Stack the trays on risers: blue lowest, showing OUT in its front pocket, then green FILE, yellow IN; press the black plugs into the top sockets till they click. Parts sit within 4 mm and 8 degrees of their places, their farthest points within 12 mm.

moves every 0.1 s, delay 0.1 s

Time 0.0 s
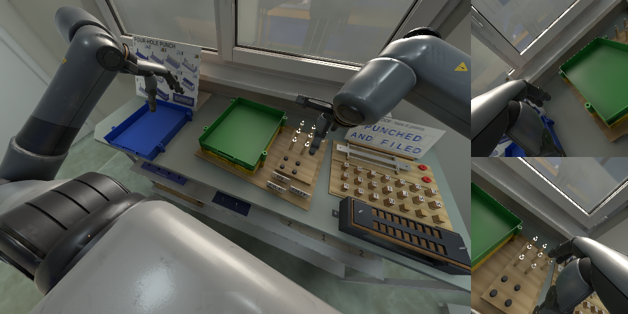C554 R557584326501600499549500587096t517487622i529606624m506607625r482607621e614546248 L441577360500600499451499413096t517513622i529394623m506393625r482393621e386577278 E530554

hold
R500497500 L500497500
R500490500e500491500 L500490500e500491500
R500482500e500482500 L500482500e500482500
R500476499e500477500 L500476499e500477501
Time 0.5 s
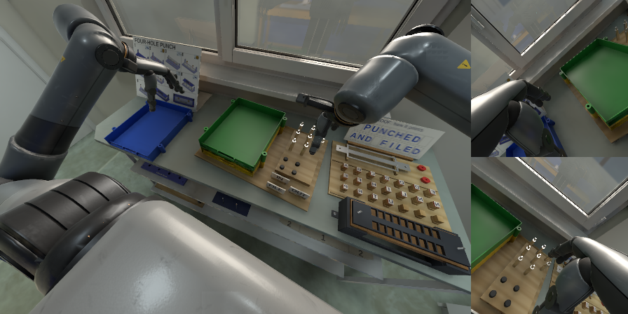C554 R557583326501600499549500587096t517487622i529606624m506607625r482607621e613546248 L441576360500600499451499413096t517513622i529394623m506393625r482393621e386577278 E530554

R500475499e500477500 L500475499e500478502
R500477500e500478500 L500477500e500479501
R500482500e500481500 L500482500e500480499
R500489500e500486500 L500489500e500485496
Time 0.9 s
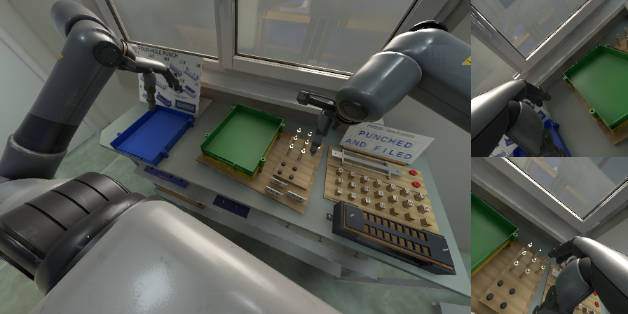C554 R557583326501600499549500587096t517487622i529606624m506607625r482607621e614545248 L441575360500600499451499413096t517513622i529394623m506393625r482393621e386577279 E530554

hold
hold
hold
hold
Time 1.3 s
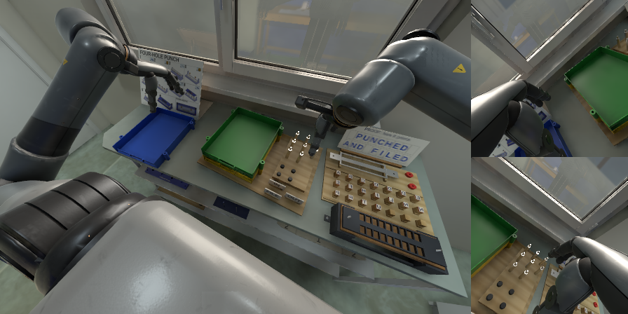C554 R557584326501600499549500587096t517487622i529606623m506607625r482607621e614546248 L441577360500600499451499413096t517513622i529394623m506393625r482393621e386578278 E530554

hold
B500500498
B500500494
B500500486
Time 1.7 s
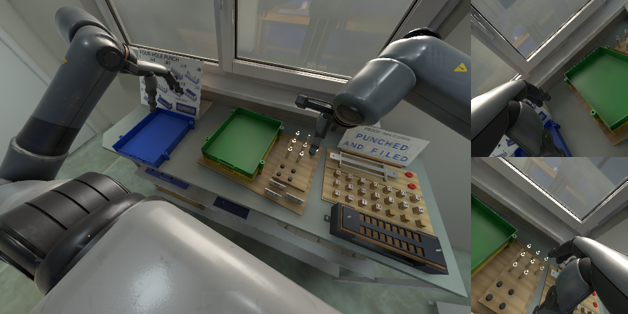C554 R557584326501600499549500587096t517487622i529606623m506607625r482607621e614546248 L441577360500600499451499413096t517513622i529394623m506393625r482393621e386578278 E530554

B500500477
L502500500 B500500469
B500500463
R501500499 B500500458
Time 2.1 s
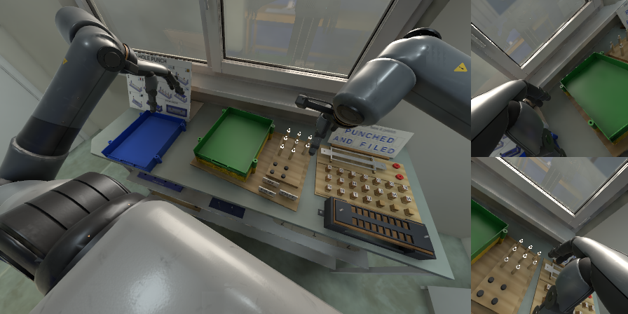C554 R557584326501600499549500587096t517487622i529606623m506607625r482607621e614546248 L441577360500600499451499413096t517513622i529394623m506393625r482393621e386578278 E530554

B500500452
B500500446
R501500500 L501499500 B500500440
B500500435
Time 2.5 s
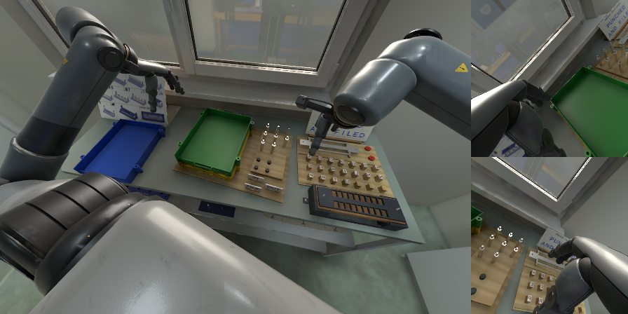C554 R558584326501600499549500587096t517487622i529606624m506607625r482607621e614546247 L441577360500600499451499413096t517513622i529394623m506393625r482393621e386577278 E530554

B500500430
B500500426
B500500423
R500499499 B500500420
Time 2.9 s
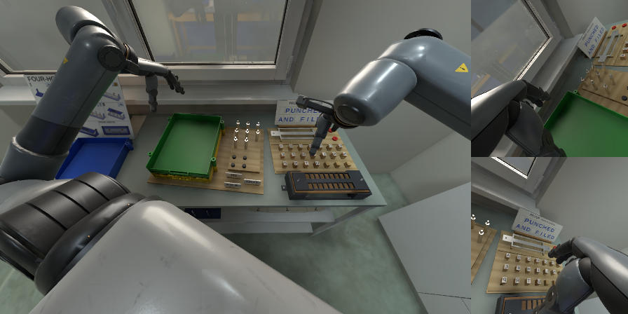C554 R558584326501600499549500587096t517487622i529606623m506607625r482607621e614546247 L441577360500600499451499413096t517513622i529394623m506393625r482393621e386577278 E530554

L501500500 B500500417
B500500415
R501500499 B500500414
B500500415
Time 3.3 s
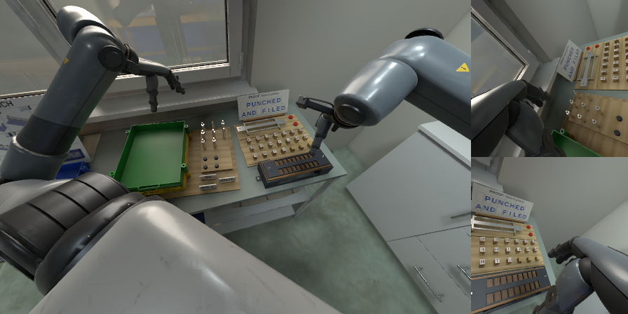C554 R558584326501600499549500587096t517487622i529606624m506607625r482607621e614546247 L441577361500600499451499413096t517513622i529394623m506393625r482393621e386577279 E530554

B500500415
B500500416
B500500417
B500500420
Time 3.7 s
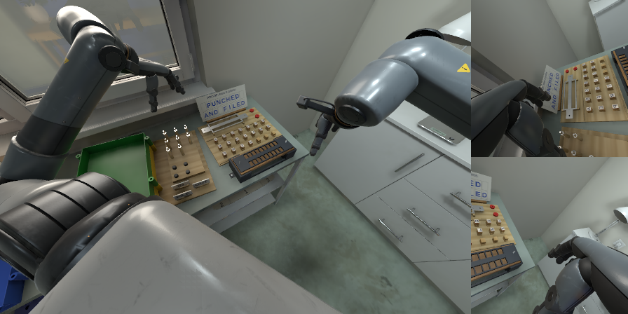C554 R558584326501600499549500587096t517487622i529606623m506607625r482607621e614546247 L441577361500600499451499413096t517513622i529394623m506393625r482393621e386577279 E530554

B500500424
B500500427
R499500500 B500500431
B500500436
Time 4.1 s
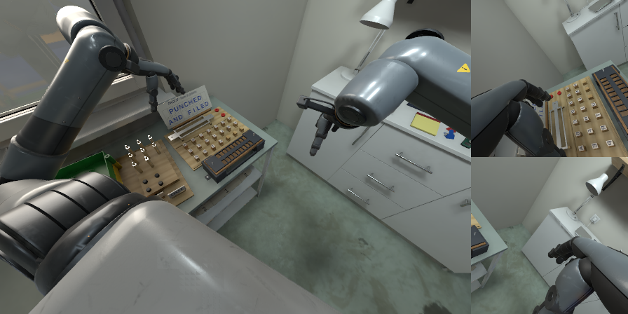C554 R558584326501600499549500587096t517487622i529606623m506607625r482607621e614546247 L441577361500600499451499413096t517513622i529394623m506393625r482393621e386577279 E530554

L499500499 B500500441
B500500447
R499499500 B500500453
L499499500 B500500460
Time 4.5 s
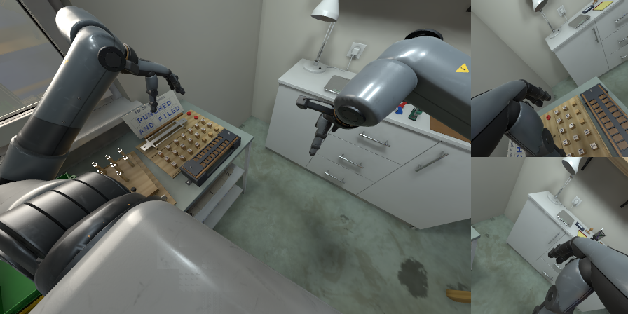C554 R558584326501600499549500587096t517487622i529606623m506607625r482607621e614546247 L441577360500600499451499413096t517513622i529394623m506393625r482393621e386577278 E530554

B500500466
L499500500 B500500473
B500500480
R499500500 B500500488
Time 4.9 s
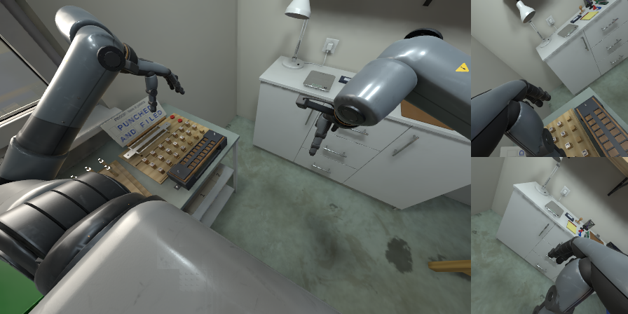C554 R558584326501600499549500587096t517487622i529606624m506607625r482607621e614546247 L441577360500600499451499413096t517513622i529394623m506393625r482393621e386577278 E530554

L499500500
B496500499
B487500500
R499499499 L499499498 B476500500
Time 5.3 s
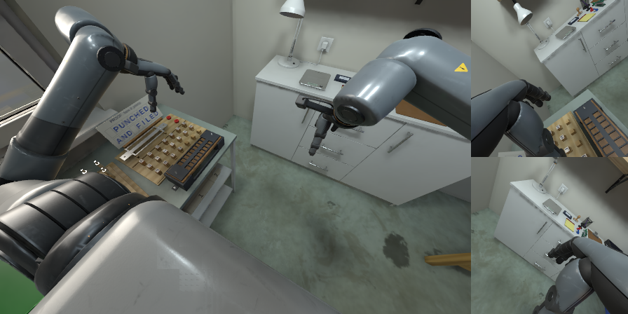C554 R557585326501600499549501587096t517487622i529606623m506607625r482607621e613546246 L441577360500600499451499413096t517513622i529394623m506393625r482393621e386577277 E530554

B466500501
B457500501
B450500501
B443500500
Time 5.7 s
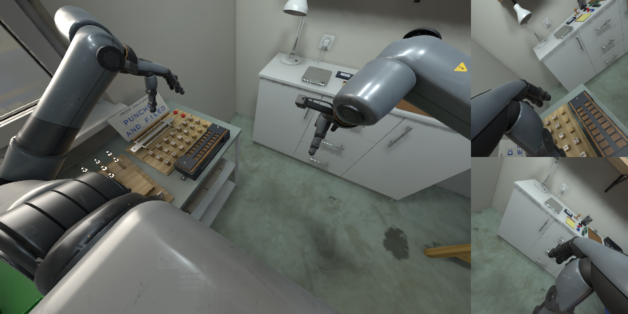C554 R557584326501600499549500587096t517487622i529606623m506607625r482607621e613546248 L441577360500600499451499413096t517513622i529394623m506393625r482393621e386578278 E530554

B438500500
B434500500
B432500500
B432500500
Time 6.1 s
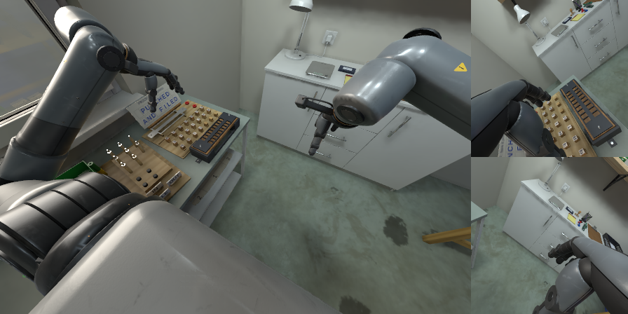C554 R557584326501600499549500587096t517487622i529606623m506607625r482607621e614546248 L441577360500600499451499413096t517513622i529394623m506393625r482393621e386578278 E530554

B433500500
B435500500
B439500500
B445500500
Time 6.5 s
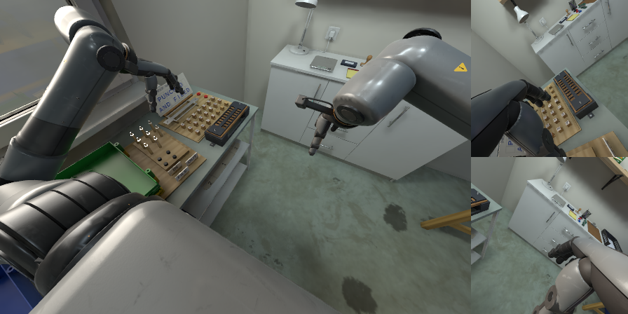C554 R557584326501600500549500587096t517487622i529606623m506607625r482607621e614546248 L441577360500600499451499413096t517513622i529394623m506393625r482393621e386578279 E530554

B453500500
B461500500
B470500500
B479500500
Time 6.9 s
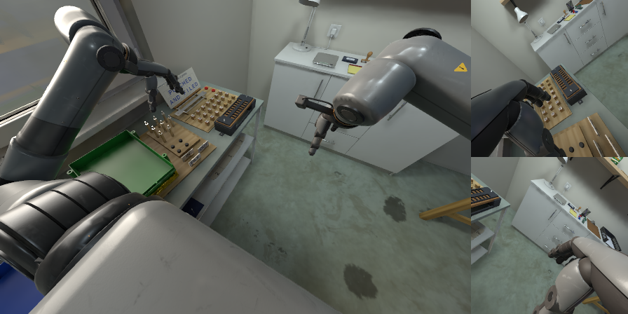C554 R557584327501600500549500587096t517487622i529606623m506607625r482607621e614546248 L441577360500600499451500413096t517513622i529394623m506393625r482393621e387578279 E530554

B489500500
B497500502
B501500507
B501500515
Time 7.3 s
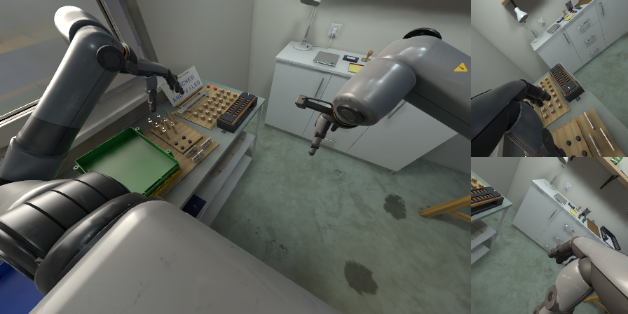C554 R557584326501600500549500587096t517487622i529606623m506607625r482607621e613546248 L441577360500600499451499413096t517513622i529394623m506393625r482393621e386578278 E530554

B500500523
R498499499 L497499498 B500500531
B500500537
B500500543
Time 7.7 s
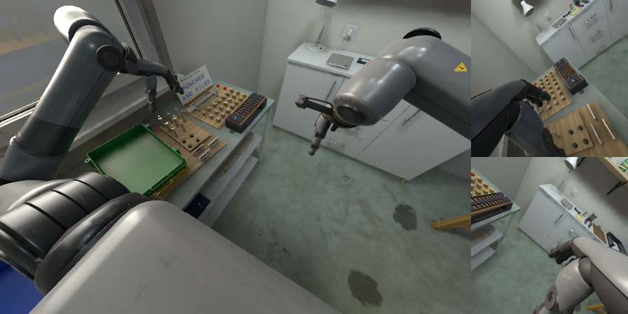C554 R557584327501600500549500587096t517487622i529606623m506607625r482607621e614546248 L440577360500600499451499413096t517513622i529394623m506393625r482393621e386578278 E530554

R500500501 B500500549
B500500555
L499500499 B500500560
B500500565
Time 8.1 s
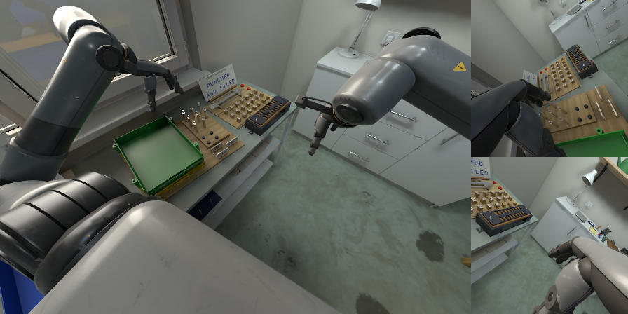C554 R557584327501600499549500587096t517487622i529606623m506607625r482607621e613546248 L440577360500600499451499413096t517513622i529394623m506393625r482393621e386578278 E530554

R499500500 B500500569
L500500500 B500500574
B500500577
B500500581
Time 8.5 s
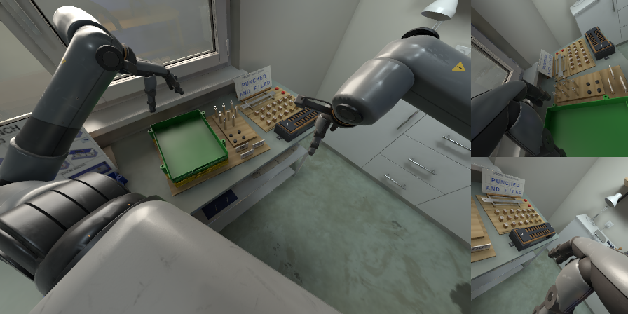C554 R557584327501600499549500587096t517487622i529606623m506607625r482607621e613546248 L440577360500600499451499413096t517513622i529394623m506393625r482393621e386578278 E530554

L499500499 B500500583
B500500584
B500500585
B500500585
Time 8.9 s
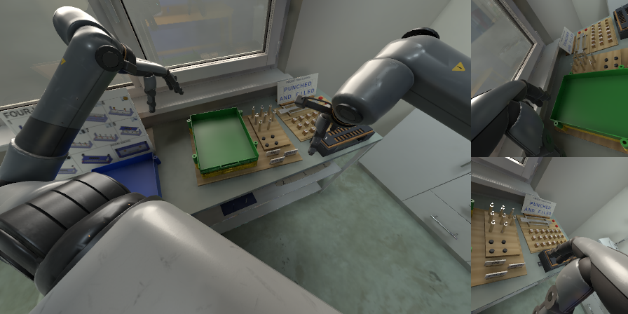C554 R557584327501600499549500587096t517487622i529606623m506607625r482607621e613546248 L440577360500600499451499413096t517513622i529394623m506393625r482393621e386578278 E530554

B500500585
B500500584
B500500583
B500500581
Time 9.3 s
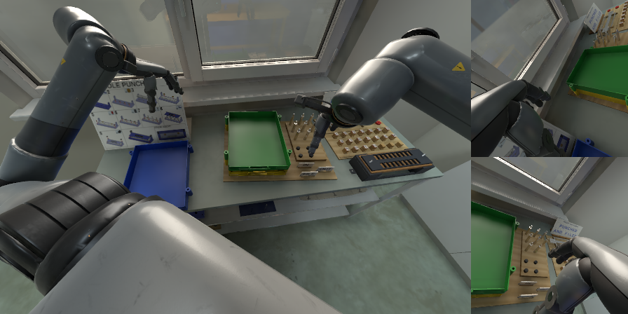C554 R557584327501600499549500587096t517487622i529606623m506607625r482607621e613546248 L440577360500600499451499413096t517513622i529394623m506393625r482393621e386578278 E530554

B500500577
B500500574
B500500570
B500500565
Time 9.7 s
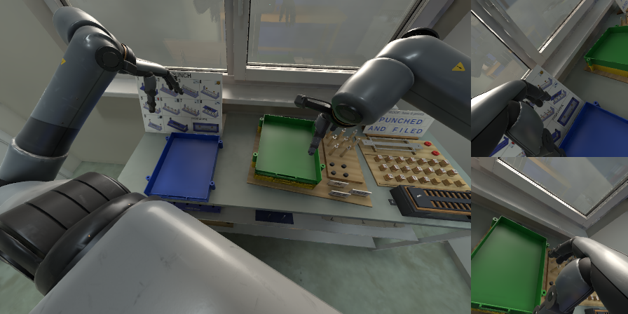C554 R557584327501600499549500587096t517487622i529606623m506607625r482607621e613546248 L440577360500600499451499413096t517513622i529394623m506393625r482393621e386578278 E530554

B500500559
B500500553
L501499500 B500500547
R501500499 B500500542
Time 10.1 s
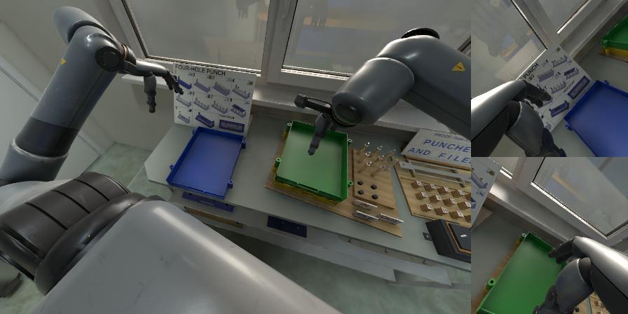C554 R557584327501600499549500587096t517487622i529606623m506607625r482607621e613546248 L440577360500600499451499413096t517513622i529394623m506393625r482393621e386578278 E530554

L501500500 B500500535
L501500500 B500500528
B500500521
B500500514
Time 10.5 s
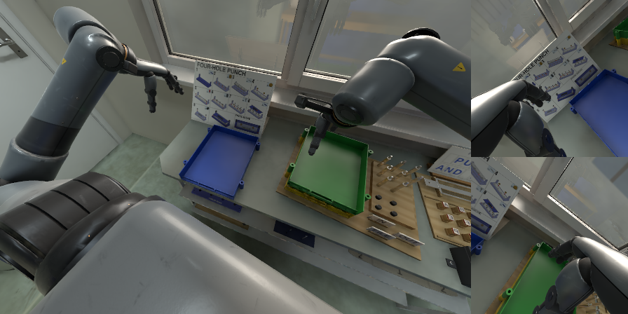C554 R557584326501600499549500587096t517487622i529606623m506607625r482607621e614546248 L440577360500600499451499413096t517513622i529394623m506393625r482393621e386578278 E530554

R502500499 L502500500 B500500507
hold
L501499500
L500499500
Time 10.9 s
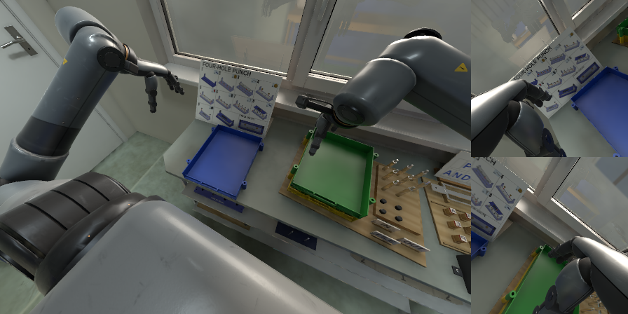C554 R558584326501600499549500587096t517487622i529606623m506607625r482607621e614546248 L441577360500600499451499413096t517513622i529394623m506393625r482393621e386578278 E530554

hold
hold
E496499
E477494
E446486
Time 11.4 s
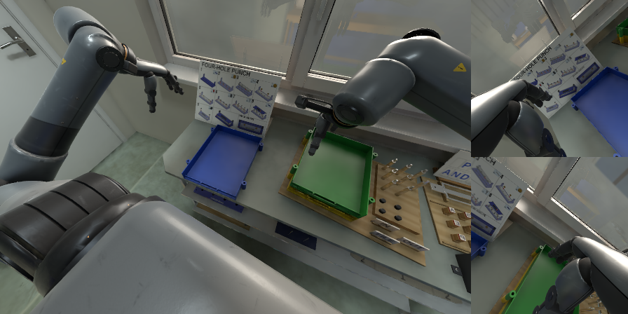C554 R555584328501600499547500588096t517487622i529606623m506607625r482607621e613546250 L438577359500600499453499412096t517513622i529394623m506393625r482393621e385578275 E528554

E412478
E387472
E377469
E385471
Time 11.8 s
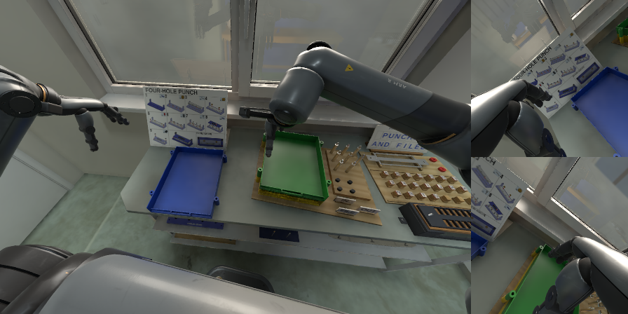C548 R510587341501600500507500600096t517487622i529606623m506607625r482607621e594548294 L390579321500600499493499400096t517513622i529394623m506393625r482393621e376580224 E504548

E410477
E446486
hold
hold
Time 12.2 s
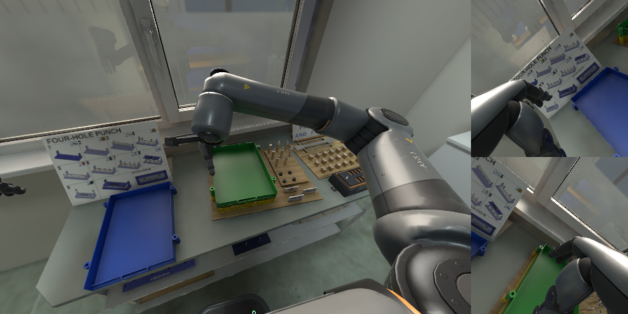C543 R475588338501600500476500597096t517487622i529606623m506607625r482607621e570550320 L367581283501600499524499403096t517513622i529394623m506393625r482393621e383582186 E486543

hold
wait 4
R499501499
R498502497498499502500
R495504494497498504500
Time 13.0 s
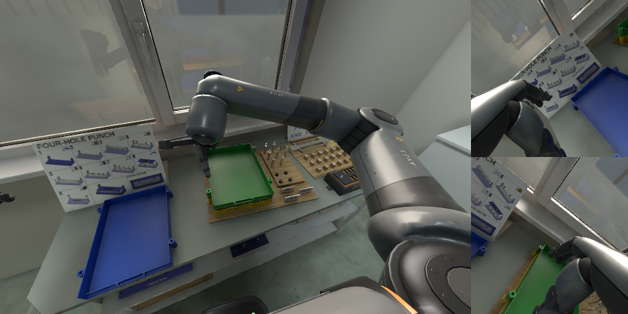C543 R473589338501600500475500597096t517487622i529606623m506607625r482607621e569551320 L366581282501600499525499403096t517513622i529394623m506393625r482393621e383582185 E486543

R493506492495497506500e505505499
R489507488494496508500e505503499
R487508485492496509500e506506499
R485508481490496512500e507509498
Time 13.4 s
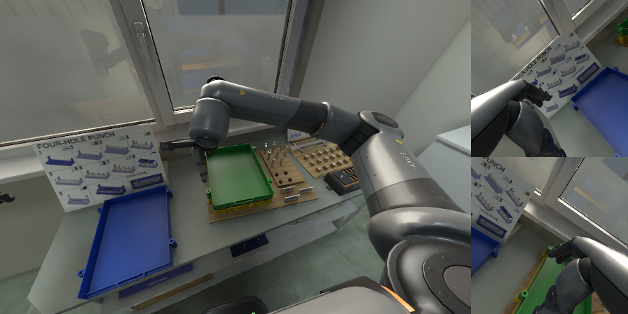C543 R469591333491599492470505595096t517487622i529606623m506607625r482607621e570553320 L366581282501600499525499403096t517513622i529394623m506393625r482393621e383582185 E486543

R483507478488495514500e508510497
R482505475486495516500e508513496
R481501473484496518500e510513495
R481499471482498520500e511513495
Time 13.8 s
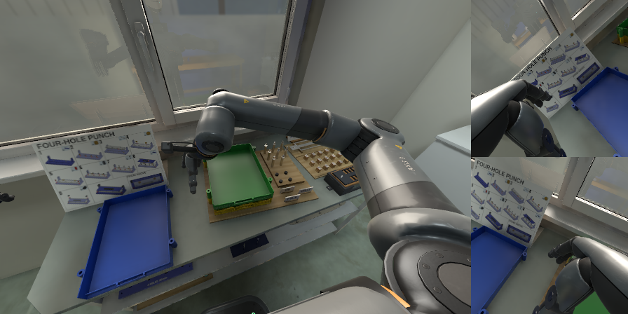C543 R461594322472592472461516591096t517487622i529606623m506607625r482607621e574559318 L366582282501600499525499403096t517513622i529394623m506393625r482393621e384582185 E486543

R480493470481499522500e512515494
R481487471479500524500e513515493
R483479474477502526500e514516491
R486474479474504527500e515518490
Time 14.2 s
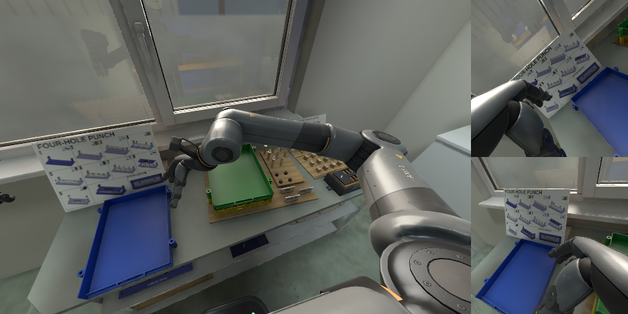C543 R452589309446566448453528584096t517487622i529606623m506607625r482607621e579564315 L366581282501600499525499403096t517513622i529394623m506393625r482393621e384582185 E486543

R489468485473506528500e515517489
R493465494472509529500e515516488
R498462505471512530500e515516487
R505462516470515530500e515517486
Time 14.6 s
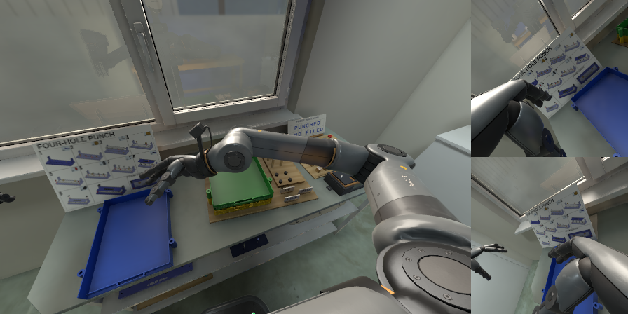C543 R446573303422514439447539575096t517487622i529606623m506607625r482607621e585571311 L366581282501600499525499403096t517513622i529394623m506393625r482393621e384582185 E486543

R512465527469517529500e515517485
R520470538468520528500
R529479548468523527500
R538488556467526527500e515517481
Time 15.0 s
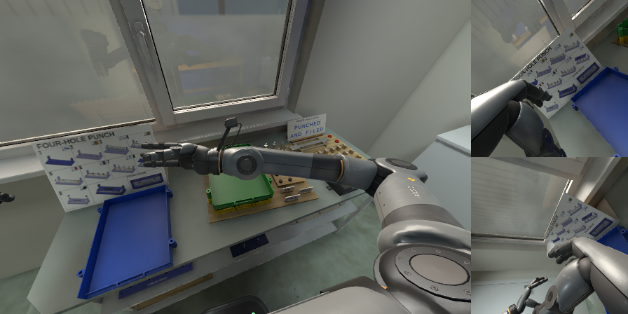C543 R452556318416456469448551569096t517487622i529606623m506607625r482607621e592577304 L366581282501600499525499403096t517513622i529394623m506393625r482393621e383582185 E486543

R549497565463529528500
R562502575455531532500
R571507580449530538500
R574511576447525544500
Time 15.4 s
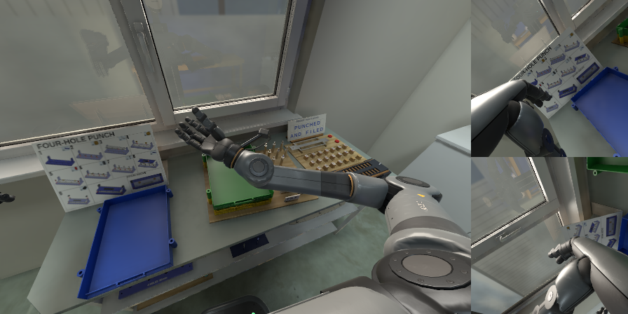C543 R476554350444427539449567554096t517487622i529606623m506607625r482607621e597584296 L366581282501600499525499403096t517513622i529394623m506393625r482393621e383582185 E486543

R573517566449521548500
R573525555453521550500
R574533542456522551500
R576540529458524552500e501520479
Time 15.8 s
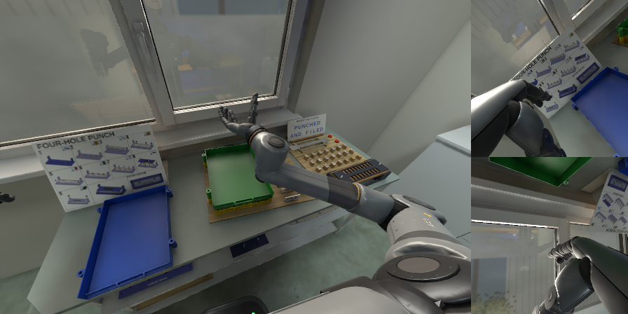C543 R509563379509462592419550529096t517487622i529606623m506607625r482607621e597593288 L366581282501600499525499403096t517513622i529394623m506393625r482393621e383582185 E486543

R574544516462526550500e502518477
R570545504466527547500e502518476
R564544494469527543500e502517475
R558541486472527540500e501515475
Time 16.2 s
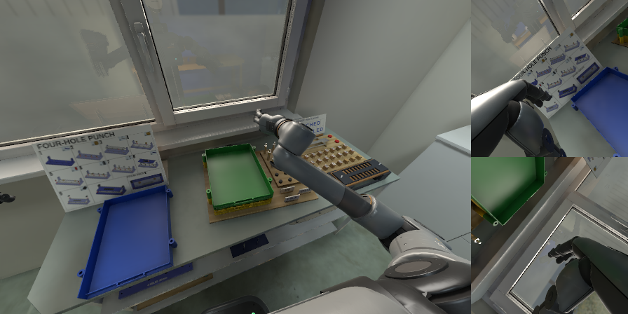C543 R541585384545535582411507546096t517487622i529606623m506607625r482607621e599601277 L366581282501600499525499403096t517513622i529394623m506393625r482393621e383582185 E486543

R551537480475526536500e501512475
R544533476477524532500e502510476
R538529474479523529500e501509478
R533525474481521526500e501507480
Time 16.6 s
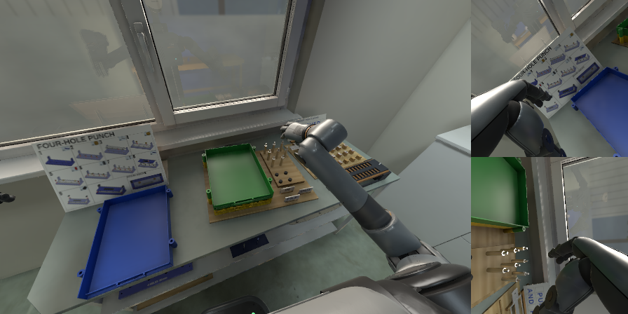C543 R562602375537582543436489576096t517487622i529606623m506607625r482607621e600606266 L366581282501600499525499403096t517513622i529394623m506393625r482393621e383582185 E486543

R528520475483519523500e501505481
R523516476486517519500e501504483
R519512478488515516500e501503485
R515509481490512513500e501502487
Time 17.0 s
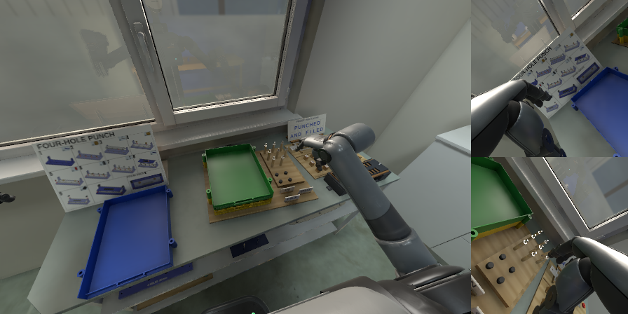C543 R573611363515598514462493592096t517487622i529606623m506607625r482607621e600608258 L366581282501600499525499403096t517513622i529394623m506393625r482393621e383582185 E486543

R512507484492510510500e501501490
R509505488494507507500e501501492
R506503492496505505500e501500496
R503502496497503503500
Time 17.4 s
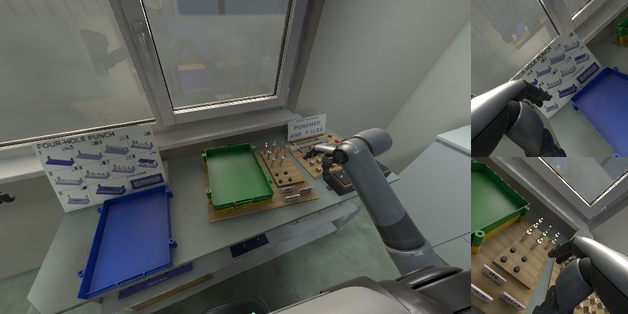C543 R577614356501600502475499597096t517487622i529606623m506607625r482607621e600608255 L366581282501600499525499403096t517513622i529394623m506393625r482393621e383582185 E486543

hold
hold
R500500500
hold
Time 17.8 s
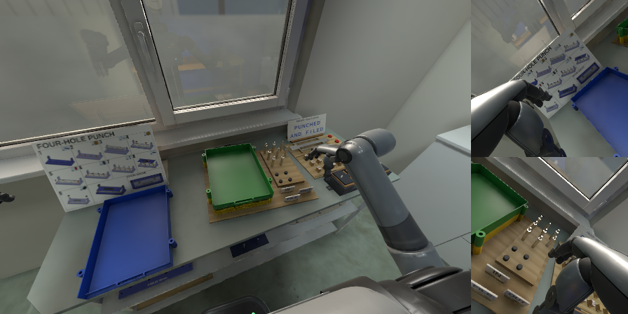C543 R577614355500600500477500597096t517487622i529606623m506607625r482607621e600608255 L366581282501600499525499403096t517513622i529394623m506393625r482393621e383582185 E486543

hold
Rr501487502
Rr503461495
Rr505440469
Rr503450451
Rr501476455
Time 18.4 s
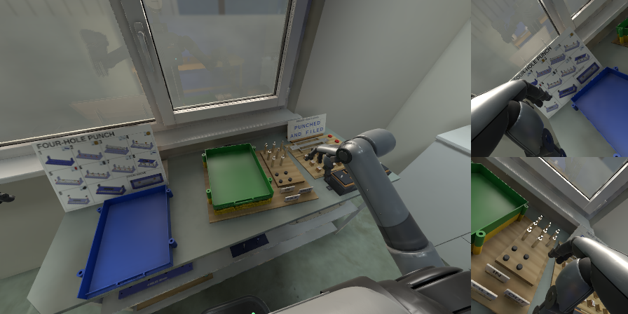C543 R577614355500600500477500597096t517487622i529606623m506607625r487552603e600608255 L366581282501600499525499403096t517513622i529394623m506393625r482393621e383582185 E486543

hold
hold
Rr500500497
hold
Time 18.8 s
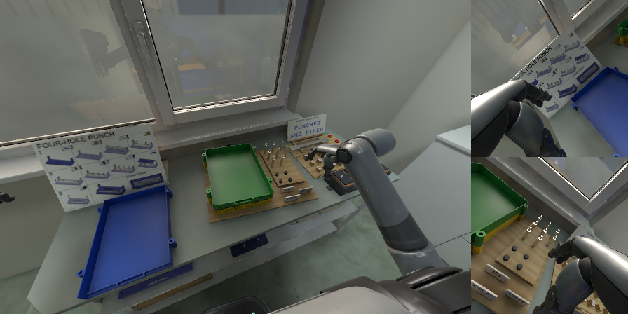C543 R577614356500600500477500597096t517487622i529606623m506607625r487540568e600608255 L366581282501600499525499403096t517513622i529394623m506393625r482393621e383582185 E486543

Lr501513502
Lr504545493
Lr505560469
Lr503547451
Lr501521456
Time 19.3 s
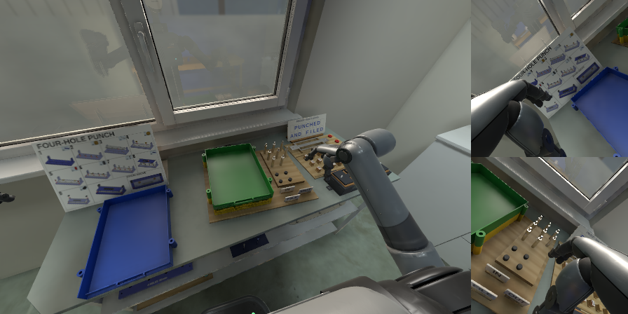C543 R577614356500600500477500597096t517487622i529606623m506607625r487540567e600608255 L366581282501600499525499403096t517513622i529394623m506393625r487449602e383582185 E486543

hold
hold
R500508500t500501500i500499500m500499500 L501498504t500499500i500501500m500501500r500500497
R500517500t500506502i499494501m500493500 L502499510t500494502i499506501m500507500
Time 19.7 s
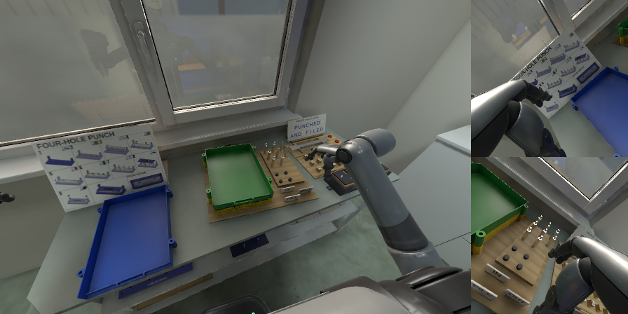C543 R577614356500600500477500597096t517487622i529606624m506607625r487540567e600608254 L366581282501600499525499403096t517513622i529394624m506393625r487460568e383581185 E486543

R500526500t500512502i499489501m500488500 L503511520500501500500t500488502i499511501m500512500
R500530500t500514501i499486501m500488500 L505525528500502500500t500486501i499514501m500512500
R500532500t500511500i499488500m500488500 L505533531501502501500t500489500i499512500m500512500
R500532500500499499500t500509499i499489500m500488500 L505537531501502501500t500491499i499511500m500512500
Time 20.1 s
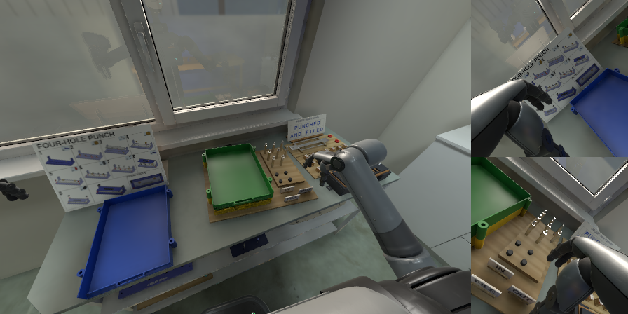C543 R577626356500600500477500597076t517501624i528592625m506594625r487540567e598611250 L368587291500600499523499403076t517499624i528408625m506406625r487460567e380579189 E486543

R501532499t500511500i499489500m500488500 L505541529501502500500t500489500i499511500m500512500
R500531499t500514500i499488500m500488500 L505544525501502500500t500486500i499512500m500512500
R500525500t500512500i499488500m500488500 L503544517t500488500i499512500m500512500
R500519500t500510500i499488500m500488500 L502541511t500490500i499512500m500512500
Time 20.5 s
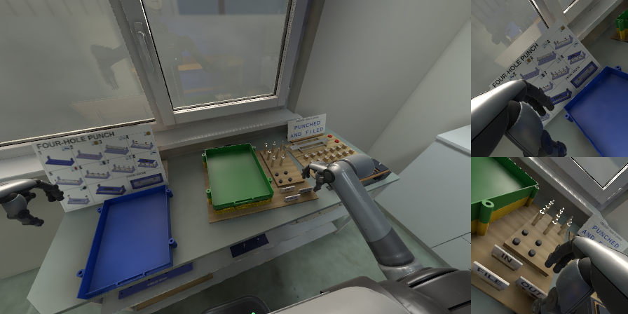C543 R577639355501600500476501597047t517514624i526577625m506579625r487540567e596613246 L369605303500600499520499402047t517486624i526423625m506421625r487460567e379580193 E486543

R500510499t500509500i499488500m500488500 L501532505t500491500m500512500
R500503499t500509500i499494500m500495500 L500521501t500491500i499506500m500505500
R500500500t500509500i500496500m500495500 L500511499t500501500i500502500m500501500
Rt500503499i500496499m500496499r500500499 Lt501491498i499508498m500506498r500500499
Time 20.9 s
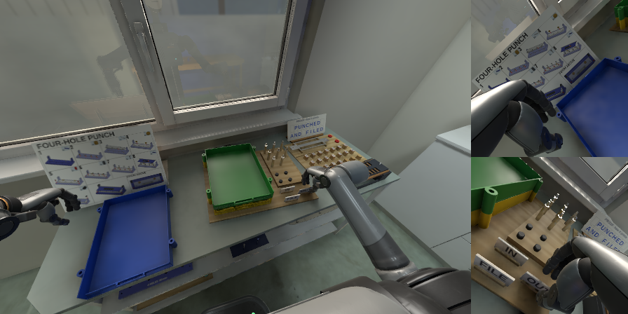C543 R578643355501600500476500597024t517525624i525565625m506567625r487540567e595613245 L370617305500600500520500402025t517475624i525433625m506433625r487460567e381583192 E486543

Rt501515495i499490497m500489496r500500497 Lt500498500i500502500m500502500
Rt500501500i500499500m500499500r500500499 Lt500494499i500503499m500502499
R500498500t501510498i500496499m500497499r500500499 Lt499501501i500497501m500499501
R499494500t499494502i500504501m500503502r500500501 Lt499500500r500500501
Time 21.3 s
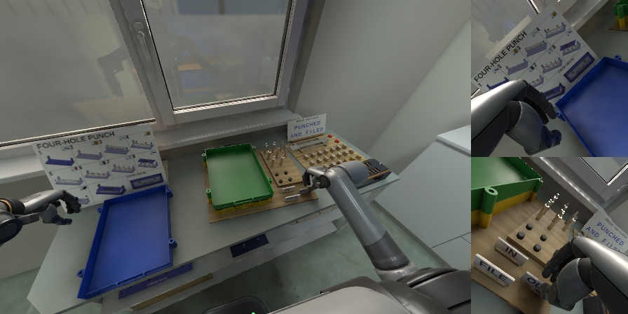C543 R577643355501600500476500597010t517534622i525560624m506561623r487540565e595613245 L370617305500600500520500402018t517471623i525437624m506436624r487460566e381583192 E486543

R498490501t499496501i500504501m500502501r500500501
R498492501m500503501
Rt500498501
hold
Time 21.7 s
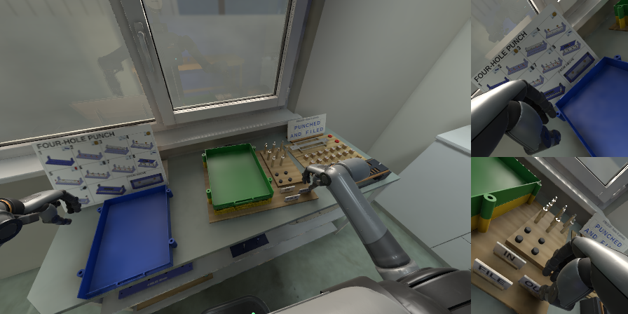C543 R577640356501600500476500597016t517531623i525564625m506563624r487540566e596613246 L370617305500600500520500402020t516471623i525435625m506435625r487460567e381583192 E486543

hold
R500509499500500501500
R500517499
R500520499501501501500
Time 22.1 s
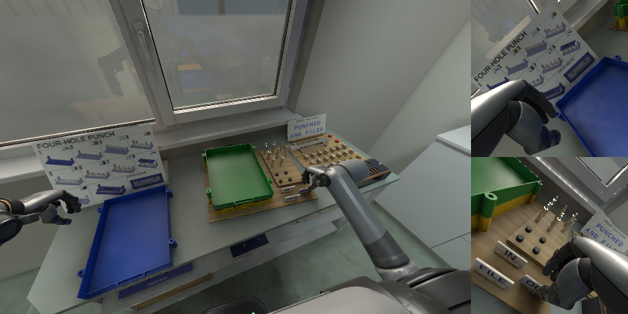C543 R577644355500600500476500597017t517530624i525564625m506564624r487540566e595614245 L370617305500600500520500402020t516471623i525435625m506435625r487460567e381583192 E486543

R500517500
R500511499500500500500
hold
hold
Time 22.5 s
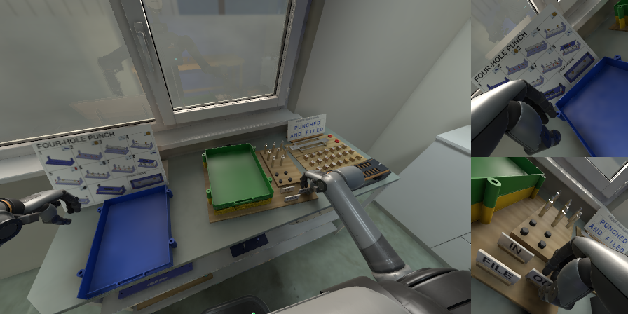C543 R577649355499600500477499597017t517530624i525564625m506564624r487540566e594615244 L370617305500600500520500402020t516471623i525435625m506435625r487460567e381583192 E486543

hold
Rt500506500i499494500m500495500
hold
Rt500506500i499494500m500495500
Rt500505500i499494500m500495500
Rt500505500i499494500m500495500
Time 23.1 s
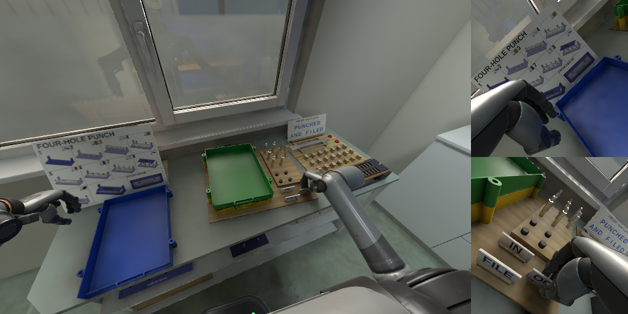C543 R577649355499600500477499597005t517536624i524558625m506558624r487540566e594615244 L370617305500600500520500402020t516471623i525435625m506435625r487460567e381583192 E486543

Rt500505500i499494499m500495500
R500496500t501508498i500494498m500497499
R500490500t503523490i499487495m500491495r500501498
R499480501t505537480i498481491m500484490r500500497
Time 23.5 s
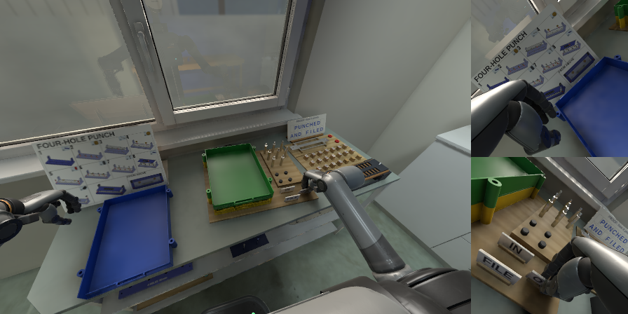C543 R577647355499600500477500597000t517538624i524554625m506555625r487540566e594614244 L370617305500600500520500402020t516471623i525435625m506435625r487460567e381583192 E486543

R497470501t506540476i498478488m500482488r500500497
R492461500i498475488m500481488r500500497 L500500500
R485456501r500500497
R474457502500501500500t507538478r500500497
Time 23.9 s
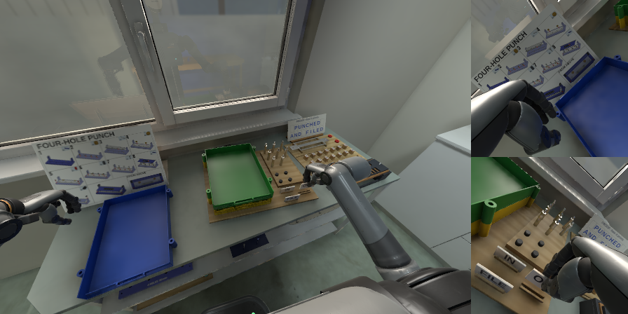C543 R574634355499600501477499597000t516541623i524555625m506555624r487540562e596612249 L370617305500600500520500402020t516471623i525435625m506435625r487460567e381583192 E486543

R464464502501502500500r500500497
R456474502501503500500
R451484503501504500500m500481489r500501498 L500500500
R448492503501505500500
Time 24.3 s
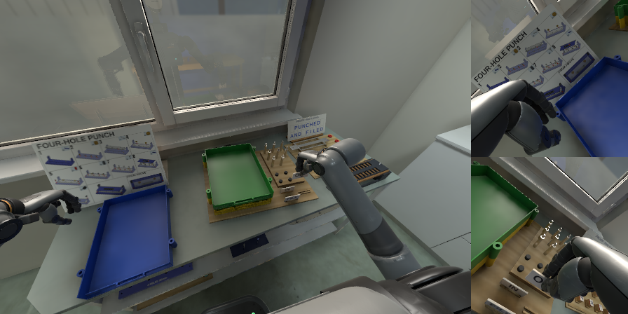C543 R558620356500600502480498598000t516541623i524554626m506555624r487540559e594613259 L370617305500600500520500402020t516471623i525435625m506435625r487460567e381583192 E486543

R447498501501504500500
R446500499501504500500r500501499
R447500497501504500500
R447499494501503500500
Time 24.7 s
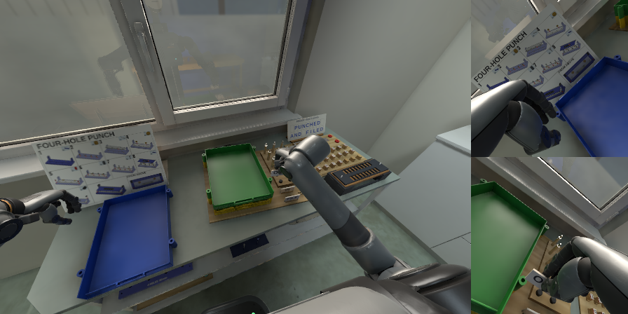C543 R535619356500600503487497599000t516541623i524554626m506555624r487542558e585616269 L370617305500600500520500402020t516471623i525435625m506435625r487460567e381583192 E486543

R448500490501503500500
R449500487501504500500
R449500484500504500500
R450500481500504500500
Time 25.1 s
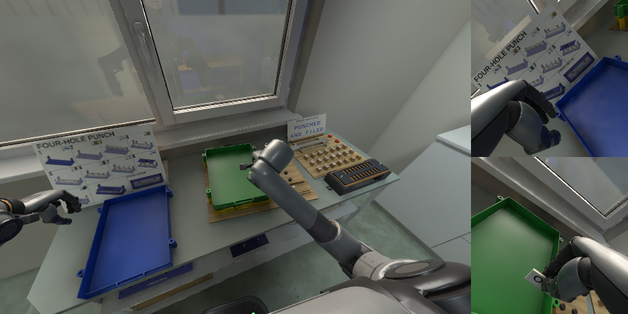C543 R513619351501600505493495600000t516541623i524554626m506555624r487542557e573618276 L370617305500600500520500402020t516471623i525435625m506435625r487460567e381583192 E486543

R452500477501504500500
R454499474501503500500
R455500472501503500500
R457500469501504500500
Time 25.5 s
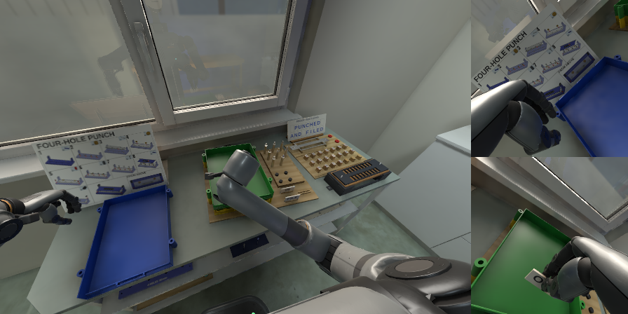C543 R492618341502600506498494600000t516541623i524554626m506555624r487542557e559620280 L370617305500600500520500402020t516471623i525435625m506435625r487460567e381583192 E486543

R459500467500504500500
R460500465500503500500
R461502464501504500500e463504487
R463506463501504500500e459507472
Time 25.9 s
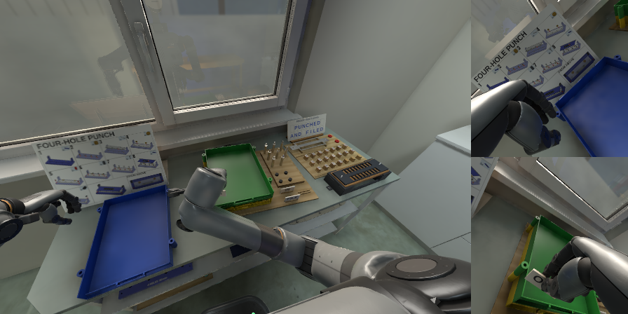C543 R474619326503600508504492600000t516541623i524554626m506555624r487542557e544621277 L370617305500600500520500402020t516471623i525435625m506435625r487460567e381583192 E486543

R464510463501504500500t508538478i498475487r500501499e461506465
R467516467501504500500e474502476
R473525474e492499496
R483529483e504498509
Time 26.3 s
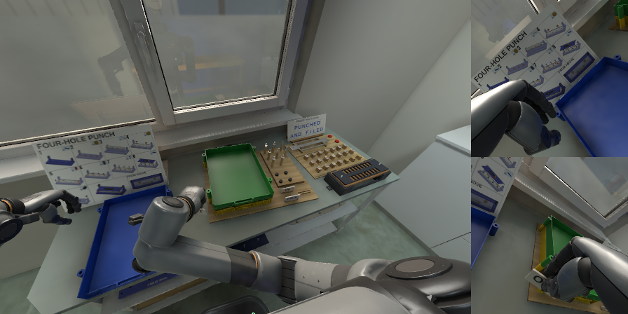C543 R460624311503600509510490599000t516541623i524554625m506554624r486543556e533623268 L370617305500600500520500402020t516471623i525435625m506435625r487460567e381583193 E486543

R492525493e508499509
R498516498e506500504
R500507499
hold
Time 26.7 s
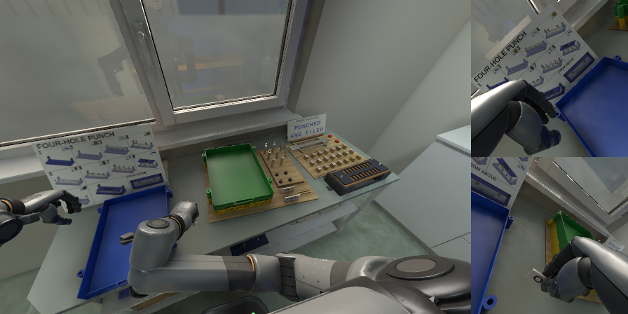C543 R456634307503600509510491599000t516541623i524554625m506554624r486543556e535623270 L370618305500600500520500402020t516471623i525435625m506435625r487460567e381583192 E486543

hold
hold
B500500504
B500500513
B500500528
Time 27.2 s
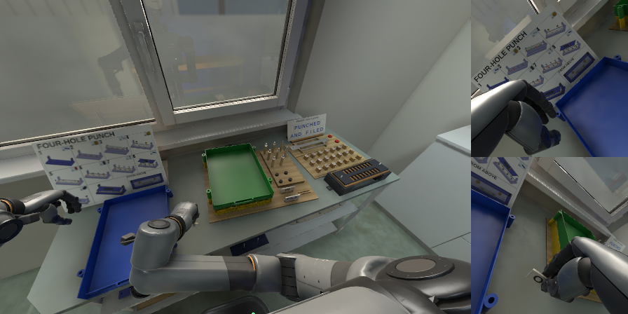C543 R456634307503600509510491599000t516541623i524554625m506554624r486543556e535623270 L370617305500600500520500402020t516471623i525435625m506435625r487460567e381583191 E486543

R499500499 L499500499 B500500543
L499500498 B500500556
R499499499 L499500498 B500500564
B500500570
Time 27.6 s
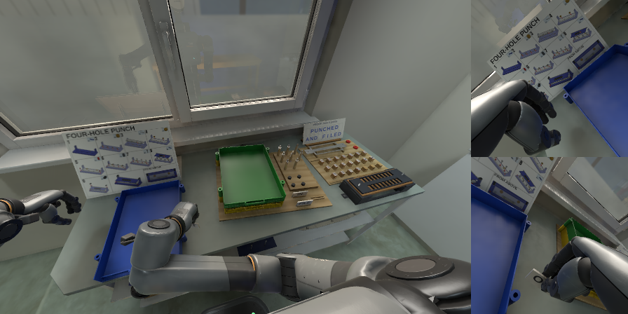C543 R456634307503600509510491599000t516541623i524554625m506554624r486543556e533623271 L370618305500600500520500402020t516471623i525435625m506435625r487460567e381583189 E486543

L500499499 B500500573
R500500500 B500500575
B500500572
B500500566
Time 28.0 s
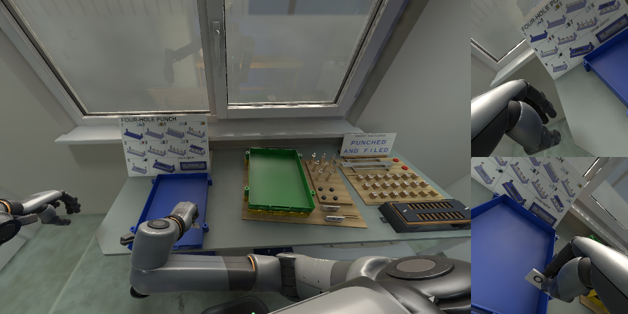C543 R456634307503600509510491599000t516541623i524554625m506554624r486543556e533623271 L370617304500600500520500402020t516471623i525435625m506435625r487460567e382583189 E486543

B500500557
L501500501 B500500546
B500500533
L501500501 B500500519
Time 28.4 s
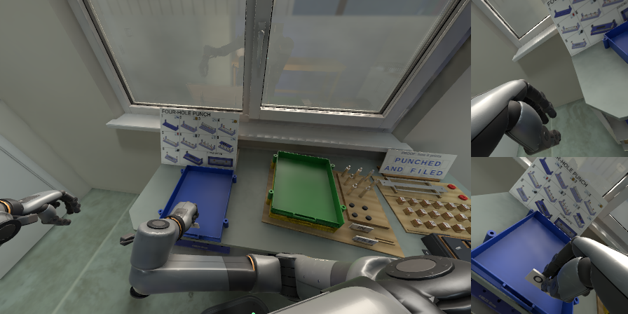C543 R456634307503600509510491599000t516541623i524554625m506554624r486543556e534623271 L370618305500600500520500402020t516471623i525435625m506435625r487460567e381584191 E486543

R501500501 L501500501
R502500501 L502500502
hold
hold
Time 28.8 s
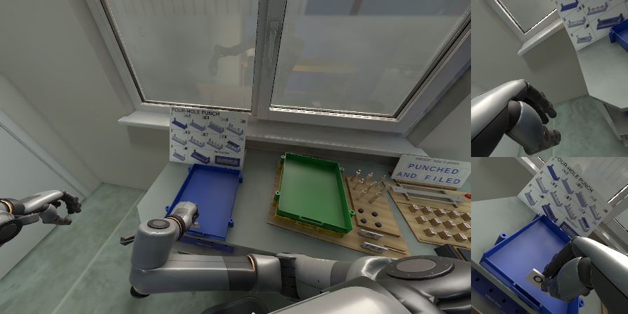C543 R456634308503600509510491599000t516541623i524554625m506554624r486543556e535623270 L370618305500600500520500402020t516471623i525435625m506435625r487460567e381584192 E486543

hold
hold
R500509499500502498500
R499517499500503496500
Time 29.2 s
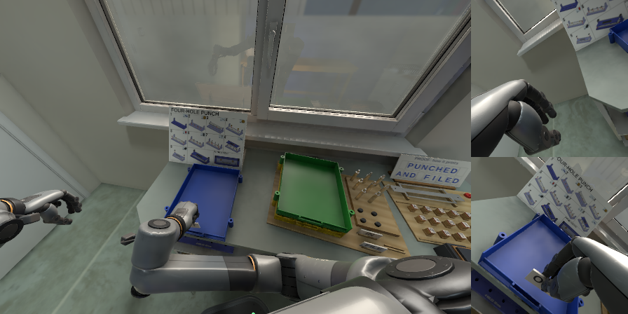C543 R456634308503600509511491599000t516541623i524554625m506554624r486543556e535623270 L370618305500600500520500402020t516471623i525435625m506435625r487460567e381584192 E486543

R499520498500504495500e496498503
R499519498500503495500e497498504
R499516499500502497500t509538478i498474487e499500501
R500512500
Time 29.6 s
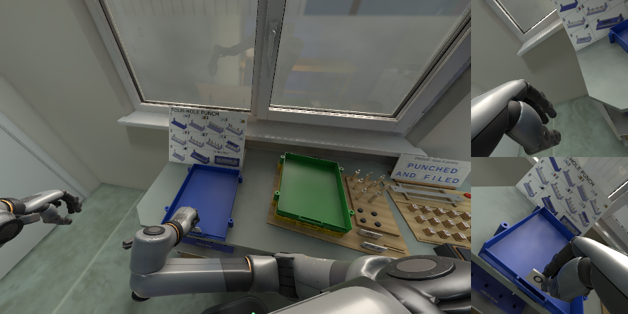C543 R456642307511599509515490598000t516541623i524554625m506554624r486543556e534622270 L370618305500600500520500402020t516471623i525435625m506435625r487460567e381584192 E486543

R500506500
R500502500
hold
hold
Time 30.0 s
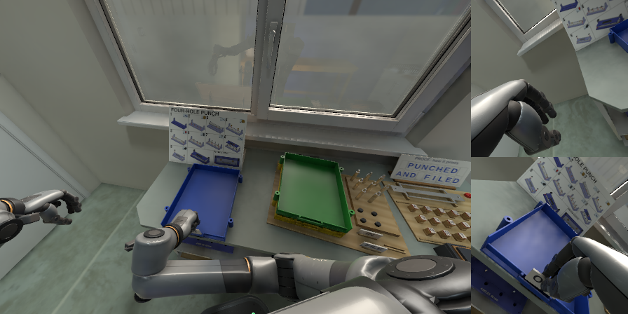C543 R456645307511599508515490598000t517541623i524554626m506554624r486543556e534623270 L370617305500600500520500402020t516471623i525435625m506435625r487460567e381583192 E486543

R501502502500499501500
R501504503500498501500
R501505504500498500500
R500505503
R498503502
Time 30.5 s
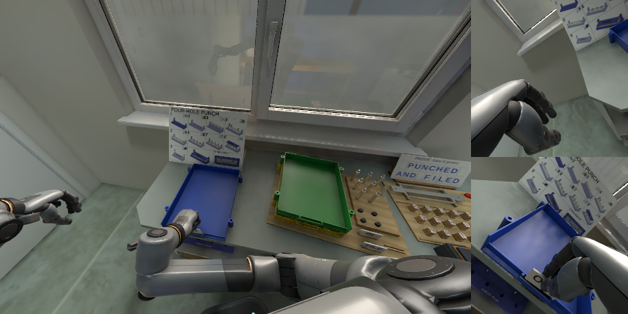C543 R456647308510599509513490599000t517541623i524554626m506554624r486543556e535623271 L370617305500600500520500402020t516471623i525435625m506435625r487460567e381583192 E486543

R497501501
R499501500501500503500
R501502500501500505500
R503503500502500507500
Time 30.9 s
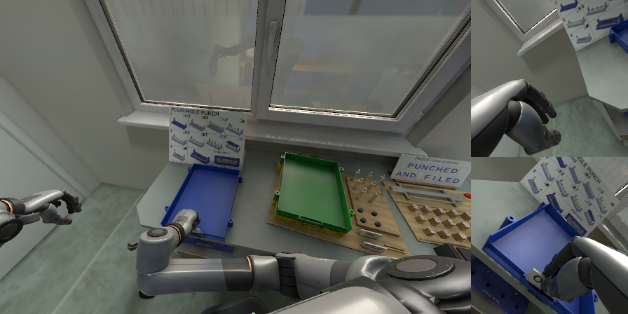C543 R456648309508599509513490599000t517541623i524554626m506554624r486543556e537623270 L370618305500600500520500402020t516471623i525435625m506435625r487460567e381583192 E486543

R504503499502500508500
hold
hold
hold
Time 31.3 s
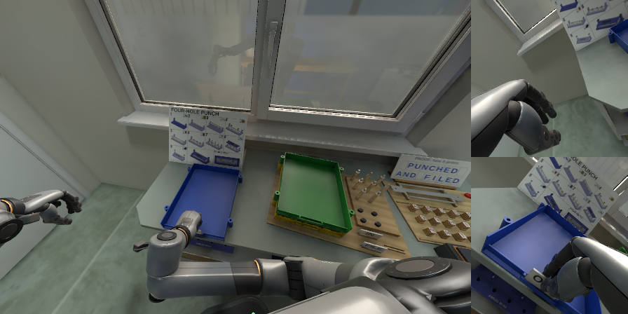C543 R456648308500599511514489598000t517541623i524554626m506554624r486543556e540624269 L370617305500600500520500402020t516471623i525435625m506435625r487460567e381583192 E486543

R500502500500500501500
R501503500500499501500
R502504499500499501500
R501504499500499501500
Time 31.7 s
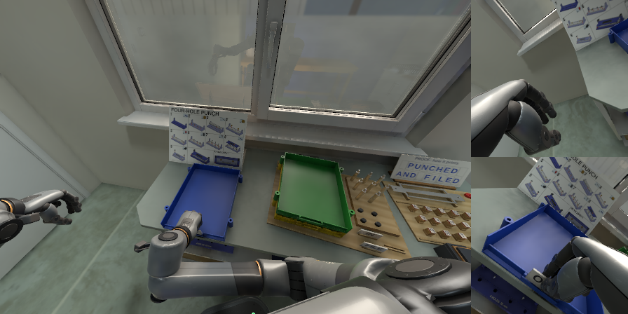C543 R456649308499599511513489599000t517541623i524554626m506554624r486543556e542624269 L370617305500600500520500402020t516471623i525435625m506435625r487460567e381583192 E486543

hold
hold
Rt505529485i498479490m500486492
Rt502511497i499493498m500495498
Rt500499500i500501500m500501500
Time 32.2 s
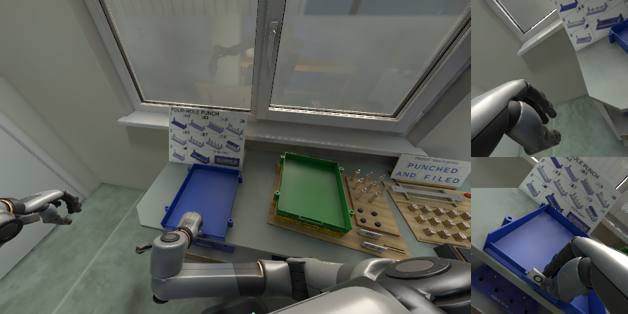C543 R456650308498599511513489599000t517540624i524555626m506554624r486543556e542625268 L370617305500600500520500402020t516471623i525435625m506435625r487460567e381583192 E486543

Rt500499500i500501500m500501500
Rt500499499i500502499m500502499
Rt500499499i500502499m500502499
Rt500495500i501507500m500506500r500499502
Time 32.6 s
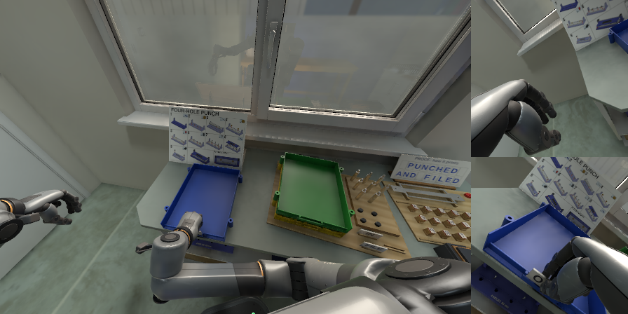C543 R457650308498599511513489599003t517537623i524557625m506557624r486543556e542625268 L370617305500600500520500402020t516471623i525435625m506435625r487460567e381583192 E486543

Rt500489500i501511499m500510500r500499505
Rt500491500i501508499r500499505
Rt500495500i500503499m500504500r500499505
R500498500r500499505
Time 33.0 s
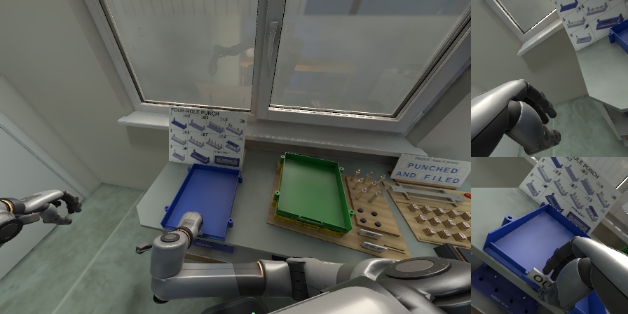C543 R457650308498599511513489599021t517528623i525566624m506566624r487542562e542625268 L370617305500600500520500402020t516471623i525435625m506435625r487460567e381583192 E486543

R500491500r500499504
R501481501r500499503
R505472505
R512467510e502496510
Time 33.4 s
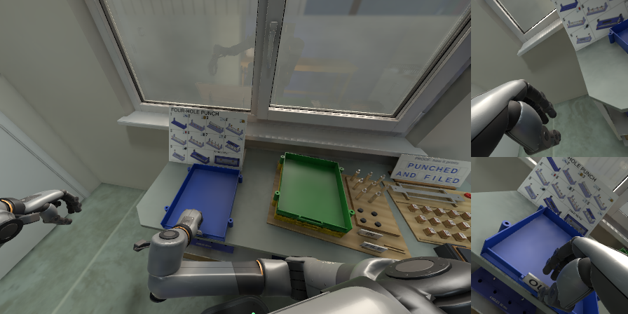C543 R457643309498599511513489599021t517528623i525566624m506566624r487540566e541624269 L370617305500600500520500402020t516471623i525435625m506435625r487460567e381583192 E486543

R523469520e512496513
R533475528500501500500e520497512
R538483533499505501500e522499509
R540488535499508501500
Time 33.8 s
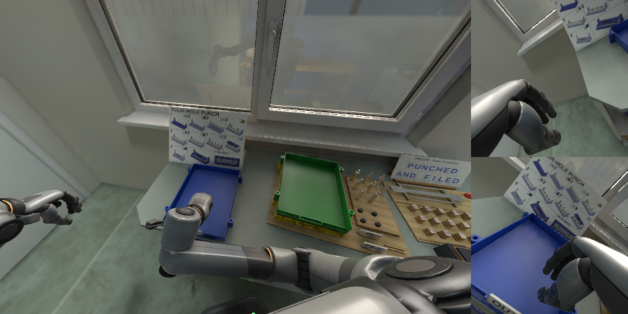C543 R470632320497599510516490598021t517528623i525566624m506566624r487540566e548623274 L370618305500600500520500402020t516471623i525435625m506435625r487460567e381584192 E486543

R541492536499508500500
R541494536499507499500
R542496535499506500500
R543496533500506500500e525495504
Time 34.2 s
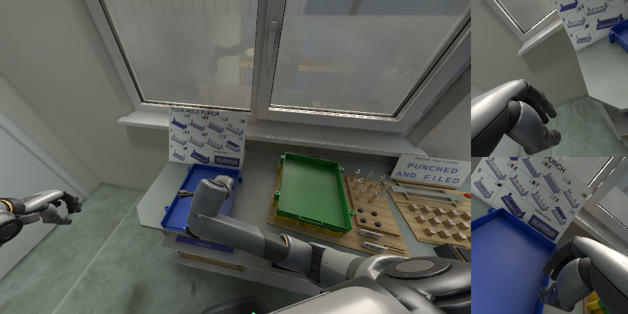C543 R488629336498600508526492596021t517528623i525566624m506566624r487540566e557622276 L370617305500600500520500402020t516471623i525435625m506435625r487460567e381583192 E486543

R545496530500506500500e526494503
R547496528500506500500e525495500
R548496525499506500500e523496497
R549495523500506500500e523495496
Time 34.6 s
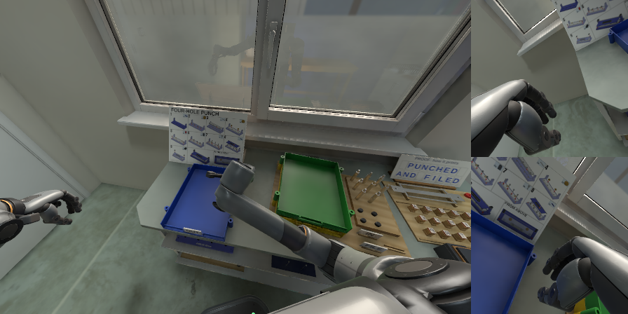C543 R507627348498600508535494594021t517528623i525566624m506566624r487540566e568620276 L370618305500600500520500402020t516471623i525435625m506435625r487460567e381584192 E486543

R550496520500506500500e524495494
R551496517499505500500
R552495513499506500500
R553495511499506500500
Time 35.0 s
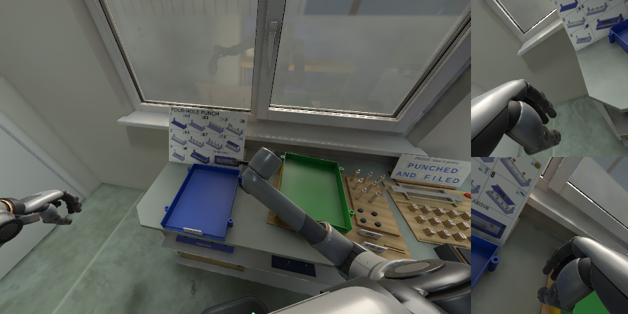C543 R529625356498600506542495590021t517528623i525566624m506566624r487540566e578618272 L370617305500600500520500402020t516471623i525435625m506435625r487460567e381583192 E486543

R554495508499507499500
R554496505499507499500e521493487
R554496502499507499500e522492485
R555495499499506500500e520494484
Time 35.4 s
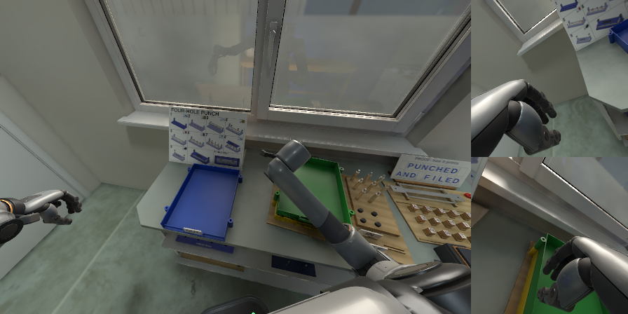C543 R553624359499600505551496586021t517528623i525566624m506566624r487540566e587615267 L370618305500600500520500402020t516471623i525435625m506435625r487460567e381584192 E486543

R554495496499506500500e517495482
R554496495499506499500e515495482
R554496493499506499500e514494481
R554496490499506500500e513494481
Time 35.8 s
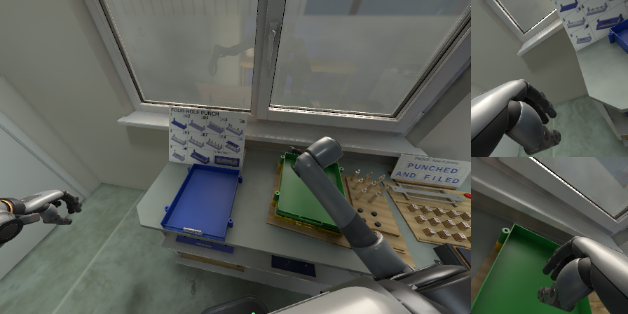C543 R577622357499600503558498581021t517528623i525566624m506566624r487540566e593613259 L370618305500600500520500402020t516471623i525435625m506435625r487460567e381584192 E486543

R553496489499506500500e512494481
R553496488499507499500e510495483
R553496488499508499500e509495486
R553498488499508499500e508495488
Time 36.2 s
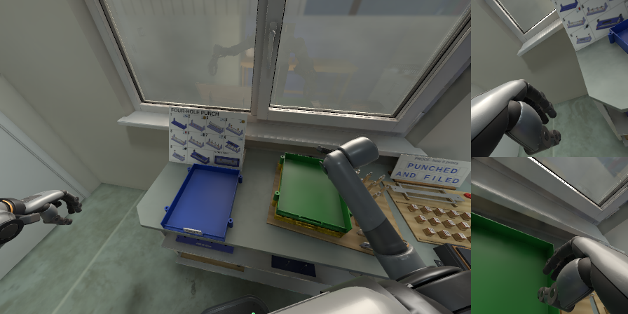C543 R600620353499600502566499575021t517528623i525566624m506566624r487540566e598611252 L370618305500600500520500402020t516471623i525435625m506435625r487460567e381584192 E486543

R553500488499508499500e508494489
R552502488499507500500
R549507489499504500500
R543512491
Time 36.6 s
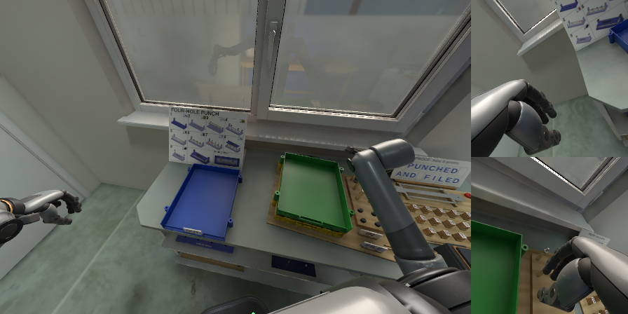C543 R622621348499600500573500568021t517528623i525566624m506566624r487540566e601609247 L370617305500600500520500402020t516471623i525435625m506435625r487460567e381583192 E486543

R526516494
R510517497
R501511499
R499504500
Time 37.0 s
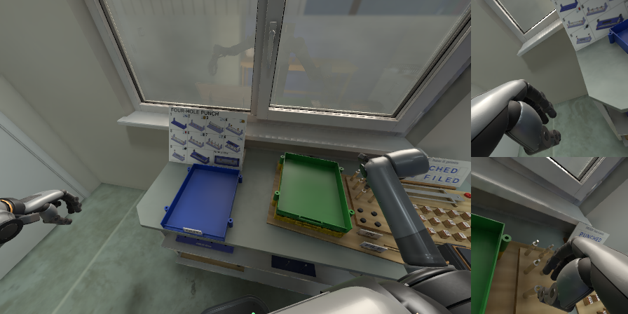C543 R629627346499600500573500568021t517528623i525566624m506566624r487540566e600609244 L370617305500600500520500402020t516471623i525435625m506435625r487460567e381583192 E486543

hold
R500500500
R500501500
R501507499
R501514499
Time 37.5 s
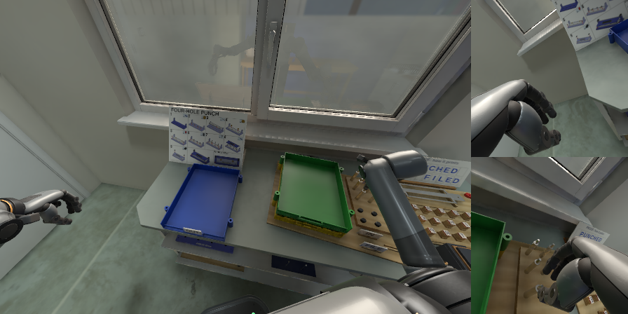C543 R629628346500600500573500568021t517528623i525566624m506566624r487540566e600609244 L370617305500600500520500402020t516471623i525435625m506435625r487460567e381583192 E486543

R501520499
R500523499
R500521499501500500500
R500517499
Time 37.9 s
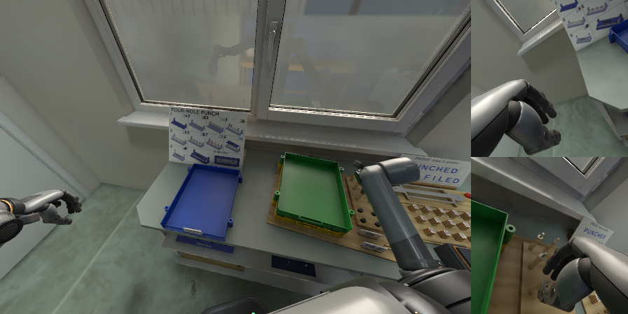C543 R630636346500600500573500568021t517528623i525566624m506566624r487540566e598611241 L370617305500600500520500402020t516471623i525435625m506435625r487460567e381583192 E486543

R500509499e500499497
R500503500
hold
hold
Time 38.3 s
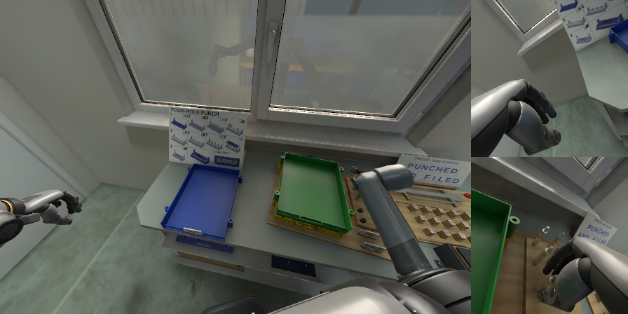C543 R630640346500600501573500568021t517528623i525566624m506566624r487540566e598611241 L370618305500600500520500402020t516471623i525435625m506435625r487460567e381584192 E486543

Rt500502500i500499500m500498500
Rt500505500i500497500m500496500
Ri500497500
Rt500504500i500497500m500496500
Rt500504500i500497500m500496500
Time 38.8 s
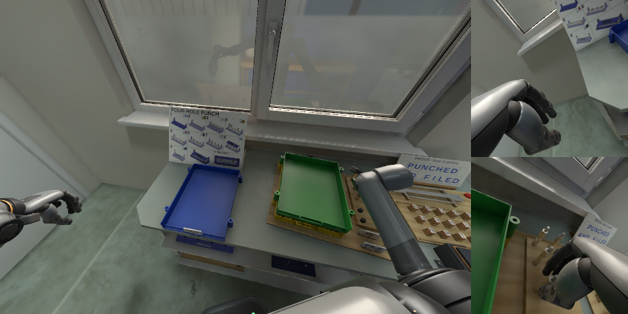C543 R630640346500600501573500568013t517533623i525563624m506562624r487540566e598611241 L370618305500600500520500402020t516471623i525435625m506435625r487460567e381584192 E486543

Rt500504500i500497500m500496500
Rt500504500i500496500m500496500
Rt500499500i500496500m500501500
Ri500496500m500501500
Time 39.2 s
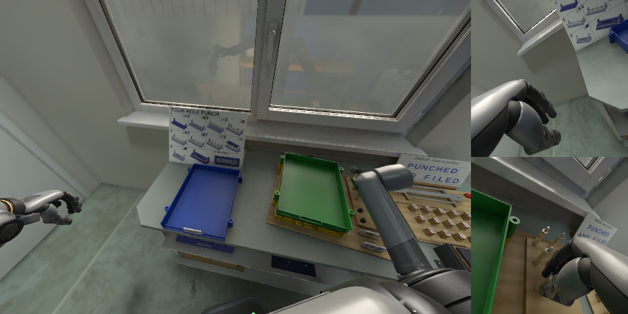C543 R630640346500600501573500568008t517535624i525559624m506559625r487540566e598611241 L370618305500600500520500402020t516471623i525435625m506435625r487460567e381584192 E486543

Rt500507498i500498500m500497499
Rt502524492i499492497m500489496r500500498
Rt503526490i499491496m500488495r500500497
R500499500t504526489i499489495m500486494
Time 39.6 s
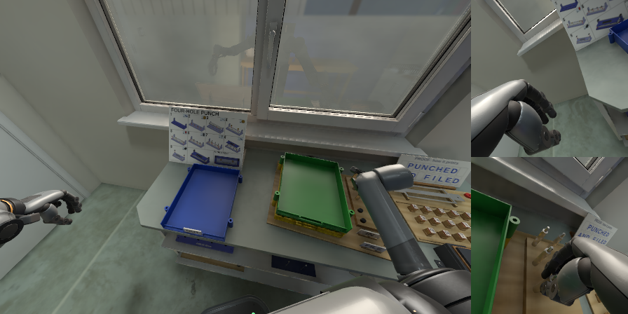C543 R630640346500600501573500568003t517538623i524557624m506559625r487540565e598611241 L370618305500600500520500402020t516471623i525435625m506435625r487460567e381584192 E486543

R500493500t504526487i499487494m500485492r500500497
R500484500t504526488r500500497
R499476500i499488495r500500497
R496468501r500500497
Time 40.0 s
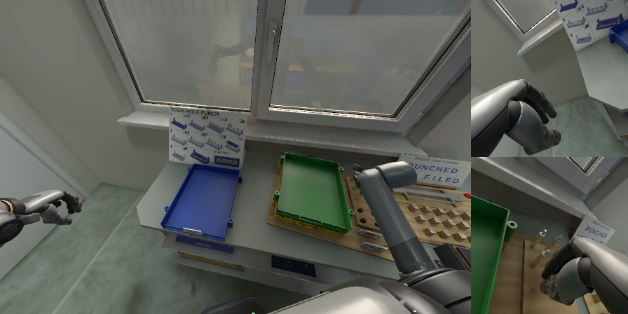C543 R629634346500600501573499568002t517539623i524557624m506559624r487540561e599610241 L370618305500600500520500402020t516471623i525435625m506435625r487460567e381584192 E486543

R490460502 L500500500
R482455504r500501497
R471458507
R463465508t504529485i499486494m500483491e505494522
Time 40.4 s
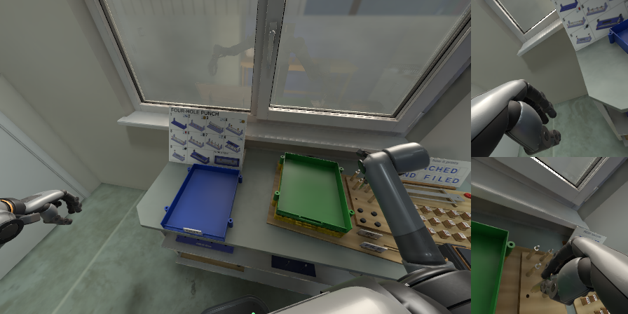C543 R622616348500600501573499568002t517539623i524557624m506559624r487541558e601608248 L370618305500600500520500402020t516471623i525435625m506435625r487460567e381584192 E486543

R460475508500496500500t505533483i499484493m500481490r500501499
R462484508500491500500t505536480i499482492m500479488
R463490508500486500500t505535480r500502499
R461494509500483500500
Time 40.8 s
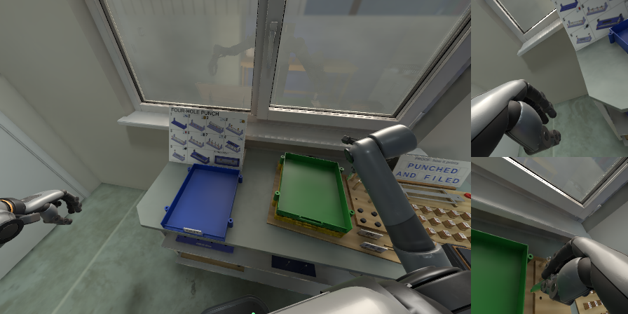C543 R605608351500600501564499577001t517540623i524556624m506559625r486542557e602607254 L370618305500600500520500402020t516471623i525435625m506435625r487460567e381584192 E486543

R455497510501483500500
R450499511501485500500
R448501511501486500500e497499514
R447502511501487500500
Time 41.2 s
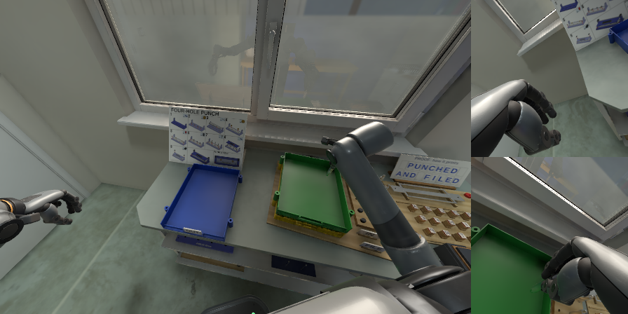C543 R584608355501600502545497589001t517540622i524556624m506559625r486543556e600607259 L370618305500600500520500402020t516471623i525435625m506435625r487460567e381583192 E486543

R447502511500488500500
R447502511500488500500
R447502512501488500500
R447502511501488500500
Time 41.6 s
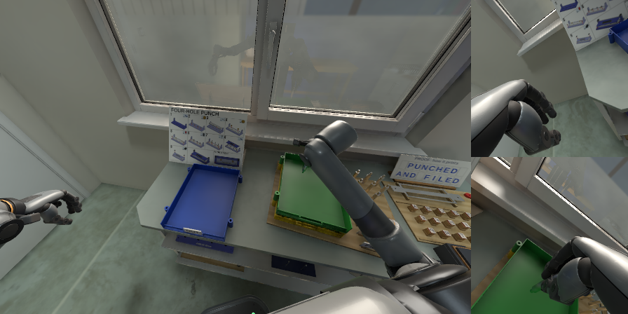C543 R561609359502600503528496596001t517540622i524556624m506559625r486543556e597607269 L370618305500600500520500402020t516471623i525435625m506435625r487460567e381584192 E486543

R447502511501488501500
R447502511501488501500
R447501511500488500500
R447501511500488500500t505534481m500478487
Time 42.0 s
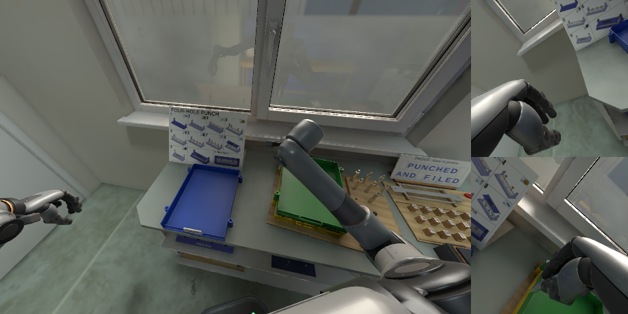C543 R538609364501600504510496599001t517540622i524556624m506559625r486543556e589607280 L370618305500600500520500402020t516471623i525435625m506435625r487460567e381584192 E486543

R447502511501488500500
R447502511501488500500e479496525
R447502511501488500500
R447502511501488501500
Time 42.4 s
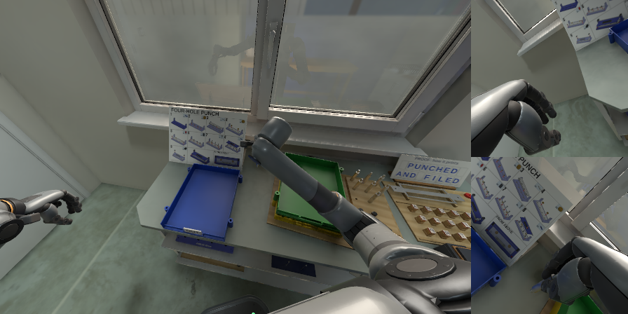C543 R515610369502600505492495600001t517540622i524556624m506559625r486543556e579606292 L370618305500600500520500402020t516471623i525435625m506435625r487460567e381584192 E486543

R447502511501487501500
R447501511501488500500
R447501511501488500500
R447502511501488500500
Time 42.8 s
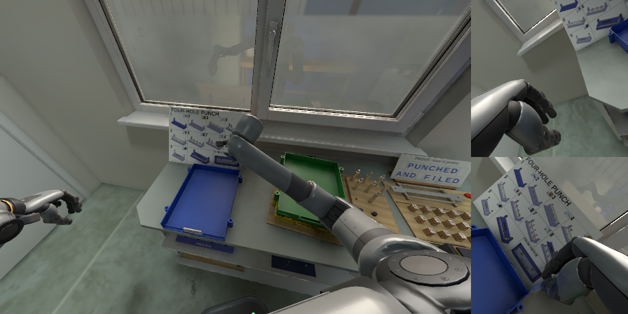C543 R491611373501600506474494597001t517540622i524556624m506559625r486543556e566603301 L370618305500600500520500402020t516471623i525435625m506435625r487460567e381583192 E486543

R447502510500487500500
R448502510500487501500
R450503510501485501500
R453504510501483500500t505533482m500477486
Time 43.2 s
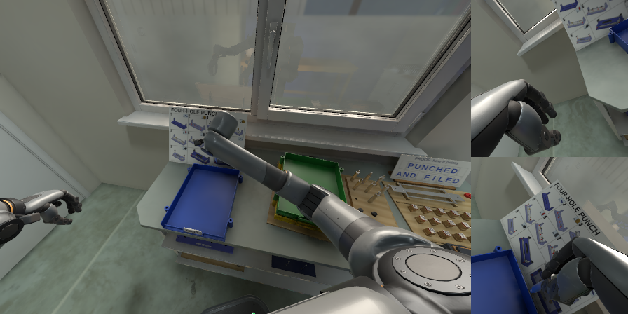C543 R469612377501600507455494589001t517540622i524556624m506559625r486543556e552598307 L370618305500600500520500402020t516471623i525435625m506435625r487460567e381583192 E486543

R460505508501482500500
R465506507501483501500
R462510508501489501500
R456515509
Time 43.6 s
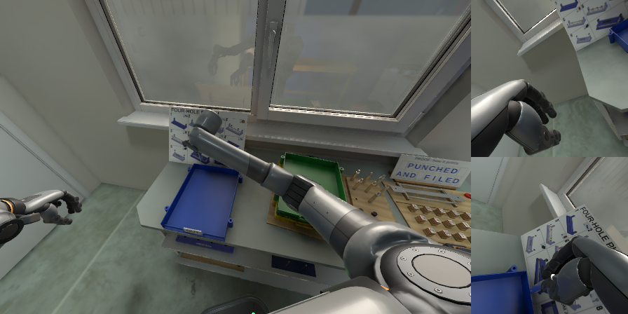C543 R451615381500600508437494577001t517540622i524556624m506559625r486543556e540592311 L370618305500600500520500402020t516471623i525435625m506435625r487460567e381583192 E486543

R457524508e466484503
R465529507e473485502
R481527505e483494499
R494521502
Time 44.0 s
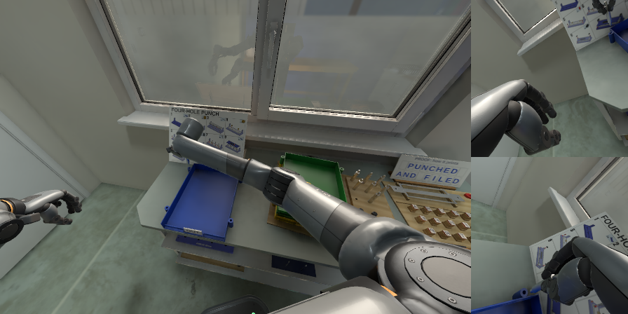C543 R437626384500600508436494577001t517540622i524556624m506559625r486543556e528587311 L370618305500600500520500402020t516471623i525435625m506435625r487460567e381583192 E486543

R500512500
hold
hold
hold
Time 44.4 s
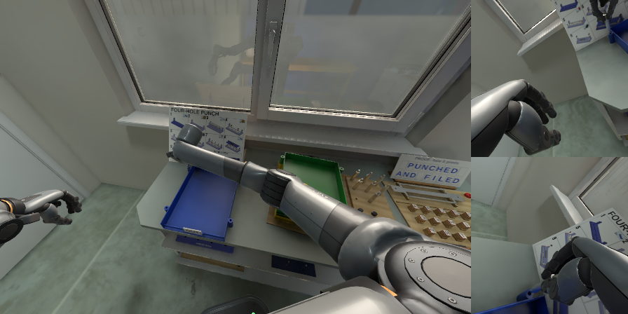C543 R437629384499600508436493577001t517540622i524556624m506559625r486543556e527588310 L370617305500600500520500402020t516471623i525435625m506435625r487460567e381583192 E486543

R501500498502500500500
R503500496503500500500
R502501496502500500500
hold
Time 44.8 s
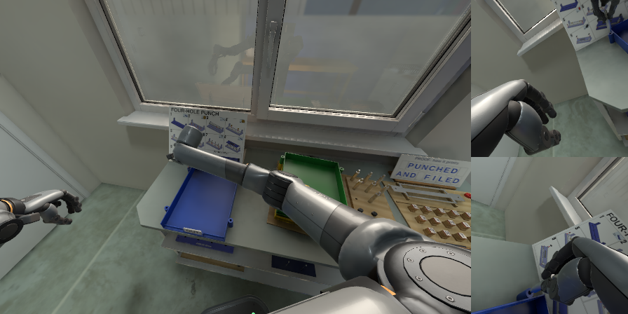C543 R437629383499599511436491577001t517540622i524556624m506559625r486543556e529589310 L370617305500600500520500402020t516471623i525435625m506435625r487460567e381583192 E486543

hold
Ri499484492m500476485
hold
R501502502
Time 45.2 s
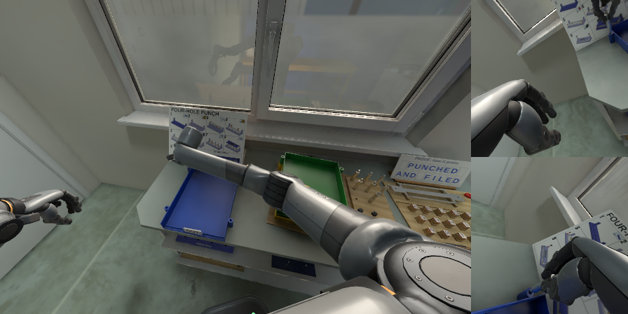C543 R437629382499599511436491577001t517540622i524556623m506559625r486543556e529589310 L370617305500600500520500402020t516471623i525435625m506435625r487460567e381583192 E486543

R501504504499500500500
hold
hold
hold
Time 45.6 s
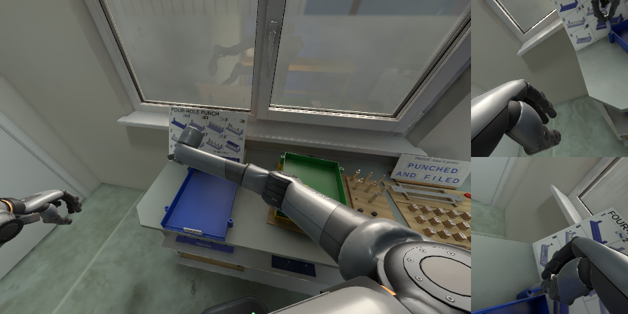C543 R437630383499599510436492577001t517540622i524556623m506559625r486543556e528589310 L370617305500600500520500402020t516471623i525435625m506435625r487460567e381583192 E486543

hold
R501500499
R500501499501500499500
R500502499
R500503499
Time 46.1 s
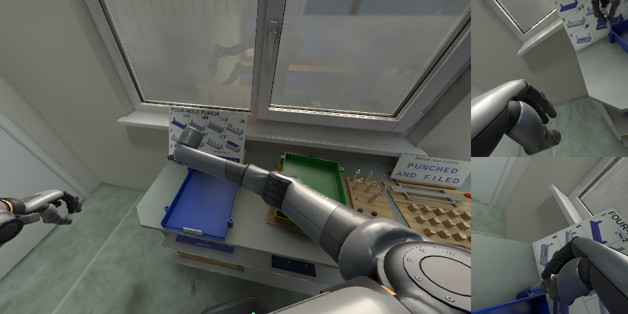C543 R437630383500599511436491577001t517540622i524556623m506559625r486543556e528589310 L370617305500600500520500402020t516471623i525435625m506435625r487460567e381583192 E486543

R500504500
R500504500
hold
Rt505532483i499485493m500476484
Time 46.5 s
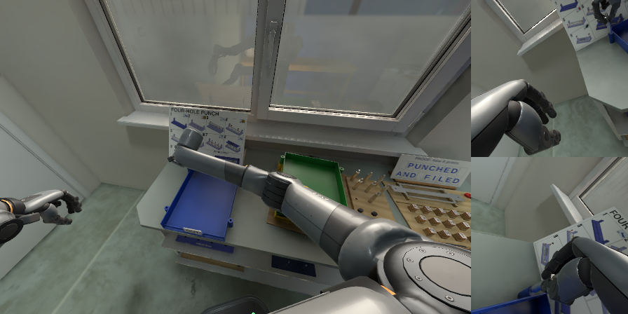C543 R437632383500599511436491577001t517540622i524556623m506559625r486543556e528590309 L370617305500600500520500402020t516471623i525435625m506435625r487460567e381583192 E486543

R500501500
hold
hold
R500505500
R500508500
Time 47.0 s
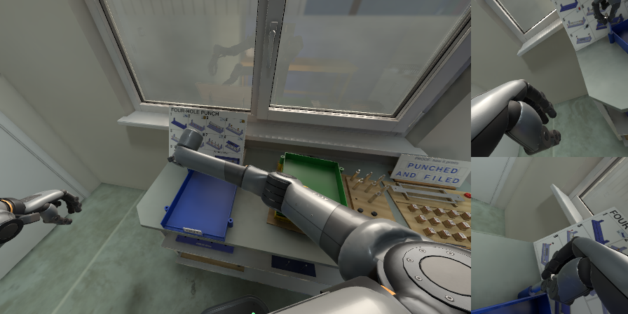C543 R437632383500599511436491576001t517540622i524556623m506559624r486543556e528590309 L370617305500600500520500402020t516471623i525435625m506435625r487460567e381583193 E486543

R501510499
R501511499
R501510500
hold
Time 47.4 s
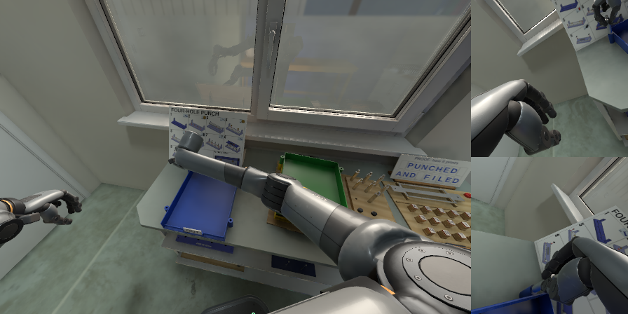C543 R437634384500599512436491576001t517540622i524556623m506559624r486543556e528590309 L370617305500600500520500402020t516471623i525435625m506435625r487460567e381584193 E486543

hold
hold
R500504500t503525488i499488495m500481488
R500503500t501509497i500496499m500493497
R500502500t500499500i500501500m500501500
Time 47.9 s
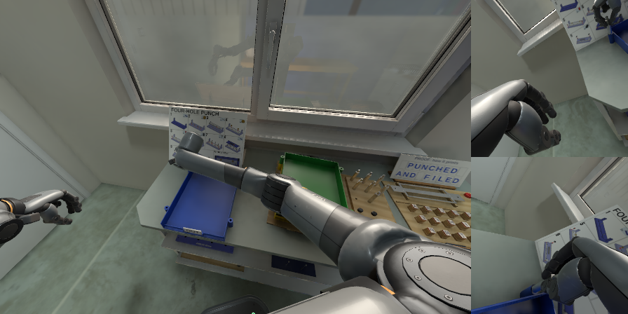C543 R437635384500599512436491576002t517539623i524556624m506559624r486543556e528590309 L370617305500600500520500402020t516471623i525435625m506435625r487460567e381584193 E486543

R501501500499500500500t500499500i500501500m500501500
R501501500t500499500i500502500m500502500
Rt500498500i500502500m500502500
Rt500493500i501506500m500505500r500499502
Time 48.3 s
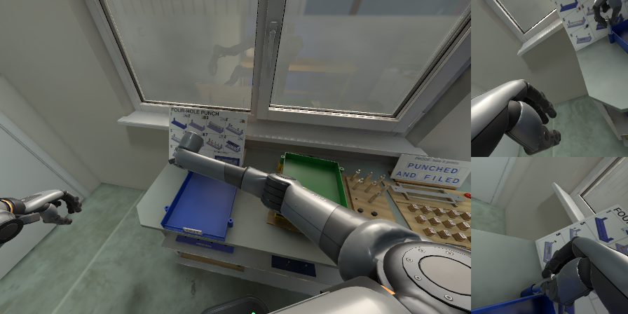C543 R437635383500599511436492577008t517536623i525559624m506562625r486543556e528590309 L370617305500600500520500402020t516471623i525435625m506435625r487460567e381583192 E486543

R500498500t500491500i501508500m500506500r500498505
R500489500i501508501r500497506
R501479500t500497501i500503501m500501500r500498507
R503470500i500499501m500498500r500499505
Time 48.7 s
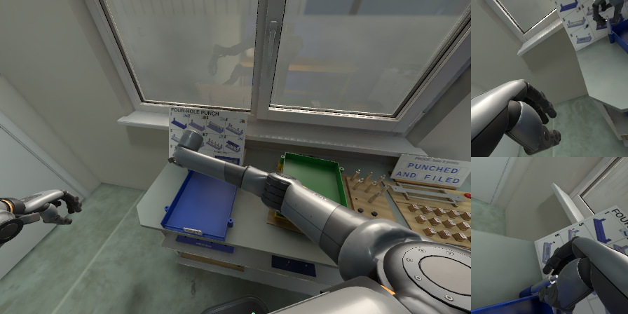C543 R438630383500599511436492576023t517528623i525568625m506567625r487540563e529589310 L370617305500600500520500402020t516471623i525435625m506435625r487460567e381583192 E486543

R510465499i500498500m500498500r500500504
R528470497
R546478495500501500500e545508504
R551487494499506500500e545510500
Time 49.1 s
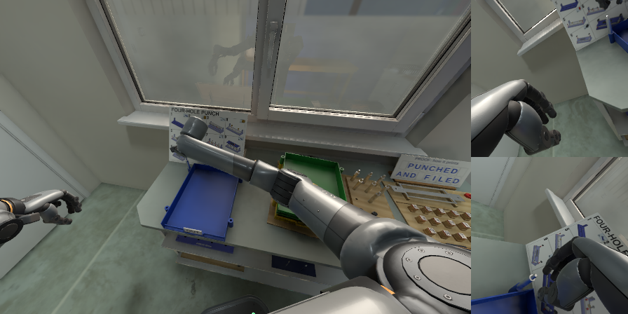C543 R449618382500599511437491577021t517528624i525566625m506566625r487540566e541590312 L370618305500600500520500402020t516471623i525435625m506435625r487460567e381583192 E486543

R549493494499512500500
R547497494499517500500
R548498494498520501500
R554499493498520501500
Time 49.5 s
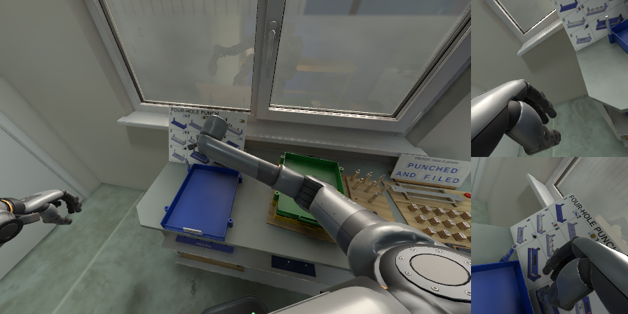C543 R469616379501600510456492589021t517528624i525566625m506566625r487540567e555596309 L370618305500600500520500402020t516471623i525435625m506435625r487460567e381583192 E486543

R559500493499518500500
R562501493499516500500
R562501492499515500500e539506481
R561501492499515500500
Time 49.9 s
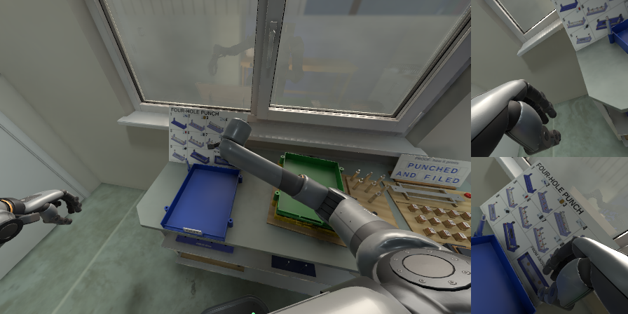C543 R495615376502600508478492597021t517528624i525566625m506566625r487540567e571600301 L370617305500600500520500402020t516471623i525435625m506435625r487460567e381583192 E486543

R561501492499515500500
R561501492498515501500
R561501493499515501500
R561501492499515500500
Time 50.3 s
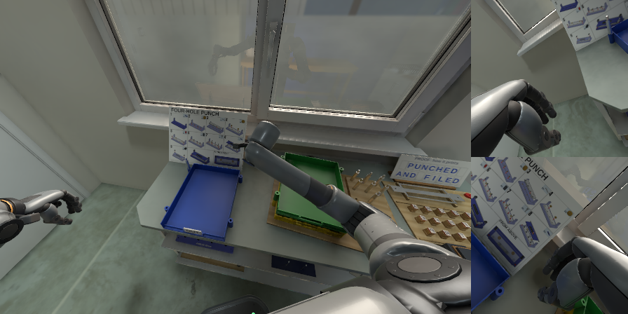C543 R521616373501600507500493600021t517528624i525566625m506566625r487540567e586602291 L370618305500600500520500402020t516471623i525435625m506435625r487460567e381584192 E486543

R561501492499515500500e530497474
R561501492499515500500
R561501492499514500500
R560500492499514500500
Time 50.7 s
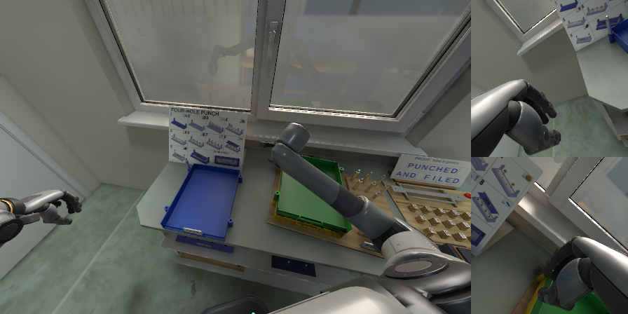C543 R547616370502600505522494597021t517528624i525566625m506566625r487540567e597601279 L370617305500600500520500402020t516471623i525435625m506435625r487460567e381584192 E486543

R561500492499515500500
R560500492499515500500
R560501492499515500500e515494477
R560501492499514500500
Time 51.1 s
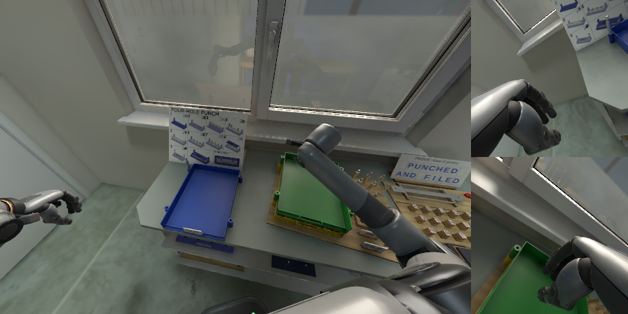C543 R573616367502600504543496590021t517528624i525566625m506566625r487540567e605600268 L370617305500600500520500402020t516471623i525435625m506435625r487460567e381583192 E486543

R560500492499514500500
R560500492499516500500
R559500492499517500500
R554501493499519501500
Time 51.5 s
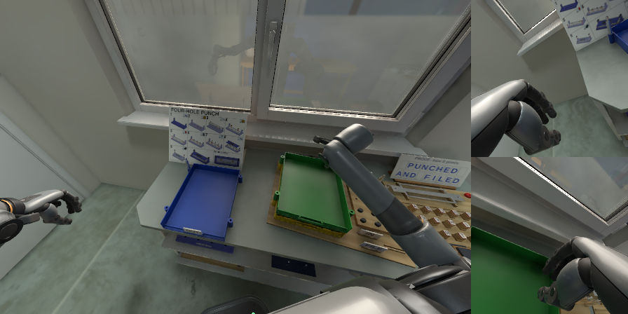C543 R599616363501600502562498578021t517528624i525566625m506566625r487540567e608599260 L370617305500600500520500402020t516471623i525435625m506435625r487460567e381583192 E486543

R548503493498521501500e502497499
R546504494499518500500e503495499
R547505494499512500500e504496495
R548510493500506500500e504497491
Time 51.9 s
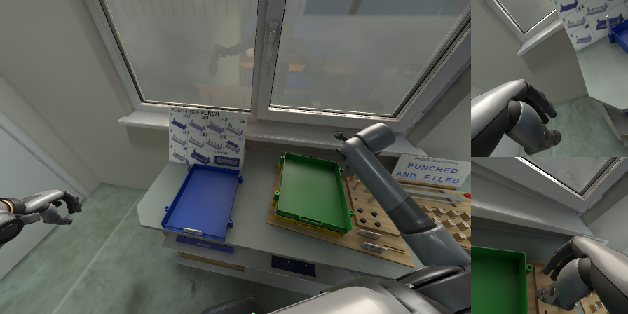C543 R620618361499600500580500560021t517528624i525566625m506566625r487540567e609598259 L370618305500600500520500402020t516471623i525435625m506435625r487460567e381584192 E486543

R546515493e504498489
R531519495
R513519498500500499500
R502512500
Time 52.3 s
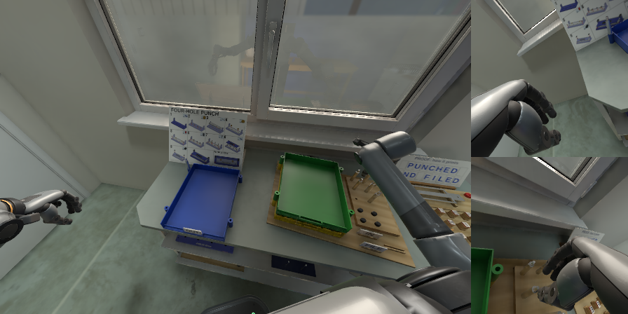C543 R634625359500600500581500559021t517528624i525566625m506566625r487540567e609598255 L370617305500600500520500402020t516471623i525435625m506435625r487460567e380584192 E486543

hold
hold
hold
R499509500
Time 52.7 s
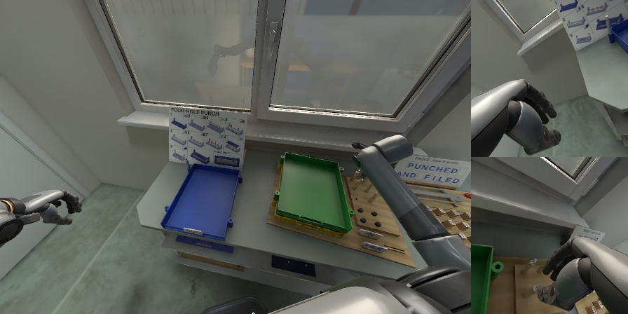C543 R634626359500600500581500559021t517528624i525566625m506566625r487540567e609598255 L370618305500600500520500402020t516471623i525435625m506435625r487460567e381583192 E486543

R499517500
R500523499
R500525499
R500523499501500501500
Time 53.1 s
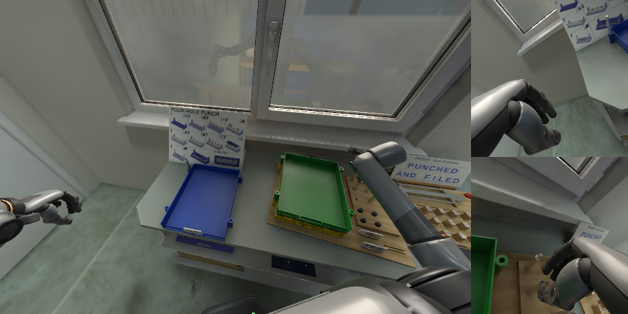C543 R634635359500600500581500559021t517528624i525566625m506566625r487540567e607601254 L370618305500600500520500402020t516471623i525435625m506435625r487460567e381583192 E486543

R500518500
R500510500500500500500
hold
hold
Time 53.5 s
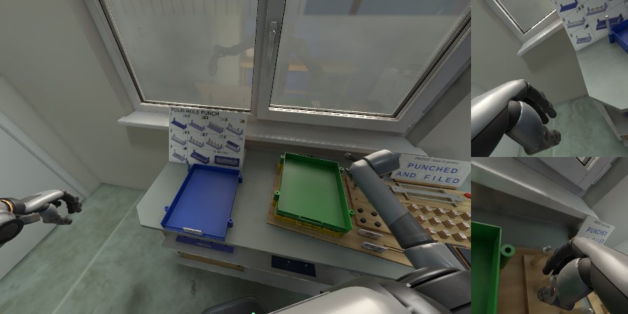C543 R633640359499600501581500559021t517528624i525566625m506566625r487540567e606602253 L370618305500600500520500402020t516471623i525435625m506435625r487460567e381583192 E486543

hold
Rt500506500i500495500m500495500
hold
Rt500506500i500495500m500495500
Rt500505500i500495500m500495500
Rt500505500i500495500m500495500
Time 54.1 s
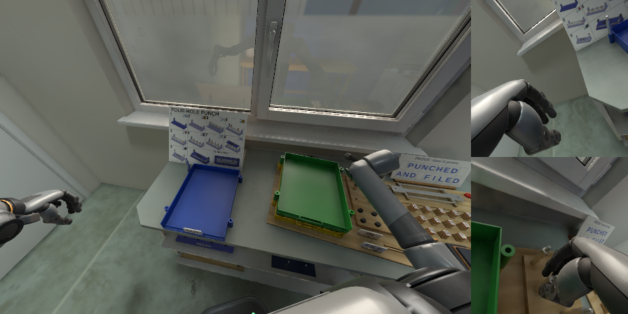C543 R633640359499600501581500559009t517534624i525560625m506560625r487540567e606602253 L370618305500600500520500402020t516471623i525435625m506435625r487460567e381583192 E486543

Rt500501500i499495500m500500499
Rt500500499i500496500m500501499
Rt502518494i499493497m500491496r500500499
Rt503530487i499488494m500485494r500500497
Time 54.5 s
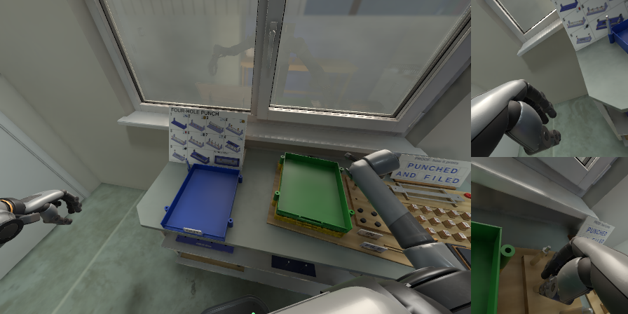C543 R633640359499600501581500559007t517535624i524556625m506560624r487540567e606602253 L370618305500600500520500402020t516471623i525435625m506435625r487460567e381583192 E486543

Rt504532486i499487494m500485493
R500496500t504529486m500484492r500500497
R500489500t504528487r500500497
R499480500r500500497e505493501
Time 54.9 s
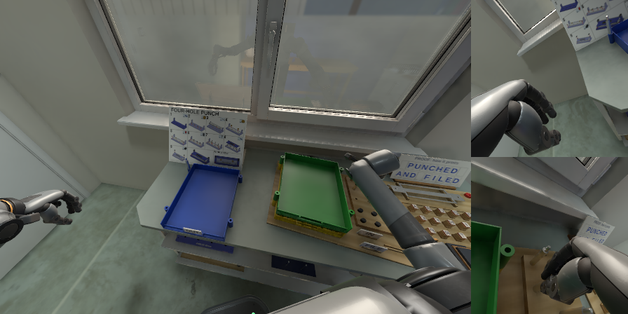C543 R634639359500600500581500559002t517539623i524556624m506559625r487540563e607602253 L370617305500600500520500402020t516471623i525435625m506435625r487460567e381583192 E486543

R498472500i499487494r500500497e507491502
R495463500t504530486i499486494m500483492r500500497e507491505
R488456501t504529486e506491508
R479455502500499500500m500482491r500501498e504491510
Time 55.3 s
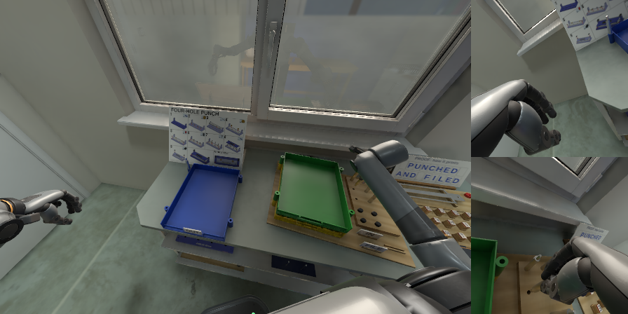C543 R632625359500600501581500559001t517539623i524555624m506559625r487540559e609598255 L370617305500600500520500402020t516471623i525435625m506435625r487460567e381583192 E486543

R470462501500497500500t505532483i499485493m500480489e502494510
R465472501500493500500t505536480i499483492m500478488r500501499e501496506
R464484501500487500500t506537479i499482491m500477487r500501499e501499501
R461492502500484500500t505534481i499484492m500478488r500501499e500501499
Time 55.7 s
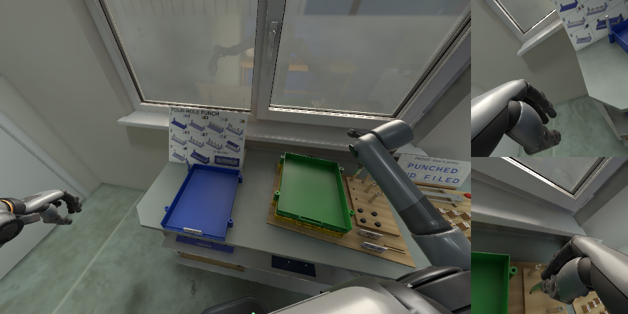C543 R619611359500600501576499565001t517540623i524555624m506559625r487541557e610596257 L370618305500600500520500402020t516471623i525435625m506435625r487460567e381584192 E486543

R454498502500483501500t505531484i499486494m500480489r500501499e498503500
R447500502501484501500t504528487i499488495m500481490r500501499e497503502
R445501502501485500500
R445501502501486500500t504527487
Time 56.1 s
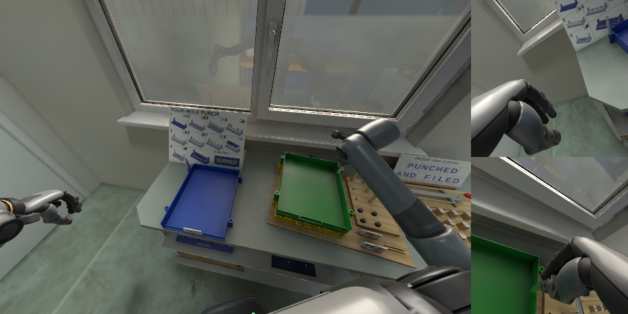C543 R598610360500600502558499581001t517539623i524554624m506559625r486543556e609597258 L370618305500600500520500402020t516471623i525435625m506435625r487460567e381583192 E486543

R446501502501486501500t504530485i499487494m500480489
R446502501500486501500t505534482i499485493m500478488
R446501499500486500500t506537479i499483492m500477487
R446501498501486500500e495500515
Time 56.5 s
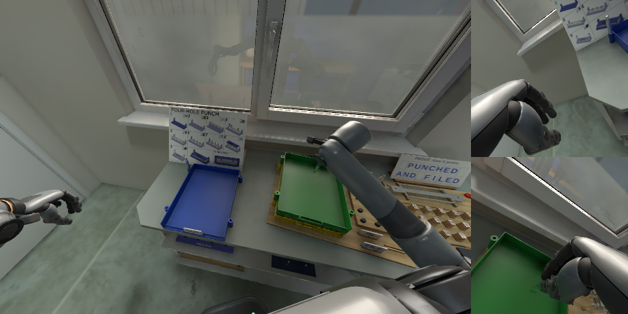C543 R574611360499600502540498592001t517540623i524554624m506559625r486543556e606599264 L370618305500600500520500402020t516471623i525435625m506435625r487460567e381583192 E486543

R446501498501486501500m500476486e494500516
R446501497500486501500
R446502496500486501500
R446502495501486501500
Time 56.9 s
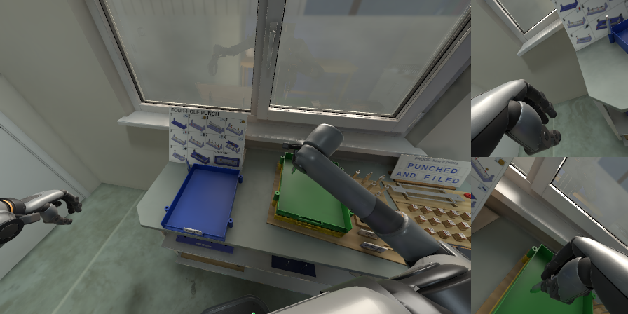C543 R551611358499600503520497598000t517540623i524554624m506559625r486543556e603599272 L370618305500600500520500402020t516471623i525435625m506435625r487460567e381584192 E486543

R446501495501486500500
R445501493501485500500
R446501492501485500500
R447501492501485500500
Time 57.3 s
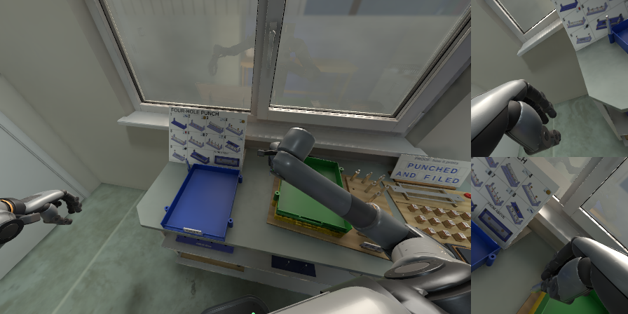C543 R527612355499600504498496600000t517540623i524554624m506559625r486543556e596601281 L370618305500600500520500402020t516471623i525435625m506435625r487460567e381584192 E486543

R446501491500485500500
R446501490500485500500
R447502489501485500500
R447502488501485500500e475501520
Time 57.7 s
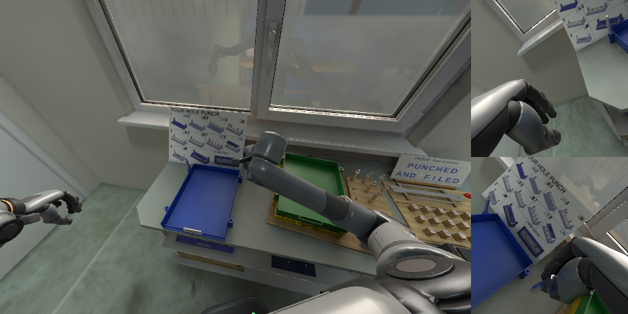C543 R504613351499600505476495597000t517540623i524554624m506559625r486543556e585603291 L370618305500600500520500402020t516471623i525435625m506435625r487460567e381584192 E486543

R447501487501485500500e473500520
R448501487500486500500e471500518
R448501486500486500500
R447501485501485501500
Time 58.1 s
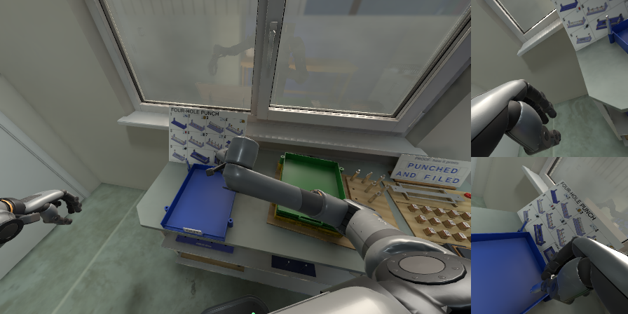C543 R481614345499600505456495589000t517540623i524554624m506559625r486543556e571603299 L370618305500600500520500402020t516471623i525435625m506435625r487460567e381583192 E486543

R448501484501485501500
R448501484501486500500
R448501484501486500500
R450502485500485500500
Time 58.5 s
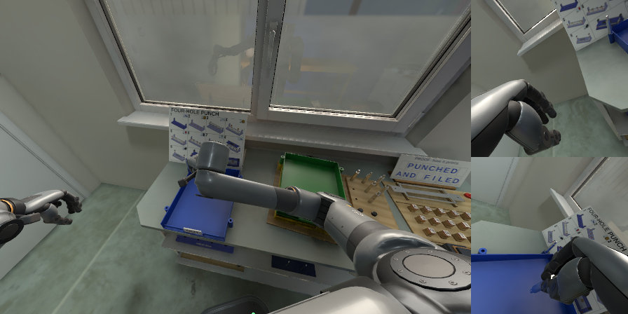C543 R458614338499600507437494578000t517540623i524554624m506559625r486543556e556602304 L370618305500600500520500402020t516471623i525435625m506435625r487460567e381584192 E486543

R454502486501484500500
R459504487501484500500
R463507488501485500500
R466515490500489500500e479495502
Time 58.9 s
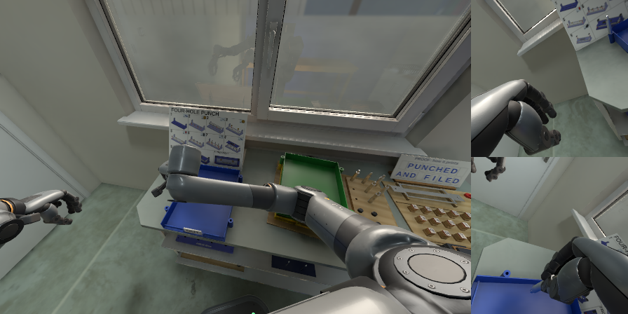C543 R439616332498600507421494561000t517540623i524554624m506559625r486543556e543599306 L370618305500600500520500402020t516471623i525435625m506435625r487460567e381584192 E486543

R468524491t506536480i499484492m500475485
R476528493500499501500
R487524496
R497516499
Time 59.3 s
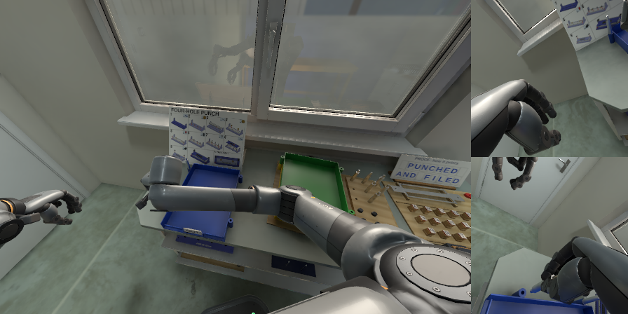C543 R427626328498600507416494555000t517540623i524554623m506559625r486543556e537600304 L370618305500600500520500402020t516471623i525435625m506435625r487460567e381584192 E486543

R501507500t505534482i499486494m500477486
Rt504527487i499489495m500480488
Rt504525489i499490496m500480489
hold
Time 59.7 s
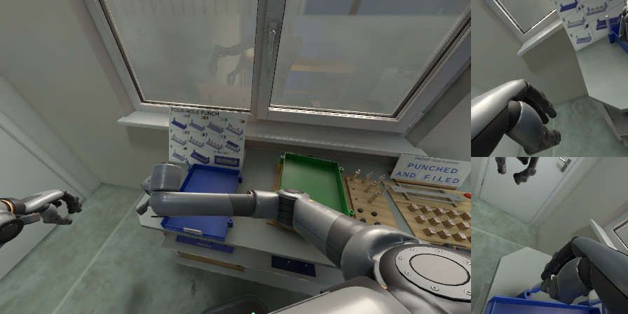C543 R427629328497600507417494555001t517539623i524554624m506559625r486543556e537601304 L370618305500600500520500402020t516471623i525435625m506435625r487460567e381584192 E486543

R501502500t503526488
R502507499501500500500
R502508499502500500500
hold
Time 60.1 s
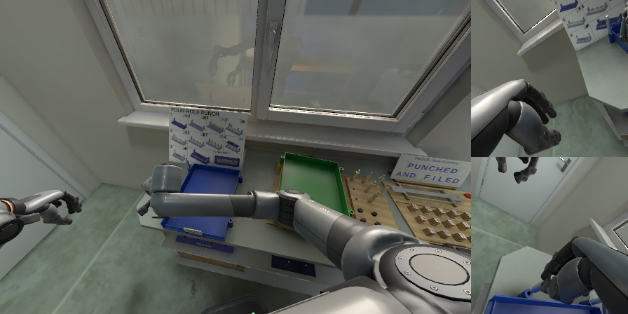C543 R427631328497600508417493555001t517539623i524554624m506559625r486543556e538602303 L370618305500600500520500402020t516471623i525435625m506435625r487460567e381584192 E486543

hold
hold
R500502500
R500504500
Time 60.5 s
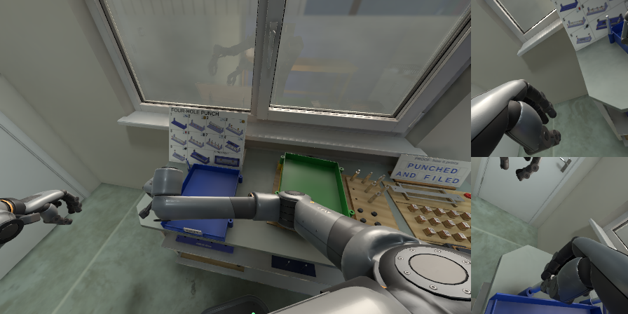C543 R427631328497600509417493555001t517539623i524554624m506559625r486543556e538602303 L370618305500600500520500402020t516471623i525435625m506435625r487460567e381584192 E486543

R500505500499500499500
R500505500
R500507500500500500500
R500510500t504529486i499488495m500478488
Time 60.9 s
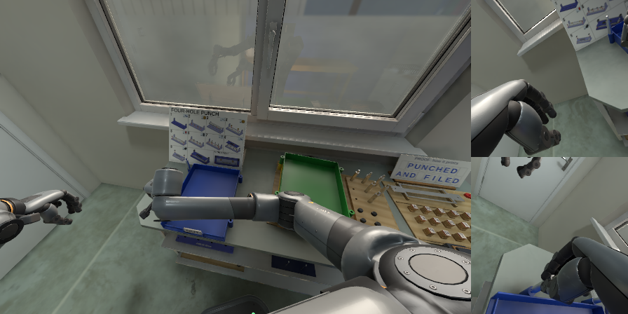C543 R427633328498600509417493555001t517539623i524554624m506559625r486543556e537602303 L370618305500600500520500402020t516471623i525435625m506435625r487460567e381584193 E486543

R501512500t505533483i499486494m500477486
R501512500t505536480i499484493m500475485
Rm500475484
R500507500
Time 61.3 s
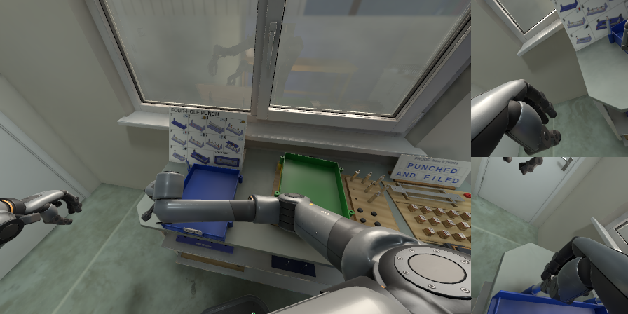C543 R427635328497600509417493555000t517539623i524553624m506559625r486543556e537603302 L370618305500600500520500402020t516471623i525435625m506435625r487460567e380584193 E486543

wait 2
R501505501t504528487i499489495m500480489
R501504501t501510497i500496499m500493497
R500503501t500499500i500501500m500501500
R500501500t500499500i500501500
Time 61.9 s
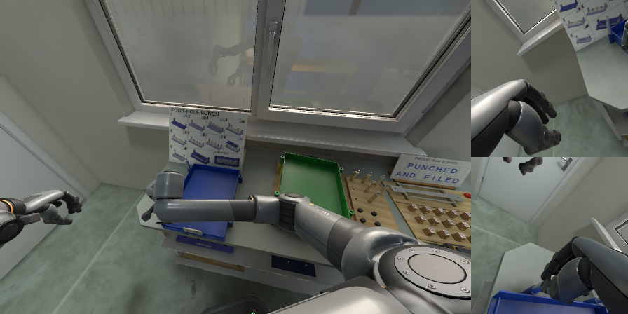C543 R427635328497600509417493555003t517538623i524554624m506560625r486543556e538603302 L370618305500600500520500402020t516471623i525435625m506435625r487460567e381584193 E486543

Rt500499500i500502500m500502500
Rt500499500i500502500
Rt500494499i501507500m500504499r500499502
R501499501t500490499i501511500m500507499r500499505
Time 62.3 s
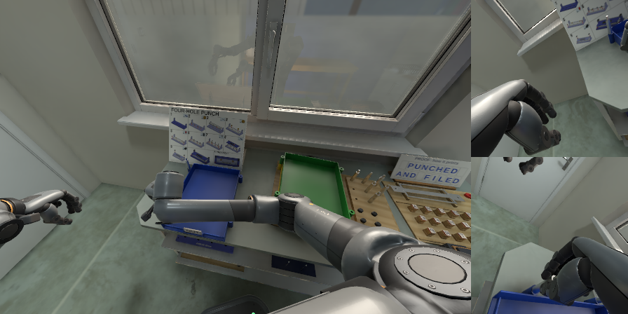C543 R427635328498600509417493555009t517535623i524557624m506563625r486543556e538603302 L370618305500600500520500402020t516471623i525435625m506435625r487460567e381584192 E486543

R501490500t500492500i501510500r500499505
R501479500t500496501i500505501m500502500r500499505
R503471501i500500501m500498501r500499505
R508467502m500497500r500499505e503489510
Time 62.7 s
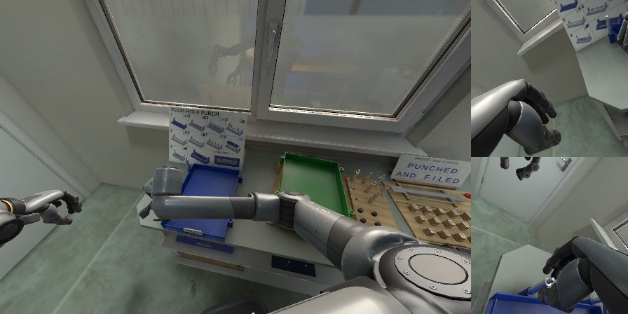C543 R428628328498600509417493555023t516527624i525566625m506568625r487541563e538601304 L370618305500600500520500402020t516471623i525435625m506435625r487460567e381584192 E486543

R525470507i500499500e519492510
R543478513500502500500e535497506
R552487515499508500500
R553492514499515500500
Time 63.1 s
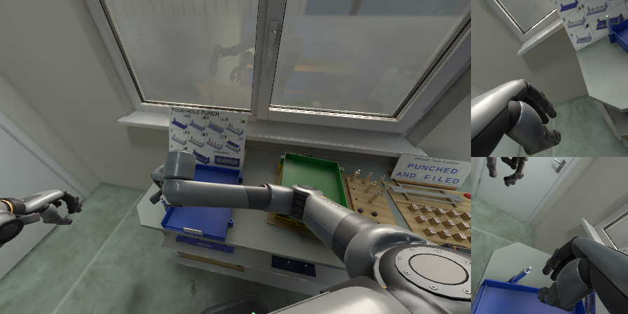C543 R443618333498600509420493559021t516528624i525565625m506566624r487541566e550600306 L370618305500600500520500402020t516471623i525435625m506435625r487460567e381584192 E486543

R554496514499518500500
R555499516500518500500
R558500517500516500500
R559501516499514500500
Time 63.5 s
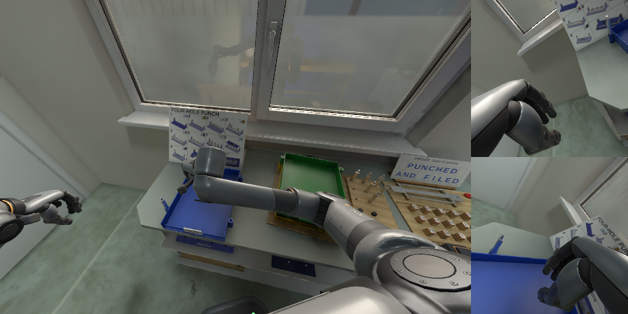C543 R467617340499600509437492577021t516528624i525565625m506566624r487541566e567603301 L370618305500600500520500402020t516471623i525435625m506435625r487460567e381584192 E486543

R559501515499513500500e542498483
R559501515500513500500e542496481
R558501515500513500500e540495479
R558501514499513500500
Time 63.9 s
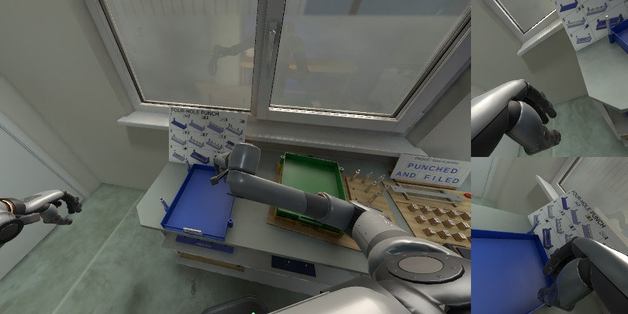C543 R492617346499600508453493588021t516528624i525565625m506566624r487541566e585601292 L370618305500600500520500402020t516471623i525435625m506435625r487460567e381584192 E486543

R558500514499513500500
R558500513500513500500
R558500513500513500500
R559501512499513500500
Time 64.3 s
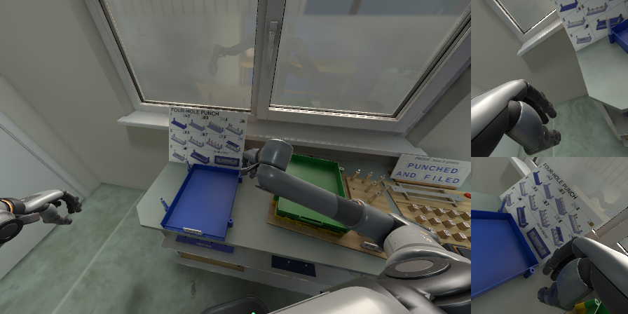C543 R517616352499600507471493595021t516528624i525565625m506566624r487541566e599598281 L370617305500600500520500402020t516471623i525435625m506435625r487460567e381583192 E486543

R559501512499513500500
R559500512499513499500e523487474
R559500511499513499500e519487476
R558501510499513500500e515490476
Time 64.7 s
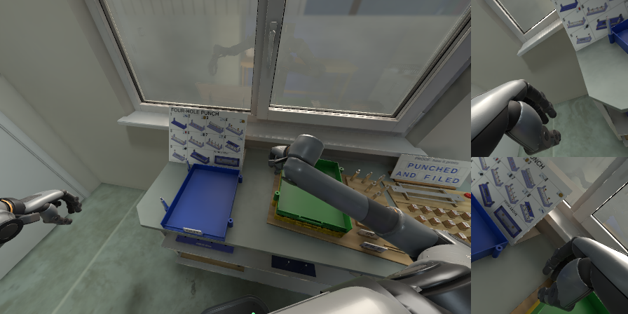C543 R543617358500600505490495599021t516528624i525565625m506566624r487541566e609593269 L370618305500600500520500402020t516471623i525435625m506435625r487460567e381583192 E486543

R558501510499513500500
R559500510500513500500
R559500509499513500500
R559500508499513500500
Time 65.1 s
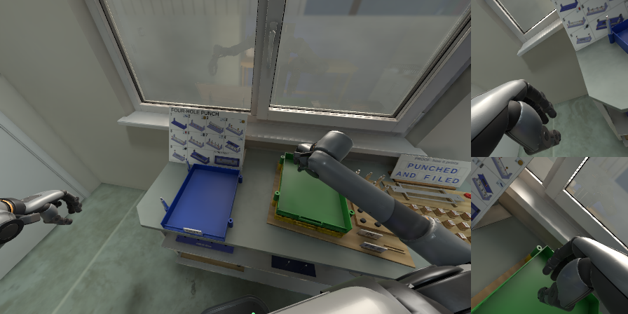C543 R568617362500600504509496599021t516528624i525565625m506566624r487541566e613591260 L370618305500600500520500402020t516471623i525435625m506435625r487460567e381584192 E486543

R559500508499513499500
R559501508499513499500
R559501508499513500500e504495495
R559501507499513500500e504494497
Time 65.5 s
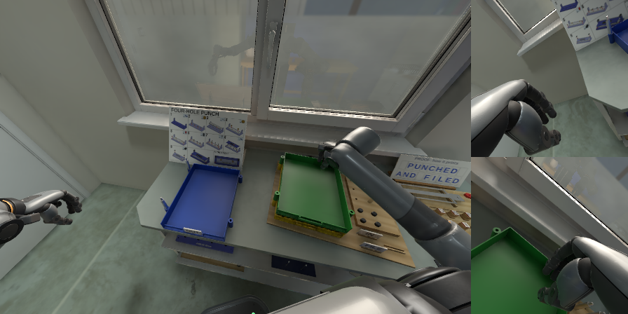C543 R594617366500600502528498596021t516528624i525565625m506566624r487541566e614590256 L370618305500600500520500402020t516471623i525435625m506435625r487460567e381584192 E486543

R559500507499515500500e502495502
R558501507499518500500e501496506
R555503507499518500500
R552506507499515500500
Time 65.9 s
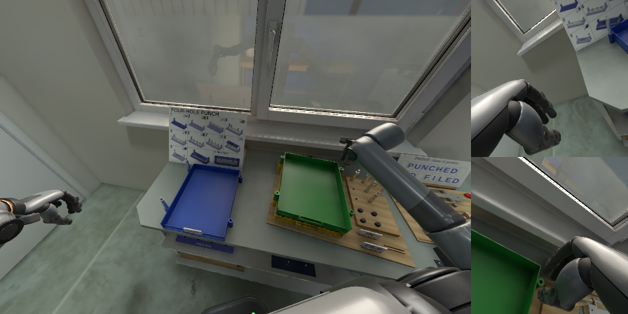C543 R619618369499600500551500586021t516528624i525565625m506566624r487541566e615588258 L370618305500600500520500402020t516471623i525435625m506435625r487460567e381584192 E486543

R550511506499509499500
R545516505500503499500
R529520504
R511520502
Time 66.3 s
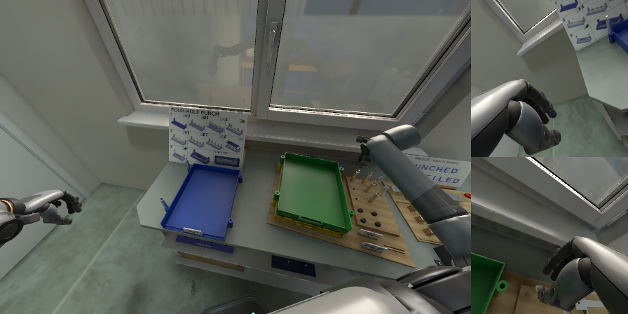C543 R637624372499600500558501582021t516528624i525565625m506566624r487541566e614587262 L370617305500600500520500402020t516471623i525435625m506435625r487460567e381584192 E486543

R501513500
hold
hold
R500500500
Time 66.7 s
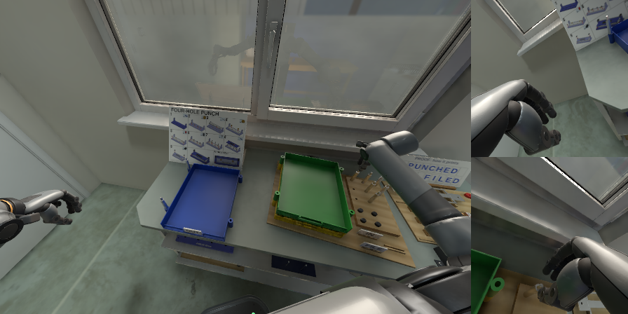C543 R638627372500600500557500582021t516528624i525565625m506566624r487541566e614589261 L370618305500600500520500402020t516471623i525435625m506435625r487460567e381583192 E486543

R500501500
R500507500
R501515500
R501521500
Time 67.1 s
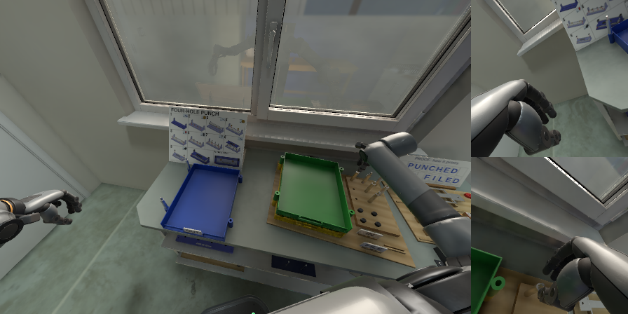C543 R638630372500600500557500582021t516528624i525565625m506566624r487541566e613590261 L370618305500600500520500402020t516471623i525435625m506435625r487460567e381583192 E486543

R501523500
R500520500
R500516500
R499509500
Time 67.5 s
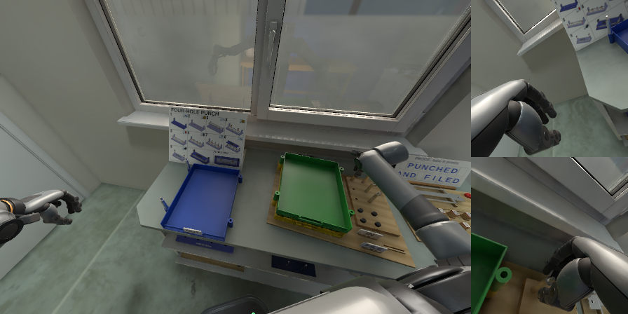C543 R638639372500600500557500582021t516528624i525565625m506566624r487541566e611593261 L370617305500600500520500402020t516471623i525435625m506435625r487460567e381583192 E486543

R500503500
hold
hold
Rt500504500i500497500m500498500
Rt500506500i500495500m500495500
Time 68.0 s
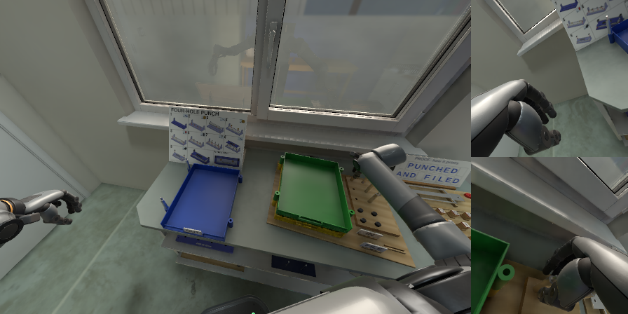C543 R638640372500600500557500582020t516528624i525565625m506565624r487541566e611593261 L370618305500600500520500402020t516471623i525435625m506435625r487460567e381583192 E486543

Rt500506500i500495500
Rt500506500i499495500m500495500
Rt500505500i499495500m500495500
Rt500505500i499494500m500495500
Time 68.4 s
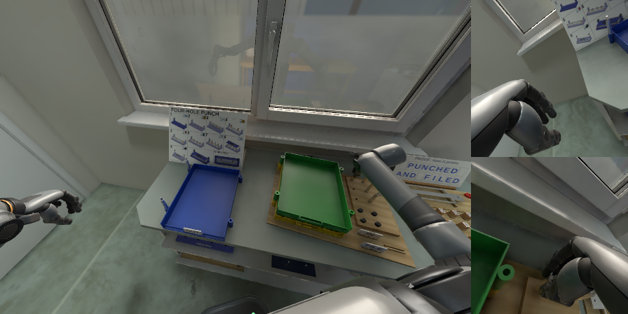C543 R638640372500600500557500582008t516535624i525559625m506560625r487541566e611593261 L370618305500600500520500402020t516471623i525435625m506435625r487460567e381583192 E486543

Rt500502499i500499499m500499499
Rt502517494i499493497m500494497r500500499
Rt504532485i499486494m500487493r500500497
Rt506540477i498480490m500481489
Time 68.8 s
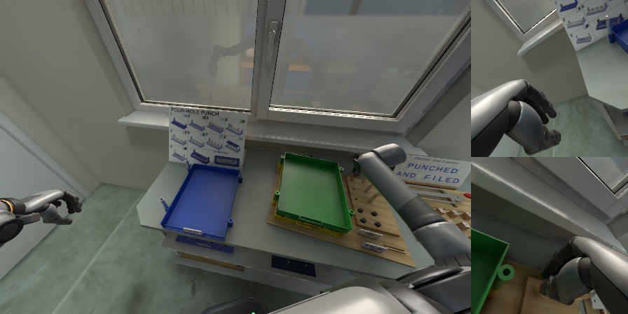C543 R638640372500600500557500582003t517538623i524557624m506559624r487541565e611593261 L370618305500600500520500402020t516471623i525435625m506435625r487460567e381583192 E486543

R500499500t506537479m500480489r500500497
R500493500i498480490r500500497
R499485500i498480491r500500497e505492499
R498476500r500500497
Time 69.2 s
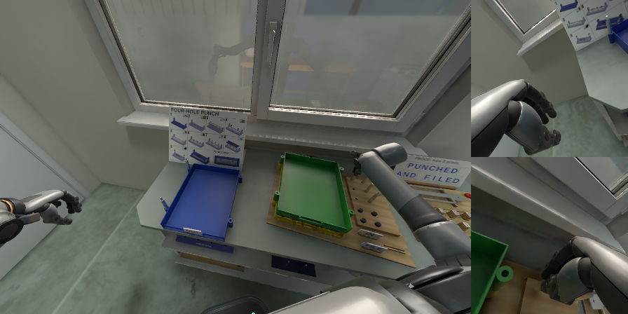C543 R638637372500600500557500582002t517539623i524556624m506559624r487541561e612592261 L370617305500600500520500402020t516471623i525435625m506435625r487460567e381583192 E486543

R497469500500500501500
R491461500m500479488r500501497
R483456500
R473457500
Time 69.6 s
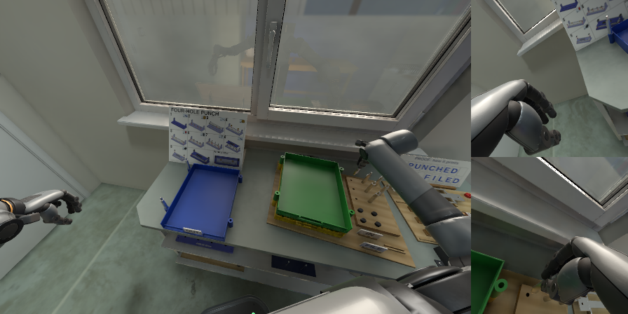C543 R634621372500600500557500582002t517539623i524556624m506559624r487541558e614587261 L370617305500600500520500402020t516471623i525435625m506435625r487460567e381583192 E486543

R464463500r500501499
R461472501500495500500
R460480501501490499500e502495501
R456487501501486499500e502496500
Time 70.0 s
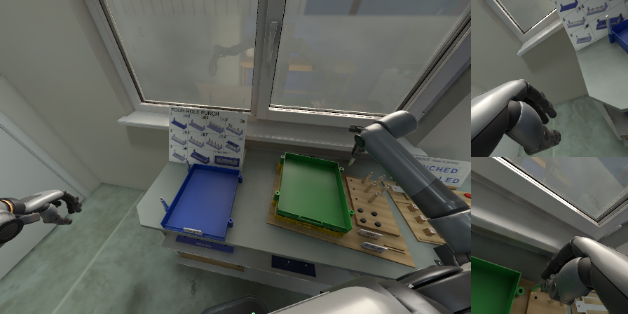C543 R618608372501600501551499586002t517539623i524556624m506559624r486542557e615585262 L370618305500600500520500402020t516471623i525435625m506435625r487460567e381583192 E486543

R453491500501484499500e500499501
R450494501501484500500e499500504
R448498501500486500500
R446499501500488500500
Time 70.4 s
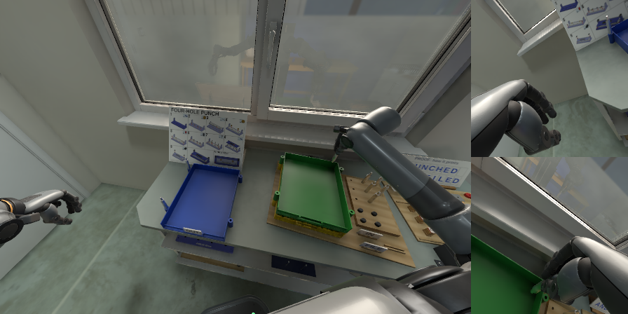C543 R596606372502600502531497595002t517539623i524556624m506559624r486542557e615584264 L370617305500600500520500402020t516471623i525435625m506435625r487460567e381583193 E486543

R446500501501489500500
R447500501501489500500
R447499500501489499500
R447499500501489499500
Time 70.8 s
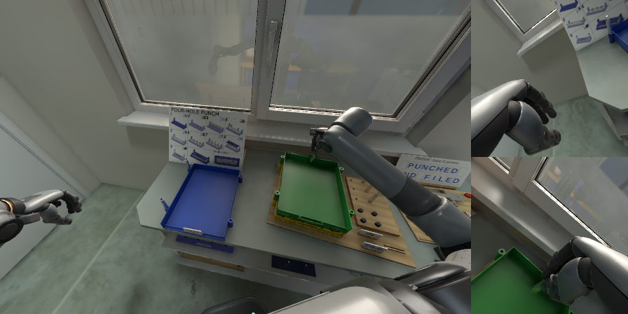C543 R573605372503600504515496599001t517539623i524556624m506559624r486542557e613585270 L370617305500600500520500402020t516471623i525435625m506435625r487460567e381583192 E486543

R447500501500489500500
R447500501500489500500
R446500501501489500500
R446500500501488500500
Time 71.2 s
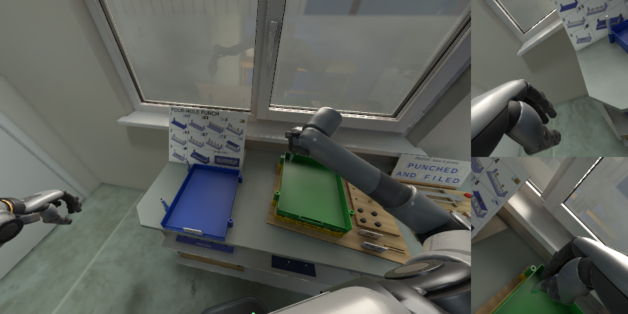C543 R550606372503600505498495600001t517540623i524556624m506559624r486542557e607586280 L370617305500600500520500402020t516471623i525435625m506435625r487460567e381583192 E486543

R448500500501488500500t505535480
R449503500501486500500
R450505501501484500500
R455508501501484499500
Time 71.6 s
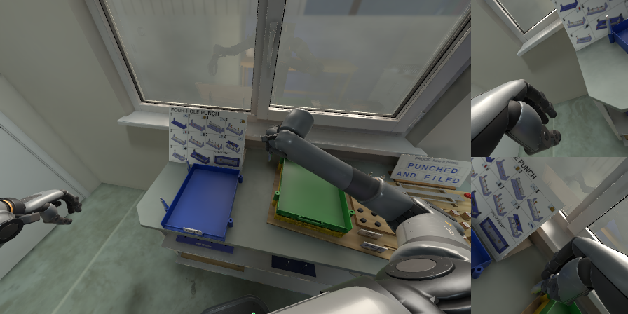C543 R527607372503600507477494597001t516539623i524556624m506559624r486542557e599589290 L370617305500600500520500402020t516471623i525435625m506435625r487460567e381583192 E486543

R458511500501486500500
R458518500500492500500
R458526500
R467534500
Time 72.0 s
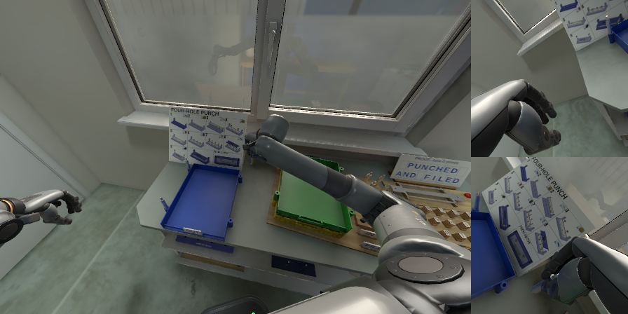C543 R509615372503600507465494593001t516539623i524556624m506559624r486542557e589593296 L370617305500600500520500402020t516471623i525435625m506435625r487460567e381583192 E486543

R478537500
R489531500
R497522500m500478487
R500511500
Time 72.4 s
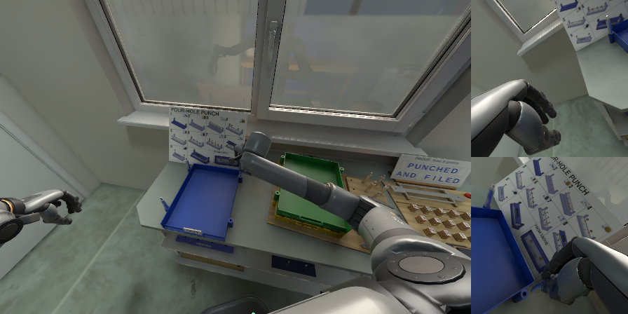C543 R503628372503600507465494593001t516539623i524556624m506559624r486542557e584599295 L370617305500600500520500402020t516471623i525435625m506435625r487460567e381583192 E486543

R500504499
hold
hold
R500503497503500502500e505500495
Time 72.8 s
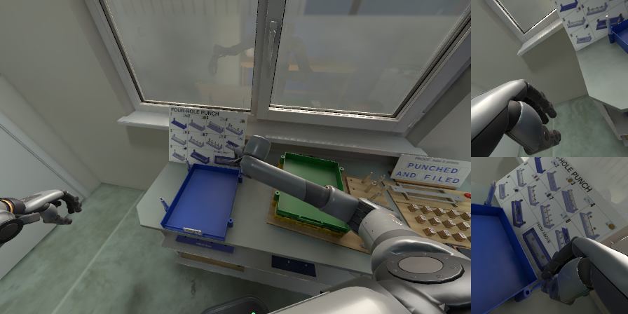C543 R503629372503600508465494593001t516539623i524556624m506559624r486542557e584599295 L370617305500600500520500402020t516471623i525435625m506435625r487460567e381583192 E486543

R499506495505500503500
R500505496
R500501498501500501500
hold
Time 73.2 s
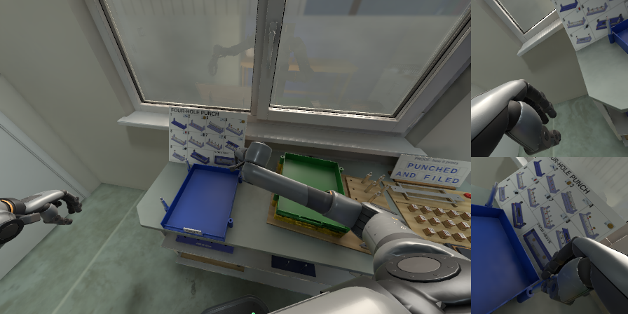C543 R502631370500599512465489593001t516539623i524556624m506559624r486542557e586600292 L370618305500600500520500402020t516471623i525435625m506435625r487460567e381584193 E486543

hold
R501502502498500500500
R501504503496500500500
R500505502
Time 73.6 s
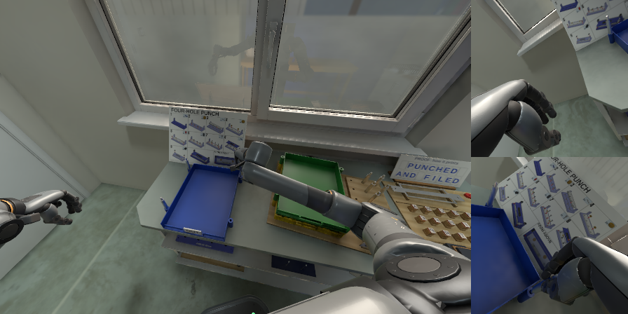C543 R503632371500600509465491593001t516539623i524556624m506559624r486542557e586600293 L370618305500600500520500402020t516471623i525435625m506435625r487460567e381584192 E486543

R499505501
R500507500
R500509500
R501511500
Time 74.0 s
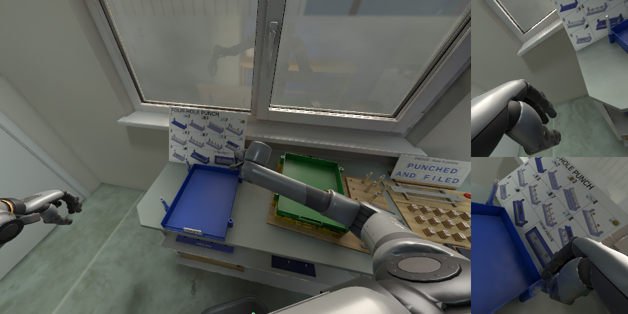C543 R502633371500600509465492593001t516540623i524556624m506559624r486542557e585601293 L370618305500600500520500402020t516471623i525435625m506435625r487460567e381584193 E486543

R501513500
Rt506534481m500477486
R500507500499500500500
hold
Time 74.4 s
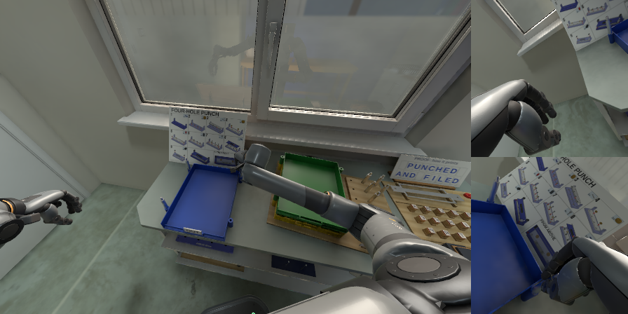C543 R502635372499600509465491593001t516539623i524555624m506559624r486542557e585601293 L370618305500600500520500402020t516471623i525435625m506435625r487460567e381584193 E486543

hold
R501505500t502519492i499490496m500488494
R501504500t500501500i500499500m500499500
R501502500t500499500i500501500m500501500
R500501500t500499500i500501500m500502500
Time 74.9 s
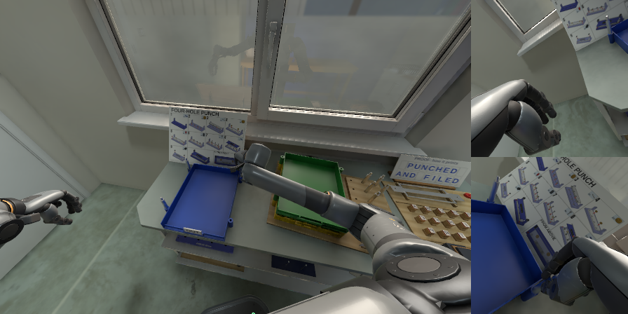C543 R502635371500600509465492593005t516537623i524557625m506560625r486542557e585601292 L370618305500600500520500402020t516471623i525435625m506435625r487460567e381584193 E486543

R500501500t500499500i500502500m500502500
Rt500499500i500503500m500502500
Rt500492500i501508500m500507500r500499504
R500498500t501490500i501509500r500499505
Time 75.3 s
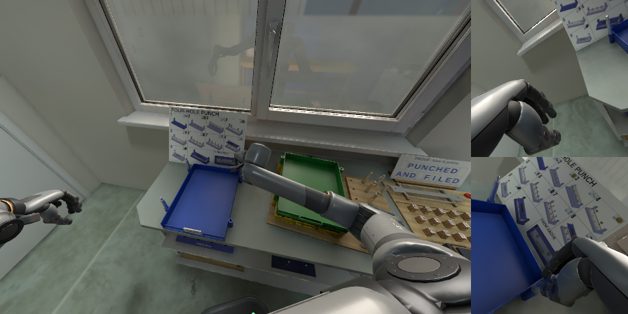C543 R502635371500600508465492593012t516534623i525561624m506564625r487542558e585601292 L370618305500600500520500402020t516471623i525435625m506435625r487460567e381584192 E486543

R500491500t501493500i500505500m500503500r500499505
R500482500t500498500m500499500r500499505
R501474500m500498500r500499505
R505470502
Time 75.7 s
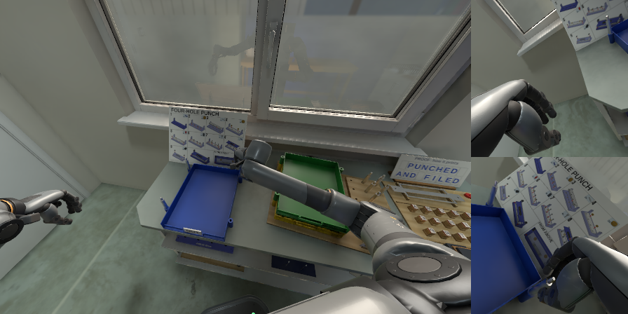C543 R502628371499600508465492593022t517528623i525566624m506566625r487540565e585599294 L370618305500600500520500402020t516471623i525435625m506435625r487460567e381584192 E486543

R520474509
R533480515500502500500
R534488515499508501500e514489498
R529494513498515501500
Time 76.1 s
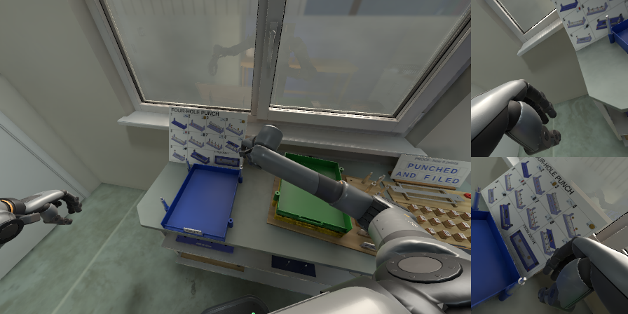C543 R513619376499600508470492595021t516528623i525566624m506566625r487540567e591594294 L370618305500600500520500402020t516471623i525435625m506435625r487460567e381584192 E486543

R528497514498518500500
R531497516498518500500
R538497518498518500500
R542499519498518500500
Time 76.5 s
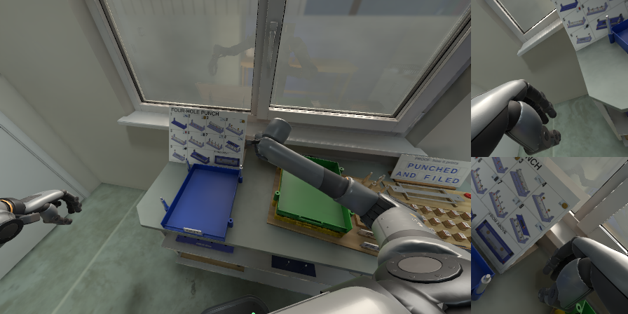C543 R528618383500600505496495600021t516528623i525566624m506566625r487540567e592593294 L370618305500600500520500402020t516471623i525435625m506435625r487460567e381583192 E486543

R541500518498518501500
R536500517498518501500
R530501514498518500500e498496505
R526503513498517500500e497495506
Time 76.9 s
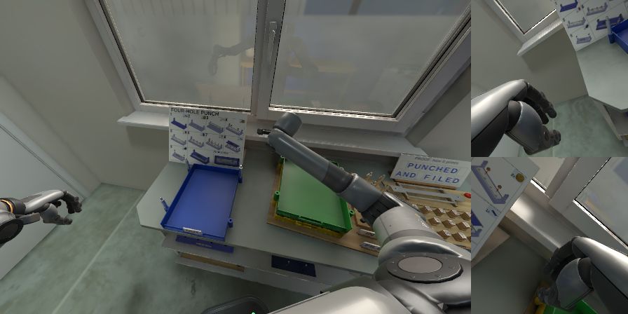C543 R543618390500600501524499597021t516528623i525566624m506566625r487540567e592592295 L370618305500600500520500402020t516471623i525435625m506435625r487460567e381583192 E486543

R530507514499511500500
R533511515500505500500
R525514511
R514514506500500499500
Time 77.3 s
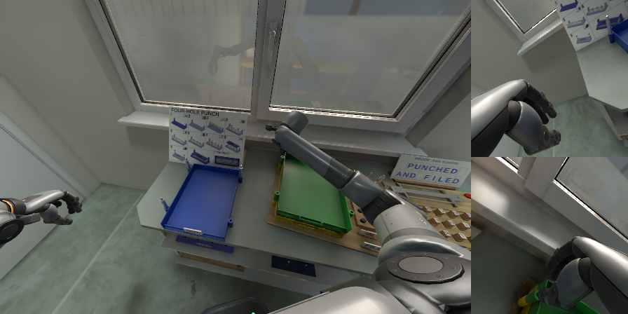C543 R555623396499600500534500594021t516528623i525566624m506566625r487540567e592591295 L370618305500600500520500402020t516471623i525435625m506435625r487460567e381584192 E486543

R505508502
hold
R499500500
hold
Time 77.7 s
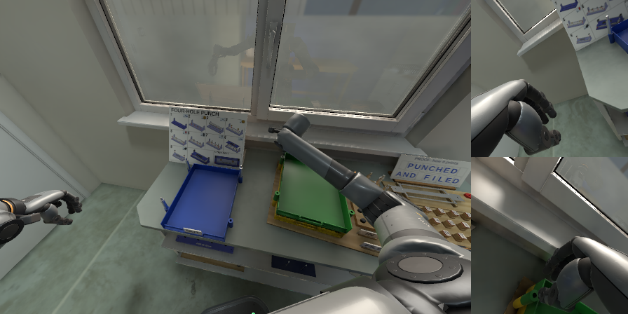C543 R557625397500600500534500594021t516528623i525566624m506566625r487540567e592592295 L370618305500600500520500402020t516471623i525435625m506435625r487460567e381584192 E486543

B500500499
B500500493
B500500480
R501500499 B500500463
L502499501 B500500449
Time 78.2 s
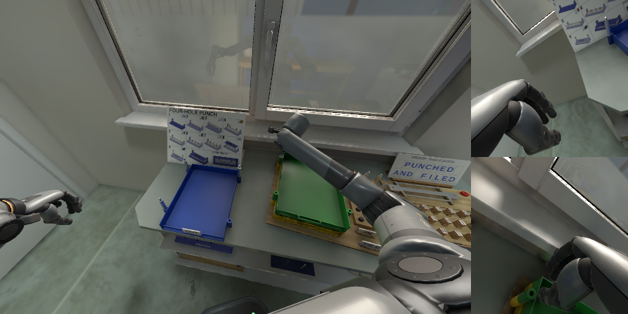C543 R557625397500600500534500594021t516528623i525566624m506566625r487540567e594592293 L370618305500600500520500402020t516471623i525435625m506435625r487460567e381584195 E486543

R503501500 B500500439
R502500500 L502500501 B500500433
B500500428
R501499499500501500500 L500500500 B500500426
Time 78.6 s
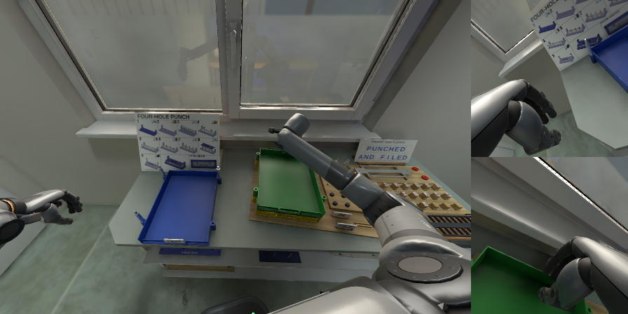C543 R557625397500600500534500594021t516528623i525566624m506566625r487540567e595592292 L370618305500600500520500402020t516471623i525435625m506435625r487460567e380584196 E486543

B500500427
B500500431
B500500438
R499500500 B500500449
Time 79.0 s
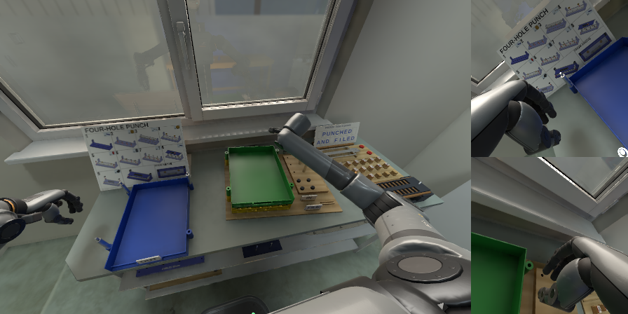C543 R557625397500600500535500594021t516528623i525566624m506566625r487540567e594592292 L370618305500600500520500402020t516471623i525435625m506435625r487460567e380584195 E486543

L499500499 B500500461
R498499500 B500500475
R498499500 L499500499 B500500490
R497500500500499500500 L498500498
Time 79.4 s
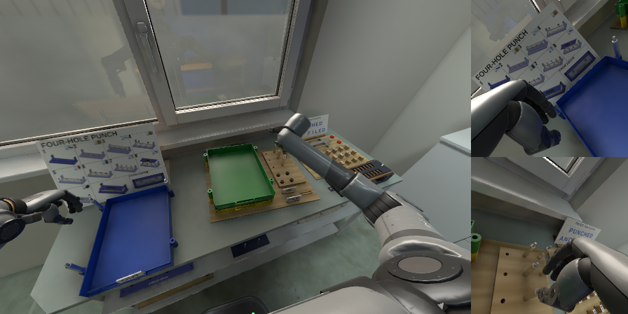C543 R557625397500600500535500594021t516528623i525566624m506566625r487540567e592592294 L370618305500600500520500402020t516471623i525435625m506435625r487460567e380584193 E486543

hold
hold
hold
hold
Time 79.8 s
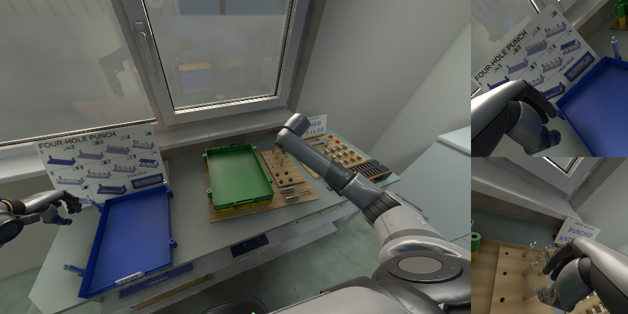C543 R557625397500600500534500594021t516528623i525566624m506566625r487540567e592592295 L370618305500600500520500402020t516471623i525435625m506435625r487460567e381584192 E486543

R501509499
R502518497
R502526497
R502528498
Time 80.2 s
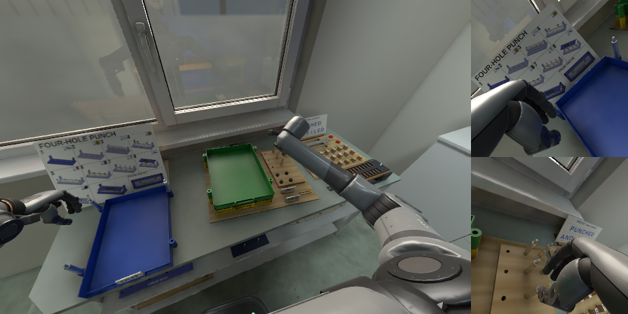C543 R557630396500600500534500594021t516528623i525566624m506566625r487540567e592594293 L370618305500600500520500402020t516471623i525435625m506435625r487460567e381584192 E486543

R501525499
R501519499
R500511500
hold
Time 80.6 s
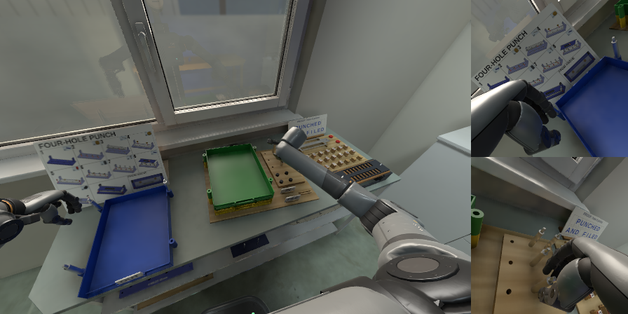C543 R557640396500600500534500594021t516528623i525566624m506566625r487540567e591597291 L370618305500600500520500402020t516471623i525435625m506435625r487460567e381584192 E486543

hold
hold
Rt500504500i500496500m500495500
hold
Rt500504500i500496500m500494500
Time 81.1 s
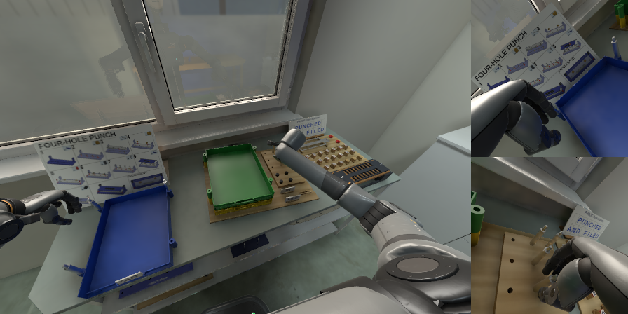C543 R557640396500600500534500594015t516531623i525563625m506562625r487540567e591597291 L370618305500600500520500402020t516471623i525435625m506435625r487460567e381584192 E486543

Rt500504500i500495500m500494500
Rm500494500
Rt500504500i500495500m500494500
Rt500499500i500495500m500499499
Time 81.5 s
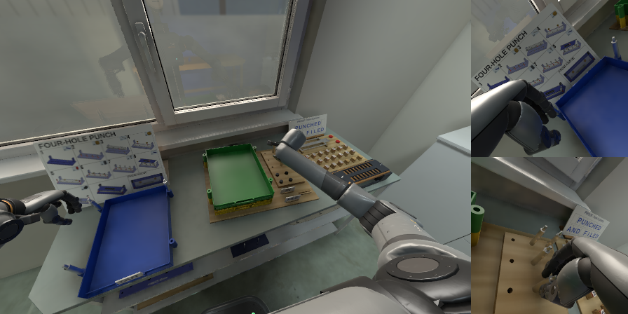C543 R557640396500600500534500594007t516533624i525558625m506556626r487540567e591597291 L370618305500600500520500402020t516471623i525435625m506435625r487460567e381584192 E486543

Ri500497500
Rt502516495i500494497m500491496r500500499
Rt504529489i499489495m500486494r500500497
R500496499t504531487i499488494m500485493
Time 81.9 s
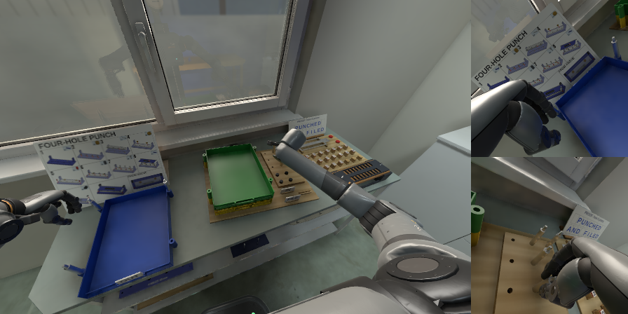C543 R557640396500600500534500594004t517535623i524556624m506555625r487540565e591597291 L370618305500600500520500402020t516471623i525435625m506435625r487460567e381584192 E486543

R500489499i499487494r500500497
R499480499t503528488m500484492r500500497
R497472499r500500497
R494464495r500500497
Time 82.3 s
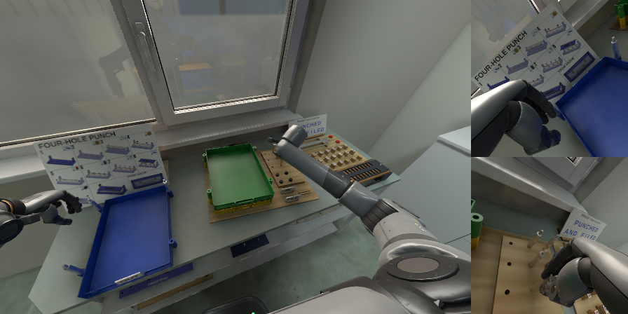C543 R557632395500600500534500594003t517536623i524556624m506555625r487540561e592595292 L370618305500600500520500402020t516471623i525435625m506435625r487460567e381584192 E486543

R488458490e506488504
R480458482t504529486i499486494m500484491r500501497
R472463476500500500500t504533483i499484493m500482489
R469473474500496500500t505536481i499482492m500480488r500501498
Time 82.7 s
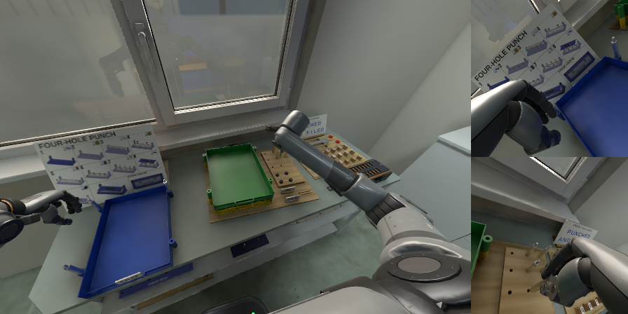C543 R549615388500600501534499594002t517537623i524556624m506555625r487541558e593591294 L370618305500600500520500402020t516471623i525435625m506435625r487460567e381584192 E486543

R471483477500490500500t505537480i498481491m500479487r500501499
R475491479500485500500r500501499
R476494479500483500500r500501499
R472495476501482500500t504533483i499482492m500480488
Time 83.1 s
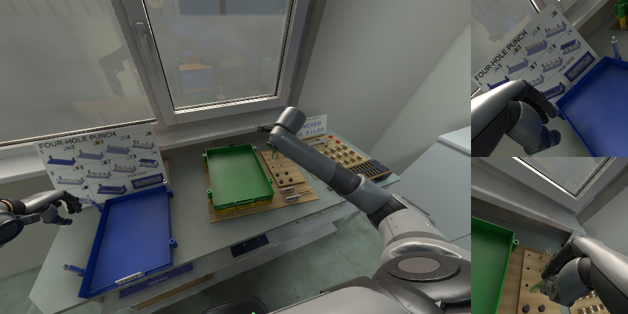C543 R537610378500600501515498599002t517537623i524556624m506555625r486542557e595592292 L370618305500600500520500402020t516471623i525435625m506435625r487460567e381584192 E486543

R466496472501482500500t503527488i499486494m500483491e505500495
R462497469501482500500t503526488m500484491
R460499467500484500500t503528487m500483491
R459500465500485500500t504532484i499483493m500481489
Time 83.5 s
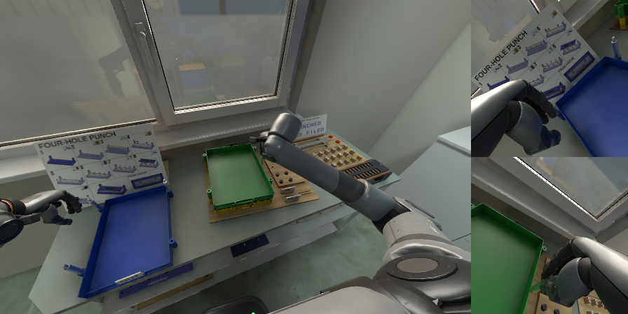C543 R522609365500600503489497599003t517537623i524556624m506555625r486543556e595593291 L370618305500600500520500402020t516471623i525435625m506435625r487460567e381584192 E486543

R458500465501485500500t504531485i499484493m500482489
R458500465501485500500t503527488i499486494m500483491
R458500466500485500500t503528487m500483490
R458499466500485500500t503526488m500484491
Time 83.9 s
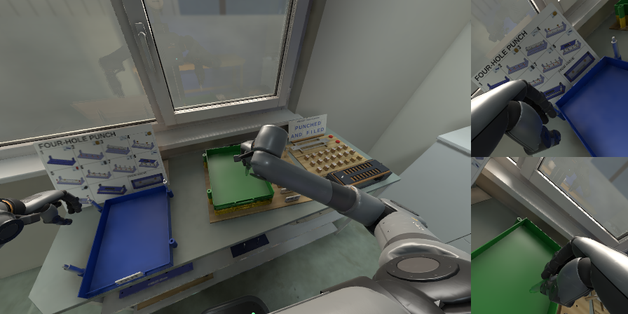C543 R504609350500600505467496594003t517537623i524556624m506555625r486543556e591596293 L370618305500600500520500402020t516471623i525435625m506435625r487460567e381584192 E486543

R459499465501485500500
R459500465501484500500t503528487m500483490
R458500465500484500500
R458499466500485500500t503527488m500484491
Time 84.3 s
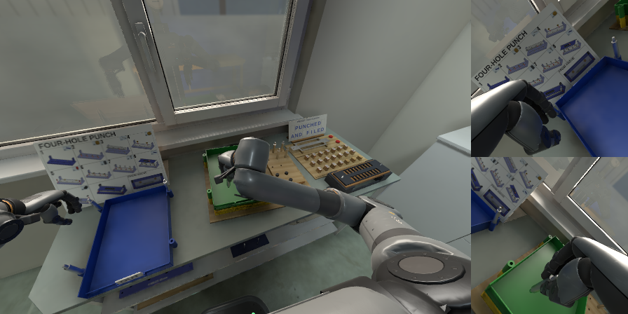C543 R486609334500600506446495584003t517536623i524556624m506555625r486543556e582599297 L370618305500600500520500402020t516471623i525435625m506435625r487460567e381584192 E486543

R459499466501485500500t503528487m500483491e475502513
R460500466501484500500t503527488m500484491e475501512
R461501466500483501500t503530486i499485493m500482490e473502510
R464502470500483501500t504534483i499483492m500480488e476502508
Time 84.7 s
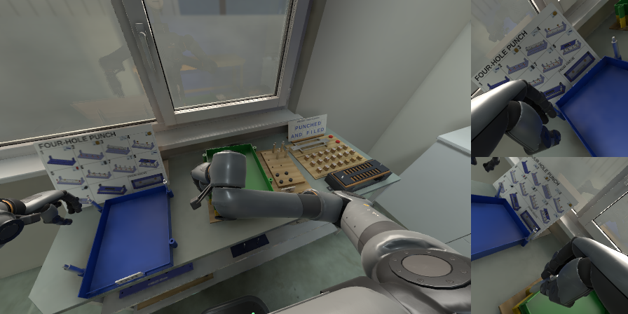C543 R468609319498600507428494569003t517536623i524556624m506555625r486543556e570600302 L370618305500600500520500402020t516471623i525435625m506435625r487460567e381584192 E486543

R469502474501482500500t505537480i498481491m500479487
R474504478501482500500
R477505480500483500500
R474509479500487500500
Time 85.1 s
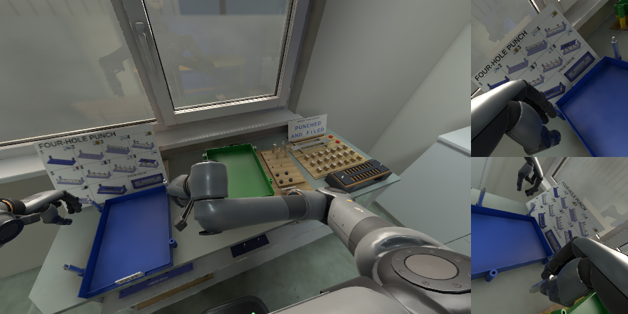C543 R456611309497600508412494547002t516537623i524556624m506555625r486543556e562599305 L370618305500600500520500402020t516471623i525435625m506435625r487460567e381584192 E486543

R468516474500493501500
R468524473t504531485i499484493m500481489
R474532478t503526489i499487495m500484491
R484533486t504530486i499485493m500482489
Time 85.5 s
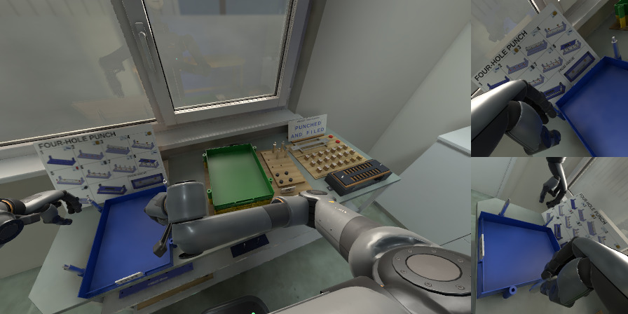C543 R444621299497600507409494542002t516536623i524556624m506555625r486543556e552603303 L370618305500600500520500402020t516471623i525435625m506435625r487460567e381584192 E486543

R493527493t504533483i499483492m500480488
R499517498
R500507500500500500500t503526489i499487495m500484491
R500501501
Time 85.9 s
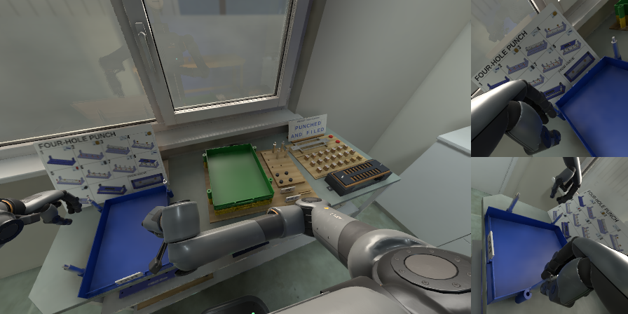C543 R442629297496600507409494542002t516536623i524556624m506555625r486543556e552606300 L370618305500600500520500402020t516471623i525435625m506435625r487460567e381584192 E486543

hold
Ri499487494
R501502501
R500506501499500499500
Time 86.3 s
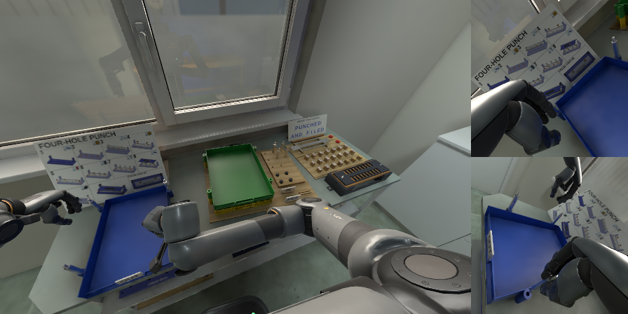C543 R442629297496600508409494542003t516536623i524555624m506555625r486543556e552606300 L370618305500600500520500402020t516471623i525435625m506435625r487460567e381584192 E486543

R500507501498500498500
R500504501
hold
hold
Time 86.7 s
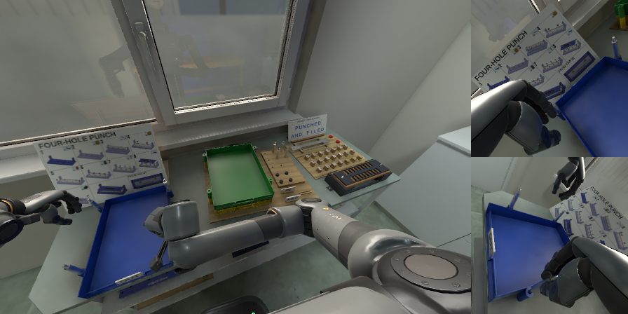C543 R442631297498600506409496542003t516536623i524555624m506555625r486543556e552606300 L370618305500600500520500402020t516471623i525435625m506435625r487460567e381584192 E486543

hold
R500500499
R500501499501500499500
R500503500
R500503500
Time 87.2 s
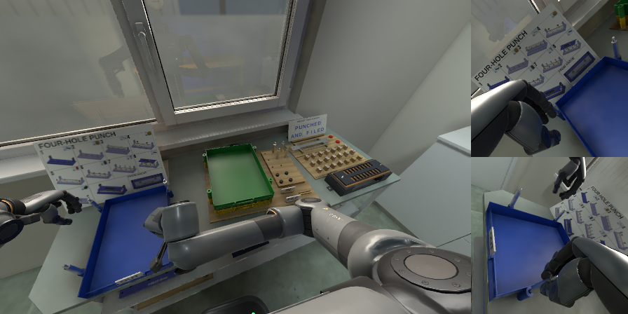C543 R442632297499600507409496542003t516536623i524555624m506555625r486543556e551606300 L370618305500600500520500402020t516471623i525435625m506435625r487460567e381584192 E486543

R500504500
R500505500
R500507500
R500510500t504531486i499486494m500482490
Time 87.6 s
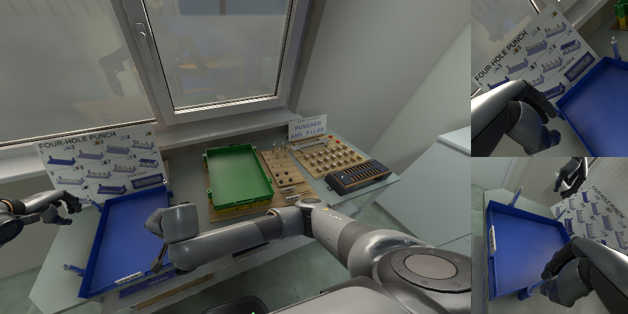C543 R442634298499600507409496542003t516536623i524555624m506555625r486543556e551607300 L370618305500600500520500402020t516471623i525435625m506435625r487460567e381584192 E486543

R500511500t505534483i499484493m500480488
R501512500t505537480i499482492m500478487
hold
R501507500i499482491
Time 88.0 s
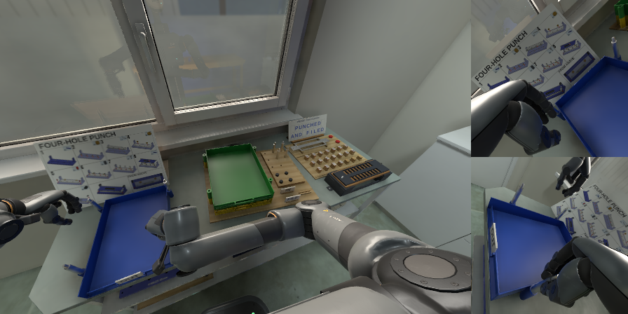C543 R441636298498600507409496542002t516537623i524556624m506555625r486543556e552607299 L370618305500600500520500402020t516471623i525435625m506435625r487460567e381584193 E486543

Rm500478486
hold
Rt504528487i499486494m500483490 L500500501
R500505500t501510497i500495499m500494498 L506497505
R500504501t500499500i500501500m500501500e500498503 L514495510
R501502501t500499500i500501500m500501500 L525495517
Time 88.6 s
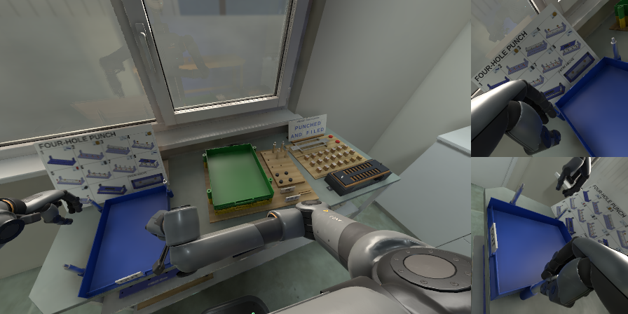C543 R441636297498600507409496542004t516535623i524556624m506556625r486543556e552607300 L372617306500600500520500402020t516471623i525435625m506435625r487460567e380583194 E486543

R501501501t500499500i500502500m500502500 L533496523500501500500
Rt500499500i500502500m500502500 L531498521500507500500
Rt500495500i501506500m500507500r500499502 L525499516500513500500
Rt500493500i501509500m500510499r500499505 L521499513500516500500
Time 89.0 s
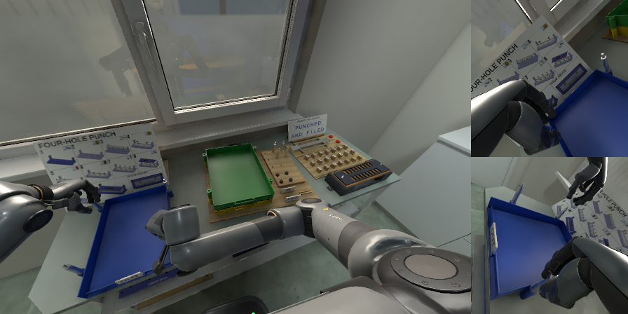C543 R442636297499600507409496542009t516533623i525559624m506558625r486543556e552606300 L384615314500600500514500401020t516471623i525435625m506435625r487460567e377583203 E486543

R500498499t500495500i501507500m500506499r500498506 L520499513500518499500
R500491500t500499500i500502500r500498506 L521500514500518499500
R500482500m500499500r500499505 L523500516501518500500
R501474501r500500504 L528500518501518500500
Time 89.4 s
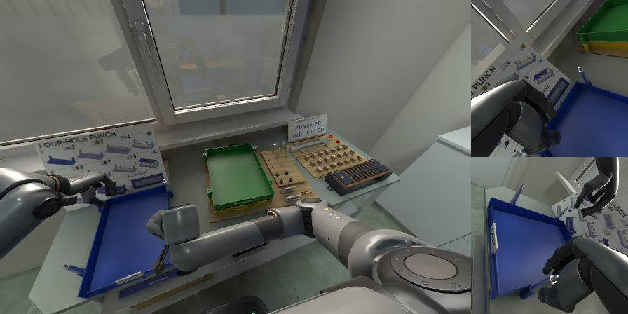C543 R442633297499600507409496542021t516528623i525566624m506566624r487540564e551606301 L393615321500600500487500401020t516471623i525435625m506435625r487460567e376582211 E486543

R504471503 L531501520500518500500
R515474515 L534501523500518500500
R527480527 L537501525500517500500
R534487534499496500500 L540500526500517499500
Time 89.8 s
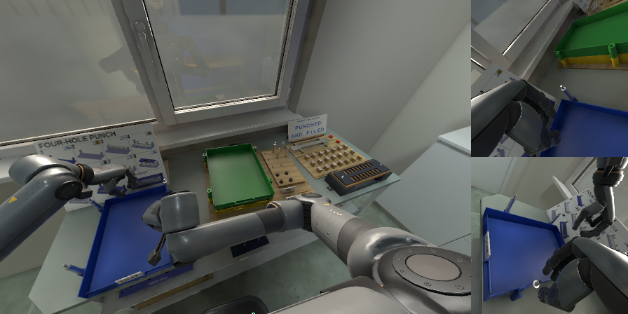C543 R446622302499600507409496542020t516528623i525565624m506565624r487540567e556602304 L408616330500600500461500408020t516471623i525435625m506435625r487460567e377584225 E486543

R537491535499492499500 L540500526500518500500
R537493536499489499500 L539501525500518500500
R537494537499487499500e543475502 L538501525500517500500
R537496538499488499500 L537501525501517499500
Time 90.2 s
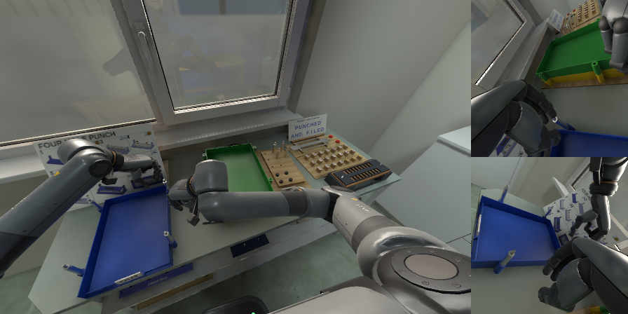C543 R461618317499600505405497530020t516528623i525565624m506565624r487540567e574594305 L424616341500600499438499422020t516471623i525435625m506435625r487460567e381587243 E486543

R538496538499490500500 L536501524501518499500
R538497537499491500500 L533501522500518500500
R537496537499491499500 L530501519500517500500
R537497537499491499500 L526501517500517500500
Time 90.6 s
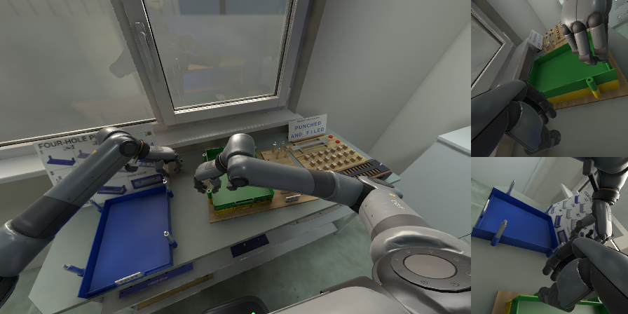C543 R477616334499600504401498515020t516528623i525565624m506565624r487540567e587585303 L439616351500600499419500442020t516471623i525435625m506435625r487460567e389587259 E486543

R538497537499491499500 L522502515500517500500
R538497537499492499500 L519502513501517500500
R537496537499492500500 L519502513501517500500
R537497537499491500500 L524503516500514500500
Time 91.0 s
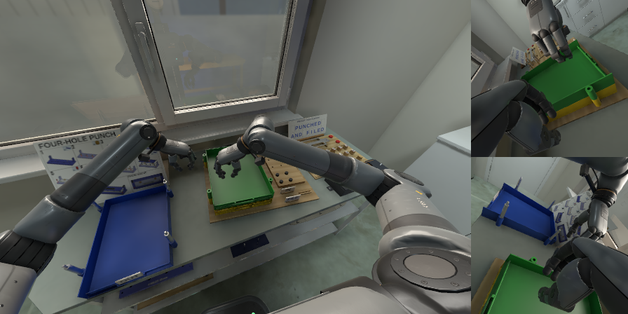C543 R494615350499600502400499503020t516528623i525565624m506565624r487540567e592578303 L449617358500600500406500465020t516471623i525435625m506435625r487460567e398584271 E486543

R537498537499489499500 L530506519500510500500
R537500537499487499500 L533512521500505500500
R537502537499486499500 L531517521
R536505536499489499500 L520518514
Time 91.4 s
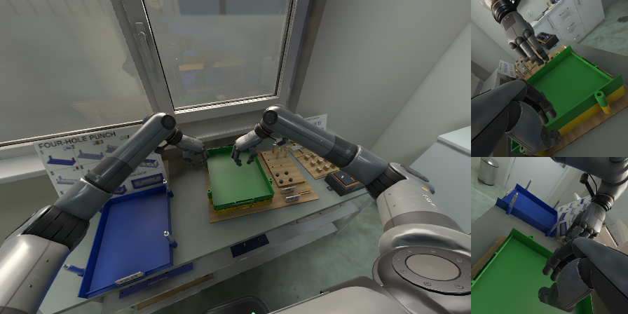C543 R510614366499600500401499486020t516528623i525565624m506565624r487540567e589576306 L462621366500600499403500477020t516471623i525435625m506435625r487460567e411582281 E486543

R534509534500493499500 L507516505
R529518529 L500510500
R523524523
R514525514
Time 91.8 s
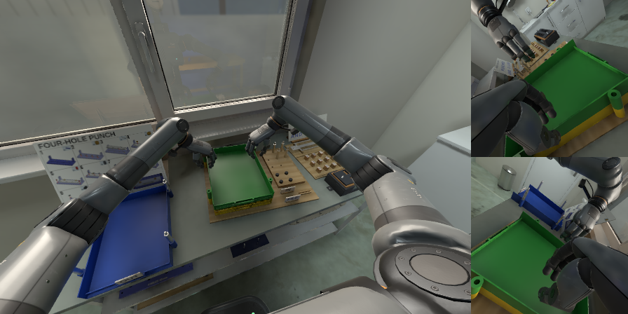C543 R524620380499600500403499477020t516528623i525565624m506565624r487540567e583576310 L465627369500600500403500477020t516471623i525435625m506435625r487460567e414583282 E486543

R506520505
R501511500
hold
hold
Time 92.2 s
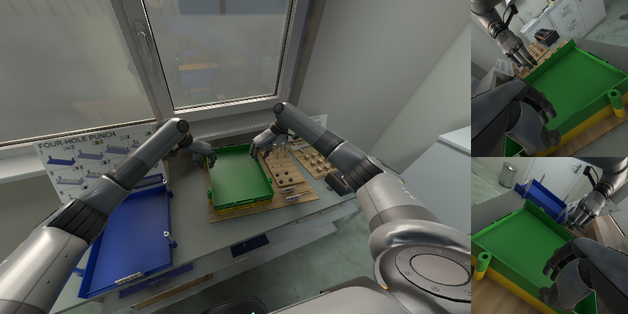C543 R526627383500600500403500477020t516528623i525565624m506565624r487540567e581578310 L465627369500600500403500477020t516471623i525435625m506435625r487460567e414583282 E486543

R500500500
R501501500 L500501500
R501506501 L502506498500501500500
R502512501 L505512497499502500500
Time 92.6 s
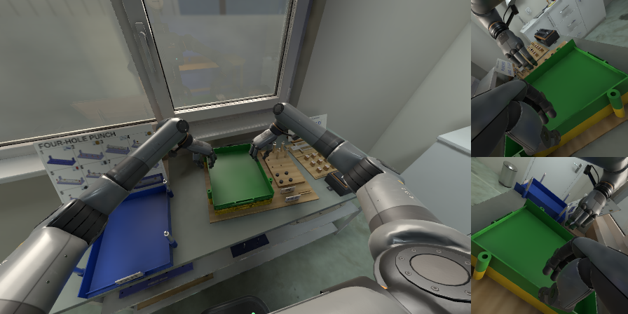C543 R526627383500600500403500477020t516528623i525565624m506565624r487540567e581578310 L465627369500600500403500477020t516471623i525435625m506435625r487460567e414583282 E486543

R501517501 L505517497
R501520501500501500500 L503520498500501500500
R501518500 L501519499
R500513500 L500515499
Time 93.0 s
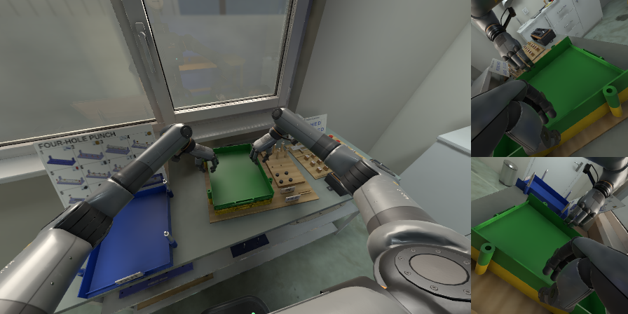C543 R527635383500600500403500478020t516528623i525565624m506565624r487540567e580581310 L467635367500600499402500479020t516471623i525435625m506435625r487460567e416586281 E486543

R500507500 L500508499
hold
hold
hold
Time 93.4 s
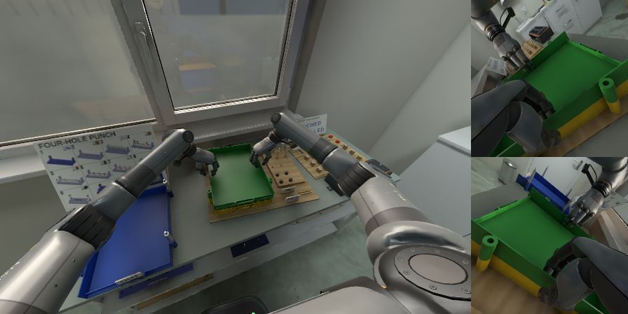C543 R527637383500600500403500478020t516528623i525565624m506565624r487540567e579581310 L467638367500600499402500479020t516471623i525435625m506435625r487460567e417587281 E486543

hold
hold
L499499500
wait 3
Rt500504500i500496500m500495500 Lt500496501i499506500m500505500
hold
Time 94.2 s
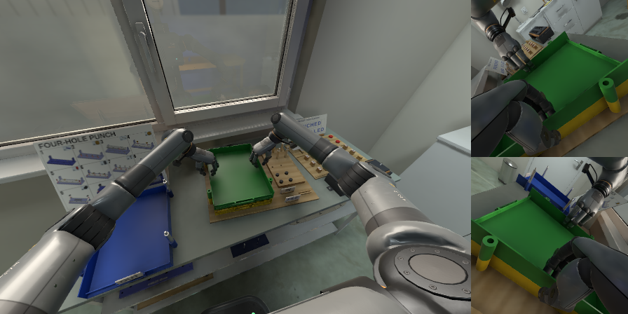C543 R527637383500600500403500478018t516529623i525564624m506564624r487540567e579581310 L467638367500600499402500479018t516471623i525436625m506436625r487460567e416587281 E486543

Ri500496500m500495500 Lt500495500i499507500m500506500
Rt500503500i500496500m500495500 Lt500494500i499507500m500506500
Rt500503500i500496500m500495500 Lt500494500m500506500
Rt500503500i500496500m500495500 Lt500495500i500501499m500500499
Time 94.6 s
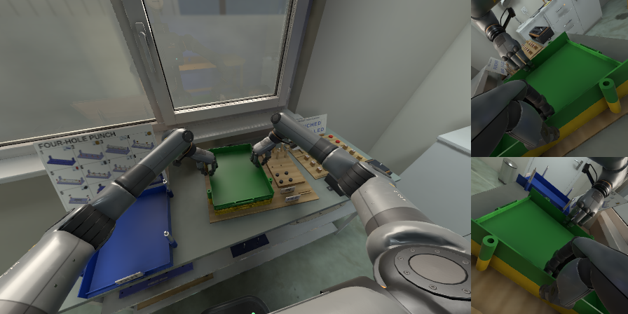C543 R527637383500600500403500478008t516534623i525559624m506558625r487540567e579581310 L467638367500600499402500479004t516464624i524443626m506443625r487460567e416587281 E486543

Rt500504500i500496500m500500499 Lt500494500m500499499
Rm500501499 Lt501495498i499506498m500505498r500500499
Rt500504500i500501500 Lt502484493i499514496m500512496r500500497
Rt500504500 Lt504472485i498521492m500518492
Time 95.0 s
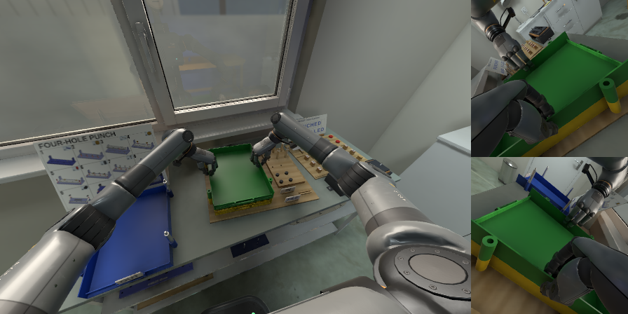C543 R527637383500600500403500478004t517538623i524557625m506558624r487540567e579581310 L467638367500600499402500479000t517459623i524444625m506444625r487460566e416587281 E486543

Rt500504500 Lt506463478i498524489m500520489r500500497
Rt500501500i500498500 Lr500500497
R500496500t501508497i499493498m500495498r500500499 L499495500m500519489r500500497
R500489500t503522489i499486494m500488494r500500497 L499489500r500500497
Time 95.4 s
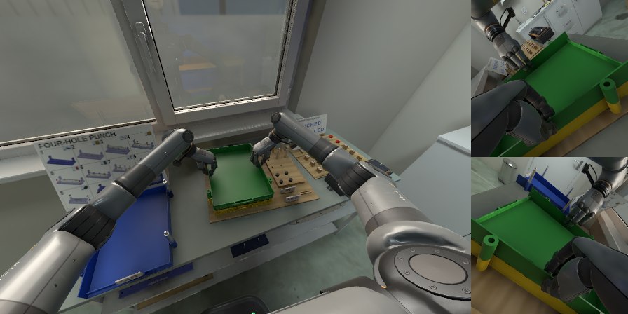C543 R527637383500600500403500478000t517542623i524558625m506559625r487540566e579581310 L467637367500600499402500479000t516458623i524446625m506446624r487460562e416587281 E486543

R499479499t506534480i498479490m500482490e506490501 L498479499r500500497
R497468497t506533480i498479490m500482490r500500497 L496469497
R491461493i498479490m500482490r500500497 L491461493r500499497
R485458489r500500497 L485459488
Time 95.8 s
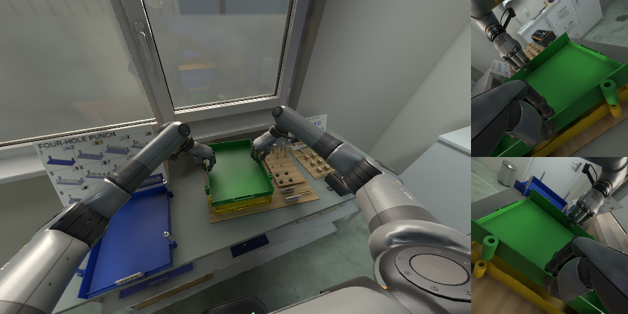C543 R525626382500600500403500478000t516544622i524557624m506557624r487540562e582577310 L465626366500600500402500479000t516459623i524446625m506446624r487459559e412584280 E486543

R477461484r500500497 L477462484e474491490
R471467480r500500497 L471467480t507464478r500499499e471492486
R466474478500499499500 L466474476e470495481
R463480478500498500500r500501498 L464481472499499500500
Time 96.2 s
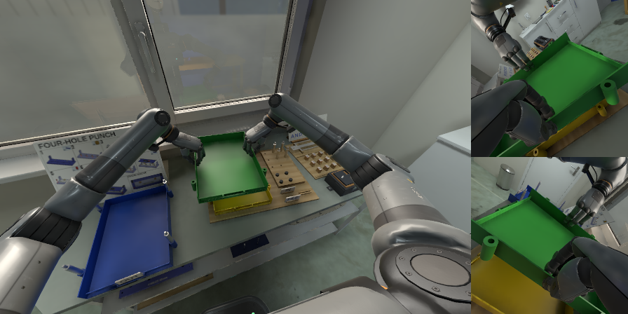C543 R513612374500600500403500477000t516544622i524557624m506557624r487540559e584574310 L453612358500600500402500479000t516459623i524446625m506446624r487458557e400581274 E486543

R461487477500498500500 L463487471499497500500
R460492476500498500500 L462491471
R459495475500498500500r500501499e489502505 L461495471499498501500
R460497475500498501500e488502506 L461498471
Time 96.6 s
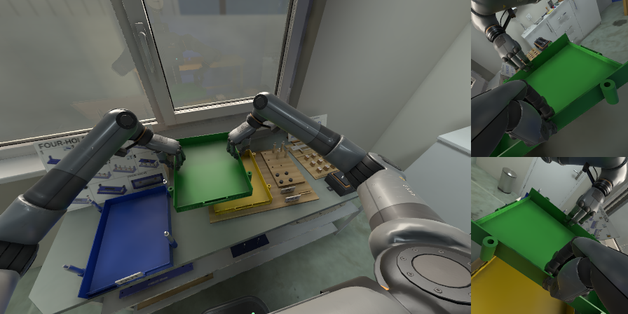C543 R496608364501600500403501474000t516544622i524557624m506557624r487542557e580575312 L437608346500600500403499475000t516459623i524446625m506446624r487458557e388582261 E486543

R460498475e486503506 L461498471499499500500
R460499475500499500500 L461499471499499500500
R459499474500498500500 L461499471
R459499474 L461499472500499501500
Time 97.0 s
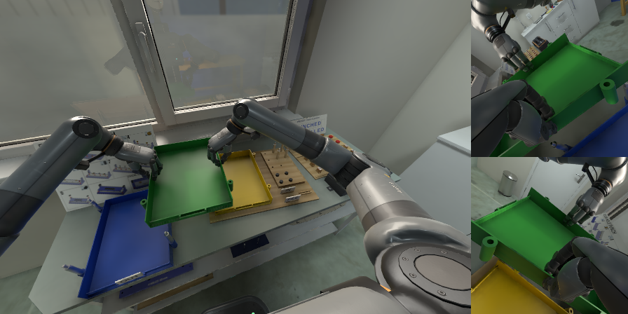C543 R479608353500600500404500471000t516544622i524557624m506557624r487542557e573577314 L420608333500600499404499474000t516459623i524446625m506446624r487458557e380581246 E486543

R460498475500499500500 L461499472500498501500
R460498475500499500500 L461499471499498500500
R460499475500499501500 L461499471
R460499474500498501500 L461499472499499501500
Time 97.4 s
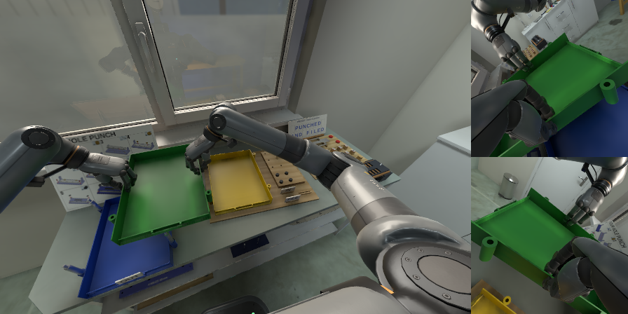C543 R461608342500600500405500470000t516544622i524557624m506557624r487542557e563579317 L403608321500600499404500471000t516459623i524446625m506446624r487458557e375578231 E486543

R460499474 L462499472e492486470
R460499475501499500500 L462498472500498501500
R460501475500499500500 L462500472
R460504475500498500500 L462504472499498500500
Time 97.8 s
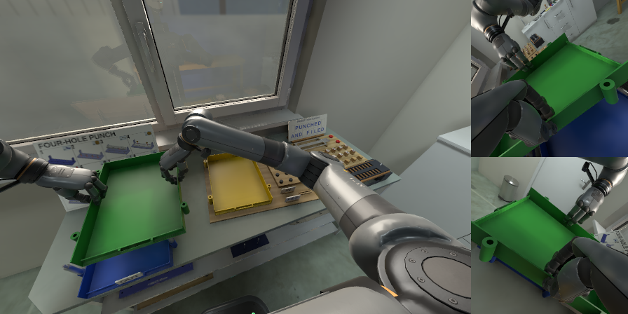C543 R444608331500600500405500467000t516544622i524557624m506557624r487542557e549579318 L386608309499600500405499469000t516459623i524446625m506446624r487458557e372573218 E486543

R464510478 L466510475t508464479i498523489r500499500
R471516482e479503497 L472517480
R482519487500500501500e487505497 L482519487
R492516494 L492517494500500501500
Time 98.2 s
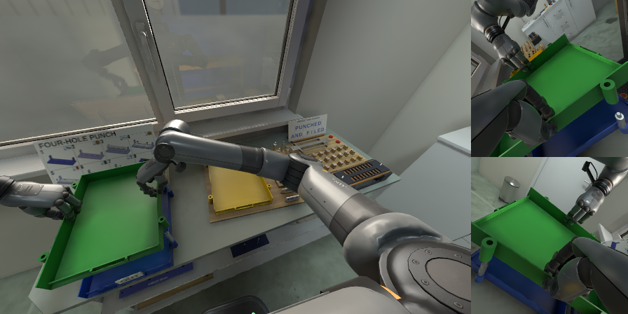C543 R431614323500600500406500466000t516544622i524557624m506557624r487542557e540580317 L374614300500600499405500467000t516459623i524446625m506447624r486457557e373572212 E486543

R499511498 L499511499
L501505500
hold
hold
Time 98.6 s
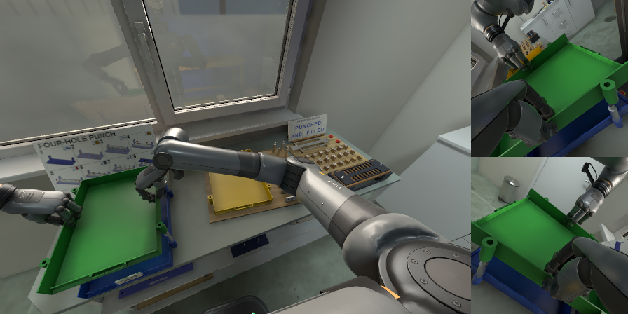C543 R431617323499600500406499466000t516544622i524557624m506557624r487542557e539582316 L373617300499600499405499467000t516459623i524446625m506446624r486457557e373574211 E486543

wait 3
L501499499
L501499499
hold
hold
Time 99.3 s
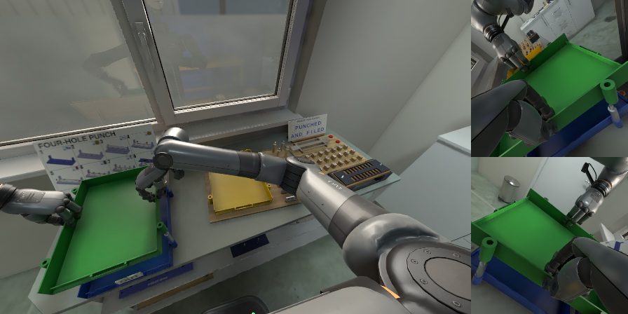C543 R431617323499600500406499466000t516544622i524557624m506557624r487542557e539582316 L373617299499600499405499467000t516459623i524446625m506447624r486457557e373574211 E486543

R500504500499501498500 L500505503498501500500
R500509501498502498500 L500511505497502499500
R500507501498502499500 L500509504
R500502500
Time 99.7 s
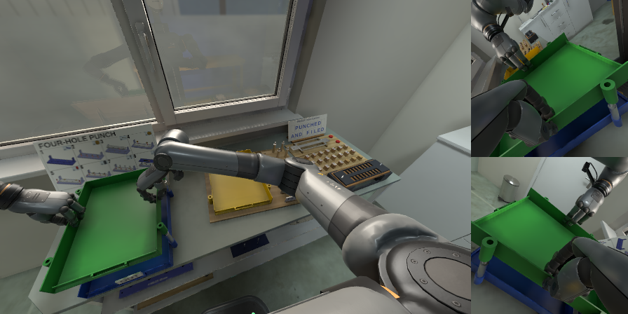C543 R431620323501600498405500468000t516544622i524556624m506557624r487542557e539582315 L373621301501600496405499469000t516459623i524446625m506447624r486457557e373575214 E486543

L501498500500500500500
hold
hold
R500500501500500499500 L501500500
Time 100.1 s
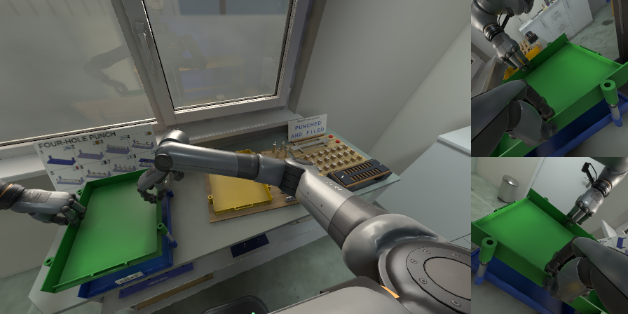C543 R431620323501600498405500468000t516544622i524556624m506557624r487542557e539583316 L373621301501600496405500469000t516459623i524446625m506447624r486457557e373576215 E486543

L501500500
R500501500 L501501499
R500502499 L501503499
R500504499 L501504500
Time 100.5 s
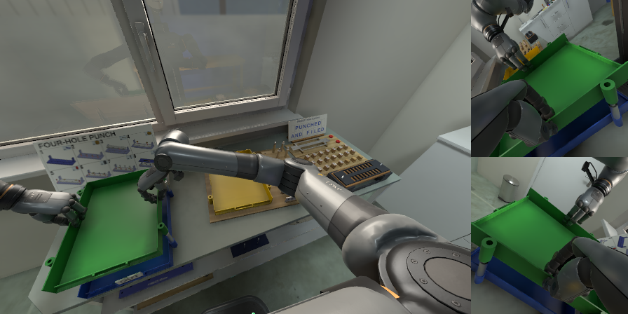C543 R431621323502600498405501468000t516544622i524556624m506557624r487542557e538583316 L373622301501600496405500469000t516459623i524446625m506447624r486457557e373576214 E486543

R500504499 L500504500t507465480i498523488
R500503499 L500504500
hold
hold
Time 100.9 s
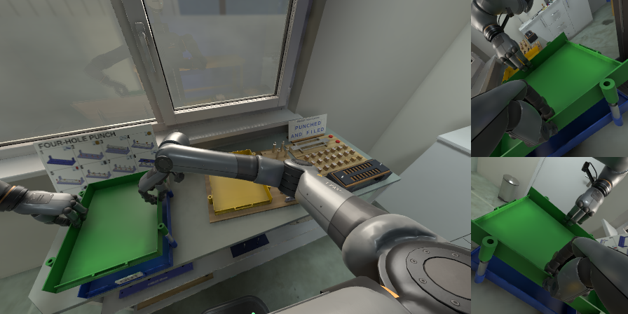C543 R431622323501600498405501468000t516544622i524556624m506557624r487542557e538583316 L373622301501600496405500469000t516460623i524447625m506447624r486457557e373576215 E486543

R500507500 L500508499
R500511500 L500512499
R500510500 L500511499
R500509500
Rt508532481m500482490r500501499
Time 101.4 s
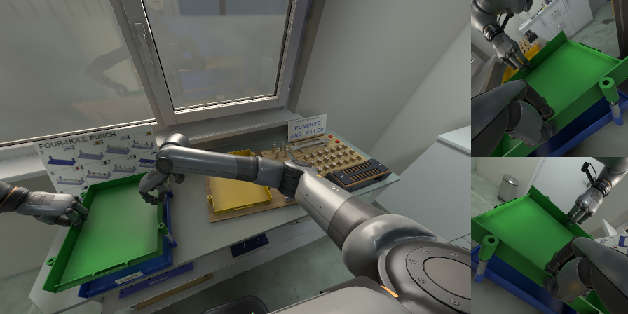C543 R430623324501600498405500468000t516544622i524556624m506557624r487542557e537584316 L373623302500600497405500469000t516460623i524447625m506447624r486457557e373577215 E486543

hold
hold
R500505500 L500507500
R500502500 L500504500
R500500500500500500500 L500501500500500500500
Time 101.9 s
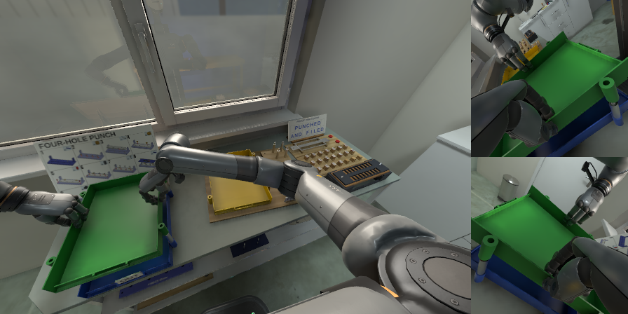C543 R430623324501600498405500468000t516543622i524556624m506557624r486543556e538584315 L373623301501600497405500469000t516460623i524447625m506447624r486457557e373577215 E486543

R500498499 L500498499
R501497499
R501497498500501500500 L501498500500501501500
R501499499 L501500500
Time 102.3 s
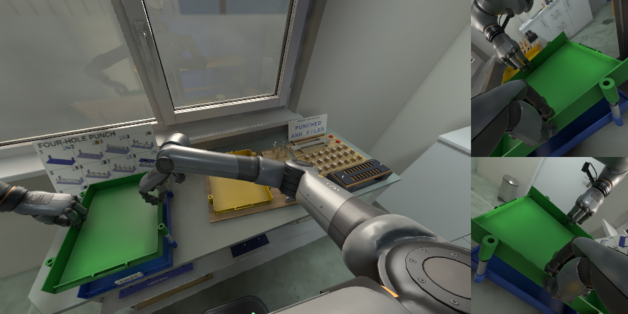C543 R431623323501600498405500468000t517543622i524556624m506557624r486543556e540584315 L374623301500600496405499469000t516460623i524447625m506447624r486457557e374576214 E486543

R500502499 L501502499
R500504500 L501504499
R500504500 L500505500
R500503500 L500503500
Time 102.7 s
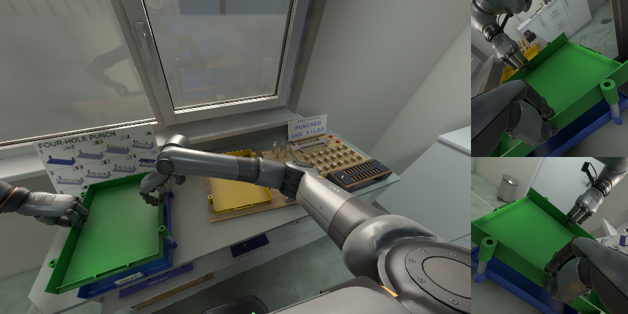C543 R431624323501600498405500468000t517543622i524556624m506557624r486543556e539585315 L373625301500600497405499470000t516460623i524447625m506447624r486457557e374577214 E486543

hold
hold
R500506500 L501505500500500500500
R500510500 L501509500
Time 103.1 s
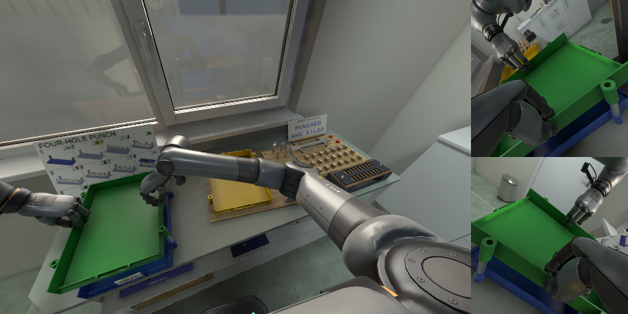C543 R431625323500600498405499468000t517543622i524556624m506557623r486543556e539585315 L373625301500600497405499470000t516460623i524447625m506447624r486457557e374578215 E486543

R501511500 L501509499
hold
L500509500
Rt506533480
Rt504526486i499485493m500487493 Lt505472487i499517492m500512493
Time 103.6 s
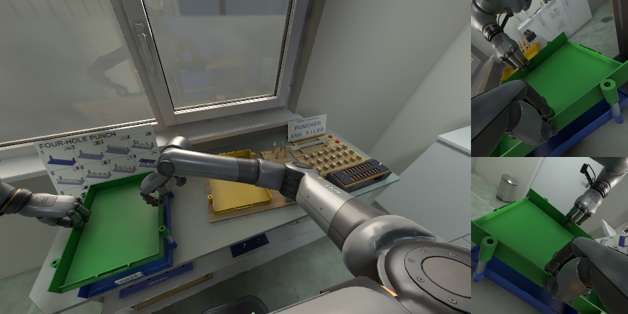C543 R430625324499600498405499468000t516543622i524556624m506557623r486543556e539585315 L373625302500600498405499470000t516461623i524448625m506448624r486457557e373578215 E486543

R500509500t502509496i500495498m500495498 L500507500t502490497i500506498m500504498
R500506500t501499500i500501500m500501500 L500505500t500501500i500499500m500499500
R500503501t501499500i500501500m500501500 L500503500t500501500i500499500
R500501501t500499500i500502500m500502500 L499501500t500501500i500498500m500498500
R500499500t500498500i500502500m500502500 Lt500501500i500498500m500498500
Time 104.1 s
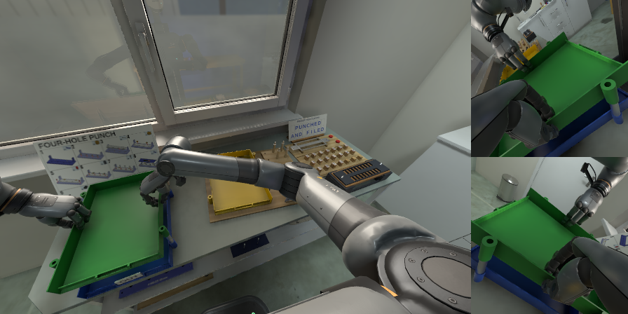C543 R431625323501600498405500469001t517541622i525558624m506559624r486543556e539585315 L374625301500600497405499470001t516463623i524445625m506446624r486457557e374578214 E486543

Rt500493500i501506500m500506500r500499502 L500499499t500505500i501493500m500494500r500501501
Rt500491501r500498506 Lt501509499i501489499m500490500r500501505
R501498500t500492501i500503500m500503501r500497506 L500498500t501507500i501491500r500501505
R500490500m500500501r500498506 L500491500r500501505
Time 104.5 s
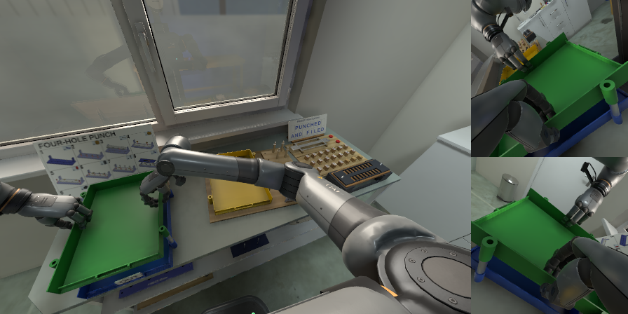C543 R431625323501600498405500469015t517533623i525564624m506564624r487541561e539585315 L373625301500600497405499470018t517470623i525436624m506437624r487458561e374578214 E486543

R501481501t500498501r500499505 L500481500i500499500r500501505e497489500
R506475502r500500504 L500472500r500501504
R514474504 L500467501500499500500r500501503
R530479511 L500470502500494500500
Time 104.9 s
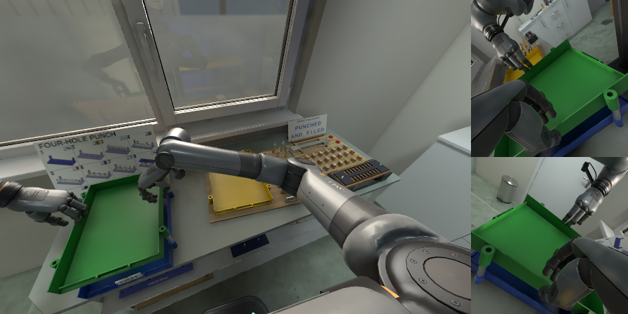C543 R434615324501600498405500469016t516531624i525563624m506564624r487540566e542582317 L373615301500600497405499469020t517472623i525435624m506435624r487459566e372573214 E486543

R542488516500501500500 L499477502500489500500
R540496515500508500500t500499500 L500486501500485500500
R530499511500515499500 L500491500501483500500
R525500509500518499500 L499493500501482500500
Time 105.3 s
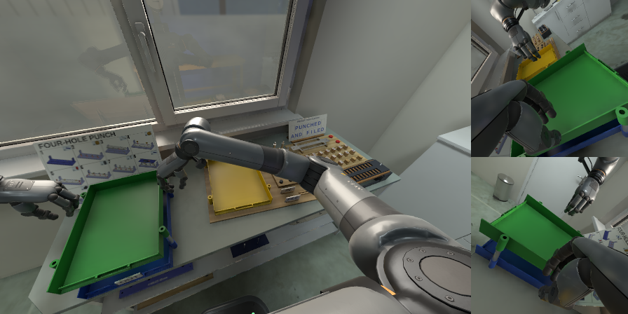C543 R449612330500600498402500480017t516530624i525563624m506564624r487540566e556582316 L373607302500600497413499450020t517472623i525435624m506435624r487460566e372570209 E486543

R526500510500519499500e531501494 L498493500501481500500
R530501512500519500500e533500492 L499492501501481500500
R535502514500519500500 L500491501500482500500
R541503515500519499500 L500490501500482500500
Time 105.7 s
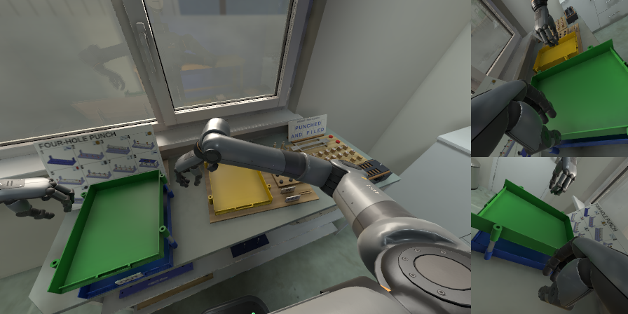C543 R462612335500600498400500508017t516530624i525563624m506564624r487540566e571583313 L372604302501600498431499428020t517472623i525435624m506435624r487460566e373568203 E486543

R545503517500518499500 L499490501501482500500
R547503518501518500500 L499489501501482500500
R548503518501519500500 L499489501500482501500e502493488
R547503516500519499500 L499489501500481501500e502493489
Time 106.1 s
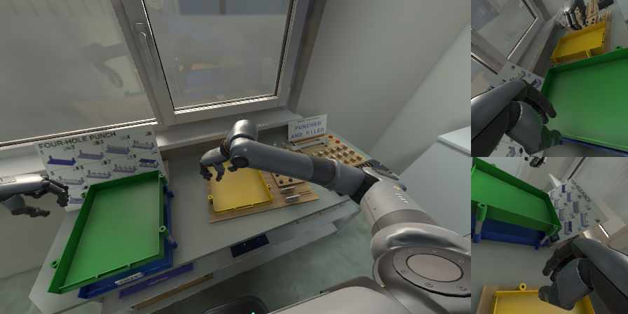C543 R482614343499600499407500536017t516530624i525563624m506564624r487540566e588582304 L372599302501600498453499412020t517472623i525435624m506435624r487460566e374566197 E486543

R546503515500519499500 L500490501501482500500e502495491
R544503514500519499500 L499491501501482500500e502496492
R542503513500518499500 L499492501500482500500e502498493
R540502512500518499500 L500492501500482500500e502498493
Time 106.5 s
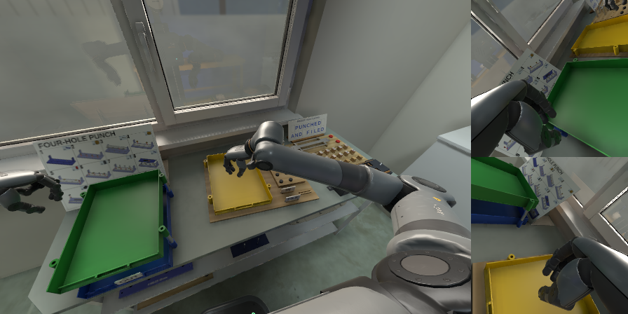C543 R501614349500600499420500561017t516530624i525563624m506564624r487540566e601578295 L371595303501600499480499402020t517472623i525435624m506435624r487460566e375564194 E486543

R539503511500519500500 L500493501501481501500
R537503509500519500500 L499494501501481501500
R537502508500518499500 L499494500500482500500
R540502508500516499500e518482480 L499492501500484500500
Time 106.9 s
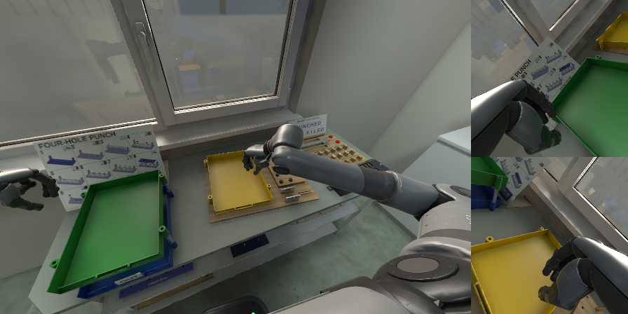C543 R517615354499600499440501580017t516530624i525563624m506564624r487540566e609574286 L371592303500600500508500400020t517472623i525435624m506435624r487460566e375563192 E486543

R545503507500514499500 L499492501500486500500
R551503503501512500500 L499497501500492500500
R553503498501511500500 L499504501
R544503492500510499500e513453472 Le500500501
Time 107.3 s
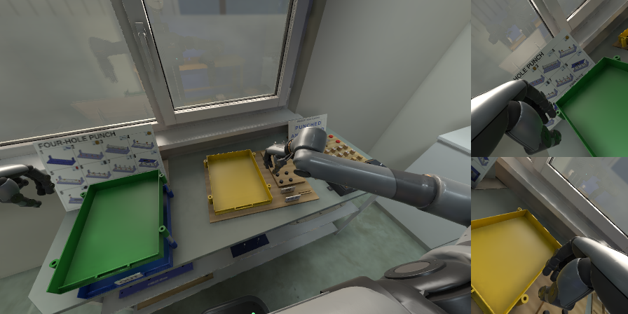C543 R539617355499600500457500590017t516530624i525563624m506564624r487540566e618561273 L370591304500600500521500402020t517472623i525435624m506435624r487460566e375561192 E486543

R531504487500509499500e508458477
R525505485500509499500e507482476 L499501500
R527512484500510500500e509516469
R531523482500510500500e508531465
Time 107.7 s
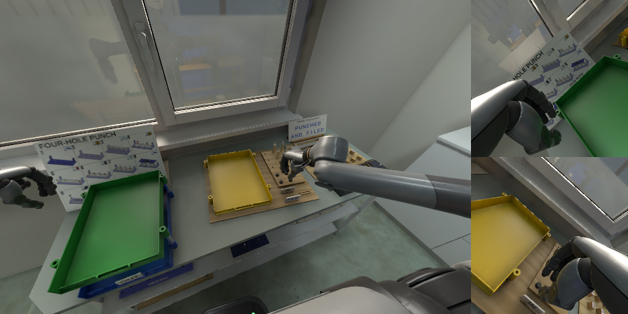C543 R551620350499600500470500595017t516530624i525563624m506564624r487540566e622554262 L370592304500600500520500402020t517472623i525435624m506435624r487460566e376562192 E486543

R527535484500508499500e504529473
R517543489e500525486
R508542494
R503532498
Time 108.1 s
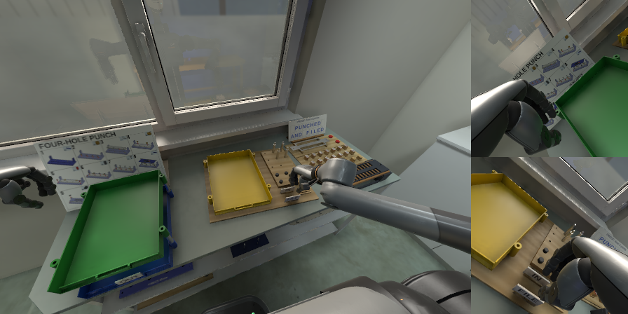C543 R559636345500600500477500597017t516530624i525563624m506564624r487540566e622565254 L370591304500600500520500402020t517472623i525435624m506435624r487460566e375562192 E486543

R500519499
hold
R500501499
hold
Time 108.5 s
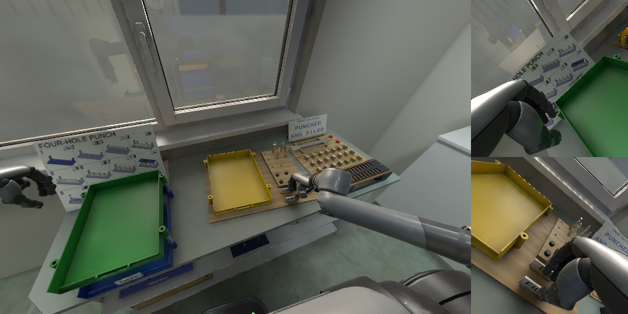C543 R559641344500600500477500597017t516530624i525563624m506564624r487540566e622569254 L370591304500600500520500402020t517472623i525435624m506435624r487460566e375562192 E486543

hold
hold
R501509500499501501500
R501517500
R501520500500501500500
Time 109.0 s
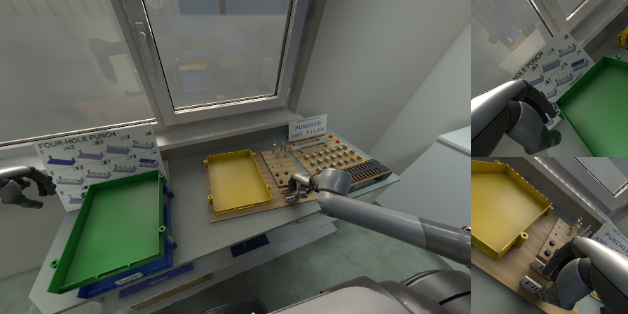C543 R560643344499600499477501597017t516530624i525563624m506564624r487540566e621571254 L370591304500600500520500402020t517472623i525435624m506435624r487460566e375562192 E486543

R500518499
R500511499
hold
R500500500
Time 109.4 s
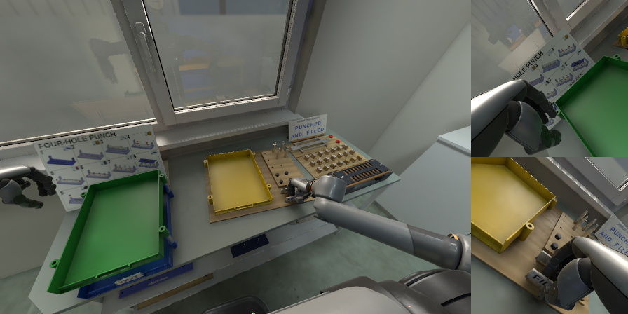C543 R560649344500600500478500597017t516530624i525563624m506564624r487540566e620576253 L370591304500600500520500402020t517472623i525435624m506435624r487460566e375562192 E486543

hold
Rt500503500i500499500m500497500
Rt500506500i500497500m500495500
Rm500495500
Rt500505500i500497500m500495500
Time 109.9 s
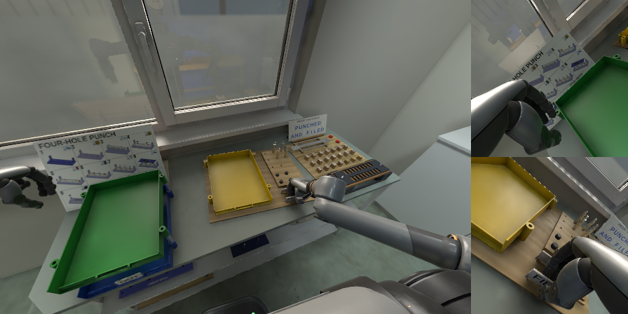C543 R560649344500600500478500598011t516533624i525562624m506560625r487540566e620576253 L370591304500600500520500402020t517472623i525435624m506435624r487460566e375562192 E486543

Rt500505500i500497500m500495500
Rt500505500i500496501m500495500
Rt500505500m500497500
Rt501500500i500495500m500500499
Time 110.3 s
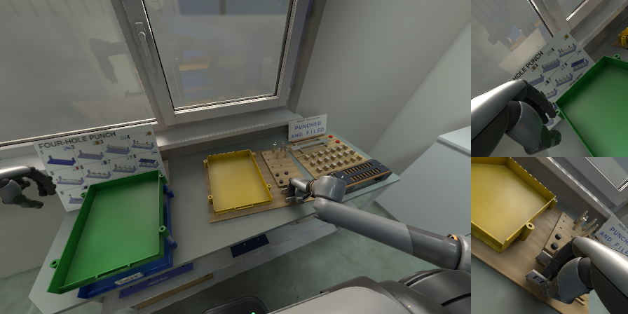C543 R560649344500600500478500597003t516538624i524558625m506556625r487540566e620576253 L370591304500600500520500402020t517472623i525435624m506435624r487460566e375562192 E486543

Rt501503499m500498499
Rt502518493i499492496m500490495r500500499
Rt504533484i499486493m500483491r500500497
Rt507541476i498480490m500479488
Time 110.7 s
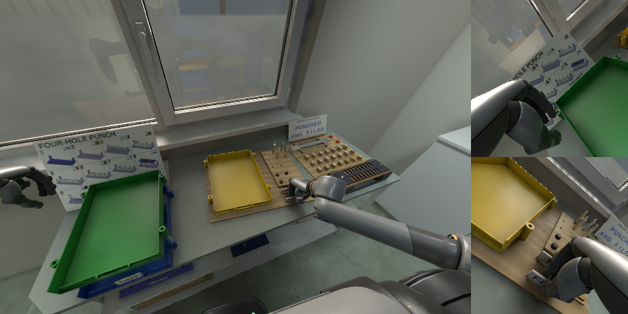C543 R560649344500600500478500597000t516539624i524555624m506555625r487540566e620576253 L370591304500600500520500402020t517472623i525435624m506435624r487460566e375562192 E486543

R500499500r500500497
R500492500t507539478r500500497
R500483500t507538478r500500497
R497473501m500479487r500500497
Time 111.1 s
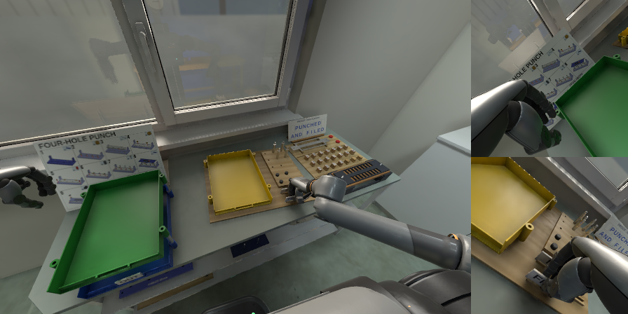C543 R560647344500600500478500598000t516541623i524555624m506555625r487540562e621573253 L370591304500600500520500402020t517472623i525435624m506435624r487460566e375562192 E486543

R492464503e504476508
R478462507500501500500r500501497e500484519
R465467511500503500500
R455476514501504500500
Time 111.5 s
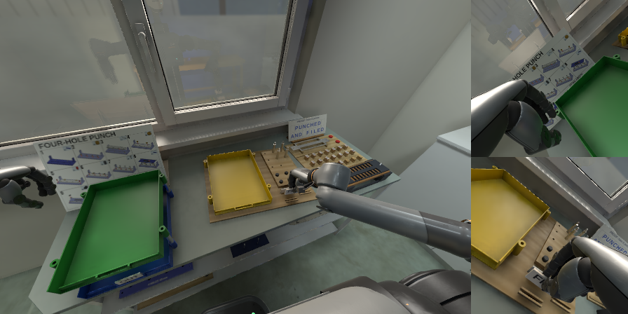C543 R553632346500600500479500598000t516541623i524555624m506555625r487541558e621568261 L370591304500600500520500402020t517472623i525435624m506435624r487460566e375562192 E486543

R450484513501504500500r500501499
R446487508501504500500
R445487503501504500500
R445487498501504500500
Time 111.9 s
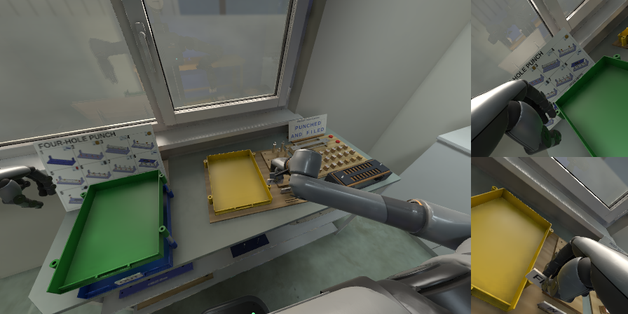C543 R531625350500600501486499599000t516541623i524555624m506555625r487542557e610583278 L370591304500600500520500402020t517472623i525435624m506435624r487460566e375562192 E486543

R446487493501504500500
R447486488501504500500
R449486483501504500500
R450487479502505500500
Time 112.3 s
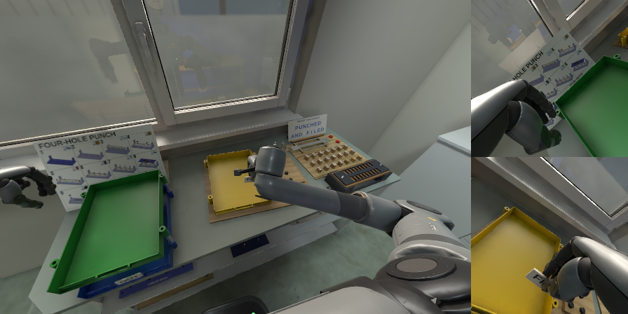C543 R508620346501600503492497600000t516541623i524555624m506555625r487542557e592594293 L370591304500600500520500402020t517472623i525435624m506435624r487460566e375562192 E486543

R452487476502505500500
R453487473501505500500e448510524
R455488471501505500500e447506520
R461489472501504500500e458488525
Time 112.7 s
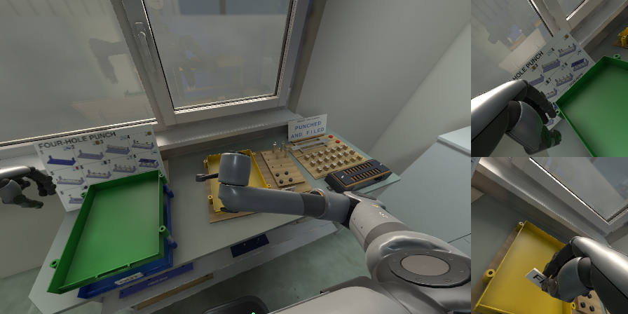C543 R488614336502600505500495600000t516541623i524555624m506555625r487542557e570599303 L370591304500600500520500402020t517472623i525435624m506435624r487460566e375561192 E486543

R467490474500503500500e472455538
R470491476500503500500e474434543
R468490472500504500500e462428537
R464489466500504500500e450431526
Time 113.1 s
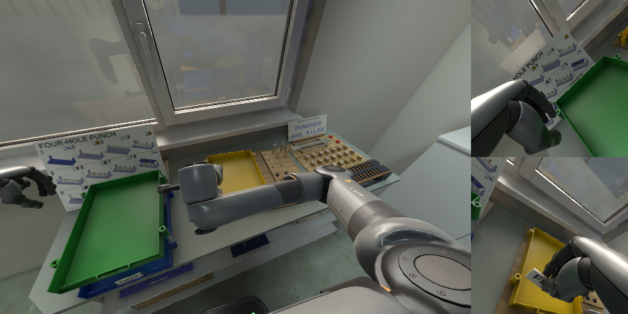C543 R473610324502600507505493600000t516541623i524555624m506555625r487542557e555575319 L370591304500600500520500402020t517472623i525435624m506435624r487460566e375562192 E486543

R463489464501505500500e442440513
R465492466501505500500e443452502
R475498474500503500500e459469497
R486503485e476479497
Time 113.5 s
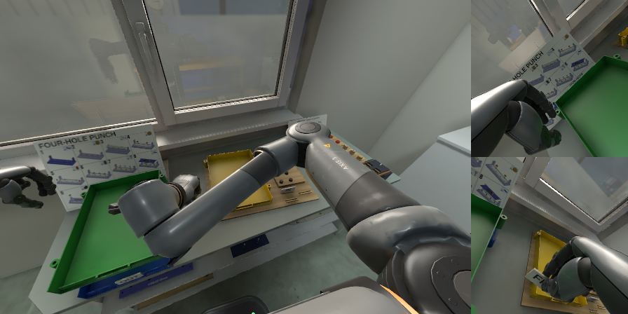C543 R459607310504599509512490599000t516541623i524555624m506555625r487542557e533555322 L370592304500600500520500402020t517472623i525435624m506435624r487460566e376562192 E486543

R494504494e491490498
hold
hold
hold
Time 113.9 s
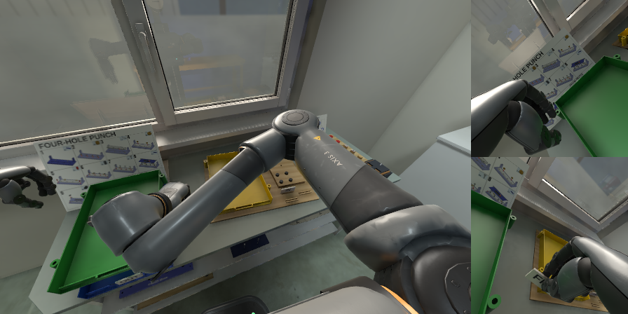C543 R456608307504600509513491599000t516541623i524555624m506555625r487542557e530552321 L370592304500600500520500402020t517472623i525435624m506435624r487460566e375562192 E486543

B500500501
B500500508
B500500521
R500500499 B500500537
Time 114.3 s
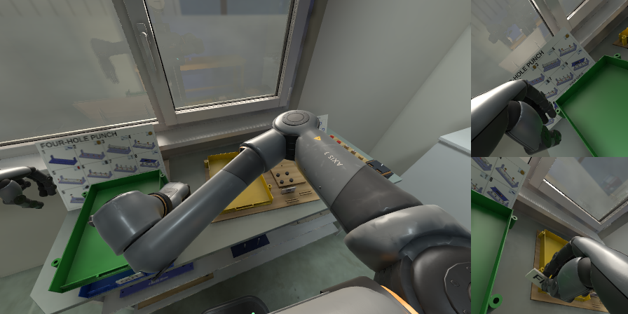C543 R456608307503600508513491599000t516541623i524555624m506555625r487542557e530552321 L370592304500600500520500402020t517472623i525435624m506435624r487460566e375562191 E486543

L498500498500499500500 B500500550
R498499498 B500500560
L499500498 B500500568
Rt508538478r500501499 B500500573
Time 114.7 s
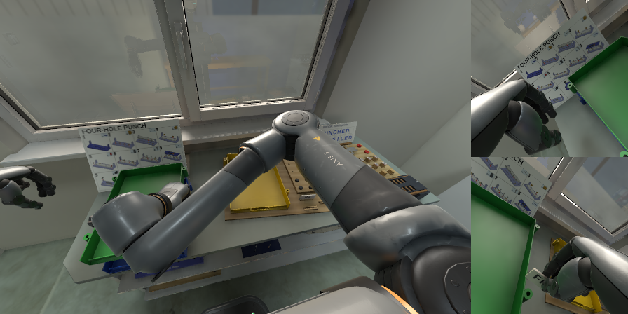C543 R456608307503600508513491599000t516541623i524555624m506555625r487542557e530552321 L370592303500600499521499402020t517472623i525435624m506435624r487460566e376562191 E486543

B500500575
B500500573
B500500569
B500500562
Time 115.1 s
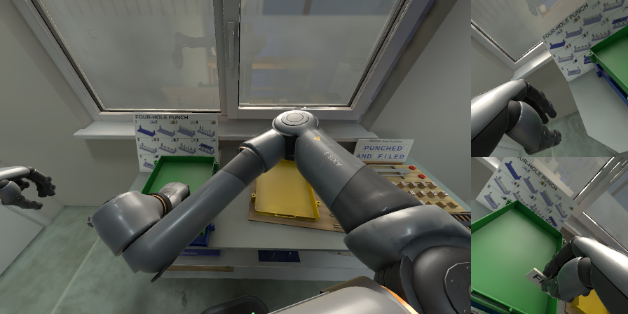C543 R456608307504600509513491599000t516541623i524555624m506555625r486543556e530552321 L370592303500600500521500402020t517472623i525435624m506435624r487460566e376562191 E486543

B500500551
B500500538
L502499501 B500500525
L502500502 B500500511
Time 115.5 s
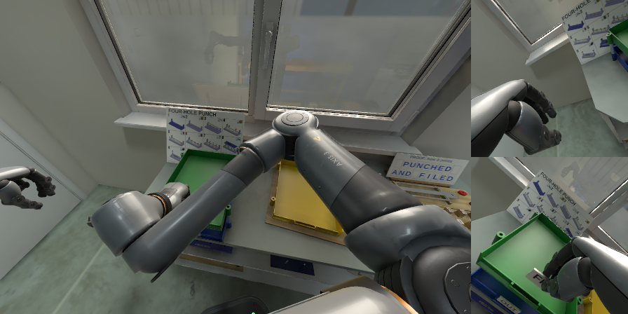C543 R456608307504600509513491599000t516541623i524555624m506555625r486543556e530552321 L370592303500600500521500402020t517472623i525435624m506435624r487460566e376562192 E486543

R502500501 L502500502
hold
hold
hold
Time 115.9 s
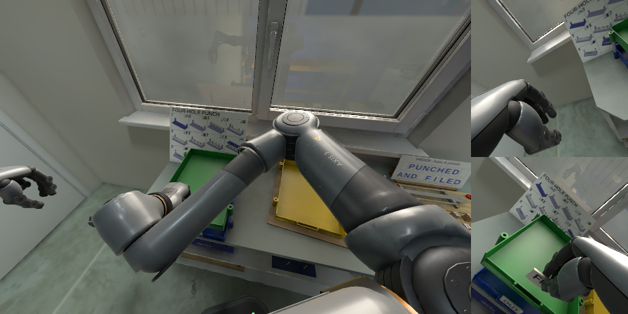C543 R456608307503600509513491599000t516541623i524555624m506555625r486543556e530552321 L370592304500600499521500402020t517472623i525435624m506435624r487460566e375561192 E486543

hold
R499509501498501497500e494495500
R499518502496502493500e489491497
R499520502496503492500e487488497
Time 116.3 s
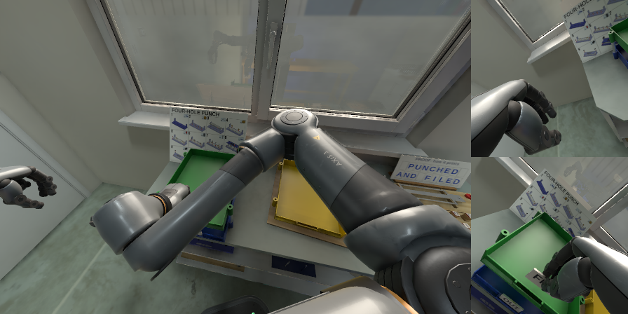C543 R456612307508599506514493599000t516541623i524555624m506555625r486543556e528550320 L370592304500600499521500402020t517472623i525435624m506435624r487460566e375561192 E486543

R499518501496502493500e487489496
R499515500e491490497
R500512500e495495498
R501507500500501500500e496498498
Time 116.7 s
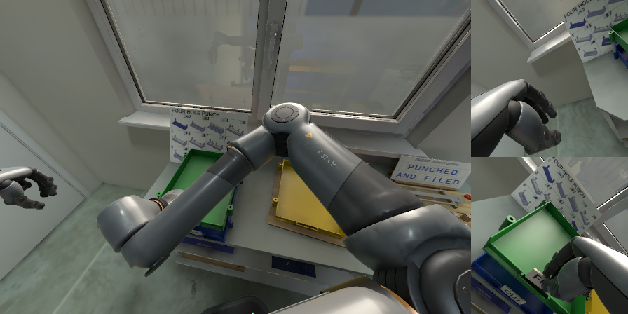C543 R456619308515599502515496599000t516541623i524555624m506555625r486543556e524547319 L370592304500600499521499402020t517472623i525435624m506435624r487460566e375562192 E486543

hold
R500499501500500500500
hold
R500500500
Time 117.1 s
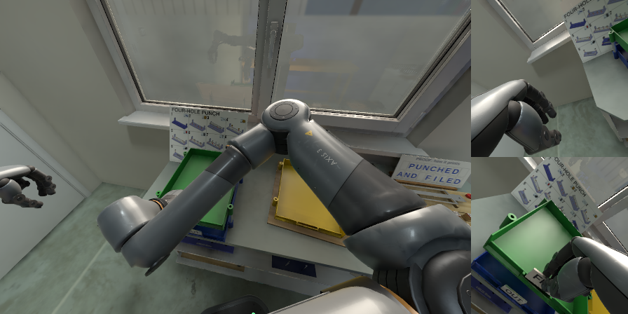C543 R456619308515599502516496599000t516541623i524555624m506555625r486543556e524546319 L370591304500600500521500402020t517472623i525435624m506435624r487460566e375561192 E486543

R501502501501500500500e498496499
R501504502e498493499
R501505503e498493499
R501505503e497493498
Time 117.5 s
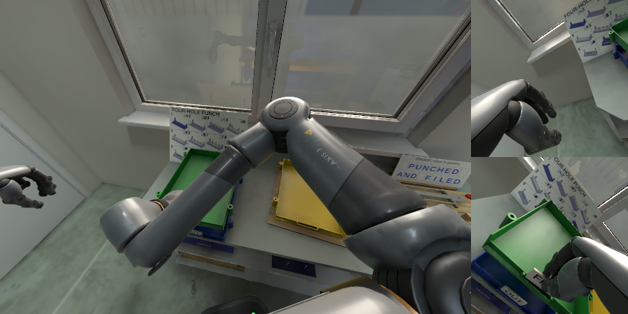C543 R456621309515599503516495599000t516541623i524555624m506555625r486543556e523544318 L370592304500600499521500402020t517472623i525435624m506435624r487460566e375561192 E486543

R499503502
R497501501
R498500501501500503500
R501502500501500505500
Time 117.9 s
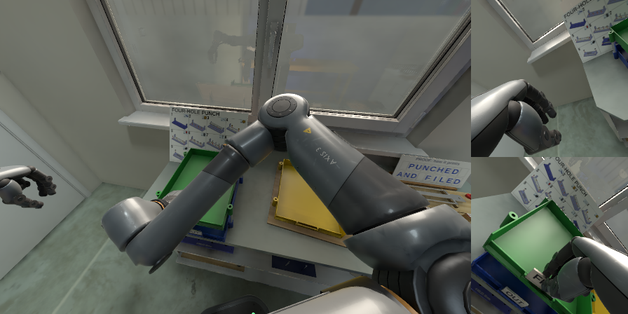C543 R456621309514599503516495599000t516541623i524555624m506555625r486543556e522543318 L370591304500600500521500402020t517472623i525435624m506435624r487460566e375561192 E486543

R503503499502500507500
R503503499502500508500
R502502500501500505500
hold
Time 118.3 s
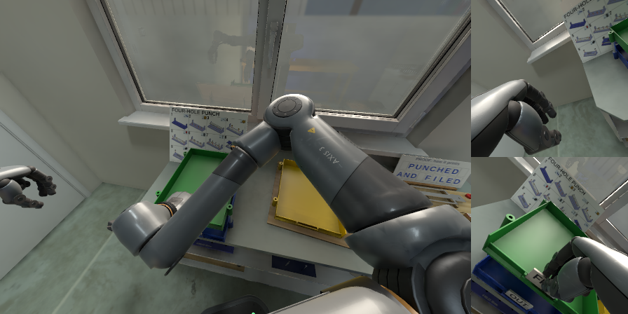C543 R456622309504600505517494598000t516541623i524555624m506555625r486543556e526544319 L370591304500600500521500402020t517472623i525435624m506435624r487460566e375561192 E486543

hold
R500502500500500501500
R500504500
R501505500500500502500
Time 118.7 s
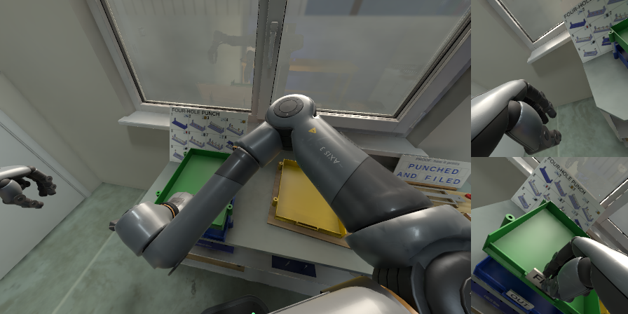C543 R456623309503600505517494598000t516541623i524555624m506555625r486543556e526544320 L370591304500600500521500402020t517472623i525435624m506435624r487460566e375561192 E486543

R501504499
hold
R500501500
hold
hold
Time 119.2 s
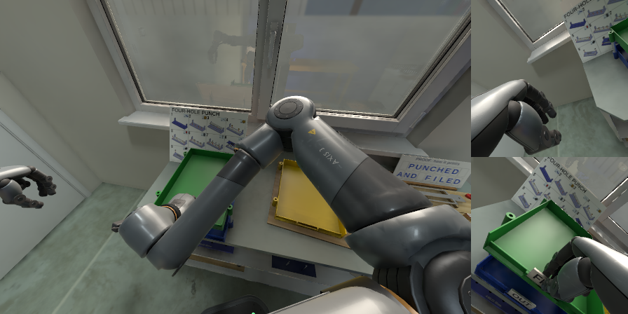C543 R457624309502600505517494598000t516541623i524555624m506555625r486543556e527545320 L370591304500600500521500402020t517472623i525435624m506435624r487460566e375561192 E486543

Rt506529486i499484493m500483491
Rt502510496i500494498m500494497
Rt500499500i500501500m500501500
Rt500499500i500501500m500501500
Rt500499500i500502500m500502500
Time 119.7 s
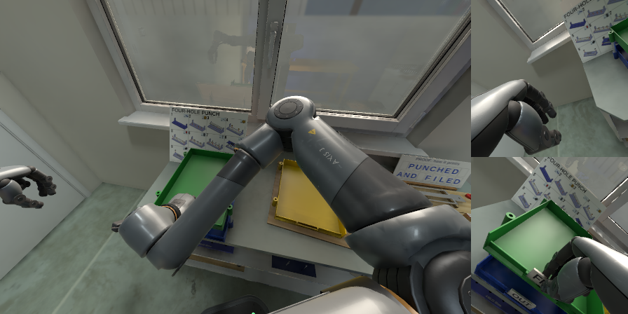C543 R457624309502600505517494598001t516539624i524557625m506556625r486543556e527545320 L370591304500600500521500402020t517472623i525435624m506435624r487460566e375561192 E486543

Rt500499500i500502500m500502500
Rt500494500i501506500m500505500r500499502
Rt500489500i501509500m500509500r500499505
Rt501491500i501507500m500507500r500499505
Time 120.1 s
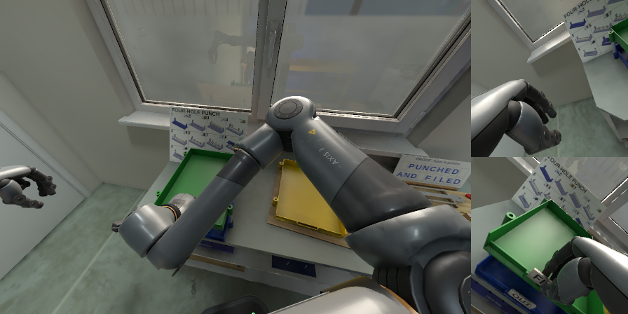C543 R457624309502600505517494598013t516533624i525563625m506562625r487542558e527545320 L370591304500600499521500402020t517472623i525435624m506435624r487460566e375561192 E486543

Ri500503500r500499505
Rr500499505
Rr500499505
R500498500
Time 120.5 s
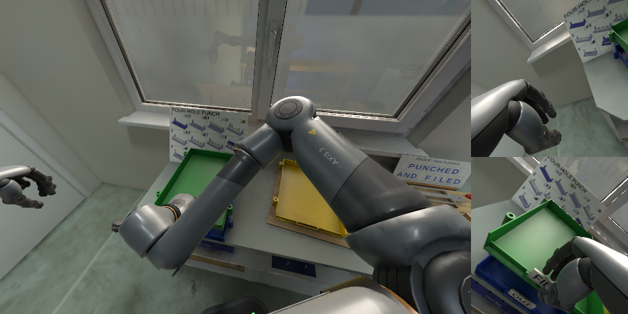C543 R457624309502600505517494598021t517528623i525566625m506566625r487541565e527545320 L370591304500600500521500402020t517472623i525435624m506435624r487460566e375561192 E486543

R500491500
R502481501
R508473507e515482502
R516472514e524479503
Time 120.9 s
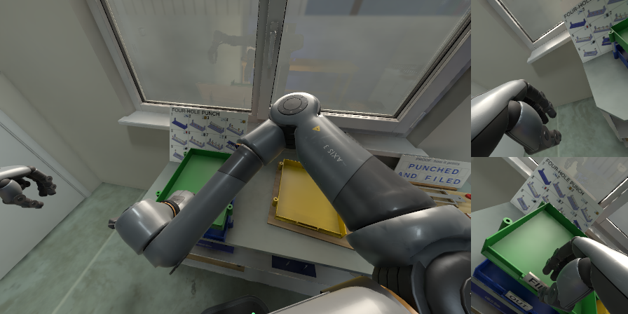C543 R458617310502600505517494598021t517528624i525566625m506566625r487540566e530541320 L370592304500600500521500402020t517472623i525435624m506435624r487460566e375561192 E486543

R527478524500502500500e536483504
R537486533500504500500e545487503
R541493537500506500500
R541498537500507500500
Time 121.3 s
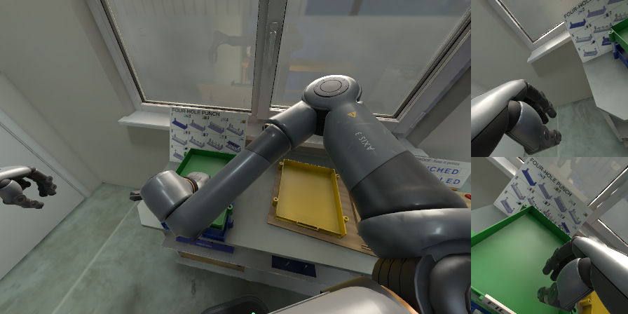C543 R472610323502600505522495597021t517528624i525566625m506566625r487540566e548535321 L370592304500600500521500402020t517472623i525435624m506435624r487460566e375561192 E486543

R542501537500507500500
R542501536500506500500e543495492
R543502534500505500500
R544502533500505500500
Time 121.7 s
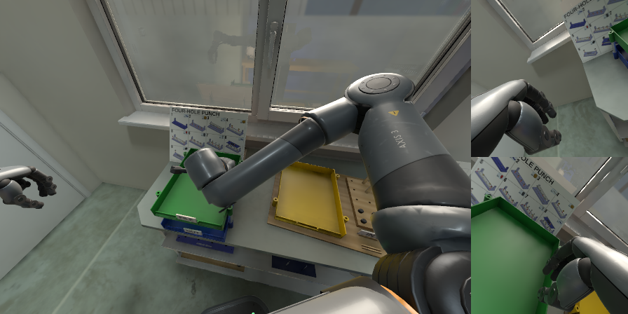C543 R490611339502600504531495595021t517528624i525566625m506566625r487540566e567534318 L370592304500600500521500402020t517472623i525435624m506435624r487460566e375561192 E486543

R547502531500505500500
R548502528500505500500e538499482
R549502525500505500500e537497479
R551503522500506500500e536498477
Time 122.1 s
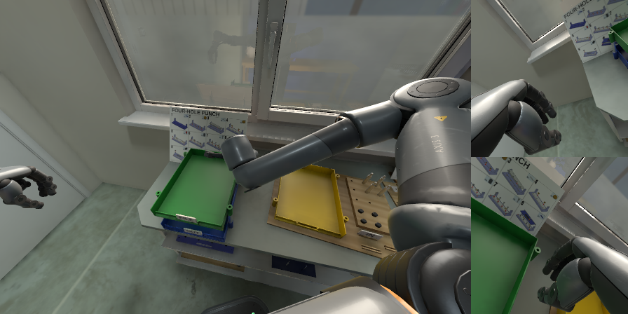C543 R510612351502600504538496593021t517528624i525566625m506566625r487540566e585533311 L370592304500600500521500402020t517472623i525435624m506435624r487460566e375562192 E486543

R552503519500506500500e534499475
R552502517501505500500e532499473
R553502515500505500500e531500471
R554502512500506500500e527501471
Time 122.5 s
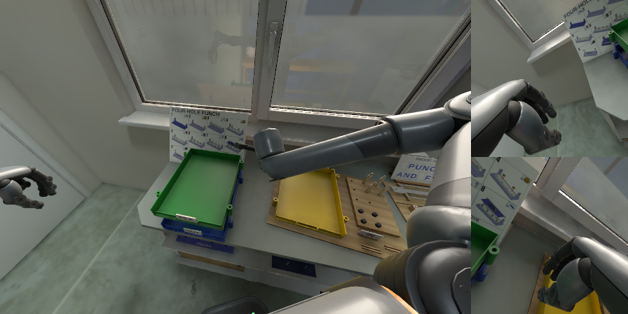C543 R533613359501600503545497589021t517528624i525566625m506566625r487540566e599533299 L370592304500600499521499402020t517472623i525435624m506435624r487460566e375562192 E486543

R555502509500507500500e524499470
R555502507500507500500
R555502504500507500500
R555502501499507500500
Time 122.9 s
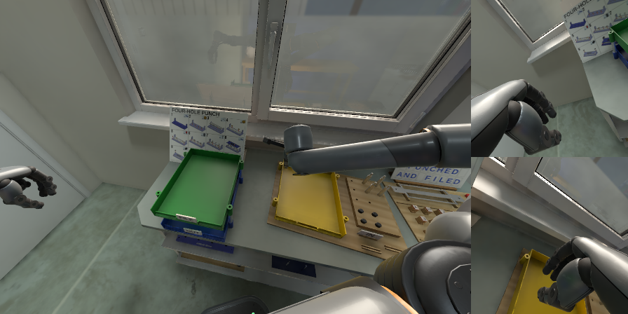C543 R557614362501600503554497584021t517528624i525566625m506566625r487540566e609533286 L370592304500600499521499402020t517472623i525435624m506435624r487460566e375561192 E486543

R555502500499506500500
R555502498500506500500
R555502496500506500500
R555502495500506500500
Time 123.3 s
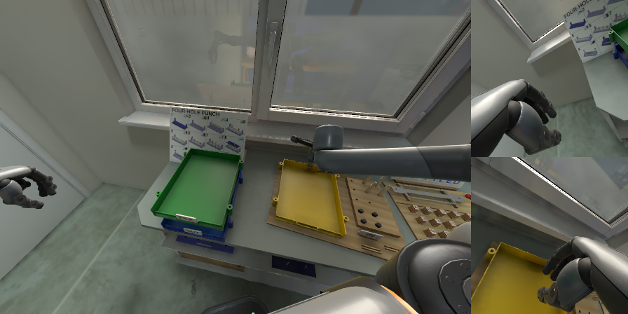C543 R581615361501600502561498579021t517528624i525566625m506566625r487540566e615533272 L370592304500600500521500402020t517472623i525435624m506435624r487460566e375561192 E486543

R555502494500506500500
R555502493499505500500
R555502493499505500500
R555502494500506500500
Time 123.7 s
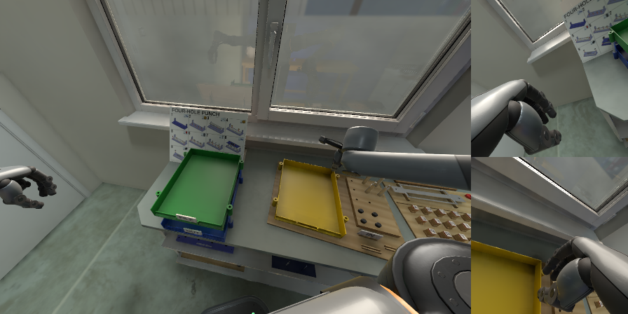C543 R605616359500600501567499574021t517528624i525566625m506566625r487540566e617532261 L370592304500600500521500402020t517472623i525435624m506435624r487460566e375561192 E486543

R555503494500508500500e502502487
R554504493499509500500e502503490
R554505494499508500500
R553508494500506500500
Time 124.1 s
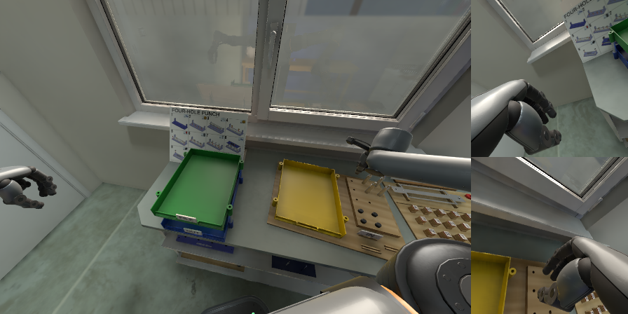C543 R629618356500600500576500565021t517528624i525566625m506566625r487540566e618532257 L370592304500600500521500402020t517472623i525435624m506435624r487460566e375562192 E486543

R549514494500503500500
R543518495
R526519497
R510518498
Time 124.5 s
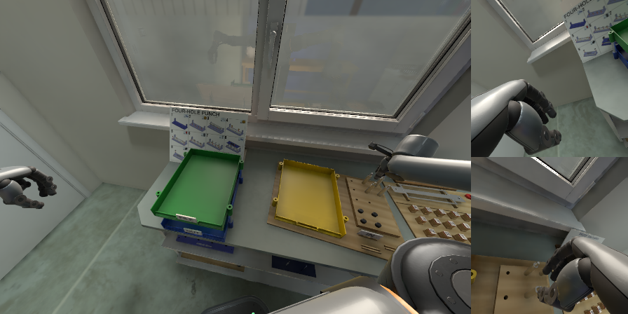C543 R646625354500600500577501563021t517528624i525566625m506566625r487540566e618532259 L370592304500600500521500402020t517472623i525435624m506435624r487460566e375562192 E486543

R502511500
hold
hold
hold
R500507499
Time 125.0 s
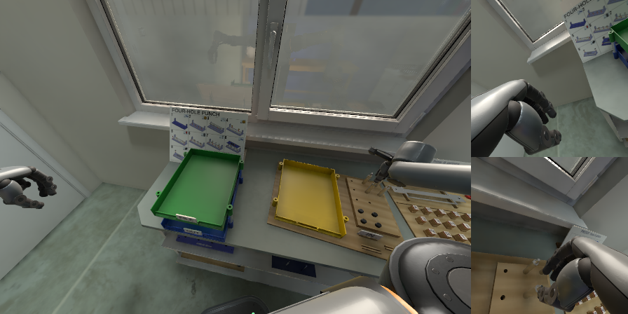C543 R647628354500600500577500563021t517528624i525566625m506566625r487540566e618533261 L370592304500600500521500402020t517472623i525435624m506435624r487460566e375561192 E486543

R499516499
R499522499501500501500
R500524499
R500521499
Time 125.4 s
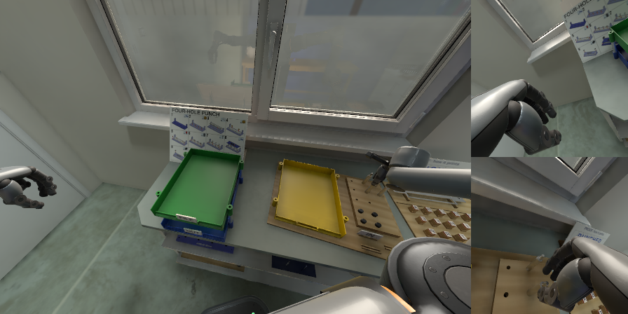C543 R647635354499600501577500563021t517528624i525566625m506566625r487540566e617534265 L370592304500600499521500402020t517472623i525435624m506435624r487460566e375561192 E486543

R500516499
R500509500
hold
hold
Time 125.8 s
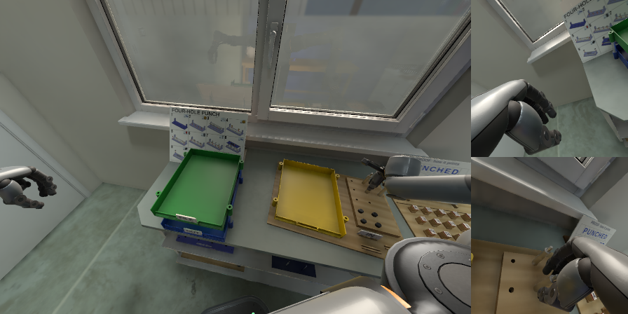C543 R647641354499600501577500563021t517528624i525566625m506566625r487540566e617535268 L370592304500600500521500402020t517472623i525435624m506435624r487460566e375561192 E486543

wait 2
Rt500503500i500497500m500496500
Rt500505500i500495500m500494500
Ri499495500m500494499
Rt500504500i499495500m500494499
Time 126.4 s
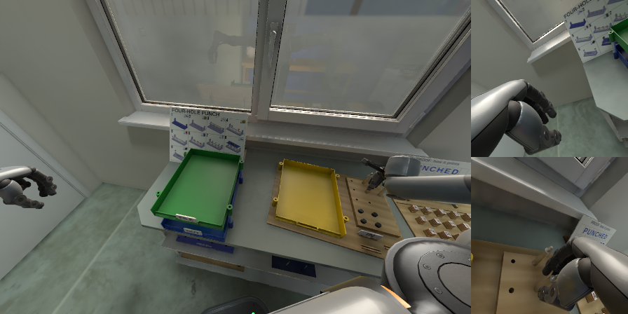C543 R647641354499600501577500563014t517531624i525562625m506561625r487540566e617535268 L370592304500600499521500402020t517472623i525435624m506435624r487460566e375561192 E486543

Rt500504500i499494500m500494500
Rt500504500i499494500
Rt500499500i499494500m500501500
Rt500508498i500496499m500495498
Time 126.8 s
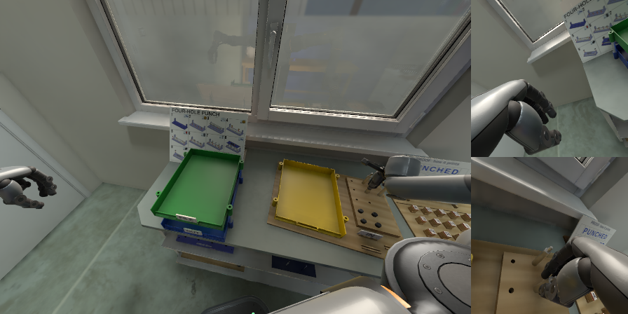C543 R647640354499600501577500563007t517533624i524556625m506557626r487540566e617535268 L370592304500600500521500402020t517472623i525435624m506435624r487460566e375561192 E486543

Rt502524491i499490495m500488494r500500498
Rt504532486i499487493m500484492r500500497
R500499499t504529487
R499492499t504529487i499486494m500484491r500500497
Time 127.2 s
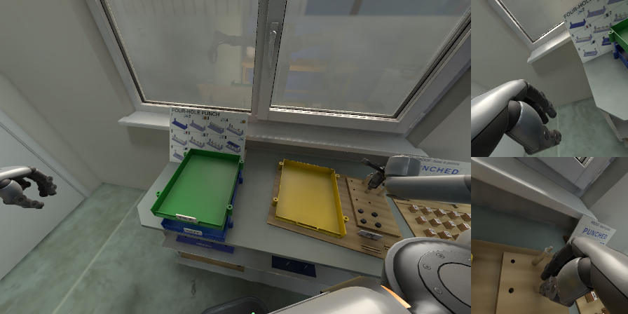C543 R647641354499600501577500563003t517536623i524554624m506557625r487540564e617535268 L370592304500600499521500402020t517472623i525435624m506435624r487460566e375561192 E486543

R498484500m500483491r500500497
R496475501
R493467501r500500497
R483462503
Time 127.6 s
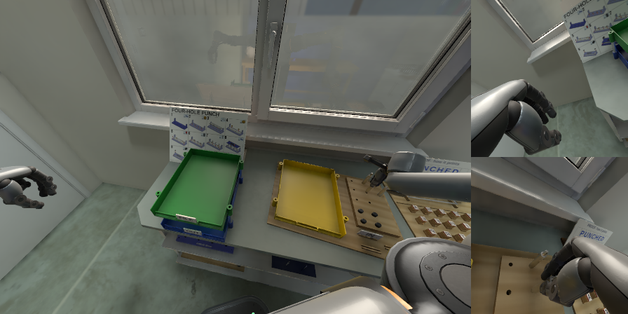C543 R646633354499600501577500563002t517536623i524554624m506556625r487540561e618533262 L370592304500600499521499402020t517472623i525435624m506435624r487460566e375561192 E486543

R470460505t504529486i499485493m500482490r500501497
R460465506t504533483i499483492m500481489
R455473507499499500500t505536481i498481491m500479488r500501498
R458482507500492500500t505537480i498480491m500478487r500501499
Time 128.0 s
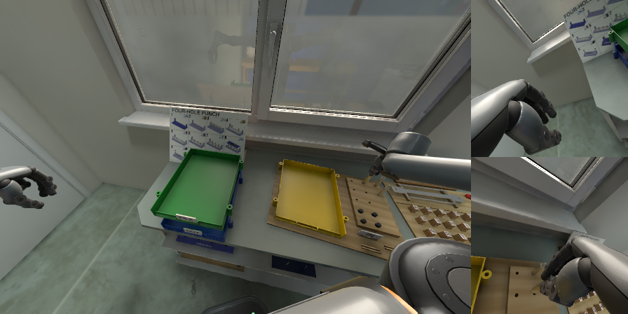C543 R632617356499600501577500563002t517537623i524554624m506557625r487541558e618531256 L370592304500600499521500402020t517472623i525435624m506435624r487460566e375561192 E486543

R462488507500485499500r500501499
R460490506500482499500
R453491507501482500500t505531485i499485493m500480489r500501499
R448492508501485500500t504527488i499488494m500482490
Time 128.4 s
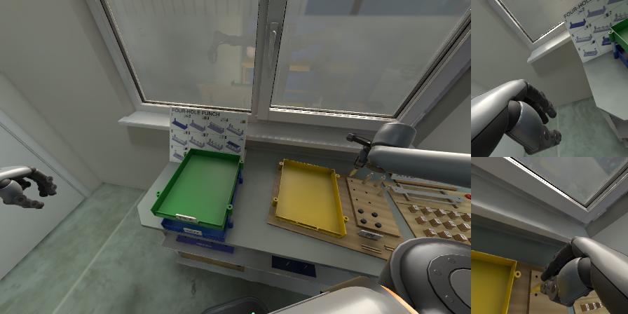C543 R614612358500600501562499578001t516537623i524553624m506557625r486543557e617530255 L370592304500600499521500402020t517472623i525435624m506435624r487460566e375561192 E486543

R445493509500487500500
R445493509500488500500t504527488
R446494509501488500500
R446494508501488500500
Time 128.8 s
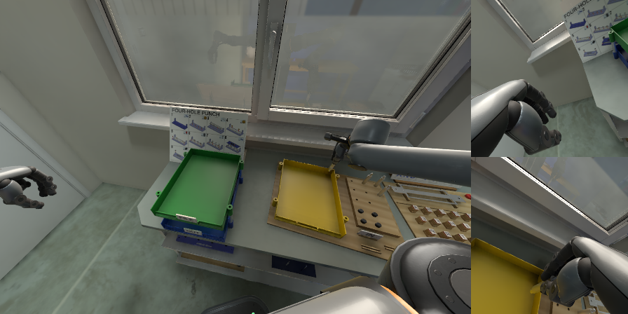C543 R591608362501600502545498589001t517537623i524553624m506557625r486543556e617531262 L370592304500600499521499402020t517472623i525435624m506435624r487460566e375561192 E486543

R445493508501488500500
R445493508500488500500
R445493509500488500500
R445493509501488500500
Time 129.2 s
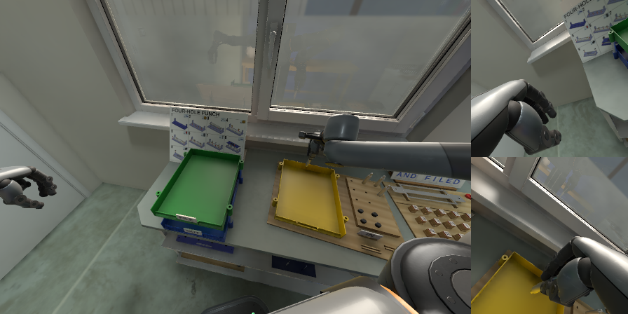C543 R567606365501600503528497596001t517537623i524553624m506557625r486543556e614532274 L370592304500600500521500402020t517472623i525435624m506435624r487460566e375561192 E486543

R446493509501488500500
R446493508501488500500e483499533
R446493508501489500500
R445493509501489500500
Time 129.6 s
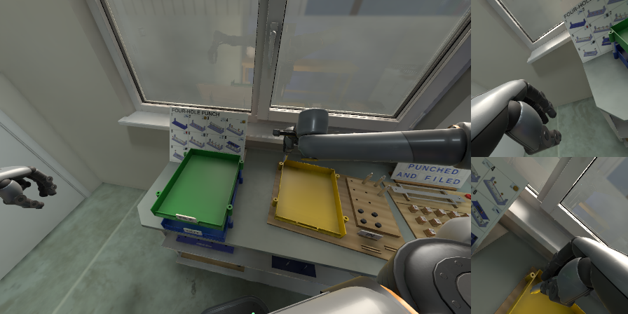C543 R543603369501600504511495599001t517537623i524553624m506557625r486543556e607532288 L370592304500600499521500402020t517472623i525435624m506435624r487460566e375561192 E486543

R446494508500488500500
R446493508500488500500
R446493508501488500500t505530486i499486494m500479488
R445492508501488500500t504527488i499488495m500481489e468499529
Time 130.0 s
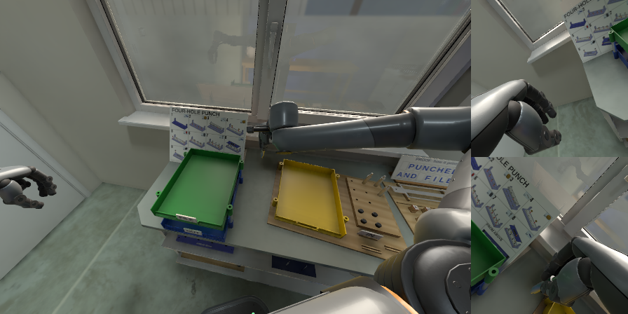C543 R519600373501600505493495600001t517537623i524553624m506557625r486543556e596533302 L370592304500600499521500402020t517472623i525435624m506435624r487460566e375561192 E486543

R445493508501488500500t505530486i499486494m500479488e466498527
R446493508501488500500t505534483i499484492m500478486e464499525
R446493508501488500500t506537480i499482491m500476485
R446492509501488500500
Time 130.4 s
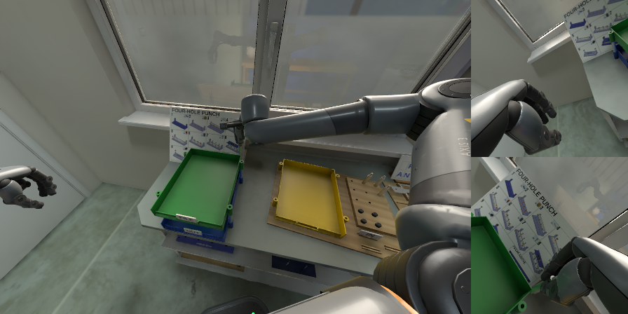C543 R496597376501600506475495597001t517537623i524553624m506557625r486543556e581533313 L370592304500600500521500402020t517472623i525435624m506435624r487460566e375561192 E486543

R446494508501488500500
R446494508501487500500
R449494508501485500500e461500512
R455495507501483500500
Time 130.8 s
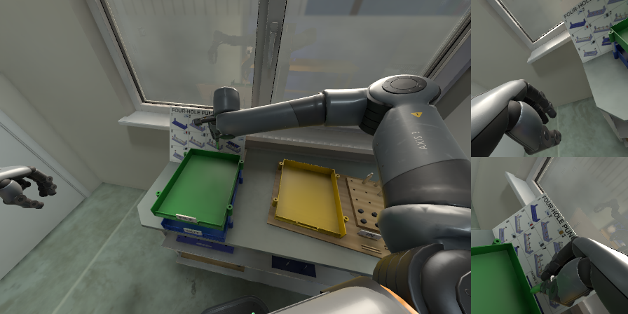C543 R472594380500600507457494590001t517537623i524553624m506557625r486543556e564534319 L370592304500600499521500402020t517472623i525435624m506435624r487460566e375561192 E486543

R461497506501482500500
R460501506501487500500
R455504507501493500500
R455512507
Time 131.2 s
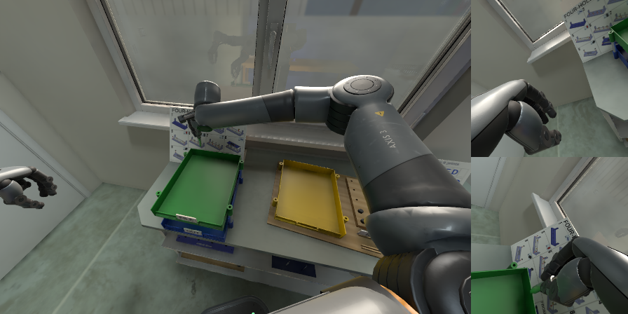C543 R453594383500600507439494579001t517537623i524553624m506557625r486543556e548537322 L370592304500600500521500402020t517472623i525435624m506435624r487460566e375562192 E486543

R459519506e457514499
R474522504500500501500
R490519502
R500511501m500475484
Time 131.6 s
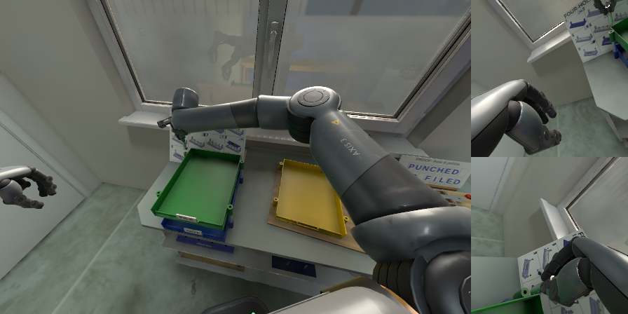C543 R439601385500600507437494578001t517537623i524553624m506557625r486543556e535543321 L370592304500600499521499402020t517472623i525435624m506435624r487460566e376561192 E486543

R502504501t505531485i499486494m500478486
R501500500501500500500t504526489i499489495m500480488
hold
hold
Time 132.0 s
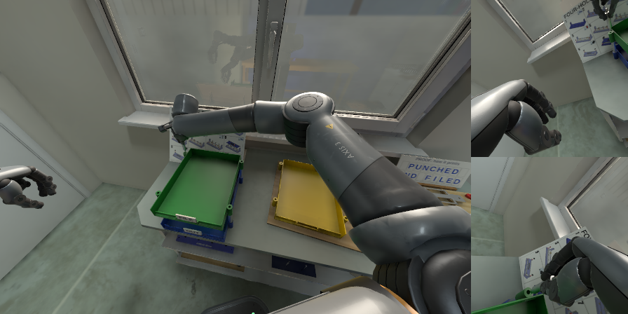C543 R439603385499600508437493578001t517537623i524553624m506557625r486543556e535543322 L370592304500600500521500402020t517472623i525435624m506435624r487460566e375561192 E486543

R499502500
R498504500499500499500
hold
R499501499
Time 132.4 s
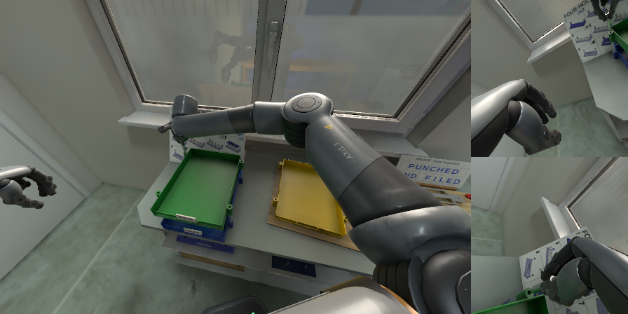C543 R438604385500600507437494578001t517537623i524553624m506557625r486543556e533544321 L370592304500600499521500402020t517472623i525435624m506435624r487460566e375561192 E486543

hold
hold
hold
hold
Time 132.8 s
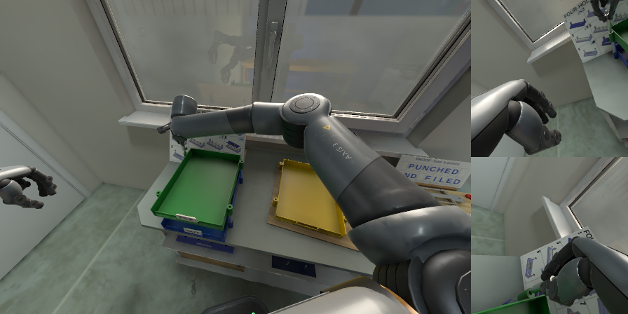C543 R438604384500600507437495578001t517537623i524553624m506557625r486543556e534544321 L370592304500600499521500402020t517472623i525435624m506435624r487460566e375561192 E486543

R501502500
R501504500499500499500
R501505500
R500504500
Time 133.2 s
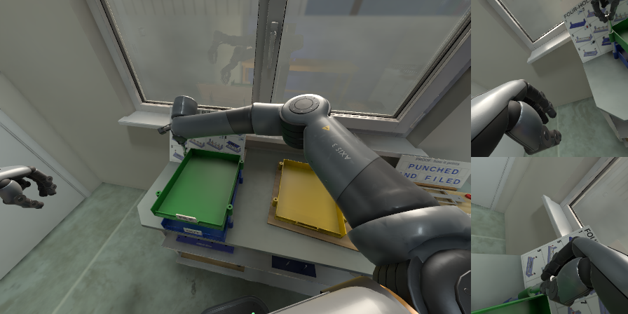C543 R438606385501600506437496578001t517537623i524553624m506557625r486543556e533544321 L370592304500600499521500402020t517472623i525435624m506435624r487460566e375561192 E486543

R500503500
Rt503528487i499488495m500479487
Rt504532485i499486494m500478486
Rt505535481i499484492m500476484
R500502500t505536480i499483492m500475483
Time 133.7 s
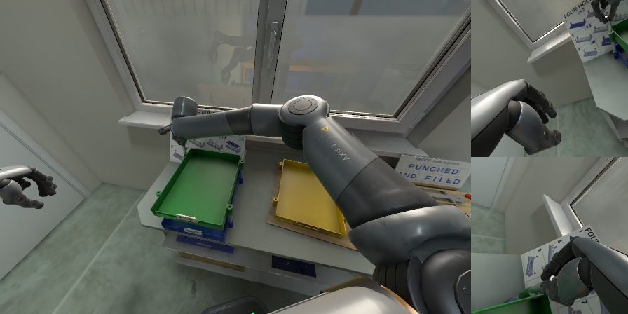C543 R438606385501600507437496578001t517537623i524553624m506557625r486543556e533545321 L370592304500600500521500402020t517472623i525435624m506435624r487460566e375561192 E486543

R500505500
R500509499
R500511499
R500512499
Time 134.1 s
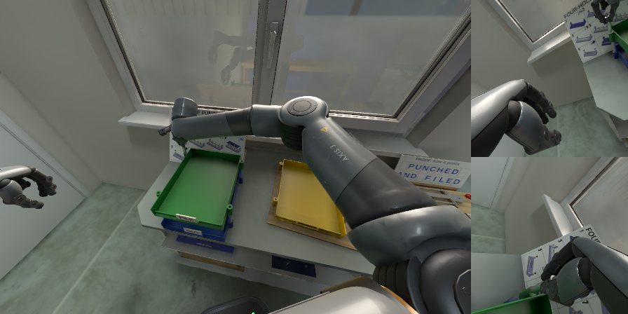C543 R438607385501600507437495578001t517538623i524553624m506557625r486543556e533546322 L370592304500600500521500402020t517472623i525435624m506435624r487460566e375561192 E486543

hold
R501508500
hold
hold
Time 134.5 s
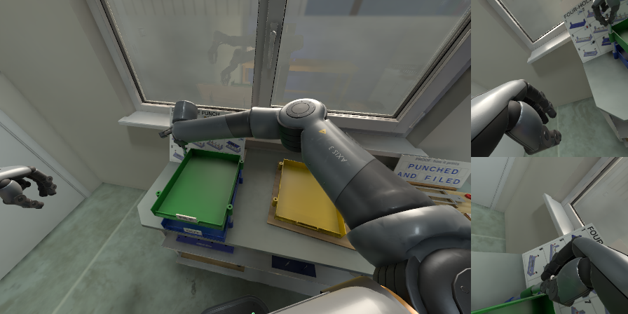C543 R438609385501600507437495578001t517538623i524553624m506557625r486543556e533547322 L370592304500600500521500402020t517472623i525435624m506435624r487460566e375561192 E486543

R500504500t503528487i499487494m500480488
R500503500t501510497i500496499m500493497
R500502500t500499500i500501500m500501500
R501501500t500499500i500501500m500501500
Rt500499500i500501500m500501500
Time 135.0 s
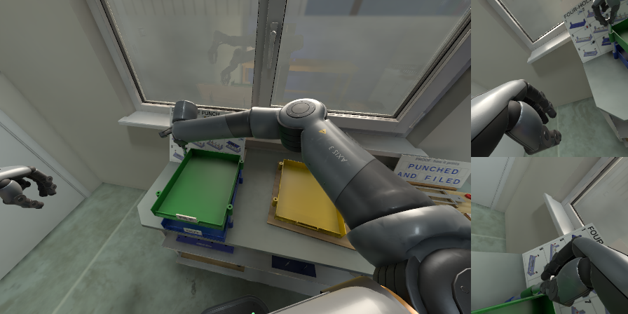C543 R438609385501600507437496578004t517536623i524555625m506558626r486543556e533546322 L370592304500600500521500402020t517472623i525435624m506435624r487460566e375561192 E486543

Rt500499500i500502500m500502500
Rt500495500i501507500m500505499r500499502
R500498500t500491500i501511500m500508499r500498506
R500489500t500493500i501510500m500506499r500497506
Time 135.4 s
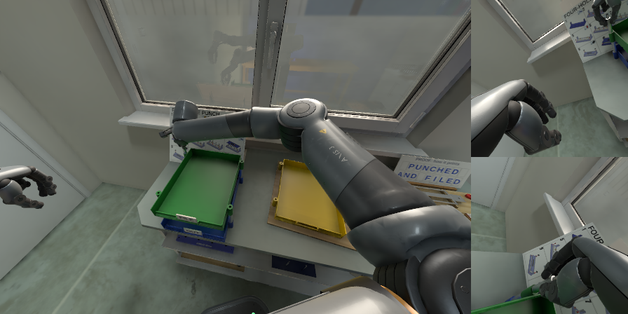C543 R438609385501600506437496578012t517532623i525560624m506563625r486542557e533546321 L370592304500600500521500402020t517472623i525435624m506435624r487460566e375561192 E486543

R500479500t500497500i500504500m500502499r500498506e501486499
R503471499m500499500r500499505
R509467499r500500504
R528473498
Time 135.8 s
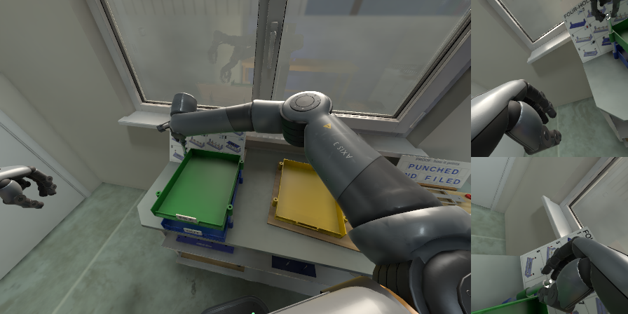C543 R439600384501600507437496578022t517527623i525566624m506566624r487540565e536540321 L370592304500600500521500402020t517472623i525435624m506435624r487460566e375561192 E486543

R547483496500501500500
R555492496500506500500e552486498
R555498496500511500500e546488495
R554503495499515500500e544492492
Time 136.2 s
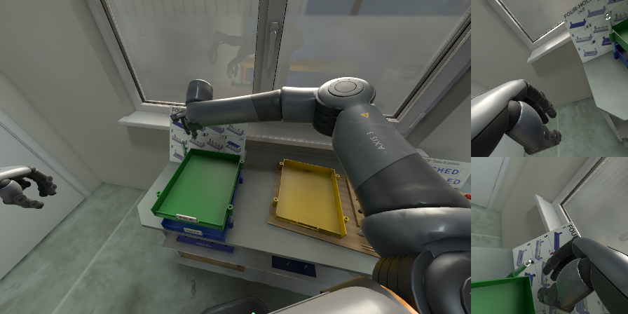C543 R458593383501600507442495581022t517528623i525566624m506566625r487540566e556534321 L370592304500600499521500402020t517472623i525435624m506435624r487460566e375561192 E486543

R556506494499517501500e544496490
R559507495499516500500e544498487
R561508495499513500500e543499484
R561509495499512500500e542499481
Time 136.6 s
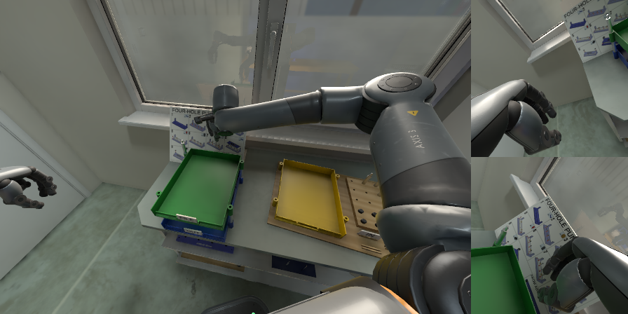C543 R483595381501600506462495592022t517528623i525566624m506566625r487540566e576533315 L370592304500600499521499402020t517472623i525435624m506435624r487460566e375562192 E486543

R560508495499511500500e540500479
R559508494499511500500e538499476
R559508494499511500500
R559508495499511500500
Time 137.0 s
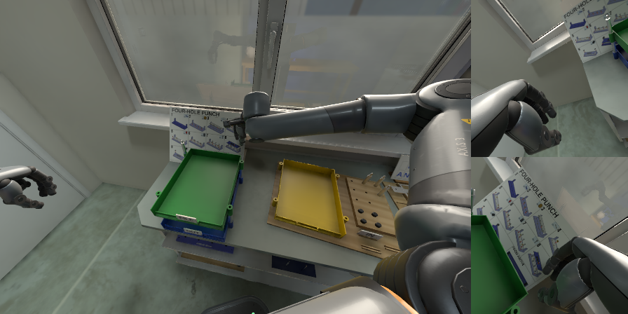C543 R508599379501600505478495598022t517528623i525566624m506566625r487540566e593533305 L370592304500600499521499402020t517472623i525435624m506435624r487460566e375561192 E486543

R560508495499511500500
R559507495499511500500
R559508494499511500500
R559508494499511500500
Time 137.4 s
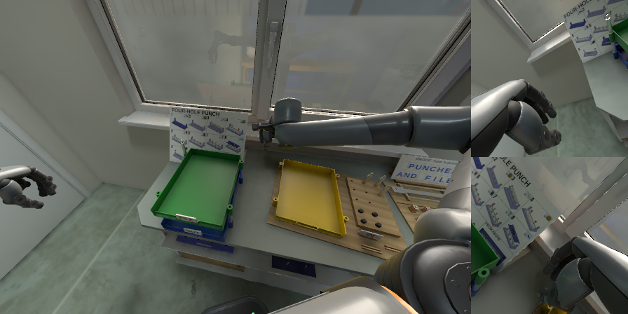C543 R534602376501600503495497600022t517528623i525566624m506566625r487540566e605533292 L370592304500600499521500402020t517472623i525435624m506435624r487460566e375561192 E486543

R559507495500511500500
R559507495500511500500
R559507495499511500500
R559507495499511500500
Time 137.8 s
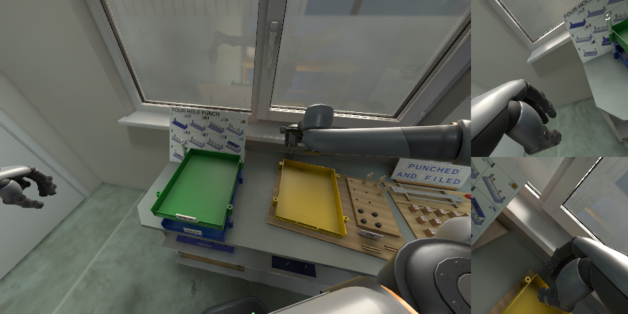C543 R560605374501600503511497599022t517528623i525566624m506566625r487540566e613533278 L370592304500600500521500402020t517472623i525435624m506435624r487460566e375561192 E486543

R559508495500511500500
R558508495500511500500
R559507494499511500500
R559507494499511500500
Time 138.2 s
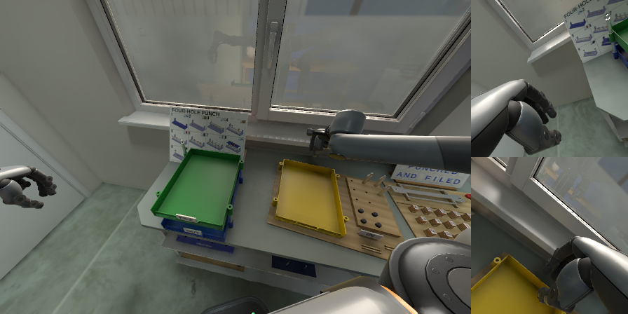C543 R586609372501600502528498596022t517528623i525566624m506566625r487540566e616532268 L370592304500600500521500402020t517472623i525435624m506435624r487460566e375561192 E486543

R559508495500511500500
R559508495500512500500
R559507495499513500500
R557507495499515500500
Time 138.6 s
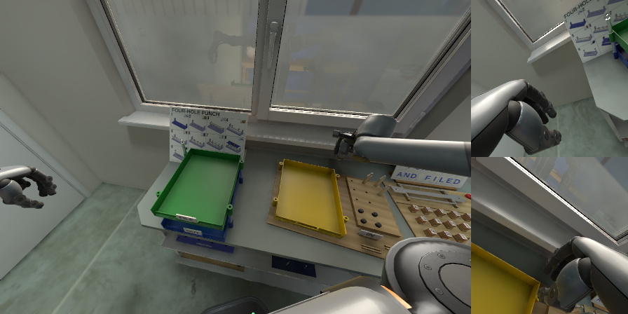C543 R611612370501600501544499590022t517528623i525566624m506566625r487540566e617531264 L370592304500600500521500402020t517472623i525435624m506435624r487460566e375561192 E486543

R555509495500518500500
R553511495500515500500
R552513495500510500500
R550517495500505500500
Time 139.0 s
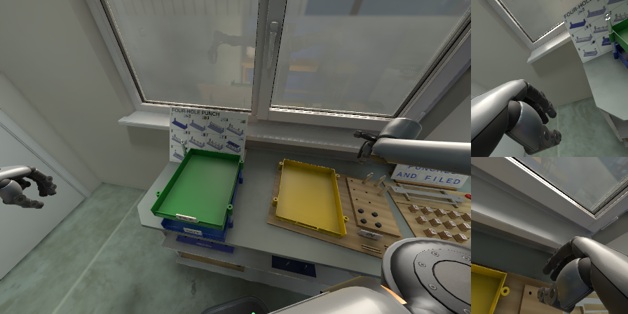C543 R635616368500600500563500578022t517528623i525566624m506566625r487540566e617532265 L370592304500600500521500402020t517472623i525435624m506435624r487460566e375561192 E486543

R544521496
R529522497
R512520499
R501512500
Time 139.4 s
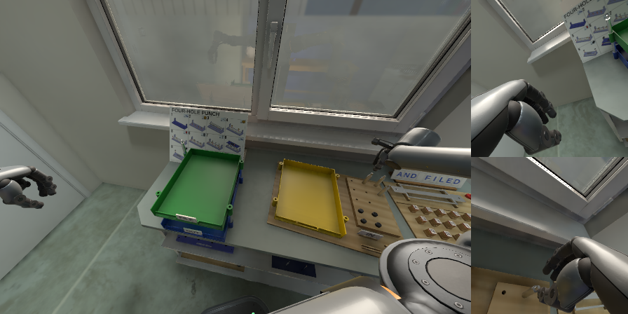C543 R651625366500600500565500576022t517528623i525566624m506566625r487540566e616535270 L370592304500600500521500402020t517472623i525435624m506435624r487460566e375561192 E486543

hold
R499499500
hold
R500501500
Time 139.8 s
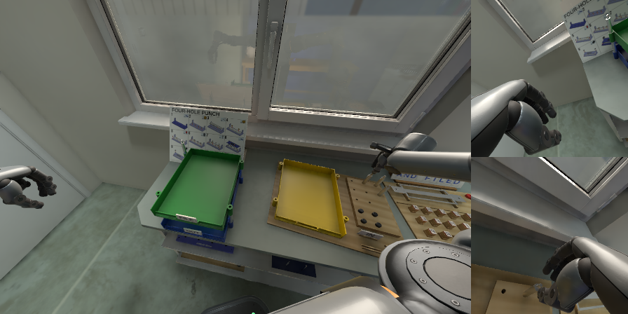C543 R651627366500600500565500576022t517528623i525566624m506566625r487540566e616535270 L370592304500600500521500402020t517472623i525435624m506435624r487460566e375561192 E486543

R500508500
R500516501500500501500
R500522501
R501524500
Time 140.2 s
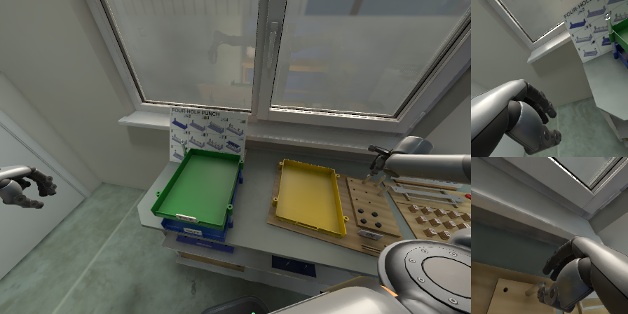C543 R651633367499600500565500576022t517528623i525566624m506566625r487540566e616537273 L370592304500600500521500402020t517472623i525435624m506435624r487460566e375561192 E486543

R501522500
R500517500
R500509499
R500502500
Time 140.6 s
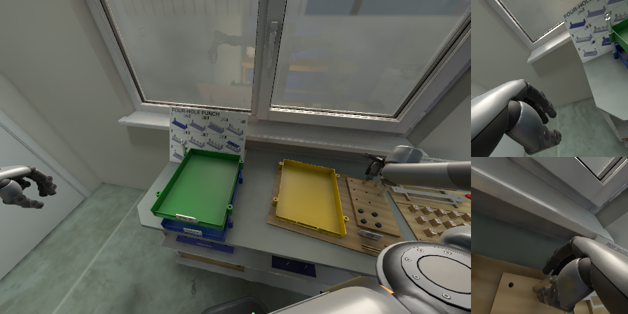C543 R651640366499600500565500576022t517528623i525566624m506566625r487540566e616540276 L370592304500600499521500402020t517472623i525435624m506435624r487460566e375561192 E486543

hold
hold
Rt500504500i500496500m500495500
hold
Ri500496500m500495500
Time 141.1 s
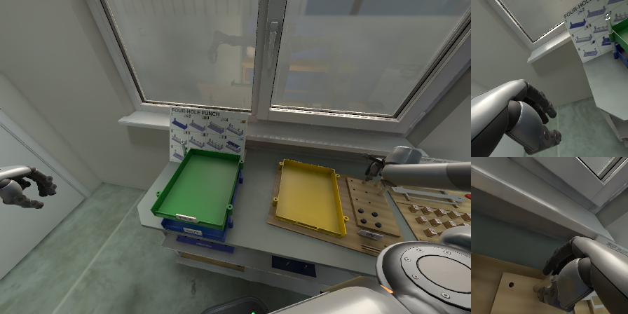C543 R651640367499600500565500576016t517530623i525563624m506562625r487540566e616540276 L370592304500600499521500402020t517472623i525435624m506435624r487460566e375561192 E486543

Rt500503500i500496500m500495500
Rt499503500i500496500m500495500
Rt499503500i500495500m500494500
Rt500499500i500495500m500499499
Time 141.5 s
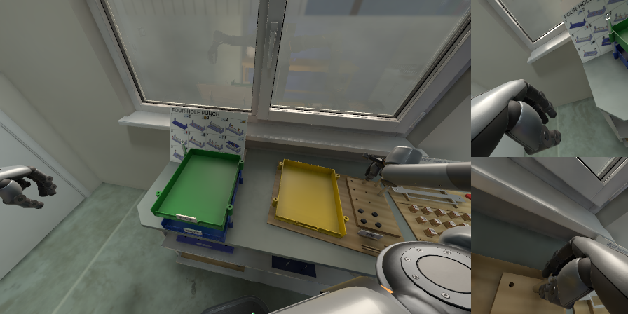C543 R651640367499600500565500576008t517533623i525558625m506557625r487540566e616540276 L370592304500600499521500402020t517472623i525435624m506435624r487460566e375561192 E486543

Ri500495500m500500499
Rt500501500i500498500m500498499
Rt501516496i500494498m500492497r500500499
Rt503526490i499490495m500487494r500500497
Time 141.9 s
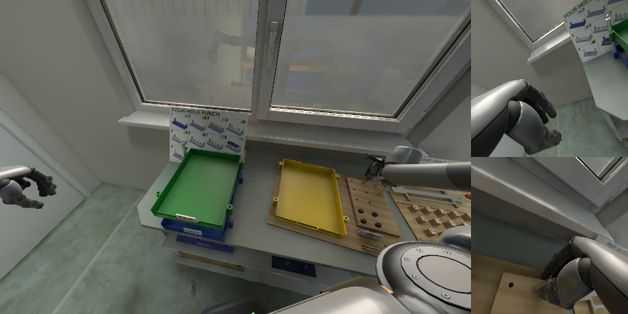C543 R651640367499600500565500576006t517533624i524555625m506555624r487540566e616540276 L370592304500600499521500402020t517472623i525435624m506435624r487460566e375561192 E486543

Rt503528488i499488494m500487493
R500496500t503527488i499487494m500485492r500500497
R499489500r500500497
R497479500r500500497
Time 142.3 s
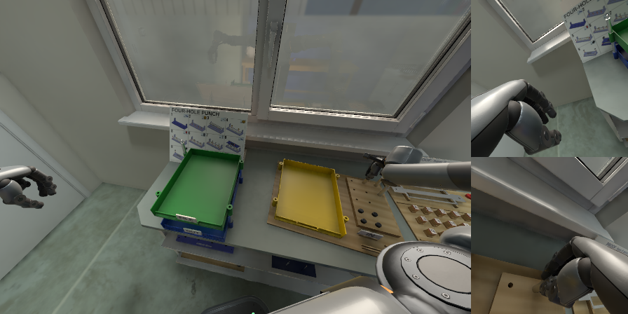C543 R651638366500600500565500576003t517536623i524555624m506556625r487540562e616540275 L370592304500600499521499402020t517472623i525435624m506435624r487460566e375561192 E486543

R494471499r500500497
R485466499
R472464499t502525489r500501497
R463467498500498500500t502527488i499486494m500483491
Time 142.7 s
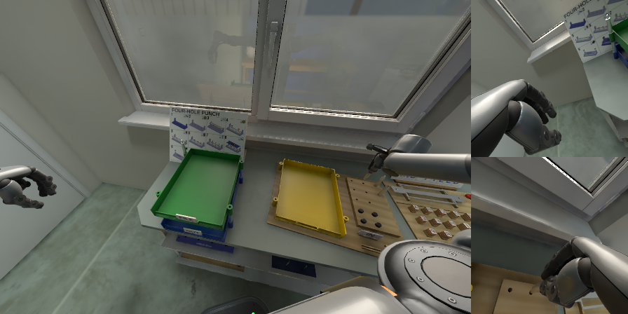C543 R645625366499600501565500576003t517536623i524555624m506556625r487540559e616534268 L370592304500600499521499402020t517472623i525435624m506435624r487460566e375561192 E486543

R458474498500494500500t503530485i499484492m500482489
R455482497500490500500t504534482i499482491m500480488r500501499
R453486498500485500500t504535481i498481491m500479487
R451489498501483500500r500501499
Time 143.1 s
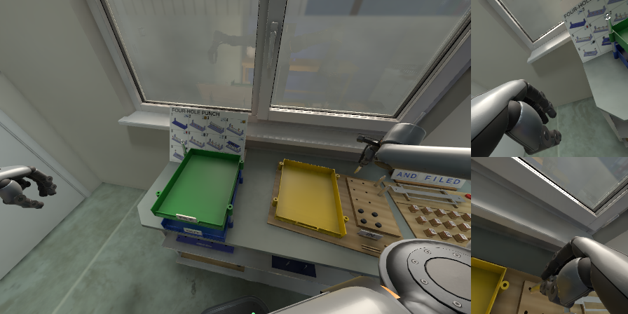C543 R625615365500600501553499585002t517537622i524555624m506556625r487542557e617530261 L370592304500600499521499402020t517472623i525435624m506435624r487460566e375561192 E486543

R448491497501485500500r500501499
R446492497500486501500t503532484i499482492m500480488
R446492497500487501500t503531485i499483492
R445493497500488500500t504534482i498481491m500478487e501503501
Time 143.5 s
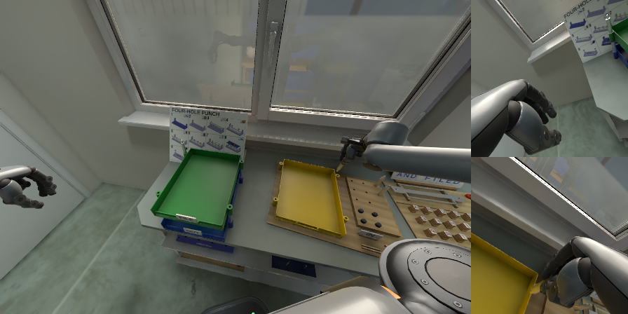C543 R603612364500600502534498594002t517537622i524555624m506556625r486543556e617528259 L370592304500600499521499402020t517472623i525435624m506435624r487460566e375561192 E486543

R445494497500489500500
R445493497501488501500
R446493496501488501500
R445493496500488500500
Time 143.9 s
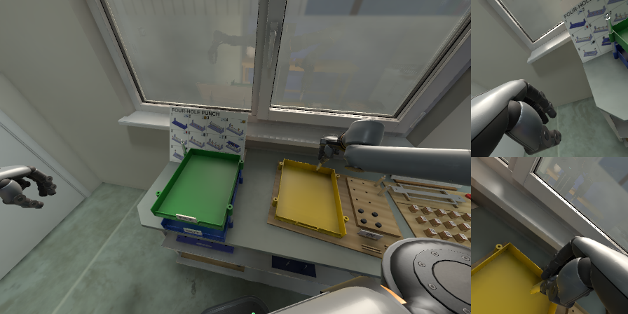C543 R579609362499600503517497599002t517537622i524555624m506556625r486543556e617529262 L370592304500600499521499402020t517472623i525435624m506435624r487460566e375561192 E486543

R445494495500489500500
R445493495501488500500
R446492495501488500500
R446493493500488500500
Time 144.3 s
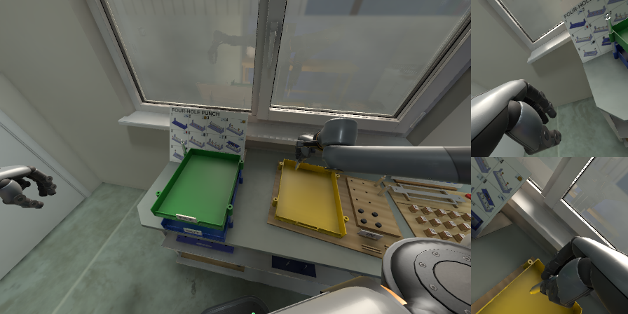C543 R555606360499600504499496600002t517537622i524555624m506556625r486543556e615532270 L370592304500600499521500402020t517472623i525435624m506435624r487460566e375561192 E486543

R446493492500488501500
R446493492501488501500
R446493492501488500500e488505530
R446493492501488500500e484505533
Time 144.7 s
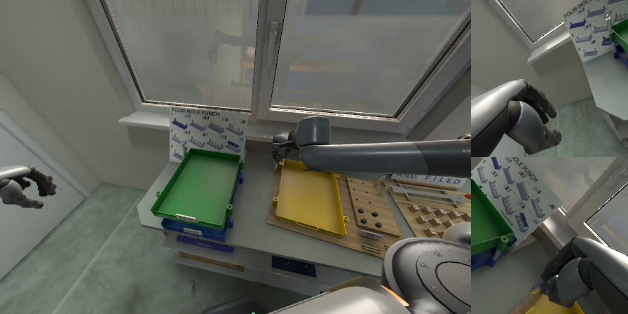C543 R531603356498600504481495598002t517537622i524555624m506556625r486543556e612534282 L370591304500600499521500402020t517472623i525435624m506435624r487460566e375561192 E486543

R446493491500489500500e483503533
R446493489500489500500e479505534
R446492489501489500500
R447493488501489500500
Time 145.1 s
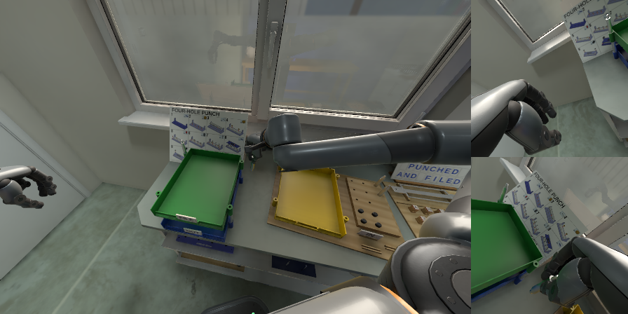C543 R508600352498600505465495593002t517537622i524555624m506556625r486543556e603537297 L370592304500600499521500402020t517472623i525435624m506435624r487460566e375561192 E486543

R447493488501488500500t503534483m500478486
R447493487501488500500e466503530
R447492487501489500500e464500528
R447492486501489500500e460501526
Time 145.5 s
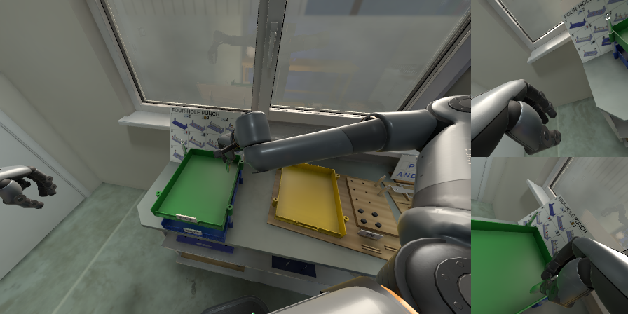C543 R485597346498600506449494586002t517537622i524555624m506556625r486543556e588538310 L370592304500600499521499402020t517472623i525435624m506435624r487460566e375561192 E486543

R447493486501488500500e459501523
R447493485501488500500e458499520
R447493485501487500500
R449494485501486500500
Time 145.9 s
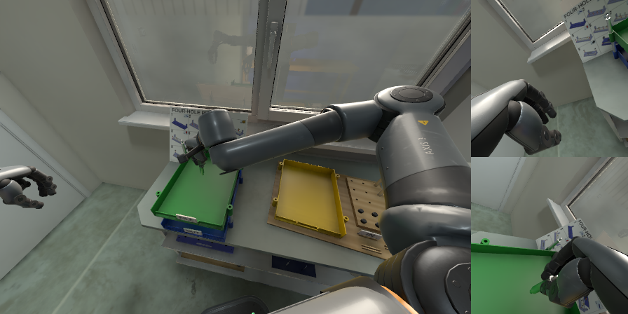C543 R462594340498600507434494575002t517537622i524555624m506556625r486543556e570538319 L370592304500600499521500402020t517472623i525435624m506435624r487460566e375561192 E486543

R450496486501484500500
R453498486501484500500e461500507
R454501487501486500500e462501505
R456507488500491500500e459504503
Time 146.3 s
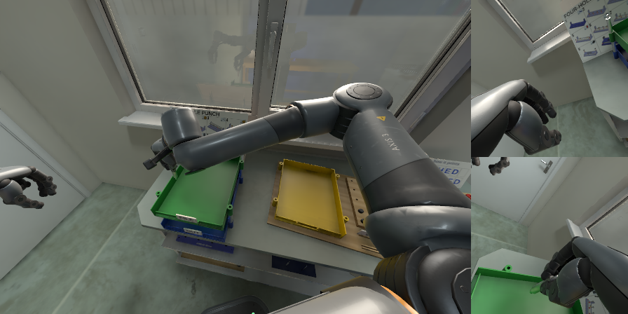C543 R441593334498600508419494558002t517537622i524555624m506556625r486543556e553539322 L370592304500600499521499402020t517472623i525435624m506435624r487460566e375561192 E486543

R458515488m500477485
R468520490
R484521495
R496516499
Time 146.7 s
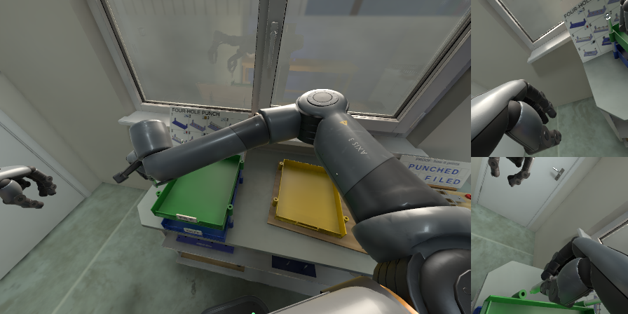C543 R427601330498600507417494556002t517537622i524555624m506556625r486543556e539543322 L370592304500600499521499402020t517472623i525435624m506435624r487460566e376561192 E486543

hold
hold
hold
hold
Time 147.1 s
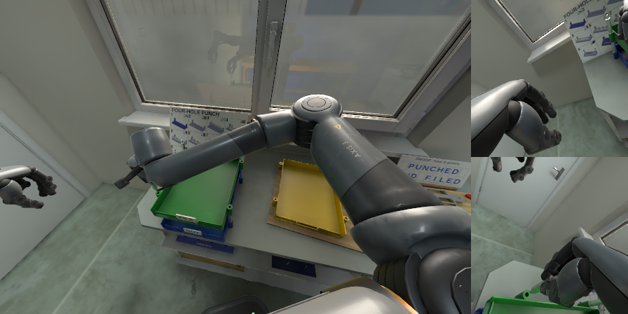C543 R427602330497600507417494556002t517537622i524555624m506556625r486543556e539545322 L370592304500600500521500402020t517472623i525435624m506435624r487460566e375561192 E486543

R501505500
R502509499499500499500
hold
hold
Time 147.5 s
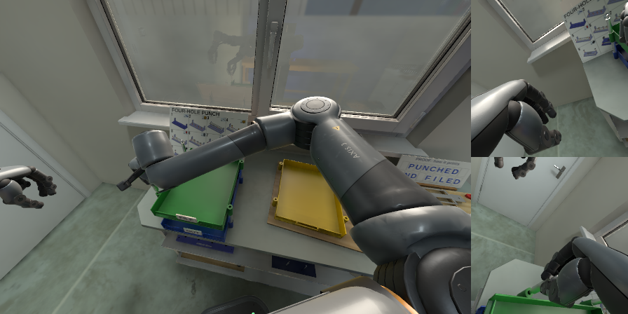C543 R427605329498600507417495556002t517537622i524555624m506556625r486543556e539546322 L370592304500600499521500402020t517472623i525435624m506435624r487460566e375561192 E486543

hold
R500500500
Rt502533483m500477484
R500502500
R500504499
R500505499
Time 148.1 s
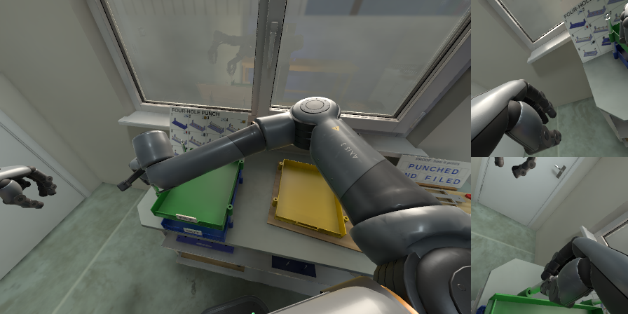C543 R427606329498600507417495556002t516536622i524554624m506556625r486543556e538546322 L370592304500600499521500402020t517472623i525435624m506435624r487460566e375561192 E486543

R500505500
R500507500
R500509500
R501511500
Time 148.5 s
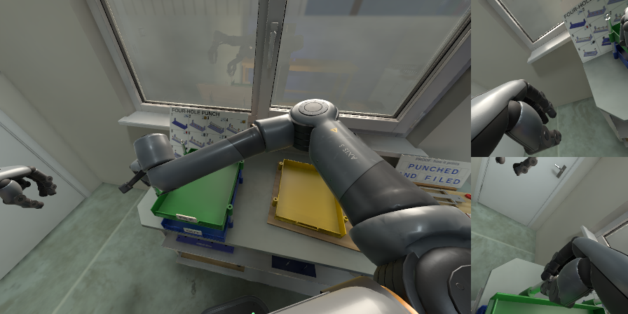C543 R427607330498600507417495556002t516536622i524554624m506556624r486543556e538548323 L370592304500600500521500402020t517472623i525435624m506435624r487460566e375561192 E486543

R501513500
hold
hold
hold
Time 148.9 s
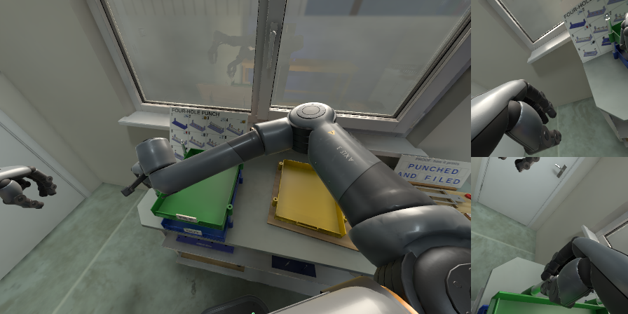C543 R427609330498600507417494556002t516536622i524554624m506556624r486543556e538549323 L370592304500600500521500402020t517472623i525435624m506435624r487460566e375561192 E486543

R501505500t501518493i499491496m500487493
R501504500t501500500i500499500m500499500
R500502500t500499500i500501500m500501500
Rt500499500i500502500m500501500
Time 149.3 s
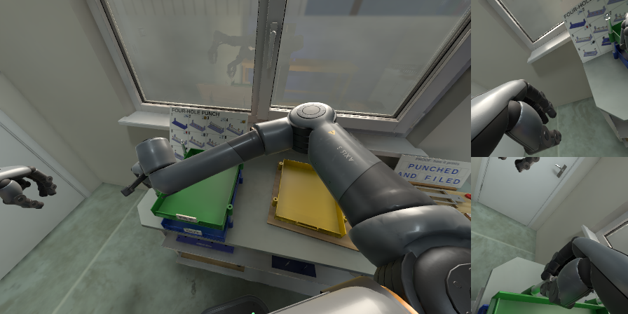C543 R427609329498600507417495556005t516534623i524555624m506557625r486543556e538549323 L370592304500600500521500402020t517472623i525435624m506435624r487460566e375561192 E486543

R501501500t500499500i500502500m500502500
Rt500499500i500503500m500502500e501495500
Rt500493500i501509500m500508499r500499504
R500498500i501511500m500509499r500499505
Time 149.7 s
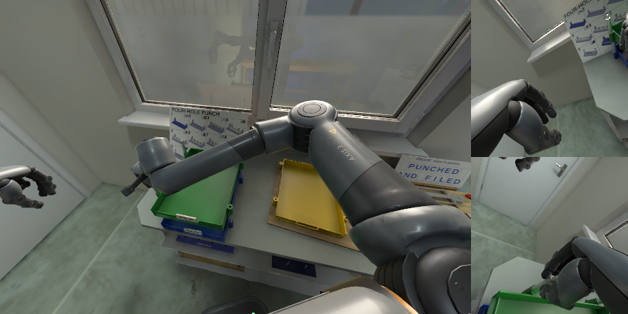C543 R427609329498600507417495556012t516531623i525559624m506561625r486542557e538547322 L370591304500600499521500402020t517472623i525435624m506435624r487460566e375561192 E486543

R500489500t500497500i501507500m500506500r500499505
R501478501m500501501r500499505
R506469502t501501501i500499501r500499505
R514465504m500499500r500499504
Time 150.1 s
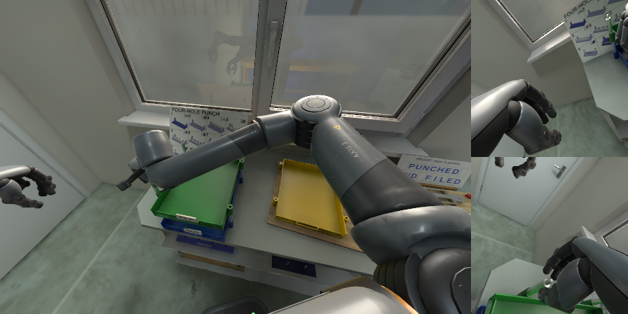C543 R428601330498600507417495556022t516528623i525567625m506566625r487541564e540543322 L370591304500600499521500402020t517472623i525435624m506435624r487460566e375561192 E486543

R533473510500501500500i500499500
R551485516500503500500r500500501e550489498
R558496518499512500500e549492495
R557501517499521501500e543497493
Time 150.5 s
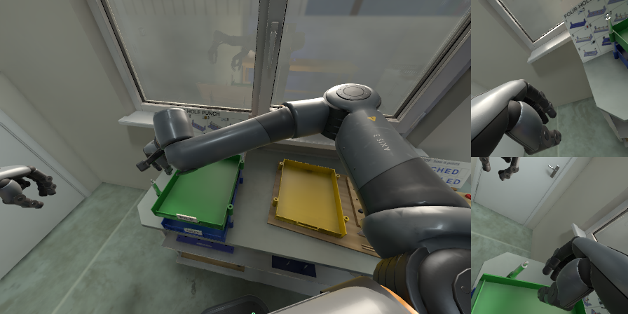C543 R447593335498600507422494562021t517528624i525565625m506566625r487540566e558538321 L370592304500600500521500402020t517472623i525435624m506435624r487460566e375561192 E486543

R557504517500522500500e543499490
R559506519500520500500e546499486
R562508520499518500500
R564509520499517500500
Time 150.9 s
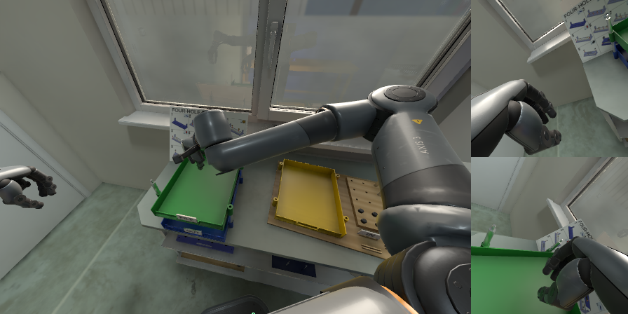C543 R472596344499600506444494583021t517528624i525565625m506566625r487540566e578538316 L370592304500600500521500402020t517472623i525435624m506435624r487460566e376561192 E486543

R564508519500516500500
R563508517500515500500e540497471
R562508515500515499500e539493468
R562507514500515500500
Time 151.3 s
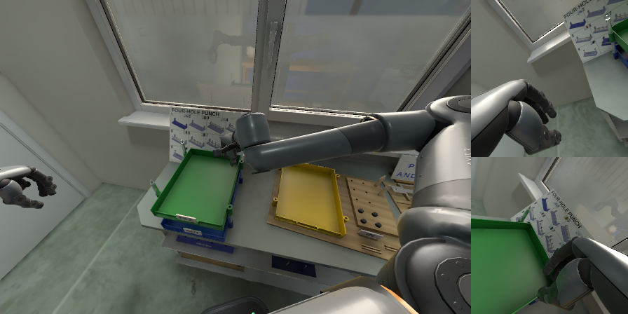C543 R499599351500600507465494593021t517528624i525565625m506566625r487540566e596538303 L370592304500600500521500402020t517472623i525435624m506435624r487460566e375561192 E486543

R563508513499515500500
R564508512499516500500
R564507510500516500500
R564507509500515500500
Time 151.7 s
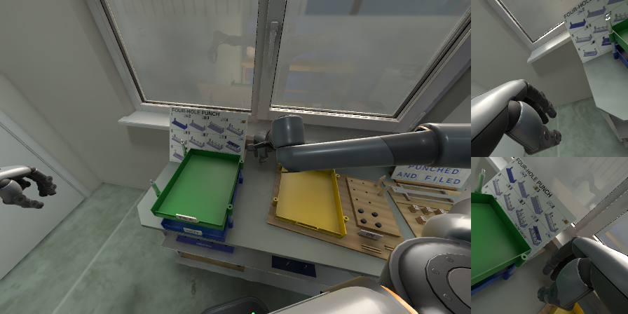C543 R527602356500600506488494599021t517528624i525565625m506566625r487540566e609536287 L370592304500600499521499402020t517472623i525435624m506435624r487460566e375561192 E486543

R564507507499515500500
R564507505499516500500
R565508503499516500500
R565508502499516500500
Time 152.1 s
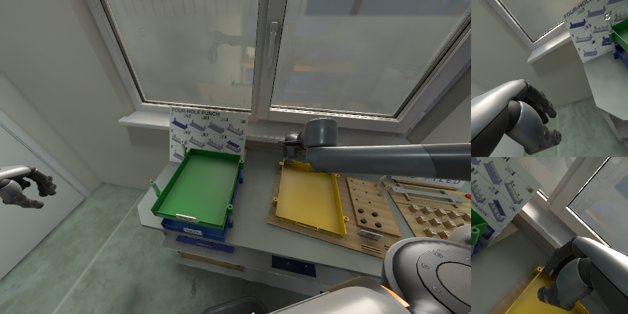C543 R555605359500600505511495599021t517528624i525565625m506566625r487540566e615532271 L370592304500600500521500402020t517472623i525435624m506435624r487460566e375561192 E486543

R565508500499516500500
R565507499500515500500
R564507497500515500500e502496476
R564507495499515500500
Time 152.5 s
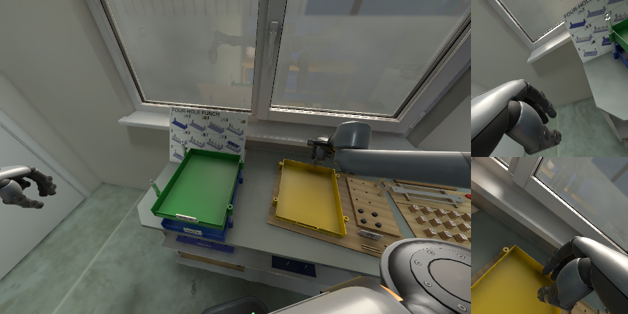C543 R583609359501600504534496594021t517528624i525565625m506566625r487540566e617529259 L370592304500600500521500402020t517472623i525435624m506435624r487460566e375561192 E486543

R564507494499515500500
R565508492499516500500
R564507492499516500500
R564507492499516500500
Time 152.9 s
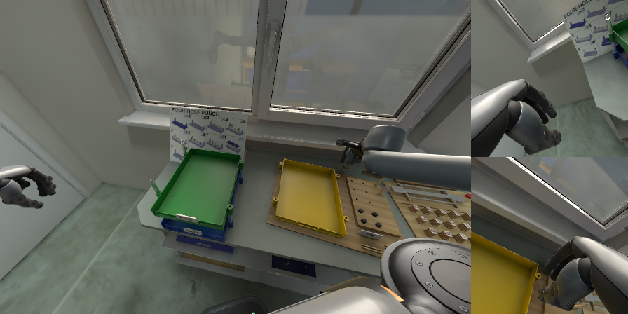C543 R611612356501600502555498584021t517528624i525565625m506566625r487540566e617527253 L370591304500600500521500402020t517472623i525435624m506435624r487460566e375561192 E486543

R564508492499517500500
R563509492499520500500
R559510492500521500500
R555512493500519500500
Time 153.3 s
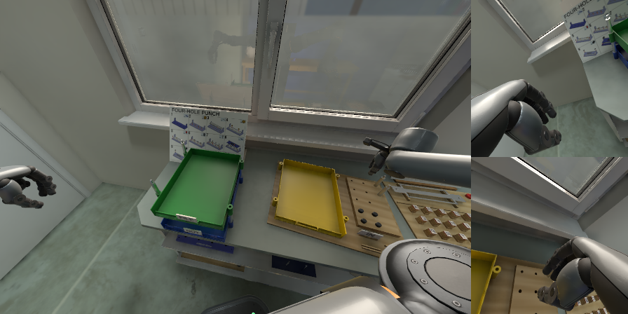C543 R638616352500600501576500565021t517528624i525565625m506566625r487540566e616527254 L370591304500600500521500402020t517472623i525435624m506435624r487460566e375561192 E486543

R553516493499511500500
R549521493
R532523496500501499500
R513521498
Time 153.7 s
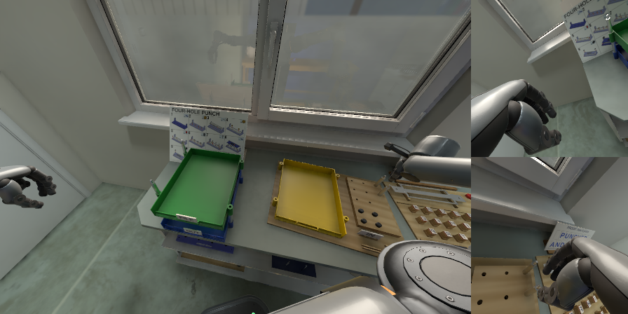C543 R658624350500600500582500557021t517528624i525565625m506566625r487540566e617530260 L370591304500600500521500402020t517472623i525435624m506435624r487460566e375561192 E486543

R502513499
hold
hold
hold
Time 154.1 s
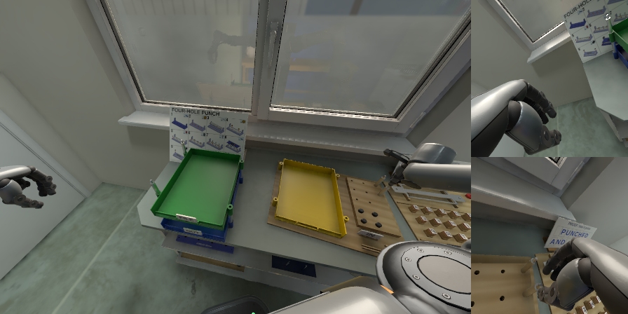C543 R659627350500600500582500557021t517528624i525565625m506566625r487540566e617531262 L370591304500600500521500402020t517472623i525435624m506435624r487460566e375561192 E486543

R501508501
R501516501501500501500
R499522501
R500523500
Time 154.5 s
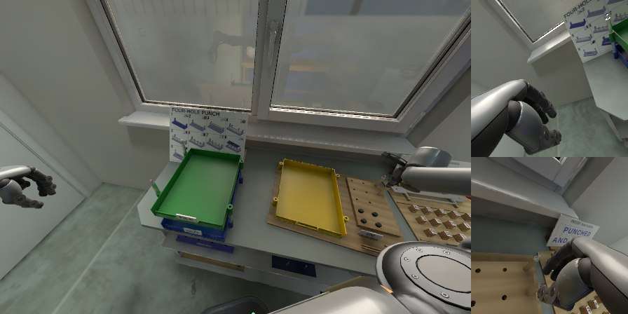C543 R659633350500600501582500557021t517528624i525565625m506566625r487540566e617533264 L370591304500600499521500402020t517472623i525435624m506435624r487460566e375561192 E486543

R500521500
R500516500
R500508500
hold
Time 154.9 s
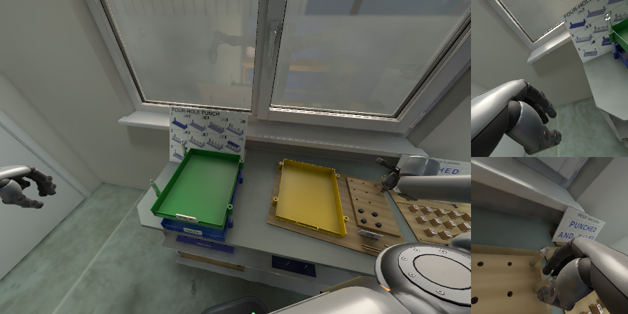C543 R659640350499600501582500557021t517528624i525565625m506566625r487540566e617536268 L370591304500600499521500402020t517472623i525435624m506435624r487460566e375561192 E486543

R500500499
hold
Rt500503500i500498500m500497500
Rt500506500i500495500m500495500
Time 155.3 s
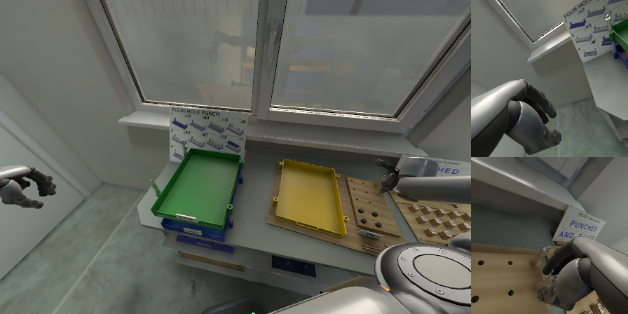C543 R659640350500600501582500557020t517529624i525565625m506565625r487540566e617536268 L370591304500600500521500402020t517472623i525435624m506435624r487460566e375561192 E486543

Rm500495500
Rt500505500i500495500m500495500
Rt500505500i500495500m500495500
Rt500505500i500495500m500495500
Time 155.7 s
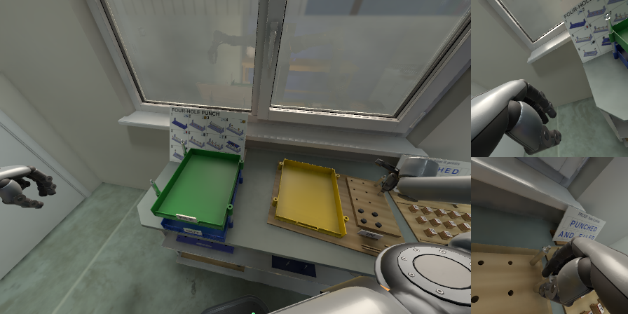C543 R659640350500600501582500557008t517535624i525559625m506559625r487540566e617536268 L370591304500600500521500402020t517472623i525435624m506435624r487460566e375561192 E486543

Rt500500499i500495500m500500499
Rt500509497i500496499m500496498
Rt503525490i499490495m500488494r500500498
Rt505537482i499484492m500482491r500500497
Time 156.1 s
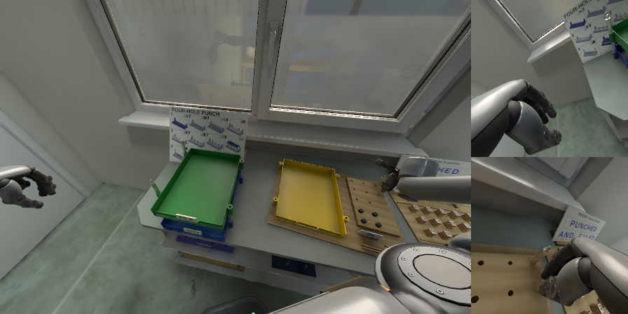C543 R659640350500600501582500557004t517537624i524556625m506558625r487541566e617536268 L370591304500600499521500402020t517472623i525435624m506435624r487460566e375561192 E486543

R500498500t504530487i499487494m500485493
R500492500t504528487r500500497
R498485501t504528486i499486494m500484491r500500497
R491478501
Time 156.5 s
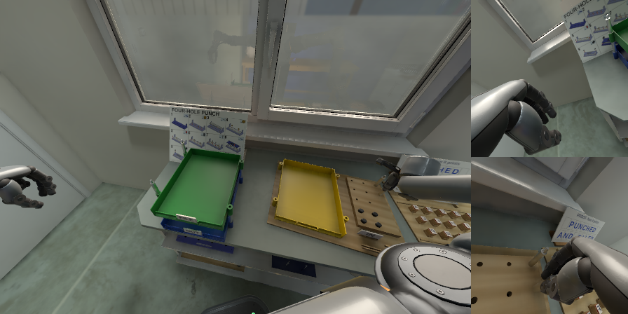C543 R659637350500600501583500556002t517539623i524556624m506559625r487541562e617534266 L370591304500600499521499402020t517472623i525435624m506435624r487460566e375561192 E486543

R482473503r500500497
R469473504
R458476506500499500500t504530486i499485494m500483491r500501497e501495485
R457482507500493500500t505531484i499484493m500482490e501497486
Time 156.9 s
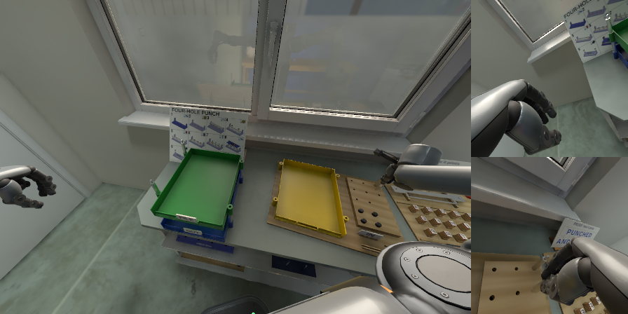C543 R646626351500600501582500557002t517539623i524556624m506558625r487541559e617530260 L370592304500600499521500402020t517472623i525435624m506435624r487460566e375561192 E486543

R461487506500487500500t505535482i499482492m500480489r500501498e500496490
R463490504500484499500t506537479i498481491m500479488r500501499
R459489506501482499500r500501499
R453489507501483499500m500478488
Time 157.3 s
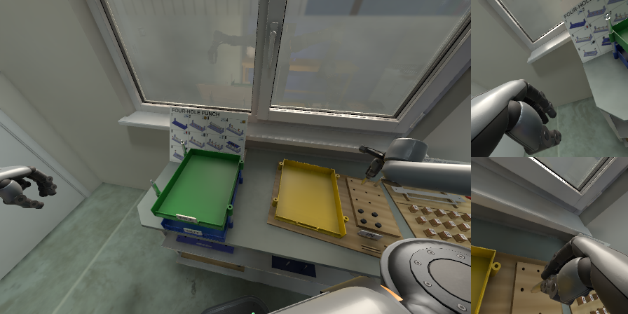C543 R629621354501600502567498574001t517539623i524556624m506559625r486542557e617529256 L370592304500600499521499402020t517472623i525435624m506435624r487460566e375561192 E486543

R447488507500484500500
R446488508500486500500
R446488508500487500500
R446489508501487499500
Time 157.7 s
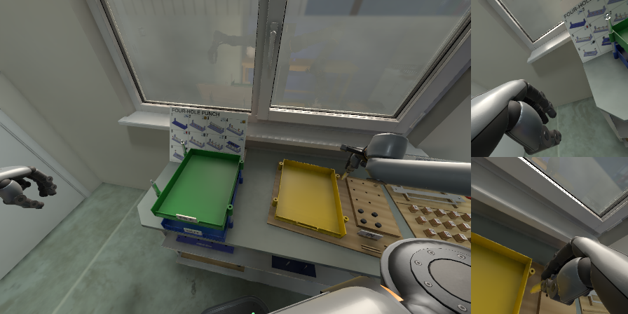C543 R606616357502600502550497587001t517540623i524555624m506559625r486543556e617528256 L370592304500600499521499402020t517472623i525435624m506435624r487460566e375561192 E486543

R446489507501486500500
R446489507500486500500
R446488508500487499500
R446488508501487499500
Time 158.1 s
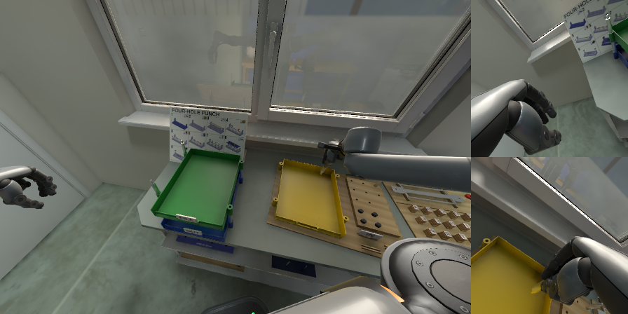C543 R583611360502600504531496595001t517540623i524555624m506559625r486543556e617530262 L370592304500600500521500402020t517472623i525435624m506435624r487460566e375561192 E486543

R446489508501487500500
R446489507500487500500t506536480m500477486
R446489507500487500500
R446488508501486500500
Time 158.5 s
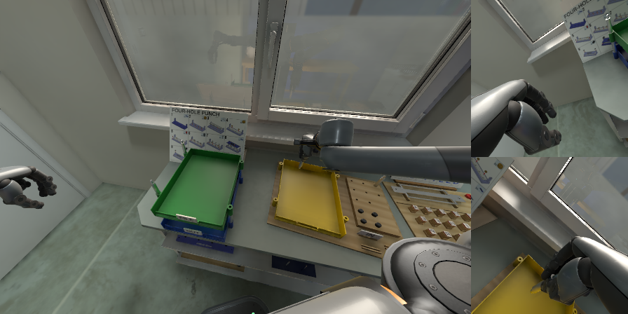C543 R559606363502600505512495599001t517540623i524555624m506559625r486543556e615533273 L370592304500600500521500402020t517472623i525435624m506435624r487460566e375561192 E486543

R446488508501486499500
R446489507500486499500e487504532
R447489507501485500500
R453490507501483499500
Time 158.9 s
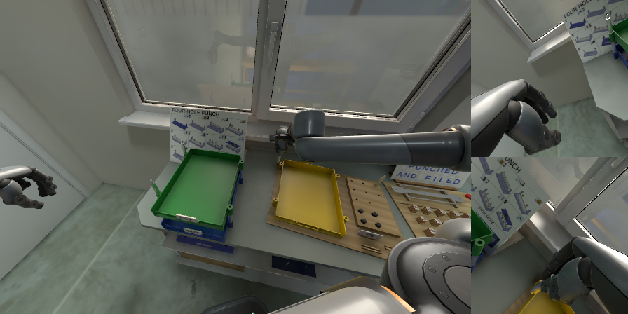C543 R536601367502600507490494599001t517540623i524555624m506559625r486543556e609535286 L370592304500600499521500402020t517472623i525435624m506435624r487460566e375561192 E486543

R459493505501482499500
R462494505501484500500
R461496505500488500500
R457499506500493500500
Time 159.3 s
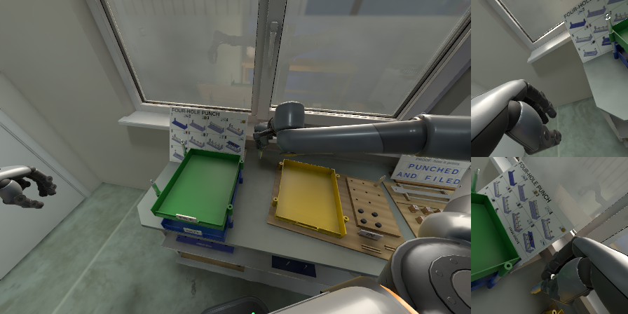C543 R518599369502600508467494594001t517540623i524555624m506559625r486543556e602537296 L370591304500600500521500402020t517472623i525435624m506435624r487460566e375561192 E486543

R456503507e473505530
R468509504
R483512502
R496510500
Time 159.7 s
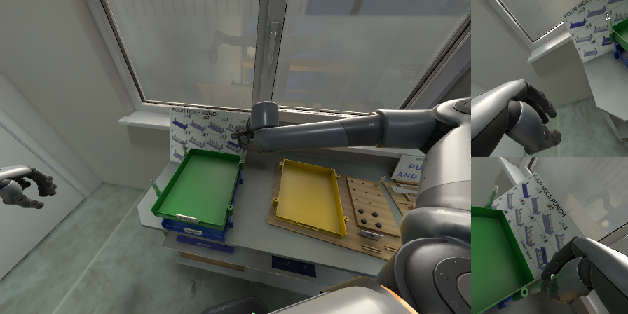C543 R504602371502600508465494594001t517540623i524555624m506559625r486543556e594539306 L370592304500600499521499402020t517472623i525435624m506435624r487460566e376561192 E486543

hold
hold
Rt505535481
hold
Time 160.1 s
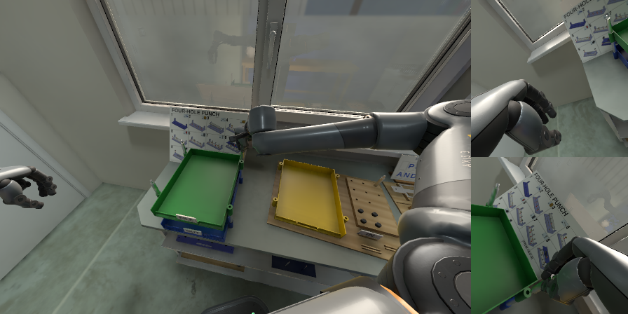C543 R504603371502600508465493594001t517540623i524555624m506559625r486543556e593540306 L370592304500600500521500402020t517472623i525435624m506435624r487460566e375561192 E486543

R499503499501500501500
R499506497502500501500
R500505498502500501500
hold
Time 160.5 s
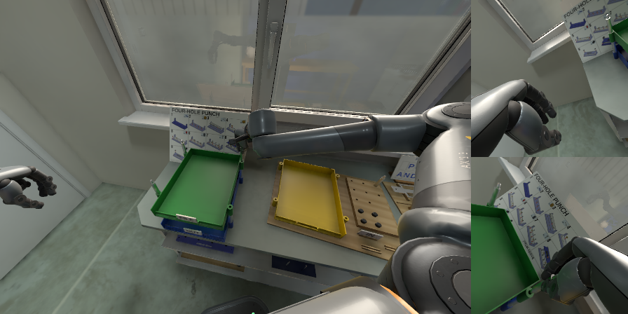C543 R504605370501599510465491593001t517540623i524555624m506559625r486543556e594541306 L370592304500600499521500402020t517472623i525435624m506435624r487460566e375561192 E486543

R500500500
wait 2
R500500500
R500501499500500499500m500476485
R500503499
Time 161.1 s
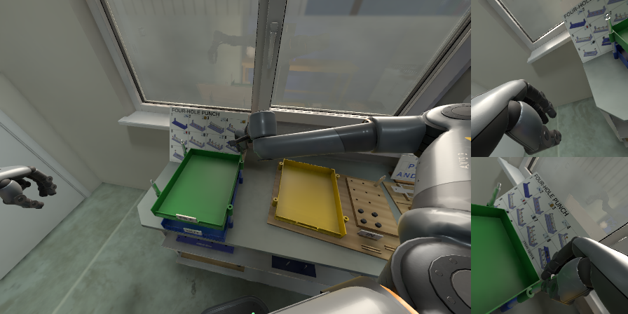C543 R504605370501599510465491593001t517540623i524555624m506559625r486543556e594541306 L370592304500600500521500402020t517472623i525435624m506435624r487460566e375561192 E486543

R499503500
R500504500
R500505500
R500507500
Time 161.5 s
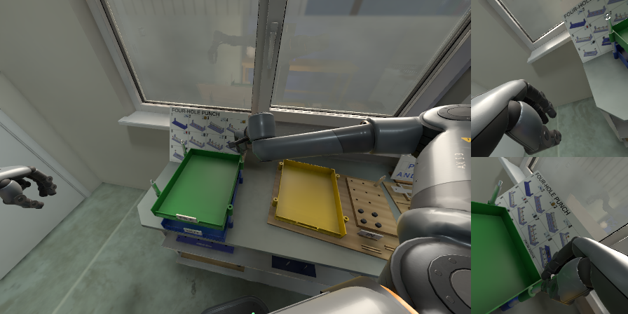C543 R503607370502599510465491593001t517539623i524555624m506559625r486543556e594542307 L370592304500600500521500402020t517472623i525435624m506435624r487460566e375561192 E486543

R500509500
R500511500499500500500
R500512499
hold
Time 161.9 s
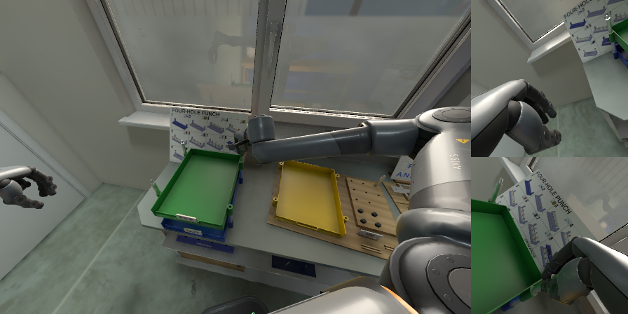C543 R503609371502599511465491593001t517539623i524555624m506559625r486543556e593544307 L370592304500600500521500402020t517472623i525435624m506435624r487460566e375561192 E486543

R501508499
hold
hold
R500504500t504527488i499486494m500481490
R500503500t501510497i500495498m500493497
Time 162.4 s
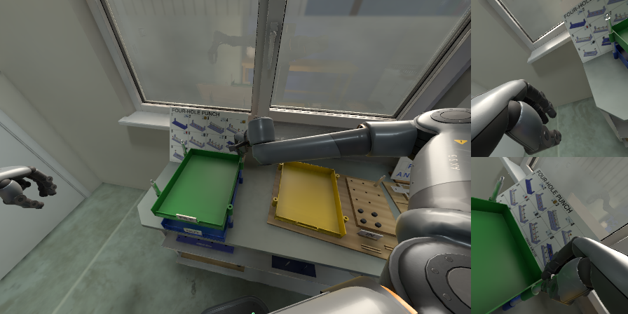C543 R503609370502599510465491593001t517539623i524555624m506559625r486543556e593544307 L370592304500600500521500402020t517472623i525435624m506435624r487460566e375561192 E486543

R500502499t500499500i500501500m500501500
R500501499
Rt500499500i500501500m500502500
Rt500498500i500502500m500502500
Rt500494500i501506500m500505500r500499502
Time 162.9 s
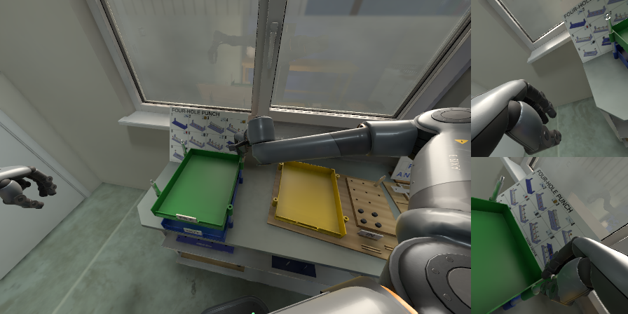C543 R503609370502600510465491593006t517537623i524557624m506562625r486543556e593544307 L370592304500600500521500402020t517472623i525435624m506435624r487460566e375561192 E486543

R501499500t500491500i501510500m500506499r500499505
R500490500t500493500r500499505
R500480500i500503500m500500499r500499506
R501472500m500498500r500499505
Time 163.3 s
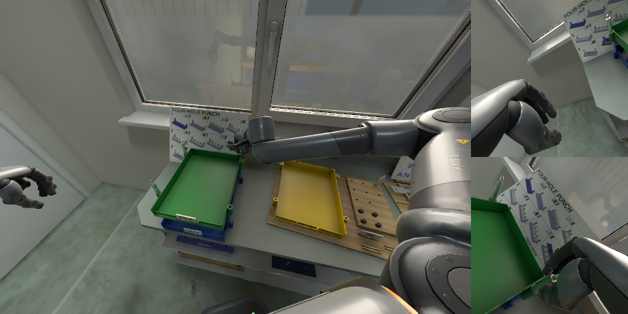C543 R503607370501600510465492593022t517529623i525566624m506568624r487541561e594542306 L370592304500600499521499402020t517472623i525435624m506435624r487460566e375561192 E486543

R506468503r500499504e504483493
R520472511e510483487
R535481519500501500500r500500501
R544490524498507501500
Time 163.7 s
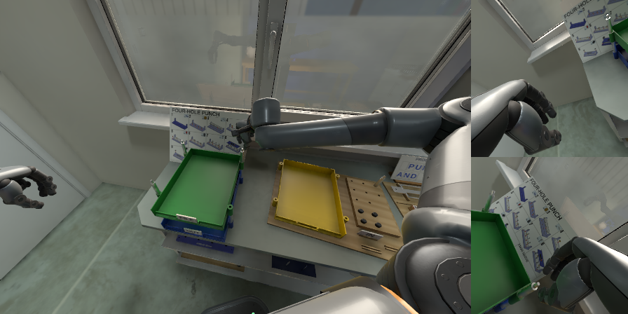C543 R509595373502600510466491593021t517528623i525566624m506566625r487540566e598536301 L370592304500600499521499402020t517472623i525435624m506435624r487460566e376561192 E486543

R547497526497514501500
R548502526497515501500
R548505526497513501500
R548508526497513501500e504499495
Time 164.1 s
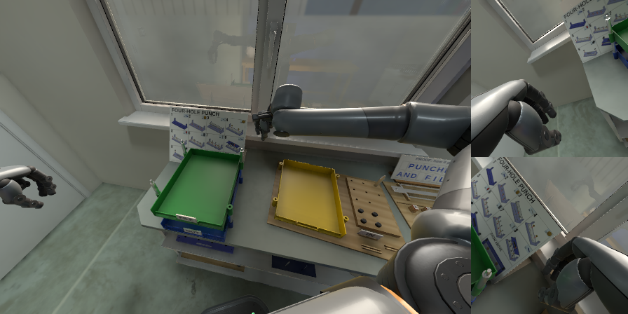C543 R529594384501600506483495598021t517528623i525565624m506566625r487540566e602536297 L370591304500600500521500402020t517472623i525435624m506435624r487460566e375561192 E486543

R548512526498513501500
R545518525498514501500
R543526523497514500500
R536534520498508500500
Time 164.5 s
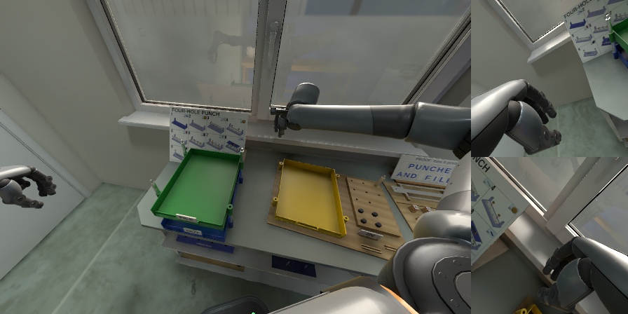C543 R549600395500600501503499600021t517528623i525565624m506566625r487540566e602538298 L370591304500600500521500402020t517472623i525435624m506435624r487460566e375561192 E486543

R529541516
R521546511
R513546507501500500500e495514508
R506537503e496512506
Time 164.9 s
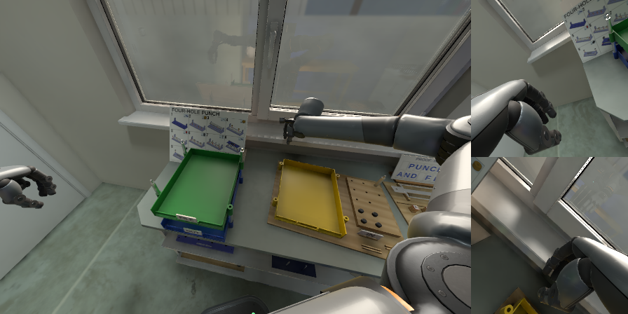C543 R561618402500600499508501600021t517528623i525565624m506566625r487540566e600545301 L370591304500600500521500402020t517472623i525435624m506435624r487460566e375561192 E486543

R501524501
R500512499
hold
hold
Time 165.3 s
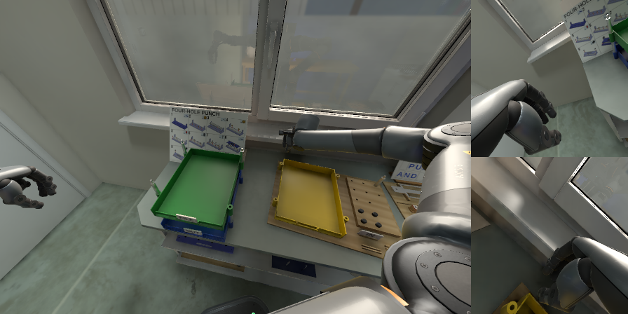C543 R562627402500600500508500600021t517528623i525565624m506566625r487540566e600547302 L370592304500600499521499402020t517472623i525435624m506435624r487460566e375561192 E486543

R500500500
B500500499
B500500492
B500500480
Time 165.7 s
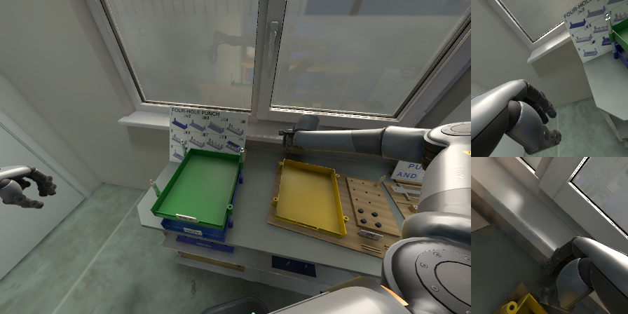C543 R562627402500600500508500600021t517528623i525565624m506566625r487540566e600547302 L370592304500600500521500402020t517472623i525435624m506435624r487460566e375561192 E486543

R502500499 L501500500 B500500463
L502499501 B500500449
R503501500 B500500439
R502501500 L502499501 B500500432
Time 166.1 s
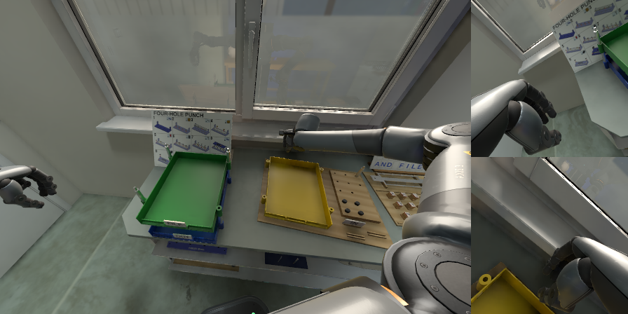C543 R562627402500600500508500600021t517528623i525565624m506566625r487540566e600547302 L370591304500600500521500402020t517472623i525435624m506435624r487460566e375561192 E486543

R501500499500501500500 B500500428
L500500500 B500500425
L500500500 B500500427
B500500430
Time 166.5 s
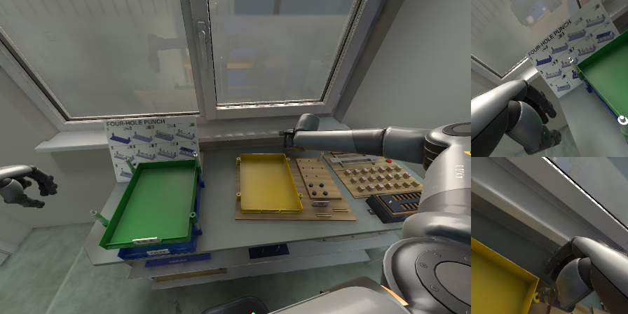C543 R563627402500600500508500600021t517528623i525565624m506566625r487540566e600547302 L370592304500600499521499402020t517472623i525435624m506435624r487460566e375561192 E486543

B500500438
B500500448
R499499500 L499500499 B500500461
R498499500 B500500476
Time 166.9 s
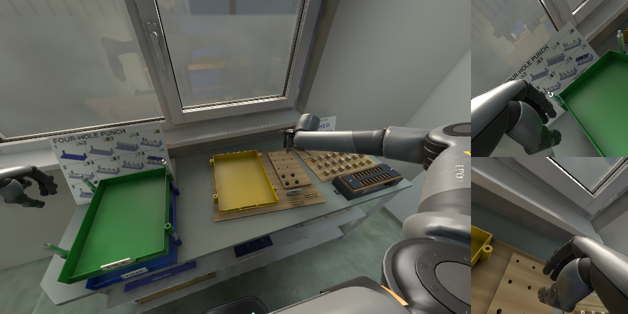C543 R563627402500600500508500600021t517528623i525565624m506566625r487540566e600547301 L370591304500600499521499402020t517472623i525435624m506435624r487460566e375561192 E486543

L498500498 B500500490
R497499501500499500500
hold
hold
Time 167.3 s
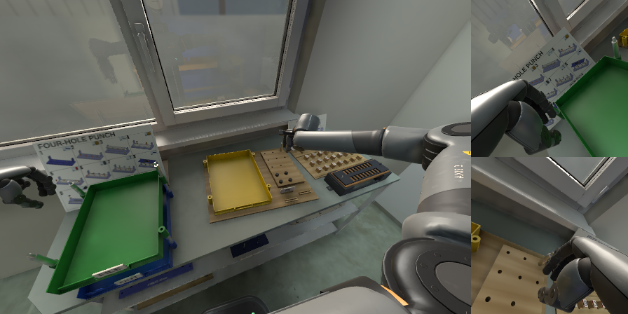C543 R562627402500600500508500600021t517528623i525565624m506566625r487540566e600547302 L370592304500600499521499402020t517472623i525435624m506435624r487460566e375561192 E486543

hold
hold
R501493506
R501487514
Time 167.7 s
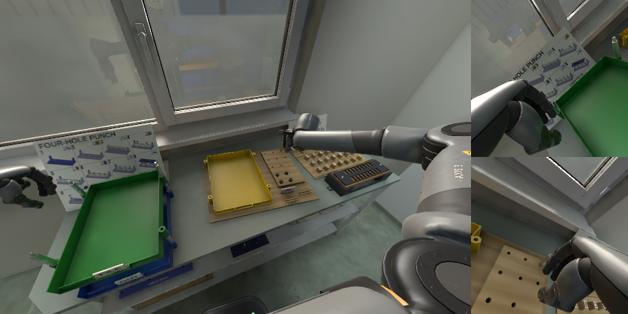C543 R562626403500600500508500600021t517528623i525565624m506566625r487540566e599547302 L370591304500600500521500402020t517472623i525435624m506435624r487460566e375561192 E486543

R503484528
R504486540
R505496545500501500500
R504508541
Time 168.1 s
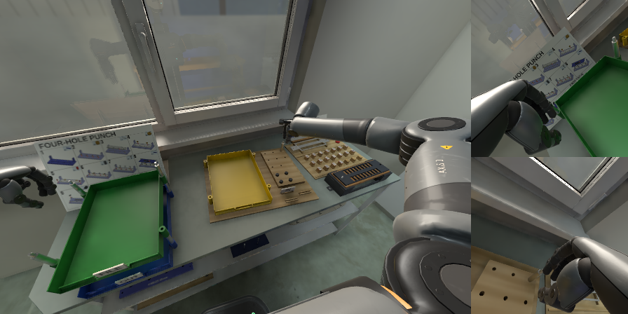C543 R564621419499600500508500600021t517528623i525565624m506566625r487540566e589550311 L370591304500600500521500402020t517472623i525435624m506435624r487460566e375561192 E486543

R503516524
R502518508
R502511501
hold
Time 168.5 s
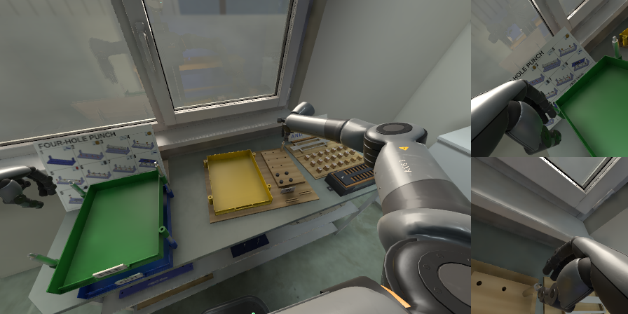C543 R564627425500600500508500600021t517528623i525565624m506566625r487540566e582556315 L370592304500600499521500402020t517472623i525435624m506435624r487460566e375561192 E486543

hold
hold
R499508500
R498515501
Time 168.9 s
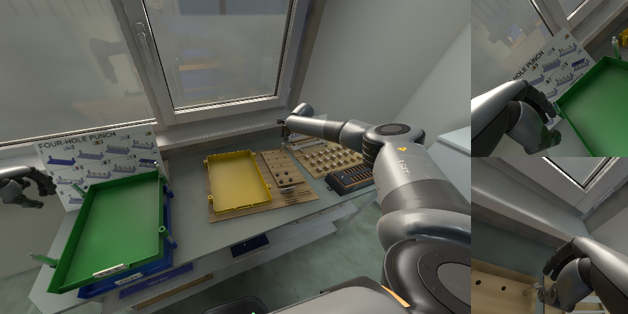C543 R565628425500600500508500600021t517528623i525565624m506566625r487540566e582557315 L370592304500600499521500402020t517472623i525435624m506435624r487460566e375561192 E486543

R498521501
R499523501e491510503
R500522500
R500515500
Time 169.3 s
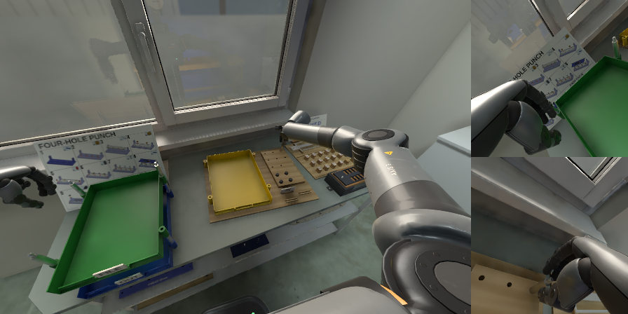C543 R564638425500600500508500600021t517528623i525565624m506566625r487540566e578561316 L370591304500600499521500402020t517472623i525435624m506435624r487460566e375561192 E486543

R500508500
hold
R500500500
hold
Rt500501500i500499500m500497500
Rt500504500i500497500m500495500
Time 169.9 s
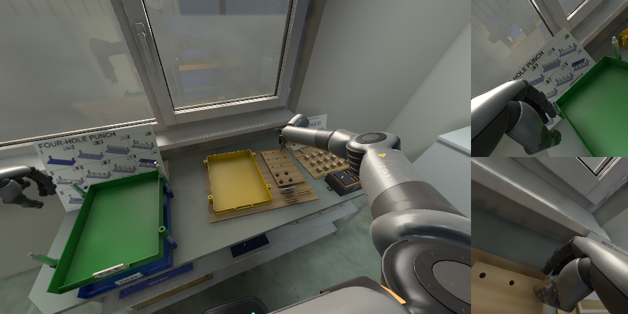C543 R564640425500600501508499600021t517528623i525565624m506565625r487540566e577563316 L370591304500600499521500402020t517472623i525435624m506435624r487460566e375561192 E486543

Rm500495500
Rt500503500i500497500m500495500
Rt500503500i500497500m500495500
Rt500503501i500497501m500495500
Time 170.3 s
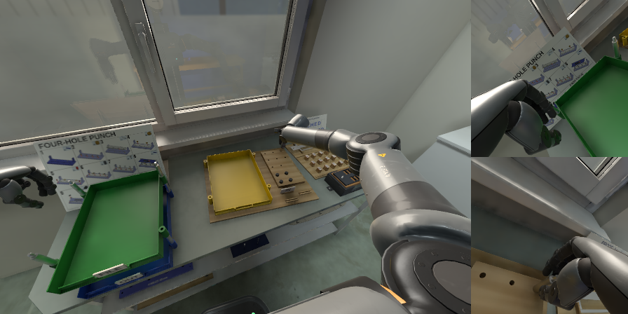C543 R564640425500600501508500600012t517532623i525562624m506559625r487540566e577563316 L370591304500600499521500402020t517472623i525435624m506435624r487460566e375561192 E486543

Rt500503501i500497501m500495500
Rt500499500i500495500m500500499
Ri499493499m500501499
Ri499494499
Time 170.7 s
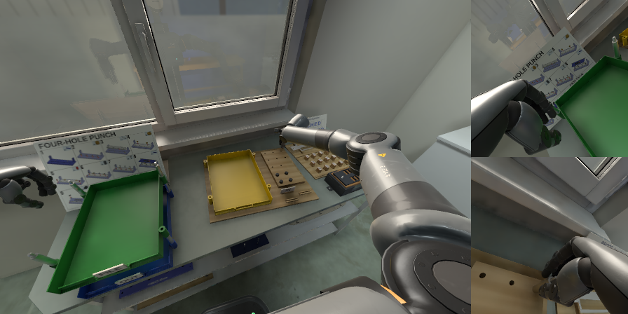C543 R564640426500600501508499600008t517532624i524557625m506557625r487540566e577563316 L370591304500600500521500402020t517472623i525435624m506435624r487460566e375561192 E486543

Rt500503499i500499500m500499500
Rt502516495i500496498m500494497r500500499
Rt503523493i499493497m500490496r500500497
Rt503524491i499490495m500489494
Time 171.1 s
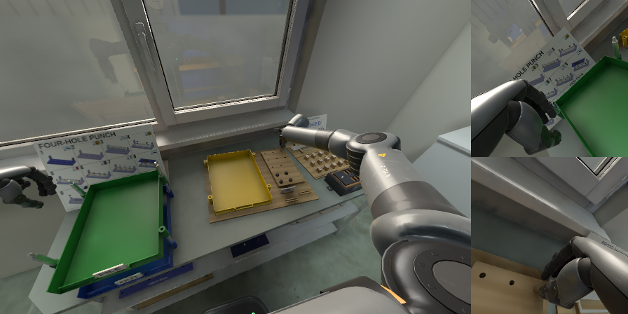C543 R564640425500600500508500600004t517535623i524555624m506557624r487540566e577563316 L370591304500600499521500402020t517472623i525435624m506435624r487460566e375561192 E486543

R500499500t503525489i499487494m500487493r500500497
R500492500t503526488i499486494m500485492r500500497
R499485499r500500497
R493479492r500500497
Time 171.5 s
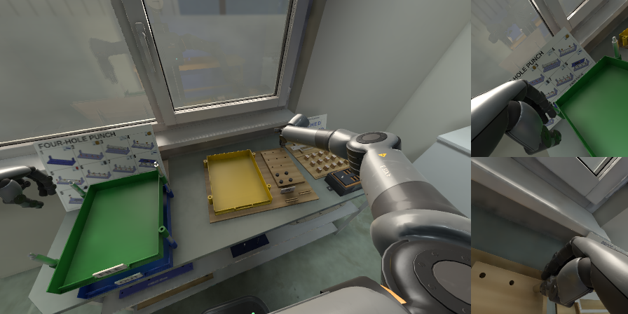C543 R564638425500600501508499600002t517537623i524555624m506557624r487540562e578561316 L370591304500600499521499402020t517472623i525435624m506435624r487460566e375561192 E486543

R485477484t503525489r500500497
R475477474t503529487i499485493m500483491
R468480467500499500500t504532484i499483492m500481489r500501498e523477486
R467484466500493500500t505535481i498481491m500479488
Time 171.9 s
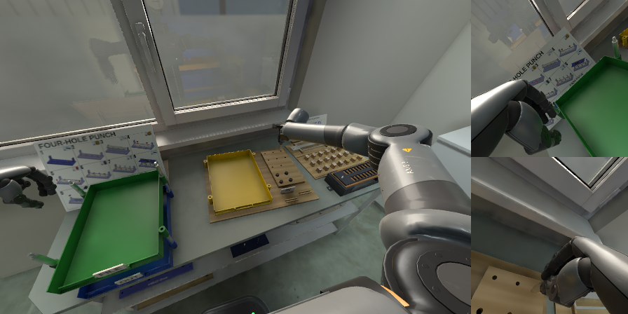C543 R556629417500600501508499600002t517537623i524554624m506557625r487540558e588552311 L370591304500600499521499402020t517472623i525435624m506435624r487460566e375561192 E486543

R469488468500486500500r500501499
R468489466500483500500i499483491r500501499
R465488463501483501500m500478487r500501499
R463488462501485501500
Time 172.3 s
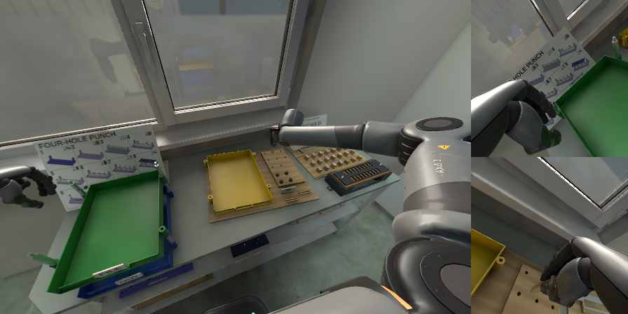C543 R542623402500600502489498599001t517538622i524553623m506558625r487542557e596547305 L370591304500600499521499402020t517472623i525435624m506435624r487460566e375561192 E486543

R462488461500487500500e509490491
R461489460500489500500e505490494
R461489460500489500500
R462490460500489500500
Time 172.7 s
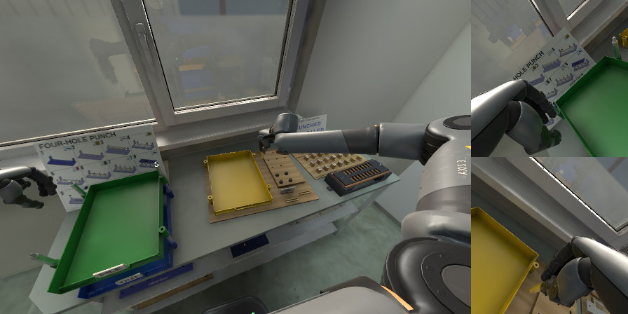C543 R525619385500600503471497596001t517538622i524552623m506558625r486542556e598544302 L370592304500600499521499402020t517472623i525435624m506435624r487460566e375561192 E486543

R462488461500489500500
R462489461500489500500
R462489461500489500500
R462489460500489500500t505534482i499484493m500477486r500501500e494495505
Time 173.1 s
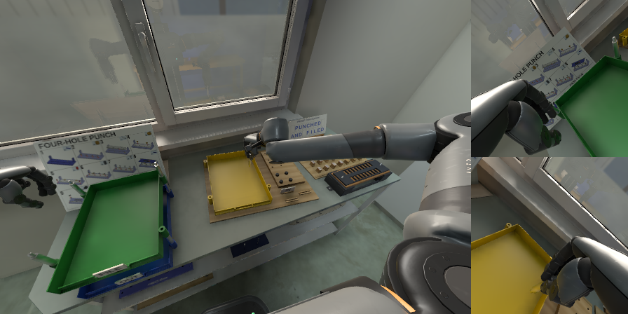C543 R509613368499600504455496589001t517538622i524552623m506558625r486542556e598543303 L370591304500600499521499402020t517472623i525435624m506435624r487460566e375561192 E486543

R462488460500489500500e492494507
R462488461501489500500e490497509
R462489461501489500500
R462489461500489500500
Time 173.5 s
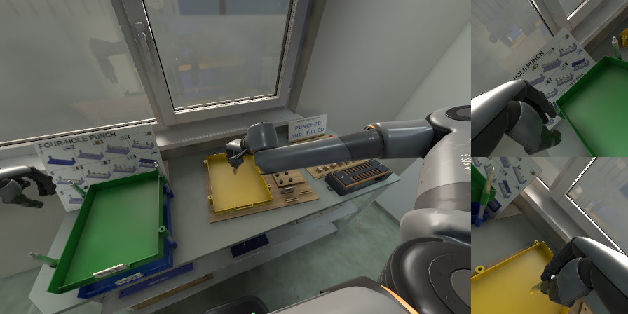C543 R493609350499600505441495581001t517538622i524552624m506558625r486543556e593541307 L370591304500600499521499402020t517472623i525435624m506435624r487460566e375561192 E486543

R462488461500489500500
R462489460500489500500
R462489460500489501500e474496515
R462489460500489501500
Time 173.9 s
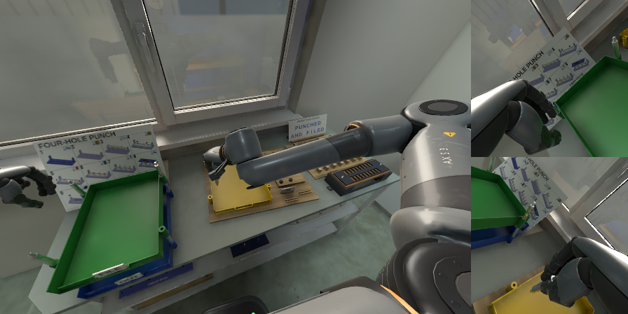C543 R476604333498600506429495570001t517538622i524552624m506558625r486543556e583541313 L370591304500600499521499402020t517472623i525435624m506435624r487460566e375561192 E486543

R463489461501488500500
R464489462501485500500
R465491464501483500500
R467493466501485500500m500476485
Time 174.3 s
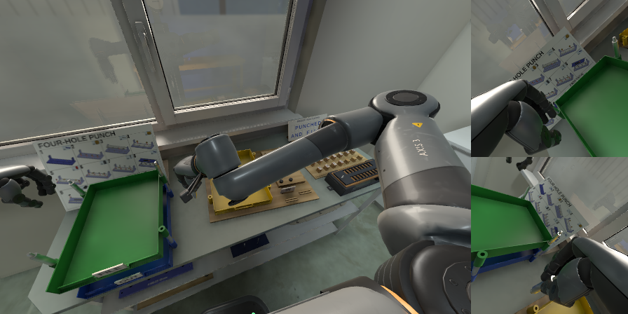C543 R460599316497600506416494554001t517538622i524552624m506558625r486543556e570540319 L370591304500600499521499402020t517472623i525435624m506435624r487460566e375561192 E486543

R468495467501489501500e466497509
R468498466500494501500e459498507
R469503467
R478510477
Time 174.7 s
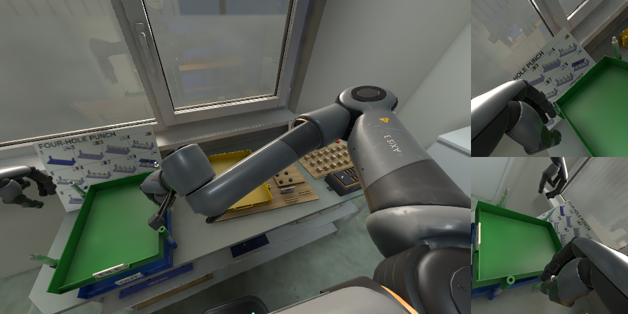C543 R446598301496600507409493542001t517538622i524552624m506558625r486543556e552540322 L370592304500600499521500402020t517472623i525435624m506435624r487460566e375561192 E486543

R488512488
R497509496
hold
R501500500
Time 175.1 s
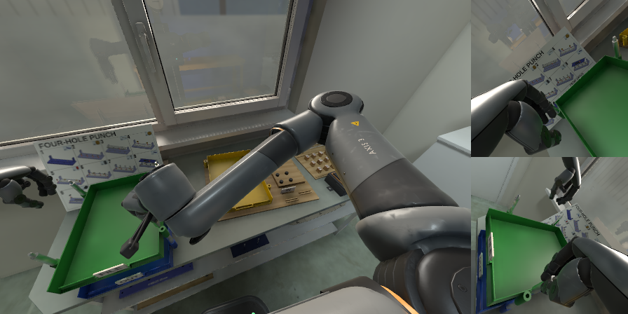C543 R442602297496600507410493542001t517538622i524552624m506558625r486543556e548543323 L370591304500600499521499402020t517472623i525435624m506435624r487460566e375561192 E486543

hold
hold
R501503500
R502505500501500500500t505533483i499485492m500476484
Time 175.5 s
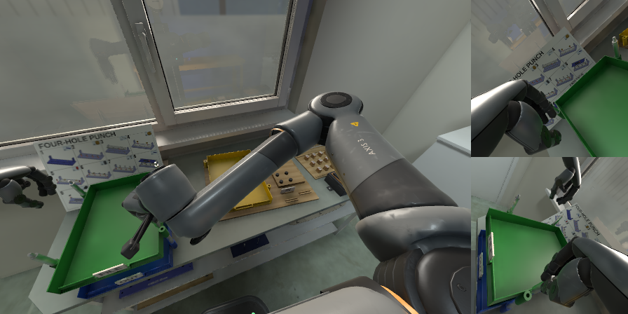C543 R442602297496600507410493542001t517538622i524552624m506558625r486543556e548543323 L370592304500600500521500402020t517472623i525435624m506435624r487460566e375561192 E486543

R502506499
R501506499501500499500
R500504499
hold
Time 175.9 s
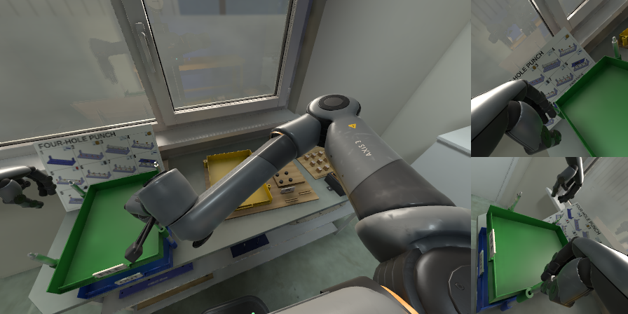C543 R442605296497600508409493542001t517538622i524552623m506558625r486543556e547544323 L370591304500600500521500402020t517472623i525435624m506435624r487460566e375561192 E486543

hold
hold
R500501500
R500502500
R500503500500500499500
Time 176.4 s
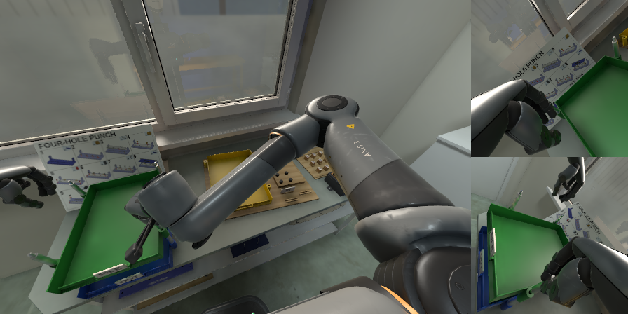C543 R442605296497600508409493542001t517538622i524552623m506558625r486543556e547545323 L370591304500600500521500402020t517472623i525435624m506435624r487460566e375561192 E486543

R500503500m500475483
R500504500
R501504500
R501503500
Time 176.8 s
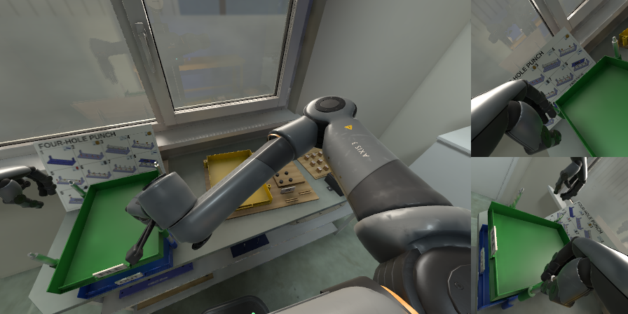C543 R442607296497600508409494542001t517538622i524552623m506557624r486543556e547546323 L370591304500600500521500402020t517472623i525435624m506435624r487460566e375561192 E486543

hold
R500502500500500500500
hold
hold
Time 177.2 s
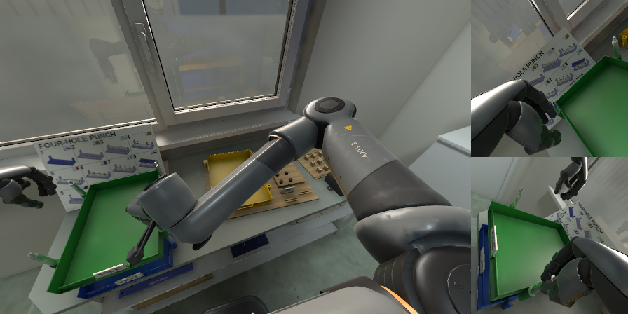C543 R442607296497600509409494542001t517538622i524552623m506557624r486543556e547546323 L370591304500600500521500402020t517472623i525435624m506435624r487460566e375561192 E486543

R501505500
R501509500
R501511500i499486493m500475482
R500511500
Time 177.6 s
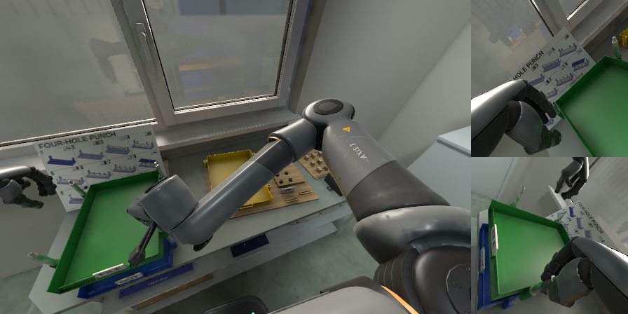C543 R442609297497600509409493542001t517538622i524552623m506557624r486543556e546547323 L370591304500600500521500402020t517472623i525435624m506435624r487460566e375561192 E486543

hold
R501506500
hold
hold
Le500506502
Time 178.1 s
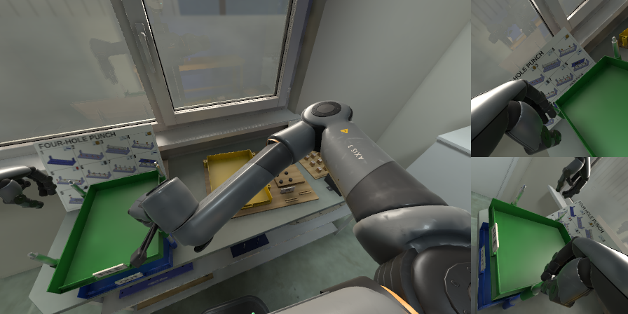C543 R442610297497600509409493542001t517538622i524552623m506558624r486543556e546548323 L370591304500600500521500402020t517472623i525435624m506435624r487460566e375561192 E486543

L499500500e501518503
Le501524507
Le502528509
Rt503527488i499489495m500479487 L501500501e503528511
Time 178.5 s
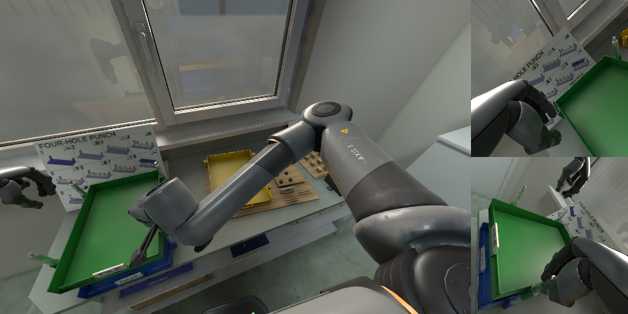C543 R442610297497600509409493542001t517538622i524552623m506558624r486543556e546548323 L370591304500600500521500402020t517472623i525435624m506435624r487460566e376571195 E486543

R501504500t501511497i500496499m500491496 L506498505e501515511
R501503500t500499500i500501500m500501500 L514496510
R501502500t500499500i500501500 L527496518
R501501501t500499500i500501500m500501500 L536498523500501500500
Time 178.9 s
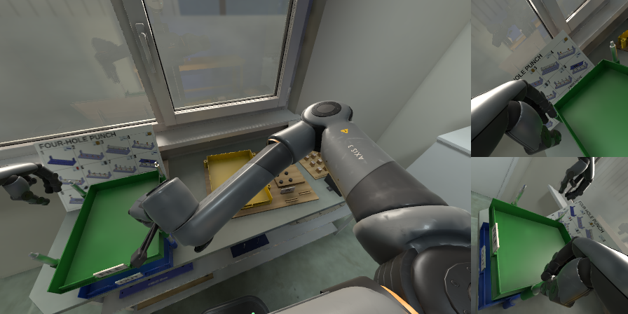C543 R442610297497600509409494542005t516536623i524554624m506560625r486543556e546548323 L377590308500600499521499402020t517472623i525435624m506435624r487460566e375573200 E486543

Rt500498500i500502500m500501500 L533499522500507500500
Rt500495499i501507500m500504499r500499501 L525500516500515500500
Rt500493500i501511500m500506499r500499505 L521501513500519500500
R499499499t500495501i501512501m500506500r500497506 L521501513501519499500
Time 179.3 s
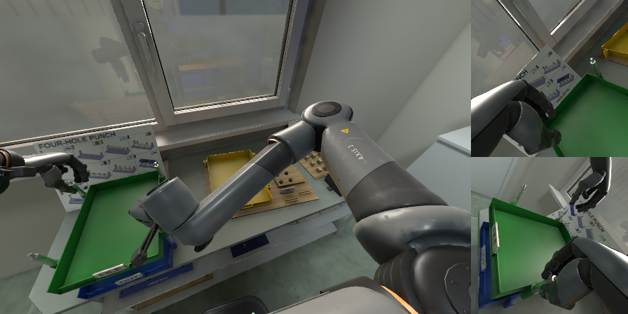C543 R442610297497600509409494542014t516531622i525560623m506564624r487542558e547548323 L389590316499600499503499400020t517472623i525435624m506435624r487460566e372568207 E486543

R500491500i501506501m500502500r500498507 L523501516501519499500
R500482500i500501501m500499501r500499505e503486500 L527501518500519499500
R501474501m500498500e503480498 L532502521500519500500
R503470503t501500500r500500502e508479498 L536503523501519500500
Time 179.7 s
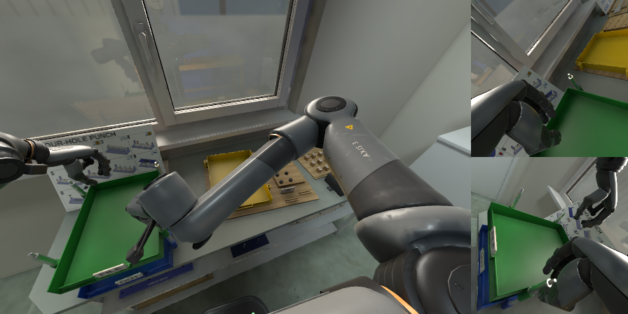C543 R442603297497600508409494542021t516528624i525566625m506566625r487540565e547543323 L400591324500600499474499403020t517472623i525435624m506435624r487460566e371567218 E486543

R514473514e524482497 L539503525501518499500
R527480527 L540503526500518499500
R535489534500496500500 L542503527500519500500
R537497537499491499500 L543503528501519500500
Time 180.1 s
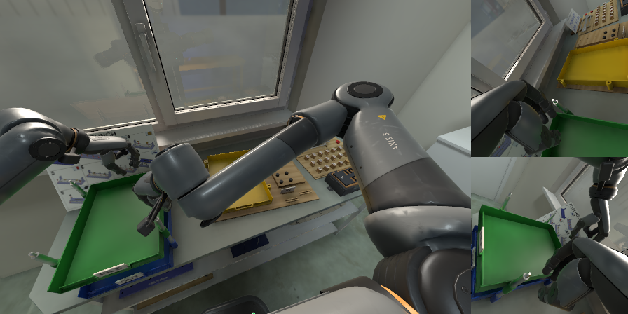C543 R452594306497600508408494540020t517528624i525565625m506565624r487540566e563537320 L418592335500600499448499415020t517472623i525435624m506435624r487460566e374572236 E486543

R537502538499489498500 L542503527501519500500
R537504538499488498500e544490480 L540503526500518500500
R538505539499488499500 L538504525500518500500
R538506539499489499500 L536505523501519499500
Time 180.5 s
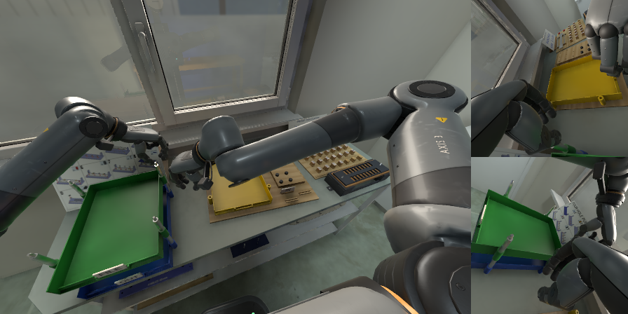C543 R468595323497600506403496524020t517528624i525565625m506565624r487540566e582534312 L435594347499600499426499433020t517472623i525435624m506435624r487460566e382575256 E486543

R538507539499491499500 L533506521501519499500
R538507539499491499500 L528507518500518500500
R538507538499491498500 L524509515500518500500
R537506538499491498500 L521510514501519500500
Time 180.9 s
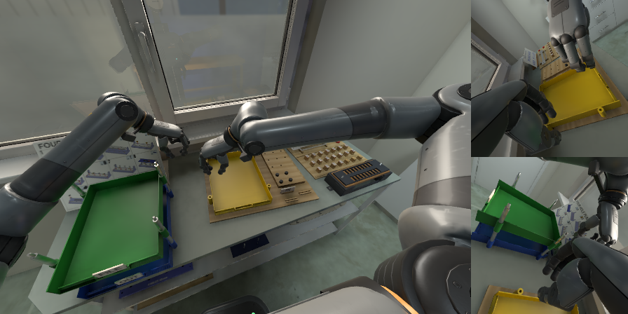C543 R484598340497600504401497511020t517528624i525565625m506565624r487540566e592534306 L448597355500600499410499456020t517472623i525435624m506435624r487460566e392575269 E486543

R538507538499491499500 L521513515501518500500
R538507538499491499500 L523517515500515500500
R538508538499490499500e500507502 L526526517500509500500
R537509538499489499500 L528537518
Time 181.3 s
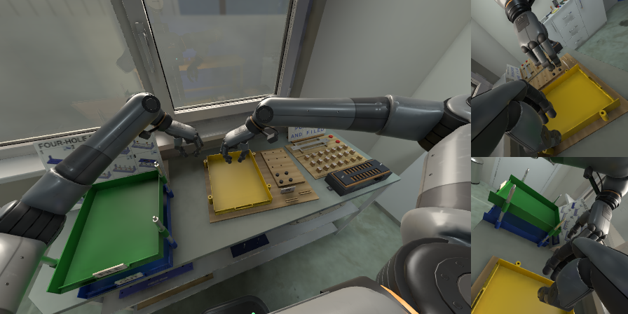C543 R501601357498600502400498497020t517528624i525565625m506565624r487540566e594538305 L458605362500600499403500477020t517472623i525435624m506435624r487460566e402575279 E486543

R536513537499487498500 L524546516
R535518536498486498500 L518551512
R533523534499489499500 L511552508
R531529532500494499500 L506549504
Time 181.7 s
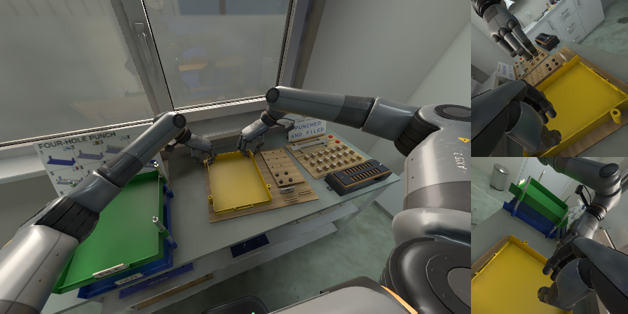C543 R516609372499600500402499479020t517528624i525565625m506565624r487540566e589545310 L467626367500600499403500478020t517472623i525435624m506435624r487460566e412582282 E486543

R527536527500498499500e485519512 L502538501
R522542522e485520510 L500526500
R515546515e487522507 L499513500
R508545509e488522505
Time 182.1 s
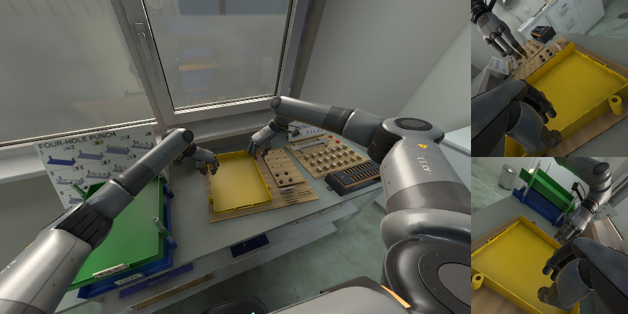C543 R526626382500600499403500477020t517528624i525565625m506565624r487540566e582555314 L467638368500600500403500477020t517472623i525435624m506435624r487460566e416586281 E486543

R504536504e490518504 L500500500
R501524501
R500512499
R500503500
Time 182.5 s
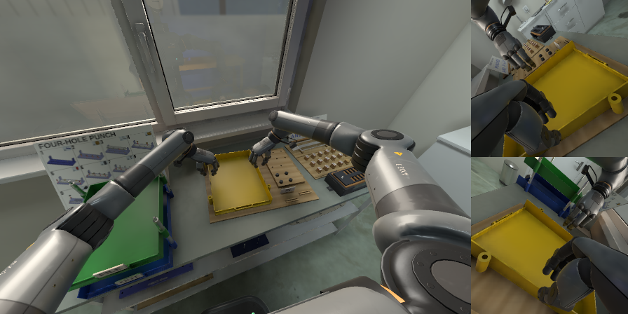C543 R526638383500600500403500477020t517528624i525565625m506565624r487540566e579561316 L467638368500600500403500477020t517472623i525435624m506435624r487460566e416586281 E486543

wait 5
L499500500
hold
hold
hold
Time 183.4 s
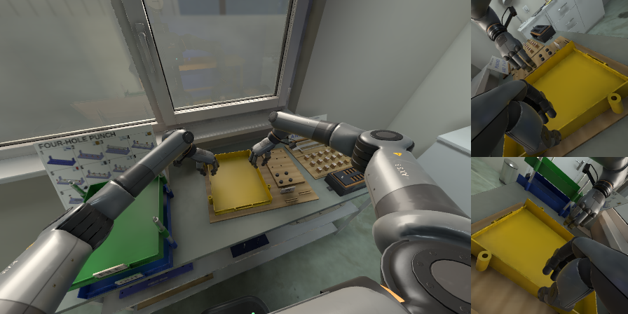C543 R527638383500600500403500477020t517528624i525565625m506565624r487540566e579561316 L467638368500600500403500477020t517472623i525435624m506435624r487460566e416586281 E486543

R500506500 L500506500500501500500
R501513500 L500513499499502500500
R501518500 L501519499
R500520500 L501520500500501501500
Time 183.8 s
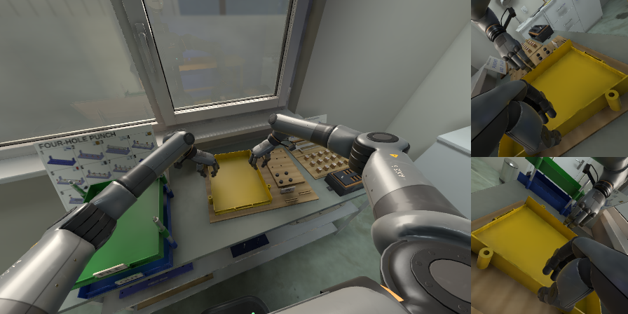C543 R527643383500600500403500477020t517528624i525565625m506565624r487540566e578563316 L467643368500600499402500479020t517472623i525435624m506435624r487460566e418587282 E486543

R500518500 L500518500
R500514499 L500514499
R500507499 L499508499
L500502500
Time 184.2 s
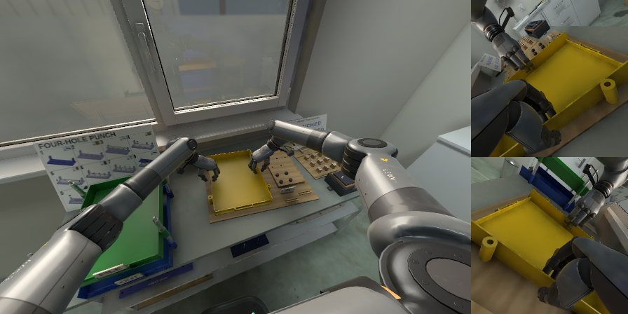C543 R527649383500600500403500477020t517528624i525565625m506565624r487540566e576567316 L467649367500600499402499479020t517472623i525435624m506435624r487460566e420588282 E486543

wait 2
Rt500502500i500497500m500498500 Lt500497500i500502500m500502500
Rt500505500i500495500m500496500 Lt500495500i500504500m500504500
Ri499495500m500496500
Rt500504500i499495500m500495500 Lt500496500i500504500m500504500
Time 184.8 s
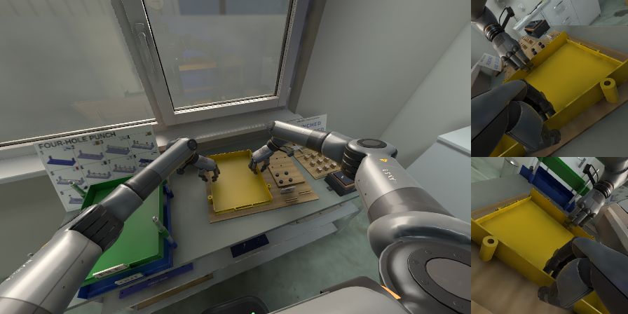C543 R527649383500600500403500477014t517531624i525562625m506562624r487540566e576567316 L467649368500600499402499479014t517469624i525437624m506438624r487460566e420588282 E486543

Rt500504500i499494500m500495500 Lt500496500i500504500m500504500
Rt500504500i499494500m500495500 Lt500496500i500504500m500504500
Rt500504500i499494500m500495500 Lt500496500i500504500m500504500
Rt500504500i500498499m500495500 Lt500496500i500504500m500504500
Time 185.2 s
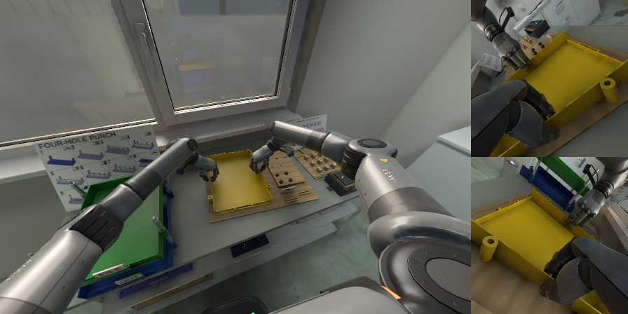C543 R527649383500600500403500477004t517536624i524556625m506557625r487540566e576567316 L467649368500600499402499479005t517464624i524442624m506442624r487460566e420588282 E486543

Rt500505500m500501500 Lt500496500i500505500m500499500
Rt500502500i500498499m500499499 Lt500496500i500499500m500499500
Rt501514495i499489497m500492496r500500499 Lt501493497i500504498m500504498
Rt504528486i498481493m500483492r500500497 Lt503478490i499512495m500512495r500500498
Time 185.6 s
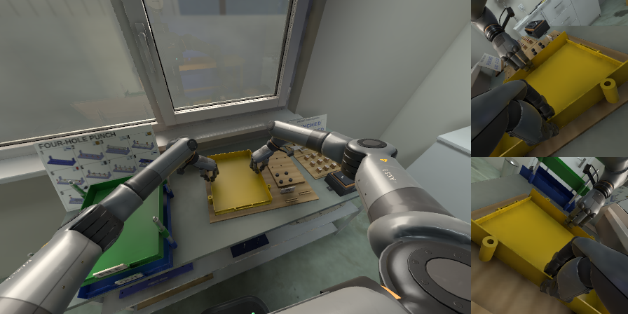C543 R527649383500600500403500477000t517539624i524556625m506556625r487540566e576567316 L467649368500600499402499479001t517460624i524443625m506443624r487460566e420588282 E486543

Rt506537477i498476488m500479487 Lt505467481i498520491m500518490r500500497
Rt506537478m500481488r500500497 Lt506465479i498522490m500519489
R501499500i498476488m500480488r500500497 L500499500t506465479r500500497
R500494500i498477489r500500497 L500494500r500500497
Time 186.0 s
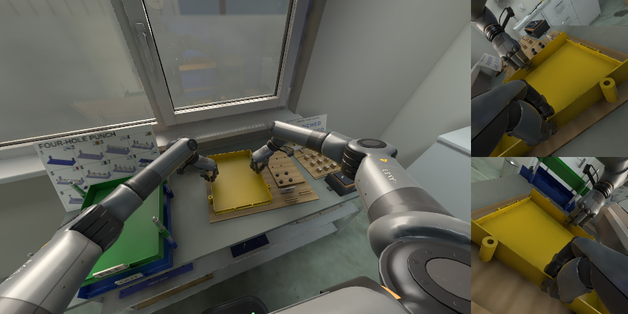C543 R527649383500600500403500477000t516541623i524553625m506554624r487540563e576567316 L467649368500600499402500480000t517458622i524445624m506445624r487460563e420588282 E486543

R500490501t507537478r500500497 L499489500r500500497
R500487501 L499487500500500500500r500500497
R500487499r500501497e504490500 L499488499
R500491499 L499492499i498521489r500499497
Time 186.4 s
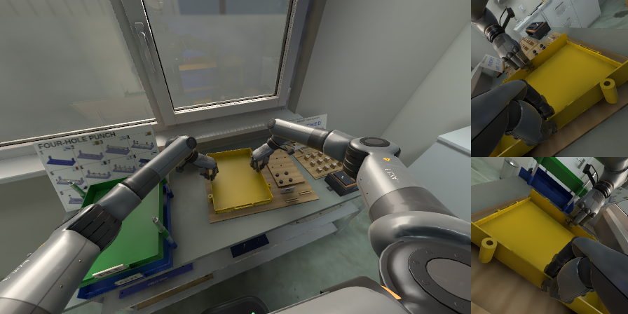C543 R527645383500600500403500477000t516540623i524553625m506553624r487540559e577564316 L467646368500600499402500480000t517458622i524445625m506445624r487460560e419587281 E486543

hold
Rr500501499
Lr500499499
L500499499
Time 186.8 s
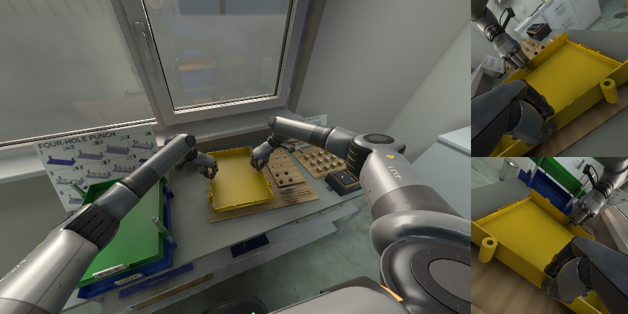C543 R527644383500600500403500477000t516541623i524553625m506553624r487542557e577563316 L467644367500600499402500480000t517458622i524445624m506445624r487459557e418587281 E486543

R501495500e500495500 L500495499e498493501
R500488500e500488500 L500489499e498486501
R500481500e501482500 L499481500e499481501
R500475499e503478499 L499475499e499479500
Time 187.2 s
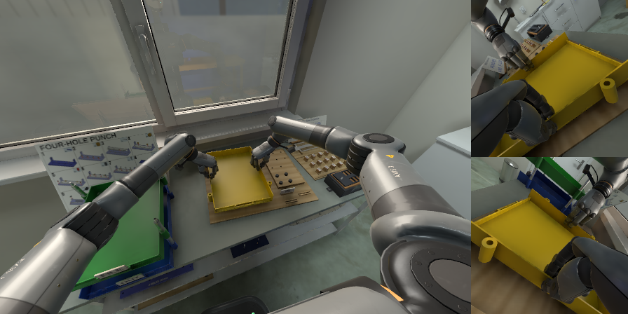C543 R527643383500600500403500477000t516540623i524553625m506553624r487542557e578563316 L467644367500600499402500480000t517458622i524445624m506445624r487458557e418586282 E486543

R500473499e503477499 L500473499e499478500
R501476499e501478500 L500477499e499479500
R500480500e501480500 L500480499e500480500
R500479500e501479500 L499479500e500480500
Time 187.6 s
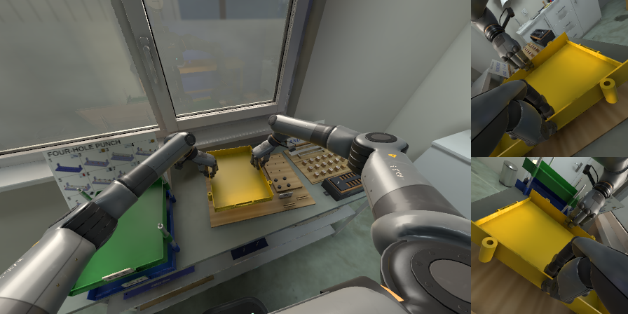C543 R527642383500600500403500477000t516540623i524553625m506553624r487542557e578563316 L468642368500600499402500480000t517458622i524445624m506445624r487458557e417586282 E486543

R500479500e501479500 L499479500e500480500
R501480500e501480500 L500480499e500481500
R501481499e500482500 L500481499e500481500
R500480499e501481499 L499480499e500480500
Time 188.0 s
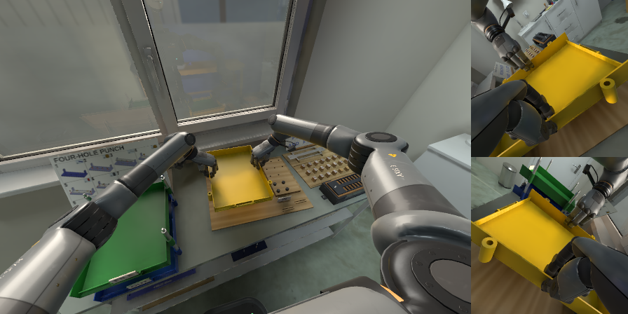C543 R527642383500600500403500477000t516540623i524553625m506553624r487542557e578562316 L468642368500600499402500480000t517458622i524445624m506445624r487458557e417586282 E486543

R500479499e501479500 L499479499e500479500
R500481500e499479500 L500481499e501480500
R501487500e498484501 L500488499e502483500
hold
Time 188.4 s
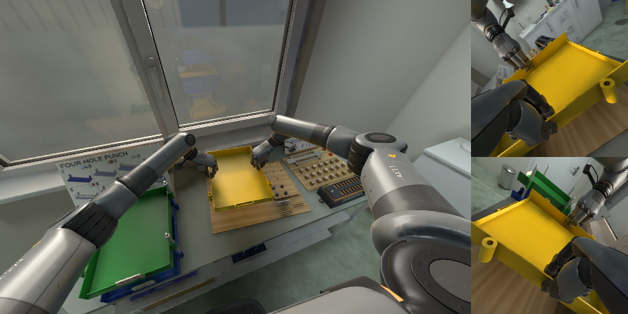C543 R527643384500600500403500477000t516540623i524553625m506553624r487542557e577563316 L468644368500600499402500480000t517458622i524445624m506445624r487458557e418586282 E486543

hold
Rt508537478i498476488m500481489r500501499
R500498500
L499497499
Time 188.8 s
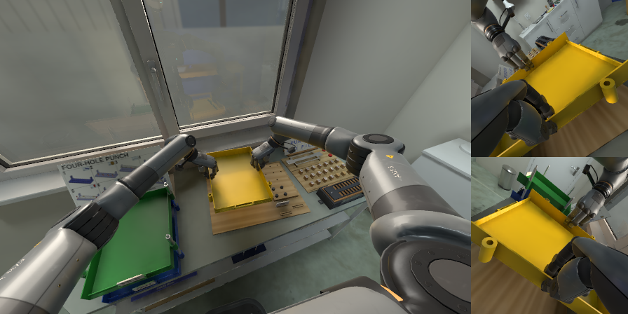C543 R527644383500600500403500477000t517540623i524553625m506553624r486543556e577563316 L468645367500600499402500480000t517458622i524445624m506445624r487458557e418586281 E486543

R500495499 L499495499
R500489499 L499489499t507466480i498522489m500519489r500499500
R499481499 L499481498
R496471496 L495471496
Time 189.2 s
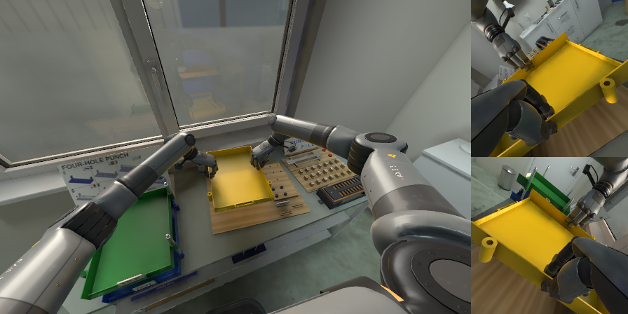C543 R526640383500600500403500477000t517540623i524553625m506553624r486543556e579562315 L467641367500600499402500480000t517458622i524445624m506445624r486457557e416586281 E486543

R490464492 L489464492
R480462486 L480462486
R472465481e510478497 L472466480
R466472477e505480498 L466473476499499500500
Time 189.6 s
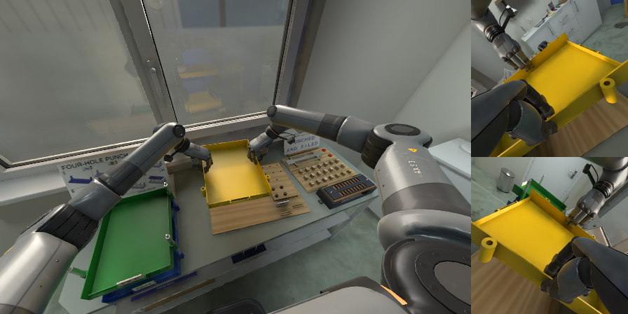C543 R519626378500600500403500477000t517540623i524553625m506553624r486543556e583553314 L459626362499600499402499480000t517458622i524445624m506445624r486457557e406583277 E486543

R462479476500499499500 L463479473
R460486476500498500500 L461486471500498500500
R460491476500498500500 L461490471500498500500
R460494475500498500500e490494505 L461494470499498500500
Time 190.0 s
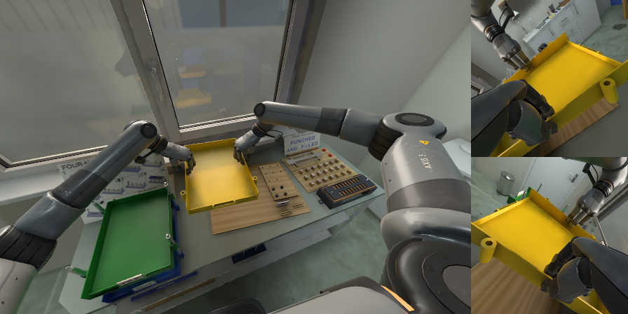C543 R502620368501600500403501475000t517540623i524553625m506553624r486543556e582549314 L443620350500600500403500477000t517458622i524445624m506445624r486457557e392584264 E486543

R459496474500498500500e487493506 L460495470499498500500
R459497474 L460497470e476494467
R459498473500499500500 L460498471499499500500e478491467
R459498474 L460498471
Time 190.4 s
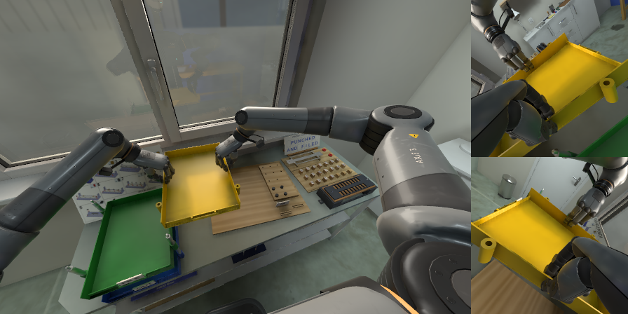C543 R485619357501600500404501473000t517540623i524553625m506553624r486543556e576547317 L426619338500600499403500475000t517458622i524445624m506445624r486457557e382582250 E486543

R459499474500499500500 L460499471499499501500
R459498474500498501500 L460498472500498501500
R460499473 L460498471
R460499474501499500500e473496507 L461498471499499500500
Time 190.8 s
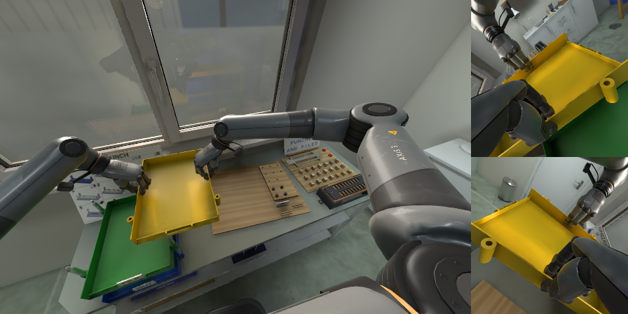C543 R467619345500600499404500471000t517540623i524553625m506553624r486543556e567547320 L408619325500600499404500473000t517458622i524445624m506445624r486457557e375578234 E486543

R459498474501499500500e471494506 L461498471499498500500
R459498474500499500500e469496505 L460498471
R459499473500499500500e468500504 L460498471500499501500
R459499475500498501500e467499502 L461499471499498501500
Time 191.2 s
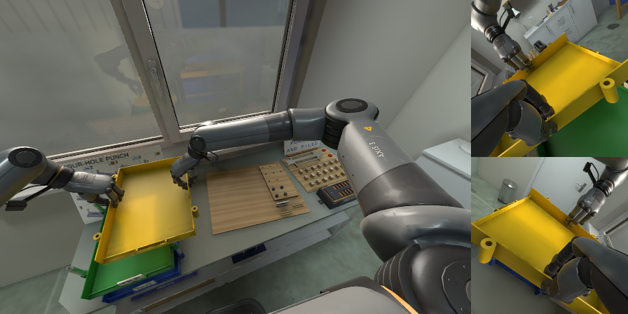C543 R449619334501600500405501469000t517540623i524553625m506553624r486543556e553546323 L391618313500600499404500471000t517458622i524445624m506445624r486457557e372572221 E486543

R461499476500498501500 L463499472499498501500
R465501477500499500500 L466501475
R471502480 L472502480
R481505487 L481505486
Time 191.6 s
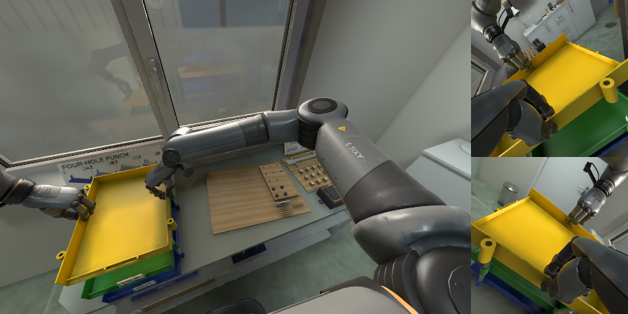C543 R434620324501600500406500467000t517540623i524552625m506553624r486543556e540546323 L376619302499600499405499469000t517458622i524445624m506445624r486457557e372567213 E486543

R490506493 L490506492
hold
R501500500 L501500500
hold
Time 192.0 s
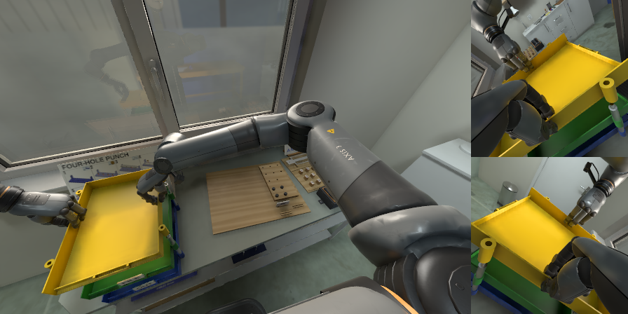C543 R431621323500600500406500467000t517540623i524552625m506553624r486543556e537547322 L374621300499600499405499469000t517458622i524445624m506445624r486457557e372567211 E486543

hold
R500499499
hold
hold
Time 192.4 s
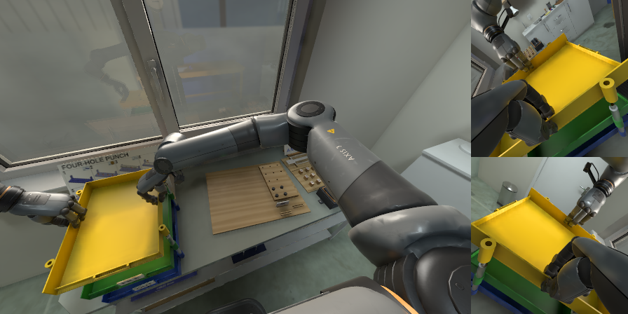C543 R431621322500600500406500467000t517540623i524552625m506553624r486543556e537547322 L374621300499600499405499469000t517458622i524445624m506445624r486457557e372567212 E486543

hold
R500501499 L500502500
R499503500500501499500 L500506501499500499500
R499505500499501498500 L499508502499500498500
R499505500499501498500 L499508503
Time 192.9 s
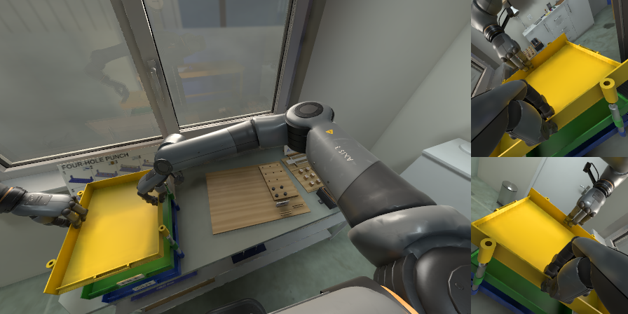C543 R430623323501600499405501468000t517540623i524552625m506553624r486543556e536548322 L373623301501600498405500469000t517458622i524445624m506445624r486457557e372569213 E486543

L500504502500501500500
hold
L502498499500500500500
hold
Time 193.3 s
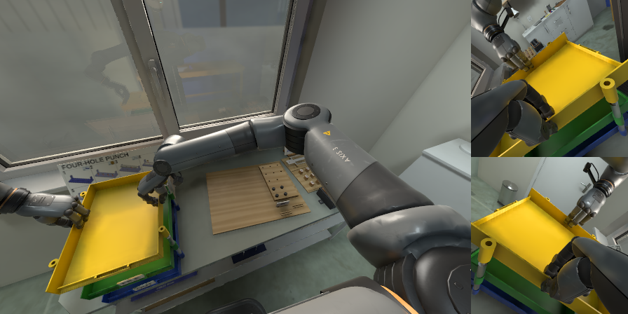C543 R430624323502600499405502468000t517540623i524552625m506553624r486543556e536549322 L373625301501600498405501470000t517458622i524445624m506445624r486457557e372570214 E486543

R500499500
R500502500 L500501500
R500504500 L500503500
R500505500t509539478m500482490e498498499 L501504499
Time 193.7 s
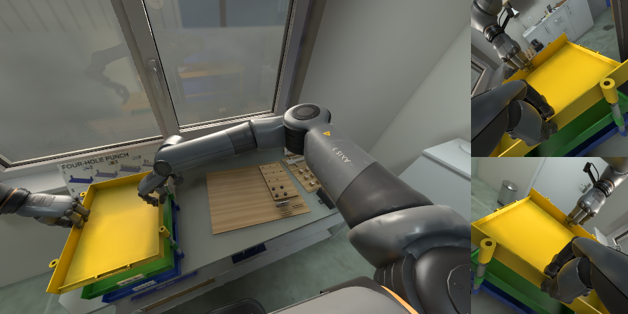C543 R430625323502600499405502468000t517540623i524552625m506553624r486543556e536549322 L373625301502600498405501470000t517458622i524445624m506445624r486457557e372571214 E486543

R501504500e497499500 L501504499
R501502499
hold
L501499500
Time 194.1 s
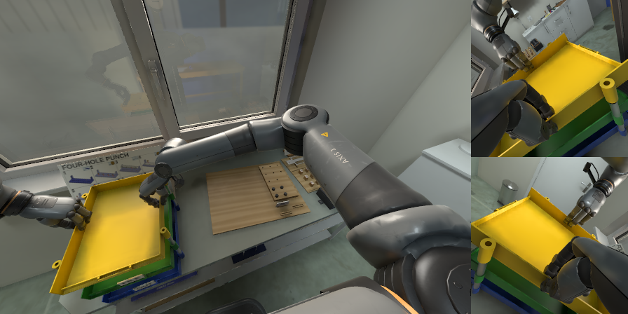C543 R431627323502600499405502468000t517539623i524552625m506553625r486543556e535550322 L373627301502600498405501470000t517458622i524445624m506445624r486457557e372572214 E486543

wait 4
R501498500
L501498499
hold
hold
hold
R501504499 L501504499
R501508499 L501509499
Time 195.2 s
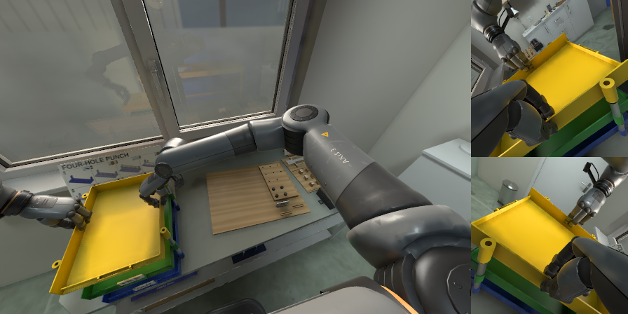C543 R431627323502600499405501468000t517539623i524552625m506553625r486543556e535550322 L373627301502600498405501470000t517458622i524445624m506445624r486457557e372572214 E486543

R501507500 L501507500
hold
R500502500
hold
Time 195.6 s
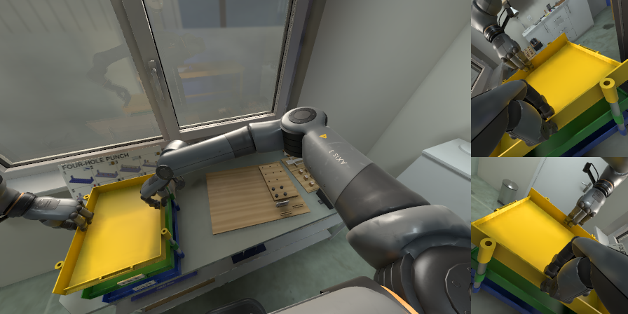C543 R430629323502600499405501468000t517539623i524552625m506553624r486543556e535551322 L373629301501600498405501470000t517459623i524445624m506446624r486457557e372573215 E486543

Rt506531485i499483492m500487492 L501502500t505474487i499517492m500514492
Rt502511497i500494498m500495498 Lt501491497i500506498m500505498
Rt500499500i500501500m500501500 L500501500t500501500i500499500m500499500
R500501500i500501500 Li500498500
R501500500t500499500i500502500m500502500 L500500500t500501500i500498500m500498500
Rt500499500i500502500m500502500 Lt500501500i500498500m500498500
Rt500495499i501507499m500506499r500499502 Lt500506500i501495500m500494500r500501502
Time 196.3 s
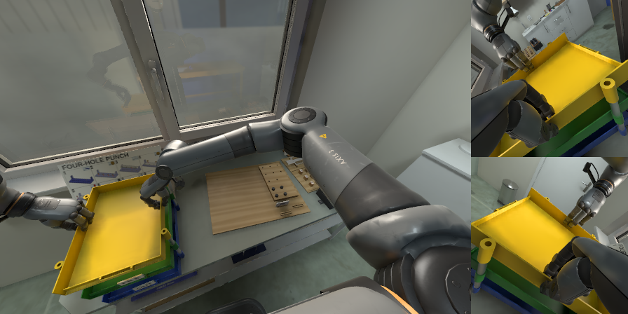C543 R431628323502600499405502468002t517537624i524555625m506555625r486543556e535551322 L373629301501600498405501470002t517461623i524443624m506443624r486457557e372573214 E486543

Rt500491499i501510499m500509499r500499505 Lt500511500i501492500m500491500r500501505
R500498500t500494500i501508500m500507500r500499505 L500498500t500509500i501494500m500494500r500502506
R500490500i500504500r500499505 L500490500r500502506
R501481500r500499505 L500481500r500501505
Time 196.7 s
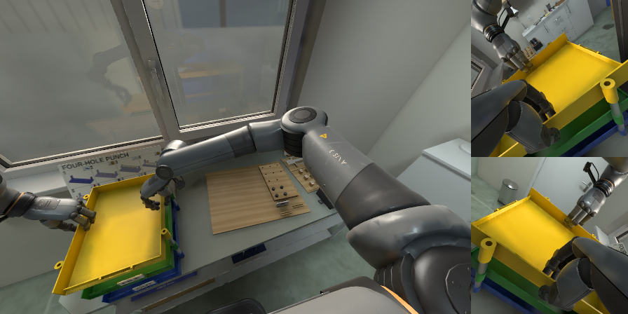C543 R431628323502600499405502468017t517529623i525564625m506563624r487542561e535550322 L373628301502600498405501470018t517471623i525436624m506435624r487459562e372572214 E486543

R505475501t500501500r500499505 L500472500e497485499
R512472504 L500468500500499500500m500500501r500500502e497483498
R527479510e527486502 L499474502500493500500e498486494
R540488515500501500500e538489501 L499485502500487500500e499488490
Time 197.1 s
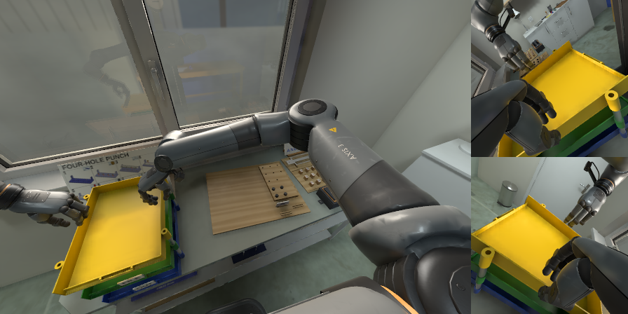C543 R434617324502600499405502468017t517530624i525564624m506564624r487541566e542544323 L373617301501600498405500468019t517471623i525435624m506435624r487460566e371566213 E486543

R538495514500507500500e536488499 L500492501500484500500
R529498510500514500500 L500495501500482500500
R524499508500517499500 L499496501500482500500
R525500509500518499500 L498496500501482500500
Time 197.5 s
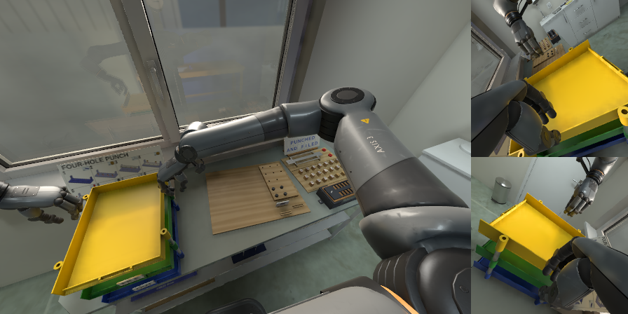C543 R449615329502600499402501482017t517530623i525564624m506564624r487541566e556538321 L372613302502600498416500445019t517471623i525435624m506435625r487460566e371560206 E486543

R529501510500519500500 L499496500501482501500
R534501512501519500500e529484490 L500495501500482501500
R540502514501518500500 L501494502500482500500
R543502515500518500500 L500494502501482500500
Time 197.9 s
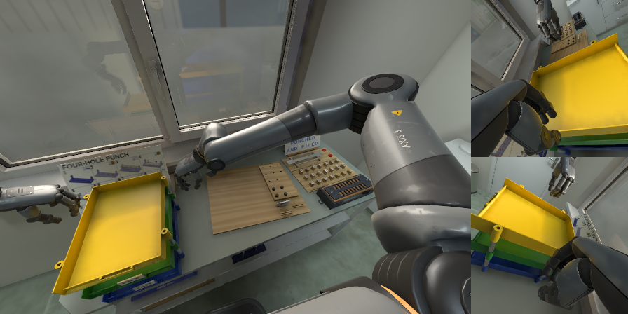C543 R462615335501600499400501509017t517530623i525564624m506564624r487541566e569532318 L372611302501600498434499425019t517471623i525435624m506435625r487460566e373555200 E486543

R545503515500519500500 L499494501501482500500e504490486
R545503516500519500500 L499494501500482500500
R544503515500518500500 L499495501500482501500
R543503515500518499500 L499495501501482501500
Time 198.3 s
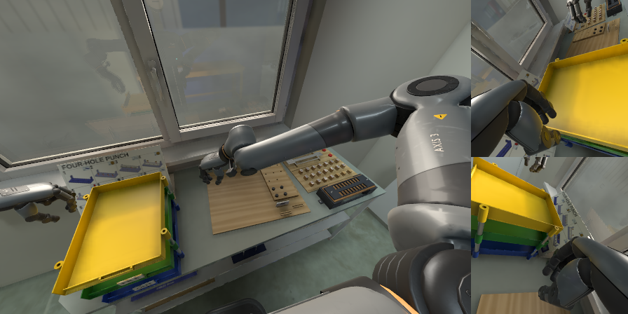C543 R482616341501600499407501537017t517530623i525564624m506564624r487541566e586534310 L371609303501600499458499409019t517471623i525435624m506435625r487460566e374551195 E486543

R542503514500518499500 L499495501501482500500
R541503513500518500500e526501479 L499496501500482500500
R539502512501518500500 L500497501500482500500
R538502512501519499500 L500497500500482500500
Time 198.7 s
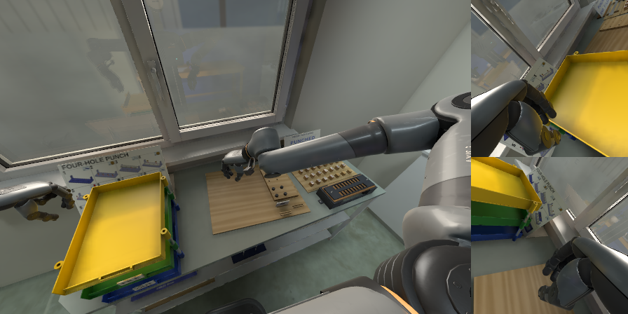C543 R500618347500600499420501560017t517530623i525564624m506564624r487541566e598535301 L371607303501600499484499401019t517471623i525435624m506435625r487460566e375551191 E486543

R538503511500518499500 L500498500500481500500
R539502511500518500500 L500498501500482500500e501497498
R544502511500515500500 L499500502501484500500
R550503510500513500500 L498503502501486501500
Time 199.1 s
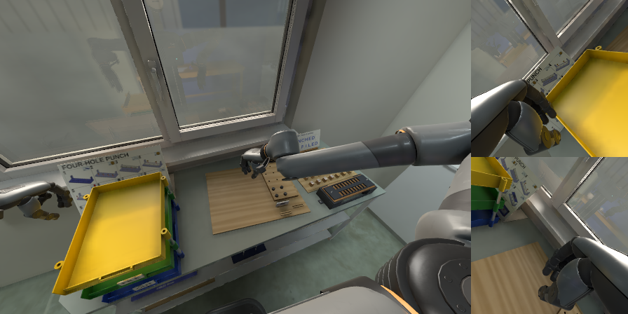C543 R517619352500600499440501580017t517530623i525564624m506564624r487541566e606536292 L370606304501600500511500401019t517471623i525435624m506435625r487460566e376551190 E486543

R553503509501513500500 L498509501500492501500
R553504507501514500500 L499514500500497500500
R549509503500516500500 L500511500e500494502
R543516500500517499500 Le500496501
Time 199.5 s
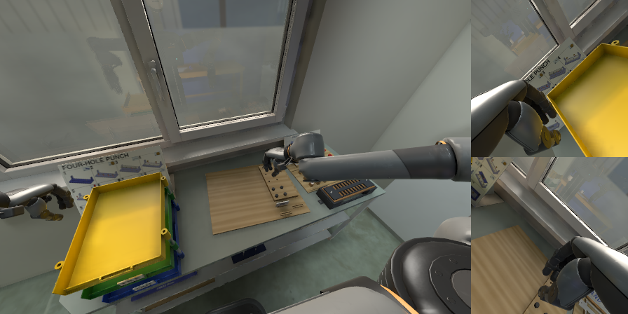C543 R539621356500600500457500590017t517530623i525564624m506564624r487541566e613535279 L370610304500600500521500402019t517471623i525435624m506435625r487460566e376550191 E486543

R534527499500515499500
R526537500501512500500
R520546501501507500500
R514551500500503500500
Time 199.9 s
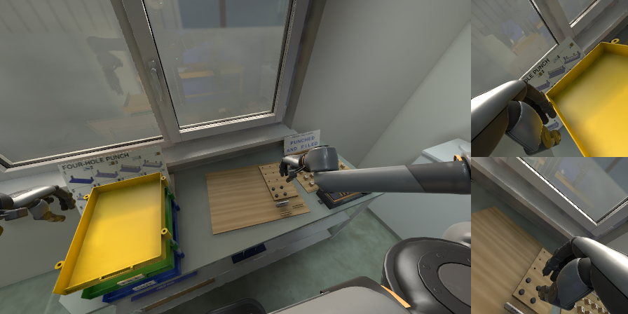C543 R553634356500600501476499597017t517530623i525564624m506564624r487541566e614539280 L370611304500600500521500402019t517471623i525435624m506435625r487460566e376550191 E486543

R509554499e494521521
R506554499
R504550500
R502546499
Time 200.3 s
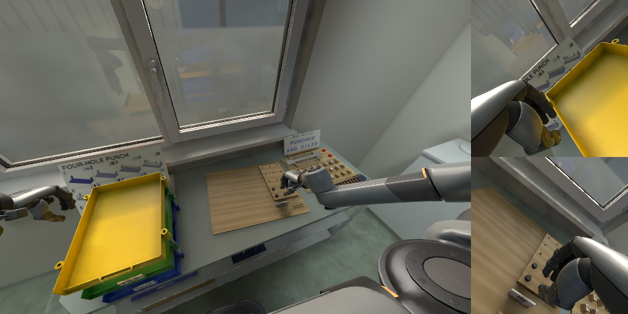C543 R557657355501600500478500597017t517530623i525564624m506564624r487541566e611550288 L370611304500600500521500402019t517471623i525435624m506435625r487460566e376550191 E486543

R500535500
R500524500
R500511500
hold
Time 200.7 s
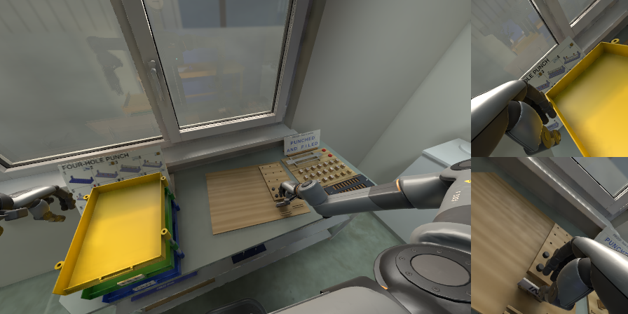C543 R558671355501600500478500597017t517530623i525564624m506564624r487541566e609559290 L370611304500600500521500402019t517471623i525435624m506435625r487460566e376550191 E486543

hold
hold
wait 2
R500500501 L499500500
R499500501 L499501501
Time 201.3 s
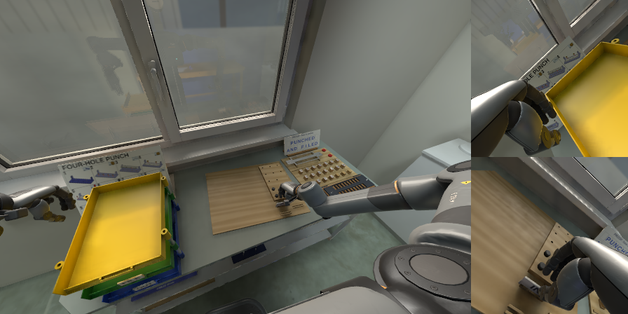C543 R558671356501600500478500597017t517530623i525564624m506564624r487541566e609559290 L370611304500600500521500402019t517471623i525435624m506435625r487460566e376550191 E486543

hold
L500500500
hold
hold
R501509499500500501500
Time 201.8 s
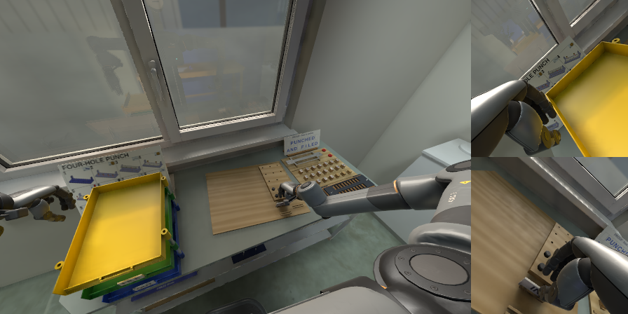C543 R557671356501600500478500597017t517530623i525564624m506564624r487541566e609559291 L370611304500600500521500402019t517471623i525435624m506435625r487460566e376549191 E486543

R502518499
R502521499e495514505
R501518500e495512505
R501511500
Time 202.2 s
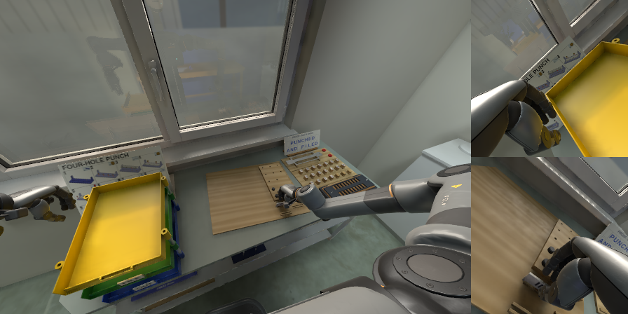C543 R558677356500600500478500597017t517530623i525564624m506564624r487541566e607564292 L370611304500600500521500402019t517471623i525435624m506435625r487460566e375550191 E486543

hold
hold
hold
Rt500502500i500498500m500498500
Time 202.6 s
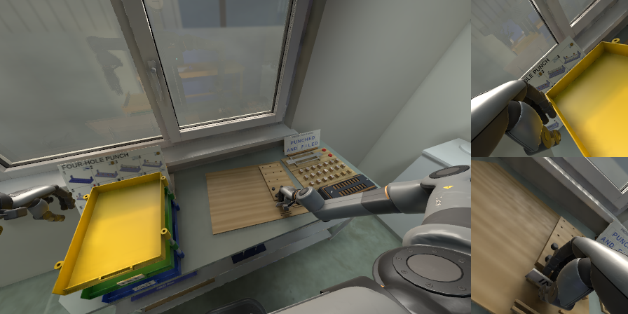C543 R558679355500600500478500597017t517530623i525564624m506564624r487541566e607565292 L370611304500600500521500402019t517471623i525435624m506435625r487460566e376549191 E486543

Rt500505500i500496500m500495500
hold
Rt500504500i500496500m500495500
Rt500504500i500496500m500495500
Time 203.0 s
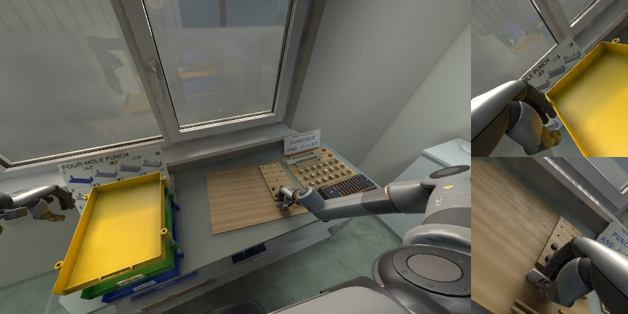C543 R558679355500600500478500597008t517535624i525560624m506558625r487541566e607565292 L370611304500600500521500402019t517471623i525435624m506435625r487460566e376549191 E486543

Rt500504500i500496500m500495500
Rt500504500i500495500m500495500
Rt500499500i500495500m500500499
Rt500499500i500495500m500500499
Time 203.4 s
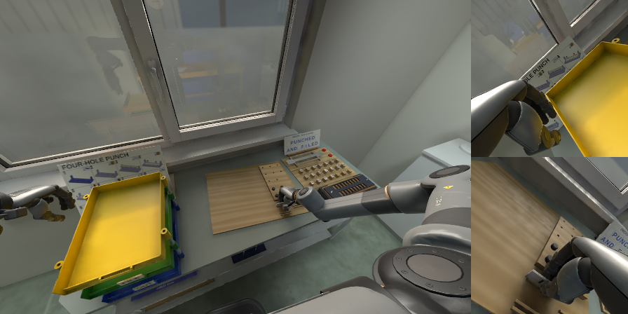C543 R558679355500600500477500597002t517537624i524555625m506555625r487541566e607565292 L370611304500600500521500402019t517471623i525435624m506435625r487460566e376549191 E486543

Rt502517494i500494497m500492496r500500499
Rt504533485i499488493m500485492r500500497
Rt506541476i499482490m500481489
R500499500t506539478m500480489r500500497
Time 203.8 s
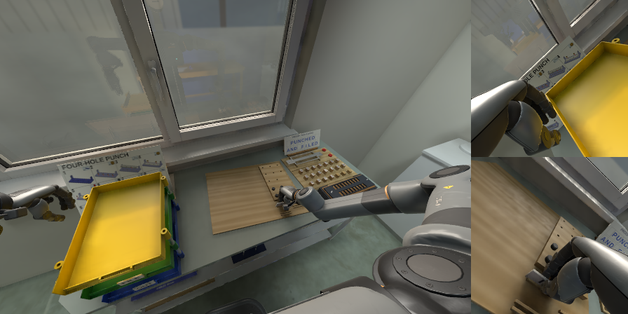C543 R558679355500600500477500597000t516540623i524554624m506554624r487541564e607565292 L370611304500600500521500402019t517471623i525435624m506435625r487460566e376549191 E486543

R500493500t507537479r500500497
R499485499m500480488
R495475499r500500497
R487468499
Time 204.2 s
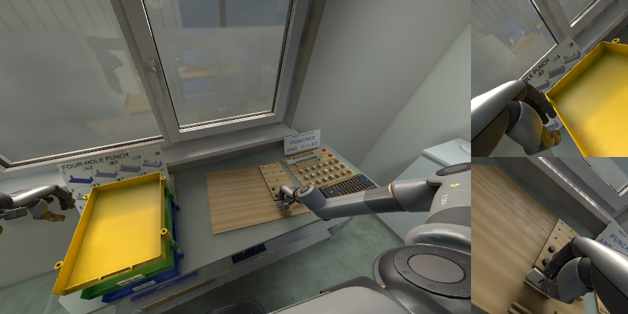C543 R557673355500600500478500597000t516540623i524554624m506554624r487541561e608560291 L370611304500600500521500402019t517471623i525435624m506435625r487460566e375549191 E486543

R476465500500501500500r500501497
R466465499500502500500
R459468499500504499500e491487513
R455472499501505499500r500501498e486492517
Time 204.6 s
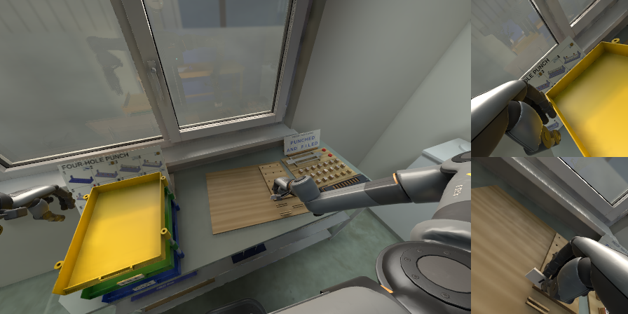C543 R544659355500600501481499598000t516540623i524554624m506554624r487542558e607553294 L370611304500600500521500402019t517471623i525435624m506435625r487460566e376549191 E486543

R453475498501505499500
R453477496501505499500
R452477494501504500500
R453477491501504500500e477501523
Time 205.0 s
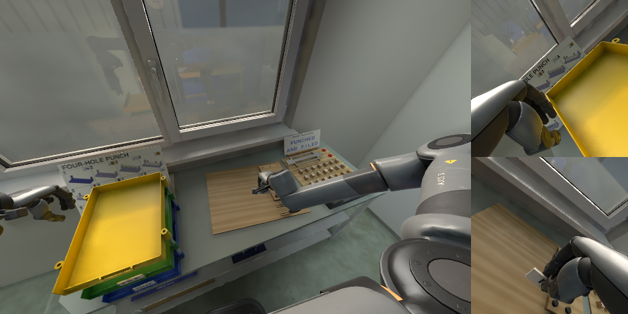C543 R523648353501600502488498599000t516540623i524554624m506554624r486542556e599553302 L370611304500600500521500402019t517471623i525435624m506435625r487460566e376549191 E486543

R454476489501504500500
R454476486501504499500
R455476483501504499500
R457476480502504500500e467501521
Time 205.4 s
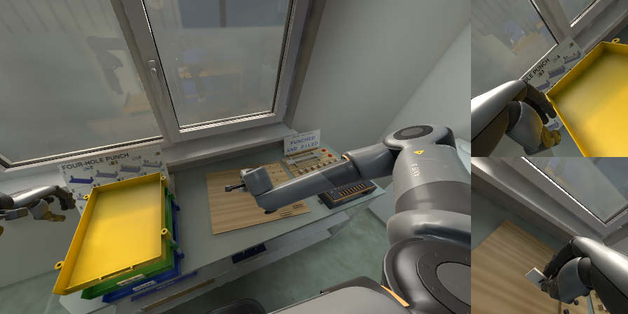C543 R504638347502600504494496600000t516540623i524554624m506554624r486542556e588554312 L370611304500600500521500402019t517471623i525435624m506435625r487460566e376549191 E486543

R458476477502504500500e464498520
R459476475501505500500
R461476473501505500500
R462477470501504500500
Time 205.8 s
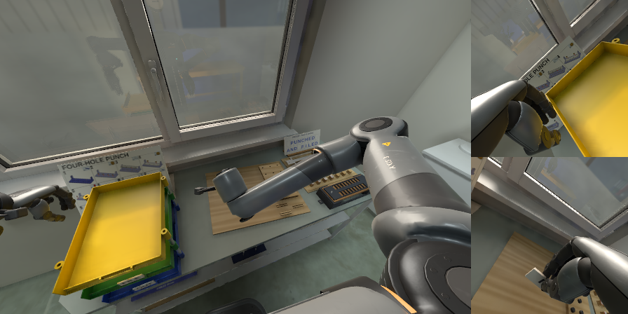C543 R486627337502600506501494600000t516540623i524554624m506554624r486542556e572555319 L370611304500600500521500402019t517471623i525435624m506435625r487460566e376549191 E486543

R464477468501504500500e458501511
R466477467501504500500m500479487e454498509
R466478466501505499500e451498506
R466479465501505499500e447486503
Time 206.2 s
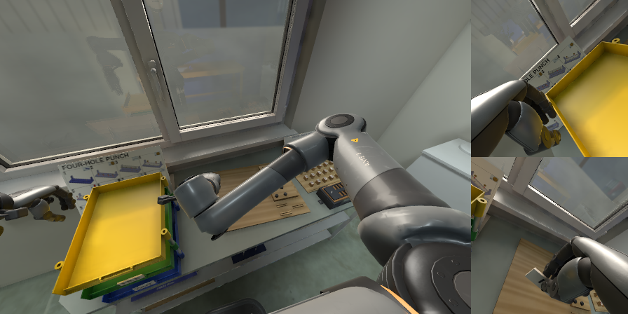C543 R471618322503600508508492599000t516540623i524554624m506553624r486542556e552555323 L370611304500600500521500402019t517471623i525435624m506435625r487460566e376549191 E486543

R468480466501504500500e447470498
R471485468501503500500e450463493
R479491476e462469491
R487498486500501500500e477479493
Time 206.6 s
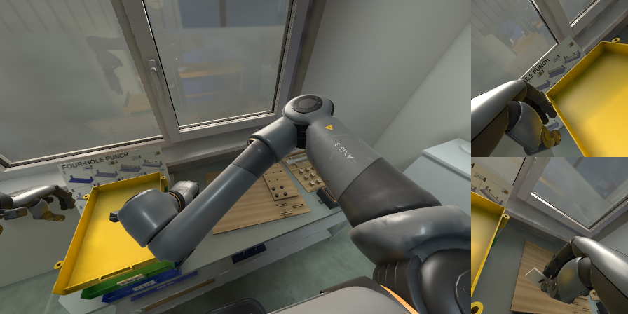C543 R459611309504599510513490599000t516540623i524554624m506553624r486542556e532541321 L370611304500600500521500402019t517471623i525435624m506435625r487460566e376549191 E486543

R495501494e489490496
R499501499e496496498
Re499499499
hold
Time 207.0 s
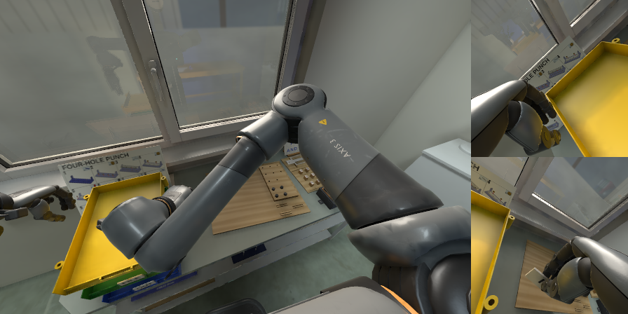C543 R457612308504599509513490599000t516540623i524554624m506553624r486542556e528539319 L370611304500600500521500402019t517471623i525435624m506435625r487460566e376549191 E486543

B500500501
B500500508
B500500520
L500500499 B500500536
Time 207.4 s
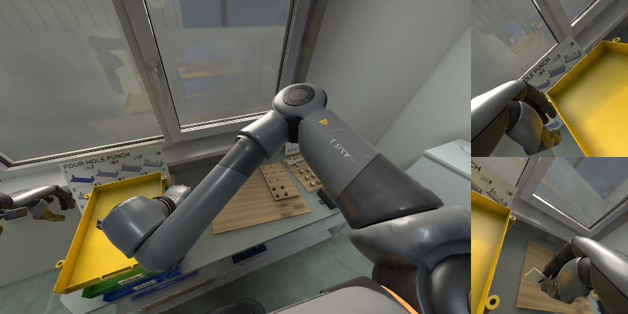C543 R457612308503600509513490599000t516540623i524554624m506553624r486542556e528539319 L370611304500600500521500402019t517471623i525435624m506435625r487460566e375549191 E486543

R499499499 L498500498 B500500550
R498499498 B500500561
B500500568
R499500499 L500500499 B500500573
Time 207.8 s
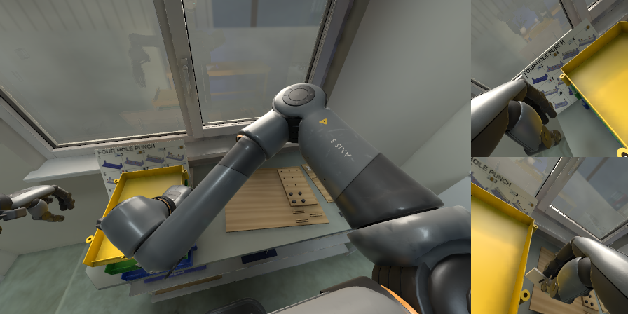C543 R457611308504600509513490599000t516540623i524554624m506553624r486542556e528539319 L369611304500600500521500402019t517471623i525435624m506435625r487460566e376550191 E486543

B500500574
L501499499 B500500573
B500500569
B500500562
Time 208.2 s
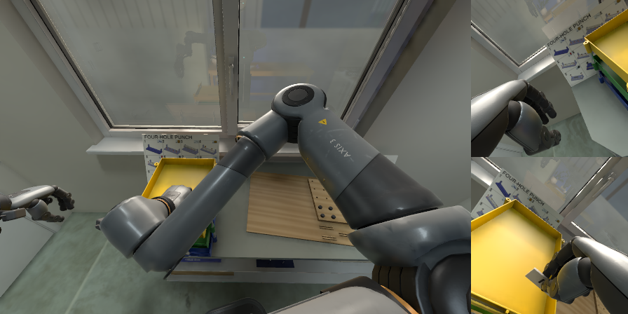C543 R457611308504600509513490599000t516540623i524554624m506553624r486542556e528539319 L369611304500600500521500402019t517471623i525435624m506435625r487460566e376550190 E486543

B500500552
L501500501 B500500539
R502500501 L502500502 B500500525
hold
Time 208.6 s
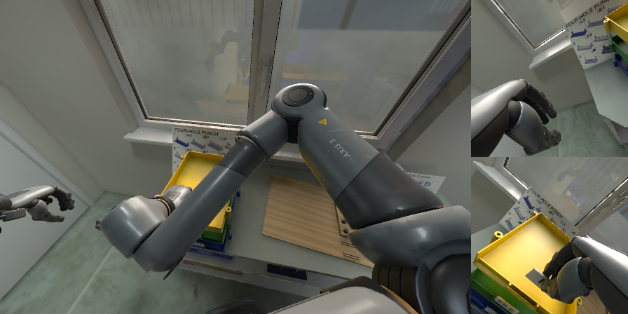C543 R457611308504599509513490599000t516540623i524554624m506553624r486542556e528539320 L370611304500600500521500402019t517471623i525435624m506435625r487460566e376550191 E486543

R502500501 L502499502
Rt508536480m500479486
hold
hold
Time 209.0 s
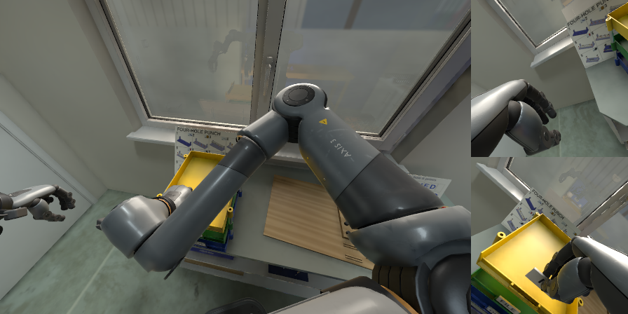C543 R457611308503600509513490599000t517540623i524555624m506553624r486542556e528539319 L370611304500600500521500402019t517471623i525435624m506435625r487460566e376549191 E486543

hold
R498508499498498496500
R497517499495496493500
R497521499494495492500
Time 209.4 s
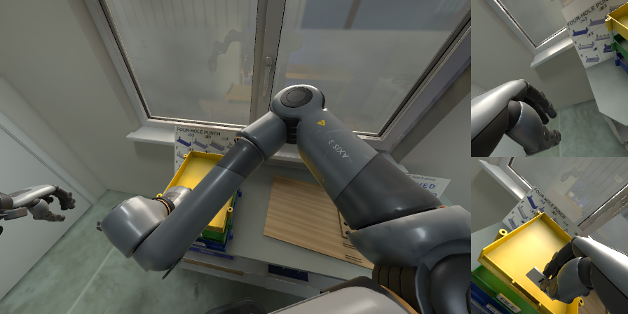C543 R457615307509599506510493599000t518540623i524555624m506552624r486542556e526540319 L370611304500600500521500402019t517471623i525435624m506435625r487460566e376550191 E486543

R497519499495496493500
R498516499
R499512499499499499500
R501507499
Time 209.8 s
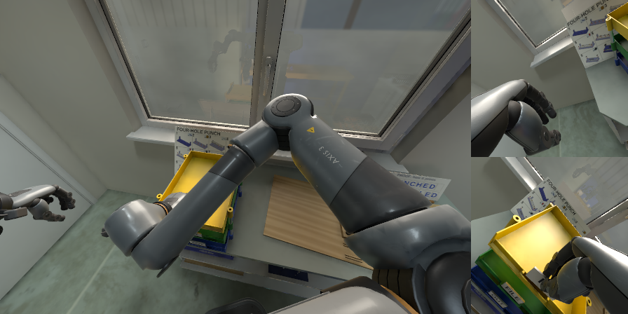C543 R456622307515599502506497600000t518540623i524555624m506552624r486542556e524544319 L370611304500600500521500402019t517471623i525435624m506435625r487460566e376549191 E486543

hold
hold
hold
R499499501
hold
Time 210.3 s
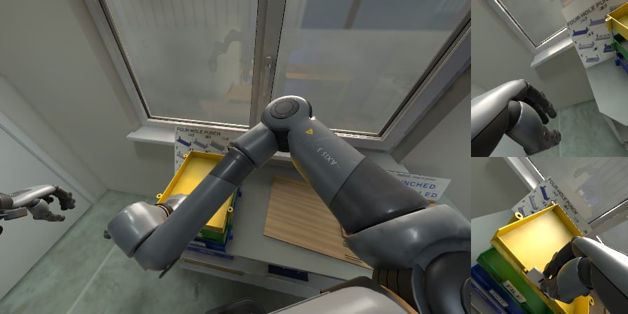C543 R456623307515599502506497600000t518540623i524555624m506552624r486542556e524544319 L370611304500600500521500402019t517471623i525435624m506435625r487460566e376549191 E486543

R500500501t505536480i498480490
R501500501501500500500
hold
hold
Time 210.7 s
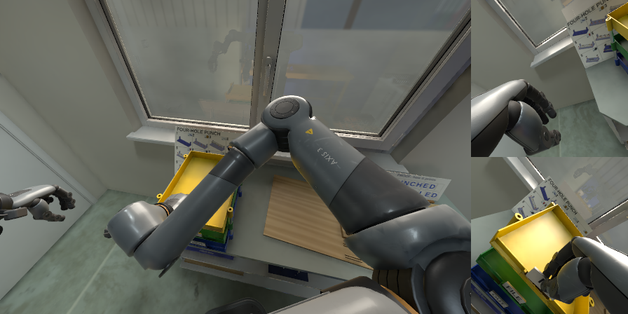C543 R456623307515599502506497600000t517540623i524555624m506552624r486542556e524544319 L370611304500600500521500402019t517471623i525435624m506435625r487460566e376549191 E486543

hold
hold
R500500499
hold
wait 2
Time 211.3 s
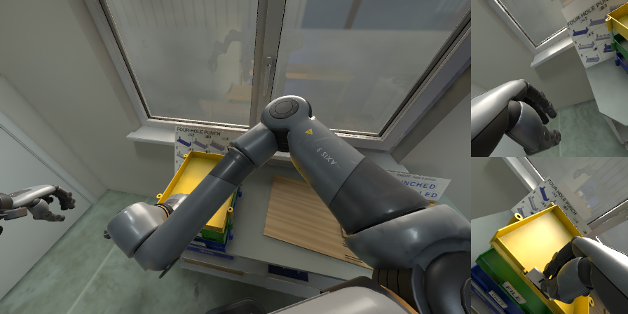C543 R456623307515599503506497600000t517540623i524555624m506552624r486542556e524544319 L370611304500600500521500402019t517471623i525435624m506435625r487460566e376549191 E486543

R501502502
R501504503500501500500
R502505504
R501505504
R499504502
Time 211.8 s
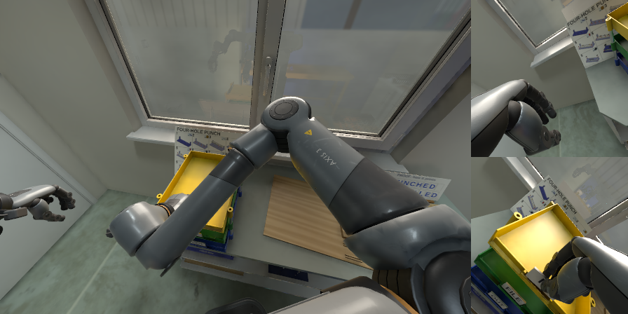C543 R457624308515599503506496600000t517540623i524555624m506552624r486542556e524545319 L370611304500600500521500402019t517471623i525435624m506435625r487460566e376549191 E486543

R497502500
R499501500500500502500
R501501499501500505500
R503503499502500507500
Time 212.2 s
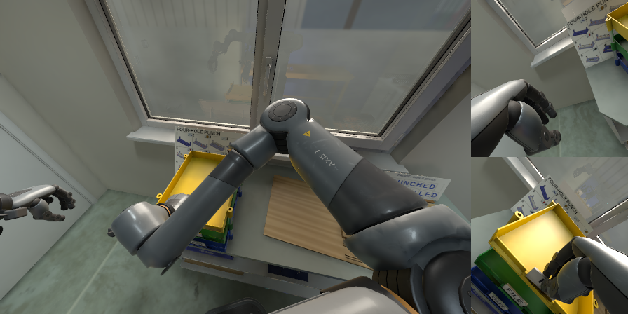C543 R456625309513599503507496600000t517540623i524555624m506552624r486542556e525546319 L370611304500600500521500402019t517471623i525435624m506435625r487460566e376550191 E486543

R503503499502500508500e509499503
R502502500
R501500500500500502500
hold
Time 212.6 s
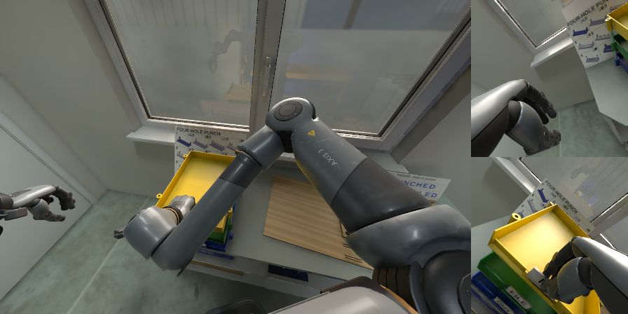C543 R456627309505600505507495600000t517540623i524555624m506552624r486542556e527546320 L370611304500600500521500402019t517471623i525435624m506435625r487460566e376549191 E486543

hold
R500502500
R501504500500500501500
R501504499
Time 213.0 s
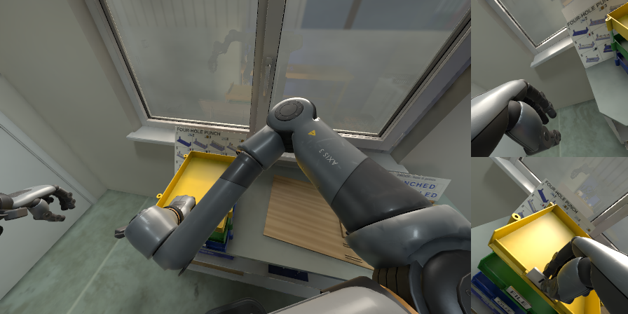C543 R457627308504600504507495600000t517540623i524555624m506552624r486542556e528546320 L370611304500600500521500402019t517471623i525435624m506435625r487460566e376549191 E486543

R501504499500500501500
hold
hold
Rt504528487i499484493m500484490
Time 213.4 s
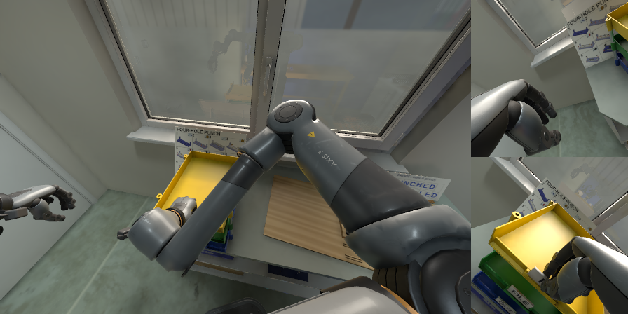C543 R457628308503600505507495600000t517540623i524555624m506552624r486542556e528547320 L370611304500600500521500402019t517471623i525435624m506435625r487460566e376549191 E486543

Rt501510497i500495498m500494497
Rt500499500i500501500m500501500
Rt500499500i500501500m500501500
Rt500499500i500501500m500501500
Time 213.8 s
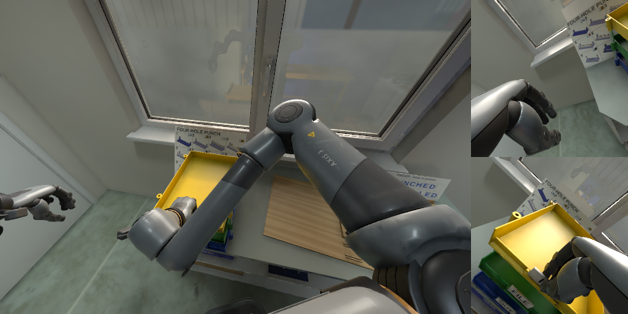C543 R457628308503600505507495600001t517538623i524557625m506554624r486542556e528547320 L370611304500600500521500402019t517471623i525435624m506435625r487460566e376549191 E486543

Rt500498500i500502500m500502500
Rt500495500i501506500m500506500r500499502
Rt500490500i501509500m500511500r500499505
Rt500493500i501506500m500508500r500499505
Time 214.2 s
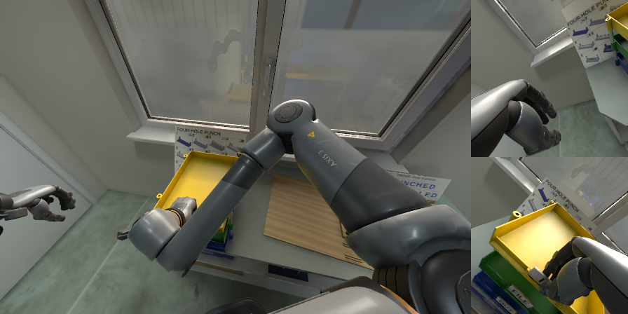C543 R457628308503600504507495600009t517534624i525561625m506558624r487542557e528547320 L370611304500600500521500402019t517471623i525435624m506435625r487460566e376549191 E486543

Rr500499506
Rr500499505
Rr500499504
R500498500
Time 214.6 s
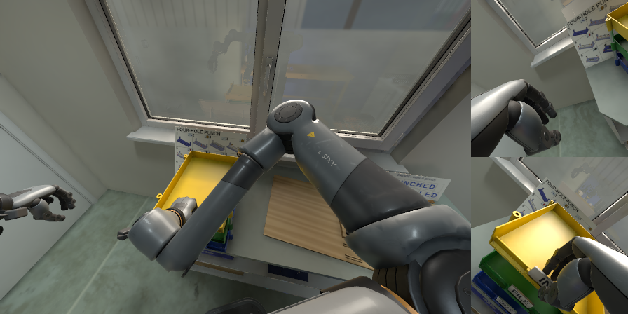C543 R457628308503600504507495600019t517529623i525565625m506565624r487540565e528547320 L370611304500600500521500402019t517471623i525435624m506435625r487460566e376549191 E486543

R500490500r500500501
R500482500r500500501
R501479500
R501481499
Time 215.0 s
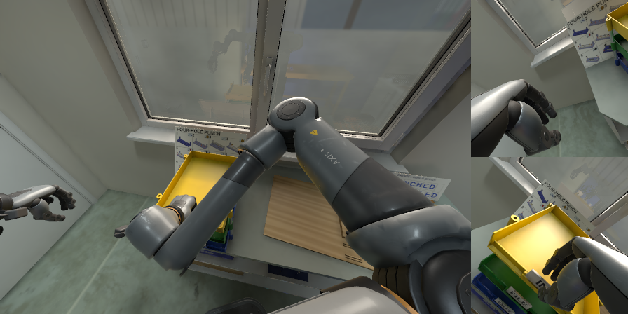C543 R457623308503600504507495600020t517529623i525565625m506565624r487540566e529544320 L370611304500600500521500402019t517471623i525435624m506435625r487460566e376549191 E486543

R500488500e501490499
Re499494499
hold
hold
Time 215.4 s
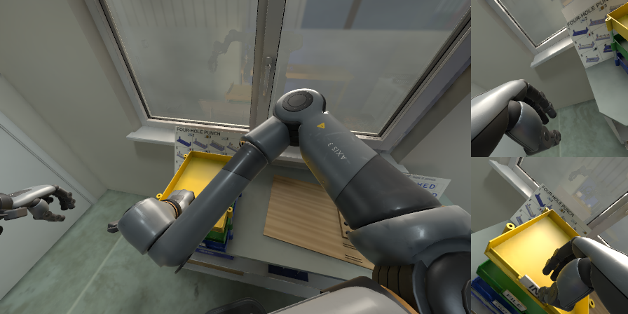C543 R457619308503600505507495600020t517529623i525565625m506565624r487540567e530542320 L370611304500600500521500402019t517471623i525435624m506435625r487460566e376549191 E486543

hold
Rt500495501i501506502m500497498
Rt500483502i502519503m500485486
Rt500469501i503531501m500478468
Rt500466498i503532497m500483462
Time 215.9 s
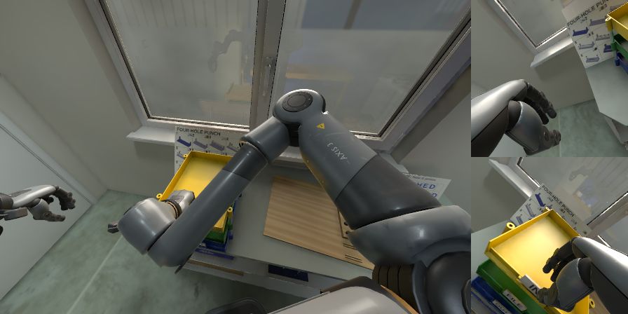C543 R457619308503600504507495600032t517518625i526579628m506554615r487540567e530542320 L370611304500600500521500402019t517471623i525435624m506435625r487460566e376550191 E486543

Rt500475496m500495471
Rm500500485
Rm500500494
Rm500501495
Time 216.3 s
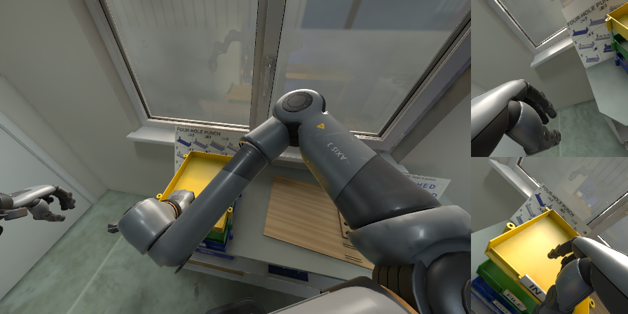C543 R457619308503600504507495600069t517488622i529605624m506543579r487540567e530542320 L370611304500600500521500402019t517471623i525435624m506435625r487460566e376549191 E486543

R501499501t500502501i500497501m500501497
R506494504t500508502i499492501
R512489509t500511502i499489501
R524489519t500511501i499488499
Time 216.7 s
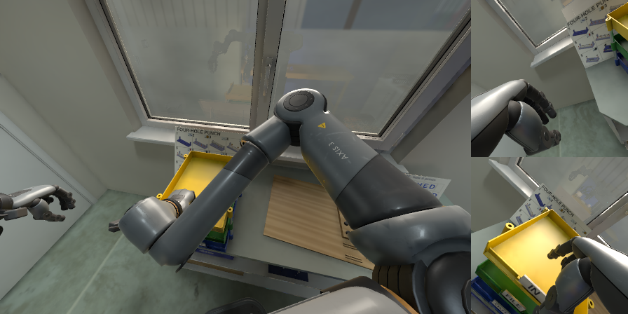C543 R459617309503600504507495600062t517492623i528598625m506544575r487540567e534540321 L370611304500600500521500402019t517471623i525435624m506435625r487460566e376549191 E486543

R535492528501501500500t500510497i499489494
R541495533501506501500t500510493i499488488e546491501
R543498535500511501500t500511487i499489486e544492498
R543499535500513500500t500511486i499490490e543495496
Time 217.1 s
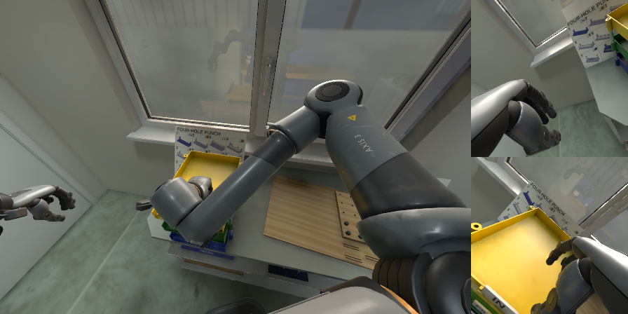C543 R473614321502600505513495599039t517507619i527581616m506544575r487540567e552536321 L370611304500600500521500402019t517471623i525435624m506435625r487460566e375549191 E486543

R543501535500512500500t500510490i499490495e541496493
R543502535500510500500t500510496i499491499
R544502535500508500500i499495500
R545502533500508500500t500503500i500497500
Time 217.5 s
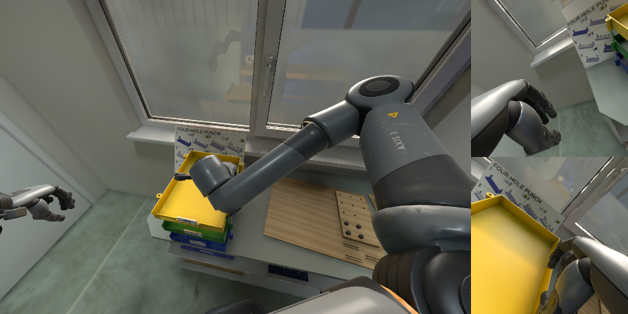C543 R492614337502600504529496596019t517520608i526569609m506544575r487540567e571535318 L370611304500600500521500402019t517471623i525435624m506435625r487460566e376550191 E486543

R546502532500508500500t500501500e536496484
R547502529500509500500t500501500
R548502526500509500500t500503500
R550502523500509500500t500503499i500496499m500500499r500500499
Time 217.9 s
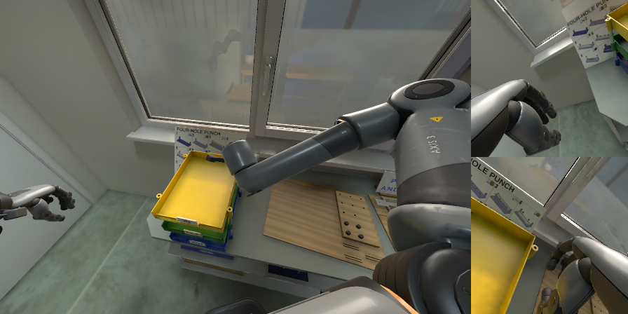C543 R512615350502600503541496591016t517523608i526567609m506544575r487540567e586535310 L370611304500600500521500402019t517471623i525435624m506435625r487460566e376550191 E486543

R552502519500510500500t500502500i500499500m500500499r500501500e529498478
R554503514500510500500i500501500m500499500r500500501e527497476
R554502511501510500500m500500501r500500501e527498474
R554502505500510500500e528499471
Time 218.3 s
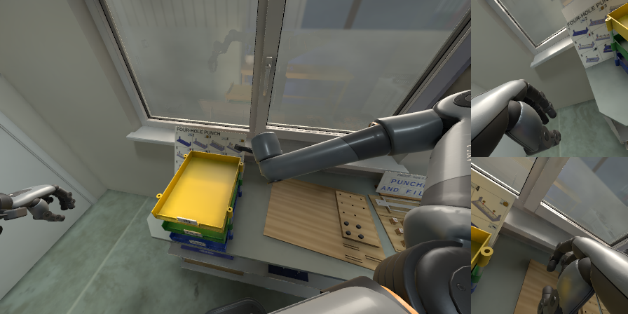C543 R534617358502600503553497584013t517526608i526567609m506543575r487540567e599534300 L370611304500600500521500402019t517471623i525435624m506435625r487460566e376550191 E486543

R555502500500510500500e524498470
R555503494500509500500
R554502490500509500500
R553502485500509500500
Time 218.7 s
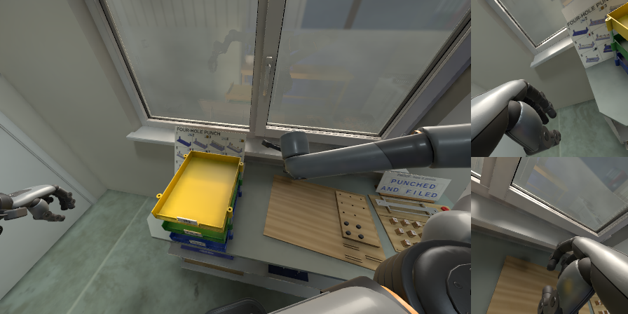C543 R558618357501600502565497576013t517526608i526567609m506544575r487540567e610533285 L370611304500600500521500402019t517471623i525435624m506435625r487460566e376549191 E486543

R552502481499509500500
R550502478499508500500
R549502474500508500500
R548502471500508500500
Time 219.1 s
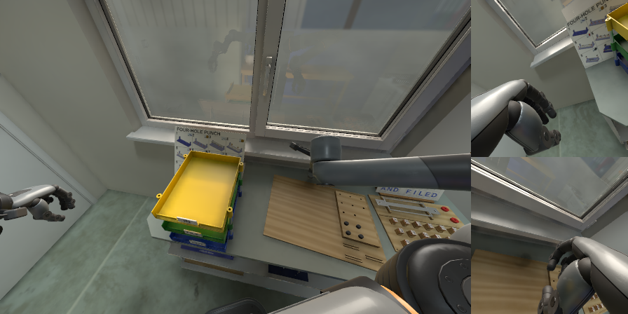C543 R580619349501600501574498567013t517526608i526567609m506544575r487540567e617533266 L370611304500600500521500402019t517471623i525435624m506435625r487460566e376549191 E486543

R546503469499508500500
R544506469499509500500
R543512469500510500500e500499463
R541520470500511501500
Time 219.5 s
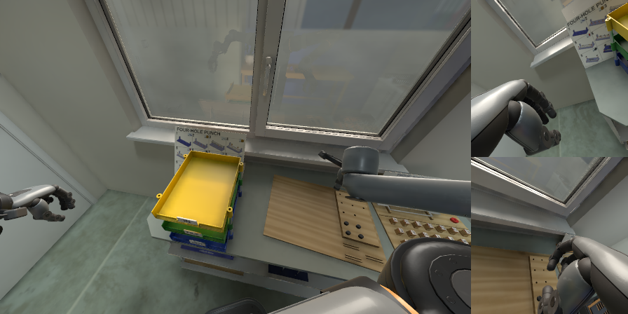C543 R600621336501600501582499557013t517526608i526567609m506544575r487540567e618531248 L370611304500600500521500402019t517471623i525435624m506435625r487460566e376550191 E486543

R538527472499511501500
R533535476499507500500
R528542480e499493514
R522547484e500495529
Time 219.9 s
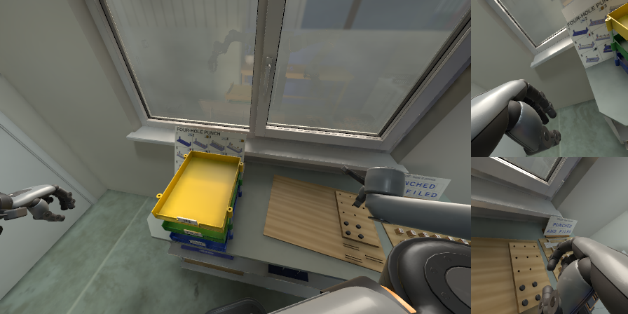C543 R616634325500600500589500546013t517526608i526567609m506544575r487540567e617529247 L370611304500600500521500402019t517471623i525435624m506435625r487460566e376550191 E486543

R516551487e502504536
R512553491e502514542
R509554494
R505552496
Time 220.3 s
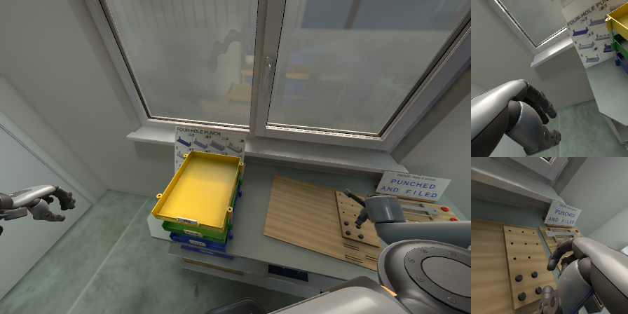C543 R623656319500600500589500547013t517526608i526567609m506544575r487540567e618535264 L370611304500600500521500402019t517471623i525435624m506435625r487460566e376550191 E486543

R502547498e499532532
R500536498500501501500e499528520
R499524498
R499511501501500500500
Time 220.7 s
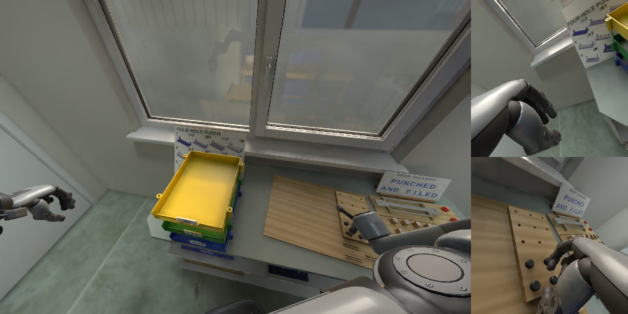C543 R624674318499600500589501546013t517526608i526567609m506544575r487540567e617546274 L370611304500600500521500402019t517471623i525435624m506435625r487460566e376550191 E486543

hold
hold
hold
R501505499
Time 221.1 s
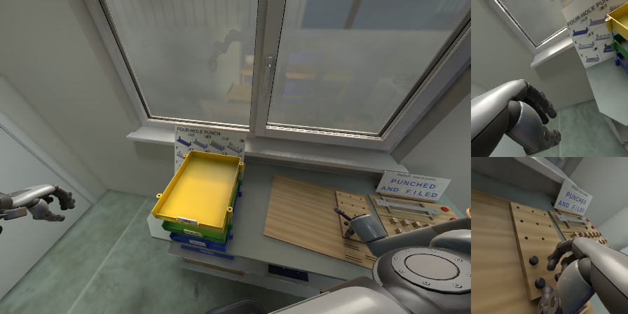C543 R624676318500600500589500546013t517526608i526567609m506544575r487540567e617547275 L370611304500600500521500402019t517471623i525435624m506435625r487460566e376550191 E486543

R501511499
R500513499
R499513500
R499512500
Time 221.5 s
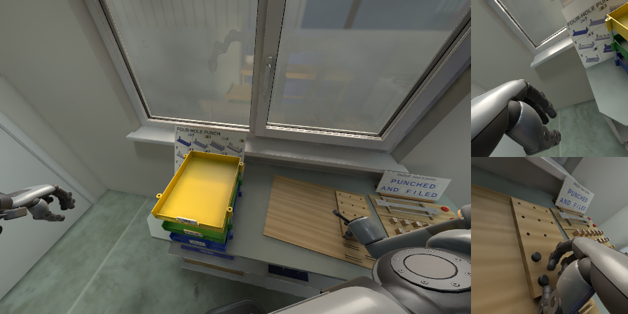C543 R624681318500600500589500546013t517526608i526567609m506544575r487540567e617551277 L370610304500600500521500402019t517471623i525435624m506435625r487460566e376549191 E486543

R500510500
R500506500
hold
hold
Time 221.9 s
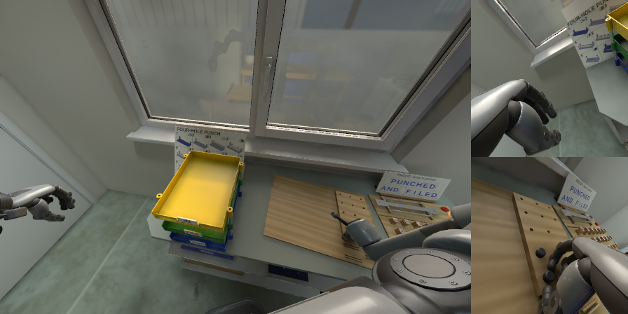C543 R624684318500600500589500546013t517526607i526567609m506544575r487540567e616553278 L370611304500600500521500402019t517471623i525435624m506435625r487460566e376550191 E486543

hold
Rt500505500i500495500
hold
Ri500495500
Ri500495500
Ri500500501
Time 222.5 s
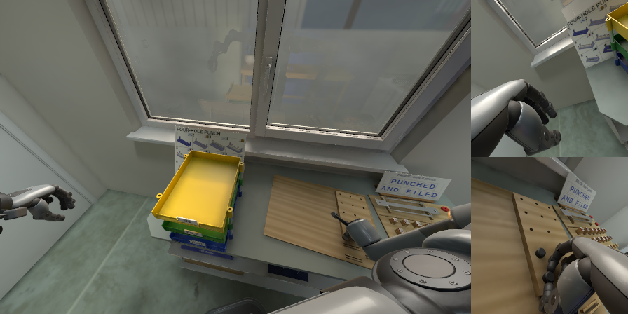C543 R624684318500600500589500546006t517530607i525562609m506544575r487540567e616553278 L370611304500600500521500402019t517471623i525435624m506435625r487460566e376550191 E486543

Rt500499500i500501500
Ri500498499m500500499r500500499
Rt500501499i500496498m500500497r500500497
R499498500i500496499
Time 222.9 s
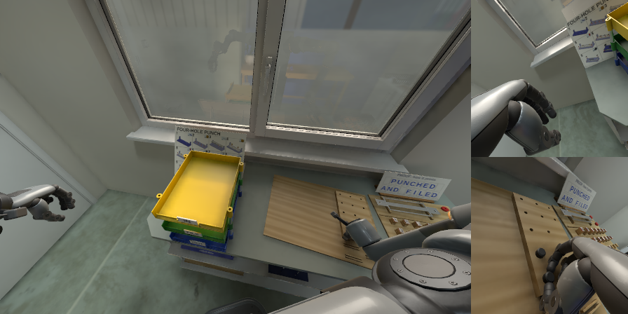C543 R624684318500600500589500546006t517530607i525561608m506544574r487540566e616553278 L370611304500600500521500402019t517471623i525435624m506435625r487460566e376549191 E486543

R499492500t500502499i499496499m500500497r500500497
R499484500m500500497r500500497
R500476500t501503500m500500497r500500497
R500466501i500496499m500500497r500500497
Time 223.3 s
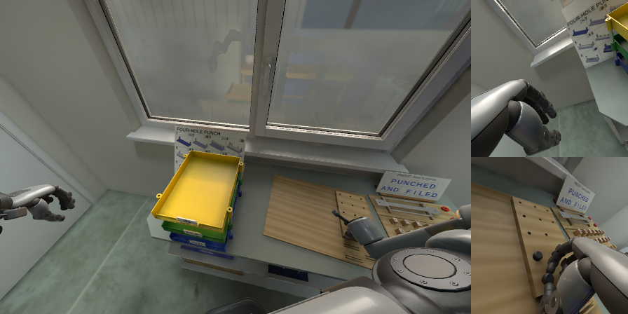C543 R624678318500600500589500546005t517530607i525560608m506544570r487540562e617548275 L370611304500600500521500402019t517471623i525435624m506435625r487460566e376549191 E486543

R500454502m500500497r500500497
R498445503t501504499m500500497r500501498
R496441505m500500497r500501498
R494441508i500496498r500501499
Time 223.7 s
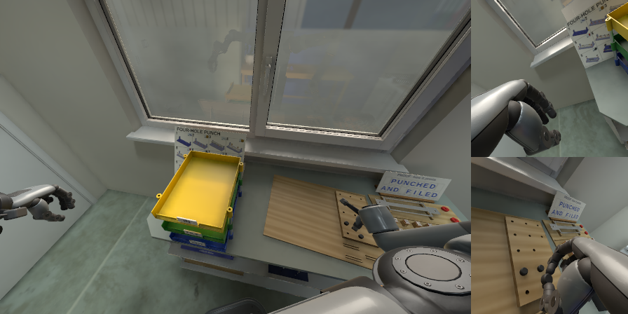C543 R623655320500600501589500546005t517530608i525559609m506544566r487541559e617532262 L370611304500600500521500402019t517471623i525435624m506435625r487460566e375549191 E486543

R491441511r500501499
R486445517499497500500
R481450524499492500500
R475461531500488500500
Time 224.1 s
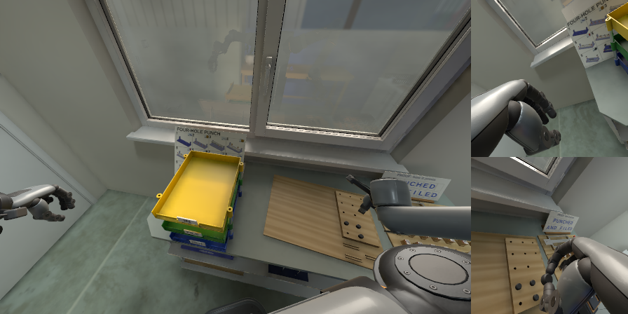C543 R617631327499600500586500551005t517530608i525559609m506544565r487542558e615522250 L370611304500600500521500402019t517471623i525435624m506435625r487460566e376549191 E486543

R468475539500486500500
R461486542500486500500
R457492541500487500500
R453494537500489500500
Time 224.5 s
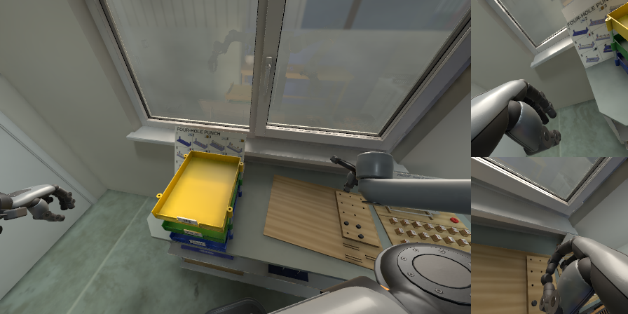C543 R601623344500600500574500567005t517530608i525559609m506544565r487542558e616526257 L370610304500600500521500402019t517471623i525435624m506435625r487460566e376550191 E486543

R449494532500490500500
R447494528501490500500
R446494525501488500500
R445494522501485501500
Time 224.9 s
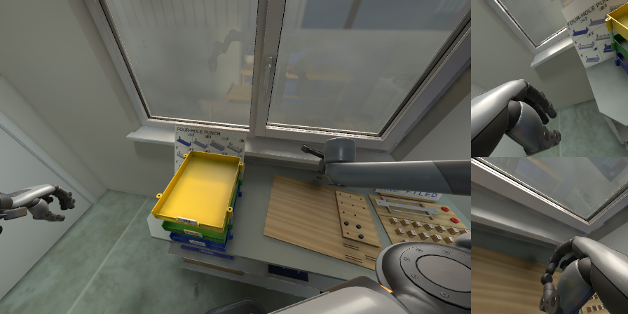C543 R578621356500600500562500578005t517530608i525559609m506544565r487542558e616535272 L370611304500600500521500402019t517471623i525435624m506435625r487460566e376550191 E486543

R444495520500481501500
R444494518500479500500
R443494516501480500500e488513530
R442494515501481500500e485511531
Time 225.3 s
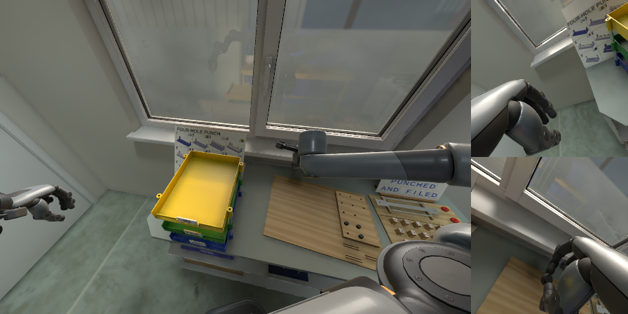C543 R553619364500600500537500593005t517530608i525559609m506544565r487542558e611541285 L370611304500600500521500402019t517471623i525435624m506435625r487460566e376549191 E486543

R441494514500482500500e482511532
R441495513500483501500e480512531
R441494512501484501500e476512531
R442494511501484500500e474511530
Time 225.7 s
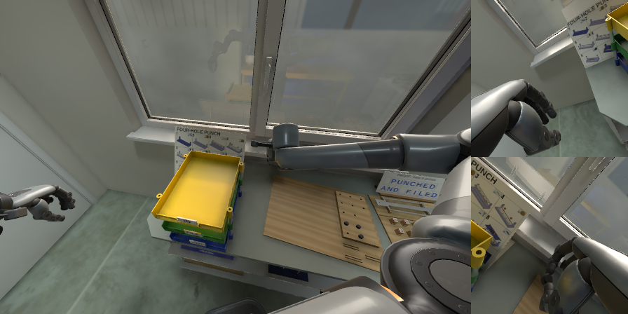C543 R528616370500600500512500599005t517530608i525559609m506544565r487542558e602547299 L370611304500600500521500402019t517471623i525435624m506435625r487460566e376549191 E486543

R442494511500485500500e469511530
R441494511500485501500e467509528
R441494511500485501500e465506526
R441494511501485500500
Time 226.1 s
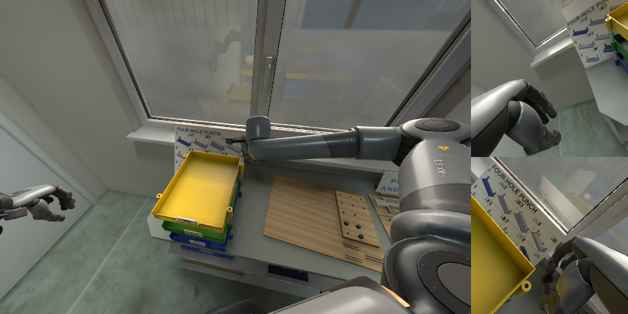C543 R502614374500600500489500599005t517530608i525559609m506544565r487542558e587550312 L370611304500600500521500402019t517471623i525435624m506435625r487460566e376549191 E486543

R441494510501484500500
R441494510500484501500
R441494511500483501500
R445496511501481501500e458500514
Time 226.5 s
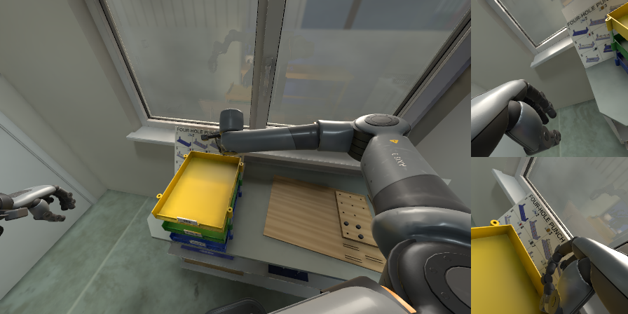C543 R476611379500600500465500594005t517530608i525559609m506544565r487542558e569553320 L370611304500600500521500402019t517471623i525435624m506435625r487460566e376549191 E486543

R451498510501480500500
R455499509500481500500
R456502508500484501500
R455508509500489501500
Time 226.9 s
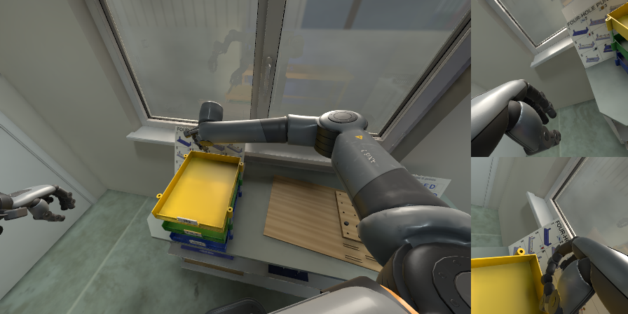C543 R455611383500600500440500580005t517530608i525559609m506544565r487542558e551554323 L370611304500600500521500402019t517471623i525435624m506435625r487460566e376549191 E486543

R455517509
R464522507
R480523504
R495517502
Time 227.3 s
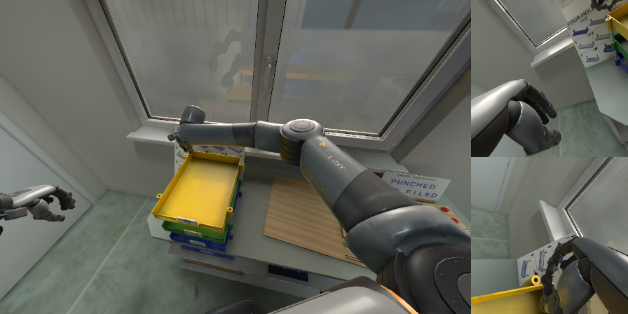C543 R440619385500600500437501577005t517530608i525559609m506544565r487542558e534559321 L370611304500600500521500402019t517471623i525435624m506435625r487460566e376549191 E486543

R502508501
hold
hold
R500501500
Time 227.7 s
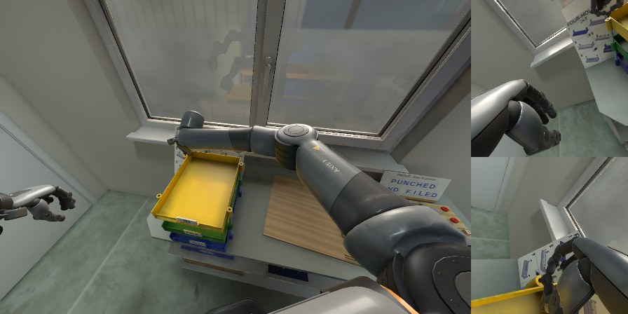C543 R440621386500600500437500578005t517530608i525559609m506544565r487542558e533561321 L370611304500600500521500402019t517471623i525435624m506435625r487460566e375549191 E486543

hold
hold
R501500501
hold
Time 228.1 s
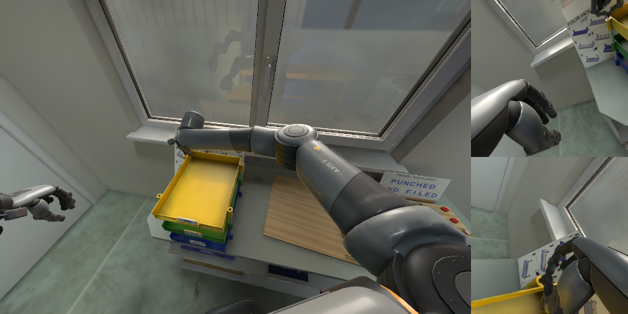C543 R440621386500600500437500578005t517530608i525559609m506544565r487542558e533561321 L370611304500600500521500402019t517471623i525435624m506435625r487460566e376549191 E486543

hold
hold
R499502500499500497500
R498503501498500494500
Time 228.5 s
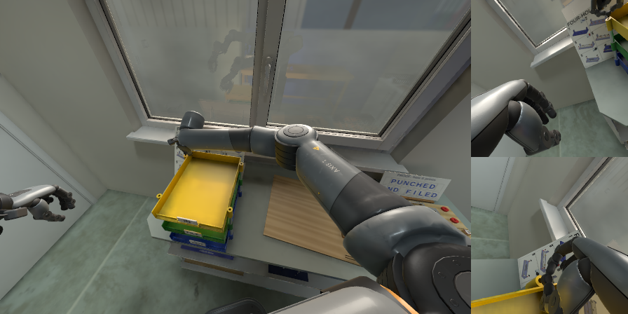C543 R440622386502600500437501578005t517530608i525559609m506544565r487542558e532561321 L370611304500600500521500402019t517471623i525435624m506435625r487460566e376549191 E486543

R496502502497500493500
R496501501497500493500
R498501500498500495500t500505498i500496499
hold
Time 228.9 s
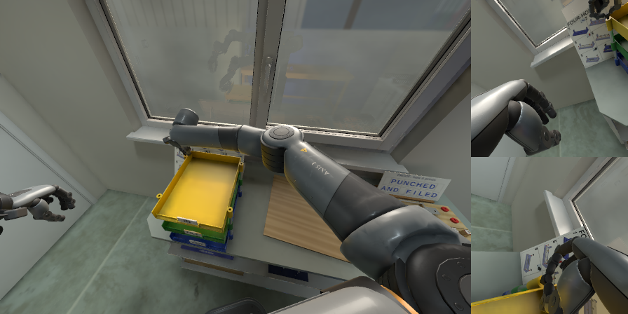C543 R439622386511599496438510578004t517531608i525559609m506544565r487542558e523560318 L370611304500600500521500402019t517471623i525435624m506435625r487460566e376549191 E486543

hold
hold
hold
R499499500502500503500
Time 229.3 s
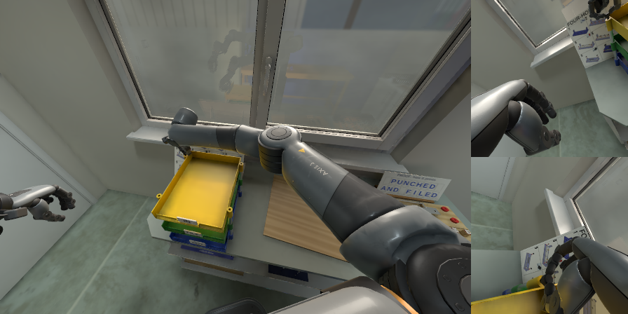C543 R439622386511599496438510578004t516531607i525559609m506544565r487542558e523560318 L370611304500600500521500402019t517471623i525435624m506435625r487460566e375549191 E486543

R499499500503500505500e513497505
hold
R501499500501500501500
hold
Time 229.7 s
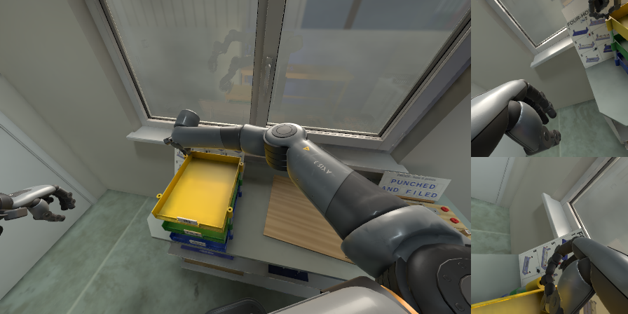C543 R439622386507600499437505578004t516531607i525559609m506544565r487542558e526559319 L370611304500600500521500402019t517471623i525435624m506435625r487460566e375549191 E486543

hold
hold
hold
hold
R501499500
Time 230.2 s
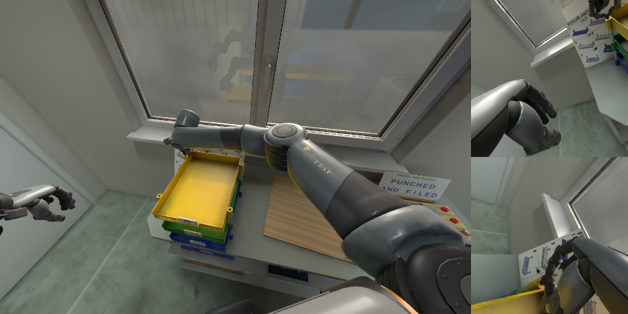C543 R439622386507600499437505578004t516531607i525559609m506544565r487542558e527559319 L370611304500600500521500402019t517471623i525435624m506435625r487460566e376549191 E486543

hold
hold
hold
R500500499
R500501499
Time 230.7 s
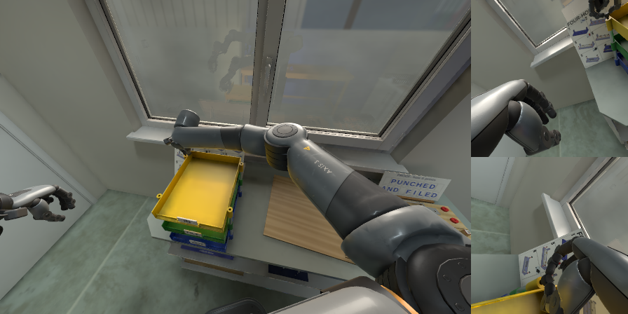C543 R439622386507600499437505578004t516531607i525559609m506544565r487542558e527559319 L370611304500600500521500402019t517471623i525435624m506435625r487460566e376549191 E486543

R500502499
R500503500
R500504500t502504499
R500505500
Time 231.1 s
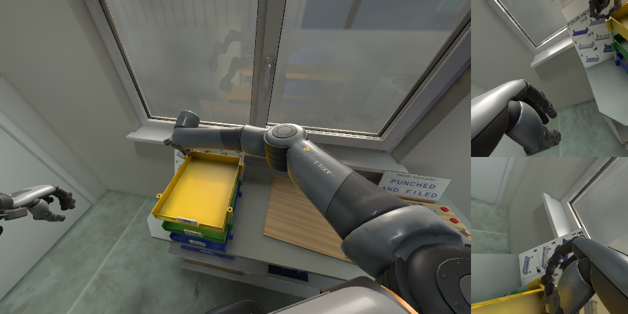C543 R439623386507600499437505578004t516531607i525559609m506544565r487542558e526560319 L370611304500600500521500402019t517471623i525435624m506435625r487460566e376549191 E486543

hold
hold
hold
R500500500t501502499i500498499
R500501500t499500500i500499500
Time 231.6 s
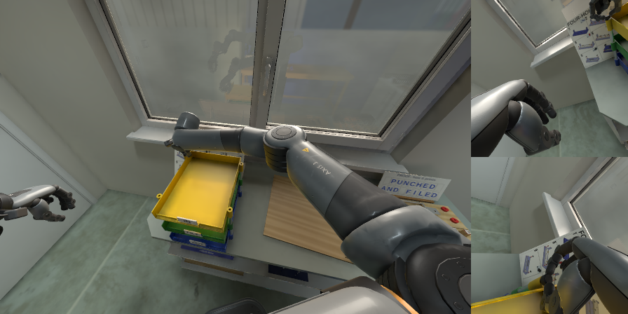C543 R439624386507600499437505578004t517531608i525559610m506544565r487542558e526560319 L370611304500600500521500402019t517471623i525435624m506435625r487460566e376549191 E486543

Rt500499500i500501500
R500501500t500498500i500502500
R500501500t500498500i500503500
R500499500t500497500i500503500
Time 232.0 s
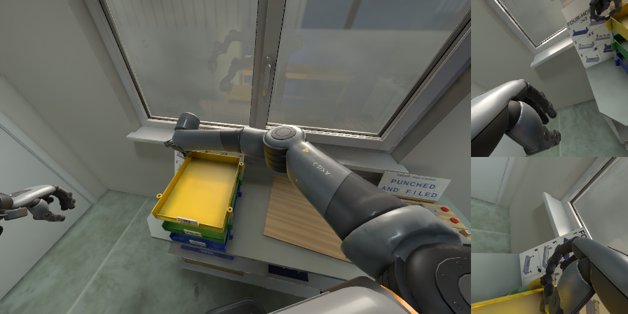C543 R439625386507600499437505578007t516529608i525561610m506544565r487542558e526561319 L370611304500600500521500402019t517471623i525435624m506435625r487460566e376549191 E486543

R500493500t501492501i501509500m500500504r500499503
R502487499t501489501i501512499m500500506r500499505
R507489494t500492500m500500506r500499506
R512495490t500497499m500500505r500499505
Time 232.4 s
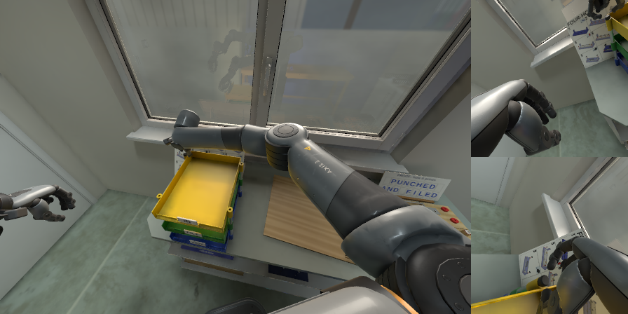C543 R440621385507600499437505578023t517519608i526573609m506544571r487541563e529559320 L370611304500600500521500402019t517471623i525435624m506435625r487460566e376549191 E486543

R514500490
R512504493m500500502r500500502
R506508496
R501510498m500500501r500500501
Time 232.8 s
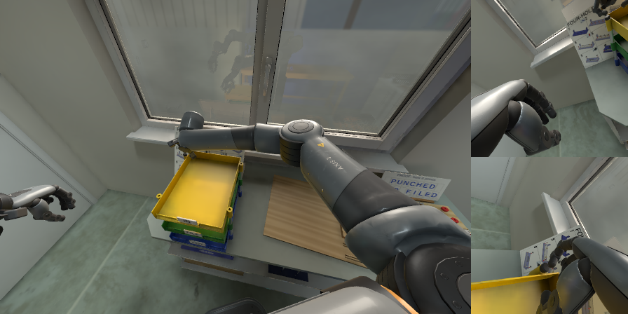C543 R444622382507600499437505578024t517519608i526574609m506544574r487540566e536559322 L370611304500600500521500402019t517471623i525435624m506435625r487460566e375549191 E486543

R500511499
R500514499
R501517499499500500500i500502502
R501520499i500502504
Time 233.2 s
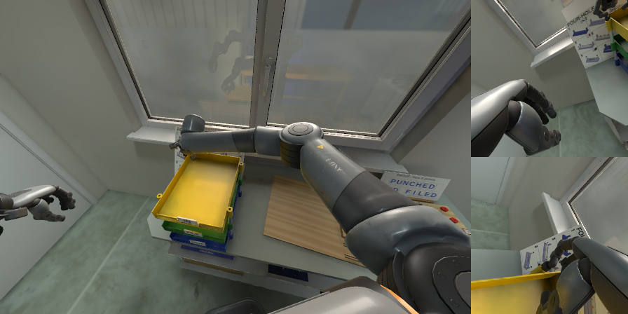C543 R444624383505600500437503578023t517519608i526572606m506544575r487540567e536561322 L370611304500600501521500402019t517471623i525435624m506435625r487460566e375550192 E486543

R501519498i500503505
R501517498
R501511498i500504506
R501503498i500505507e499494500
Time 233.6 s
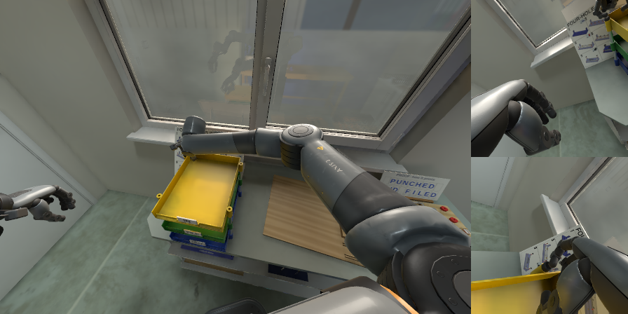C543 R443624383503600501438502578023t517519608i526572606m506544575r487540567e536561322 L369611304500600501521500402019t517471623i525435624m506435625r487460566e375550192 E486543

R501496499
R501492499i500505505
R500493499
Ri500501500
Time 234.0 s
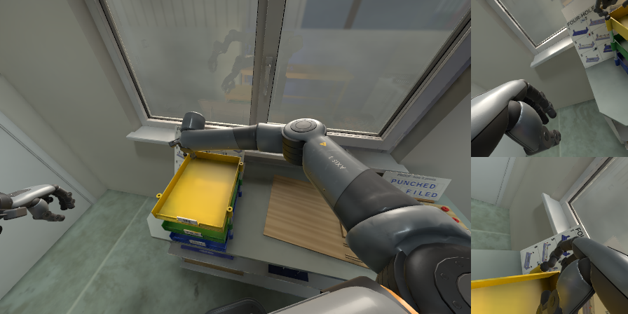C543 R444621382506600499437504578025t517519608i527577613m506544575r487540567e537557322 L370610304500600500521500402019t517471623i525435624m506435625r487460566e376549191 E486543

Ri500498497
Ri500497496
hold
R501499500t500502500i500502499
R503492500t500504500i500497500
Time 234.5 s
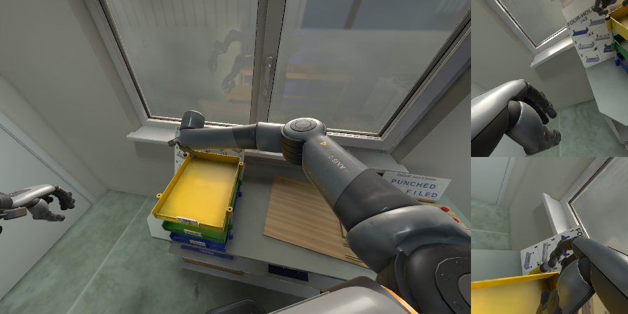C543 R444620382506600499437505578024t517519608i527575609m506544575r487540567e537557322 L370611304500600500521500402019t517471623i525435624m506435625r487460566e376549191 E486543

R509484499t500504500i499495500
R524481496t500503500
R539483493500501500500t500502500i499495500
R546489492500505500500t500502500e547488499
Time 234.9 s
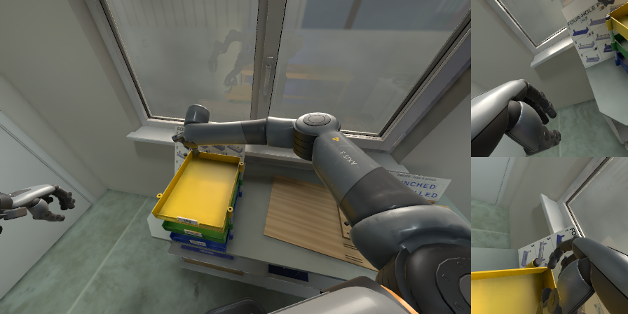C543 R454613380506600499438505578017t517523608i526569609m506544575r487540567e549553323 L370611304500600500521500402019t517471623i525435624m506435625r487460566e376550191 E486543

R547494492500509500500t500502500
R546498491500514500500t500498500
R546499491500517500500t500501499i500497499m500500498r500500498
R550500491500516500500t500499500i500499500m500500501r500500501
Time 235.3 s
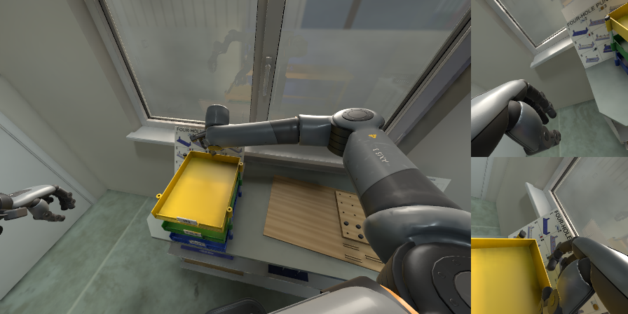C543 R474612377505600499454503589015t517523607i526567609m506544574r487540566e567551321 L370611304500600500521500402019t517471623i525435624m506435625r487460566e376549191 E486543

R554502490500514500500t500502499i500498499m500500499r500500499e542493485
R556503490500513500500t500501500i500501500m500500501r500500501
R555502490500512500500
R554503490500512499500i500502501
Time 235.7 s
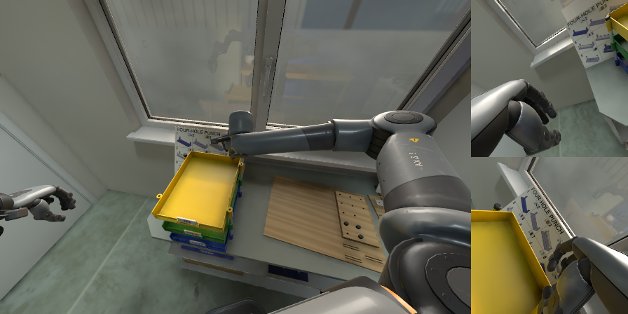C543 R497613372504600498472503596013t517525607i526566608m506544575r487540566e585549313 L370611304500600500521500402019t517471623i525435624m506435625r487460566e375549191 E486543

R554502490500512499500
R554502490500512500500e533488472
R554502490500512500500
R554502490500512500500
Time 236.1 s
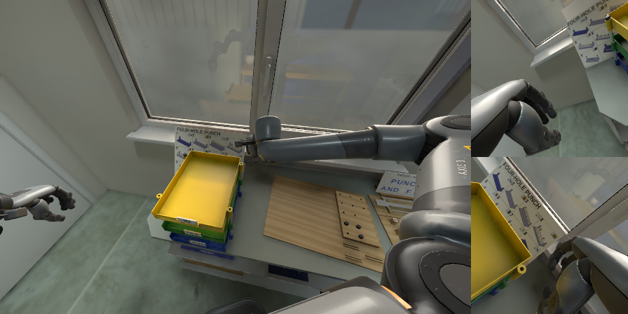C543 R521613368503600498490502599014t517525607i526567609m506544575r487540567e600544301 L370610304500600500521500402019t517471623i525435624m506435625r487460566e376550191 E486543

R554502490500512500500
R554503489500513499500
R553503488500513499500
R553502487500514500500
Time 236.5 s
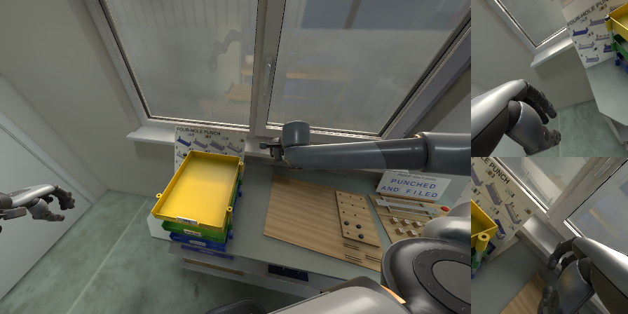C543 R544614364503600498509501600014t517525607i526567609m506544575r487540567e610540287 L370610304500600500521500402019t517471623i525435624m506435625r487460566e376550191 E486543

R554502487501515500500
R554502486501516500500
R553503485500515500500
R552503484500513500500
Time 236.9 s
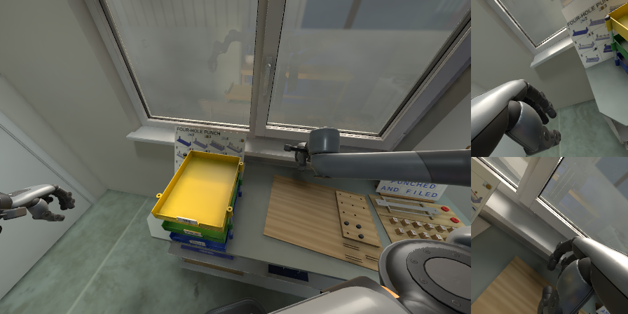C543 R567615358502600499531500595014t517525607i526567609m506544575r487540567e615533271 L370610304500600500521500402019t517471623i525435624m506435625r487460566e376550191 E486543

R552502484500510500500
R552502482500508500500
R551502481500508500500
R551502479500508500500e498487468
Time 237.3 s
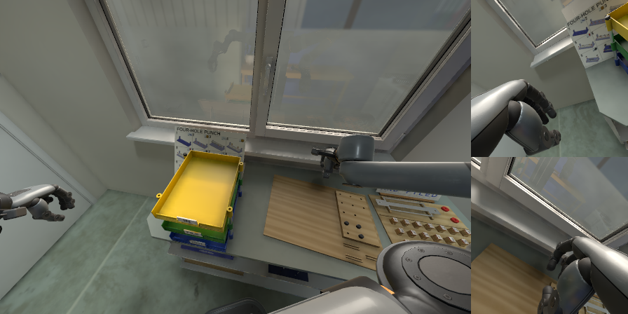C543 R590616350501600499544500590014t517525607i526567609m506544575r487540567e616526257 L370610304500600500521500402019t517471623i525435624m506435625r487460566e376550191 E486543

R550502477500509500500
R548504475501510500500
R547508473501511500500
R542518475500513501500
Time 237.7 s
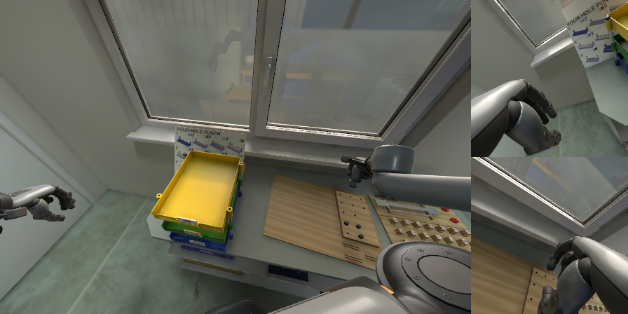C543 R611618340501600500557500582014t517525607i526567609m506544575r487540567e614521245 L370611304500600500521500402019t517471623i525435624m506435625r487460566e376549191 E486543

R536530478500514501500
R528542484500509500500
R521549488500504500500
R515552491
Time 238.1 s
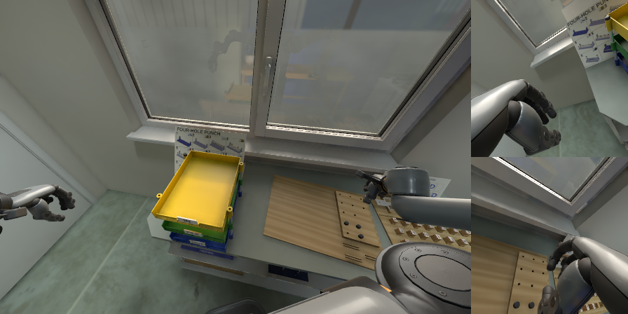C543 R624635332500600500568500573014t517525607i526567609m506544575r487540567e616524249 L370611304500600500521500402019t517471623i525435624m506435625r487460566e376550191 E486543

R510553493
R506554495
R504553497501500500500
R503551499
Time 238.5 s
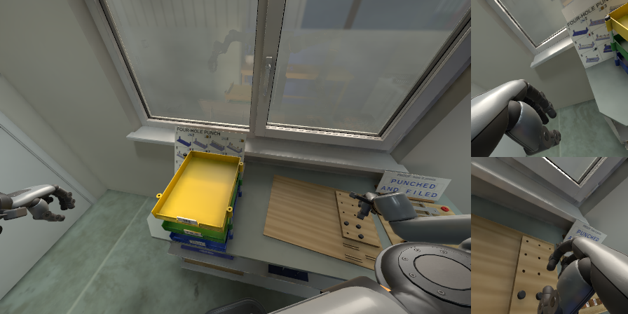C543 R627658330500600500568500573014t517525607i526567609m506544575r487540567e618535265 L370611304500600500521500402019t517471623i525435624m506435625r487460566e376550191 E486543

R501547499
R500536500
R499524499e500520510
R499511499
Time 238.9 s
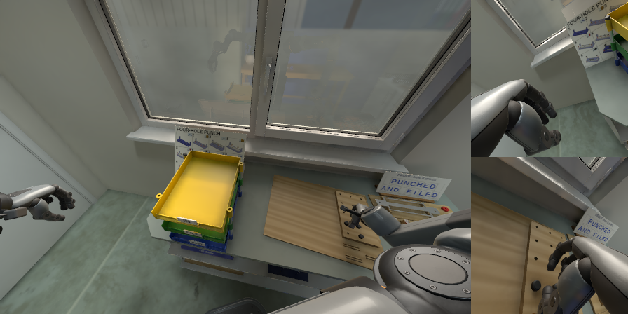C543 R627675329500600500568500574014t517525607i526567609m506544575r487540567e617546274 L370611304500600500521500402019t517471623i525435624m506435625r487460566e376549191 E486543

hold
hold
R500499501
hold
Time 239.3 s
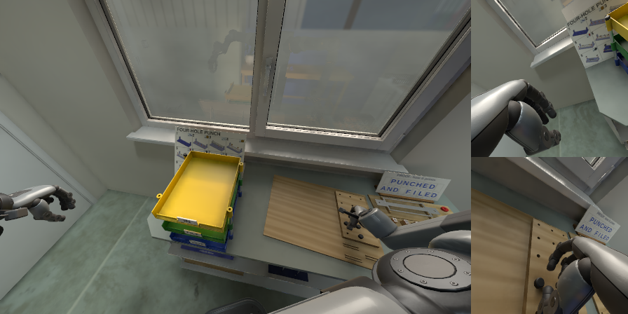C543 R628676329500600500568500573014t517525607i526567609m506544575r487540567e617548275 L370611304500600500521500402019t517471623i525435624m506435625r487460566e376549191 E486543

hold
R500506500
R500512500500500501500
R500515501
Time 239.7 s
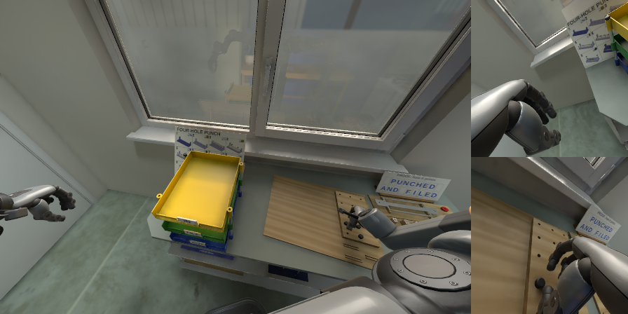C543 R628678329500600500568500573014t517525607i526567609m506544575r487540567e617550276 L370611304500600500521500402019t517471623i525435624m506435625r487460566e376549191 E486543

R501514501e500512502
R500513500e500514502
R500511499
R499506499
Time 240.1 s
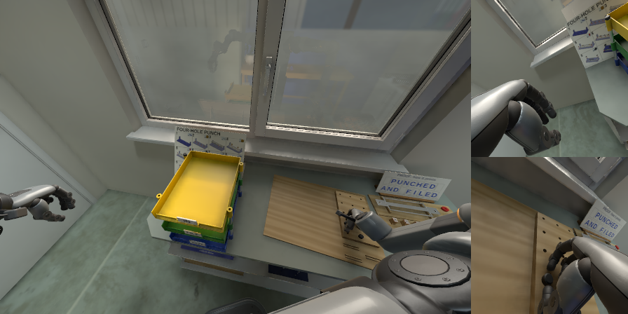C543 R628684330499600500568501573014t517525607i526567609m506544575r487540567e617555277 L370611304500600500521500402019t517471623i525435624m506435625r487460566e376549191 E486543

R500502500
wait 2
Rt500502500i500498500
Rt500504500i500496500
Ri500496500
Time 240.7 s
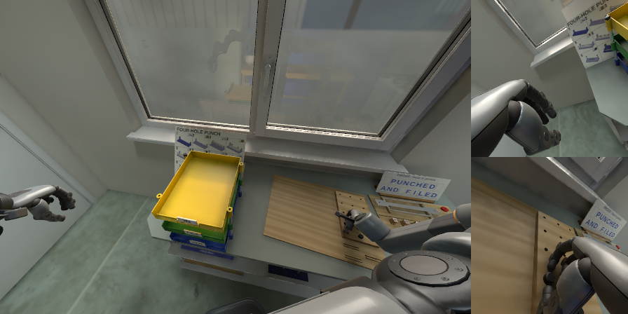C543 R628684330499600500568500573011t517527607i526565608m506544575r487540567e617555277 L370611304500600500521500402019t517471623i525435624m506435625r487460566e376549191 E486543

Rt500503500i500496500
Rt500502501i500496501
Rt500502501i500496501
Rt500502500i500498500
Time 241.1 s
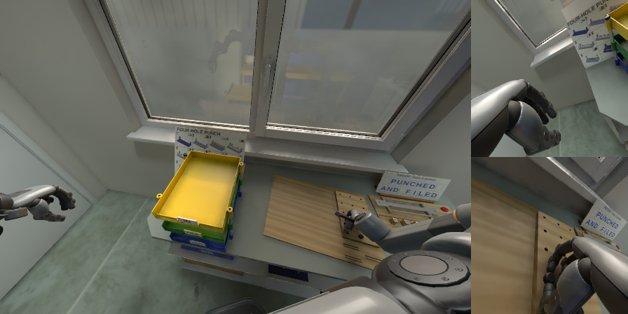C543 R628684330500600500568500573006t517530608i525561609m506544575r487540567e617555277 L370611304500600500521500402019t517471623i525435624m506435625r487460566e376549191 E486543

Rt500499500
Rt500501499i500497498m500500499r500500499
Rt500502499i500496498m500500497r500500497
R499500499
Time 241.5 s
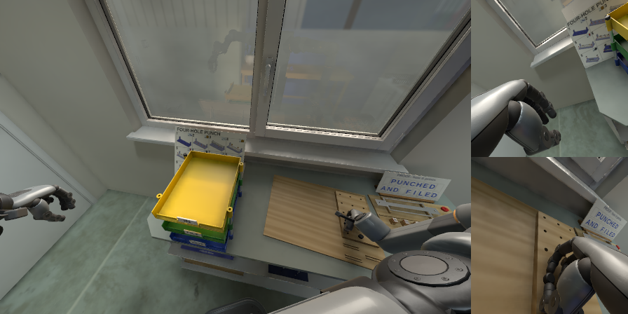C543 R628684330499600500568500573005t517530607i525560608m506544574r487540566e617555277 L370611304500600500521500402019t517471623i525435624m506435625r487460566e376549191 E486543

R500495499m500500497r500500497
R500488499t501503499m500500497r500500497
R499479499i500496499m500500497r500500497
R499471500m500500497r500500497
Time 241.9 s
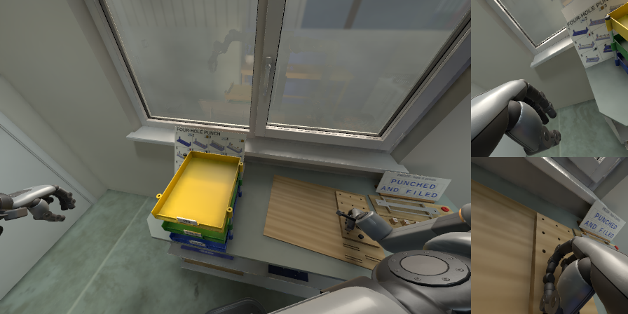C543 R628679329499600500568501573005t517530607i525560608m506544570r487540562e617551275 L370611304500600500521500402019t517471623i525435624m506435625r487460566e375549191 E486543

R499459502i500496499m500500497
R497448503m500500497r500501498
R493442505
R489441506
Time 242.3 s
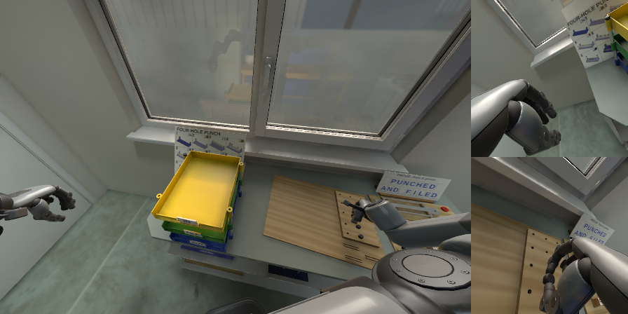C543 R626659330499600500568500573005t517530607i525559609m506544566r487541559e618535265 L370611304500600500521500402019t517471623i525435624m506435625r487460566e375549191 E486543

R484442508
R479445511499499500500
R471451516499494500500m500501499r500501499
R464457520500488500500
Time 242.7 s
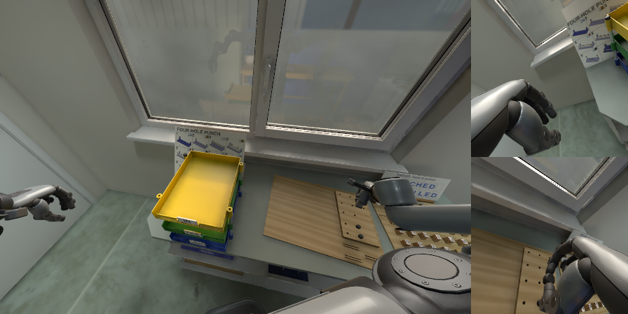C543 R617635336499600500565501576005t517530607i525559609m506544566r487542559e615523255 L370611304500600500521500402019t517471623i525435624m506435625r487460566e376549191 E486543

R458468523500485500500e499497494
R452477526500483500500
R448486528500484500500
R446492528500486500500
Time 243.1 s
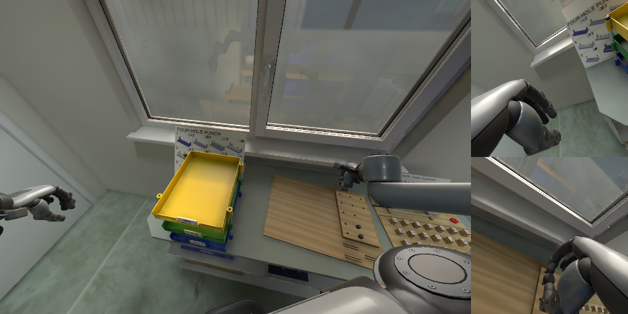C543 R596624346499600500546500589005t517530607i525559609m506545565r487542558e615524256 L370611304500600500521500402019t517471623i525435624m506435625r487460566e376549191 E486543

R444495525500487500500
R443495522500487500500
R442494518501487500500
R442494515501487500500
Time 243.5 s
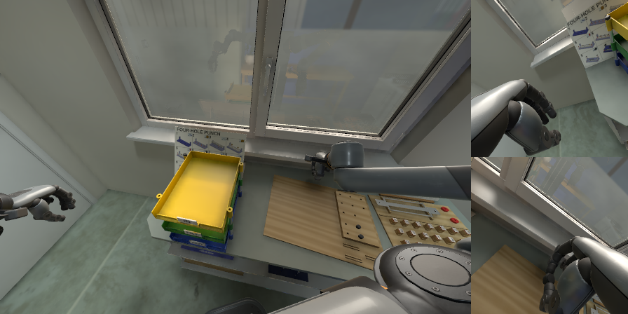C543 R572622355500600500528500596005t517530607i525559609m506545565r487542558e616532268 L370611304500600500521500402019t517471623i525435624m506435625r487460566e376549191 E486543

R440493512500487501500
R440494509500487501500
R440494506501486500500
R440494502500485500500
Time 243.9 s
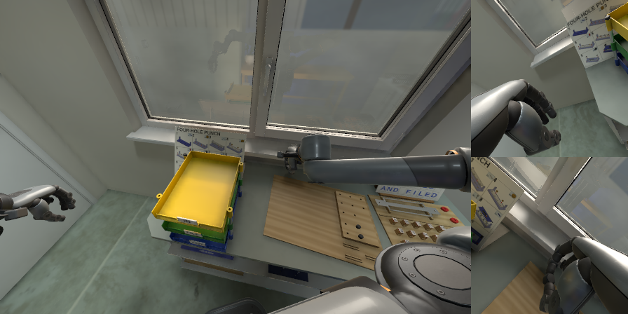C543 R546619359500600500508500600005t517530607i525559609m506545565r487542558e613541282 L370611304500600500521500402019t517471623i525435624m506435625r487460566e376549191 E486543

R439494499500484501500e484516532
R439494496500483501500
R440494494501483500500
R440494491501483500500
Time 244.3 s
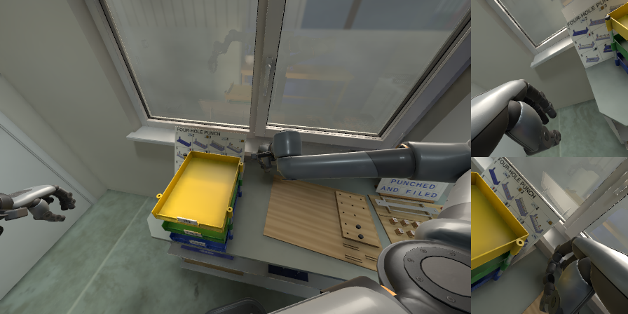C543 R519616358500600500483500598005t517530607i525559609m506545565r487542558e605549296 L370611304500600500521500402019t517471623i525435624m506435625r487460566e376549191 E486543

R440494489500484501500e473513529
R441494487500485501500e471509530
R442494484500485500500
R442494482500485500500
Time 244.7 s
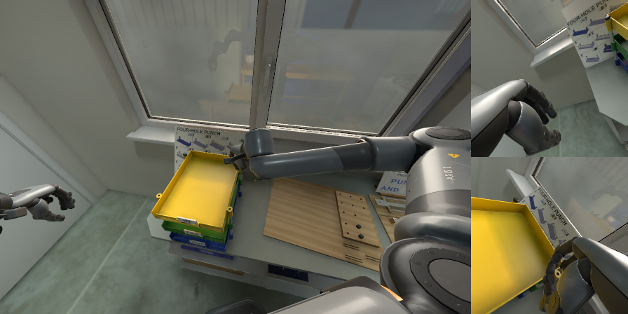C543 R493614352500600500460500592005t517530607i525559609m506545565r487542558e592554308 L370611304500600500521500402019t517471623i525435624m506435625r487460566e376549191 E486543

R442494482500486501500
R442493482500486501500e460505522
R442494482500485500500e456504520
R442495482501485500500e454504517
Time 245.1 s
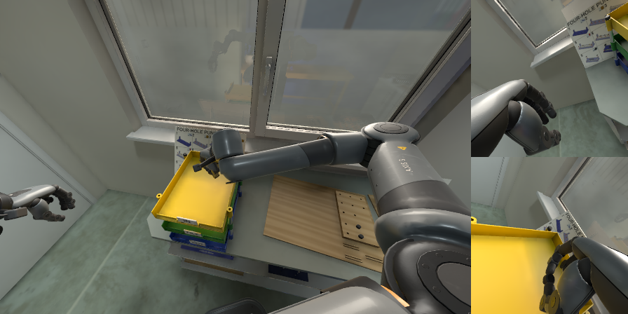C543 R468611344500600500441500581005t517530607i525559609m506545565r487542558e574557318 L370611304500600500521500402019t517471623i525435624m506435625r487460566e376549191 E486543

R444496482501482501500e456502513
R447498483500480501500e461500509
R450500484500482501500
R453504485500485501500
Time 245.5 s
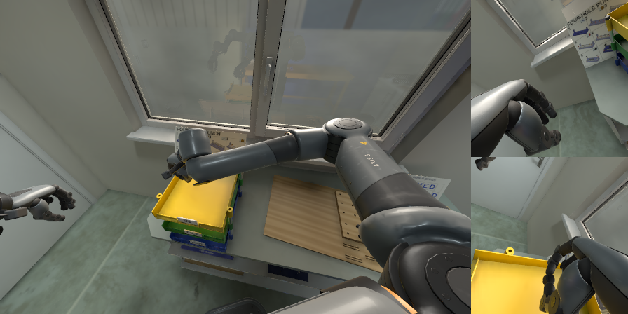C543 R445610337500600500422500562005t517530607i525559609m506545565r487542558e555557323 L370611304500600500521500402019t517471623i525435624m506435625r487460566e376549191 E486543

R455512486500491500500
R458519487
R472522492500500501500
R488521497
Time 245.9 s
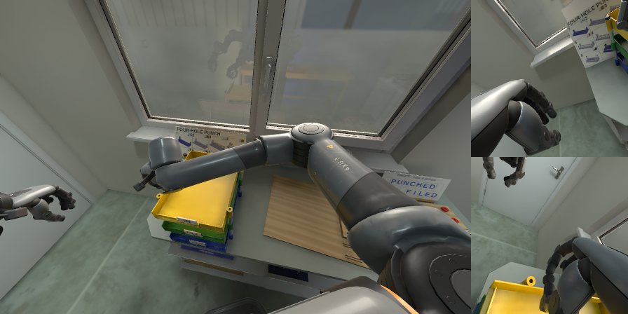C543 R428617331501600500417500555005t517530607i525559609m506545565r487542558e540562322 L370611304500600500521500402019t517471623i525435624m506435625r487460566e376549191 E486543

R499513500e498505499
hold
R501500501
hold
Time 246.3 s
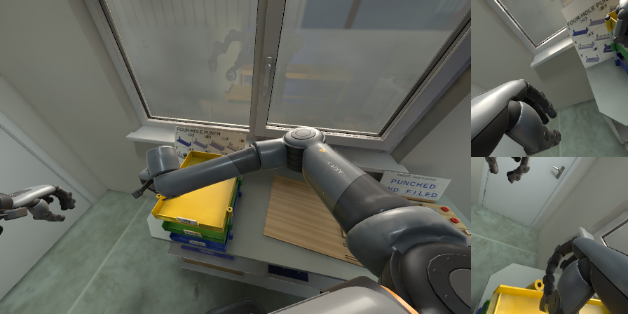C543 R427621331500600500417500556005t517530607i525559609m506545565r487542558e538563321 L370611304500600500521500402019t517471623i525435624m506435625r487460566e375549191 E486543

R500501500
R501505499501500501500
R501508498
R501506498501500501500
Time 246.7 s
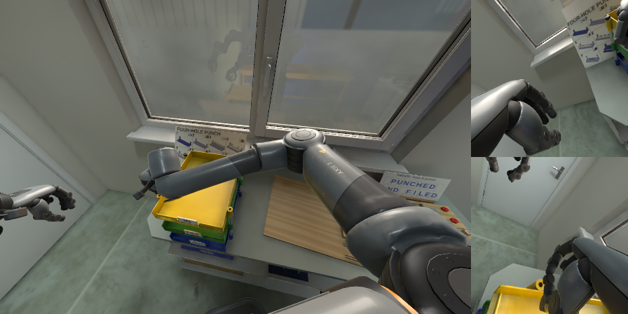C543 R427622331499600501417498556005t517530607i525559609m506545565r487542558e539565321 L370611304500600500521500402019t517471623i525435624m506435625r487460566e376549191 E486543

hold
hold
hold
R500502500
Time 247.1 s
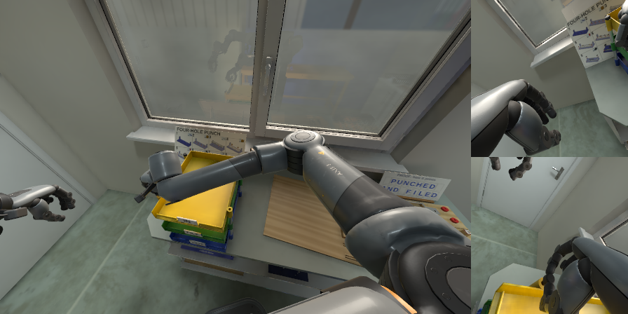C543 R427623330498600502417498556005t517530607i525559609m506545565r487542558e539565321 L370611304500600500521500402019t517471623i525435624m506435625r487460566e376549191 E486543

R500504500
R500505499499500499500t501503500i500496498
R500505500
R500503500500500500500
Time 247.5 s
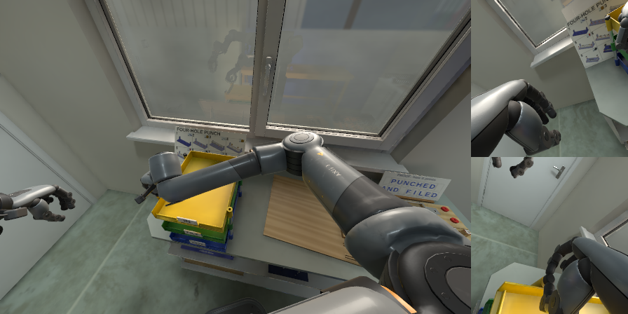C543 R427625330499600501417499556005t517530608i525559609m506545565r487542558e538566321 L370611304500600500521500402019t517471623i525435624m506435625r487460566e376549191 E486543

hold
hold
R501500500t500503499i500497498
R501501500t500501500i500499500
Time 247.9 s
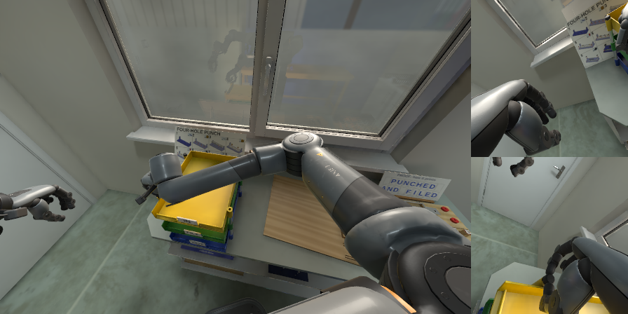C543 R427625330499600501417498556005t517530608i525559609m506545565r487542558e539566321 L370611304500600500521500402019t517471623i525435624m506435625r487460566e376549191 E486543

R500502500t500499500i500501500
Rt500498500i500501500
Rt500498500i500502500
R500499500t500497500i500503500
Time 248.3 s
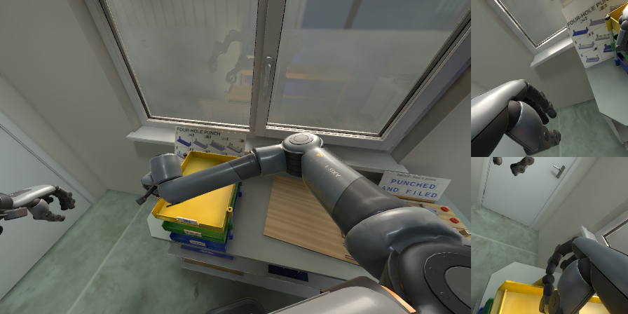C543 R427626330499600501417498556008t517528608i525561609m506545565r487542558e539567321 L370611304500600500521500402019t517471623i525435624m506435625r487460566e376549191 E486543

R500493500t501495500i501507500m500500502r500499501
R502487499t500490500i501512500m500499505r500499505
R509489498t500492501m500500506r500498506
R515494496t500496500m500500506r500499506
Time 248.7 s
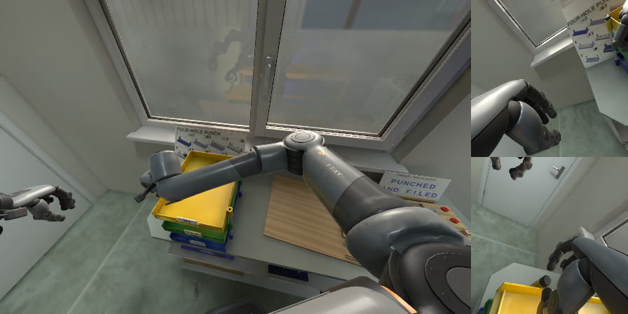C543 R429622330499600501417498556022t517519608i526572609m506544570r487541562e541565321 L370611304500600500521500402019t517471623i525435624m506435625r487460566e376549191 E486543

R516500496m500500505
R513503496r500500502
R507508498r500500502
R502510499e501501500
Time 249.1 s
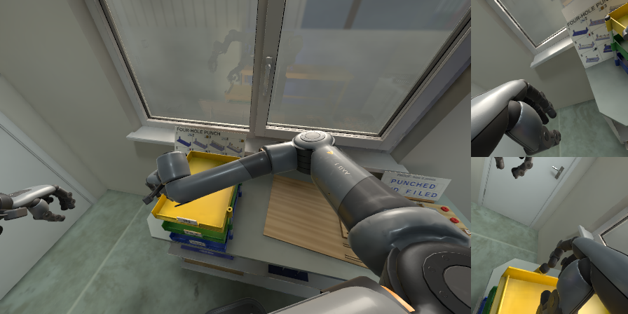C543 R434623328499600501417498556024t517519608i526573609m506544574r487540566e545566322 L370611304500600500521500402019t517471623i525435624m506435625r487460566e375549191 E486543

R500511500i500501500
R501515500
R501518500
R502519499i500503504
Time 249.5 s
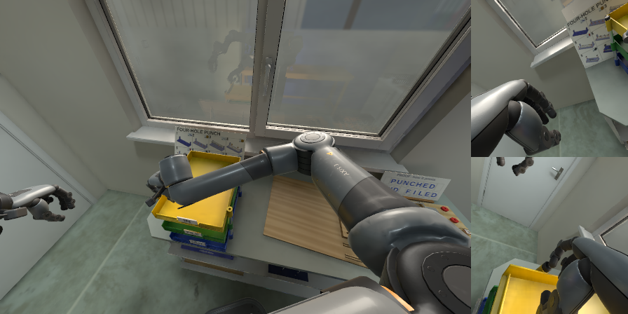C543 R433625329497600502417496556023t517519608i526572605m506544574r487540567e545567322 L369610304500600500521500402019t517471623i525435624m506435625r487460566e375550191 E486543

R502519499
R502517499i500505507
R502510499
R502503499i500506508
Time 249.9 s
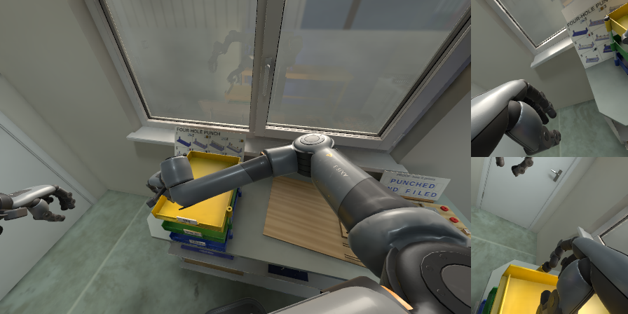C543 R433625329496600502417495556023t517519608i526572606m506544574r487540567e545567322 L369610304500600500521500402019t517471623i525435624m506435625r487460566e375550191 E486543

R502496500i500506508
R501492500i500506506
R500494500i500506504
Ri500502500
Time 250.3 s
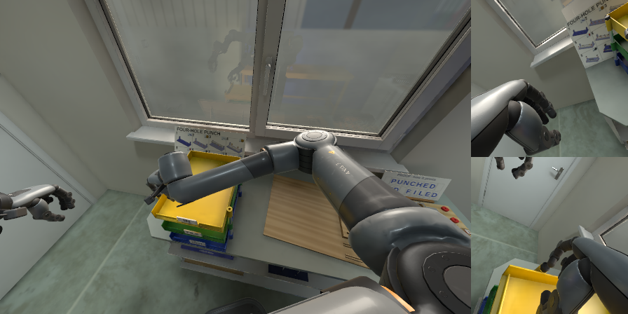C543 R434622329498600501417498556026t517519608i527578614m506544574r487540567e546565322 L370610304500600500521500402019t517471623i525435624m506435625r487460566e376549191 E486543

Ri500497497
R500499500i500496496
Ri500497497
hold
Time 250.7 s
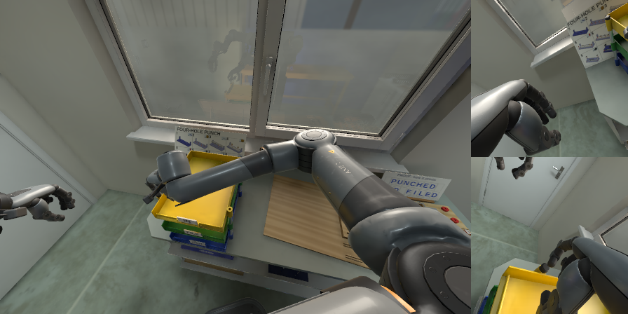C543 R434622329499600501417499556024t517518608i526574610m506544574r487540567e545565322 L370610304500600500521500402019t517471623i525435624m506435625r487460566e376549191 E486543

hold
R503490501t500504500i499494500
R508481503
R524477508i499494500e524482502
R540479514500501500500t500502500
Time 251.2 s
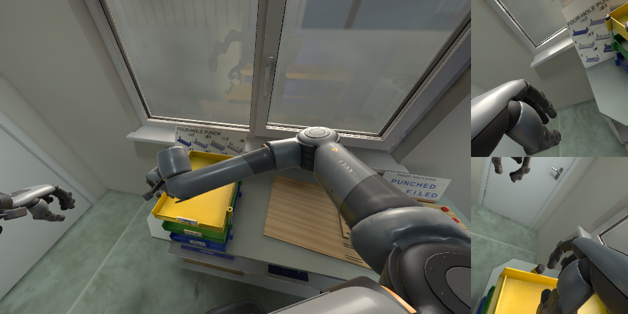C543 R437617329499600501417499555018t517522608i526569610m506544574r487540567e551560323 L370611304500600500521500402019t517471623i525435624m506435625r487460566e376549191 E486543

R545485516500507500500t500502500
R543493515500513500500t500503500
R542498515500518500500t500500499i500498499r500500499
R543500516500521499500t500502499i500496498m500500497r500500497e530495492
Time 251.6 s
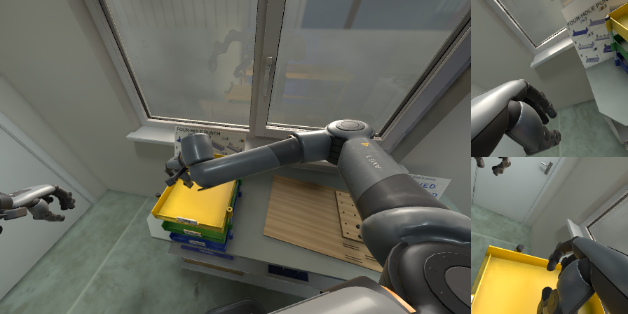C543 R454611336498600501425498566014t517525608i526567609m506544574r487540567e567558320 L370610304500600500521500402019t517471623i525435624m506435625r487460566e375549191 E486543

R548502518500521499500t500501500i500501500m500500501r500501500
R554503520500520500500r500500501
R558504521499519500500m500500502
R559504521499518499500e538491479
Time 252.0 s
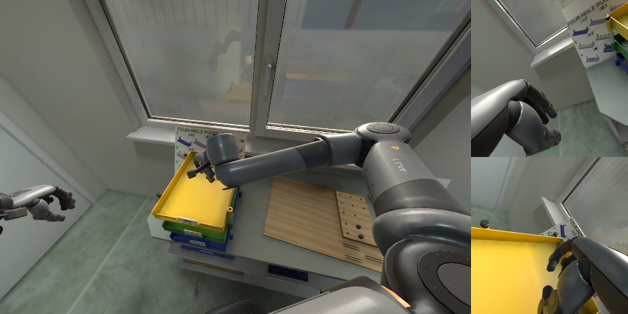C543 R477612344498600502449498586013t517526608i526567609m506544575r487540566e584557314 L370611304500600500521500402019t517471623i525435624m506435625r487460566e376549191 E486543

R558504521500517499500e534489479
R556505520500517499500e531490476
R557504519500518500500e530489475
R558504518500518500500
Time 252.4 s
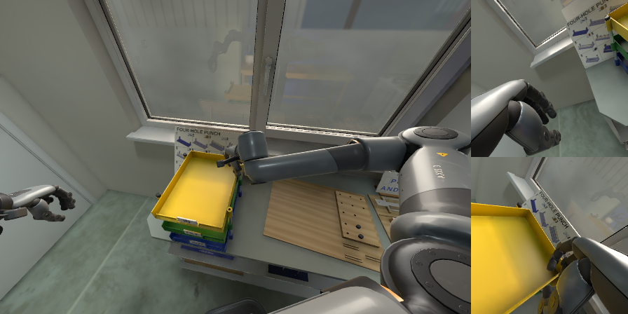C543 R501614353499600501473498596013t517526608i526567609m506544575r487540567e598552304 L370611304500600500521500402019t517471623i525435624m506435625r487460566e376549191 E486543

R559505516500518499500
R560506513500519499500
R560504509500520500500
R560504505500521500500
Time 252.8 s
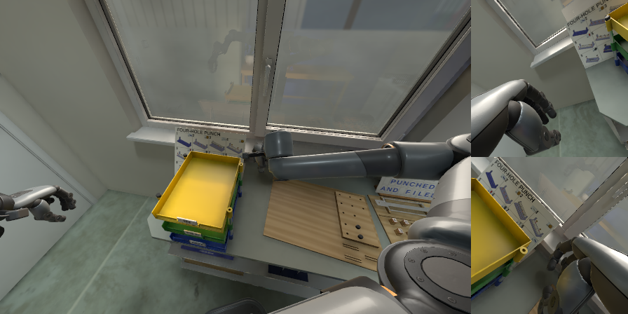C543 R527616360499600502501498600013t517526608i526567609m506544575r487540567e608547292 L370611304500600500521500402019t517471623i525435624m506435625r487460566e375549191 E486543

R560504501500522499500
R560505498500522499500
R560505494499519500500
R560505490499517500500
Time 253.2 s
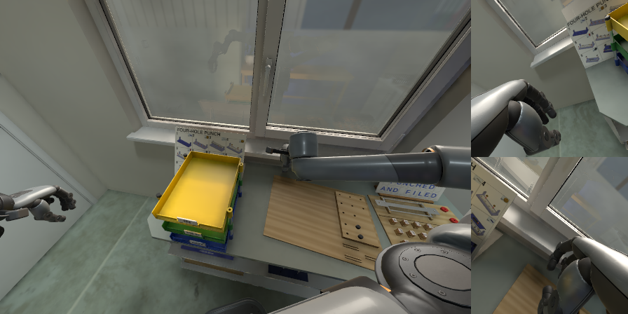C543 R553618360500600501532499595013t517526608i526567609m506544575r487540567e614540280 L370611304500600500521500402019t517471623i525435624m506435625r487460566e376549191 E486543

R559504486500516500500
R558504482500515499500
R556504478500515499500e502480467
R555504474500516500500
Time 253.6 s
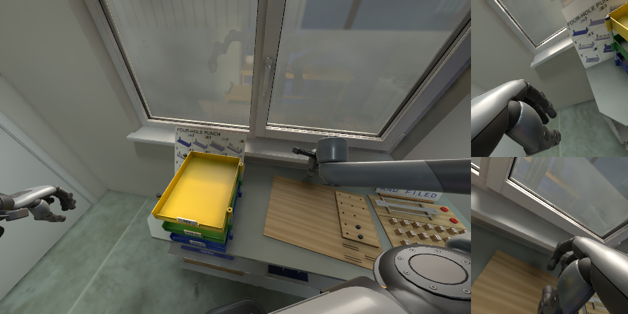C543 R579620354500600501554499584013t517526608i526567609m506544575r487540567e616531266 L370611304500600500521500402019t517471623i525435624m506435625r487460566e376550191 E486543

R553504471499516500500
R552504467499516500500
R549505465499516500500
R547507464499517499500
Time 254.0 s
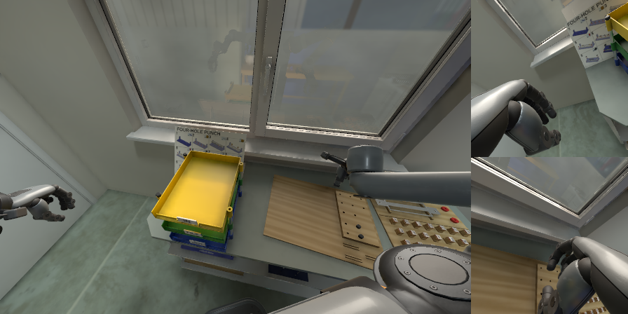C543 R602621341499600501573500569013t517526608i526567609m506544575r487540567e614521253 L370611304500600500521500402019t517471623i525435624m506435625r487460566e376549191 E486543

R545512465500519499500
R542519467500521500500
R538527471499518500500
R533534475499513500500
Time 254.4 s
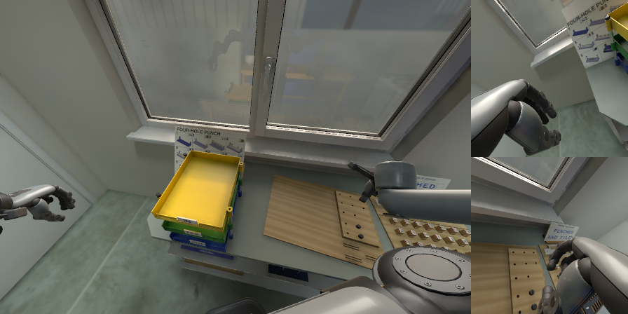C543 R621628326500600501589500545013t517526608i526567609m506544575r487540567e613518250 L370611304500600500521500402019t517471623i525435624m506435625r487460566e376549191 E486543

R528543478500507500500
R523551481
R517556485500501500500
R512558490
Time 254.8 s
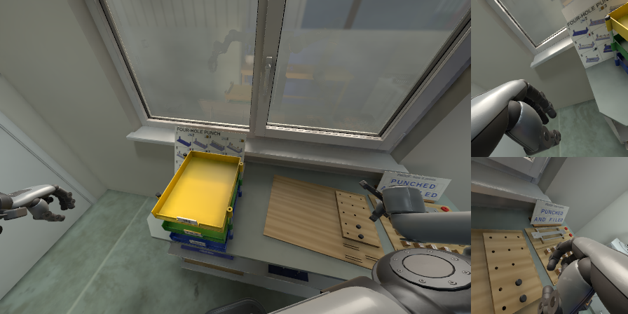C543 R633647317500600500593500537013t517526608i526567609m506544575r487540567e616527259 L370611304500600500521500402019t517471623i525435624m506435625r487460566e376549191 E486543

R507557494
R504553496
R501541498
R500526499
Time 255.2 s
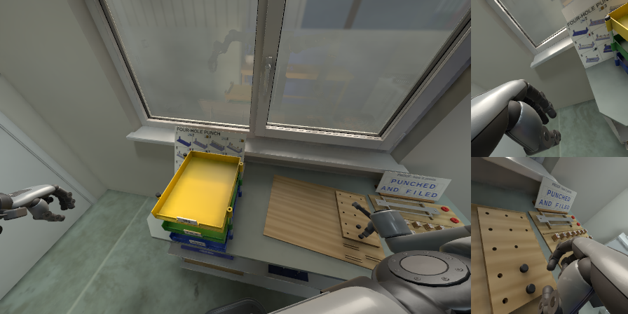C543 R636671314500600500593500537013t517526608i526567609m506544575r487540567e618543269 L370611304500600500521500402019t517471623i525435624m506435625r487460566e376549191 E486543

R500512500
hold
hold
hold
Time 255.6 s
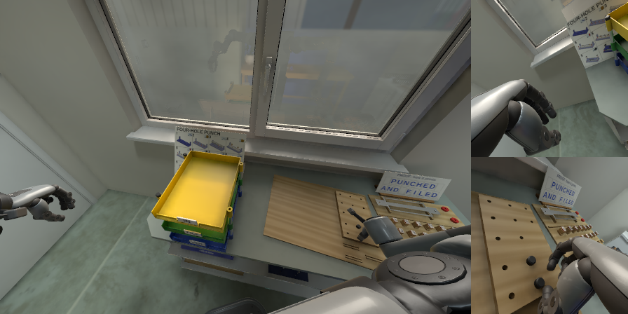C543 R636676315500600500593500537013t517526608i526567609m506544575r487540567e618546271 L370611304500600500521500402019t517471623i525435624m506435625r487460566e376549191 E486543

R499506501
R499511500
R500514500e498509508
R500513501
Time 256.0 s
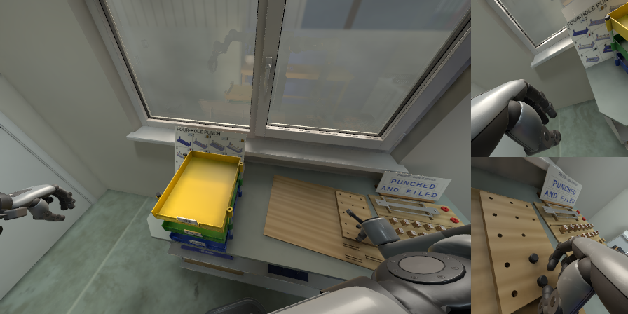C543 R636680314500600500593500537013t517526608i526567609m506544575r487540567e618549273 L370610304500600500521500402019t517471623i525435624m506435625r487460566e376549191 E486543

R499512501
R500510499500500501500
R500506499
hold
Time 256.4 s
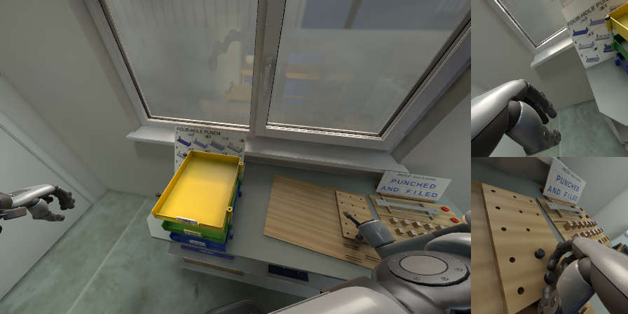C543 R636683315499600500593501537013t517526608i526567609m506544575r487540567e618552275 L370610304500600500521500402019t517471623i525435624m506435625r487460566e376549191 E486543

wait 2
R500501499500500500500t500505500i500495500
hold
Ri500495500
R500501500i500495500
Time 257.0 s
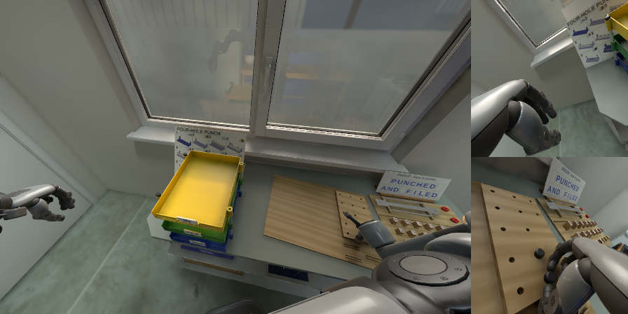C543 R636683315499600501593500537007t518530607i525563609m506544575r487540567e618552275 L370610304500600500521500402019t517471623i525435624m506435625r487460566e376549191 E486543

Ri500501500
Rt500501500
Rt500499499i500498499m500500499
Rt500500499i500495499m500500497r500500497
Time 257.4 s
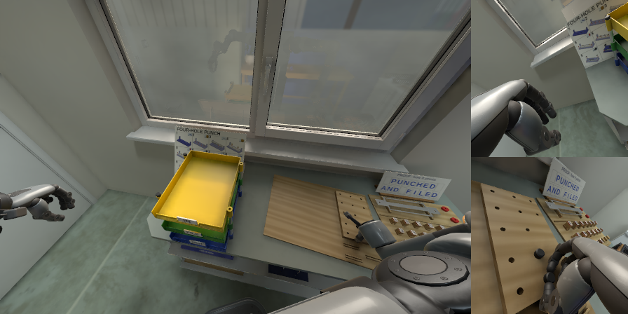C543 R636684315499600501593501537006t518531607i525563608m506544575r487540567e618552275 L370610304500600500521500402019t517471623i525435624m506435625r487460566e376549191 E486543

R500498500
R499493499t500502499m500500497r500500497
R499486500i499496499m500500497r500500497
R498481501t500503500m500500497r500500497
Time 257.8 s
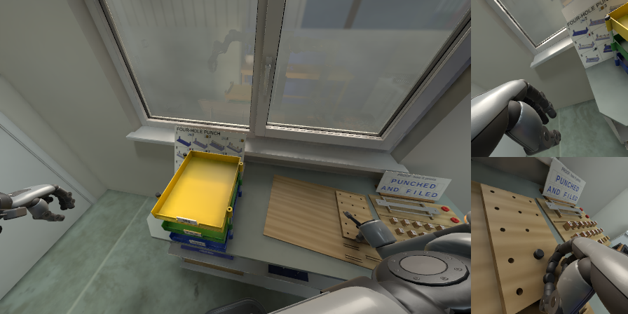C543 R635682314499600500593501537005t517530606i525560608m506544571r487540563e618550273 L370610304500600500521500402019t517471623i525435624m506435625r487460566e375549191 E486543

R494474506m500500497r500500497
R488467514t501503500i500497499m500500497r500500497
R482467520500496500500t501504499i500496499m500500497r500501498
R478472523500490499500m500500497
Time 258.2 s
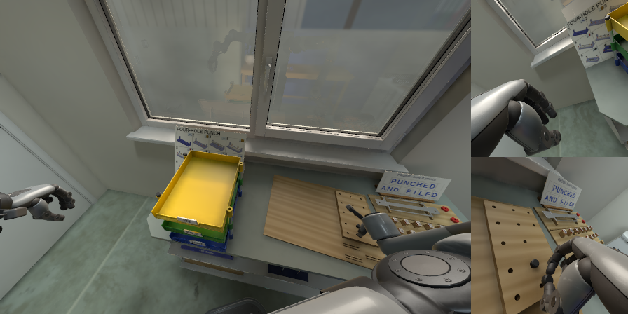C543 R632670319499600501593501537004t517531607i525559609m506544568r487540559e618541270 L370610304500600500521500402019t517471623i525435624m506435625r487460566e376549191 E486543

R474477526500486500500r500501499
R471478530500484500500
R467479533500484500500
R464479533500485500500
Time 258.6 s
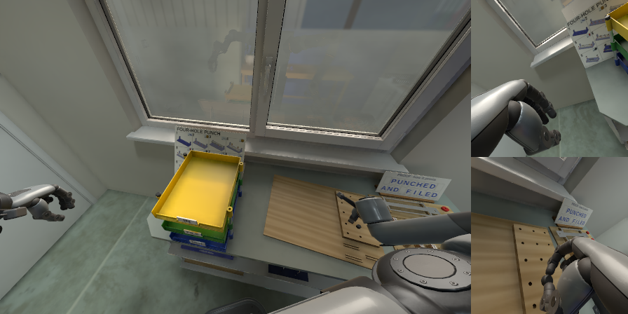C543 R620659331500600500583500556004t517531608i525559609m506544565r487542558e618538269 L370610304500600500521500402019t517471623i525435624m506435625r487460566e376549191 E486543

R461479532500486500500
R459479529500487500500
R457479526500487500500
R456479524500488500500
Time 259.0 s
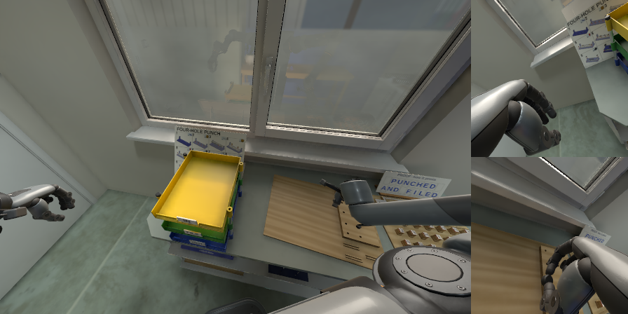C543 R603650344500600500569500572004t517531608i525559609m506544565r487542558e617538271 L370610304500600500521500402019t517471623i525435624m506435625r487460566e376549191 E486543

R455479522500487501500
R456479521500485501500
R456479519500483500500
R454479517500482500500
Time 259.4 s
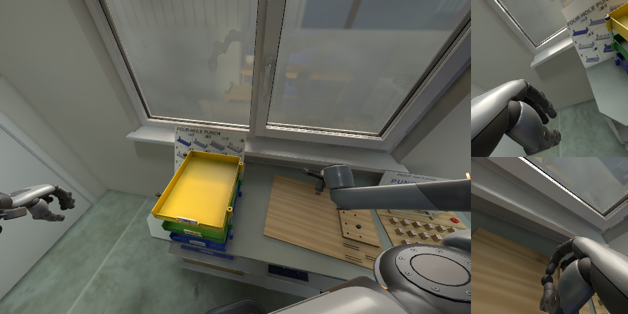C543 R583641353499600500553501585004t517531608i525559609m506544565r487542558e616539275 L370610304500600500521500402019t517471623i525435624m506435625r487460566e376549191 E486543

R453479516501482500500e494500515
R452479515501483500500e493500517
R452478515500483500500e493503517
R452479513499483500500e492505517
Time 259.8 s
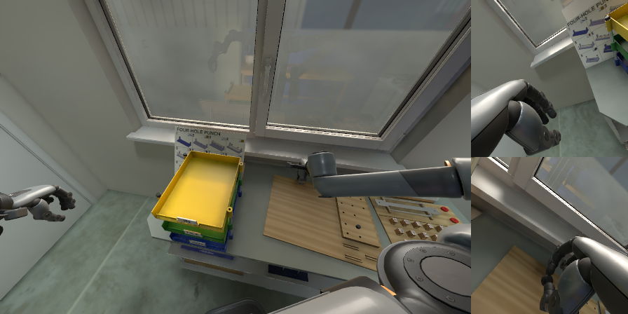C543 R563633360500600500528500596004t517531608i525559609m506544565r487542558e613541282 L370611304500600500521500402019t517471623i525435624m506435625r487460566e376549191 E486543

R452479512500484501500e491503518
R451479511500484501500
R452479510500484500500
R453481510500483500500
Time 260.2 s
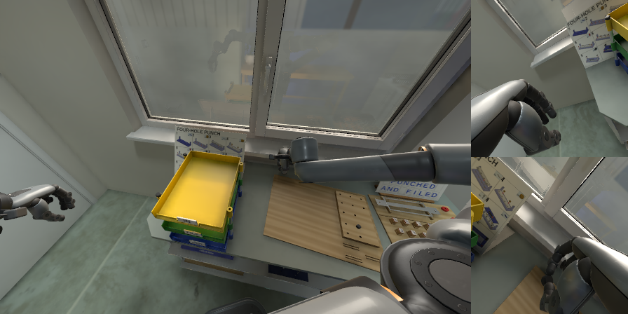C543 R541623365499600500504500600004t517531608i525559609m506544565r487542558e608542291 L370611304500600500521500402019t517471623i525435624m506435625r487460566e376549191 E486543

R457484509501482500500
R462486507501482500500
R466489506500483500500
R467491507500485501500
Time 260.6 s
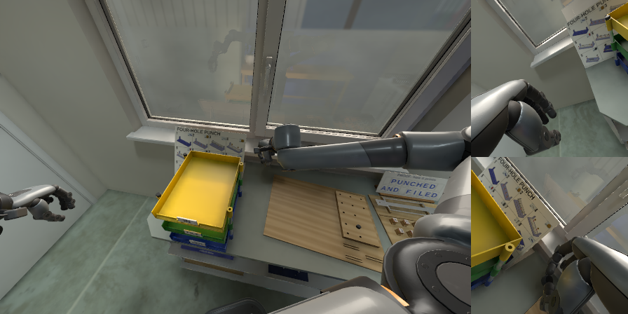C543 R523616368500600500477500597004t517531608i525559609m506544565r487542558e603543298 L370611304500600500521500402019t517471623i525435624m506435625r487460566e376549191 E486543

R465497508500490501500e481502520
R460504508
R466511506500499500500
R482516503
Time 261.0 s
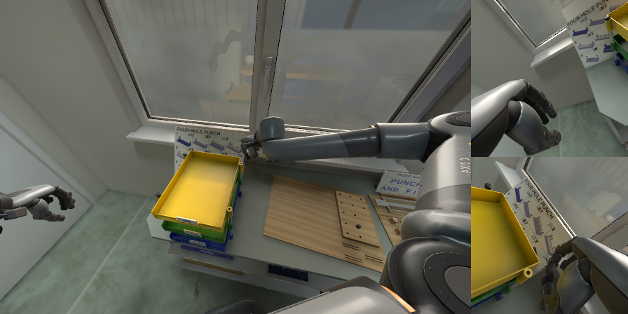C543 R507616371500600500465500594004t517531608i525559609m506544565r487542558e593546308 L370610304500600500521500402019t517471623i525435624m506435625r487460566e376549191 E486543

R495514501
R501507500
hold
hold
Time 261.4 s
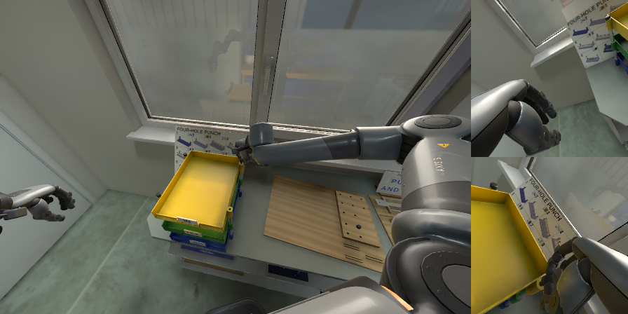C543 R505621372500600500465500594004t517531608i525559609m506544565r487542558e591548309 L370610304500600500521500402019t517471623i525435624m506435625r487460566e375549191 E486543

hold
R498500500497500497500
R498501500493500494500
R498501501492500493500
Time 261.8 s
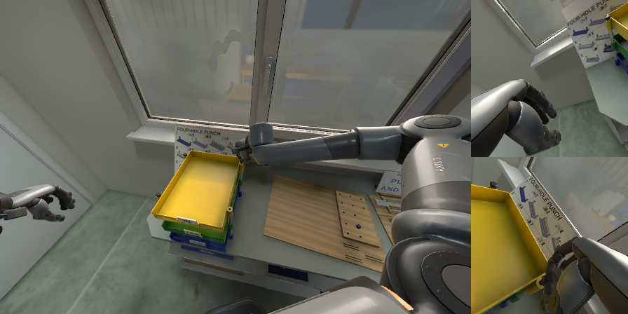C543 R504621372503600497465504594004t517531608i525559609m506544565r487542558e589547310 L370611304500600500521500402019t517471623i525435624m506435625r487460566e376549191 E486543

R498501500492500494500
R498499500495500496500
hold
hold
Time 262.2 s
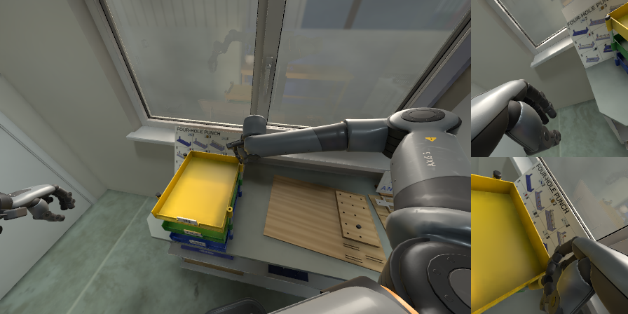C543 R504621372510599488466515593004t517531608i525559609m506544565r487542558e586546313 L370611304500600500521500402019t517471623i525435624m506435625r487460566e376549191 E486543

R501500499
hold
R501501501
R501502501499500499500
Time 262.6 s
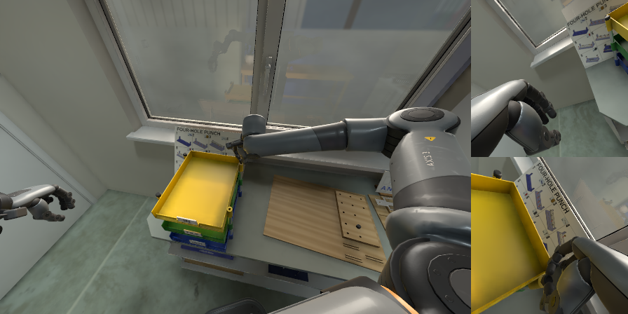C543 R504621372510599488466515593004t517531608i525559609m506544565r487542558e586546313 L370610304500600500521500402019t517471623i525435624m506435625r487460566e376549191 E486543

R501503501
R500503500
R500504500
R500504500
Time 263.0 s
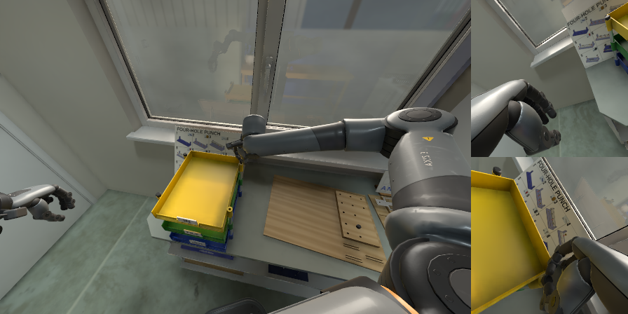C543 R504622372511599487466516593004t517531608i525559609m506544565r487542558e585547313 L370611304500600500521500402019t517471623i525435624m506435625r487460566e376549191 E486543

R500504500
hold
hold
R501502499
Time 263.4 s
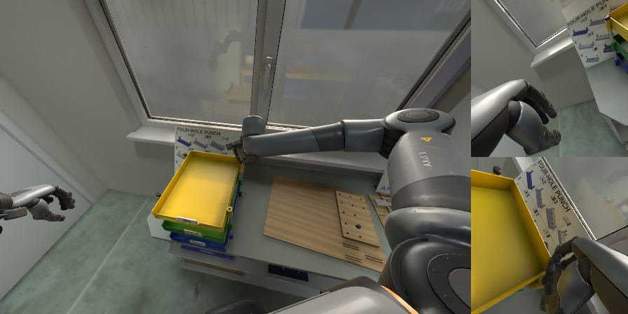C543 R504623373511599487466516593004t517531607i525559609m506544565r487542558e585547313 L370611304500600500521500402019t517471623i525435624m506435625r487460566e376549191 E486543

R501501499
hold
hold
R500499499503500500500
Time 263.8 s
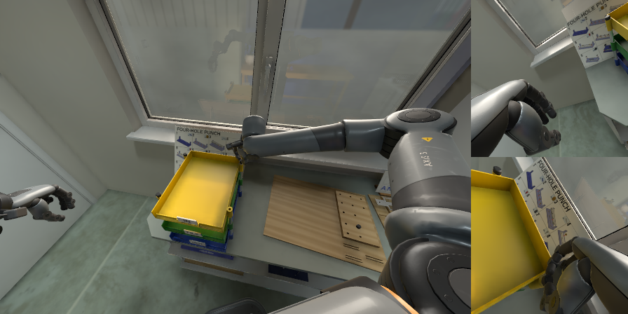C543 R504622372511599487466516593004t517531607i525559609m506544565r487542558e585547313 L370611304500600500521500402019t517471623i525435624m506435625r487460566e376549191 E486543

R500498499505500499500
R500498500504500499500
hold
R500501501i500495497r500501500
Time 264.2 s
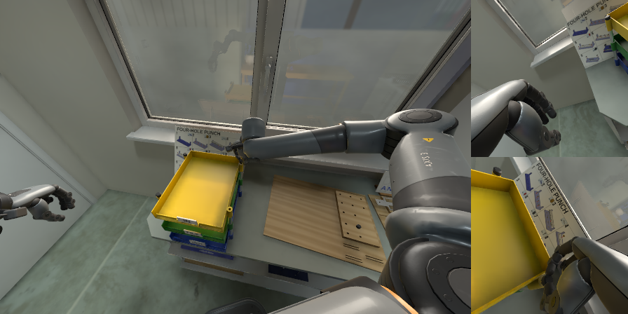C543 R504622372512599492466511594004t517531607i525559609m506544565r487542558e586547313 L370610304500600500521500402019t517471623i525435624m506435625r487460566e376549191 E486543

R500503501
R500505500e498498501
R500505500e498498501
R500502500
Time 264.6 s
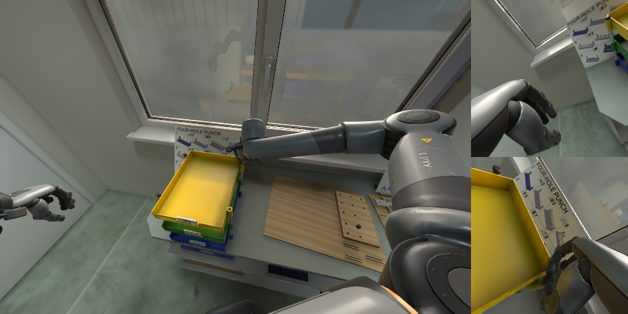C543 R504624372512599492466511593004t517531608i525559609m506544565r487542558e585547313 L370611304500600500521500402019t517471623i525435624m506435625r487460566e376549191 E486543

hold
hold
Rt501502499i500498499
R500501500t500500499i500499500
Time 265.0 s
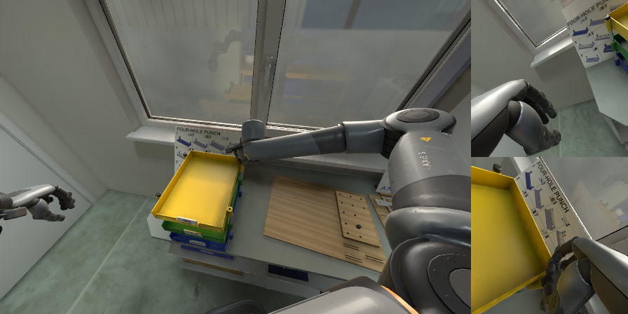C543 R504624372512599492466511593004t517531608i525559609m506544565r487543558e585547313 L370610304500600500521500402019t517471623i525435624m506435625r487460566e376549191 E486543

R500502500t500499500i500501500
Rt500498500i500502500
Rt500497500i500503500
R500499499t500497500i500503500
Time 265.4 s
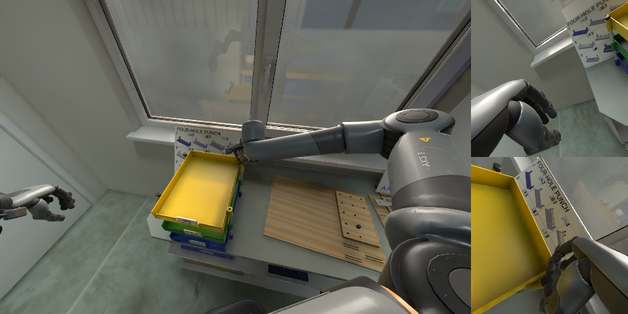C543 R504624372512599492466511594007t517529607i525560609m506544565r487543558e585547313 L370610304500600500521500402019t517471623i525435624m506435625r487460566e376549191 E486543

R500493499t500492502i501509500m500499504r500499504
R501487499t500489502i501513500m500500506r500499505
R505489494t500492501m500500507r500499505
R509494488t500497499m500500505r500499504
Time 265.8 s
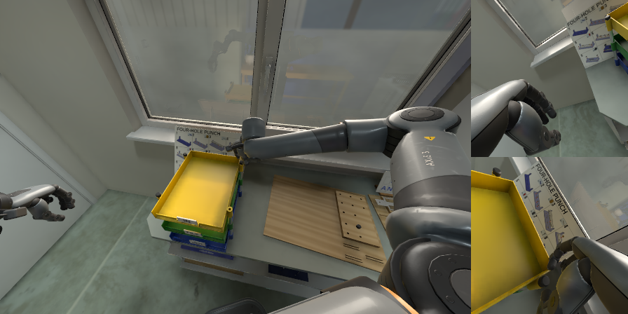C543 R505621371512599492466511594023t517518609i526573609m506544571r487541563e587545312 L370611304500600500521500402019t517471623i525435624m506435625r487460566e376549191 E486543

R510500486m500500504r500499503
R509503489r500499502
R505507494
R501510498r500500501
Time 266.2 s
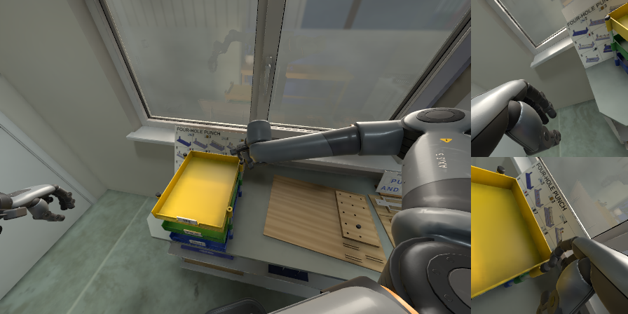C543 R508621367511599492466511594024t517518608i526574609m506544575r487540566e590545309 L370610304500600500521500402019t517471623i525435624m506435625r487460566e375549191 E486543

R499512500
R500514499
R501517498
R501520498i500503504
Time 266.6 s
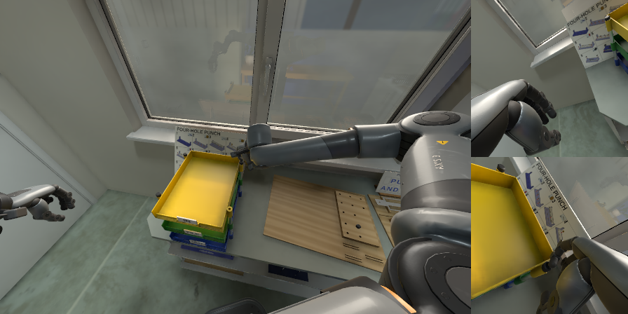C543 R508623368510599495466509594023t517518608i526572606m506544575r487540567e590547310 L370610304500600500521500402019t517471623i525435624m506435625r487460566e376550192 E486543

hold
R502517496i500505506
R502510496i500507507
R502503496
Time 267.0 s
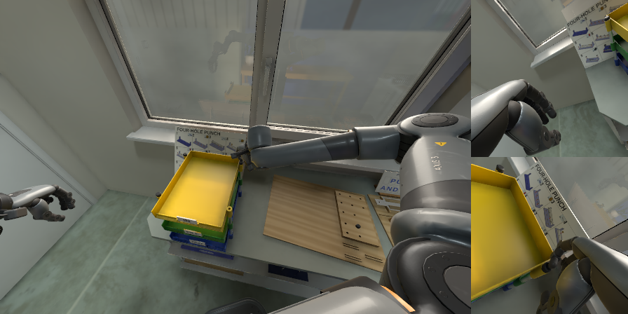C543 R508623368509599495466508594023t517518608i526571606m506544575r487540567e591547310 L370610304500600500521500402019t517471623i525435624m506435625r487460566e376550192 E486543

R501496498i500507507
R501492499i500506505
R500493500
Ri500501500
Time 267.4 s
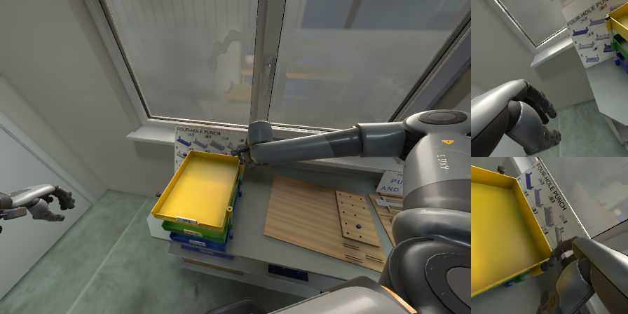C543 R509620366511599492466511594026t517518608i527578613m506544575r487540567e591545309 L370610304500600500521500402019t517471623i525435624m506435625r487460566e376549191 E486543

Ri500497497
Ri500496496
hold
hold
R504492500t500504500i499495500e503492497
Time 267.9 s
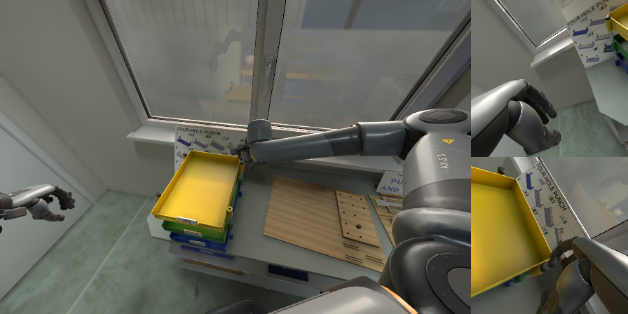C543 R508620367511599492466511594024t517518608i526574609m506544575r487540567e591545309 L370610304500600500521500402019t517471623i525435624m506435625r487460566e376549191 E486543

R510484501
R526484502t500504500i499495500
R542491502500501500500i499497500
R547497503501507501500t500502500
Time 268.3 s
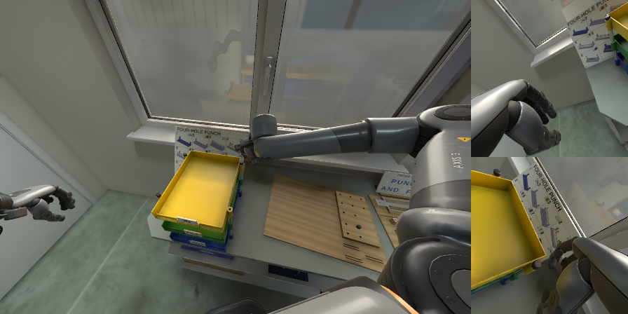C543 R517615367512599492467511594017t517522608i526569609m506544575r487540567e598541303 L370611304500600500521500402019t517471623i525435624m506435625r487460566e376549191 E486543

R546502503503515502500t500502500
R547506503503518503500t500499499i500498499
R551508504503517502500t501502499i500496499m500500498r500500498
R553510504503515502500t500500499i500499500m500500501r500500501
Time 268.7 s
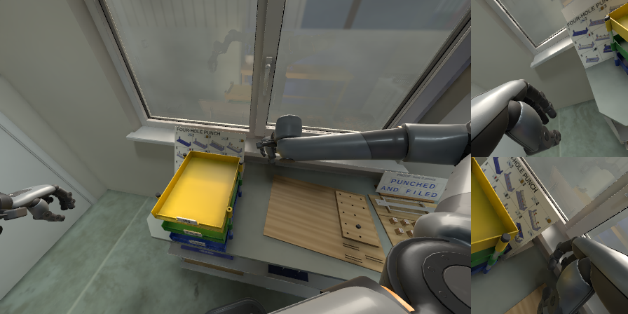C543 R537616369506600494486507599015t517524607i526567609m506544575r487540567e607540292 L370611304500600500521500402019t517471623i525435624m506435625r487460566e376549191 E486543

R554514503503514502500t500503500i500498500m500500499r500500499
R553519503503515502500t499501501i500502501m500500501r500500501
R550524503503516502500i500502500e507499487
R544530503503515502500e504501493
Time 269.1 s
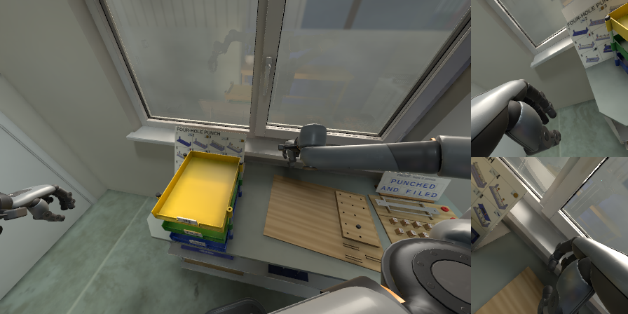C543 R559623371502600497509503600012t517526608i526566609m506544574r487540566e612539283 L370611304500600500521500402019t517471623i525435624m506435625r487460566e375549191 E486543

R538535503503513502500
R533542502501508501500
R528547502
R522551502
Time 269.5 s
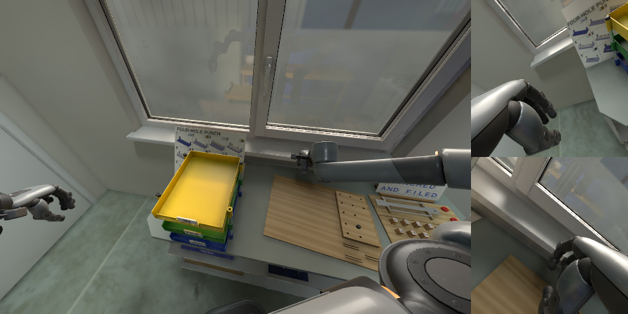C543 R576639372500600499524501597013t517526608i526567609m506544575r487540567e612544285 L370611304500600500521500402019t517471623i525435624m506435625r487460566e376549191 E486543

R516553501
R510552500501500500500
R506547500
R503536500
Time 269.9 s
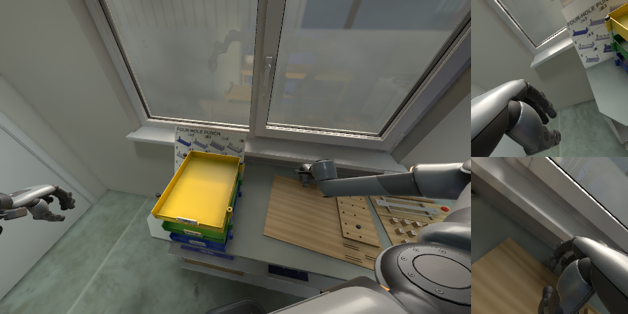C543 R582662372500600500524500597013t517526608i526567609m506544575r487540567e610557290 L370611304500600500521500402019t517471623i525435624m506435625r487460566e376549191 E486543

R501524500e494514507
R500512500e496507505
hold
R500500499
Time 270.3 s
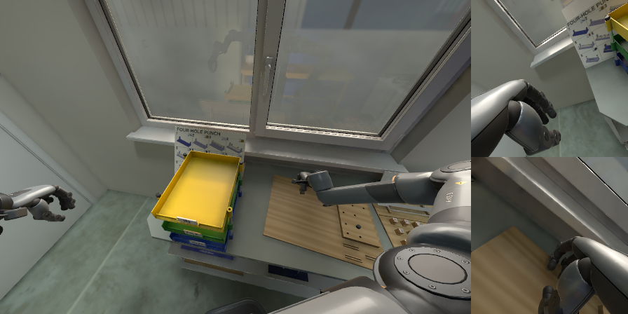C543 R582671373500600500524500597013t517526608i526567609m506544575r487540567e608561292 L370611304500600500521500402019t517471623i525435624m506435625r487460566e376549191 E486543

hold
B500500499
B500500491
B500500477
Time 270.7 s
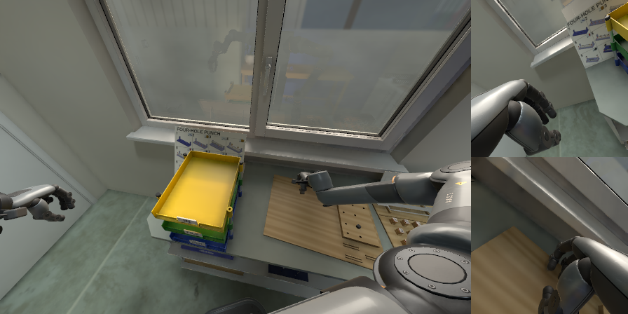C543 R582671372500600500524500597013t517526608i526567609m506544575r487540567e609561291 L370611304500600500521500402019t517471623i525435624m506435625r487460566e376549191 E486543

R501500499 L501500501 B500500459
B500500445
B500500435
R502501500 L502499501 B500500431
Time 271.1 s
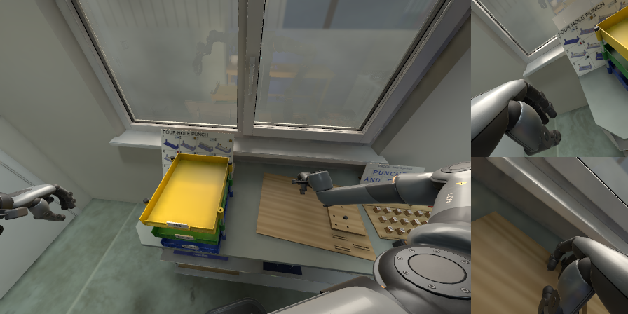C543 R583671372500600500524500597013t517526608i526567609m506544575r487540567e611561289 L370611304500600500521500402019t517471623i525435624m506435625r487460566e375549194 E486543

B500500430
B500500433
B500500441
R499499500 B500500452
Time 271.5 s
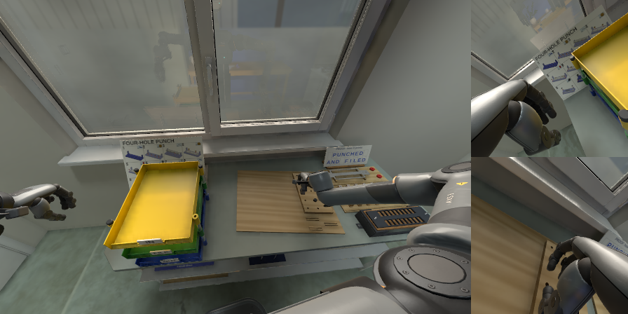C543 R583671372500600500524500597013t517526608i526567609m506544575r487540567e610561289 L370611305500600500521500402019t517471623i525435624m506435625r487460566e375549194 E486543

L499500499 B500500467
B500500483
R497499501 L498501498
hold
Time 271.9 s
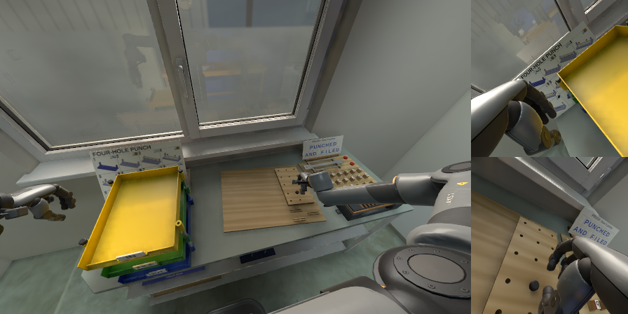C543 R583671372500600500524500597013t517526608i526567609m506544575r487540567e608561291 L370610304500600500521500402019t517471623i525435624m506435625r487460566e375549191 E486543

R499500500 L499500499
hold
hold
hold
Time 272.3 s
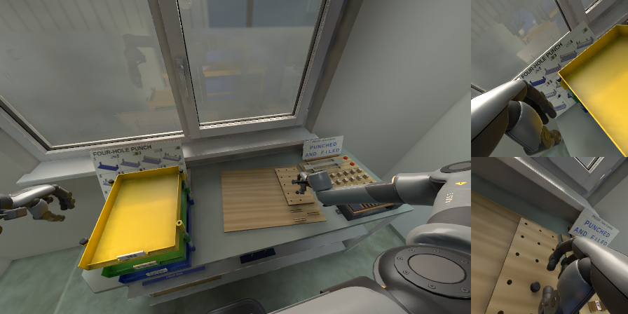C543 R582671372500600500524500597013t517526608i526567609m506544575r487540567e608561291 L370611304500600500521500402019t517471623i525435624m506435625r487460566e376550191 E486543

hold
hold
R500506500
R501513500
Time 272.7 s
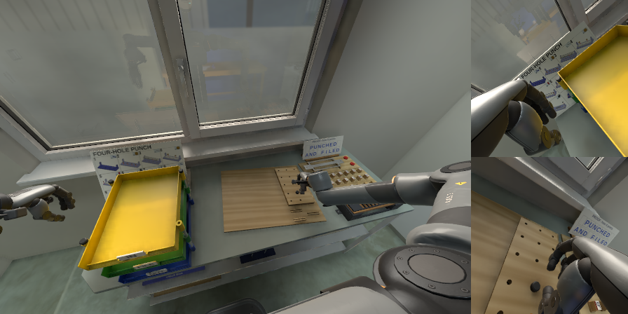C543 R583671372500600500524500597013t517526608i526567609m506544575r487540567e608562292 L370611304500600500521500402019t517471623i525435624m506435625r487460566e376550191 E486543

R502518499
R502519499
R501518500
R500515499
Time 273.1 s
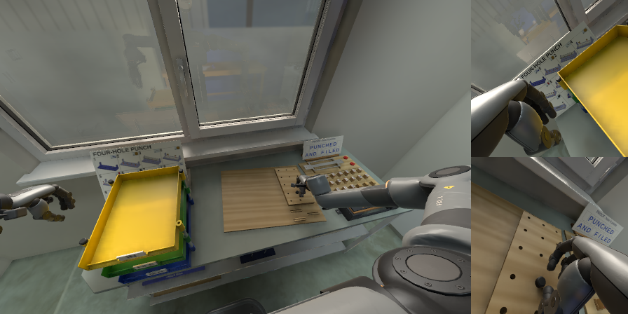C543 R583679372500600500524500597013t517526608i526567609m506544575r487540567e606568292 L370611304500600500521500402019t517471623i525435624m506435625r487460566e376550191 E486543

R500512500
R501510500
R500506500500500501500
hold
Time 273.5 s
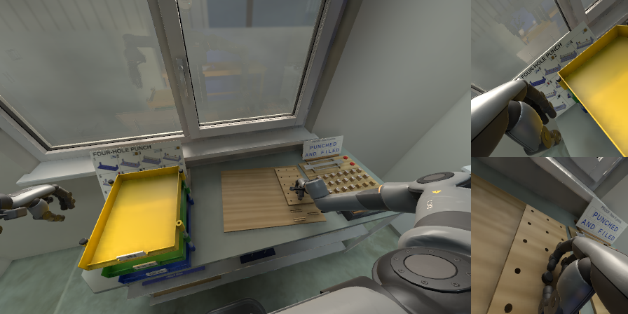C543 R583684372500600500524500597013t517526608i526567609m506544575r487540567e605571293 L370611304500600500521500402019t517471623i525435624m506435625r487460566e376550191 E486543

Rt501500500
Rt501499500
Rt501503500i500498500
Rt500505500i499495500
Rt500504500
Ri500496500
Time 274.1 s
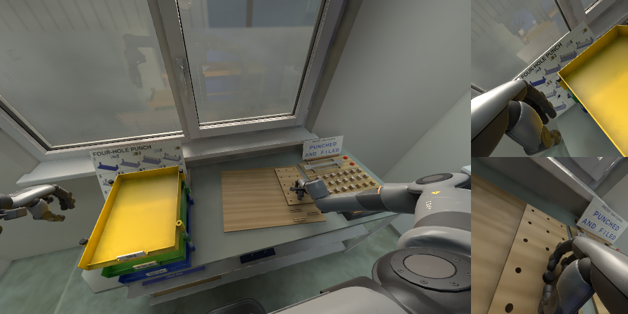C543 R583684372499600500524500597008t517529607i526564609m506544575r487540567e605571293 L370611304500600500521500402019t517471623i525435624m506435625r487460566e376550191 E486543

Rt500501500i500501500
Rt500501500
Rt500502500
Rt500502501
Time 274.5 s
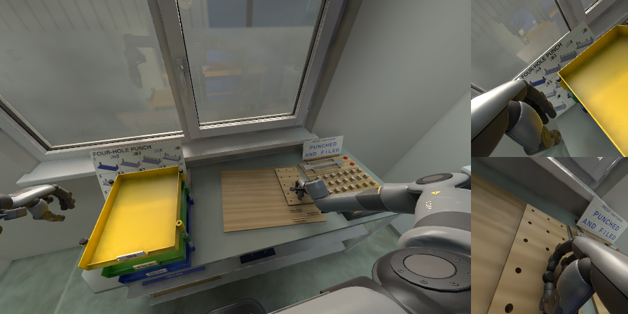C543 R583684372499600500524500597006t517531607i525564608m506544575r487540567e605571293 L370611304500600500521500402019t517471623i525435624m506435625r487460566e376550191 E486543

Rt500503501
hold
Rt500503500
Rt500499499i500498499
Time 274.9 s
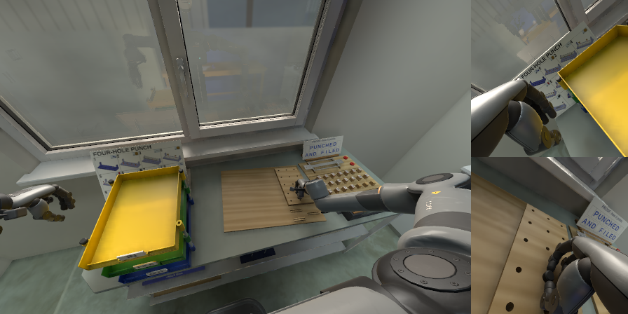C543 R583684372499600500524500597004t518533608i526565609m506544575r487540567e605571293 L370611304500600500521500402019t517471623i525435624m506435625r487460566e376550191 E486543

Rt500500499i500496499m500500497r500500497
hold
Rt501502499m500500497r500500497
R500496500m500500497r500500497
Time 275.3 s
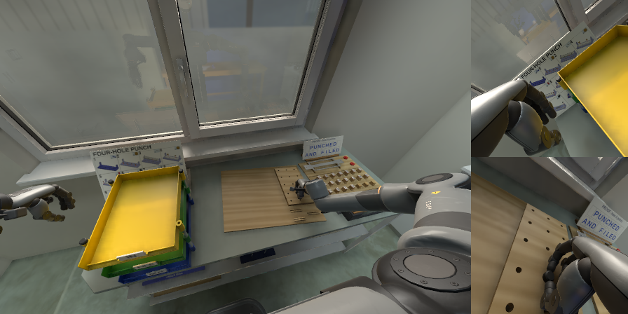C543 R583684372499600500524500597004t517533607i525563608m506544572r487540564e605571293 L370611304500600500521500402019t517471623i525435624m506435625r487460566e376550191 E486543

R500490500m500500497r500500497
R498484500m500500497r500500497
R494480498t500502500i500497499m500500497r500500497
R484474496m500500497r500501498e504479500
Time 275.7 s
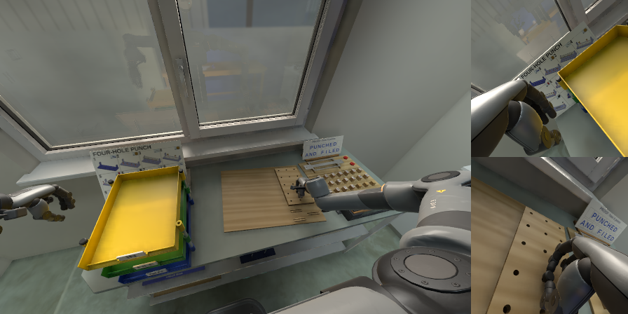C543 R582679372499600500524500597004t518533607i525563608m506544569r487540560e607567292 L370611304500600500521500402019t517471623i525435624m506435625r487460566e376550191 E486543

R473471494m500500497e502478502
R466472493500496500500t500503499m500501498r500501499
R463475491499492499500
R462478491499487499500
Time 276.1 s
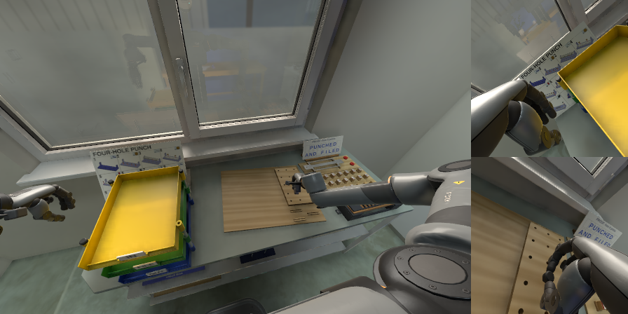C543 R571668369499600500520500598004t517533607i525562608m506544565r487541559e608559292 L370611304500600500521500402019t517471623i525435624m506435625r487460566e376549191 E486543

R459479490500484500500
R457479489500484501500
R454478489500485501500e497490505
R452478489500486500500
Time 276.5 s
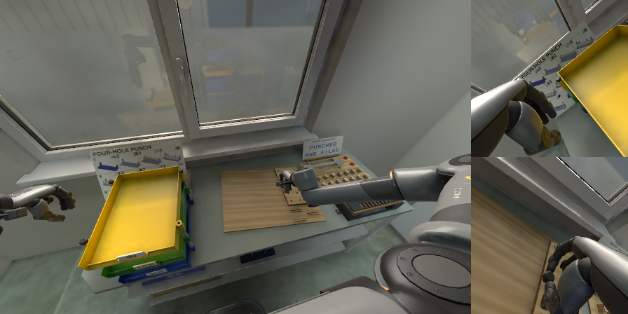C543 R553658364500600500498500600004t517533607i525562608m506545565r487542558e607555293 L370611304500600500521500402019t517471623i525435624m506435625r487460566e375550191 E486543

R452479487500487500500
R453479486500488500500
R454478486500487500500
R454479484499487500500e490494513
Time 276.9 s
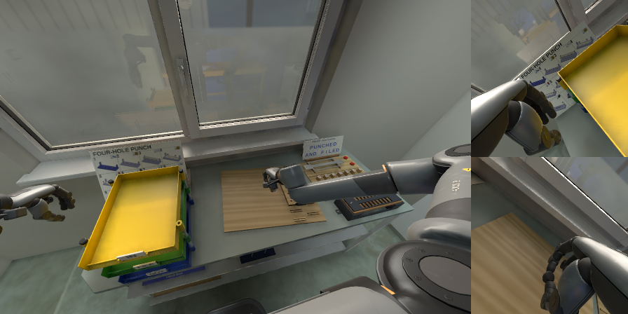C543 R532649359500600500479500598004t517533607i525562608m506545565r487542558e605554297 L370611304500600500521500402019t517471623i525435624m506435625r487460566e376549191 E486543

R454479483499487501500e489494513
R454479482500486501500e489494513
R455479481500486500500
R456478479500487500500
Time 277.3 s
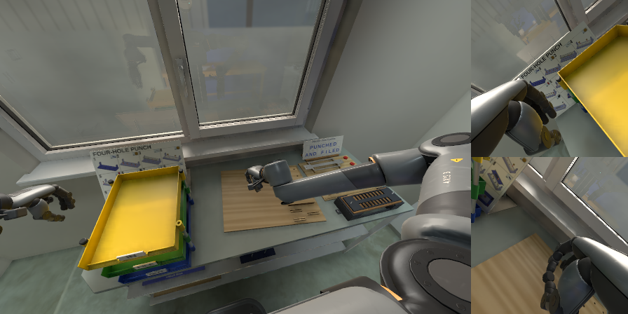C543 R512639351499600500459500591004t517533607i525562608m506545565r487542558e599551303 L370610304500600500521500402019t517471623i525435624m506435625r487460566e376549191 E486543

R457478478500488500500
R458478477500488500500
R458479475500489500500e479496516
R459479473500489500500e476495516
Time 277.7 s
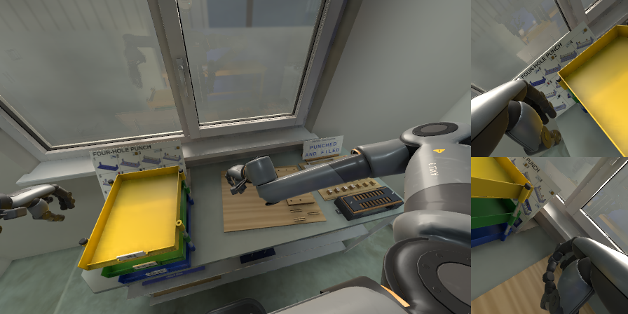C543 R493630341500600500443500582004t517533607i525562608m506545565r487542558e591550309 L370610304500600500521500402019t517471623i525435624m506435625r487460566e376550191 E486543

R459478472500489501500e476494515
R461478471500489501500e476492515 Le500498500
R463479469500489500500
R464479467500487500500
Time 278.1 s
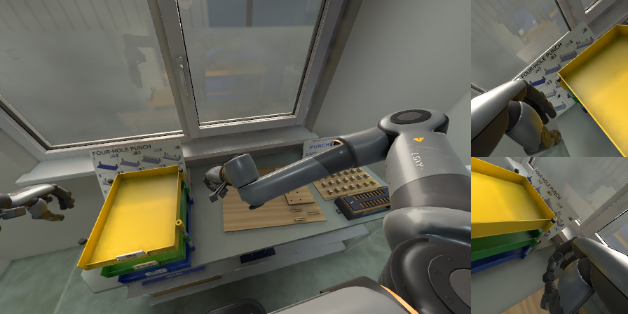C543 R476621329499600500430499572004t517533607i525562608m506545565r487542558e580547316 L370611304500600500521500402019t517471623i525435624m506435625r487460566e376550191 E486543

R465482466499486500500
R468485468500485500500
R471491471500485501500e473494507
R472502472500490501500
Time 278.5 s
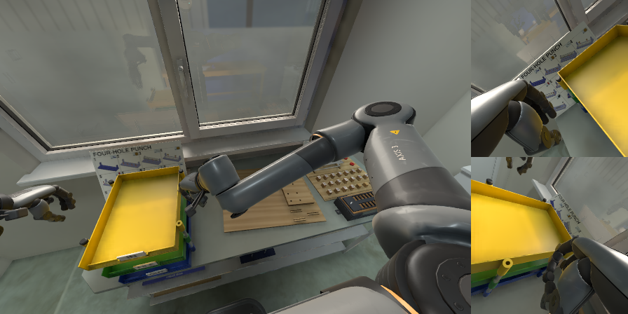C543 R462614314500600500417500555004t517533607i525562608m506545565r487542558e568545320 L370611304500600500521500402019t517471623i525435624m506435625r487460566e376550191 E486543

R474512475
R483517484
R494517493
R500510499
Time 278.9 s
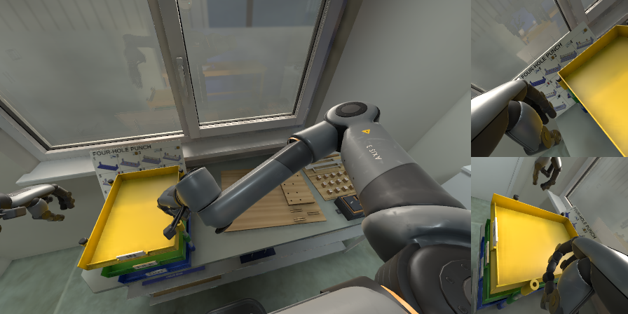C543 R453619306500600500414500550004t517533607i525562608m506545565r487542558e559550322 L370610304500600500521500402019t517471623i525435624m506435625r487460566e376550191 E486543

hold
R501500500
hold
hold
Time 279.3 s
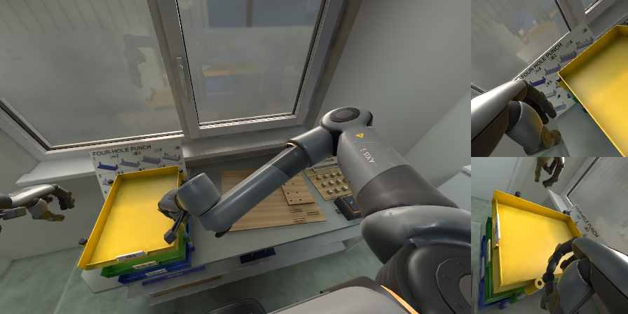C543 R453620305499600500414499550004t517533607i525562608m506545565r487542558e558551322 L370610304500600500521500402019t517471623i525435624m506435625r487460566e376550191 E486543

hold
R501504500499500499500
R502508499499500498500
R502507499t502503499
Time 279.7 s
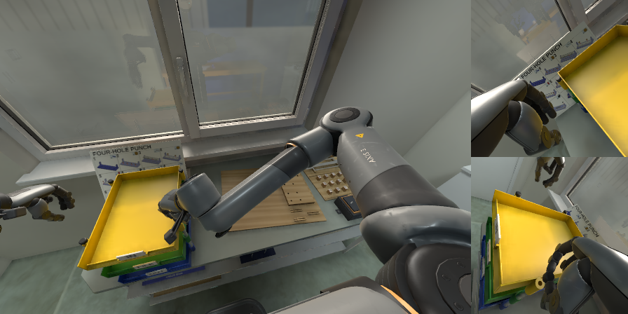C543 R453622305500600499414501550004t517533607i525562608m506545565r487542558e558552323 L370610304500600500521500402019t517471623i525435624m506435625r487460566e376550191 E486543

hold
R500500500
hold
hold
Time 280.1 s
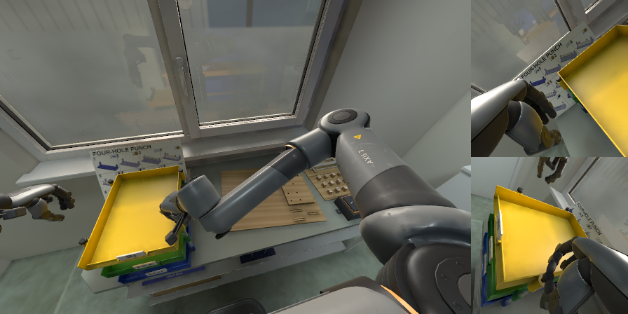C543 R453623305501600499414501550004t518533607i525562608m506545565r487542558e558552323 L370610304500600500521500402019t517471623i525435624m506435625r487460566e376550191 E486543

hold
R500502500
R500504500
R501505500
R501505500
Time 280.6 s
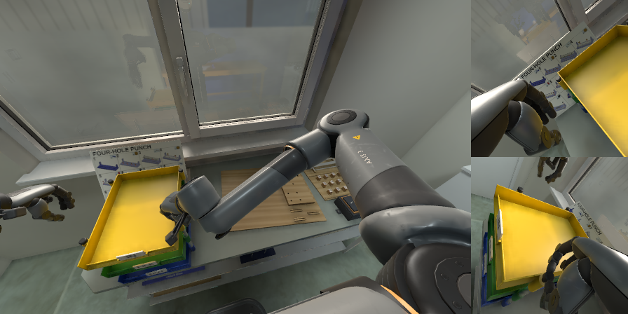C543 R453624305501600499414501550004t518533607i525562608m506545565r487542558e558553323 L370610304500600500521500402019t517471623i525435624m506435625r487460566e376550191 E486543

hold
hold
hold
R500501500t500501500i500498500
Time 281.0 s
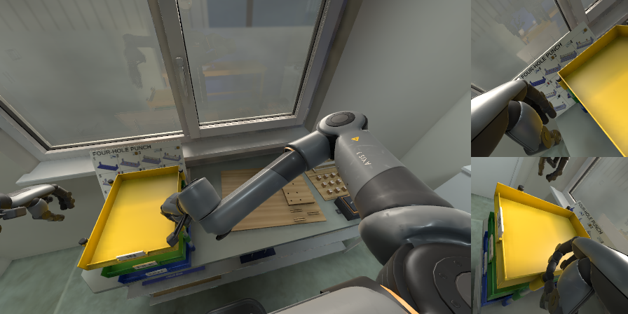C543 R454625305501600499414501550004t518533607i525562608m506545565r487542558e558554322 L370610304500600500521500402019t517471623i525435624m506435625r487460566e376550191 E486543

Rt501500500i500499500
R500501500t500499500i500501500
R500501500t500498500i500502500
Rt500498500i500503500
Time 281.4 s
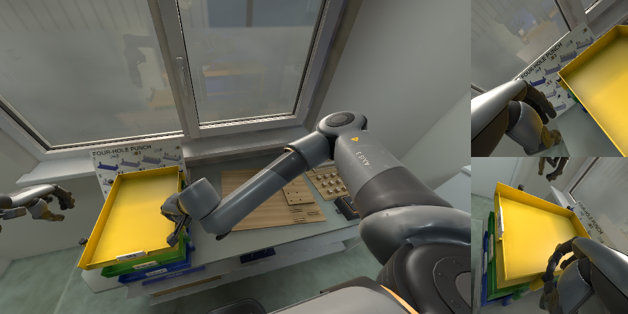C543 R453625305501600499414501550006t518532607i525563609m506545565r487542558e558554322 L370610304500600500521500402019t517471623i525435624m506435625r487460566e376550191 E486543

R501499500t500497500i500503500
R501493500t500491501i501508500m500499504r500499503
R501488500t500489500i501508500m500500506r500499505
R507489498m500500506r500499506e507491499
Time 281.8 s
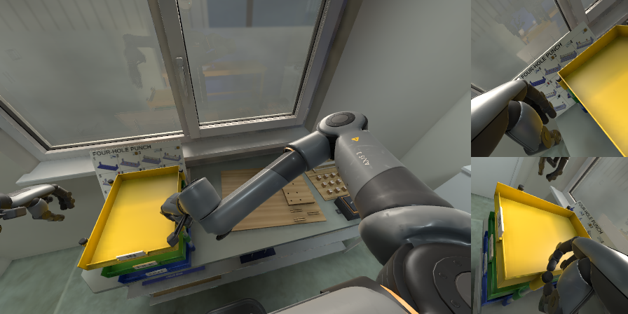C543 R454624305501600499414501550015t518526608i526570609m506544567r487541560e558552322 L370610304500600500521500402019t517471623i525435624m506435625r487460566e376550191 E486543

R513494496t499495500m500500505r500500505e512493498
R514499496i500501500m500499504r500500503e513496499
R512504497r500500502
R507508498
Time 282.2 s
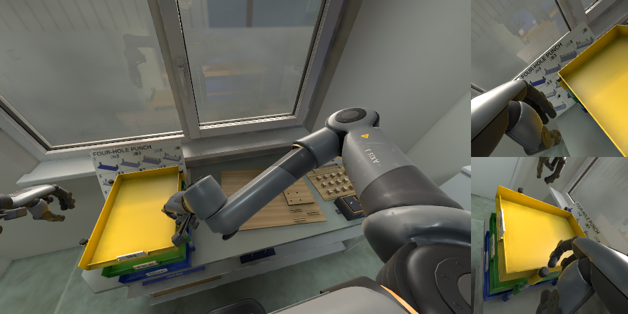C543 R458622304501600499414501550023t517519608i526574609m506544574r487540566e563551322 L370611304500600500521500402019t517471623i525435624m506435625r487460566e376550191 E486543

R502510499
R500511500500500500500
R500515500
R501517499i500502503
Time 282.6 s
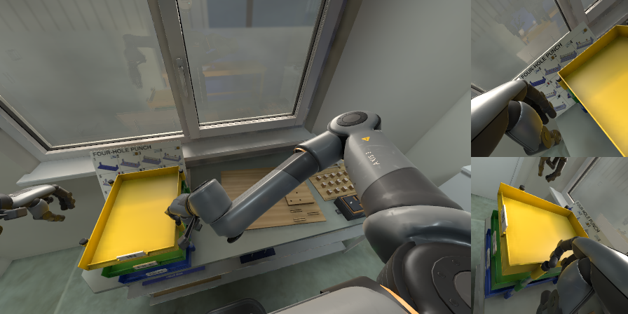C543 R459625304499600500414500550022t517519608i526572606m506543574r487540566e564554322 L370611304500600500521500402019t517471623i525435624m506435625r487460566e376550191 E486543

R502518499i500504505
R503518499i500505506
R503517499i500506508
R503510499
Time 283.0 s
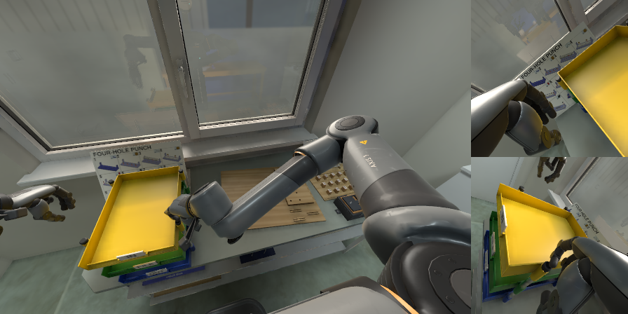C543 R458625305497600501414497550022t517519608i526571604m506543574r487540567e564556322 L369610304500600500521500402019t517471623i525435624m506435625r487460566e375550191 E486543

R503502499i500507509
R502496499i500507508
R501492500i500507506e497487502
R500494500e496488501
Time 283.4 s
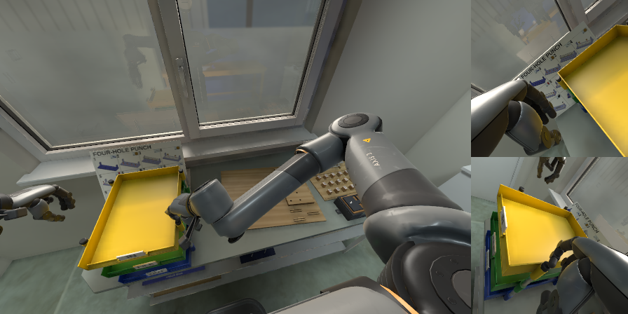C543 R459623304499600499414500550024t517519608i526574611m506543574r487540567e564552321 L370611304500600500521500402019t517471623i525435624m506435625r487460566e375550191 E486543

Ri500502500e497496500
Ri500497497
Ri499495496
hold
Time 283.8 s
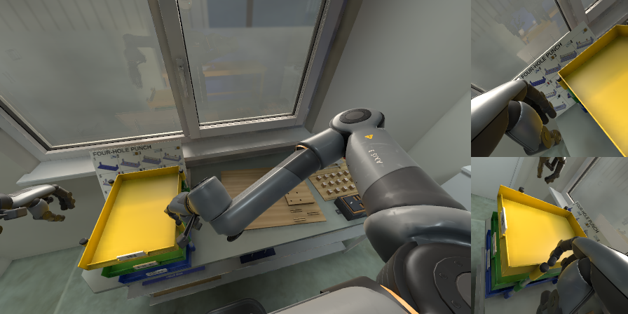C543 R460622304501600499414501550025t517518608i527577612m506543574r487540567e564551321 L370611304500600500521500402019t517471623i525435624m506435625r487460566e376550191 E486543

Ri500498498
Rt500499500i500500499
R500495500t500495501i500505501
R500487501
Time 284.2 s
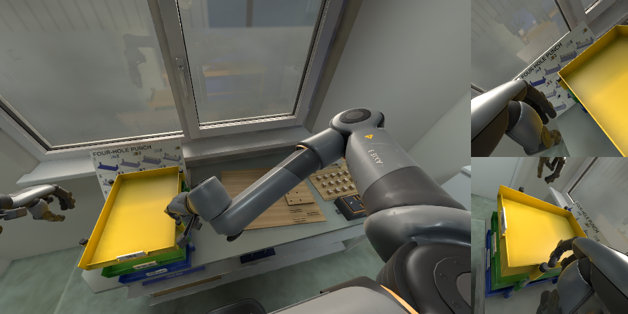C543 R459621304501600499414501550026t517517608i527575609m506543574r487540567e564551321 L370611304500600500521500402019t517471623i525435624m506435625r487460566e376550191 E486543

R502481510500502500500
R505480524500504500500e511482496
R512484534500508500500e518483494
R521488537501513500500e524488492
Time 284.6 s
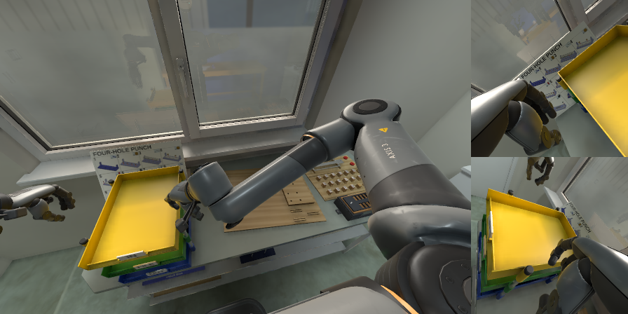C543 R462613313501600499417501556031t517514609i527579610m506543574r487540567e569544320 L370611304500600500521500402019t517471623i525435624m506435625r487460566e376550191 E486543

R529491536501516500500e528492490
R533492535500516500500e527491487
R531494532500515500500
R526496527500513500500
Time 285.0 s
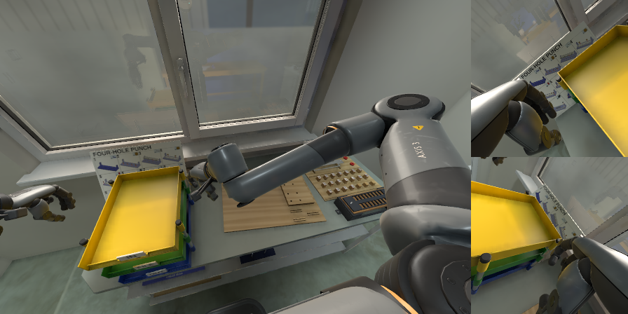C543 R474609328500600499432500573031t517514609i527579610m506543574r487540567e580540315 L370610304500600500521500402019t517471623i525435624m506435625r487460566e375550191 E486543

R519499520501508500500
R513505514
R507506508500501500500
R503503503
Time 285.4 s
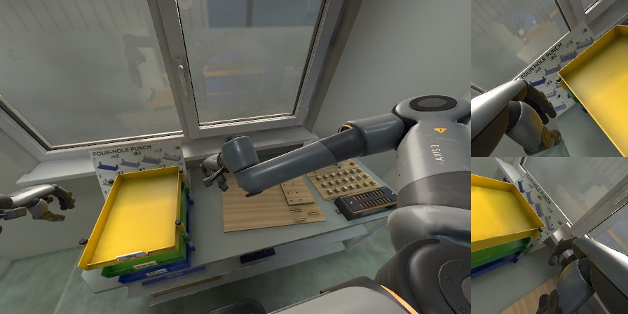C543 R481610334500600500438500578031t517514609i527579610m506543574r487540567e585541312 L370610304500600500521500402019t517471623i525435624m506435625r487460566e376550191 E486543

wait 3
R500500500
hold
R499500500
hold
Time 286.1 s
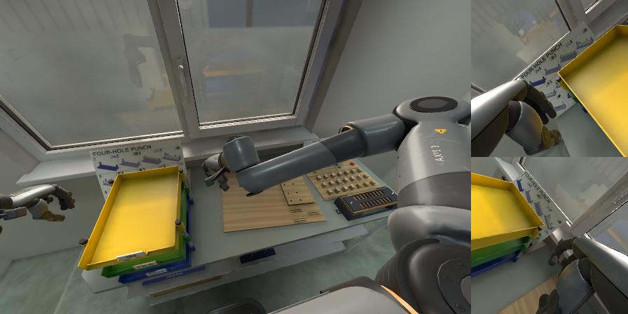C543 R481611334500600500438500578031t517514609i527579610m506543574r487540567e585541312 L370610304500600500521500402019t517471623i525435624m506435625r487460566e376550191 E486543

hold
hold
hold
hold
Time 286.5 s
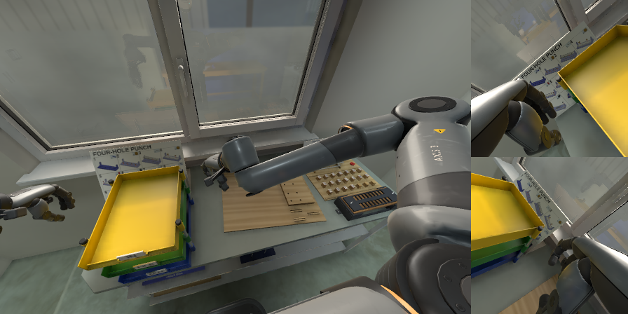C543 R481611334500600500438500579031t517514609i527579610m506543574r487540567e585541312 L370610304500600500521500402019t517471623i525435624m506435625r487460566e376550191 E486543

hold
hold
hold
hold
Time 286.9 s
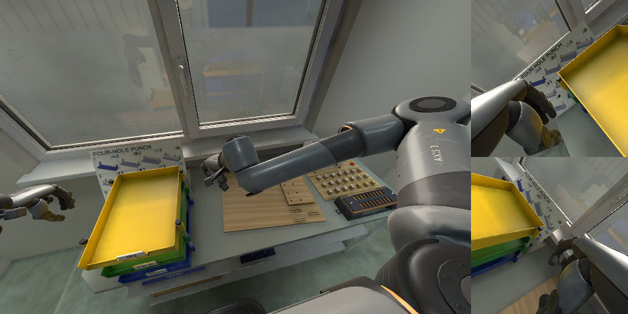C543 R481611334500600500438500578031t517514609i527579610m506543574r487540567e585541312 L370610304500600500521500402019t517471623i525435624m506435625r487460566e376550191 E486543

done
